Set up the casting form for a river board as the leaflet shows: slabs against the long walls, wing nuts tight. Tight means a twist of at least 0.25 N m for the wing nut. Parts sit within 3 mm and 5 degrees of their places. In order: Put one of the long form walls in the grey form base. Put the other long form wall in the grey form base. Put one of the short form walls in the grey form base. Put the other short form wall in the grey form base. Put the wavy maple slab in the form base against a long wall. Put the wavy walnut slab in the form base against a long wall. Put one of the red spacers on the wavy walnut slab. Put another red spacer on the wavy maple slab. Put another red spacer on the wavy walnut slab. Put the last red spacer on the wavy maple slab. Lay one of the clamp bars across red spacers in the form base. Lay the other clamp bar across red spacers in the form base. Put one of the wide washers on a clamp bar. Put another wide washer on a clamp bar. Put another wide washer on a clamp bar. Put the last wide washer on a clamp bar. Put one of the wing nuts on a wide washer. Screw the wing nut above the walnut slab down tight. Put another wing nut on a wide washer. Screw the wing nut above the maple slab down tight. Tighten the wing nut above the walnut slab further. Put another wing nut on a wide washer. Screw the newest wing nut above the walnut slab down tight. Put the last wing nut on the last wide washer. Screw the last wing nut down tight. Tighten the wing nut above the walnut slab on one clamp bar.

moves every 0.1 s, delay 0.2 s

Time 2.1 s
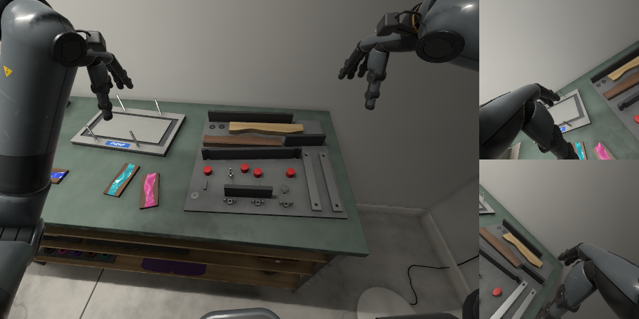C550 R562564353500600500494500600096t517487622i529606624m506607625r482607621e620532258 L430570353500600499505499400096t517513622i529394623m506393625r482393621e400590281 E496550

hold
R500497500 L500497500
R500492500e500492500 L500492500e500492500
R500488500e500486499 L500488500e500487499
R500489499e500487499 L500489499e500488499
L500495499
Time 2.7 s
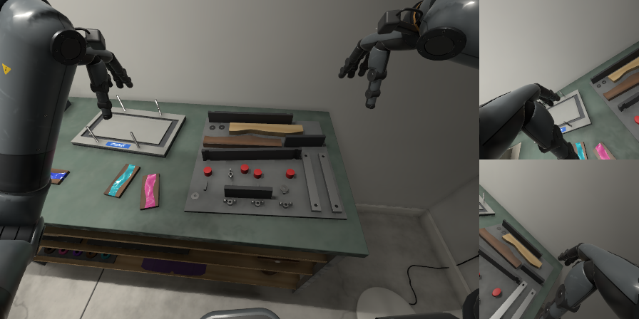C550 R562563353500600500494500600096t517487622i529606623m506607625r482607621e620532258 L430569353500600499505499400096t517513622i529394623m506393625r482393621e400590281 E496550

R500499500
hold
hold
hold
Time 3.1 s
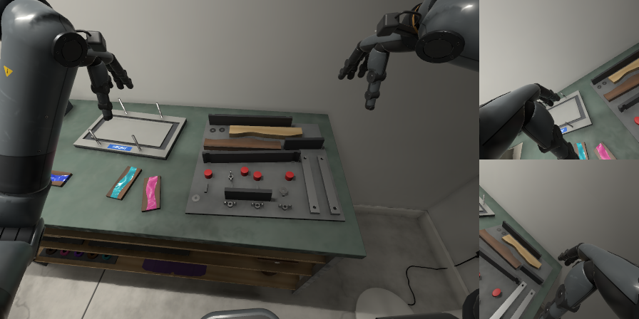C550 R562564353500600500494500600096t517487622i529606624m506607625r482607621e620532258 L430569353500600499505499400096t517513622i529394623m506393625r482393621e400590281 E496550

B499500500
B492500503
B480500508
B467500515
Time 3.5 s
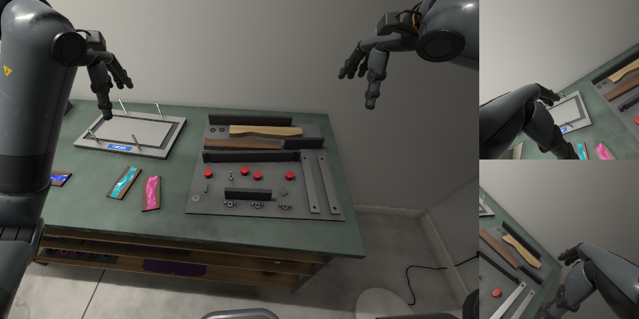C550 R562564353500600500494500600096t517487622i529606624m506607625r482607621e620532257 L430570353500600499505499400096t517513622i529394623m506393625r482393621e400590280 E496550

B455499520
B446499524
R499498497 L499498496 B440499525
B437498525
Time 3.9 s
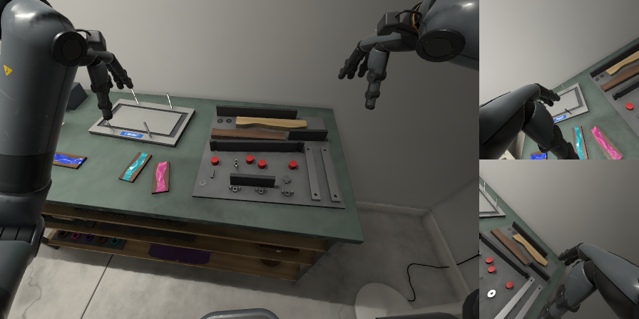C550 R562563353500600500494500600096t517487622i529606623m506607625r482607621e620532258 L430570353500600499505499400096t517513622i529394623m506393625r482393621e400590281 E496550

B438498526
B442499524
B449499519
B458499516
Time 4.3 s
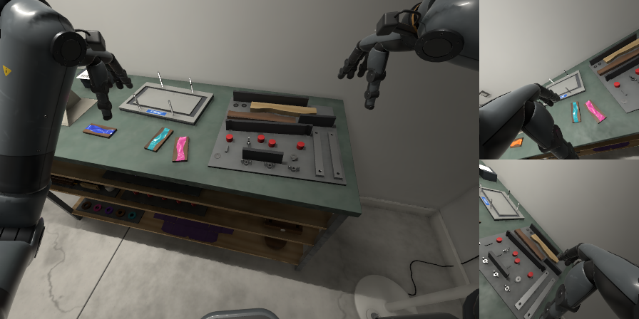C550 R562563353500600500494500600096t517487622i529606623m506607625r482607621e620533259 L430569353500600500505500400096t517513622i529394623m506393625r482393621e400590282 E496550

R501502502 B469499513
B483500506
B495500502
B500500506
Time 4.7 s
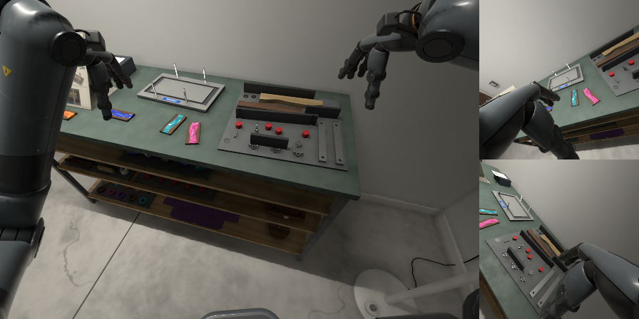C550 R562563353500600501494500600096t517487622i529606623m506607625r482607621e620532259 L430569353500600500505500400096t517513622i529394623m506393625r482393621e400591282 E496550

B501500517
L500500500 B500500530
R497498498 L498499497 B500500540
B500500548
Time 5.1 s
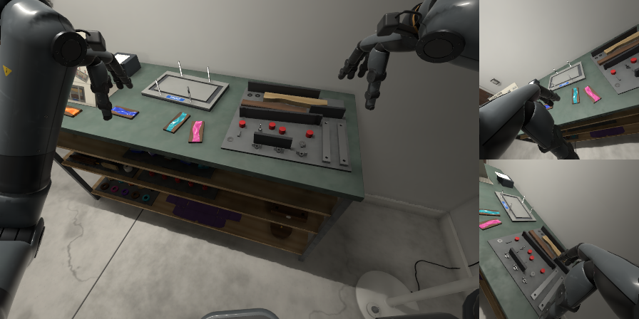C550 R562564353500600500494500600096t517487622i529606623m506607625r482607621e619532257 L430569353500600499505499400096t517513622i529394623m506393625r482393621e399590281 E496550

L498500500 B500500554
B500500561
R500500501 L500500500 B500500567
B500500573
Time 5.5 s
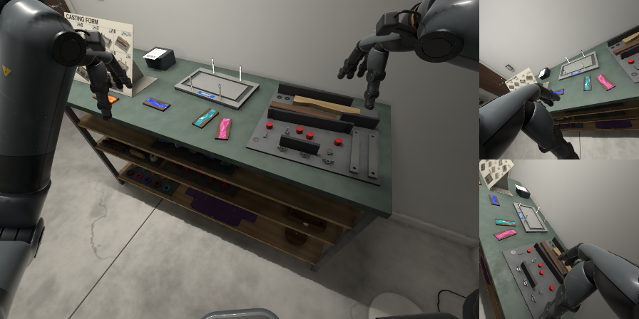C550 R562564353500600500494500600096t517487622i529606623m506607625r482607621e620533258 L430569353500600499505499400096t517513622i529394623m506393625r482393621e400590281 E496550

R498499499 L498500498 B500500576
B500500580
B500500582
B500500582
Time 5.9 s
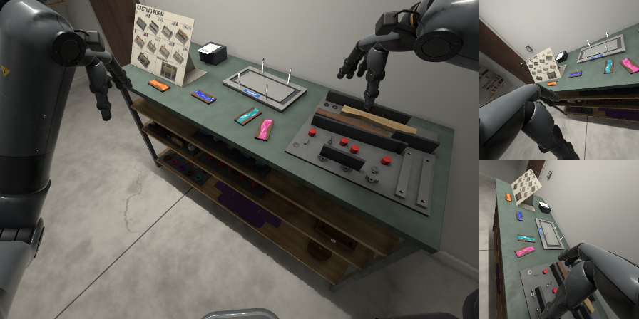C550 R562563353500600500494500600096t517487622i529606623m506607625r482607621e620533259 L430569352500600499505499400096t517513622i529394623m506393625r482393621e400590281 E496550

B500500581
B500500580
B500500577
B500500572
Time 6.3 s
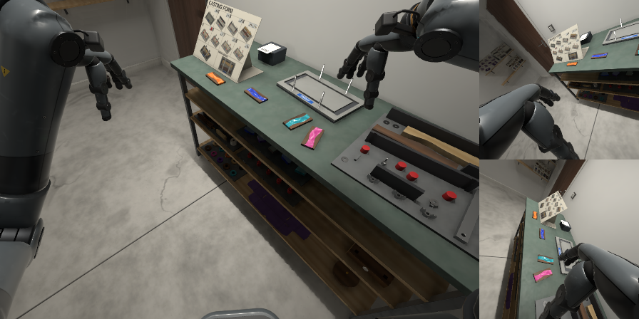C550 R562563353500600500494500600096t517487622i529606623m506607625r482607621e620533259 L430569352500600499505499400096t517513622i529394623m506393625r482393621e400590281 E496550

B500500566
B500500560
B500500553
B500500544
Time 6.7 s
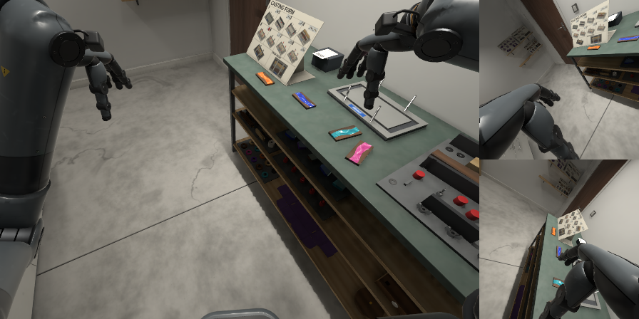C550 R562563353500600500494500600096t517487622i529606623m506607625r482607621e620533259 L430569352500600499505499400096t517513622i529394623m506393625r482393621e400591281 E496550

R501500499 L501500500 B500500535
R502500499 B500500526
L502499500 B500500517
R502500500 L502499501
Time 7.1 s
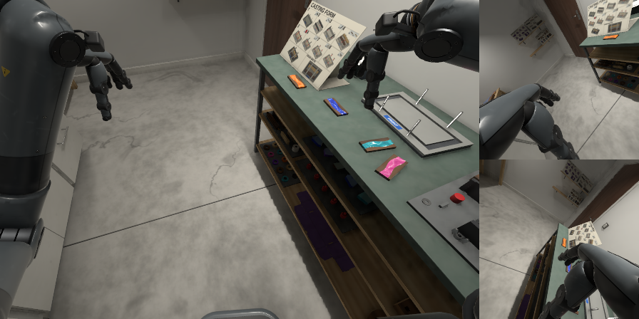C550 R562563353500600500494500600096t517487622i529606623m506607625r482607621e620533258 L430570352500600499505499400096t517513622i529394623m506393625r482393621e400591281 E496550

B504500499
B511499494
B519499489
B527499485
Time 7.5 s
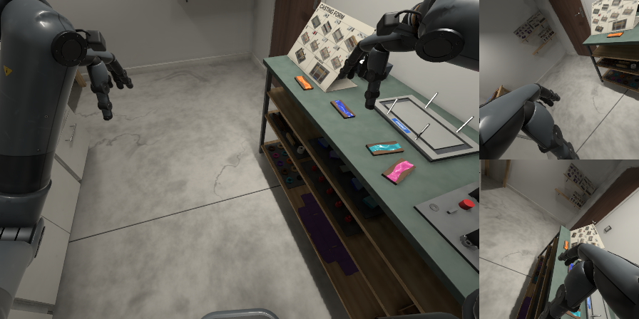C550 R562563353500600500494500600096t517487622i529606623m506607625r482607621e620533259 L430569353500600500505500400096t517513622i529394623m506393625r482393621e400590282 E496550

B535499483
R500501502 B542499480
R501501501 B549499477
L501500501 B555498473
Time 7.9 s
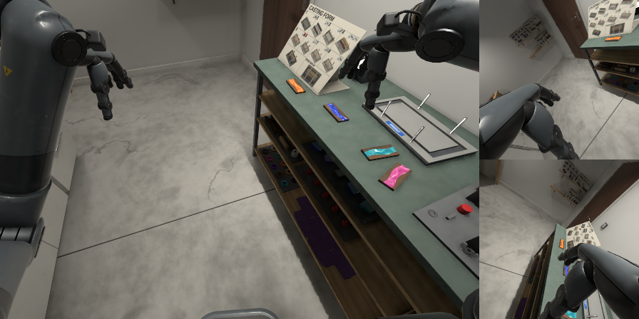C550 R562563353500600500494500600096t517487622i529606623m506607625r482607621e620533258 L430569353500600500505500400096t517513622i529394623m506393625r482393621e400590282 E496550

B560498469
R501501502 B563498468
B567498467
B569498465
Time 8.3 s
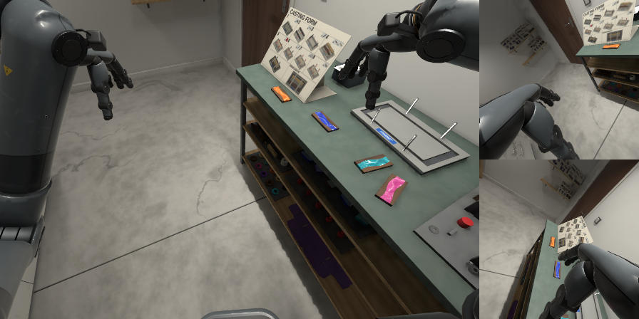C550 R563563353500600500494500600096t517487622i529606623m506607625r482607621e620532258 L430569353500600499505499400096t517513622i529394623m506393625r482393621e400590281 E496550

B570497464
B571497464
B571497464
L501500500 B569498467
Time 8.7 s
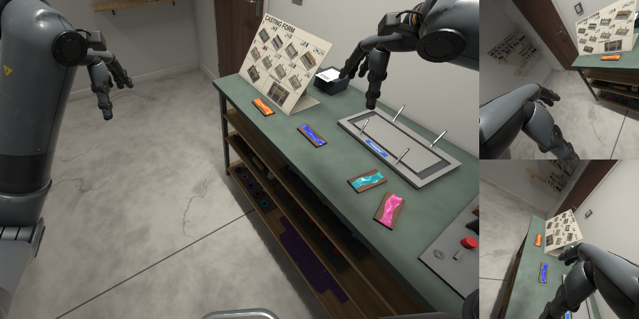C550 R563563353500600500494500600096t517487622i529606623m506607625r482607621e620532256 L430569353500600499505499400096t517513622i529394623m506393625r482393621e399590276 E496550

B566498467
B562498469
B558498469
B553498473
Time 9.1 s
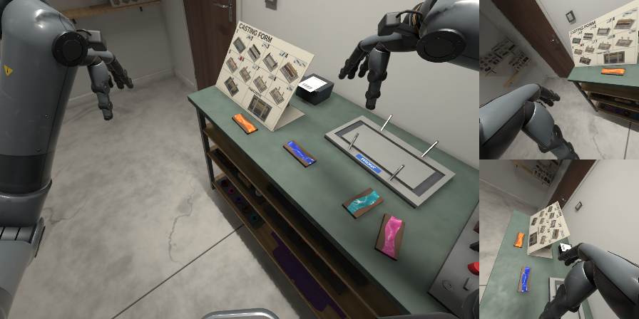C550 R563564353500600500494500600096t517487622i529606623m506607625r482607621e620532257 L430570353500600499505499400096t517513622i529394623m506393625r482393621e400590281 E496550

B547499477
B540499481
R499499498 B532499484
B525499487
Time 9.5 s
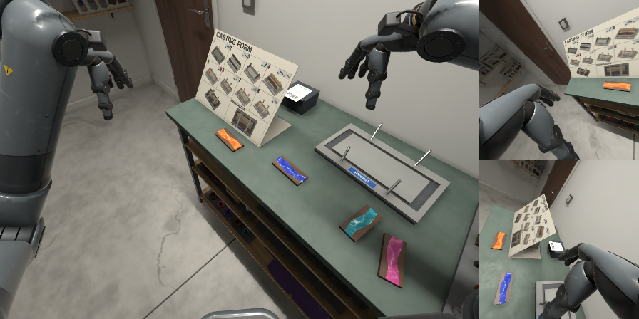C550 R563564353500600500494500600096t517487622i529606623m506607625r482607621e620532257 L430570353500600499505499400096t517513622i529394623m506393625r482393621e400590280 E496550

R500498497 L500498497 B517499493
B508500497
R499499498
hold
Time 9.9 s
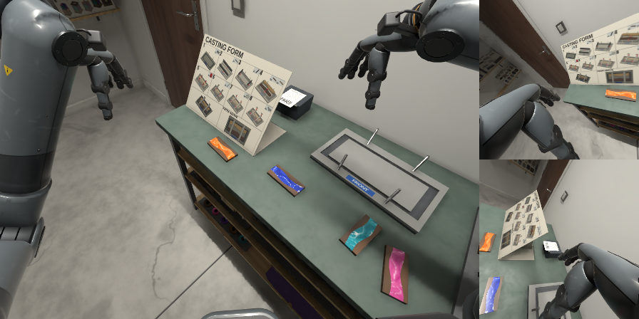C550 R562564353500600500494500600096t517487622i529606623m506607625r482607621e620532257 L430570353500600499505499400096t517513622i529394623m506393625r482393621e400590280 E496550

hold
hold
hold
hold
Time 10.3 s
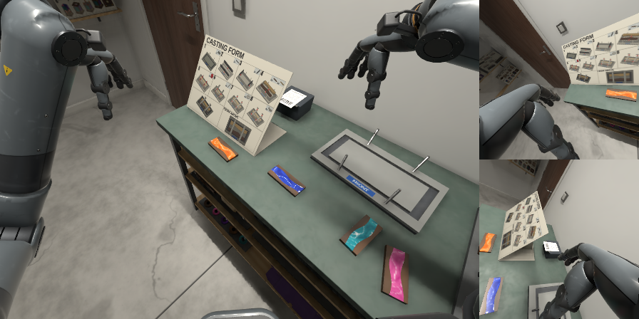C550 R562563353500600500494500600096t517487622i529606623m506607625r482607621e620532258 L430569353500600499505499400096t517513622i529394623m506393625r482393621e400590282 E496550

hold
hold
hold
hold
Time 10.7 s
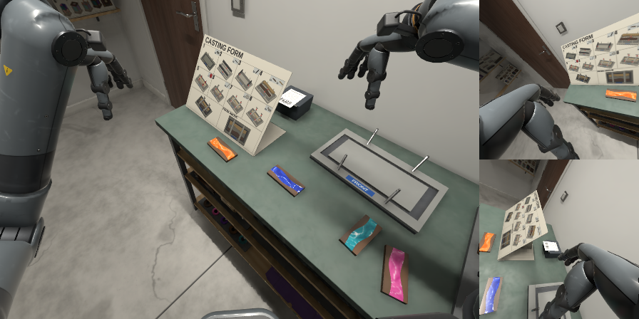C550 R562563353500600500494500600096t517487622i529606623m506607625r482607621e620532258 L430569353500600499505499400096t517513622i529394623m506393625r482393621e400590281 E496550

E491499
E469496
E438491
E405486
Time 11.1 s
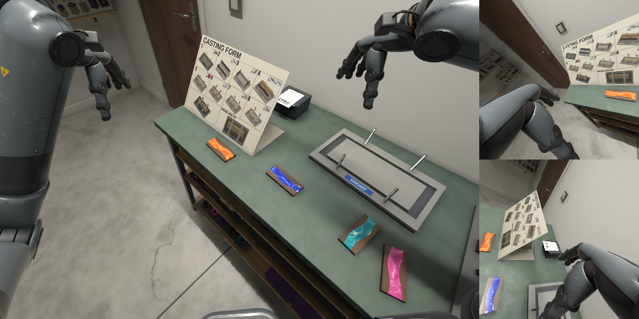C550 R557564355500600500490500600096t517487622i529606623m506607625r482607621e619532263 L425569350500600499509499400096t517513622i529394623m506393625r482393621e398590277 E494549

E378482
E361480
E357480
E365481
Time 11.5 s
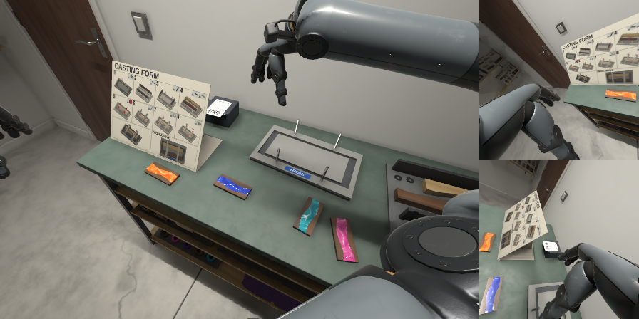C546 R495565368500600500447500584096t517487622i529606623m506607625r482607621e591534313 L379571304500600500553499415096t517513622i529394623m506393625r482393621e387592227 E467545

E386484
E418489
E453494
hold
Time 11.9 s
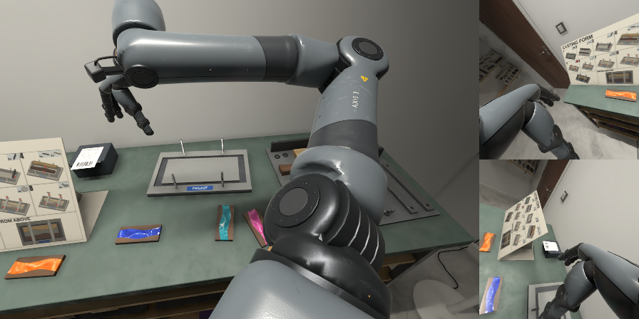C542 R425567348500600500411500546096t517487622i529606623m506607625r482607621e537535348 L357572234501600500588499453096t517513622i529394623m506393625r482393621e403593171 E437541

hold
hold
hold
hold
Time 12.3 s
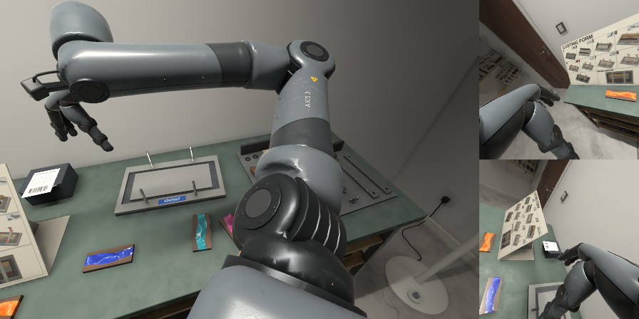C541 R417567342500600500408500540096t517487622i529606623m506607625r482607621e528536351 L357573224501600500591499460096t517513622i529394623m506393625r482393621e408594165 E433541

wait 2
R499500499
R498501498500498500500
R496503497500496500500e496507503
R495505495499495501500e494513504
R494505494498494501500e495517505
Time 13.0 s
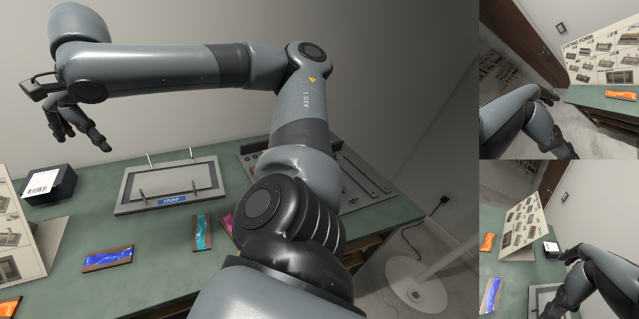C541 R416567341500600500407500537096t517487622i529606623m506607625r482607621e527537351 L357573224501600500591499460096t517513622i529394623m506393625r482393621e408594165 E433541

R493506494498493501500e493519505
R493507495498492502500e493523505
R494508498497492503500e495527504
R496508502496493504500e498533503
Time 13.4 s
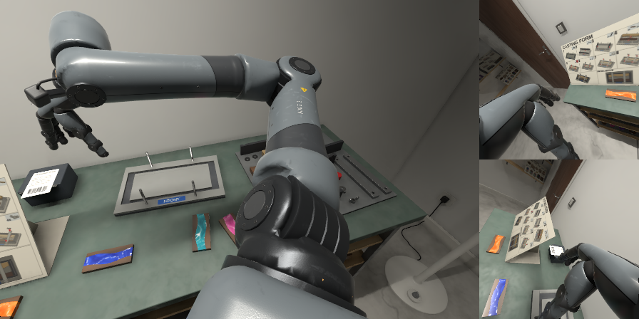C541 R413570339498600497404499527096t517487622i529606623m506607625r482607621e524546354 L357573224501600500591499460096t517513622i529394623m506393625r482393621e408594165 E433541

R498509507495495505500e500538501 Le500501500
R502511514495496505500e503542498
R508514522495498505500e509543495
R515517531494501506500e515544491
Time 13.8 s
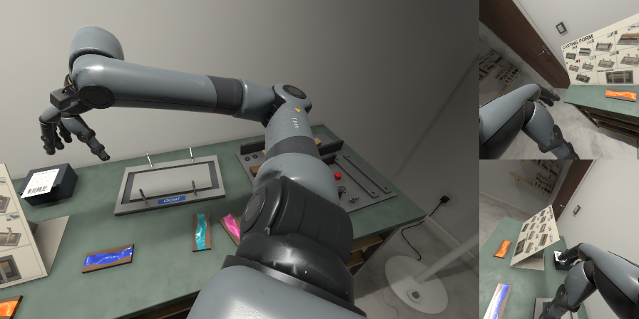C541 R412574341491599490402493519096t517487622i529606623m506607625r482607621e524562354 L357573224501600500591499460096t517513622i529394623m506393625r482393621e408594164 E433541

R522520539494504506500e520546486
R531523548495507505500e525543481
R543528554496510504500e531540476
R556533557497513503500e535537471
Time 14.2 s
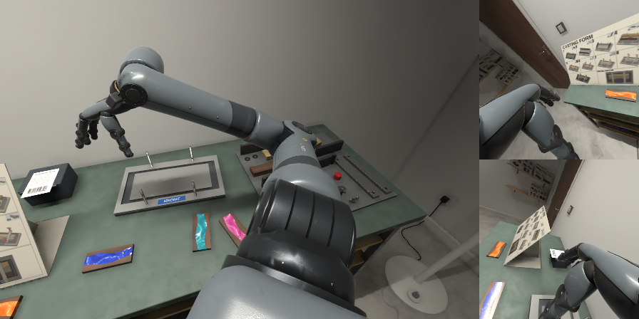C541 R421582358481597482404486525096t517487622i529606623m506607625r482607621e532581348 L357573224501600500591499460096t517513622i529394623m506393625r482393621e408594164 E433541

R569536558498515501500e538531467
R582539557499517498500e540525463
R593539552500518496500
R602536544501519494500
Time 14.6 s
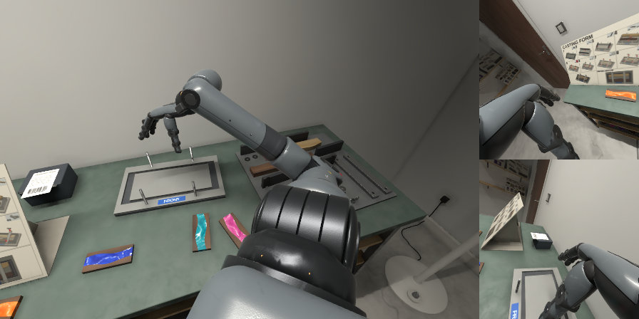C541 R445595380475595483411484543096t517487622i529606623m506607625r482607621e544593337 L357573224501600500591499460096t517513622i529394623m506393625r482393621e408594164 E433541

R609532536502519493500
R610527525502518491500
R609520515502518490500
R602513506503516490500
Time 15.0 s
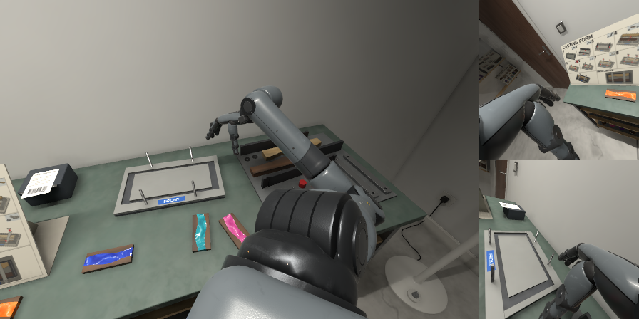C541 R497612399480598492428491569096t517487622i529606623m506607625r482607621e565599314 L357573224501600500591499460096t517513622i529394623m506393625r482393621e408594164 E433541

R594508499502514490500
R581503495502512490500
R567500493501510492500
R551498493501507493500
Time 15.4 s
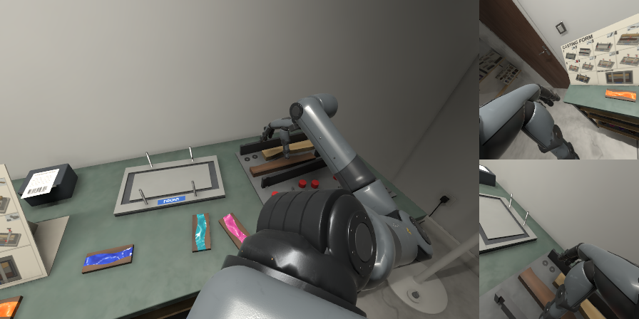C541 R539616399493600499444497583096t517487622i529606623m506607625r482607621e575597298 L357573224501600500591499460096t517513622i529394623m506393625r482393621e408594165 E433541

R534498494501505495500
R518498496
R506499499500501499500
hold
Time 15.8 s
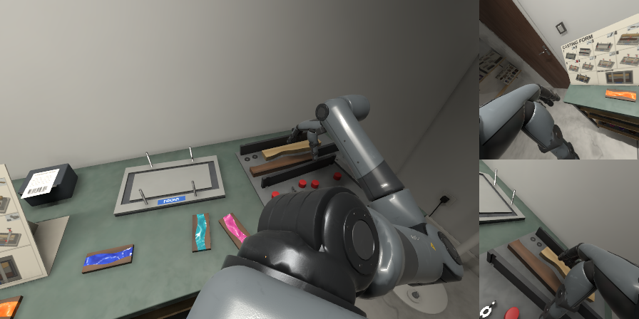C541 R556615396499600500451499587096t517487622i529606623m506607625r482607621e578595292 L357573224501600500591499460096t517513622i529394623m506393625r482393621e408594165 E433541

hold
hold
R498513498500499500500t500503501i500497501m500497500r500497500
R498525496t500508502i499492501m500491500r501491500
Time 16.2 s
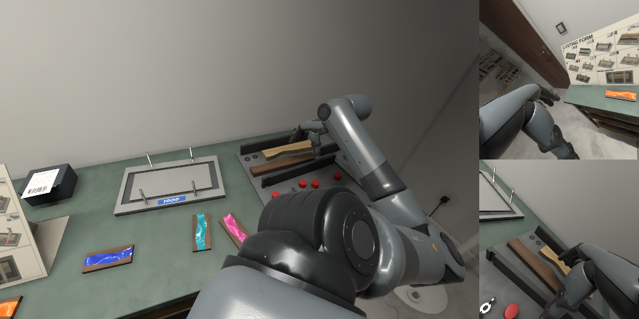C541 R556615396500600500452500587096t517487622i529606623m506607625r482607621e578594292 L357573224501600500591499460096t517513622i529394623m506393625r482393621e408594164 E433541

R498530496t500511502i499489501m500488500r501488500
R498526497500499499500t500510501i499488500m500488500r501489500
R498516497t500512500i499489500m500488500r501488500
Rt500510500i499488500m500488500r501488500
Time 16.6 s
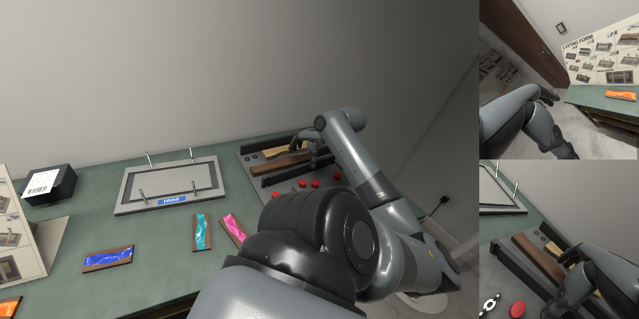C541 R555627395500600500450500587081t517498624i528594625m506596625r483595621e576598289 L357573224501600500591499460096t517513622i529394623m506393625r482393621e408594164 E433541

R500500499t500510500i499488500m500488500r501488500
Rt500511500i499488500m500488500r501488500
Rt500509500i499488500m500488500r501488500
Rt500509500i499488500m500488500r501488500
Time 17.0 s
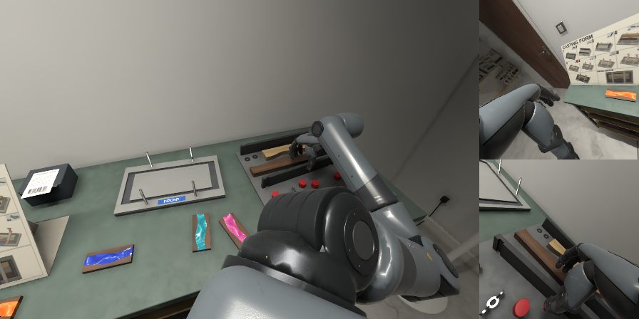C541 R555628395501600500450500587055t517510624i527580625m506581625r484581621e576599288 L357573224501600500591499460096t517513622i529394623m506393625r482393621e408594165 E433541

Rt500509500i499495500m500495500r500495500
R500500500t500510500i500496500m500495500r500495500
Rt500502499i500497499
Rt501512497i499490498m500493499
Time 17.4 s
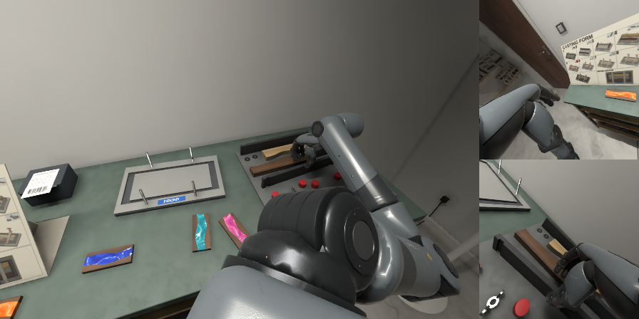C541 R555628394501600500450500587034t517521624i526570625m506571625r485571621e576599288 L357573224501600500591499460096t517513622i529394623m506393625r482393621e408594165 E433541

Rt500502500i500499500m500498500
Rt500509498i500497499m500498499
Rt499498501i500504501m500502500
hold
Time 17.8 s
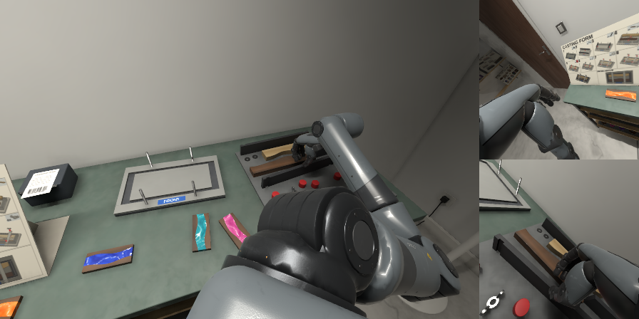C541 R555628394501600500450500587021t517528623i525565624m506566624r486568621e576599288 L357573224501600500591499460096t517513622i529394623m506393625r482393621e408594165 E433541

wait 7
R501503500
R501510501500501501500
R501515502
R500517501
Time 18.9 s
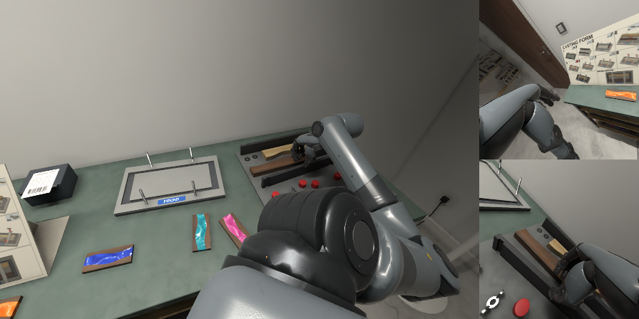C541 R556629395501600500450500587026t517526623i525567625m506568624r486568621e575599288 L357573224501600500591499460096t517513622i529394623m506393625r482393621e408594165 E433541

R499517500
R500514500
R500508500
R500504500
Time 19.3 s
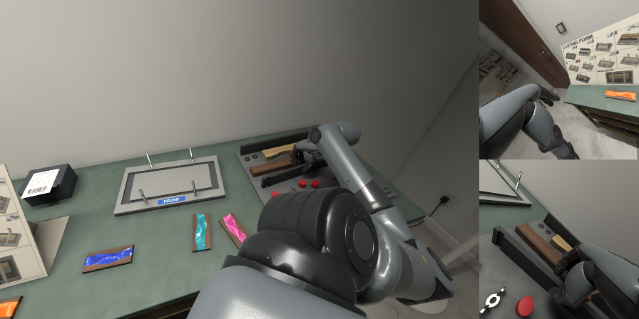C541 R555635395500600500451500587026t517526623i525567625m506568624r486568621e574601287 L357573224501600500591499460096t517513622i529394623m506393625r482393621e408594164 E433541

hold
hold
hold
Rt500505500i500495500m500496500r500495500
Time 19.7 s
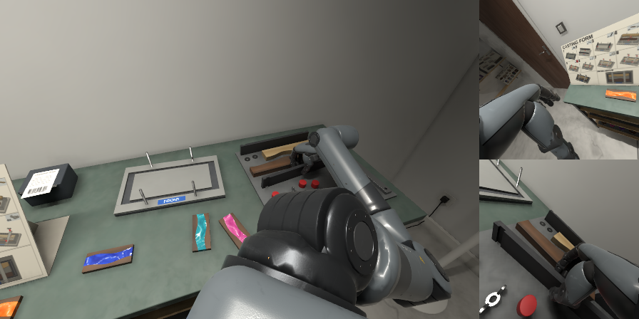C541 R556638395500600500451500587026t517526623i525567625m506568624r486568621e573602287 L357573224501600500591499460096t517513622i529394623m506393625r482393621e408594165 E433541

hold
Rt500505500m500496500r500494500
Rt500502500i500495500m500496500r501494500
Rt500498500i500495500m500496500r500494500
Rt500498500i500495500m500496500r501494500
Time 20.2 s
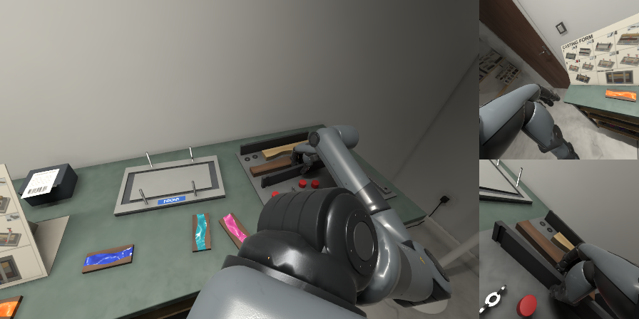C541 R556638395500600500451500587016t517530624i525562625m506563624r486562621e573602287 L357573224501600500591499460096t517513622i529394623m506393625r482393621e408594165 E433541

Ri499495500m500496500r501494500
Ri500495500m500496500r501494500
Ri499495500m500496500r500495500
Ri500499499m500496500
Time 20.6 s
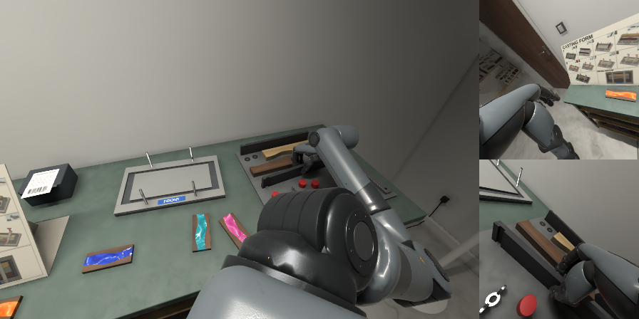C541 R556638395500600500451500587013t517528624i524557625m506558624r487555621e573602287 L357573224501600500591499460096t517513622i529394623m506393625r482393621e408594165 E433541

Rm500496500
Rm500495500
Rt501507499i500496499m500500499r500498499
Rt502519495i499489497m500498498
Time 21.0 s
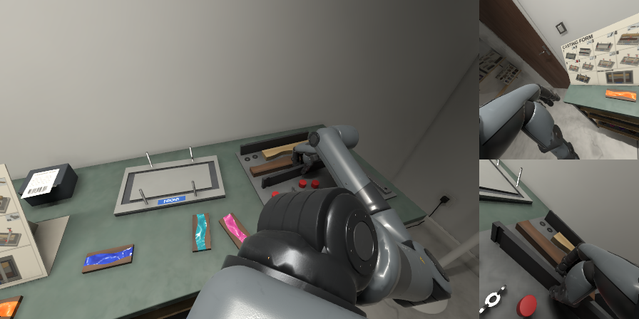C541 R556638395500600500451500587011t517528624i524556624m506554625r487552621e573602287 L357573224501600500591499460096t517513622i529394623m506393625r482393621e408594165 E433541

Rt503530489i499484494m500495496
Rt504532487i499482492m500492496r500495498
Rt504532487i498480491m500491496
Rt504531487r500494497
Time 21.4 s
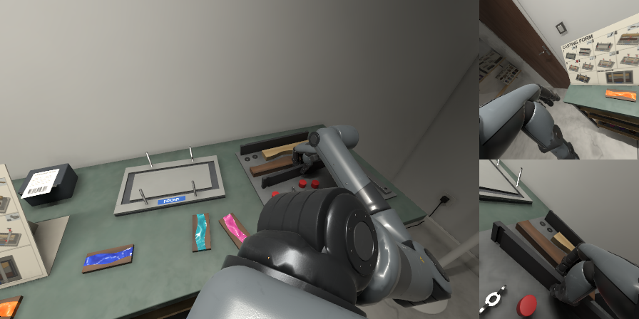C541 R556638395500600500451500587006t517531623i524555625m506554623r487552621e573602287 L357573224501600500591499460096t517513622i529394623m506393625r482393621e408594165 E433541

hold
hold
R500496500
R499491500
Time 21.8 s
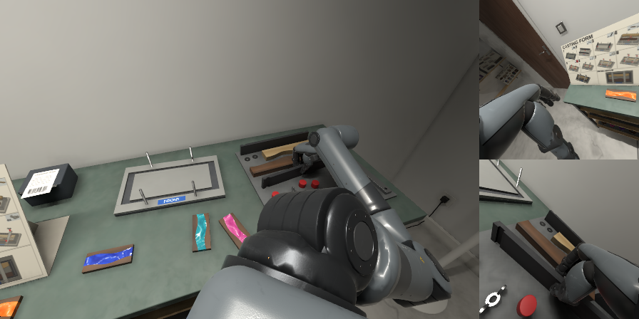C541 R556638395500600500451500587006t517531623i524554625m506553624r487551621e574602287 L357573224501600500591499460096t517513622i529394623m506393625r482393621e408594165 E433541

R496484500
R490480500
R475484501501501500500
R460491502500502500500
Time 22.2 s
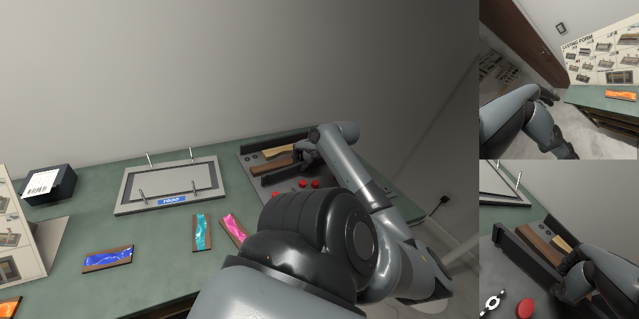C541 R553632395500600500451500587006t517531623i524554625m506553624r487551621e574600288 L357573224501600500591499460096t517513622i529394623m506393625r482393621e408594164 E433541

R450495503500502500500
R445495504500502500500m500493497r500496498
R444494504500503500500
R444494503500503500500
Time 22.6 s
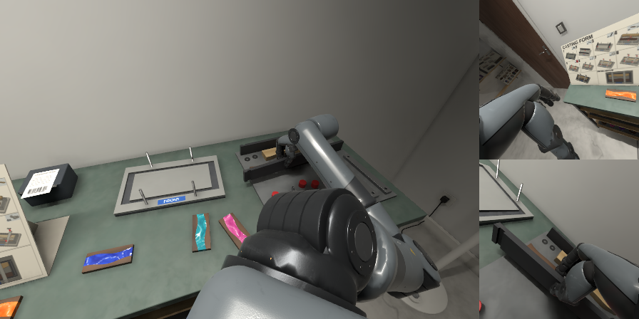C541 R534629396500600500454500589006t517531623i524554625m506553624r487551621e571604293 L357573224501600500591499460096t517513622i529394623m506393625r482393621e408594164 E433541

R444494503500502500500
R444495503500502500500
R444495503501502500500
R444495503501502500500
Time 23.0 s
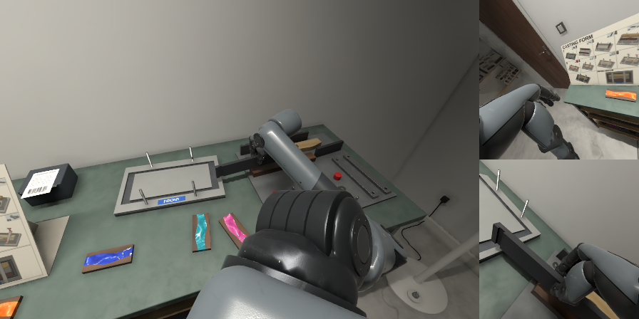C541 R512627398500600500457500590006t517531623i524554625m506553624r487551621e565606301 L357573224501600500591499460096t517513622i529394623m506393625r482393621e408594165 E433541

R444494503500503500500
R444494503500503500500
R444494503500502500500
R444494503500502500500
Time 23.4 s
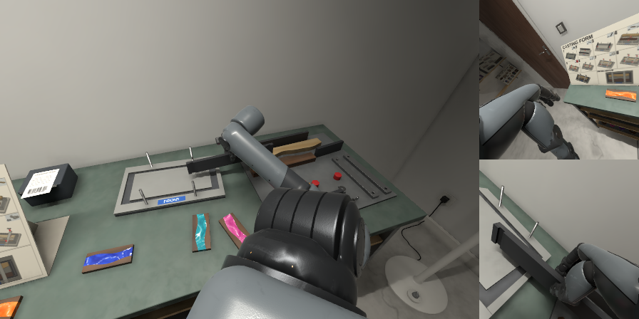C541 R485625400500600500461500592006t517531623i524554625m506553624r487551621e552609316 L357573224501600500591499460096t517513622i529394623m506393625r482393621e408594164 E433541

R444494503500502501500
R444495502501502501500i498479490
R445495502501503500500
R444494503500503500500e458492521
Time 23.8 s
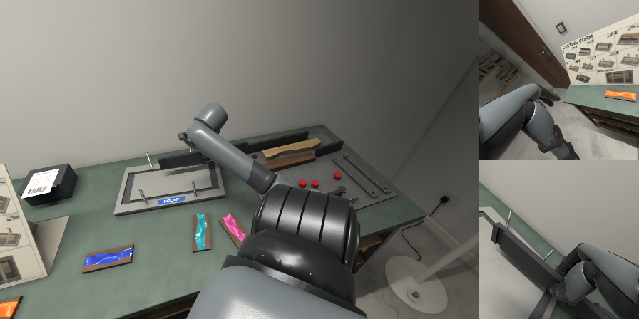C541 R460623402500600500464500593006t517531623i524554625m506553624r487551621e536609327 L357573224501600500591499460096t517513622i529394623m506393625r482393621e408594164 E433541

R446495503500502501500
R452498502500502501500
R465510501
R480521501
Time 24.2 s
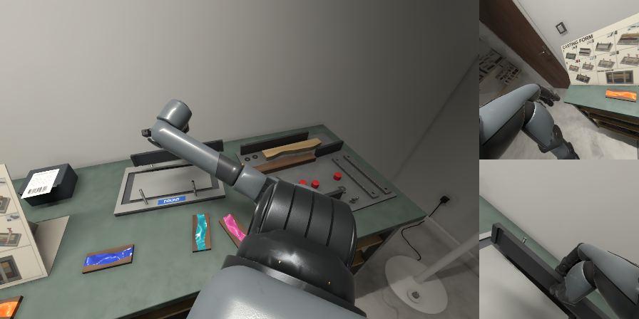C541 R437622403500600500468501595006t517531623i524554625m506553624r487551621e517606335 L357573224501600500591499460096t517513622i529394623m506393625r482393621e408594164 E433541

R492525500
R499521499
R501512499
hold
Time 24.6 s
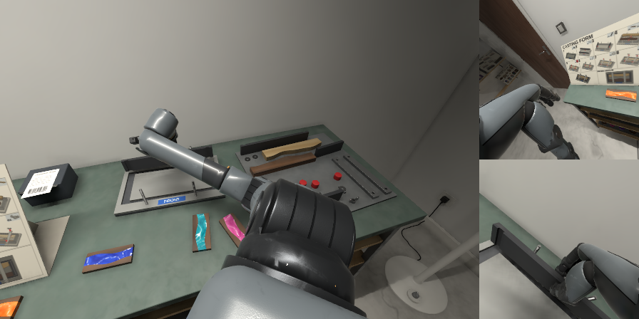C541 R432631404500600500468500595006t517531623i524554625m506553624r487551621e514607334 L357573224501600500591499460096t517513622i529394623m506393625r482393621e408594164 E433541

hold
hold
R501499500
hold
R500499500500501500500
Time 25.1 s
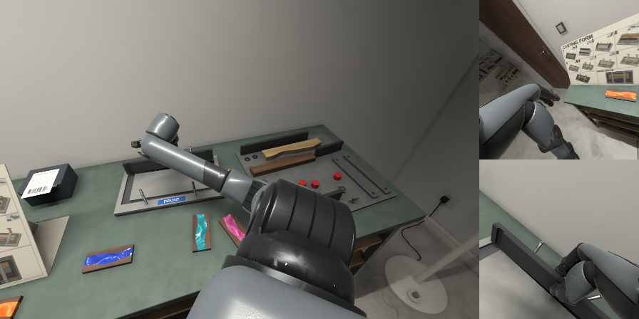C541 R432632403500600500468500595006t517531623i524554625m506553624r487551621e514608333 L357573224501600500591499460096t517513622i529394623m506393625r482393621e408594164 E433541

R501498500501501501500
R501497501502501503500
R501497501m500494497r500497499
hold
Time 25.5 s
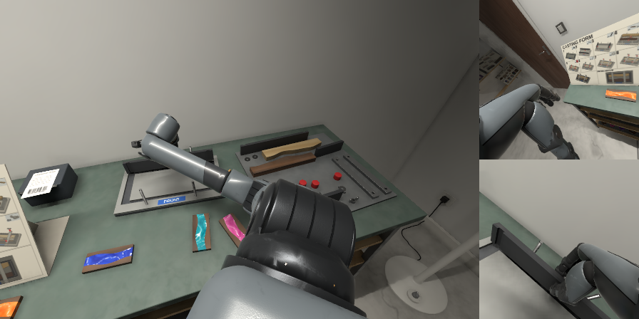C541 R432632404498600501469498595006t517531623i524554625m506553624r487551621e515608333 L357573224501600500591499460096t517513622i529394623m506393625r482393621e408594164 E433541

hold
hold
hold
R500501500501501499500
R500502499
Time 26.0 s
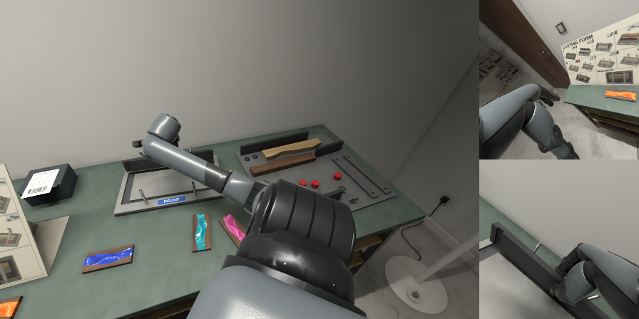C541 R432631404497600501469498595006t516531623i524554625m506553624r487552621e515608333 L357573224501600500591499460096t517513622i529394623m506393625r482393621e408594164 E433541

R500503499
R500504500
R500504500
R500504499
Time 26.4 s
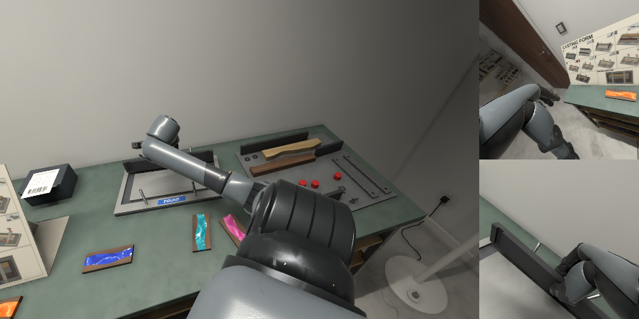C541 R432633404498600502470497595006t516531623i524554625m506553624r487552621e515609332 L357573224501600500591499460096t517513622i529394623m506393625r482393621e408594164 E433541

R501504499
R501504500
R500504500i498478489r500495498
R500504500
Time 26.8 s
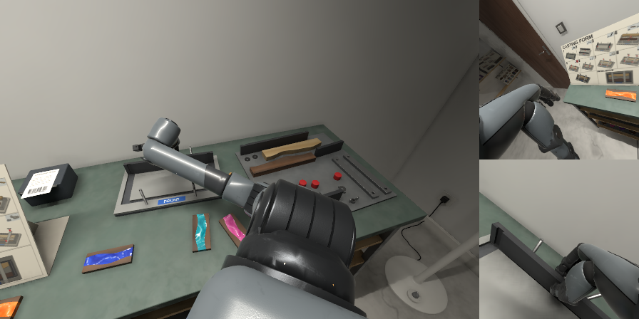C541 R432635404498600502470497595006t516531623i524554625m506553624r487552621e515609332 L357573224501600500591499460096t517513622i529394623m506393625r482393621e408594164 E433541

R500504500
hold
R500502500
hold
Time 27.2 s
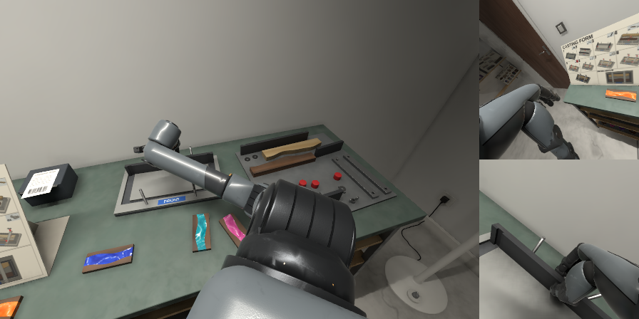C541 R432637404498600502470497595006t516531623i524554625m506553624r487551621e515610332 L357573224501600500591499460096t517513622i529394623m506393625r482393621e408594165 E433541

hold
Rt502517495i499489495m500497499r500498499
Rt500499500i500499500m500499500r500499500
Ri500501500m500501500r500501500
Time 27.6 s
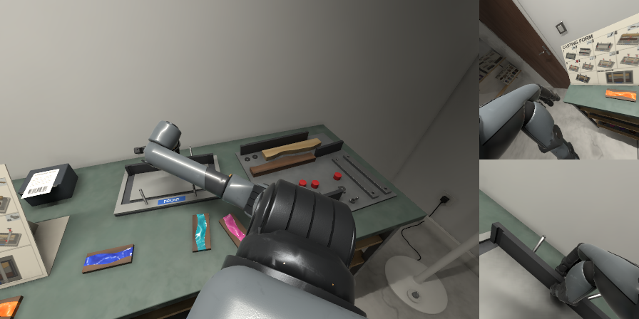C541 R432637404498600502470497595006t516531623i524554625m506553624r487551621e515610332 L357573224501600500591499460096t517513622i529394623m506393625r482393621e408594165 E433541

Rt500499500i500502500m500502500r500502500
Rt500499500i500502500m500503500r500503500
Rt500498500i500503500m500503500r500503500
Rt500494500i501513500m500510500r499511500
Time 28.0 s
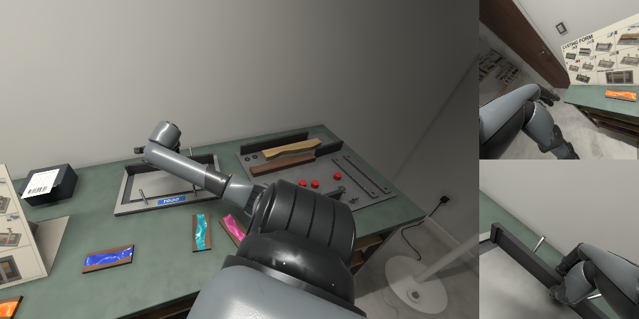C541 R432637404498600502470497595011t516528624i524556625m506555624r487553621e515610332 L357573224501600500591499460096t517513622i529394623m506393625r482393621e408594164 E433541

Rt500495499i501510499m500510500r499509499
Rt500499500r499508499
Rt500503500i500501500r500505500
hold
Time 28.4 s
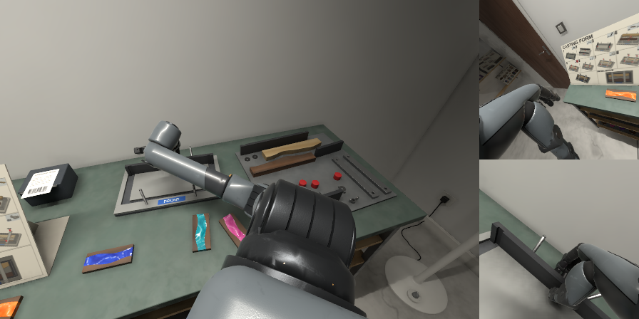C541 R432637404498600502470497595026t516523623i525566624m506565624r486563621e515610332 L357573224501600500591499460096t517513622i529394623m506393625r482393621e408594164 E433541

hold
hold
R500491500t500499500i500502500m500502500r500503500
R501480500
R502467500r500502500e500491510
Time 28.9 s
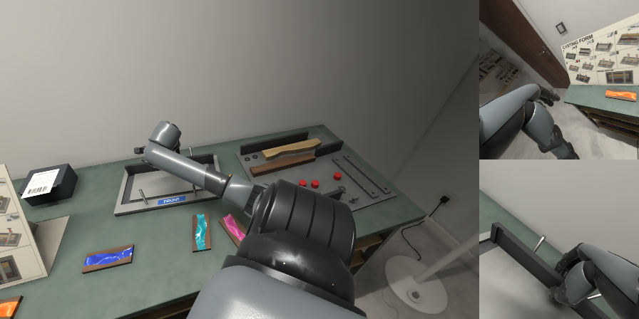C541 R432637404498600502470497595023t517527624i525566625m506566624r486566621e515609332 L357573224501600500591499460096t517513622i529394623m506393625r482393621e408594164 E433541

R506459502
R520462507499499500500
R534473512
R545486516500498500500
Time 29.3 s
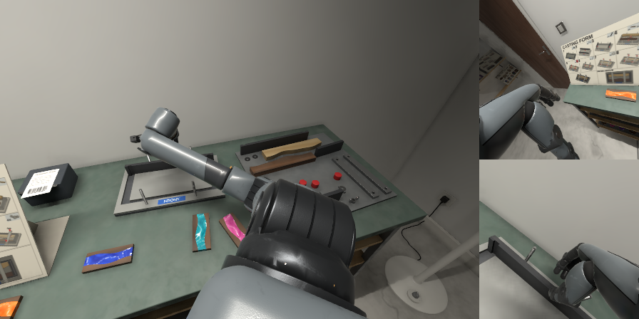C541 R434622405497600503470497595026t516526624i525568625m506568624r486568621e516605336 L357573224501600500591499460096t517513622i529394623m506393625r482393621e408594165 E433541

R552495518500498499500
R555499518500498499500
R554500518500498500500
R553500519499498499500
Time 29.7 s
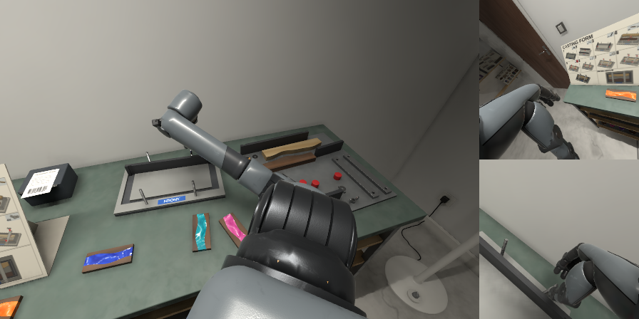C541 R454617411498600502467498594026t516526624i525568625m506568624r486568621e530604334 L357573224501600500591499460096t517513622i529394623m506393625r482393621e408594165 E433541

R553500519499498499500
R554500519500498499500
R554500518
R554499518500498500500
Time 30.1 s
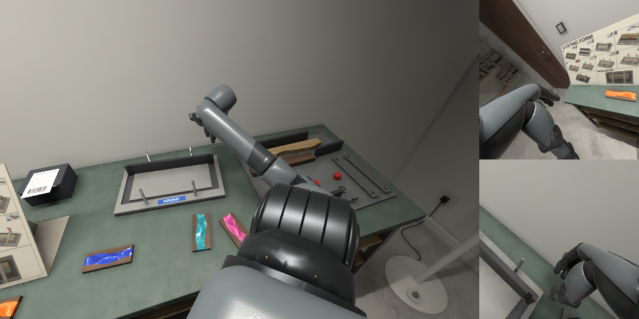C541 R478617419498600501464498593026t516526624i525568625m506568624r486568621e541603331 L357573224501600500591499460096t517513622i529394623m506393625r482393621e408594165 E433541

R554499519
R554499519500498499500
R554500519500498499500
R554500518499498499500
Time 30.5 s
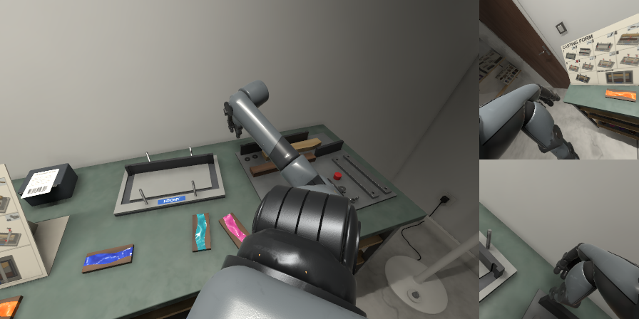C541 R501616427498600501462498592026t516526624i525568625m506568624r486568621e549600329 L357573224501600500591499460096t517513622i529394623m506393625r482393621e408594165 E433541

R554500518500498499500
R551499518500498499500
R547503516
R534513511500499500500
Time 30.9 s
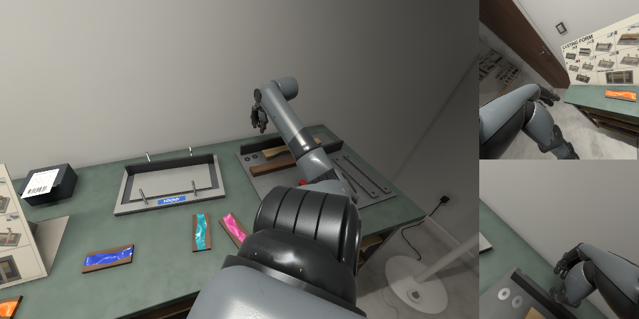C541 R525617435500600500458499591026t516526624i525568625m506568624r486568621e553594331 L357573224501600500591499460096t517513622i529394623m506393625r482393621e408594165 E433541

R520524507
R508525503
R502520501
R500511499
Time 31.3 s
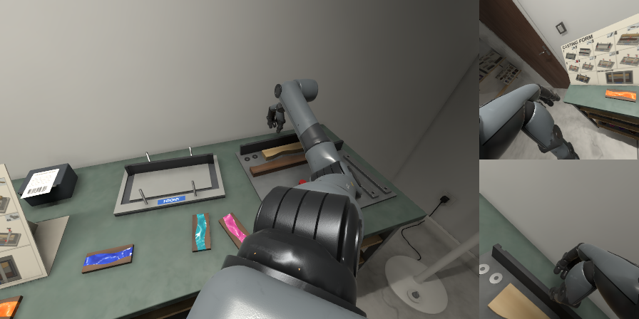C541 R538623439499600500457500590026t516526624i525568625m506568624r486568621e553593332 L357573224501600500591499460096t517513622i529394623m506393625r482393621e407594165 E433541

R500504499
hold
hold
R499507500
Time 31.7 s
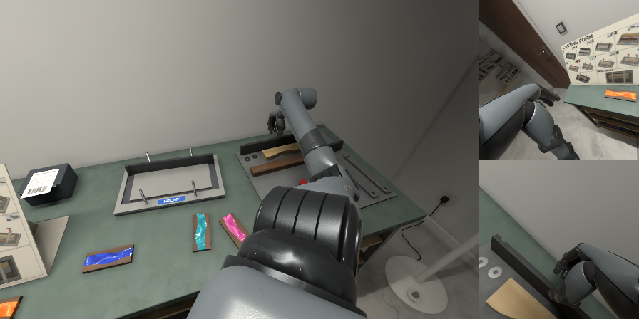C541 R538628439500600500457500590026t516526624i525568625m506568624r486568621e553594331 L357573224501600500591499460096t517513622i529394623m506393625r482393621e408594165 E433541

R499515500
R500517500
R500514500
R500508500
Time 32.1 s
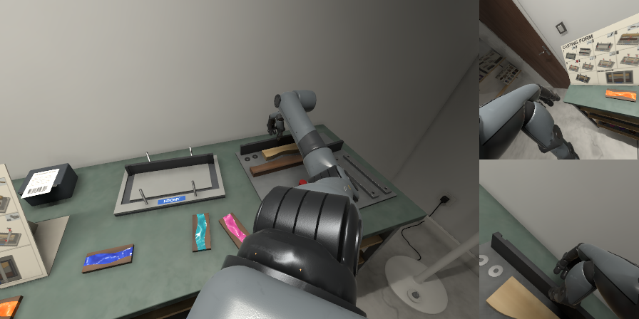C541 R538632439500600500457500590026t516526624i525568625m506568624r486568621e552596331 L357573224501600500591499460096t517513622i529394623m506393625r482393621e408594165 E433541

R500502499
hold
hold
R500500500
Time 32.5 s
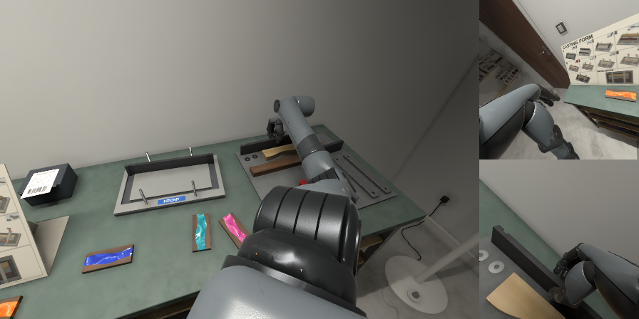C541 R538635439500600500457500590026t516526624i525568625m506568624r486568621e552596330 L357573224501600500591499460096t517513622i529394623m506393625r482393621e408594165 E433541

hold
R500501500
R500502500
R500504500
R500504500
R500504500
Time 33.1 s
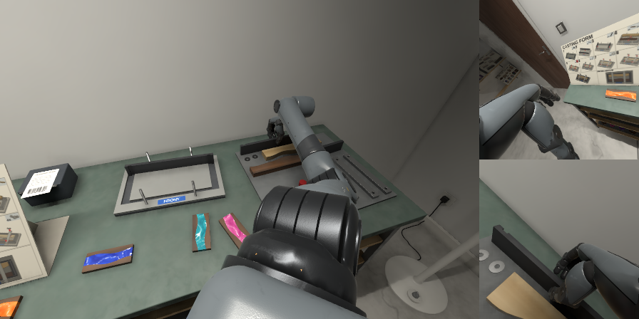C541 R538635439500600500457500590026t516526624i525568625m506568624r486568621e552597330 L357573224501600500591499460096t517513622i529394623m506393625r482393621e408594165 E433541

R500504500
R500504499
hold
hold
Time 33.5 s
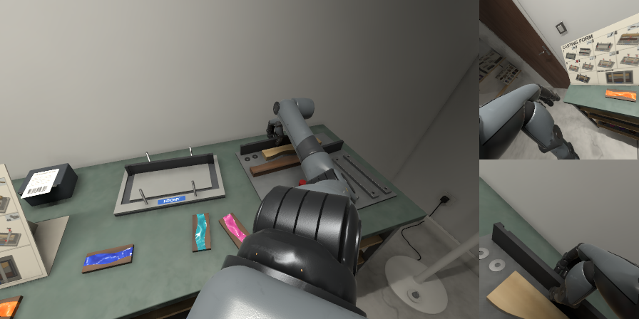C541 R538637439500600500457500590026t516526624i525568625m506568624r486568621e551597330 L357573224501600500591499460096t517513622i529394623m506393625r482393621e408594165 E433541

hold
Rt500506500i499494500m500496500r500495500
hold
Ri499494500m500495500r500495500
Rt500505500i499494500m500495500r500495500
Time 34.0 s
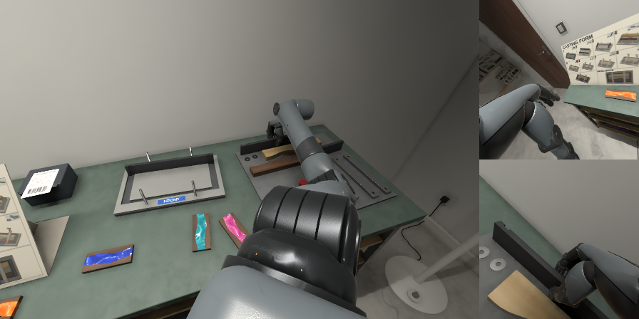C541 R538638439500600500457500590019t516529624i525564625m506565624r486565621e551597330 L357573224501600500591499460096t517513622i529394623m506393625r482393621e408594165 E433541

Rt500499500i499494500m500495500r500495500
Ri499494500m500495500r500495500
Ri500498499m500495500r500494500
Rm500495500r500494500
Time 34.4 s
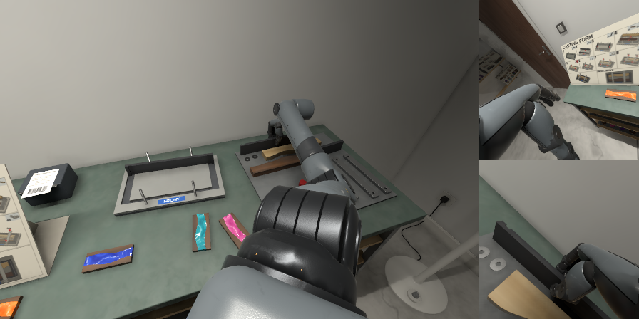C541 R538638439500600500457500590012t516531624i525559625m506560624r486560621e551597330 L357573224501600500591499460096t517513622i529394623m506393625r482393621e408594165 E433541

Rm500495500r501494500
Rm500495500
Rt501508498i500497499m500499499r500497500
Rt502521494i499490497m500497498
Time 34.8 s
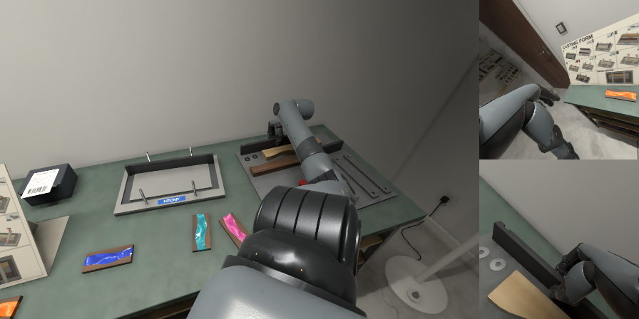C541 R538638439500600500457500590011t516529624i524558624m506554625r487553621e551597330 L357573224501600500591499460096t517513622i529394623m506393625r482393621e408594165 E433541

Rt504531488i499484494m500494496
Rt504532486i499483492m500492495r500495498
Ri499482492m500490495r501492496
hold
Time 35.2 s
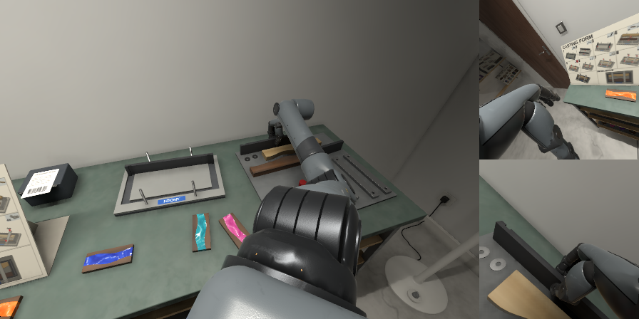C541 R538638439500600500457500590006t517533623i524556624m506555624r487553622e551597330 L357573224501600500591499460096t517513622i529394623m506393625r482393621e408594165 E433541

hold
Rr501493497
hold
R500497500
R500493500
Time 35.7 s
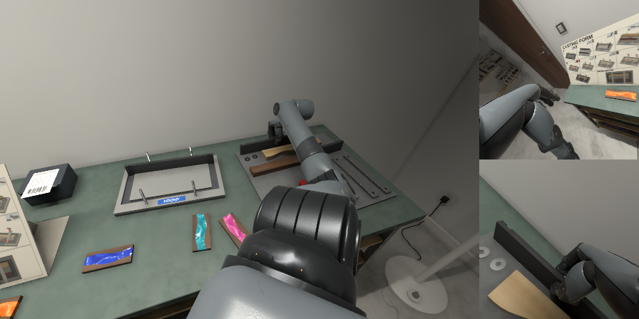C541 R538638439500600500457500590006t517533623i524556624m506555624r487552621e551597330 L357573224501600500591499460096t517513622i529394623m506393625r482393621e408594165 E433541

R500484500
R500474500
R498464499
R495459496
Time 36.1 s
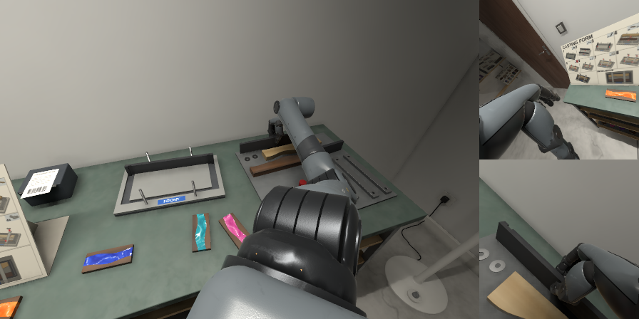C541 R538633439500600500457500590006t517533623i524556624m506554624r487552621e552596330 L357573224501600500591499460096t517513622i529394623m506393625r482393621e408593164 E433541

R486465489
R474478481500501499500e507505491
R464491474e505512486
R459501470499502500500e501517484
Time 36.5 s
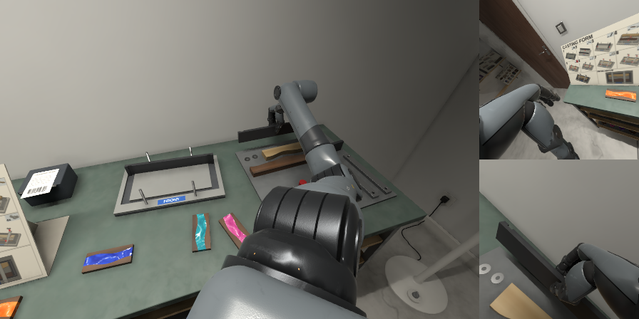C541 R535619437500600500457500590006t517533623i524556624m506554624r487551621e554594330 L357573224501600500591499460096t517513622i529394623m506393625r482393621e407594164 E433541

R457506468e498519484
R456508468500501501500e497518485
R456507468500501500500
R456507468499502500500
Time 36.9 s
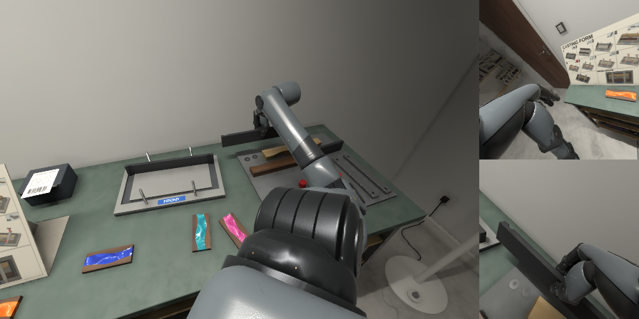C541 R516619423500600500460500591006t517533623i524556624m506554624r487551621e555602322 L357573224501600500591499460096t517513622i529394623m506393625r482393621e408593164 E433541

R456506468t503530487i498481491
R456507468500501500500
R456507468500501500500
R457506468499502501500
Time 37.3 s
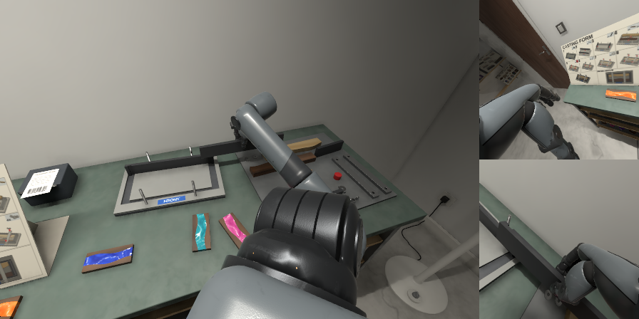C541 R496622410500600500462500592006t517533623i524556624m506554624r487551621e551608318 L357572224501600500591499460096t517513622i529394623m506393625r482393621e408593165 E433541

R457506468
R456507468500501500500
R456507468500502500500
R456506469
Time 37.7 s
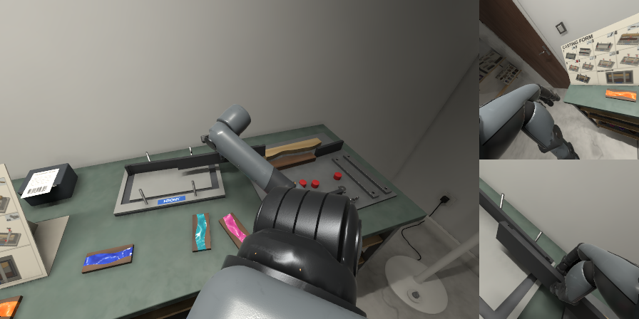C541 R477625396500600500464500593006t517533623i524556624m506554624r487551621e545613316 L357572224501600500591499460096t517513622i529394623m506393625r482393621e408593165 E433541

R457506468499501500500
R457507468499501500500
R457507469500501500500e477506503
R458506469500501500500e475505503
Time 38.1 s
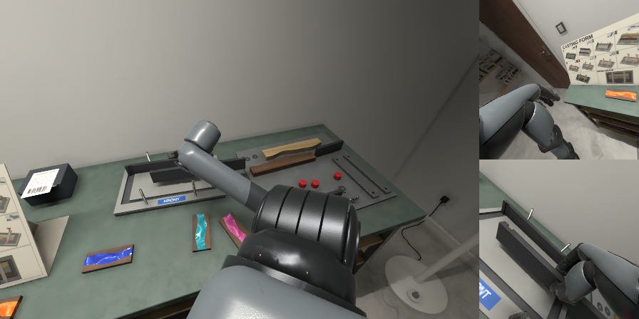C541 R458628382500600500467500594006t517533623i524556624m506554624r487551621e536617316 L357572224501600500591499460096t517513622i529394623m506393625r482393621e408593165 E433541

R465505474e477505501
R476503482500501501500e483503500
R487501490
Rt502530487
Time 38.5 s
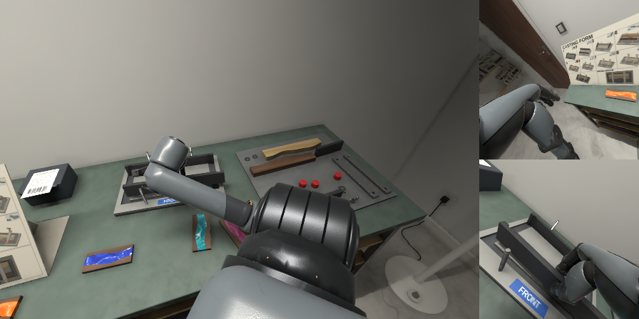C541 R442631371500600500468500595006t517533623i524556624m506554624r487551621e527619317 L357573224501600500591499460096t517513622i529394623m506393625r482393621e408593165 E433541

hold
hold
R500500500
hold
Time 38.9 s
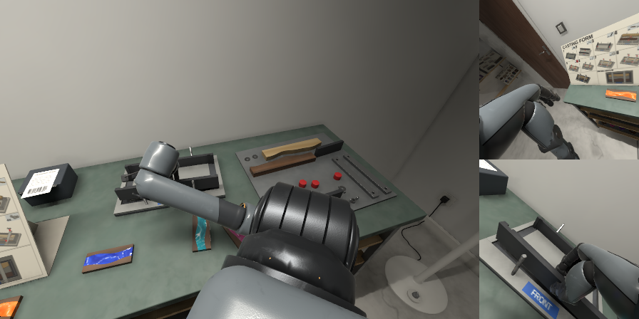C541 R439631369499600500469500595006t517533623i524556624m506554624r487551621e526619317 L357573224501600500591499460096t517513622i529394623m506393625r482393621e408594164 E433541

hold
R500498499501497501500
R500498498502495502500
R501498499
hold
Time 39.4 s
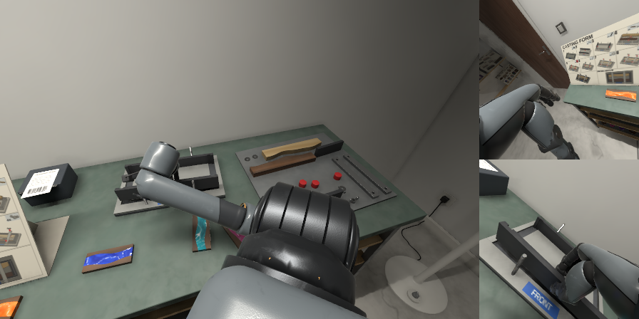C541 R439631369498600501466499594006t517533623i524556624m506554624r487551621e527619317 L357573224501600500591499460096t517513622i529394623m506393625r482393621e408594164 E433541

hold
hold
hold
R500501500501500501500
R500502500
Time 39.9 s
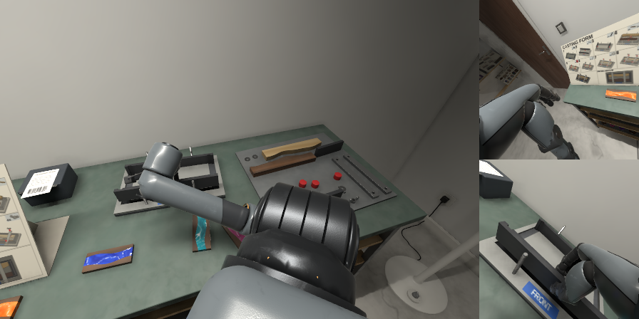C541 R439631369498600502464498593006t517533623i524556624m506554624r487551621e528619316 L357573224501600500591499460096t517513622i529394623m506393625r482393621e408594164 E433541

R501503499
R500504499
R500504500
R500504500
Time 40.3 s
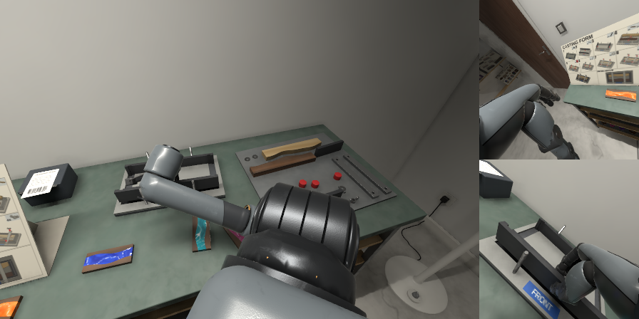C541 R439633369497600503465496593006t517533623i524556624m506554624r487551621e529619316 L357573224501600500591499460096t517513622i529394623m506393625r482393621e408594164 E433541

R500504500
R500505500
R501505500
R501504499
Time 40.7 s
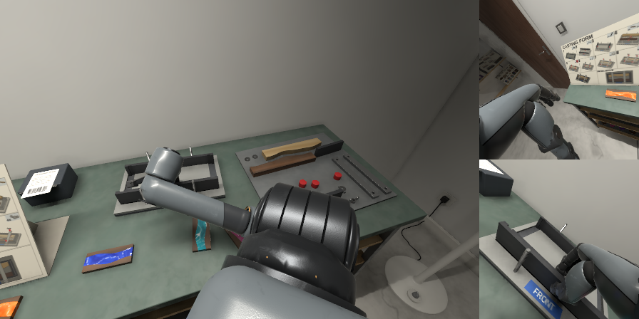C541 R439635369497600503465496593006t517533623i524556624m506554624r487551621e529620315 L357573224501600500591499460096t517513622i529394623m506393625r482393621e408594164 E433541

R500504499
R500503500t501529488i498480491
R500501500
hold
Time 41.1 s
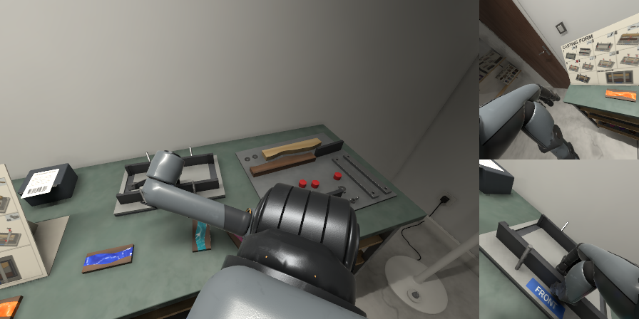C541 R439637369497600503464496593006t517533623i524556624m506554624r487551621e530620314 L357573224501600500591499460096t517513622i529394623m506393625r482393621e408594165 E433541

hold
R500501500t500516495i499490496m500496498r500497499
Rt500501500i500501500m500500501r500501500
Rt500499500m500501500
Rt500499500i500502500m500502500r500502500
Rt500498499i500502499m500502499r500502500
Ri500502500m500503500r500503500
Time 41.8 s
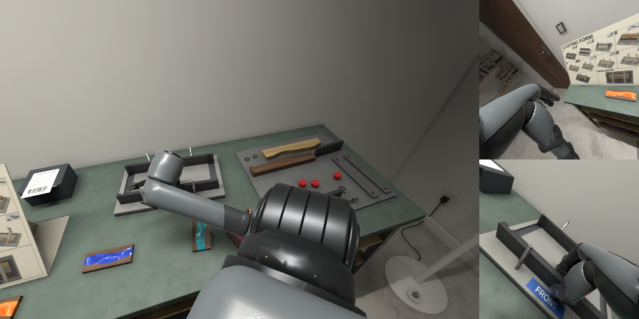C541 R439637369497600503465496593010t517530624i524558625m506556625r487553621e530620314 L357573224501600500591499460096t517513622i529394623m506393625r482393621e408594165 E433541

Rt500494500i501508500m500510500r499508499
Rt500495500r499513500
Rt500498500r499511500
Rt500501500i500502500
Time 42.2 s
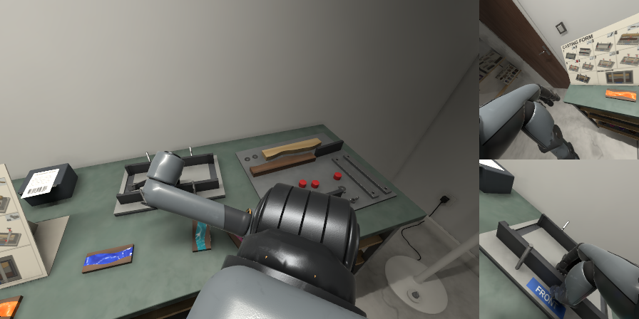C541 R439637369497600503465497593022t517526623i525564624m506564624r486560621e530620314 L357573224501600500591499460096t517513622i529394623m506393625r482393621e408594165 E433541

hold
hold
R500495500t500499500i500502500m500502500r500502500
R500489500
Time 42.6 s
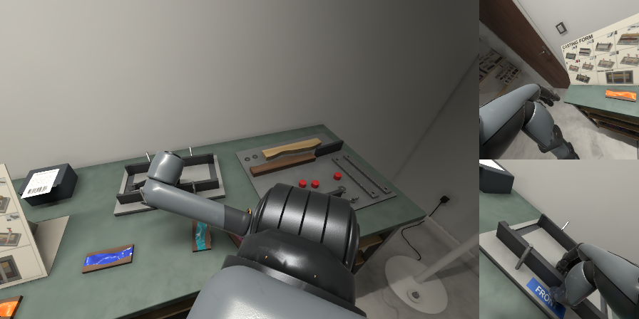C541 R439637369497600503465496593023t517527623i525566624m506566624r486567621e530620314 L357573224501600500591499460096t517513622i529394623m506393625r482393621e408594165 E433541

R500481500
R501475500
R503471500
R506470501
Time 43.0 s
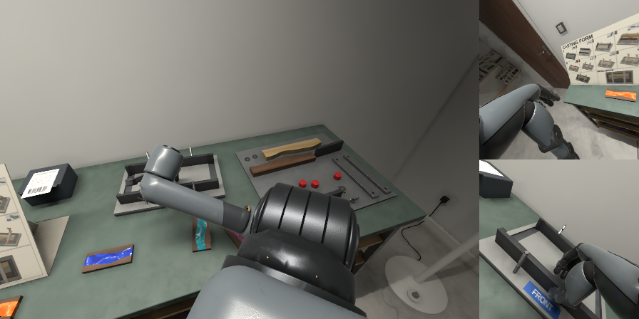C541 R439629369497600503464496593026t517526623i525568624m506568624r485569621e528619316 L357573224501600500591499460096t517513622i529394623m506393625r482393621e408594165 E433541

R514474501
R522480502e513496503
R531489503500499500500
R537496504
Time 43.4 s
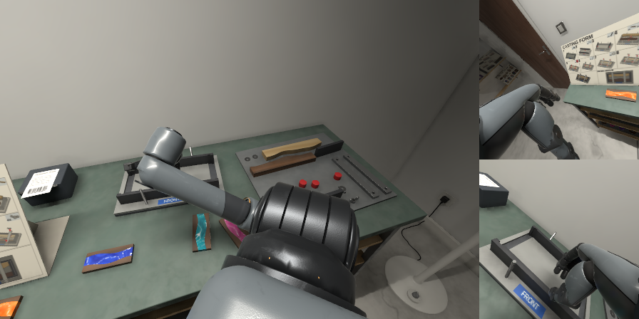C541 R445618369497600503464496593026t517526623i525568624m506568624r485569621e529618319 L357573224501600500591499460096t517513622i529394623m506393625r482393621e408594165 E433541

R539500504
R539501504
R543502504500499499500
R549502504
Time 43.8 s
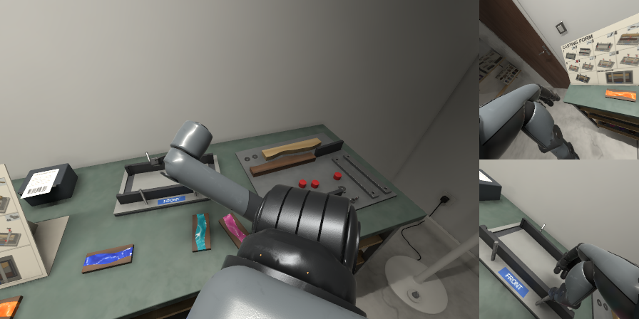C541 R461618371496600503464496593026t517526623i525568624m506568624r485569621e541617312 L357573224501600500591499460096t517513622i529394623m506393625r482393621e408594165 E433541

R553502504500499500500
R553502503
R545502501
R535501501500499499500e507502474
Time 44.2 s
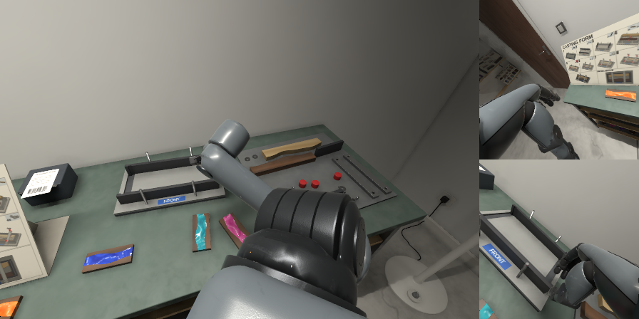C541 R484618372496600503462496592026t517526623i525568624m506568624r485569621e555615298 L357573224501600500591499460096t517513622i529394623m506393625r482393621e407594165 E433541

R532499503e458530469
R535500502e410545466
R537504498e406533475
R541505496499499499500e438514489
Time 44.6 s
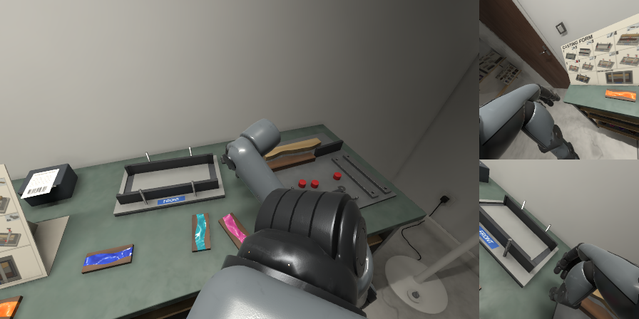C541 R499618373496600504461495592026t517526623i525568624m506568624r485569621e539625285 L357572224501600500591499460096t517513622i529394623m506393625r482393621e407594165 E433541

R549504497
R551503497499499499500e518497495
R549502497e526495495
R547502496499499501500
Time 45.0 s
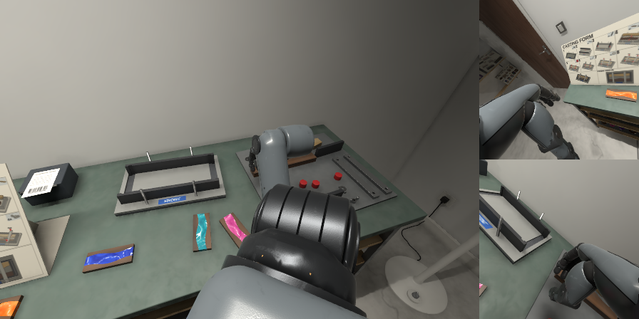C541 R519620371497600503460496591026t517526623i525568624m506568624r485569621e528628281 L357573224501600500591499460096t517513622i529394623m506393625r482393621e408594165 E433541

R548502494499499503500
R550502491498499504500
R551502488497499506500
R548502487496499508500
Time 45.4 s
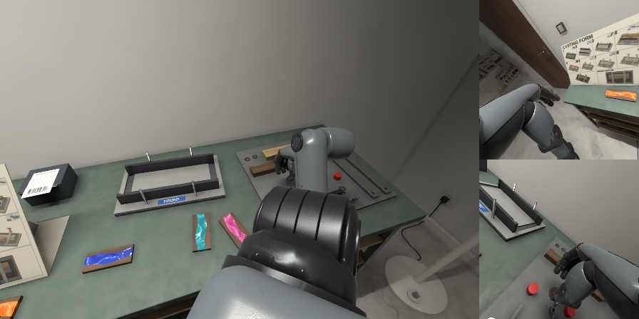C541 R541621368493600501458497591026t517526623i525568624m506568624r485569621e538626278 L357573224501600500591499460096t517513622i529394623m506393625r482393621e408594165 E433541

R543502487496500508500
R537502488496500507500e526489492
R531502489496499506500e533483485
R525503491497500505500e526485486
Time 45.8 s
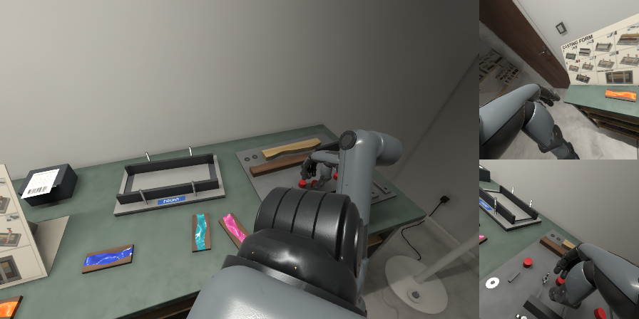C541 R559622362481598495458497591026t517526623i525568624m506568624r485569621e548622276 L357573224501600500591499460096t517513622i529394623m506393625r482393621e408594164 E433541

R517507493498500504500e512493492
R509511497
R503513499
R500510500
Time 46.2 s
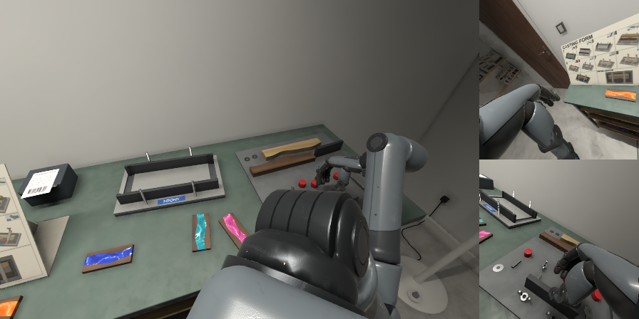C541 R566625359476597492457497590026t517526623i525568624m506568624r485569621e554618272 L357572224501600500591499460096t517513622i529394623m506393625r482393621e407593165 E433541

hold
hold
hold
R499501500
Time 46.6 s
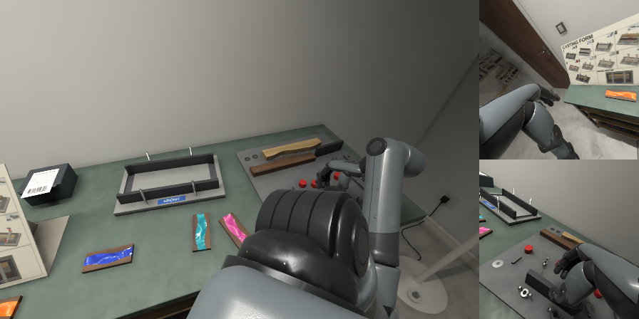C541 R566627359476597492457497590026t517526623i525568624m506568624r485569621e554618272 L357572224501600500591499460096t517513622i529394623m506393625r482393621e407593165 E433541

R499507500
R500514500
R500518500
R500518501
R500515501
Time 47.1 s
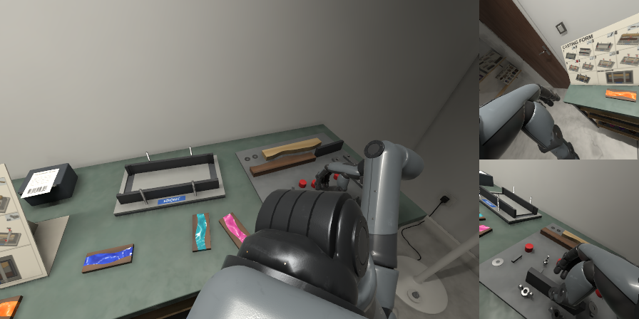C541 R566631359476597492457497590026t517526623i525568624m506568624r485569621e552619270 L357572224501600500591499460096t517513622i529394623m506393625r482393621e408593165 E433541

R500511500
R500506499
hold
hold
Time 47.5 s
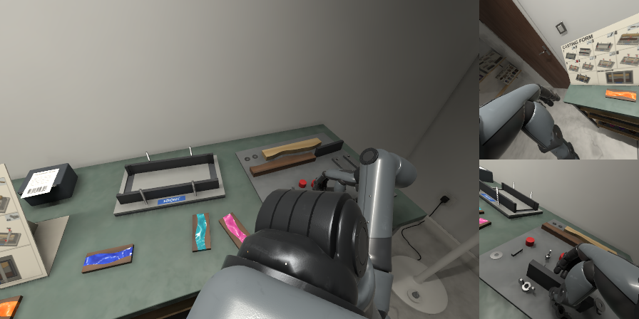C541 R566637359476597492457497590026t517526623i525568624m506568624r485569621e551620269 L357572224501600500591499460096t517513622i529394623m506393625r482393621e408593165 E433541

hold
Rt500504500i500496500m500495500r501494500
R501499501
Rt500504500i500496500m500495500
Rt500503500i500496500m500495500r501494500
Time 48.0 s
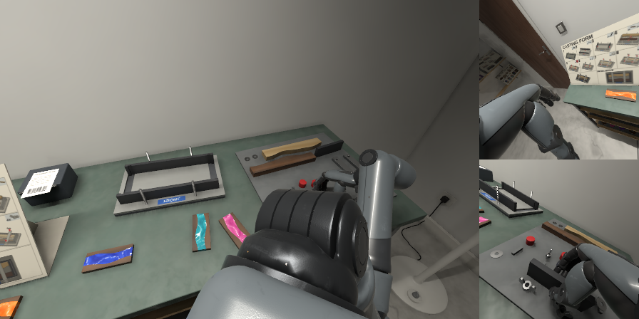C541 R566637359476597492457497590023t517527623i525567625m506566625r486566621e550620269 L357572224501600500591499460096t517513622i529394623m506393625r482393621e408593165 E433541

Rt500503500i500496500m500495500r501494500
Rt500503500i500496500m500495500r501494500
Rt500503500i500495500m500495500r501494499
Rt500503500i500495500m500495500r501494500
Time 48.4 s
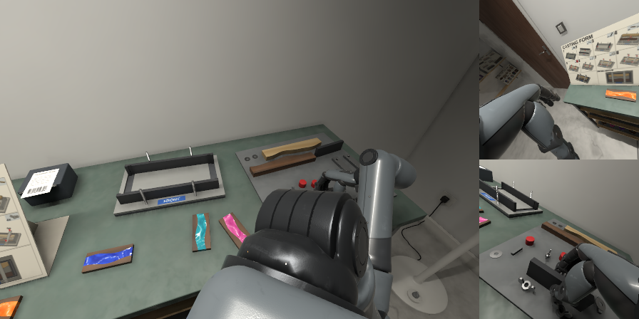C541 R567637360476597492457497590012t517531623i525561625m506559625r486558621e551620270 L357572224501600500591499460096t517513622i529394623m506393625r482393621e408593165 E433541

Rt500499500i500495500m500495500
Rt501506499i500498499m500499499r500498500
Rt502519494i499492497m500497498r500498499
Rt504531487i499487494m500494496
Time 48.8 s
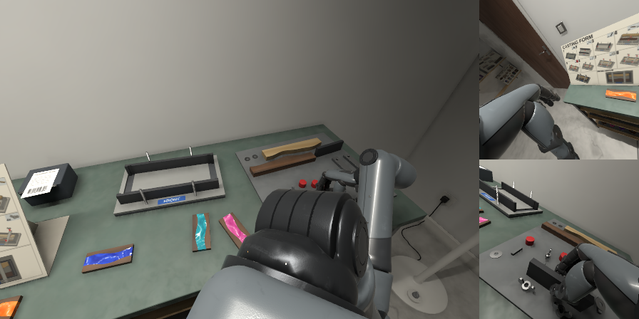C541 R567637360476597492457497590010t517530624i524557625m506555625r487553622e551620270 L357572224501600500591499460096t517513622i529394623m506393625r482393621e408593165 E433541

Rt504532486i499484493m500492496r500497498
Ri499482492m500490495r500495498
hold
R500498500
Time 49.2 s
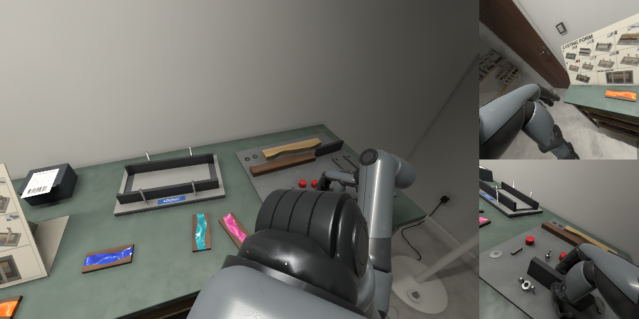C541 R567637360476597492457497590006t517534623i524558625m506556625r487553621e551620270 L357572224501600500591499460096t517513622i529394623m506393625r482393621e408593165 E433541

R500495500
R500491500
R499488500
R497486501
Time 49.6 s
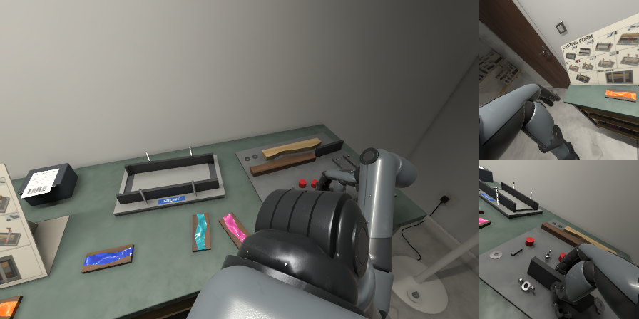C541 R567635359476597492457497590006t517534623i524558625m506555624r487553621e551619270 L357572224501600500591499460096t517513622i529394623m506393625r482393621e408593165 E433541

R494487502
R489491506500499501500
R482495510
R475497513500498500500e492505510
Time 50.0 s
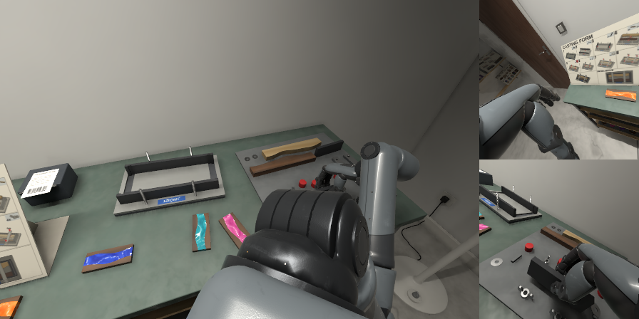C541 R564630361476597492457497590006t517534623i524558625m506555624r487553621e552619271 L357572224501600500591499460096t517513622i529394623m506393625r482393621e407593165 E433541

R470498515500498500500
R469497516500498500500
R469497516500497500500
R469497516500497500500
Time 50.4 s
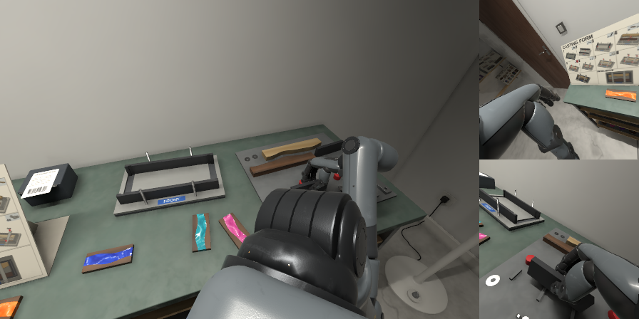C541 R552629367476597491454497589006t517534623i524558625m506555624r487553621e549621276 L357573224501600500591499460096t517513622i529394623m506393625r482393621e408594164 E433541

R468497515500498500500
R468496516501498500500
R468496516501497500500
R469497516500497500500e490503518
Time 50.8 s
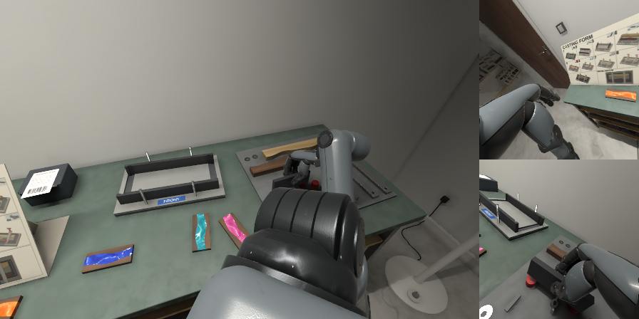C541 R538628374476597490451497587006t517534623i524558625m506555624r487553621e547622282 L357573224501600500591499460096t517513622i529394623m506393625r482393621e408594165 E433541

R469497516500498500500t503530487m500491496r500494497
R468497516500498500500
R468497515500497500500
R469497515
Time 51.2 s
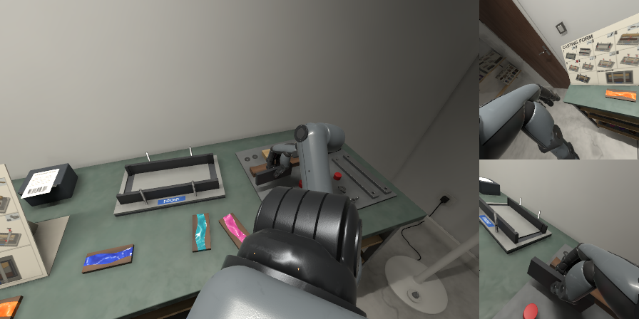C541 R525627381477597489448497585006t517534623i524558625m506555624r487552621e543623290 L357573224501600500591499460096t517513622i529394623m506393625r482393621e408594164 E433541

R469497516501498500500
R468496516501497500500
R468496516500497500500
R465496515500496500500
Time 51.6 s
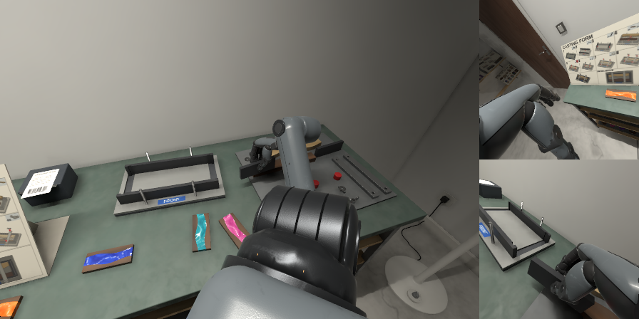C541 R511626388477597488444497583006t517534623i524558625m506555625r487552621e540623298 L357573224501600500591499460096t517513622i529394623m506393625r482393621e408594165 E433541

R461496513500495500500
R455496512501492500500e482497522
R449495510501489501500
R446495506500487501500
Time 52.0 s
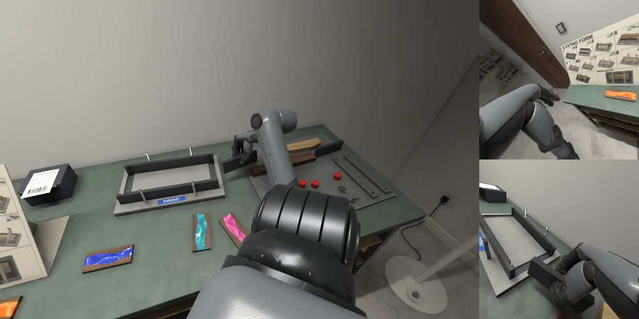C541 R494624395479597486437497578006t517534623i524558625m506555625r487552621e534622308 L357573224501600500591499460096t517513622i529394623m506393625r482393621e408594165 E433541

R447495502500486500500
R452495498501486500500
R458495495501486500500
R462496492500486501500
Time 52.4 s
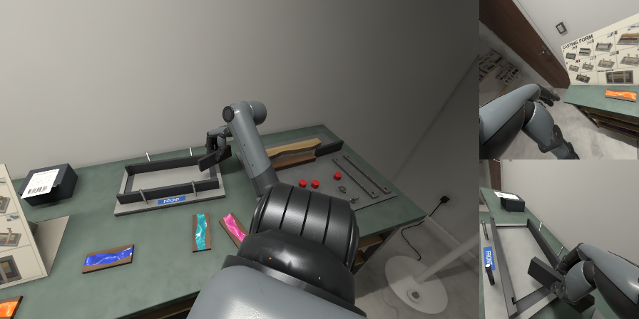C541 R472622396482597482423497563006t517534623i524558625m506555625r487552621e526619317 L357573224501600500591499460096t517513622i529394623m506393625r482393621e408594164 E433541

R465497491500486501500
R466497491500486500500
R466496491500486500500
R466496490500486500500
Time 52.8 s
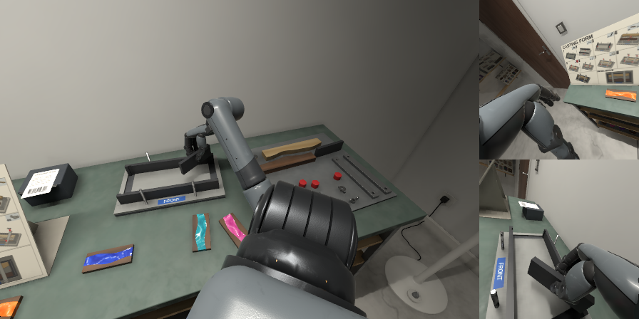C541 R456621393486597478411497545006t517534623i524558625m506555625r487552621e520616323 L357573224501600500591499460096t517513622i529394623m506393625r482393621e408594164 E433541

R466497490500486501500
R466496491500487501500
R466496491500487500500
R466497491501486500500
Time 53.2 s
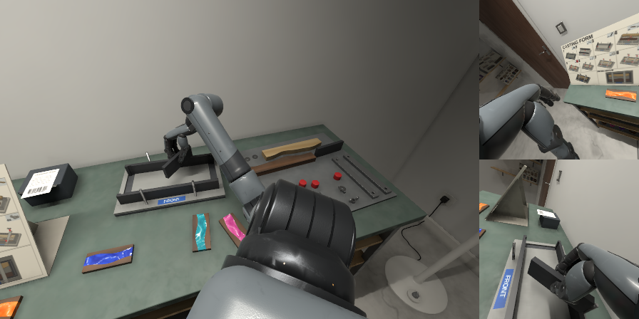C541 R441620389491597476403497526006t517534623i524558625m506555625r487552621e512612329 L357573224501600500591499460096t517513622i529394623m506393625r482393621e408594164 E433541

R466497490500486501500e474489508
R466496490500487501500
R465496490500487500500
R466496491501486500500
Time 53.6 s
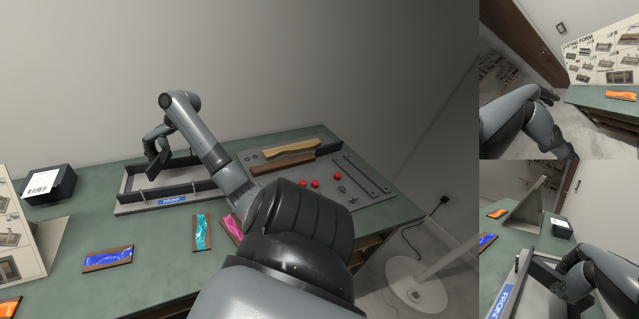C541 R426618384496597474400497505006t517534623i524558625m506555625r487552621e501607333 L357573224501600500591499460096t517513622i529394623m506393625r482393621e408594164 E433541

R466497491501486500500
R467497490500487501500
R468496490500487501500
R472497492500489500500
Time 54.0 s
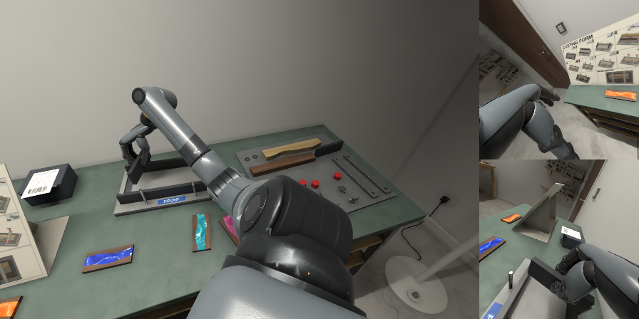C541 R411617381501597474401497484006t517534623i524558625m506555625r487552621e490599336 L357573224501600500591499460096t517513622i529394623m506393625r482393621e408594164 E433541

R478498494500491500500
R485503496500494501500
R491508498501497501500
R497511499
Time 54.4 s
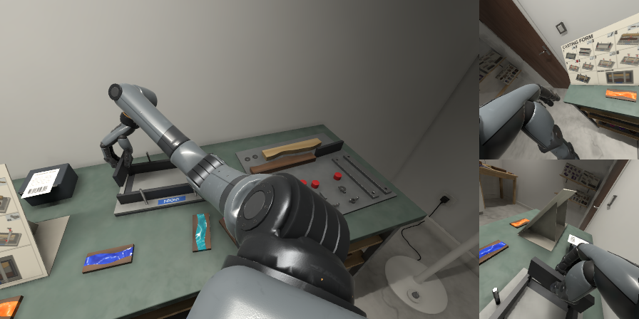C541 R401617378505597475405497470006t517534623i524558625m506555625r487552621e480591338 L357573224501600500591499460096t517513622i529394623m506393625r482393621e408594165 E433541

R500510499500500500500
hold
R500501500
hold
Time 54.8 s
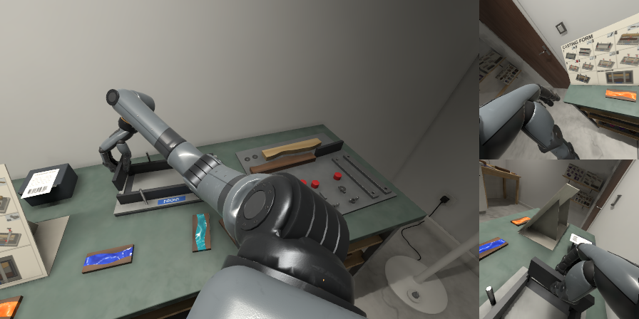C541 R400621378505597475405497469006t517534623i524558625m506555625r487552621e480591337 L357573224501600500591499460096t517513622i529394623m506393625r482393621e408594164 E433541

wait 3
R500500500499499500500
R500501500498498501500
R500502500498498502500t502530487r500496498
R500502501497498501500
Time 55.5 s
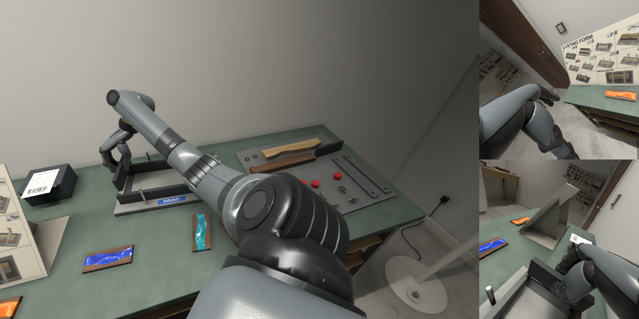C541 R400621378505596474405496469006t517534623i524558625m506555625r487552621e479590337 L357573224501600500591499460096t517513622i529394623m506393625r482393621e408594165 E433541

R500501501497498501500
R501501501497498502500
R501503500498498501500
R501504500
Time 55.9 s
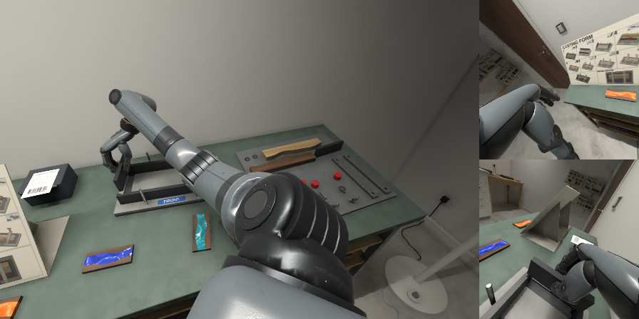C541 R400622378504595470406493466006t517534623i524558624m506555625r487553621e478588338 L357573224501600500591499460096t517513622i529394623m506393625r482393621e408594164 E433541

R500504500
R500504501
R500503501
R500502501
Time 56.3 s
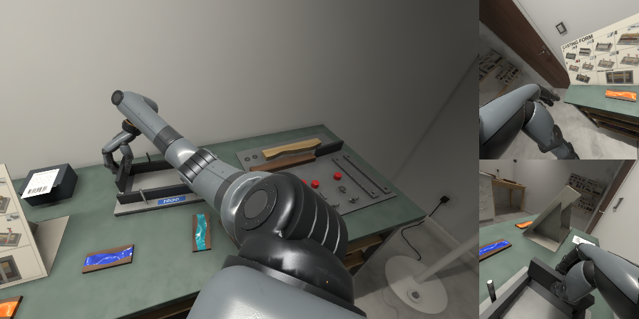C541 R400624378504595469407492465006t517534623i524558624m506555625r487553621e477587338 L357573224501600500591499460096t517513622i529394623m506393625r482393621e408594164 E433541

R500501501501500501500
R500501500502500501500
R500502498503500501500
R500503497503500501500
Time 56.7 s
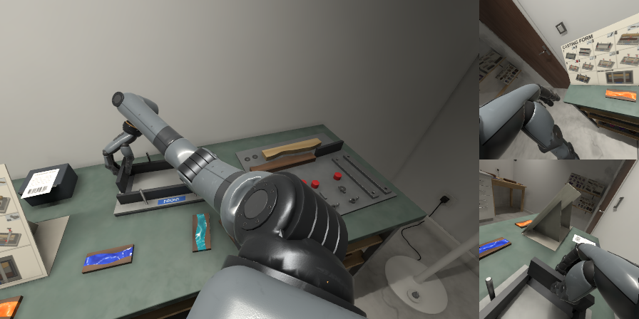C541 R400625379503595470407492464006t517534623i524558624m506555625r487553621e478588338 L357573224501600500591499460096t517513622i529394623m506393625r482393621e408594164 E433541

R501503497502500500500
hold
hold
R500501500
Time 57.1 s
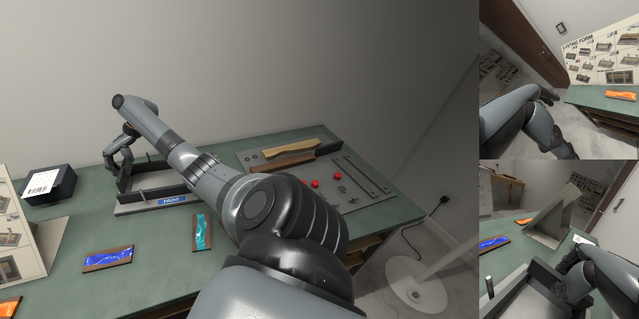C541 R400626378502596473407492464006t516534623i524558624m506555625r487553621e479591337 L357573224501600500591499460096t517513622i529394623m506393625r482393621e408594165 E433541

hold
hold
R501501500501499500500
R501501501501498500500
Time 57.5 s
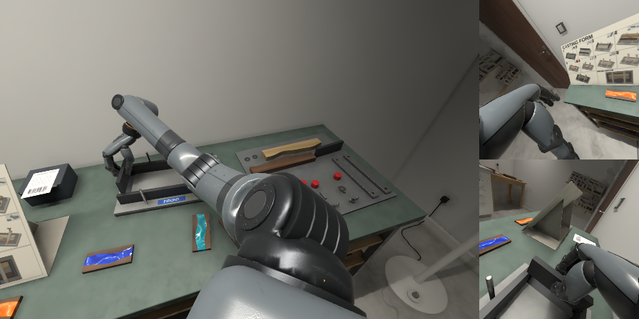C541 R400626378502596473407492464006t516534623i524558624m506555625r487553621e479590337 L357573224501600500591499460096t517513622i529394623m506393625r482393621e408594165 E433541

hold
R500501500
hold
R499501500500501501500
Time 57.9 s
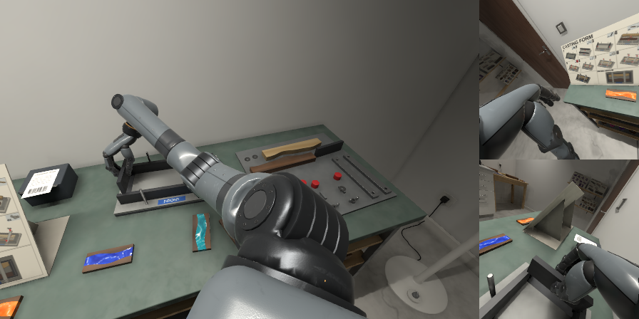C541 R401626378503596473407493463006t517534623i524558624m506556625r487553621e479590337 L357573224501600500591499460096t517513622i529394623m506393625r482393621e408594165 E433541

R499502500500502501500
R498502500501502500500
R498501499501502500500
hold
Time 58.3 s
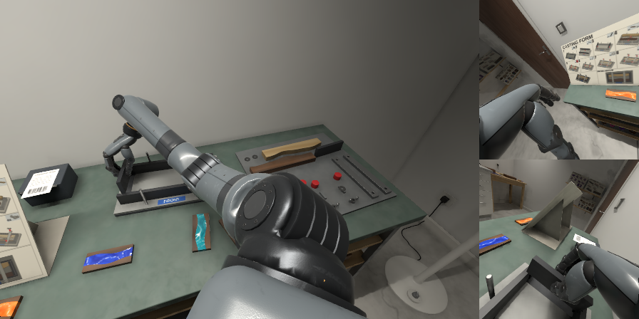C541 R400626378502596473407492465006t516534623i524557624m506556625r487553621e479591337 L357573224501600500591499460096t517513622i529394623m506393625r482393621e407594165 E433541

R500501499
R500501499500499500500i499484493r500494497
R500502500500498500500
hold
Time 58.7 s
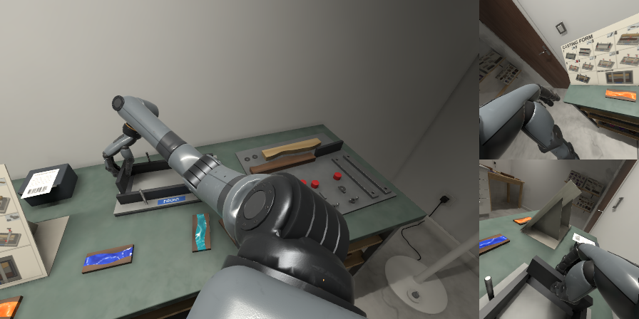C541 R400626378502596473406492466006t516534623i524557624m506556625r487553621e479591337 L357573224501600500591499460096t517513622i529394623m506393625r482393621e408594165 E433541

hold
hold
R500501500501501500500
R499501500501502500500
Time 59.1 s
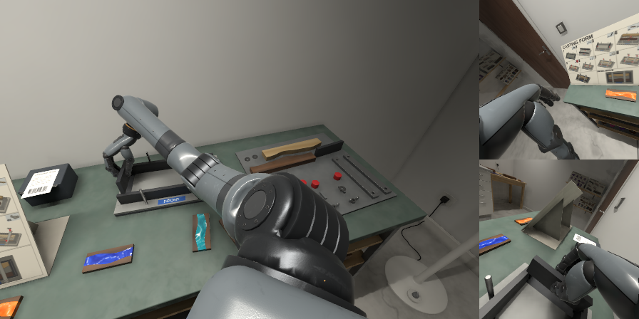C541 R400626378502596473407492464006t516534623i524557624m506556625r487553621e479590337 L357573224501600500591499460096t517513622i529394623m506393625r482393621e408594165 E433541

R499502500501502500500
hold
hold
R500501501501498501500
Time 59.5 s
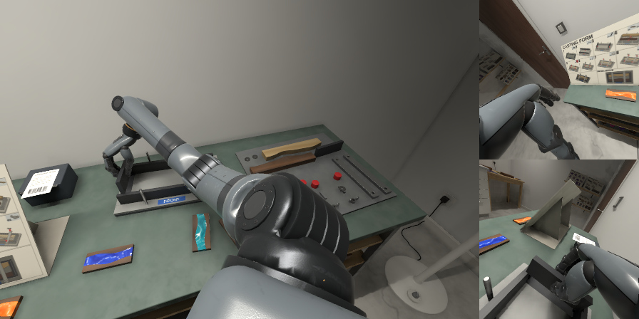C541 R400627378502596473406493466006t516534623i524557624m506556625r487554621e479591337 L357573224501600500591499460096t517513622i529394623m506393625r482393621e408594165 E433541

R501502500501497501500
R502502500500497500500
R502502500500498500500
R502501500501498500500
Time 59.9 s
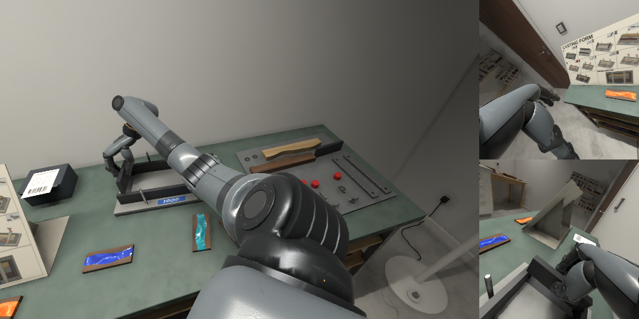C541 R400627378502596473407492463006t516534623i524558624m506556625r487554621e479590337 L357573224501600500591499460096t517513622i529394623m506393625r482393621e408594165 E433541

R501502499501499500500
R500502499501501500500
R500502500
R499502500501501500500
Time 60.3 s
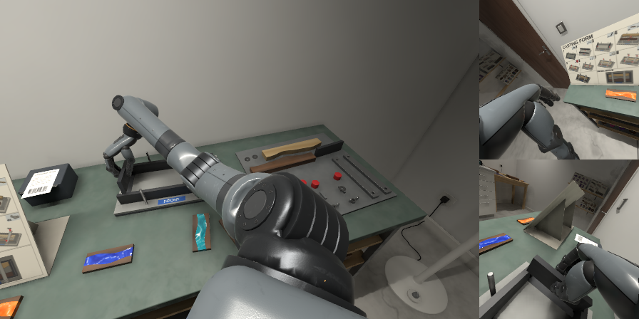C541 R401627378503596473407492463006t516534623i524557624m506556625r487554621e479590337 L357573224501600500591499460096t517513622i529394623m506393625r482393621e408594165 E433541

hold
R500502500500501500500t504530487i499484494m500490495
hold
hold
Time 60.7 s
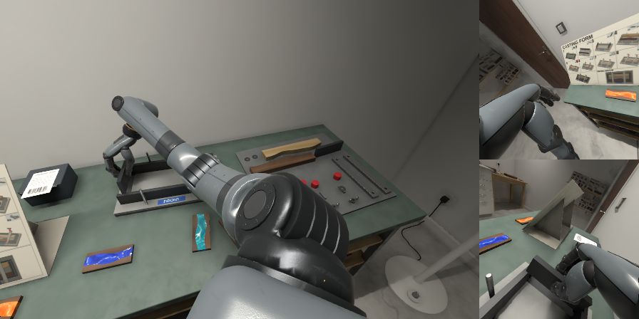C541 R400627378502596473407492464006t516534623i524557624m506556625r487554621e479590337 L357573224501600500591499460096t517513622i529394623m506393625r482393621e408594165 E433541

R501502500501498500500
R502502500501497500500
R502502500501497500500
R501502501
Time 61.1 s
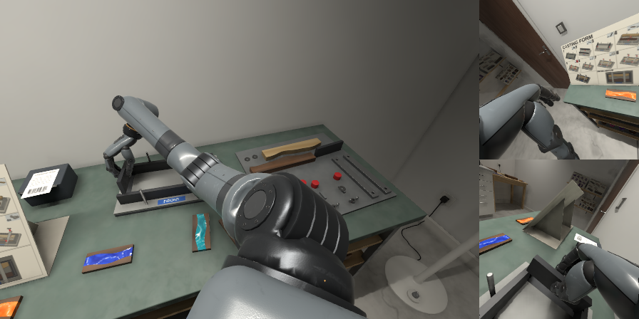C541 R401627378503596473408492462006t517534623i524558624m506556625r487553621e478590337 L357573224501600500591499460096t517513622i529394623m506393625r482393621e408594165 E433541

R500502501501501500500
R499502500501503500500
R498502499501503500500
R497502499501503501500
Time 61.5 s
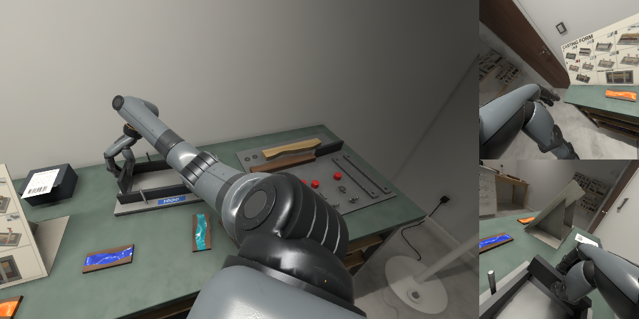C541 R401627378503596473407493463006t517534623i524558624m506556625r487553621e478590337 L357573224501600500591499460096t517513622i529394623m506393625r482393621e408594165 E433541

R497502499500504501500
hold
R499502499
R500502499501499500500
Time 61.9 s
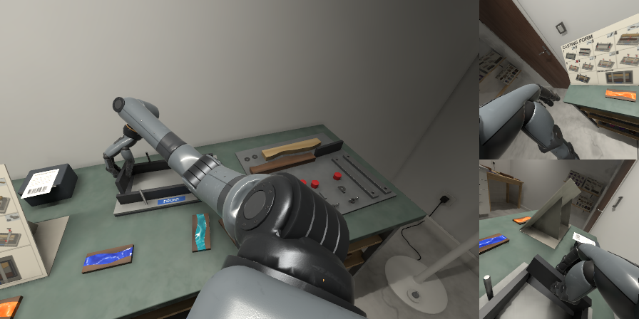C541 R400627378501596472406492467006t517534623i524557624m506556625r487553621e479592337 L357573224501600500591499460096t517513622i529394623m506393625r482393621e408594165 E433541

R501502500501498500500
R501502501501497500500
hold
hold
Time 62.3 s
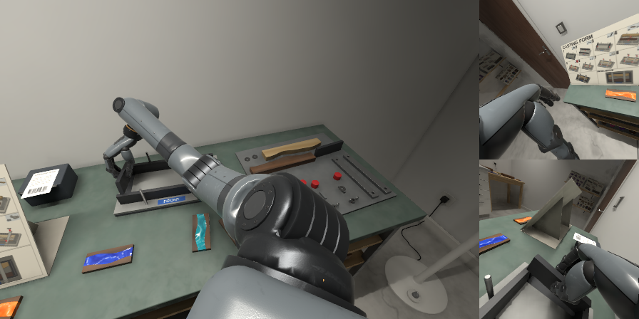C541 R400628378502596473407492465006t517534623i524558625m506556625r487553621e479591337 L357573224501600500591499460096t517513622i529394623m506393625r482393621e408594165 E433541

hold
R500495500
R500488500
R500483500502500500500
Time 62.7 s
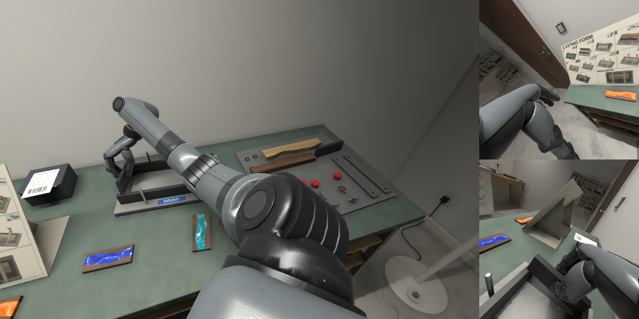C541 R400627378502596473407492464006t517534623i524558625m506555625r487553621e479590337 L357573224501600500591499460096t517513622i529394623m506393625r482393621e408594165 E433541

R501482500503500501500
R501489499508501502500m500490494r500496498
R501497498513501503500
R501502497513501503500
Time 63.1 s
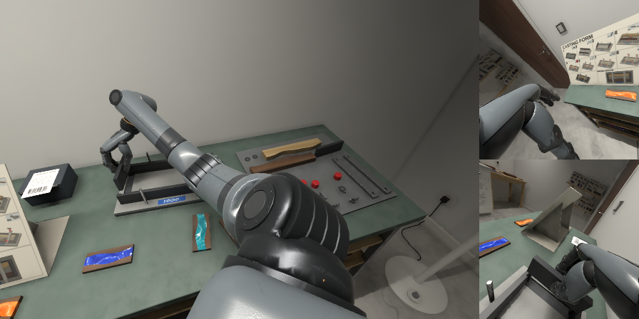C541 R401621378501598479407493464006t517534623i524558625m506555625r487552620e481592337 L357573224501600500591499460096t517513622i529394623m506393625r482393621e408594165 E433541

R500502498510500503500
R500502499506500502500r500497499
hold
hold
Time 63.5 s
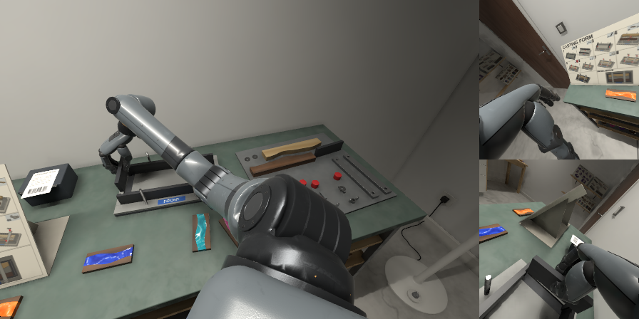C541 R401622378497600494407495464006t517534623i524558625m506555625r487552620e486599335 L357573224501600500591499460096t517513622i529394623m506393625r482393621e408594165 E433541

hold
R500499500499500500500
R500499500497500499500
R500500501496500499500
R500500501496500500500
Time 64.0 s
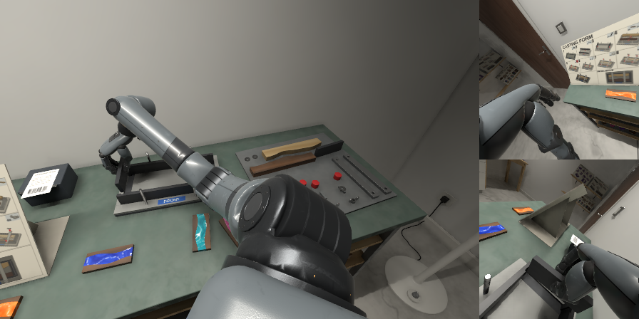C541 R400622378497600493407495464006t517534623i524558625m506555625r487553620e485598335 L357573224501600500591499460096t517513622i529394623m506393625r482393621e408594165 E433541

R500500500496500500500
R501500500496500500500
R500500501496500499500
R500500501496499499500
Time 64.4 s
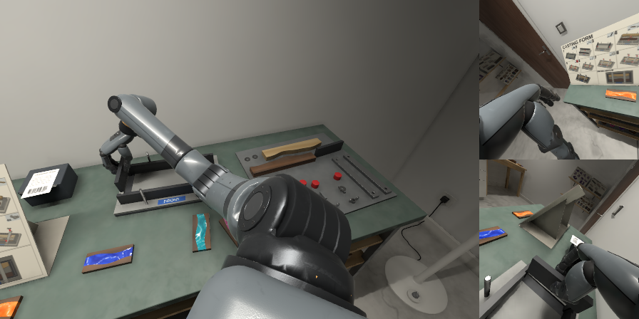C541 R400622378498599487407493465006t517534623i524558625m506555625r487553620e484597336 L357573224501600500591499460096t517513622i529394623m506393625r482393621e408594164 E433541

R500500501497499500500
R500500501497500500500
R500500500496500500500
R500500500496500499500
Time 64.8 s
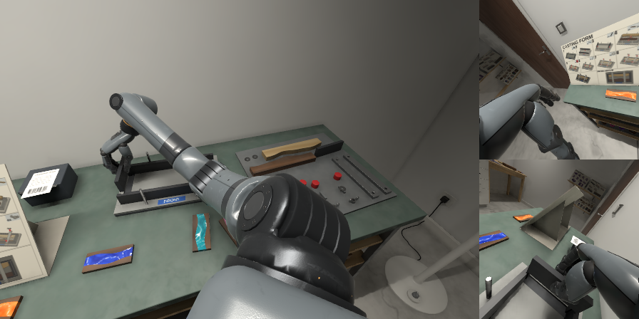C541 R401623378499598482407492464006t517534623i524558625m506555625r487553620e482594336 L357573224501600500591499460096t517513622i529394623m506393625r482393621e408594164 E433541

R500501500497500499500
R500503500
R500504500
R501504501
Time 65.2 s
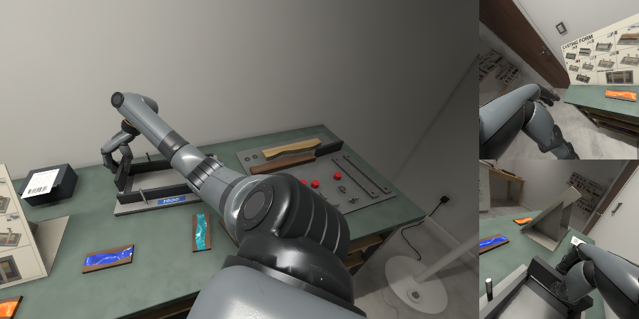C541 R400623378500597477407491465006t517534623i524558625m506555625r487553620e481593337 L357573224501600500591499460096t517513622i529394623m506393625r482393621e408594164 E433541

R500503501
R500502501
R500502501501500501500
R500502500503500501500
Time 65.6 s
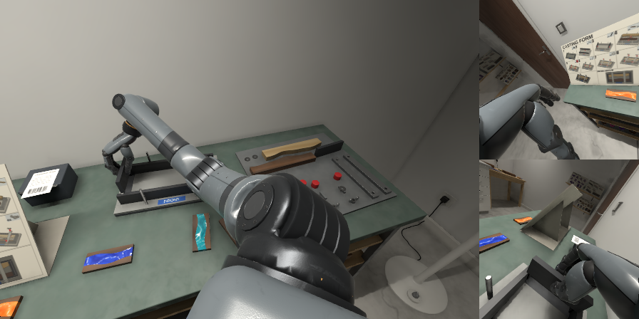C541 R400625378500597477407491465006t517534623i524558625m506555625r487553620e481593337 L357573224501600500591499460096t517513622i529394623m506393625r482393621e408594164 E433541

R500502498503500501500
R501502497503500500500i499483493r500498499
R501501498502500500500
hold
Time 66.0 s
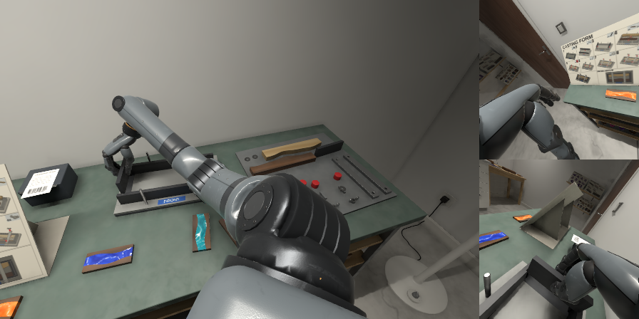C541 R400626378498598480407491464006t517534623i524558625m506555625r487553620e482595336 L357573224501600500591499460096t517513622i529394623m506393625r482393621e408594165 E433541

hold
R500501500
R500502500
R500503500
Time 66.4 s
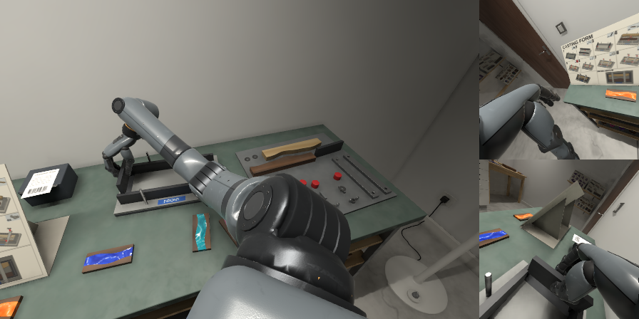C541 R400626378498598481407492464006t517534623i524558625m506555625r487553620e483595336 L357573224501600500591499460096t517513622i529394623m506393625r482393621e408594164 E433541

R500504500
R501505499
R501506499
R500506500
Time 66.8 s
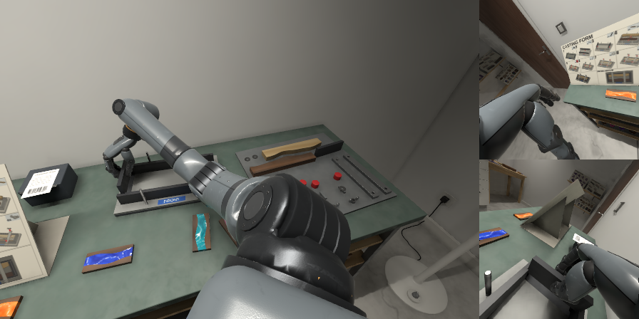C541 R400627378498598481407492464006t517534623i524558625m506555625r487553620e483595336 L357573224501600500591499460096t517513622i529394623m506393625r482393621e408594164 E433541

R500506500500500499500
R500505500
R500505500
R500505500
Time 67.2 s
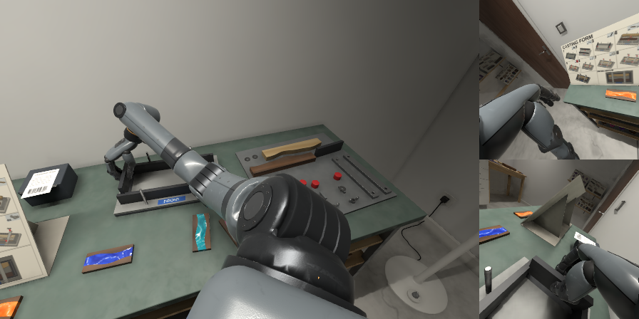C541 R400630378499598481407492464006t517534623i524558625m506555625r487553620e483596335 L357573224501600500591499460096t517513622i529394623m506393625r482393621e408594164 E433541

R501505500
R501505500
R500506500
R500506499
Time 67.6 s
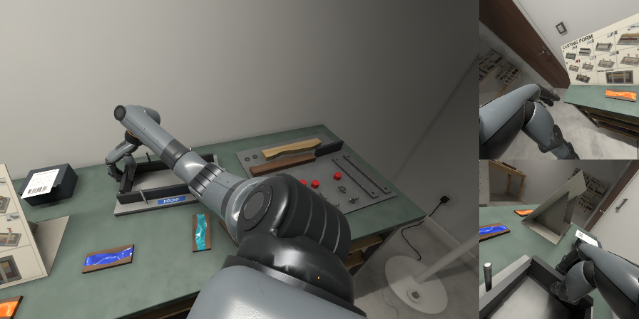C541 R401633378499598481407492464006t517534623i524558625m506555625r487553620e483596335 L357573224501600500591499460096t517513622i529394623m506393625r482393621e408594164 E433541

R500505499t502530487m500489494r500499500
R501505500
R501505500
R500504500
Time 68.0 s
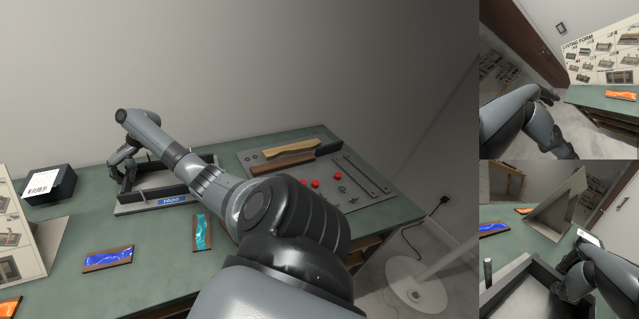C541 R400635378499598481407492464006t517534623i524558625m506555624r487553620e483597335 L357573224501600500591499460096t517513622i529394623m506393625r482393621e408594164 E433541

hold
hold
hold
Rt501515495i499491497m500494498
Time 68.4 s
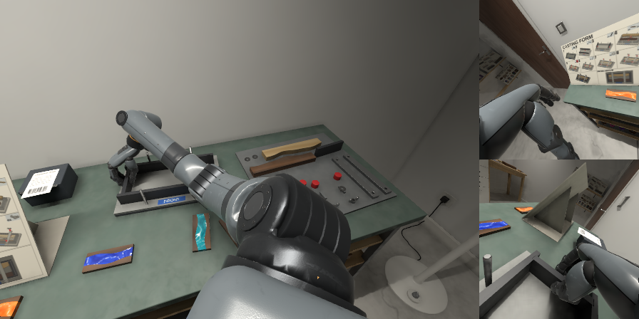C541 R400636378499598481407492464006t517534623i524558625m506555625r487554621e482597335 L357573224501600500591499460096t517513622i529394623m506393625r482393621e408594165 E433541

Rt500501500i500499500m500499500r500499500
R501501500t500499500i500501500m500501500r500501500
Rt500499500i500502500m500502500r500502500
Rt500499499i500502499m500502499r500503500
Rt500498500i500503500m500503500r500504500
Rt500493500i501507500m500510500r499509500
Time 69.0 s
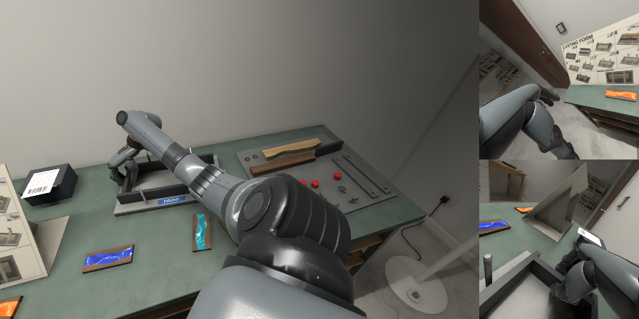C541 R401637378499598481407492464011t517532623i525560625m506558625r487555621e483597335 L357573224501600500591499460096t517513622i529394623m506393625r482393621e408594165 E433541

Rt500495500m500509500r499510500
Rt500497500i500504500m500506500
Rm500501500
Ri500499500
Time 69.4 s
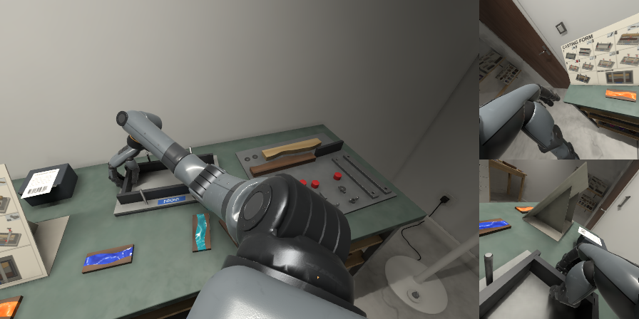C541 R401637378499598481407492464023t517527623i525567625m506566625r486564621e483597334 L357573224501600500591499460096t517513622i529394623m506393625r482393621e408594165 E433541

hold
hold
R500491500t500499501i500502500m500502500r500502500
R500481500
R501469500500501500500t500499500
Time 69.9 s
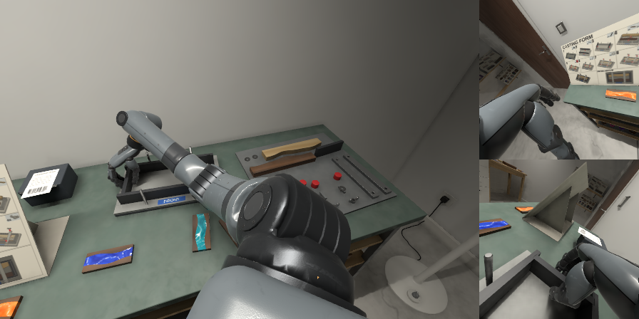C541 R401636378499598481407492464023t517527623i525566625m506566625r486567621e483597335 L357573224501600500591499460096t517513622i529394623m506393625r482393621e408594164 E433541

R504462501
R515464504501503499500
R527473507501506498500
R540486511500509498500
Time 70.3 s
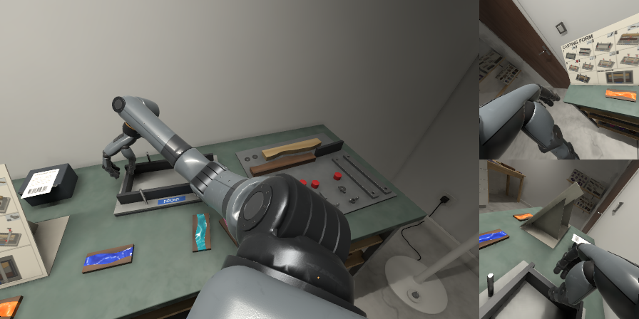C541 R403621379499598482406493467026t517526623i525568625m506568625r486568621e485596337 L357573224501600500591499460096t517513622i529394623m506393625r482393621e408594165 E433541

R549497513500510497500
R553502514501511496500
R553503514501511496500
R552503514501511497500e532514494
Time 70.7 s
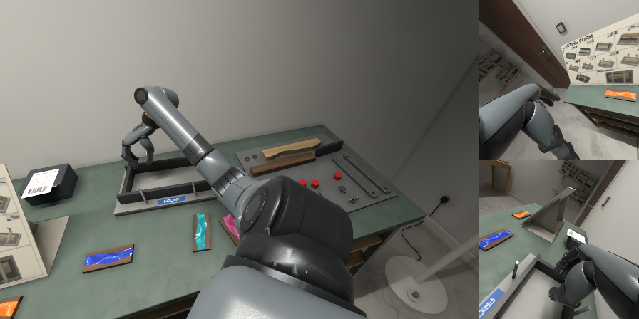C541 R423618384500599484402497481026t517526623i525568625m506568625r486568621e499603336 L357573224501600500591499460096t517513622i529394623m506393625r482393621e408594164 E433541

R552503514502511497500e530512493
R552504513502511496500
R553503514502511496500e538504496
R553503514501511496500e542500497
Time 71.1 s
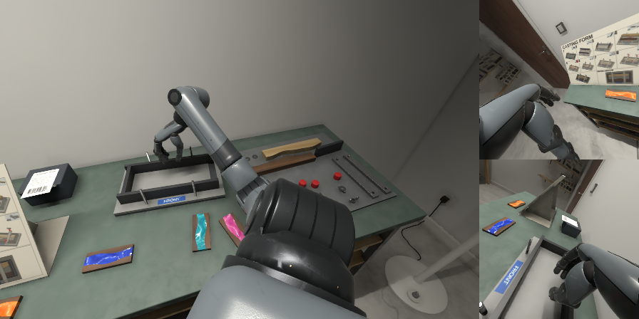C541 R446619389502599486400502498026t517526623i525568625m506568625r486568621e514608333 L357573224501600500591499460096t517513622i529394623m506393625r482393621e408594165 E433541

R552502514502511497500e537499494
R551503514502511497500e530501491
R552503513503511497500e526502490
R552503513503511497500
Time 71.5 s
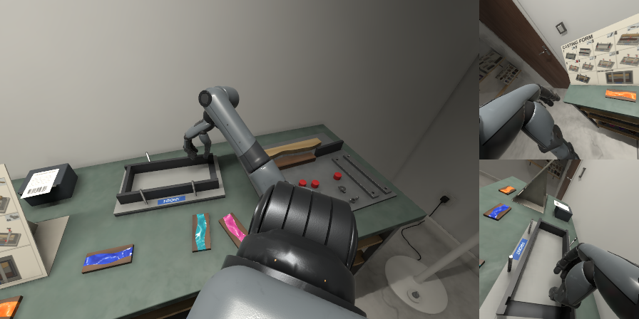C541 R469621395504599488401506515026t517526623i525568625m506568625r486568621e530609330 L357573224501600500591499460096t517513622i529394623m506393625r482393621e407594164 E433541

R552503514503511497500
R552503514503511496500
R552503514503511496500
R552503513503511497500
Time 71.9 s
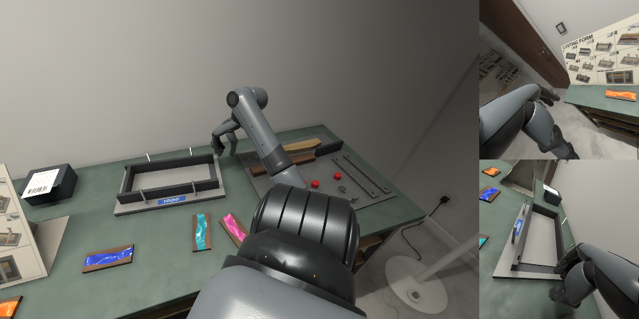C541 R492622401507599492406509532026t517526623i525568625m506568625r486568621e540609325 L357573224501600500591499460096t517513622i529394623m506393625r482393621e408594165 E433541

R553503513503511497500
R553503514504510497500
R552503514504510497500
R552503513504511497500
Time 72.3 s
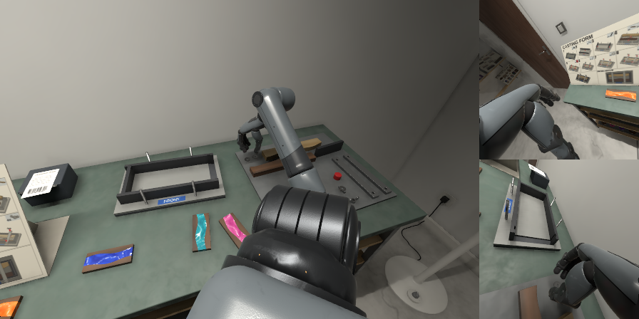C541 R515623407510599496413511547026t517526623i525568625m506568625r486568621e548608321 L357573224501600500591499460096t517513622i529394623m506393625r482393621e408594165 E433541

R552502514504511497500
R552503514504511497500
R552503513505511497500
R552503513505511497500
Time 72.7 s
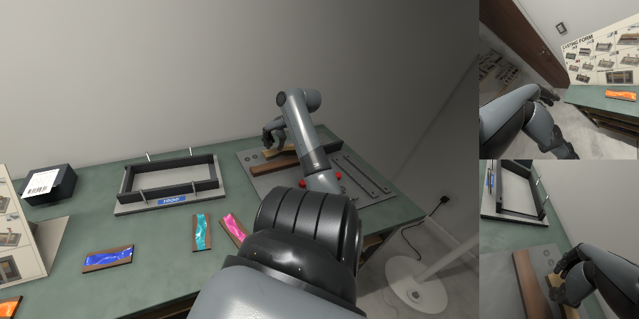C541 R538624413513599499422511562026t517526623i525568625m506568625r486568621e554606319 L357573224501600500591499460096t517513622i529394623m506393625r482393621e408594165 E433541

R552503513505511497500
R552503514505510497500
R552503514505510497500
R552502514506510497500
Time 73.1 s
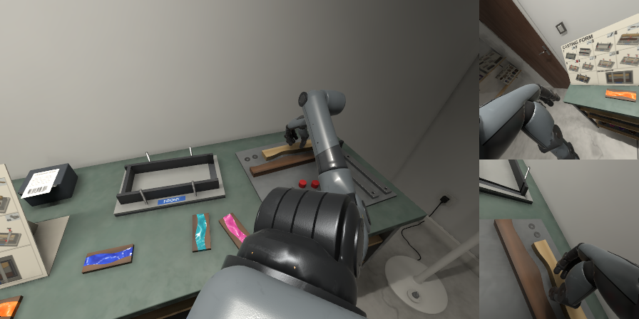C541 R561626419517598503434509574026t517526623i525568625m506568625r486568621e558602319 L357573224501600500591499460096t517513622i529394623m506393625r482393621e408594165 E433541

R551503513506511498500
R549503513506510498500
R545503511505509497500
R533501509504507498500
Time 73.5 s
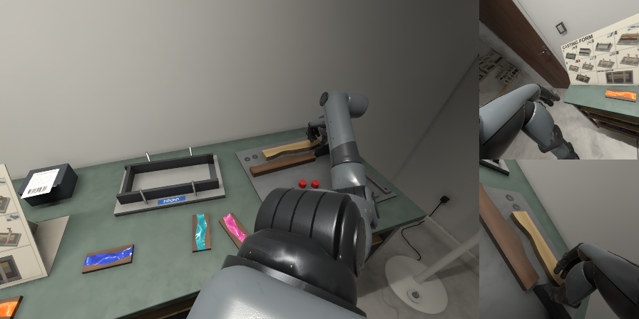C541 R583627425521597508446505584026t517526623i525568625m506568625r486568621e561597321 L357573224501600500591499460096t517513622i529394623m506393625r482393621e408594165 E433541

R519501506503504499500
R508500503
hold
hold
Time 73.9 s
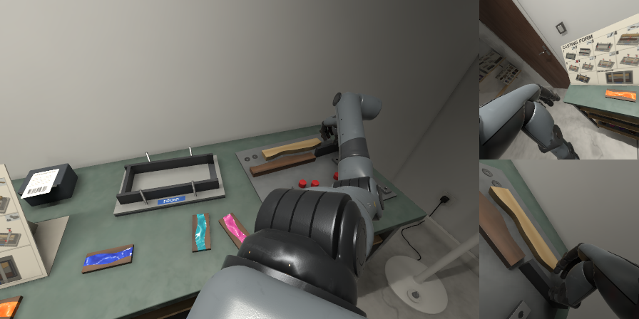C541 R594628427523597510452502588026t517526623i525568625m506568625r486568621e562594323 L357573224501600500591499460096t517513622i529394623m506393625r482393621e408594164 E433541

hold
R500508499500500499500
R499515499
R499518500
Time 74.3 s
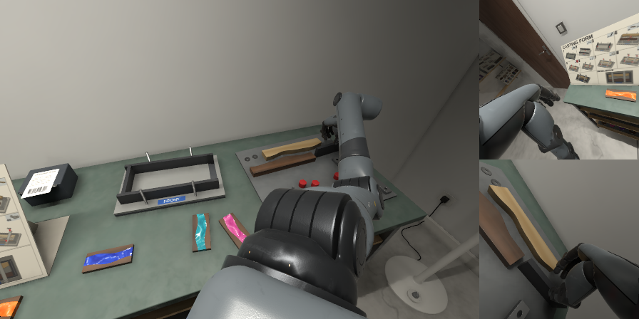C541 R594629427524597510452503588026t517526623i525568625m506568625r486568621e562594322 L357573224501600500591499460096t517513622i529394623m506393625r482393621e408594165 E433541

R499518500
R500516500
R500512499
R500506500
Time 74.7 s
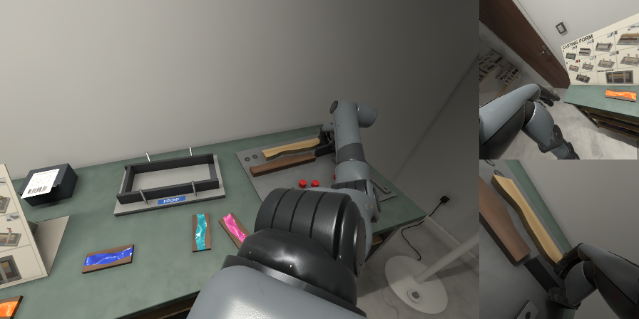C541 R593636427524596510452503588026t517526623i525568625m506568625r486568621e561596322 L357573224501600500591499460096t517513622i529394623m506393625r482393621e408594164 E433541

hold
R500499500
hold
Rt500503500i500496500m500497500r500498500
Rt500505500i499494500m500495500r500496500
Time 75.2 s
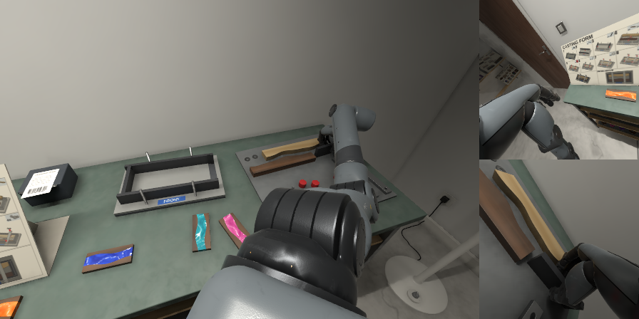C541 R593638427524596510452503588026t517526623i525568625m506568625r486568621e561597322 L357573224501600500591499460096t517513622i529394623m506393625r482393621e408594165 E433541

R500499500m500495500r500496500
Rt500504500i499494500m500494500r500496500
Rt500504500i499494500m500494500r500496500
Rt500504500i499494500m500494500r500496500
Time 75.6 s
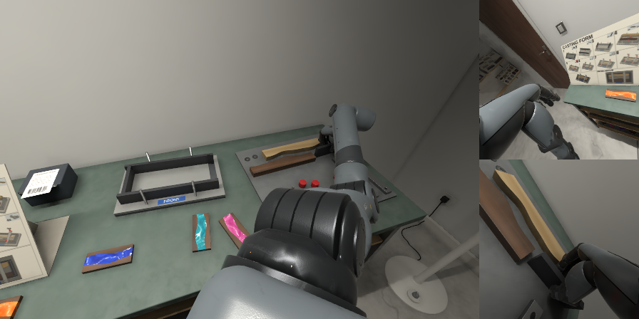C541 R593638427524596510452503588016t517530623i525562625m506563625r486564621e561597322 L357573224501600500591499460096t517513622i529394623m506393625r482393621e408594165 E433541

Rt500504500i499493499m500494499r500496500
Rt500499500i500498499m500494500r500496500
Rm500494500r500496500
Rt501514496i499492497m500498498r501492500
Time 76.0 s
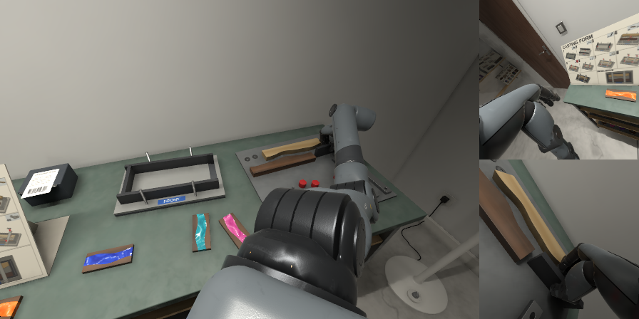C541 R593638427524596510452503588009t516531624i524557625m506556625r486559621e561597322 L357573224501600500591499460096t517513622i529394623m506393625r482393621e408594165 E433541

Rt503527491i499486495m500496497r501492500
Rt505536484i498481492m500494495
Rt505533486m500492496r500495498
R500500500500501501500i498480491m500491495r501493497
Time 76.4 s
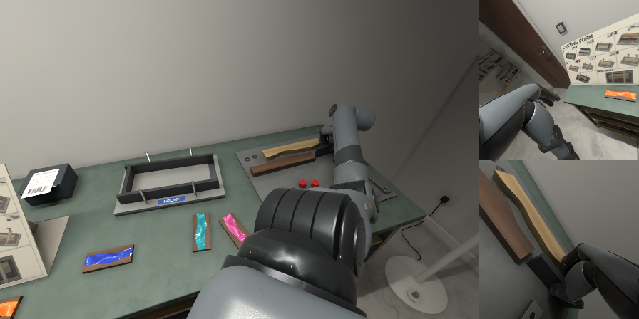C541 R593638427524596510452503588007t516533624i524557625m506556625r487554622e561597322 L357573224501600500591499460096t517513622i529394623m506393625r482393621e408594165 E433541

hold
R500500500500500500500r500494497
R500499500
R500496500
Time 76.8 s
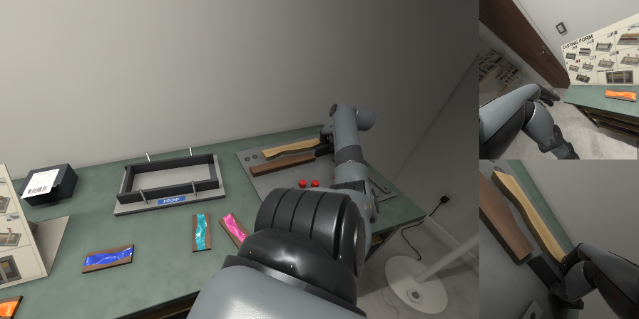C541 R593638427524597510453502588006t516533624i524556625m506555624r487553621e561597322 L357573224501600500591499460096t517513622i529394623m506393625r482393621e408594165 E433541

R500491500
R497484499500499500500t504533485m500492496r500496498
R491480497500497500500
R478484493500493500500e498509493
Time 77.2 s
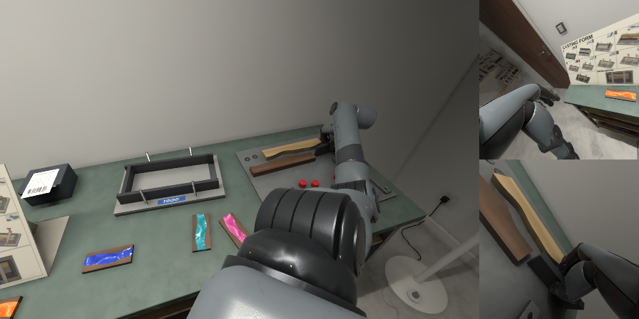C541 R593634427524597510452502588006t517533624i524556625m506555624r487553621e561596322 L357573224501600500591499460096t517513622i529394623m506393625r482393621e408594164 E433541

R465491489500489500500
R455495486500485500500
R449495484500483500500
R447494483499482501500
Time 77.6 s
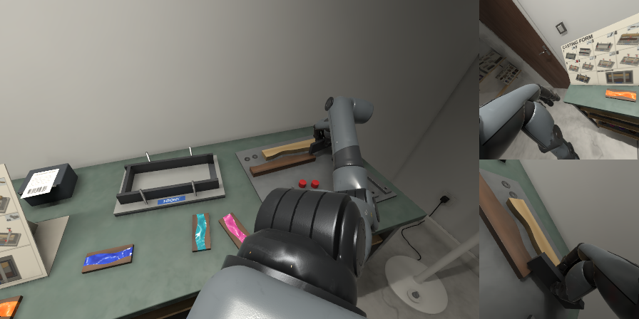C541 R579629423522596515439502579006t516533624i524556625m506555624r487553621e560602317 L357573224501600500591499460096t517513622i529394623m506393625r482393621e408593164 E433541

R447494483499482501500
R447494484499482500500
R446494484499482500500
R446493484500482501500
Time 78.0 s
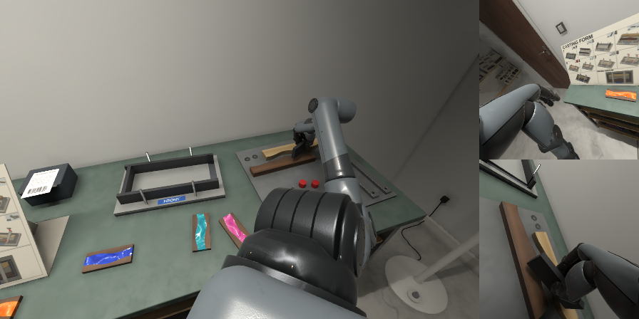C541 R556626417518596520421503561006t516533624i524556625m506555624r487553621e558607312 L357573224501600500591499460096t517513622i529394623m506393625r482393621e407593165 E433541

R446494483500482501500
R447494483499482501500
R447494484499482501500
R447494484500482500500
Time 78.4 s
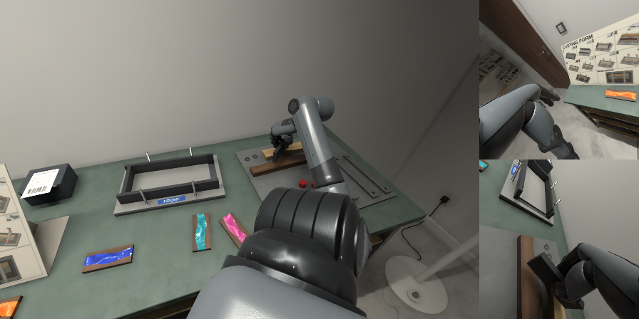C541 R533623410512596524407503538006t516533624i524556625m506555624r487553621e556609311 L357573224501600500591499460096t517513622i529394623m506393625r482393621e408593165 E433541

R446493484500482500500e488503508
R447493484499483500500
R447493484499483501500
R447493484500482501500
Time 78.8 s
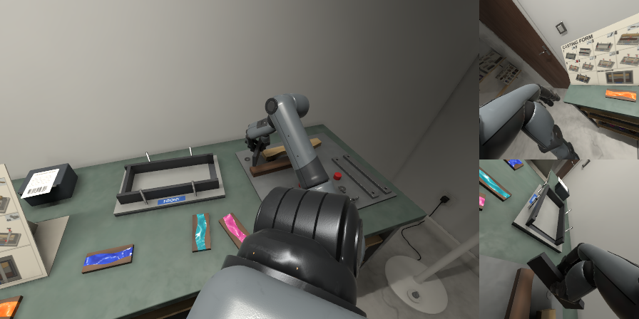C541 R510621403506596526401503512006t516533624i524556625m506555624r487553621e551611314 L357573224501600500591499460096t517513622i529394623m506393625r482393621e408594165 E433541

R448494484500482501500t505532486i498479491m500493497
R448493485500483500500
R450494485500483500500
R458495487500486500500
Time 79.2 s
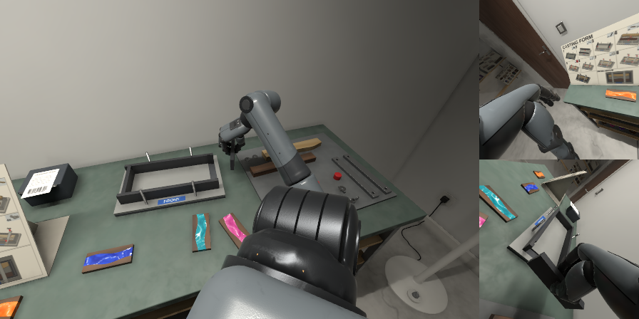C541 R487618397499596527401503486006t517533624i524556625m506555624r487553621e546610321 L357573224501600500591499460096t517513622i529394623m506393625r482393621e408594165 E433541

R469499490499490501500
R483507495500494501500
R494514498500497501500
R499512499
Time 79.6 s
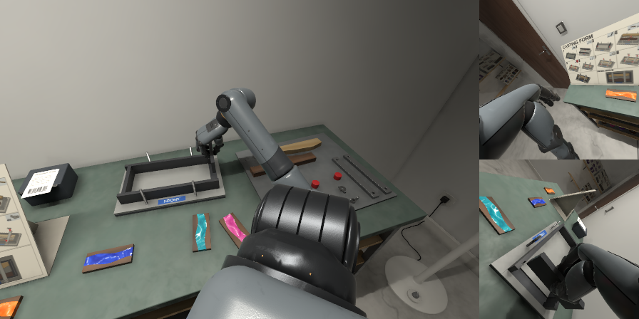C541 R472618393495596526405503470006t517533624i524556625m506555624r487553621e541609325 L357573224501600500591499460096t517513622i529394623m506393625r482393621e408594165 E433541

hold
hold
hold
R500500500
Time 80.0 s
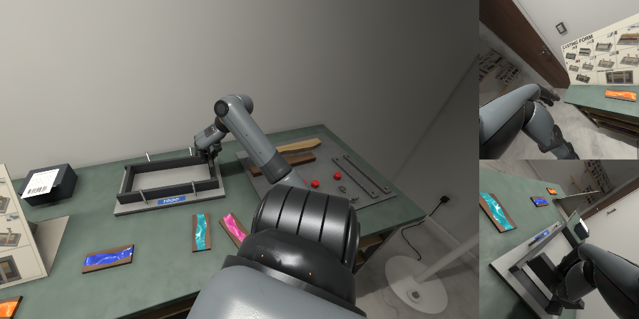C541 R472621392494596526405502469006t517533624i524556625m506555624r487553621e541610324 L357573224501600500591499460096t517513622i529394623m506393625r482393621e408594165 E433541

R500503499502500501500
R500505499
R501505500
R501505500
R500504499
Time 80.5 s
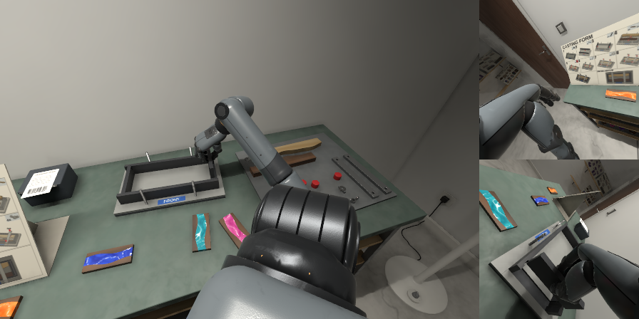C541 R472623392493596527405502469006t517533624i524556625m506555624r487553621e541611322 L357573224501600500591499460096t517513622i529394623m506393625r482393621e408594165 E433541

R500503498
R500503498
R500502499
R500502500498500500500
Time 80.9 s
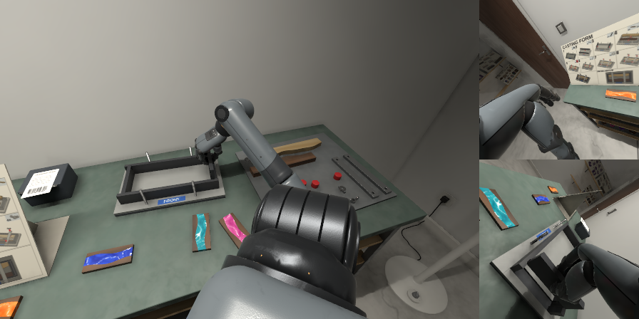C541 R472625392493596527405502469006t517533624i524556625m506555624r487553621e542611321 L357573224501600500591499460096t517513622i529394623m506393625r482393621e408594164 E433541

R500502501497500499500
R500502502497500499500
R500502502497500499500
hold
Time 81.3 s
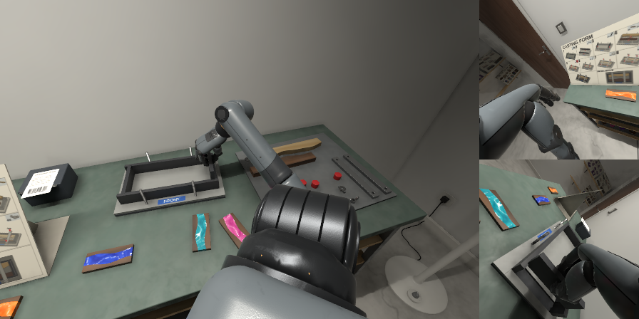C541 R472626392494597525405502469006t517533624i524556625m506555624r487553621e541611323 L357573224501600500591499460096t517513622i529394623m506393625r482393621e408594165 E433541

hold
hold
R500500500
R500502500500501500500
R500504500
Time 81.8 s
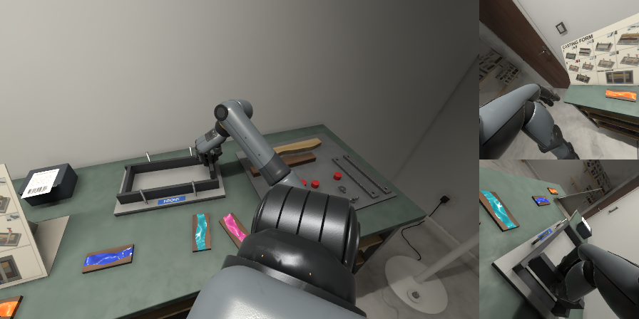C541 R472626392494597523405502469006t517533624i524556625m506555624r487553621e540610323 L357573224501600500591499460096t517513622i529394623m506393625r482393621e408594165 E433541

R501505500
R501505500
R500505500
R500505500
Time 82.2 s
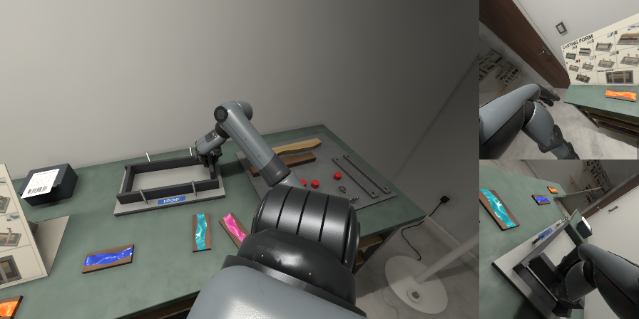C541 R472628392494597522405501470006t517533624i524556625m506555625r487553621e541611322 L357573224501600500591499460096t517513622i529394623m506393625r482393621e408594165 E433541

R500505500
R500506500
R501506499
R501505499i498478490m500494497
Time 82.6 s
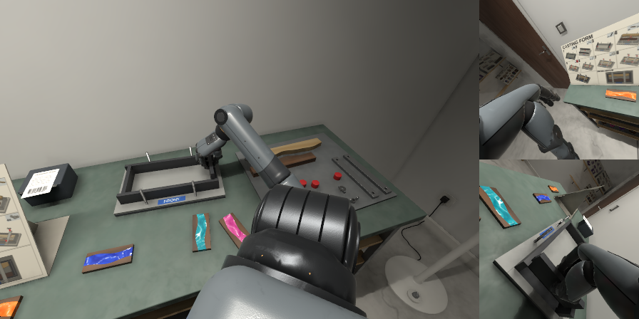C541 R472630393494597523405501470006t517533624i524556625m506555624r487553621e541611322 L357573224501600500591499460096t517513622i529394623m506393625r482393621e408594165 E433541

R500505500
R500505500
R500505500
R501505500
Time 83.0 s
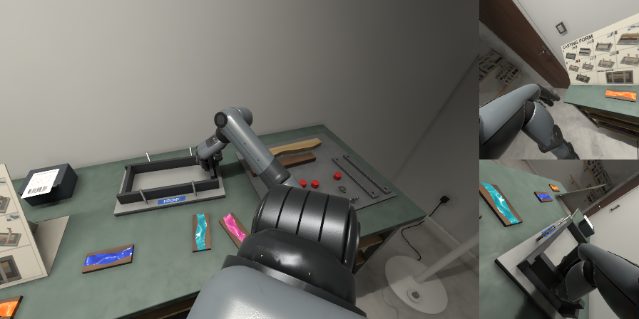C541 R472633392494597522405501470006t517533624i524556625m506555625r487553621e541612321 L357573224501600500591499460096t517513622i529394623m506393625r482393621e408594165 E433541

R501505500
R500505500
R500506500e497504497
hold
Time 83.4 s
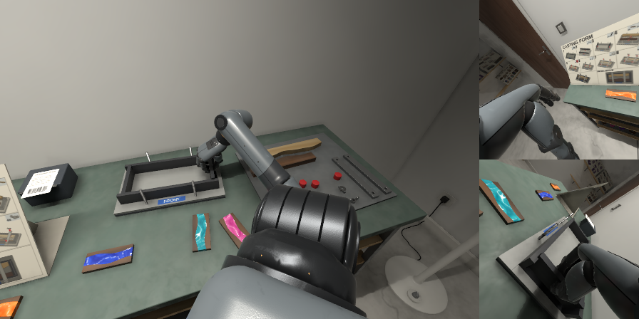C541 R472635392494597522405501470006t517533624i524556625m506555625r487553621e541612321 L357573224501600500591499460096t517513622i529394623m506393625r482393621e408594165 E433541

hold
R500500500
hold
Rt504529488i498480491m500494498r500496498
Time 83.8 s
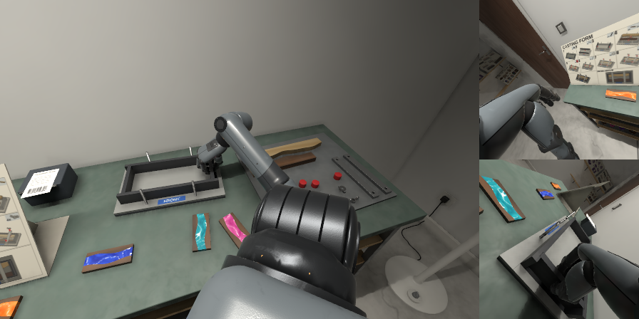C541 R472637392494597523405501470006t517533624i524556625m506555624r487553621e540613320 L357572224501600500591499460096t517513622i529394623m506393625r482393621e408593165 E433541

Rt502514496i499491497m500497499r500498499
Rt500499500i500501500m500501500r500501500
Rt500499500
Rt500499500i500502500m500502500r500502500
Rt500499500i500502500m500502500r500502500
Rt500497500i500504500m500504500r500504500
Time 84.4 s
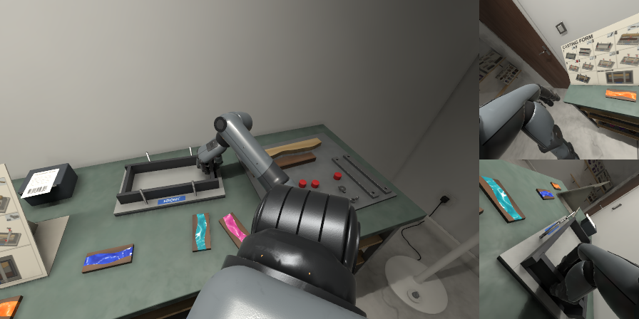C541 R472636392494597523405501470010t517531624i524558626m506557625r487555621e540613320 L357572224501600500591499460096t517513622i529394623m506393625r482393621e408593165 E433541

Rt500493499i501510499m500508500r499509500
Rt500495499i501507499r499509500
Rt500499500m500505500r499508500
hold
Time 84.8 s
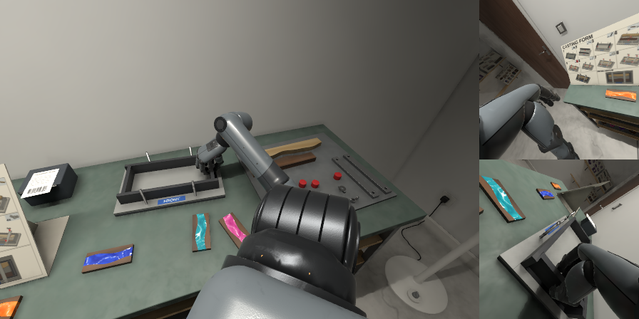C541 R472637392494597523405502470023t517526623i525566625m506564625r486563621e540613320 L357572224501600500591499460096t517513622i529394623m506393625r482393621e408593165 E433541

Rm500501500
hold
hold
R500490500
R500479500
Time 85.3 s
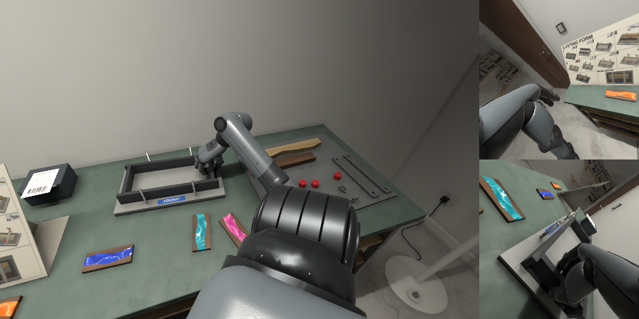C541 R472637392494597523405502470023t517527624i525567624m506566625r486567621e540613320 L357572224501600500591499460096t517513622i529394623m506393625r482393621e408593165 E433541

R500476500
R501479499
R500487500
hold
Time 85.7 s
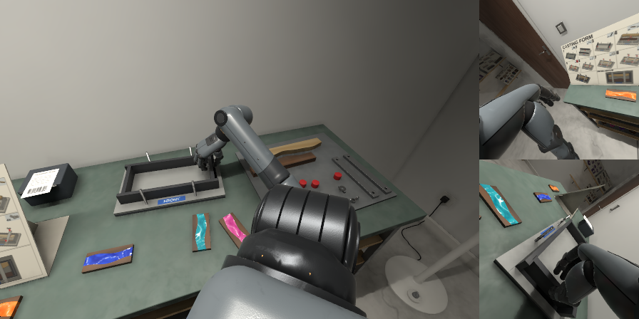C541 R472629392494597523405502470023t517527624i525567624m506566625r486567621e540611323 L357572224501600500591499460096t517513622i529394623m506393625r482393621e408593165 E433541

R500500500
hold
hold
Rt500496501i500505502m500497497r500499500
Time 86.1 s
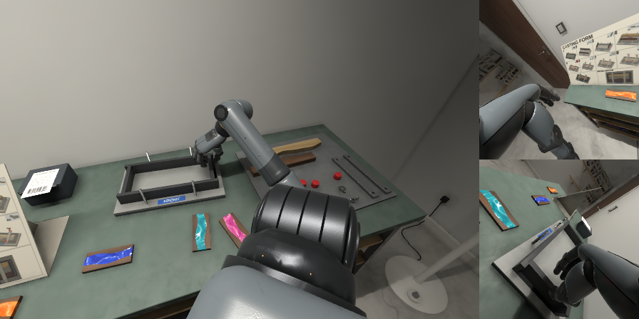C541 R472626392494597523405502470023t517527624i525567624m506566625r486567621e540611323 L357572224501600500591499460096t517513622i529394623m506393625r482393621e408593165 E433541

Rt500484502i502518503m500485486r501488493
Rt500470500i503530501m500477467r502477477
Rt500466497i503532497m500482457r501475457
Rt500474496i502522496m500493466r500484457
Rr500495472
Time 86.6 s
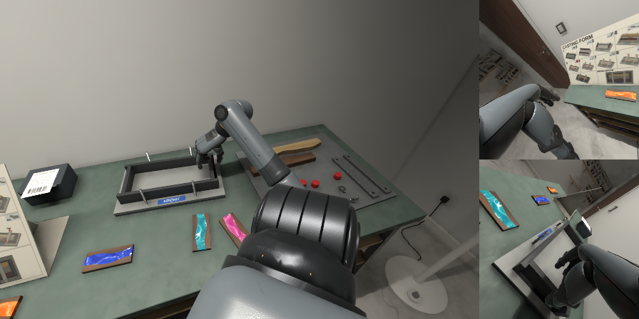C541 R472627392494597523405502470051t517502625i528594626m506544594r487544598e540611323 L357572224501600500591499460096t517513622i529394623m506393625r482393621e408593165 E433541

Rm500501494r500501487
Rr500501494
hold
hold
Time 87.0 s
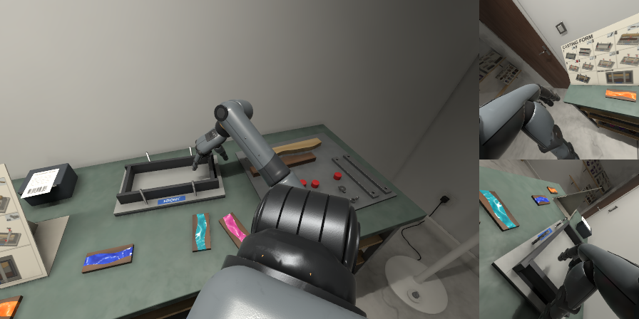C541 R472627392494597523405502470071t516487622i529605624m506544576r487540568e540611323 L357572224501600500591499460096t517513622i529394623m506393625r482393621e408593165 E433541

hold
R501491501500501500500t500509502i499493502
R504484502500503500500t501514502i499487502
R512489505500507501500t500517501i498484501
R521499509500512502500t500512500
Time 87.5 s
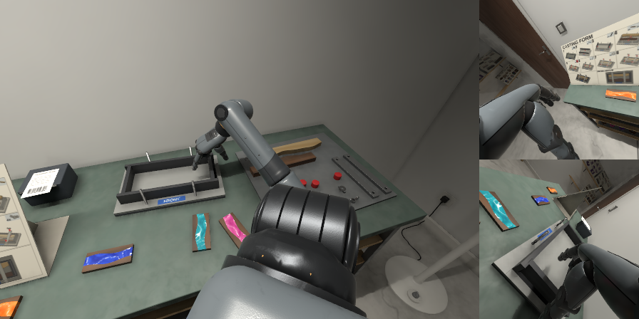C541 R472625393495597523405502470069t516489622i529604624m506544575r487540567e540611323 L357572224501600500591499460096t517513622i529394623m506393625r482393621e408593165 E433541

R532504515500518502500t500510499i499491499
R540505519499523503500t500506500i500496500
R544506521499526503500t500505500i500495500
R546506522499527503500t500506500i500497500
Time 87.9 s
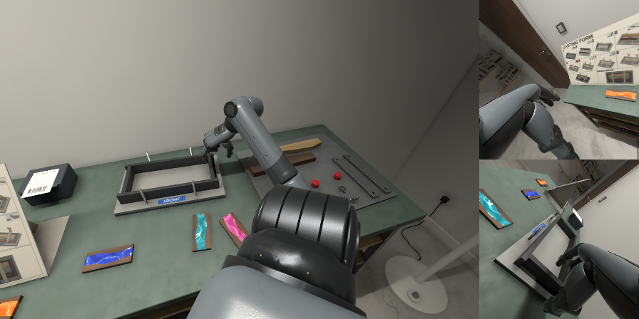C541 R483623398497597523400499492041t517508623i527586625m506544575r487540567e544612319 L357572224501600500591499460096t517513622i529394623m506393625r482393621e408593165 E433541

R547506523498527503500t501515499i499487499m500500497r500501498
R547506523498528503500t500500501i500498500m500500499r500501500e501505490
R547506523498528503500t500496500
R547506523497527503500m500500502r500500501
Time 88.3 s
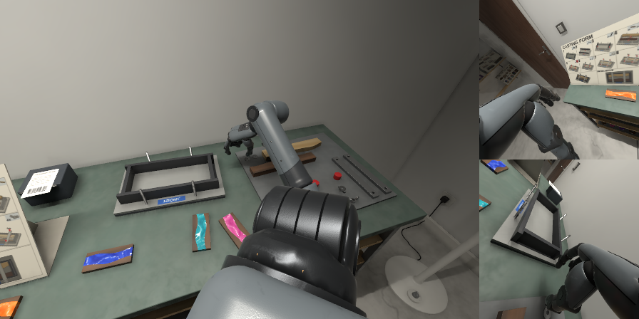C541 R504626407501598521406494532027t517518623i526578625m506544574r487540566e547614313 L357572224501600500591499460096t517513622i529394623m506393625r482393621e408593165 E433541

R548506523497528503500m500500501
R547505523497528503500t500499500i500501500
R546506523496527503500
R546506524496527503500
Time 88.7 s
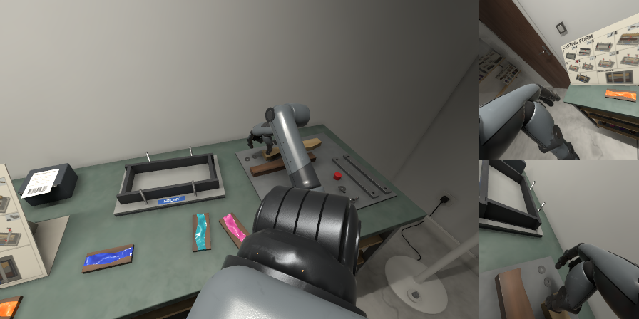C541 R524629417503599515427492568035t517511623i527581625m506544575r487541567e547614313 L357573224501600500591499460096t517513622i529394623m506393625r482393621e408594165 E433541

R547505524495527502500
R546505523495527502500
R540504520496524502500
R534503517497520501500
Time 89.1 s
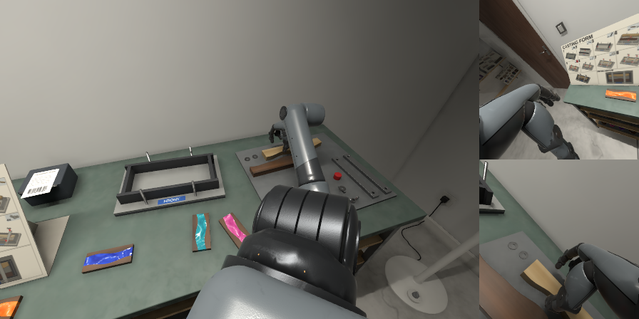C541 R545631426502600506461495592035t517511624i527581625m506544575r487541567e547610319 L357573224501600500591499460096t517513622i529394623m506393625r482393621e408594165 E433541

R523502512498513501500
R513501507498508500500
R505500503
hold
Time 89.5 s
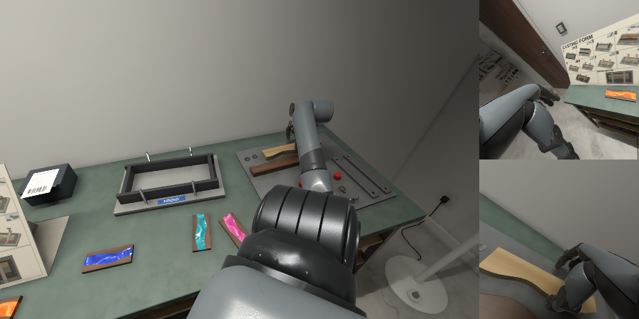C541 R558633432500600501485499599035t517511624i527581625m506544575r487541567e547606324 L357573224501600500591499460096t517513622i529394623m506393625r482393621e408594164 E433541

R500499500501500500500
R500500500
hold
R500501500
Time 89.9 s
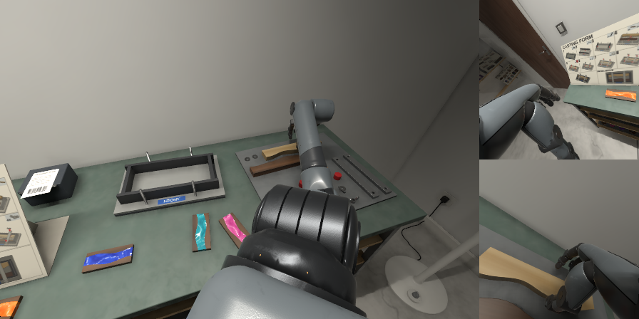C541 R559633433500600500487500599035t517511624i527581625m506544575r487541567e547606324 L357573224501600500591499460096t517513622i529394623m506393625r482393621e408594165 E433541

R500508500
R500516500
R500518501
R500515500
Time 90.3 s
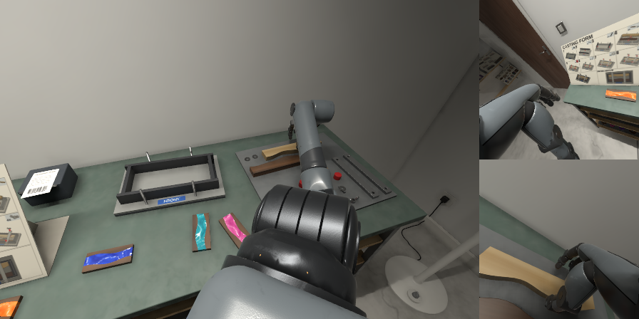C541 R559636433500600500487500599035t517511624i527581625m506544575r487541567e546607324 L357573224501600500591499460096t517513622i529394623m506393625r482393621e408594165 E433541

R499509500
hold
hold
hold
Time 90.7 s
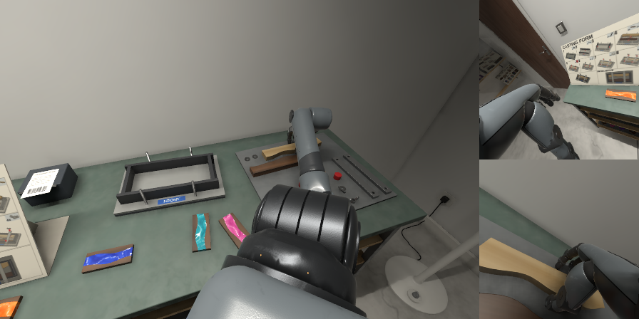C541 R559641433500600500487500599035t517511624i527581625m506544575r487541567e546607324 L357572224501600500591499460096t517513622i529394623m506393625r482393621e408594164 E433541

R500499499499500500500t500505500i500495500
hold
R501499500t500505500i500495500
Rt500504500i500495500
Rt500503500i500495500
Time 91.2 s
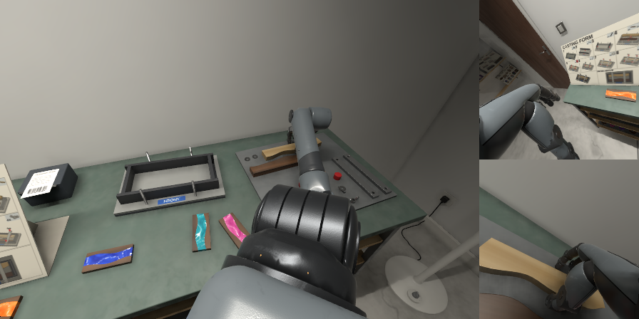C541 R559641433500600500487500599030t517515624i526577625m506544575r487541567e546607324 L357573224501600500591499460096t517513622i529394623m506393625r482393621e408594165 E433541

Rt500503500i500495500
Rt500504500i500499500
Rt500503499i500496499
Rt500509499i499490498m500500498r500500498
Rt501515497i499484496m500500497r500500497
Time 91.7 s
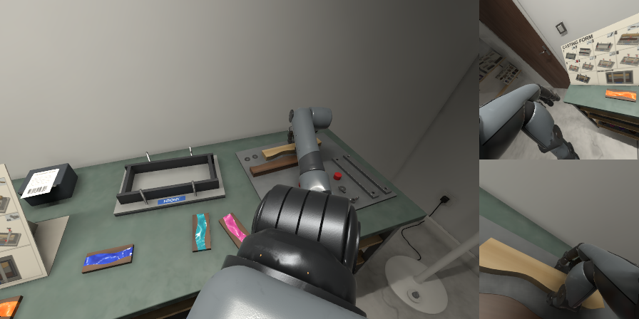C541 R559641433500600500487500599024t517518623i526573625m506544574r487541566e546607324 L357573224501600500591499460096t517513622i529394623m506393625r482393621e408594165 E433541

Rt501516497i498483496
Rt502518497i499483496m500500497r500500497
Rm500500497r500500497
Rm500500497
R500499500m500500497r500500497
R500495500
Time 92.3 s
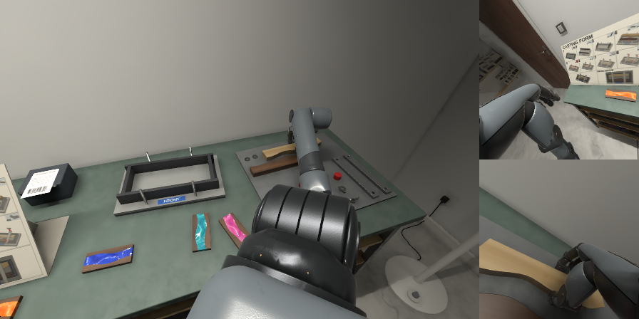C541 R559641433500600500487500599023t516519623i526572625m506544570r487541562e546607324 L357573224501600500591499460096t517513622i529394623m506393625r482393621e408594165 E433541

R500489500m500500497r500500497
R500479500
R498469499m500500497r500501498
R491466496
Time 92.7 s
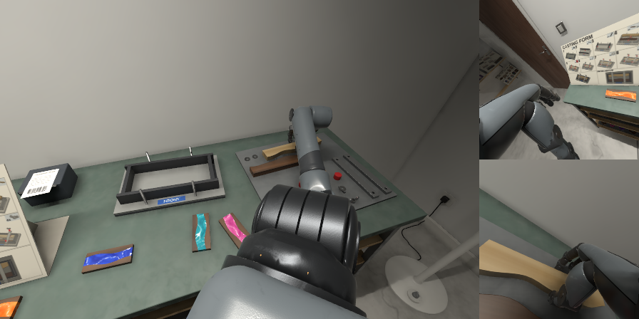C541 R559638433500600499487501599022t516519623i526572625m506544567r487541559e546606324 L357572224501600500591499460096t517513622i529394623m506393625r482393621e408593164 E433541

R483470493500501500500
R469481488t504517497i499482496m500501498r500501499
R457491483500501500500
R451496481500501500500
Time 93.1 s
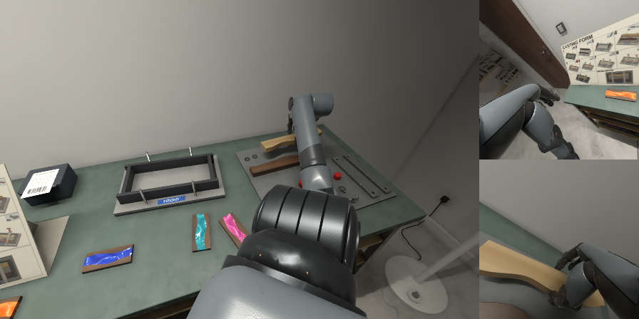C541 R553625431500600500488500599022t515519623i526572625m506544565r487542557e546607324 L357572224501600500591499460096t517513622i529394623m506393625r482393621e407593165 E433541

R449497480500502500500e479517489
R449497480
R449497480499501501500
R449497480499501501500
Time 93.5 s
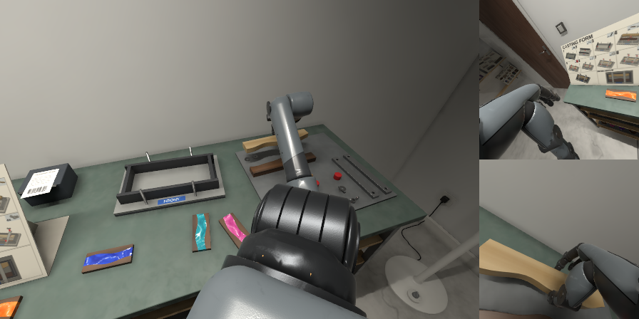C541 R532623423500600501491499600023t516519624i526572625m506545563r486542557e538615318 L357573224501600500591499460096t517513622i529394623m506393625r482393621e408594164 E433541

R449497481499502500500
R449497481
R449497480500501500500
R450497480500501500500
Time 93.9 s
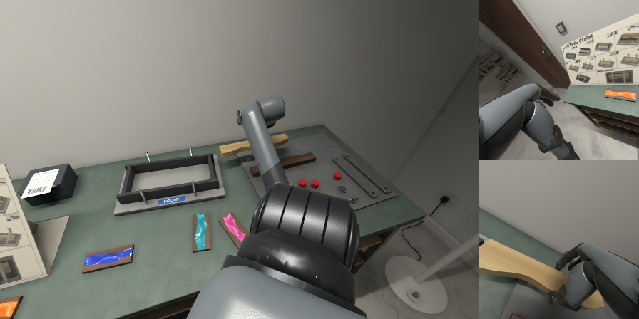C541 R510622414500600500493500600023t516519624i526572625m506545563r486542557e529619315 L357573224501600500591499460096t517513622i529394623m506393625r482393621e408594164 E433541

R450497480500501500500
R449497480500502500500
R449497480
R449497481500501501500
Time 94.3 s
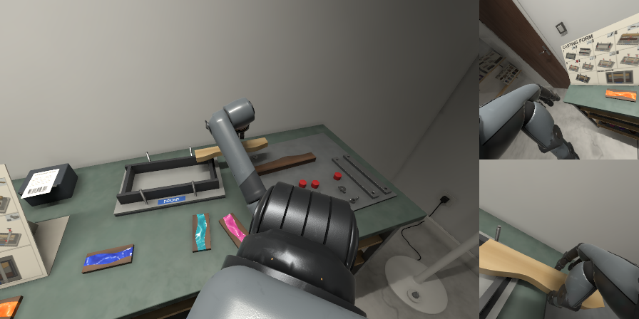C541 R491621407500600500494500600023t516519624i526572625m506545563r486542557e522621314 L357573224501600500591499460096t517513622i529394623m506393625r482393621e408594164 E433541

R450497480499501501500
R450497480499501500500
R449497480500501500500
R449497480500502500500
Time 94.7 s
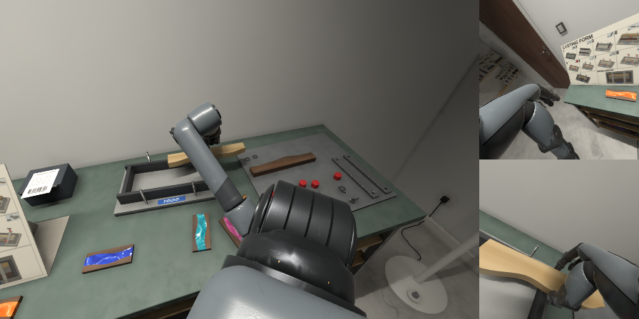C541 R466620398500600500497500600023t516519624i526572625m506545563r486542557e509622313 L357573224501600500591499460096t517513622i529394623m506393625r482393621e408594164 E433541

R451497481
R459498484e479496501
R469501487500501501500e486497500
R483508493
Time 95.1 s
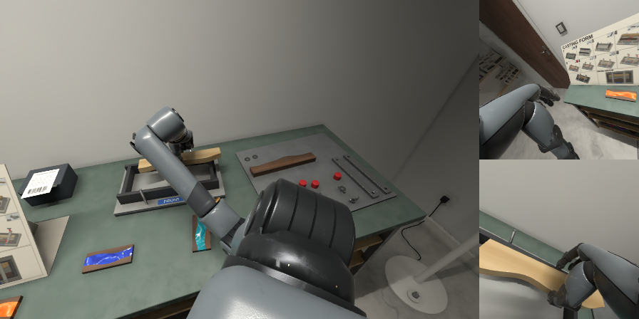C541 R444619390500600500499500600023t516519624i526572625m506545563r486542557e498620313 L357573224501600500591499460096t517513622i529394623m506393625r482393621e408594164 E433541

R494514497
R500511499
hold
hold
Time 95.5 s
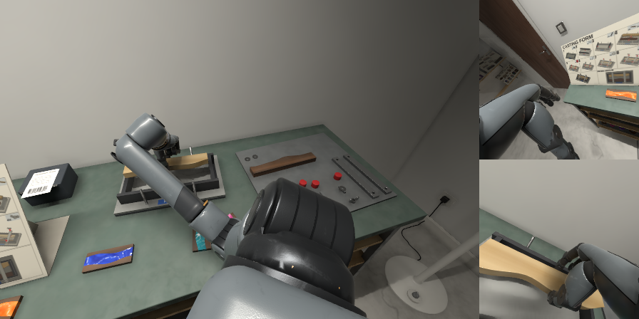C541 R438623387500600500500500600023t516519624i526572625m506545563r486542557e496621311 L357573224501600500591499460096t517513622i529394623m506393625r482393621e408594164 E433541

R500499500
hold
hold
R501500500
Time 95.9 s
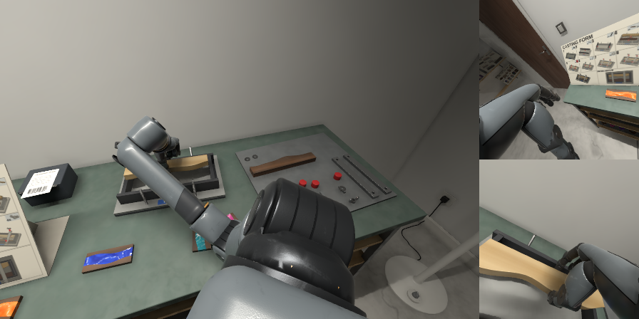C541 R438624387499600500500500600023t516519624i526572625m506545563r486542557e497621311 L357573224501600500591499460096t517513622i529394623m506393625r482393621e408594165 E433541

R501501500499501499500
R500502499
R500503500499501500500
R500504500t504517497i498482495
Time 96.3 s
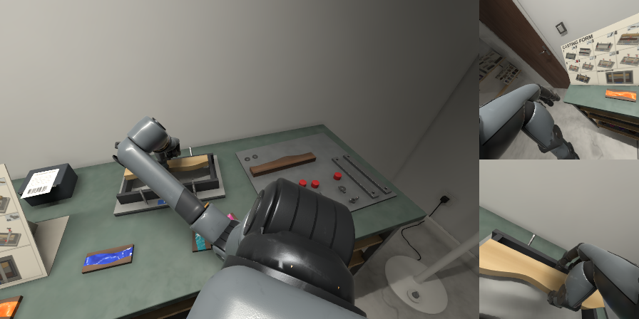C541 R438624387500600499501501600023t516519624i526572625m506545563r486542557e496621311 L357573224501600500591499460096t517513622i529394623m506393625r482393621e408594165 E433541

R500505500
R500505499
R501505499
R501505500
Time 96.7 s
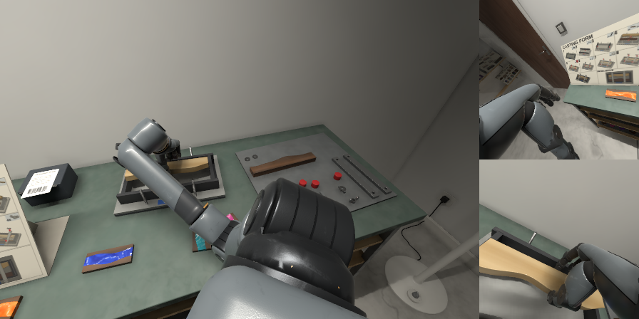C541 R438627387500600498502502600023t517519624i526572625m506545563r486542557e497621311 L357573224501600500591499460096t517513622i529394623m506393625r482393621e408594164 E433541

R500505500
R500505500
R500505500
R500505500
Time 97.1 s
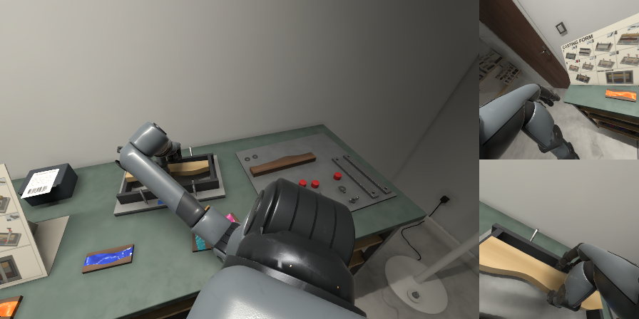C541 R438629387500600498502502600023t517519624i526572625m506545563r486542557e497622310 L357573224501600500591499460096t517513622i529394623m506393625r482393621e408594164 E433541

R500505499
R500505499
R500505500
R501505500
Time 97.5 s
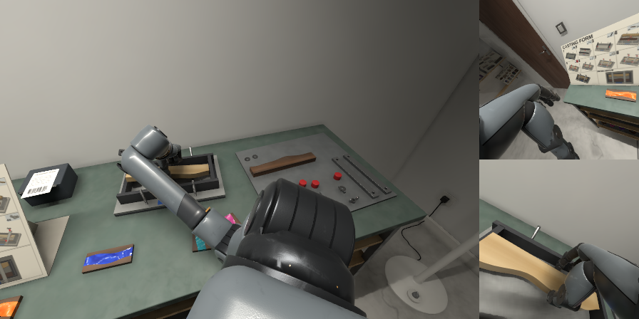C541 R438631387500600498502502600023t517519624i526572625m506545563r486542557e498622309 L357573224501600500591499460096t517513622i529394623m506393625r482393621e408594164 E433541

R501505500
R500499500
hold
hold
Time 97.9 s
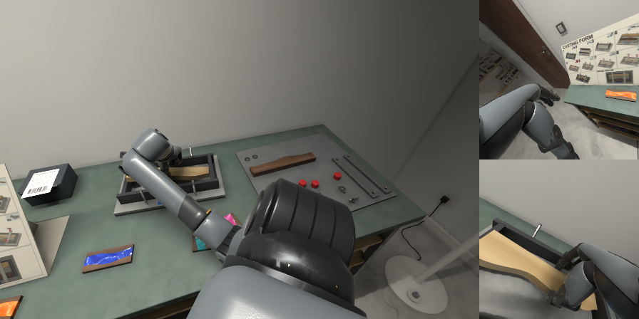C541 R438633387500600499502501600023t517519624i526572625m506545563r486542557e498622309 L357573224501600500591499460096t517513622i529394623m506393625r482393621e408594165 E433541

hold
hold
hold
R501492500
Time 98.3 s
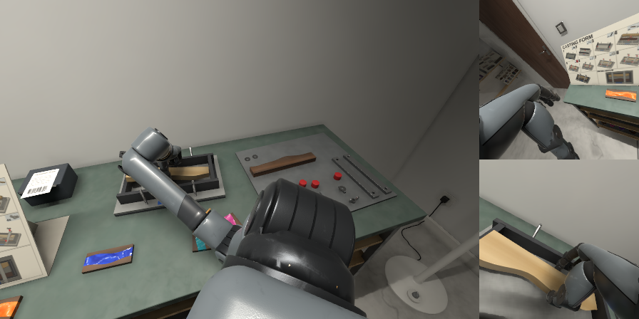C541 R438633387500600498501502600023t517519624i526571625m506545563r486542557e498622309 L357573224501600500591499460096t517513622i529394623m506393625r482393621e408594165 E433541

R501483499
R500476499
R500476500500500499500
R499482500501499496500
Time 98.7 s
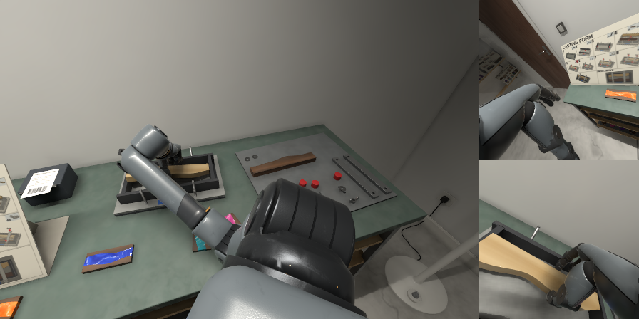C541 R438628387500600498502502600023t517519624i526571625m506545563r486542557e497621310 L357573224501600500591499460096t517513622i529394623m506393625r482393621e408594164 E433541

R499492500501499492500
R499501500501498490500
R499505500501498490500
R499504500501499494500
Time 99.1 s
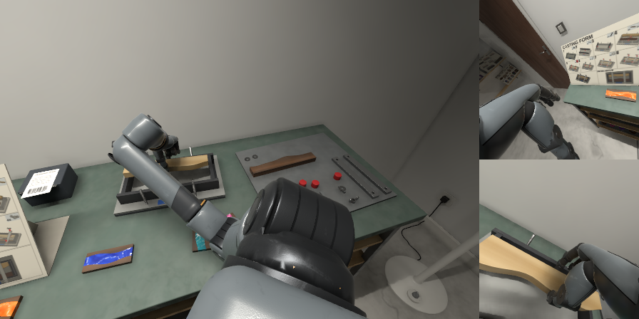C541 R438622387508600499500501600023t517519624i526571625m506545563r486542557e494619314 L357573224501600500591499460096t517513622i529394623m506393625r482393621e408594165 E433541

hold
hold
hold
R501499499499500501500
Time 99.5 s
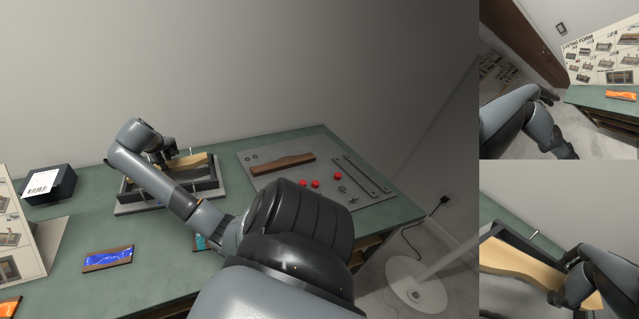C541 R438624387516599501499500600023t517519624i526571625m506545563r486542557e494618314 L357573224501600500591499460096t517513622i529394623m506393625r482393621e408594164 E433541

R501500500499500503500
R500500500499500504500
R500499500500500504500t502518496i499483495
R501499500500500504500
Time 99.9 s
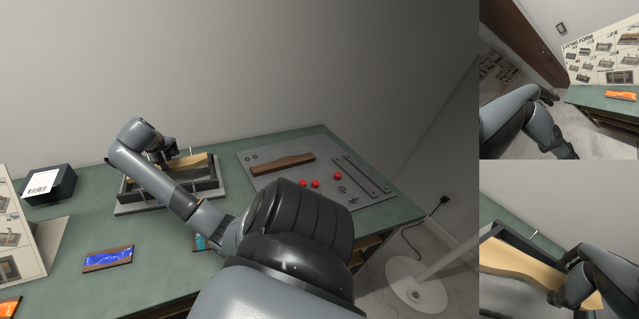C541 R438624387513599499499501600023t517519624i526572625m506545563r486542557e494619314 L357573224501600500591499460096t517513622i529394623m506393625r482393621e408594164 E433541

R502500500499500504500
R501500500499501505500
R501500499499501505500
R501502499
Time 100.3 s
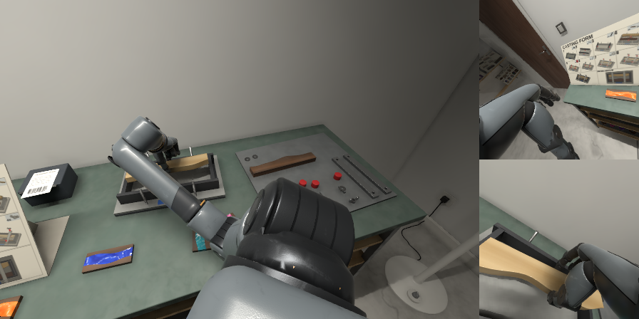C541 R438624387507600499499501600023t516519624i526572625m506545563r486542557e495620312 L357573224501600500591499460096t517513622i529394623m506393625r482393621e408594165 E433541

R500503500500500501500
R500504500
R500505500
R500505500
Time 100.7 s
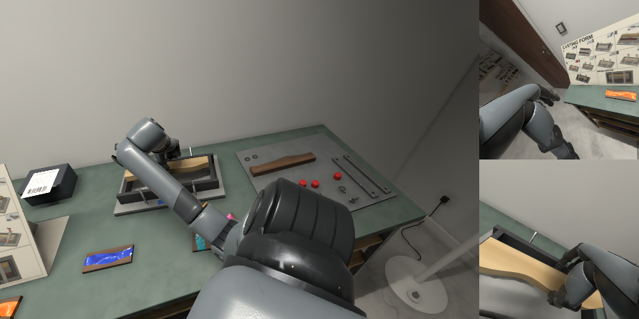C541 R438626387503600498499502600023t516519624i526572625m506545563r486542557e496621311 L357573224501600500591499460096t517513622i529394623m506393625r482393621e408594165 E433541

R500504500
R501504500
R501505499
R500505499
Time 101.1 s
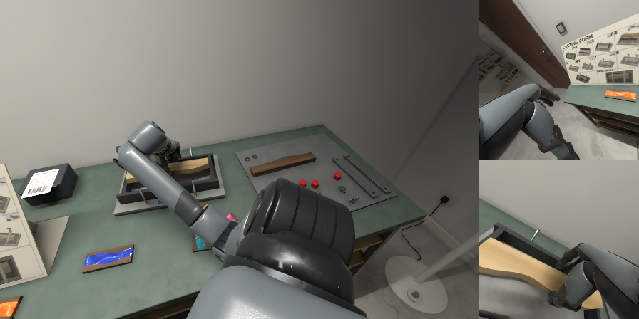C541 R438628387503600498499502600023t516519624i526572625m506545563r486542557e496621310 L357573224501600500591499460096t517513622i529394623m506393625r482393621e408594164 E433541

R500504500
R500504500
R500505500
R500505499
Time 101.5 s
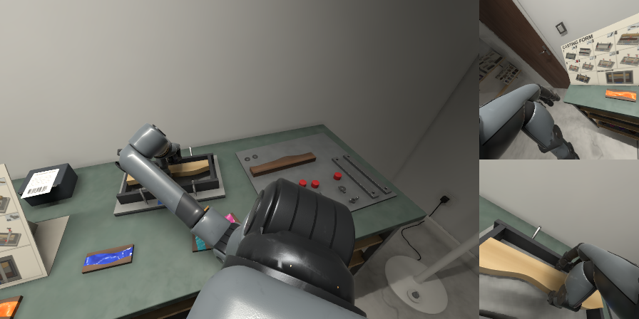C541 R438630387503600498499502600023t516519624i526572625m506545563r486542557e497622310 L357573224501600500591499460096t517513622i529394623m506393625r482393621e408594164 E433541

R500504499
R500504500
R500505500
R500505500
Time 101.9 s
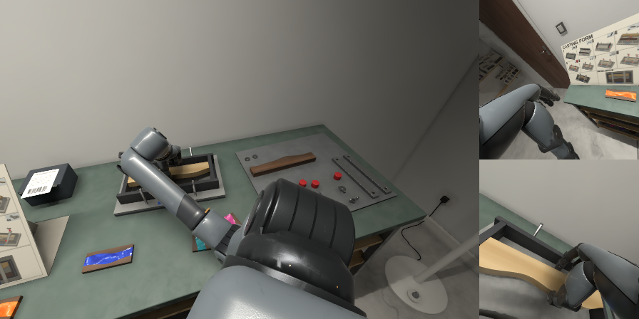C541 R438633387503600498500502600023t516519624i526572625m506545563r486542557e498622309 L357573224501600500591499460096t517513622i529394623m506393625r482393621e408594164 E433541

R501505500
R501504500
R500504499
R500504499
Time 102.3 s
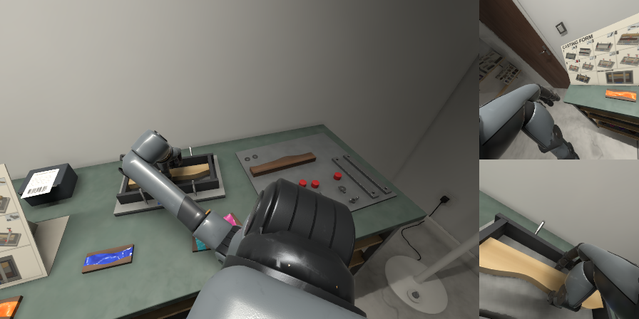C541 R438635387503600498500502600023t516519624i526572625m506545563r486542557e498622308 L357573224501600500591499460096t517513622i529394623m506393625r482393621e408594164 E433541

R500505500
R500503500
hold
hold
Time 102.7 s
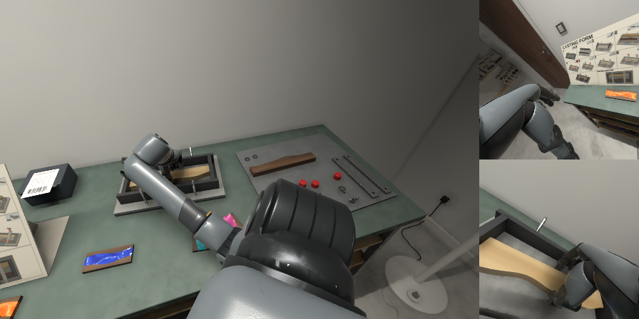C541 R438638387503600498500502600023t516519624i526571625m506545563r486542557e499623308 L357573224501600500591499460096t517513622i529394623m506393625r482393621e408594165 E433541

R500500500t502509499i499491498
Rt500499500i500499500
Ri500501500
Rt500499500i500502500
Ri500501500
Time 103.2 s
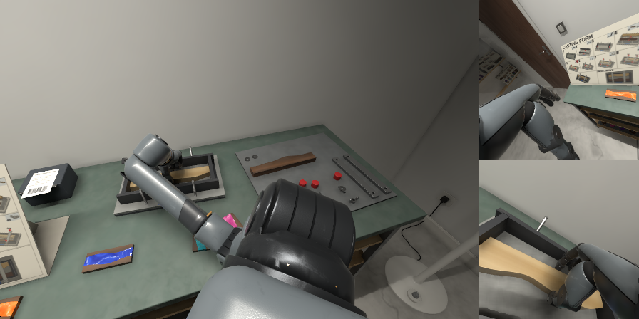C541 R438638387503600498500502600025t516517624i526572625m506545563r486542557e499623308 L357573224501600500591499460096t517513622i529394623m506393625r482393621e408594165 E433541

hold
hold
R500491500
R500482500
R500478500
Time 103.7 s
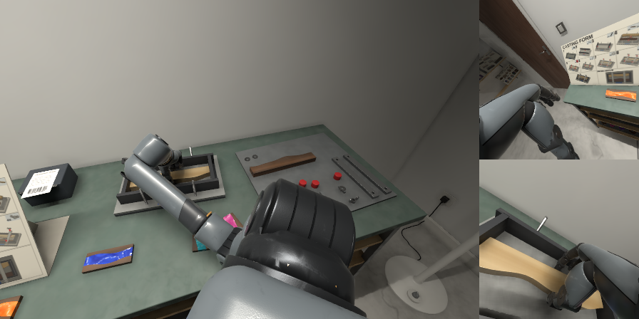C541 R438637387503600498500502600027t516516624i526574625m506545563r486542557e499623308 L357573224501600500591499460096t517513622i529394623m506393625r482393621e408594165 E433541

R501480500t500501500m500499504r500499504e497496508
R500488500i500501500m500498507r500499505
R500496500t501501500m500499508r500499505
Rm500500507r500499505
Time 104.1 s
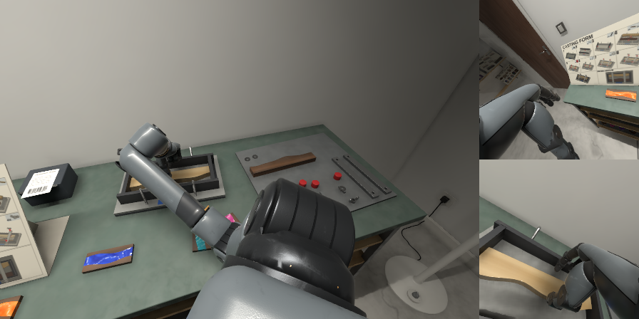C541 R438628387503600498499502600025t516517624i526574625m506544566r487542560e497621311 L357573224501600500591499460096t517513622i529394623m506393625r482393621e408594165 E433541

Rm500500505r500499505
Rt500498500i500503500
R498500501501498501500t500492500i501508500m500500502
R495500503503496501500t500487500i501513500r500500501
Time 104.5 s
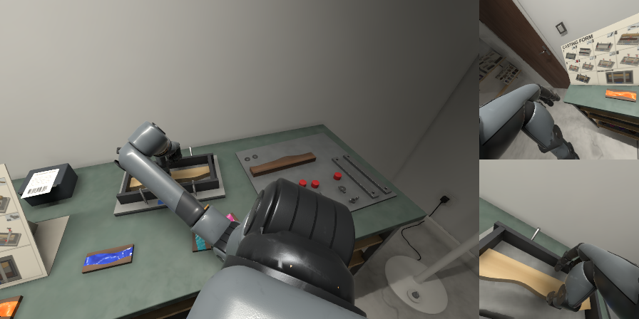C541 R438628387503600498499502600025t517517624i526575625m506544573r487540565e497621311 L357573224501600500591499460096t517513622i529394623m506393625r482393621e408594165 E433541

R491500505506493502500t500483500i502516500
R487500507508491503500t500482500i502518500
R485500508509490503500t500483499i501514500
R487501507509490502500i501511499
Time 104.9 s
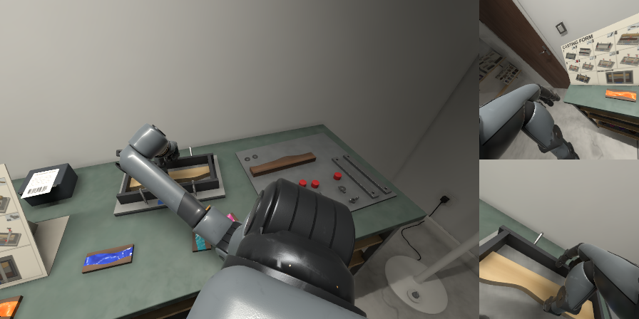C541 R434628389500600506490494599052t517500624i528593625m506544575r487540566e499622311 L357573224501600500591499460096t517513622i529394623m506393625r482393621e408594165 E433541

R490501505507493502500
R494500503505496502500
R498500502
R500500501501499500500
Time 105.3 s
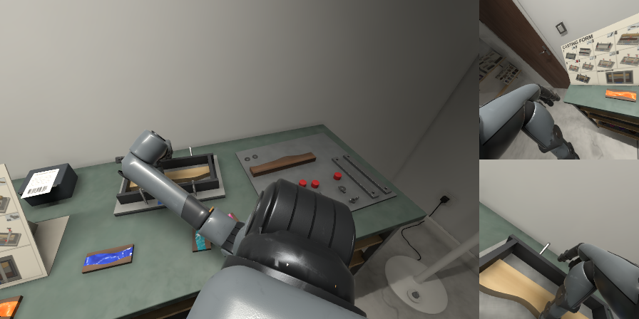C541 R429629392496599516480483596068t517489623i529603625m506544575r487540566e502622311 L357573224501600500591499460096t517513622i529394623m506393625r482393621e408594165 E433541

R500500500
hold
hold
hold
hold
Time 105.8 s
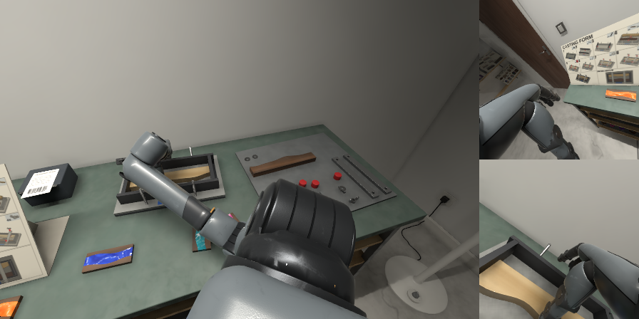C541 R429629392496598517479482596068t517489623i529603625m506544575r487540566e502622311 L357573224501600500591499460096t517513622i529394623m506393625r482393621e408594165 E433541

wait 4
R500501500
R500505500
R500511500
R500515500
R500516500
R500511501
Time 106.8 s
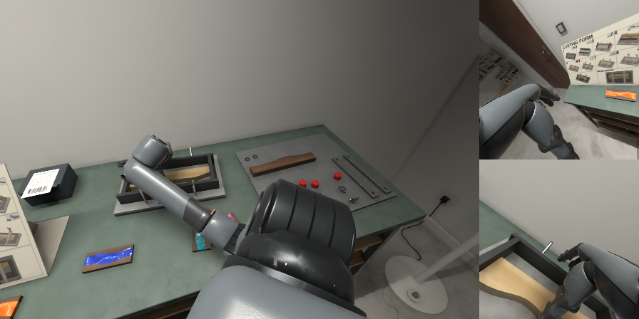C541 R429633392496598517479482596068t517489623i529603625m506544575r487540566e503623310 L357573224501600500591499460096t517513622i529394623m506393625r482393621e408594165 E433541

R500505503
R499501506
R498500509
R498500510
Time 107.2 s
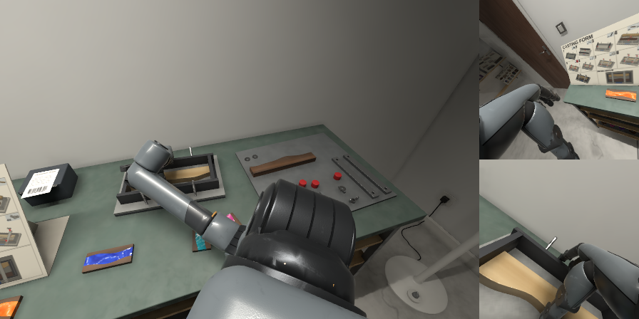C541 R429636394496598517479482596068t517489622i529603625m506544575r487540566e503623310 L357573224501600500591499460096t517513622i529394623m506393625r482393621e408594165 E433541

R498500510
R498500510
R499500509
R499500509
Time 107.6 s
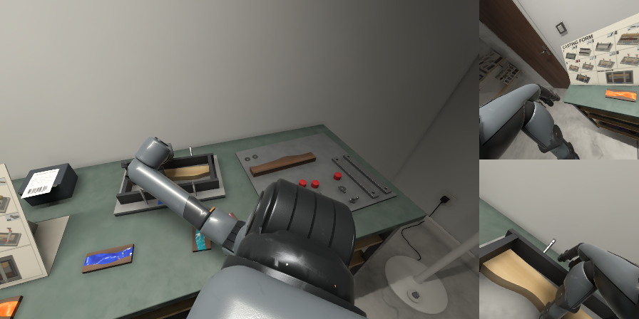C541 R428636398496598517479482596069t517488622i529603625m506544575r487540566e501621312 L357573224501600500591499460096t517513622i529394623m506393625r482393621e408594165 E433541

R498499509
R498499509
R499500508
R499500505t500501500
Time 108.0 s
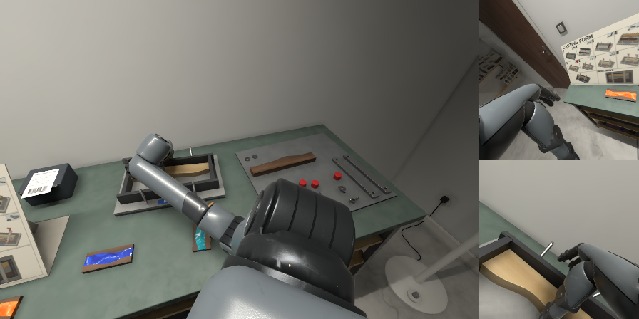C541 R427636402496598517479483596069t517488622i529603625m506544575r487540566e500620315 L357573224501600500591499460096t517513622i529394623m506393625r482393621e408594165 E433541

R499500502
Rt500502500
R500499500
R500497498
R501493496
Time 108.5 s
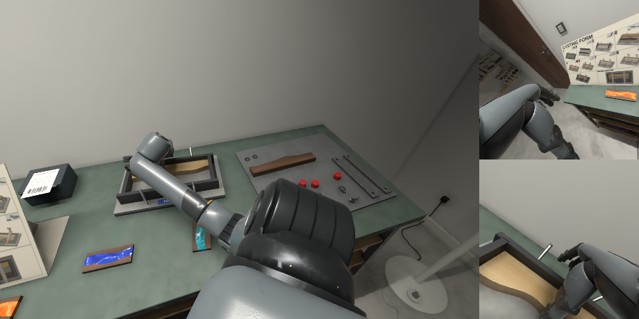C541 R427636403496598517479482596069t517488622i529603625m506544575r487540566e499619315 L357573224501600500591499460096t517513622i529394623m506393625r482393621e408594165 E433541

R501484497t500502500
R500478499t500500501
R500478500t500499501
R500484500
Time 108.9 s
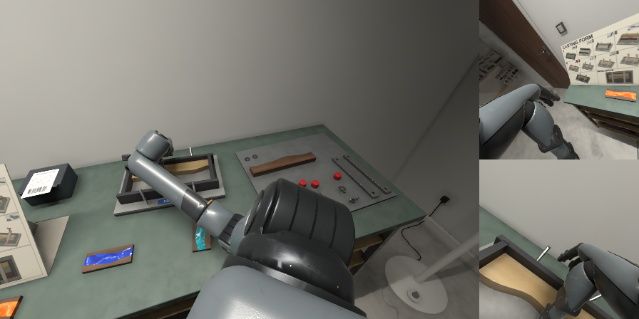C541 R427631402496598517479482596066t517491622i529603625m506544575r487540566e499619316 L357573224501600500591499460096t517513622i529394623m506393625r482393621e408594165 E433541

R500491500
hold
hold
hold
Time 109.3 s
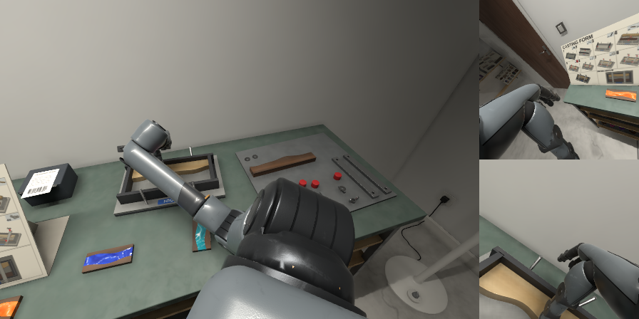C541 R427625402496598517479482596068t517489622i529603625m506544575r487540566e497618317 L357573224501600500591499460096t517513622i529394623m506393625r482393621e408594165 E433541

R500496500t500507501i500495500
R500491500t500512501i499490500e500497505
R501485500t500512501i499489500
R503482501i499492499
R507484502i499493499
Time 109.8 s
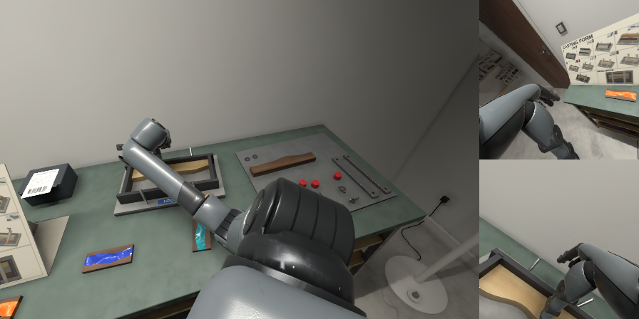C541 R427623402496598517479482596056t517496623i528595626m506544575r487540566e497617319 L357573224501600500591499460096t517513622i529394623m506393625r482393621e408594165 E433541

R512490504i500496500
R518497506t500502498i500495500
R524502508t500501499i500499500
R528504509500499500500t500503500i500493500m500500499
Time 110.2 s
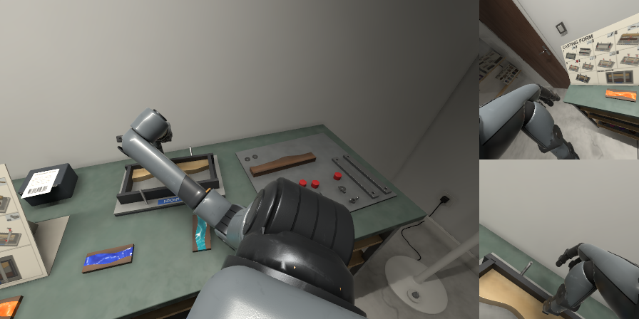C541 R431617404496598517479482596046t517503624i527587625m506544575r487540566e499617320 L357573224501600500591499460096t517513622i529394623m506393625r482393621e408594165 E433541

R530504509t500501500i500498500m500500501
R531504509i500499500m500500501
R531504510t500508500i500494500m500500499r500500499
R530504510500499500500t499501500i500501500m500500499r500500501
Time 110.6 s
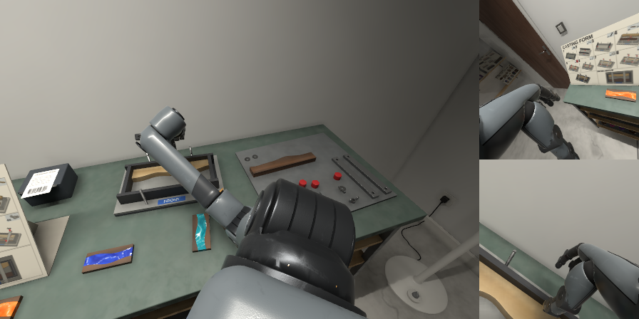C541 R443619407496598517478482596041t517506624i527582625m506544575r487540566e507619319 L357573224501600500591499460096t517513622i529394623m506393625r482393621e408594165 E433541

R531504510t500501500i500499500r500500501
R531504510t499500500i500504500m500500501r500500501
R531504510t500501500
R533505509499499500500
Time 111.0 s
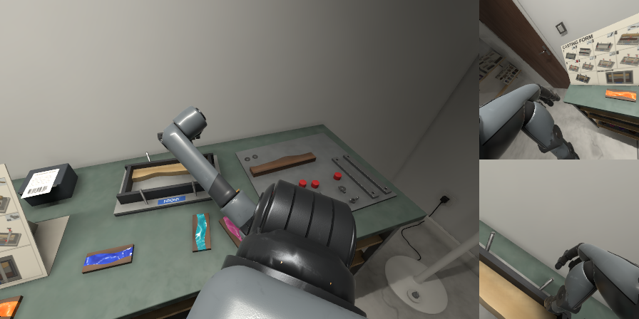C541 R457621411495598517477482596038t517508624i527582625m506544574r487540567e515620318 L357573224501600500591499460096t517513622i529394623m506393625r482393621e408594165 E433541

R536505508
R543505508499499499500
R549506507
R552507504498499500500e530499492
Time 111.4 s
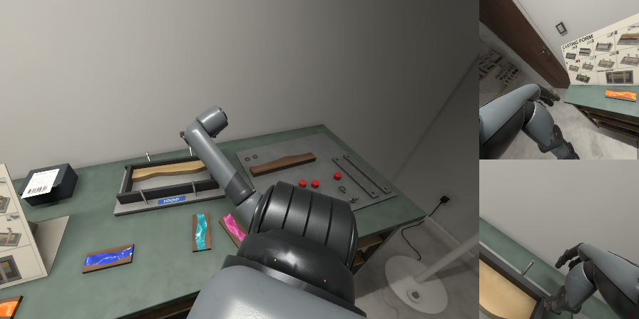C541 R472623415495599516476483596038t517509624i527583625m506544575r487540567e524620316 L357573224501600500591499460096t517513622i529394623m506393625r482393621e408594165 E433541

R553507502497499500500e530497491
R550506500497499499500e526497491
R544506499e522498491
R539505497498500499500
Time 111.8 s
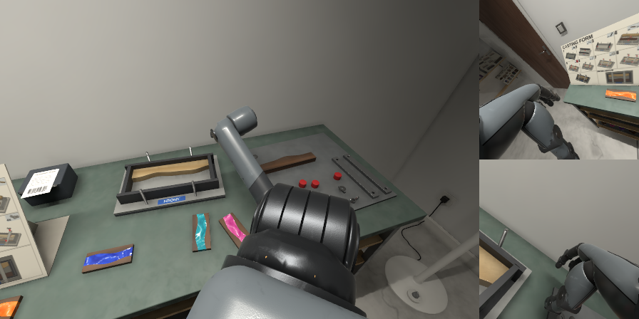C541 R494626416496599513474486596038t517509624i527583625m506544575r487540567e536619312 L357573224501600500591499460096t517513622i529394623m506393625r482393621e408594165 E433541

R534504495497500499500
R532504494497499499500
R532504494497499499500
R532504494497500499500
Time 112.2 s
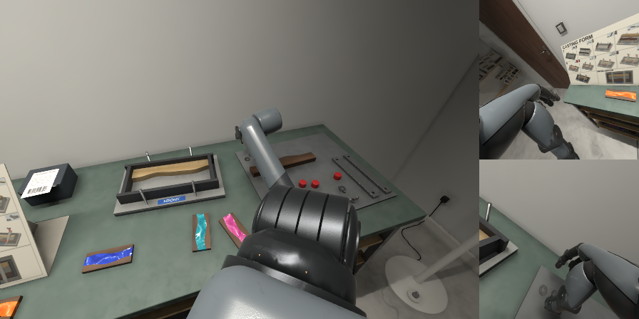C541 R511628415497599510473490596038t517509624i527583625m506544575r487540567e543618308 L357573224501600500591499460096t517513622i529394623m506393625r482393621e408593165 E433541

R531504494497500499500
R531504494497499499500
R531505494
R531504494498500499500
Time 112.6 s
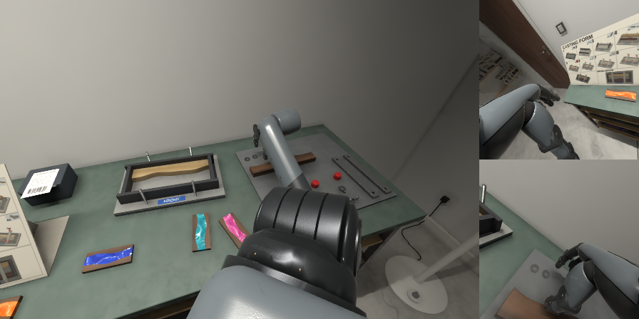C541 R524630412498600506472494596038t517509624i527583625m506544575r487540567e549617305 L357572224501600500591499460096t517513622i529394623m506393625r482393621e408593165 E433541

R530504494497500499500
R526503496
R520503497498499500500
R513502497
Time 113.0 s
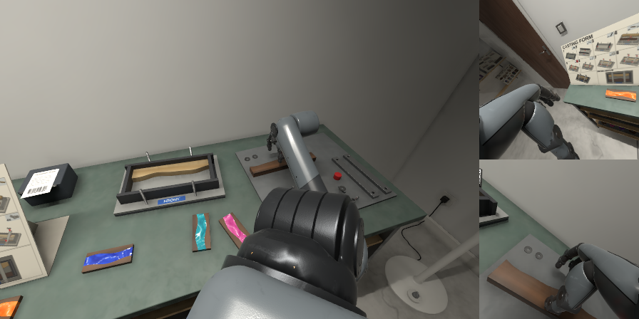C541 R537632409499600502472498596038t517509624i527583625m506544575r487540567e554615302 L357572224501600500591499460096t517513622i529394623m506393625r482393621e408593165 E433541

R508500498499500499500
R504500499
hold
hold
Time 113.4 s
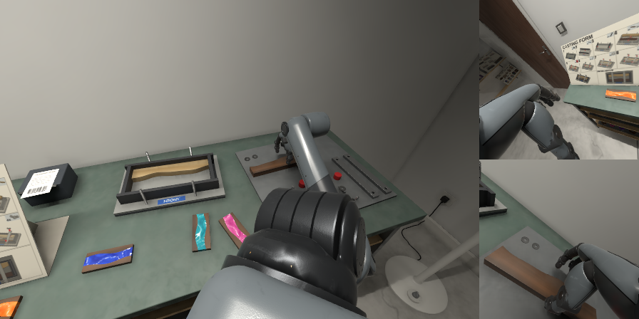C541 R543632408500600500471500596038t517509624i527583625m506544575r487540567e556614302 L357572224501600500591499460096t517513622i529394623m506393625r482393621e408593165 E433541

R500509500
R500518500
R500519500
R499514500
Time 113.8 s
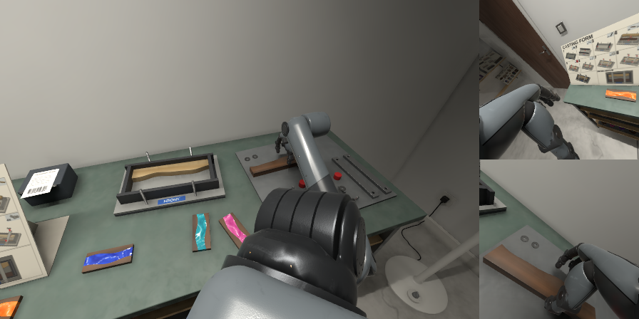C541 R543635408500600500471500596038t517509624i527583625m506544575r487540567e555615301 L357573224501600500591499460096t517513622i529394623m506393625r482393621e408594165 E433541

R500508500
hold
hold
hold
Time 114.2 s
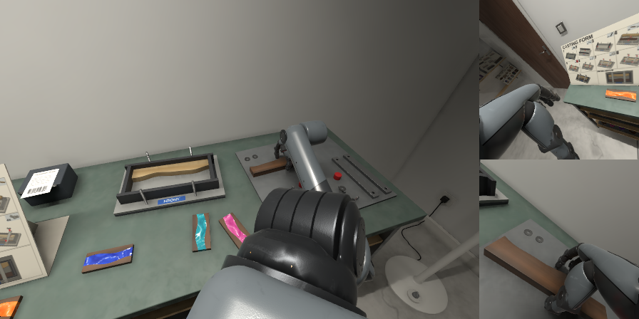C541 R543640408500600500471500596038t517509624i527583625m506544575r487540567e554615300 L357573224501600500591499460096t517513622i529394623m506393625r482393621e408593165 E433541

Rt500504500i500495500
hold
hold
Rt500503500i500495500
Ri500495500
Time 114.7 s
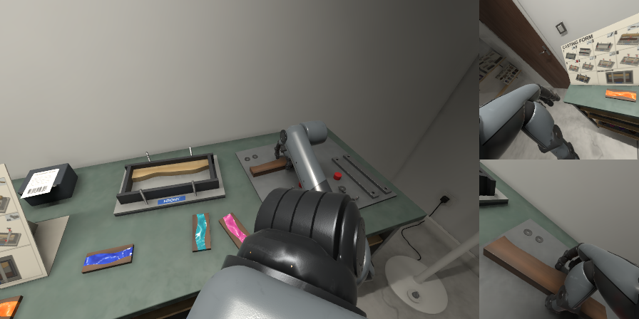C541 R543640408500600500471500596033t517512624i526579625m506544575r487540567e554615300 L357573224501600500591499460096t517513622i529394623m506393625r482393621e408593165 E433541

Rt500502500i500495500
Rt500503500i500494500
Rt500504500i500499500
Rt500501500i500498500
Rt500507499i499492498m500500499r500500499
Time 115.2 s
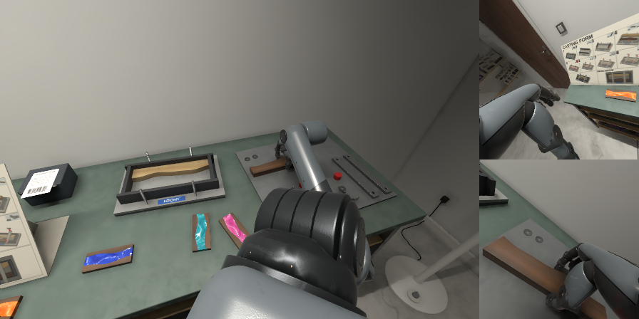C541 R543640408500600500471500596028t517515624i526575625m506544575r487540567e554615300 L357573224501600500591499460096t517513622i529394623m506393625r482393621e408593165 E433541

Rt501513498i499485497m500500497r500500497
Rt501517497i498482495
Rm500500497r500500497
Rt502518497i499482496m500500497r500500497
Rm500500497r500500497
Rm500500497r500500497
hold
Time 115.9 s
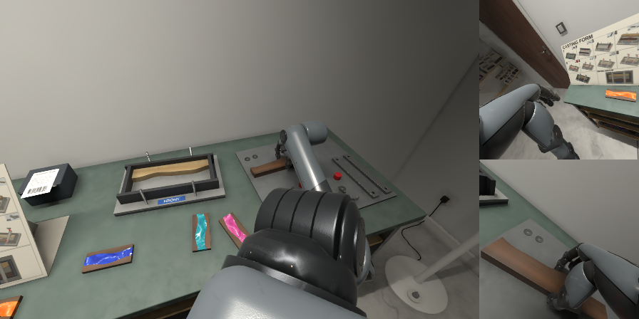C541 R543640408500600500471500596026t516516623i526572625m506544571r487540563e554615300 L357572224501600500591499460096t517513622i529394623m506393625r482393621e408593165 E433541

R500497500m500500497r500500497
R500493500
R500484500
R500473500t504518497m500500497r500501498
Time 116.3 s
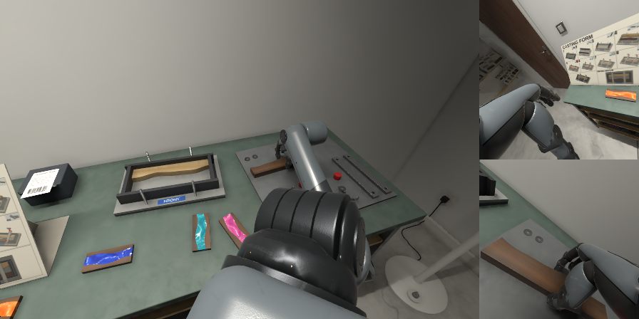C541 R543639408500600500471500596026t515516624i526572625m506544567r487540559e555615300 L357572224501600500591499460096t517513622i529394623m506393625r482393621e408593164 E433541

R495467498
R486467496500501501500
R473476492m500501499r500501499
R459487489500501500500
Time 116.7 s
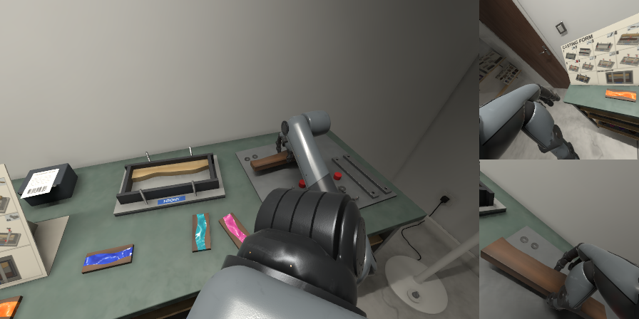C541 R541628407500600500471500596026t516516624i526572625m506544564r487541557e556613303 L357572224501600500591499460096t517513622i529394623m506393625r482393621e407593165 E433541

R449494486500502499500
R446496486500502500500
R446497485
R447496485499501500500
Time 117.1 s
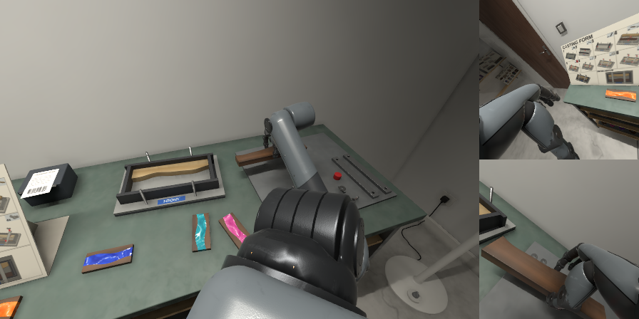C541 R523623403500600501474499597026t516516624i526572625m506545564r487542557e550617303 L357572224501600500591499460096t517513622i529394623m506393625r482393621e408593164 E433541

R447496486499502500500
R446496486500502500500
R447496486500502500500
R447496485
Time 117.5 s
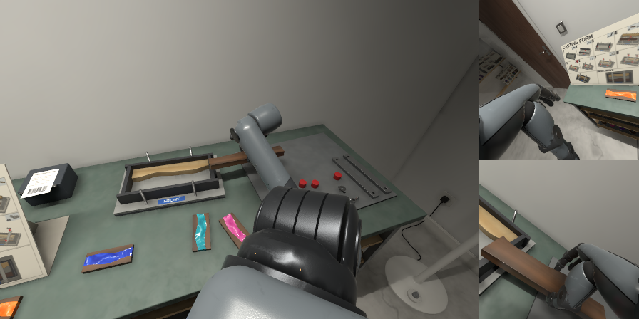C541 R499621397500600500476500597026t516516624i526572625m506545564r487542556e542619306 L357572224501600500591499460096t517513622i529394623m506393625r482393621e407593165 E433541

R446496485500501500500
R447497485500502500500
R447497486
R446497486500501501500
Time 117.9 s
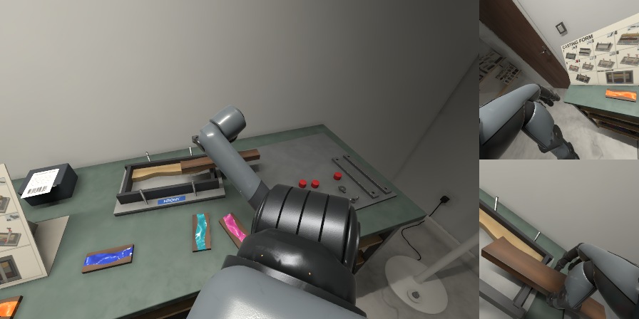C541 R479620391500600500478500598026t516516624i526572625m506545564r487542556e534621310 L357572224501600500591499460096t517513622i529394623m506393625r482393621e408593165 E433541

R447496485500502501500
R447496485
R451497487500501500500
R460499489500501500500
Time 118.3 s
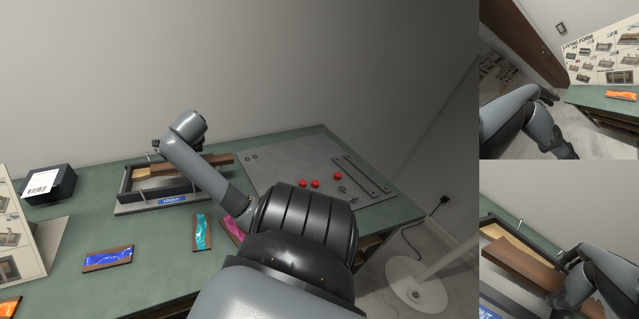C541 R453619385499600500482500598026t516516624i526572625m506545564r487542556e516620316 L357572224501600500591499460096t517513622i529394623m506393625r482393621e408593164 E433541

R473504492
R488512496
R497513499
R500507500
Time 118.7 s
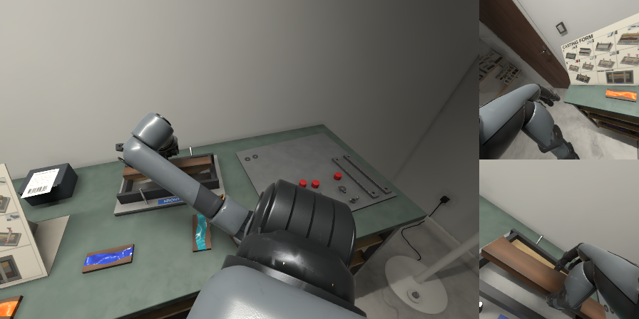C541 R438620381500600500483500599026t516516624i526572625m506545564r487542556e508620317 L357573224501600500591499460096t517513622i529394623m506393625r482393621e408593165 E433541

hold
hold
R501499499500501500500
hold
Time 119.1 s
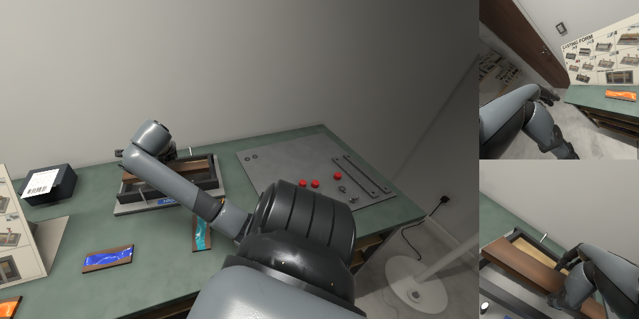C541 R437623381499600500483500598026t516516624i526572625m506545564r487542556e509620316 L357573224501600500591499460096t517513622i529394623m506393625r482393621e408593164 E433541

hold
R500500500500500499500
R500501499501501498500
R499502499501502498500
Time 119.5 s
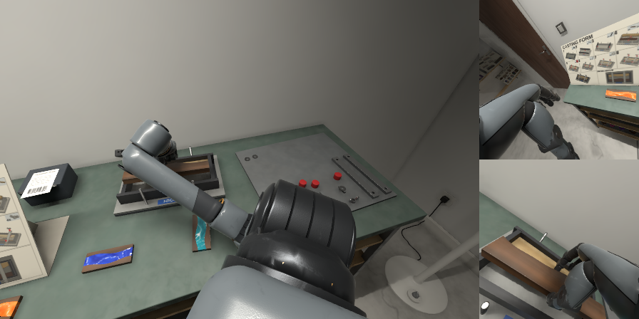C541 R437623381500600500484500599026t516516624i526572625m506545564r487542556e508620316 L357573224501600500591499460096t517513622i529394623m506393625r482393621e408593165 E433541

R500503500
R500504500
R501505500
R500505499
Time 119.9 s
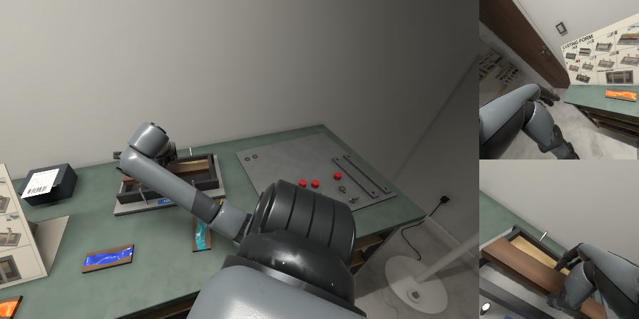C541 R437624381502600501485499599026t516516624i526572625m506545564r487542556e508620316 L357573224501600500591499460096t517513622i529394623m506393625r482393621e408593165 E433541

R500505499
R500505500
R500504500
R500504500
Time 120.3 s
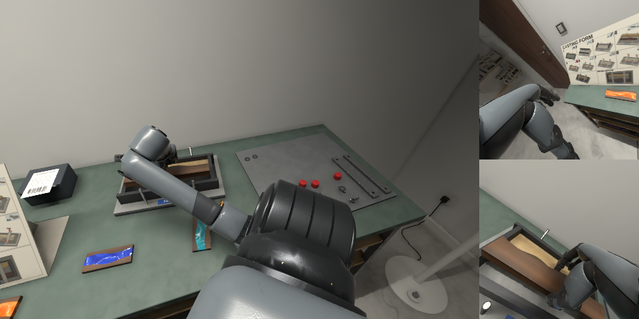C541 R437627381502600501485499599026t516516624i526572625m506545564r487542556e509621315 L357573224501600500591499460096t517513622i529394623m506393625r482393621e408593165 E433541

R500504500
R500504500
R500504499
R501505499
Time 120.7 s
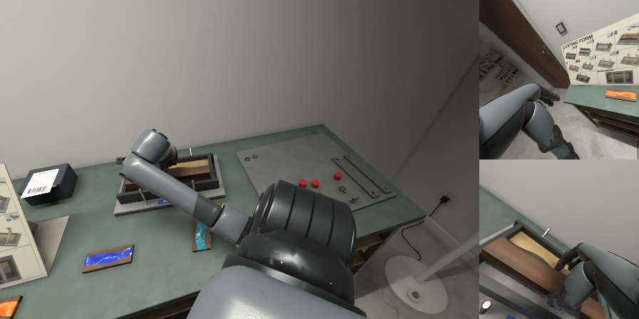C541 R437629381502600501485499599026t516516624i526572625m506545564r487542556e510621315 L357573224501600500591499460096t517513622i529394623m506393625r482393621e408593165 E433541

R501505500t504518497i498482495r500501500
R500504500
R500504500e504499501
R500505500
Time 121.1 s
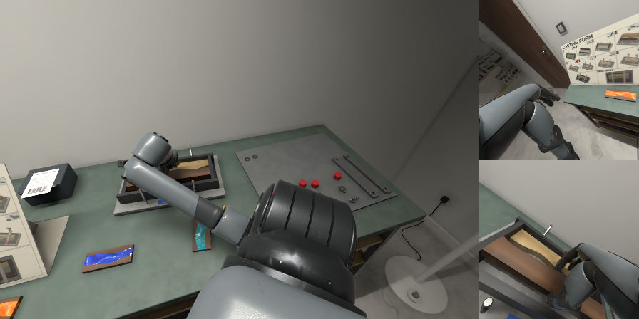C541 R437631381502600501485499599026t517516624i526572625m506545564r486543556e510622314 L357573224501600500591499460096t517513622i529394623m506393625r482393621e408593165 E433541

R501505500
R500505500
R500504500
R500504499
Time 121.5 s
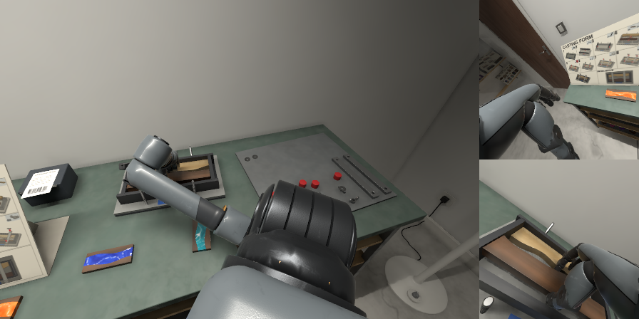C541 R437634381502600501485499599026t517516624i526572625m506545564r486543556e512622314 L357573224501600500591499460096t517513622i529394623m506393625r482393621e408594164 E433541

R500504499
R500505500
R500505500
R500504500
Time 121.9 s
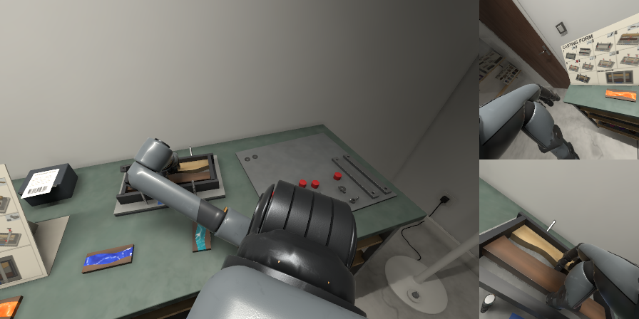C541 R437636380502600501485499599026t517516624i526572625m506545564r486543556e512622313 L357573224501600500591499460096t517513622i529394623m506393625r482393621e408594164 E433541

hold
hold
hold
Rt502514498i499486497
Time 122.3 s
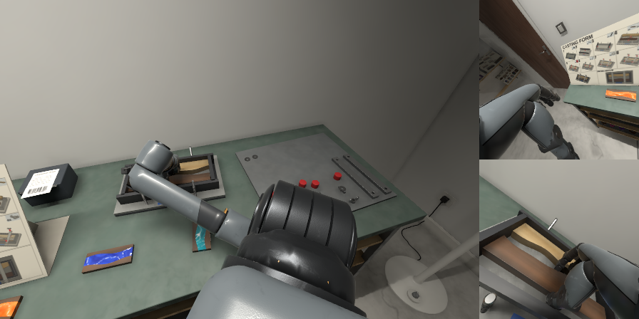C541 R437637381502600501485499599026t517516624i526572625m506545564r486543556e512622313 L357573224501600500591499460096t517513622i529394623m506393625r482393621e408594165 E433541

Rt501505499i500495499
Rt500499500i500501500
Rt500499500i500501500
Rt500499500i500501500
hold
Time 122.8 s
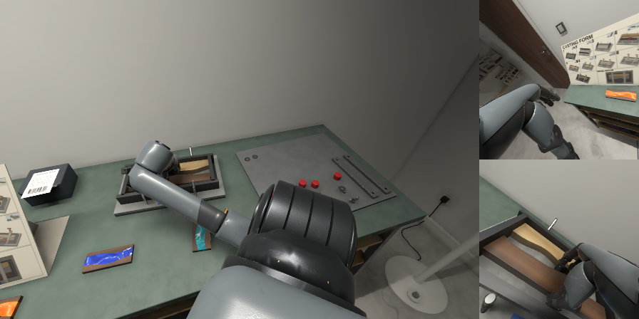C541 R437637381502600501485499599029t517514624i526574625m506545564r486543556e512622313 L357573224501600500591499460096t517513622i529394623m506393625r482393621e408594165 E433541

hold
hold
R501491499
R501482499
R500479500
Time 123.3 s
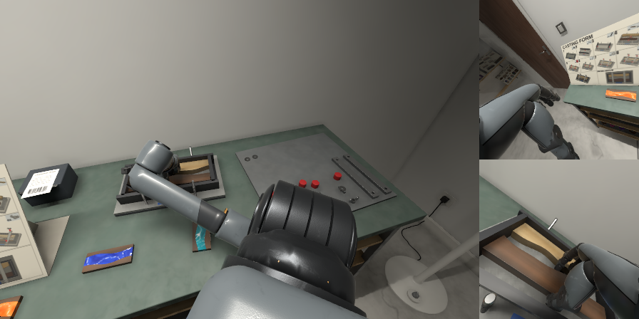C541 R437637381502600501485499599029t517514624i526574625m506545564r486543556e512622313 L357573224501600500591499460096t517513622i529394623m506393625r482393621e408594165 E433541

R499481500t500501500i500502500m500499503r500499502
R500489500t500502500m500499505r500498504
R500496500t500503500i500501500m500500506r500499505
Rm500500506r500499505
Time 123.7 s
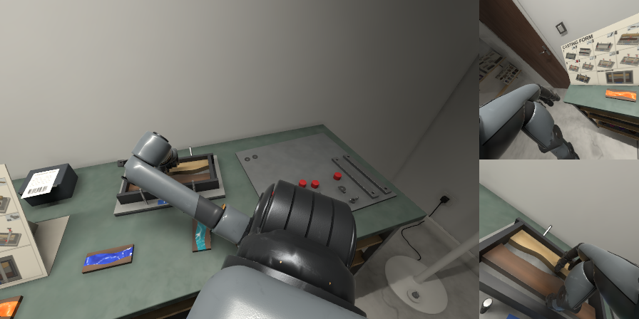C541 R437629381502600501485499599029t517514623i526575625m506544565r486542557e510621315 L357573224501600500591499460096t517513622i529394623m506393625r482393621e408594165 E433541

Rm500500506r500499505
R500500499499499500500t500498500i500503500r500499505
R500501495495498500500t500492500i501508500m500500503
R499502491490497499500t500486500i502514500
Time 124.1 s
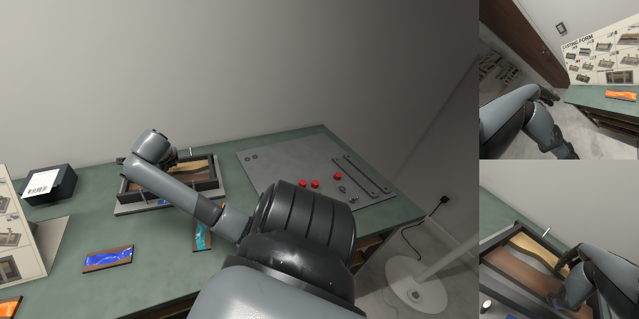C541 R437629380502600501485499599027t517516624i526576625m506544573r487541564e510621315 L357573224501600500591499460096t517513622i529394623m506393625r482393621e408594165 E433541

R498502490488496499500t500483500i502517500
R499502491489496499500t500486500i502514500
R499501494493498500500t500491500
R500500498
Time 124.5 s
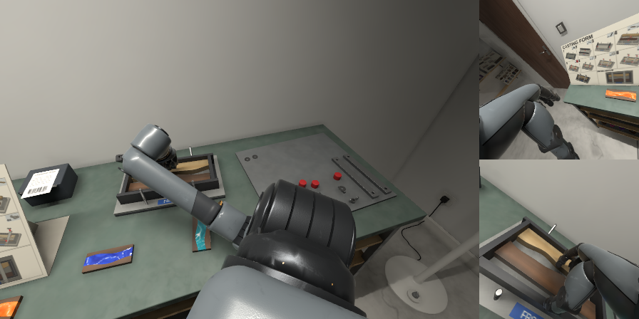C541 R437629377503599487480513597050t517502624i528592626m506544575r487540566e507621315 L357573224501600500591499460096t517513622i529394623m506393625r482393621e408594165 E433541

hold
hold
hold
hold
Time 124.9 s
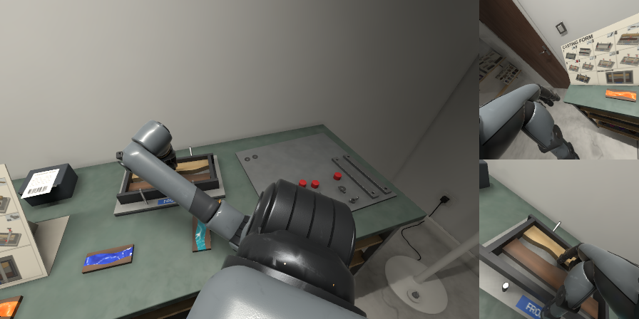C541 R437630375503599483479517596059t517495624i528597625m506544575r487540566e506621315 L357573224501600500591499460096t517513622i529394623m506393625r482393621e408594165 E433541

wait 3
R500501500
R500506500
R500511500
R500514500
R500514499
R501509498
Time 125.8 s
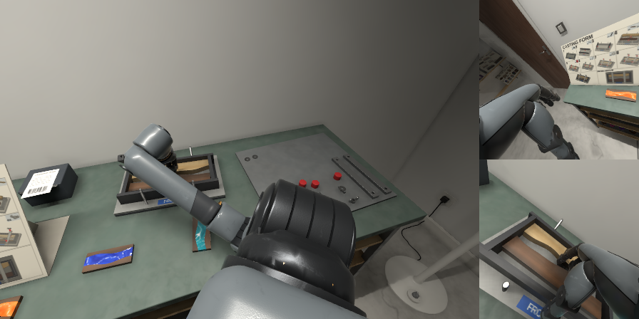C541 R437634375503598483479517596059t517495624i528597625m506544575r487541566e507621314 L357573224501600500591499460096t517513622i529394623m506393625r482393621e408594165 E433541

R502503495
R502500493
R502500491
R502500491
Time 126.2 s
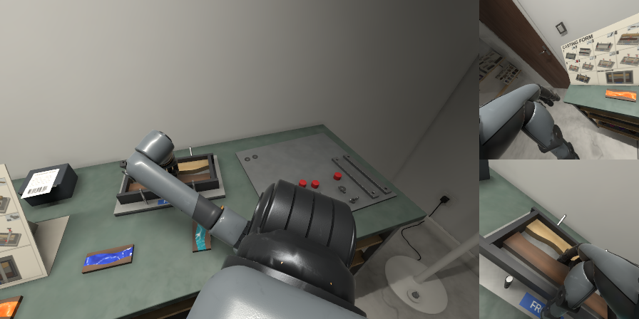C541 R437636374503599483479517596059t517495624i528598625m506544575r487541566e509623312 L357573224501600500591499460096t517513622i529394623m506393625r482393621e408594164 E433541

R502500492
R501500495i500499500
R500500497
hold
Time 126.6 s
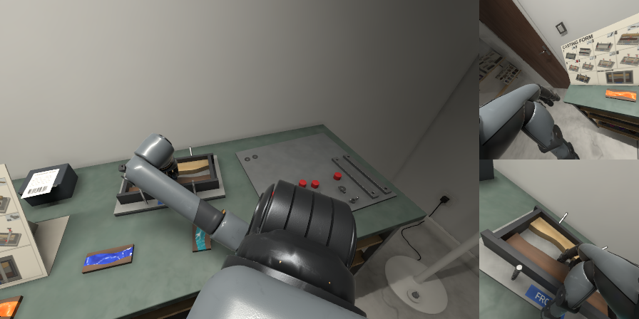C541 R438636370503599483479517596059t517495624i528598625m506544575r487541566e510623310 L357573224501600500591499460096t517513622i529394623m506393625r482393621e408594165 E433541

R500499500i500498500
R500496502
R500492504
R500485503e496496510
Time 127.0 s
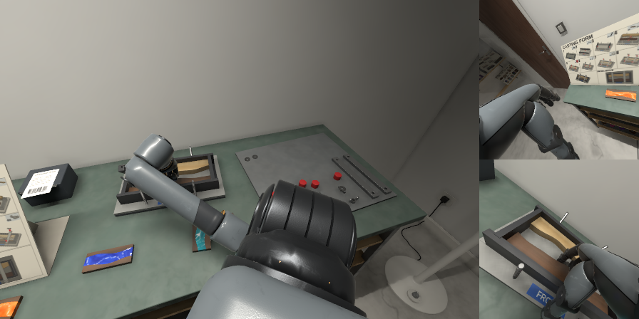C541 R438636370503599483479517596059t517495624i528597625m506544575r487541566e509623310 L357573224501600500591499460096t517513622i529394623m506393625r482393621e408594164 E433541

R500478501i500501500
R499478500
R500483500
R500491500
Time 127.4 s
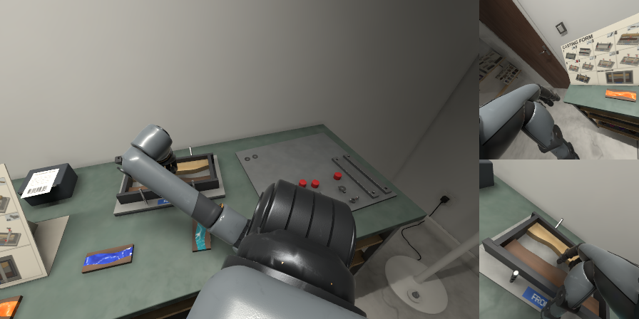C541 R438627371503599483479517596059t517495624i528597625m506544575r487541566e507621314 L357572224501600500591499460096t517513622i529394623m506393625r482393621e408593165 E433541

hold
hold
hold
R500490500t500502500i500497500
R502480500500499500500t500508500i499492500
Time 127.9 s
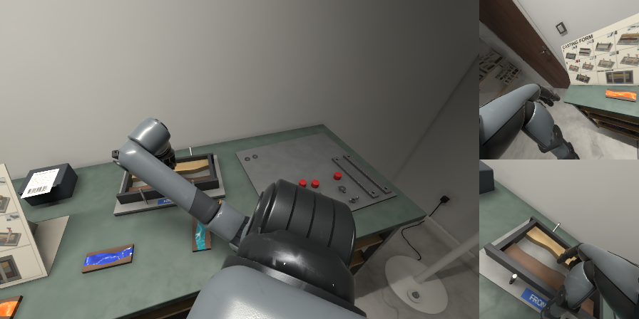C541 R438625371503599483479517596059t517495624i528597625m506544575r487541566e506621315 L357572224501600500591499460096t517513622i529394623m506393625r482393621e408593165 E433541

R509480500500496500500t500511500i499488500
R519486499500493501500t500511500i499489500
R534495500500487502500t500511500i499489500
R546503500500483502500t500511500i499489500
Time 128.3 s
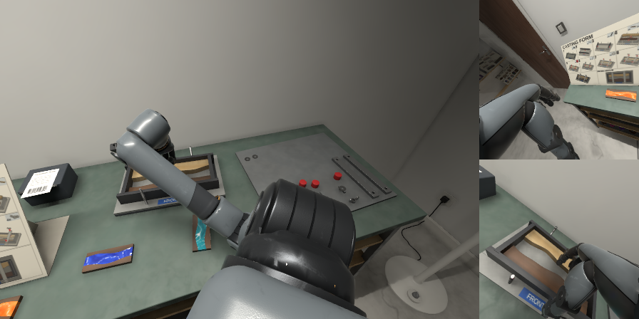C541 R440618371503599483475517595045t517504624i527587625m506544575r487541566e507620316 L357573224501600500591499460096t517513622i529394623m506393625r482393621e408593165 E433541

R552506500501481503500t500510500i499490500
R554506499501480503500t500508500i500495500
R554507499501479502500t500498500i500497500
R553507500501479502500t500504499i499491498m500500499r500500499
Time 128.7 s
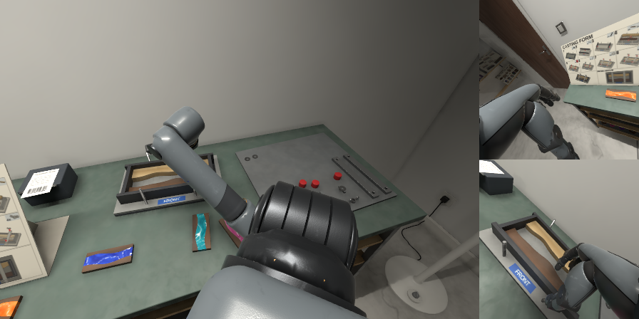C541 R460619371503599486451514586027t517516624i526575625m506544575r487541566e525623309 L357572224501600500591499460096t517513622i529394623m506393625r482393621e407593165 E433541

R554507500502480503500t500501500i500499500m500500501r500500501
R554507499502480503500t500504499i500497499m500499500r500499500
R554507499502480502500t500501500i501504501m500500501r500500501
R554507500502480502500
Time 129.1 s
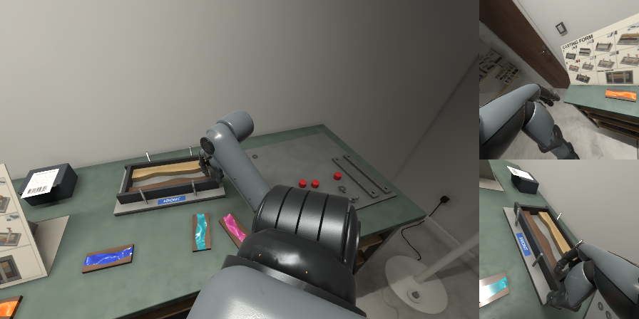C541 R483623371503599490427509567022t517519624i526570624m506544575r487540566e542622298 L357572224501600500591499460096t517513622i529394623m506393625r482393621e408593165 E433541

R554507500502479502500
R554507499503479503500
R553508499503480503500e534481489
R552507499503481502500e533478492
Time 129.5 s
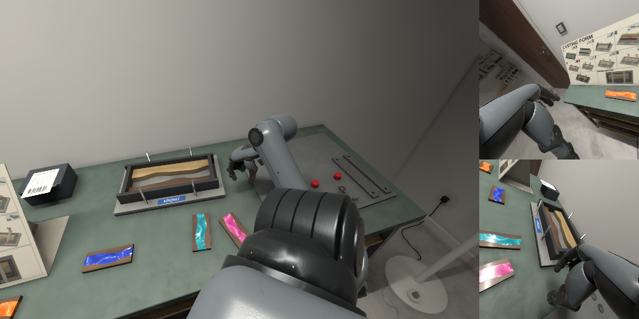C541 R507625370503600495409504542023t517519623i526573625m506544575r487540567e553618291 L357572224501600500591499460096t517513622i529394623m506393625r482393621e408593165 E433541

R543506500502484501500e525481495
R531507500502488501500e522482496
R517513500501493501500e515488495
R506517500
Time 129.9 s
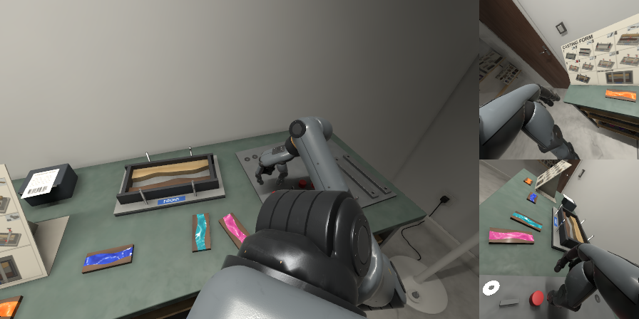C541 R527629370500600500401500517023t517519623i526573625m506544575r487540567e565610288 L357573224501600500591499460096t517513622i529394623m506393625r482393621e407594165 E433541

R501512500
hold
hold
hold
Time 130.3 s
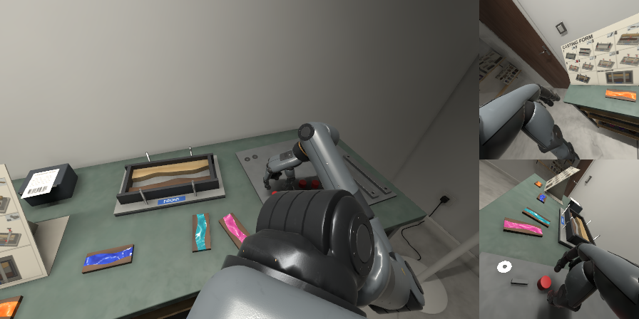C541 R530634370499600500401499513023t517519623i526573625m506544575r487540567e566609286 L357573224501600500591499460096t517513622i529394623m506393625r482393621e408594165 E433541

R500505496
R499509494
R499513494
R499514496
R500512498
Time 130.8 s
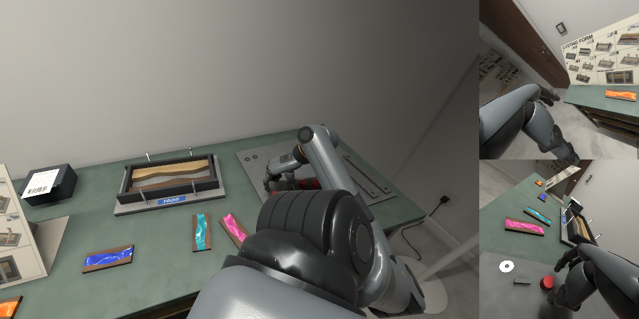C541 R530637368499600500401499513023t517519623i526573625m506544575r487540567e566610284 L357573224501600500591499460096t517513622i529394623m506393625r482393621e408594165 E433541

R500509499
R500505500
hold
hold
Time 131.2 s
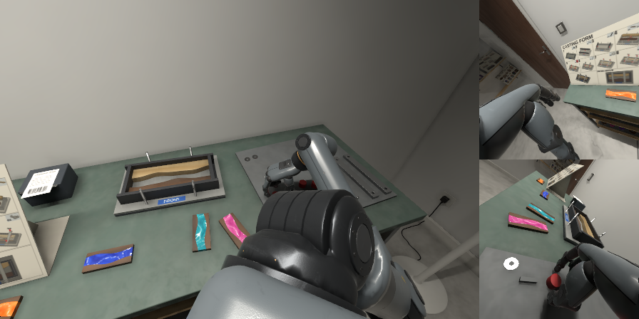C541 R529641368499600500401499513023t517519623i526573625m506544575r487540567e565611282 L357573224501600500591499460096t517513622i529394623m506393625r482393621e408594165 E433541

R500499500500499499500t500503500i500497500
Rt500505500i500494500
R499499501
Rt500504500i500494500
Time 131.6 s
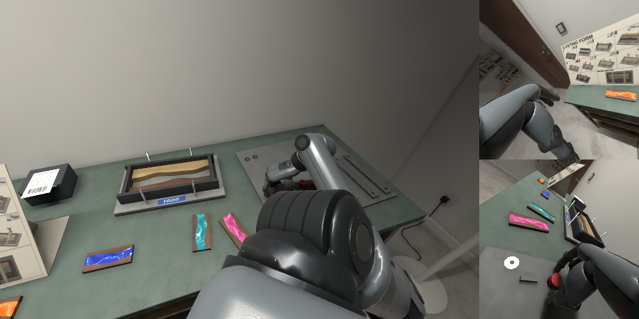C541 R530641368500600500401500512019t517521623i526570625m506544575r487540567e565611283 L357573224501600500591499460096t517513622i529394623m506393625r482393621e408594165 E433541

R500500500t500504500i500494500
Ri500494500
Rt500504500
Rt500504499i499495498m500500499r500500499
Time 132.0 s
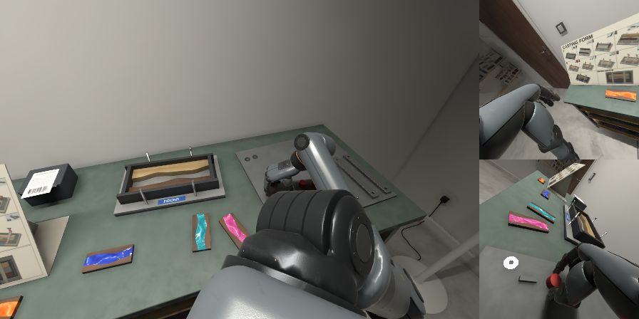C541 R529641368500600500401500512012t517525624i525564625m506544575r487540567e565611283 L357573224501600500591499460096t517513622i529394623m506393625r482393621e408594165 E433541

Rt501510497i499490496m500500497r500500497
Rt502514496i499486494
Ri499487495m500500497r500500497
Rt502514497i499486496m500500497r500500497
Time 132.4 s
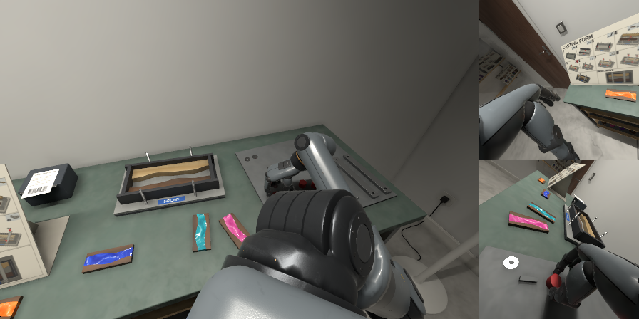C541 R529641368500600500401500512010t516526623i525562625m506544573r487540565e565611283 L357573224501600500591499460096t517513622i529394623m506393625r482393621e408594164 E433541

Rm500500497r500500497
Rm500500497r500500497
hold
R500498500m500500497r500500497
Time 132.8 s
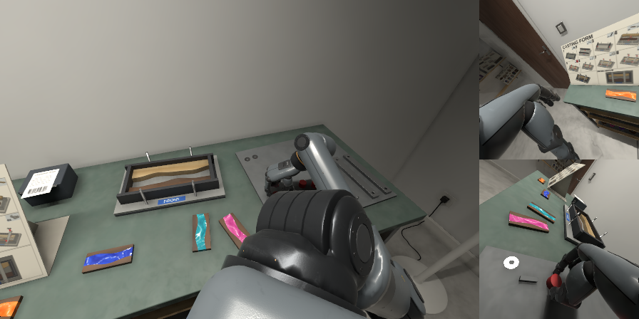C541 R529641368500600500401500512010t516527623i525562625m506544570r487541561e565611283 L357573224501600500591499460096t517513622i529394623m506393625r482393621e408594165 E433541

R500496500
R500492500
R500489500t504514497i499486495m500500497r500501498
R500484500
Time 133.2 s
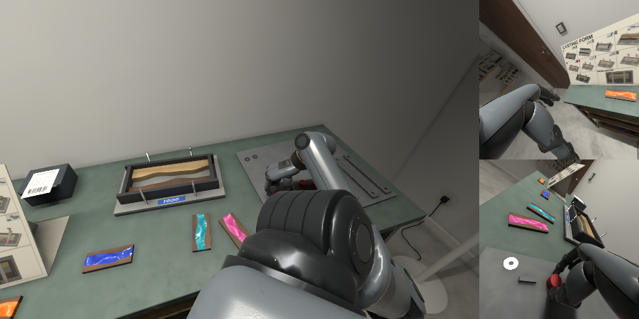C541 R529640368500600500401500512010t515527623i525562625m506544567r487541558e566610283 L357573224501600500591499460096t517513622i529394623m506393625r482393621e408594165 E433541

R499481499
R495482498m500501498r500501499
R490485497
R483491496
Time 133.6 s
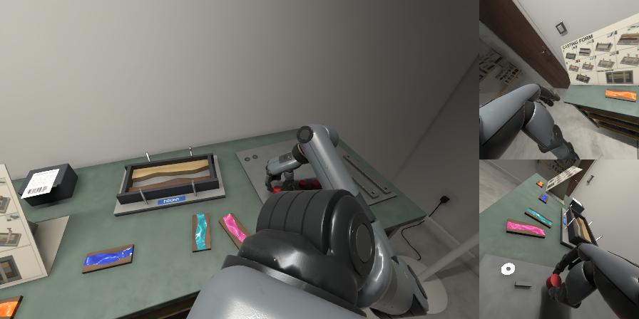C541 R528632367500600500401500512010t516527623i525562625m506544564r487542557e567609285 L357573224501600500591499460096t517513622i529394623m506393625r482393621e408594165 E433541

R477496495
R472497494
R469497492
R469498492
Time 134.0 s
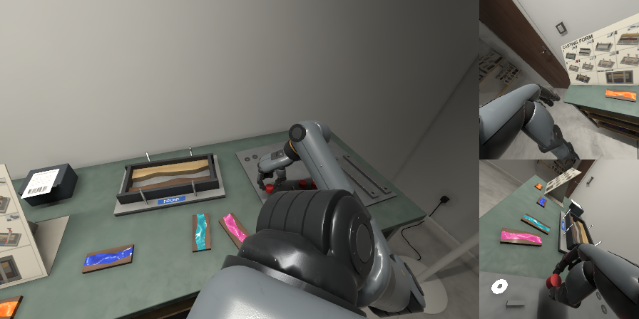C541 R519629365500600500401500512011t516527623i525562625m506545563r486542556e566610286 L357573224501600500591499460096t517513622i529394623m506393625r482393621e408594164 E433541

R468498492500499501500
R467497492e490508505
R468497492
R468497492
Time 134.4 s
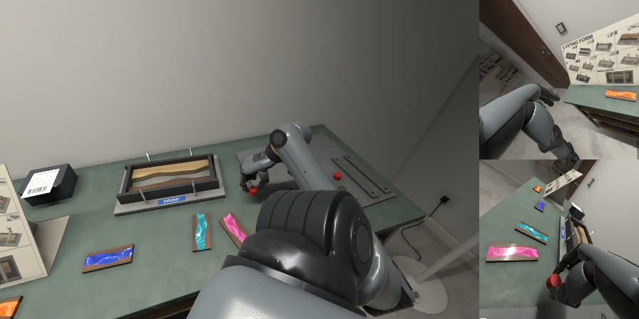C541 R505628362500600500401500511011t516527623i525562625m506545563r486542556e562613287 L357573224501600500591499460096t517513622i529394623m506393625r482393621e408594165 E433541

R467497492
R463497493500499500500
R458497495
R452496498501499500500
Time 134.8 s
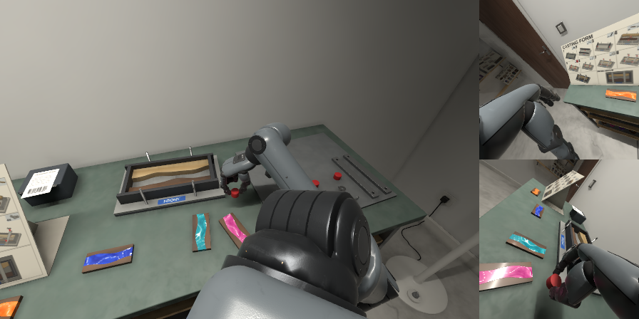C541 R490627359500600500401500511011t516527623i525562625m506545563r486542556e558615292 L357573224501600500591499460096t517513622i529394623m506393625r482393621e408594165 E433541

R447495499501498500500
R446495501500498501500e470506532
R448496504500498501500e467505531
R454496506500498501500e470501528
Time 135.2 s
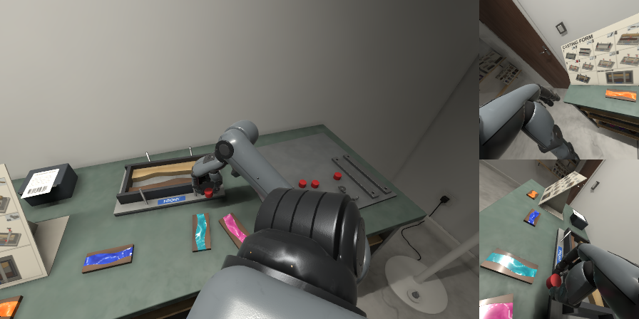C541 R468625359500600500400500509011t516527623i525562625m506545563r486542556e549617304 L357572224501600500591499460096t517513622i529394623m506393625r482393621e408594165 E433541

R460496507500498501500e473498525
R465497508500498501500e474498521
R468497509501498500500
R469497509501498500500
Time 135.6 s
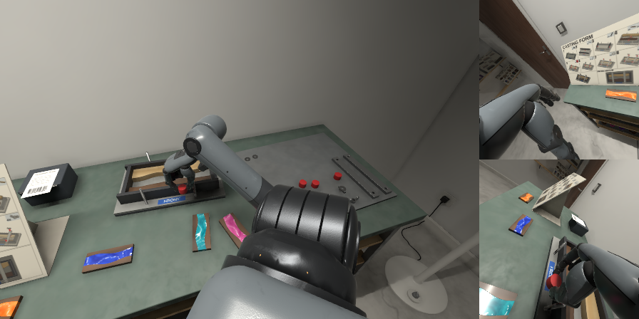C541 R450624362500600500400500505011t516527623i525562625m506545563r486542556e536617316 L357572224501600500591499460096t517513622i529394623m506393625r482393621e408593165 E433541

R468497510
R468497510500498501500
R469497509
R470497508500498501500
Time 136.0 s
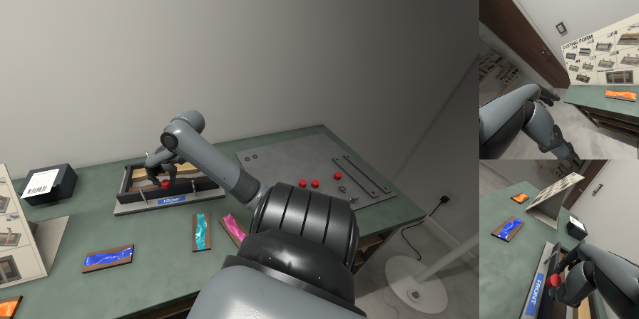C541 R436622366500600500400500502011t516527623i525562625m506545563r486542556e525614324 L357573224501600500591499460096t517513622i529394623m506393625r482393621e408593165 E433541

R470497508t505514496r500501500
R474498508501499501500
R479499506501499500500
R487504504
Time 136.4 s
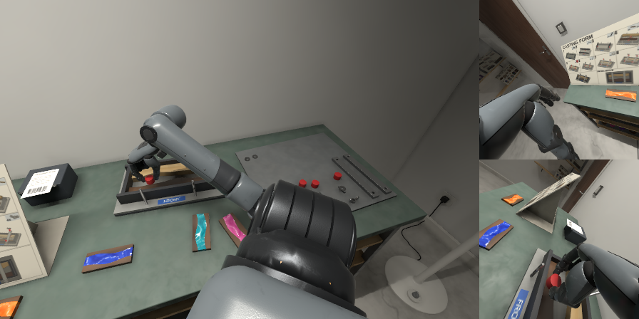C541 R423621370500600500400500500011t518526623i525562625m506545563r486543556e515611330 L357573224501600500591499460096t517513622i529394623m506393625r482393621e408593165 E433541

R493508503500499501500
R497511501t502514497
R499510500
R500506500
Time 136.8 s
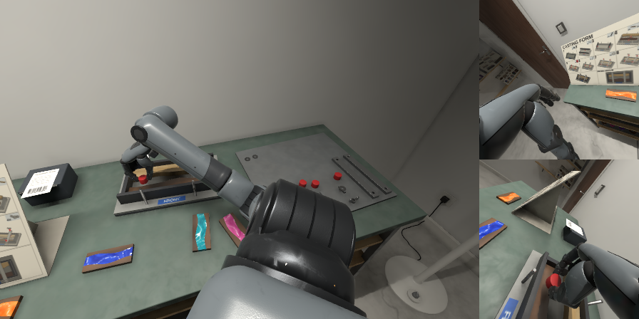C541 R419624371499600500400499499011t518526623i525562625m506545563r486543556e512611330 L357573224501600500591499460096t517513622i529394623m506393625r482393621e408593165 E433541

hold
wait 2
R500501500
R499502500
R499503500
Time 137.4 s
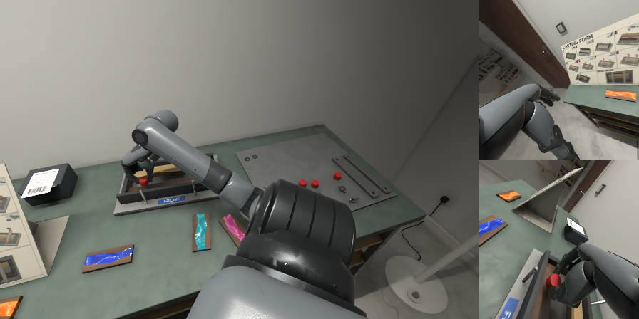C541 R419626371499600500400499499011t518526624i525562625m506545563r486543556e513611330 L357573224501600500591499460096t517513622i529394623m506393625r482393621e408593165 E433541

R499504500t501514496
R500505500
R500505500
R500505500
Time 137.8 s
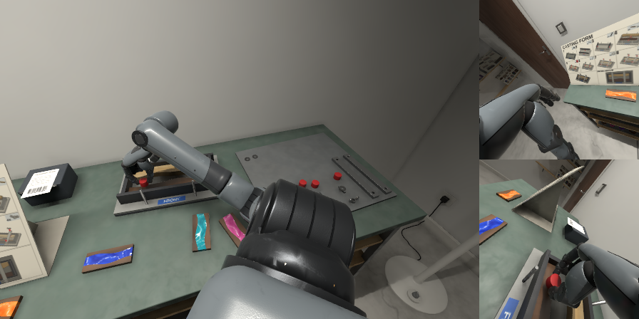C541 R419628372499600500400499499011t517526623i525562625m506545563r486543556e513612329 L357573224501600500591499460096t517513622i529394623m506393625r482393621e408593165 E433541

R500505500
R500504500
R500504500
R501505500
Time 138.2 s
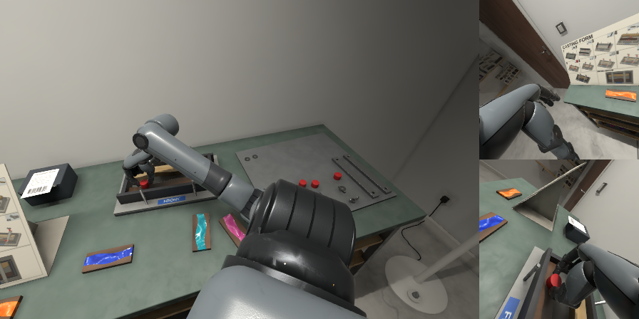C541 R419630372499600500400499499011t516527623i525562625m506545563r486543556e513612329 L357573224501600500591499460096t517513622i529394623m506393625r482393621e408593165 E433541

R501505500
R500505500
R500504500
R500502500
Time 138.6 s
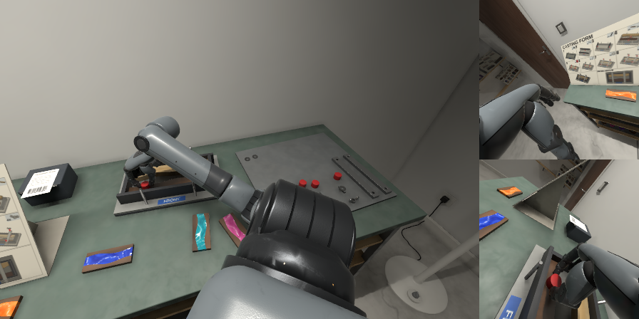C541 R419632372499600500400499499011t516527623i525562625m506545563r486543556e513612328 L357573224501600500591499460096t517513622i529394623m506393625r482393621e408593165 E433541

hold
hold
Rt502507499i499493498
Rt501500500i500499500
Rt500499500i500501500
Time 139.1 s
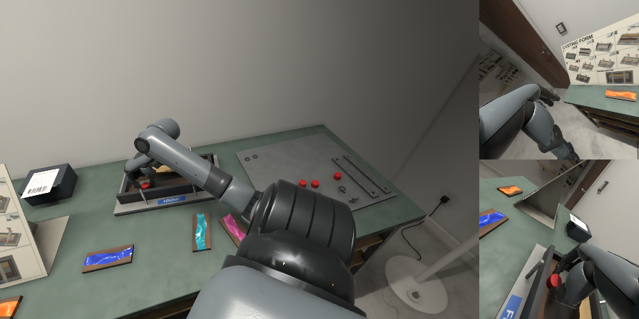C541 R419633372499600500400499499011t516527623i525562625m506545563r486543556e513613328 L357573224501600500591499460096t517513622i529394623m506393625r482393621e408593165 E433541

Rt500499500i500502500
Rt500498500i500502500
Rt500498500i500503500
Rt500495500i501507500m500499504r500498504
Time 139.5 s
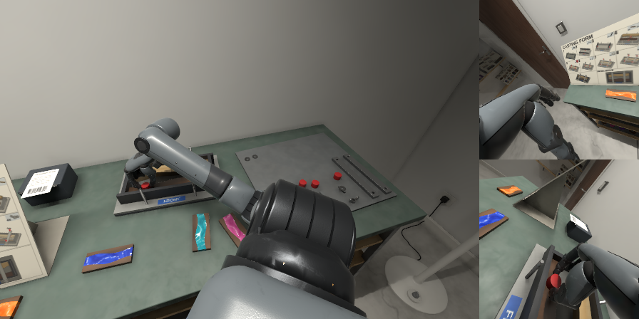C541 R419633372499600500400499499014t516525623i525564625m506545563r486543556e513613328 L357573224501600500591499460096t517513622i529394623m506393625r482393621e408593165 E433541

Rt500497500i500506500m500498507r500497506
Rt500499500m500499508r500497507
Rm500500507r500499506
Rm500501505r500500504
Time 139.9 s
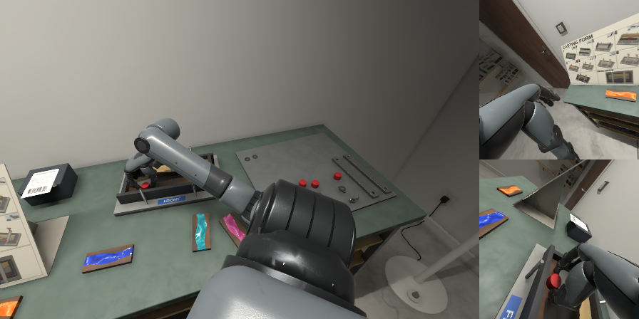C541 R419633372499600500400499499020t516521623i526571625m506543568r487541561e513613328 L357573224501600500591499460096t517513622i529394623m506393625r482393621e408593165 E433541

Rr500500503
Rm500500502
Rr500500501
hold
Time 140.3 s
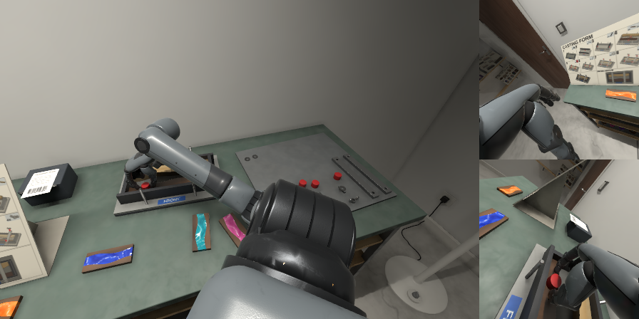C541 R419633372499600500400499499020t516522623i526571625m506544575r487540566e513613328 L357573224501600500591499460096t517513622i529394623m506393625r482393621e408593165 E433541

R500495499t500498500i500502499
R500486499
R501474500i500502500
R503463500499501500500e493493508
R512462501499503500500e499494506
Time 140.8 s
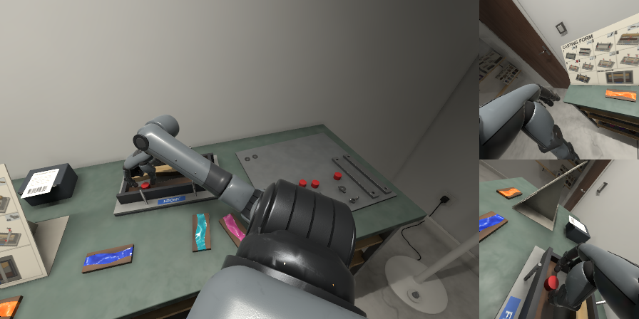C541 R419629372499600500400499499022t516520623i526573625m506544575r487540567e513612329 L357573224501600500591499460096t517513622i529394623m506393625r482393621e408593165 E433541

R525470503500505500500e512498502
R540484504500507500500e525504495
R550497504500509500500
R555505504500510500500
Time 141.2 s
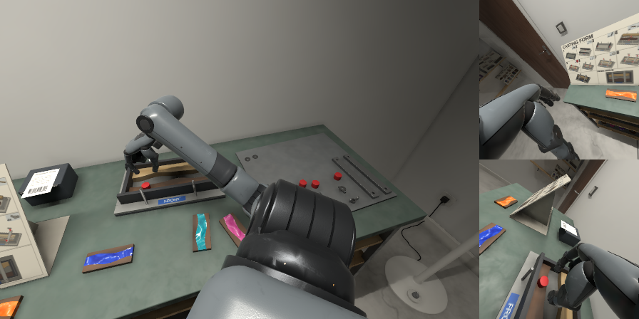C541 R429614373499600500400499506022t516520623i526573625m506544575r487540567e518611330 L357573224501600500591499460096t517513622i529394623m506393625r482393621e408594165 E433541

R557507505499511499500
R557507505499511499500
R556507505500510499500
R557507505500510499500
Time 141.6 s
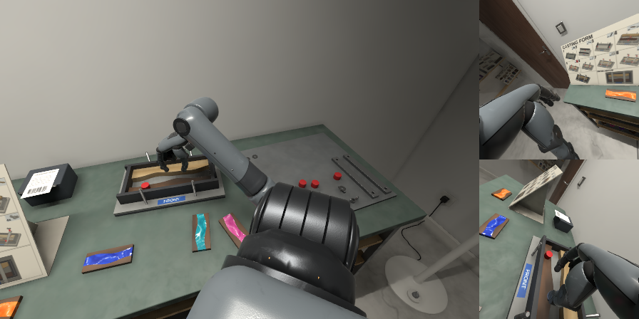C541 R453617374499600500402499522022t516520623i526573625m506544575r487540567e534615321 L357573224501600500591499460096t517513622i529394623m506393625r482393621e408594165 E433541

R557507505500511499500e526505471
R557507505499511499500
R557507505499511499500
R556507505500511500500
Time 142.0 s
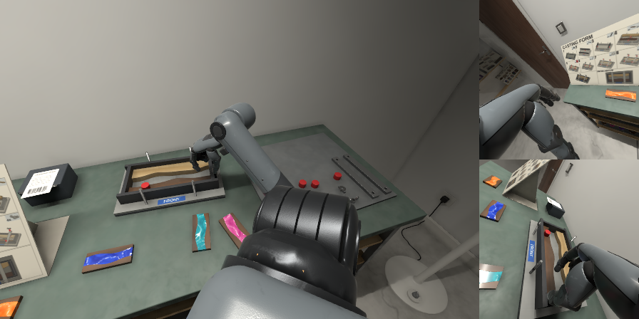C541 R478620376499600500407499537022t516520623i526573625m506544575r487540567e546617308 L357573224501600500591499460096t517513622i529394623m506393625r482393621e408594165 E433541

R556507505500511500500
R556507504500510499500
R557506505500510499500
R556506505500511499500
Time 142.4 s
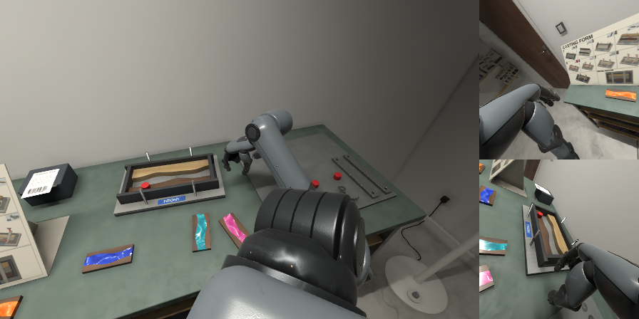C541 R503623378499600500415499552022t516520623i526573625m506544575r487540567e554617296 L357573224501600500591499460096t517513622i529394623m506393625r482393621e408594165 E433541

R556507505500511499500
R557507505500511500500e508497484
R557506505500511500500e507497487
R556506505500511499500e508495490
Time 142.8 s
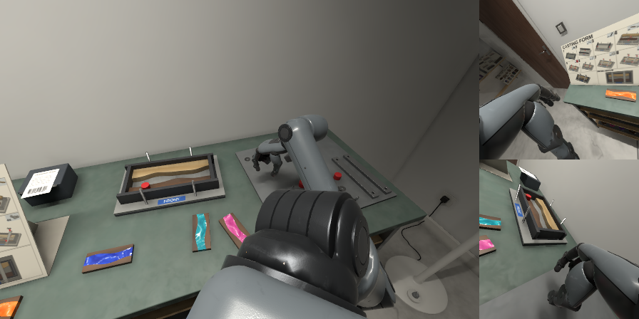C541 R527625380499600500424499565022t516520623i526573625m506544575r487540567e559615287 L357573224501600500591499460096t517513622i529394623m506393625r482393621e408594165 E433541

R556507505500511499500e509494492
R550507504500509500500e507495494
R541506503500507499500
R527508502500505499500
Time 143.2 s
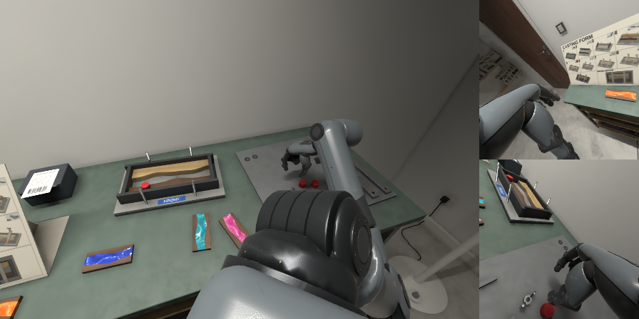C541 R551628382499600500435499576022t516520623i526573625m506544575r487540567e562613283 L357573224501600500591499460096t517513622i529394623m506393625r482393621e408594165 E433541

R512515501500503499500
R504515500
R500508500
hold
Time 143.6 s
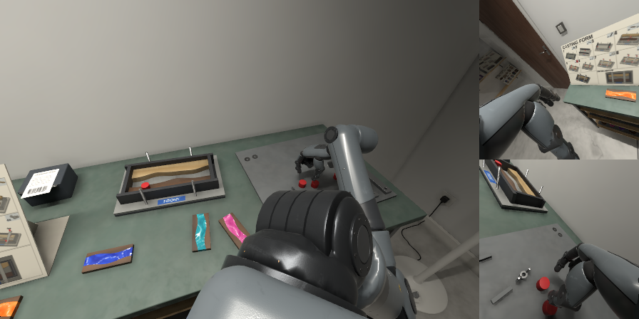C541 R559633382500600500439500579022t516520623i526573625m506544575r487540567e563613282 L357573224501600500591499460096t517513622i529394623m506393625r482393621e408594165 E433541

hold
hold
R498504498
R495509497
R495513497500500501500
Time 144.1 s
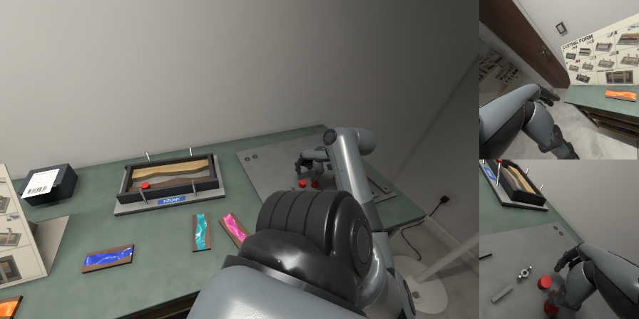C541 R558634382500600500439500579022t516520623i526573625m506544575r487540567e562613281 L357573224501600500591499460096t517513622i529394623m506393625r482393621e408594165 E433541

R497514498
R499512499
R500509499
R500505500
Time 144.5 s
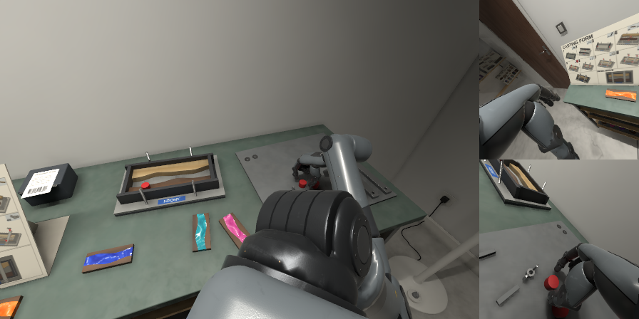C541 R557640381499600500439499579022t516520623i526573625m506544575r487540567e560615280 L357573224501600500591499460096t517513622i529394623m506393625r482393621e408594165 E433541

hold
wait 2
Rt500505500i499494500
hold
Rt500505500i499494500
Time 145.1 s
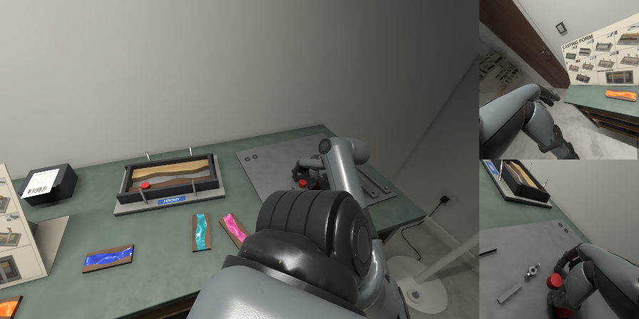C541 R557641381499600500439499579022t516520623i526573625m506544575r487540567e560615279 L357573224501600500591499460096t517513622i529394623m506393625r482393621e408594165 E433541

Rt500504500i499494500
Rt500504500i499494500
Ri499494499
Rt501501500i500496499
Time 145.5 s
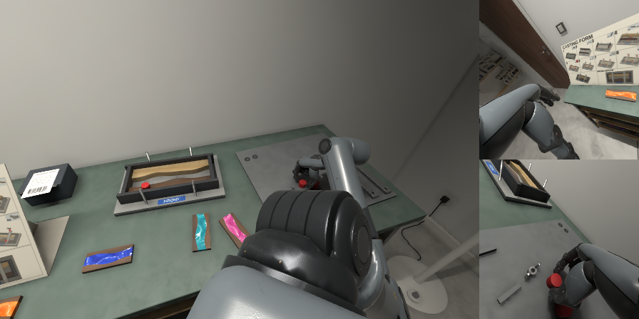C541 R557641381499600500439499579013t516525623i525566625m506544575r487540567e560615279 L357573224501600500591499460096t517513622i529394623m506393625r482393621e408594165 E433541

Rt501507498i499492497m500500499r500500499
Rt502513497i499488496m500500497r500500497
Rt502515496i499486495
Rt502515496m500500497r500500497
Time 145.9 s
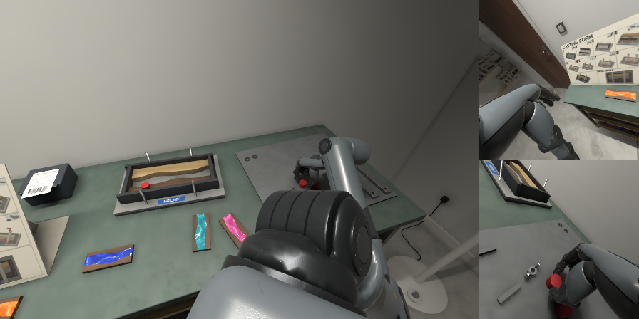C541 R557641381499600500439499579011t516526623i525563625m506544574r487540566e560615279 L357573224501600500591499460096t517513622i529394623m506393625r482393621e408594165 E433541

Ri499486495m500500497r500500497
Rm500500497r500500497
Rm500500497r500500497
hold
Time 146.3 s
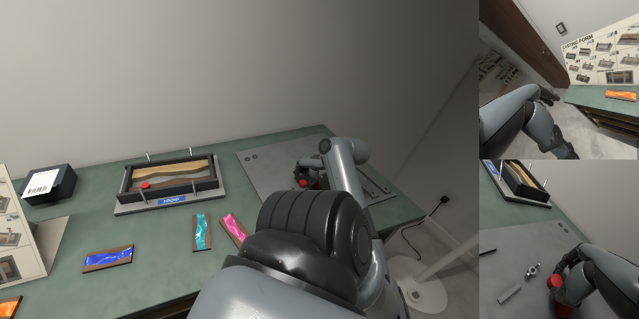C541 R557641381499600500439499579009t515527623i525563625m506544570r487540562e560615279 L357573224501600500591499460096t517513622i529394623m506393625r482393621e408594165 E433541

R500498500t504514497m500500497r500501497
R500493499
R500484500
R500474500m500500497r500501498
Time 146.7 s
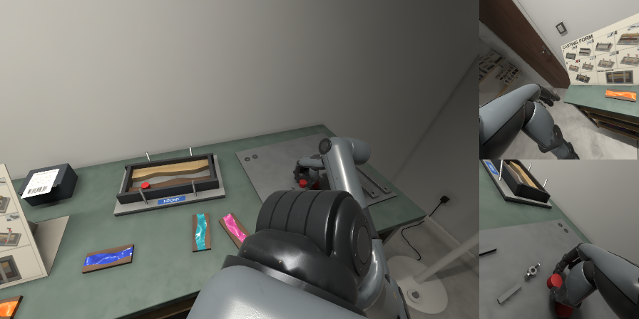C541 R557641381499600500439499579010t515527623i525562625m506544567r487541559e560615279 L357573224501600500591499460096t517513622i529394623m506393625r482393621e408594165 E433541

R495469500500499500500
R487469501500497500500
R474477502500494500500
R460489503500490500500e495503514
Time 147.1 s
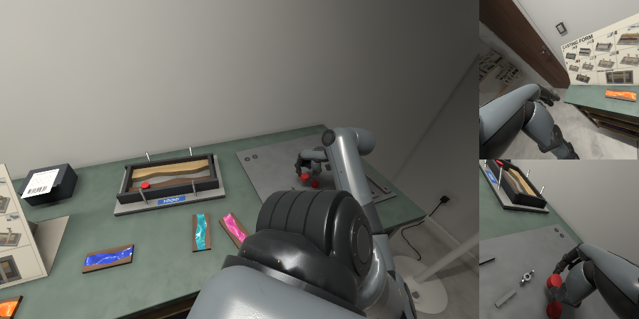C541 R555629381499600501438499579010t516527623i525562625m506544564r487542557e563612282 L357573224501600500591499460096t517513622i529394623m506393625r482393621e408594165 E433541

R449496504500488500500
R445498505500487500500
R445499505500487500500
R445498504500487500500
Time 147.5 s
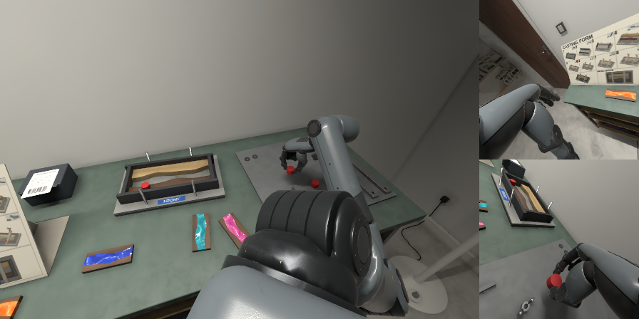C541 R537625383500600501427499568010t516527623i525562625m506544564r487542557e561613289 L357573224501600500591499460096t517513622i529394623m506393625r482393621e408594165 E433541

R445498504500487501500
R445498504500487501500
R445498504500487500500
R445498504500487500500
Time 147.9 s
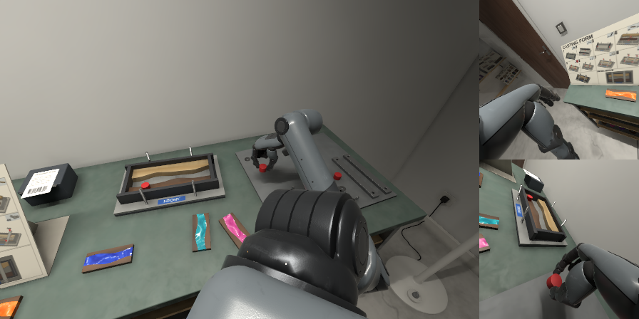C541 R513624385500600500415499553010t516527623i525562625m506544564r487542556e557614300 L357573224501600500591499460096t517513622i529394623m506393625r482393621e408594165 E433541

R445499505500487501500e478500529
R445498505500487501500e476499529
R445498504501487500500e476497529
R445498504501487500500
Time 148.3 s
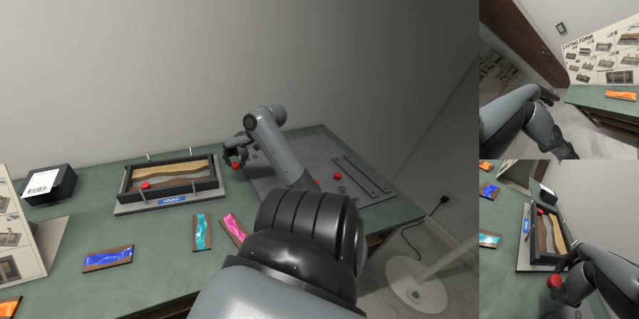C541 R492624387500600500407500537010t516527623i525562625m506544564r487542556e551614309 L357573224501600500591499460096t517513622i529394623m506393625r482393621e408594165 E433541

R445498504500487501500
R446498504500487501500
R445498504500487501500
R445498504501487501500
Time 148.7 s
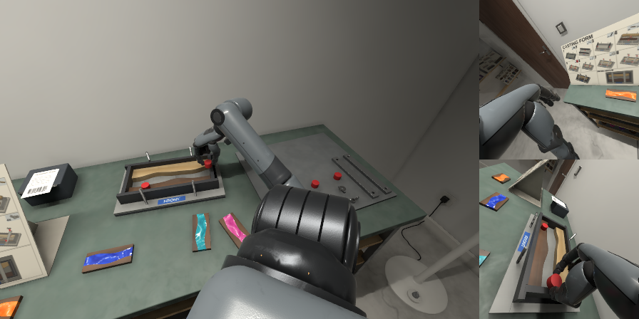C541 R468623389500600500402500518010t516527623i525562625m506544564r487542556e540611323 L357573224501600500591499460096t517513622i529394623m506393625r482393621e408594165 E433541

R445498504501487501500
R445498504500487501500
R445498504500487501500
R446498504501487501500
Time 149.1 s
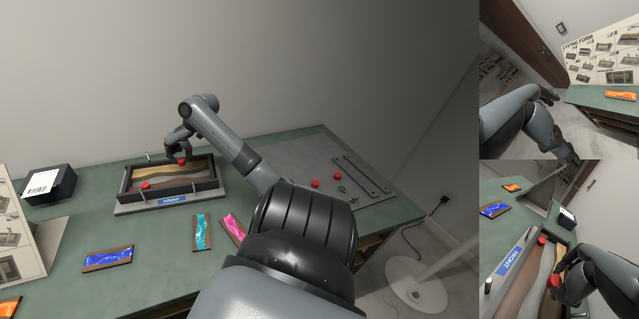C541 R441622391500600500400500496010t516527623i525562625m506544564r487542556e520604337 L357573224501600500591499460096t517513622i529394623m506393625r482393621e408594165 E433541

R451499504501488501500
R461500503500491501500
R474505501500494501500
R487513500
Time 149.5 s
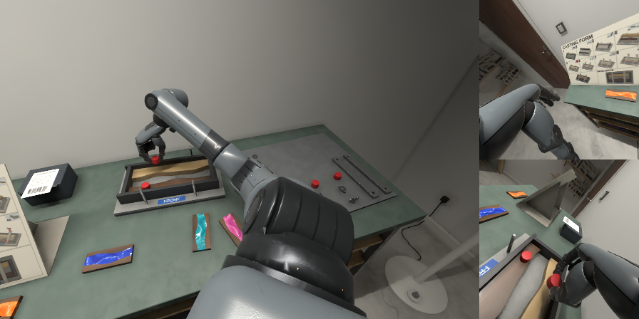C541 R419621393500600500403500477010t516527623i525562625m506544564r487542556e501595342 L357573224501600500591499460096t517513622i529394623m506393625r482393621e408594164 E433541

R497514500
R500508500501500500500
hold
hold
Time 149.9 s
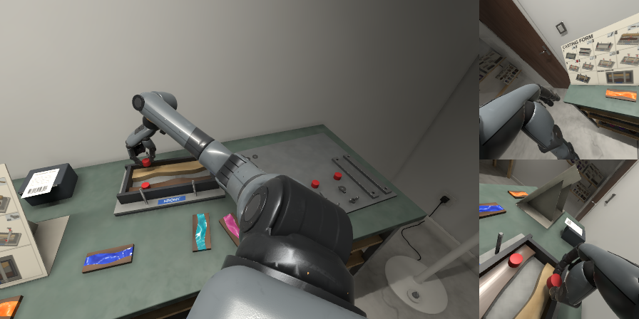C541 R414626394499600500404499474010t516527623i525562625m506544564r487542556e498595342 L357573224501600500591499460096t517513622i529394623m506393625r482393621e408594165 E433541

hold
R500500500499500500500
R499501500498500499500t505515496m500501500r500501500
R499502500
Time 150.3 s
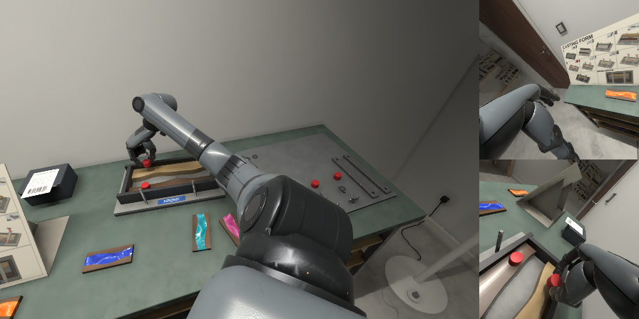C541 R414626394500600501404500474010t516527623i525562625m506544564r487542556e498595342 L357573224501600500591499460096t517513622i529394623m506393625r482393621e408594165 E433541

R499503500499500499500
R500505499
R500505499
R501505500
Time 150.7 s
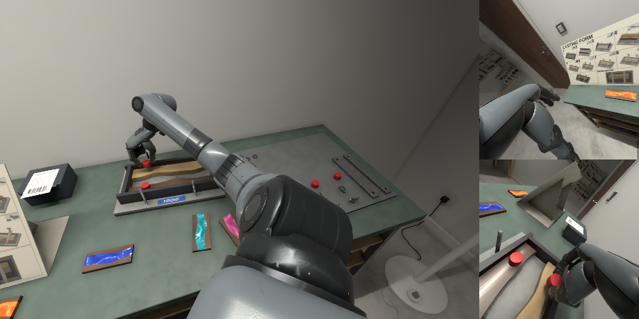C541 R414627394501600498404501474010t517527623i525563625m506545564r486543556e496594342 L357573224501600500591499460096t517513622i529394623m506393625r482393621e408594165 E433541

R500505500
R500505500t503514496
R500504500
R500504500
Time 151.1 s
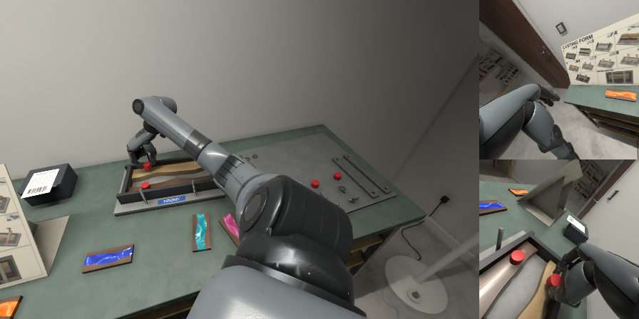C541 R414630394501600498404500474010t517527623i525563625m506545564r486543556e496595341 L357573224501600500591499460096t517513622i529394623m506393625r482393621e408594165 E433541

R500505500
R501505500
R501504500
R500503500
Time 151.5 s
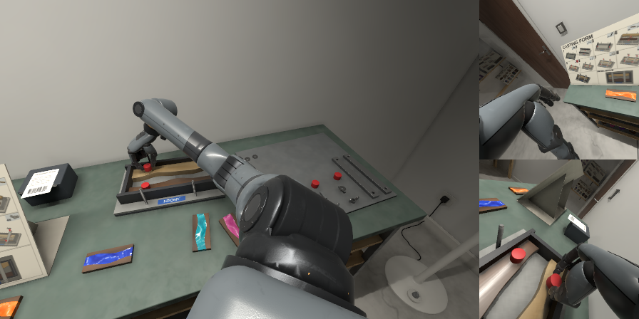C541 R414632394501600498404501474010t517527623i525563625m506545564r486543556e496595341 L357573224501600500591499460096t517513622i529394623m506393625r482393621e408594165 E433541

hold
Rt502515496i499486496
hold
hold
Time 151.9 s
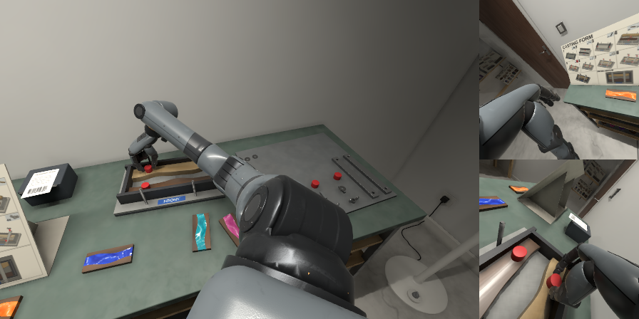C541 R414633394501600498404501474010t517527623i525563625m506545564r486543556e496596341 L357573224501600500591499460096t517513622i529394623m506393625r482393621e408594165 E433541

Rt501507499i499493498
Rt501500500i500500499
Rt501499500i500501500
Rt501499500i500502500
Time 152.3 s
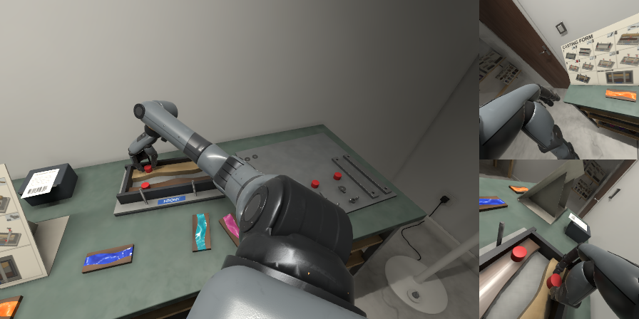C541 R414633394501600498404500474011t516527623i525563625m506545564r486543556e496596341 L357573224501600500591499460096t517513622i529394623m506393625r482393621e408594165 E433541

Rt500498500i500502500
Rt500497500i500502500
Rt500495500i500506500m500499504r500499504
Rt500497500m500499507r500499505
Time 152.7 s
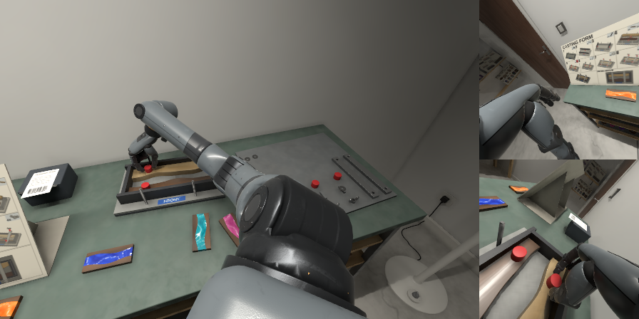C541 R414633394501600498404501474014t516525623i525565625m506545564r486543556e496596341 L357573224501600500591499460096t517513622i529394623m506393625r482393621e408594165 E433541

Rt500499500m500498508r500499505
Ri500501500m500500506r500499505
Rm500501505r500499505
Rm500501503r500499504
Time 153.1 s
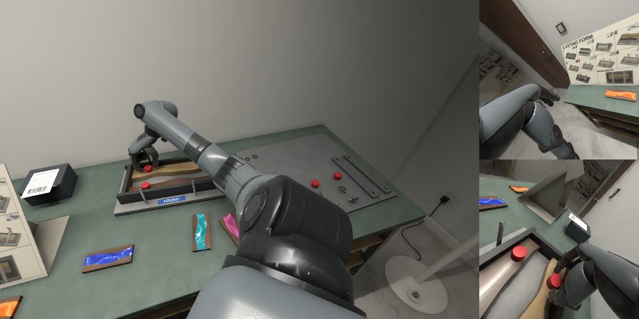C541 R414633394501600498404501474019t516521623i526571625m506543571r487542561e496596341 L357573224501600500591499460096t517513622i529394623m506393625r482393621e408594165 E433541

hold
hold
R500491500t500498500i500502500r500500501
R501481500
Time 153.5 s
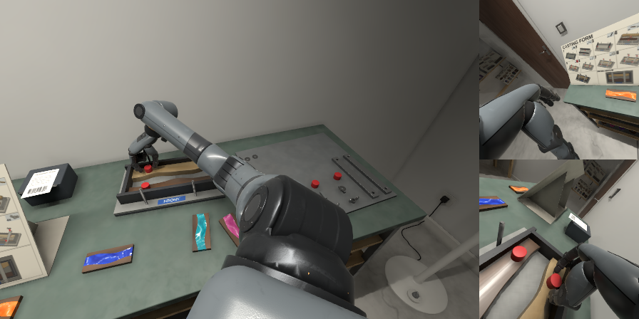C541 R414633394501600498404501474019t516522623i526571625m506544574r487540566e496596341 L357573224501600500591499460096t517513622i529394623m506393625r482393621e408594165 E433541

R505472500
R512469499
R527478498500501500500
R541491497
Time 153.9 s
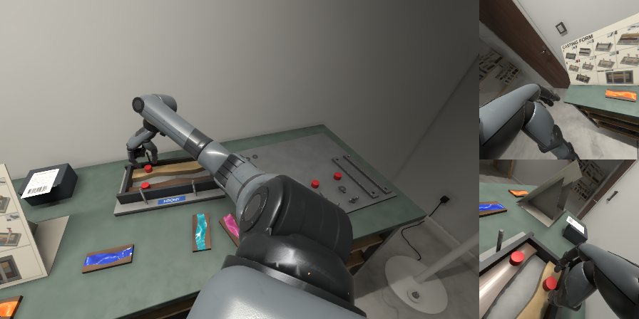C541 R415624394501600498404500474022t516520623i526573625m506544575r487540567e499594343 L357573224501600500591499460096t517513622i529394623m506393625r482393621e408594165 E433541

R551500497500501500500e539517493
R555503497500501500500
R556505496499501500500
R556505496499501500500
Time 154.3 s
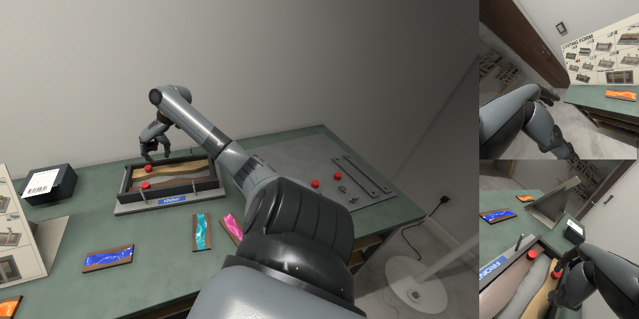C541 R433620392500600500403500475022t516520623i526573625m506544575r487540567e515600340 L357573224501600500591499460096t517513622i529394623m506393625r482393621e408594165 E433541

R556504497499501499500
R556504497500502499500
R556505497
R556505497499501500500
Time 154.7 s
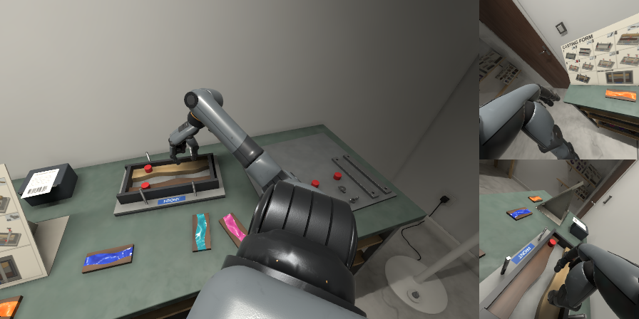C541 R457622391500600499403500477022t516520623i526573625m506544575r487540567e533605333 L357573224501600500591499460096t517513622i529394623m506393625r482393621e408594165 E433541

R556504496499501500500
R556504496e534499481
R557505496500501499500e537493481
R557504497500502500500e534492481
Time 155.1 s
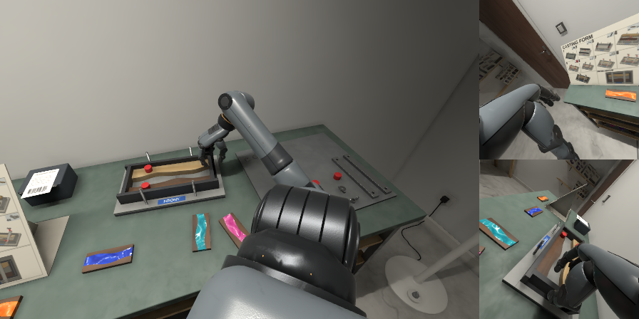C541 R481623389500600500402500479022t516520623i526573625m506544575r487540567e547606325 L357573224501600500591499460096t517513622i529394623m506393625r482393621e408594165 E433541

R556504497e535487481
R555504497499501500500e531487482
R556503497499502499500e526489482
R555504496e527485482
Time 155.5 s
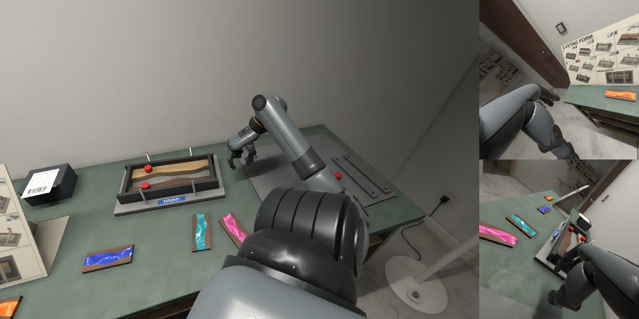C541 R502625387499600500402499481022t516520623i526573625m506544575r487540567e558603318 L357573224501600500591499460096t517513622i529394623m506393625r482393621e408594165 E433541

R555504497500501500500e525484483
R555503497500501500500
R556504497500502500500
R555504497e516486488
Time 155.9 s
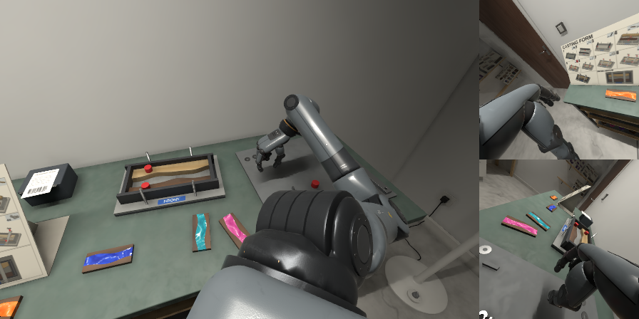C541 R530627386499600500401499483022t516520623i526573625m506544575r487540567e571596308 L357573224501600500591499460096t517513622i529394623m506393625r482393621e408594165 E433541

R555504496500501499500e518479490
R554503497500501499500e514482493
R546503497500501500500
R535505498500501500500
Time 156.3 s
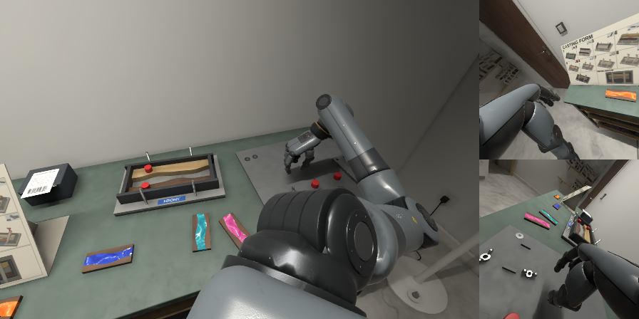C541 R554628384500600500401500485022t516520623i526573625m506544575r487540567e578589304 L357573224501600500591499460096t517513622i529394623m506393625r482393621e408594165 E433541

R521511499
R508516500
R501512500
hold
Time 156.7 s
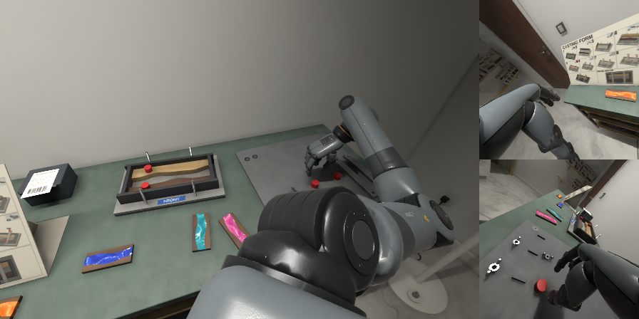C541 R567632383499600500401499487022t516520623i526573625m506544575r487540567e578589304 L357572224501600500591499460096t517513622i529394623m506393625r482393621e407594165 E433541

hold
hold
R501505497
R501510494
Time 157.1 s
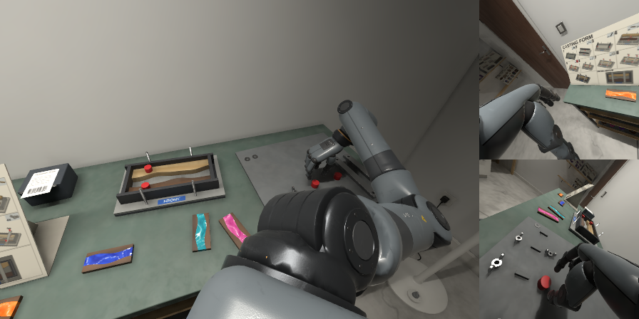C541 R567634383499600500401500487022t516520623i526573625m506544575r487540567e578589304 L357572224501600500591499460096t517513622i529394623m506393625r482393621e408593165 E433541

R500513494
R500513496
R500512498
R500509499
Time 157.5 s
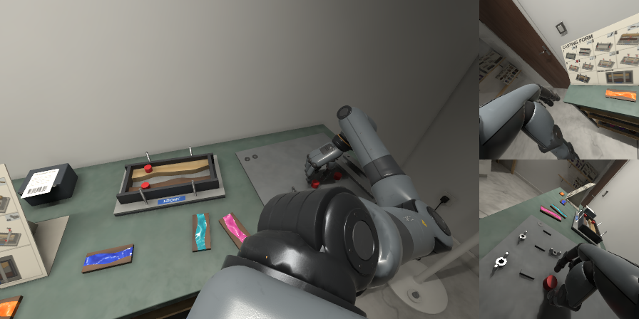C541 R567639381500600500401500487022t516520623i526573625m506544575r487540567e578591302 L357572224501600500591499460096t517513622i529394623m506393625r482393621e408593165 E433541

hold
hold
hold
R500500501t500505500i499494499
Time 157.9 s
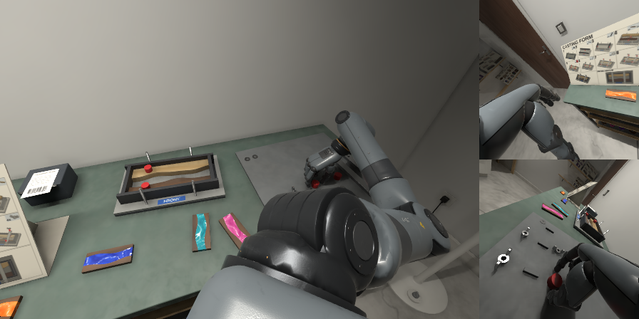C541 R567641381500600500401500487022t516520623i526573625m506544575r487540567e577592301 L357572224501600500591499460096t517513622i529394623m506393625r482393621e408593165 E433541

hold
R500500501501501500500t500505500i499494500
Rt501504500i500496500
R500499499500500500500t501504500i500496500
Rt500504500i499495500
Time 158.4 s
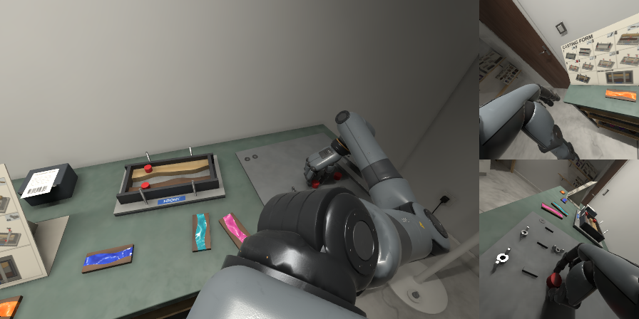C541 R567642381500600501401500487014t516525623i525567625m506544575r487540567e577592301 L357572224501600500591499460096t517513622i529394623m506393625r482393621e408593164 E433541

Rt500501500i500498500
Rt500506499i499493498m500500499r500500498
Rt501512497i499488496m500500497r500500497
Rt502514496i499487495
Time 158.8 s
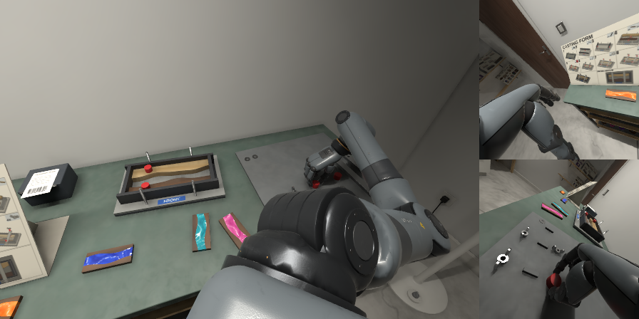C541 R567641381500600501401500487012t516526624i525564625m506544574r487540567e577592301 L357572224501600500591499460096t517513622i529394623m506393625r482393621e408593165 E433541

Rt503516496i499486495m500500497r500500497
Rt503515496m500500497r500500497
Rm500500497
Rm500500497r500500497
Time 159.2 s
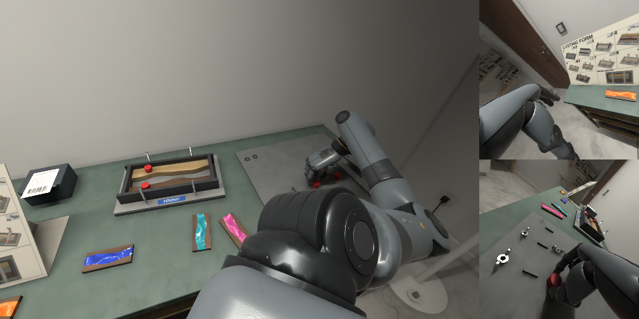C541 R567641381500600501401500487009t516528623i525563624m506544571r487541563e577592301 L357572224501600500591499460096t517513622i529394623m506393625r482393621e408593165 E433541

hold
R500496500m500500497r500500497
R499492500
R497485500
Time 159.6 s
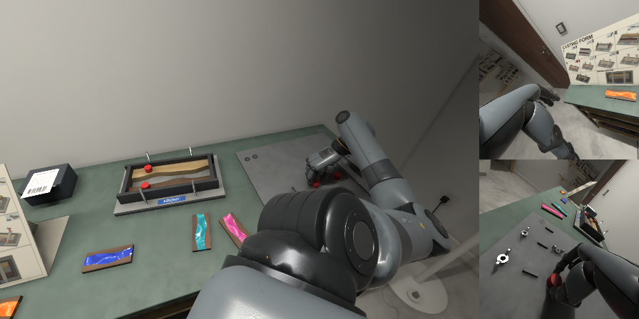C541 R567641381500600501401500487009t515528623i525563624m506544567r487541560e577592301 L357572224501600500591499460096t517513622i529394623m506393625r482393621e408593165 E433541

R493481500m500500497r500501498
R480485499500501500500
R466491499
R455494499500501500500t504514496m500501499r500502499
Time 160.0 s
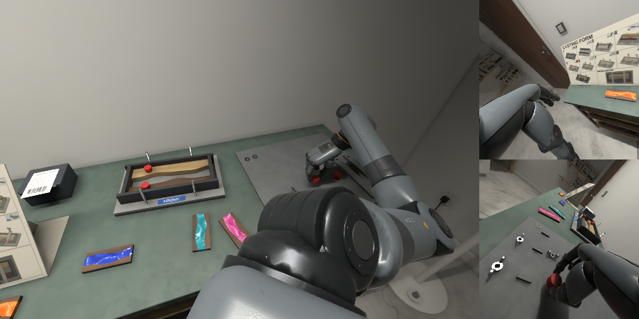C541 R563634381500600501401500488009t515528623i525563624m506544564r487541557e578591300 L357572224501600500591499460096t517513622i529394623m506393625r482393621e407593165 E433541

R450494499500502500500
R448494499
R447494499500502501500
R447494499
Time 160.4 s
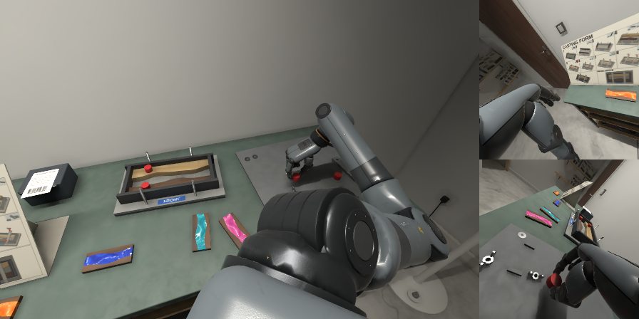C541 R542631381500600501401501490010t516528623i525563625m506545563r486543556e576595300 L357573224501600500591499460096t517513622i529394623m506393625r482393621e408593165 E433541

R448494499500502500500
R447493499e492503512
R447493498500502501500e491502514
R448493498
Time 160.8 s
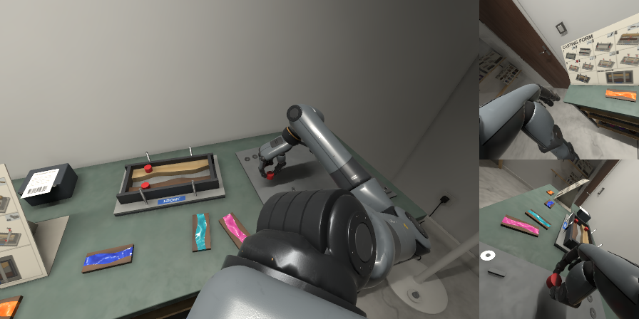C541 R519629381501600501400501492010t516528623i525563625m506545563r486543556e572597304 L357573224501600500591499460096t517513622i529394623m506393625r482393621e408593165 E433541

R448494499500502501500
R448494499
R447493499500502500500
R447493499
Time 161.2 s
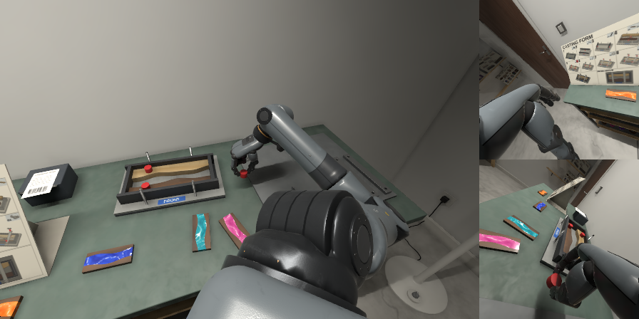C541 R499627380500600500400500495010t516528623i525563625m506545563r486543556e568598310 L357573224501600500591499460096t517513622i529394623m506393625r482393621e408594165 E433541

R448493499501502501500
R448493499
R450494498500502501500
R457496499
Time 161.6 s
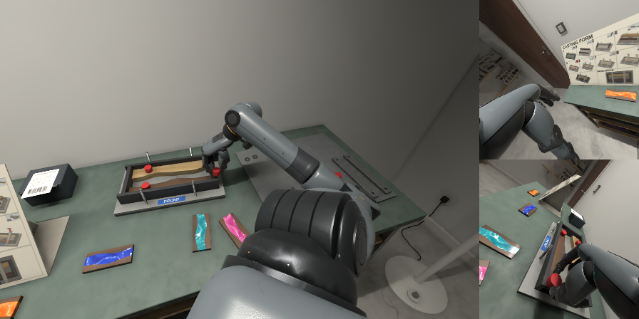C541 R473623380500600500400500497010t516528623i525563625m506545563r486543556e557599323 L357573224501600500591499460096t517513622i529394623m506393625r482393621e408594165 E433541

R467499499
R481507500
R494514500
R500512500
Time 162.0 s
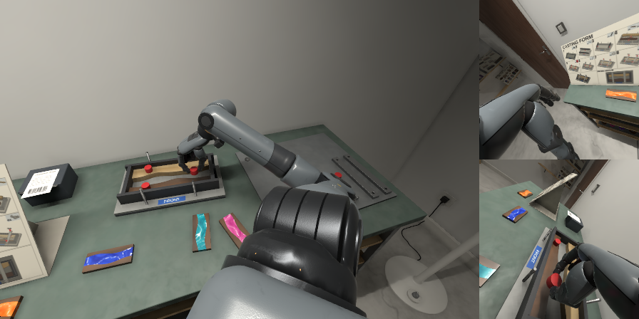C541 R459624380500600500400500499010t516528623i525563625m506545563r486543556e550599330 L357573224501600500591499460096t517513622i529394623m506393625r482393621e408594164 E433541

hold
hold
hold
hold
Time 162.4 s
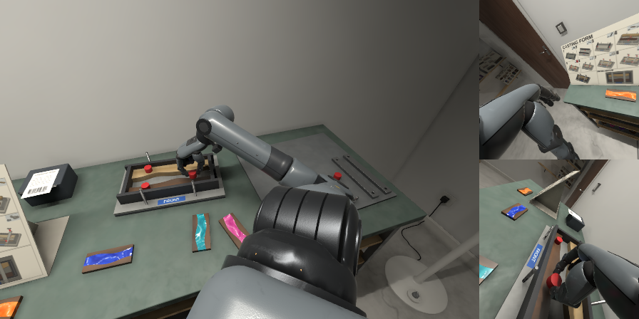C541 R458627380499600500400499499010t516528623i525563625m506545563r486543556e550600329 L357573224501600500591499460096t517513622i529394623m506393625r482393621e408594164 E433541

R499501500499501500500
R499502501498501500500t505514497
R499503501
R500504500
R500505500
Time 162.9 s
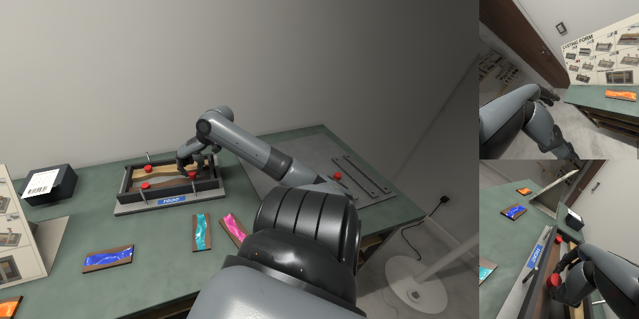C541 R458627380499600498400499500010t517528623i525563624m506545563r486543556e549600329 L357573224501600500591499460096t517513622i529394623m506393625r482393621e408594165 E433541

R500505500
R500504500
R500505500t502515496
R500505500
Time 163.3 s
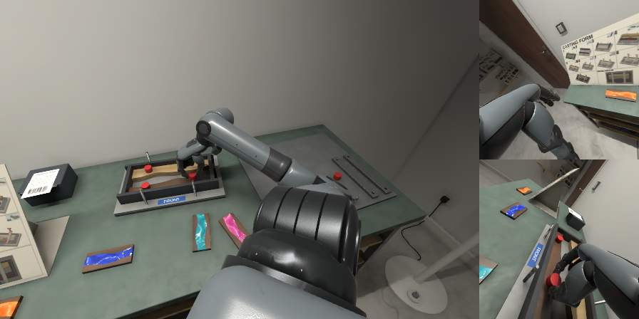C541 R458629380499600498400499500010t518527624i525563624m506545563r486543556e549601328 L357573224501600500591499460096t517513622i529394623m506393625r482393621e408594165 E433541

R501505500
R501505499
R500504499
R500504500
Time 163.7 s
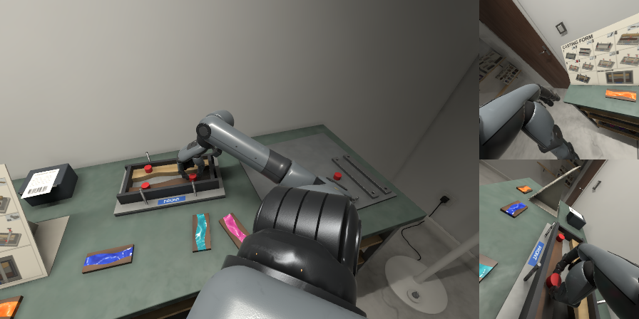C541 R458632380499600498400499500010t517528623i525563624m506545563r486543556e549601328 L357573224501600500591499460096t517513622i529394623m506393625r482393621e408594164 E433541

R500504500
R500503500
hold
hold
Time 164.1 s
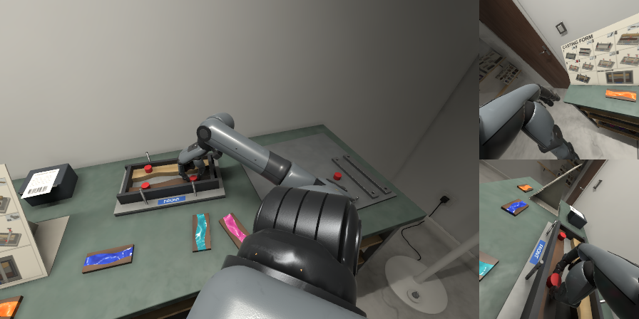C541 R458633380499600498400499500010t517528623i525563624m506545563r486543556e549602327 L357573224501600500591499460096t517513622i529394623m506393625r482393621e408594164 E433541

Rt501507498i499493498
Rt501500500i500499500
Rt500499500i500501500
Rt500499500i500502500
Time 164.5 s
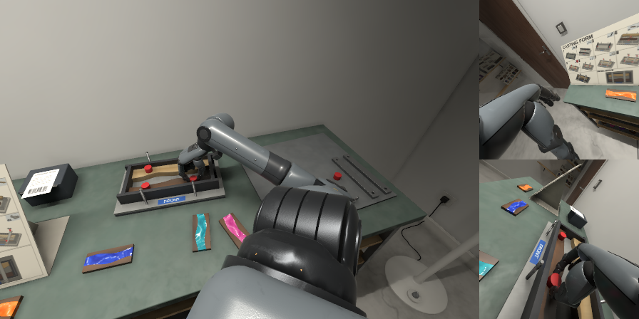C541 R458633380499600498400499500011t517527623i525564625m506545563r486543556e549602328 L357573224501600500591499460096t517513622i529394623m506393625r482393621e408594165 E433541

Rt500498500i500502500
Rt500497500i500502500
Rt500496500i500504500m500499504r500498504
Ri500504500m500498507r500499505
Rm500498508r500499505
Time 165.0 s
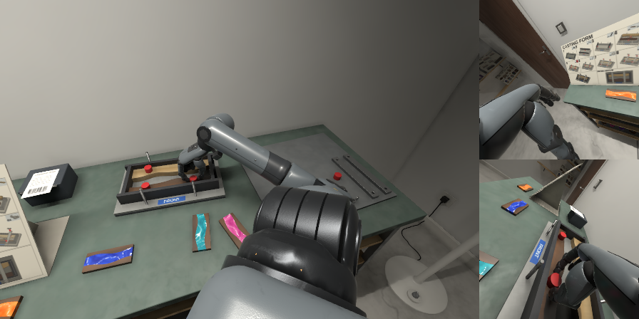C541 R458634380499600498400499500016t517523623i525567625m506545564r486543557e549602327 L357573224501600500591499460096t517513622i529394623m506393625r482393621e408594164 E433541

Rm500500507r500499506
Ri500501500m500501505
Rr500499504
Rr500499503
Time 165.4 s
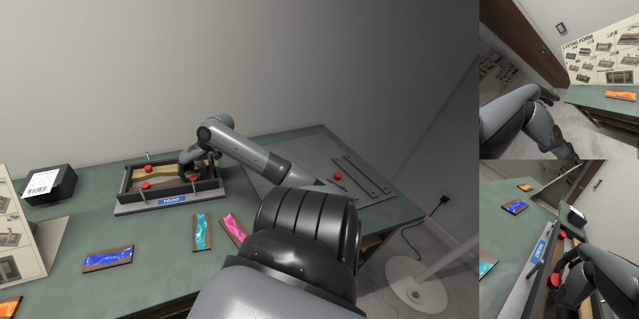C541 R458634380499600498400499500019t516522623i526570625m506543573r487541564e549602327 L357573224501600500591499460096t517513622i529394623m506393625r482393621e408594164 E433541

Rm500500501
Rr500500501
R500495500
R500487500
R502478500
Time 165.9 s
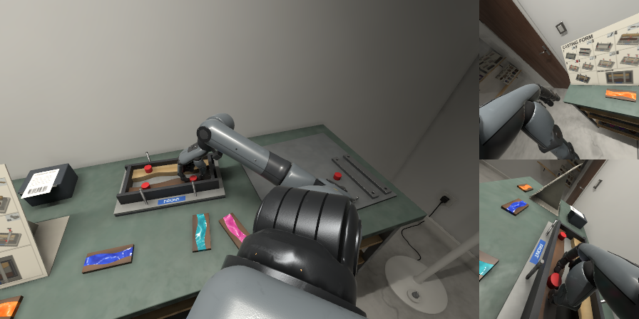C541 R458633380499600498400499500019t516522623i526571625m506544575r487540567e549601328 L357573224501600500591499460096t517513622i529394623m506393625r482393621e408594164 E433541

R506472500500502499500
R516475501500506499500
R528485502500510500500
R539495503499513500500
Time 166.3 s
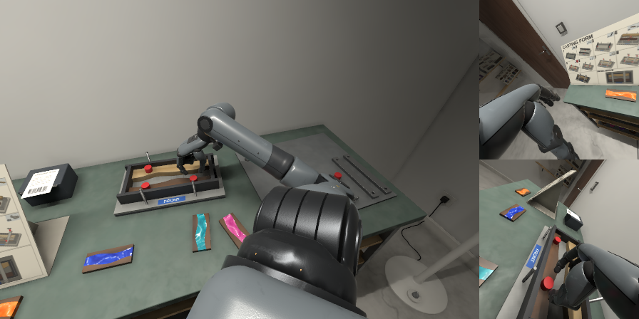C541 R461622380500600499400500504019t516522623i526571625m506544575r487540567e552599328 L357573224501600500591499460096t517513622i529394623m506393625r482393621e408594164 E433541

R546501503500516500500
R550505504500518500500
R551506504500518499500
R552505504500518499500
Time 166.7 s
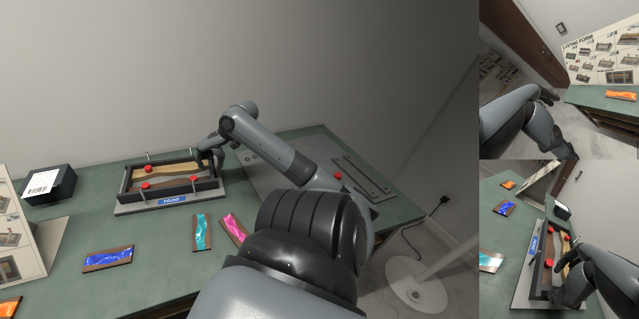C541 R480622382499600499404499527019t516522623i526571625m506544575r487540567e562601316 L357573224501600500591499460096t517513622i529394623m506393625r482393621e408594164 E433541

R552505504500519499500
R552506504500519499500
R552506504500518499500
R552506504500518500500
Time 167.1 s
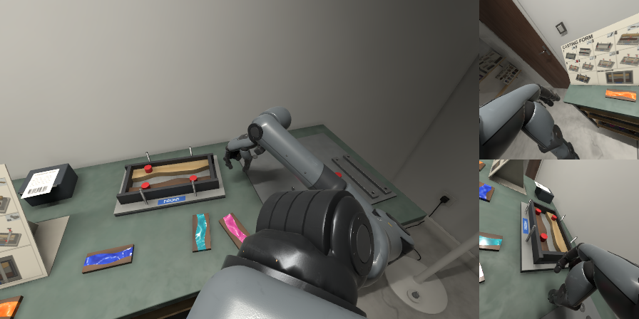C541 R503624383499600499415500553019t516522623i526571625m506544575r487540567e570602301 L357573224501600500591499460096t517513622i529394623m506393625r482393621e408594165 E433541

R552506504500519500500
R552506504500519499500
R552505504500519499500
R552505504500519499500
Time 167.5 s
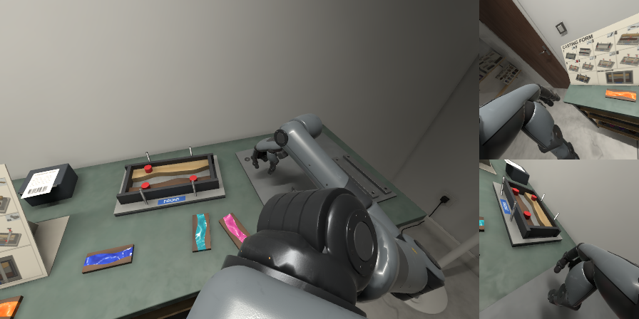C541 R526627385499600499433500574019t516522623i526571625m506544575r487540567e573602288 L357573224501600500591499460096t517513622i529394623m506393625r482393621e408594165 E433541

R552505504500519499500
R551506504500518499500
R551506504500518499500
R552505504500519499500
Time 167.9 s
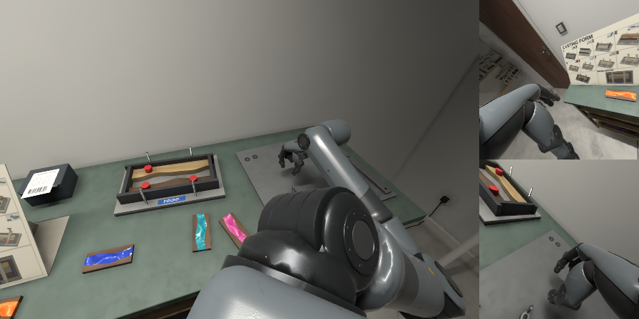C541 R548629386499600499457500590019t516522623i526571625m506544575r487540567e574602280 L357573224501600500591499460096t517513622i529394623m506393625r482393621e408594165 E433541

R552505504500519500500
R552506504501518499500
R552506504501518499500
R550505504500518499500
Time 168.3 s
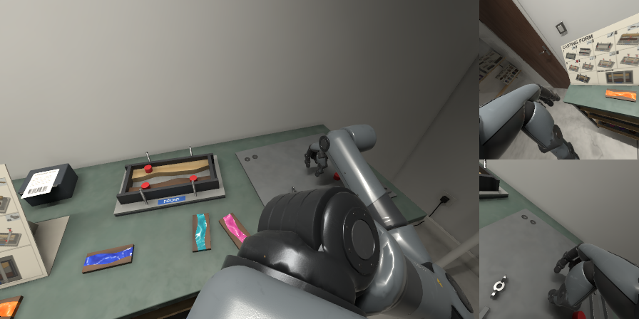C541 R571632388499600499483500599019t516521623i526571625m506544575r487540567e574601277 L357573224501600500591499460096t517513622i529394623m506393625r482393621e408594165 E433541

R546505504500517499500
R538504503501514499500
R526502502501510499500
R514501501500506499500
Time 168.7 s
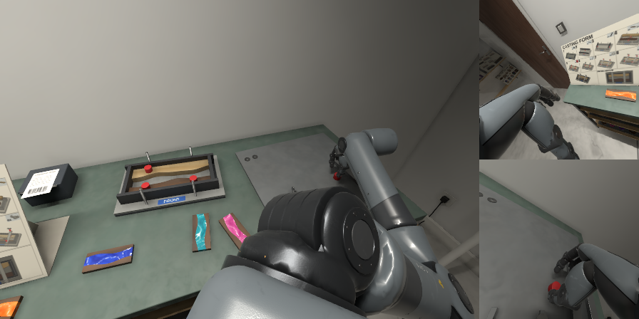C541 R591634389500600500508500600019t516521623i526571625m506544575r487540567e575601278 L357573224501600500591499460096t517513622i529394623m506393625r482393621e408594164 E433541

R505500501
R500500501500500500500
R500500500
hold
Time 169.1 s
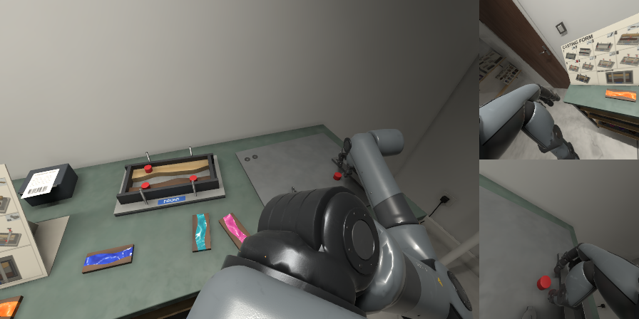C541 R595634389500600500513500599019t516521623i526571625m506544575r487540567e575601279 L357573224501600500591499460096t517513622i529394623m506393625r482393621e408594164 E433541

R498503500t500498500i500502500
R495507500
R494511500i500502500
R495513501
R497513501
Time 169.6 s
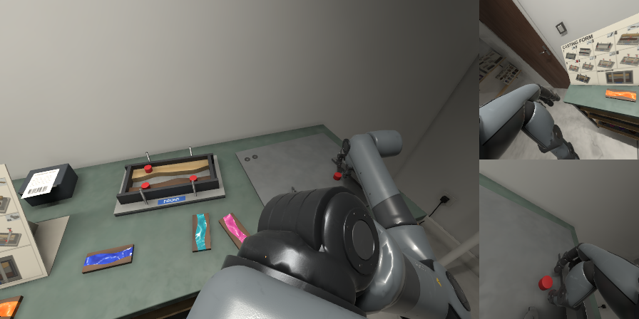C541 R594636389500600500513500599022t516520623i526572625m506544575r487540567e574602279 L357573224501600500591499460096t517513622i529394623m506393625r482393621e408594165 E433541

R499511500
R500507499
hold
R500501500
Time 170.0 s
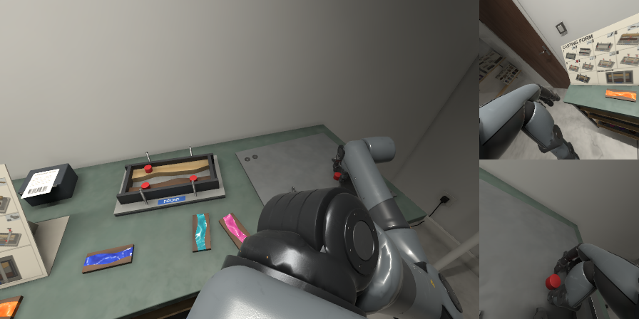C541 R592641390500600500513500599022t516520623i526573625m506544575r487540567e573603279 L357573224501600500591499460096t517513622i529394623m506393625r482393621e408594164 E433541

hold
hold
Rt500505500i499495500
hold
Rt500505500
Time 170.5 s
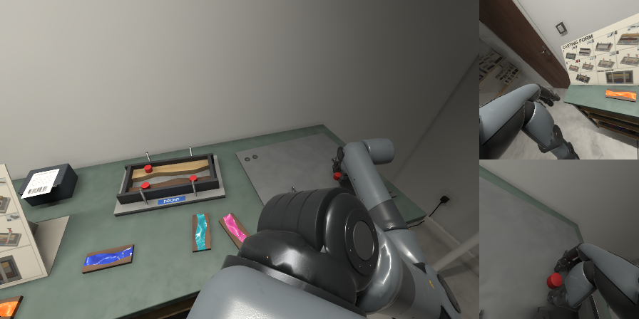C541 R592642390500600500513500599022t516520623i526573625m506544575r487540567e572604279 L357573224501600500591499460096t517513622i529394623m506393625r482393621e408594164 E433541

Rt500504500i499495500
Rt500504500i499495500
Rt500504500i499495500
Rt500499500i500499500
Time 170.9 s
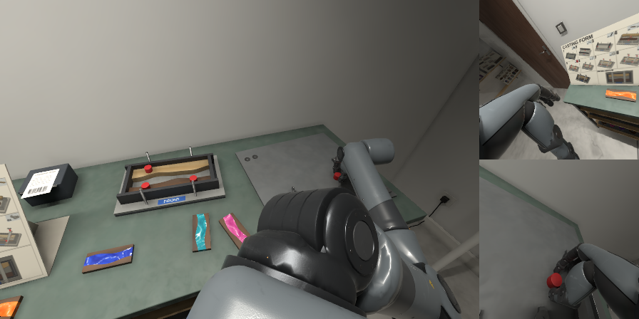C541 R592642390500600500513500599013t516526623i525566625m506544575r487540567e572604279 L357573224501600500591499460096t517513622i529394623m506393625r482393621e408594165 E433541

Rt501504499i500494498m500500499r500500499
Rt501510497i499489496m500500497r500500497
Rt502515496i499486495
Ri499488496m500500497r500500497
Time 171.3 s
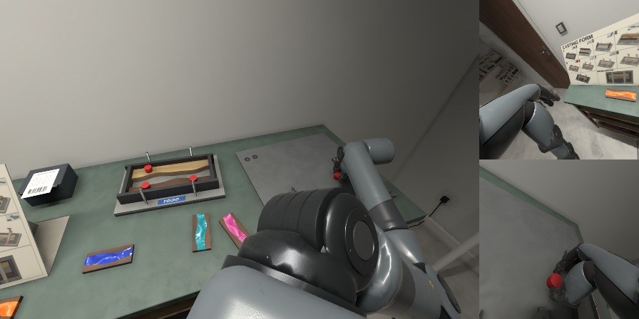C541 R592642390500600500513500599011t516526623i525564625m506544574r487540566e572604279 L357573224501600500591499460096t517513622i529394623m506393625r482393621e408594165 E433541

Ri499487496m500500497r500500497
Rm500500497r500500497
Rm500500497r500500497
Rm500500497r500500497
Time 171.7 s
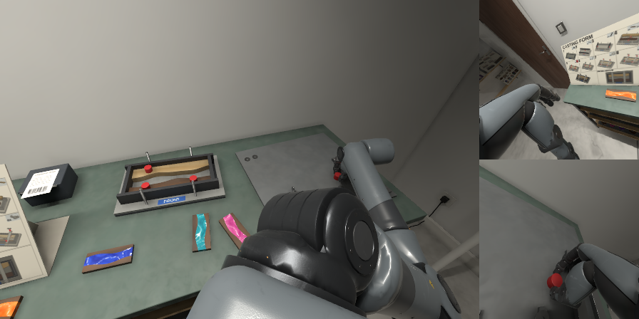C541 R592642390500600500513500599009t515528623i525563624m506544570r487540562e572604279 L357573224501600500591499460096t517513622i529394623m506393625r482393621e408594165 E433541

R500498500
R499494500m500500497r500501497
R498487500
R495482500501501500500
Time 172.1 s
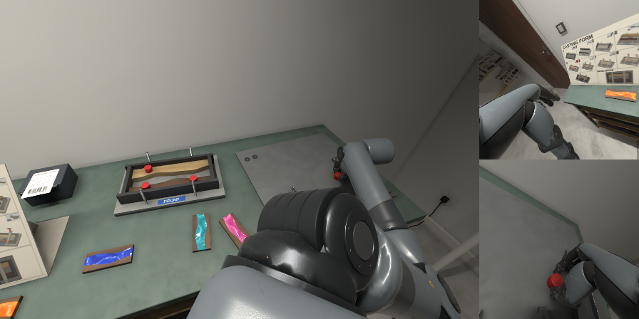C541 R592641390500600500513500599009t515528623i525563625m506544567r487540559e573603279 L357573224501600500591499460096t517513622i529394623m506393625r482393621e408594164 E433541

R485483501500504500500m500501498r500501499
R471489502500507500500
R458494503500510500500
R449495503500512500500
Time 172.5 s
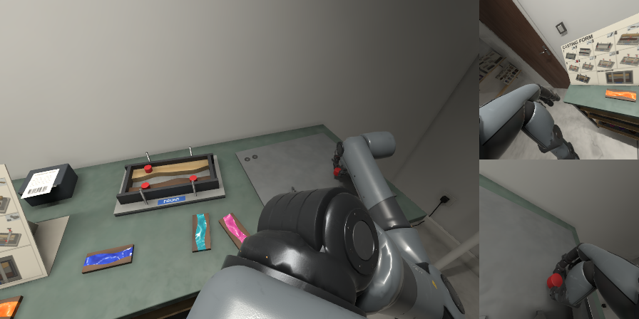C541 R587635390500600500517500599010t515528623i525563625m506544564r487542557e572604279 L357573224501600500591499460096t517513622i529394623m506393625r482393621e407594165 E433541

R445495504499513500500
R444495504499513500500
R444495504500513500500
R445494504500514500500
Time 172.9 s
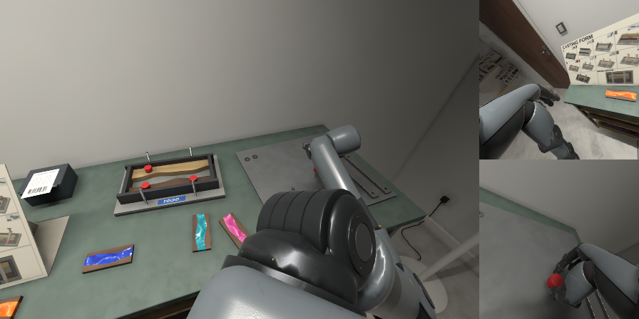C541 R569633391500600500532500595010t515528623i525563625m506545564r487542557e566610282 L357573224501600500591499460096t517513622i529394623m506393625r482393621e408594165 E433541

R445494504499514500500
R444495504499513500500
R444495504500513500500
R445495504500513500500
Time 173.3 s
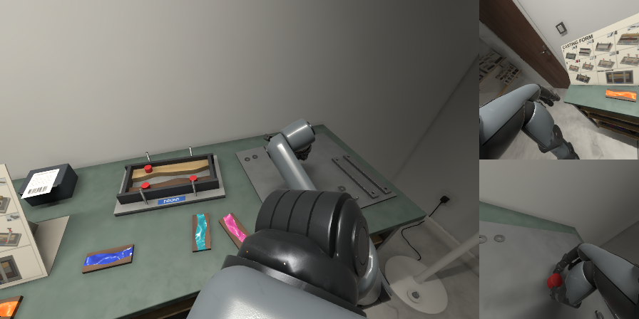C541 R542630393500600500553500585010t515528623i525563625m506545564r487542557e552618295 L357573224501600500591499460096t517513622i529394623m506393625r482393621e408594165 E433541

R445495504499513500500t504514497r500501500
R445494504499513500500e463502533
R446494504500513500500
R449495504500513500500e443504520
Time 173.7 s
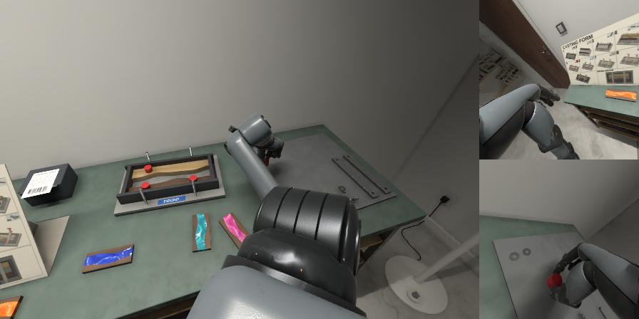C541 R518628395499600500569500572010t516528623i525563625m506545564r486543557e537621308 L357573224501600500591499460096t517513622i529394623m506393625r482393621e408594165 E433541

R449495504500513500500e419505508
R446496503499512500500e411499501
R443496502499512500500e419489500
R444495503500513500500e430481501
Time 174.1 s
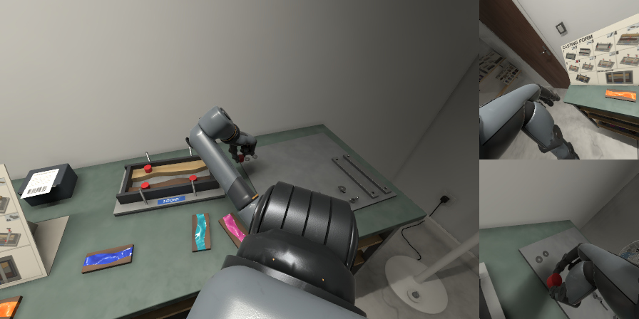C541 R495625397499600500582501557010t516528623i525563625m506545564r486543557e506621314 L357572224500600500591500460096t517513622i529394623m506393625r482393621e407594164 E433541

R445494503501513499500e438475502
R446495503500513499500e445471503
R449496503500512500500e454469505
R458497503501510500500e464471504
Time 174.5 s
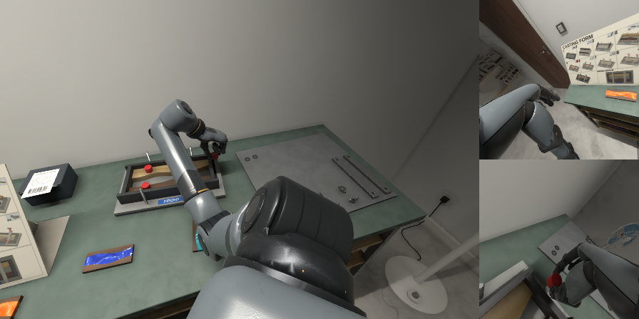C541 R471623399500600500592500540010t516528623i525563625m506545564r486543557e478611315 L357573224501600500591499460096t517513622i529394623m506393625r482393621e408594164 E433541

R470502502501507500500e477479502
R485511501500503501500
R497515500500501501500
R501510500
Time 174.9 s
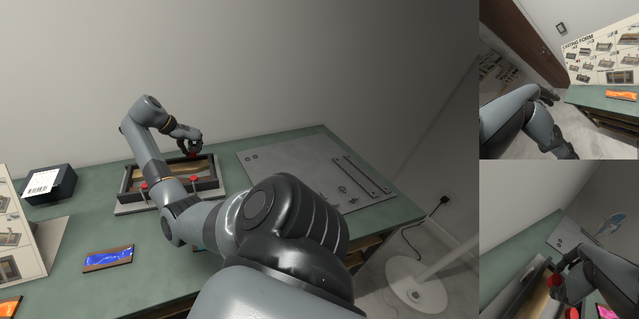C541 R455623400500600500596500527010t516528623i525563625m506545564r486543557e468602317 L357573224501600500591499460096t517513622i529394623m506393625r482393621e408594165 E433541

hold
hold
hold
R500500500
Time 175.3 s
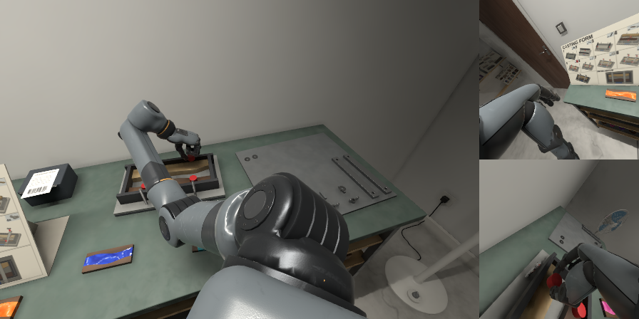C541 R454627400500600500596500527010t516528623i525563625m506545564r486543557e468603316 L357573224501600500591499460096t517513622i529394623m506393625r482393621e408594164 E433541

R500502500499500500500
R500503501
R500504501
R500505500
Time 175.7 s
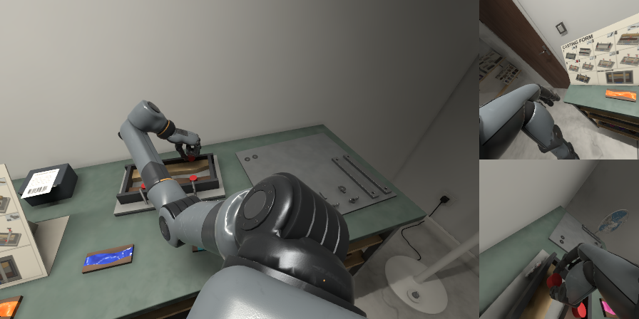C541 R454627400500600499596501527010t516528623i525563625m506545564r486543557e468602316 L357573224501600500591499460096t517513622i529394623m506393625r482393621e408594165 E433541

R500505499
R500505499
R500505500
R500505500
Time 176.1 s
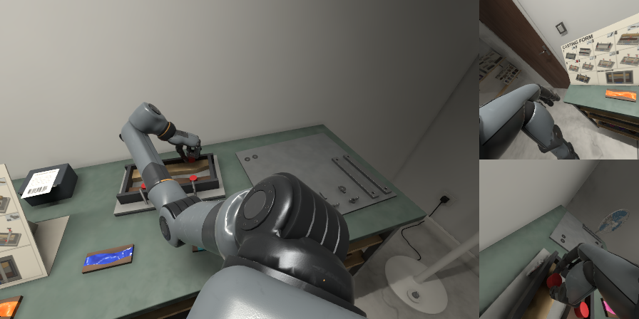C541 R454629400500600499596501527010t516528623i525563625m506545564r486543557e468603316 L357573224501600500591499460096t517513622i529394623m506393625r482393621e408594165 E433541

R500504500
R500505500
R500505500
R500505500
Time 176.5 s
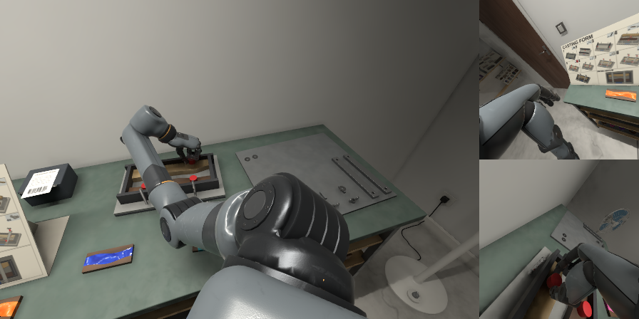C541 R454631400500600499596501527010t516528623i525563625m506545564r486543557e469603316 L357573224501600500591499460096t517513622i529394623m506393625r482393621e408594165 E433541

R500504500
R501503500
hold
hold
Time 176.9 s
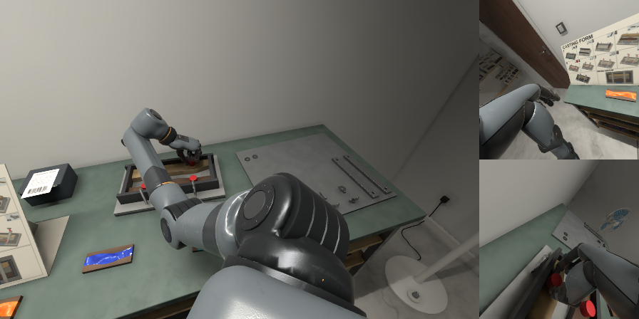C541 R454633400500600499596501527010t516528623i525563625m506545564r486543557e469604316 L357573224501600500591499460096t517513622i529394623m506393625r482393621e408594165 E433541

Rt503511497i499489496
Rt501505499i499495499
Rt500499500i500501500
Rt500499500
Rt500498500i500502500
Rt500498500i500502500
Rt500496500i500505500m500500501
Rt501496500m500499505r500498504
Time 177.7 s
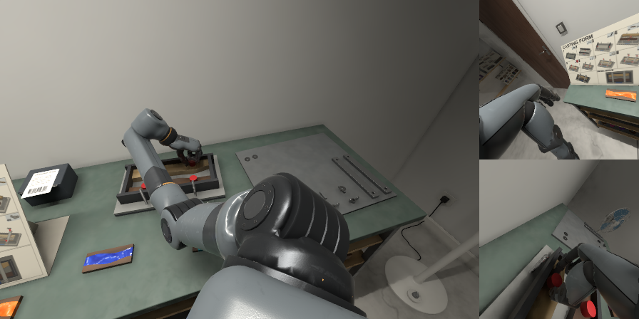C541 R454634400500600499596501527014t516525623i525566625m506545564r486543557e469604316 L357573224501600500591499460096t517513622i529394623m506393625r482393621e408594165 E433541

Rt501497500m500498507r500497507
Rm500499508
Rm500500506r500499506
Rm500501504
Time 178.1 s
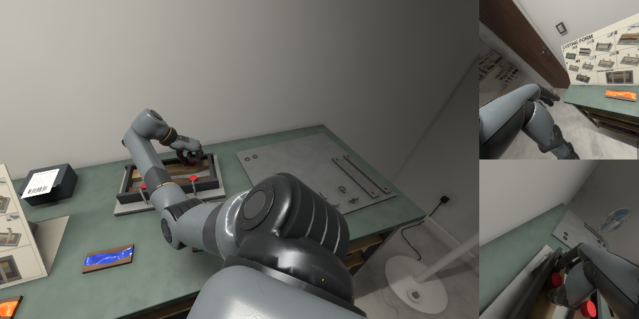C541 R454634400500600499596501527018t517522623i526570625m506543570r487540563e469604316 L357573224501600500591499460096t517513622i529394623m506393625r482393621e408594165 E433541

hold
Rr500500501
Rm500500501r500500501
R500499500
R500493500
R500484500
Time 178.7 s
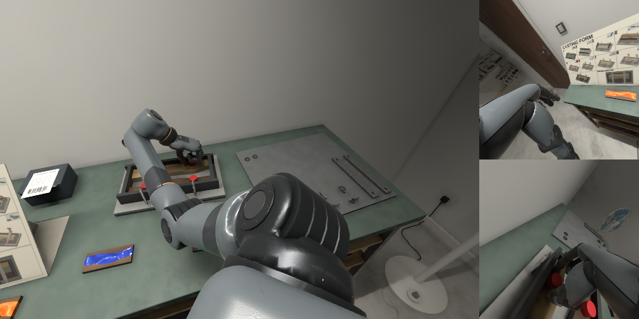C541 R454634400500600499596501527019t517522623i526570625m506544575r487540566e469604316 L357573224501600500591499460096t517513622i529394623m506393625r482393621e408594165 E433541

R503475500
R508469499
R522476499500501500500
R537489499e511511498
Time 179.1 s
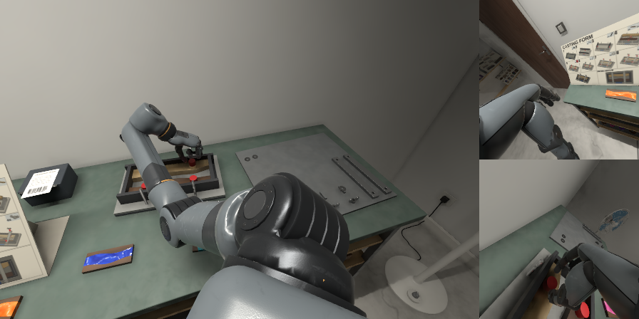C541 R455626400500600499596501527019t517522623i526570625m506544575r487540567e468602317 L357573224501600500591499460096t517513622i529394623m506393625r482393621e408594165 E433541

R548500499
R552504499500501500500
R554505499500502499500
R554505499500502499500
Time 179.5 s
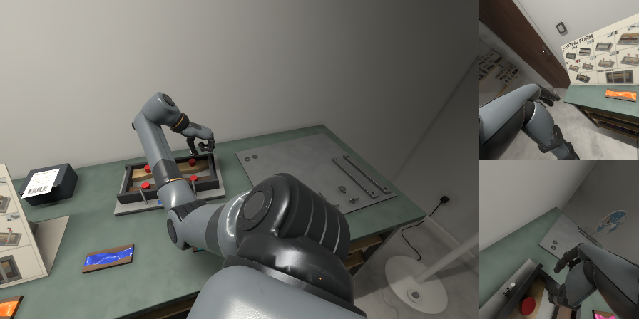C541 R472622400499600499597501526019t517522623i526570625m506544575r487540567e475609315 L357573224501600500591499460096t517513622i529394623m506393625r482393621e408594165 E433541

R554505499
R553505499500501500500
R553505499500502500500e515509497
R554505498e512507497
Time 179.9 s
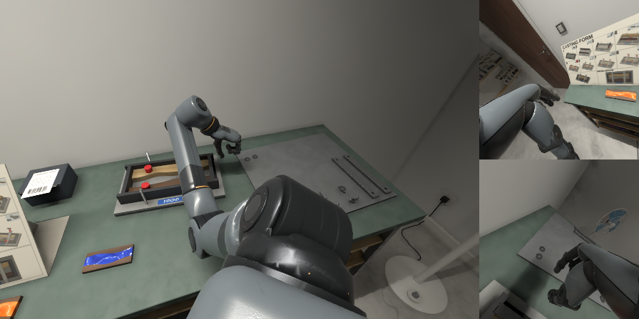C541 R495624399500600500597501524019t517522623i526570625m506544575r487540567e486616314 L357573224501600500591499460096t517513622i529394623m506393625r482393621e408594165 E433541

R553505498500501499500e516507499
R553505499500501499500e512505500
R554505499500502500500e506501502
R554505499e505500504
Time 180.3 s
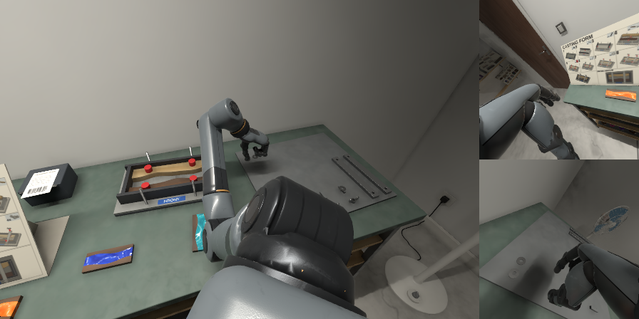C541 R519626398500600499598501522019t517522623i526570625m506544575r487540567e491618314 L357573224501600500591499460096t517513622i529394623m506393625r482393621e408594165 E433541

R554505499500501499500e512501505
R553505498500501499500
R554505498501502499500
R554505499
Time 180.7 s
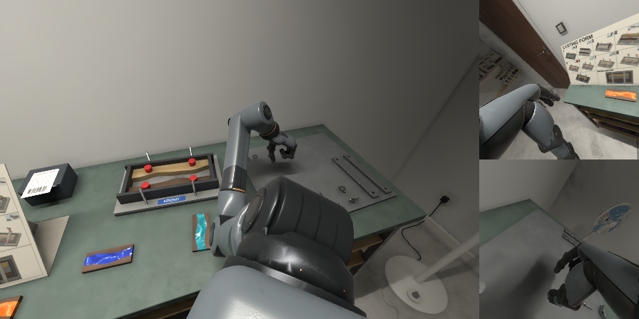C541 R542628397499600499598501520019t517522623i526570625m506544575r487540567e497618316 L357573224501600500591499460096t517513622i529394623m506393625r482393621e408594165 E433541

R553505499500501500500
R554505499500502500500
R554505499
R554505498
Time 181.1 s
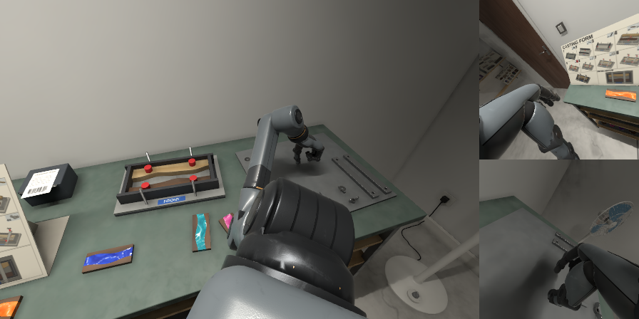C541 R566631397499600499598501518019t517522623i526570625m506544575r487540567e508619319 L357573224501600500591499460096t517513622i529394623m506393625r482393621e408594165 E433541

R553505498501501499500
R553505499501502499500e535495504
R553505499e539494503
R554505498500501500500
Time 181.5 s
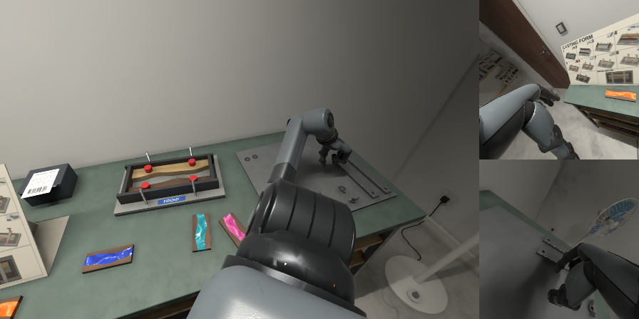C541 R589633396500600500599500516019t517522623i526570625m506544575r487540567e522617322 L357573224501600500591499460096t517513622i529394623m506393625r482393621e408594165 E433541

R552505498500501500500
R550504499501501499500
R538503499501501499500
R524502499
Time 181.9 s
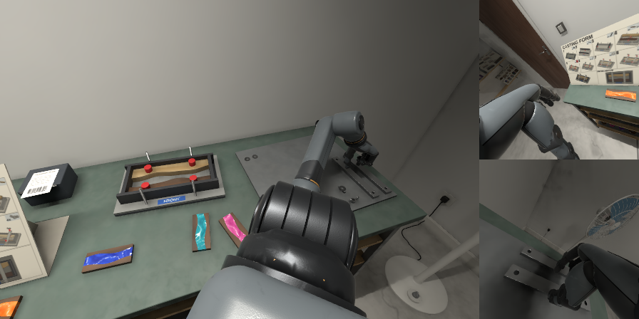C541 R612635395499600499599501514019t517522623i526570625m506544575r487540567e537611324 L357572224501600500591499460096t517513622i529394623m506393625r482393621e407593165 E433541

R511502499
hold
R500500500
hold
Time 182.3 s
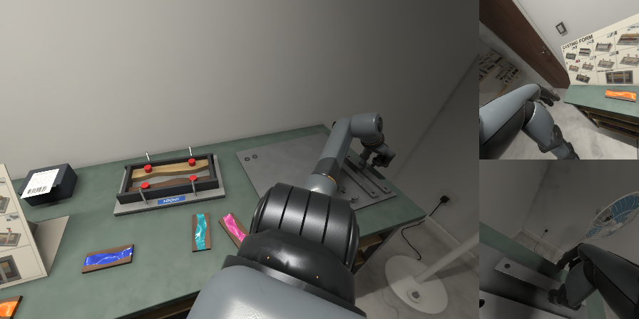C541 R621636395500600500599500513019t517522623i526570625m506544575r487540567e541609325 L357572224501600500591499460096t517513622i529394623m506393625r482393621e407593165 E433541

Rt500499500i500502500
R499506500t500498500
R499514500500501499500i500502500
R499516500
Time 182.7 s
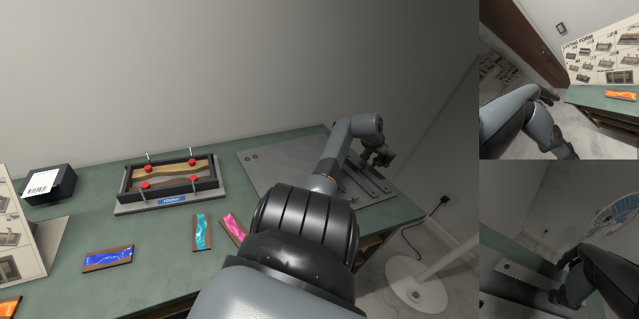C541 R621636395500600500599500513020t517521623i526572625m506544575r487540567e541609325 L357572224501600500591499460096t517513622i529394623m506393625r482393621e407593165 E433541

R500513501
R500508500
hold
R500500500
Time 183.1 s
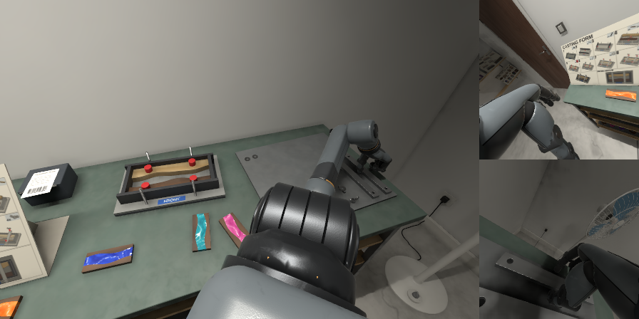C541 R621642395501600500599499513022t517520623i526572625m506544575r487540567e540610323 L357572224501600500591499460096t517513622i529394623m506393625r482393621e408593165 E433541

hold
Rt500502500i500498500
Rt500505500i500495500
hold
Rt500504500i500495500
Rt500504500i500495500
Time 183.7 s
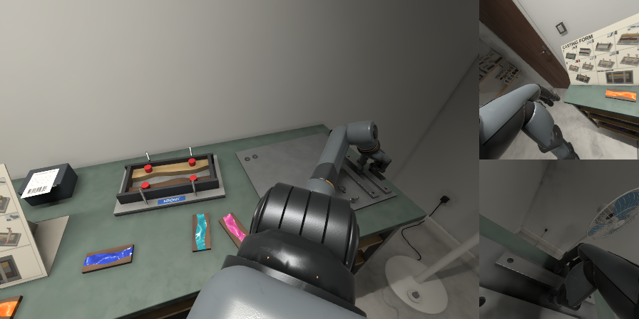C541 R621642395501600500599499513016t517524623i525569625m506544575r487540567e540610323 L357572224501600500591499460096t517513622i529394623m506393625r482393621e408593165 E433541

Ri500495500
Rt500504500i500495500
Rt500504499i499495498
Rt501510497i499489496m500500497r500500497
Rt502517495i499483493
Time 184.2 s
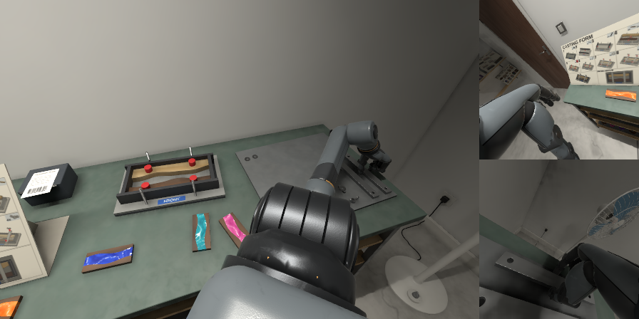C541 R621642395501600500599499513012t517526624i525564625m506544575r487540567e540610324 L357572224501600500591499460096t517513622i529394623m506393625r482393621e408593165 E433541

Rt502517495m500500497r500500497
Rt502517495i499483494m500500497r500500497
Rm500500497r500500497
Rm500500497r500500497
Rt504517496m500500497r500500497
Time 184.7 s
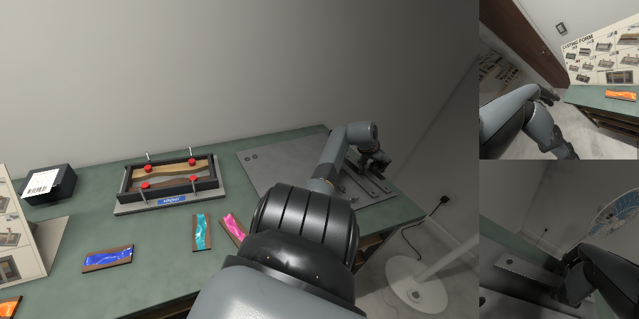C541 R621642395501600500599499512010t515528623i525563624m506544571r487540563e540610323 L357572224501600500591499460096t517513622i529394623m506393625r482393621e408593165 E433541

hold
Rm500500497r500501497
R500498500
R500493500m500500497
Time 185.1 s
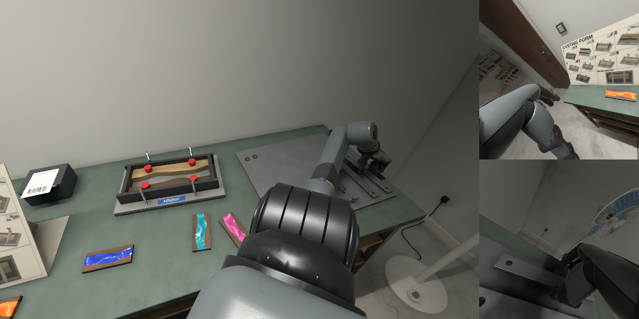C541 R621642395501600500599499512010t515528623i525563624m506544567r487540559e540610323 L357572224501600500591499460096t517513622i529394623m506393625r482393621e408593165 E433541

R500485500r500501499
R500473500
R497466499500498500500
R490467499500496500500
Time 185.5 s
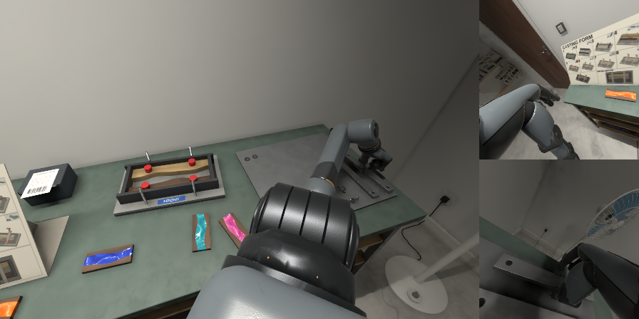C541 R621638395501600500599499513010t516528623i525563624m506544564r487542557e540609324 L357572224501600500591499460096t517513622i529394623m506393625r482393621e407593164 E433541

R479475498499492500500
R466485498499486500500
R455494497500481500500
R447496496500477501500
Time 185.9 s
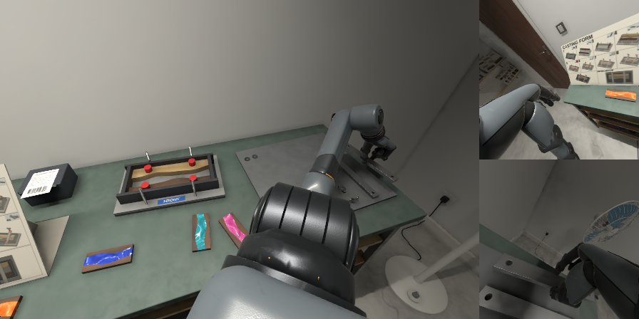C541 R615626394501600500598499522010t516528623i525563624m506544564r487542557e536612324 L357572224501600500591499460096t517513622i529394623m506393625r482393621e407593165 E433541

R444496495499476501500
R443496496499476501500
R443496496499476501500
R443496496500475501500
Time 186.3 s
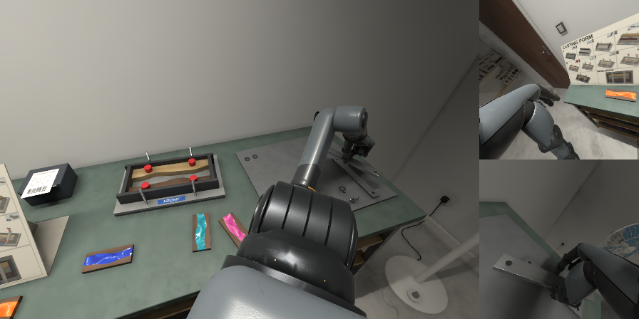C541 R592624393501600500585499553010t516528623i525563624m506544564r487542557e524620316 L357572224501600500591499460096t517513622i529394623m506393625r482393621e408593165 E433541

R443496496500475501500e482509481
R443496496499476501500e484507482
R443496496499476501500t505517495m500501499r500501499e484506485
R443496496499475501500
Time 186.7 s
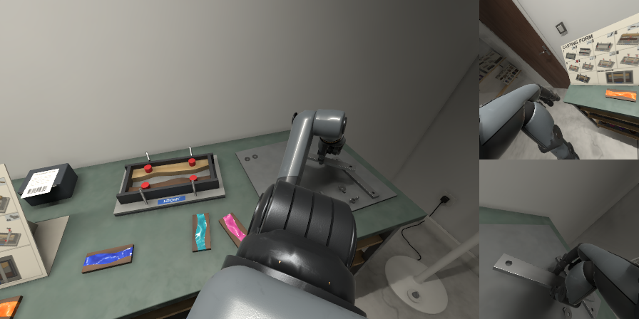C541 R571623392501600500564499577010t516528623i525563624m506544564r487542557e517624310 L357573224501600500591499460096t517513622i529394623m506393625r482393621e408593164 E433541

R442496496500475501500
R442496496500475502500
R442496496499476502500
R443496496499476501500
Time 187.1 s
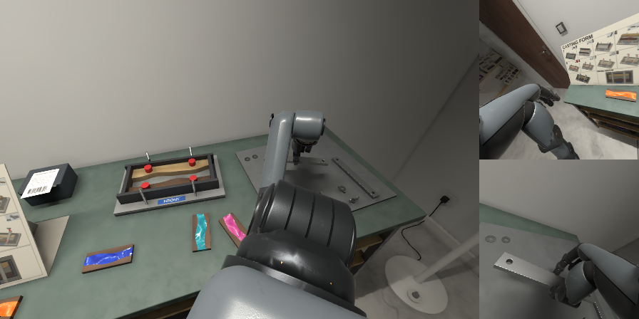C541 R543621390501600500528499596010t516528623i525563625m506545563r486543556e509626302 L357573224501600500591499460096t517513622i529394623m506393625r482393621e408594164 E433541

R443497497500475501500
R442496497500475501500
R442496496499476501500
R443496496499476501500
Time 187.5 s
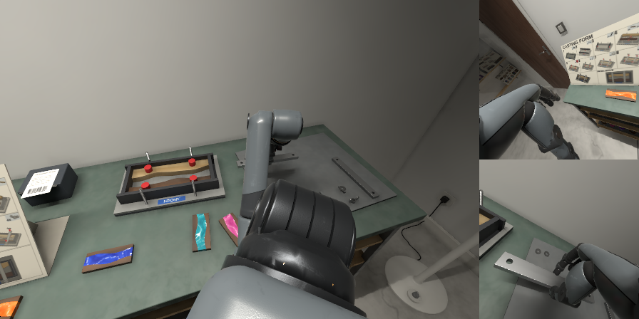C541 R518619389500600500492500600010t516528623i525563625m506545563r486543556e504626299 L357573224501600500591499460096t517513622i529394623m506393625r482393621e408594165 E433541

R442496496500475501500
R442496496500475501500
R443496496500476501500e501498509
R443495497500476501500e516499514
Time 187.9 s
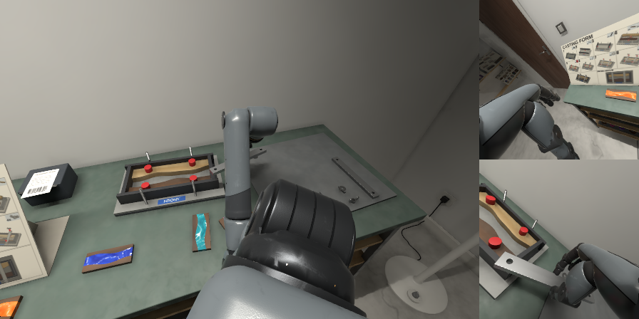C541 R496618387500600500461500592010t517528623i525563625m506545563r486543556e500626300 L357573224501600500591499460096t517513622i529394623m506393625r482393621e408594164 E433541

R444496496500476501500e523497520
R444497496499476501500e511494521
R444497496499476501500
R442496496500475501500
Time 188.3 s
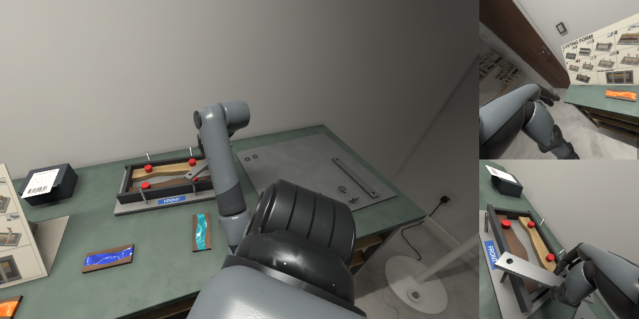C541 R469616386500600500427500569010t517528623i525563625m506545563r486543556e505624308 L357573224501600500591499460096t517513622i529394623m506393625r482393621e408593165 E433541

R442496496500475501500
R443495497500476501500
R444495497500477501500
R446495497500477501500
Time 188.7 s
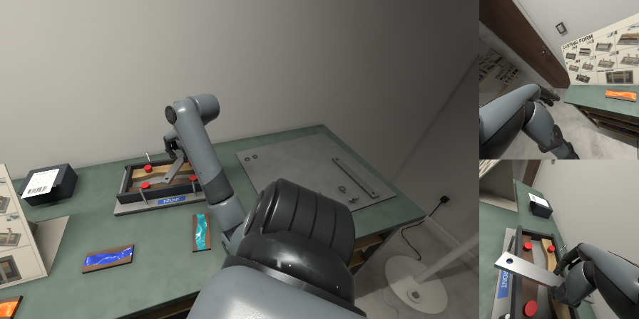C541 R444614384500600500407501538010t517528623i525563625m506545563r486543556e497618317 L357573224501600500591499460096t517513622i529394623m506393625r482393621e408594164 E433541

R452496497500480501500
R463498497501485501500
R476502498501490501500
R488511500500495501500
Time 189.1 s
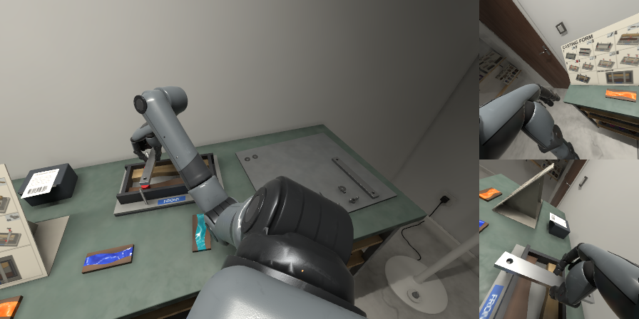C541 R422613383500600500400500507010t517528623i525563625m506545563r486543556e488610324 L357573224501600500591499460096t517513622i529394623m506393625r482393621e408594164 E433541

R496515500
hold
R500502500
hold
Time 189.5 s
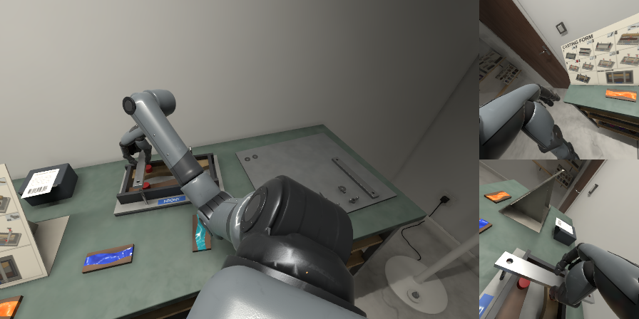C541 R417617383500600500400500500010t517528623i525563625m506545563r486543556e488610324 L357573224501600500591499460096t517513622i529394623m506393625r482393621e408594164 E433541

hold
hold
hold
R500500499501501501500
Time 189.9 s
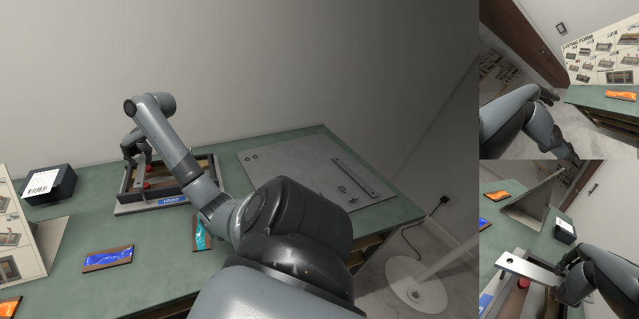C541 R417618383500600500400500500010t517528623i525563625m506545563r486543556e488610324 L357573224501600500591499460096t517513622i529394623m506393625r482393621e408594165 E433541

R500502498
R500503498
R500504499500501500500
R501505500e498502496
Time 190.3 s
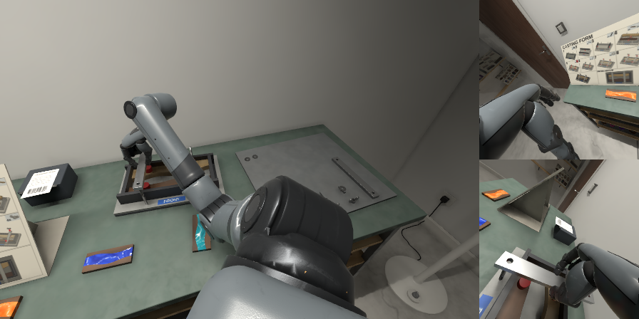C541 R417618383499600501400499501010t517528623i525563625m506545563r486543556e488611323 L357573224501600500591499460096t517513622i529394623m506393625r482393621e408594165 E433541

R501505500
R500505500
R500505500
R500504500
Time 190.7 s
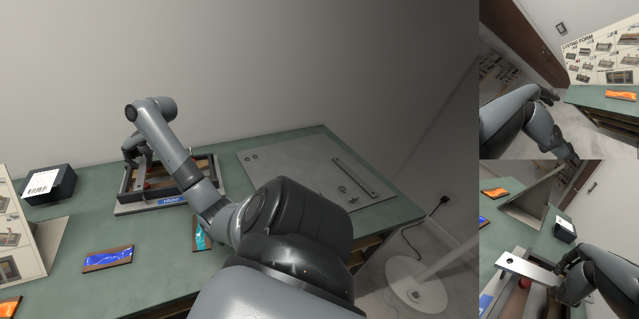C541 R417621383499600501400499502010t517528623i525563625m506545563r486543556e488612321 L357573224501600500591499460096t517513622i529394623m506393625r482393621e408594164 E433541

R500504499
R500505499
R500505500
R501504500
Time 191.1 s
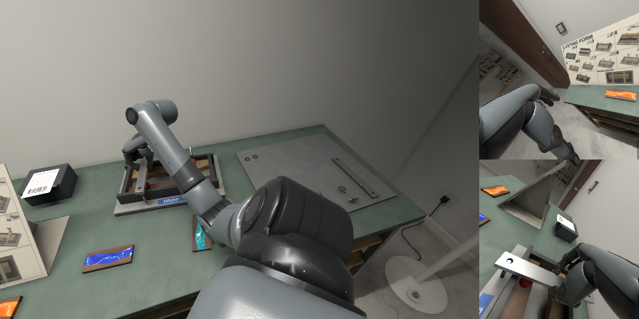C541 R417623382499600501400499502010t517528623i525563625m506545563r486543556e489613321 L357573224501600500591499460096t517513622i529394623m506393625r482393621e408594164 E433541

R501504500
R500504500
R500505499
R500505499
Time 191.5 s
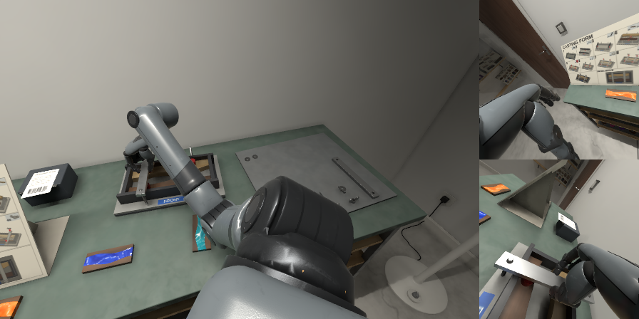C541 R417625383499600501400499502010t517528623i525563625m506545563r486543556e489613320 L357573224501600500591499460096t517513622i529394623m506393625r482393621e408594164 E433541

R500505500
R500505500
R501504499
hold
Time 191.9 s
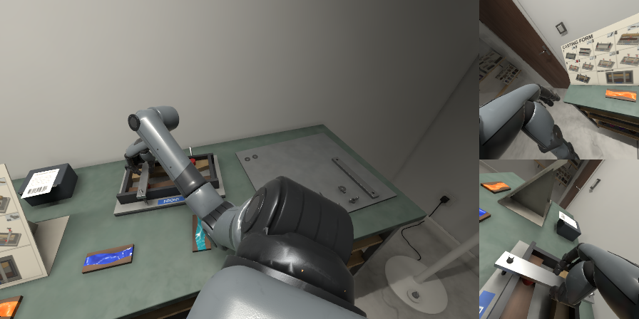C541 R417628383499600501400499502010t517528623i525563625m506545563r486543556e490614320 L357573224501600500591499460096t517513622i529394623m506393625r482393621e408594164 E433541

R500499500
hold
hold
R500500500t502511497i499490497
Rt501502500i500498500
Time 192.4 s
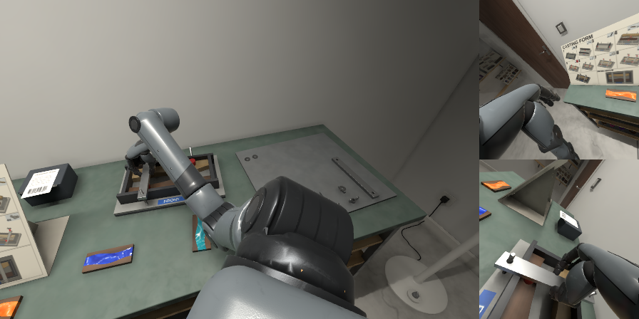C541 R417629383499600501400499502012t516527623i525564625m506545563r486543556e490614319 L357573224501600500591499460096t517513622i529394623m506393625r482393621e408594165 E433541

Rt500499500i500501500
Rt500498500i500501500
Rt500498500i500502500
Rt500498500i500502500
Rt500497500i500503500
Ri500503500m500499502r500499502
Rm500499506r500498506
Rt501499500m500498507r500497507
Ri500501500m500499507r500498507
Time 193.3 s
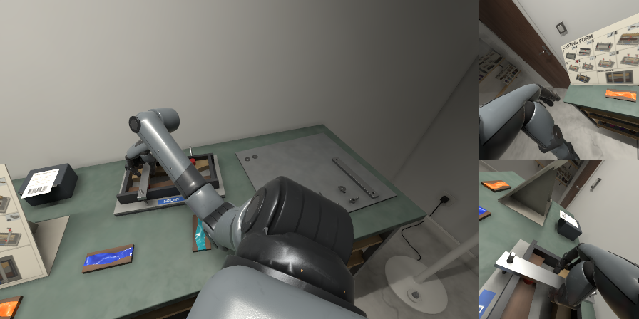C541 R417629383499600501400499502017t516523623i525569625m506544564r486542557e490614319 L357573224501600500591499460096t517513622i529394623m506393625r482393621e408594165 E433541

Rm500500506r500500505
hold
Rm500501503r500500502
hold
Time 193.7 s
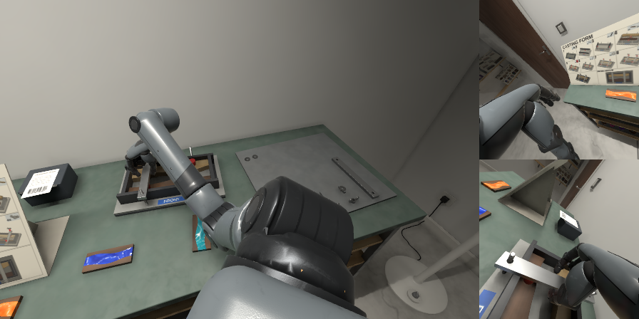C541 R417629383499600501400499502018t517522623i526570625m506543573r487540565e490614319 L357573224501600500591499460096t517513622i529394623m506393625r482393621e408594165 E433541

R500496500t500498500i500503500
R500485500
R503478500500501500500t500498500
R511481500500504500500
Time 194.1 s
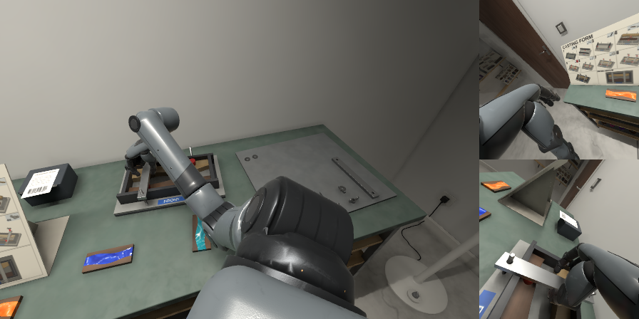C541 R417626383499600501400499502020t517521623i526572625m506544575r487540566e489614320 L357573224501600500591499460096t517513622i529394623m506393625r482393621e408594164 E433541

R522488501500509500500
R534495502500516500500
R545501502500520500500
R552503502500523500500e522519477
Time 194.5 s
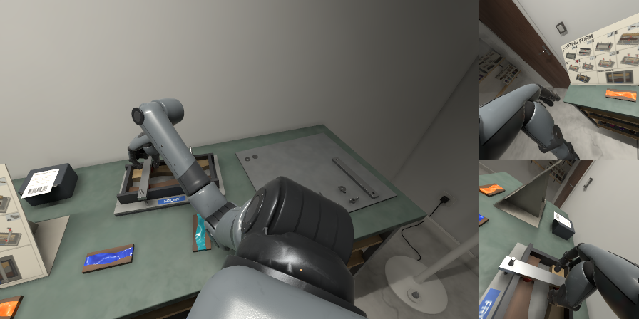C541 R426620383499600502401498516022t517520623i526573625m506544575r487540566e493616318 L357573224501600500591499460096t517513622i529394623m506393625r482393621e408594165 E433541

R556503503500525500500
R556503503500526499500e527514479
R556504503499526499500e535511483
R557504503499525500500e538509484
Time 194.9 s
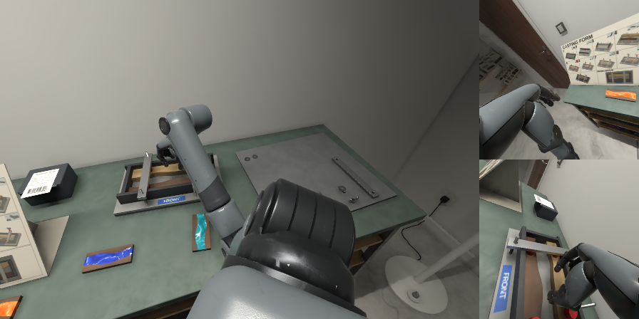C541 R449622384499600502413498550022t517520623i526573625m506544575r487540566e504624308 L357573224501600500591499460096t517513622i529394623m506393625r482393621e408593165 E433541

R557504502500525500500e539506484
R557503502500526499500e543503485
R556503502500525499500e542500486
R556503503500525500500e538498485
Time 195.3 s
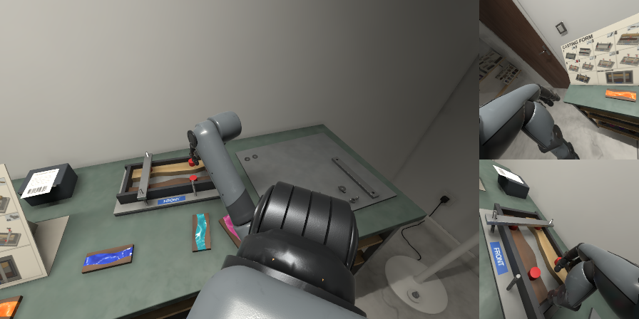C541 R474623385499600502439498579022t517520623i526573625m506544575r487540566e521626301 L357573224501600500591499460096t517513622i529394623m506393625r482393621e408593165 E433541

R556503503500525500500e533497484
R556503503500525500500e531495485
R556504503500525500500e534492486
R557503503500526500500e529492487
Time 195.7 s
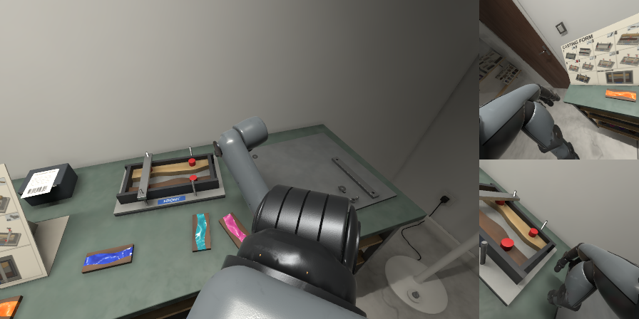C541 R498624386500600502472498596022t517520623i526573625m506544575r487540566e536625294 L357572224501600500591499460096t517513622i529394623m506393625r482393621e408593165 E433541

R556503503500526500500e527490488
R556503502499525499500e521491489
R557503503500525499500e511495492
R556503503500526500500e503499494
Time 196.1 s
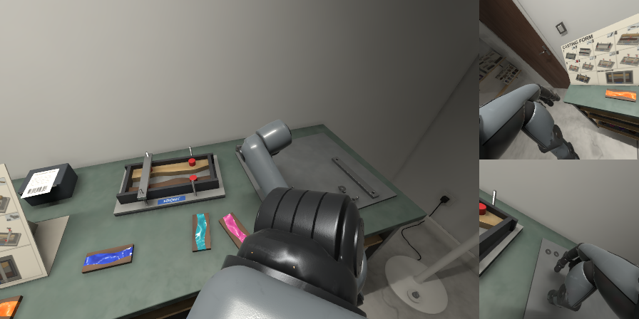C541 R523626387500600501511499599022t517520623i526573625m506544575r487540566e548622288 L357573224501600500591499460096t517513622i529394623m506393625r482393621e408594165 E433541

R556504503500526500500e501500498
R556503503500525499500e502499501
R556503502499525499500
R556503503500526500500
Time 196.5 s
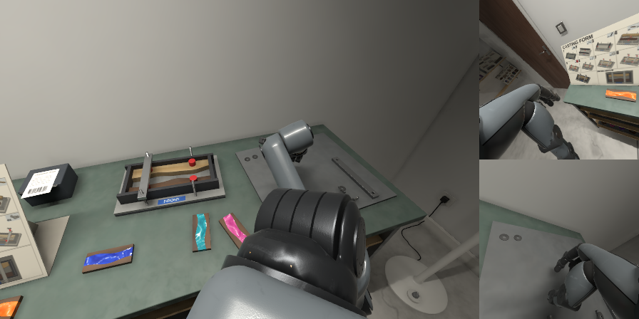C541 R548627388500600501547499588022t517520623i526573625m506544575r487540566e549621287 L357573224501600500591499460096t517513622i529394623m506393625r482393621e408594165 E433541

R556503503500526500500
R556503503500525499500
R556503503500525499500
R556503503499525499500
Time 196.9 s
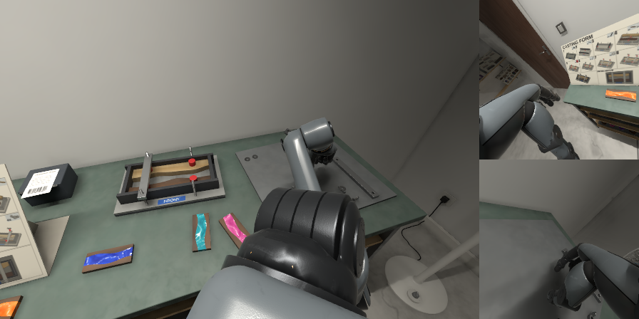C541 R569629388500600501574500567022t517520623i526573625m506544575r487540566e550620290 L357573224501600500591499460096t517513622i529394623m506393625r482393621e408594165 E433541

R555503503499525500500
R553503503500524500500
R546503503500521499500
R535503502500516499500
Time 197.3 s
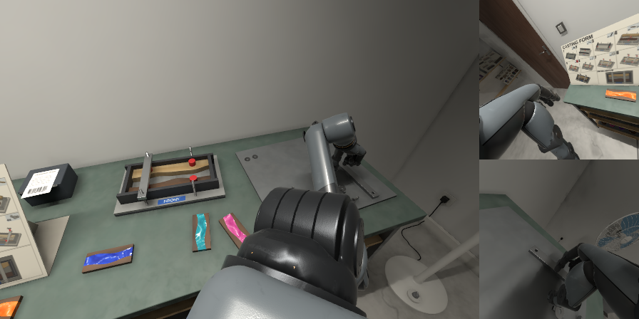C541 R596630389499600500595501531022t517520623i526573625m506544575r487540566e553616300 L357573224501600500591499460096t517513622i529394623m506393625r482393621e408594165 E433541

R523506502500511499500
R511513501500506499500
R503516501
R500511500
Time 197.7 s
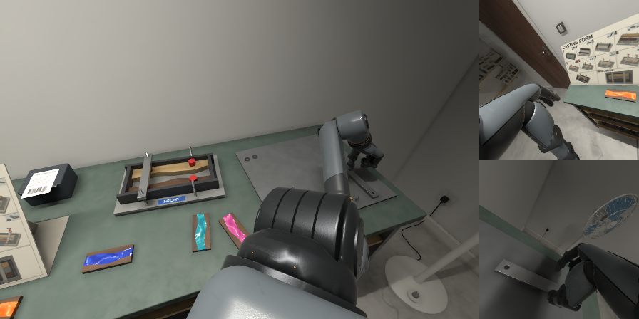C541 R607633390500600500599500513022t517520623i526573625m506544575r487540566e554613305 L357573224501600500591499460096t517513622i529394623m506393625r482393621e408594165 E433541

hold
hold
R500506500
R500513500
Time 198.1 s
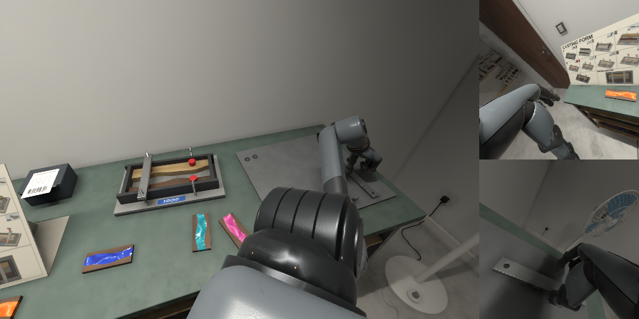C541 R608636390500600500599500513022t517520623i526573625m506544575r487540566e554614305 L357573224501600500591499460096t517513622i529394623m506393625r482393621e408594165 E433541

R500516500
R500513500
R499507500
hold
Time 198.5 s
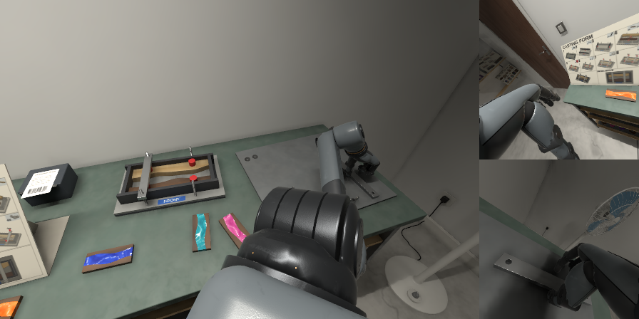C541 R608642390500600500599500513022t517520623i526573625m506544575r487540566e553615304 L357573224501600500591499460096t517513622i529394623m506393625r482393621e408594164 E433541

R500500500
hold
Rt500503500i500497500
Rt500505500i500494500
hold
Rt500504500i500494500
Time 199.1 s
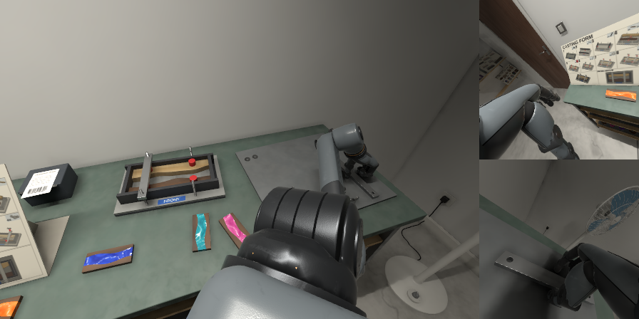C541 R607642390500600500599500513020t517521623i526572625m506544575r487540566e553615304 L357573224501600500591499460096t517513622i529394623m506393625r482393621e408594165 E433541

Rt500504500i500494500
Ri500494500
Rt500499500i500498499
Rt500506498i499492497m500500499r500500499
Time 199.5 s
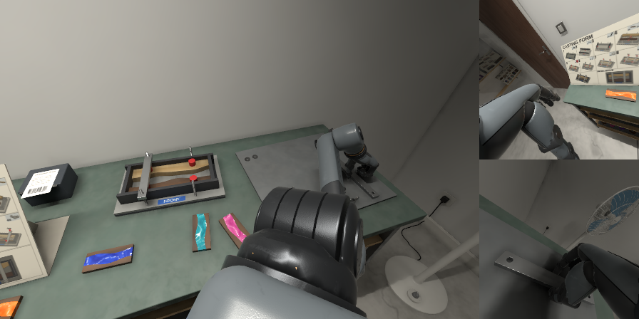C541 R608642390500600500599500513012t517526624i525565625m506544575r487540566e553615304 L357573224501600500591499460096t517513622i529394623m506393625r482393621e408594165 E433541

Rt501513497i499486495m500500497r500500497
Rt502519495i499483494
Rm500500497r500500497
Ri498483494m500500497r500500497
Rm500500497r500500497
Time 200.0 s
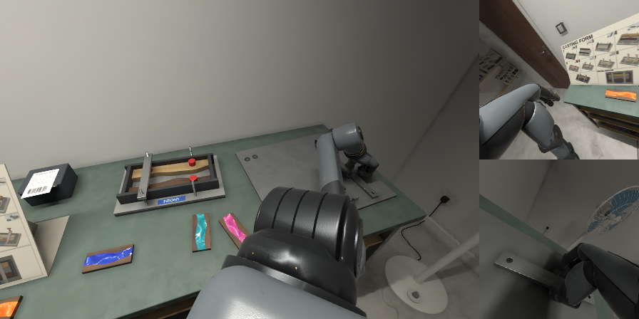C541 R607642390500600500599500513010t516527623i525563625m506544572r487540564e553615304 L357573224501600500591499460096t517513622i529394623m506393625r482393621e408594164 E433541

Rm500500497r500500497
Rt503518495m500500497r500500497
hold
Rm500500497r500501498e495502502
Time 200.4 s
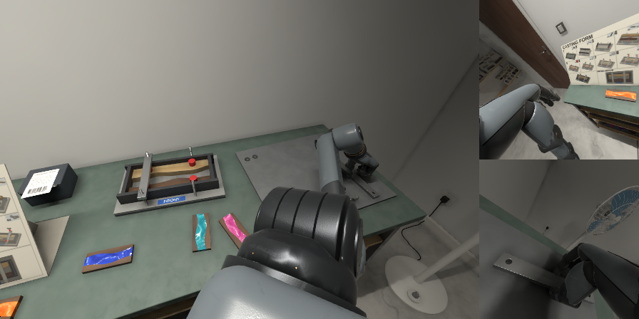C541 R607642390500600500599500513010t516527623i525563625m506544569r487540560e553615304 L357573224501600500591499460096t517513622i529394623m506393625r482393621e408594165 E433541

Re491504505
hold
Rt504518495m500501498r500501499
hold
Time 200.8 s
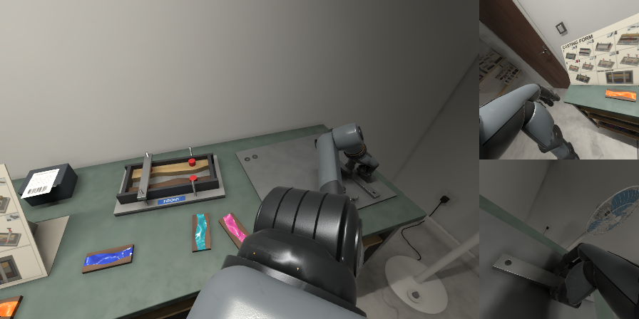C541 R607642390500600500599500513010t515527623i525563625m506544565r487541558e550616305 L357572224501600500591499460096t517513622i529394623m506393625r482393621e408594165 E433541

hold
Rt505518495m500500499r500501499e497501502
Re491502505
hold
hold
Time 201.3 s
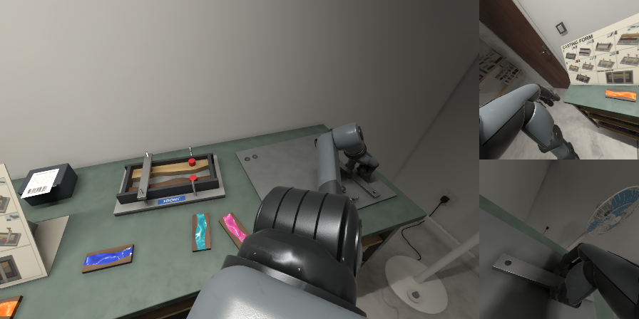C541 R607642390500600500599500513010t516527623i525563625m506545564r487542557e549616306 L357572224501600500591499460096t517513622i529394623m506393625r482393621e407593165 E433541

hold
hold
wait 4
R499496500
R496492499
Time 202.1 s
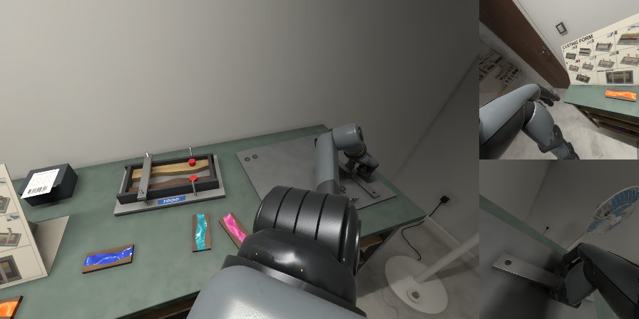C541 R607642390500600500599500513010t516527623i525563625m506545563r486543556e548617306 L357573224501600500591499460096t517513622i529394623m506393625r482393621e408594164 E433541

R485490499501500501500
R472492499
R459492500500501500500
R450492499
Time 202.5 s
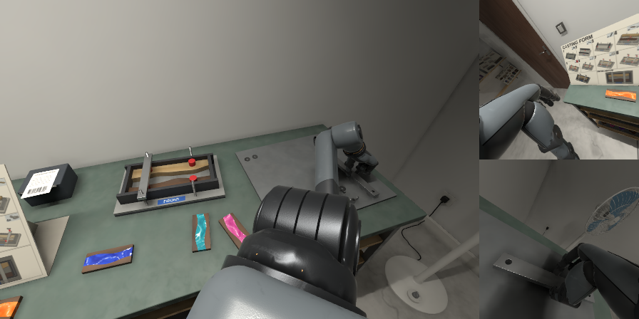C541 R603640390499600501599501513010t516527623i525563625m506545563r486543556e545618306 L357573224501600500591499460096t517513622i529394623m506393625r482393621e407594164 E433541

R446491499499502500500
R446491499
R446491499500501500500
R446492499500501500500
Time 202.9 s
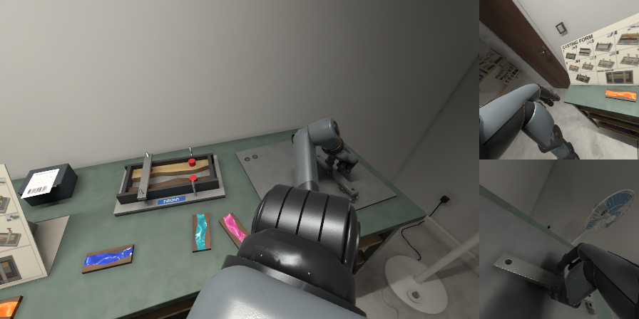C541 R582636389500600500599500511010t516527623i525563625m506545563r486543556e535622306 L357573224501600500591499460096t517513622i529394623m506393625r482393621e408594164 E433541

R446492499e468504505
R445492499499502501500e455503508
R445492499e444500508
R445492499499501500500e447498505
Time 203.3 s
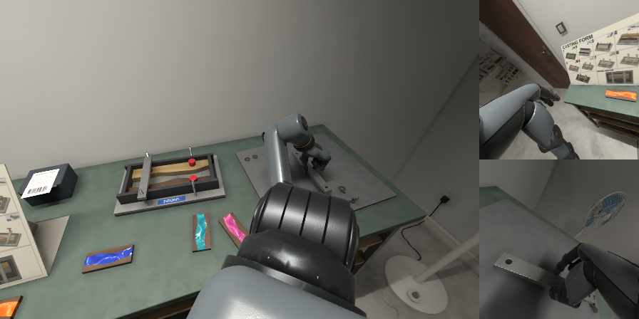C541 R558633389500600501600500510010t516527623i525563625m506545563r486543556e520624307 L357573224501600500591499460096t517513622i529394623m506393625r482393621e407594164 E433541

R445491499499501500500e453495503
R446491499500502500500e450491501
R446492499e444486498
R446492499500501500500e443482496
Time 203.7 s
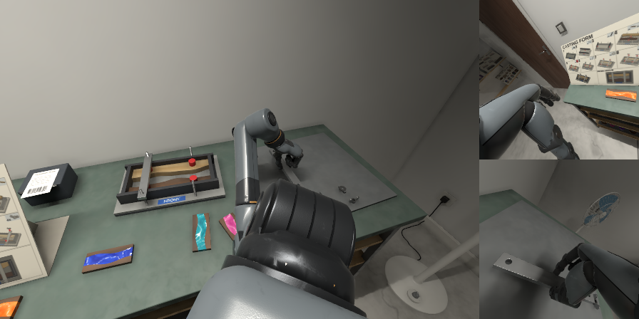C541 R535629389500600500600500507010t516527623i525563625m506545563r486543556e498622309 L357573224501600500591499460096t517513622i529394623m506393625r482393621e408593164 E433541

R446492499e450480495
R446492499500501500500e456478494
R446491499499501500500e465480495
R446491499499502500500e469479495
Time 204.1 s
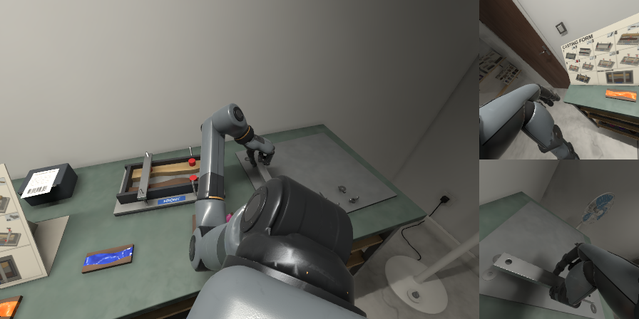C541 R512626389500600500600500506010t516527623i525563625m506545563r486543556e476614306 L357573224501600500591499460096t517513622i529394623m506393625r482393621e408593164 E433541

R446492499e470478494
R446492499e473478495
R446492499500501501500e473476495
R447491499e476475497
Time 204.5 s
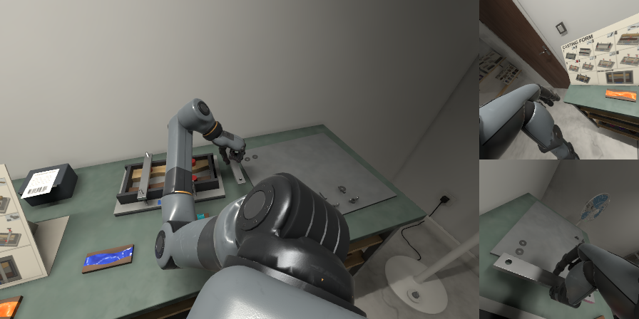C541 R488622389500600499600500503010t516527623i525563625m506545563r486543556e463605304 L357573224501600500591499460096t517513622i529394623m506393625r482393621e408594164 E433541

R448491499500501500500e481477500
R452492499500502500500e482475500
R465494499e485479500
R478496499t505518495e492487500
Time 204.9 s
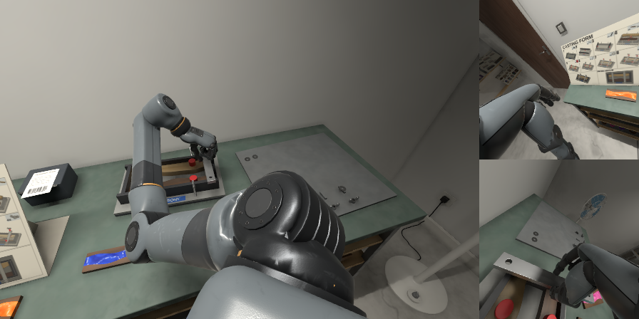C541 R465619389500600500600500502010t516527623i525563625m506545563r486543556e454594304 L357573224501600500591499460096t517513622i529394623m506393625r482393621e408594165 E433541

R491498500e497495500
R498498500
hold
hold
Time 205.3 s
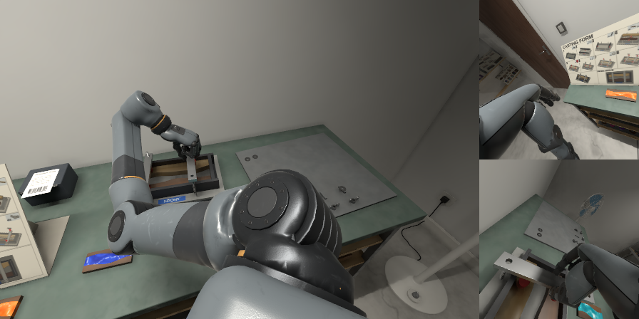C541 R457618389500600500600500501010t517527623i525563625m506545563r486543556e452590305 L357573224501600500591499460096t517513622i529394623m506393625r482393621e408594165 E433541

hold
R500500500
R500501500
R501503500500501499500
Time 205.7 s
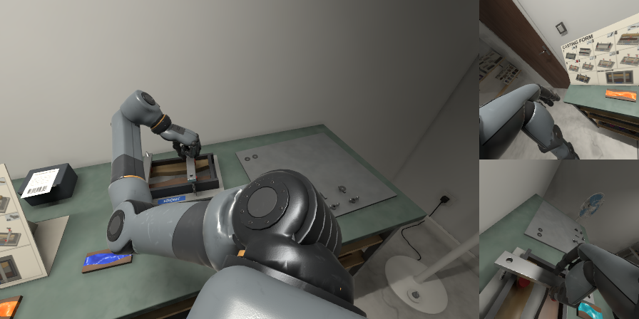C541 R456618389500600500600500501010t517527623i525563625m506545563r486543556e452590304 L357572224501600500591499460096t517513622i529394623m506393625r482393621e408593165 E433541

R501504500
R501504500
R500504500
R500505500
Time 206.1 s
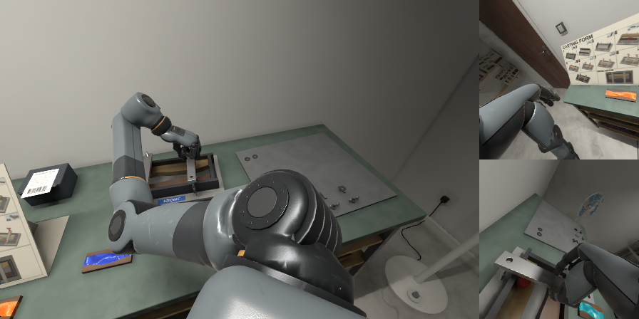C541 R457619389501600499600499500010t517527623i525563625m506545563r486543556e452591305 L357572224501600500591499460096t517513622i529394623m506393625r482393621e408593164 E433541

R500505500
R500505500
R500505500
R500505499
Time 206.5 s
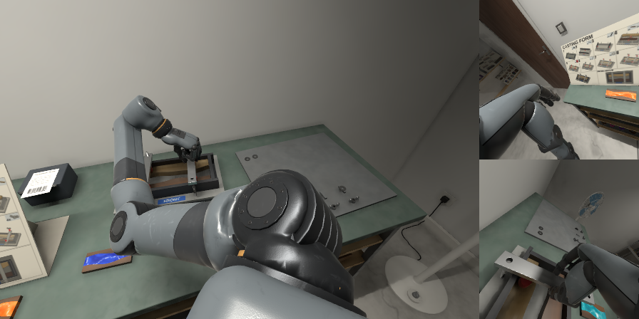C541 R457621389501600499600499500010t517527623i525563625m506545563r486543556e452591305 L357572224501600500591499460096t517513622i529394623m506393625r482393621e408593165 E433541

R500504499
R500504500
R500505500
R501505500
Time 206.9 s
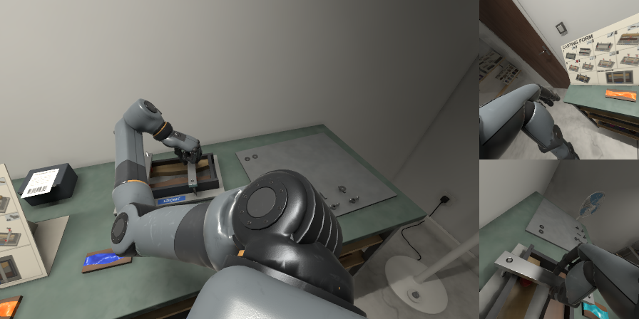C541 R457624389501600499600499500010t517527623i525563625m506545563r486543556e453592304 L357572224501600500591499460096t517513622i529394623m506393625r482393621e408593165 E433541

R501504499
R500504499
R500505500
R500505500
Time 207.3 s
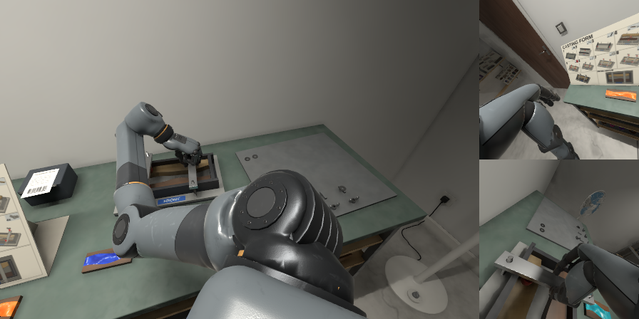C541 R457627389501600499600499500010t517527623i525563625m506545563r486543556e453593304 L357572224501600500591499460096t517513622i529394623m506393625r482393621e408593165 E433541

R500504500
R500503500
hold
hold
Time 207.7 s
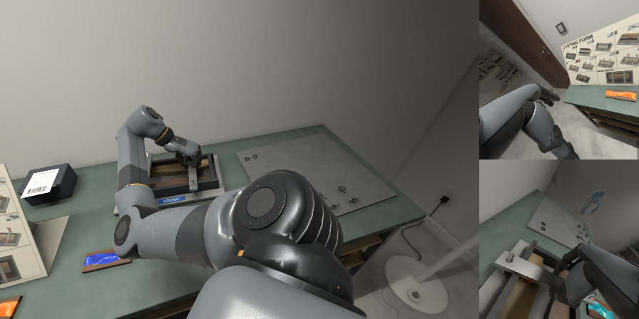C541 R457629389501600499600499500010t517527623i525563625m506545563r486543556e454594304 L357572224501600500591499460096t517513622i529394623m506393625r482393621e408593165 E433541

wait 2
Rt503514496i499487496
Rt501505499i500496499
Rt500499500i500501500
R500501500t500498500i500501500
Rt500498500i500501500
Rt500498500i500502500
Rt500496500i500503500
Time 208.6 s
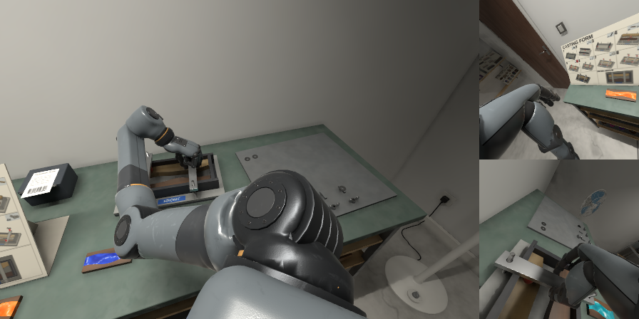C541 R457629389501600500600499500014t517525623i525565625m506545563r486543556e454594304 L357572224501600500591499460096t517513622i529394623m506393625r482393621e408593165 E433541

Rt500497500i500503500
Rt500499500i500503500m500499504r500499504
Rm500500506r500498506
Rm500500506r500498508
Ri500501500m500500506
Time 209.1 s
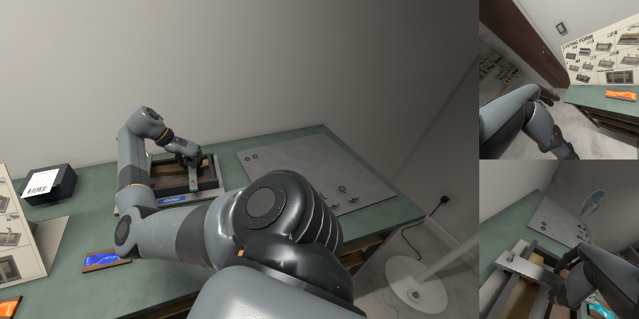C541 R457629389501600499600499500018t517522623i526569625m506544565r487542558e454594304 L357572224501600500591499460096t517513622i529394623m506393625r482393621e408593165 E433541

Rm500500505r500500504
Rm500499505
Rr500500502
R500498500
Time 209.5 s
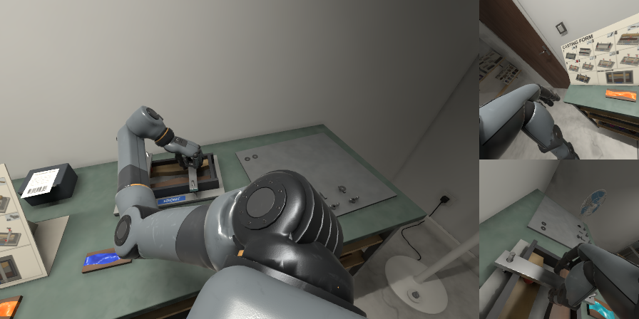C541 R457629389501600499600499500018t517523623i526570625m506544573r487540565e454594304 L357572224501600500591499460096t517513622i529394623m506393625r482393621e408593165 E433541

R501490500
R501483500
R500487499
hold
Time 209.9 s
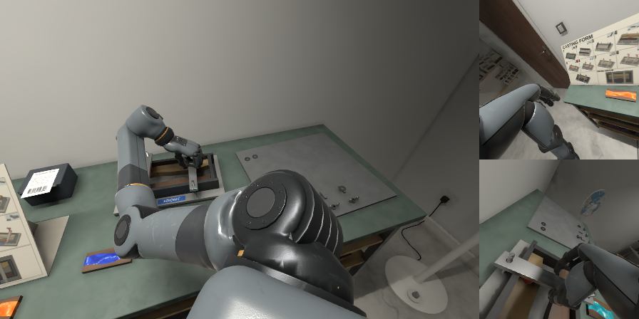C541 R457626389500600499600500500018t517523623i526570625m506543575r487540567e453593304 L357572224501600500591499460096t517513622i529394623m506393625r482393621e408593165 E433541

R500500500
hold
hold
hold
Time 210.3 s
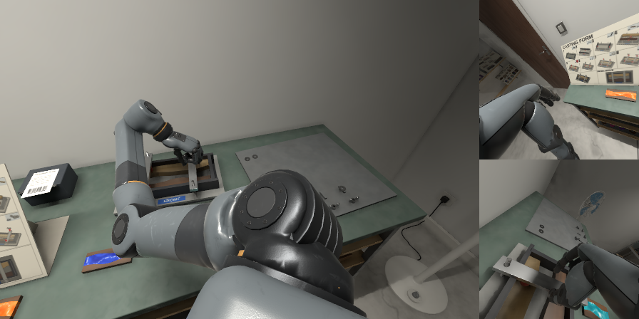C541 R457624389501600500600499500018t517523623i526570625m506543575r487540567e453593304 L357572224501600500591499460096t517513622i529394623m506393625r482393621e408593165 E433541

Rt500499500i500502500
Rt500491502i501510502
Rt500479502i502523502
Rt500472500i503529499
Rt500473497i502525497
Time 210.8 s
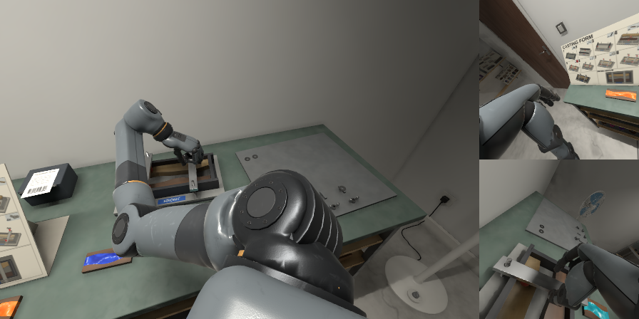C541 R457624389501600499600499500032t517514625i527581627m506543575r487540567e453593304 L357572224501600500591499460096t517513622i529394623m506393625r482393621e408593165 E433541

hold
hold
hold
hold
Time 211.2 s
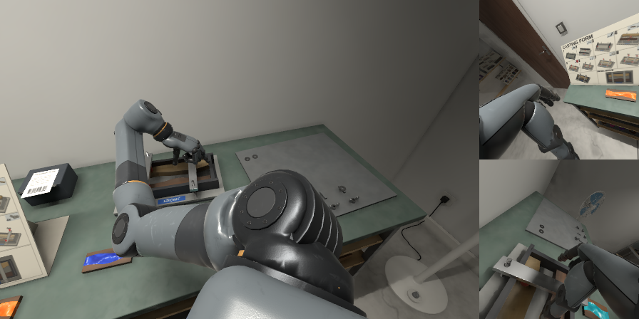C541 R457624389501600499600499500069t517488622i529604624m506543575r487540567e453593304 L357572224501600500591499460096t517513622i529394623m506393625r482393621e408593165 E433541

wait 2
R501498500t500503501i500499500
R502491500500499500500t500512502i499494501
R503486502500498500500t500516500i499489500
R510491506500494500500t500514497i499491499
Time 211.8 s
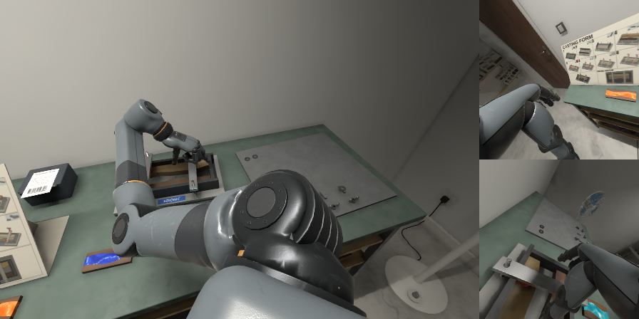C541 R457623389501600499600499500065t517491623i528600625m506543575r487540567e453592304 L357572224501600500591499460096t517513622i529394623m506393625r482393621e408593165 E433541

R519500510500489500500t500510492i499494498
R529508515500483500500t500511486i499493493
R536511519500478500500t500512487i499489486
R541512521500475500500t500511491i499488485e514519496
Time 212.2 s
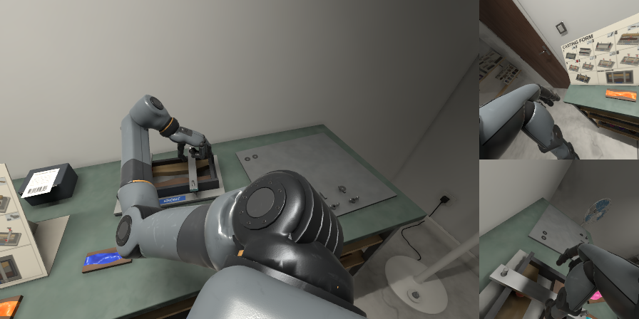C541 R465622393501600499599500517041t517509616i527589624m506543575r487540567e456596304 L357572224501600500591499460096t517513622i529394623m506393625r482393621e408593165 E433541

R544512522500474500500t500509497i499490490
R545512523501474500500t500503499i499491496
R545512523501474501500t501504500i500497499
R545512523501473501500t500500499
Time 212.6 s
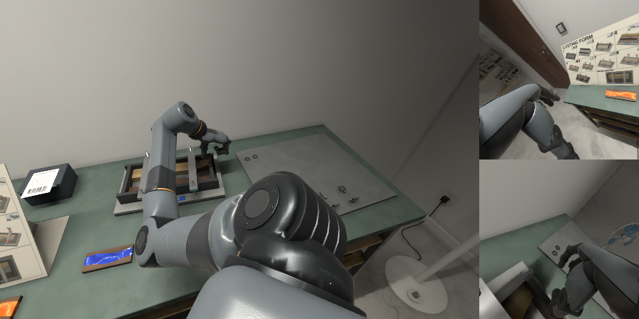C541 R483627402501600499585500552022t517520608i526574609m506543575r487540567e462604304 L357572224501600500591499460096t517513622i529394623m506393625r482393621e408593165 E433541

R544511523501474500500t500503499i500498499m500500499r500500499
R542511522501476500500t500499500i500498500m500501500r500499500
R537510519501478501500t500499500i500498500r500500499
R528509514501483501500t501504499i500495499m500500498r500500498
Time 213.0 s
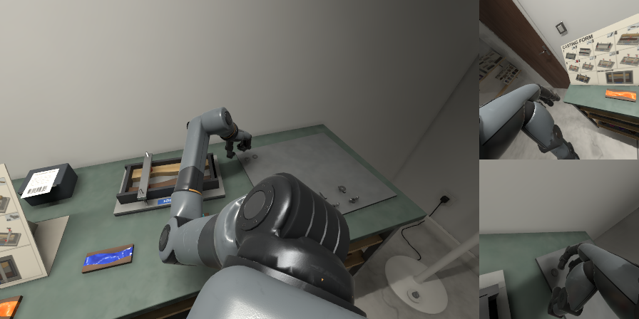C541 R502632412500600499560500580019t517522607i526571608m506544574r487540566e471610309 L357572224501600500591499460096t517513622i529394623m506393625r482393621e408593165 E433541

R519509510500489500500t500501500i500499500m500499500r500501500
R510513505500494500500t500505499i499495499m500499498r500500499
R503516502t499499501i500502501m500500502r500500502
R500512500t500499501
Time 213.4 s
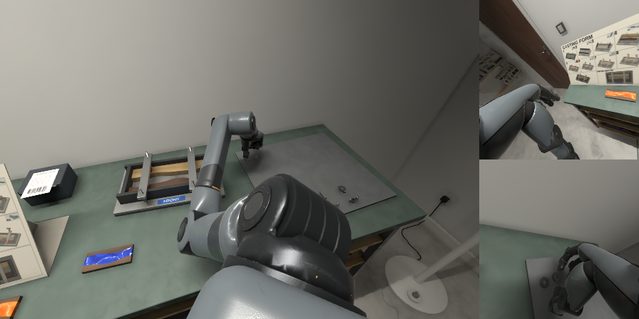C541 R511637417500600500543500590016t518524607i526569608m506543574r487541566e478612313 L357572224501600500591499460096t517513622i529394623m506393625r482393621e407593165 E433541

Rr500500501
hold
hold
R496507502
R493514503
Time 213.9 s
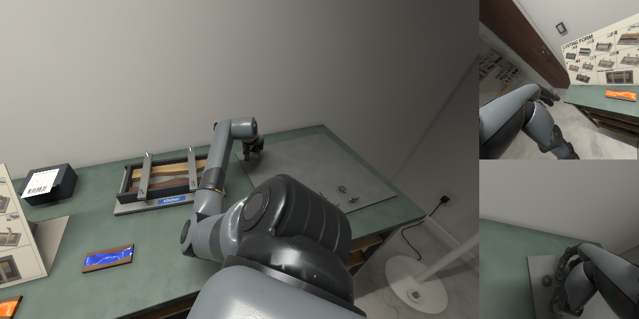C541 R511640417500600500543500590018t517523608i526570609m506544575r487540567e478613312 L357572224501600500591499460096t517513622i529394623m506393625r482393621e408593165 E433541

R494516502
R498513501
R500508500
hold
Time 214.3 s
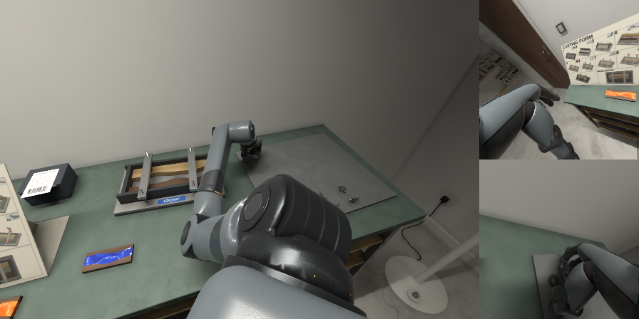C541 R509645417500600500543500590018t517523608i526570609m506544575r487540567e479614311 L357572224501600500591499460096t517513622i529394623m506393625r482393621e408593165 E433541

hold
hold
Rt500505500i500495500
hold
Ri500495500
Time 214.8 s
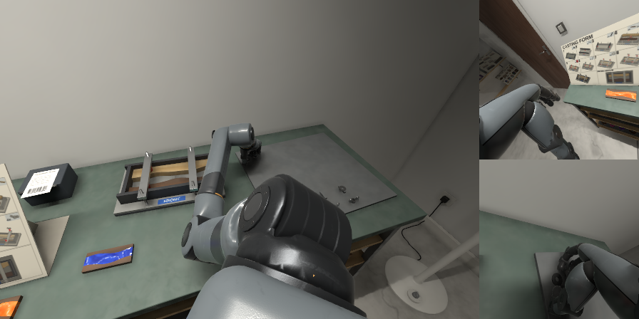C541 R509646418500600500543500590017t517523608i526570609m506544575r487540567e479614311 L357572224501600500591499460096t517513622i529394623m506393625r482393621e408593165 E433541

Ri500495500
Ri500495500
Rt500501500i500495500
Rt500502500i500495500
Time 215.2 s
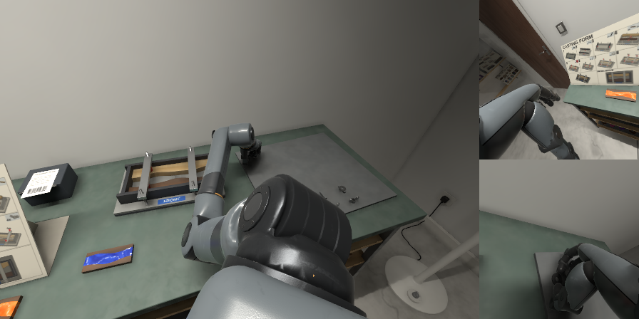C541 R509646418500600500543500590009t518528608i525563609m506544575r487540567e479614311 L357572224501600500591499460096t517513622i529394623m506393625r482393621e408593165 E433541

Rt500500499i500499499m500500499
R500501500t500503498i500497498m500500497r500500498
Rr500500497
R501501500t501505498i500496498m500500497
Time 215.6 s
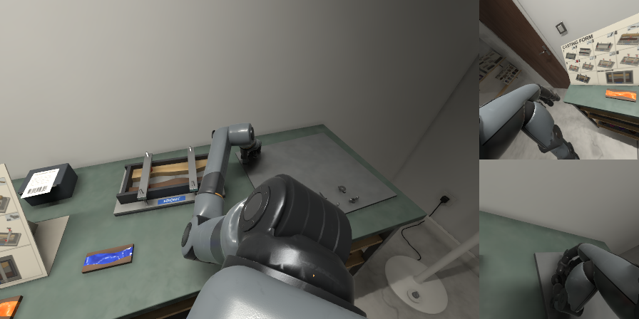C541 R509646418500600500543500590009t517527608i525561609m506544574r487540566e479614311 L357572224501600500591499460096t517513622i529394623m506393625r482393621e408593165 E433541

Rm500500497r500500497
R500502500m500500497r500500497
Rm500500497
R500501500m500500497r500500497
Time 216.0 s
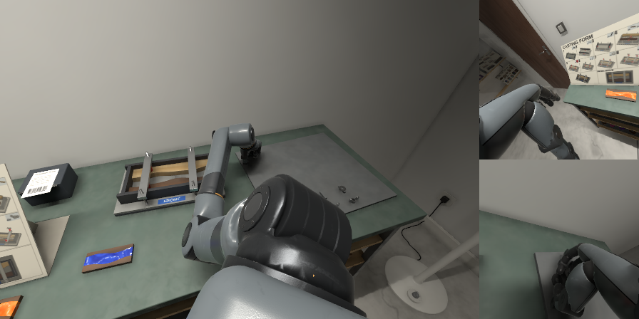C541 R509646418500600500543500590008t517528608i525561609m506544570r487540562e479614311 L357572224501600500591499460096t517513622i529394623m506393625r482393621e408593165 E433541

hold
Rm500500497r500501498
R500502500
hold
R500501500r500501499
hold
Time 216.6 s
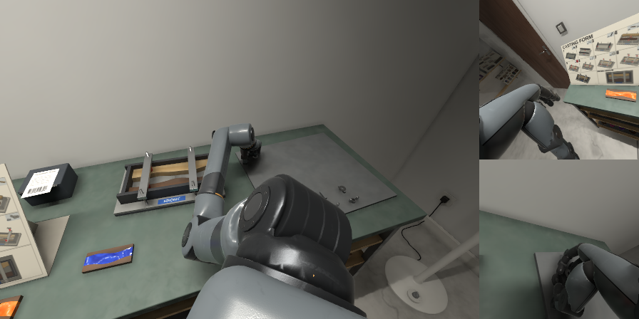C541 R509646418500600500543500590008t517528608i525562609m506544566r487541559e479614311 L357572224501600500591499460096t517513622i529394623m506393625r482393621e408594165 E433541

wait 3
R500498500
R500496500
R500490500
R500484500
R499478500
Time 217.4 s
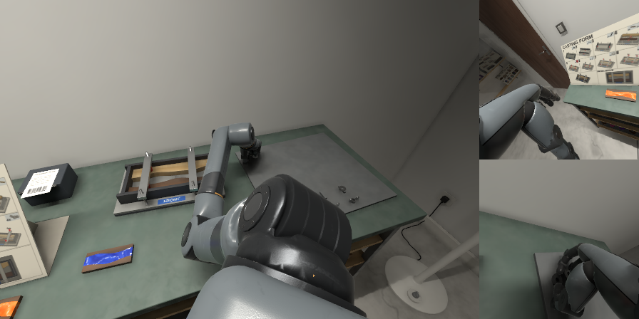C541 R509645417500600500543500590008t517528608i525562609m506544566r487542558e479613311 L357572224501600500591499460096t517513622i529394623m506393625r482393621e408593164 E433541

R497477498500498500500
R493482495500494500500
R489490492500490500500
R483494488500486500500
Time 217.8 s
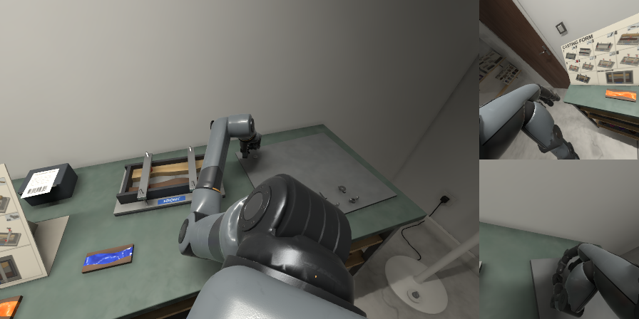C541 R507636416500600500540500592008t517528608i525562609m506544566r487542558e477612312 L357572224501600500591499460096t517513622i529394623m506393625r482393621e408593165 E433541

R478495485500483500500
R474495482500480500500
R472495480499477500500
R471494480499476500500
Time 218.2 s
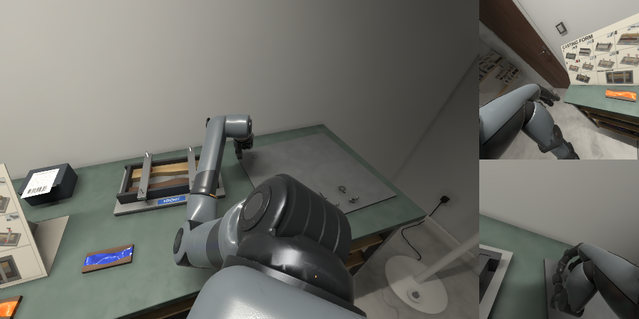C541 R498634410500600501516499599008t517528608i525562609m506544566r487542558e475614306 L357572224501600500591499460096t517513622i529394623m506393625r482393621e408593165 E433541

R471494480499476501500
R471494480500477501500e506507488
R470493480500477501500e517513490
R468494478499476500500e525516492
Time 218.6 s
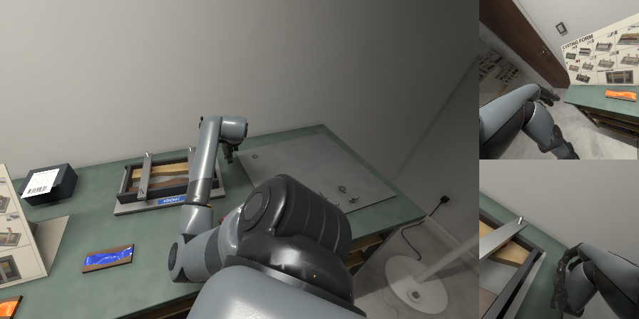C541 R485631402500600501480499598008t517528608i525562609m506544566r487542558e475616299 L357572224501600500591499460096t517513622i529394623m506393625r482393621e408593165 E433541

R466493476499477500500e529516494
R461492473499479501500e529515494
R456491470499481501500e527512495
R455491469499485501500e525509497
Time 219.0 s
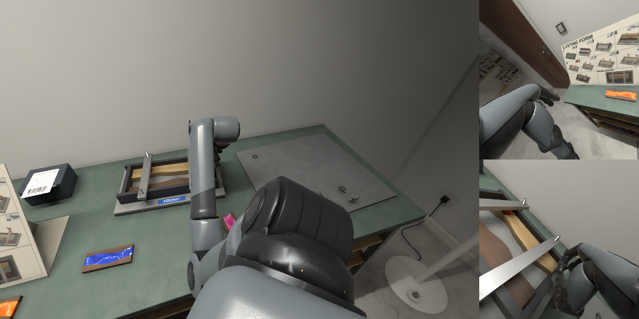C541 R470628391501600501449500586008t517528608i525562609m506544566r487542558e486622296 L357572224501600500591499460096t517513622i529394623m506393625r482393621e407593165 E433541

R456492469499489501500e523507500
R459492472499493501500e523506505
R463493475499496501500e521504509
R466494477e517502511
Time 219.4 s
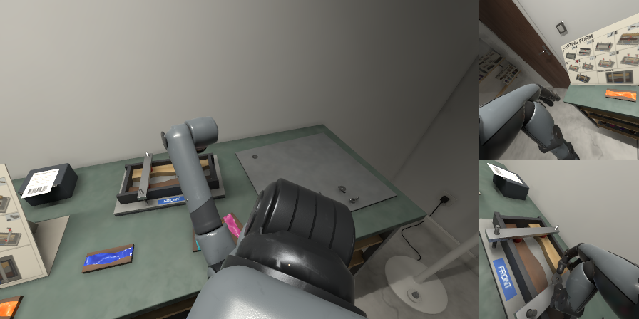C541 R451624379500600501434500575008t517528608i525562609m506544566r487542558e496626296 L357573224501600500591499460096t517513622i529394623m506393625r482393621e408593165 E433541

R467494478e513500512
R467493478e509498514
R468493478t502503499i499495498m500501499e506496517
R470494480500500500500e502496515
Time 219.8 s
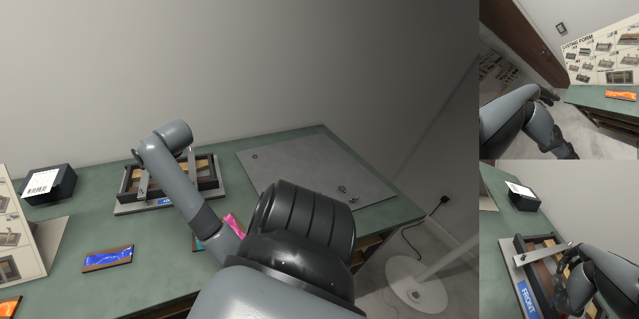C541 R436621369500600500433500574008t517528608i525562609m506544566r487542558e502626301 L357572224501600500591499460096t517513622i529394623m506393625r482393621e408593165 E433541

R474495482e494496508
R480499486e495498503
R487504491e500500502
R494510496e505501499
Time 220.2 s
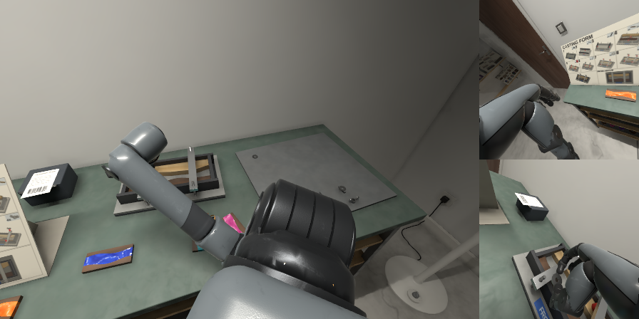C541 R424619361500600500433500574009t518528608i525561609m506545565r487542558e501624305 L357573224501600500591499460096t517513622i529394623m506393625r482393621e408594165 E433541

R498513499e506502496
R500508500
hold
R500500500
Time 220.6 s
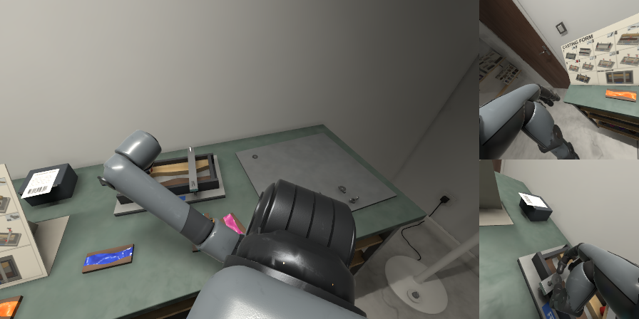C541 R423623360500600500433500574009t518528608i525561609m506545565r487542558e503625304 L357573224501600500591499460096t517513622i529394623m506393625r482393621e408594164 E433541

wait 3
R500500500
R500501500499500499500
R499503500
R499504501
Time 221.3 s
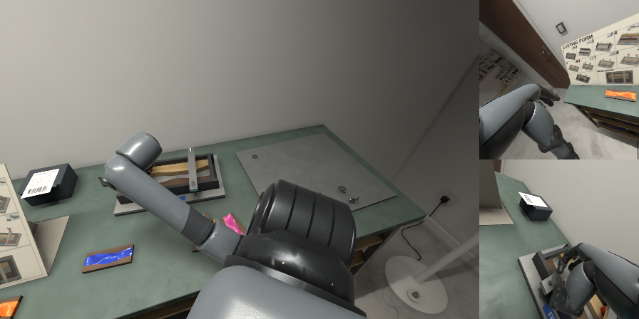C541 R423624360500600500433500574009t518528608i525561609m506545565r487542558e503625304 L357573224501600500591499460096t517513622i529394623m506393625r482393621e408594165 E433541

R500505500
R501506500
R501506500
R500505500
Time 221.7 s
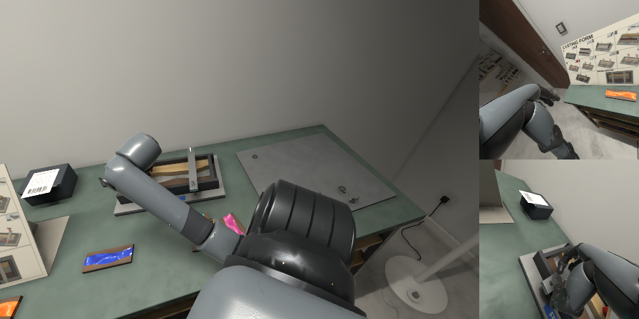C541 R422625360501600499433501574009t518528608i525561609m506545565r487542558e503625304 L357573224501600500591499460096t517513622i529394623m506393625r482393621e408594165 E433541

R500505500
R500506500
R500505500
R500505500
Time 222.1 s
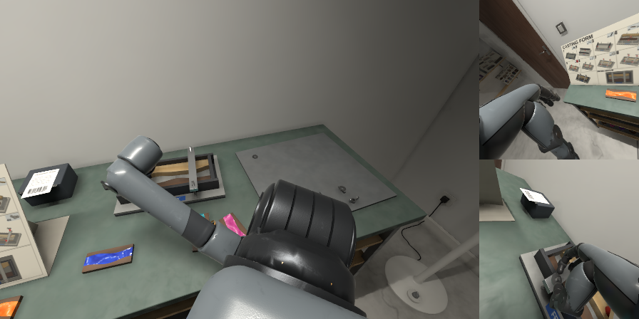C541 R423628360501600499433501574009t518528608i525561609m506545565r487542558e504625303 L357573224501600500591499460096t517513622i529394623m506393625r482393621e408594165 E433541

R500504499
hold
R500500500
hold
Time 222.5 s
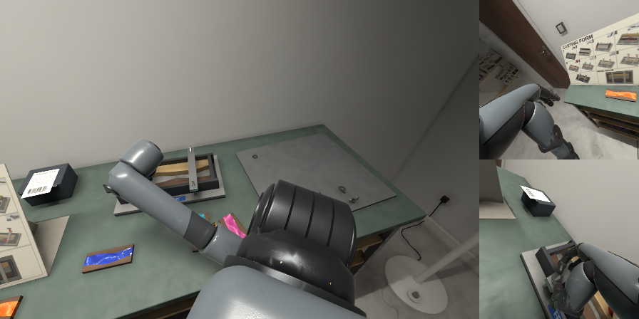C541 R422630360501600499433501574009t518528608i525561609m506545565r487542558e505626302 L357573224501600500591499460096t517513622i529394623m506393625r482393621e408594165 E433541

hold
Rt501502499i500497499
Rt501500500i500499500
Rt500499500i500501500
Rt500498500i500502500
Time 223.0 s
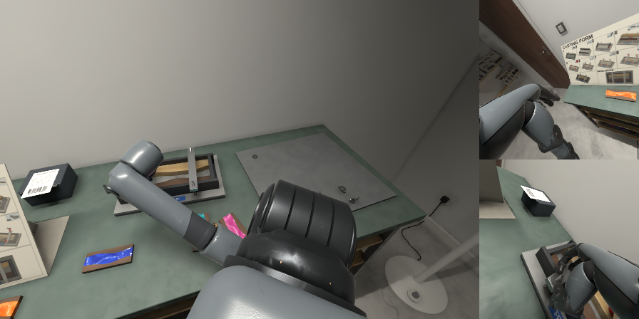C541 R422630360501600499433501574009t518528608i525561609m506545565r487542558e505626303 L357573224501600500591499460096t517513622i529394623m506393625r482393621e408594165 E433541

Rt499497500i500503500
Rt500497500i501506500m500499504r500499503
Rt499499500m500499507r500499505
Rm500499507r500498506
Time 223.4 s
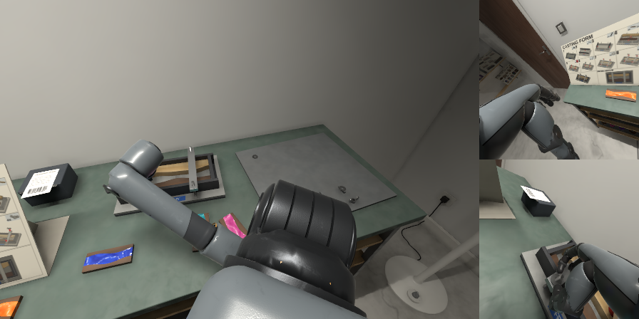C541 R422630360501600499433501574013t518525608i526564609m506545565r487542559e505626303 L357573224501600500591499460096t517513622i529394623m506393625r482393621e408594165 E433541

Rm500500506r500499505
hold
Rr500500502
Rm500500501
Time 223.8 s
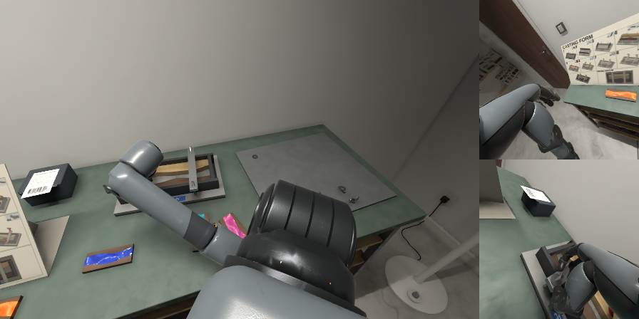C541 R422630360501600499433501574015t517525608i526568609m506544573r487540565e505626303 L357573224501600500591499460096t517513622i529394623m506393625r482393621e408594165 E433541

Rm500500501r500500501
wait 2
R501489500
R502479500
R510479499500498500500
R521487497500495500500
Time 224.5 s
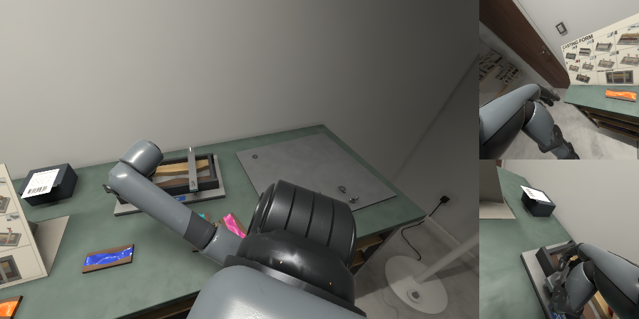C541 R423627360501600499433501574015t517525608i526568609m506544575r487540567e503625304 L357573224501600500591499460096t517513622i529394623m506393625r482393621e408594165 E433541

R536496496500491500500
R548503495500488500500
R554506495500487500500
R555507494499487500500
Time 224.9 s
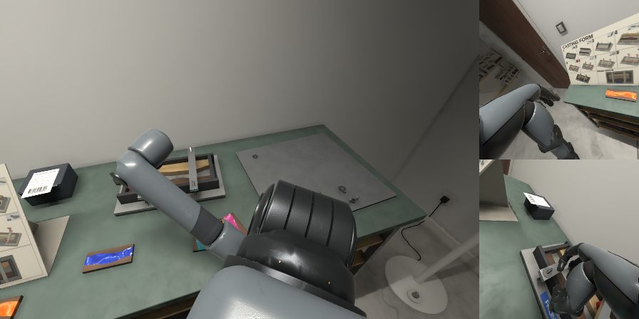C541 R434623359501600500426501567015t517525608i526568609m506544575r487540567e514627301 L357573224501600500591499460096t517513622i529394623m506393625r482393621e408594165 E433541

R555507494499487500500
R553507495499487500500e548494483
R542505496500489500500
R531504497500492500500
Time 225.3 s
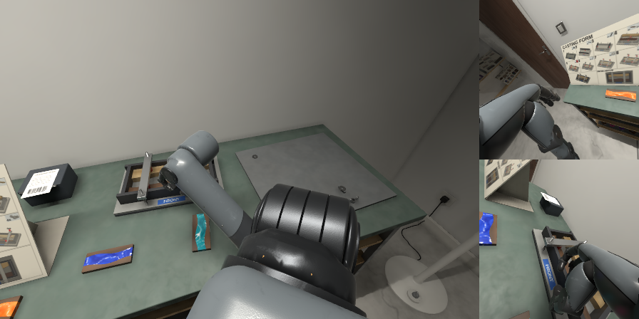C541 R458625356500600500414500552015t517525608i526568609m506544575r487540567e534626292 L357573224501600500591499460096t517513622i529394623m506393625r482393621e408594165 E433541

R525504498499494500500
R524502500500495499500e479509478
R528501500501494499500e423520464
R533504496499492500500e394513465
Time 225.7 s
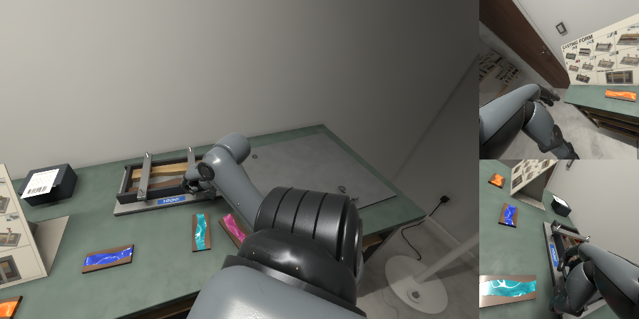C541 R472627355500600500409500541015t517525608i526568609m506544575r487540567e537626285 L357572224501600500591499460096t517513622i529394623m506393625r482393621e407594165 E433541

R536508492498490499500e419501482
R542510493498488499500e485499498
R551509495499487499500e541501503
R558506494500487499500e565498499
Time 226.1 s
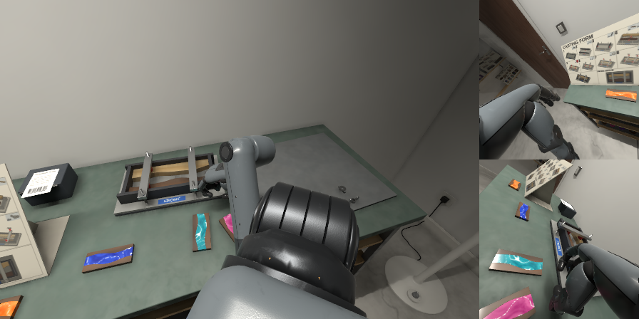C541 R487629353499600501404499529015t517525608i526568609m506544575r487540567e510629276 L358573224501600500591499460096t517513622i529394623m506393625r482393621e408593165 E433541

R558506493500487499500e569491495
R555506493500487500500e568484493
R553506494499487500500e566477491
R547506495499489500500e558474491
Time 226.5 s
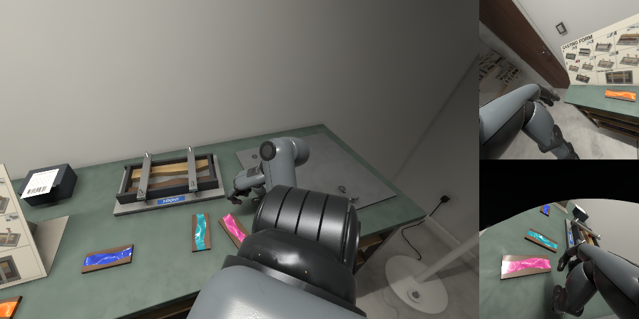C541 R510632350500600501400500509015t517525608i526568609m506544575r487540567e538626274 L357572224501600500591499460096t517513622i529394623m506393625r482393621e407594165 E433541

R538507497500491501500e546475491
R524511498500494501500e532480491
R510516498e520485491
R502514499e510491493
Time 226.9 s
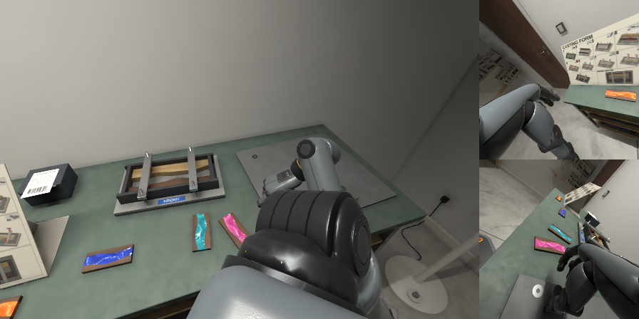C541 R528635348500600501400500494015t517525608i526568609m506544575r487540567e558615270 L357572224501600500591499460096t517513622i529394623m506393625r482393621e407593165 E433541

hold
hold
hold
R500507496t500497500i500502500e505495493
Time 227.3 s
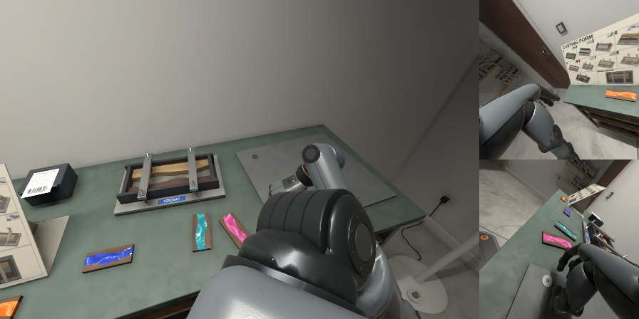C541 R530640348500600500400500493015t517525608i526568609m506544575r487540567e561613268 L357573224501600500591499460096t517513622i529394623m506393625r482393621e408593165 E433541

R500514492e509490487
R500516493e508491489
R500514497e506494494
R500508500
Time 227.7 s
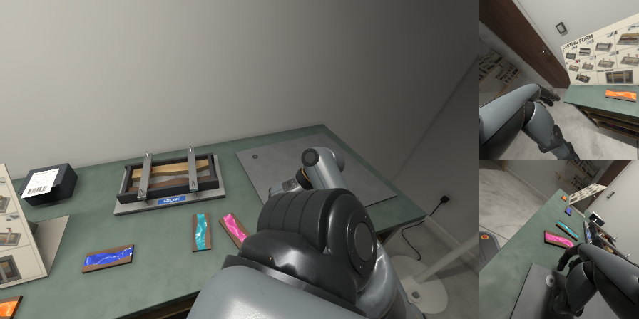C541 R530644346500600500400500493018t517523608i526570609m506544575r487540567e564610265 L357573224501600500591499460096t517513622i529394623m506393625r482393621e408594165 E433541

hold
hold
R500500500
Rt500503500i500497500
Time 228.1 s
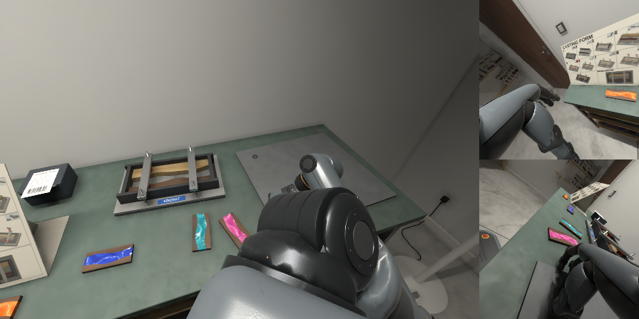C541 R530646345499600500400499493018t517522608i526570609m506544575r487540567e565609264 L357572224501600500591499460096t517513622i529394623m506393625r482393621e408593165 E433541

Rt500505500i499495500
R500501500
Ri499495500
Rt500502500i499495500
Ri499495500
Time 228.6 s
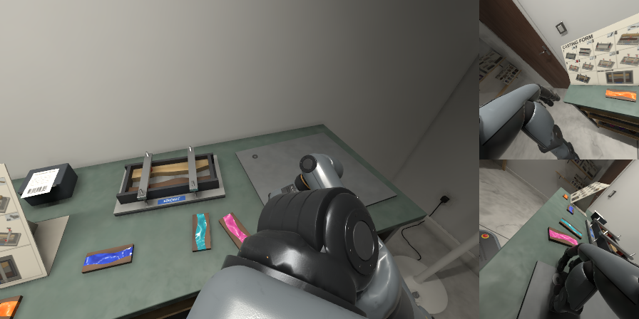C541 R530646345499600500400499493011t517527608i526565609m506544575r487540567e564609264 L357572224501600500591499460096t517513622i529394623m506393625r482393621e408593165 E433541

Rt500502500i499495500
Rt500500499i500499500
Rt500501499i500498499m500500499r500500499
Rt501503498i500497497m500500497r500500497
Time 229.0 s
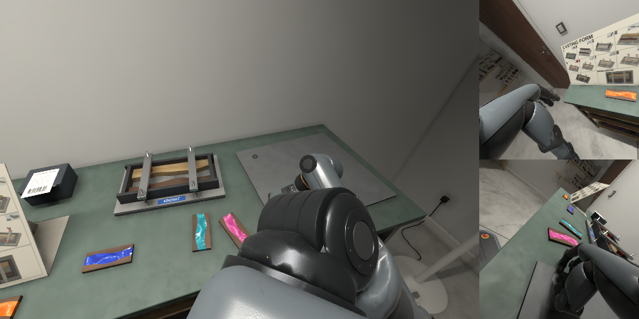C541 R530646345499600500400499493009t517527608i525561610m506544575r487540567e565609264 L357572224501600500591499460096t517513622i529394623m506393625r482393621e408593165 E433541

Ri500497498
Rt501504499i500495498m500500497r500500497
Rm500500497r500500497
Rm500500497r500500497
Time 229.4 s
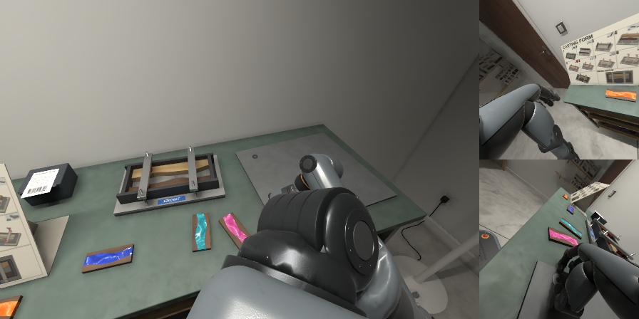C541 R530646345499600500400499493008t517528607i525562609m506544572r487540564e564609264 L357572224501600500591499460096t517513622i529394623m506393625r482393621e407593165 E433541

Rm500500497r500500497
hold
Rm500500497r500501498
hold
hold
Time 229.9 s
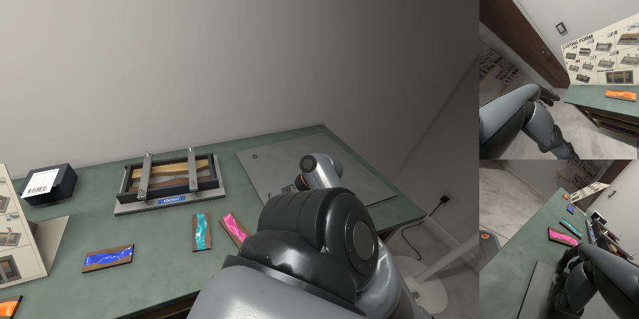C541 R530646345499600500400499493008t517528608i525561609m506544568r487540560e564609264 L357572224501600500591499460096t517513622i529394623m506393625r482393621e408593165 E433541

R500496500m500501498r500501499e504496500
R500490500e510491501
R500479500e516486503
R499470501
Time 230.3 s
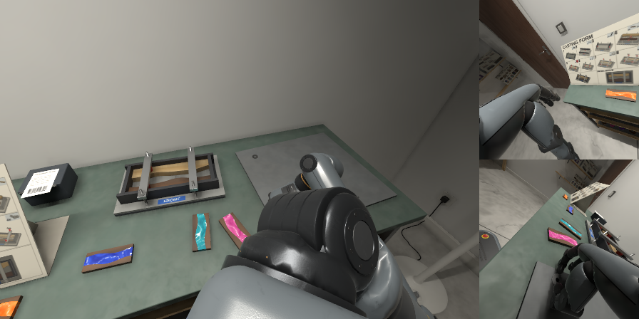C541 R530644345499600500400499493009t517528608i525561609m506545565r487542558e567607264 L357572224501600500591499460096t517513622i529394623m506393625r482393621e408593165 E433541

R491468504
R481471509
R468481517500501500500
R457490522500502500500
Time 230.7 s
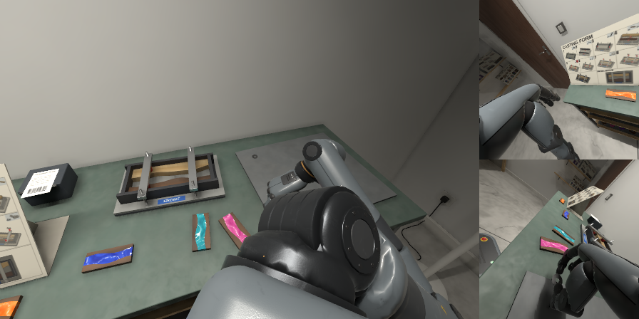C541 R526631347500600501400500493009t517528608i525561609m506545565r487542558e571604270 L357572224501600500591499460096t517513622i529394623m506393625r482393621e407593165 E433541

R452494524
R451495525500501500500
R450495525501502500500
R450495524
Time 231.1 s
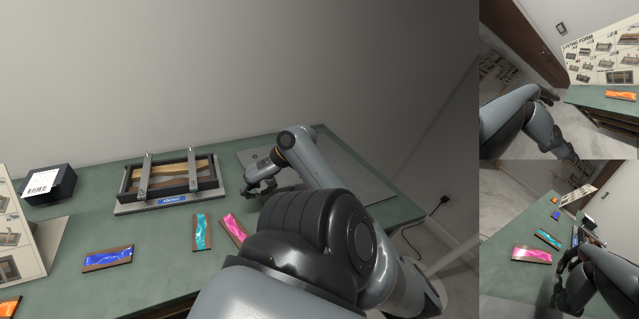C541 R506628357500600500400500495009t517528608i525561609m506545565r487542558e568608288 L357572224501600500591499460096t517513622i529394623m506393625r482393621e407593165 E433541

R450495524
R450495525501502501500e472505541
R450495525
R450495525501502500500
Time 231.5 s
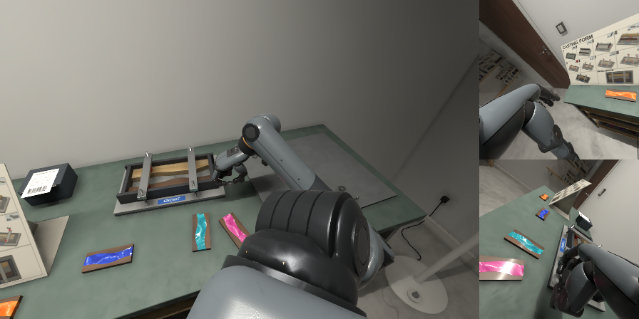C541 R485626368500600500400500497009t517528608i525561609m506545565r487542558e558610307 L357572224501600500591499460096t517513622i529394623m506393625r482393621e407593165 E433541

R450495525
R451495525500502501500
R451495525
R450495524501501501500
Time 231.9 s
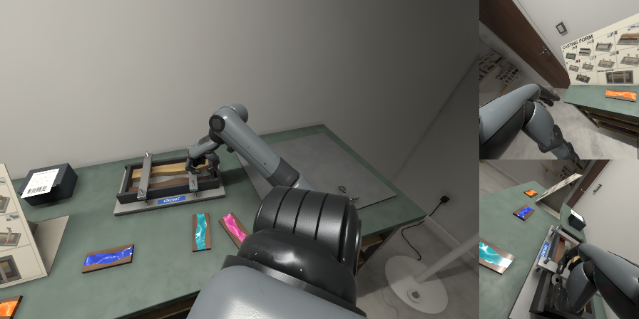C541 R463623379500600500400500499009t517528608i525561609m506545565r487542558e545608324 L357572224501600500591499460096t517513622i529394623m506393625r482393621e408593165 E433541

R450495524501502500500
R450495525
R450495525501502501500
R450495525
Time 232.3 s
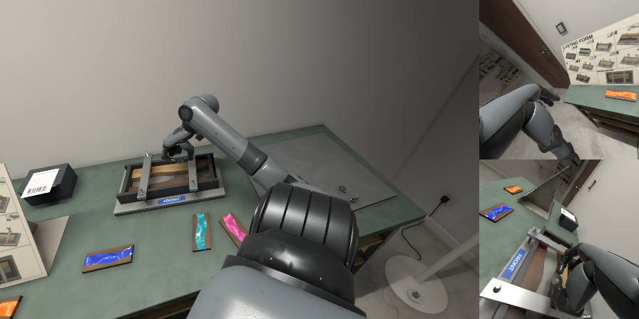C541 R442621390501600499400501501009t517528608i525561609m506545565r487542558e527603337 L357572224501600500591499460096t517513622i529394623m506393625r482393621e407593165 E433541

R450495525501501501500
R452496524501501500500
R459497520501501500500
R468500515502501501500
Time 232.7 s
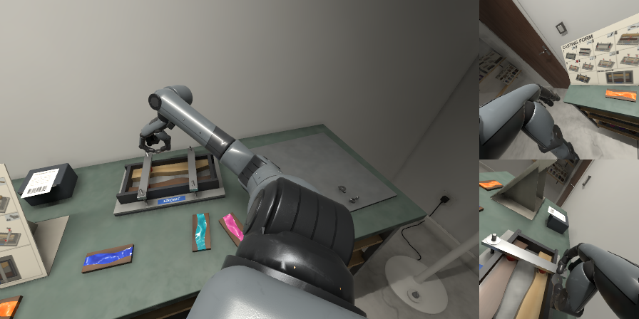C541 R421619401500600499400500503009t517528608i525561609m506545565r487542558e506594344 L357572224501600500591499460096t517513622i529394623m506393625r482393621e408593165 E433541

R481509508502501501500
R492516503
R498513501
R500505500
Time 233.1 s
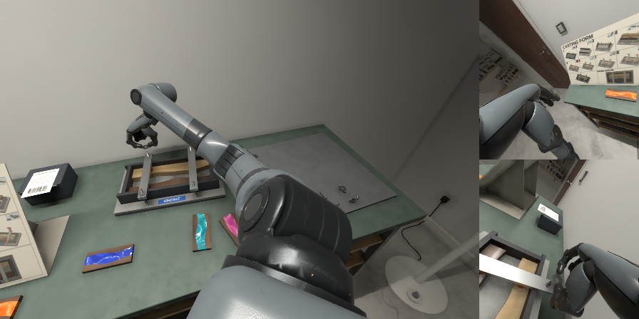C541 R412622406500600501400500505009t517528608i525561609m506545565r487542558e496590345 L357572224501600500591499460096t517513622i529394623m506393625r482393621e408593165 E433541

hold
hold
hold
R499501499499500499500
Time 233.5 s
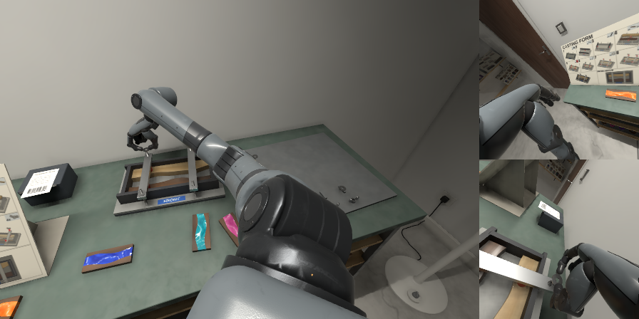C541 R412623406500600501400500505009t517528608i525561609m506545565r487542558e496590344 L357572224501600500591499460096t517513622i529394623m506393625r482393621e408593165 E433541

R499503499498500498500
R499504499
R499504499
R500505500
R501505500
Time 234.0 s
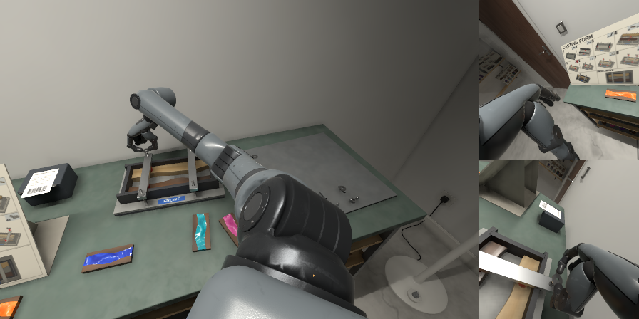C541 R411624405502600499400502505009t517528608i525561609m506545565r487542558e495590344 L357572224501600500591499460096t517513622i529394623m506393625r482393621e408593165 E433541

R501504500
R500504500
R500505500
R500505500
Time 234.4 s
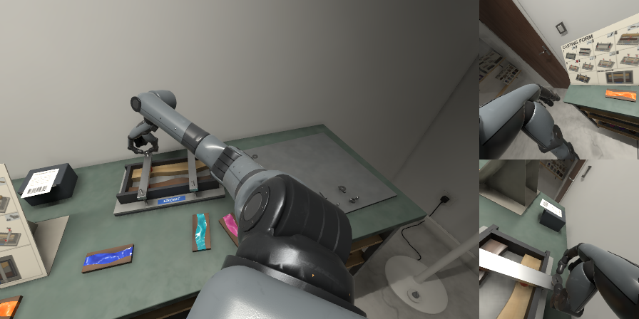C541 R411626405502600499400502505009t517528608i525561609m506545565r487542558e495590344 L357572224501600500591499460096t517513622i529394623m506393625r482393621e408593165 E433541

R500504500
R500504500
R500505500
R500505500
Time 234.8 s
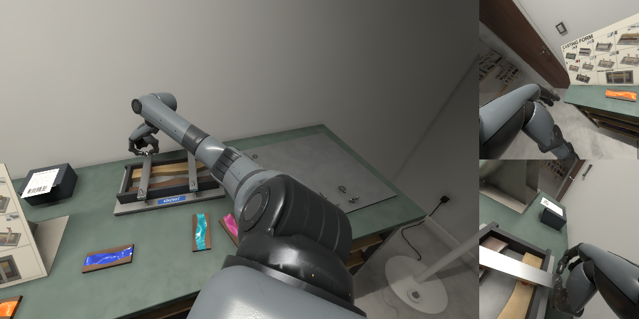C541 R411628406502600499400502505009t517528608i525561609m506545565r487542558e495591344 L357572224501600500591499460096t517513622i529394623m506393625r482393621e408593165 E433541

hold
hold
hold
Rt500502499i500498499
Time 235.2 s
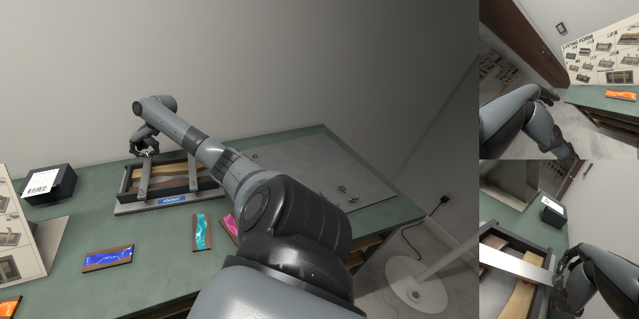C541 R411630406502600499400502505009t517528608i525561609m506545565r487542558e495591343 L357572224501600500591499460096t517513622i529394623m506393625r482393621e408593165 E433541

Rt500499500i500499500
Ri500501500
Rt500498500i500502500
Rt500497500i500504500m500500501
Rt500497500i500506500m500499505r500499504
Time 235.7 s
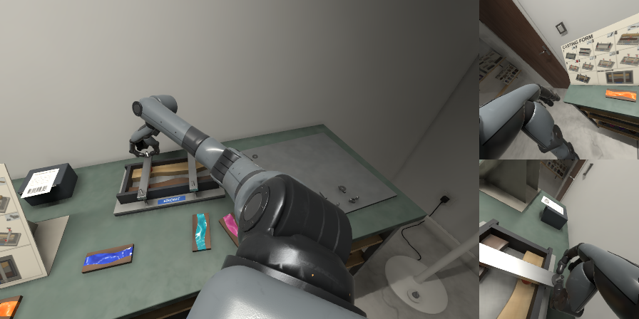C541 R411630406502600499400502505010t517527608i525561609m506545565r487542558e495591343 L357572224501600500591499460096t517513622i529394623m506393625r482393621e408593165 E433541

Rt500499500m500499507r500499505
Rm500499507r500499506
Rm500500505r500499505
Rm500500503
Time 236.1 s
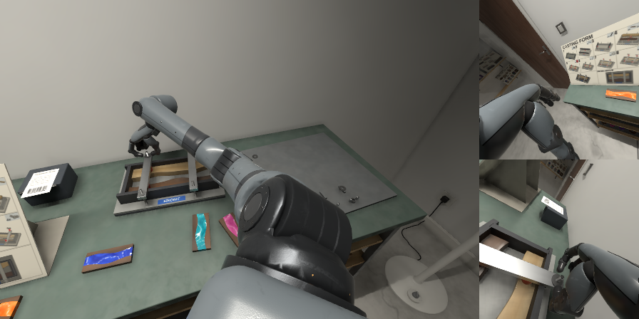C541 R411630406502600499400502505015t517525608i526567609m506544570r487541562e495591343 L357572224501600500591499460096t517513622i529394623m506393625r482393621e408593165 E433541

Rm500500502
Rr500500501
hold
R500494500t500498500i500503500
R500484500
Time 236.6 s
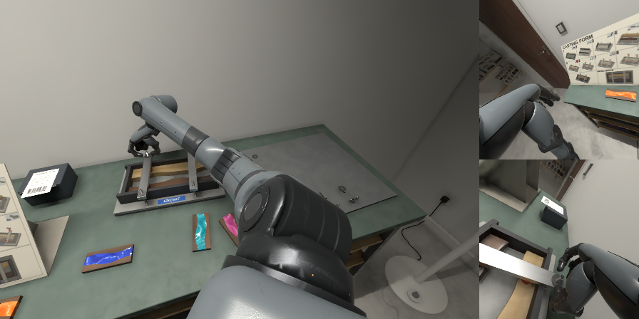C541 R411630406502600499400502505014t517525608i526567609m506544575r487540566e495591343 L357572224501600500591499460096t517513622i529394623m506393625r482393621e408593165 E433541

R506478501500501500500
R516480502500504500500
R529487505500507500500
R542495508500510500500
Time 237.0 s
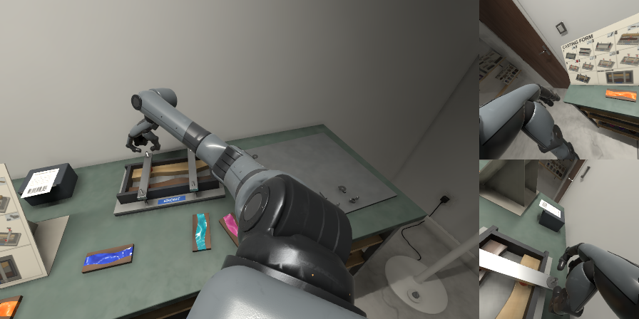C541 R414622406501600499400501507017t517523608i526570609m506544575r487540567e498590345 L357572224501600500591499460096t517513622i529394623m506393625r482393621e408593165 E433541

R551498510500513500500
R554499509500513500500e541515492
R555499510500513500500
R555500510500514500500
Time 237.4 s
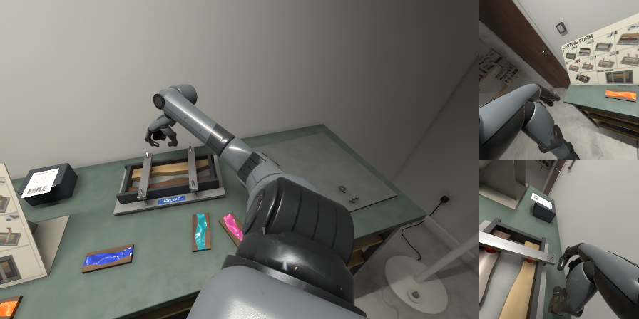C541 R435621410501600500403501525018t517523608i526570609m506544575r487540567e515596343 L357572224501600500591499460096t517513622i529394623m506393625r482393621e407593165 E433541

R555500510500514500500
R554500510499513499500
R554499510499513499500
R554499510500514500500
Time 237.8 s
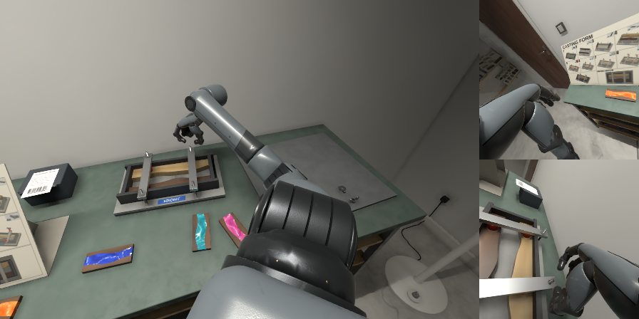C541 R459620414500600500410501544018t517523608i526570609m506544575r487540567e531600338 L357572224501600500591499460096t517513622i529394623m506393625r482393621e407593165 E433541

R555499510500514500500
R555499509500513499500
R554500509500513499500
R555500510500514500500
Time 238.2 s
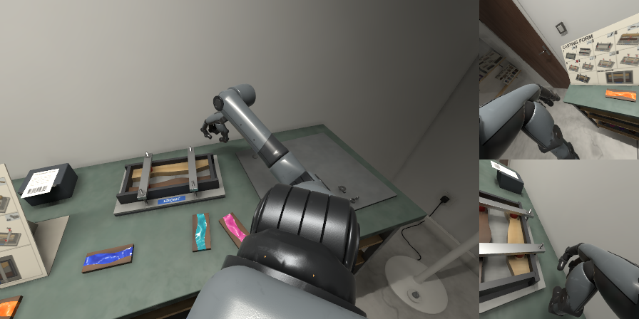C541 R483620418500600500421500562018t517523608i526570609m506544575r487540567e542602331 L357572224501600500591499460096t517513622i529394623m506393625r482393621e408593165 E433541

R554500511500514500500
R554501510501513500500
R548508509501512500500
R538521507500510499500
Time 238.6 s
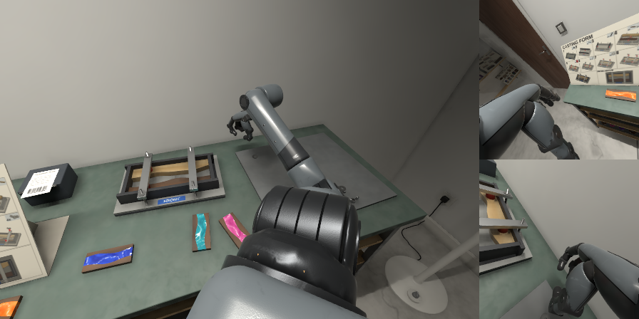C541 R506620422499600500435499576018t517523608i526570609m506544575r487540567e550603326 L357572224501600500591499460096t517513622i529394623m506393625r482393621e408593165 E433541

R524531504500506499500
R511537502
R502533500
R500526499
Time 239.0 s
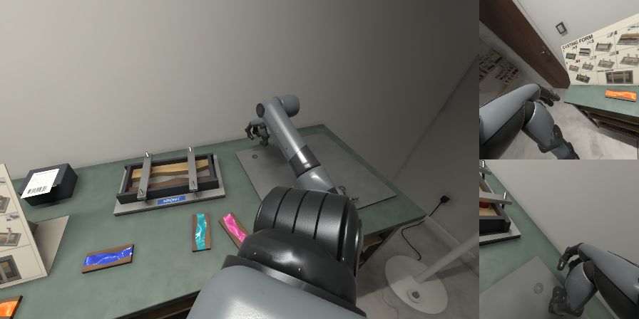C541 R518632424500600500443500582018t517523608i526570609m506544575r487540567e552606321 L357572224501600500591499460096t517513622i529394623m506393625r482393621e407593165 E433541

R500515500
hold
hold
R500500500
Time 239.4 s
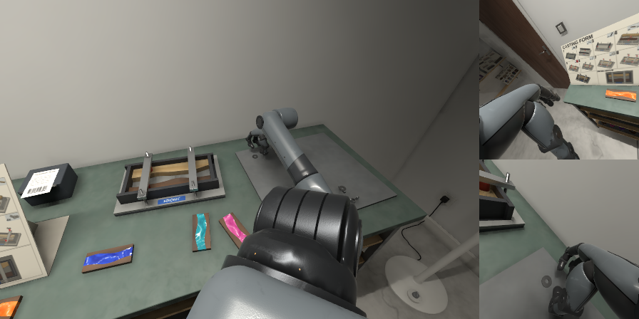C541 R518640424500600500443500582018t517523608i526570609m506544575r487540567e551607320 L357572224501600500591499460096t517513622i529394623m506393625r482393621e407593165 E433541

hold
R498504498
R495510496
R495515496
R497515497
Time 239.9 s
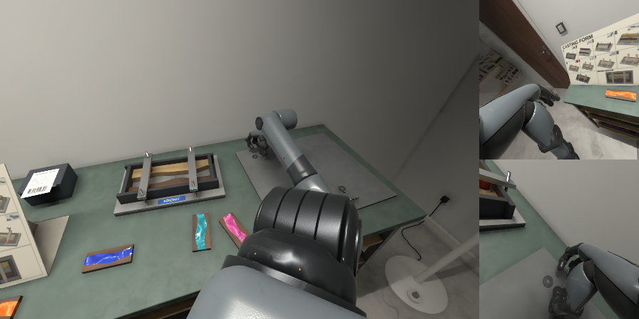C541 R517642423500600500443500582018t517523608i526570609m506544575r487540567e550608319 L357572224501600500591499460096t517513622i529394623m506393625r482393621e407593165 E433541

R499512499
hold
hold
hold
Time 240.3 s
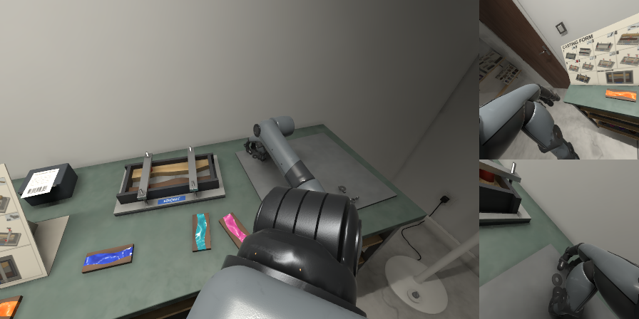C541 R516646423500600500443500582018t517523608i526570609m506544575r487540567e549610318 L357572224501600500591499460096t517513622i529394623m506393625r482393621e408593165 E433541

Rt500505500i499495500
hold
Ri499495500
Ri499495500
Ri499495500
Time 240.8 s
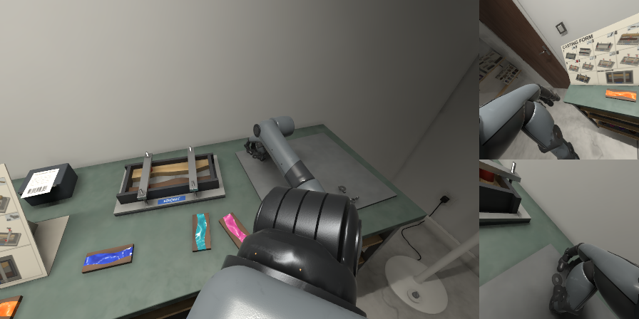C541 R516646423500600500443500582011t517527608i526566609m506544575r487540567e550610318 L357572224501600500591499460096t517513622i529394623m506393625r482393621e408593165 E433541

R500501499t500501500i499495500
Rt500502500i499495500
Rt500500499i500499499
Rt501502498i500497497m500500498r500500498
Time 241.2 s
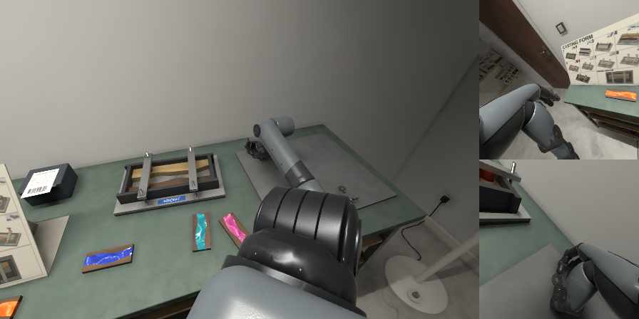C541 R516646423500600501443499582008t517528608i525561610m506544575r487540567e550610318 L357572224501600500591499460096t517513622i529394623m506393625r482393621e408593165 E433541

Rt501503498i500497497m500500497r500500497
Rt501504499i500495499
Ri500495499m500500497r500500497
Rm500500497r500500497
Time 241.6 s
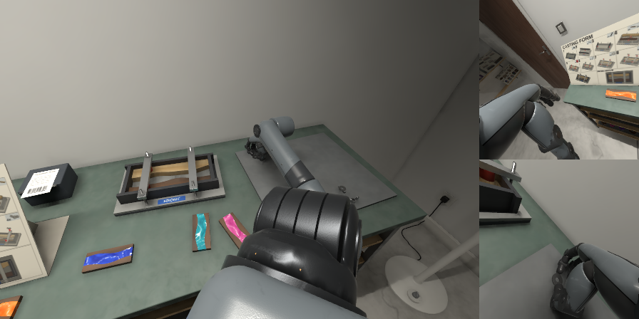C541 R516646423500600501443500582008t517528607i525562609m506544572r487540564e550610318 L357572224501600500591499460096t517513622i529394623m506393625r482393621e407593165 E433541

Rm500500497
Rm500500497r500500497
hold
Rm500500497r500501498
hold
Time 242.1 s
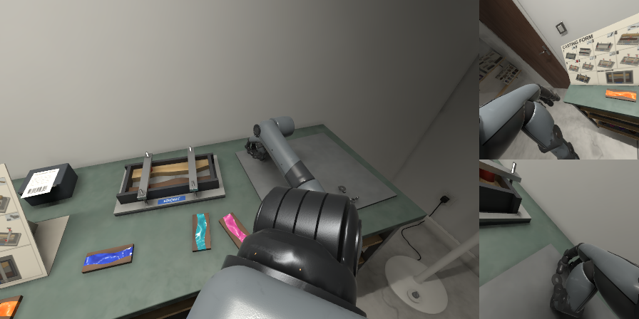C541 R516646423500600501443500582008t517528608i525561609m506544568r487540560e550610318 L357572224501600500591499460096t517513622i529394623m506393625r482393621e408593165 E433541

hold
R500496500m500501499r500501499
R500490500
R499479500
R496471497
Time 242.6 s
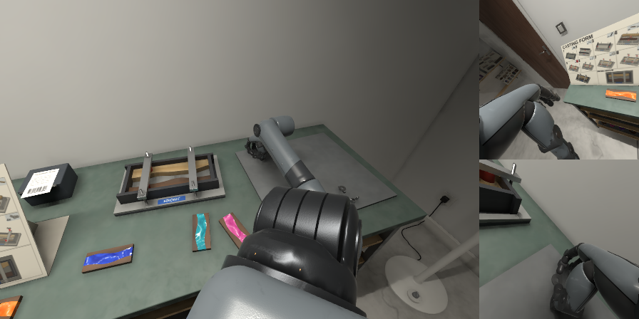C541 R516645423500600500443500582008t517528608i525561610m506545565r487542558e550609318 L357572224501600500591499460096t517513622i529394623m506393625r482393621e408593164 E433541

R488473487
R478481477499499500500
R469487468499498500500
R463487463500497500500
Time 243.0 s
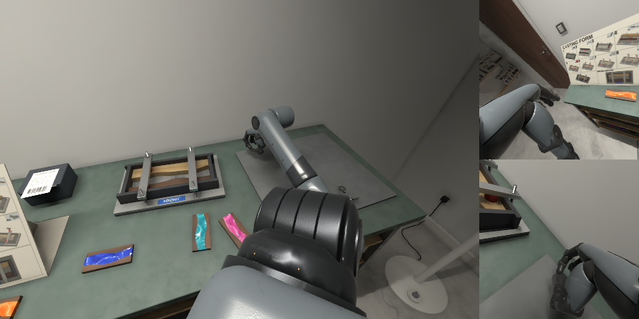C541 R513635419500600501443500582008t517528608i525561610m506545565r487542558e551608318 L357572224501600500591499460096t517513622i529394623m506393625r482393621e407593165 E433541

R461488461500497500500
R461487461499497501500
R461488460499497501500
R461488461499497500500
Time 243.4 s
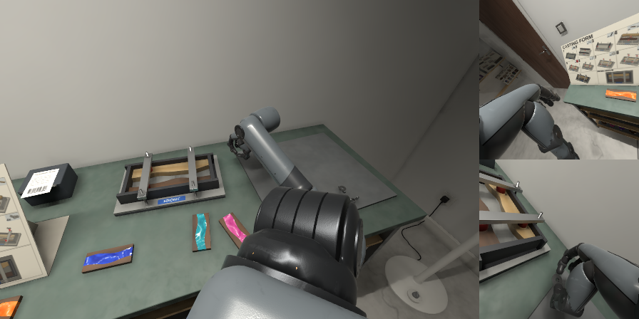C541 R495629401500600501440499580008t517528608i525561610m506545565r487542558e551613310 L357572224501600500591499460096t517513622i529394623m506393625r482393621e408593165 E433541

R461488461499497500500
R461487461499497500500
R461487460499497500500
R462488462500497500500
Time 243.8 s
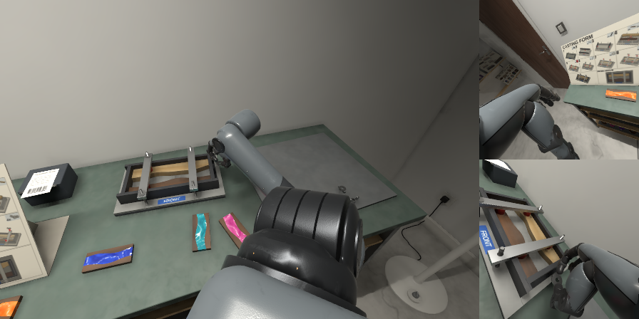C541 R478623384500600500436500577008t517528608i525561610m506545565r487542558e548616308 L357572224501600500591499460096t517513622i529394623m506393625r482393621e408593165 E433541

R467490467500497500500
R474494474
R485505485
R494514494499499501500
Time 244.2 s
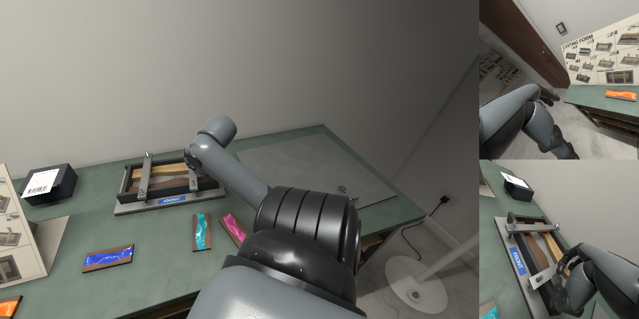C541 R463619370500600500434500575008t517528608i525561610m506545565r487542558e543618310 L357572224501600500591499460096t517513622i529394623m506393625r482393621e408593165 E433541

R499512498
hold
hold
R500500500
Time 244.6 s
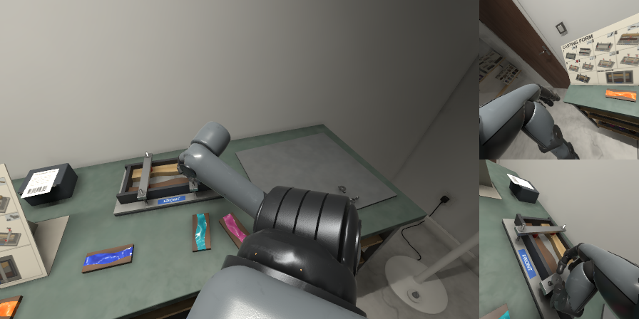C541 R462623368499600500433500574008t517528608i525561610m506545565r487542558e544618307 L357572224501600500591499460096t517513622i529394623m506393625r482393621e408593165 E433541

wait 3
R500501501501500500500
R499503501
R500505500
R500505500
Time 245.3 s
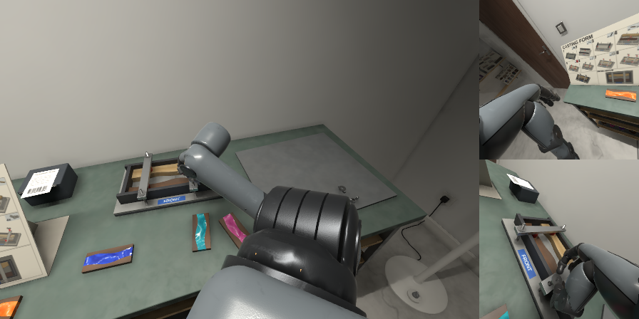C541 R461624368499600500433499574008t517528608i525561610m506545565r487542558e544618307 L357572224501600500591499460096t517513622i529394623m506393625r482393621e408593165 E433541

R500505500
R500505500
R500505500
R500505500
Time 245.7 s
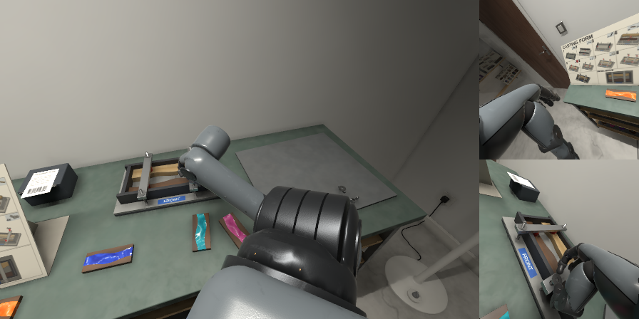C541 R461626368499600500433499574008t517528608i525561610m506545565r487542558e544619306 L357572224501600500591499460096t517513622i529394623m506393625r482393621e408593165 E433541

R500505500
R500505500
R500505500
R500504500
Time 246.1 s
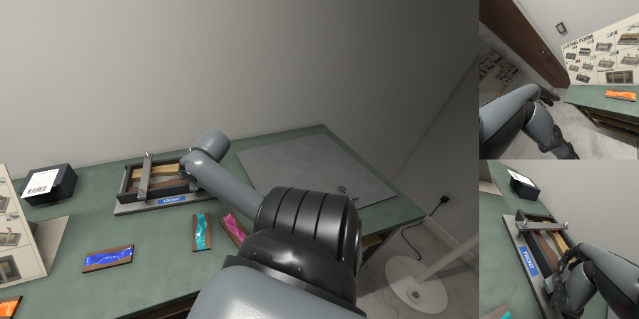C541 R461628368499600500433499574008t517528608i525561610m506545565r487542558e545619305 L357572224501600500591499460096t517513622i529394623m506393625r482393621e408593165 E433541

R500504500
R500504500
hold
hold
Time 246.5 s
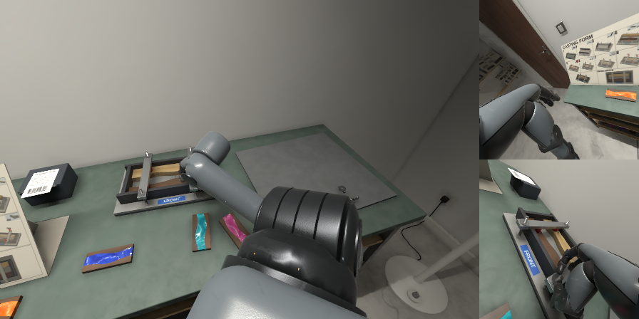C541 R461630368499600500433499574008t517528608i525561610m506545565r487542558e545619304 L357572224501600500591499460096t517513622i529394623m506393625r482393621e408593165 E433541

Rt500502499i500496498
Rt500501499i500499499
Rt500499500i500501500
Rt500498500i500502500
Rt500497500i500502500
Rt500497500i500503500
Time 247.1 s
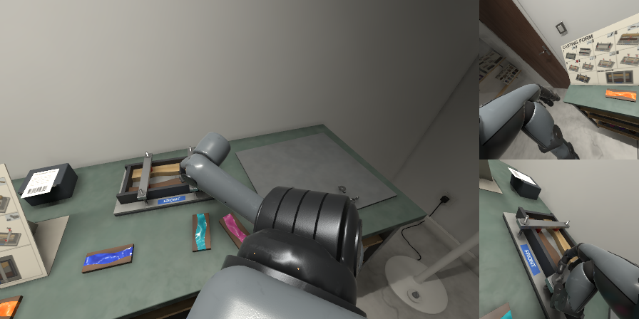C541 R461630368499600500433499574009t517528608i525561609m506545565r487542558e545619304 L357572224501600500591499460096t517513622i529394623m506393625r482393621e408593165 E433541

Rt500496500i500505500
Rt500498500i500504500
hold
Rt500501500
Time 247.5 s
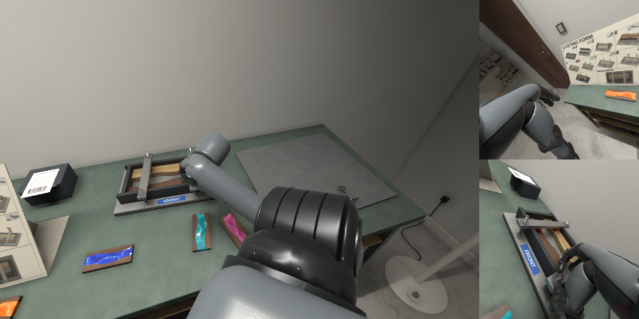C541 R461630368499600500433499574015t517524608i526565609m506545565r487542558e545619304 L357572224501600500591499460096t517513622i529394623m506393625r482393621e408593165 E433541

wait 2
R503491500
R507485501500498500500
R518489501500495500500i500501500m500499504r500499503
R532499502500492500500m500499507r500499505
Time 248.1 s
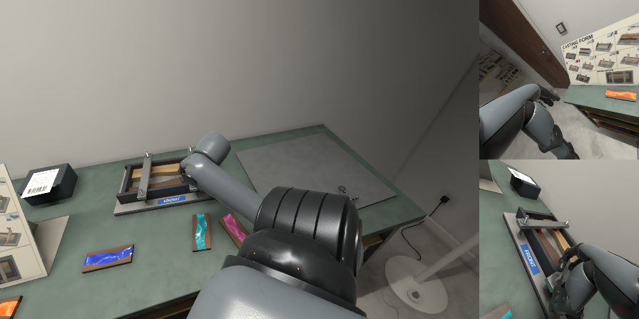C541 R462627368499600500433499574015t517524608i526567609m506545565r487542558e546619305 L357572224501600500591499460096t517513622i529394623m506393625r482393621e408593165 E433541

R544504503500489500500t500501500m500499507r500499505
R551505505500487500500m500500505r500499505
R553505505500486500500m500500503r500499504
R554505505499486500500m500500502
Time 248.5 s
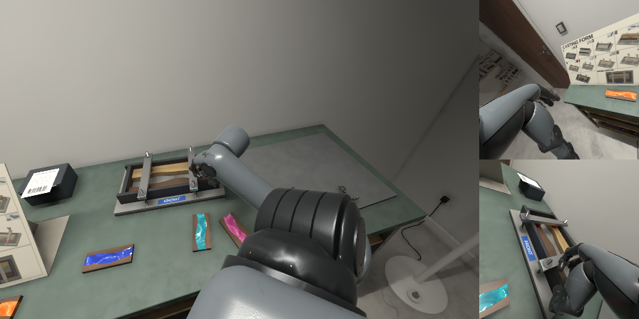C541 R477627369500600501423499564015t517524608i526568609m506543572r487541563e558614297 L357572224501600500591499460096t517513622i529394623m506393625r482393621e408593165 E433541

R554505504499486500500
R554505504500486500500e519485486
R553505505500486499500e515487490
R553505505500485499500e513487494
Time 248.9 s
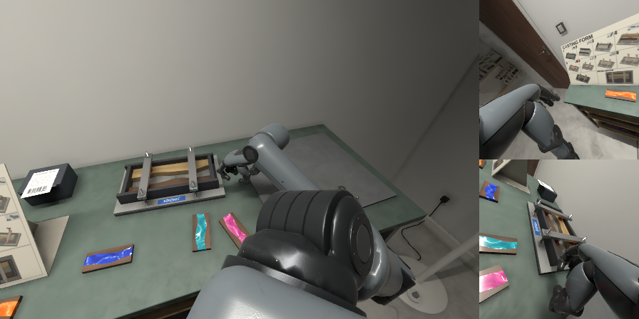C541 R501629371499600500411499546014t517525608i526568609m506543574r487540566e568607289 L357572224501600500591499460096t517513622i529394623m506393625r482393621e408593165 E433541

R554506505499485500500
R554506505499486500500
R553505504500486499500
R554505504500486499500
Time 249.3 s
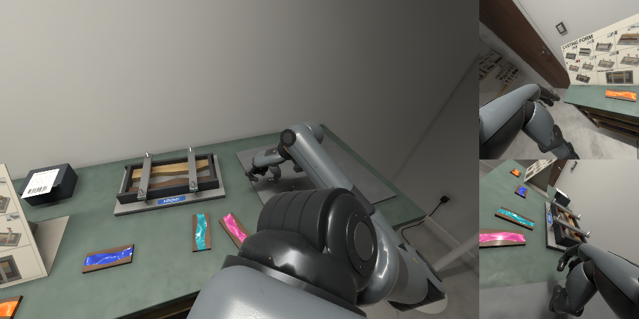C541 R524632373499600500403499526014t517525608i526568609m506543574r487540566e574602287 L357573224501600500591499460096t517513622i529394623m506393625r482393621e408594165 E433541

R554505505500486500500
R553505505500486500500
R553505505500486499500
R553505504499486499500
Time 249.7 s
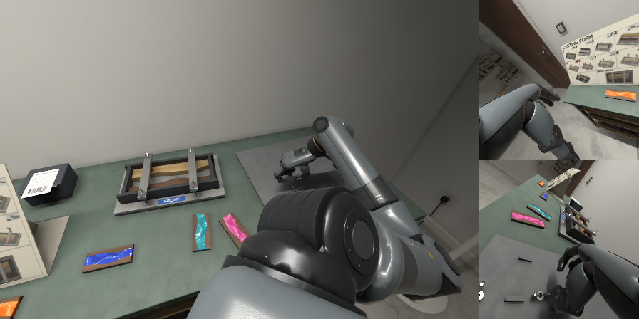C541 R547634375499600501400499505014t517525608i526568609m506543574r487540566e577596291 L357573224501600500591499460096t517513622i529394623m506393625r482393621e408594165 E433541

R553505504499486499500
R553505505500486499500
R551505505500486499500
R546505504500487499500
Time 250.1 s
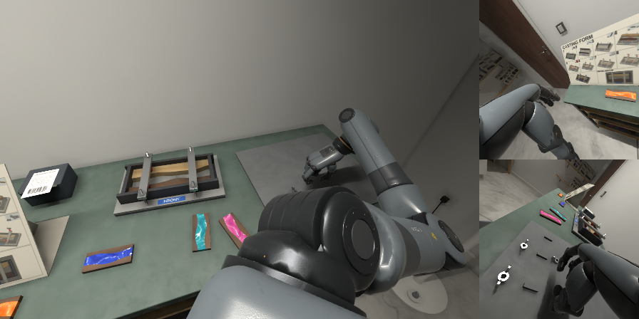C541 R571636376499600500401499484014t517525608i526568609m506543574r487540566e579589300 L357573224501600500591499460096t517513622i529394623m506393625r482393621e408594165 E433541

R533504503500491498500
R520502502500495498500
R508500500
R502500500
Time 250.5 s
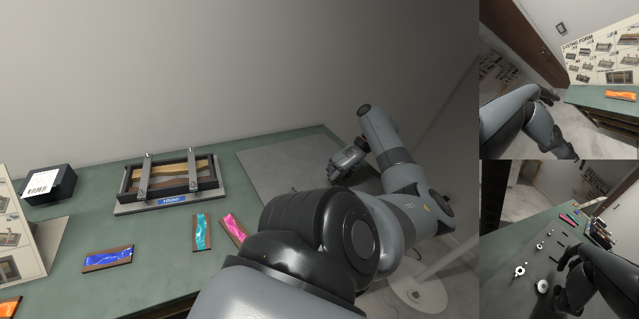C541 R588638378499600500405499468014t517525608i526568609m506543574r487540566e578583309 L357572224501600500591499460096t517513622i529394623m506393625r482393621e407594164 E433541

hold
hold
R501508496t500497500i500502500
R502515492500499500500
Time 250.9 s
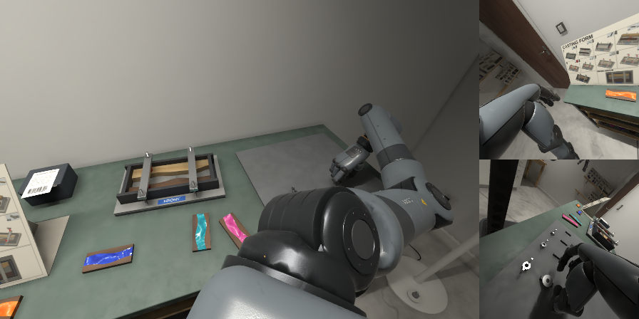C541 R589638378500600500405500467014t517525608i526568609m506543574r487540566e579583309 L357573224501600500591499460096t517513622i529394623m506393625r482393621e408594165 E433541

R502516494t500498500
R501514498
R500508500
hold
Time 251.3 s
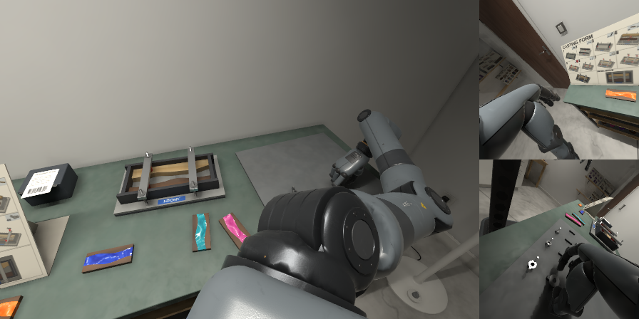C541 R590644376500600500406500467018t517523608i526570609m506543574r487540566e578585308 L357573224501600500591499460096t517513622i529394623m506393625r482393621e408594165 E433541

hold
R500500499
Rt500503500i500497500
R500500500501501500500t500505500i499494500
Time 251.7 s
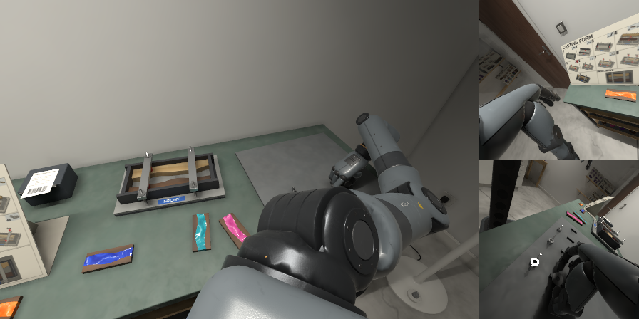C541 R590645376500600500406500467018t517523608i526570609m506543574r487540566e578585308 L357573224501600500591499460096t517513622i529394623m506393625r482393621e408594165 E433541

hold
Ri499494500
Rt500502500i499494500
Ri499494500
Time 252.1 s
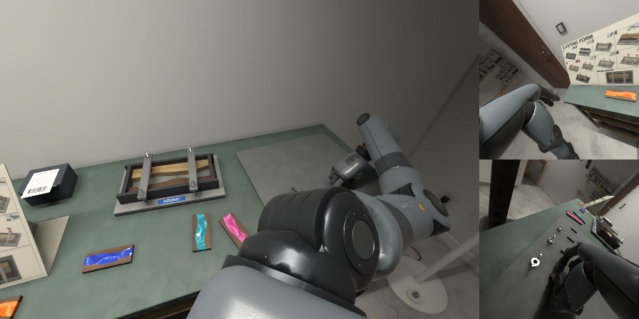C541 R590645376500600501405500467011t517527608i526564609m506543574r487540566e578586307 L357573224501600500591499460096t517513622i529394623m506393625r482393621e408594165 E433541

Rt500499499i500499498
Rt501501498i500498497m500500498r500501498
Rt501502498m500500497r500500497
Rt501504499i500497499
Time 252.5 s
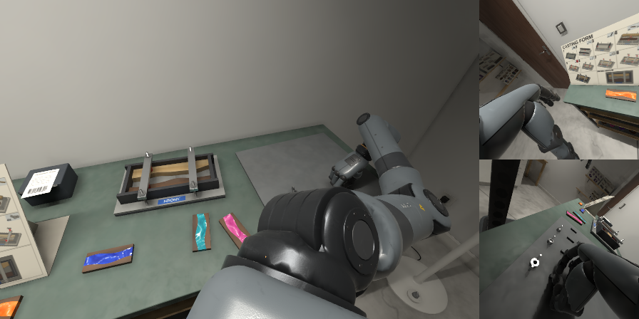C541 R590645376500600501405500467009t517527608i525561609m506543574r487540566e578586308 L357573224501600500591499460096t517513622i529394623m506393625r482393621e408594165 E433541

Rm500500497r500500497
Rm500500497r500500497
Rm500500497
Rm500500497r500500497
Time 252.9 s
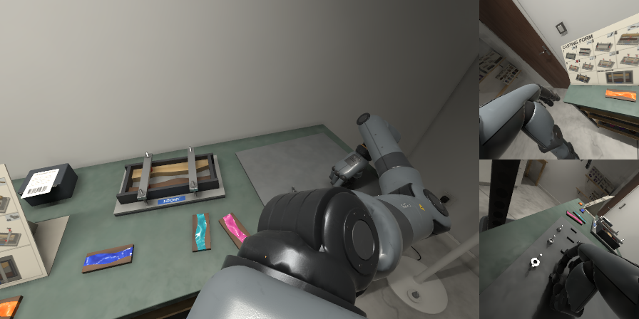C541 R590645376500600501405500467008t517528608i525561608m506544571r487540563e578586308 L357573224501600500591499460096t517513622i529394623m506393625r482393621e408594165 E433541

hold
R500500499m500500497r500501498
R500496499
R500491500
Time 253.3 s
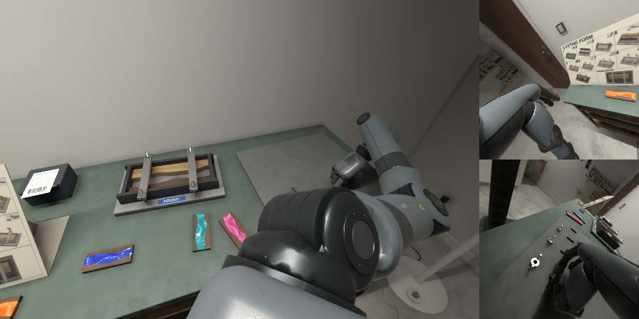C541 R590645376500600501405500467008t517528608i525561608m506544567r487540559e578586307 L357573224501600500591499460096t517513622i529394623m506393625r482393621e408594165 E433541

R499480501m500501499r500501499
R496473501
R485477503500501500500
R473485507500502500500
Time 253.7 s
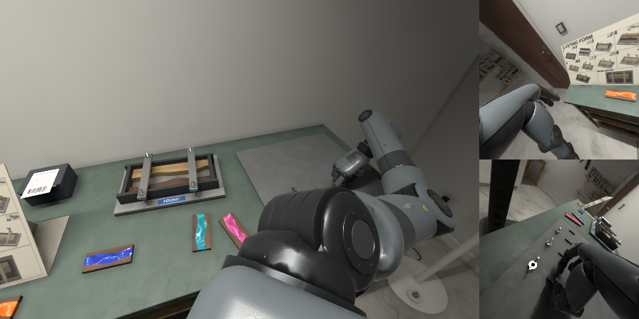C541 R589639376500600501405500467008t517528608i525561609m506544565r487542558e580584306 L357573224501600500591499460096t517513622i529394623m506393625r482393621e408594164 E433541

R461491511500503500500
R452493513500504500500
R448494514499504501500
R448494514499504501500e494506506
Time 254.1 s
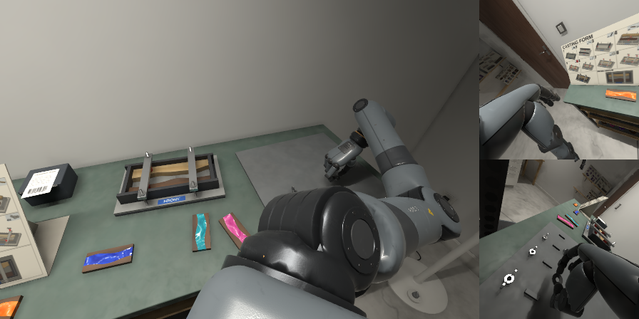C541 R576633379501600501404501471008t517528608i525561609m506545565r487542558e579586305 L357573224501600500591499460096t517513622i529394623m506393625r482393621e407594165 E433541

R447494514500504501500
R448494513500504501500
R448494514501504500500
R448495514501504500500
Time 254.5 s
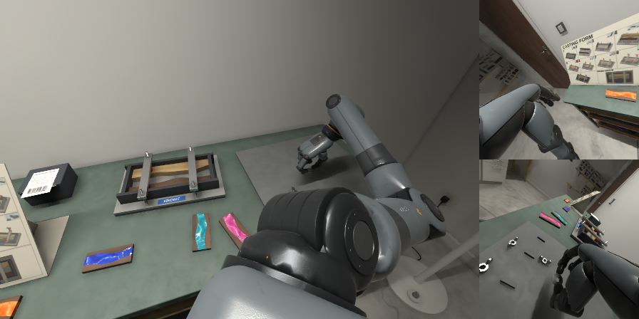C541 R556630385500600500403500476008t517528608i525561609m506545565r487542558e577588307 L357572224501600500591499460096t517513622i529394623m506393625r482393621e407593165 E433541

R448494514500505501500
R448494514500504501500
R449494514500504500500
R449494514500504500500
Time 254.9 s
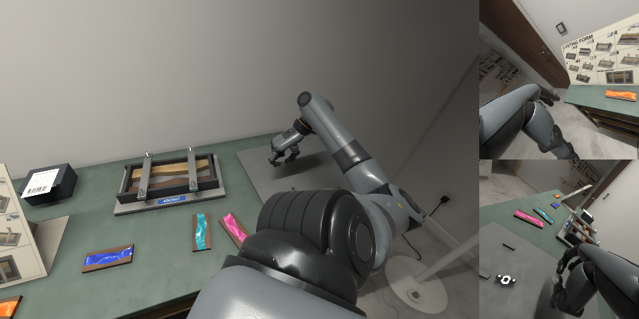C541 R531627392500600500401500483008t517528608i525561609m506545565r487542558e570592316 L357572224501600500591499460096t517513622i529394623m506393625r482393621e407593165 E433541

R448494513501504501500
R448494513501504501500
R448494514501505500500
R448494514500505500500e479495522
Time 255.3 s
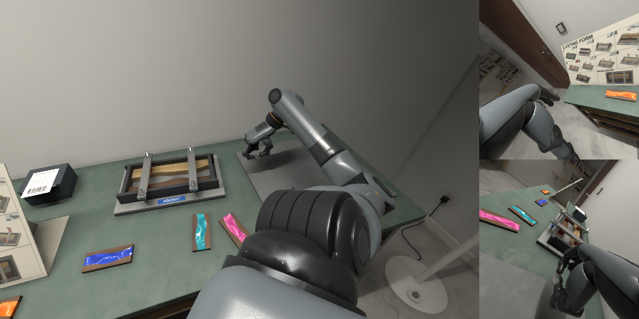C541 R508625398500600500401500489008t517528608i525561609m506545565r487542558e562592325 L357572224501600500591499460096t517513622i529394623m506393625r482393621e408593165 E433541

R448494514500504501500
R448494514501504501500
R449494514501504500500
R449494514501504500500
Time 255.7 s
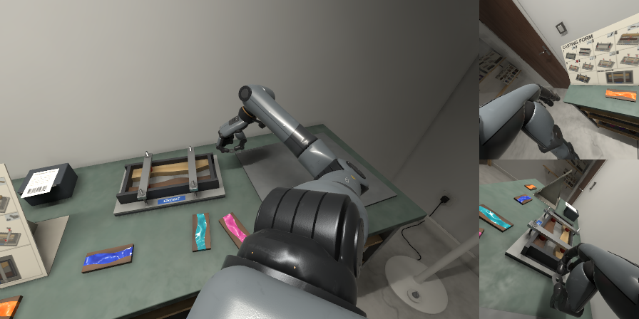C541 R485622404500600499400500495008t517528608i525561609m506545565r487542558e551590335 L357572224501600500591499460096t517513622i529394623m506393625r482393621e407593165 E433541

R448494514501504501500
R450495513501504501500
R458496511501504501500
R467499509500503501500
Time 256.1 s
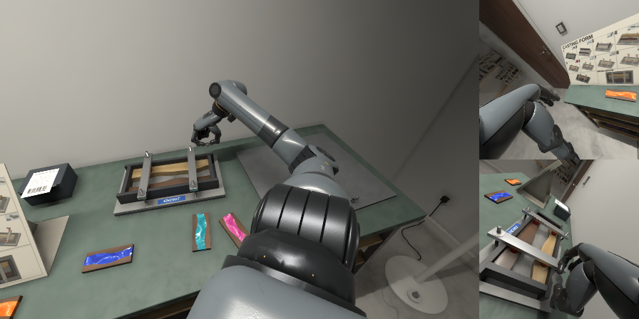C541 R463620411500600500400500501008t517528608i525561609m506545565r487542558e536587344 L357572224501600500591499460096t517513622i529394623m506393625r482393621e407593165 E433541

R481508505
R493515502501501500500t500503498i500497500
R500513500
hold
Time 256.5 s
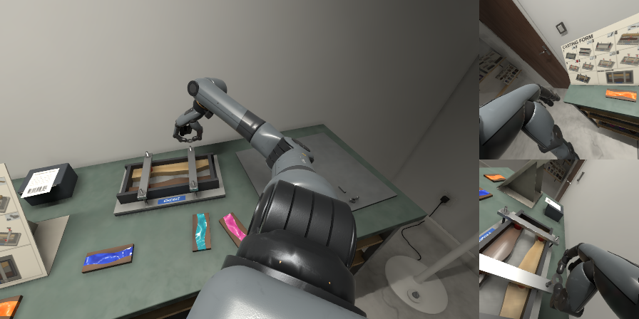C541 R451621414500600499400500505008t517528608i525561609m506545565r487542558e528587346 L357572224501600500591499460096t517513622i529394623m506393625r482393621e408593165 E433541

hold
Rt500504498i500495498
hold
hold
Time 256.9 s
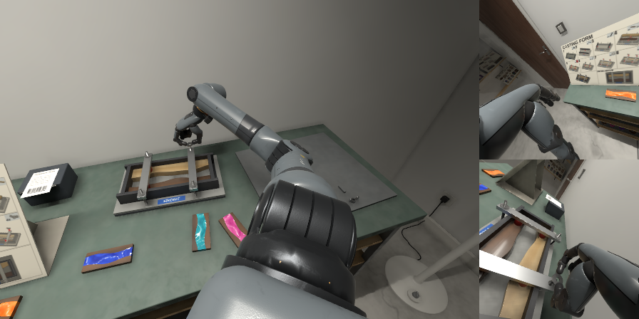C541 R451623414500600500400500505008t517529607i525561610m506545565r487542558e528587346 L357572224501600500591499460096t517513622i529394623m506393625r482393621e407593165 E433541

hold
R500500500498500501500
R500501500497500501500
R500501500497500502500
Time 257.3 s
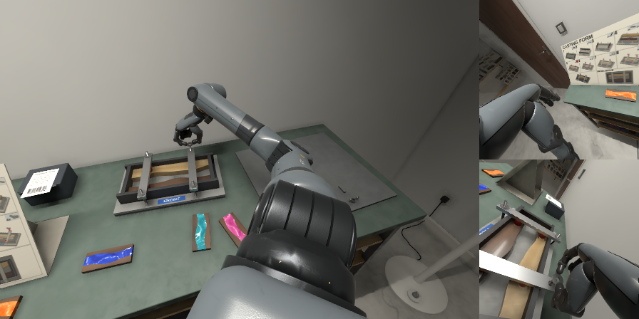C541 R451623414500600500400500505007t516529607i525561610m506545565r487542558e528587346 L357572224501600500591499460096t517513622i529394623m506393625r482393621e407593165 E433541

R500502500497500502500
R500503500498500501500
R500504500499500500500
R500505500
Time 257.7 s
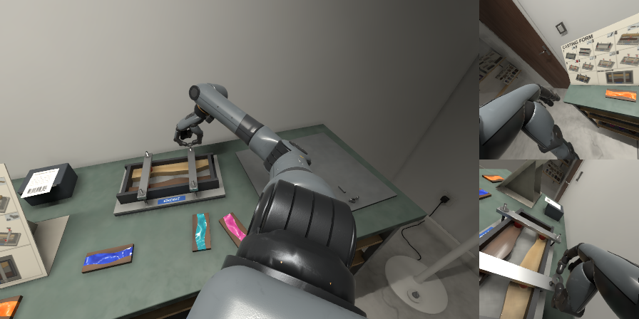C541 R451624414497600495400497505007t516529607i525561610m506545565r487542558e527588346 L357572224501600500591499460096t517513622i529394623m506393625r482393621e407593165 E433541

R500506500
R500507500t502503499i500494497
R500506500
R500505500
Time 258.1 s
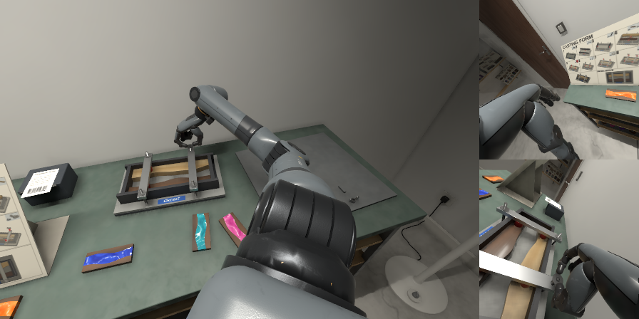C541 R451627414497600495400498505007t516529607i525561610m506545565r487542558e527588346 L357572224501600500591499460096t517513622i529394623m506393625r482393621e407593165 E433541

R500505500
R500505500
R500505500
R500503500
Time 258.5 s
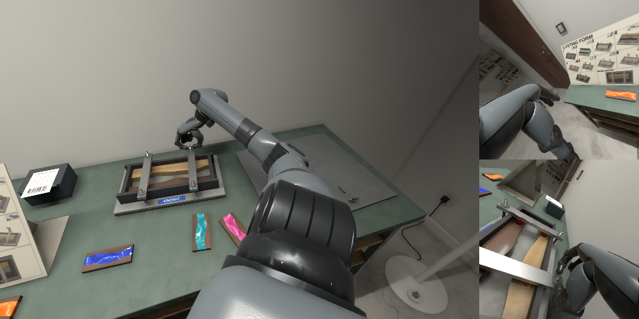C541 R451629414497600495400498505008t517529607i525561610m506545565r487542558e526589346 L357572224501600500591499460096t517513622i529394623m506393625r482393621e407593165 E433541

hold
hold
Rt501502500i500497499
Rt501500500i500499500
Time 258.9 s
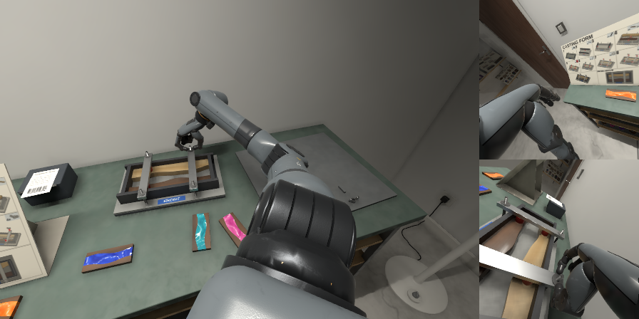C541 R451630414497600495400498505008t517529607i525561610m506545565r487542558e526589346 L357572224501600500591499460096t517513622i529394623m506393625r482393621e407593165 E433541

Rt500499500i500501500
Rt500498500i500502500
Rt499497500i500503500
Rt500497500i501504500
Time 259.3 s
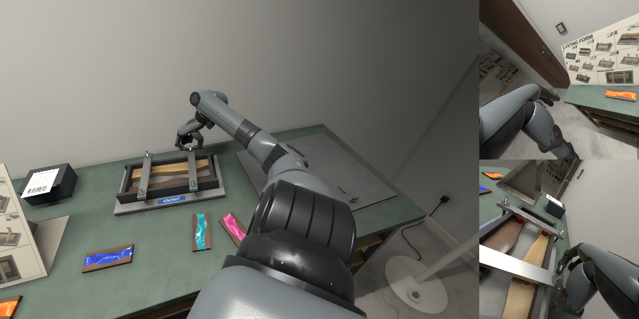C541 R451630414497600495400498505008t517528608i525561610m506545565r487542558e526589346 L357572224501600500591499460096t517513622i529394623m506393625r482393621e407593165 E433541

Rt500497500i500506500m500499504r500499503
Rt501499500i501505499m500500506r500499505
Ri500503499m500500506r500498506
Ri500500499m500500506r500499505
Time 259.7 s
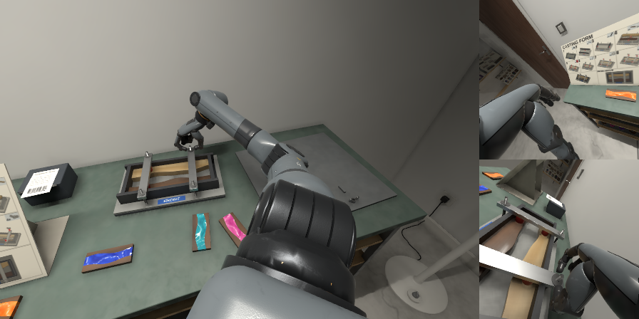C541 R451630414497600495400498505014t517525608i526567610m506544567r487541559e526589346 L357572224501600500591499460096t517513622i529394623m506393625r482393621e407593165 E433541

Rr500500504
Rm500500503
hold
Rm500500501
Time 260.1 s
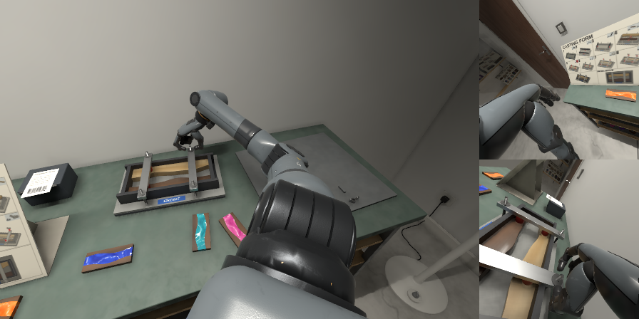C541 R451630414497600495400498505015t517525608i526568609m506544574r487540566e526589346 L357572224501600500591499460096t517513622i529394623m506393625r482393621e407593165 E433541

hold
R502495496
R504486489
R504484488
R502491493
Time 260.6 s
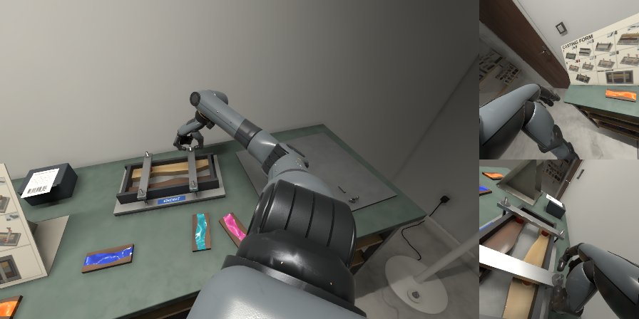C541 R451629413497600495400498505015t517525608i526568609m506544575r487541566e529589345 L357572224501600500591499460096t517513622i529394623m506393625r482393621e408593164 E433541

hold
hold
hold
hold
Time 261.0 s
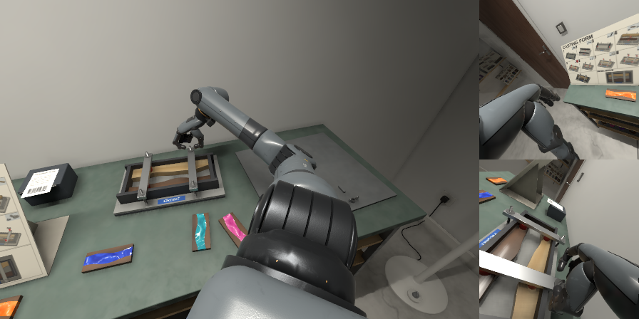C541 R452625410497600495400498505015t517525608i526568609m506544575r487541566e530589345 L357572224501600500591499460096t517513622i529394623m506393625r482393621e407593165 E433541

hold
R500499500t499498504i500504506
Rt499488512i501515514
Rt499475515i502529515
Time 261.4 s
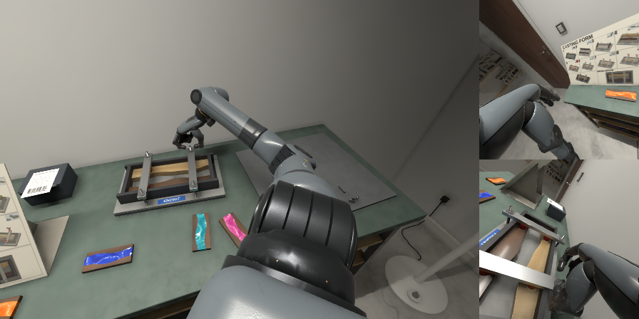C541 R452625410497600495400498505015t517525608i526568609m506544575r487541566e530589345 L357572224501600500591499460096t517513622i529394623m506393625r482393621e407593165 E433541

Rt500469511i502529509
Rt501473503i502522501
hold
hold
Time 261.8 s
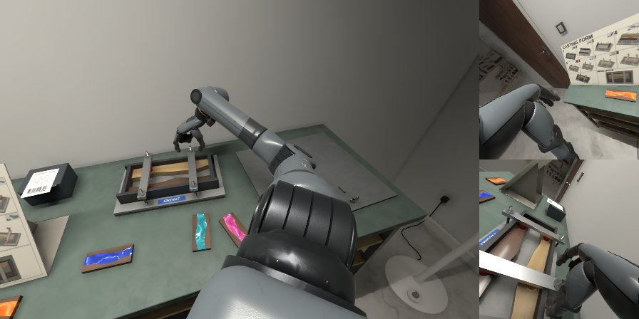C541 R452625410497600495400498505058t516497624i528599625m506544575r487541566e530589345 L357572224501600500591499460096t517513622i529394623m506393625r482393621e407593165 E433541

hold
hold
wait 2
R500488500t500507501i500496501
R502478499500501500500t500511501i499488501
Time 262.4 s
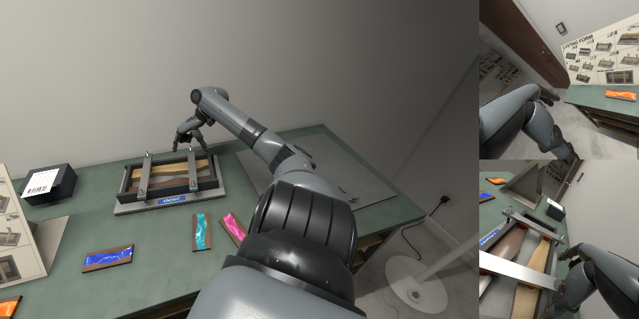C541 R452625410497600495400498505071t517487622i529605624m506544575r487541566e530589345 L357572224501600500591499460096t517513622i529394623m506393625r482393621e407593165 E433541

R510479496500504500500t500514501i499484501
R522489492500507499500t500514500i499487500
R535499487500512499500t500514500i499488500
R546506483499516499500t500514500i499487500
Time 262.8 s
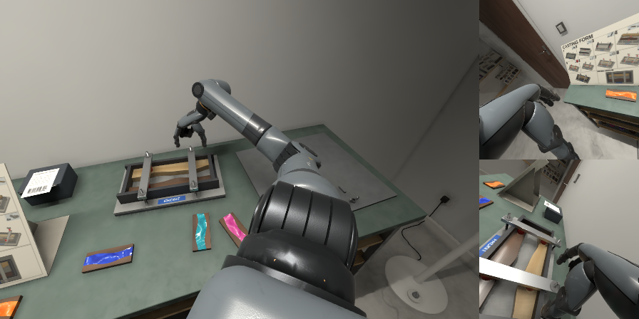C541 R455618409497600495400498509052t517500623i528591625m506544575r487541566e533588345 L357572224501600500591499460096t517513622i529394623m506393625r482393621e408593165 E433541

R552509480499518499500t500504500i500495500
R553509480500519499500t500507500i500493500m500500497r500500497
R554509480500519499500t500502500i500498500m500500501r500500501
R553509480500519499500i500497500m500500501r500500501e537507455
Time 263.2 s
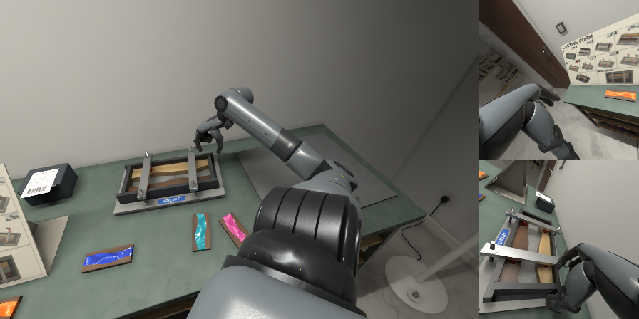C541 R477621401497600496407499537033t517512623i527580625m506544574r487541566e556594329 L357572224501600500591499460096t517513622i529394623m506393625r482393621e407593165 E433541

R553509480500519499500t500499500i500498500m500500501
R553509480500519499500t500504500i500494499m500500498r500500499
R553510480500519498500t500501500i500499500m500500499r500499500
R553510480500519498500t499501500i500501500m500500501
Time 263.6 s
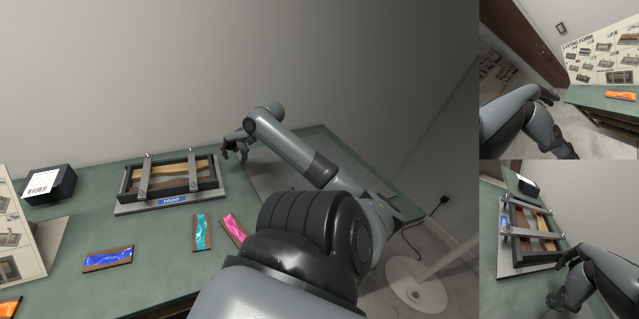C541 R500625392497600498421499562029t517515623i526576625m506544574r487541567e570598308 L357573224501600500591499460096t517513622i529394623m506393625r482393621e408594165 E433541

R552510480500519499500m500500501r500500501
R553510480500518499500i500502500m500500501
R553509480500518499500e499508452
R552509480500519499500e490514454
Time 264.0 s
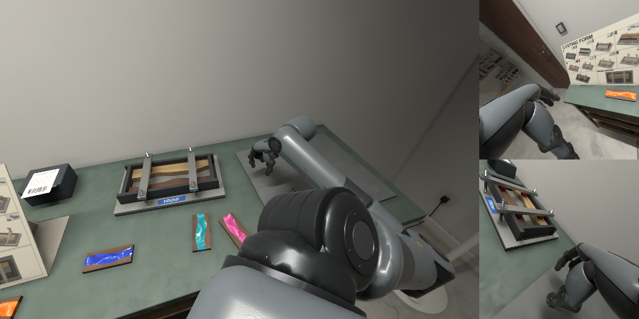C541 R523629383498600499442500581028t517516623i526576625m506544575r487540567e576599285 L357573224501600500591499460096t517513622i529394623m506393625r482393621e408594165 E433541

R550509481500518499500e490509459
R547508483500517498500
R535506487500512498500
R520504492500507499500
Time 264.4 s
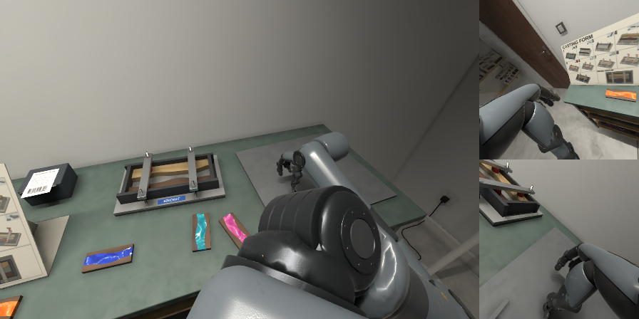C541 R545632375499600500466500594028t517516623i526577625m506544575r487540567e572602267 L357572224501600500591499460096t517513622i529394623m506393625r482393621e408593165 E433541

R509502497
R502501500500501500500
hold
hold
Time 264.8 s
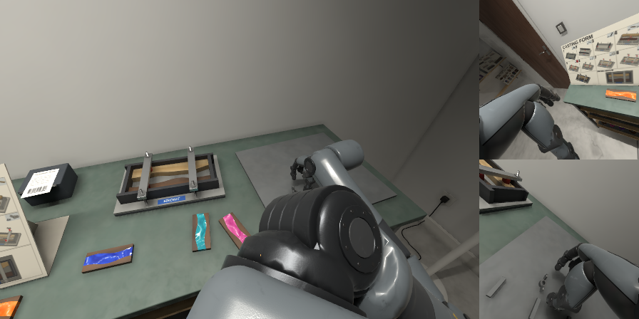C541 R551633372500600500472500596028t516516623i526577625m506544575r487540567e572602263 L357572224501600500591499460096t517513622i529394623m506393625r482393621e408593165 E433541

R497504499500501500500
R494509498
R494511498
R496510499500501500500
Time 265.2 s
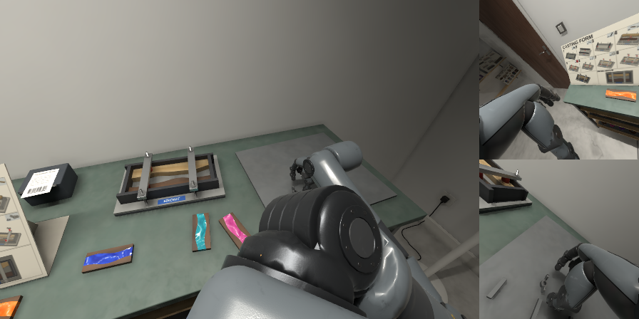C541 R549635372500600500473500596028t516516623i526577625m506544575r487540567e570603262 L357572224501600500591499460096t517513622i529394623m506393625r482393621e407593165 E433541

hold
R499502500
hold
hold
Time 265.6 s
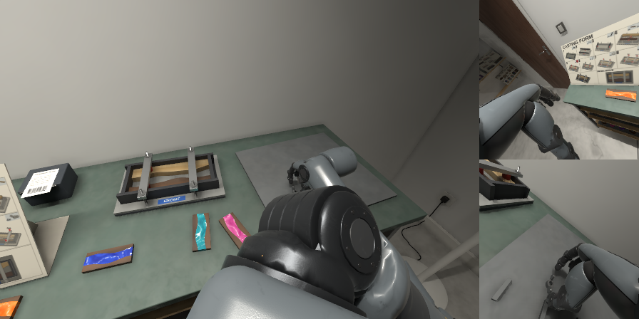C541 R548638372500600500474500597028t516516623i526577625m506544575r487540567e569604262 L357572224501600500591499460096t517513622i529394623m506393625r482393621e407593165 E433541

hold
R501500500500499500500
R501501500500498500500
R501502500
R500504500
R500504499
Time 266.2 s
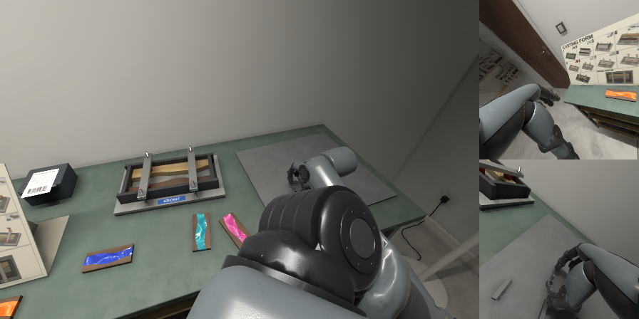C541 R549638372500600500473500596028t516516623i526577625m506544575r487540567e569604262 L357572224501600500591499460096t517513622i529394623m506393625r482393621e407593165 E433541

R500504500
R500504500
R500504500
hold
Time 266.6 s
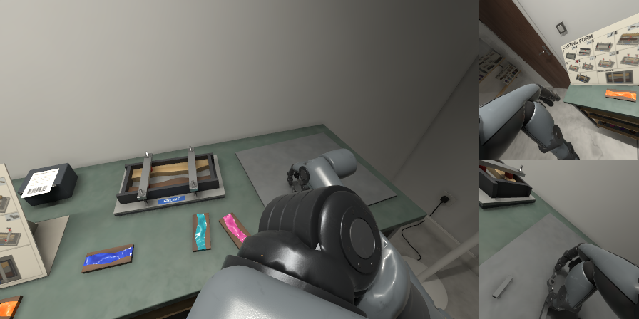C541 R549640372500600500473500596028t516516623i526577625m506544575r487540567e569604262 L357572224501600500591499460096t517513622i529394623m506393625r482393621e408593165 E433541

hold
Rt501503500i500498500
Rt500505500i499496500
hold
Rt500505500i499496500
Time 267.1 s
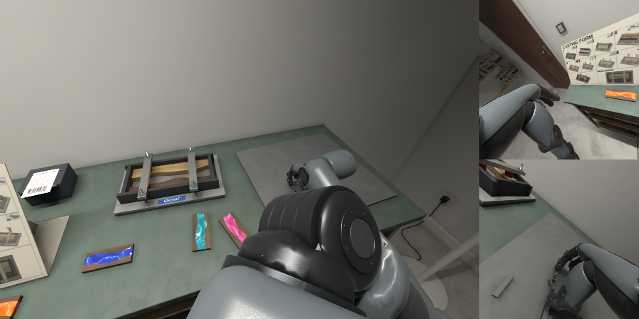C541 R549640372500600500473500596028t517516623i526576625m506544575r487540567e569604262 L357572224501600500591499460096t517513622i529394623m506393625r482393621e408593165 E433541

Rt500504500i499496500
Rt501504500i500496500
Rt501504500i500496500
Rt501501500i500499500
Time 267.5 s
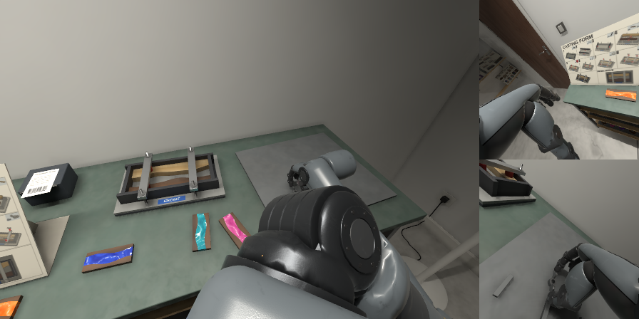C541 R549640372500600500473500596022t516519623i526571625m506544575r487540567e569604262 L357572224501600500591499460096t517513622i529394623m506393625r482393621e408593165 E433541

Rt501505499i500496499m500500499r500500499
Rt501509498i500493498m500500497r500500497
Rt501512498i499491498
Rm500500497r500500497
Ri499491498m500500497r500500497
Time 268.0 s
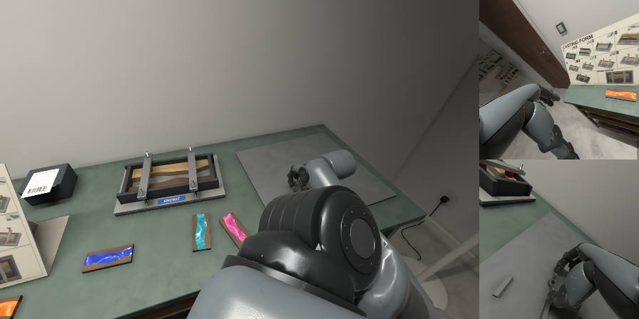C541 R549640372500600500473500596020t517520623i526569624m506544573r487540565e569604262 L357572224501600500591499460096t517513622i529394623m506393625r482393621e408593165 E433541

Rm500500497r500500497
Rm500500497r500500497
Rm500500497r500500497
R500500500
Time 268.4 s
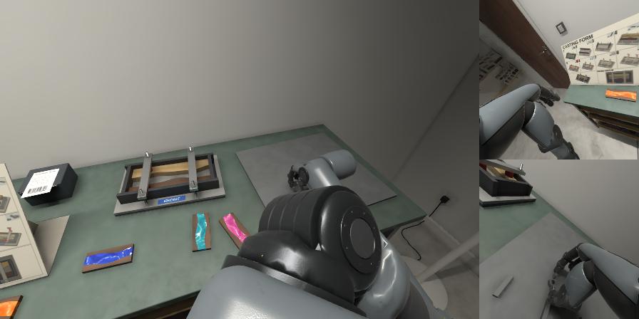C541 R549640372500600500473500596020t516520623i526569625m506544570r487540562e569604262 L357572224501600500591499460096t517513622i529394623m506393625r482393621e408593165 E433541

R500498500m500500497r500501497
R500494501
R500490500i499490498m500500497
R500486500m500501498r500501499
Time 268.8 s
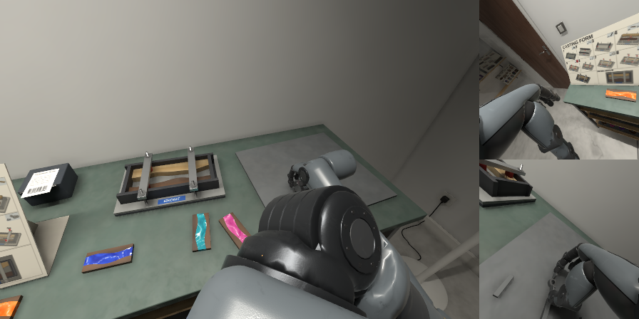C541 R549640372500600500473500596019t516521623i526569625m506544566r487541558e569604262 L357572224501600500591499460096t517513622i529394623m506393625r482393621e407593165 E433541

R500483500
R499480500
R498478500
R494479499500499500500
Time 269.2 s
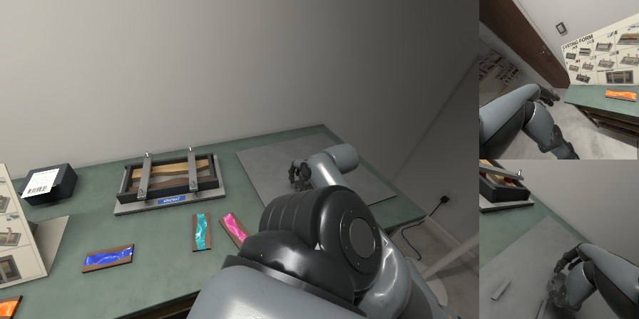C541 R548633372500600500473500596020t516521623i526569625m506545564r487542557e571602263 L357572224501600500591499460096t517513622i529394623m506393625r482393621e407593165 E433541

R489482499500498500500
R483488498500497500500
R477492498500497500500
R473495497499497500500
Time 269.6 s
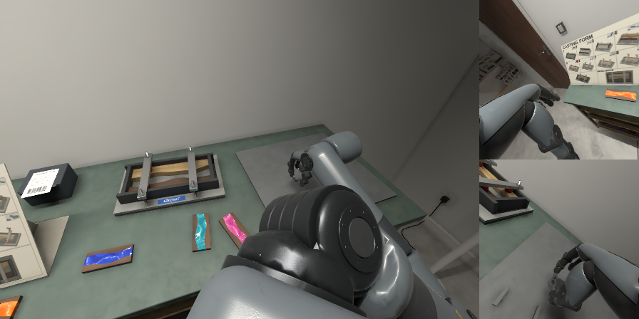C541 R545625372500600500471499596020t516521623i526569625m506545564r487542557e573601265 L357572224501600500591499460096t517513622i529394623m506393625r482393621e407593165 E433541

R472496497499497500500
R479498498500497500500
R487499499
R491499499500498500500
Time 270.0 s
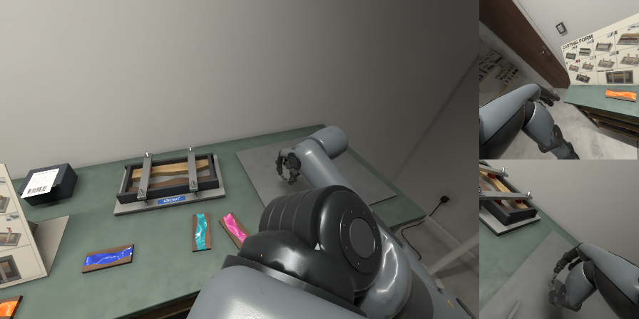C541 R534623370500600500466500594020t516521623i526569625m506545564r487542557e573602268 L357572224501600500591499460096t517513622i529394623m506393625r482393621e408593165 E433541

R492499499
R493497501501499500500e489513504
R494494504502499500500e455543509
R492498500e419563514
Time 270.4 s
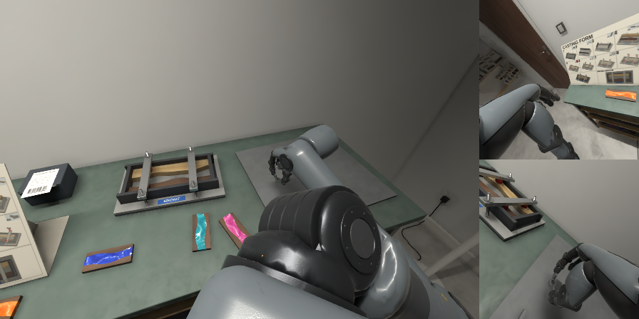C541 R530622370500600500464500593020t516521623i526569625m506545564r487542557e571605270 L357572224501600500591499460096t517513622i529394623m506393625r482393621e407593165 E433541

R486503496498499500500e399558520
R481502495498498500500e402539524
R479499496499497499500e418520522
R477498496499497499500e429509519
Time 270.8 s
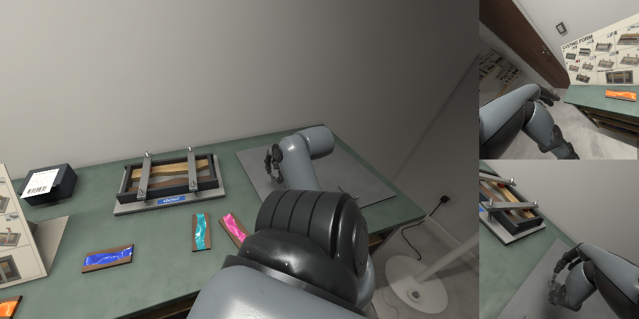C541 R525622370499600501463499593020t516521623i526569625m506545564r487542557e533627278 L357572224501600500591499460096t517513622i529394623m506393625r482393621e408593165 E433541

R474497496499496499500e434501516
R471497497499496499500e442496511
R469496497499496499500e454493505
R467496496500496499500e465493499
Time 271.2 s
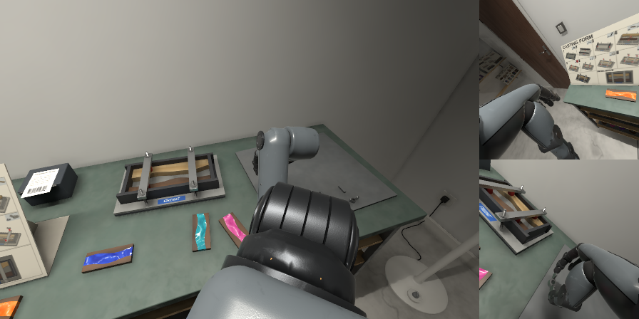C541 R516621369499600501459499591020t516521623i526569625m506545564r487542557e510629283 L357572224501600500591499460096t517513622i529394623m506393625r482393621e407593165 E433541

R464496496500496500500
R459495496500496500500t503510499r500501499e493499492
R454494495500496500500e510502492
R451495494500496500500e519504496
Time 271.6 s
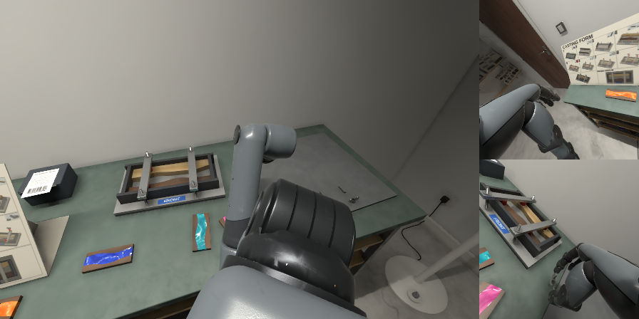C541 R502619367500600500453500588020t516521623i526569625m506545564r487542557e495627283 L357572224501600500591499460096t517513622i529394623m506393625r482393621e408593165 E433541

R448495494499496500500e520504503
R450495495e518503509
R454495495500498501500e515502513
R460496496e514502516
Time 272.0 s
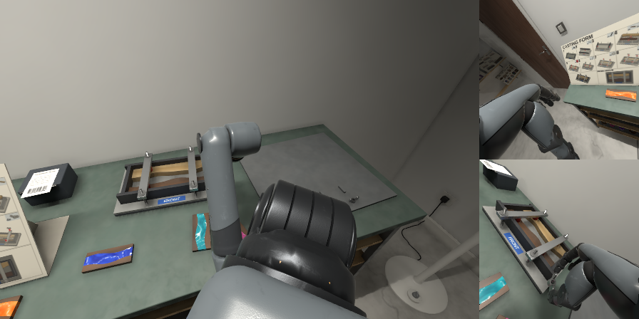C541 R478617365501600500448501585020t517521624i526569625m506545564r486543556e502628283 L357572224501600500591499460096t517513622i529394623m506393625r482393621e408593165 E433541

R465497496500499501500e514501519
R469497497e513499521
R470497497e511498523
R470496497e509496525
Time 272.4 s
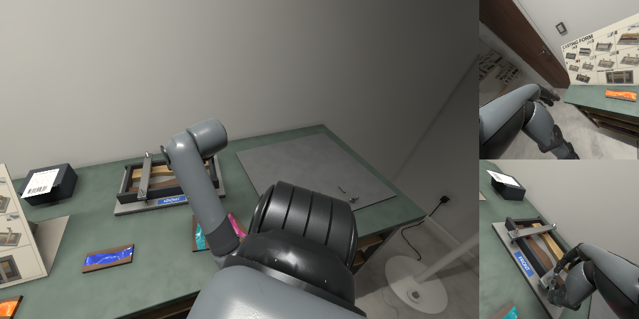C541 R461615363501600500447500584020t517521624i526569625m506545564r486543556e508628291 L357572224501600500591499460096t517513622i529394623m506393625r482393621e408593165 E433541

R470496497e507495526
R470497497e500495521
R470497496e489496514
R470496496
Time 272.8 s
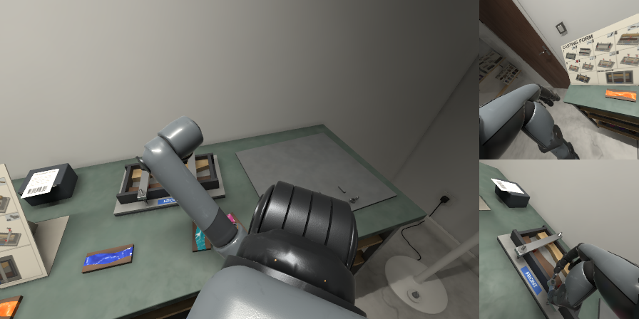C541 R448614362501600500446500584020t517521624i526569625m506545564r486543556e510626302 L357572224501600500591499460096t517513622i529394623m506393625r482393621e408593165 E433541

R470496496
R471496497
R472497497
R475497497
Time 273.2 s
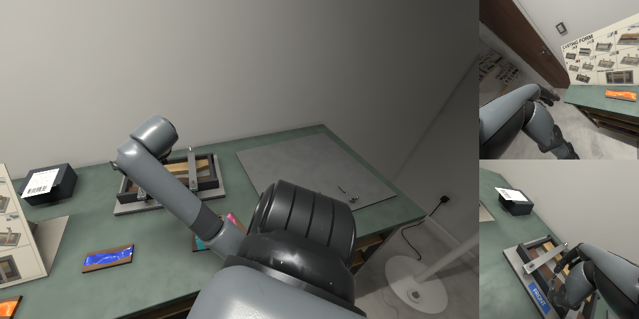C541 R435612361500600500446501584020t517521624i526569625m506545564r486543556e502624306 L357572224501600500591499460096t517513622i529394623m506393625r482393621e408593165 E433541

R480498498
R486502498
R492508499
R496511500
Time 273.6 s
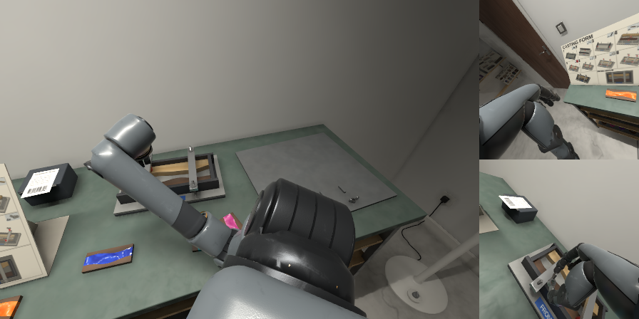C541 R425611360500600500446500584020t517521624i526569625m506545564r486543556e496622307 L357572224501600500591499460096t517513622i529394623m506393625r482393621e408593165 E433541

R499511500
R500507500
hold
hold
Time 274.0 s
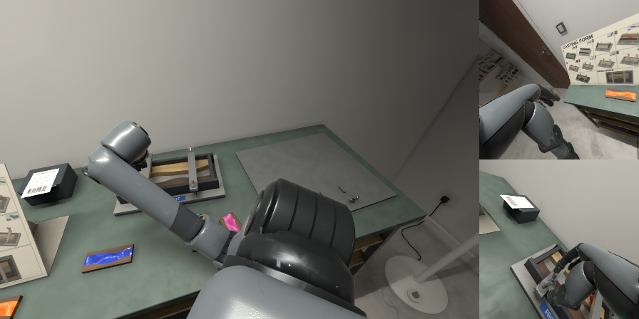C541 R423616359500600500446500584020t517521624i526569625m506545564r486543556e497623306 L357572224501600500591499460096t517513622i529394623m506393625r482393621e407593165 E433541

hold
R500500500t501511498
R500501501499500499500
R500503501
R499504501499500499500
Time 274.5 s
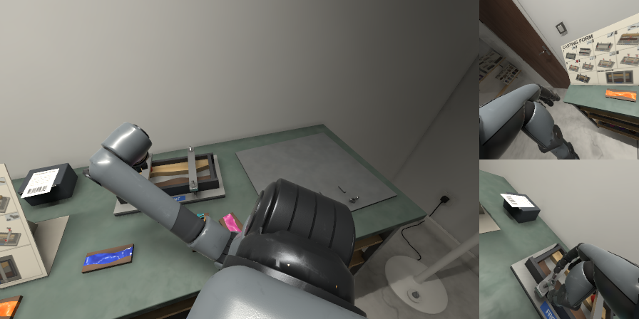C541 R423616360500600499446501584020t516521624i526569625m506545564r486543556e497623306 L357572224501600500591499460096t517513622i529394623m506393625r482393621e407593165 E433541

R500506500
R500505500
R500505500
R500505500
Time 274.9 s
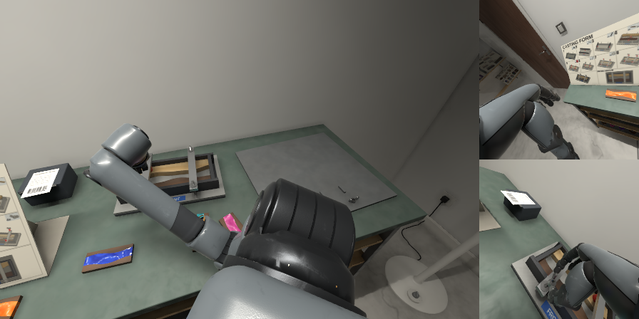C541 R423618360501600498446502584020t516521624i526569625m506545564r486543556e498623305 L357572224501600500591499460096t517513622i529394623m506393625r482393621e408593165 E433541

R501506500
R501506500
R500505500
R500505500
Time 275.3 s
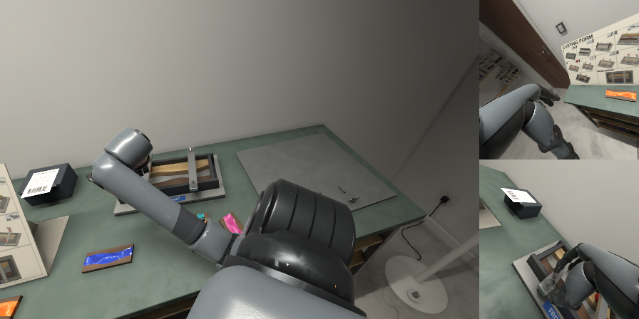C541 R423621360501600498446502584020t516521624i526569625m506545564r486543556e499624304 L357572224501600500591499460096t517513622i529394623m506393625r482393621e408593165 E433541

R500504500
hold
R501501500
hold
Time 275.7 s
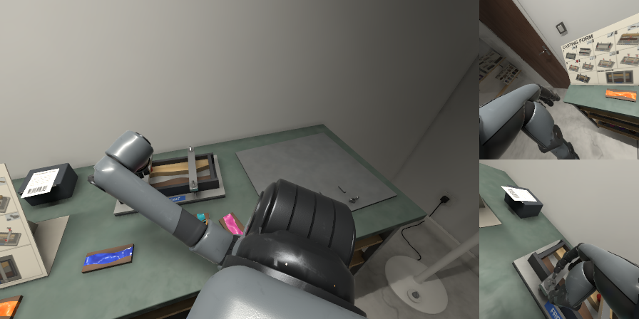C541 R423622360501600498446502584020t516521623i526569625m506545564r486543556e499624304 L357572224501600500591499460096t517513622i529394623m506393625r482393621e408593165 E433541

Rt502509499
Rt501505499i500495499
Rt500499500i500501500
hold
Rt500498500i500502500
Rt500498500i500502500
Rt500496500i500503500
Ri500503500
Rt500499500i500503500m500499504r500498504
Rt501500500m500499507r500497506
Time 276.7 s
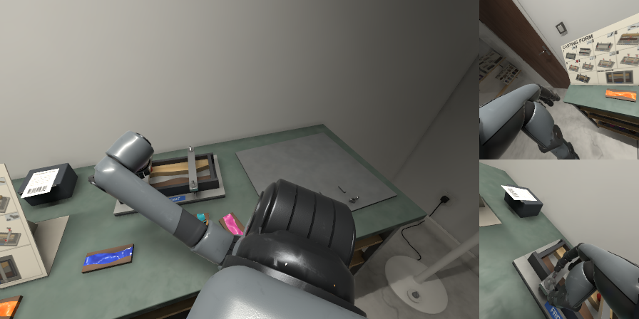C541 R423622360501600498446502584026t516517623i526573625m506545564r486543556e500624304 L357572224501600500591499460096t517513622i529394623m506393625r482393621e408593165 E433541

Rm500498508r500498507
Rm500500506r500499506
R500499500m500500504r500500505
R499500499m500501503
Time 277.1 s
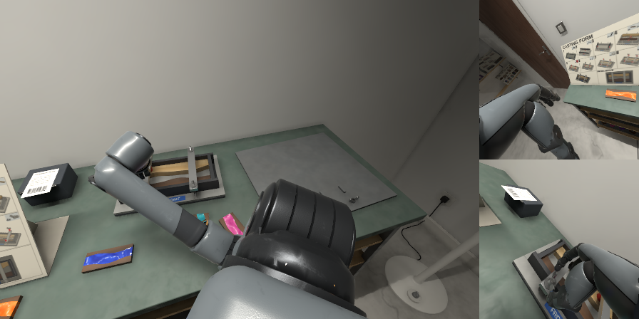C541 R423622360501600498446502584027t516516623i526576625m506543571r487540562e499624304 L357572224501600500591499460096t517513622i529394623m506393625r482393621e408593165 E433541

R499501497
R496502497501500501500
R491501498
R487500500
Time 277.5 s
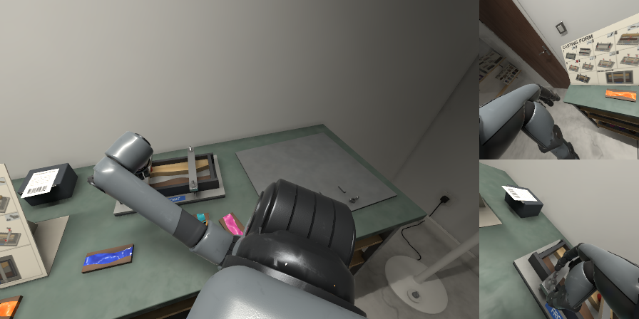C541 R422623359501600498446502584027t517516623i526576625m506544575r487540566e500624303 L357572224501600500591499460096t517513622i529394623m506393625r482393621e408593165 E433541

R486499504
R487500507501500501500
R489500509
R492500510
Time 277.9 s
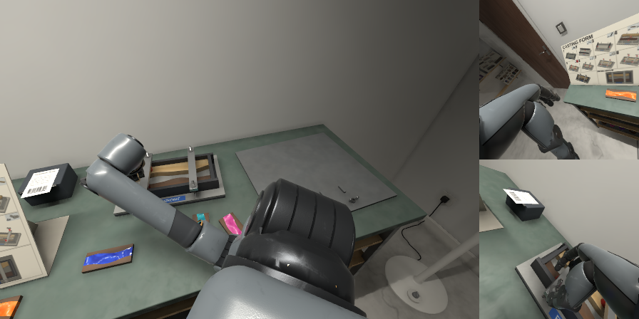C541 R417623360500600499446501584027t517516623i526576625m506544575r487540566e496623305 L357572224501600500591499460096t517513622i529394623m506393625r482393621e408593165 E433541

R495499511
R498500512
R501499513
R504499512
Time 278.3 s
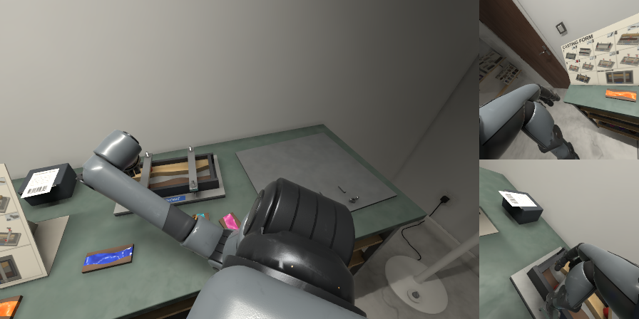C541 R414623365500600500446500584027t517516623i526576625m506544575r487540566e493621308 L357572224501600500591499460096t517513622i529394623m506393625r482393621e408593165 E433541

R508499511t499502500
R512500508t498503500
R515500505t497503500
R516501500
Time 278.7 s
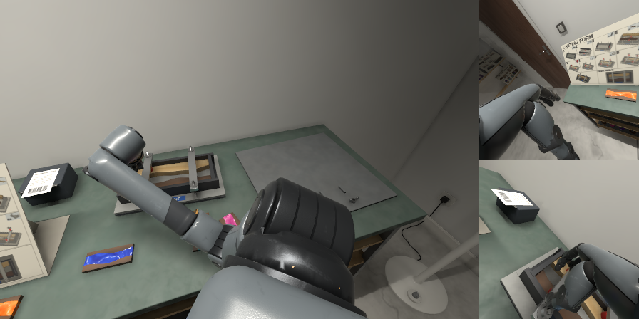C541 R416622369499600500446500584028t519516624i526576625m506544575r487540566e495621309 L357572224501600500591499460096t517513622i529394623m506393625r482393621e408593165 E433541

R516501496t496500500
R512501491t496498500
R508501488t497496500
R504501486t498495500
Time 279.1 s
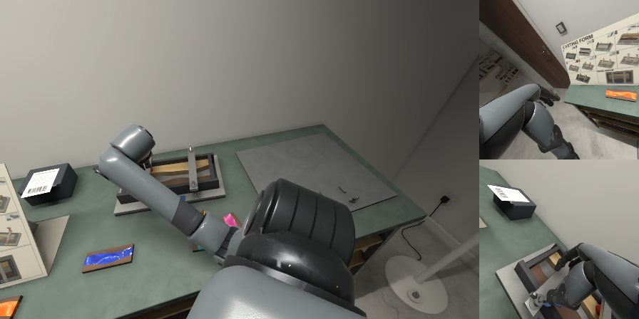C541 R421622369499600500447500585022t517521624i526576625m506544575r487540566e499623307 L357572224501600500591499460096t517513622i529394623m506393625r482393621e408593165 E433541

R500500486t499494500
R495500487t501494500
R491500489
R488500492t503496500
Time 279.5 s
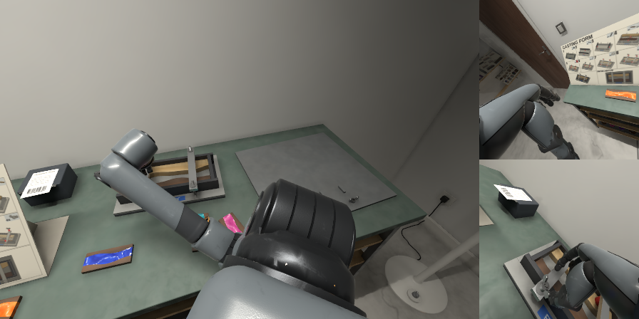C541 R422623363500600500446500584025t514519623i526576625m506544575r487540566e499624304 L357572224501600500591499460096t517513622i529394623m506393625r482393621e407593165 E433541

R486500495
R486500500t504498501e493496506
R487499505t504500501
R489499509t505502501
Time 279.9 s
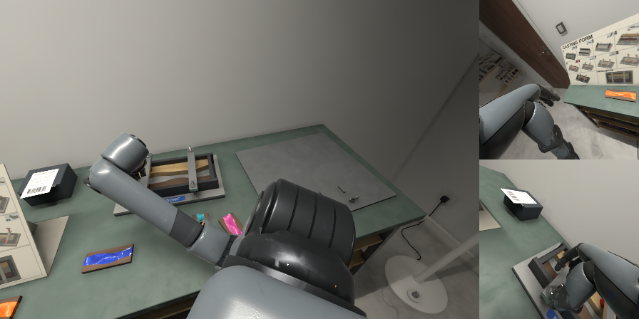C541 R417623360500600500446500584030t514514623i526576625m506544575r487540566e496623305 L357572224501600500591499460096t517513622i529394623m506393625r482393621e407593165 E433541

R492500511t504505500
R496500513t504507500
R500500514t502509500
R505500514t501509499
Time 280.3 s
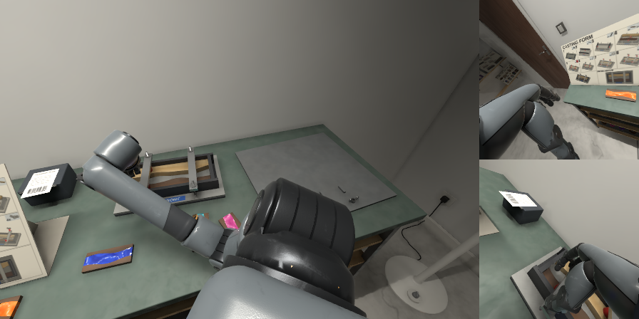C541 R414623364500600500446500584033t518510624i526576625m506544575r487540566e494621308 L357572224501600500591499460096t517513622i529394623m506393625r482393621e407593165 E433541

R509500512t499510499
R513500509t498508499
R516500505t497506499
R516501500t496502500 L501499501
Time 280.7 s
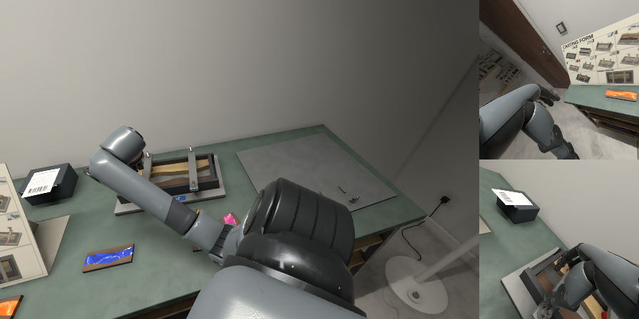C541 R416623369500600500446500584025t521518624i526576625m506544575r487540566e495621309 L357573224501600500591499460096t517513622i529394623m506393625r482393621e408593165 E433541

R515501496t495499500
R512501492t495496500
R508501488t496494501 L500500499
R503500486t498492501
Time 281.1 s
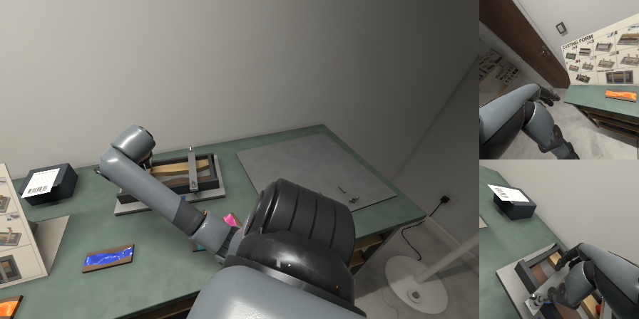C541 R422623369499600500447500585019t518525623i526576625m506544575r487540566e499623307 L357572224501600500591499460096t517513622i529394623m506393625r482393621e408593165 E433541

R499500486t499491501
R495500487t500492501
R491500489t501493500
R488500492t502494500
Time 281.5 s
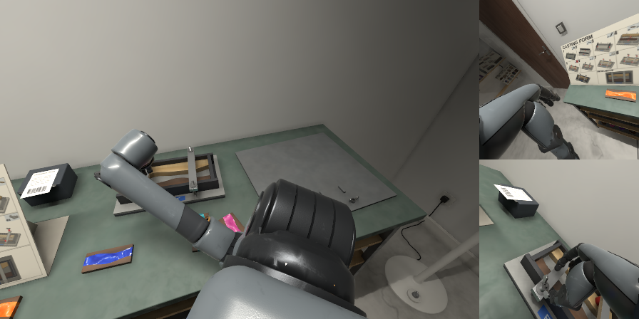C541 R422623363500600500446500584024t514519623i526576625m506544575r487540566e500624305 L357572224501600500591499460096t517513622i529394623m506393625r482393621e407593165 E433541

R486500496t503496500
R486500500t504498500
R487500504t504500500
R489499508t504502500
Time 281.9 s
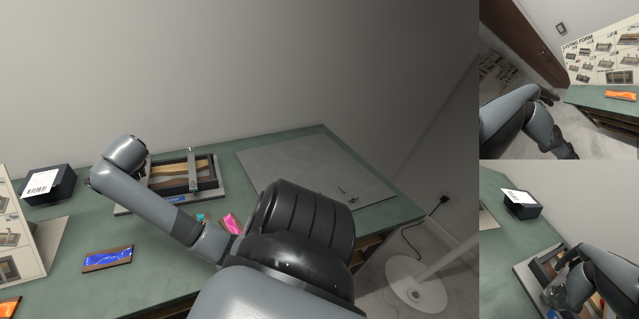C541 R417623361500600500446500584031t514513623i526576625m506544575r487540566e496623305 L357572224501600500591499460096t517513622i529394623m506393625r482393621e407593165 E433541

R492499512t504505500
R496500514t503507500
R501500514t502508500
R505500513t501509500
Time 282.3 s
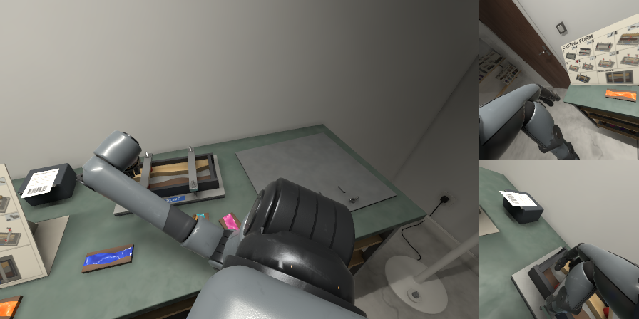C541 R413623364500600500446500584033t518510623i526576625m506544575r487540566e494621308 L357572224501600500591499460096t517513622i529394623m506393625r482393621e407593165 E433541

R509500512t500510500
R513500509t498509500
R515500505
R516501501t496503500 L501500501
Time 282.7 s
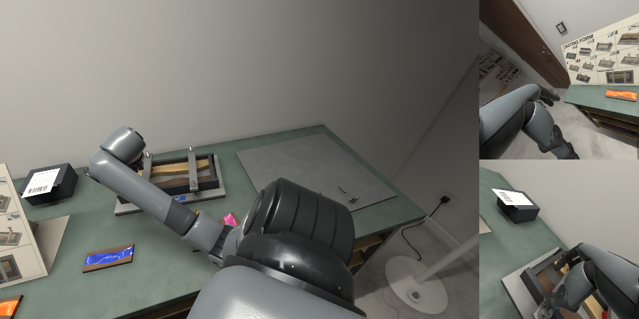C541 R416623369499600500446500584026t521518624i526576625m506544575r487540566e495621309 L357572224501600500591499460096t517513622i529394623m506393625r482393621e408593165 E433541

R516501496t495499500
R513501492t495497500
R508501488t496494500 L501499499
R503500486t497493500
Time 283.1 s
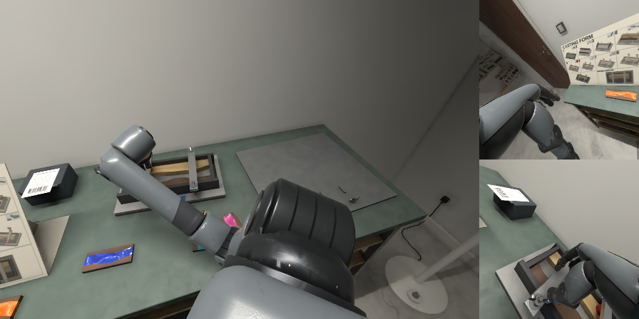C541 R422623368499600500446500584019t518525623i526576625m506544575r487540566e499623307 L357573224501600500591499460096t517513622i529394623m506393625r482393621e408593165 E433541

R499500486t499491500
R495500487t500492500
R491500488t502492500
R488500492
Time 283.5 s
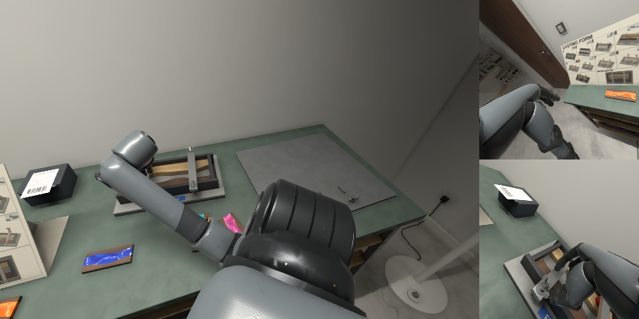C541 R422623363500600500446500584024t514520623i526576625m506544575r487540566e500624304 L357572224501600500591499460096t517513622i529394623m506393625r482393621e407593165 E433541

R487500496t503496501
R487500501t504498501
R487500505
R491500505t505503500
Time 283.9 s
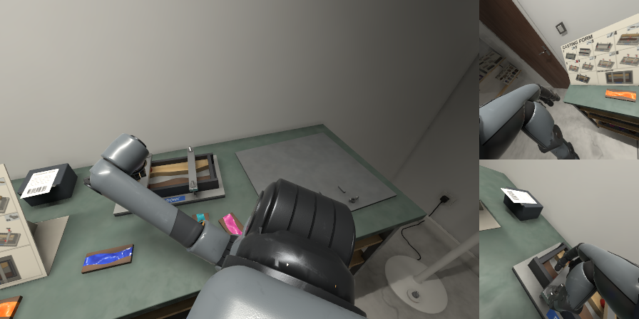C541 R418623361500600500446500584031t514513623i526576625m506544575r487540566e496623304 L357572224501600500591499460096t517513622i529394623m506393625r482393621e407593165 E433541

R496500503t504505500
Rt504506500
Rt503507500
Rt502508500
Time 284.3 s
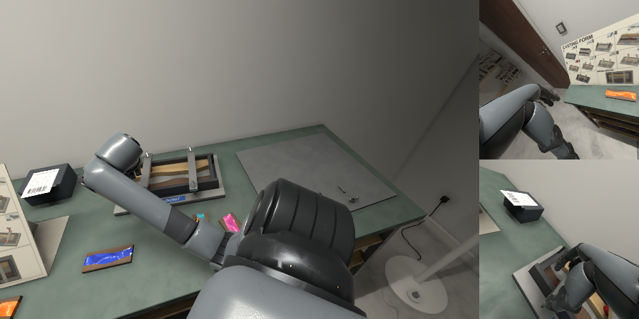C541 R415623362500600500446500584032t517511624i526576625m506544575r487540566e495623306 L357572224501600500591499460096t517513622i529394623m506393625r482393621e408593165 E433541

Rt501508499
Rt501508499
Rt500507499
hold
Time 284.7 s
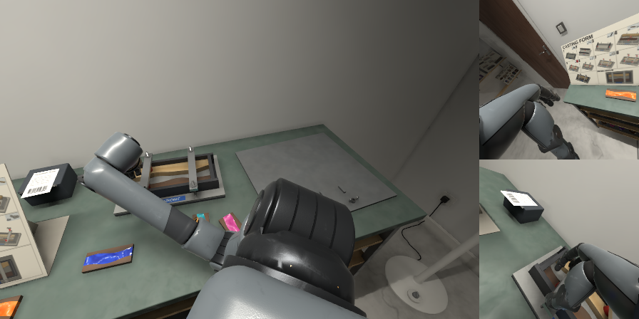C541 R415623362500600500446500584028t518515624i526576625m506544575r487540566e495623306 L357572224501600500591499460096t517513622i529394623m506393625r482393621e407593165 E433541

hold
Rt499505500
hold
hold
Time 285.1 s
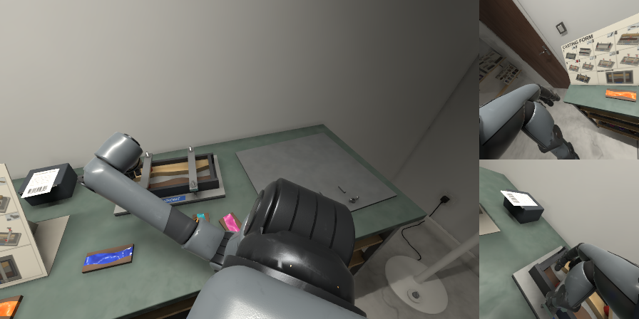C541 R415623362500600500446500584026t518517623i526576625m506544575r487540566e495623306 L357572224501600500591499460096t517513622i529394623m506393625r482393621e407593165 E433541

hold
hold
R498500505t499503499
R496500510t499502499
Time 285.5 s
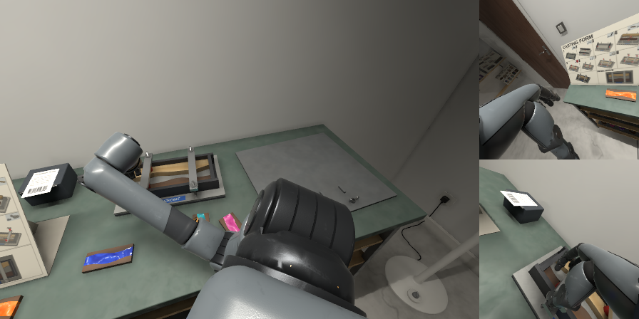C541 R415623362500600500446500584025t518518624i526576625m506544575r487540566e495623306 L357572224501600500591499460096t517513622i529394623m506393625r482393621e408593165 E433541

R497500513
R500500513
R504500512
R508500511
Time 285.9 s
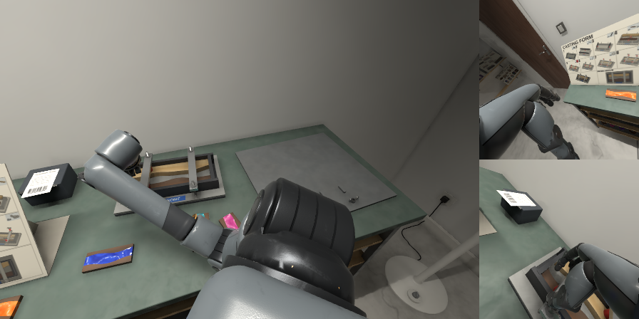C541 R414623366500600500446500584027t517517623i526576625m506544575r487540566e493621308 L357572224501600500591499460096t517513622i529394623m506393625r482393621e408593165 E433541

R512500509t498503500
R514500505
R514500501t497499501
R513501497e512503499
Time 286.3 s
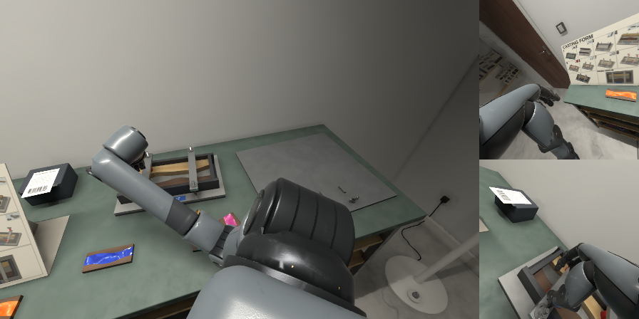C541 R417623370499600500446500584022t518521623i526576625m506544575r487540566e496622309 L358572224501600500591499460096t517513622i529394623m506393625r482393621e408593165 E433541

R511501493t497495501
R510501490t498494500
R506500488t499493500 L500500500
R502500487t500493500
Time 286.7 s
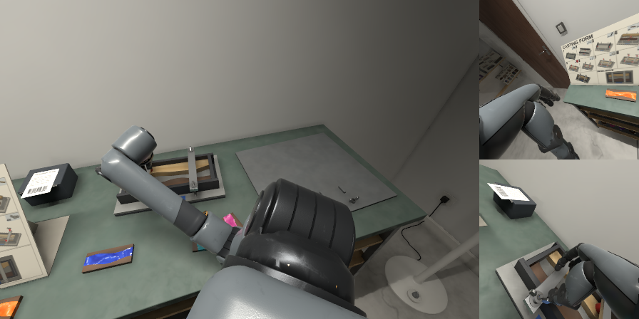C541 R422623368500600500447500585021t516522624i526576625m506544575r487540566e500623307 L357572224501600500591499460096t517513622i529394623m506393625r482393621e408594165 E433541

R497500487t501494500
R494500488t501495500
R491500490t502495500
R489500492
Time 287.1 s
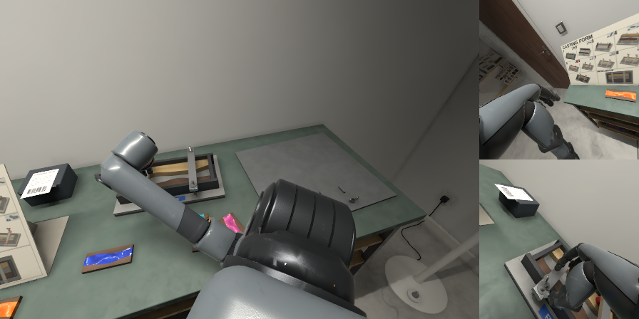C541 R422624363500600500446500584026t514517623i526576625m506544575r487540566e500624305 L357573224501600500591499460096t517513622i529394623m506393625r482393621e408593165 E433541

R487499496t503497501
R486499500
R488500504t504501501
R490500507t504504500
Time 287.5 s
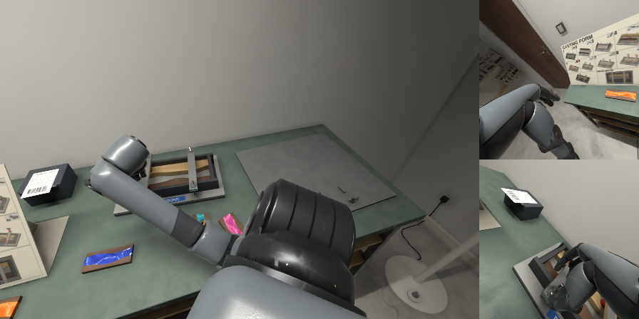C541 R417623361500600500446500584031t515512624i526576625m506544575r487540566e497623305 L357572224501600500591499460096t517513622i529394623m506393625r482393621e407593165 E433541

R492500511t504506500
R495500513t503507500
R499500513t502508500
R503500513t501509499
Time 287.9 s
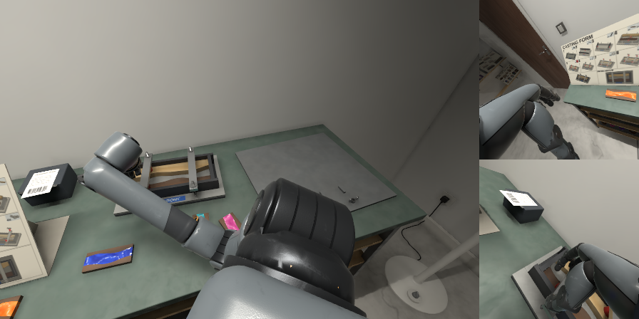C541 R414623364500600500446500584033t518511624i526576625m506544575r487540566e494622308 L357572224501600500591499460096t517513622i529394623m506393625r482393621e407593165 E433541

R507500512t500509499
R510500510t499508499
R513500507t497506499
R514500503
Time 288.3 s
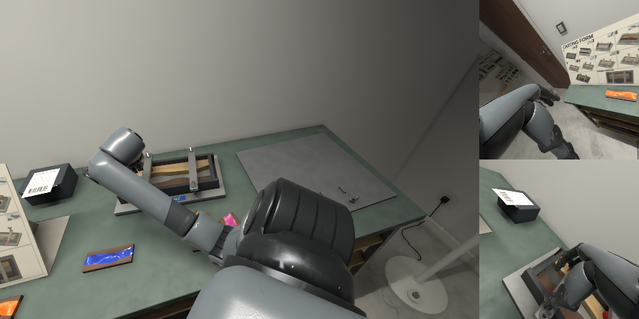C541 R415624369500600500446500584026t521517624i526576625m506544575r487540566e495621309 L357573224501600500591499460096t517513622i529394623m506393625r482393621e408594165 E433541

R510501501t495501500
Rt495497500
R500499500t496495501
R498496500t497494501
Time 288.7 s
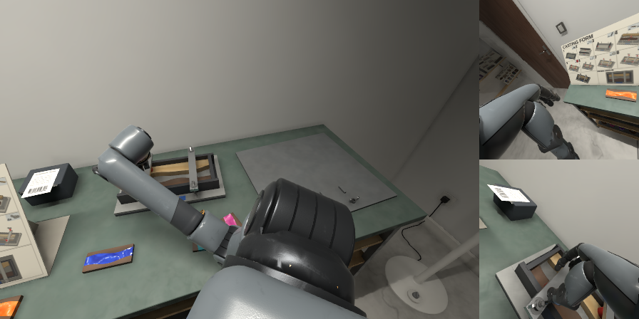C541 R419623370499600500446500584019t519524623i526576625m506544575r487540566e497622309 L357573224501600500591499460096t517513622i529394623m506393625r482393621e408593165 E433541

R498491500t498493501
R500488500t499494500
R500490500t500496500
R500493500t501499500
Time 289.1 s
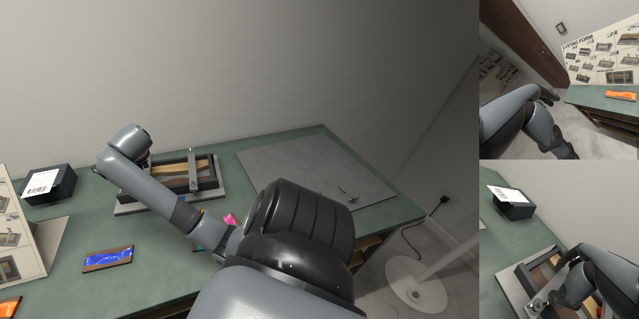C541 R418621370500600500446500584025t515518624i526576625m506544575r487540566e495621310 L357573224501600500591499460096t517513622i529394623m506393625r482393621e408593165 E433541

Rt502501500
hold
hold
R500499500e507498508
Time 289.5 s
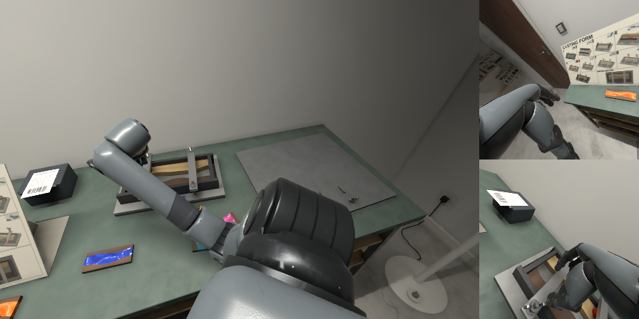C541 R418619370500600500446500584027t516517624i526576625m506544575r487540566e495621310 L357573224501600500591499460096t517513622i529394623m506393625r482393621e408593165 E433541

Re517495520
Re523492528
Re525489530
Re524485530
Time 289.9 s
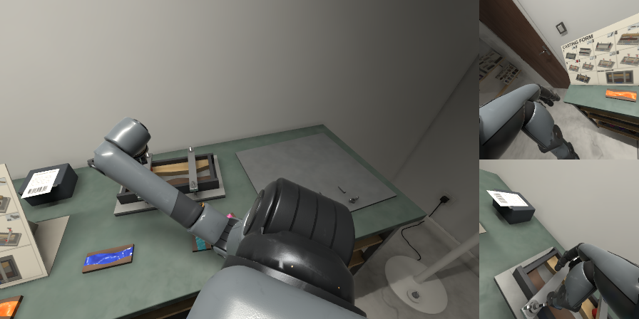C541 R418618370500600500446500584026t517517624i526576625m506544575r487540566e501619318 L357573224501600500591499460096t517513622i529394623m506393625r482393621e408594165 E433541

Re523482529
Re522480528
Re520477527
Re519474526
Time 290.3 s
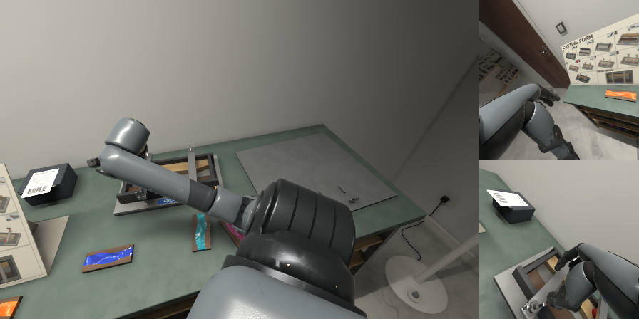C541 R418618370500600500446500584026t517517624i526576625m506544575r487540566e510611330 L357572224501600500591499460096t517513622i529394623m506393625r482393621e408593165 E433541

R501500501e517474523
Re510484513
hold
hold
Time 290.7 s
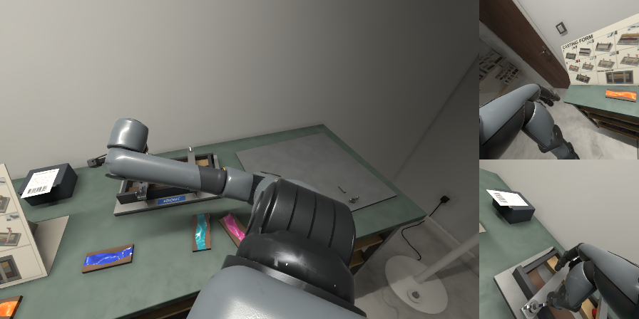C541 R418619370500600500446500584026t517517624i526576625m506544575r487540566e517601339 L357572224501600500591499460096t517513622i529394623m506393625r482393621e407593165 E433541

R503500501500501500500t500499500i500501500
R508500502500503500500t500496500i500503500
R516501504500506500500
R523502506500508500500t500497500
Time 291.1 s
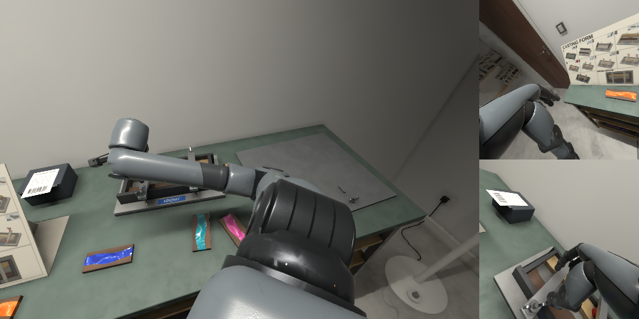C541 R419619370500600500447500585027t517517624i526576625m506544575r487540566e518602339 L357573224501600500591499460096t517513622i529394623m506393625r482393621e408593165 E433541

R529503508500511500500i500501500
R533503509500513500500
R535503509500513500500
R536503509500513499500
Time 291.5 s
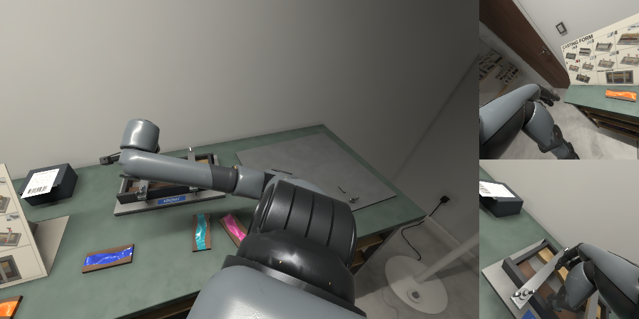C541 R430620373499600500460500591031t517514624i526579625m506544575r487540566e526603336 L357573224501600500591499460096t517513622i529394623m506393625r482393621e408593165 E433541

R536504509500513499500e522500493
R535504509500513500500
R535503510500513500500
R536503510500514499500
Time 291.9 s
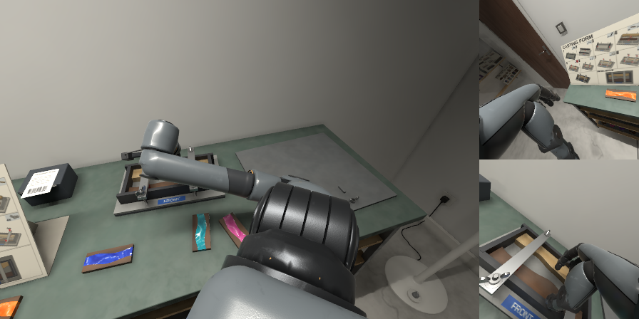C541 R445621377499600500478500598032t517513624i526579625m506544575r487540566e536604332 L357573224501600500591499460096t517513622i529394623m506393625r482393621e408593165 E433541

R536504510500514499500
R535504509500513499500
R535503509500513499500
R536503509500514499500
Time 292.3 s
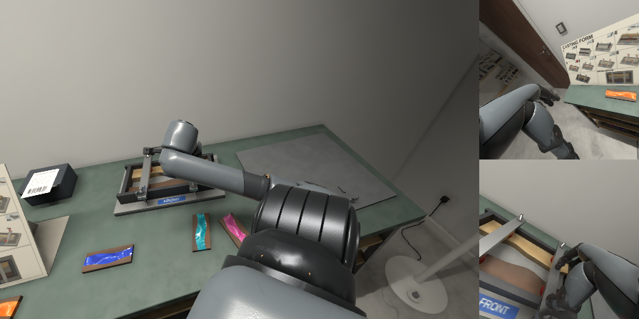C541 R461623381499600500499500600032t517513624i526579625m506544575r487540566e544606327 L357573224501600500591499460096t517513622i529394623m506393625r482393621e408593165 E433541

R539504508500515500500e518500487
R542505505500516500500
R548505501500518499500
R552505496500520499500
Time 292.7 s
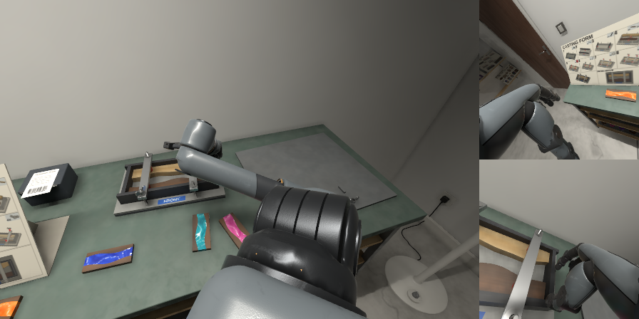C541 R478624384499600499520501598032t517513624i526579625m506544575r487540566e551606321 L357573224501600500591499460096t517513622i529394623m506393625r482393621e408593165 E433541

R553506491500522499500e520503474
R551506487500522499500e520503472
R546505484500519499500e516503472
R540504481500517499500e514502472
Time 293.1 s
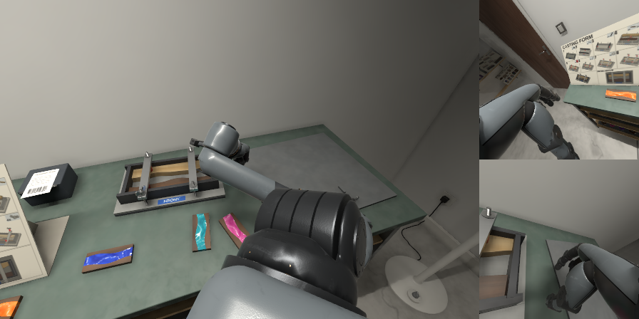C541 R497626383499600500545501589032t517513624i526579625m506544575r487540566e557608312 L357573224501600500591499460096t517513622i529394623m506393625r482393621e408593165 E433541

R534504480500515499500e512501473
R531504479500514500500e510501473
R531504479500513500500e509500473
R531504479499513499500e508500473
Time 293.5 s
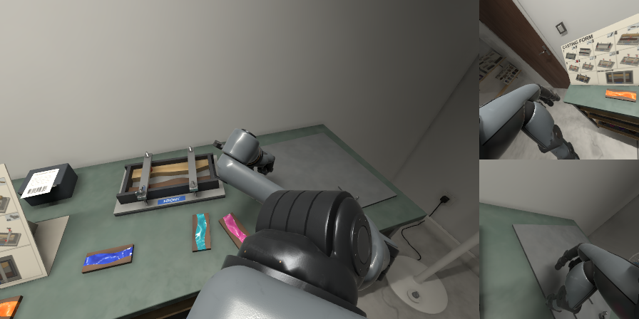C541 R517629374499600500569500573032t517513624i526579625m506544575r487540566e565609296 L357573224501600500591499460096t517513622i529394623m506393625r482393621e408594165 E433541

R530504479499513499500e507499473
R530504479500513500500e506498472
R530503480500514500500e505497472
R531503480500514499500e504496472
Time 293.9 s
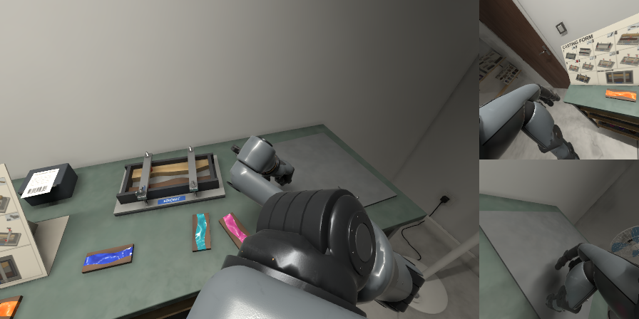C541 R530630364499600500582501558032t517513624i526579625m506544575r487540566e568608284 L357572224501600500591499460096t517513622i529394623m506393625r482393621e407593165 E433541

R531504479500513499500e503496471
R530504479499513500500e502496471
R530503479499513500500e500495473
R529503480500513499500e499494473
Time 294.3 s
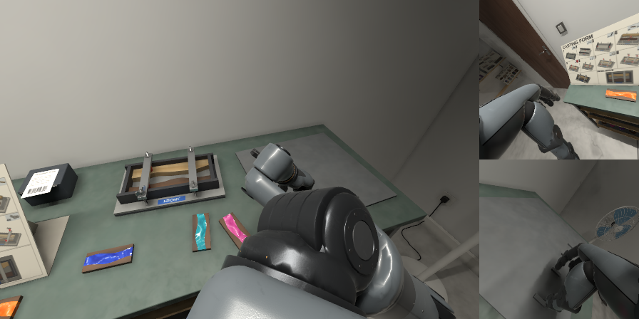C541 R541631356500600500591500542032t517513624i526579625m506544575r487540566e569607274 L357572224501600500591499460096t517513622i529394623m506393625r482393621e407593165 E433541

R526503483500511499500e498495478
R521503486500509500500e498496483
R514502491500506500500
R508501495500504500500
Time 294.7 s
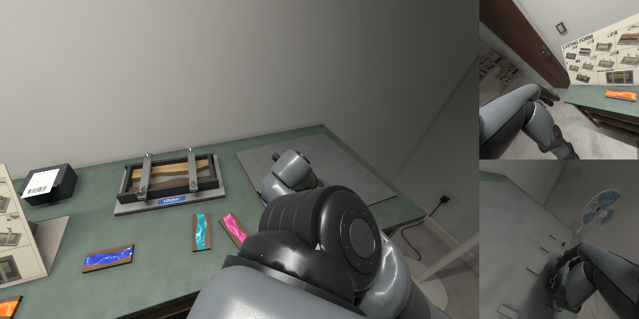C541 R555633347500600500597500523032t517513624i526579625m506544575r487540566e569604261 L357573224501600500591499460096t517513622i529394623m506393625r482393621e407594165 E433541

hold
R501500499
hold
R500500500
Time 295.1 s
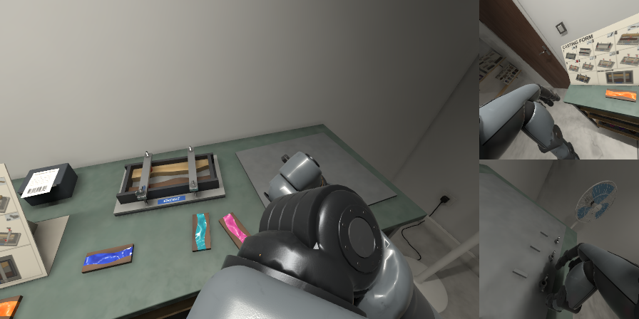C541 R558633345499600500598501518032t517513624i526579625m506544575r487540566e568604259 L357572224501600500591499460096t517513622i529394623m506393625r482393621e407593165 E433541

R500501501
R499505503
R499510506500501499500
R499513506
R499514504
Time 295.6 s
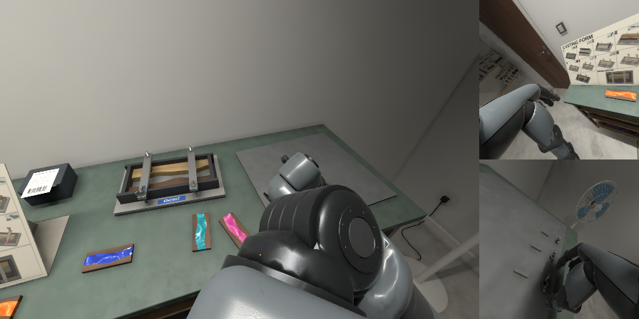C541 R558635346500600500598500517032t517513624i526579625m506544575r487540566e568605260 L357572224501600500591499460096t517513622i529394623m506393625r482393621e407593165 E433541

R499512501
R500510500
hold
hold
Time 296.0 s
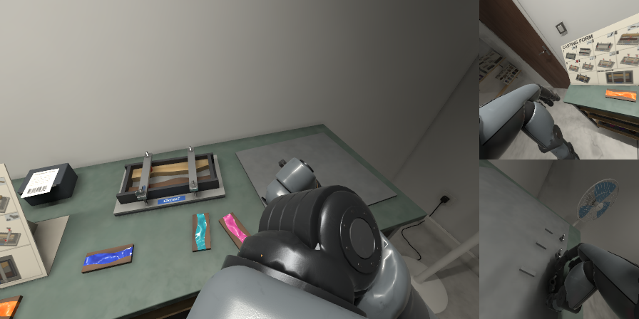C541 R557640347500600500599500517032t517513624i526579625m506544575r487540566e567605260 L357572224501600500591499460096t517513622i529394623m506393625r482393621e407593165 E433541

R500500500
hold
Rt500503500i500497500
Rt500505500i499495500
Rt500505500
Rt500505500i499495500
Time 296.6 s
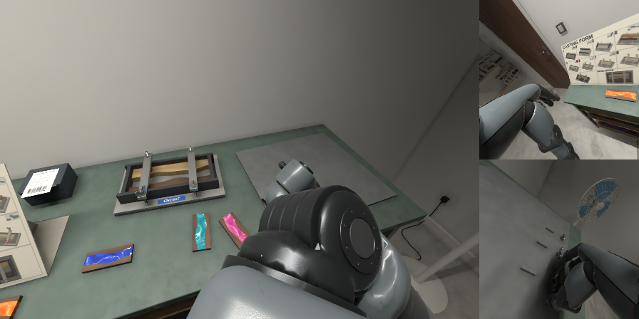C541 R557641347500600500599500517028t517515624i526576625m506544575r487540566e567606260 L357572224501600500591499460096t517513622i529394623m506393625r482393621e407593165 E433541

Rt500504500i499494500
Rt500504500
Rt500504500i500497500
Rt501503499i500496499
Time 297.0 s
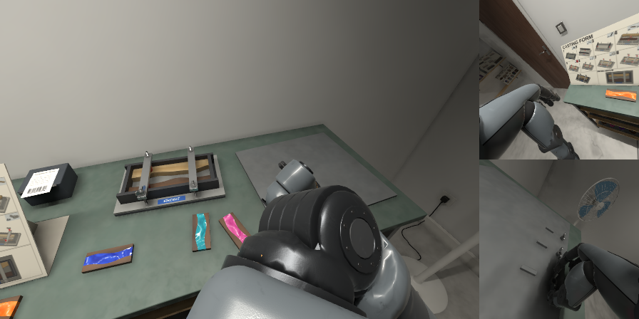C541 R557641347500600500599500517022t517520624i526571625m506544575r487540566e567606260 L357572224501600500591499460096t517513622i529394623m506393625r482393621e407593165 E433541

Rt501507499i500493498m500500498r500500498
Rt501510498i499489497m500500497r500500497
hold
Rt501511498i499490498m500500497r500500497
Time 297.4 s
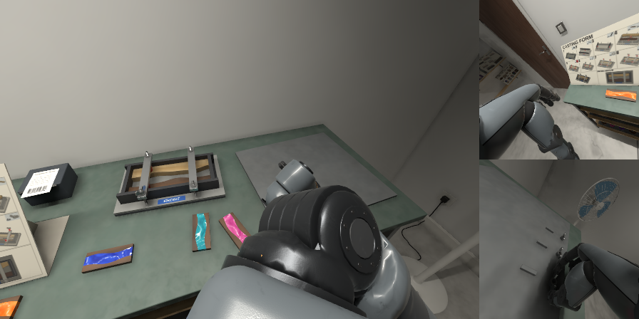C541 R557641347500600500599500517020t516520623i526569625m506544573r487540565e567606260 L357572224501600500591499460096t517513622i529394623m506393625r482393621e407593165 E433541

Rm500500497r500500497
Rm500500497
Rm500500497r500500497
hold
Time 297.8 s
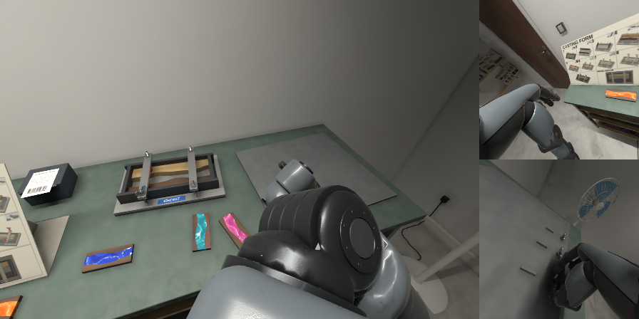C541 R557641347500600500599500517019t516521623i526570625m506544569r487540561e567606260 L357572224501600500591499460096t517513622i529394623m506393625r482393621e407593165 E433541

R500496500t503510498i499489497m500500497r500501497
R500491500
R500482500m500500497r500501498e504497505
R500477499e505497506
R501484499e503498504
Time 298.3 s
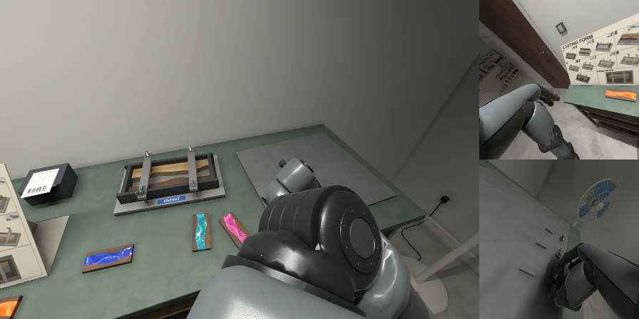C541 R557638347500600500599500517020t516521623i526569625m506544566r487541558e567605261 L357572224501600500591499460096t517513622i529394623m506393625r482393621e407593165 E433541

R500494500i499490498m500501498r500501499
hold
hold
hold
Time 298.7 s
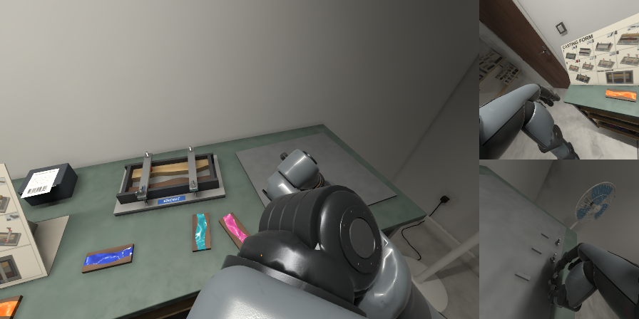C541 R558633347500600500599500517020t516521623i526569625m506545564r487542557e568605262 L357572224501600500591499460096t517513622i529394623m506393625r482393621e407593165 E433541

hold
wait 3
R501494501e519480507
R501493501e523476508
Re511488504
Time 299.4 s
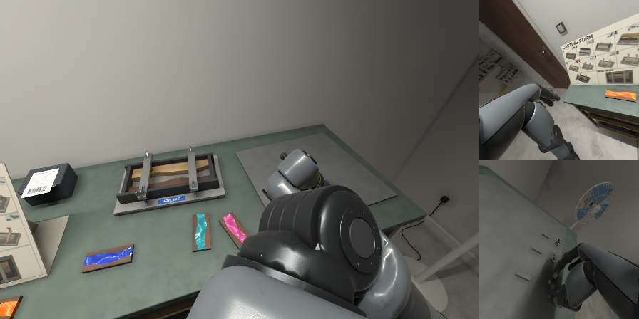C541 R558632347500600500599500517020t517521623i526569625m506545563r486543556e572602263 L357573224501600500591499460096t517513622i529394623m506393625r482393621e408593165 E433541

hold
hold
R496499508e516483516
R491498517e527470534
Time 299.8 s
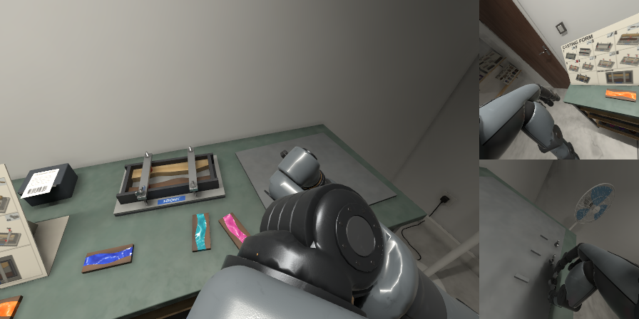C541 R558631347500600500599500517020t517521623i526569625m506545563r486543556e574599264 L357573224501600500591499460096t517513622i529394623m506393625r482393621e408593165 E433541

R486496529e526465553
R481494539e516468564
R475493545500499500500e505472568
R470493544500498501500e495478563
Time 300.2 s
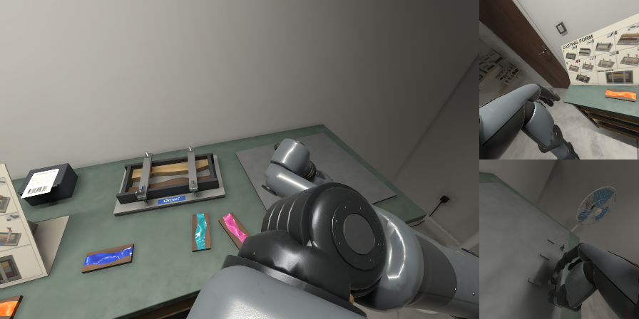C541 R552630359501600500599499517020t517521623i526569625m506545563r486543556e584585285 L357572224501600500591499460096t517513622i529394623m506393625r482393621e407593165 E433541

R462492537500496501500e488482558
R455491529501493500500e484482553
R450492520501491500500e481486546
R448493514500490501500e478488541
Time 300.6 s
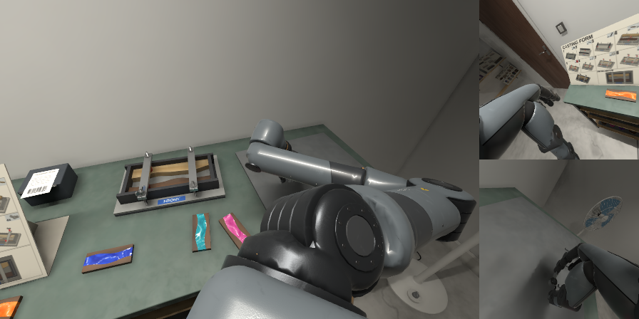C541 R536627375501600500597499523020t517521623i526569625m506545563r486543556e580576311 L357572224501600500591499460096t517513622i529394623m506393625r482393621e407593165 E433541

R446493511500489501500e474490539
R447493511500489501500e471482539
R447492512500489501500e469468539
R447493511500489501500e466462536
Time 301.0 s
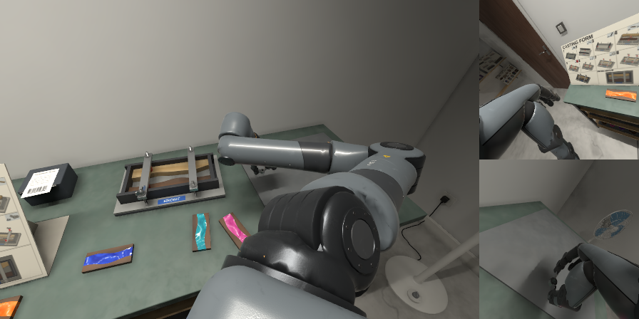C541 R513624381501600500593500538020t517521623i526569625m506545563r486543556e569570329 L357572224501600500591499460096t517513622i529394623m506393625r482393621e407593165 E433541

R447493511500489501500e462474531
R448493511500489501500e461482526
R453494510500490501500
R460495508500492501500
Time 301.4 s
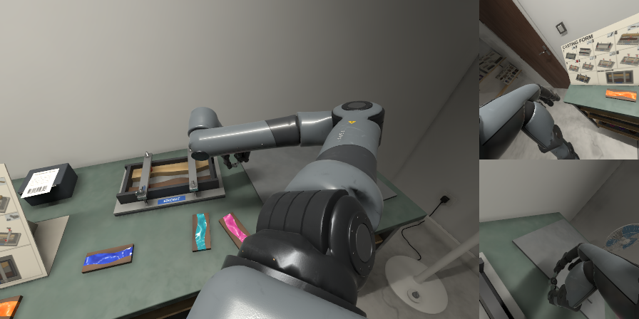C541 R491621386501600500585500552020t517521623i526569625m506545563r486543556e553557344 L357572224501600500591499460096t517513622i529394623m506393625r482393621e407593165 E433541

R463495508500493501500
R464494508500493501500
R464495508500492501500
R461496508500492501500
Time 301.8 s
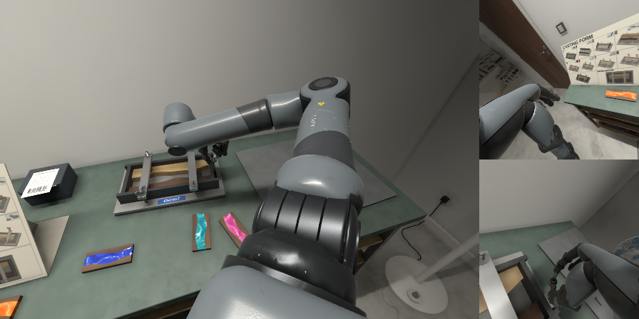C541 R474619390501600500579499561020t517521623i526569625m506545563r486543556e539552350 L357572224501600500591499460096t517513622i529394623m506393625r482393621e407593165 E433541

R455495510500491501500
R449494510500490501500e460521507
R446494510500489500500e457513505
R446493511500489501500e456513502
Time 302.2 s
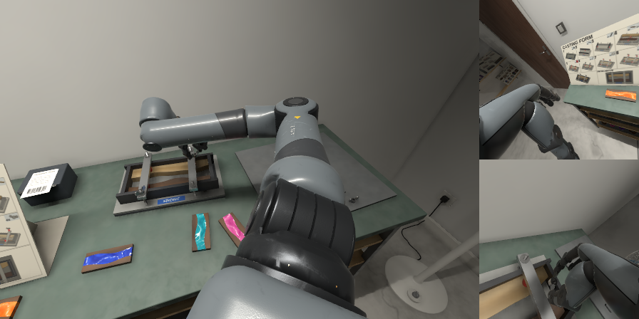C541 R455617394500600499570500571020t517521623i526569625m506545563r486543556e525564353 L357572224500600500591499460096t517513622i529394623m506393625r482393621e407593164 E433541

R447494511501489501500e456512499
R447494512501489501500e453507497
R448494511500489501500
R450494510500490501500
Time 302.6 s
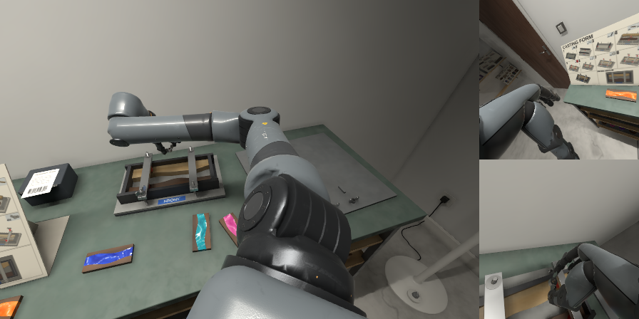C541 R432614400501600499557500582020t517521623i526569625m506545563r486543556e505569354 L357573224501600500591499460096t517513622i529394623m506393625r482393621e408594165 E433541

R459496508501492501500
R471501506501494501500
R486510504501496501500
R496516502
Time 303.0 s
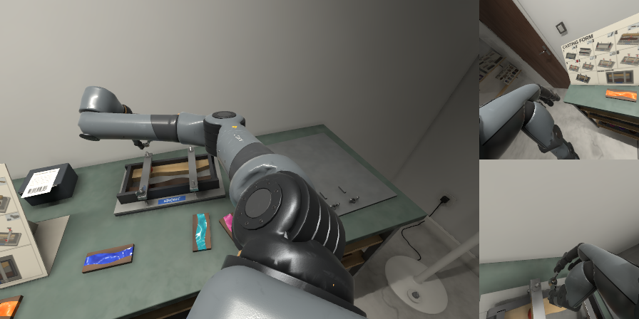C541 R414613403501600499547500588020t517521623i526569625m506545563r486543556e488569350 L357573224501600500591499460096t517513622i529394623m506393625r482393621e408593165 E433541

R501512501
R501504500500500501500
hold
hold
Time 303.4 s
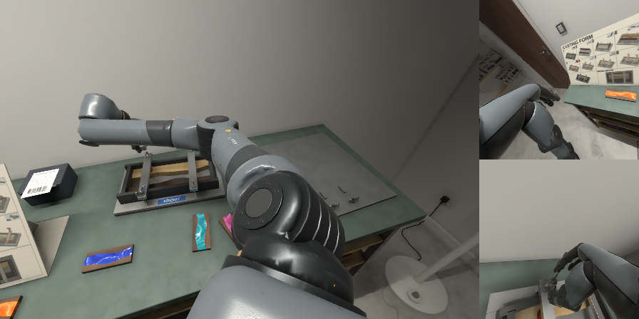C541 R413617404500600499546500589020t517521623i526569625m506545563r486543556e487571349 L357572224501600500591499460096t517513622i529394623m506393625r482393621e408593164 E433541

hold
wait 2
R501501500502500500500
R501502500503500499500
R501503500
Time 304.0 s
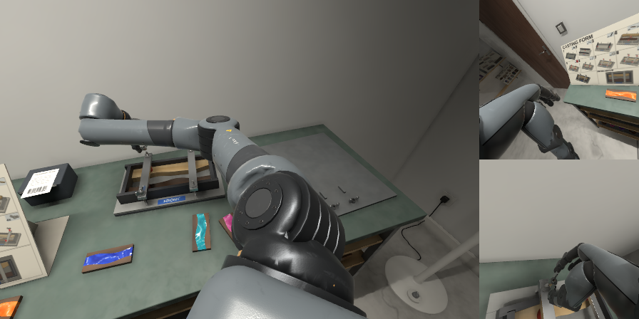C541 R413617404500600500546500589020t517521623i526569625m506545563r486543556e487571349 L357572224501600500591499460096t517513622i529394623m506393625r482393621e408593165 E433541

R500504501
R501505501
R500505500
R500504500
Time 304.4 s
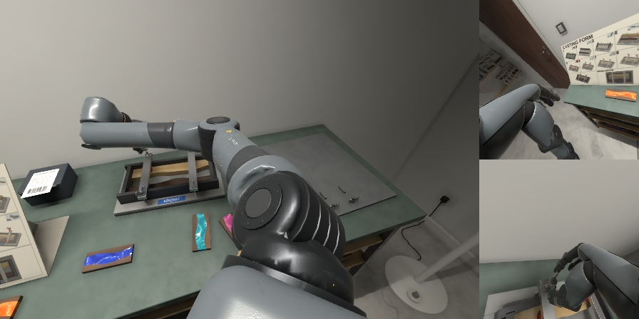C541 R413618404501600502546498589020t517521623i526569625m506545563r486543556e487572349 L357572224501600500591499460096t517513622i529394623m506393625r482393621e408593165 E433541

R500504500
R500505500
R500505499
R500505500
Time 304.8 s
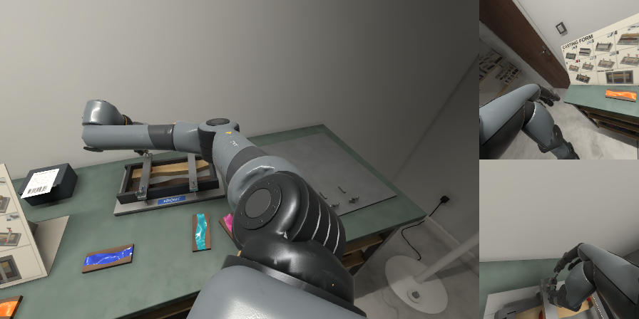C541 R413621404501600502546498589020t517521623i526569625m506545563r486543556e487573349 L357572224501600500591499460096t517513622i529394623m506393625r482393621e408593165 E433541

R500505500
R501505500
R500504500
R500503500
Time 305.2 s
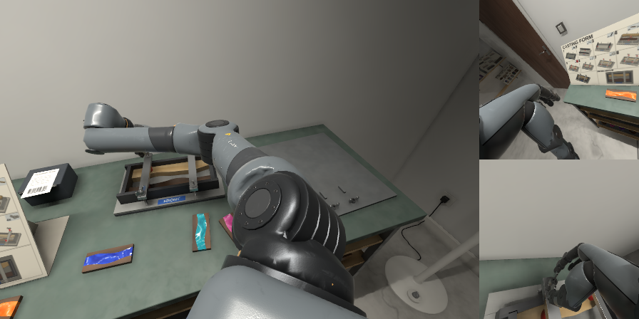C541 R413623404501600502546498589020t517521623i526569625m506545563r486543556e487574348 L357572224501600500591499460096t517513622i529394623m506393625r482393621e408593165 E433541

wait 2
Rt501507499i499493498
Rt500502500i500498500
Rt500499500i500501500
Rt500499500i500502500
Rt500498500i500502500
Rt500498500i500503500
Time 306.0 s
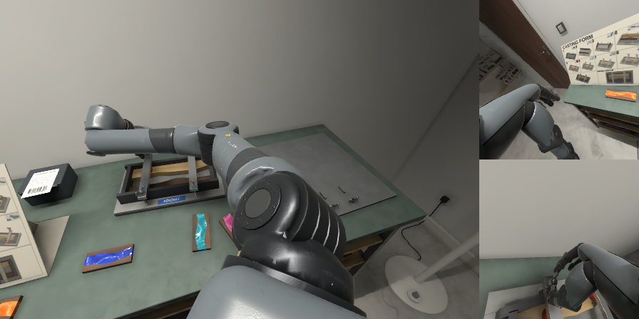C541 R413624404501600502546498589023t516518623i526571625m506545563r486543556e487574348 L357572224501600500591499460096t517513622i529394623m506393625r482393621e408593165 E433541

Rt500496500i500503500
Rt500497500
Rt501500500i500503500m500499505r500499504
Ri500502500m500500506r500499505
Rm500500506r500499505
R500499500m500500506r500499506
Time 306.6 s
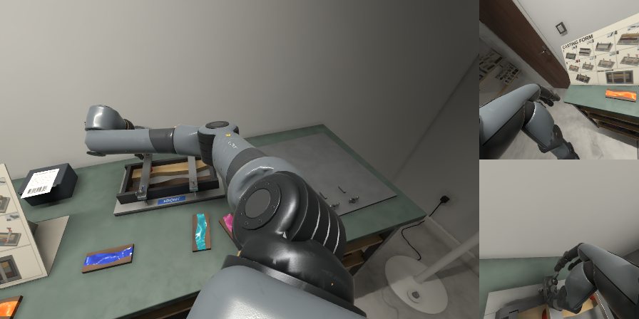C541 R413624404501600502546498589027t516516623i526575625m506544565r487542558e487574348 L357572224501600500591499460096t517513622i529394623m506393625r482393621e408593165 E433541

R500498500m500500505r500499505
R498498500m500499505r500499504
R496498501
R494499505499500501500r500500501
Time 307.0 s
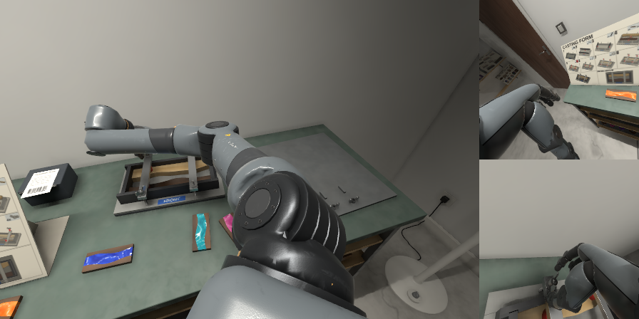C541 R413624404501600502546498589027t517517623i526576625m506544573r487541565e487574348 L357572224501600500591499460096t517513622i529394623m506393625r482393621e408593165 E433541

R493499510
R496499513499500500500
R498500515
R502500515499500501500
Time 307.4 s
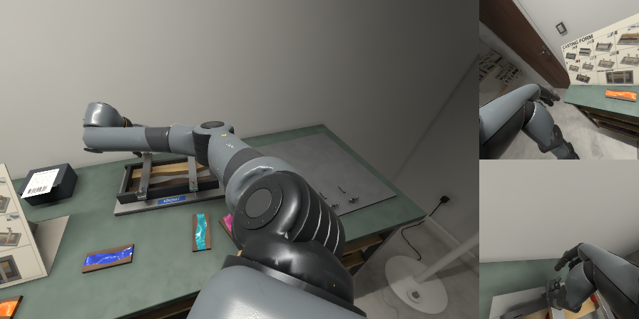C541 R410623407500600501546499589026t517517623i526576625m506544575r487540566e482573347 L357572224501600500591499460096t517513622i529394623m506393625r482393621e408593165 E433541

R504499513
R507499511
R509499509
R511500507
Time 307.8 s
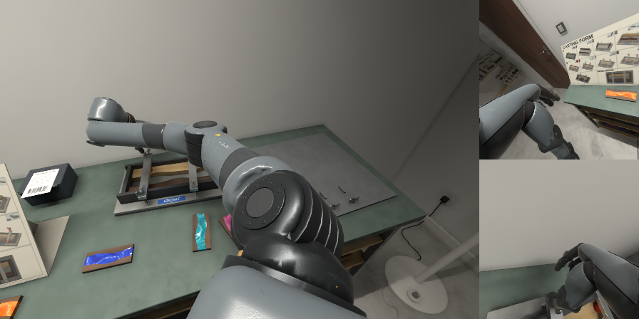C541 R411623413499600499546501589026t517517623i526576625m506544575r487540566e481572346 L357572224501600500591499460096t517513622i529394623m506393625r482393621e408593165 E433541

R512500504
R513500500e517497508
R514500496
R513500492t498502500
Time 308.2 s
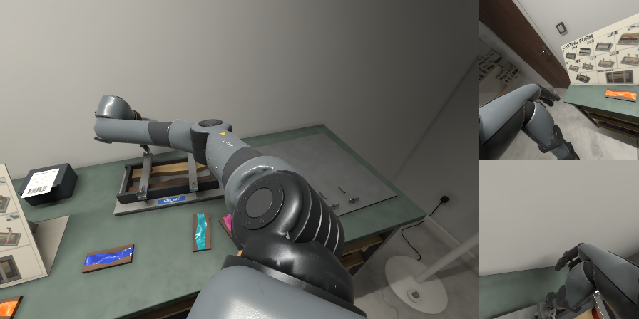C541 R416623415499600499546501589028t518515623i526576625m506544575r487540566e486572348 L357573224501600500591499460096t517513622i529394623m506393625r482393621e408593165 E433541

R510500489t496502500
R505500486t495500501
R500501485t495498501
R495501486
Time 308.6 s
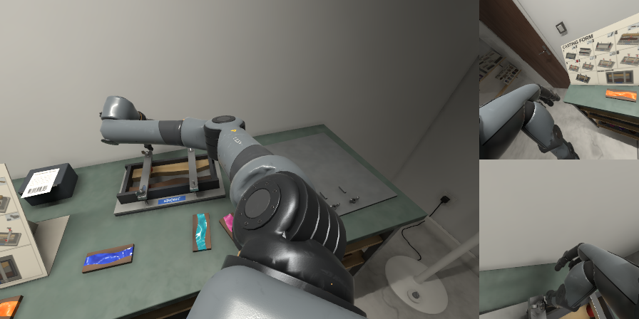C541 R420623412499600500546501589024t519520623i526576625m506544575r487540566e492572350 L357572224501600500591499460096t517513622i529394623m506393625r482393621e407593164 E433541

R491501488t497495500
R488500492
R485500496t500494500 L500500499
R485500499
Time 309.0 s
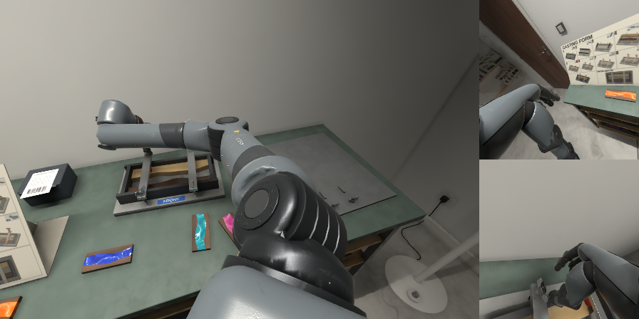C541 R418623407499600499546501589024t514520624i526576625m506544575r487540566e491573350 L357572224501600500591499460096t517513622i529394623m506393625r482393621e407593165 E433541

R486499503t503495500
R488500508
R492500512t504498500
R497500514t505500500
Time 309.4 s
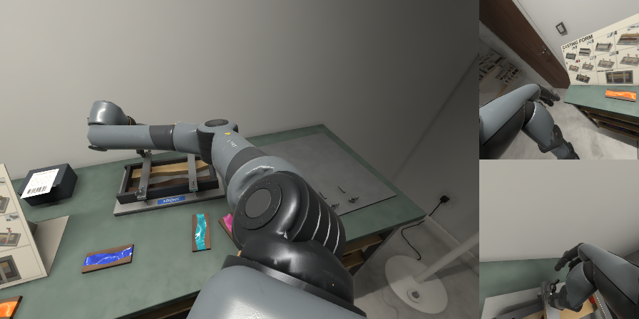C541 R412623408500600499545501589028t513515624i526576625m506544575r487540566e484573347 L357572224501600500591499460096t517513622i529394623m506393625r482393621e407593165 E433541

R501500514t505502500 L500500501
R505499513t504504500
R509500511t503505500
R512500508t502506500
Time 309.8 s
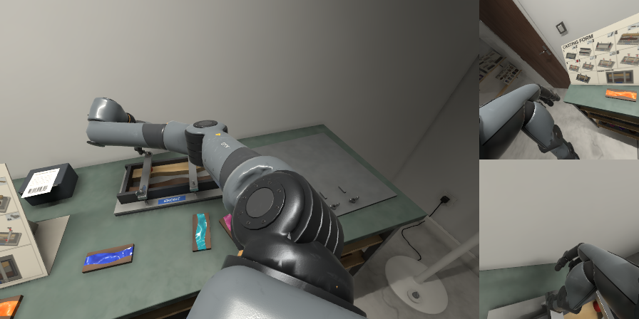C541 R411623413499600499545501589032t517512624i526576625m506544575r487540566e481572346 L357572224501600500591499460096t517513622i529394623m506393625r482393621e408593165 E433541

R515500505t501507500
R516500502t500508499
R516501497t498509499 L501499501
R513500492t497508499
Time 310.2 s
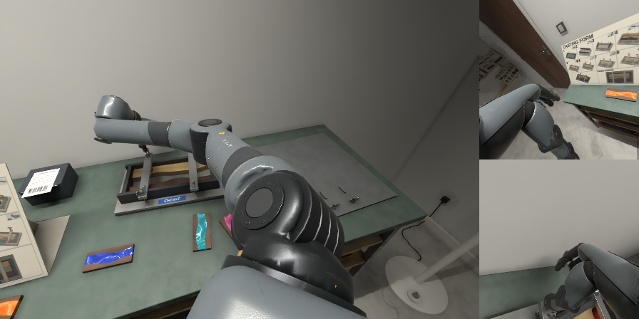C541 R416623416499600500545501589030t520513624i526576625m506544575r487540566e486572349 L357573224501600500591499460096t517513622i529394623m506393625r482393621e408593165 E433541

R510500489t496504500
R504500485t496501500e511498504 L500500499
R499500485t496498500
R494500486t496495501
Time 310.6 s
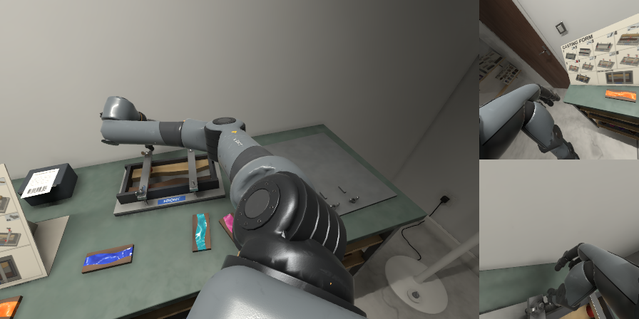C541 R420623412499600500546501589020t519524623i526576625m506544575r487540566e493573350 L357572224501600500591499460096t517513622i529394623m506393625r482393621e407593165 E433541

R491501489t497493501 L500500499
R487501491t498492501 L500500499
R485500495t499491501
R484500499t501491501
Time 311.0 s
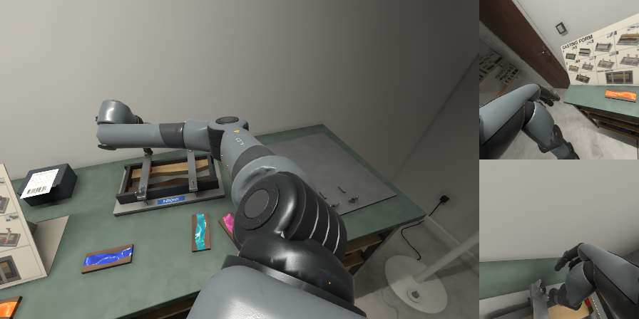C541 R418623407499600500546501589020t515523623i526576625m506544575r487540566e491573350 L357572224501600500591499460096t517513622i529394623m506393625r482393621e407593165 E433541

R486500504
R488500508t503495500
R492500512t504497500
R497500514t504499500
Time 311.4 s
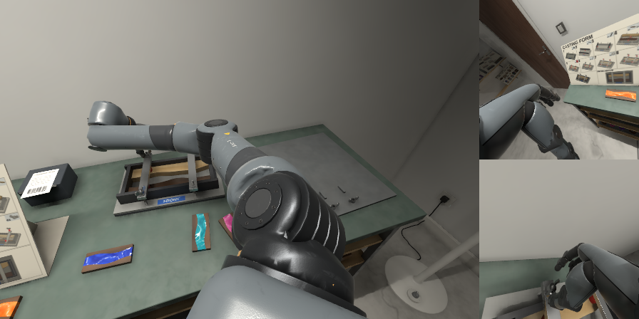C541 R412624408500600499545501589029t513514624i526576625m506544575r487540566e484573347 L357572224501600500591499460096t517513622i529394623m506393625r482393621e408593165 E433541

R501500514t504502500
R505499513t504504500
R509500511t503506500
R512500508t502507499
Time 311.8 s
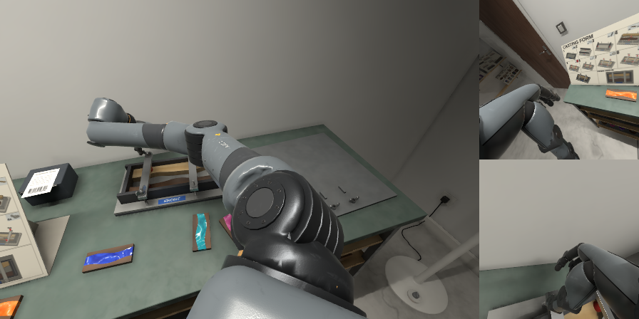C541 R411624413499600499545501589033t516510624i526576625m506544575r487540566e480572346 L357572224501600500591499460096t517513622i529394623m506393625r482393621e408593165 E433541

R515500505t501509499 L501500501
R516500501t500509499
R516500497t499509499 L501499501
R513500493t497507500
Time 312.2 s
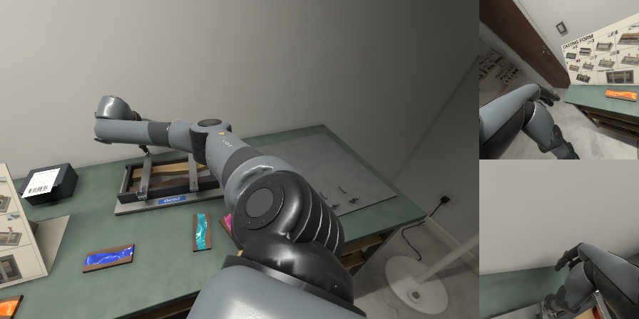C541 R416624416499600500545501589030t520513623i526576625m506544575r487540566e486573349 L358573224501600500591499460096t517513622i529394623m506393625r482393621e408594165 E433541

R510500489t496504500
R504500485t496501500
R499500485t496498500e506498502 L500500499
R494501486t497495501
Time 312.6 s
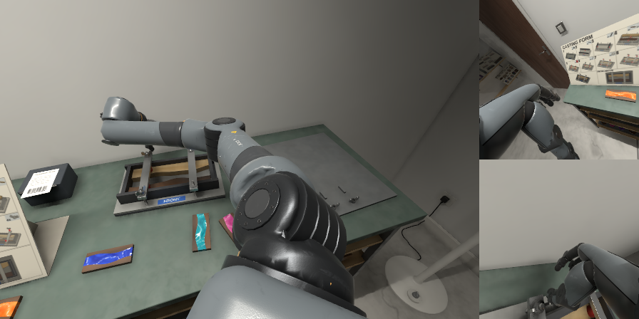C541 R420623412499600500546500589020t519524623i526576625m506544575r487540566e493573350 L357572224501600500591499460096t517513622i529394623m506393625r482393621e407593165 E433541

R491501489t497493501
R487501491t498492501 L500500498
R485500495t499491501
R485500499t501491501
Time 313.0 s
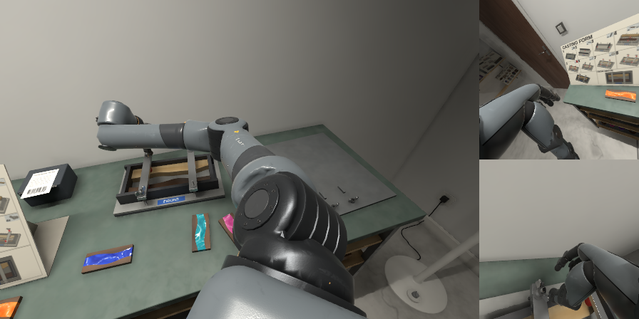C541 R418624407499600500546501589020t515523623i526576625m506544575r487540566e491573350 L357573224501600500591499460096t517513622i529394623m506393625r482393621e407594164 E433541

R486500504t502492501 L499501500
R488500508t503494500
R492500511t504497500
R498499513 L500500501
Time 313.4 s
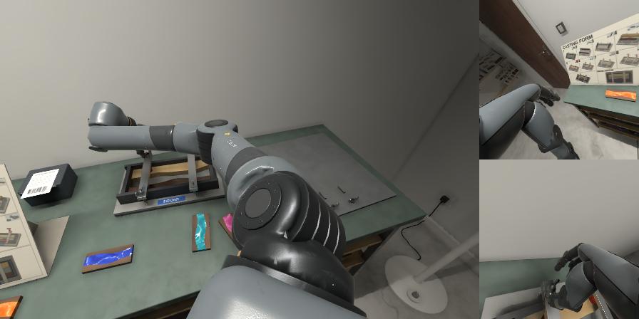C541 R413624407500600499546501589028t513516624i526576625m506544575r487540566e485573348 L357573224501600500591499460096t517513622i529394623m506393625r482393621e408594165 E433541

R502499513t504503500
R502500508t503505500
Rt503506500
R501500501t502507500
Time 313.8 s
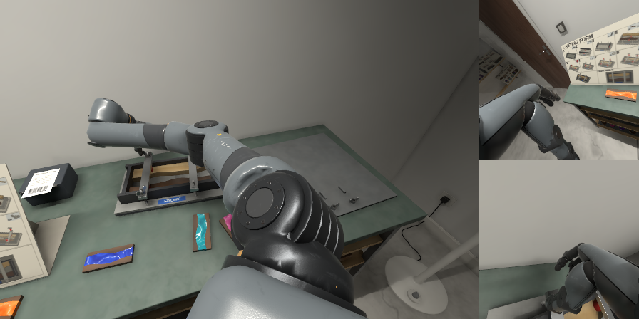C541 R411624413500600499545501589033t517510624i526576625m506544575r487540566e481573346 L357573224501600500591499460096t517513622i529394623m506393625r482393621e408594165 E433541

Rt502508499 L500500501
Rt501508499
Rt501508499
R500499500 L500499499
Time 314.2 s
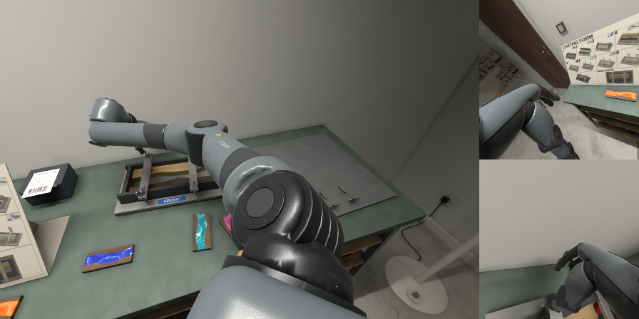C541 R411624413499600499545501589029t518514624i526576625m506544575r487540566e481573346 L358573224501600500591499460096t517513622i529394623m506393625r482393621e408594165 E433541

R500499500t500506500
Rt500506500
R503500504
R506500508
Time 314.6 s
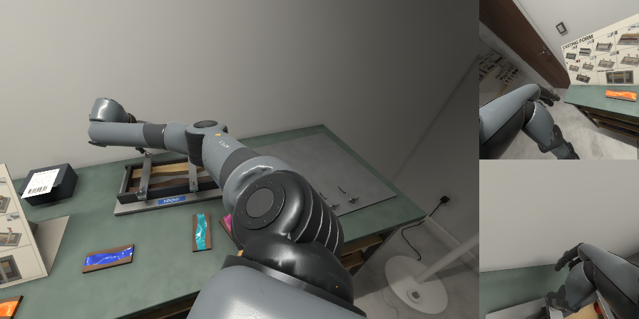C541 R411624413499600500546501589026t518517623i526576625m506544575r487540566e481573346 L357573224501600500591499460096t517513622i529394623m506393625r482393621e408594165 E433541

R509500509t500505500
R512500507 L501500501
R514500503t499504499
R515500499t498503499
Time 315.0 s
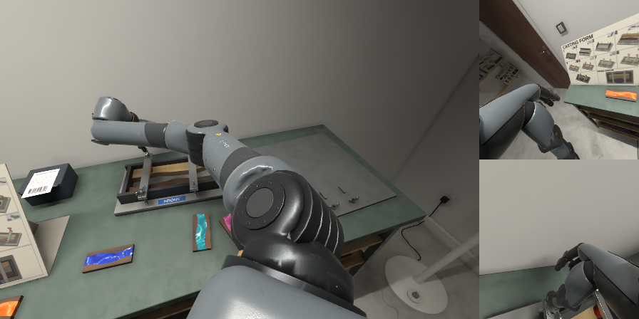C541 R414624415499600500546501589025t518518624i526576625m506544575r487540566e483573347 L357573224501600500591499460096t517513622i529394623m506393625r482393621e408594165 E433541

R513500494t498501499
R511501490499500499500t497499500
R506500487
R502500486t497496501
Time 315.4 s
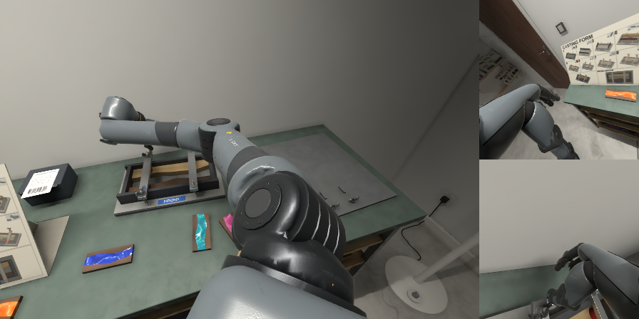C541 R419624414499600500546501589021t519522623i526576625m506544575r487540566e490573350 L357573224501600500591499460096t517513622i529394623m506393625r482393621e408594164 E433541

R498500486t497495501e505498502
R494501487t497493501
R489500490t498493500
R486500493t500492500 L499500499
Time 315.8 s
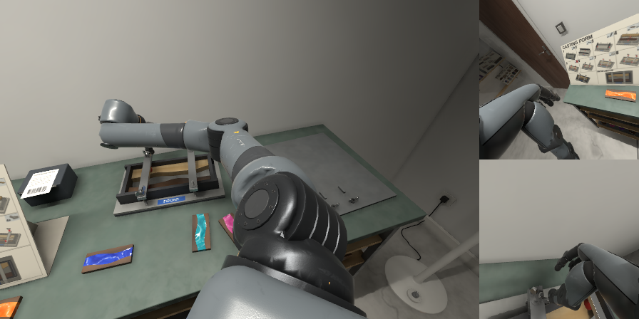C541 R419624408500600499546501589021t516522623i526576625m506544575r487540566e492573350 L357572224501600500591499460096t517513622i529394623m506393625r482393621e407594165 E433541

R485500497t501493500
R485500501t502494500
R487500506
R490500510t504497500
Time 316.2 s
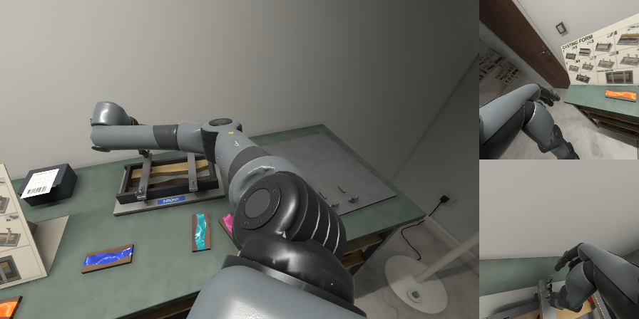C541 R414624406500600499546501589027t514516623i526576625m506544575r487540566e486573348 L357572224501600500591499460096t517513622i529394623m506393625r482393621e407593165 E433541

R494499512
R498500513t505501501
R501499511t504504501
R501500505t504506501
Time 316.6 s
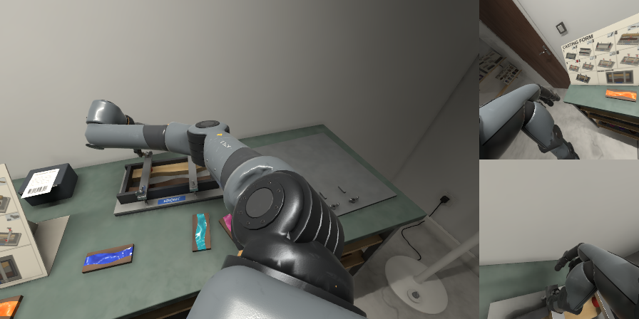C541 R411624411500600499545501589033t515511623i526576625m506544575r487540566e480573346 L357572224501600500591499460096t517513622i529394623m506393625r482393621e408593165 E433541

R500499501t504508500
R499497499t503508500
R499493499t503509500
R500489500t501508499
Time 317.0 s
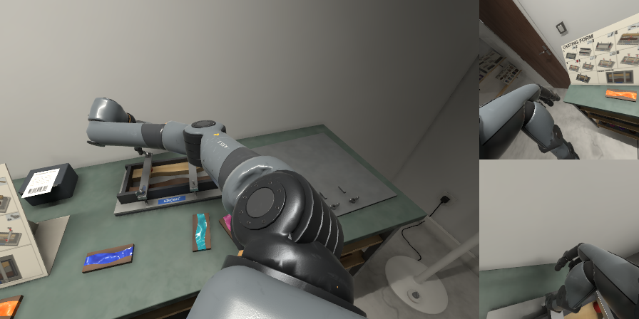C541 R411624412500600499545501589031t518512624i526576625m506544575r487540566e480572346 L357572224501600500591499460096t517513622i529394623m506393625r482393621e408593165 E433541

R501489500t500507499
R501492499t498501500
Rt498497500
R500498500t498496500 L500500500
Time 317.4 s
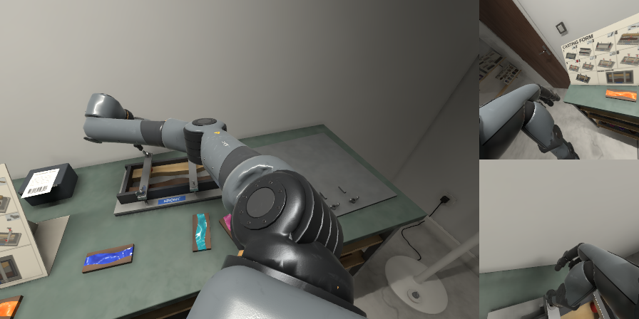C541 R411620412500600499546501589022t519521623i526576625m506544575r487540566e480571346 L357572224501600500591499460096t517513622i529394623m506393625r482393621e408593165 E433541

hold
hold
R504501492
R506502486501500501500
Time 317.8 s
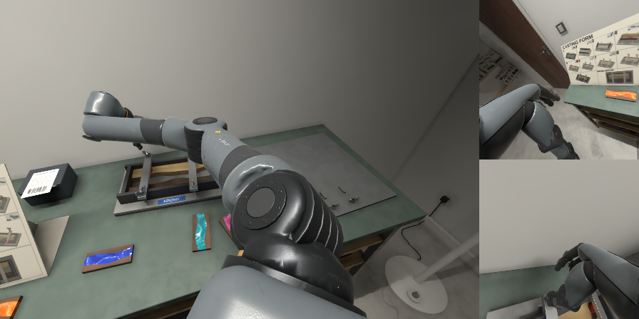C541 R411619412500600499546501589026t517517623i526576625m506544575r487540566e480571347 L357573224501600500591499460096t517513622i529394623m506393625r482393621e408593165 E433541

R506506489
R503510495500500500500
R500511499
R499510501
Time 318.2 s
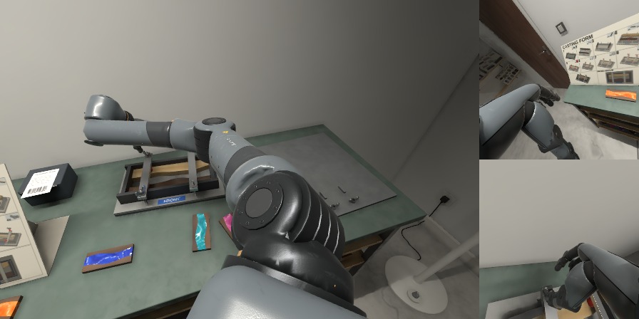C541 R412621408499600500546500589026t517517623i526576625m506544575r487540566e485573348 L357572224501600500591499460096t517513622i529394623m506393625r482393621e407593165 E433541

R497506504
R495501508
R495499511
R498499512
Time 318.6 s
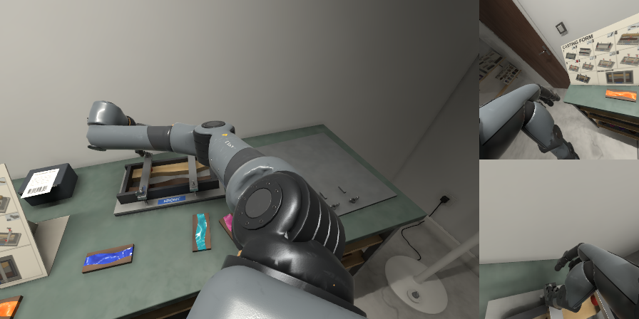C541 R412624409500600500546501589026t517517623i526576625m506544575r487540566e483574347 L357572224501600500591499460096t517513622i529394623m506393625r482393621e408593165 E433541

R503500512
R508500513t501504500
R512500511t502506500
R514500508t502508500
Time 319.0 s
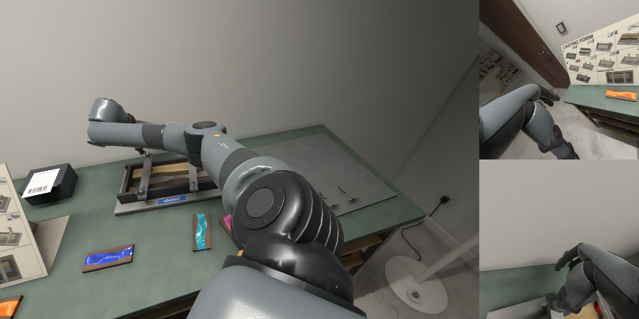C541 R411624414500600499545501589032t515512624i526576625m506544575r487540566e481573346 L357573224501600500591499460096t517513622i529394623m506393625r482393621e408594165 E433541

R516501504t501511500e517497509
R518501500t500512500 L501499502
R518501496t497514499
R517501493t495515499
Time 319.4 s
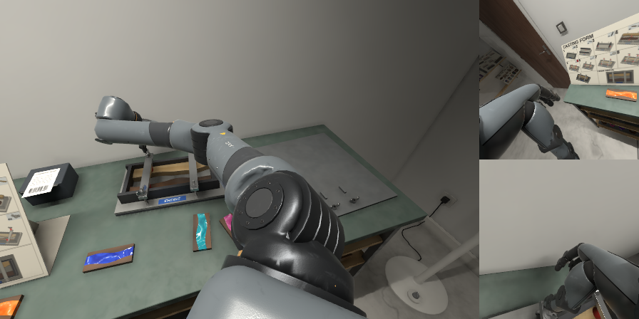C541 R416624415499600500545501589034t522510624i526576625m506544575r487540566e487572349 L357573224501600500591499460096t517513622i529394623m506393625r482393621e408593165 E433541

R514502490t491514499 L503499501
R512501489t488512498
R510501491t485508499
Rt483503499
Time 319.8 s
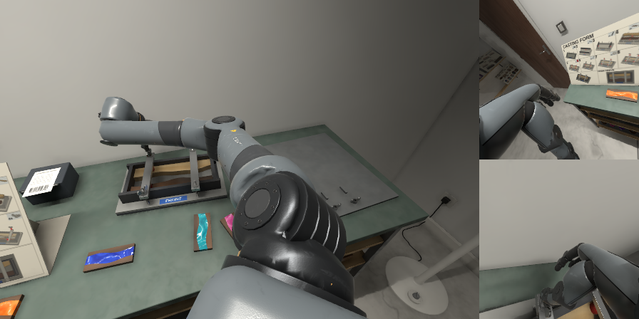C541 R419624411498600500546501589023t530521624i526576625m506544575r487540566e493572350 L358573224501600500591499460096t517513622i529394623m506393625r482393621e408593165 E433541

R508499499t481500499
R507497500t481496499 L503498498
R506492499t481495499 L503498497
R507487498t480494499
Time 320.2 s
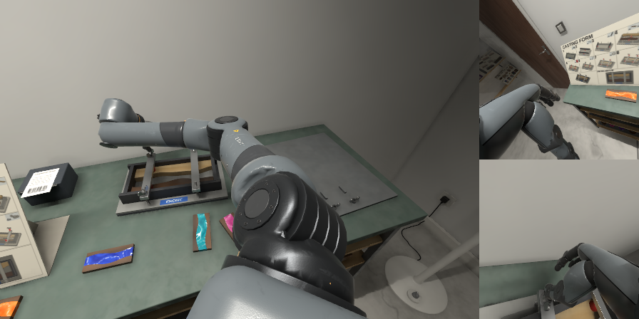C541 R419623410498600500546501589018t525525623i526576625m506544575r487540566e493572350 L358573224501600500591499460096t517513622i529394623m506393625r482393621e408593164 E433541

R507486497t481494499
R503491498t495494500
R498497499t508497502 L499500499
R496500500t511498502
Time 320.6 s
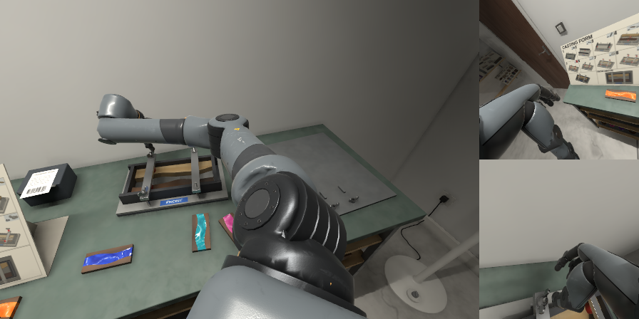C541 R420619411499600500546500589024t505520622i526576625m506544575r487540566e492571351 L357572224501600500591500460096t517513622i529394623m506393625r482393621e407593165 E433541

R497501499t509499501 L499501499
hold
Rt502500500 L502499499
R502499501
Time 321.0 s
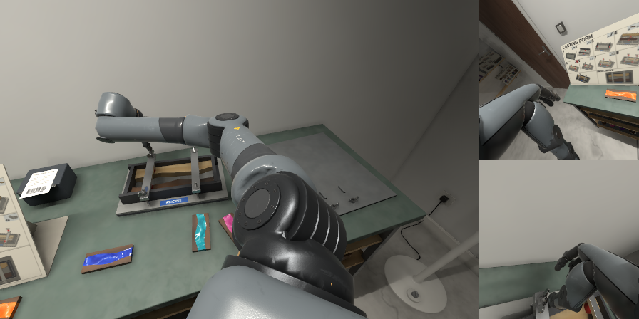C541 R419619410500600500546501589027t516517624i526576625m506544575r487540566e493571351 L357573223501600500591499460096t517513622i529394623m506393625r482393621e408594164 E433541

R501500501500498500500t500506500i499494500 L500500502
R501500500500496500500t500511500i499488500 L499500502
R500498498500491500500t501503500i500496500
R499496497500485500500t501508499i500493498m500500498r500500498
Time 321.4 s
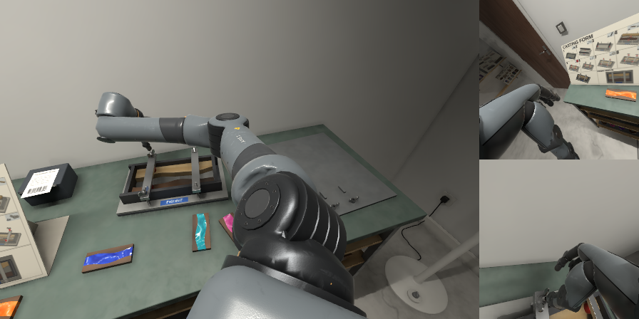C541 R420619410500600500544500590023t517519624i526573625m506544575r487540566e494571351 L358572224501600500591499460096t517513622i529394623m506393625r482393621e408593165 E433541

R499495495500479500500t500502500i500497500m500501500r500500501
R498494495500475500500t500503500m500500501r500500501
R497495494500472500500t499500500i500501500m500500501r500500501
R497494494500471500500t500504499i500496499e525486505
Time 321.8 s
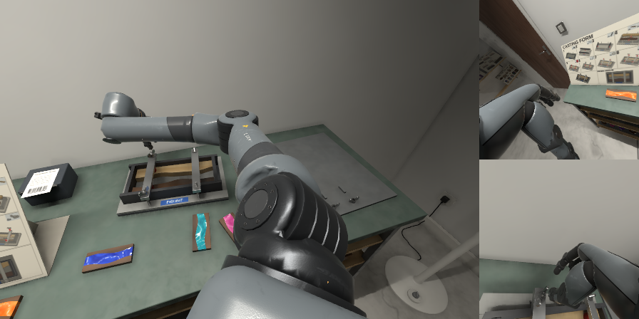C541 R419617409500600500520500598012t517526623i525565625m506544574r487540566e502569353 L357572224501600500591499460096t517513622i529394623m506393625r482393621e408593165 E433541

R497494494500473500500t500501500i500499500
R498495494499475500500t500501500i500498500
R498497495499479501500t501504499i500495499m500500498r500500498
R499499497500485501500t500501500i500501500m500500501r500499500
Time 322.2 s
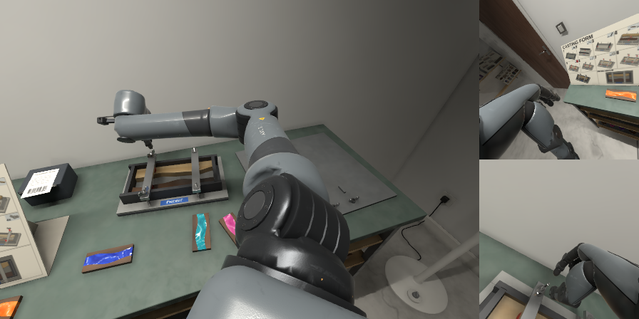C541 R418615406501600500479500598009t517528623i525563625m506544575r487540567e512564355 L357572224501600500591499460096t517513622i529394623m506393625r482393621e407593165 E433541

R499505498500491500500m500500501r500500501
R500512500m500500501r500500501
R499513500t500499501 L500500500
R500507500
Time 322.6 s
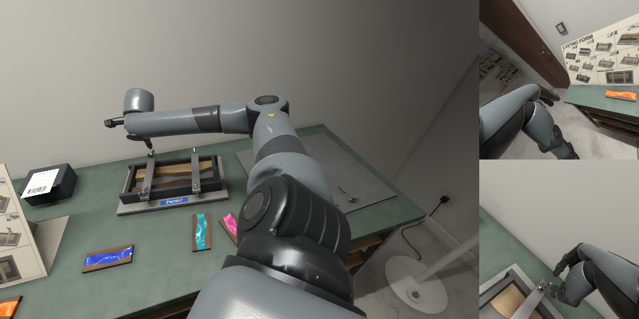C541 R417616405500600500459500591008t517529623i525563625m506544575r487540567e514563355 L357572224501600500591499460096t517513622i529394623m506393625r482393621e407593165 E433541

hold
hold
hold
R500504500499499501500t500503499i500499500
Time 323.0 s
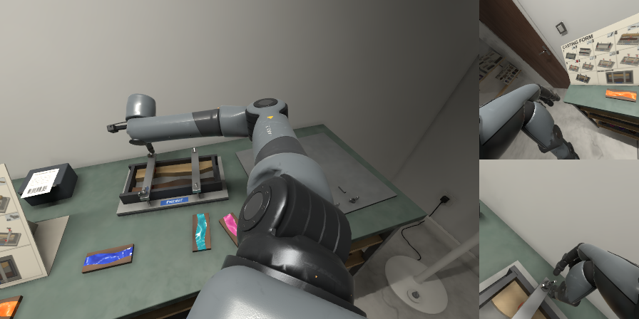C541 R417619405500600500460500592009t517528624i525564625m506544575r487540567e515564355 L357572224501600500591499460096t517513622i529394623m506393625r482393621e408593165 E433541

R499509500t500510498i499492498m500500498r500500498
R500511500t500503499i500498499m500500499r500499500
R500510500t501509498i500492498m500500498r500500499
R500508500t500496501i500503501m500500501r500500501
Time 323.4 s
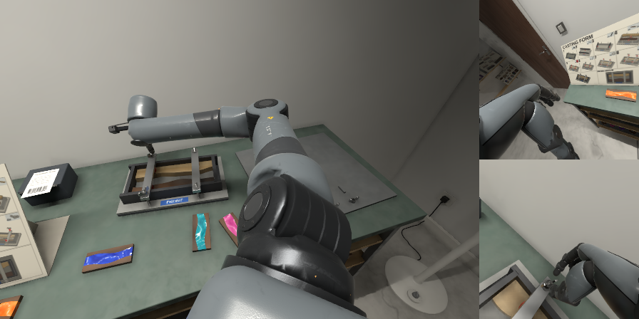C541 R417621405499600499459501591002t517534623i525560624m506544574r487540566e515565354 L357572224501600500591499460096t517513622i529394623m506393625r482393621e408593165 E433541

R500507499500501500500
R500504499500507500500t499494502
R500502500500514500500t500497501i500502501
R500500500501517500500t500499500
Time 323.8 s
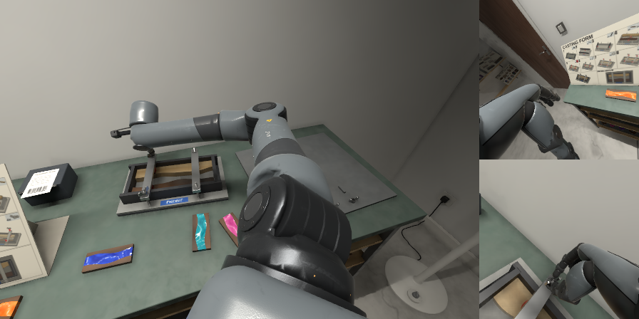C541 R417625405499600499461501592004t517532623i525561624m506544574r487540566e514567354 L357572224501600500591499460096t517513622i529394623m506393625r482393621e407593165 E433541

R500499499501518500500
R500500498500517500500
R501500499500517500500
R501500500500517499500e485503498
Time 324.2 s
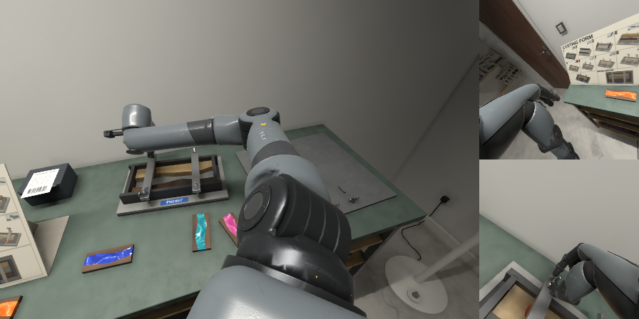C541 R417625404499600500485500599006t517530624i525562625m506544575r487540567e509570354 L357572224501600500591499460096t517513622i529394623m506393625r482393621e408593165 E433541

R500500499500517499500
R500499499500518500500
R500500499500518500500
R500500499500517500500
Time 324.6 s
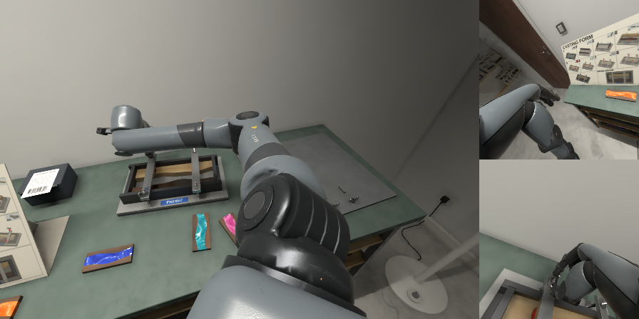C541 R417625404499600500511501599007t516530624i525563625m506544575r487540567e502572353 L357572224501600500591499460096t517513622i529394623m506393625r482393621e408593165 E433541

R501500499500517500500t502501500
R501500499500518500500t503501500i500499499
R500500499500518499500
R500500498500518499500i500498499
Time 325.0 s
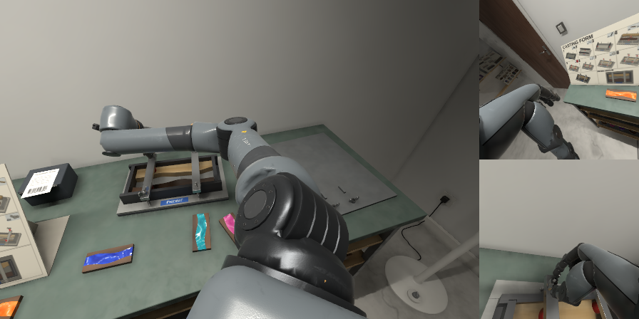C541 R417625404498600500536501593007t515530623i525563625m506544575r487540567e495574351 L357572224501600500591499460096t517513622i529394623m506393625r482393621e408593165 E433541

R500499498500517500500t504501500i500498500
R500499499500511500500t503504499i500497499
Rt502509498i499492498m500500497r500500498
Rt503513497i499488496r500500497
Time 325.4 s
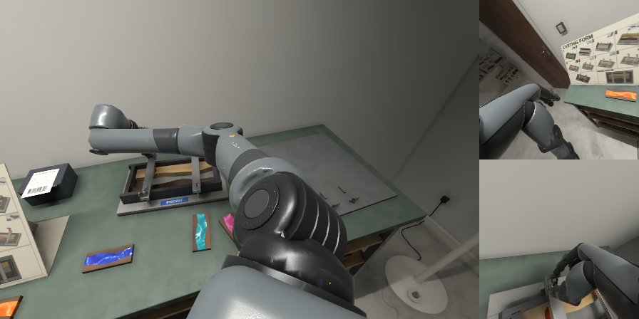C541 R417625403499600500558501581007t515530623i525563625m506544575r487540567e487576348 L357573224501600500591499460096t517513622i529394623m506393625r482393621e408593164 E433541

Rm500500497
R501499499500501500500t503509498i499490497m500500497r500500497
R501499499500506500500t503504499i500495498m500500497r500500497
R500499499500512499500m500500497
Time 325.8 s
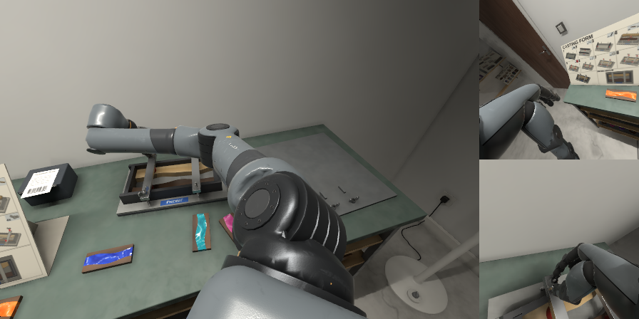C541 R417625403499600500559501581002t515534623i525562624m506544572r487540564e487576348 L357572224501600500591499460096t517513622i529394623m506393625r482393621e408593164 E433541

R500499499500515499500t503503499i500496499m500500497r500500497
R500499499501516500500t503502500i500497500r500501498
R501499498502515502500m500500499r500501499
R501499498503514504500t503502500m500500501r500501501e496498498
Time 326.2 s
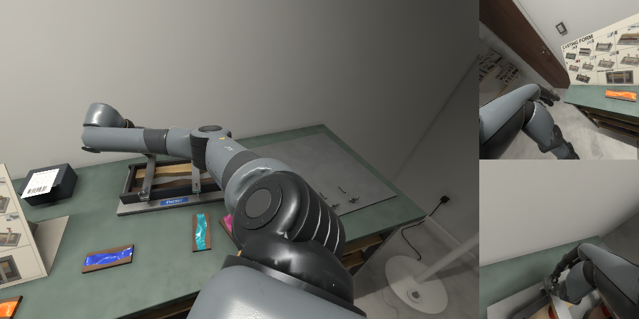C541 R417625403500600500572500569003t514534623i525562624m506544568r487540560e480576345 L357573224501600500591499460096t517513622i529394623m506393625r482393621e408593164 E433541

R501500498505513505500t503500500i500497499m500500502r500500502
R501500498505512506500t503501500m500500503r500500502
R501500498505512505500m500500503r500499502
R501500498504512504500t503499500i500498499r500500502
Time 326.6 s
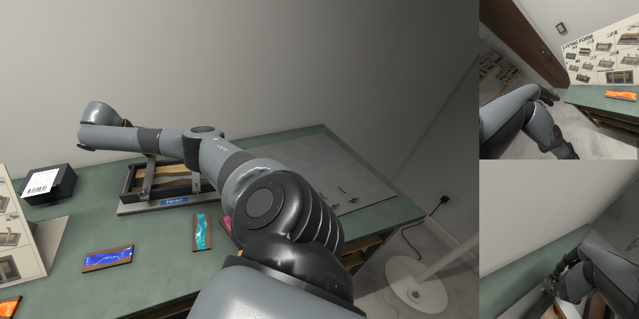C541 R417625403494600506584502554004t514533623i525562625m506544569r487541561e479576344 L357572224501600500591499460096t517513622i529394623m506393625r482393621e408593164 E433541

R500500497504512503500t504501500m500500502r500500502
R500500497505512503500i500499500r500500502
R500500497506512504500m500500502
R501500497507512505500i500498500m500500501
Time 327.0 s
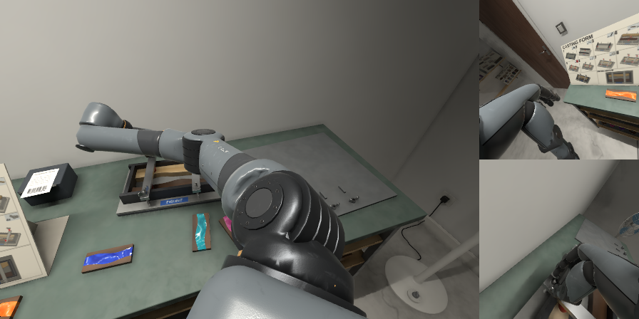C541 R417625403490598514592504539004t513533623i525562625m506544571r487541563e478577343 L357572224501600500591499460096t517513622i529394623m506393625r482393621e408593164 E433541

R500500497508512505500
R500501496508513504500t505499500
R500501496509514504500i500499499
R499501496509514504500t505501500i500498499r500500501
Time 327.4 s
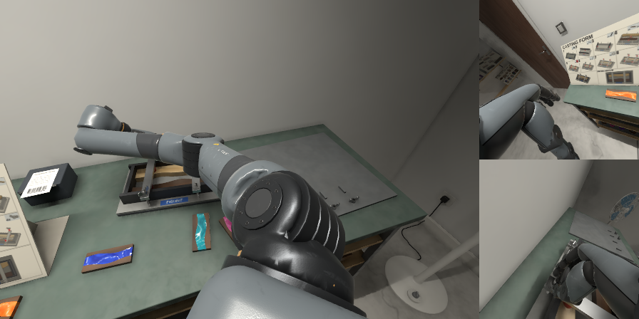C541 R416625403487595527597507523004t512533623i525563625m506544573r487541564e478579342 L357572224501600500591499460096t517513622i529394623m506393625r482393621e407593164 E433541

R499501496506509503500
Ri500497500
Rt506507499i499492498m500500499r500500498
Rm500500497r500500497
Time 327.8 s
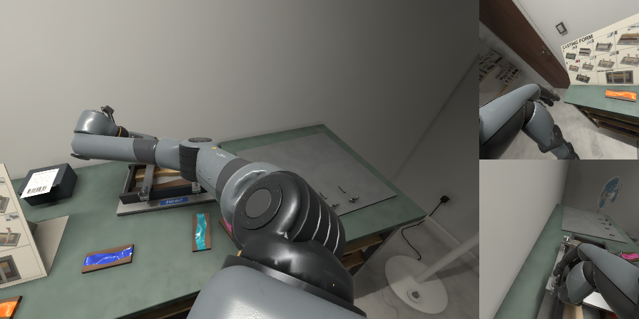C541 R416625403488591539599510509005t511532622i525563625m506544573r487541565e477580341 L357572224501600500591499460096t517513622i529394623m506393625r482393621e408593164 E433541

R500499499500500500500t506506500i499495499
Rm500500497r500500497
Rm500500497r500501498
Ri499494498m500500498
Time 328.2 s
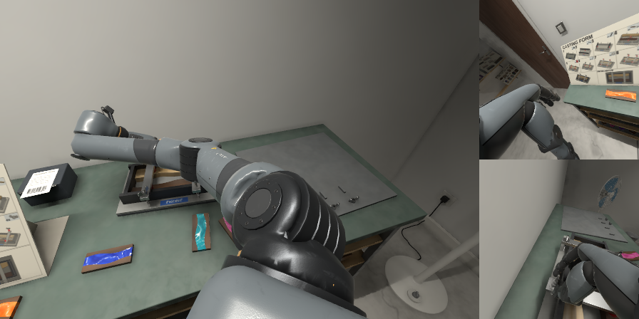C541 R416625403488591538599509510004t511533623i525562625m506544570r487541562e477580341 L357572224501600500591499460096t517513622i529394623m506393625r482393621e408593164 E433541

R500499500500500500500
hold
hold
hold
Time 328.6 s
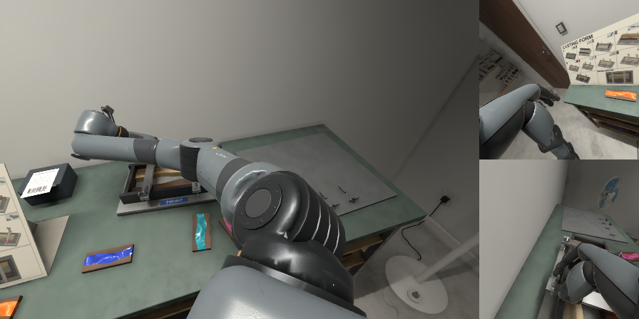C541 R416625403488592538599509510004t511533623i525562625m506544568r487542561e477580341 L357572224501600500591499460096t517513622i529394623m506393625r482393621e407593164 E433541

R500500499t506506499
R500500499498498499500t506505499m500500501
R500500499494493497500t506501500i500498499m500500503r500499503
R500499500490487495500t505497500i500501499m500500506r500499505
R500499502487483494500t504496500i500502500m500500506r500499505
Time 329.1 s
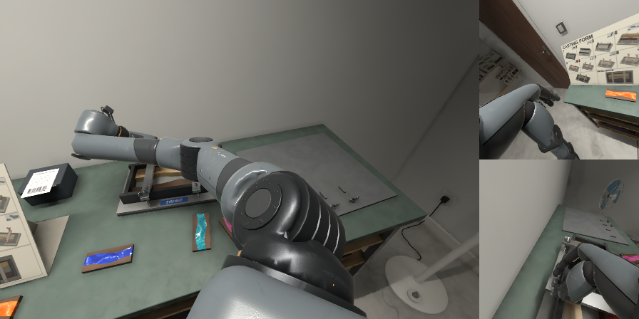C541 R416625403488593534599507515004t512533623i525562625m506544569r487541561e477580341 L357572224501600500591499460096t517513622i529394623m506393625r482393621e407593165 E433541

R500498502489486495500t504495500i500502500r500500504
R500496502494492497500r500500502
R500490501498496499500t503497500
R500484500499498500500
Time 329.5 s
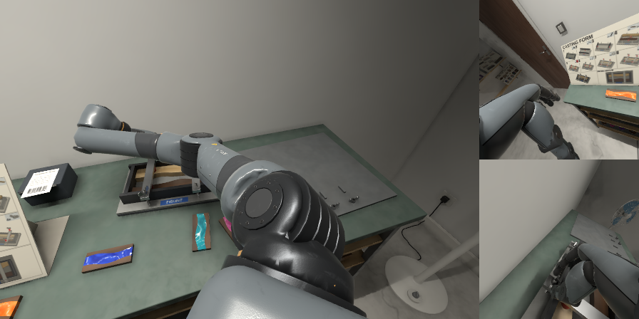C541 R416624403489598517594504534010t516528623i525564625m506544575r487540567e477577343 L357572224501600500591499460096t517513622i529394623m506393625r482393621e407593165 E433541

R501486498499495500500t502500500
R501491497500490501500t499501500
R502496495500484501500
R502497494499478501500e531500513
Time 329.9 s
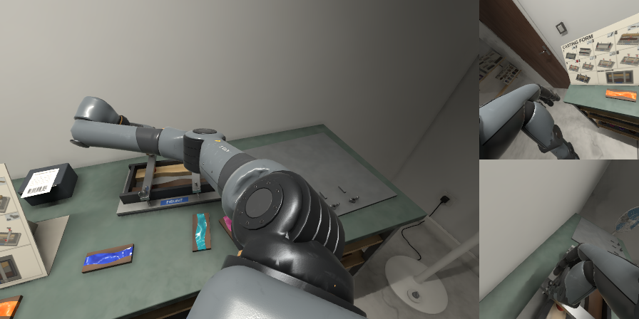C541 R417619402488598515591505542011t518527623i525565625m506544575r487540567e481577345 L357572224501600500591499460096t517513622i529394623m506393625r482393621e408593165 E433541

R503497493499475501500e535497514
R503496492500474501500
R502496492500473501500
R502496492499472501500
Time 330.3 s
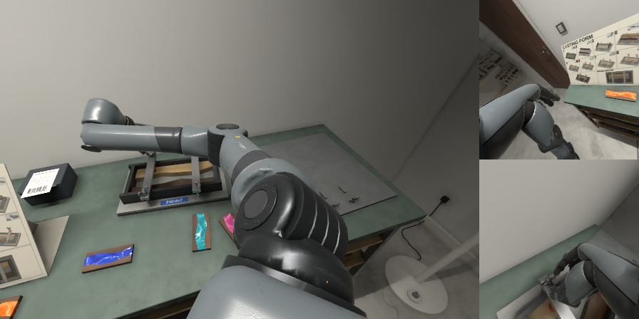C541 R417617399482598510570506571010t517528623i525565625m506544575r487540567e495576350 L357572224501600500591499460096t517513622i529394623m506393625r482393621e407593165 E433541

R502496491499472502500
R502496492500473502500
R502496492500473502500
R502496492500473502500e530484503
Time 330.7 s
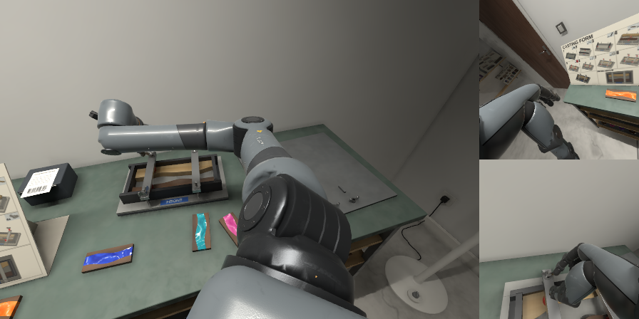C541 R418616395478597501535507593010t517528623i525565625m506544575r487540567e510573353 L357572224501600500591499460096t517513622i529394623m506393625r482393621e407593165 E433541

R502496493500476502500e526483502
R502497494500480501500e520485501
R501498496500486501500
R500499498500492501500
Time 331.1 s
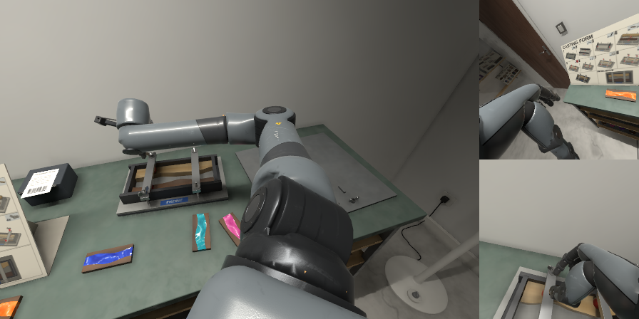C541 R419615392477597493499507600010t517528623i525565625m506544575r487540567e521567354 L357572224501600500591499460096t517513622i529394623m506393625r482393621e407593165 E433541

hold
hold
hold
Re499508499
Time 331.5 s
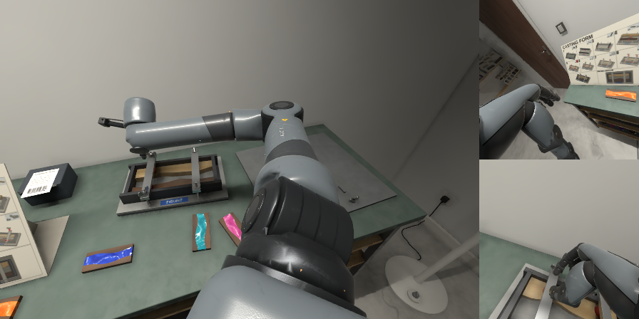C541 R419614391477597492492507599010t517528623i525565625m506544575r487540567e523565354 L357572224501600500591499460096t517513622i529394623m506393625r482393621e407593165 E433541

R500500500e500523496
Re497535493
Re494538491
R500500499500500500500e492537489
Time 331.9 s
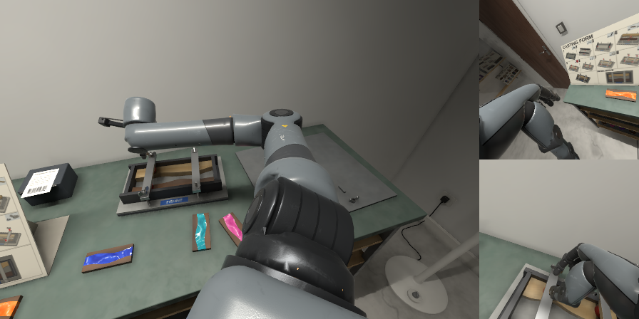C541 R419614391476597492492507599010t517528623i525565625m506544575r487540567e522574352 L357572224501600500591499460096t517513622i529394623m506393625r482393621e407593165 E433541

Re489538486
Re486537484
R500501500e483535482
Re481533480
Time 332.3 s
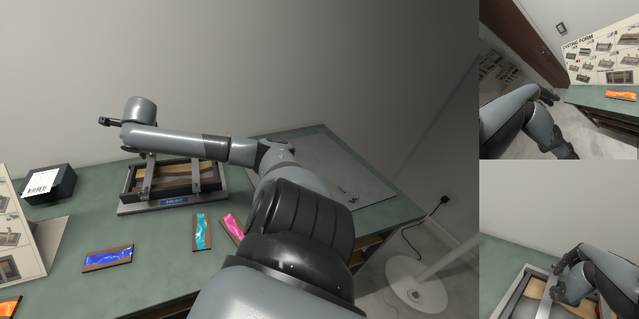C541 R419614391476597491492507599010t517528623i525565625m506544575r487540567e518590346 L357572224501600500591499460096t517513622i529394623m506393625r482393621e407593165 E433541

Re479530479
Re477528478
Re482519482
hold
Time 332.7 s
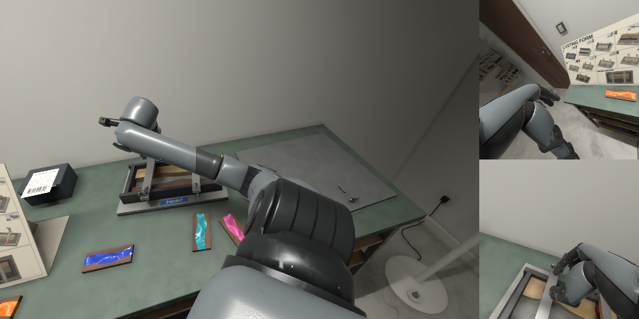C541 R419614391476597491492507599010t517528623i525565625m506544575r487540567e509603337 L357572224501600500591499460096t517513622i529394623m506393625r482393621e407593165 E433541

R500500500500500499500
hold
hold
R500500498500496501500
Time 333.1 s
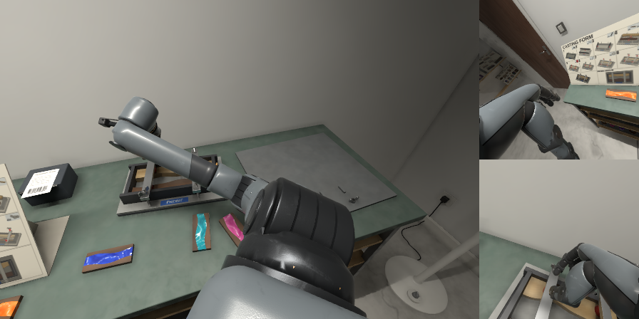C541 R419614391477597491492507599010t517528623i525565625m506544575r487540567e507605335 L357572224501600500591499460096t517513622i529394623m506393625r482393621e407593165 E433541

R501500497500491501500
R501500495499484501500
R501499493499478502500
R502499492499472502500
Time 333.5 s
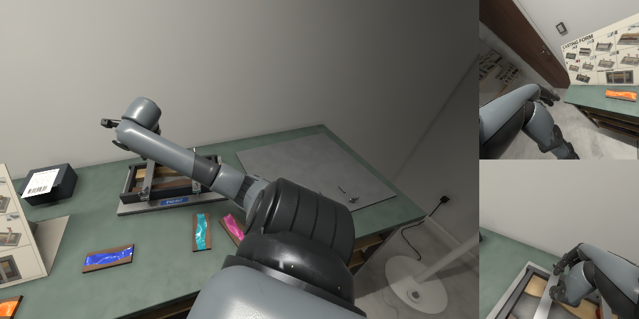C541 R419615390477597488479508597010t517528623i525565625m506544575r487540567e509605336 L357572224501600500591499460096t517513622i529394623m506393625r482393621e408593165 E433541

R502499491500468503500
R501499489500467503500
R501500489499467503500
R501500490499467503500
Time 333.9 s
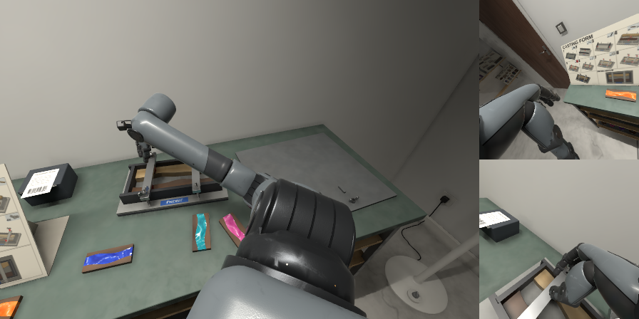C541 R419614385482596478438506578010t517528623i525565625m506544575r487540567e516604336 L357572224501600500591499460096t517513622i529394623m506393625r482393621e408593165 E433541

R501499490500467504500
R501499489501467504500
R501499489501467504500
R501499489501467504500
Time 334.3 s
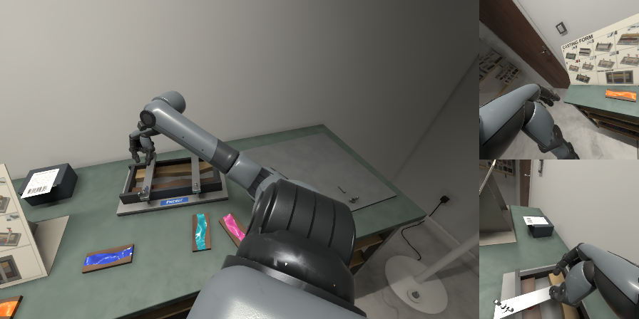C541 R420614380490595472408502539010t517528623i525565625m506544575r487540567e517601339 L357572224501600500591499460096t517513622i529394623m506393625r482393621e408593165 E433541

R501499489501467504500
R501499488501467503500
R501499488501467504500
R501499488502467504500
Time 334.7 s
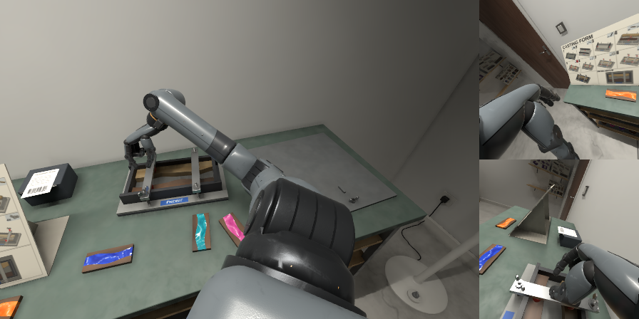C541 R421614375499596471401496491010t517528623i525565625m506544575r487540567e512597342 L357572224501600500591499460096t517513622i529394623m506393625r482393621e408593165 E433541

R501499488503467504500
R501499488503467505500
R501499488503467505500e484483508
R501499488503467505500e489476511
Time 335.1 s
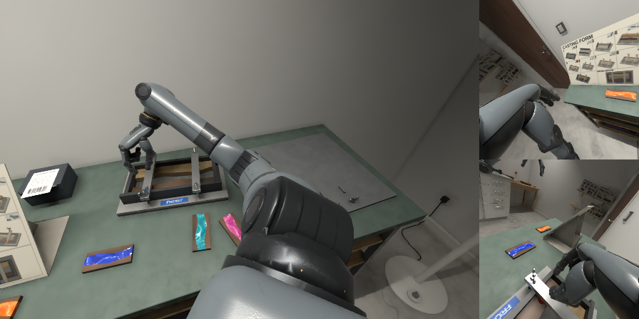C541 R421614370505597477418491444010t517528623i525565625m506544575r487540567e504592345 L357572224501600500591499460096t517513622i529394623m506393625r482393621e408593165 E433541

R502499488503468505500e491473512
R502499488504468505500e491473510
R502499488504468505500e491474508
R502499488504468505500e491476506
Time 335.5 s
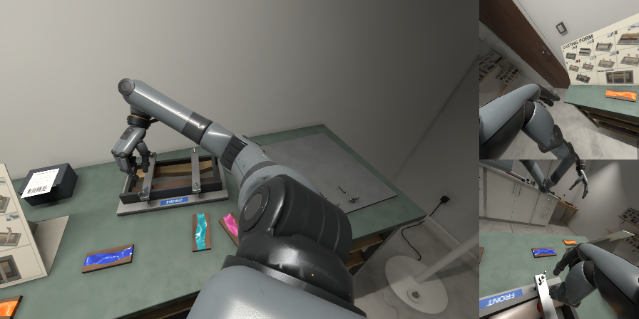C541 R422614365507599485455490411010t517528623i525565625m506544575r487540567e499581349 L357572224501600500591499460096t517513622i529394623m506393625r482393621e407593165 E433541

R502499488504468506500e492478505
R502499488504469506500e494477505
R502500489504472505500e496478504
R502500491504478504500e498483503
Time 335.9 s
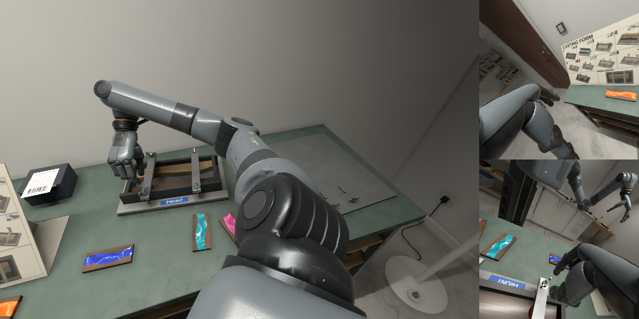C541 R423614360504600495502495400010t517528623i525565625m506544575r487540567e496571352 L357572224501600500591499460096t517513622i529394623m506393625r482393621e408593165 E433541

R502502494503484503500e499488502
R501510497501491502500
R500516499
R500512500
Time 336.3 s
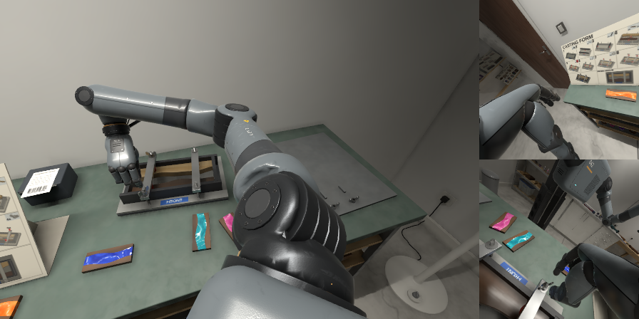C541 R423615358499600500528500404010t517528623i525565625m506544575r487540567e496566353 L357572224501600500591499460096t517513622i529394623m506393625r482393621e407593165 E433541

R500504500
hold
hold
hold
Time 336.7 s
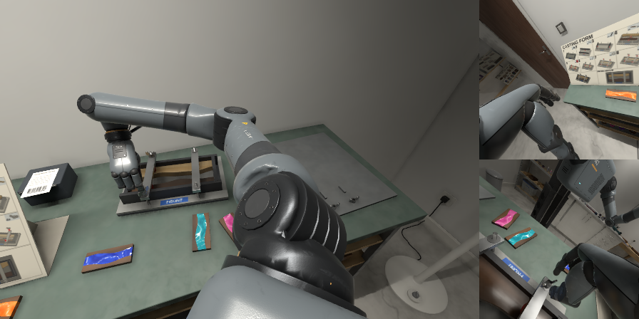C541 R423619357499600499528500404010t517528623i525565625m506544575r487540567e496568352 L357572224501600500591499460096t517513622i529394623m506393625r482393621e407593165 E433541

hold
hold
Re499510498
Re499520495
Re497521494
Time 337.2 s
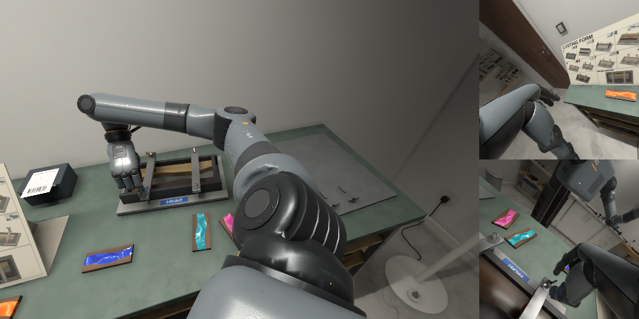C541 R423618357499600499528500404010t517528623i525565625m506544575r487540567e495569352 L357572224501600500591499460096t517513622i529394623m506393625r482393621e407593165 E433541

Re497518494
hold
hold
hold
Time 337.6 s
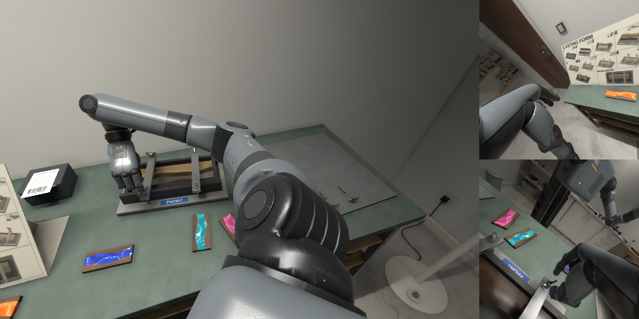C541 R423619357499600499527500404010t517528623i525565625m506544575r487540567e495576350 L357572224501600500591499460096t517513622i529394623m506393625r482393621e408593165 E433541

R500504499
R500508500500499500500t500509498i499491497m500500499r500500499e500498501
R500510500t500501500i500498500m500500501r500499500e500497501
R500509500t500506498i499494498m500500499r500500499e501497501
R500509500t502517494i499484493m500500497r500500498e501497501
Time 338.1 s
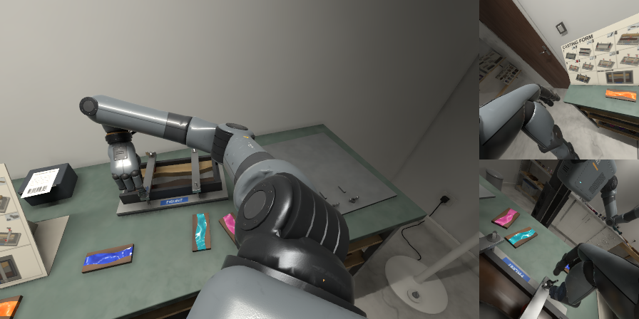C541 R423621357499600499528500404004t517531623i525560624m506544574r487540566e494576350 L357572224501600500591499460096t517513622i529394623m506393625r482393621e407593165 E433541

R500507500500502500500t500500501i500499500m500500499r500501500e501495502
R500503501500508500500t501509498i499492497m500500499r500500499e506494503
R500502501500514500500t503515494i499485493m500500497r500500497
R500501501500516500500t502514495i499487495r500500497
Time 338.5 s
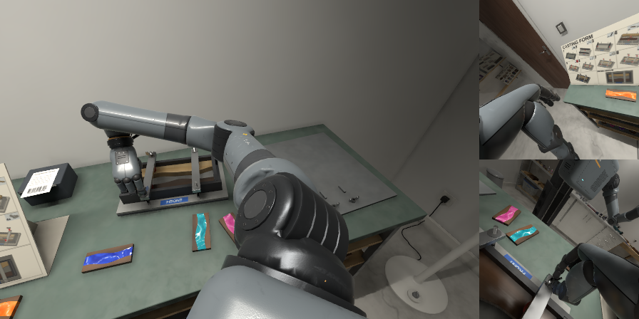C541 R423624357500600499526500403000t517536622i524556622m506544573r487541566e496574351 L357572224501600500591499460096t517513622i529394623m506393625r482393621e407593165 E433541

R500501502500517500500t502508497i499491497r500500497
R500501502500518501500t503504499i500495499m500500497r500500497
R500502501500518501500t503501500i500498500m500500497
R499502501500517500500t503499501i500500501m500500497r500500497
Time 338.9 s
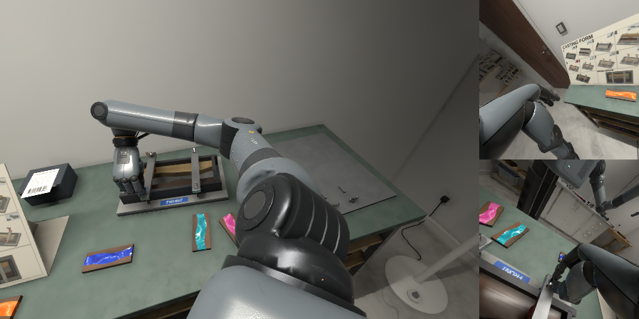C541 R423624358500600500502500400000t516538621i524555622m506544570r487541562e502574352 L357572224501600500591499460096t517513622i529394623m506393625r482393621e407593165 E433541

R499502502500517500500t503498501i500502501m500500497r500501498
R499502502500518500500t503497501i500503501m500500499
R499502502500518501500t504499501i500502501m500500501r500501501
R499502502500518501500t503498501m500500503r500500502
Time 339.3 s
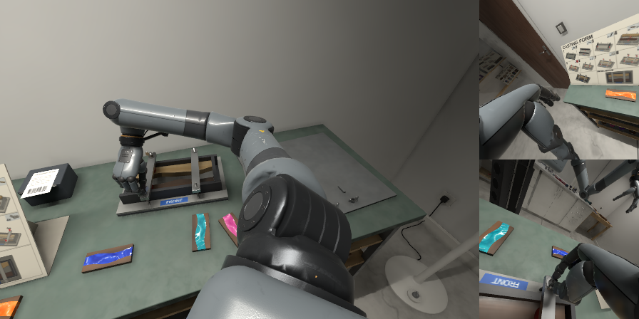C541 R423624358500600500479500402000t515537622i524555623m506544566r487541559e507573353 L357572224501600500591499460096t517513622i529394623m506393625r482393621e407593165 E433541

R498502502500518500500t504496501i501505501m500500504r500499503
R498502502500518500500m500500504r500499503
R498502502501518501500r500499503
R498502502501519501500t505496502m500500502
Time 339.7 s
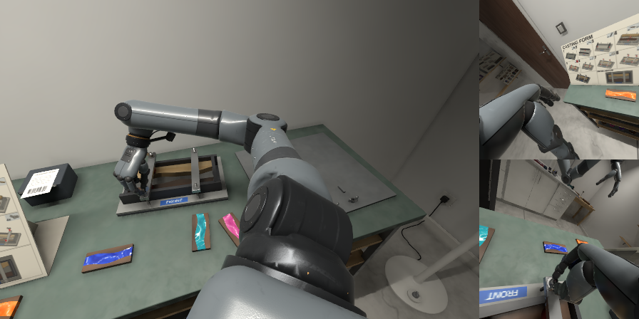C541 R423624358500600500453500412000t512536622i524555623m506544569r487541561e516572354 L357572224501600500591499460096t517513622i529394623m506393625r482393621e407593165 E433541

R498501503500519501500t505495502i501506502m500500502r500500502
R498501503500519501500
R498502503500519500500m500500502
R498501503500518500500r500500501
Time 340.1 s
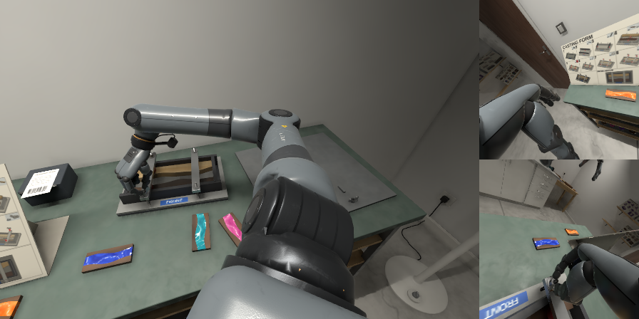C541 R423624358499600500431500427000t512535622i524556623m506544572r487540564e523569353 L357572224501600500591499460096t517513622i529394623m506393625r482393621e407593165 E433541

R498501503500518501500
R498502504501519501500
R499502504501518501500
R499501504500512500500
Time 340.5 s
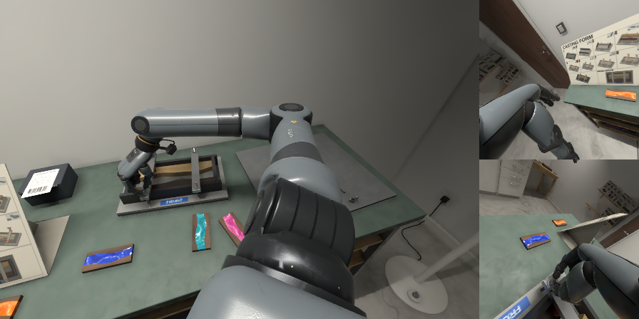C541 R424624358500600500415500447000t511535622i524556623m506544573r487540565e529564353 L357572224501600500591499460096t517513622i529394623m506393625r482393621e407593165 E433541

hold
hold
R498502504501502501500
hold
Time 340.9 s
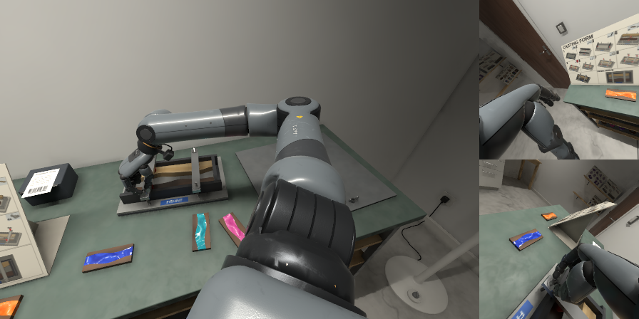C541 R424624358500600500409500459000t510535622i524556623m506544573r487540565e530562353 L357572224501600500591499460096t517513622i529394623m506393625r482393621e407593165 E433541

hold
hold
R498502503e500510499
Re503526496
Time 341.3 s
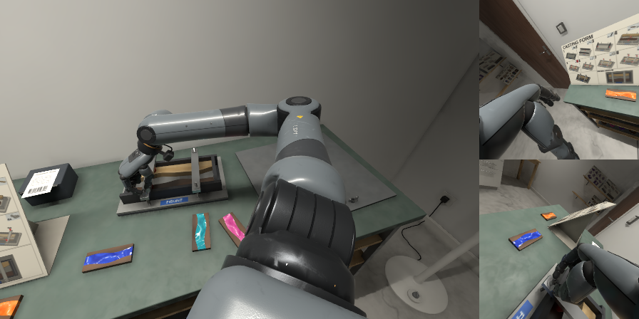C541 R424624358500600501409500459000t510535622i524556623m506544573r487540565e531562353 L357572224501600500591500460096t517513622i529394623m506393625r482393621e407593165 E433541

R498502503500501500500e501536494
Re499538492
Re497541489
Re495542486
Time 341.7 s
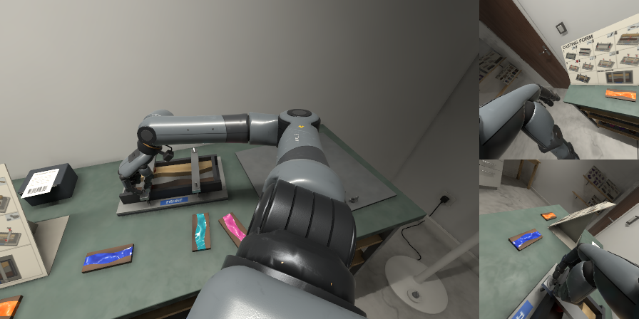C541 R423624358500600500409500459000t510534622i524556623m506544573r487540565e531575350 L357572224501600500591499460096t517513622i529394623m506393625r482393621e407593165 E433541

Re492542484
Re489540482
Re485539480
Re482537479
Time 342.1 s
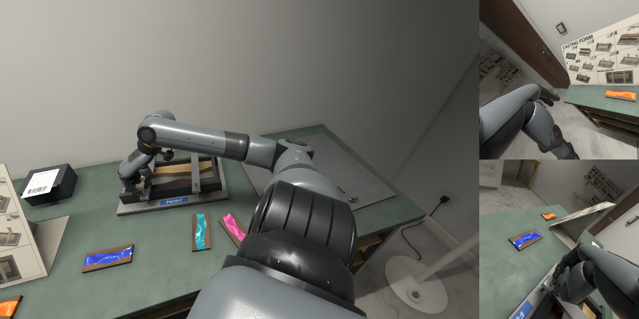C541 R423624358499600500409499459000t510534622i524556623m506544573r487540565e527592344 L357572224501600500591499460096t517513622i529394623m506393625r482393621e407593165 E433541

R499502503e486526483
Re493512492
hold
hold
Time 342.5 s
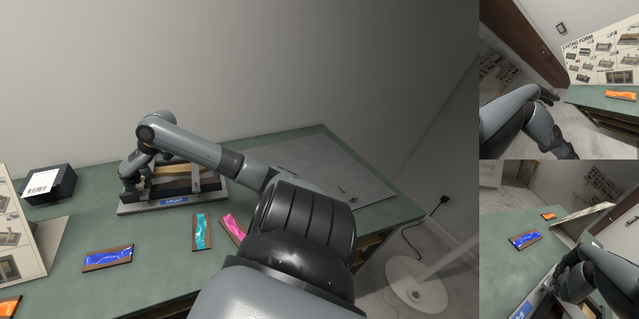C541 R424624358499600501409500459000t511534622i524556623m506544573r487540565e522603338 L357572224501600500591499460096t517513622i529394623m506393625r482393621e407593165 E433541

hold
R499501501500500500500
hold
hold
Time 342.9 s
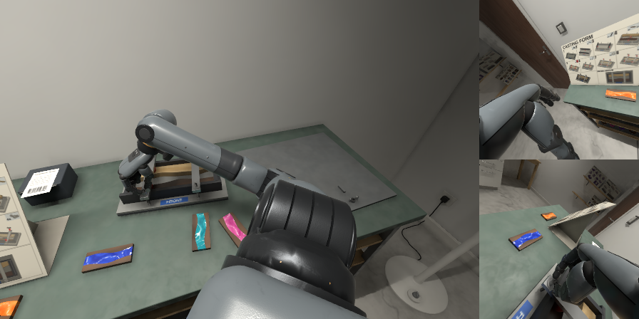C541 R424624358499600501409500459000t511534622i524556623m506544573r487540565e522602338 L357572224501600500591499460096t517513622i529394623m506393625r482393621e407593165 E433541

hold
R500500500500500500500
hold
hold
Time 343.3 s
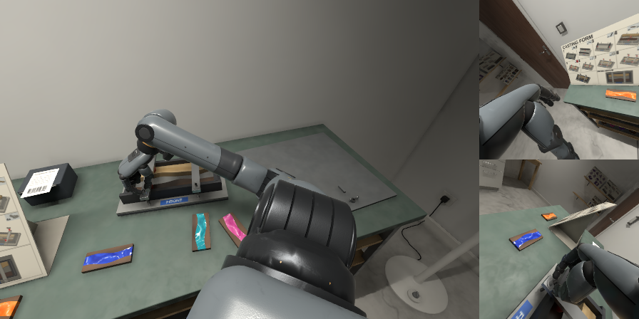C541 R424624358499600501409500458000t511534622i524556623m506544573r487540565e522602338 L357572224501600500591499460096t517513622i529394623m506393625r482393621e407593165 E433541

hold
hold
R499502501t506496501i501506502
R499503503t505490501i501512502m500500501r500500501
R499502503500498500500t504483501i502520502
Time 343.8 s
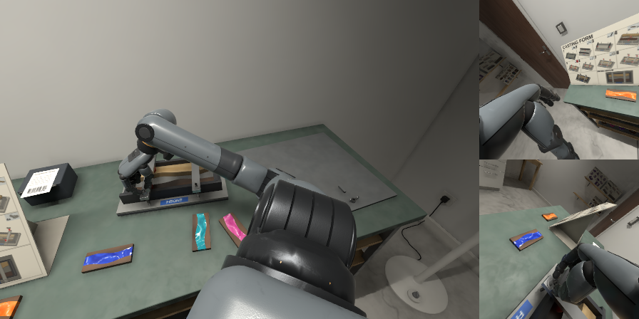C541 R424624358500600500409500458000t511534622i524556623m506544573r487540565e522602338 L357572224501600500591499460096t517513622i529394623m506393625r482393621e407593165 E433541

R499502502500495500500t503480501i502522502m500500501r500500501
R498502502500492500500t505483501i502520501r500500501
R499501501500490500500
R501499499500490500500t502497500i500502500
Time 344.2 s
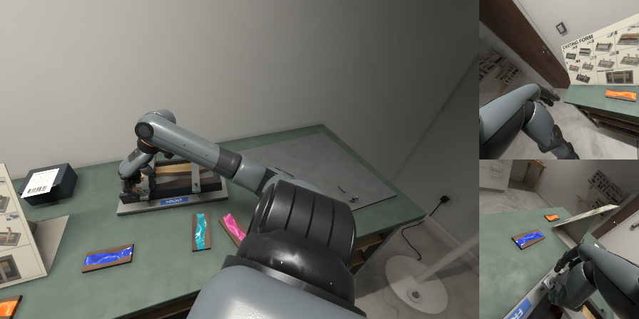C541 R424624359500600500413500451028t515516623i526577625m506544574r487540566e521601338 L357572224501600500591499460096t517513622i529394623m506393625r482393621e408593164 E433541

R501499499500491500500
R500499500500492500500t500501500
R500500501500494500500t500501500i500499500
R500500501500497500500
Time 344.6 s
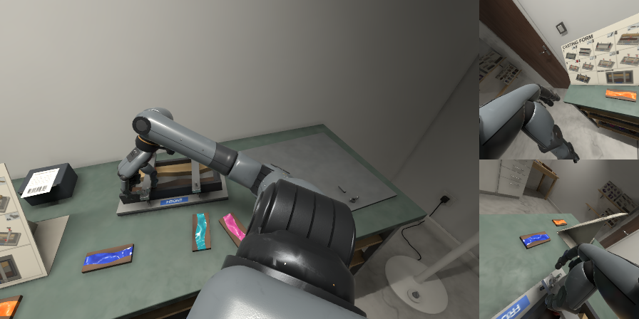C541 R423624359499600500420500440033t517513623i527580625m506544575r487540567e519600340 L357572224501600500591499460096t517513622i529394623m506393625r482393621e407593165 E433541

R500498499500498500500
R501494499
R501491500
R502489500
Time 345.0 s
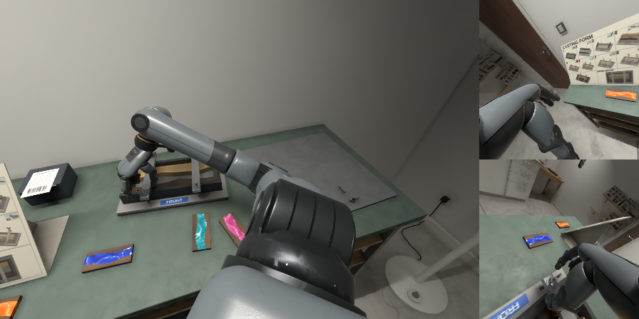C541 R424623359499600501423500436032t517513623i527579625m506544575r487540567e517599341 L357572224501600500591499460096t517513622i529394623m506393625r482393621e407593165 E433541

R504489499
R510493498500501500500
R516498497
R523501495500501500500
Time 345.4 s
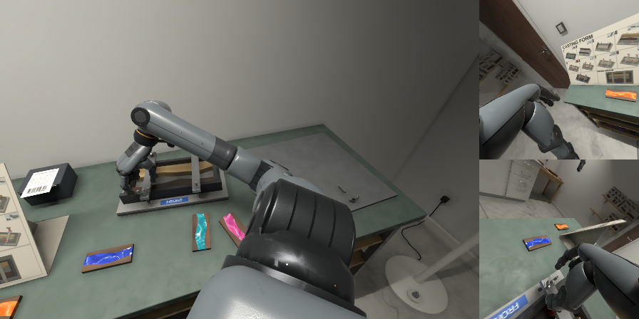C541 R426619358499600501422500437032t517513623i527579625m506544575r487540567e519598341 L357572224501600500591499460096t517513622i529394623m506393625r482393621e408593165 E433541

R529503494
R532503494500502500500
R532503494
R532503494500501499500
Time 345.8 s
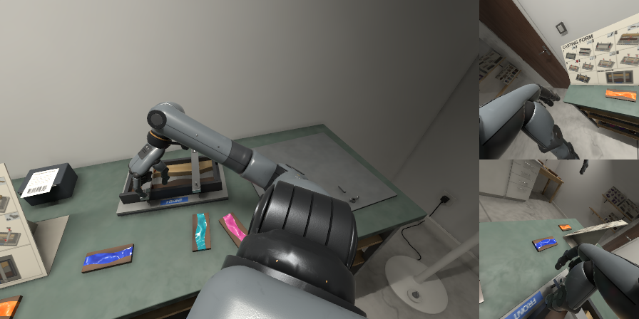C541 R436620356499600501422500438032t517513623i527579625m506544575r487540567e527600339 L357572224501600500591499460096t517513622i529394623m506393625r482393621e407593165 E433541

R532503494499501499500
R533504493499501499500
R533504493500501499500
R532503494500502500500
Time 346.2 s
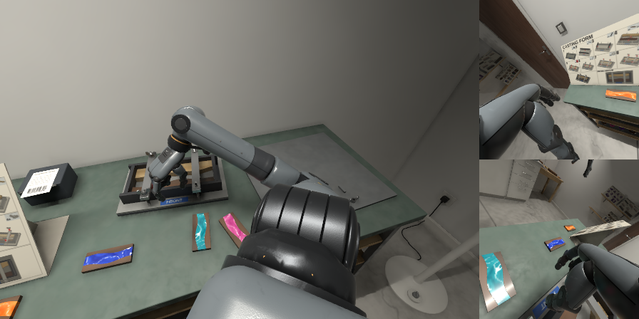C541 R452621353499600501420500440032t517513623i527579625m506544575r487540567e543602331 L357572224501600500591499460096t517513622i529394623m506393625r482393621e407593165 E433541

R532503494
R532503494500501499500
R533503494500501499500
R533504493499501499500
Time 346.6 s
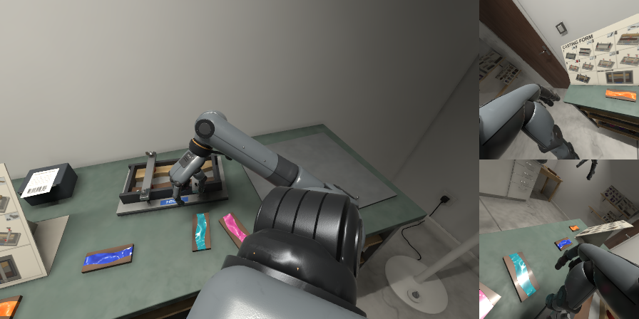C541 R466623350499600501419500442032t517513623i527579625m506544575r487540567e554603322 L357572224501600500591499460096t517513622i529394623m506393625r482393621e407593165 E433541

R533504493499502500500
R535503495500502500500
R540503496500502499500
R546505496500503499500
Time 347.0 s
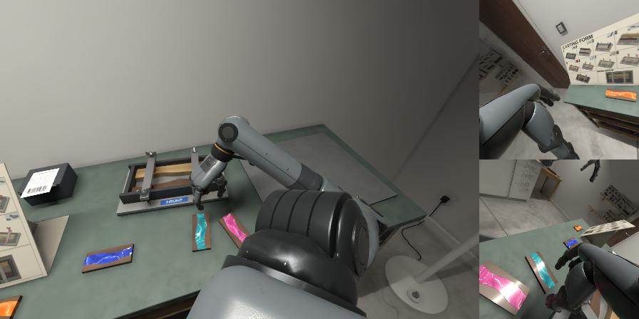C541 R480624348499600501417500444032t517513623i527579625m506544575r487540567e564603310 L357572224501600500591499460096t517513622i529394623m506393625r482393621e407593165 E433541

R552506497499504499500
R555505500499505500500
R555505502500506500500
R550505503500506499500
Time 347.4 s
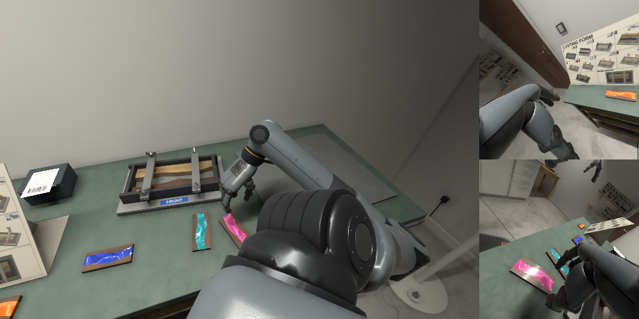C541 R502626346499600501414500449032t517513623i527579625m506544575r487540567e573600294 L357572224501600500591499460096t517513622i529394623m506393625r482393621e407593165 E433541

R544505504499505499500
R538504506499505499500
R534504507500505499500
R533503507500504500500
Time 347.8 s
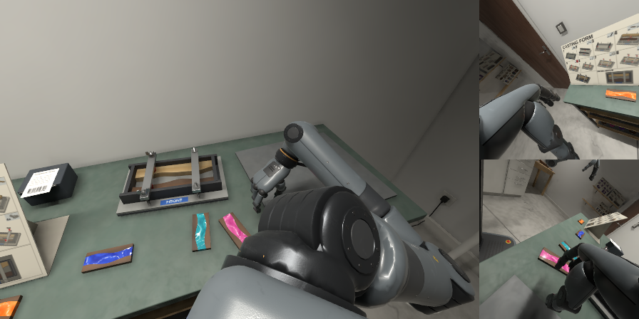C541 R522628348499600501410500457032t517513623i527579625m506544575r487540567e577597283 L357572224501600500591499460096t517513622i529394623m506393625r482393621e407593165 E433541

R532503507500504500500
R533503507500505499500
R533503507500505499500
R532503507500505500500
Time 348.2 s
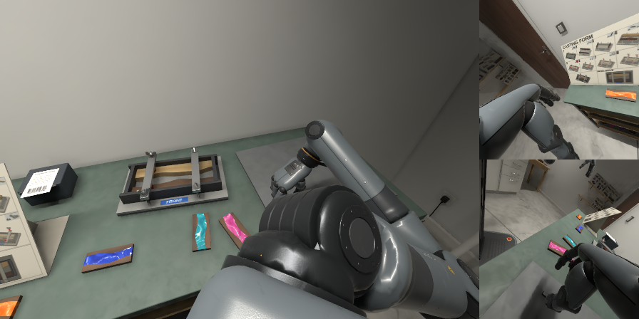C541 R537630351500600501407500463032t517513623i527579625m506544575r487540567e579595279 L357572224501600500591499460096t517513622i529394623m506393625r482393621e407593165 E433541

R532503506500505500500
R532503506500505500500
R532503507500505499500
R532503507500505499500
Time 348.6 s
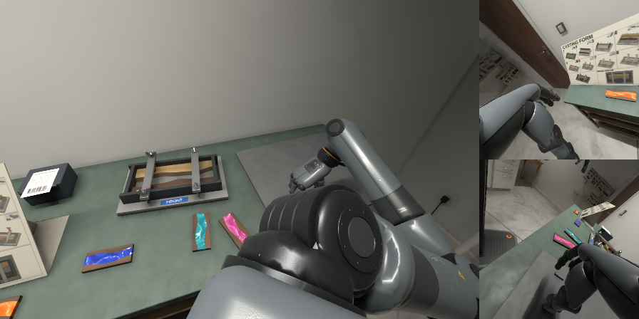C541 R551631353499600501404499470032t517513623i527579625m506544575r487540567e580593278 L357572224501600500591499460096t517513622i529394623m506393625r482393621e407593165 E433541

R532503507500505500500
R532503507500505500500
R531503506500504499500
R527503505500504499500
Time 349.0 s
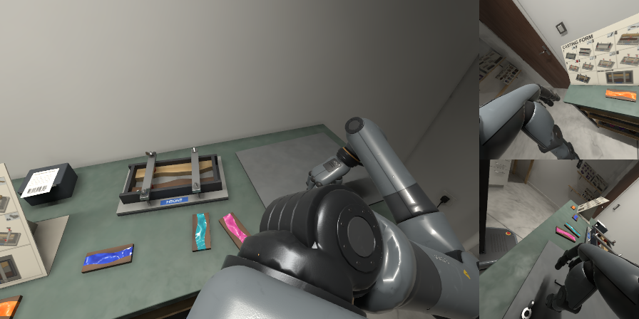C541 R565632356499600500402499478032t517513623i527579625m506544575r487540567e581592279 L357572224501600500591499460096t517513622i529394623m506393625r482393621e407593165 E433541

R521502504
R514501503500502500500
R508500502
hold
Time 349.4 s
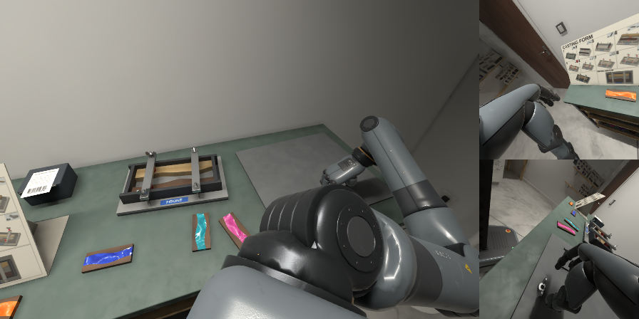C541 R574634358499600500402499482032t517513623i527579625m506544575r487540567e582590281 L357572224501600500591499460096t517513622i529394623m506393625r482393621e407593165 E433541

R501500500
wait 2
R500505497500501499500
R501510494
R501513494
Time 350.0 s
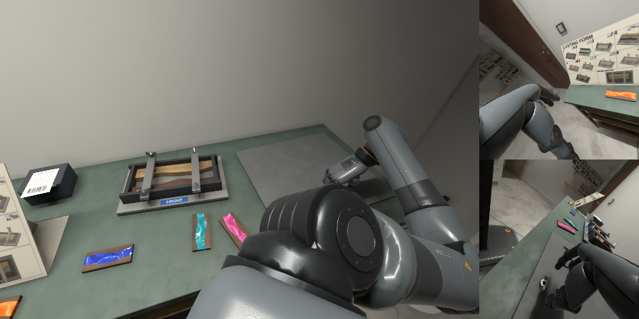C541 R575634358500600500402500483032t517513623i526579625m506544575r487540567e582590280 L357572224501600500591499460096t517513622i529394623m506393625r482393621e407593165 E433541

R500513496
R500512498
R500509500
R500505500
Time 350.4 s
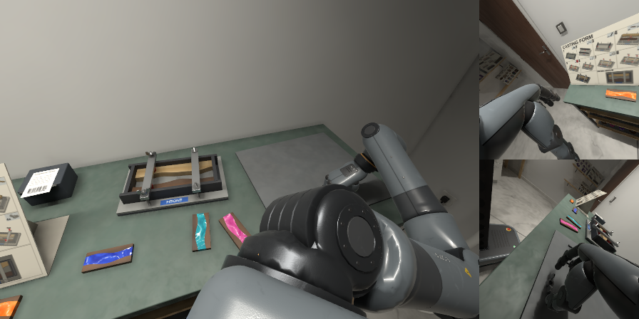C541 R575639356500600500401500483032t517513623i527579625m506544575r487540567e581592279 L357572224501600500591499460096t517513622i529394623m506393625r482393621e407593165 E433541

hold
hold
hold
Rt500505500i500495500
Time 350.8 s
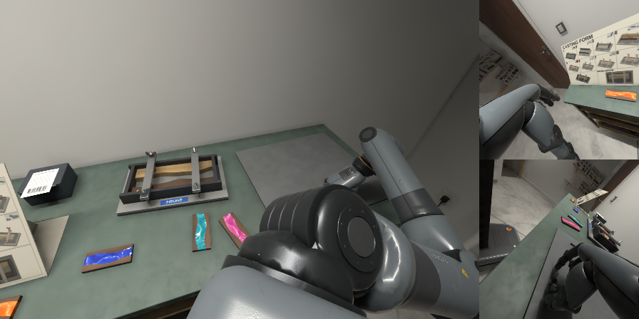C541 R575641356500600500401500483032t517513623i527579625m506544575r487540567e581592279 L357572224501600500591499460096t517513622i529394623m506393625r482393621e407593165 E433541

hold
Ri500495500
Rt500504500i500495500
Ri500495500
Rt500503500i500495500
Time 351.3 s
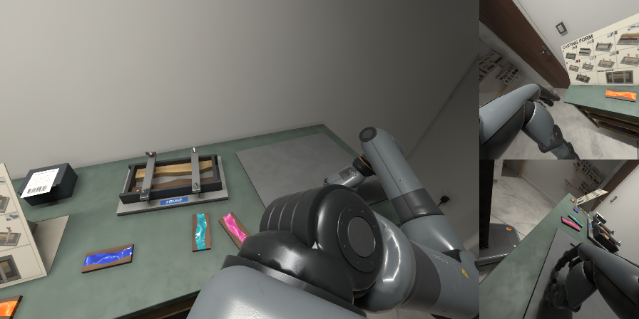C541 R575641356500600500401500483025t517518623i526574625m506544575r487540567e581592279 L357572224501600500591499460096t517513622i529394623m506393625r482393621e407593165 E433541

Rt500504500i500495500
Rt500502500i500498500
Rt500506499i499494498m500500499r500500498
Rt501509498i499491497m500500497r500500497
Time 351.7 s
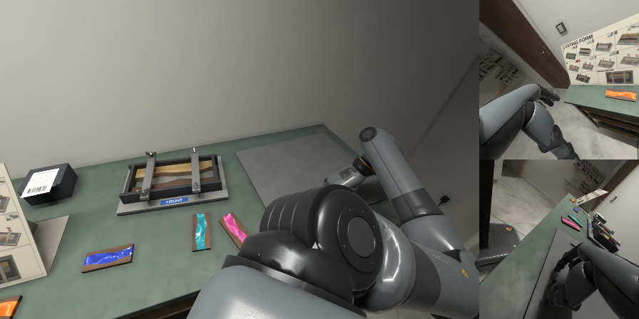C541 R575641356500600500401500483021t517520624i526570625m506544575r487540567e581592279 L357572224501600500591499460096t517513622i529394623m506393625r482393621e407593165 E433541

Rt501510498i499490497
Rt501511498i499490498m500500497r500500497
Rm500500497r500500497
Rm500500497
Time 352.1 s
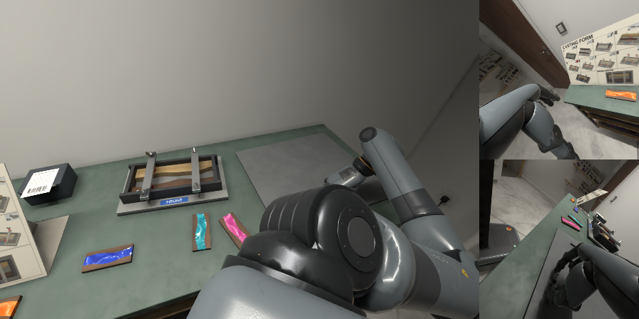C541 R575641356500600500401500483020t516520623i526569624m506544572r487540564e581592279 L357572224501600500591499460096t517513622i529394623m506393625r482393621e407593165 E433541

Rt502510499m500500497r500500497
R500497500
R500492500t503510499m500500497r500500497
R500483500
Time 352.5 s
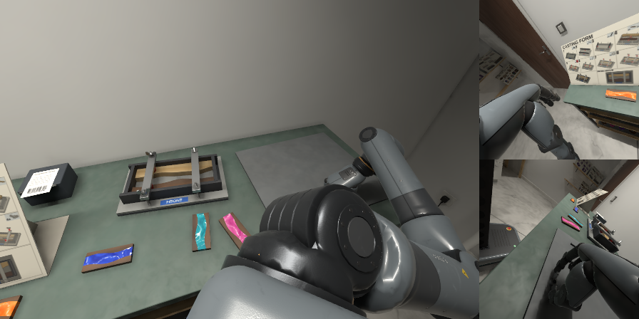C541 R575641356500600500401500483020t516521623i526569625m506544568r487540560e581592279 L357572224501600500591499460096t517513622i529394623m506393625r482393621e407593165 E433541

R500473500
R494468500m500500497r500501499
R483468501
R469475503500499500500
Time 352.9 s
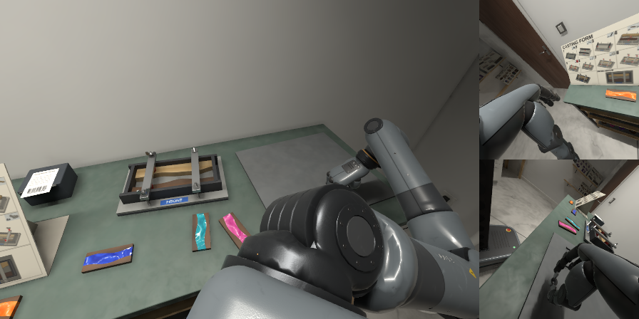C541 R574630356500600500401500483020t517521624i526569625m506544565r487541558e582589278 L357572224501600500591499460096t517513622i529394623m506393625r482393621e407593165 E433541

R455485504m500501499r500501499
R447492504500499501500
R444494504500498501500
R444493504
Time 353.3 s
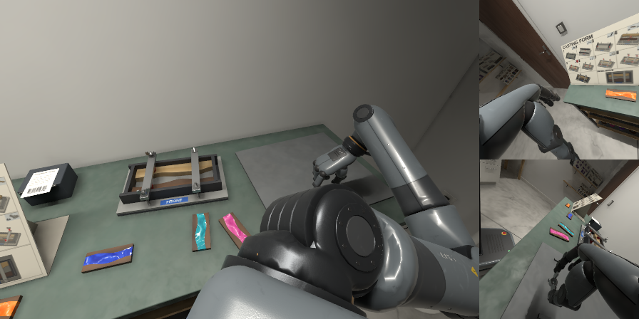C541 R557623358500600500402501482020t517521624i526569625m506545563r487542557e582590280 L357572224501600500591499460096t517513622i529394623m506393625r482393621e407593165 E433541

R443493505500498501500
R444493505
R444494504500499501500
R444493504500499501500
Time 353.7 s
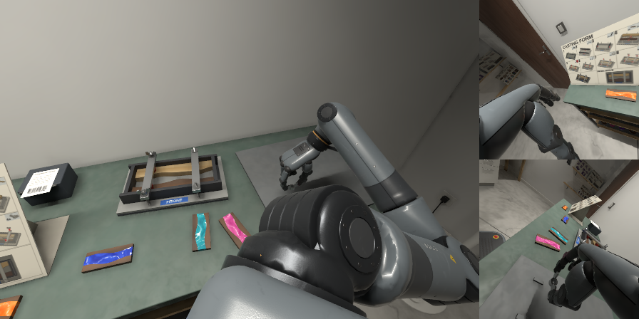C541 R532620360500600500402500479020t517521624i526569625m506545563r487542557e580593287 L357572224501600500591499460096t517513622i529394623m506393625r482393621e407593165 E433541

R444493505500498500500
R444493504
R444493504501499501500
R444493505501498501500
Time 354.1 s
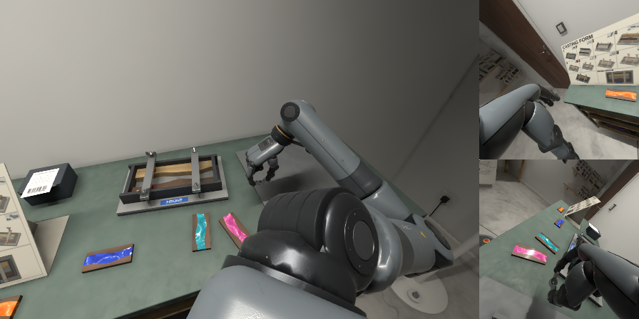C541 R511617362501600500403501477020t517521624i526569625m506545563r487542557e577595297 L357572224501600500591499460096t517513622i529394623m506393625r482393621e407593165 E433541

R444493505
R443493504500499501500
R443493504500499501500
R448494504501498501500
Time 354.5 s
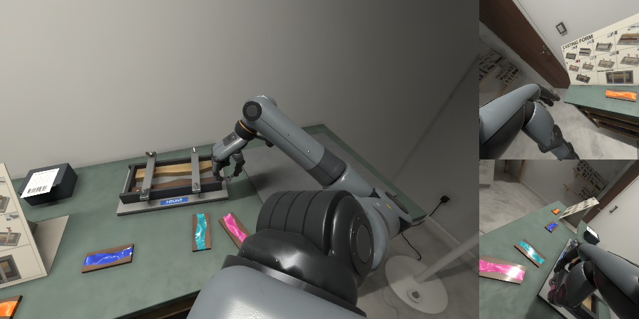C541 R483614364500600500403500475020t517521624i526569625m506545563r487542557e567595317 L357572224501600500591499460096t517513622i529394623m506393625r482393621e407593165 E433541

R456495504
R470501503
R485512502
R496515500
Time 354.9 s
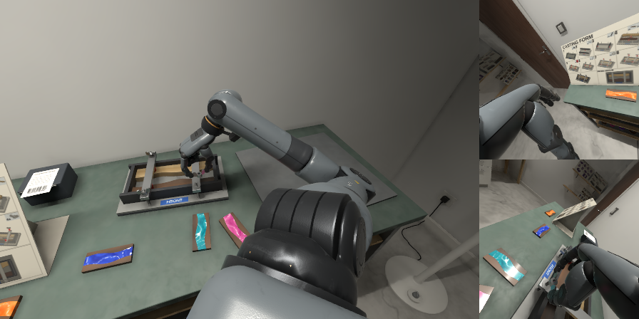C541 R464612366500600500404500473020t517521624i526569625m506545563r487542557e557592329 L357572224501600500591499460096t517513622i529394623m506393625r482393621e408593165 E433541

hold
R501502500
hold
hold
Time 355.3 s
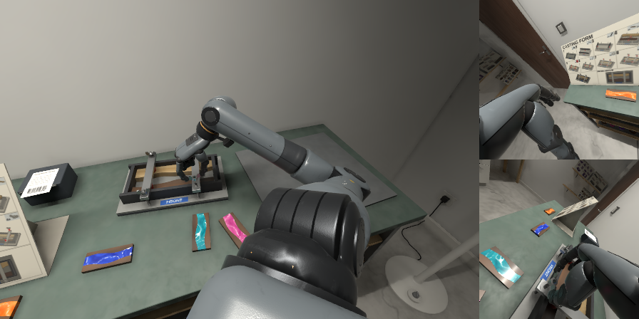C541 R463616366499600500404500473020t517521624i526569625m506545563r487542557e556594329 L357572224501600500591499460096t517513622i529394623m506393625r482393621e407593165 E433541

hold
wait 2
R500501499501500500500
R499503499502500500500
R499504499
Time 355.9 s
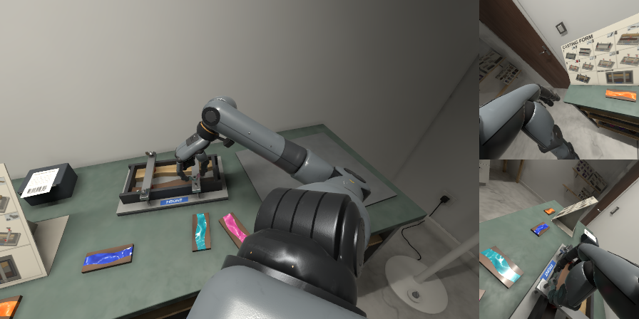C541 R463616366499600501404500473020t517521624i526569625m506545563r487542557e557594328 L357572224501600500591499460096t517513622i529394623m506393625r482393621e407593165 E433541

R500504500
R500505500
R500505500
R500505500
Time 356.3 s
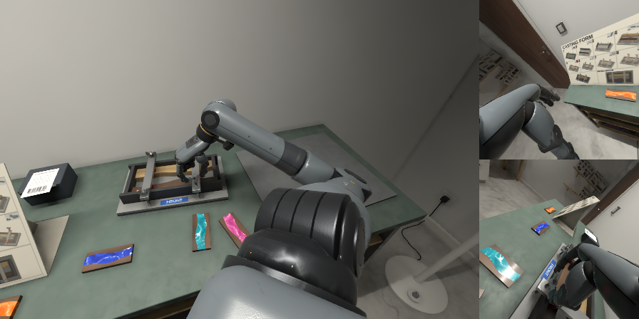C541 R463618366499600502404500473020t517521624i526569625m506545563r487542557e557594328 L357572224501600500591499460096t517513622i529394623m506393625r482393621e407593165 E433541

R501505500
R501505500
R500499500
hold
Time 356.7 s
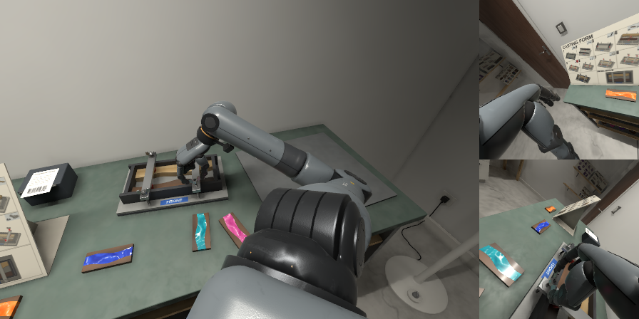C541 R463620366499600502404500473020t516521624i526569625m506545563r487542557e557595327 L357572224501600500591499460096t517513622i529394623m506393625r482393621e407593165 E433541

hold
hold
hold
hold
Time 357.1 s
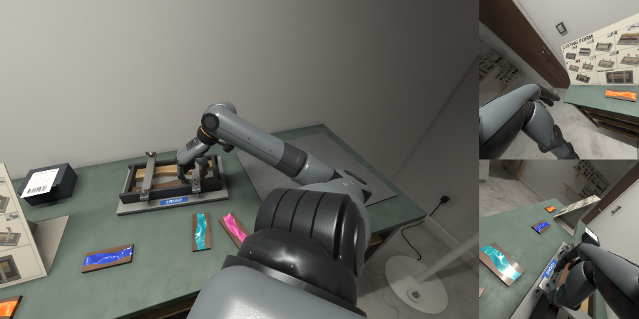C541 R463620366499600502404500473020t517521624i526569625m506545563r487542557e557595328 L357572224501600500591499460096t517513622i529394623m506393625r482393621e407593165 E433541

hold
R500499500
hold
R501499499501500500500
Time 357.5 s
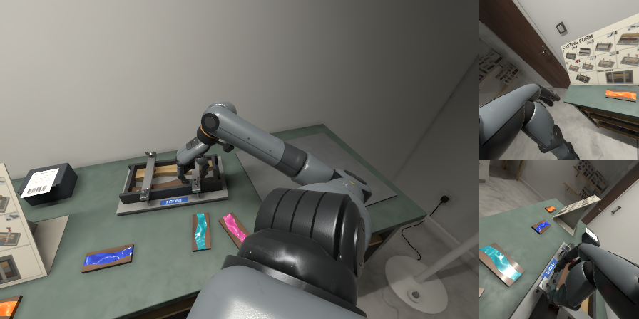C541 R463620366499600502404500473020t517521624i526569625m506545563r487542557e557594328 L357572224501600500591499460096t517513622i529394623m506393625r482393621e407593165 E433541

R501500499502500499500
R500503500
R500504500t503511498r500501500
R500504500
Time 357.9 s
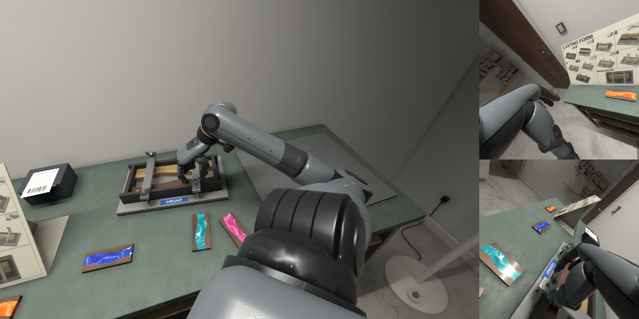C541 R463619366500600504404501473020t517521624i526569625m506545563r487542557e557594327 L357572224501600500591499460096t517513622i529394623m506393625r482393621e407593165 E433541

R500505500
R500505500
R500505500
R500505499
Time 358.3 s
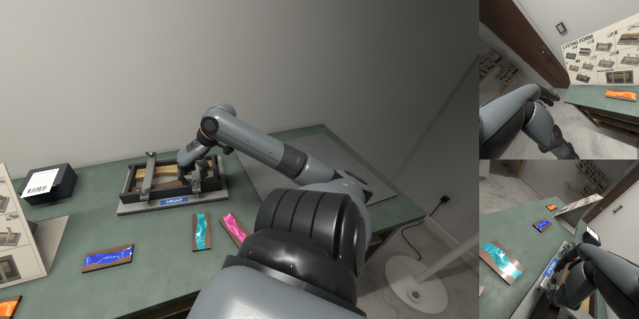C541 R463622366500600504404501473020t518521624i526570625m506545563r486543557e557595327 L357572224501600500591499460096t517513622i529394623m506393625r482393621e407593165 E433541

R500504499
hold
R500500500
hold
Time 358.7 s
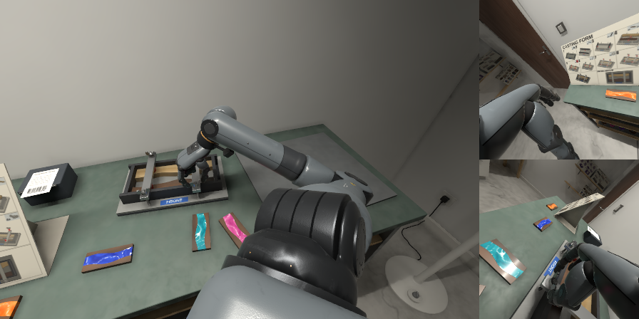C541 R463623366500600504404501473020t517520624i526569625m506545563r486543557e557595327 L357572224501600500591499460096t517513622i529394623m506393625r482393621e407593165 E433541

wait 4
Rt501508499i499493499
Rt500503500i500498500
Rt500499500i500501500
Rt500499500i500501500
Rt500498500i500502500
Rt500498500i500502500
Rt500497500i500503500
Ri500503500m500500501
Rt500499500i500503500m500499505r500498504
Rt500501500m500500506r500497506
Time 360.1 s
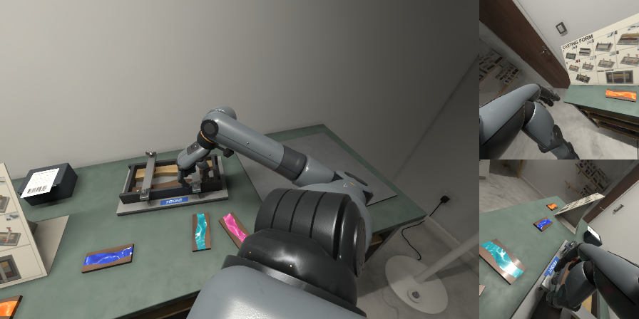C541 R463623366500600504404501473026t517517624i526573625m506545563r486543557e558595327 L357572224501600500591499460096t517513622i529394623m506393625r482393621e407593165 E433541

Rm500500506r500498507
R500499500m500500506r500499506
Rm500500505r500500504
R501499498499500500500m500499504
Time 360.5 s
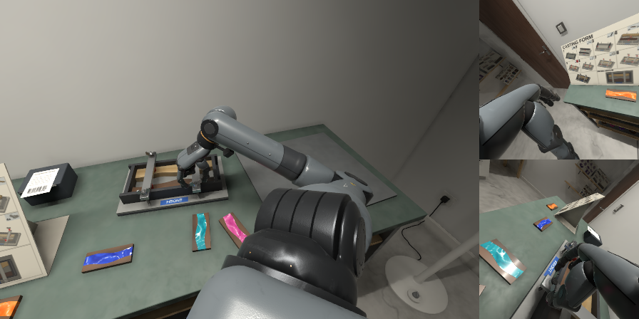C541 R463623366500600504404501473027t517517624i526575625m506545569r487540563e558595327 L357572224501600500591499460096t517513622i529394623m506393625r482393621e407593165 E433541

R502499497r500500501
R500499493499500501500
R497499489499500501500m500500501
R494499488499500500500
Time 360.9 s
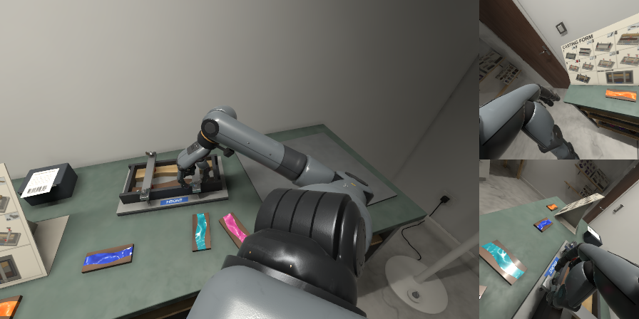C541 R463623365500600503404501473026t517517624i526576625m506544574r487540566e558595326 L357572224501600500591499460096t517513622i529394623m506393625r482393621e407593165 E433541

R491499488498500500500
R488499490
R487500494
R488500497499500500500
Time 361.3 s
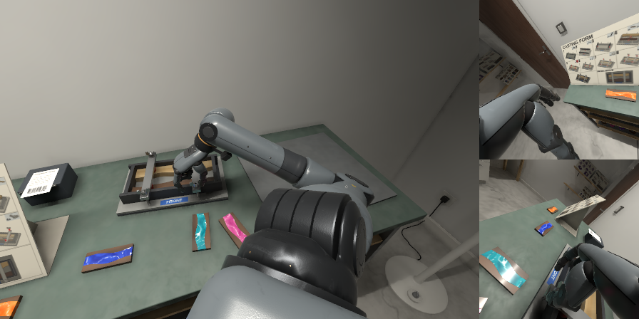C541 R460622360499600501404500473026t517517624i526576625m506544575r487540566e557596326 L357572224501600500591499460096t517513622i529394623m506393625r482393621e407593165 E433541

R488499500
R488500503
R489500506
R492500509
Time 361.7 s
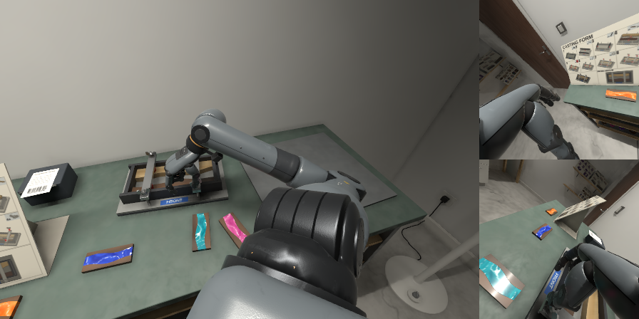C541 R455622359500600500404500473026t517517624i526576625m506544575r487540566e553596329 L357572224501600500591499460096t517513622i529394623m506393625r482393621e407593165 E433541

R494499512
R497500514
R502500514t496501500
R507501513
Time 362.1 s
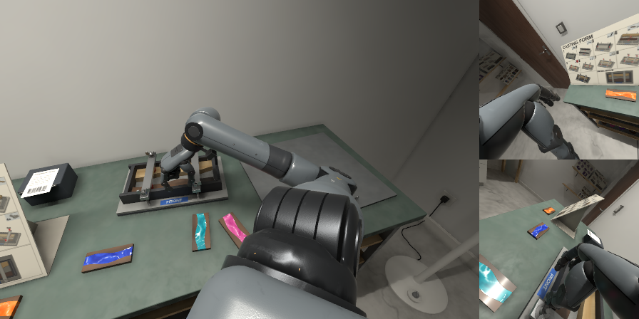C541 R451622363499600500404499473026t520517624i526576625m506544575r487540566e550595333 L357572224501600500591499460096t517513622i529394623m506393625r482393621e407593165 E433541

R511501511t496498500
R514501507t496497500
R515501502t497495500
R514501497
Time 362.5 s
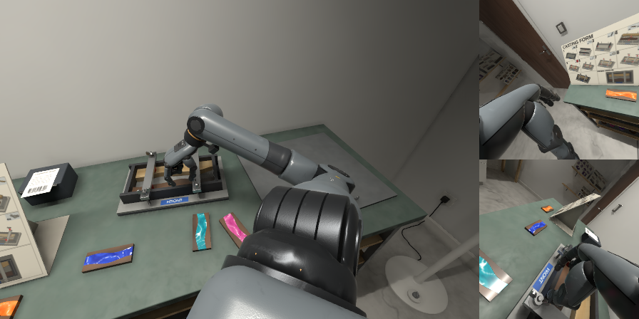C541 R455622367499600500404499473023t516521624i526576625m506544575r487540566e551595332 L357572224501600500591499460096t517513622i529394623m506393625r482393621e408593165 E433541

R513500493t500494500
R510500490t502494500
R506500488
R502500487t503496500
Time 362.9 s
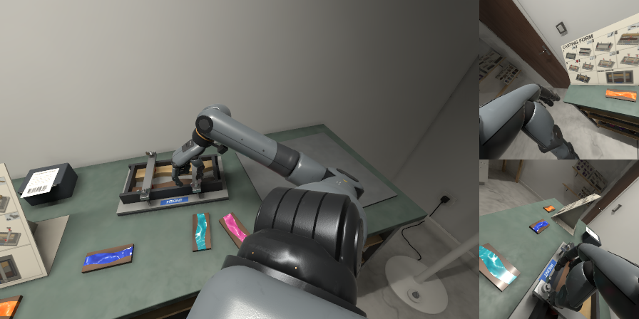C541 R460622366499600500404499473025t513518623i526576625m506544575r487540566e556595328 L357572224501600500591499460096t517513622i529394623m506393625r482393621e408593165 E433541

R498500486t504498500
R493500487
R490500489t505502500
R488499494
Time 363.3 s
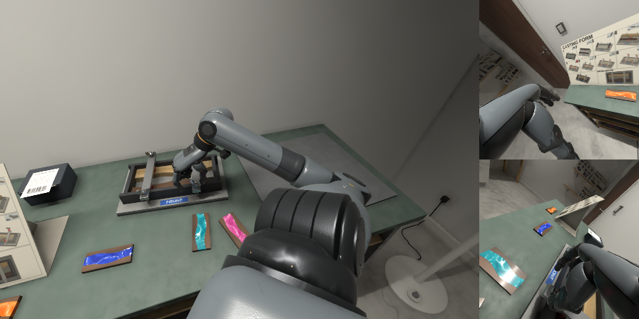C541 R460623360499600500404499473031t514512623i526576625m506544575r487540566e557596326 L357572224501600500591499460096t517513622i529394623m506393625r482393621e407593165 E433541

R486499498t504505500
R486500502t502507500
R487499506t501508500
R489499510t500509500
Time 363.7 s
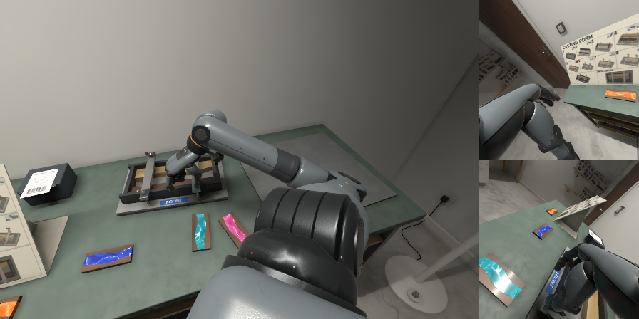C541 R455623359500600500404500473032t519511623i526576625m506544575r487540566e553596329 L357572224501600500591499460096t517513622i529394623m506393625r482393621e407593165 E433541

R492499512t499508500
R497500514t497507500
R502500515t496504500
R507501513t495501500
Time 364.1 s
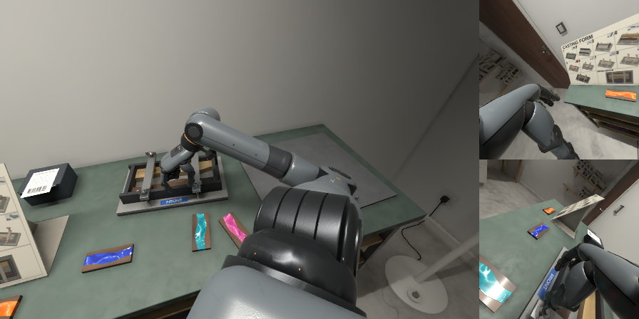C541 R451622363500600500404499473024t521519624i526576625m506544575r487540566e550595332 L357572224501600500591499460096t517513622i529394623m506393625r482393621e407593165 E433541

R511501511t496498500
R513501506t496495500
R515501502t497494500
R515501498t498492500
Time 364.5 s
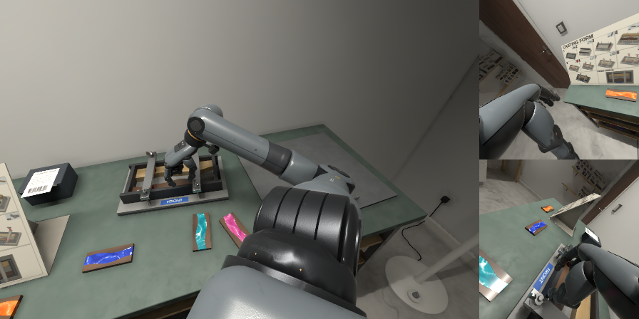C541 R455622368499600500404499473019t517524623i526576625m506544575r487540566e551595332 L357572224501600500591499460096t517513622i529394623m506393625r482393621e408593165 E433541

R513500494t499491500 L501499501
R510500490t501491501
R506500488
R501500486t503495501 L500500498
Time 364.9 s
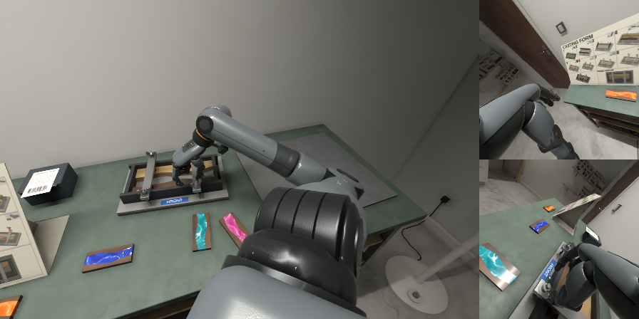C541 R460623366499600500404499473024t514519623i526576625m506544575r487540566e556596328 L357572224501600500591499460096t517513622i529394623m506393625r482393621e407593165 E433541

R497500485t504497500
R493500487t504499500
R491500490t504501500 L500500500
R488499494t504504500
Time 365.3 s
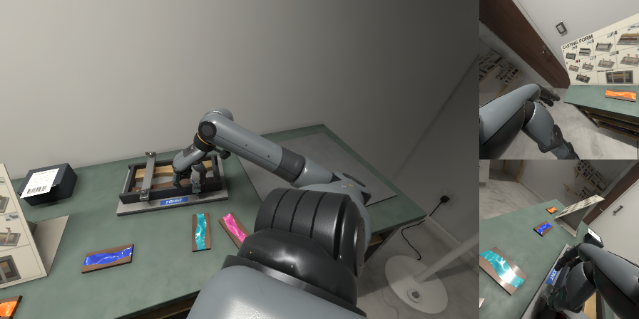C541 R460623360499600500404499473032t515512624i526576625m506544575r487540566e557596326 L357572224501600500591499460096t517513622i529394623m506393625r482393621e407593165 E433541

R486499498t504506500
R486500502t503507500
R487499506t502509500
R489499510t500510499
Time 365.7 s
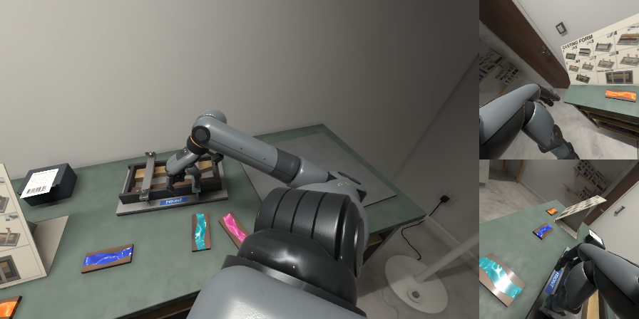C541 R455623359500600500404500473033t518510624i526576625m506544575r487540566e553596329 L357572224501600500591499460096t517513622i529394623m506393625r482393621e407593165 E433541

R492499513t499510499
R497500514t497508499
R502500514t496504500
R507501513t495501500
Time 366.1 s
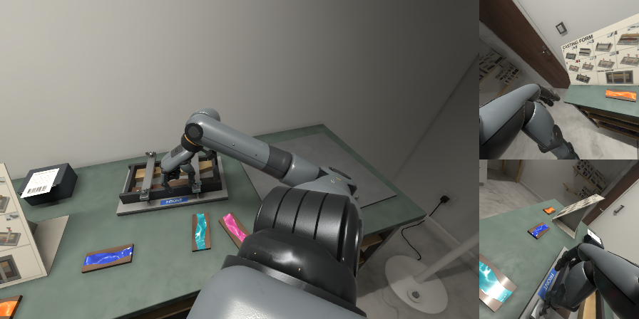C541 R452623363500600500404500473024t521520623i526576625m506544575r487540566e550595332 L357572224501600500591499460096t517513622i529394623m506393625r482393621e407593165 E433541

R510501511t495497500
R513501507t496495500
R515500503t497493501
R514500498t498492501
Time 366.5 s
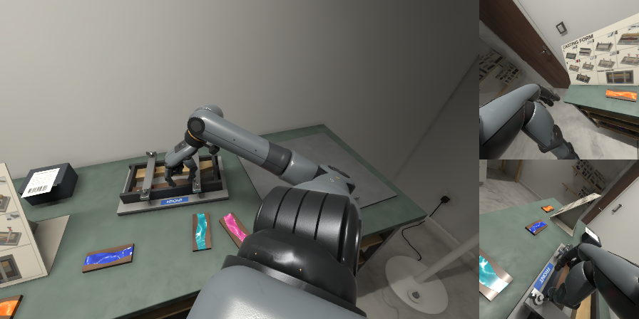C541 R455623367499600500404499473018t517525623i526576625m506544575r487540566e551595332 L357572224501600500591499460096t517513622i529394623m506393625r482393621e407593165 E433541

R513501493t499491501
R510501490t501491501
R506500488
R501500486t503494500
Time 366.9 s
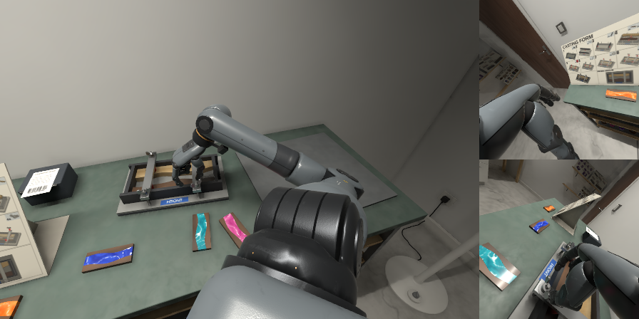C541 R460623366499600500404499473024t514519623i526576625m506544575r487540566e556596328 L357572224501600500591499460096t517513622i529394623m506393625r482393621e407593165 E433541

R497500485t504497500
R493500488
R491500491t504502500
R493499495t504504500
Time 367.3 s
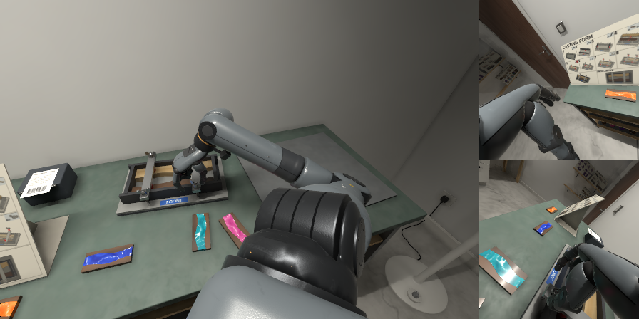C541 R460623360499600500404499473032t515511623i526576625m506544575r487540566e557596326 L357572224501600500591499460096t517513622i529394623m506393625r482393621e407593165 E433541

Rt504505500
Rt503507500
Rt502508500
Rt501508500
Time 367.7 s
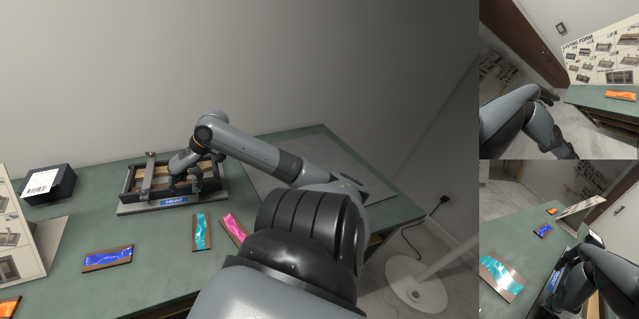C541 R458623359500600500404500473032t518511624i526576625m506544575r487540566e556596327 L357572224501600500591499460096t517513622i529394623m506393625r482393621e407593165 E433541

Rt501508500
hold
Rt500507499
hold
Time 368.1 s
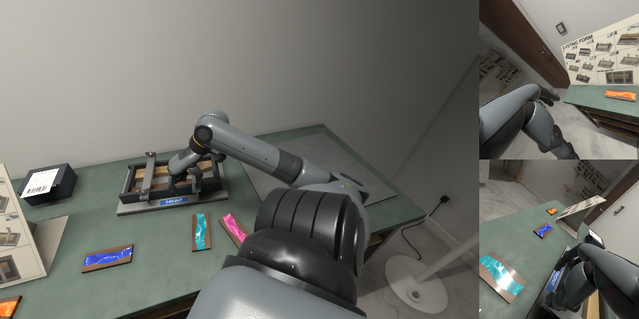C541 R458623359499600500404499473028t518516624i526576625m506544575r487540566e556596327 L357572224501600500591499460096t517513622i529394623m506393625r482393621e407593165 E433541

hold
hold
hold
Rt499504500
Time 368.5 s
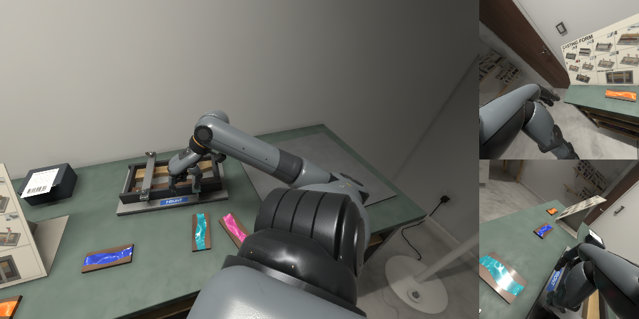C541 R458623359500600500404499473025t518518623i526576625m506544575r487540566e556596327 L357572224501600500591499460096t517513622i529394623m506393625r482393621e407593165 E433541

R497499499
R492499499t499503500
R488499500
R487500502
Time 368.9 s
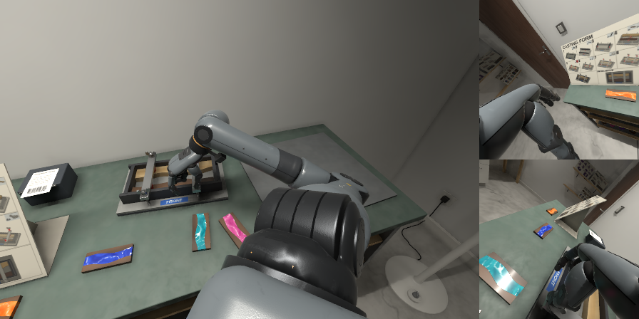C541 R457623359500600500404499473026t517518624i526576625m506544575r487540566e555596327 L357572224501600500591499460096t517513622i529394623m506393625r482393621e407593165 E433541

R488500505
R490500509
R494499512t499503499
R498500513t498501499
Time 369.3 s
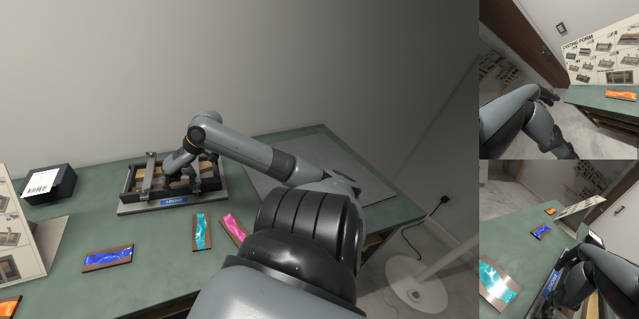C541 R453623360500600499404500473025t518518624i526576625m506544575r487540566e552596330 L357572224501600500591499460096t517513622i529394623m506393625r482393621e407593165 E433541

R501500513
R505500512t498497500
R509501510t498495501
R512501507t498493501
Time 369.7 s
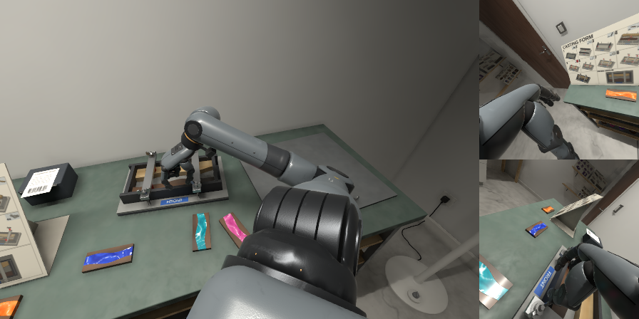C541 R452623365499600500404499473020t518523623i526576625m506544575r487540566e550595332 L357572224501600500591499460096t517513622i529394623m506393625r482393621e407593165 E433541

R513501504t498492501
R514501501t499492501
R513500497
R511500492t500493500
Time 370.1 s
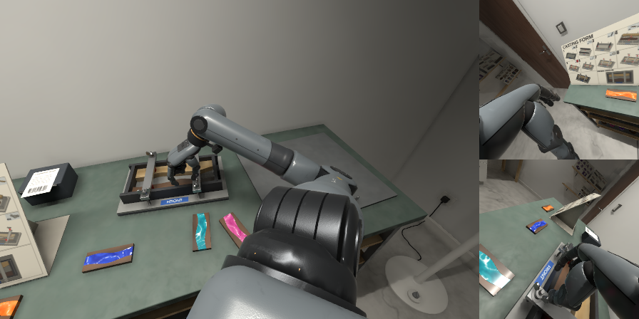C541 R457623368499600500404499473023t516521623i526576625m506544575r487540566e553595331 L357572224501600500591499460096t517513622i529394623m506393625r482393621e408593165 E433541

R508500489t501494500
R505500488t502495500
R501500487t503497500
R498500487t503499500
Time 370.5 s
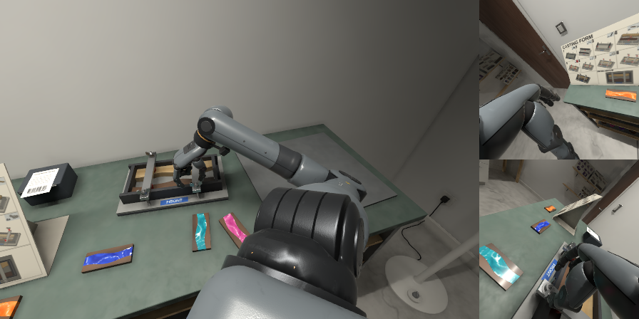C541 R461623364499600500404499473029t514514623i526576625m506544575r487540566e556596327 L357572224501600500591499460096t517513622i529394623m506393625r482393621e407593165 E433541

R494500488t504502500e502498500
R491500490t503504500
R489500493t504505500
R487499497t503506500
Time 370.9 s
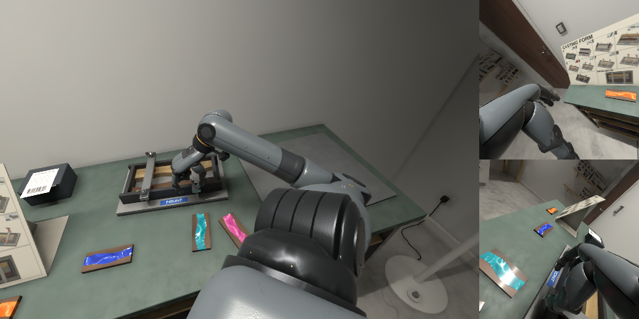C541 R459623359500600500404500473032t516511623i526576625m506544575r487540566e557596327 L357572224501600500591499460096t517513622i529394623m506393625r482393621e407593165 E433541

R486499500t503507500
R487500504t501508500
R489500508t500509500
R492500511t499508500
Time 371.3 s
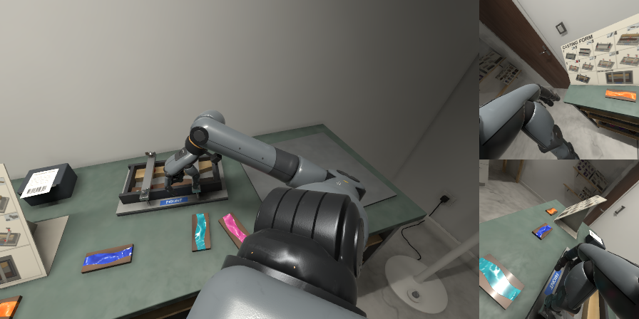C541 R454623359500600500404500473031t519512624i526576625m506544575r487540566e553595330 L357572224501600500591499460096t517513622i529394623m506393625r482393621e407593165 E433541

R496500513t498507500
R501500513t497504500
R503500511t496501500
hold
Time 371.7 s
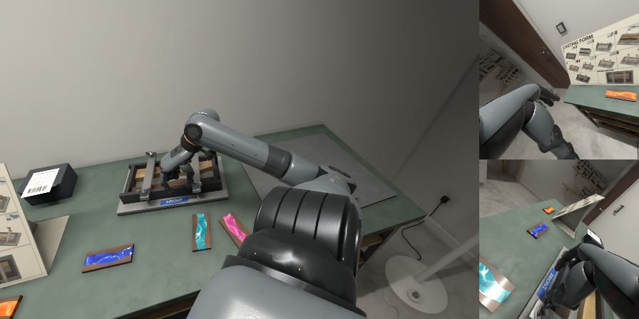C541 R451623363500600500404499473022t520521624i526576625m506544575r487540566e551595332 L357572224501600500591499460096t517513622i529394623m506393625r482393621e407593165 E433541

R501499501t496496500
R500497499t497495500
R499494498t497494500
R499491499t498493500
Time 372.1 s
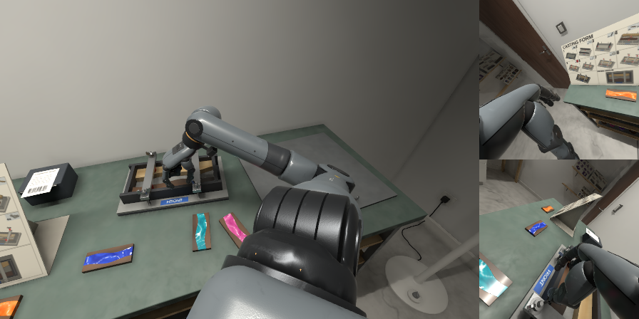C541 R452623365499600500404499473020t517523624i526576625m506544575r487540566e550595333 L357572224501600500591499460096t517513622i529394623m506393625r482393621e407593165 E433541

R500490499t500495500
R500491499t502498500
R500494500t502500500
hold
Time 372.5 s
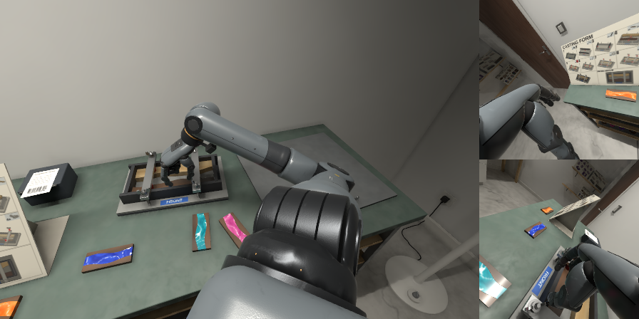C541 R452619365499600500404499473027t515516624i526576625m506544575r487540566e550594333 L357572224501600500591499460096t517513622i529394623m506393625r482393621e407593165 E433541

hold
hold
R503500499t500497500i500504500
R506500498
R512501497
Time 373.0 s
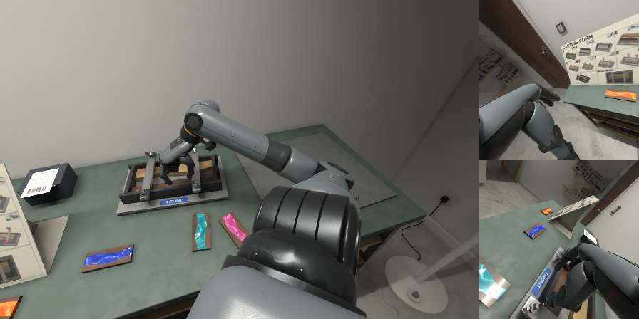C541 R452618365499600500404499473027t516517624i526576625m506544575r487540566e550594333 L357572224501600500591499460096t517513622i529394623m506393625r482393621e407593165 E433541

R518502497i500501500
R523503496
R527503494
R530503494500501500500
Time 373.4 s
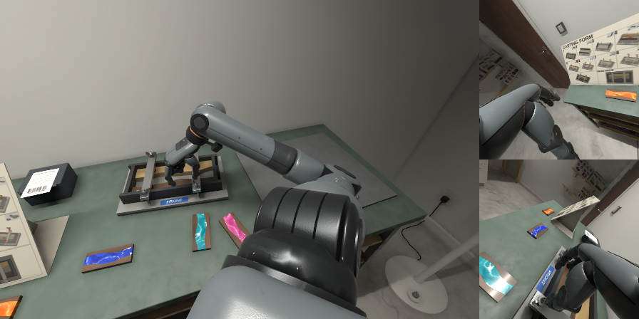C541 R458619363499600500404499473031t516514624i526579625m506544575r487540566e556595329 L357572224501600500591499460096t517513622i529394623m506393625r482393621e407593165 E433541

R531503494
R530503494
R530503494
R530503494
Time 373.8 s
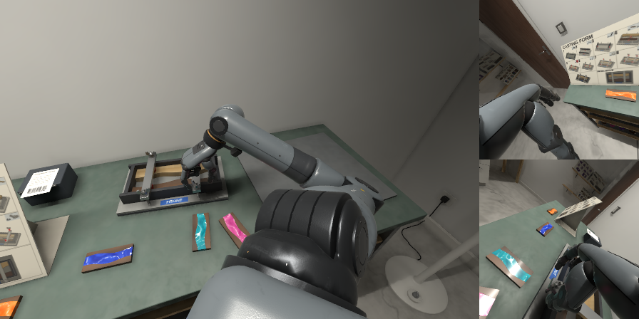C541 R471620361499600500403499474031t516514624i526579625m506544575r487540566e564596319 L357572224501600500591499460096t517513622i529394623m506393625r482393621e407593165 E433541

R530504493500501499500
R530504494
R530503494
R530503494
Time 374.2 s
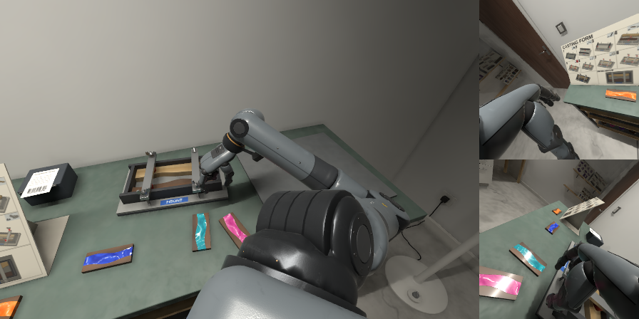C541 R484622358499600501403499475031t516514624i526579625m506544575r487540566e571596308 L357572224501600500591499460096t517513622i529394623m506393625r482393621e407593165 E433541

R530503494499501500500
R531503494
R532504494
R535504495
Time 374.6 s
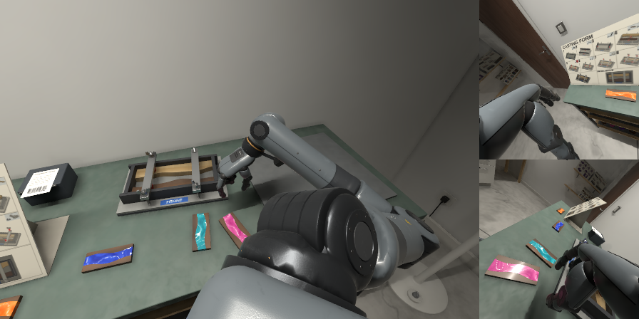C541 R497623355499600500403499476031t516514624i526579625m506544575r487540566e576595297 L357572224501600500591499460096t517513622i529394623m506393625r482393621e407593165 E433541

R539504496500501499500
R545505498e504501473
R550506499500501500500e498507474
R551506500e500502478
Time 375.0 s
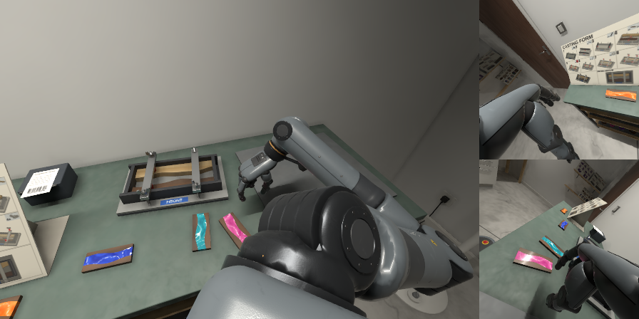C541 R513625353499600500403500477031t516514624i526579625m506544575r487540566e579594285 L357572224501600500591499460096t517513622i529394623m506393625r482393621e407593165 E433541

R551506502499501499500e504495485
R547505504499501499500
R541504505
R535504506
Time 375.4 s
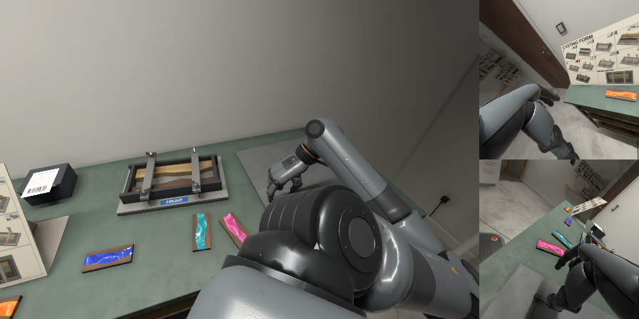C541 R535627353499600500402499479031t516514624i526579625m506544575r487540566e580594278 L357572224501600500591499460096t517513622i529394623m506393625r482393621e407593165 E433541

R532503507500501499500
R530503507
R530503506
R530503506
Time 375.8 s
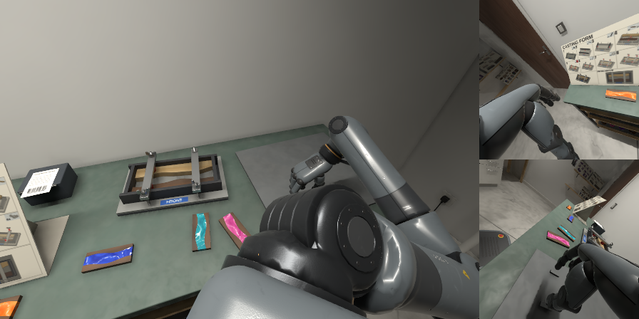C541 R550629356499600500402499479031t516514624i526579625m506544575r487540566e581592278 L357572224501600500591499460096t517513622i529394623m506393625r482393621e407593165 E433541

R530503507500501500500
R530503507
R529504507
R530504507
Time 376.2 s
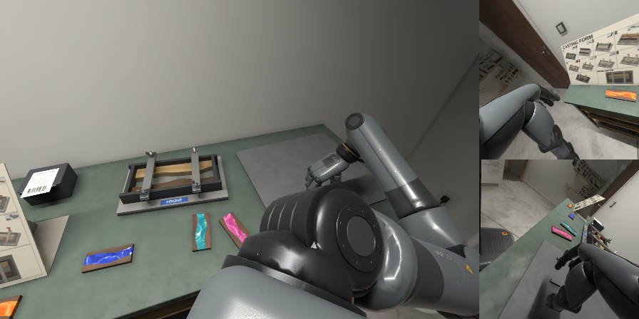C541 R564630358499600500402499480031t516514624i526579625m506544575r487540566e582590281 L357572224501600500591499460096t517513622i529394623m506393625r482393621e407593165 E433541

R530503507500501499500
R530503506
R530503506
R529503507e503489511
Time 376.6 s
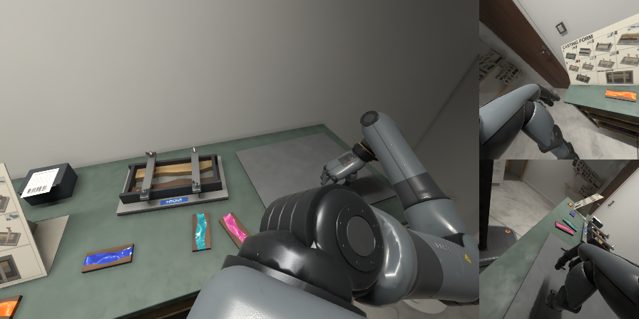C541 R577632361499600500402499481031t516514624i526579625m506544575r487540566e583587285 L357572224501600500591499460096t517513622i529394623m506393625r482393621e407593165 E433541

R527503507501501500500e504487512
R524502505
R519501504
R512501503500500499500
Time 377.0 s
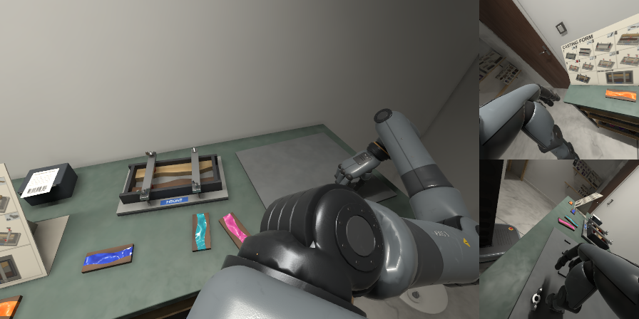C541 R589633364499600500402499482031t516514624i526579625m506544575r487540566e585583290 L357572224501600500591499460096t517513622i529394623m506393625r482393621e407593165 E433541

R507501501
R503500500
hold
hold
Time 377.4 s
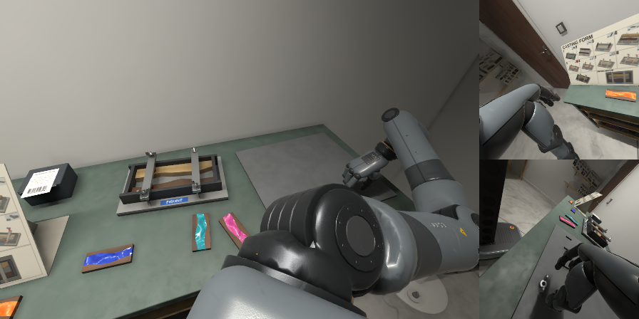C541 R594634365499600500402499482031t516514624i526579625m506544575r487540566e585582293 L357572224501600500591499460096t517513622i529394623m506393625r482393621e407593165 E433541

hold
R500505497500501500500
R501510494
R501513495500501500500
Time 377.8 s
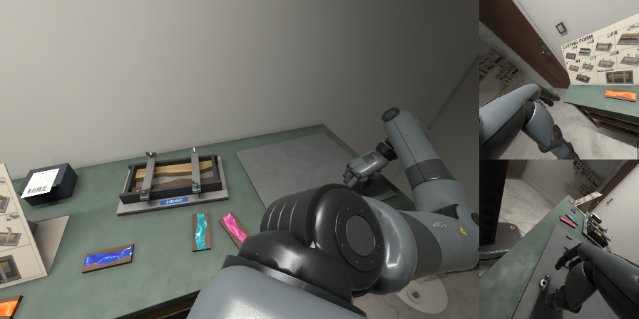C541 R594634365499600500402500482031t516514624i526579625m506544575r487540566e585582292 L357572224501600500591499460096t517513622i529394623m506393625r482393621e407593165 E433541

R501514497
R501512498500501499500
R500509499
R499505500500500500500
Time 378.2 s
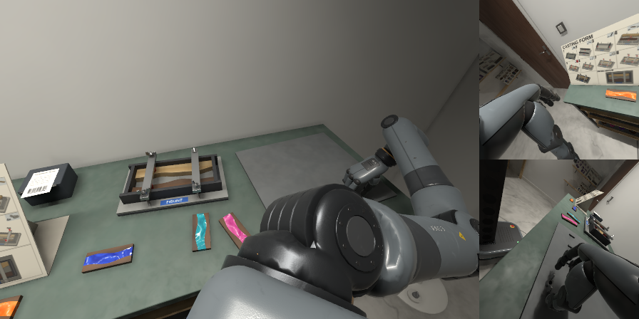C541 R594640363499600500401500484031t516514624i526579625m506544575r487540566e584585291 L357572224501600500591499460096t517513622i529394623m506393625r482393621e407593165 E433541

hold
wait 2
R501499500t501505500i500495500
hold
Rt500505500i499494500
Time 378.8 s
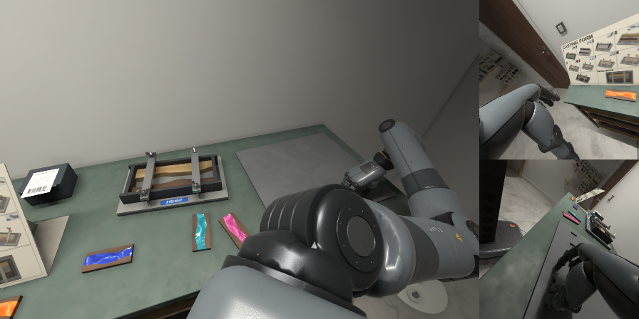C541 R594641363500600500401500484031t516514624i526579625m506544575r487540566e584585291 L357572224501600500591499460096t517513622i529394623m506393625r482393621e407593165 E433541

Rt500504500i499494500
Rt500504500i500494500
Ri499494500
Rt500501500i500497500
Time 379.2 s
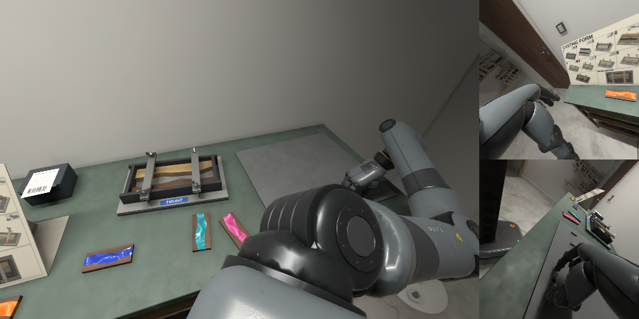C541 R594641363500600500401500484022t517519624i526572625m506544575r487540566e584585291 L357572224501600500591499460096t517513622i529394623m506393625r482393621e407593165 E433541

Rt500505499i499494498m500500499r500500499
Rt501509498i500491497m500500497r500500497
Rt501511498i499490497
Rt501512498i499490498m500500497r500500497
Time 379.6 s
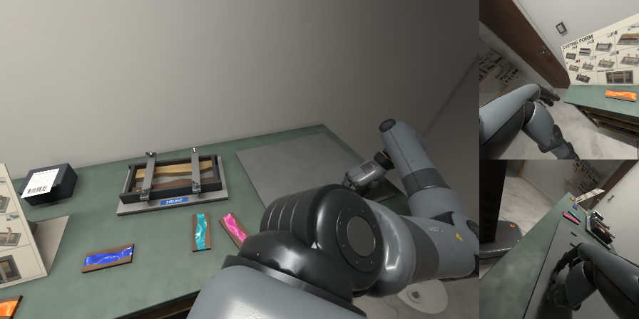C541 R594641363500600500401500484020t516520624i526569625m506544574r487540565e584585291 L357572224501600500591499460096t517513622i529394623m506393625r482393621e407593165 E433541

Rm500500497r500500497
Rm500500497
Rt503510498m500500497r500500497
R500499499
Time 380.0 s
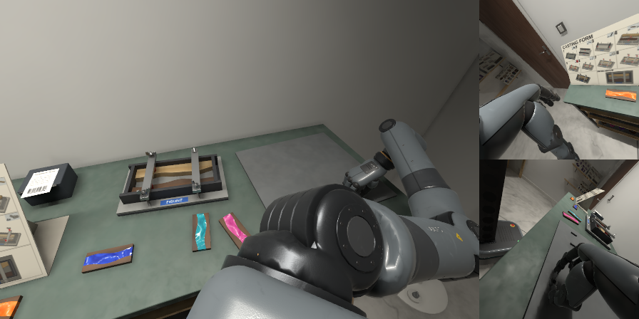C541 R594641363500600500401500484019t515521623i526569625m506544570r487540561e584585291 L357572224501600500591499460096t517513622i529394623m506393625r482393621e407593165 E433541

R500495499i499489497m500500497r500501497
R500488500
R500478500
R498470501m500500497r500501498
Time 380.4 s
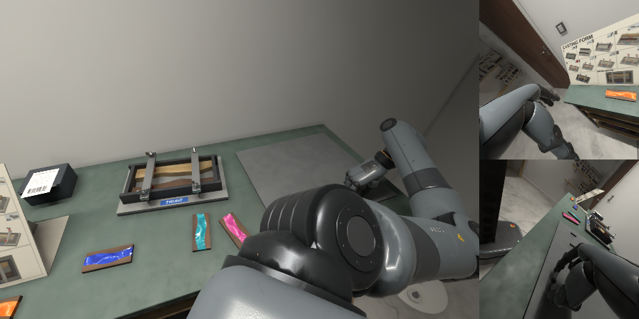C541 R595639363500600500401500484020t516520623i526569625m506544567r487541558e584584290 L357572224501600500591499460096t517513622i529394623m506393625r482393621e407593165 E433541

R490468503
R478471507
R464481512500499500500m500501499r500501500
R453490517
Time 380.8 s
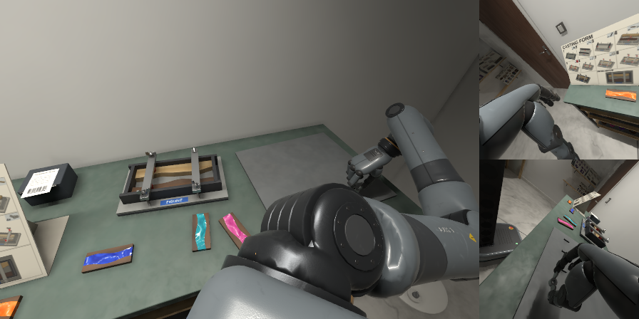C541 R590626364500600500401500484020t516520623i526569625m506544564r487542557e585581290 L357572224501600500591499460096t517513622i529394623m506393625r482393621e407593165 E433541

R448495519500499501500e496505510
R447495519500499501500
R447495517500499501500
R446495518500498501500
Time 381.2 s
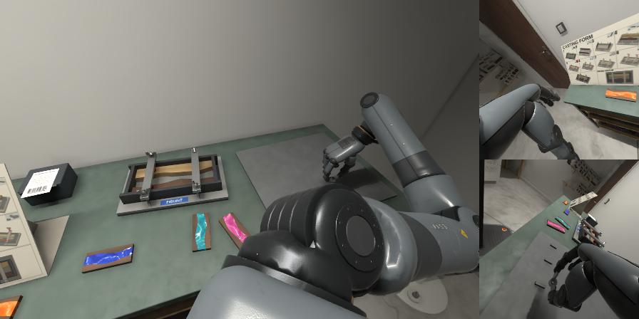C541 R569623372500600500402500482020t516520623i526569625m506545564r486543557e584583293 L357572224501600500591499460096t517513622i529394623m506393625r482393621e407593165 E433541

R447495518
R447495518500499500500
R447495518501499500500e490501525
R447495518e489499527
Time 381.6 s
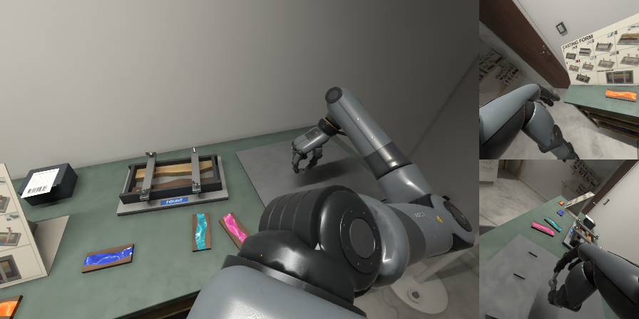C541 R545620380500600500402500480020t516520623i526569625m506545564r486543557e580585303 L357572224501600500591499460096t517513622i529394623m506393625r482393621e407593165 E433541

R448494518500499501500
R447494518500498501500
R447495518
R447495518501499500500
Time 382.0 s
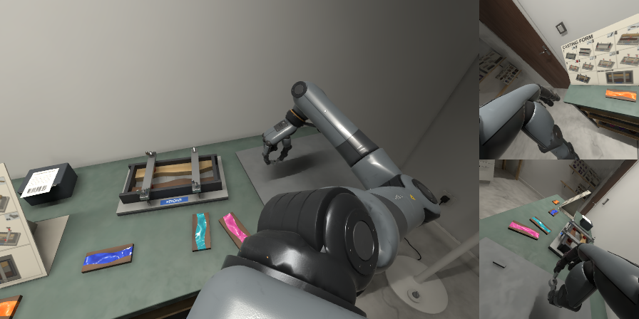C541 R522618388500600500402500478020t516520623i526569625m506545564r486543557e574584316 L357572224501600500591499460096t517513622i529394623m506393625r482393621e407593165 E433541

R447494518501499500500
R447494518501499501500e474491532
R447495518501499501500
R447495518
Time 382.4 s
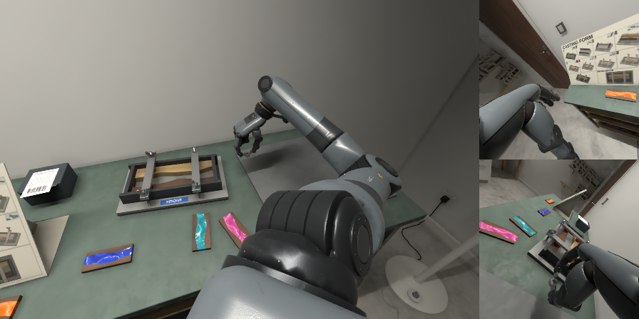C541 R499616396500600500403500476020t516520623i526569625m506545564r486543557e564582330 L357572224501600500591499460096t517513622i529394623m506393625r482393621e407593165 E433541

R448495519500499500500
R447495519500498501500
R447495518
R448495518501499501500
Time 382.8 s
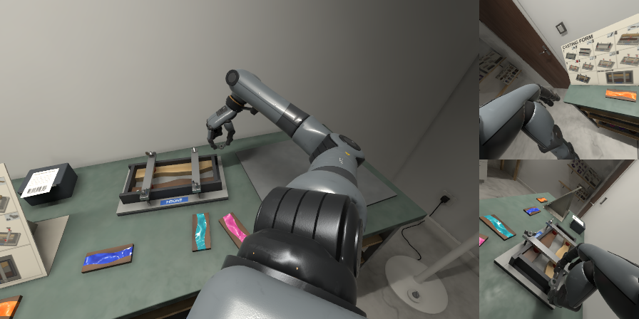C541 R476614405500600499403500474020t516520623i526569625m506545564r486543557e548578343 L357572224501600500591499460096t517513622i529394623m506393625r482393621e407593165 E433541

R455495516
R465498512
R479508507
R492516502501499500500
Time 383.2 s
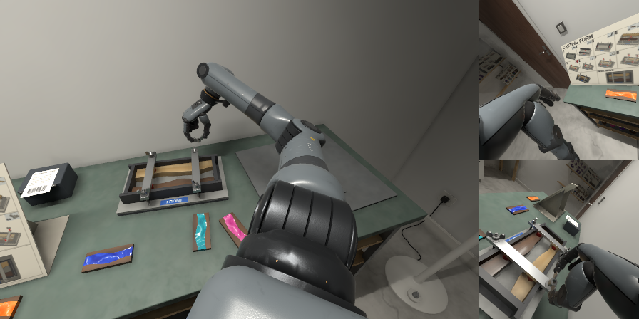C541 R457612411500600499404499473020t516520623i526569625m506545564r486543557e530575350 L357572224501600500591499460096t517513622i529394623m506393625r482393621e408593165 E433541

R499513500
hold
hold
hold
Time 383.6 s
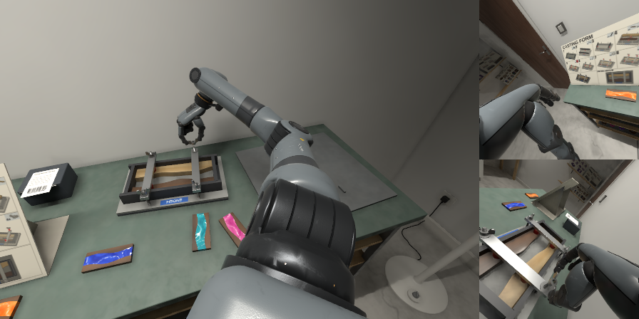C541 R455616412500600500404500472020t516520623i526569625m506545564r486543557e527576350 L357572224501600500591499460096t517513622i529394623m506393625r482393621e407593165 E433541

hold
R499501500500500501500
R499502500499500502500
R500503500
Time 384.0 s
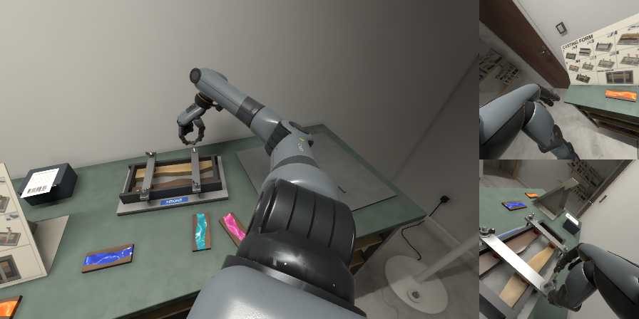C541 R454616412499600500404499472020t516520623i526569625m506545564r486543557e528577350 L357572224501600500591499460096t517513622i529394623m506393625r482393621e407593165 E433541

R500504500
R500505499
R500505499
R500505500
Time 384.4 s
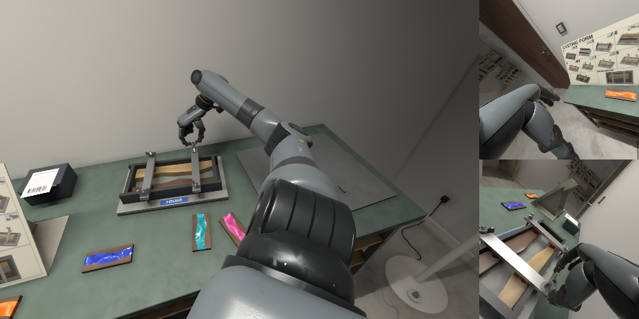C541 R454618412498600499404498472020t516520623i526569625m506545564r486543557e527578350 L357572224501600500591499460096t517513622i529394623m506393625r482393621e407593165 E433541

R500505500
R500505500
R500505499
R500504500
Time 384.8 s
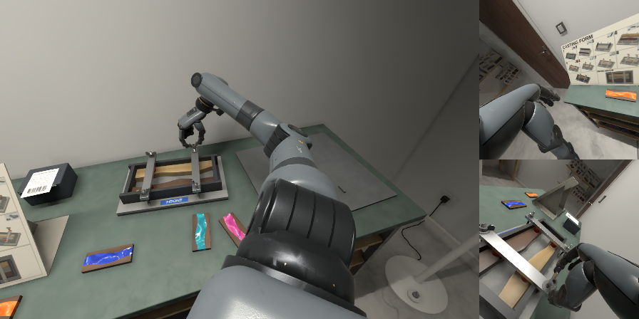C541 R454621412498600499404498472020t516520623i526569625m506545564r486543557e527578350 L357572224501600500591499460096t517513622i529394623m506393625r482393621e407593165 E433541

R500504500
R500505500
R500505500e501498500
hold
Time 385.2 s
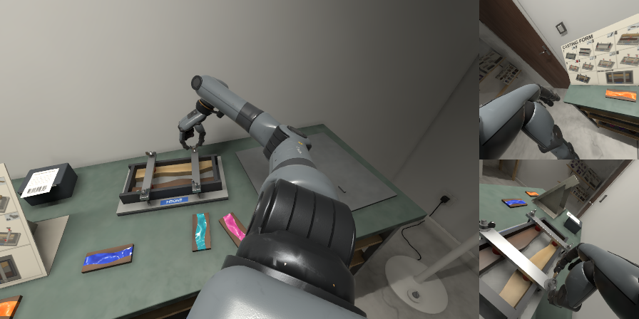C541 R454623412498600499404498472020t516520623i526569625m506545564r486543557e527579350 L357572224501600500591499460096t517513622i529394623m506393625r482393621e407593165 E433541

hold
hold
hold
Rt501506499i499495499
Rt499500500i500500501
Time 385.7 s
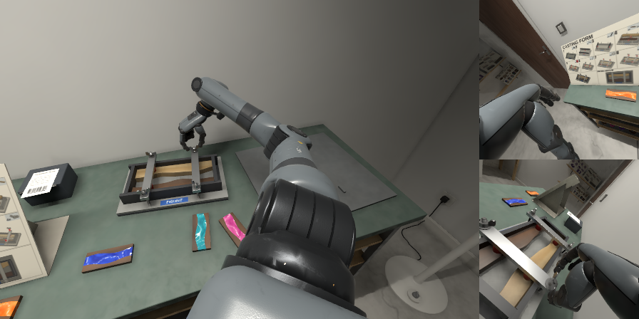C541 R454623412498600499404498472023t516518623i526570625m506545564r486543557e527579350 L357572224501600500591499460096t517513622i529394623m506393625r482393621e407593165 E433541

Rt500499500i500501500
Rt500498500i500501500
R500501500t500498500i500502499
Rt500497500i500503500
hold
Rt500499500i500503500m500499503r500499502
Rt500501500i500503500m500500506r500499505
R500499500t501501500m500500506r500499505
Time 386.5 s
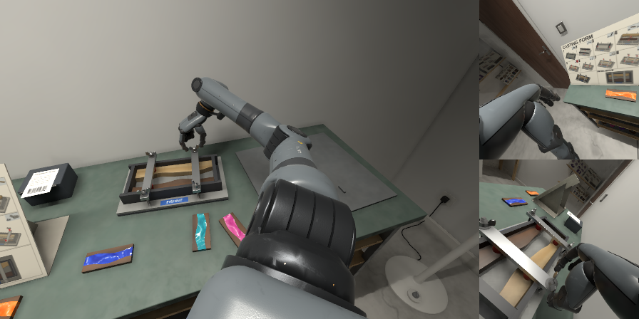C541 R454624412498600499404498472027t516516623i526573625m506545564r486543557e527579350 L357572224501600500591499460096t517513622i529394623m506393625r482393621e407593165 E433541

R501498499m500500506r500499505
R502498498m500500505r500499505
R501498495500500499500m500499505r500499504
R499499490m500500503r500499503
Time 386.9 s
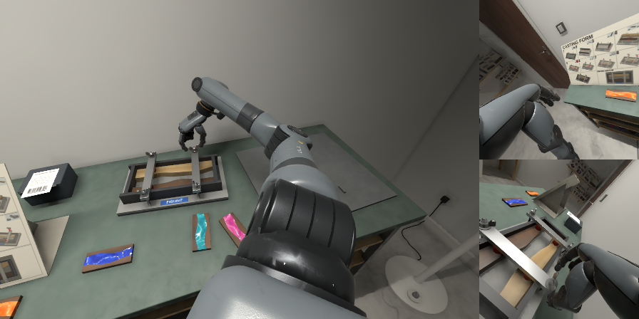C541 R455623412498600499404498472027t517517623i526575625m506544572r487541564e528579350 L357572224501600500591499460096t517513622i529394623m506393625r482393621e408593165 E433541

R496499488
R492500487r500500501
R490500489
R488500491501500499500
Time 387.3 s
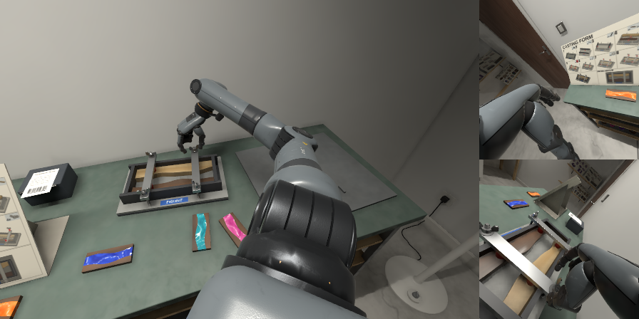C541 R453623407499600499404499472027t517517623i526575625m506544575r487540566e531579349 L357572224501600500591499460096t517513622i529394623m506393625r482393621e407593165 E433541

R487500494
R488499498
R488499501
R488500504
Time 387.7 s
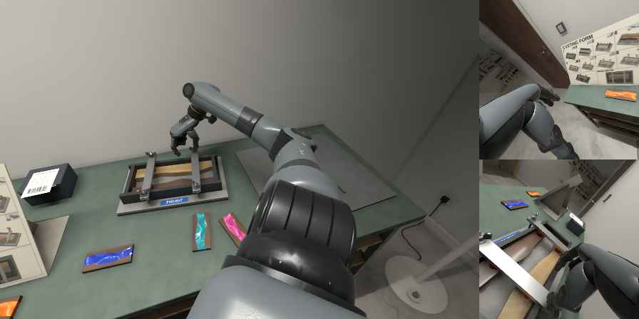C541 R448623405500600500404500472027t517517623i526575625m506544575r487540567e529580349 L357572224501600500591499460096t517513622i529394623m506393625r482393621e407593165 E433541

R490500507
R492500510
R495500513t498502500
R499500515t497503500
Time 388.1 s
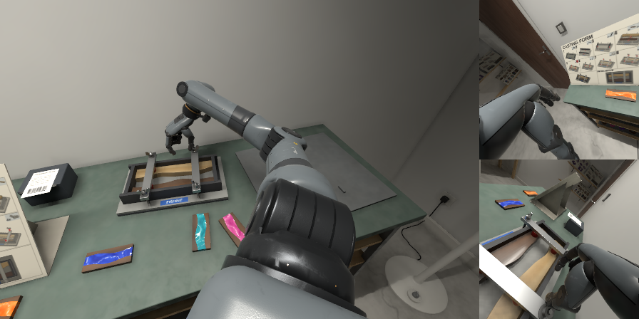C541 R444623407500600500404500472028t519515623i526575625m506544575r487540567e524580350 L357572224501600500591499460096t517513622i529394623m506393625r482393621e407593165 E433541

R505501514t496501500
R509501512
R513501508t496498500
R514500505t497497501
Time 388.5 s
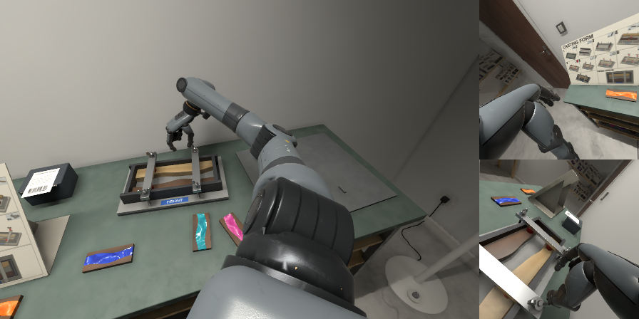C541 R445623413500600500404500472023t517520623i526575625m506544575r487540567e519578351 L357572224501600500591499460096t517513622i529394623m506393625r482393621e408593165 E433541

R514500501t498495501
R514501496
R512501492t501494500
R509500489
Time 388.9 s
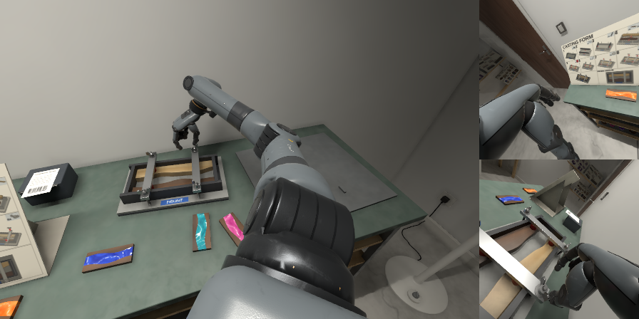C541 R450623413500600501404500472024t514519624i526575625m506544575r487540567e523578351 L357572224501600500591499460096t517513622i529394623m506393625r482393621e408593165 E433541

R504500487t503495500
R500500485
R496499486t504498500e510500498
R492499488t504500500e505498500
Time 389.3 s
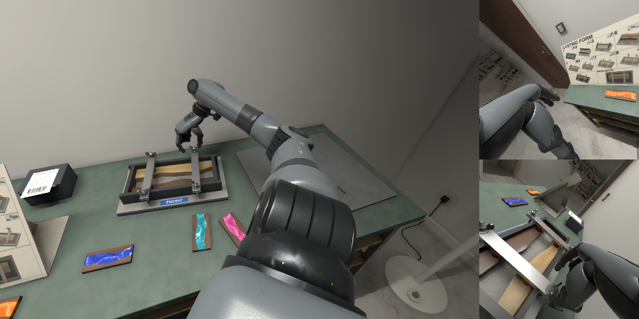C541 R452623408500600501404500472029t514514624i526575625m506544575r487540567e530580349 L357572224501600500591499460096t517513622i529394623m506393625r482393621e407593164 E433541

R489500491t504502500
R486500495t504504500
R485500499t504506500
R486500503t503508500
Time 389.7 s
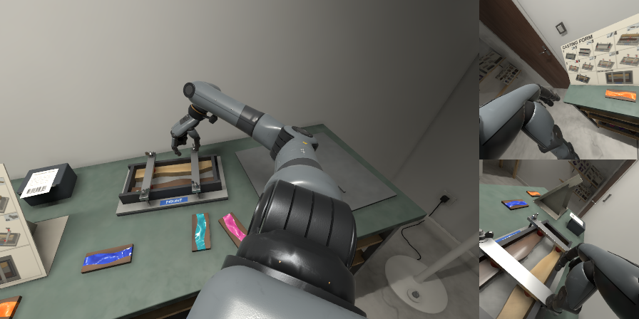C541 R448623405500600500404500472033t517511624i526575625m506544575r487540567e529579349 L357572224501600500591499460096t517513622i529394623m506393625r482393621e407593165 E433541

R488500507t501509500
R490499511t499509500
R495499514t498508500
R500500515t496506499
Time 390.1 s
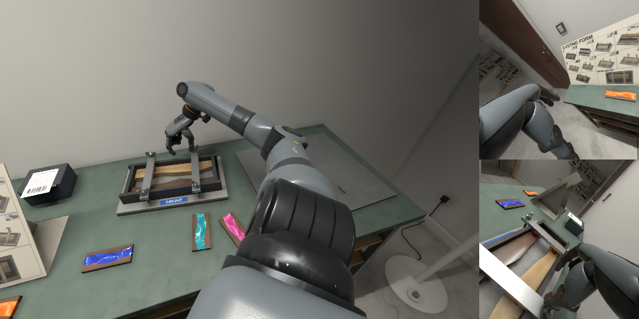C541 R443623407500600500404500472027t521516624i526575625m506544575r487540567e523579351 L357572224501600500591499460096t517513622i529394623m506393625r482393621e407593165 E433541

R505501514
R509501511t495499499
R511500508t496496500
R514500505t496494501
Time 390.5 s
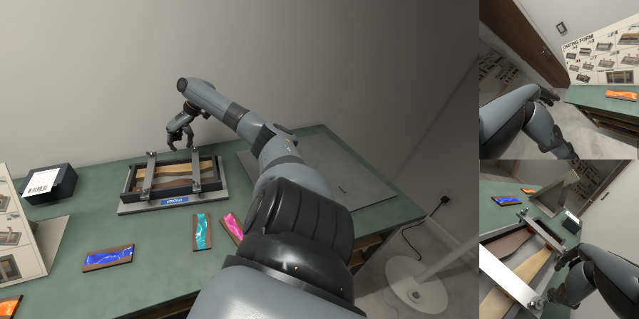C541 R445623413500600500404500472019t518525623i526575625m506544575r487540567e519578351 L357572224501600500591499460096t517513622i529394623m506393625r482393621e408593165 E433541

R515501501t497492501 L501500501
R515501497t498491501
R513501493t500491501
R509500489t501492501
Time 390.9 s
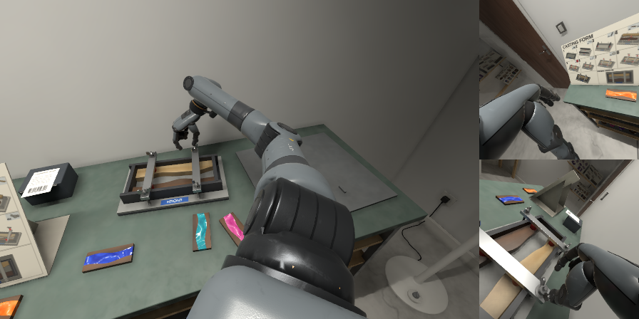C541 R450623414500600501404500472021t514522623i526575625m506544575r487540567e522578351 L358572224501600500591499460096t517513622i529394623m506393625r482393621e408593165 E433541

R504500486t503493500 L500499499
R499500485 L500499498
R495499486t504498500
R492499488t504501500
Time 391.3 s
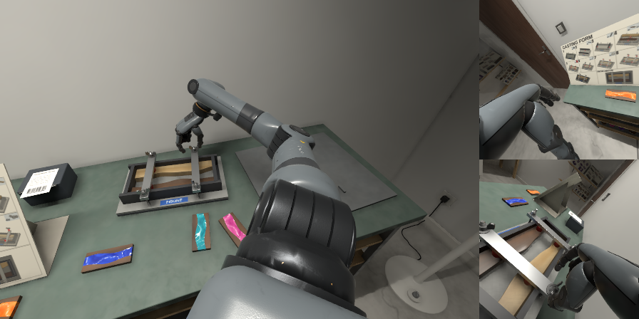C541 R452623408500600501404500472031t514512623i526575625m506544575r487540567e530579349 L357572224501600500591499460096t517513622i529394623m506393625r482393621e407593165 E433541

R489500492t504503500
R487500495t504505500
R486500499t503506500
R486500503t502508500
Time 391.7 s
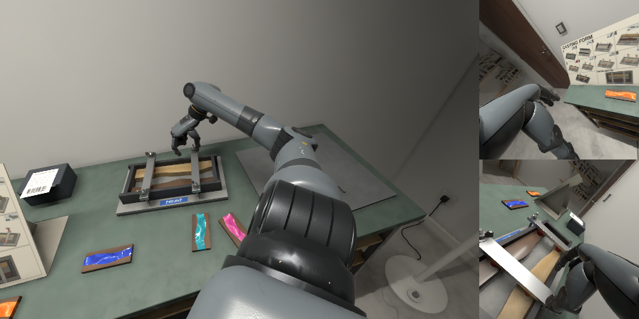C541 R448623405500600500404500472033t517510624i526575625m506544575r487540567e529579349 L357572224501600500591499460096t517513622i529394623m506393625r482393621e407593165 E433541

R487499507t501509500
R489499511t500510500
R495500514t498509499
R500500515t497507499
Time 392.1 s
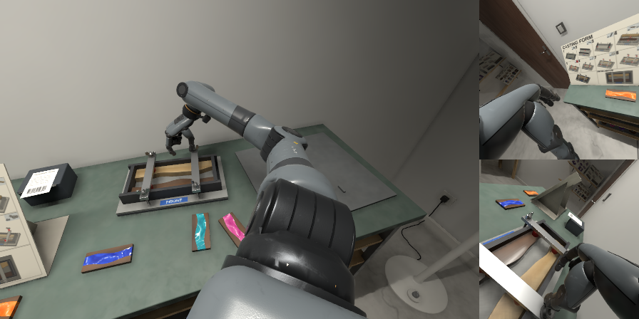C541 R443623407500600500404500472028t521516624i526575625m506544575r487540567e523579351 L357572224501600500591499460096t517513622i529394623m506393625r482393621e407593165 E433541

R505500514t496503499
R509500512t496500500
R512501508500500500500t496497501
R514500505t497494501 L500500501
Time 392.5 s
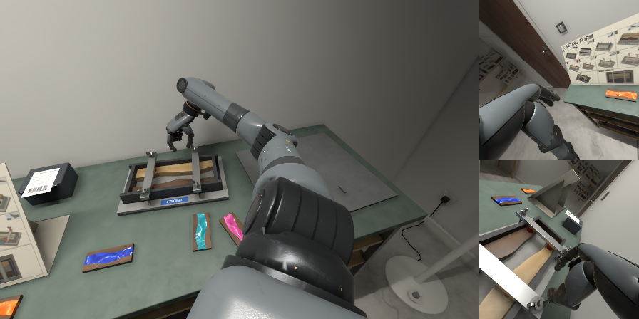C541 R445623413500600500404500472019t518525623i526575625m506544575r487540567e519578351 L357572224501600500591499460096t517513622i529394623m506393625r482393621e408593165 E433541

R515501501t497492501
R515501497t498491501e517497499
R513501492t499490501
R509500488t501491501
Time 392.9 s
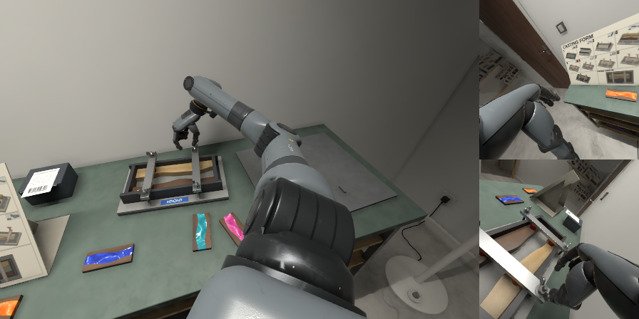C541 R450623413500600500404500472022t514522623i526575625m506544575r487540567e524577351 L357572224501600500591499460096t517513622i529394623m506393625r482393621e408593165 E433541

R504500486t502493500
R499499485t503496500
R495500487t504498500 L500500499
R491500489t504501500
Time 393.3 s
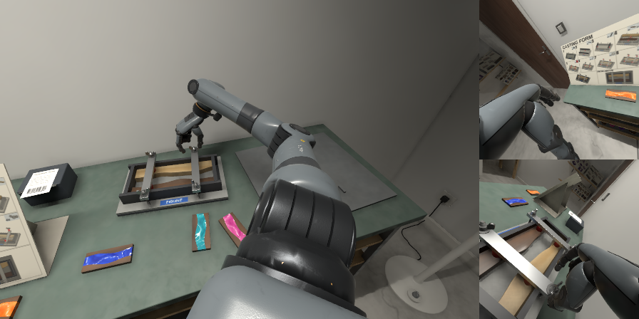C541 R452624408500600500404500472031t514512624i526575625m506544575r487540567e530578349 L357572224501600500591499460096t517513622i529394623m506393625r482393621e407593165 E433541

R492500492t504503500
R495499496t504505500 L500500499
Rt503506500
Rt503508500
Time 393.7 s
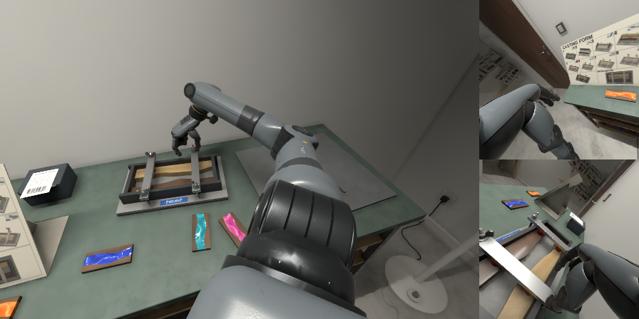C541 R450624405500600500404500472033t517511624i526575625m506544575r487540567e531578349 L357572224501600500591499460096t517513622i529394623m506393625r482393621e407593165 E433541

Rt502508499
Rt502508499
Rt501508499
hold
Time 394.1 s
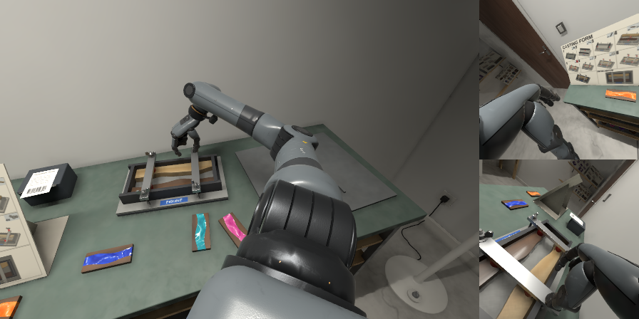C541 R449624405500600500404500472028t518515623i526575625m506544575r487540567e531578349 L357572224501600500591499460096t517513622i529394623m506393625r482393621e407593165 E433541

Rt500506500
hold
Rt499505500
hold
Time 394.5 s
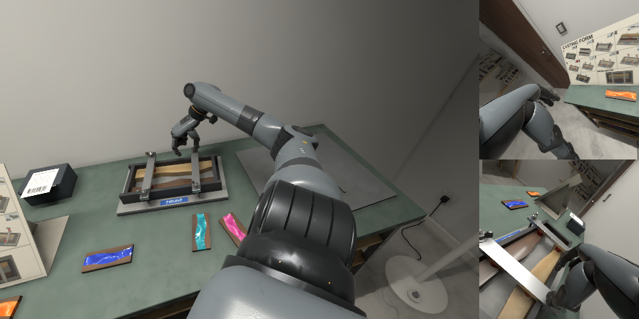C541 R449624405500600500404500472026t518518624i526575625m506544575r487540567e531578349 L357572224501600500591499460096t517513622i529394623m506393625r482393621e407593165 E433541

hold
hold
Rt499503500
R497500500
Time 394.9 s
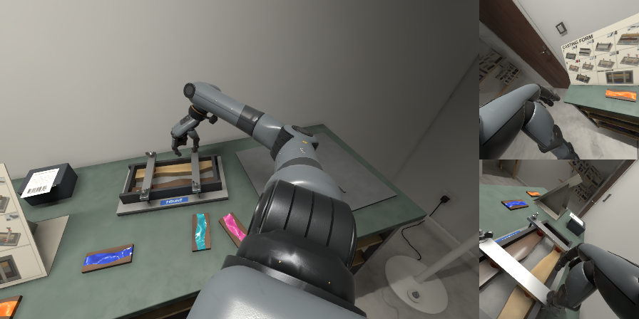C541 R449624405500600500404500472025t517518624i526575625m506544575r487540567e531578349 L357572224501600500591499460096t517513622i529394623m506393625r482393621e407593165 E433541

R492499499
R488500500t499503499
R487500503
R488500506
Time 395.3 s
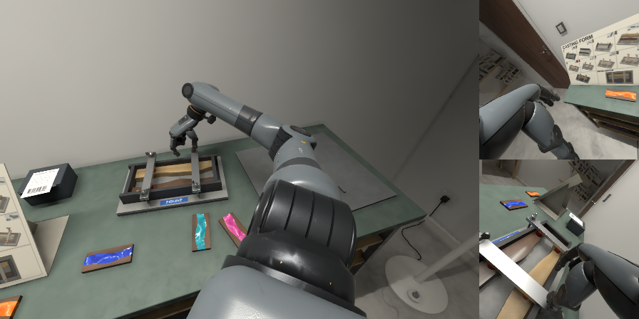C541 R447623405500600500404500472026t517517624i526575625m506544575r487540567e528579350 L357572224501600500591499460096t517513622i529394623m506393625r482393621e407593165 E433541

R490500509t499503499
R494500512
R498500514t499500500
R503500514
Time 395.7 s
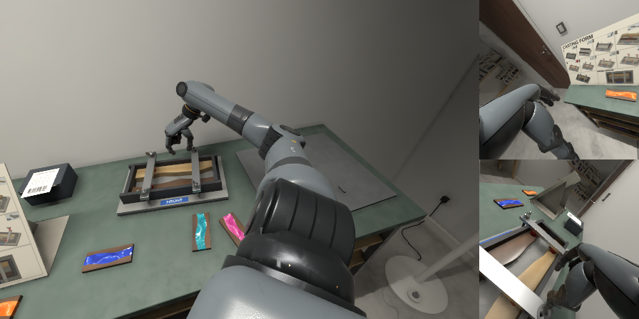C541 R443623409500600500404500472023t518521623i526575625m506544575r487540567e522579351 L357572224501600500591499460096t517513622i529394623m506393625r482393621e407593165 E433541

R508501512t498497501
R512501509t498495501 L501500501
R514501506t497494501
R515501503t498493501 L501499501
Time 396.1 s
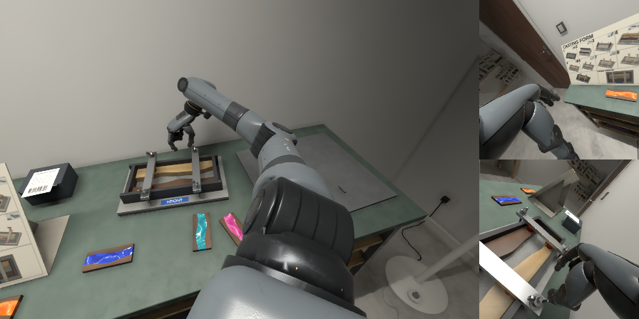C541 R446623413500600500404500473021t517522623i526575625m506544575r487540567e519577352 L357572224501600500591499460096t517513622i529394623m506393625r482393621e408593165 E433541

R515501498
R513500493t500493500
R510500489t501494500
R505500487 L500500498
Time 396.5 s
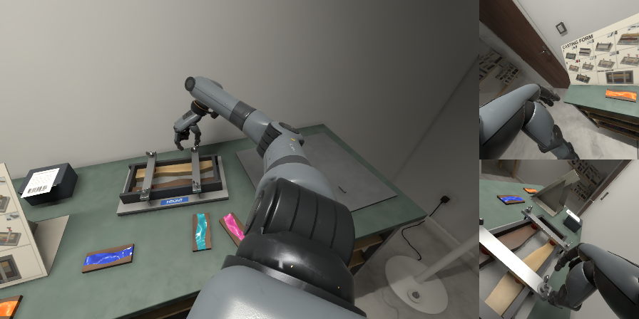C541 R451624413500600500404500472026t515518624i526575625m506544575r487540567e525577350 L357572224501600500591499460096t517513622i529394623m506393625r482393621e408593165 E433541

R500500486t502497500
R497500486t503499500e511499498 L500500499
R493499488t504501500e506498499
R492499491
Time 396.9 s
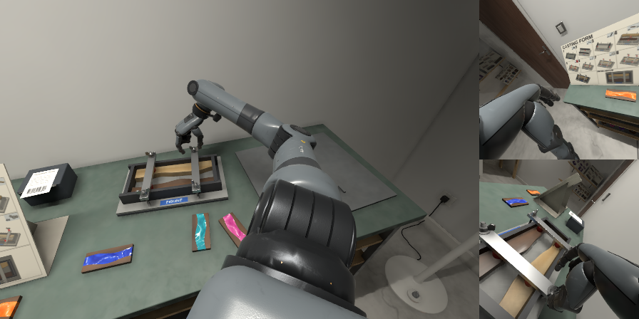C541 R452624407500600500404500472031t514512623i526575625m506544575r487540567e531578349 L357572224501600500591499460096t517513622i529394623m506393625r482393621e407593165 E433541

R494499495500500501500t504504500
R498499498t504506500
R500497500t504507500
R501493500t503508500
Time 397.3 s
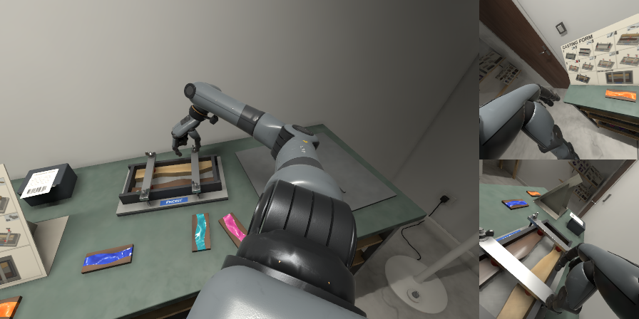C541 R450624405499600500404499472032t516511624i526575625m506544575r487540567e531578349 L357572224501600500591499460096t517513622i529394623m506393625r482393621e407593164 E433541

R501489500t503508500
R500488500t501509499
R499490500
R499494500t498500500
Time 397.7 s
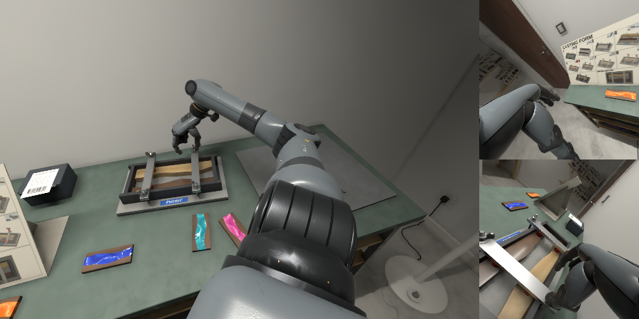C541 R450620405499600500404499472025t519519624i526575625m506544575r487540567e532577349 L357572224501600500591499460096t517513622i529394623m506393625r482393621e407593165 E433541

Rt498497500
hold
hold
R500499500t499499500
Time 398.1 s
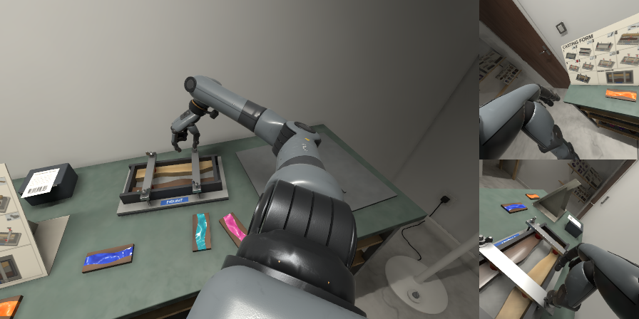C541 R450619405499600500404499472025t518518623i526575625m506544575r487540567e532576349 L357572224501600500591499460096t517513622i529394623m506393625r482393621e408593165 E433541

hold
hold
R501500500
R501499500
hold
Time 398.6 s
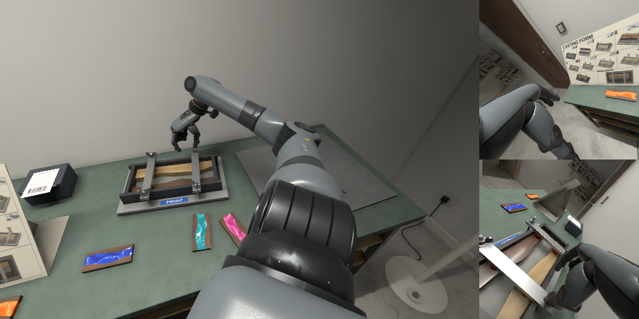C541 R450619406499600500404499472026t517517623i526575625m506544575r487540567e532576350 L357572224501600500591499460096t517513622i529394623m506393625r482393621e408593165 E433541

hold
R500500500
Rt500501500i500498500
R500493500t500507500i499493500
R500485500500502500500t500508500i499491500
R501487502500506500500t501504500i500496499m500500499r500500499
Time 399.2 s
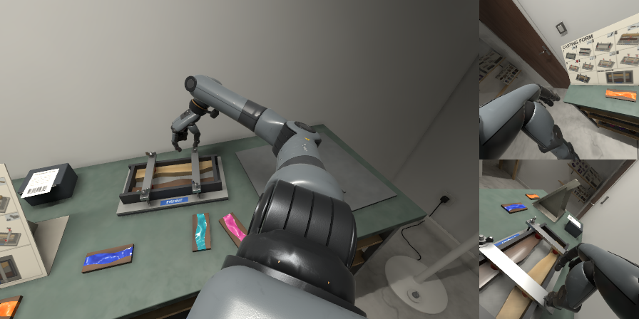C541 R451618406499600500404499472025t517518623i526574625m506544575r487540567e532576350 L357572224501600500591499460096t517513622i529394623m506393625r482393621e408593165 E433541

R503497503500510500500t500499500i500499500m500500501r500500499
R504503505500514500500t500503500i500496500m500500501r500500501
R505504506500517500500t500503500i500497500m500500501r500500501
R505505506500519500500i500496500
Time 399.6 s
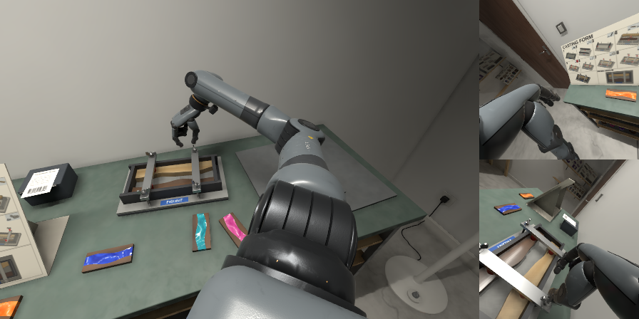C541 R451615407499600500401499483017t517523623i525569625m506544575r487540566e535575349 L357572224501600500591499460096t517513622i529394623m506393625r482393621e408593165 E433541

R505504506500519500500t500501500i500499500
R504504506500519500500t500503499i500496499m500500499r500500499e514496496
R504504506500519500500t499500500i500499500
R504504506500518500500t499500500
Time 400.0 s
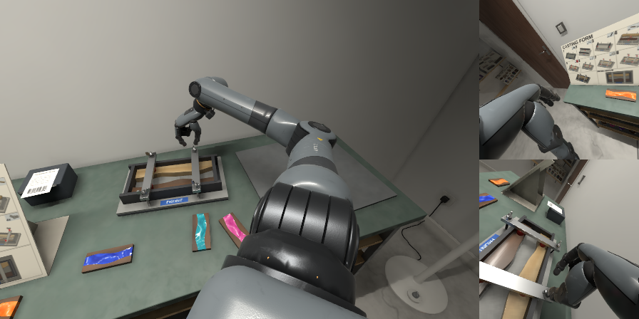C541 R453617409499600500401499511012t517526623i525565625m506544575r487540567e542574347 L357572224501600500591499460096t517513622i529394623m506393625r482393621e407593165 E433541

R504504506501516500500t500503500i500497500m500500499r500500499
R503503504501512500500t500500501i500501500m500500501r500500501
R502502502500508500500t501501500i500499500r500500501
R501501501500504500500i500502500m500500501
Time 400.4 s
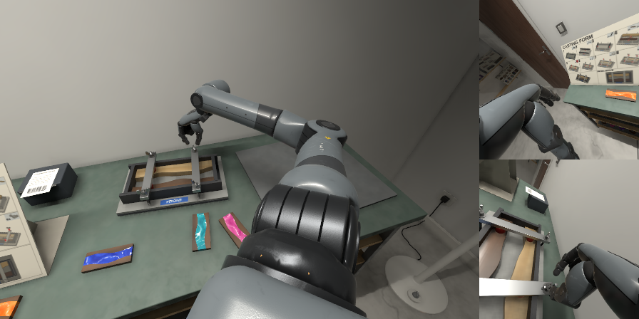C541 R455618412500600500407500536009t517528623i525562625m506544574r487540566e545573345 L357572224501600500591499460096t517513622i529394623m506393625r482393621e407593165 E433541

Rt500501500
hold
hold
R500504499
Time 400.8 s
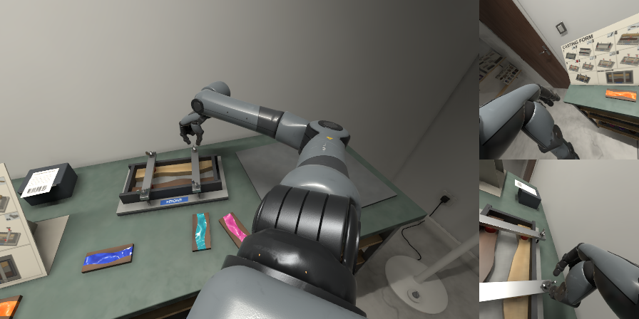C541 R455618412500600500409500541009t517528623i525564624m506544575r487540567e546573345 L357572224501600500591499460096t517513622i529394623m506393625r482393621e407593165 E433541

R500508499t501508498i500493498m500500499r500500499
R500511500t500502500i500499500r500500499
R500510501t501507498i500494498
R501509500t501516495i499486495m500500497r500500497
R501507500500503500500t500501500i500499500m500500501r500500501
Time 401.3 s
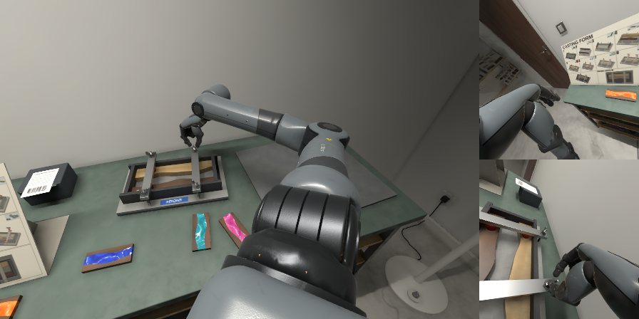C541 R455622412500600500409500541004t517532623i525560624m506544575r487540566e545575345 L357572224501600500591499460096t517513622i529394623m506393625r482393621e407593165 E433541

R501504500500516500500t501507498i500494498m500500498r500500499
R501503499500530500500t501507498m500500497r500500497
R501502499500536500500t501507498i500495498m500500497r500500497
R501502499500537500500t502504499i500498500m500500497r500500497
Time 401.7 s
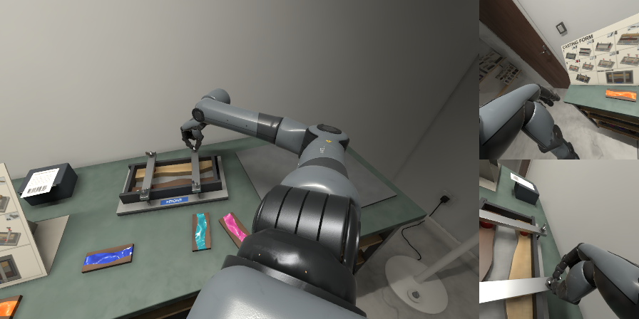C541 R456624413500600500416500555000t517537622i524556622m506544573r487540565e547575344 L357572224501600500591499460096t517513622i529394623m506393625r482393621e407593165 E433541

R501502499500538500500t503501500i500500501m500500497r500500497
R501502499500538500500t503499501i500501501
R501503499500538500500t503498501i500503501m500500497
R501503499500537500500t503499501i500502501m500500499r500501499
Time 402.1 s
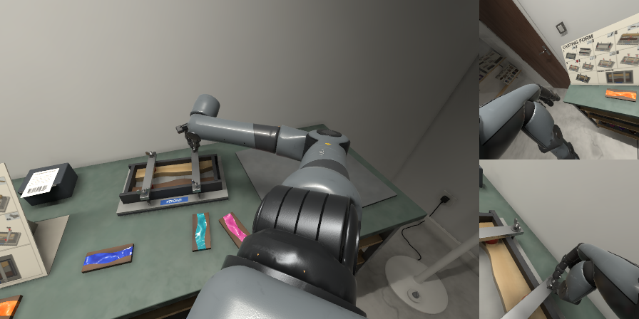C541 R456624412499600500457500590000t515537622i524556623m506544569r487540561e545579344 L357572224501600500591499460096t517513622i529394623m506393625r482393621e407593165 E433541

R501502499500530499500t501498501i500503501m500500501r500501501e480506505
R500502499500522499500m500500502r500500502
R500502499500519499500t501496501i500504501m500500503r500500503
R501502499500518500500m500500503
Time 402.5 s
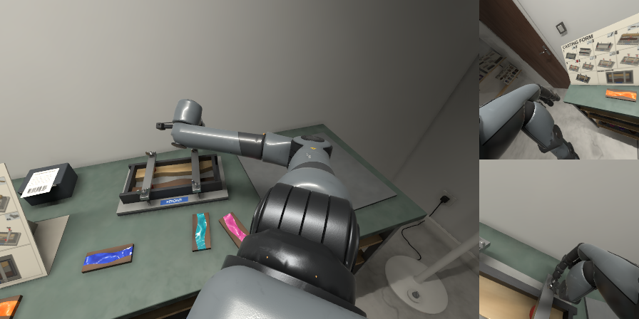C541 R456624411499600500504500600000t515536622i524557623m506544568r487541560e537583346 L357572224501600500591499460096t517513622i529394623m506393625r482393621e408593165 E433541

R501502500500518500500t502496501r500500502
R501502500500518499500t502497501i500503501m500500502r500500502
R501501499500518499500m500500502
R501502499500518500500r500500502
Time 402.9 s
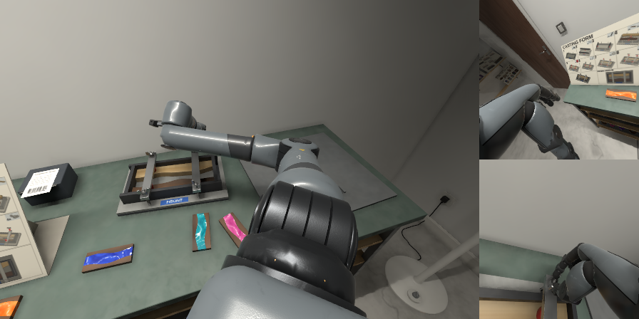C541 R456624411499600501526500596001t514534623i525558624m506544571r487541563e532585346 L357572224501600500591499460096t517513622i529394623m506393625r482393621e408593165 E433541

R501502499499518500500
R501502499499518499500
R501502499500518499500e481503501
R501502499500518500500
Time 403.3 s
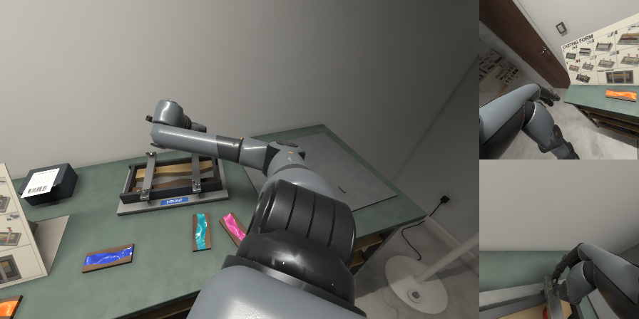C541 R456624411499600500553500585002t514533623i525559624m506544573r487541565e522588347 L357572224501600500591499460096t517513622i529394623m506393625r482393621e408593165 E433541

R501502499500519500500
R501502499499518499500
R500502499499518499500e485492504
R500501498500518500500e492476511
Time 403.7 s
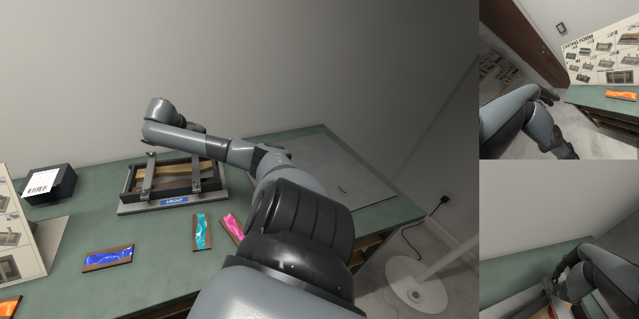C541 R456624411499600501573500568002t513533623i525559624m506544573r487541565e514589347 L357572224501600500591499460096t517513622i529394623m506393625r482393621e408593165 E433541

R501501499500519500500e494468513
R502501499499518500500e493471510
R502501499499514500500e492481506
R501501499499509500500e494489503
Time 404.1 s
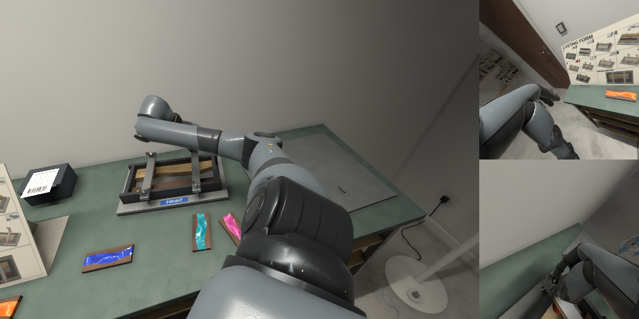C541 R455624411500600501588500547002t512533623i525559624m506544573r487541565e510578351 L357572224501600500591499460096t517513622i529394623m506393625r482393621e407593165 E433541

R501501498500507500500e495491503
R501501498500507500500
R501501498499507500500e495495501
R501501498499507500500e494492502
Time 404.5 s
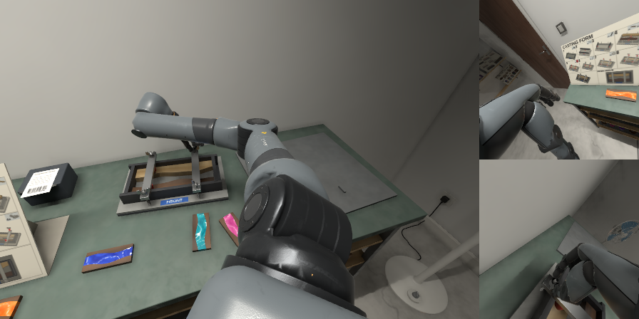C541 R455624411500600501593500536003t512533623i525559624m506544573r487541565e508574353 L357572224501600500591499460096t517513622i529394623m506393625r482393621e407593165 E433541

R501501498500511500500e492489502
R501501498500515500500e487488502
R501501498499514500500e488490501
R501501498499510500500
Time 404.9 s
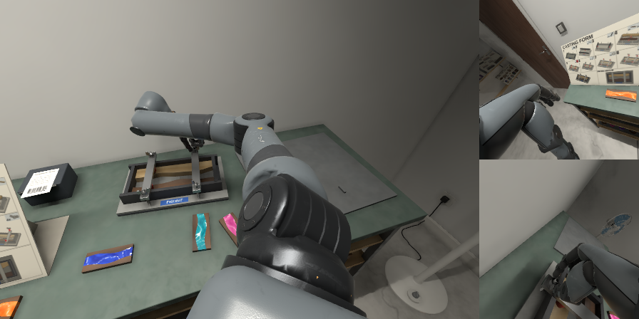C541 R455624411500600501597500523003t511532623i525559624m506544573r487541565e505570353 L357572224501600500591499460096t517513622i529394623m506393625r482393621e408593165 E433541

R501501498499506500500
hold
hold
R501501498500501500500
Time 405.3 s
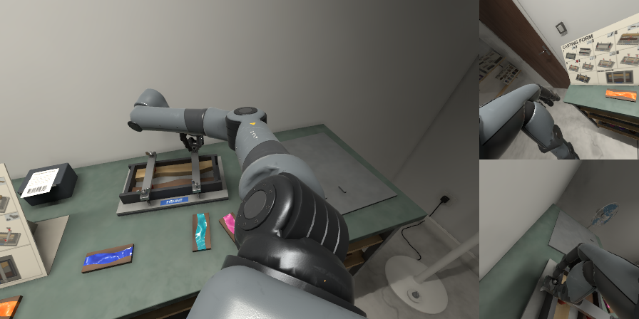C541 R455624411500600500599500512003t511532623i525559624m506544573r487541565e503568353 L357572224501600500591499460096t517513622i529394623m506393625r482393621e408593164 E433541

hold
R500501497499504500500e497495500
R500501496499509500500e493493500
R500502496499513500500e489494499
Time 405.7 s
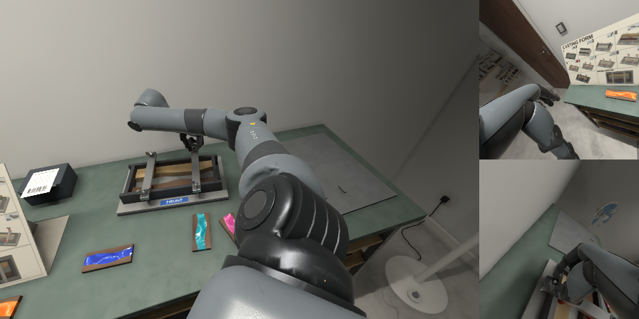C541 R455624411500600501599500510003t511532623i525559624m506544573r487541565e502568353 L357572224501600500591499460096t517513622i529394623m506393625r482393621e407593164 E433541

R499502496499516500500e485493498
R499501496501516501500e488494499
R499501495504514501500e497499499
R500502495505510501500e501501501
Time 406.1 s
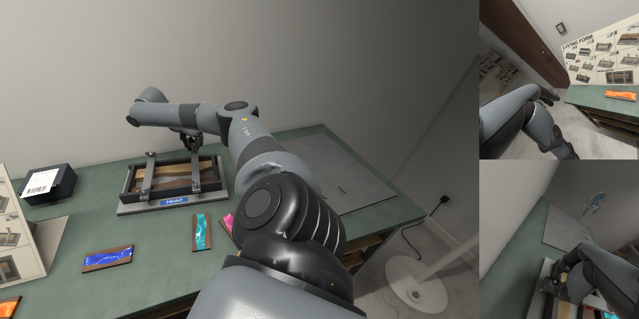C541 R455624410499600502600501490003t510532623i525559624m506544573r487541565e498564353 L357572224501600500591499460096t517513622i529394623m506393625r482393621e408593164 E433541

hold
hold
hold
hold
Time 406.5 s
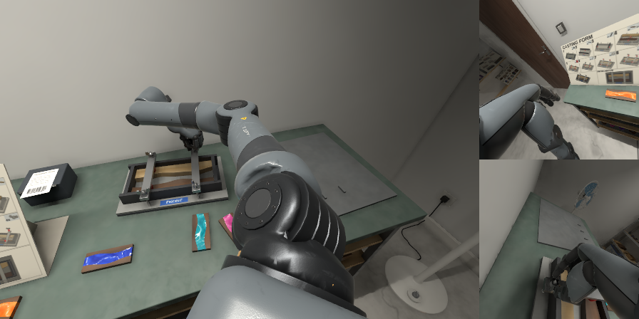C541 R455624410499600507598502483003t510532623i525558624m506544573r487541565e498564353 L357572224501600500591499460096t517513622i529394623m506393625r482393621e407593164 E433541

R499501496e500497500
Re497488502
Re497481501
Re495481501
Re495483500
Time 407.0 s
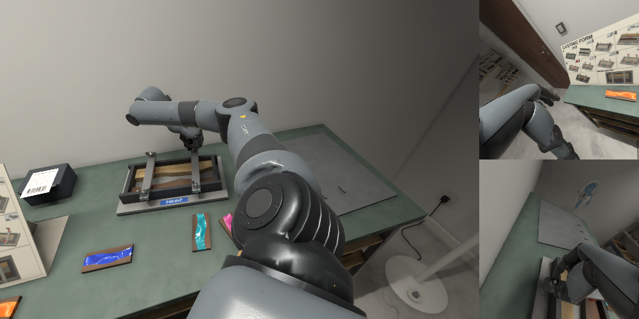C541 R455624410499600506598502483003t510532623i525558624m506544573r487541565e497559353 L357572224501600500591499460096t517513622i529394623m506393625r482393621e407593164 E433541

Re494483500
Re492484498 Le500499500
Re492485498
Re492485497
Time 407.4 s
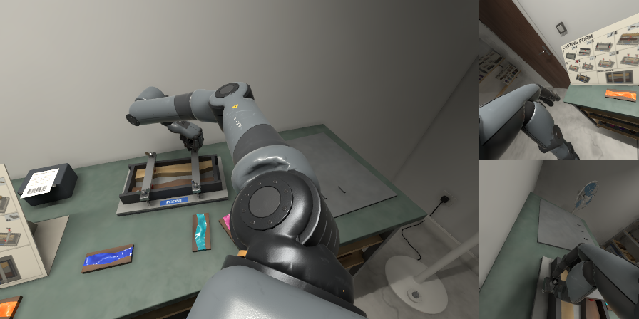C541 R455625410499600507598502483003t511532623i525558624m506544573r487541565e495553353 L357573224501600500591499460096t517513622i529394623m506393625r482393621e408594164 E433541

Re489485497
Re489486496
Re487486495
Re485486494
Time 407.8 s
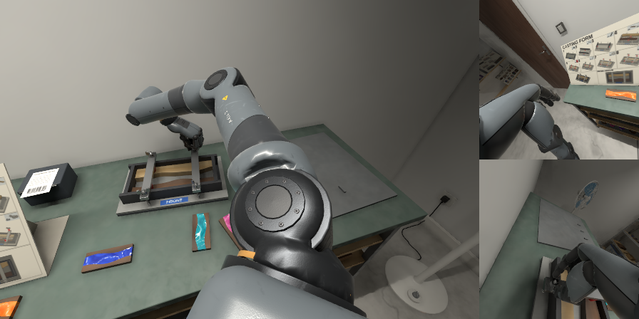C541 R455624410499600506598502483003t511532623i525559624m506544573r487541565e491546352 L357572224501600500591499460096t517513622i529394623m506393625r482393621e407593164 E433541

Re485488494
Re484489493
Re483490492
Re482492492
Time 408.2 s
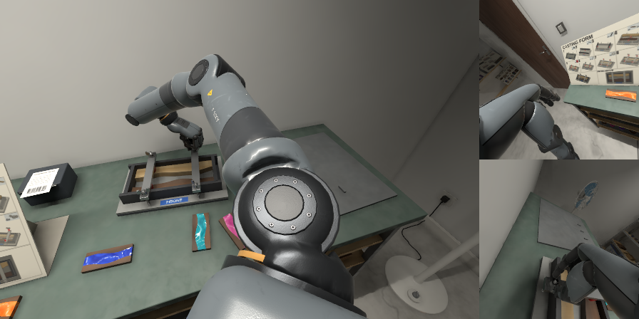C541 R455624410499600506598502483003t511532623i525559624m506544573r487541565e485540349 L357572224501600500591499460096t517513622i529394623m506393625r482393621e407593164 E433541

R499502496e482493490
R498501496e484495491
Re489499495
hold
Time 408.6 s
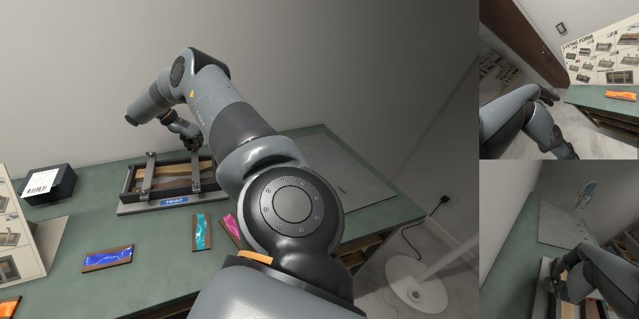C541 R455624410499600507598502482003t511532623i525559624m506544573r487541565e478537346 L357572224501600500591499460096t517513622i529394623m506393625r482393621e407593164 E433541

hold
hold
R500499499500500500500
hold
hold
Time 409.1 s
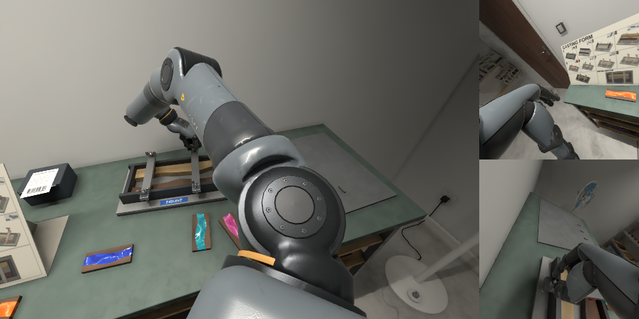C541 R455624410500600506598502483003t511532623i525559624m506544573r487541565e477537345 L357572224501600500591499460096t517513622i529394623m506393625r482393621e407593164 E433541

hold
R500499500500500500500
hold
hold
hold
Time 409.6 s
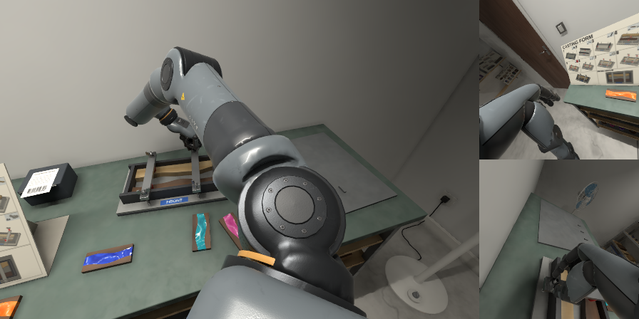C541 R455624410500600506599501484003t511533623i525559624m506544573r487541565e477537345 L357572224501600500591499460096t517513622i529394623m506393625r482393621e407593165 E433541

R500501498499500500500m500500501
R500502497498498501500t506498500e505499502
R500502497498493500500t505497501i500503501m500500501r500499501e510497504
R500501497497489500500t505496501i500504501m500500501
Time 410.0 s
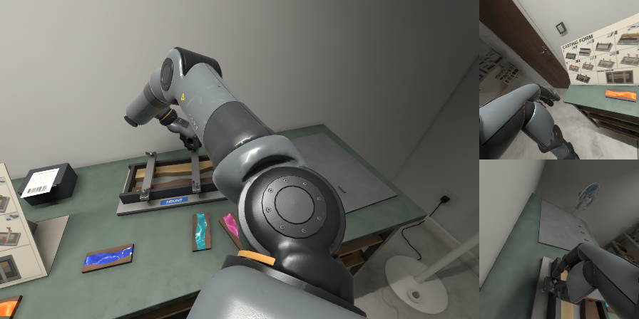C541 R455624410499600505599501486003t512533623i525559624m506544574r487541565e478536345 L357572224501600500591499460096t517513622i529394623m506393625r482393621e407593165 E433541

R500501498497488500500i501505501m500500501e513497506
R500501499497488499500t505496501i501506501
R500501499497490499500e511500504
R500501499498493500500t503497500i500504500
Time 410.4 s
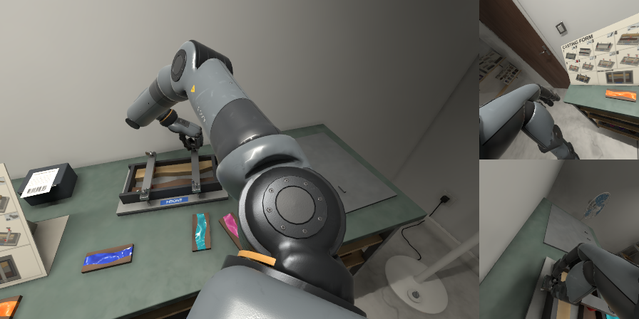C541 R455624410500600502600500503007t515530624i525563625m506544575r487540566e482535347 L357572224501600500591499460096t517513622i529394623m506393625r482393621e407593165 E433541

R501499500e509500503
R501495500e508500503
R501491500i500499500e508498502
R500487500t500506499i500496499e508496502
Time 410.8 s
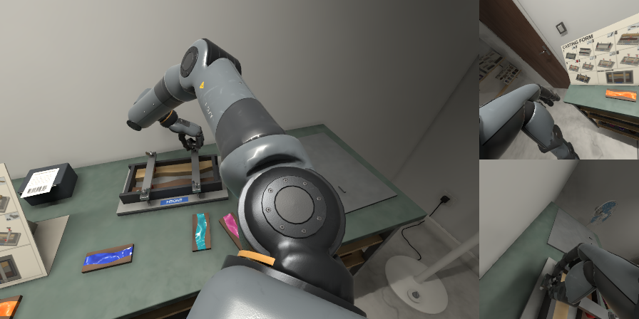C541 R455624410500600500600500510012t518526624i525566625m506544575r487540566e486535349 L357572224501600500591499460096t517513622i529394623m506393625r482393621e407593165 E433541

R500485500t500512497i499491497m500500497r500500498e508496502
R500485500t500516496i499487496r500500497e511499503
R500486500500499500500t499497501i500502501m500500501r500500501e510499503
R501489500500498500500t499497501i500503501m500500502r500500501e507497502
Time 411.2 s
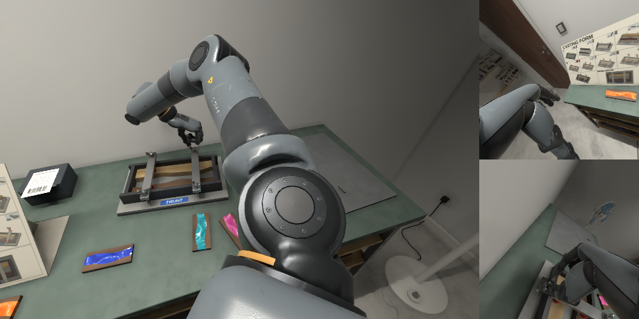C541 R455618410499600500600501510000t518536622i525558622m506544573r487540565e490534350 L357572224501600500591499460096t517513622i529394623m506393625r482393621e407593165 E433541

R499494501500495500500t499490503i501508503r500500502e507499502
R499498502500493500500m500500501e507501502
R500500502500491500500
R499500503500488500500t500498500e511501503
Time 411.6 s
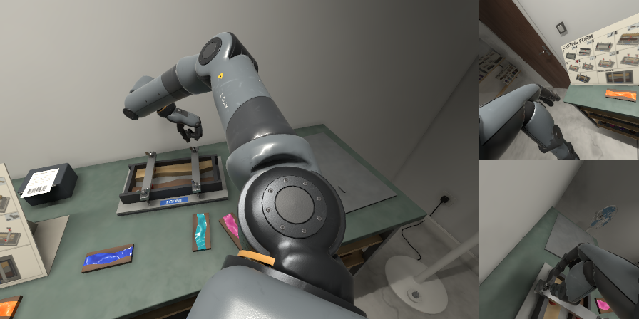C541 R455615411500600500599501516007t517530624i525563625m506544575r487540566e494533351 L357572224501600500591499460096t517513622i529394623m506393625r482393621e407593165 E433541

R499500504500486500500
R499500505500484500500
R499499505500482500500
R499500505500482501500
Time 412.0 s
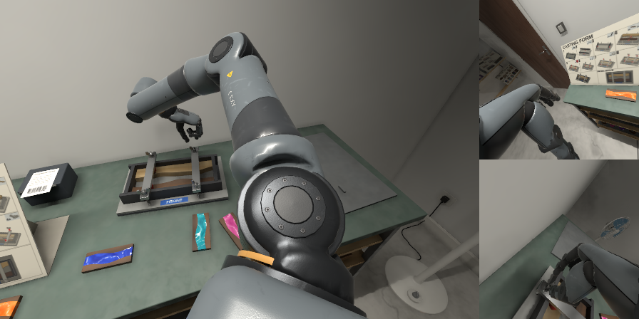C541 R454615412500600500593500536009t517528624i525564625m506544575r487540566e498533351 L357572224501600500591499460096t517513622i529394623m506393625r482393621e407593165 E433541

R499500505500482501500e517501503
R499500505500482500500e518504503
R499500505500482500500
R499500505501482501500
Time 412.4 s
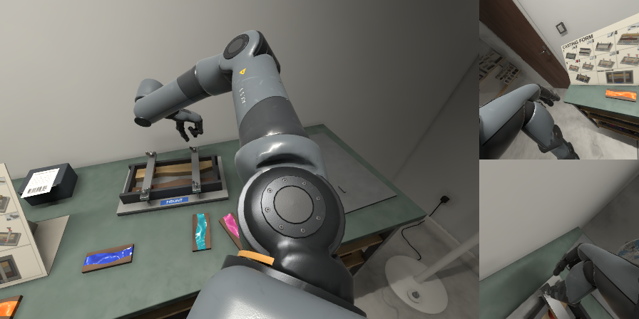C541 R454615414500600499582501557009t517528624i525564625m506544575r487540566e503533352 L357572224501600500591499460096t517513622i529394623m506393625r482393621e408593165 E433541

R498499505501482501500
R499499505500482500500
R499500506500482500500
R499501505500482501500
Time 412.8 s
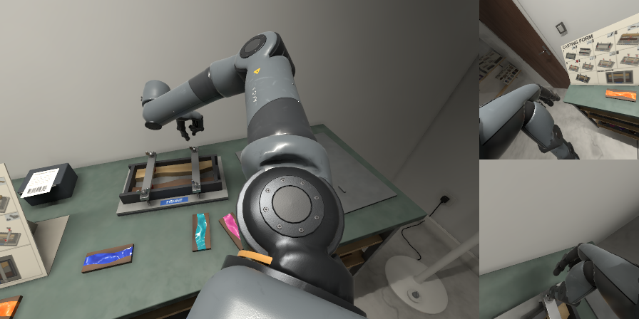C541 R453614417500600500560501580009t517528624i525564625m506544575r487540566e512533352 L357572224501600500591499460096t517513622i529394623m506393625r482393621e407593165 E433541

R499500505500480501500
R499500504500478500500
R500500503500477500500
R500499503500475501500
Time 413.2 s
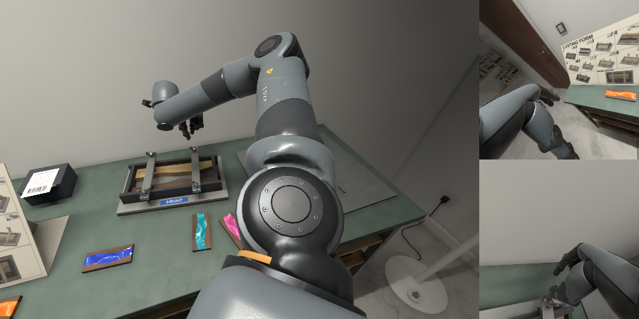C541 R453615419500600499534501594009t517528624i525564625m506544575r487540566e519533352 L357572224501600500591499460096t517513622i529394623m506393625r482393621e407593165 E433541

R499499503500472501500
R500499502501470501500
R500500501501469501500
R500500501500468501500
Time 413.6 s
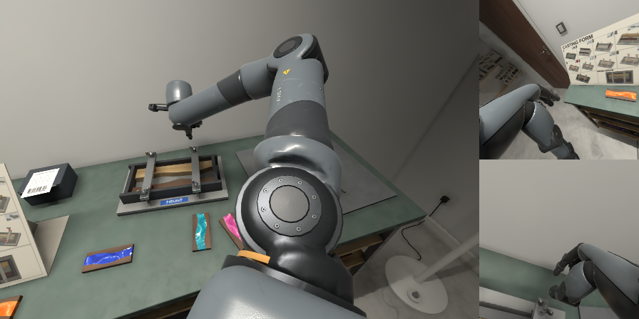C541 R452614420500600499493500600009t517528624i525564625m506544575r487540566e528534350 L357572224501600500591499460096t517513622i529394623m506393625r482393621e407593165 E433541

R500499501500467501500
R500499501500467500500
R501500500500469500500
R500500499500471500500
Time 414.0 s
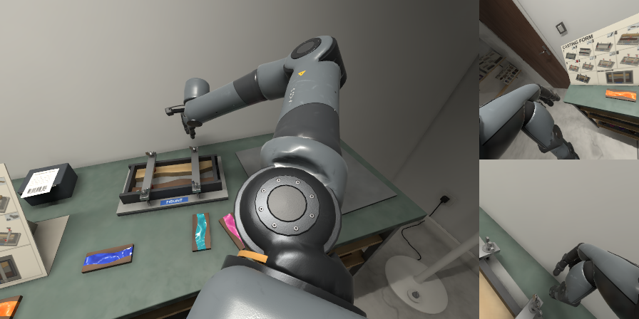C541 R452614420500600500447500585009t517528624i525564625m506544575r487540566e533534348 L357572224501600500591499460096t517513622i529394623m506393625r482393621e407593165 E433541

R501499499500474500500
R501499498500476500500
R501500497500478500500
R500500496500480500500
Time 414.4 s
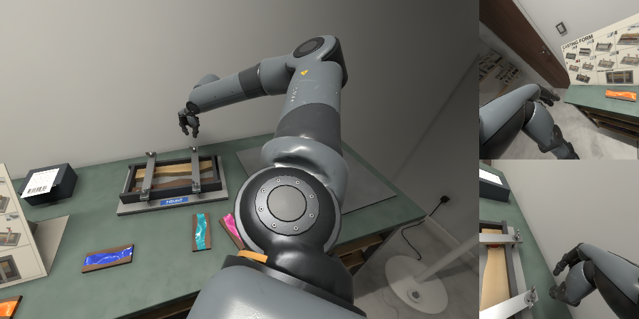C541 R453614420499600500418500557009t517528624i525564625m506544575r487540566e533533349 L357572224501600500591499460096t517513622i529394623m506393625r482393621e407593165 E433541

R500500496500482500500
R501499495500483500500
R502499495500484500500
R502500495500485500500
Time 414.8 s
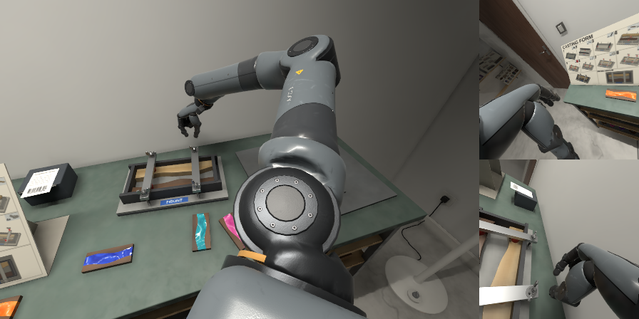C541 R453614418499600500406499533009t517528624i525564625m506544575r487540566e530534349 L357572224501600500591499460096t517513622i529394623m506393625r482393621e407593165 E433541

R501500495500485500500e489498502
R502500496500484499500e488500503
R500498496500484500500e489502503
R502501495499485500500
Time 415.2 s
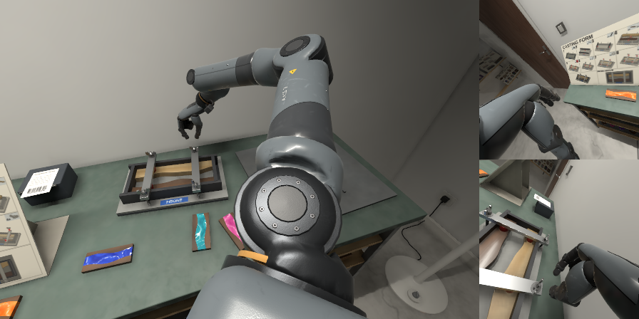C541 R453614416499600500400499510009t517528624i525564625m506544575r487540566e526533350 L357572224501600500591499460096t517513622i529394623m506393625r482393621e407593165 E433541

R501499495500485500500
R502500495500485499500
R501500495500485499500
R501500496500486500500
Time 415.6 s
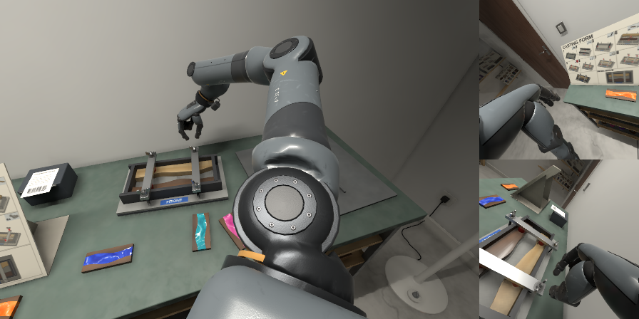C541 R454614414499600500401499490009t517528624i525564625m506544575r487540566e523534351 L357572224501600500591499460096t517513622i529394623m506393625r482393621e407593165 E433541

R501499497500488500500
R502500497500490500500
R501500497500492500500
R501501498500494500500
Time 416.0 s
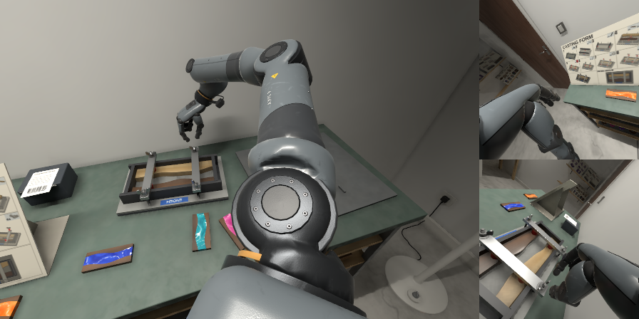C541 R454614413499600500405499469009t517528624i525564625m506544575r487540566e519536353 L357572224501600500591499460096t517513622i529394623m506393625r482393621e407593165 E433541

R500506498500496500500e497507503
R500510499500498499500e499508502
R501511500500499499500e499508502
R500509500
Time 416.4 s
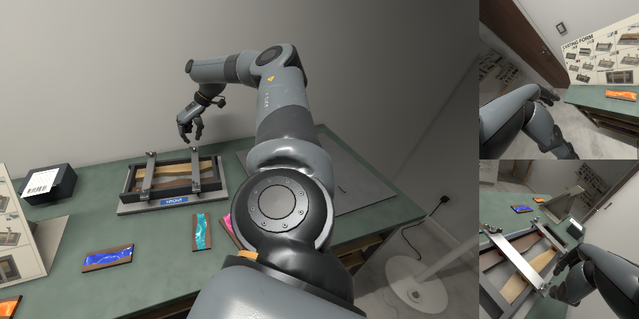C541 R455616412500600500407500462009t517528624i525564625m506544575r487540566e517539353 L357572224501600500591499460096t517513622i529394623m506393625r482393621e407593165 E433541

R500505500
hold
R500500500
hold
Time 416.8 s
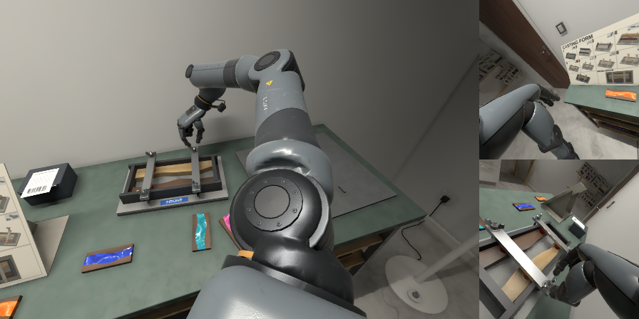C541 R455619412500600500407500462009t517528624i525564625m506544575r487540566e517540354 L357572224501600500591499460096t517513622i529394623m506393625r482393621e407593165 E433541

hold
hold
hold
R500500499
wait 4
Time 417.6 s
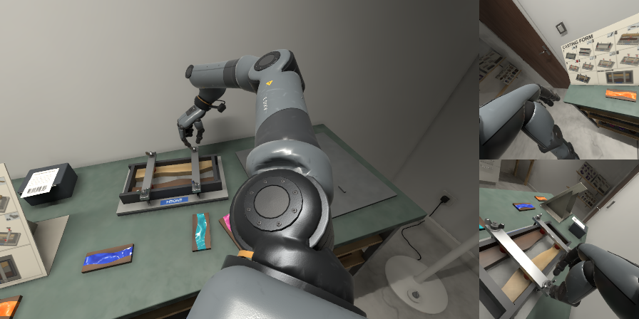C541 R455619412500600500407500462009t517528624i525564625m506544575r487540566e517540354 L357572224501600500591499460096t517513622i529394623m506393625r482393621e407593165 E433541

Re505506501
Re508510502
Re508509501
Re508510501
hold
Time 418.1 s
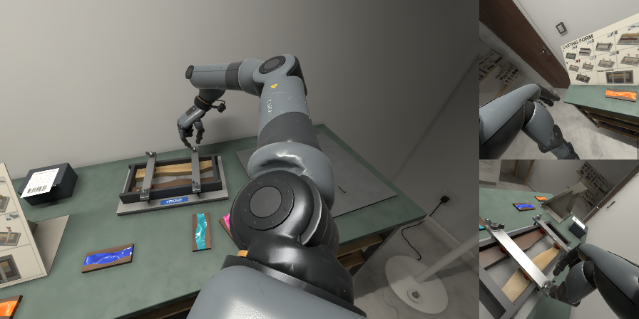C541 R455619412500600500407500462009t517528624i525564625m506544575r487540566e519543354 L357572224501600500591499460096t517513622i529394623m506393625r482393621e407593165 E433541

Re507509500
R498499500e507512500
R500501500e506512500
Re505512501
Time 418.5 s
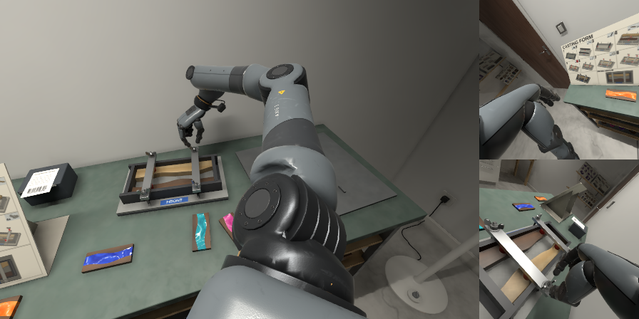C541 R455619412500600500407500462009t517528624i525564625m506544575r487540566e523548354 L357572224501600500591499460096t517513622i529394623m506393625r482393621e407593165 E433541

Re506513500
Re506514500
Re506515499
Re505517499 Le500500499
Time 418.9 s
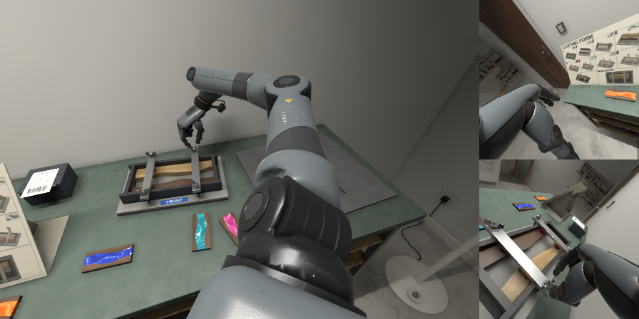C541 R454619412500600500407500462009t517528624i525564625m506544575r487540566e525553354 L357572224501600500591499460096t517513622i529394623m506393625r482393621e407593165 E433541

Re503519499
Re502521499
R499500499e502521498
Re500525497
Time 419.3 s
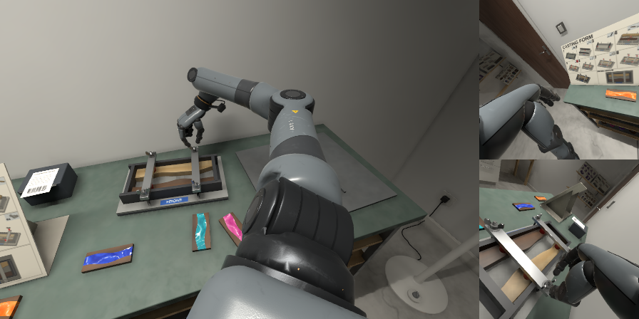C541 R454619412500600500407500462009t517528624i525564625m506544575r487540566e527561353 L357572224501600500591499460096t517513622i529394623m506393625r482393621e407593164 E433541

Re497526497
Re495526496
Re492527495
Re488526495
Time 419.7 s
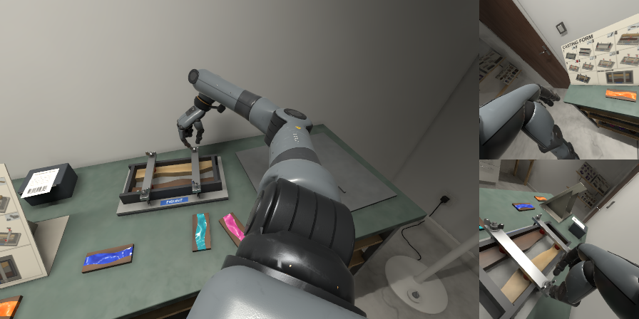C541 R454619412499600500407500462009t517528624i525564625m506544575r487540566e526572352 L357572224501600500591499460096t517513622i529394623m506393625r482393621e407593164 E433541

Re485525494
R500500499e486521495
Re491512497
R500500500
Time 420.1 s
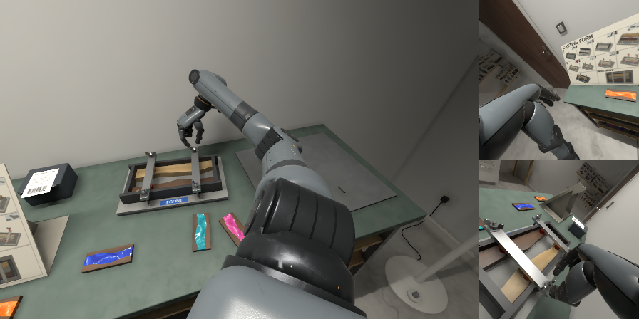C541 R454619412499600500407499462009t517528624i525564625m506544575r487540566e520583349 L357572224501600500591499460096t517513622i529394623m506393625r482393621e407593164 E433541

hold
hold
hold
R500504500t500503499i500497499
R500508501499500500500t500509498i499491498m500500498r500501499
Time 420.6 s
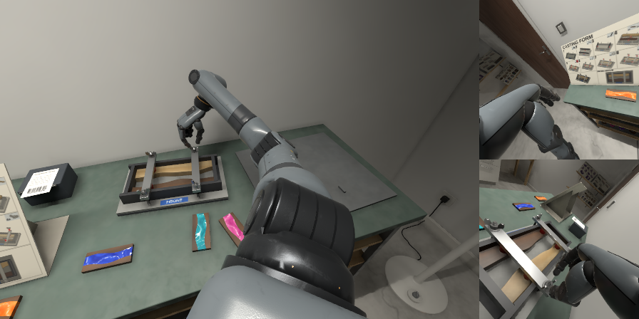C541 R454619412500600500407500462009t517528624i525564625m506544575r487540566e520584349 L357572224501600500591499460096t517513622i529394623m506393625r482393621e407593164 E433541

R500510500t500504499i500497499m500500499r500501500
R500509500t501509497i499492497m500500498r500500498
R500509500t500496501i500504501m500500501r500500501
R500506500500501500500
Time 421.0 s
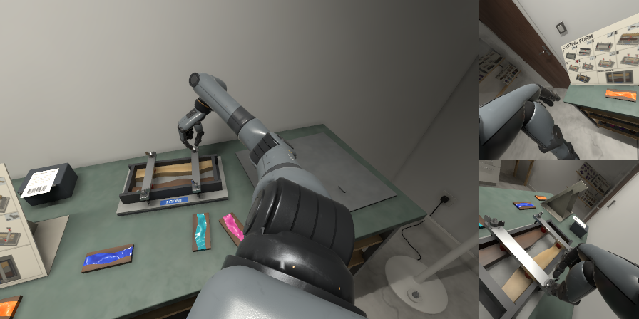C541 R454623412500600499407499462000t517535622i525558623m506544574r487541566e519584349 L357572224501600500591499460096t517513622i529394623m506393625r482393621e407593164 E433541

R500504500500507500500t500495502
R501501500501514500500t501505499i500495499m500500499r500500499
R501500500501517500500t500499500i500501500m500500501r500499500
R501500500500517501500
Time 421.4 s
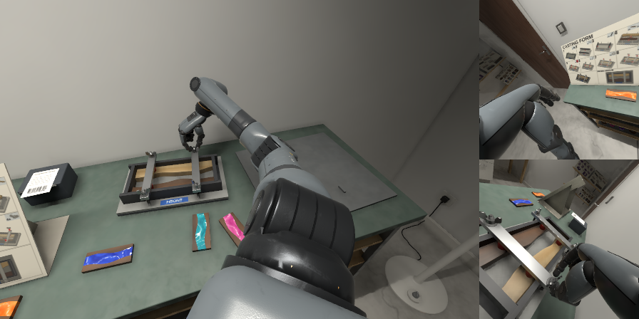C541 R455625412500600500404500472005t517531623i525561624m506544575r487541566e522587347 L357572224501600500591499460096t517513622i529394623m506393625r482393621e408593164 E433541

R501500500500517501500i500503501m500500501r500500501
R500500500500517500500t500498501i500502501
R500500500500518500500
R500500500500517500500
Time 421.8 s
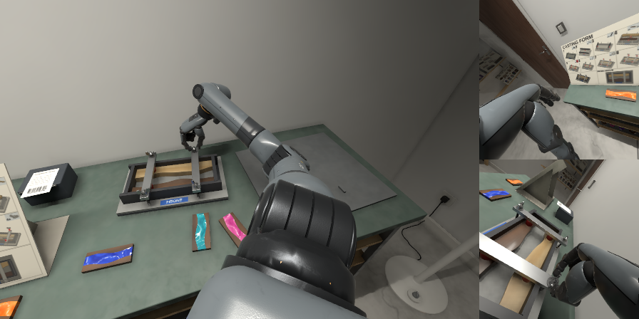C541 R455625412499600500400499498006t516530623i525562625m506544575r487540567e528591344 L357572224501600500591499460096t517513622i529394623m506393625r482393621e407593164 E433541

R501500501500511500500t503500500
hold
Rt506500500
R500500501t507500501
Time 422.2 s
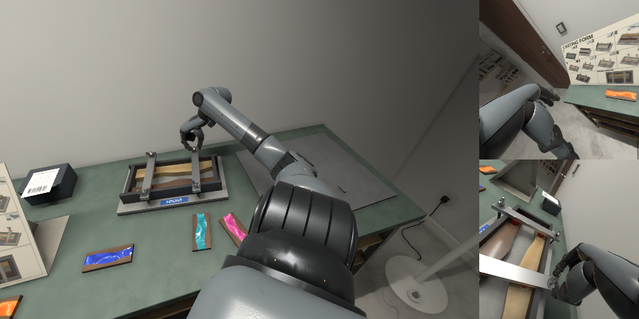C541 R455624412499600500401499514007t513530623i525562625m506544575r487540567e531593342 L357572224501600500591499460096t517513622i529394623m506393625r482393621e407593165 E433541

R500500500500500500500
Rt508501501
Rt509501500
Rt509501500
Rt510500500i500502500
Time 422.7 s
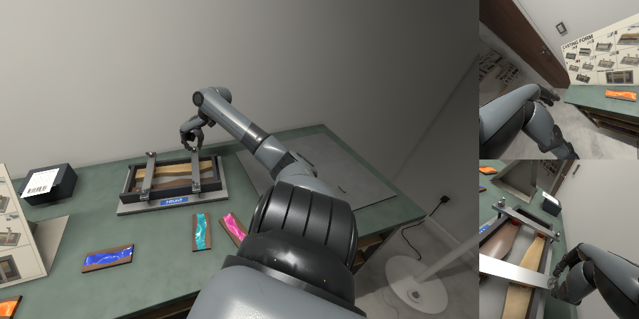C541 R455624412499600500401499513007t513530624i525562625m506544575r487540567e531593342 L357572224501600500591499460096t517513622i529394623m506393625r482393621e407593164 E433541

R500500501500499500500t510499500i500503500
R500500501501496500500t511499500i501504500
R500500500501491500500t510498500
R499500500500487500500t510498500
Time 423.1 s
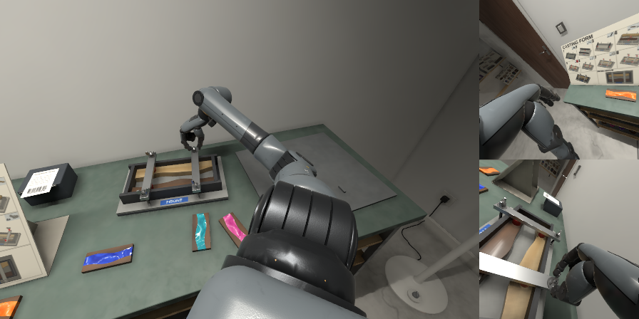C541 R455625412499600500400499509007t515530623i525563625m506544575r487540567e531593343 L357572224501600500591499460096t517513622i529394623m506393625r482393621e407593164 E433541

R499500499500486500500
R500499499500488500500t507497501
R500496498500493500500t504498501i500502500
R501493497500497500500t498505499i499494498m500500499r500500499
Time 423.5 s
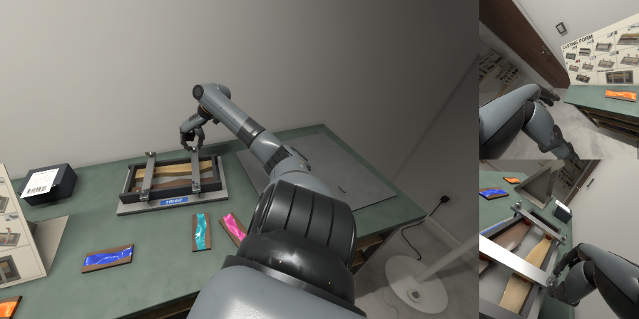C541 R455625412499600500401499489009t521529623i525566625m506544575r487540567e527590345 L357572224501600500591499460096t517513622i529394623m506393625r482393621e408593164 E433541

R502488494t498513496i499487496m500500497r500500497
R502483488t499519494i499482494
R504485474t501515495i499488496m500500497r500500497
R507490460t500492502i501510503m500500502r500500502
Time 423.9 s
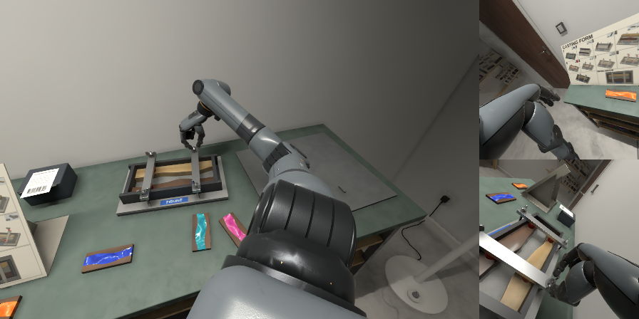C541 R455620410499600500401499486000t517536621i524555621m506544573r487540564e528589345 L357572224501600500591499460096t517513622i529394623m506393625r482393621e407593164 E433541

R510493451499501500500
R511494446499501500500t499489503i501511504
R511494444
R511494444
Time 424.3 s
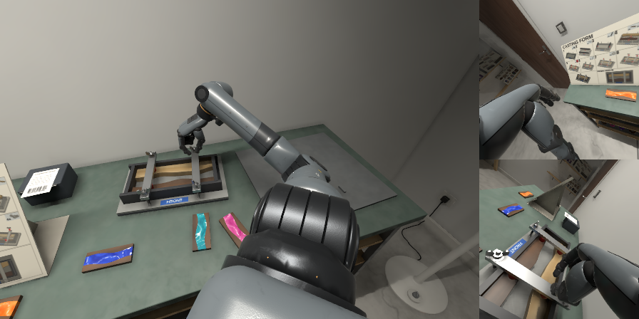C541 R459616391499600501401499487007t517530623i525564624m506544575r487540566e542595337 L357572224501600500591499460096t517513622i529394623m506393625r482393621e407593164 E433541

R510495450499501500500
R508497458
R505505474
R502515489
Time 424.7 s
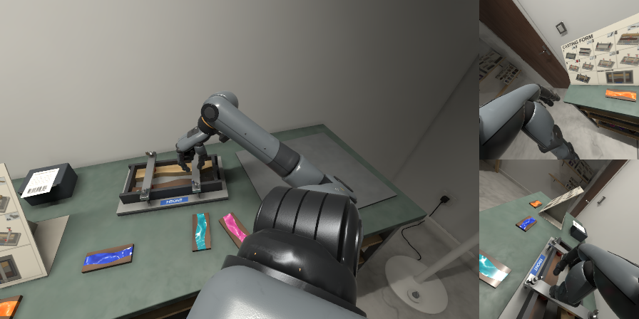C541 R463614369499600501401499488009t517529623i525565625m506544575r487540566e553600326 L357572224501600500591499460096t517513622i529394623m506393625r482393621e407593165 E433541

R500514497
hold
hold
hold
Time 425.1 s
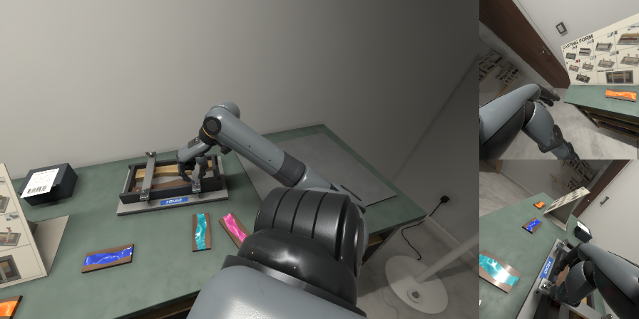C541 R463619366499600500401499488009t517529623i525565625m506544575r487540566e555602323 L357572224501600500591499460096t517513622i529394623m506393625r482393621e407593164 E433541

hold
R500504500501500499500t500501500i500498500
R500509500t500503500i500496499
R500510500t501511497i499488496m500500498r500500498
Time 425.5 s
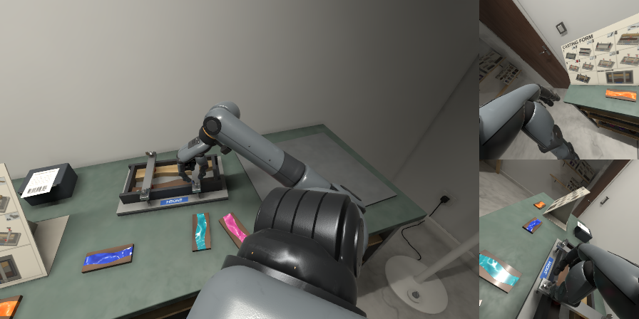C541 R463619366500600501401500488009t517529623i525564625m506544575r487540566e555602323 L357572224501600500591499460096t517513622i529394623m506393625r482393621e407593164 E433541

R500510500t500502499i500497499m500499500r500500501
R500508500t500507498i499493498m500500498r500500498
R500506500500503500500t499498501i500503501m500500501r500500501
R501504500500516500500t500504499i500497499m500500498r500500498
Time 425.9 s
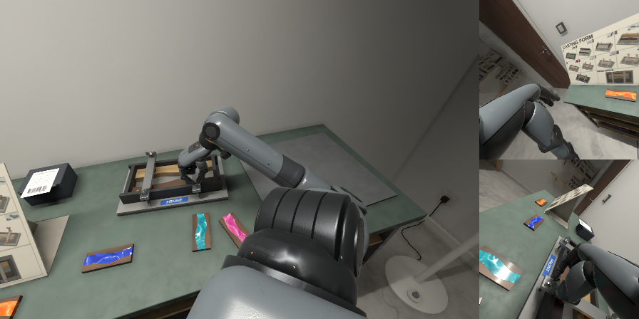C541 R463623366500600501401500488000t517534622i524557623m506543574r487540566e555603322 L357572224501600500591499460096t517513622i529394623m506393625r482393621e407593164 E433541

R502502500500528500500t501508498i499493498m500500497r500500497
R502501500500528500500t501502500i500499500
R501501500500522500500t501496502i501504502m500500497r500500497
R501502500500518500500m500500497r500501498
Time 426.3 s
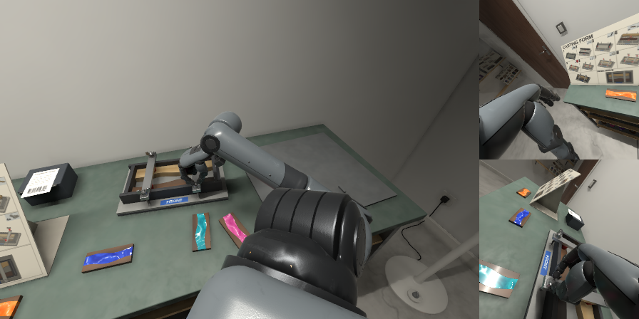C541 R464624366500600500401500515000t516537622i524555623m506544572r487540564e557604318 L357572224501600500591499460096t517513622i529394623m506393625r482393621e407593165 E433541

R501502500501518500500i500505501m500500499r500501500
R501501500501518500500t502499501i500501501m500500502r500500502
R501501501500518500500t502498500i500503501
R501501501500518500500m500500503r500499502
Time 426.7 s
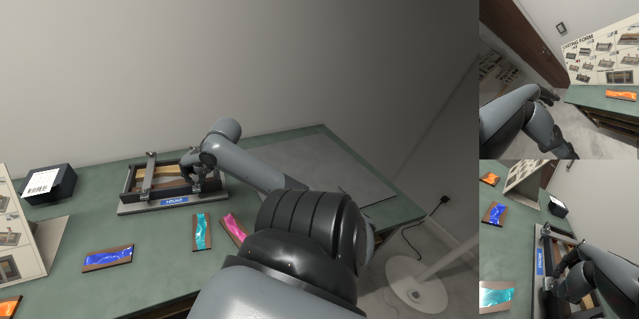C541 R464624366500600501410499545001t514534623i525558624m506544569r487541562e557608313 L357572224501600500591499460096t517513622i529394623m506393625r482393621e407593165 E433541

R501502501500518500500
R502502501500518500500r500500501
R502501501500518499500m500500501r500500501
R502501501500518499500
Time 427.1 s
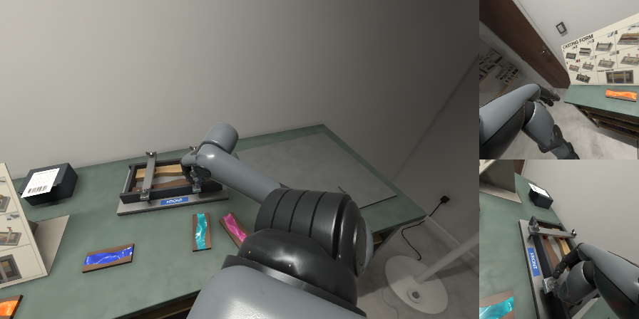C541 R464624366499600501425499566001t513533622i524558624m506544572r487540564e556610310 L357572224501600500591499460096t517513622i529394623m506393625r482393621e407593165 E433541

R501501501500518500500r500500501
R502501500500519500500
R502501500501519499500
R501501500501518499500
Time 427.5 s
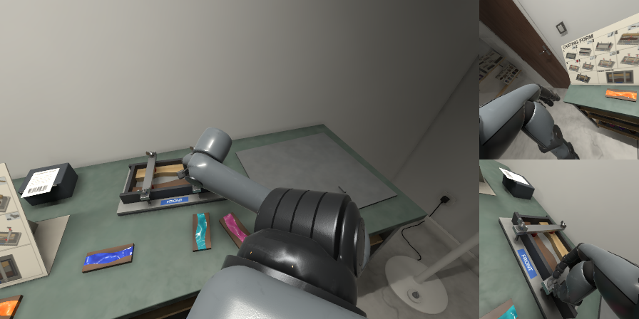C541 R464624366500600500445499583001t512533622i525558624m506544573r487540565e552613309 L357572224501600500591499460096t517513622i529394623m506393625r482393621e408593165 E433541

R502501500500518500500
R502501500500518500500
R502501500500518499500m500500501
R502501500500518499500
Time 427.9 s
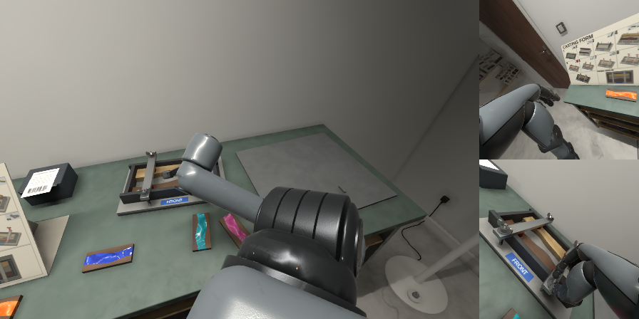C541 R464624366500600501468499595001t512534622i525558624m506544573r487540565e547616309 L357572224501600500591499460096t517513622i529394623m506393625r482393621e408593165 E433541

R502501500500518500500
R502501499500518500500
R502501499499518499500
R502501500499514499500
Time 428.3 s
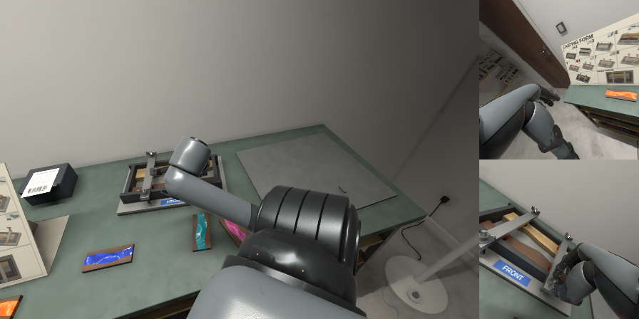C541 R465624365500600501493499600001t512534622i525559624m506544574r487540565e540619310 L357572224501600500591499460096t517513622i529394623m506393625r482393621e408593165 E433541

R502501500500509500500
R502501499500505500500
hold
hold
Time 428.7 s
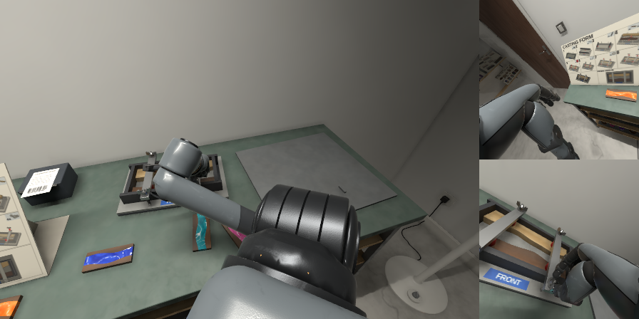C541 R464624365500600501508499600001t512534622i525559624m506544574r487540565e536620310 L357572224501600500591499460096t517513622i529394623m506393625r482393621e408593164 E433541

R503501500499505499500
R503502500499510500500e492501502
R503502499499512500500
R502500501500512501500e477511488
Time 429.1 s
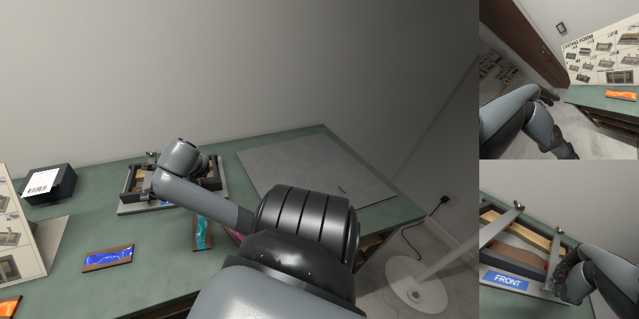C541 R465624365500600500514500599001t512534622i525559624m506544574r487540565e534621311 L357572224501600500591499460096t517513622i529394623m506393625r482393621e408593165 E433541

R503500501500512500500e451523460
R503501498499514499500e446519458
R502502497499516498500e455509469
R503502498500512499500e471503482
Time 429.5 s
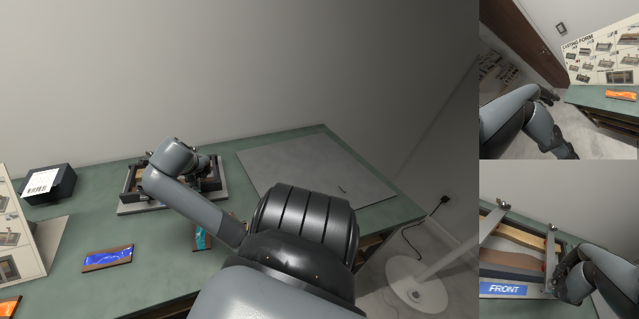C541 R465624365499600500532500595001t511533622i525558624m506544574r487540565e518627299 L358572224501600500591499460096t517513622i529394623m506393625r482393621e408593164 E433541

hold
hold
R503501499499501499500
hold
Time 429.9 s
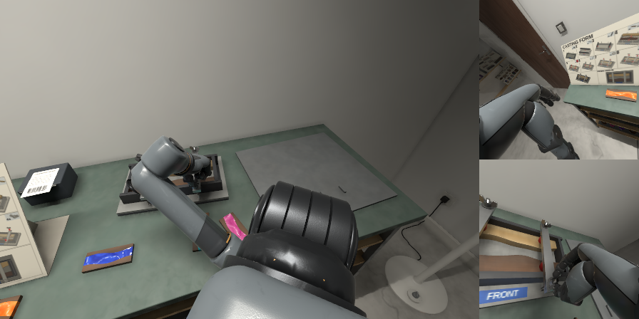C541 R465624365499600500541500591001t511534622i525559624m506544574r487540565e511628295 L357572224501600500591499460096t517513622i529394623m506393625r482393621e408593164 E433541

hold
R504501499500507500500e487500491
R504502498500515500500e472499483
R504502498499519499500e465497481
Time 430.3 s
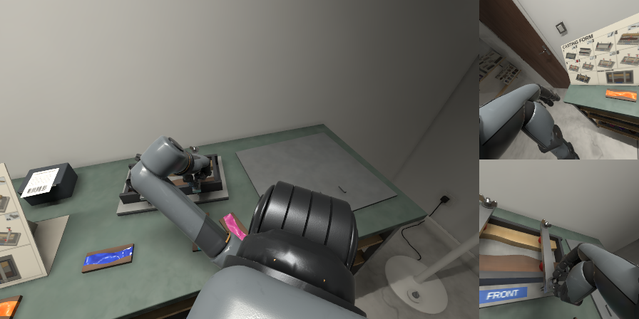C541 R465624365499600500544500590001t511534622i525558624m506544574r487540565e508628294 L357572224501600500591499460096t517513622i529394623m506393625r482393621e408593164 E433541

R503502498499518499500e466495483
R503502498499513499500
hold
R504502498
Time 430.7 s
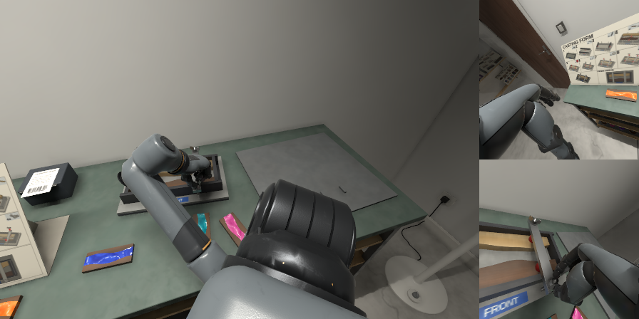C541 R465624365500600500563500578001t511534622i525559624m506544574r487540565e495626288 L358572224501600500591499460096t517513622i529394623m506393625r482393621e408593164 E433541

hold
R501499499500500500500
hold
hold
hold
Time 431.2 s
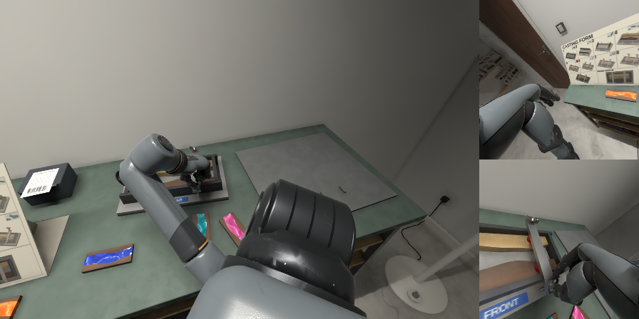C541 R464624365500600500563500578001t511534622i525559624m506544574r487540565e495626288 L357572224501600500591499460096t517513622i529394623m506393625r482393621e408593164 E433541

R500499499500500500500
hold
hold
hold
hold
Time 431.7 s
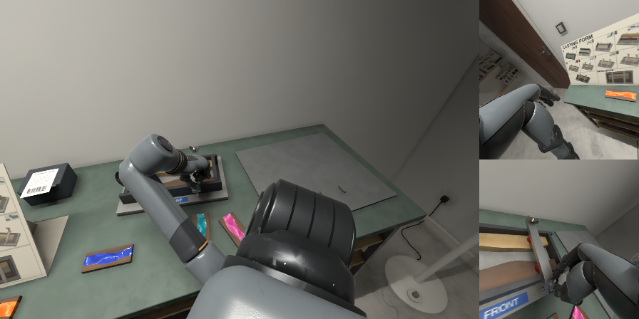C541 R464624365500600500563500578001t511534622i525559624m506544574r487540565e495626288 L357572224501600500591499460096t517513622i529394623m506393625r482393621e407593164 E433541

R500499499500500500500
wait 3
R502501499499498500500t505496502i500504501
R503502499499496500500t503483503i501516503r500500501e509502502
R503502499499490500500t501465502i503533502m500500501
R503502500499485500500t501459499i504544499r500500501
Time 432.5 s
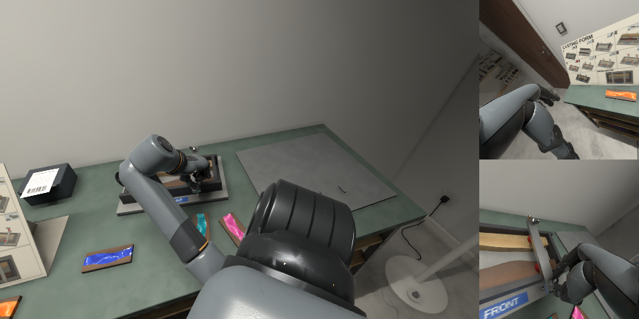C541 R464624365500600500561500579002t512533623i525560625m506544574r487540565e497627288 L357572224501600500591499460096t517513622i529394623m506393625r482393621e408593164 E433541

R502500501500485500500t503467497i503535496 L501499501
R501499501500488500500i502517496
R499496501500493500500t503492498
R499492500500497500500
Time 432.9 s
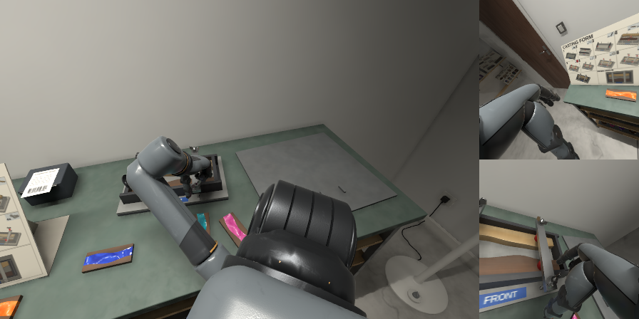C541 R465624365500600500545500590066t515492623i529604624m506544575r487540566e502628287 L357572224501600500591499460096t517513622i529394623m506393625r482393621e407593165 E433541

R500484499i500502499
R501476497 L501500499
R503466494e472493501
R506459490e453488489
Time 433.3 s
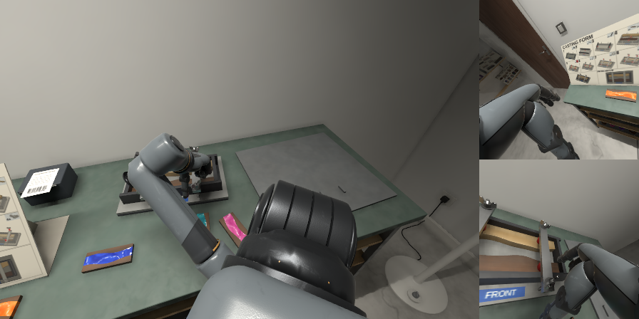C541 R465619364500600500540500592069t517487622i529601625m506544575r487540566e500627290 L357572224501600500591499460096t517513622i529394623m506393625r482393621e407593165 E433541

R507452486e442480485
R507448484e439473489
R508448485e444468493
R508452487500499500500e451466497
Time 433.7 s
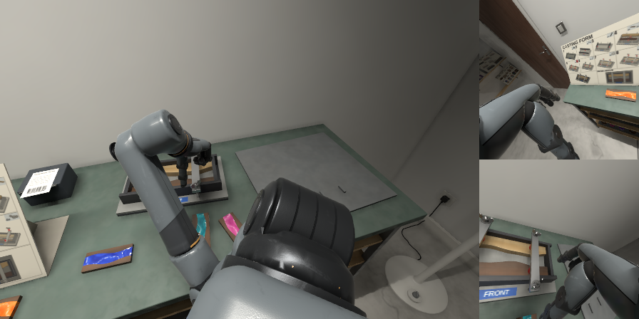C541 R468601360500600500540500592069t517487622i529601625m506544575r487540566e477619286 L358572224501600500591499460096t517513622i529394623m506393625r482393621e408593164 E433541

R507464490e466472500
R504478493e480482501
R502490497e491491501
Re497497500
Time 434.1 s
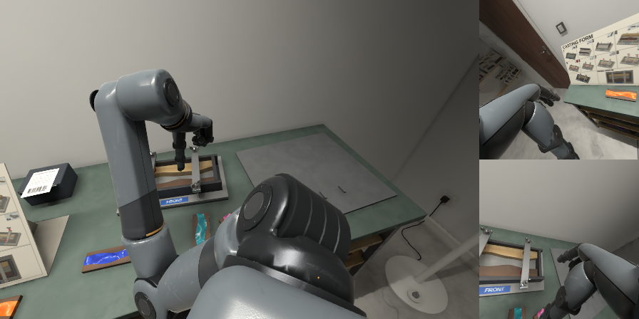C541 R471583355499600500539500592069t517487622i529601625m506544575r487540566e461608286 L357572224501600500591499460096t517513622i529394623m506393625r482393621e407593164 E433541

hold
hold
R500499500
hold
hold
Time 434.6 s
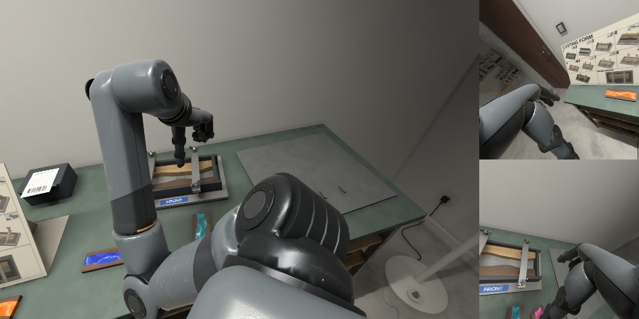C541 R471581354500600500539500592069t517487622i529601625m506544575r487540566e460607286 L357572224501600500591499460096t517513622i529394623m506393625r482393621e407593164 E433541

hold
hold
hold
hold
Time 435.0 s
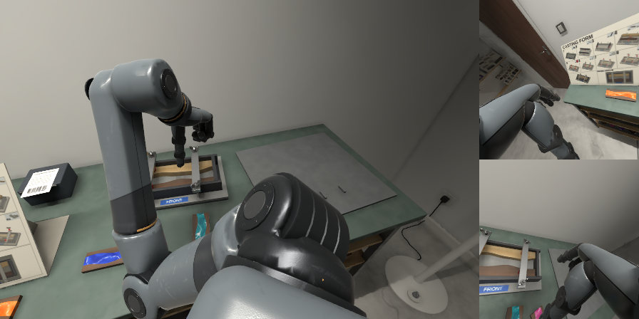C541 R471581354500600500539500592069t517487622i529601625m506544575r487540566e460607286 L357572224501600500591499460096t517513622i529394623m506393625r482393621e407593164 E433541

hold
hold
hold
hold
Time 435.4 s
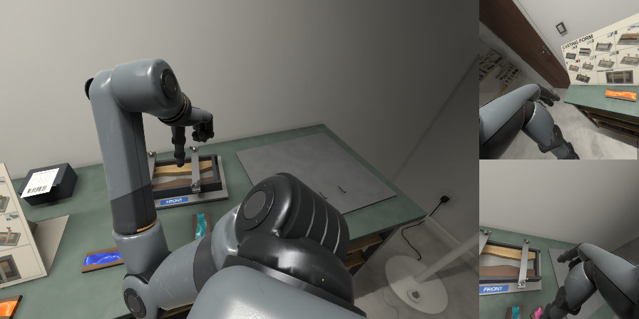C541 R471581354500600500539500592069t517487622i529601625m506544575r487540566e461607286 L357572224501600500591499460096t517513622i529394623m506393625r482393621e407593164 E433541

hold
hold
hold
hold
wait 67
done
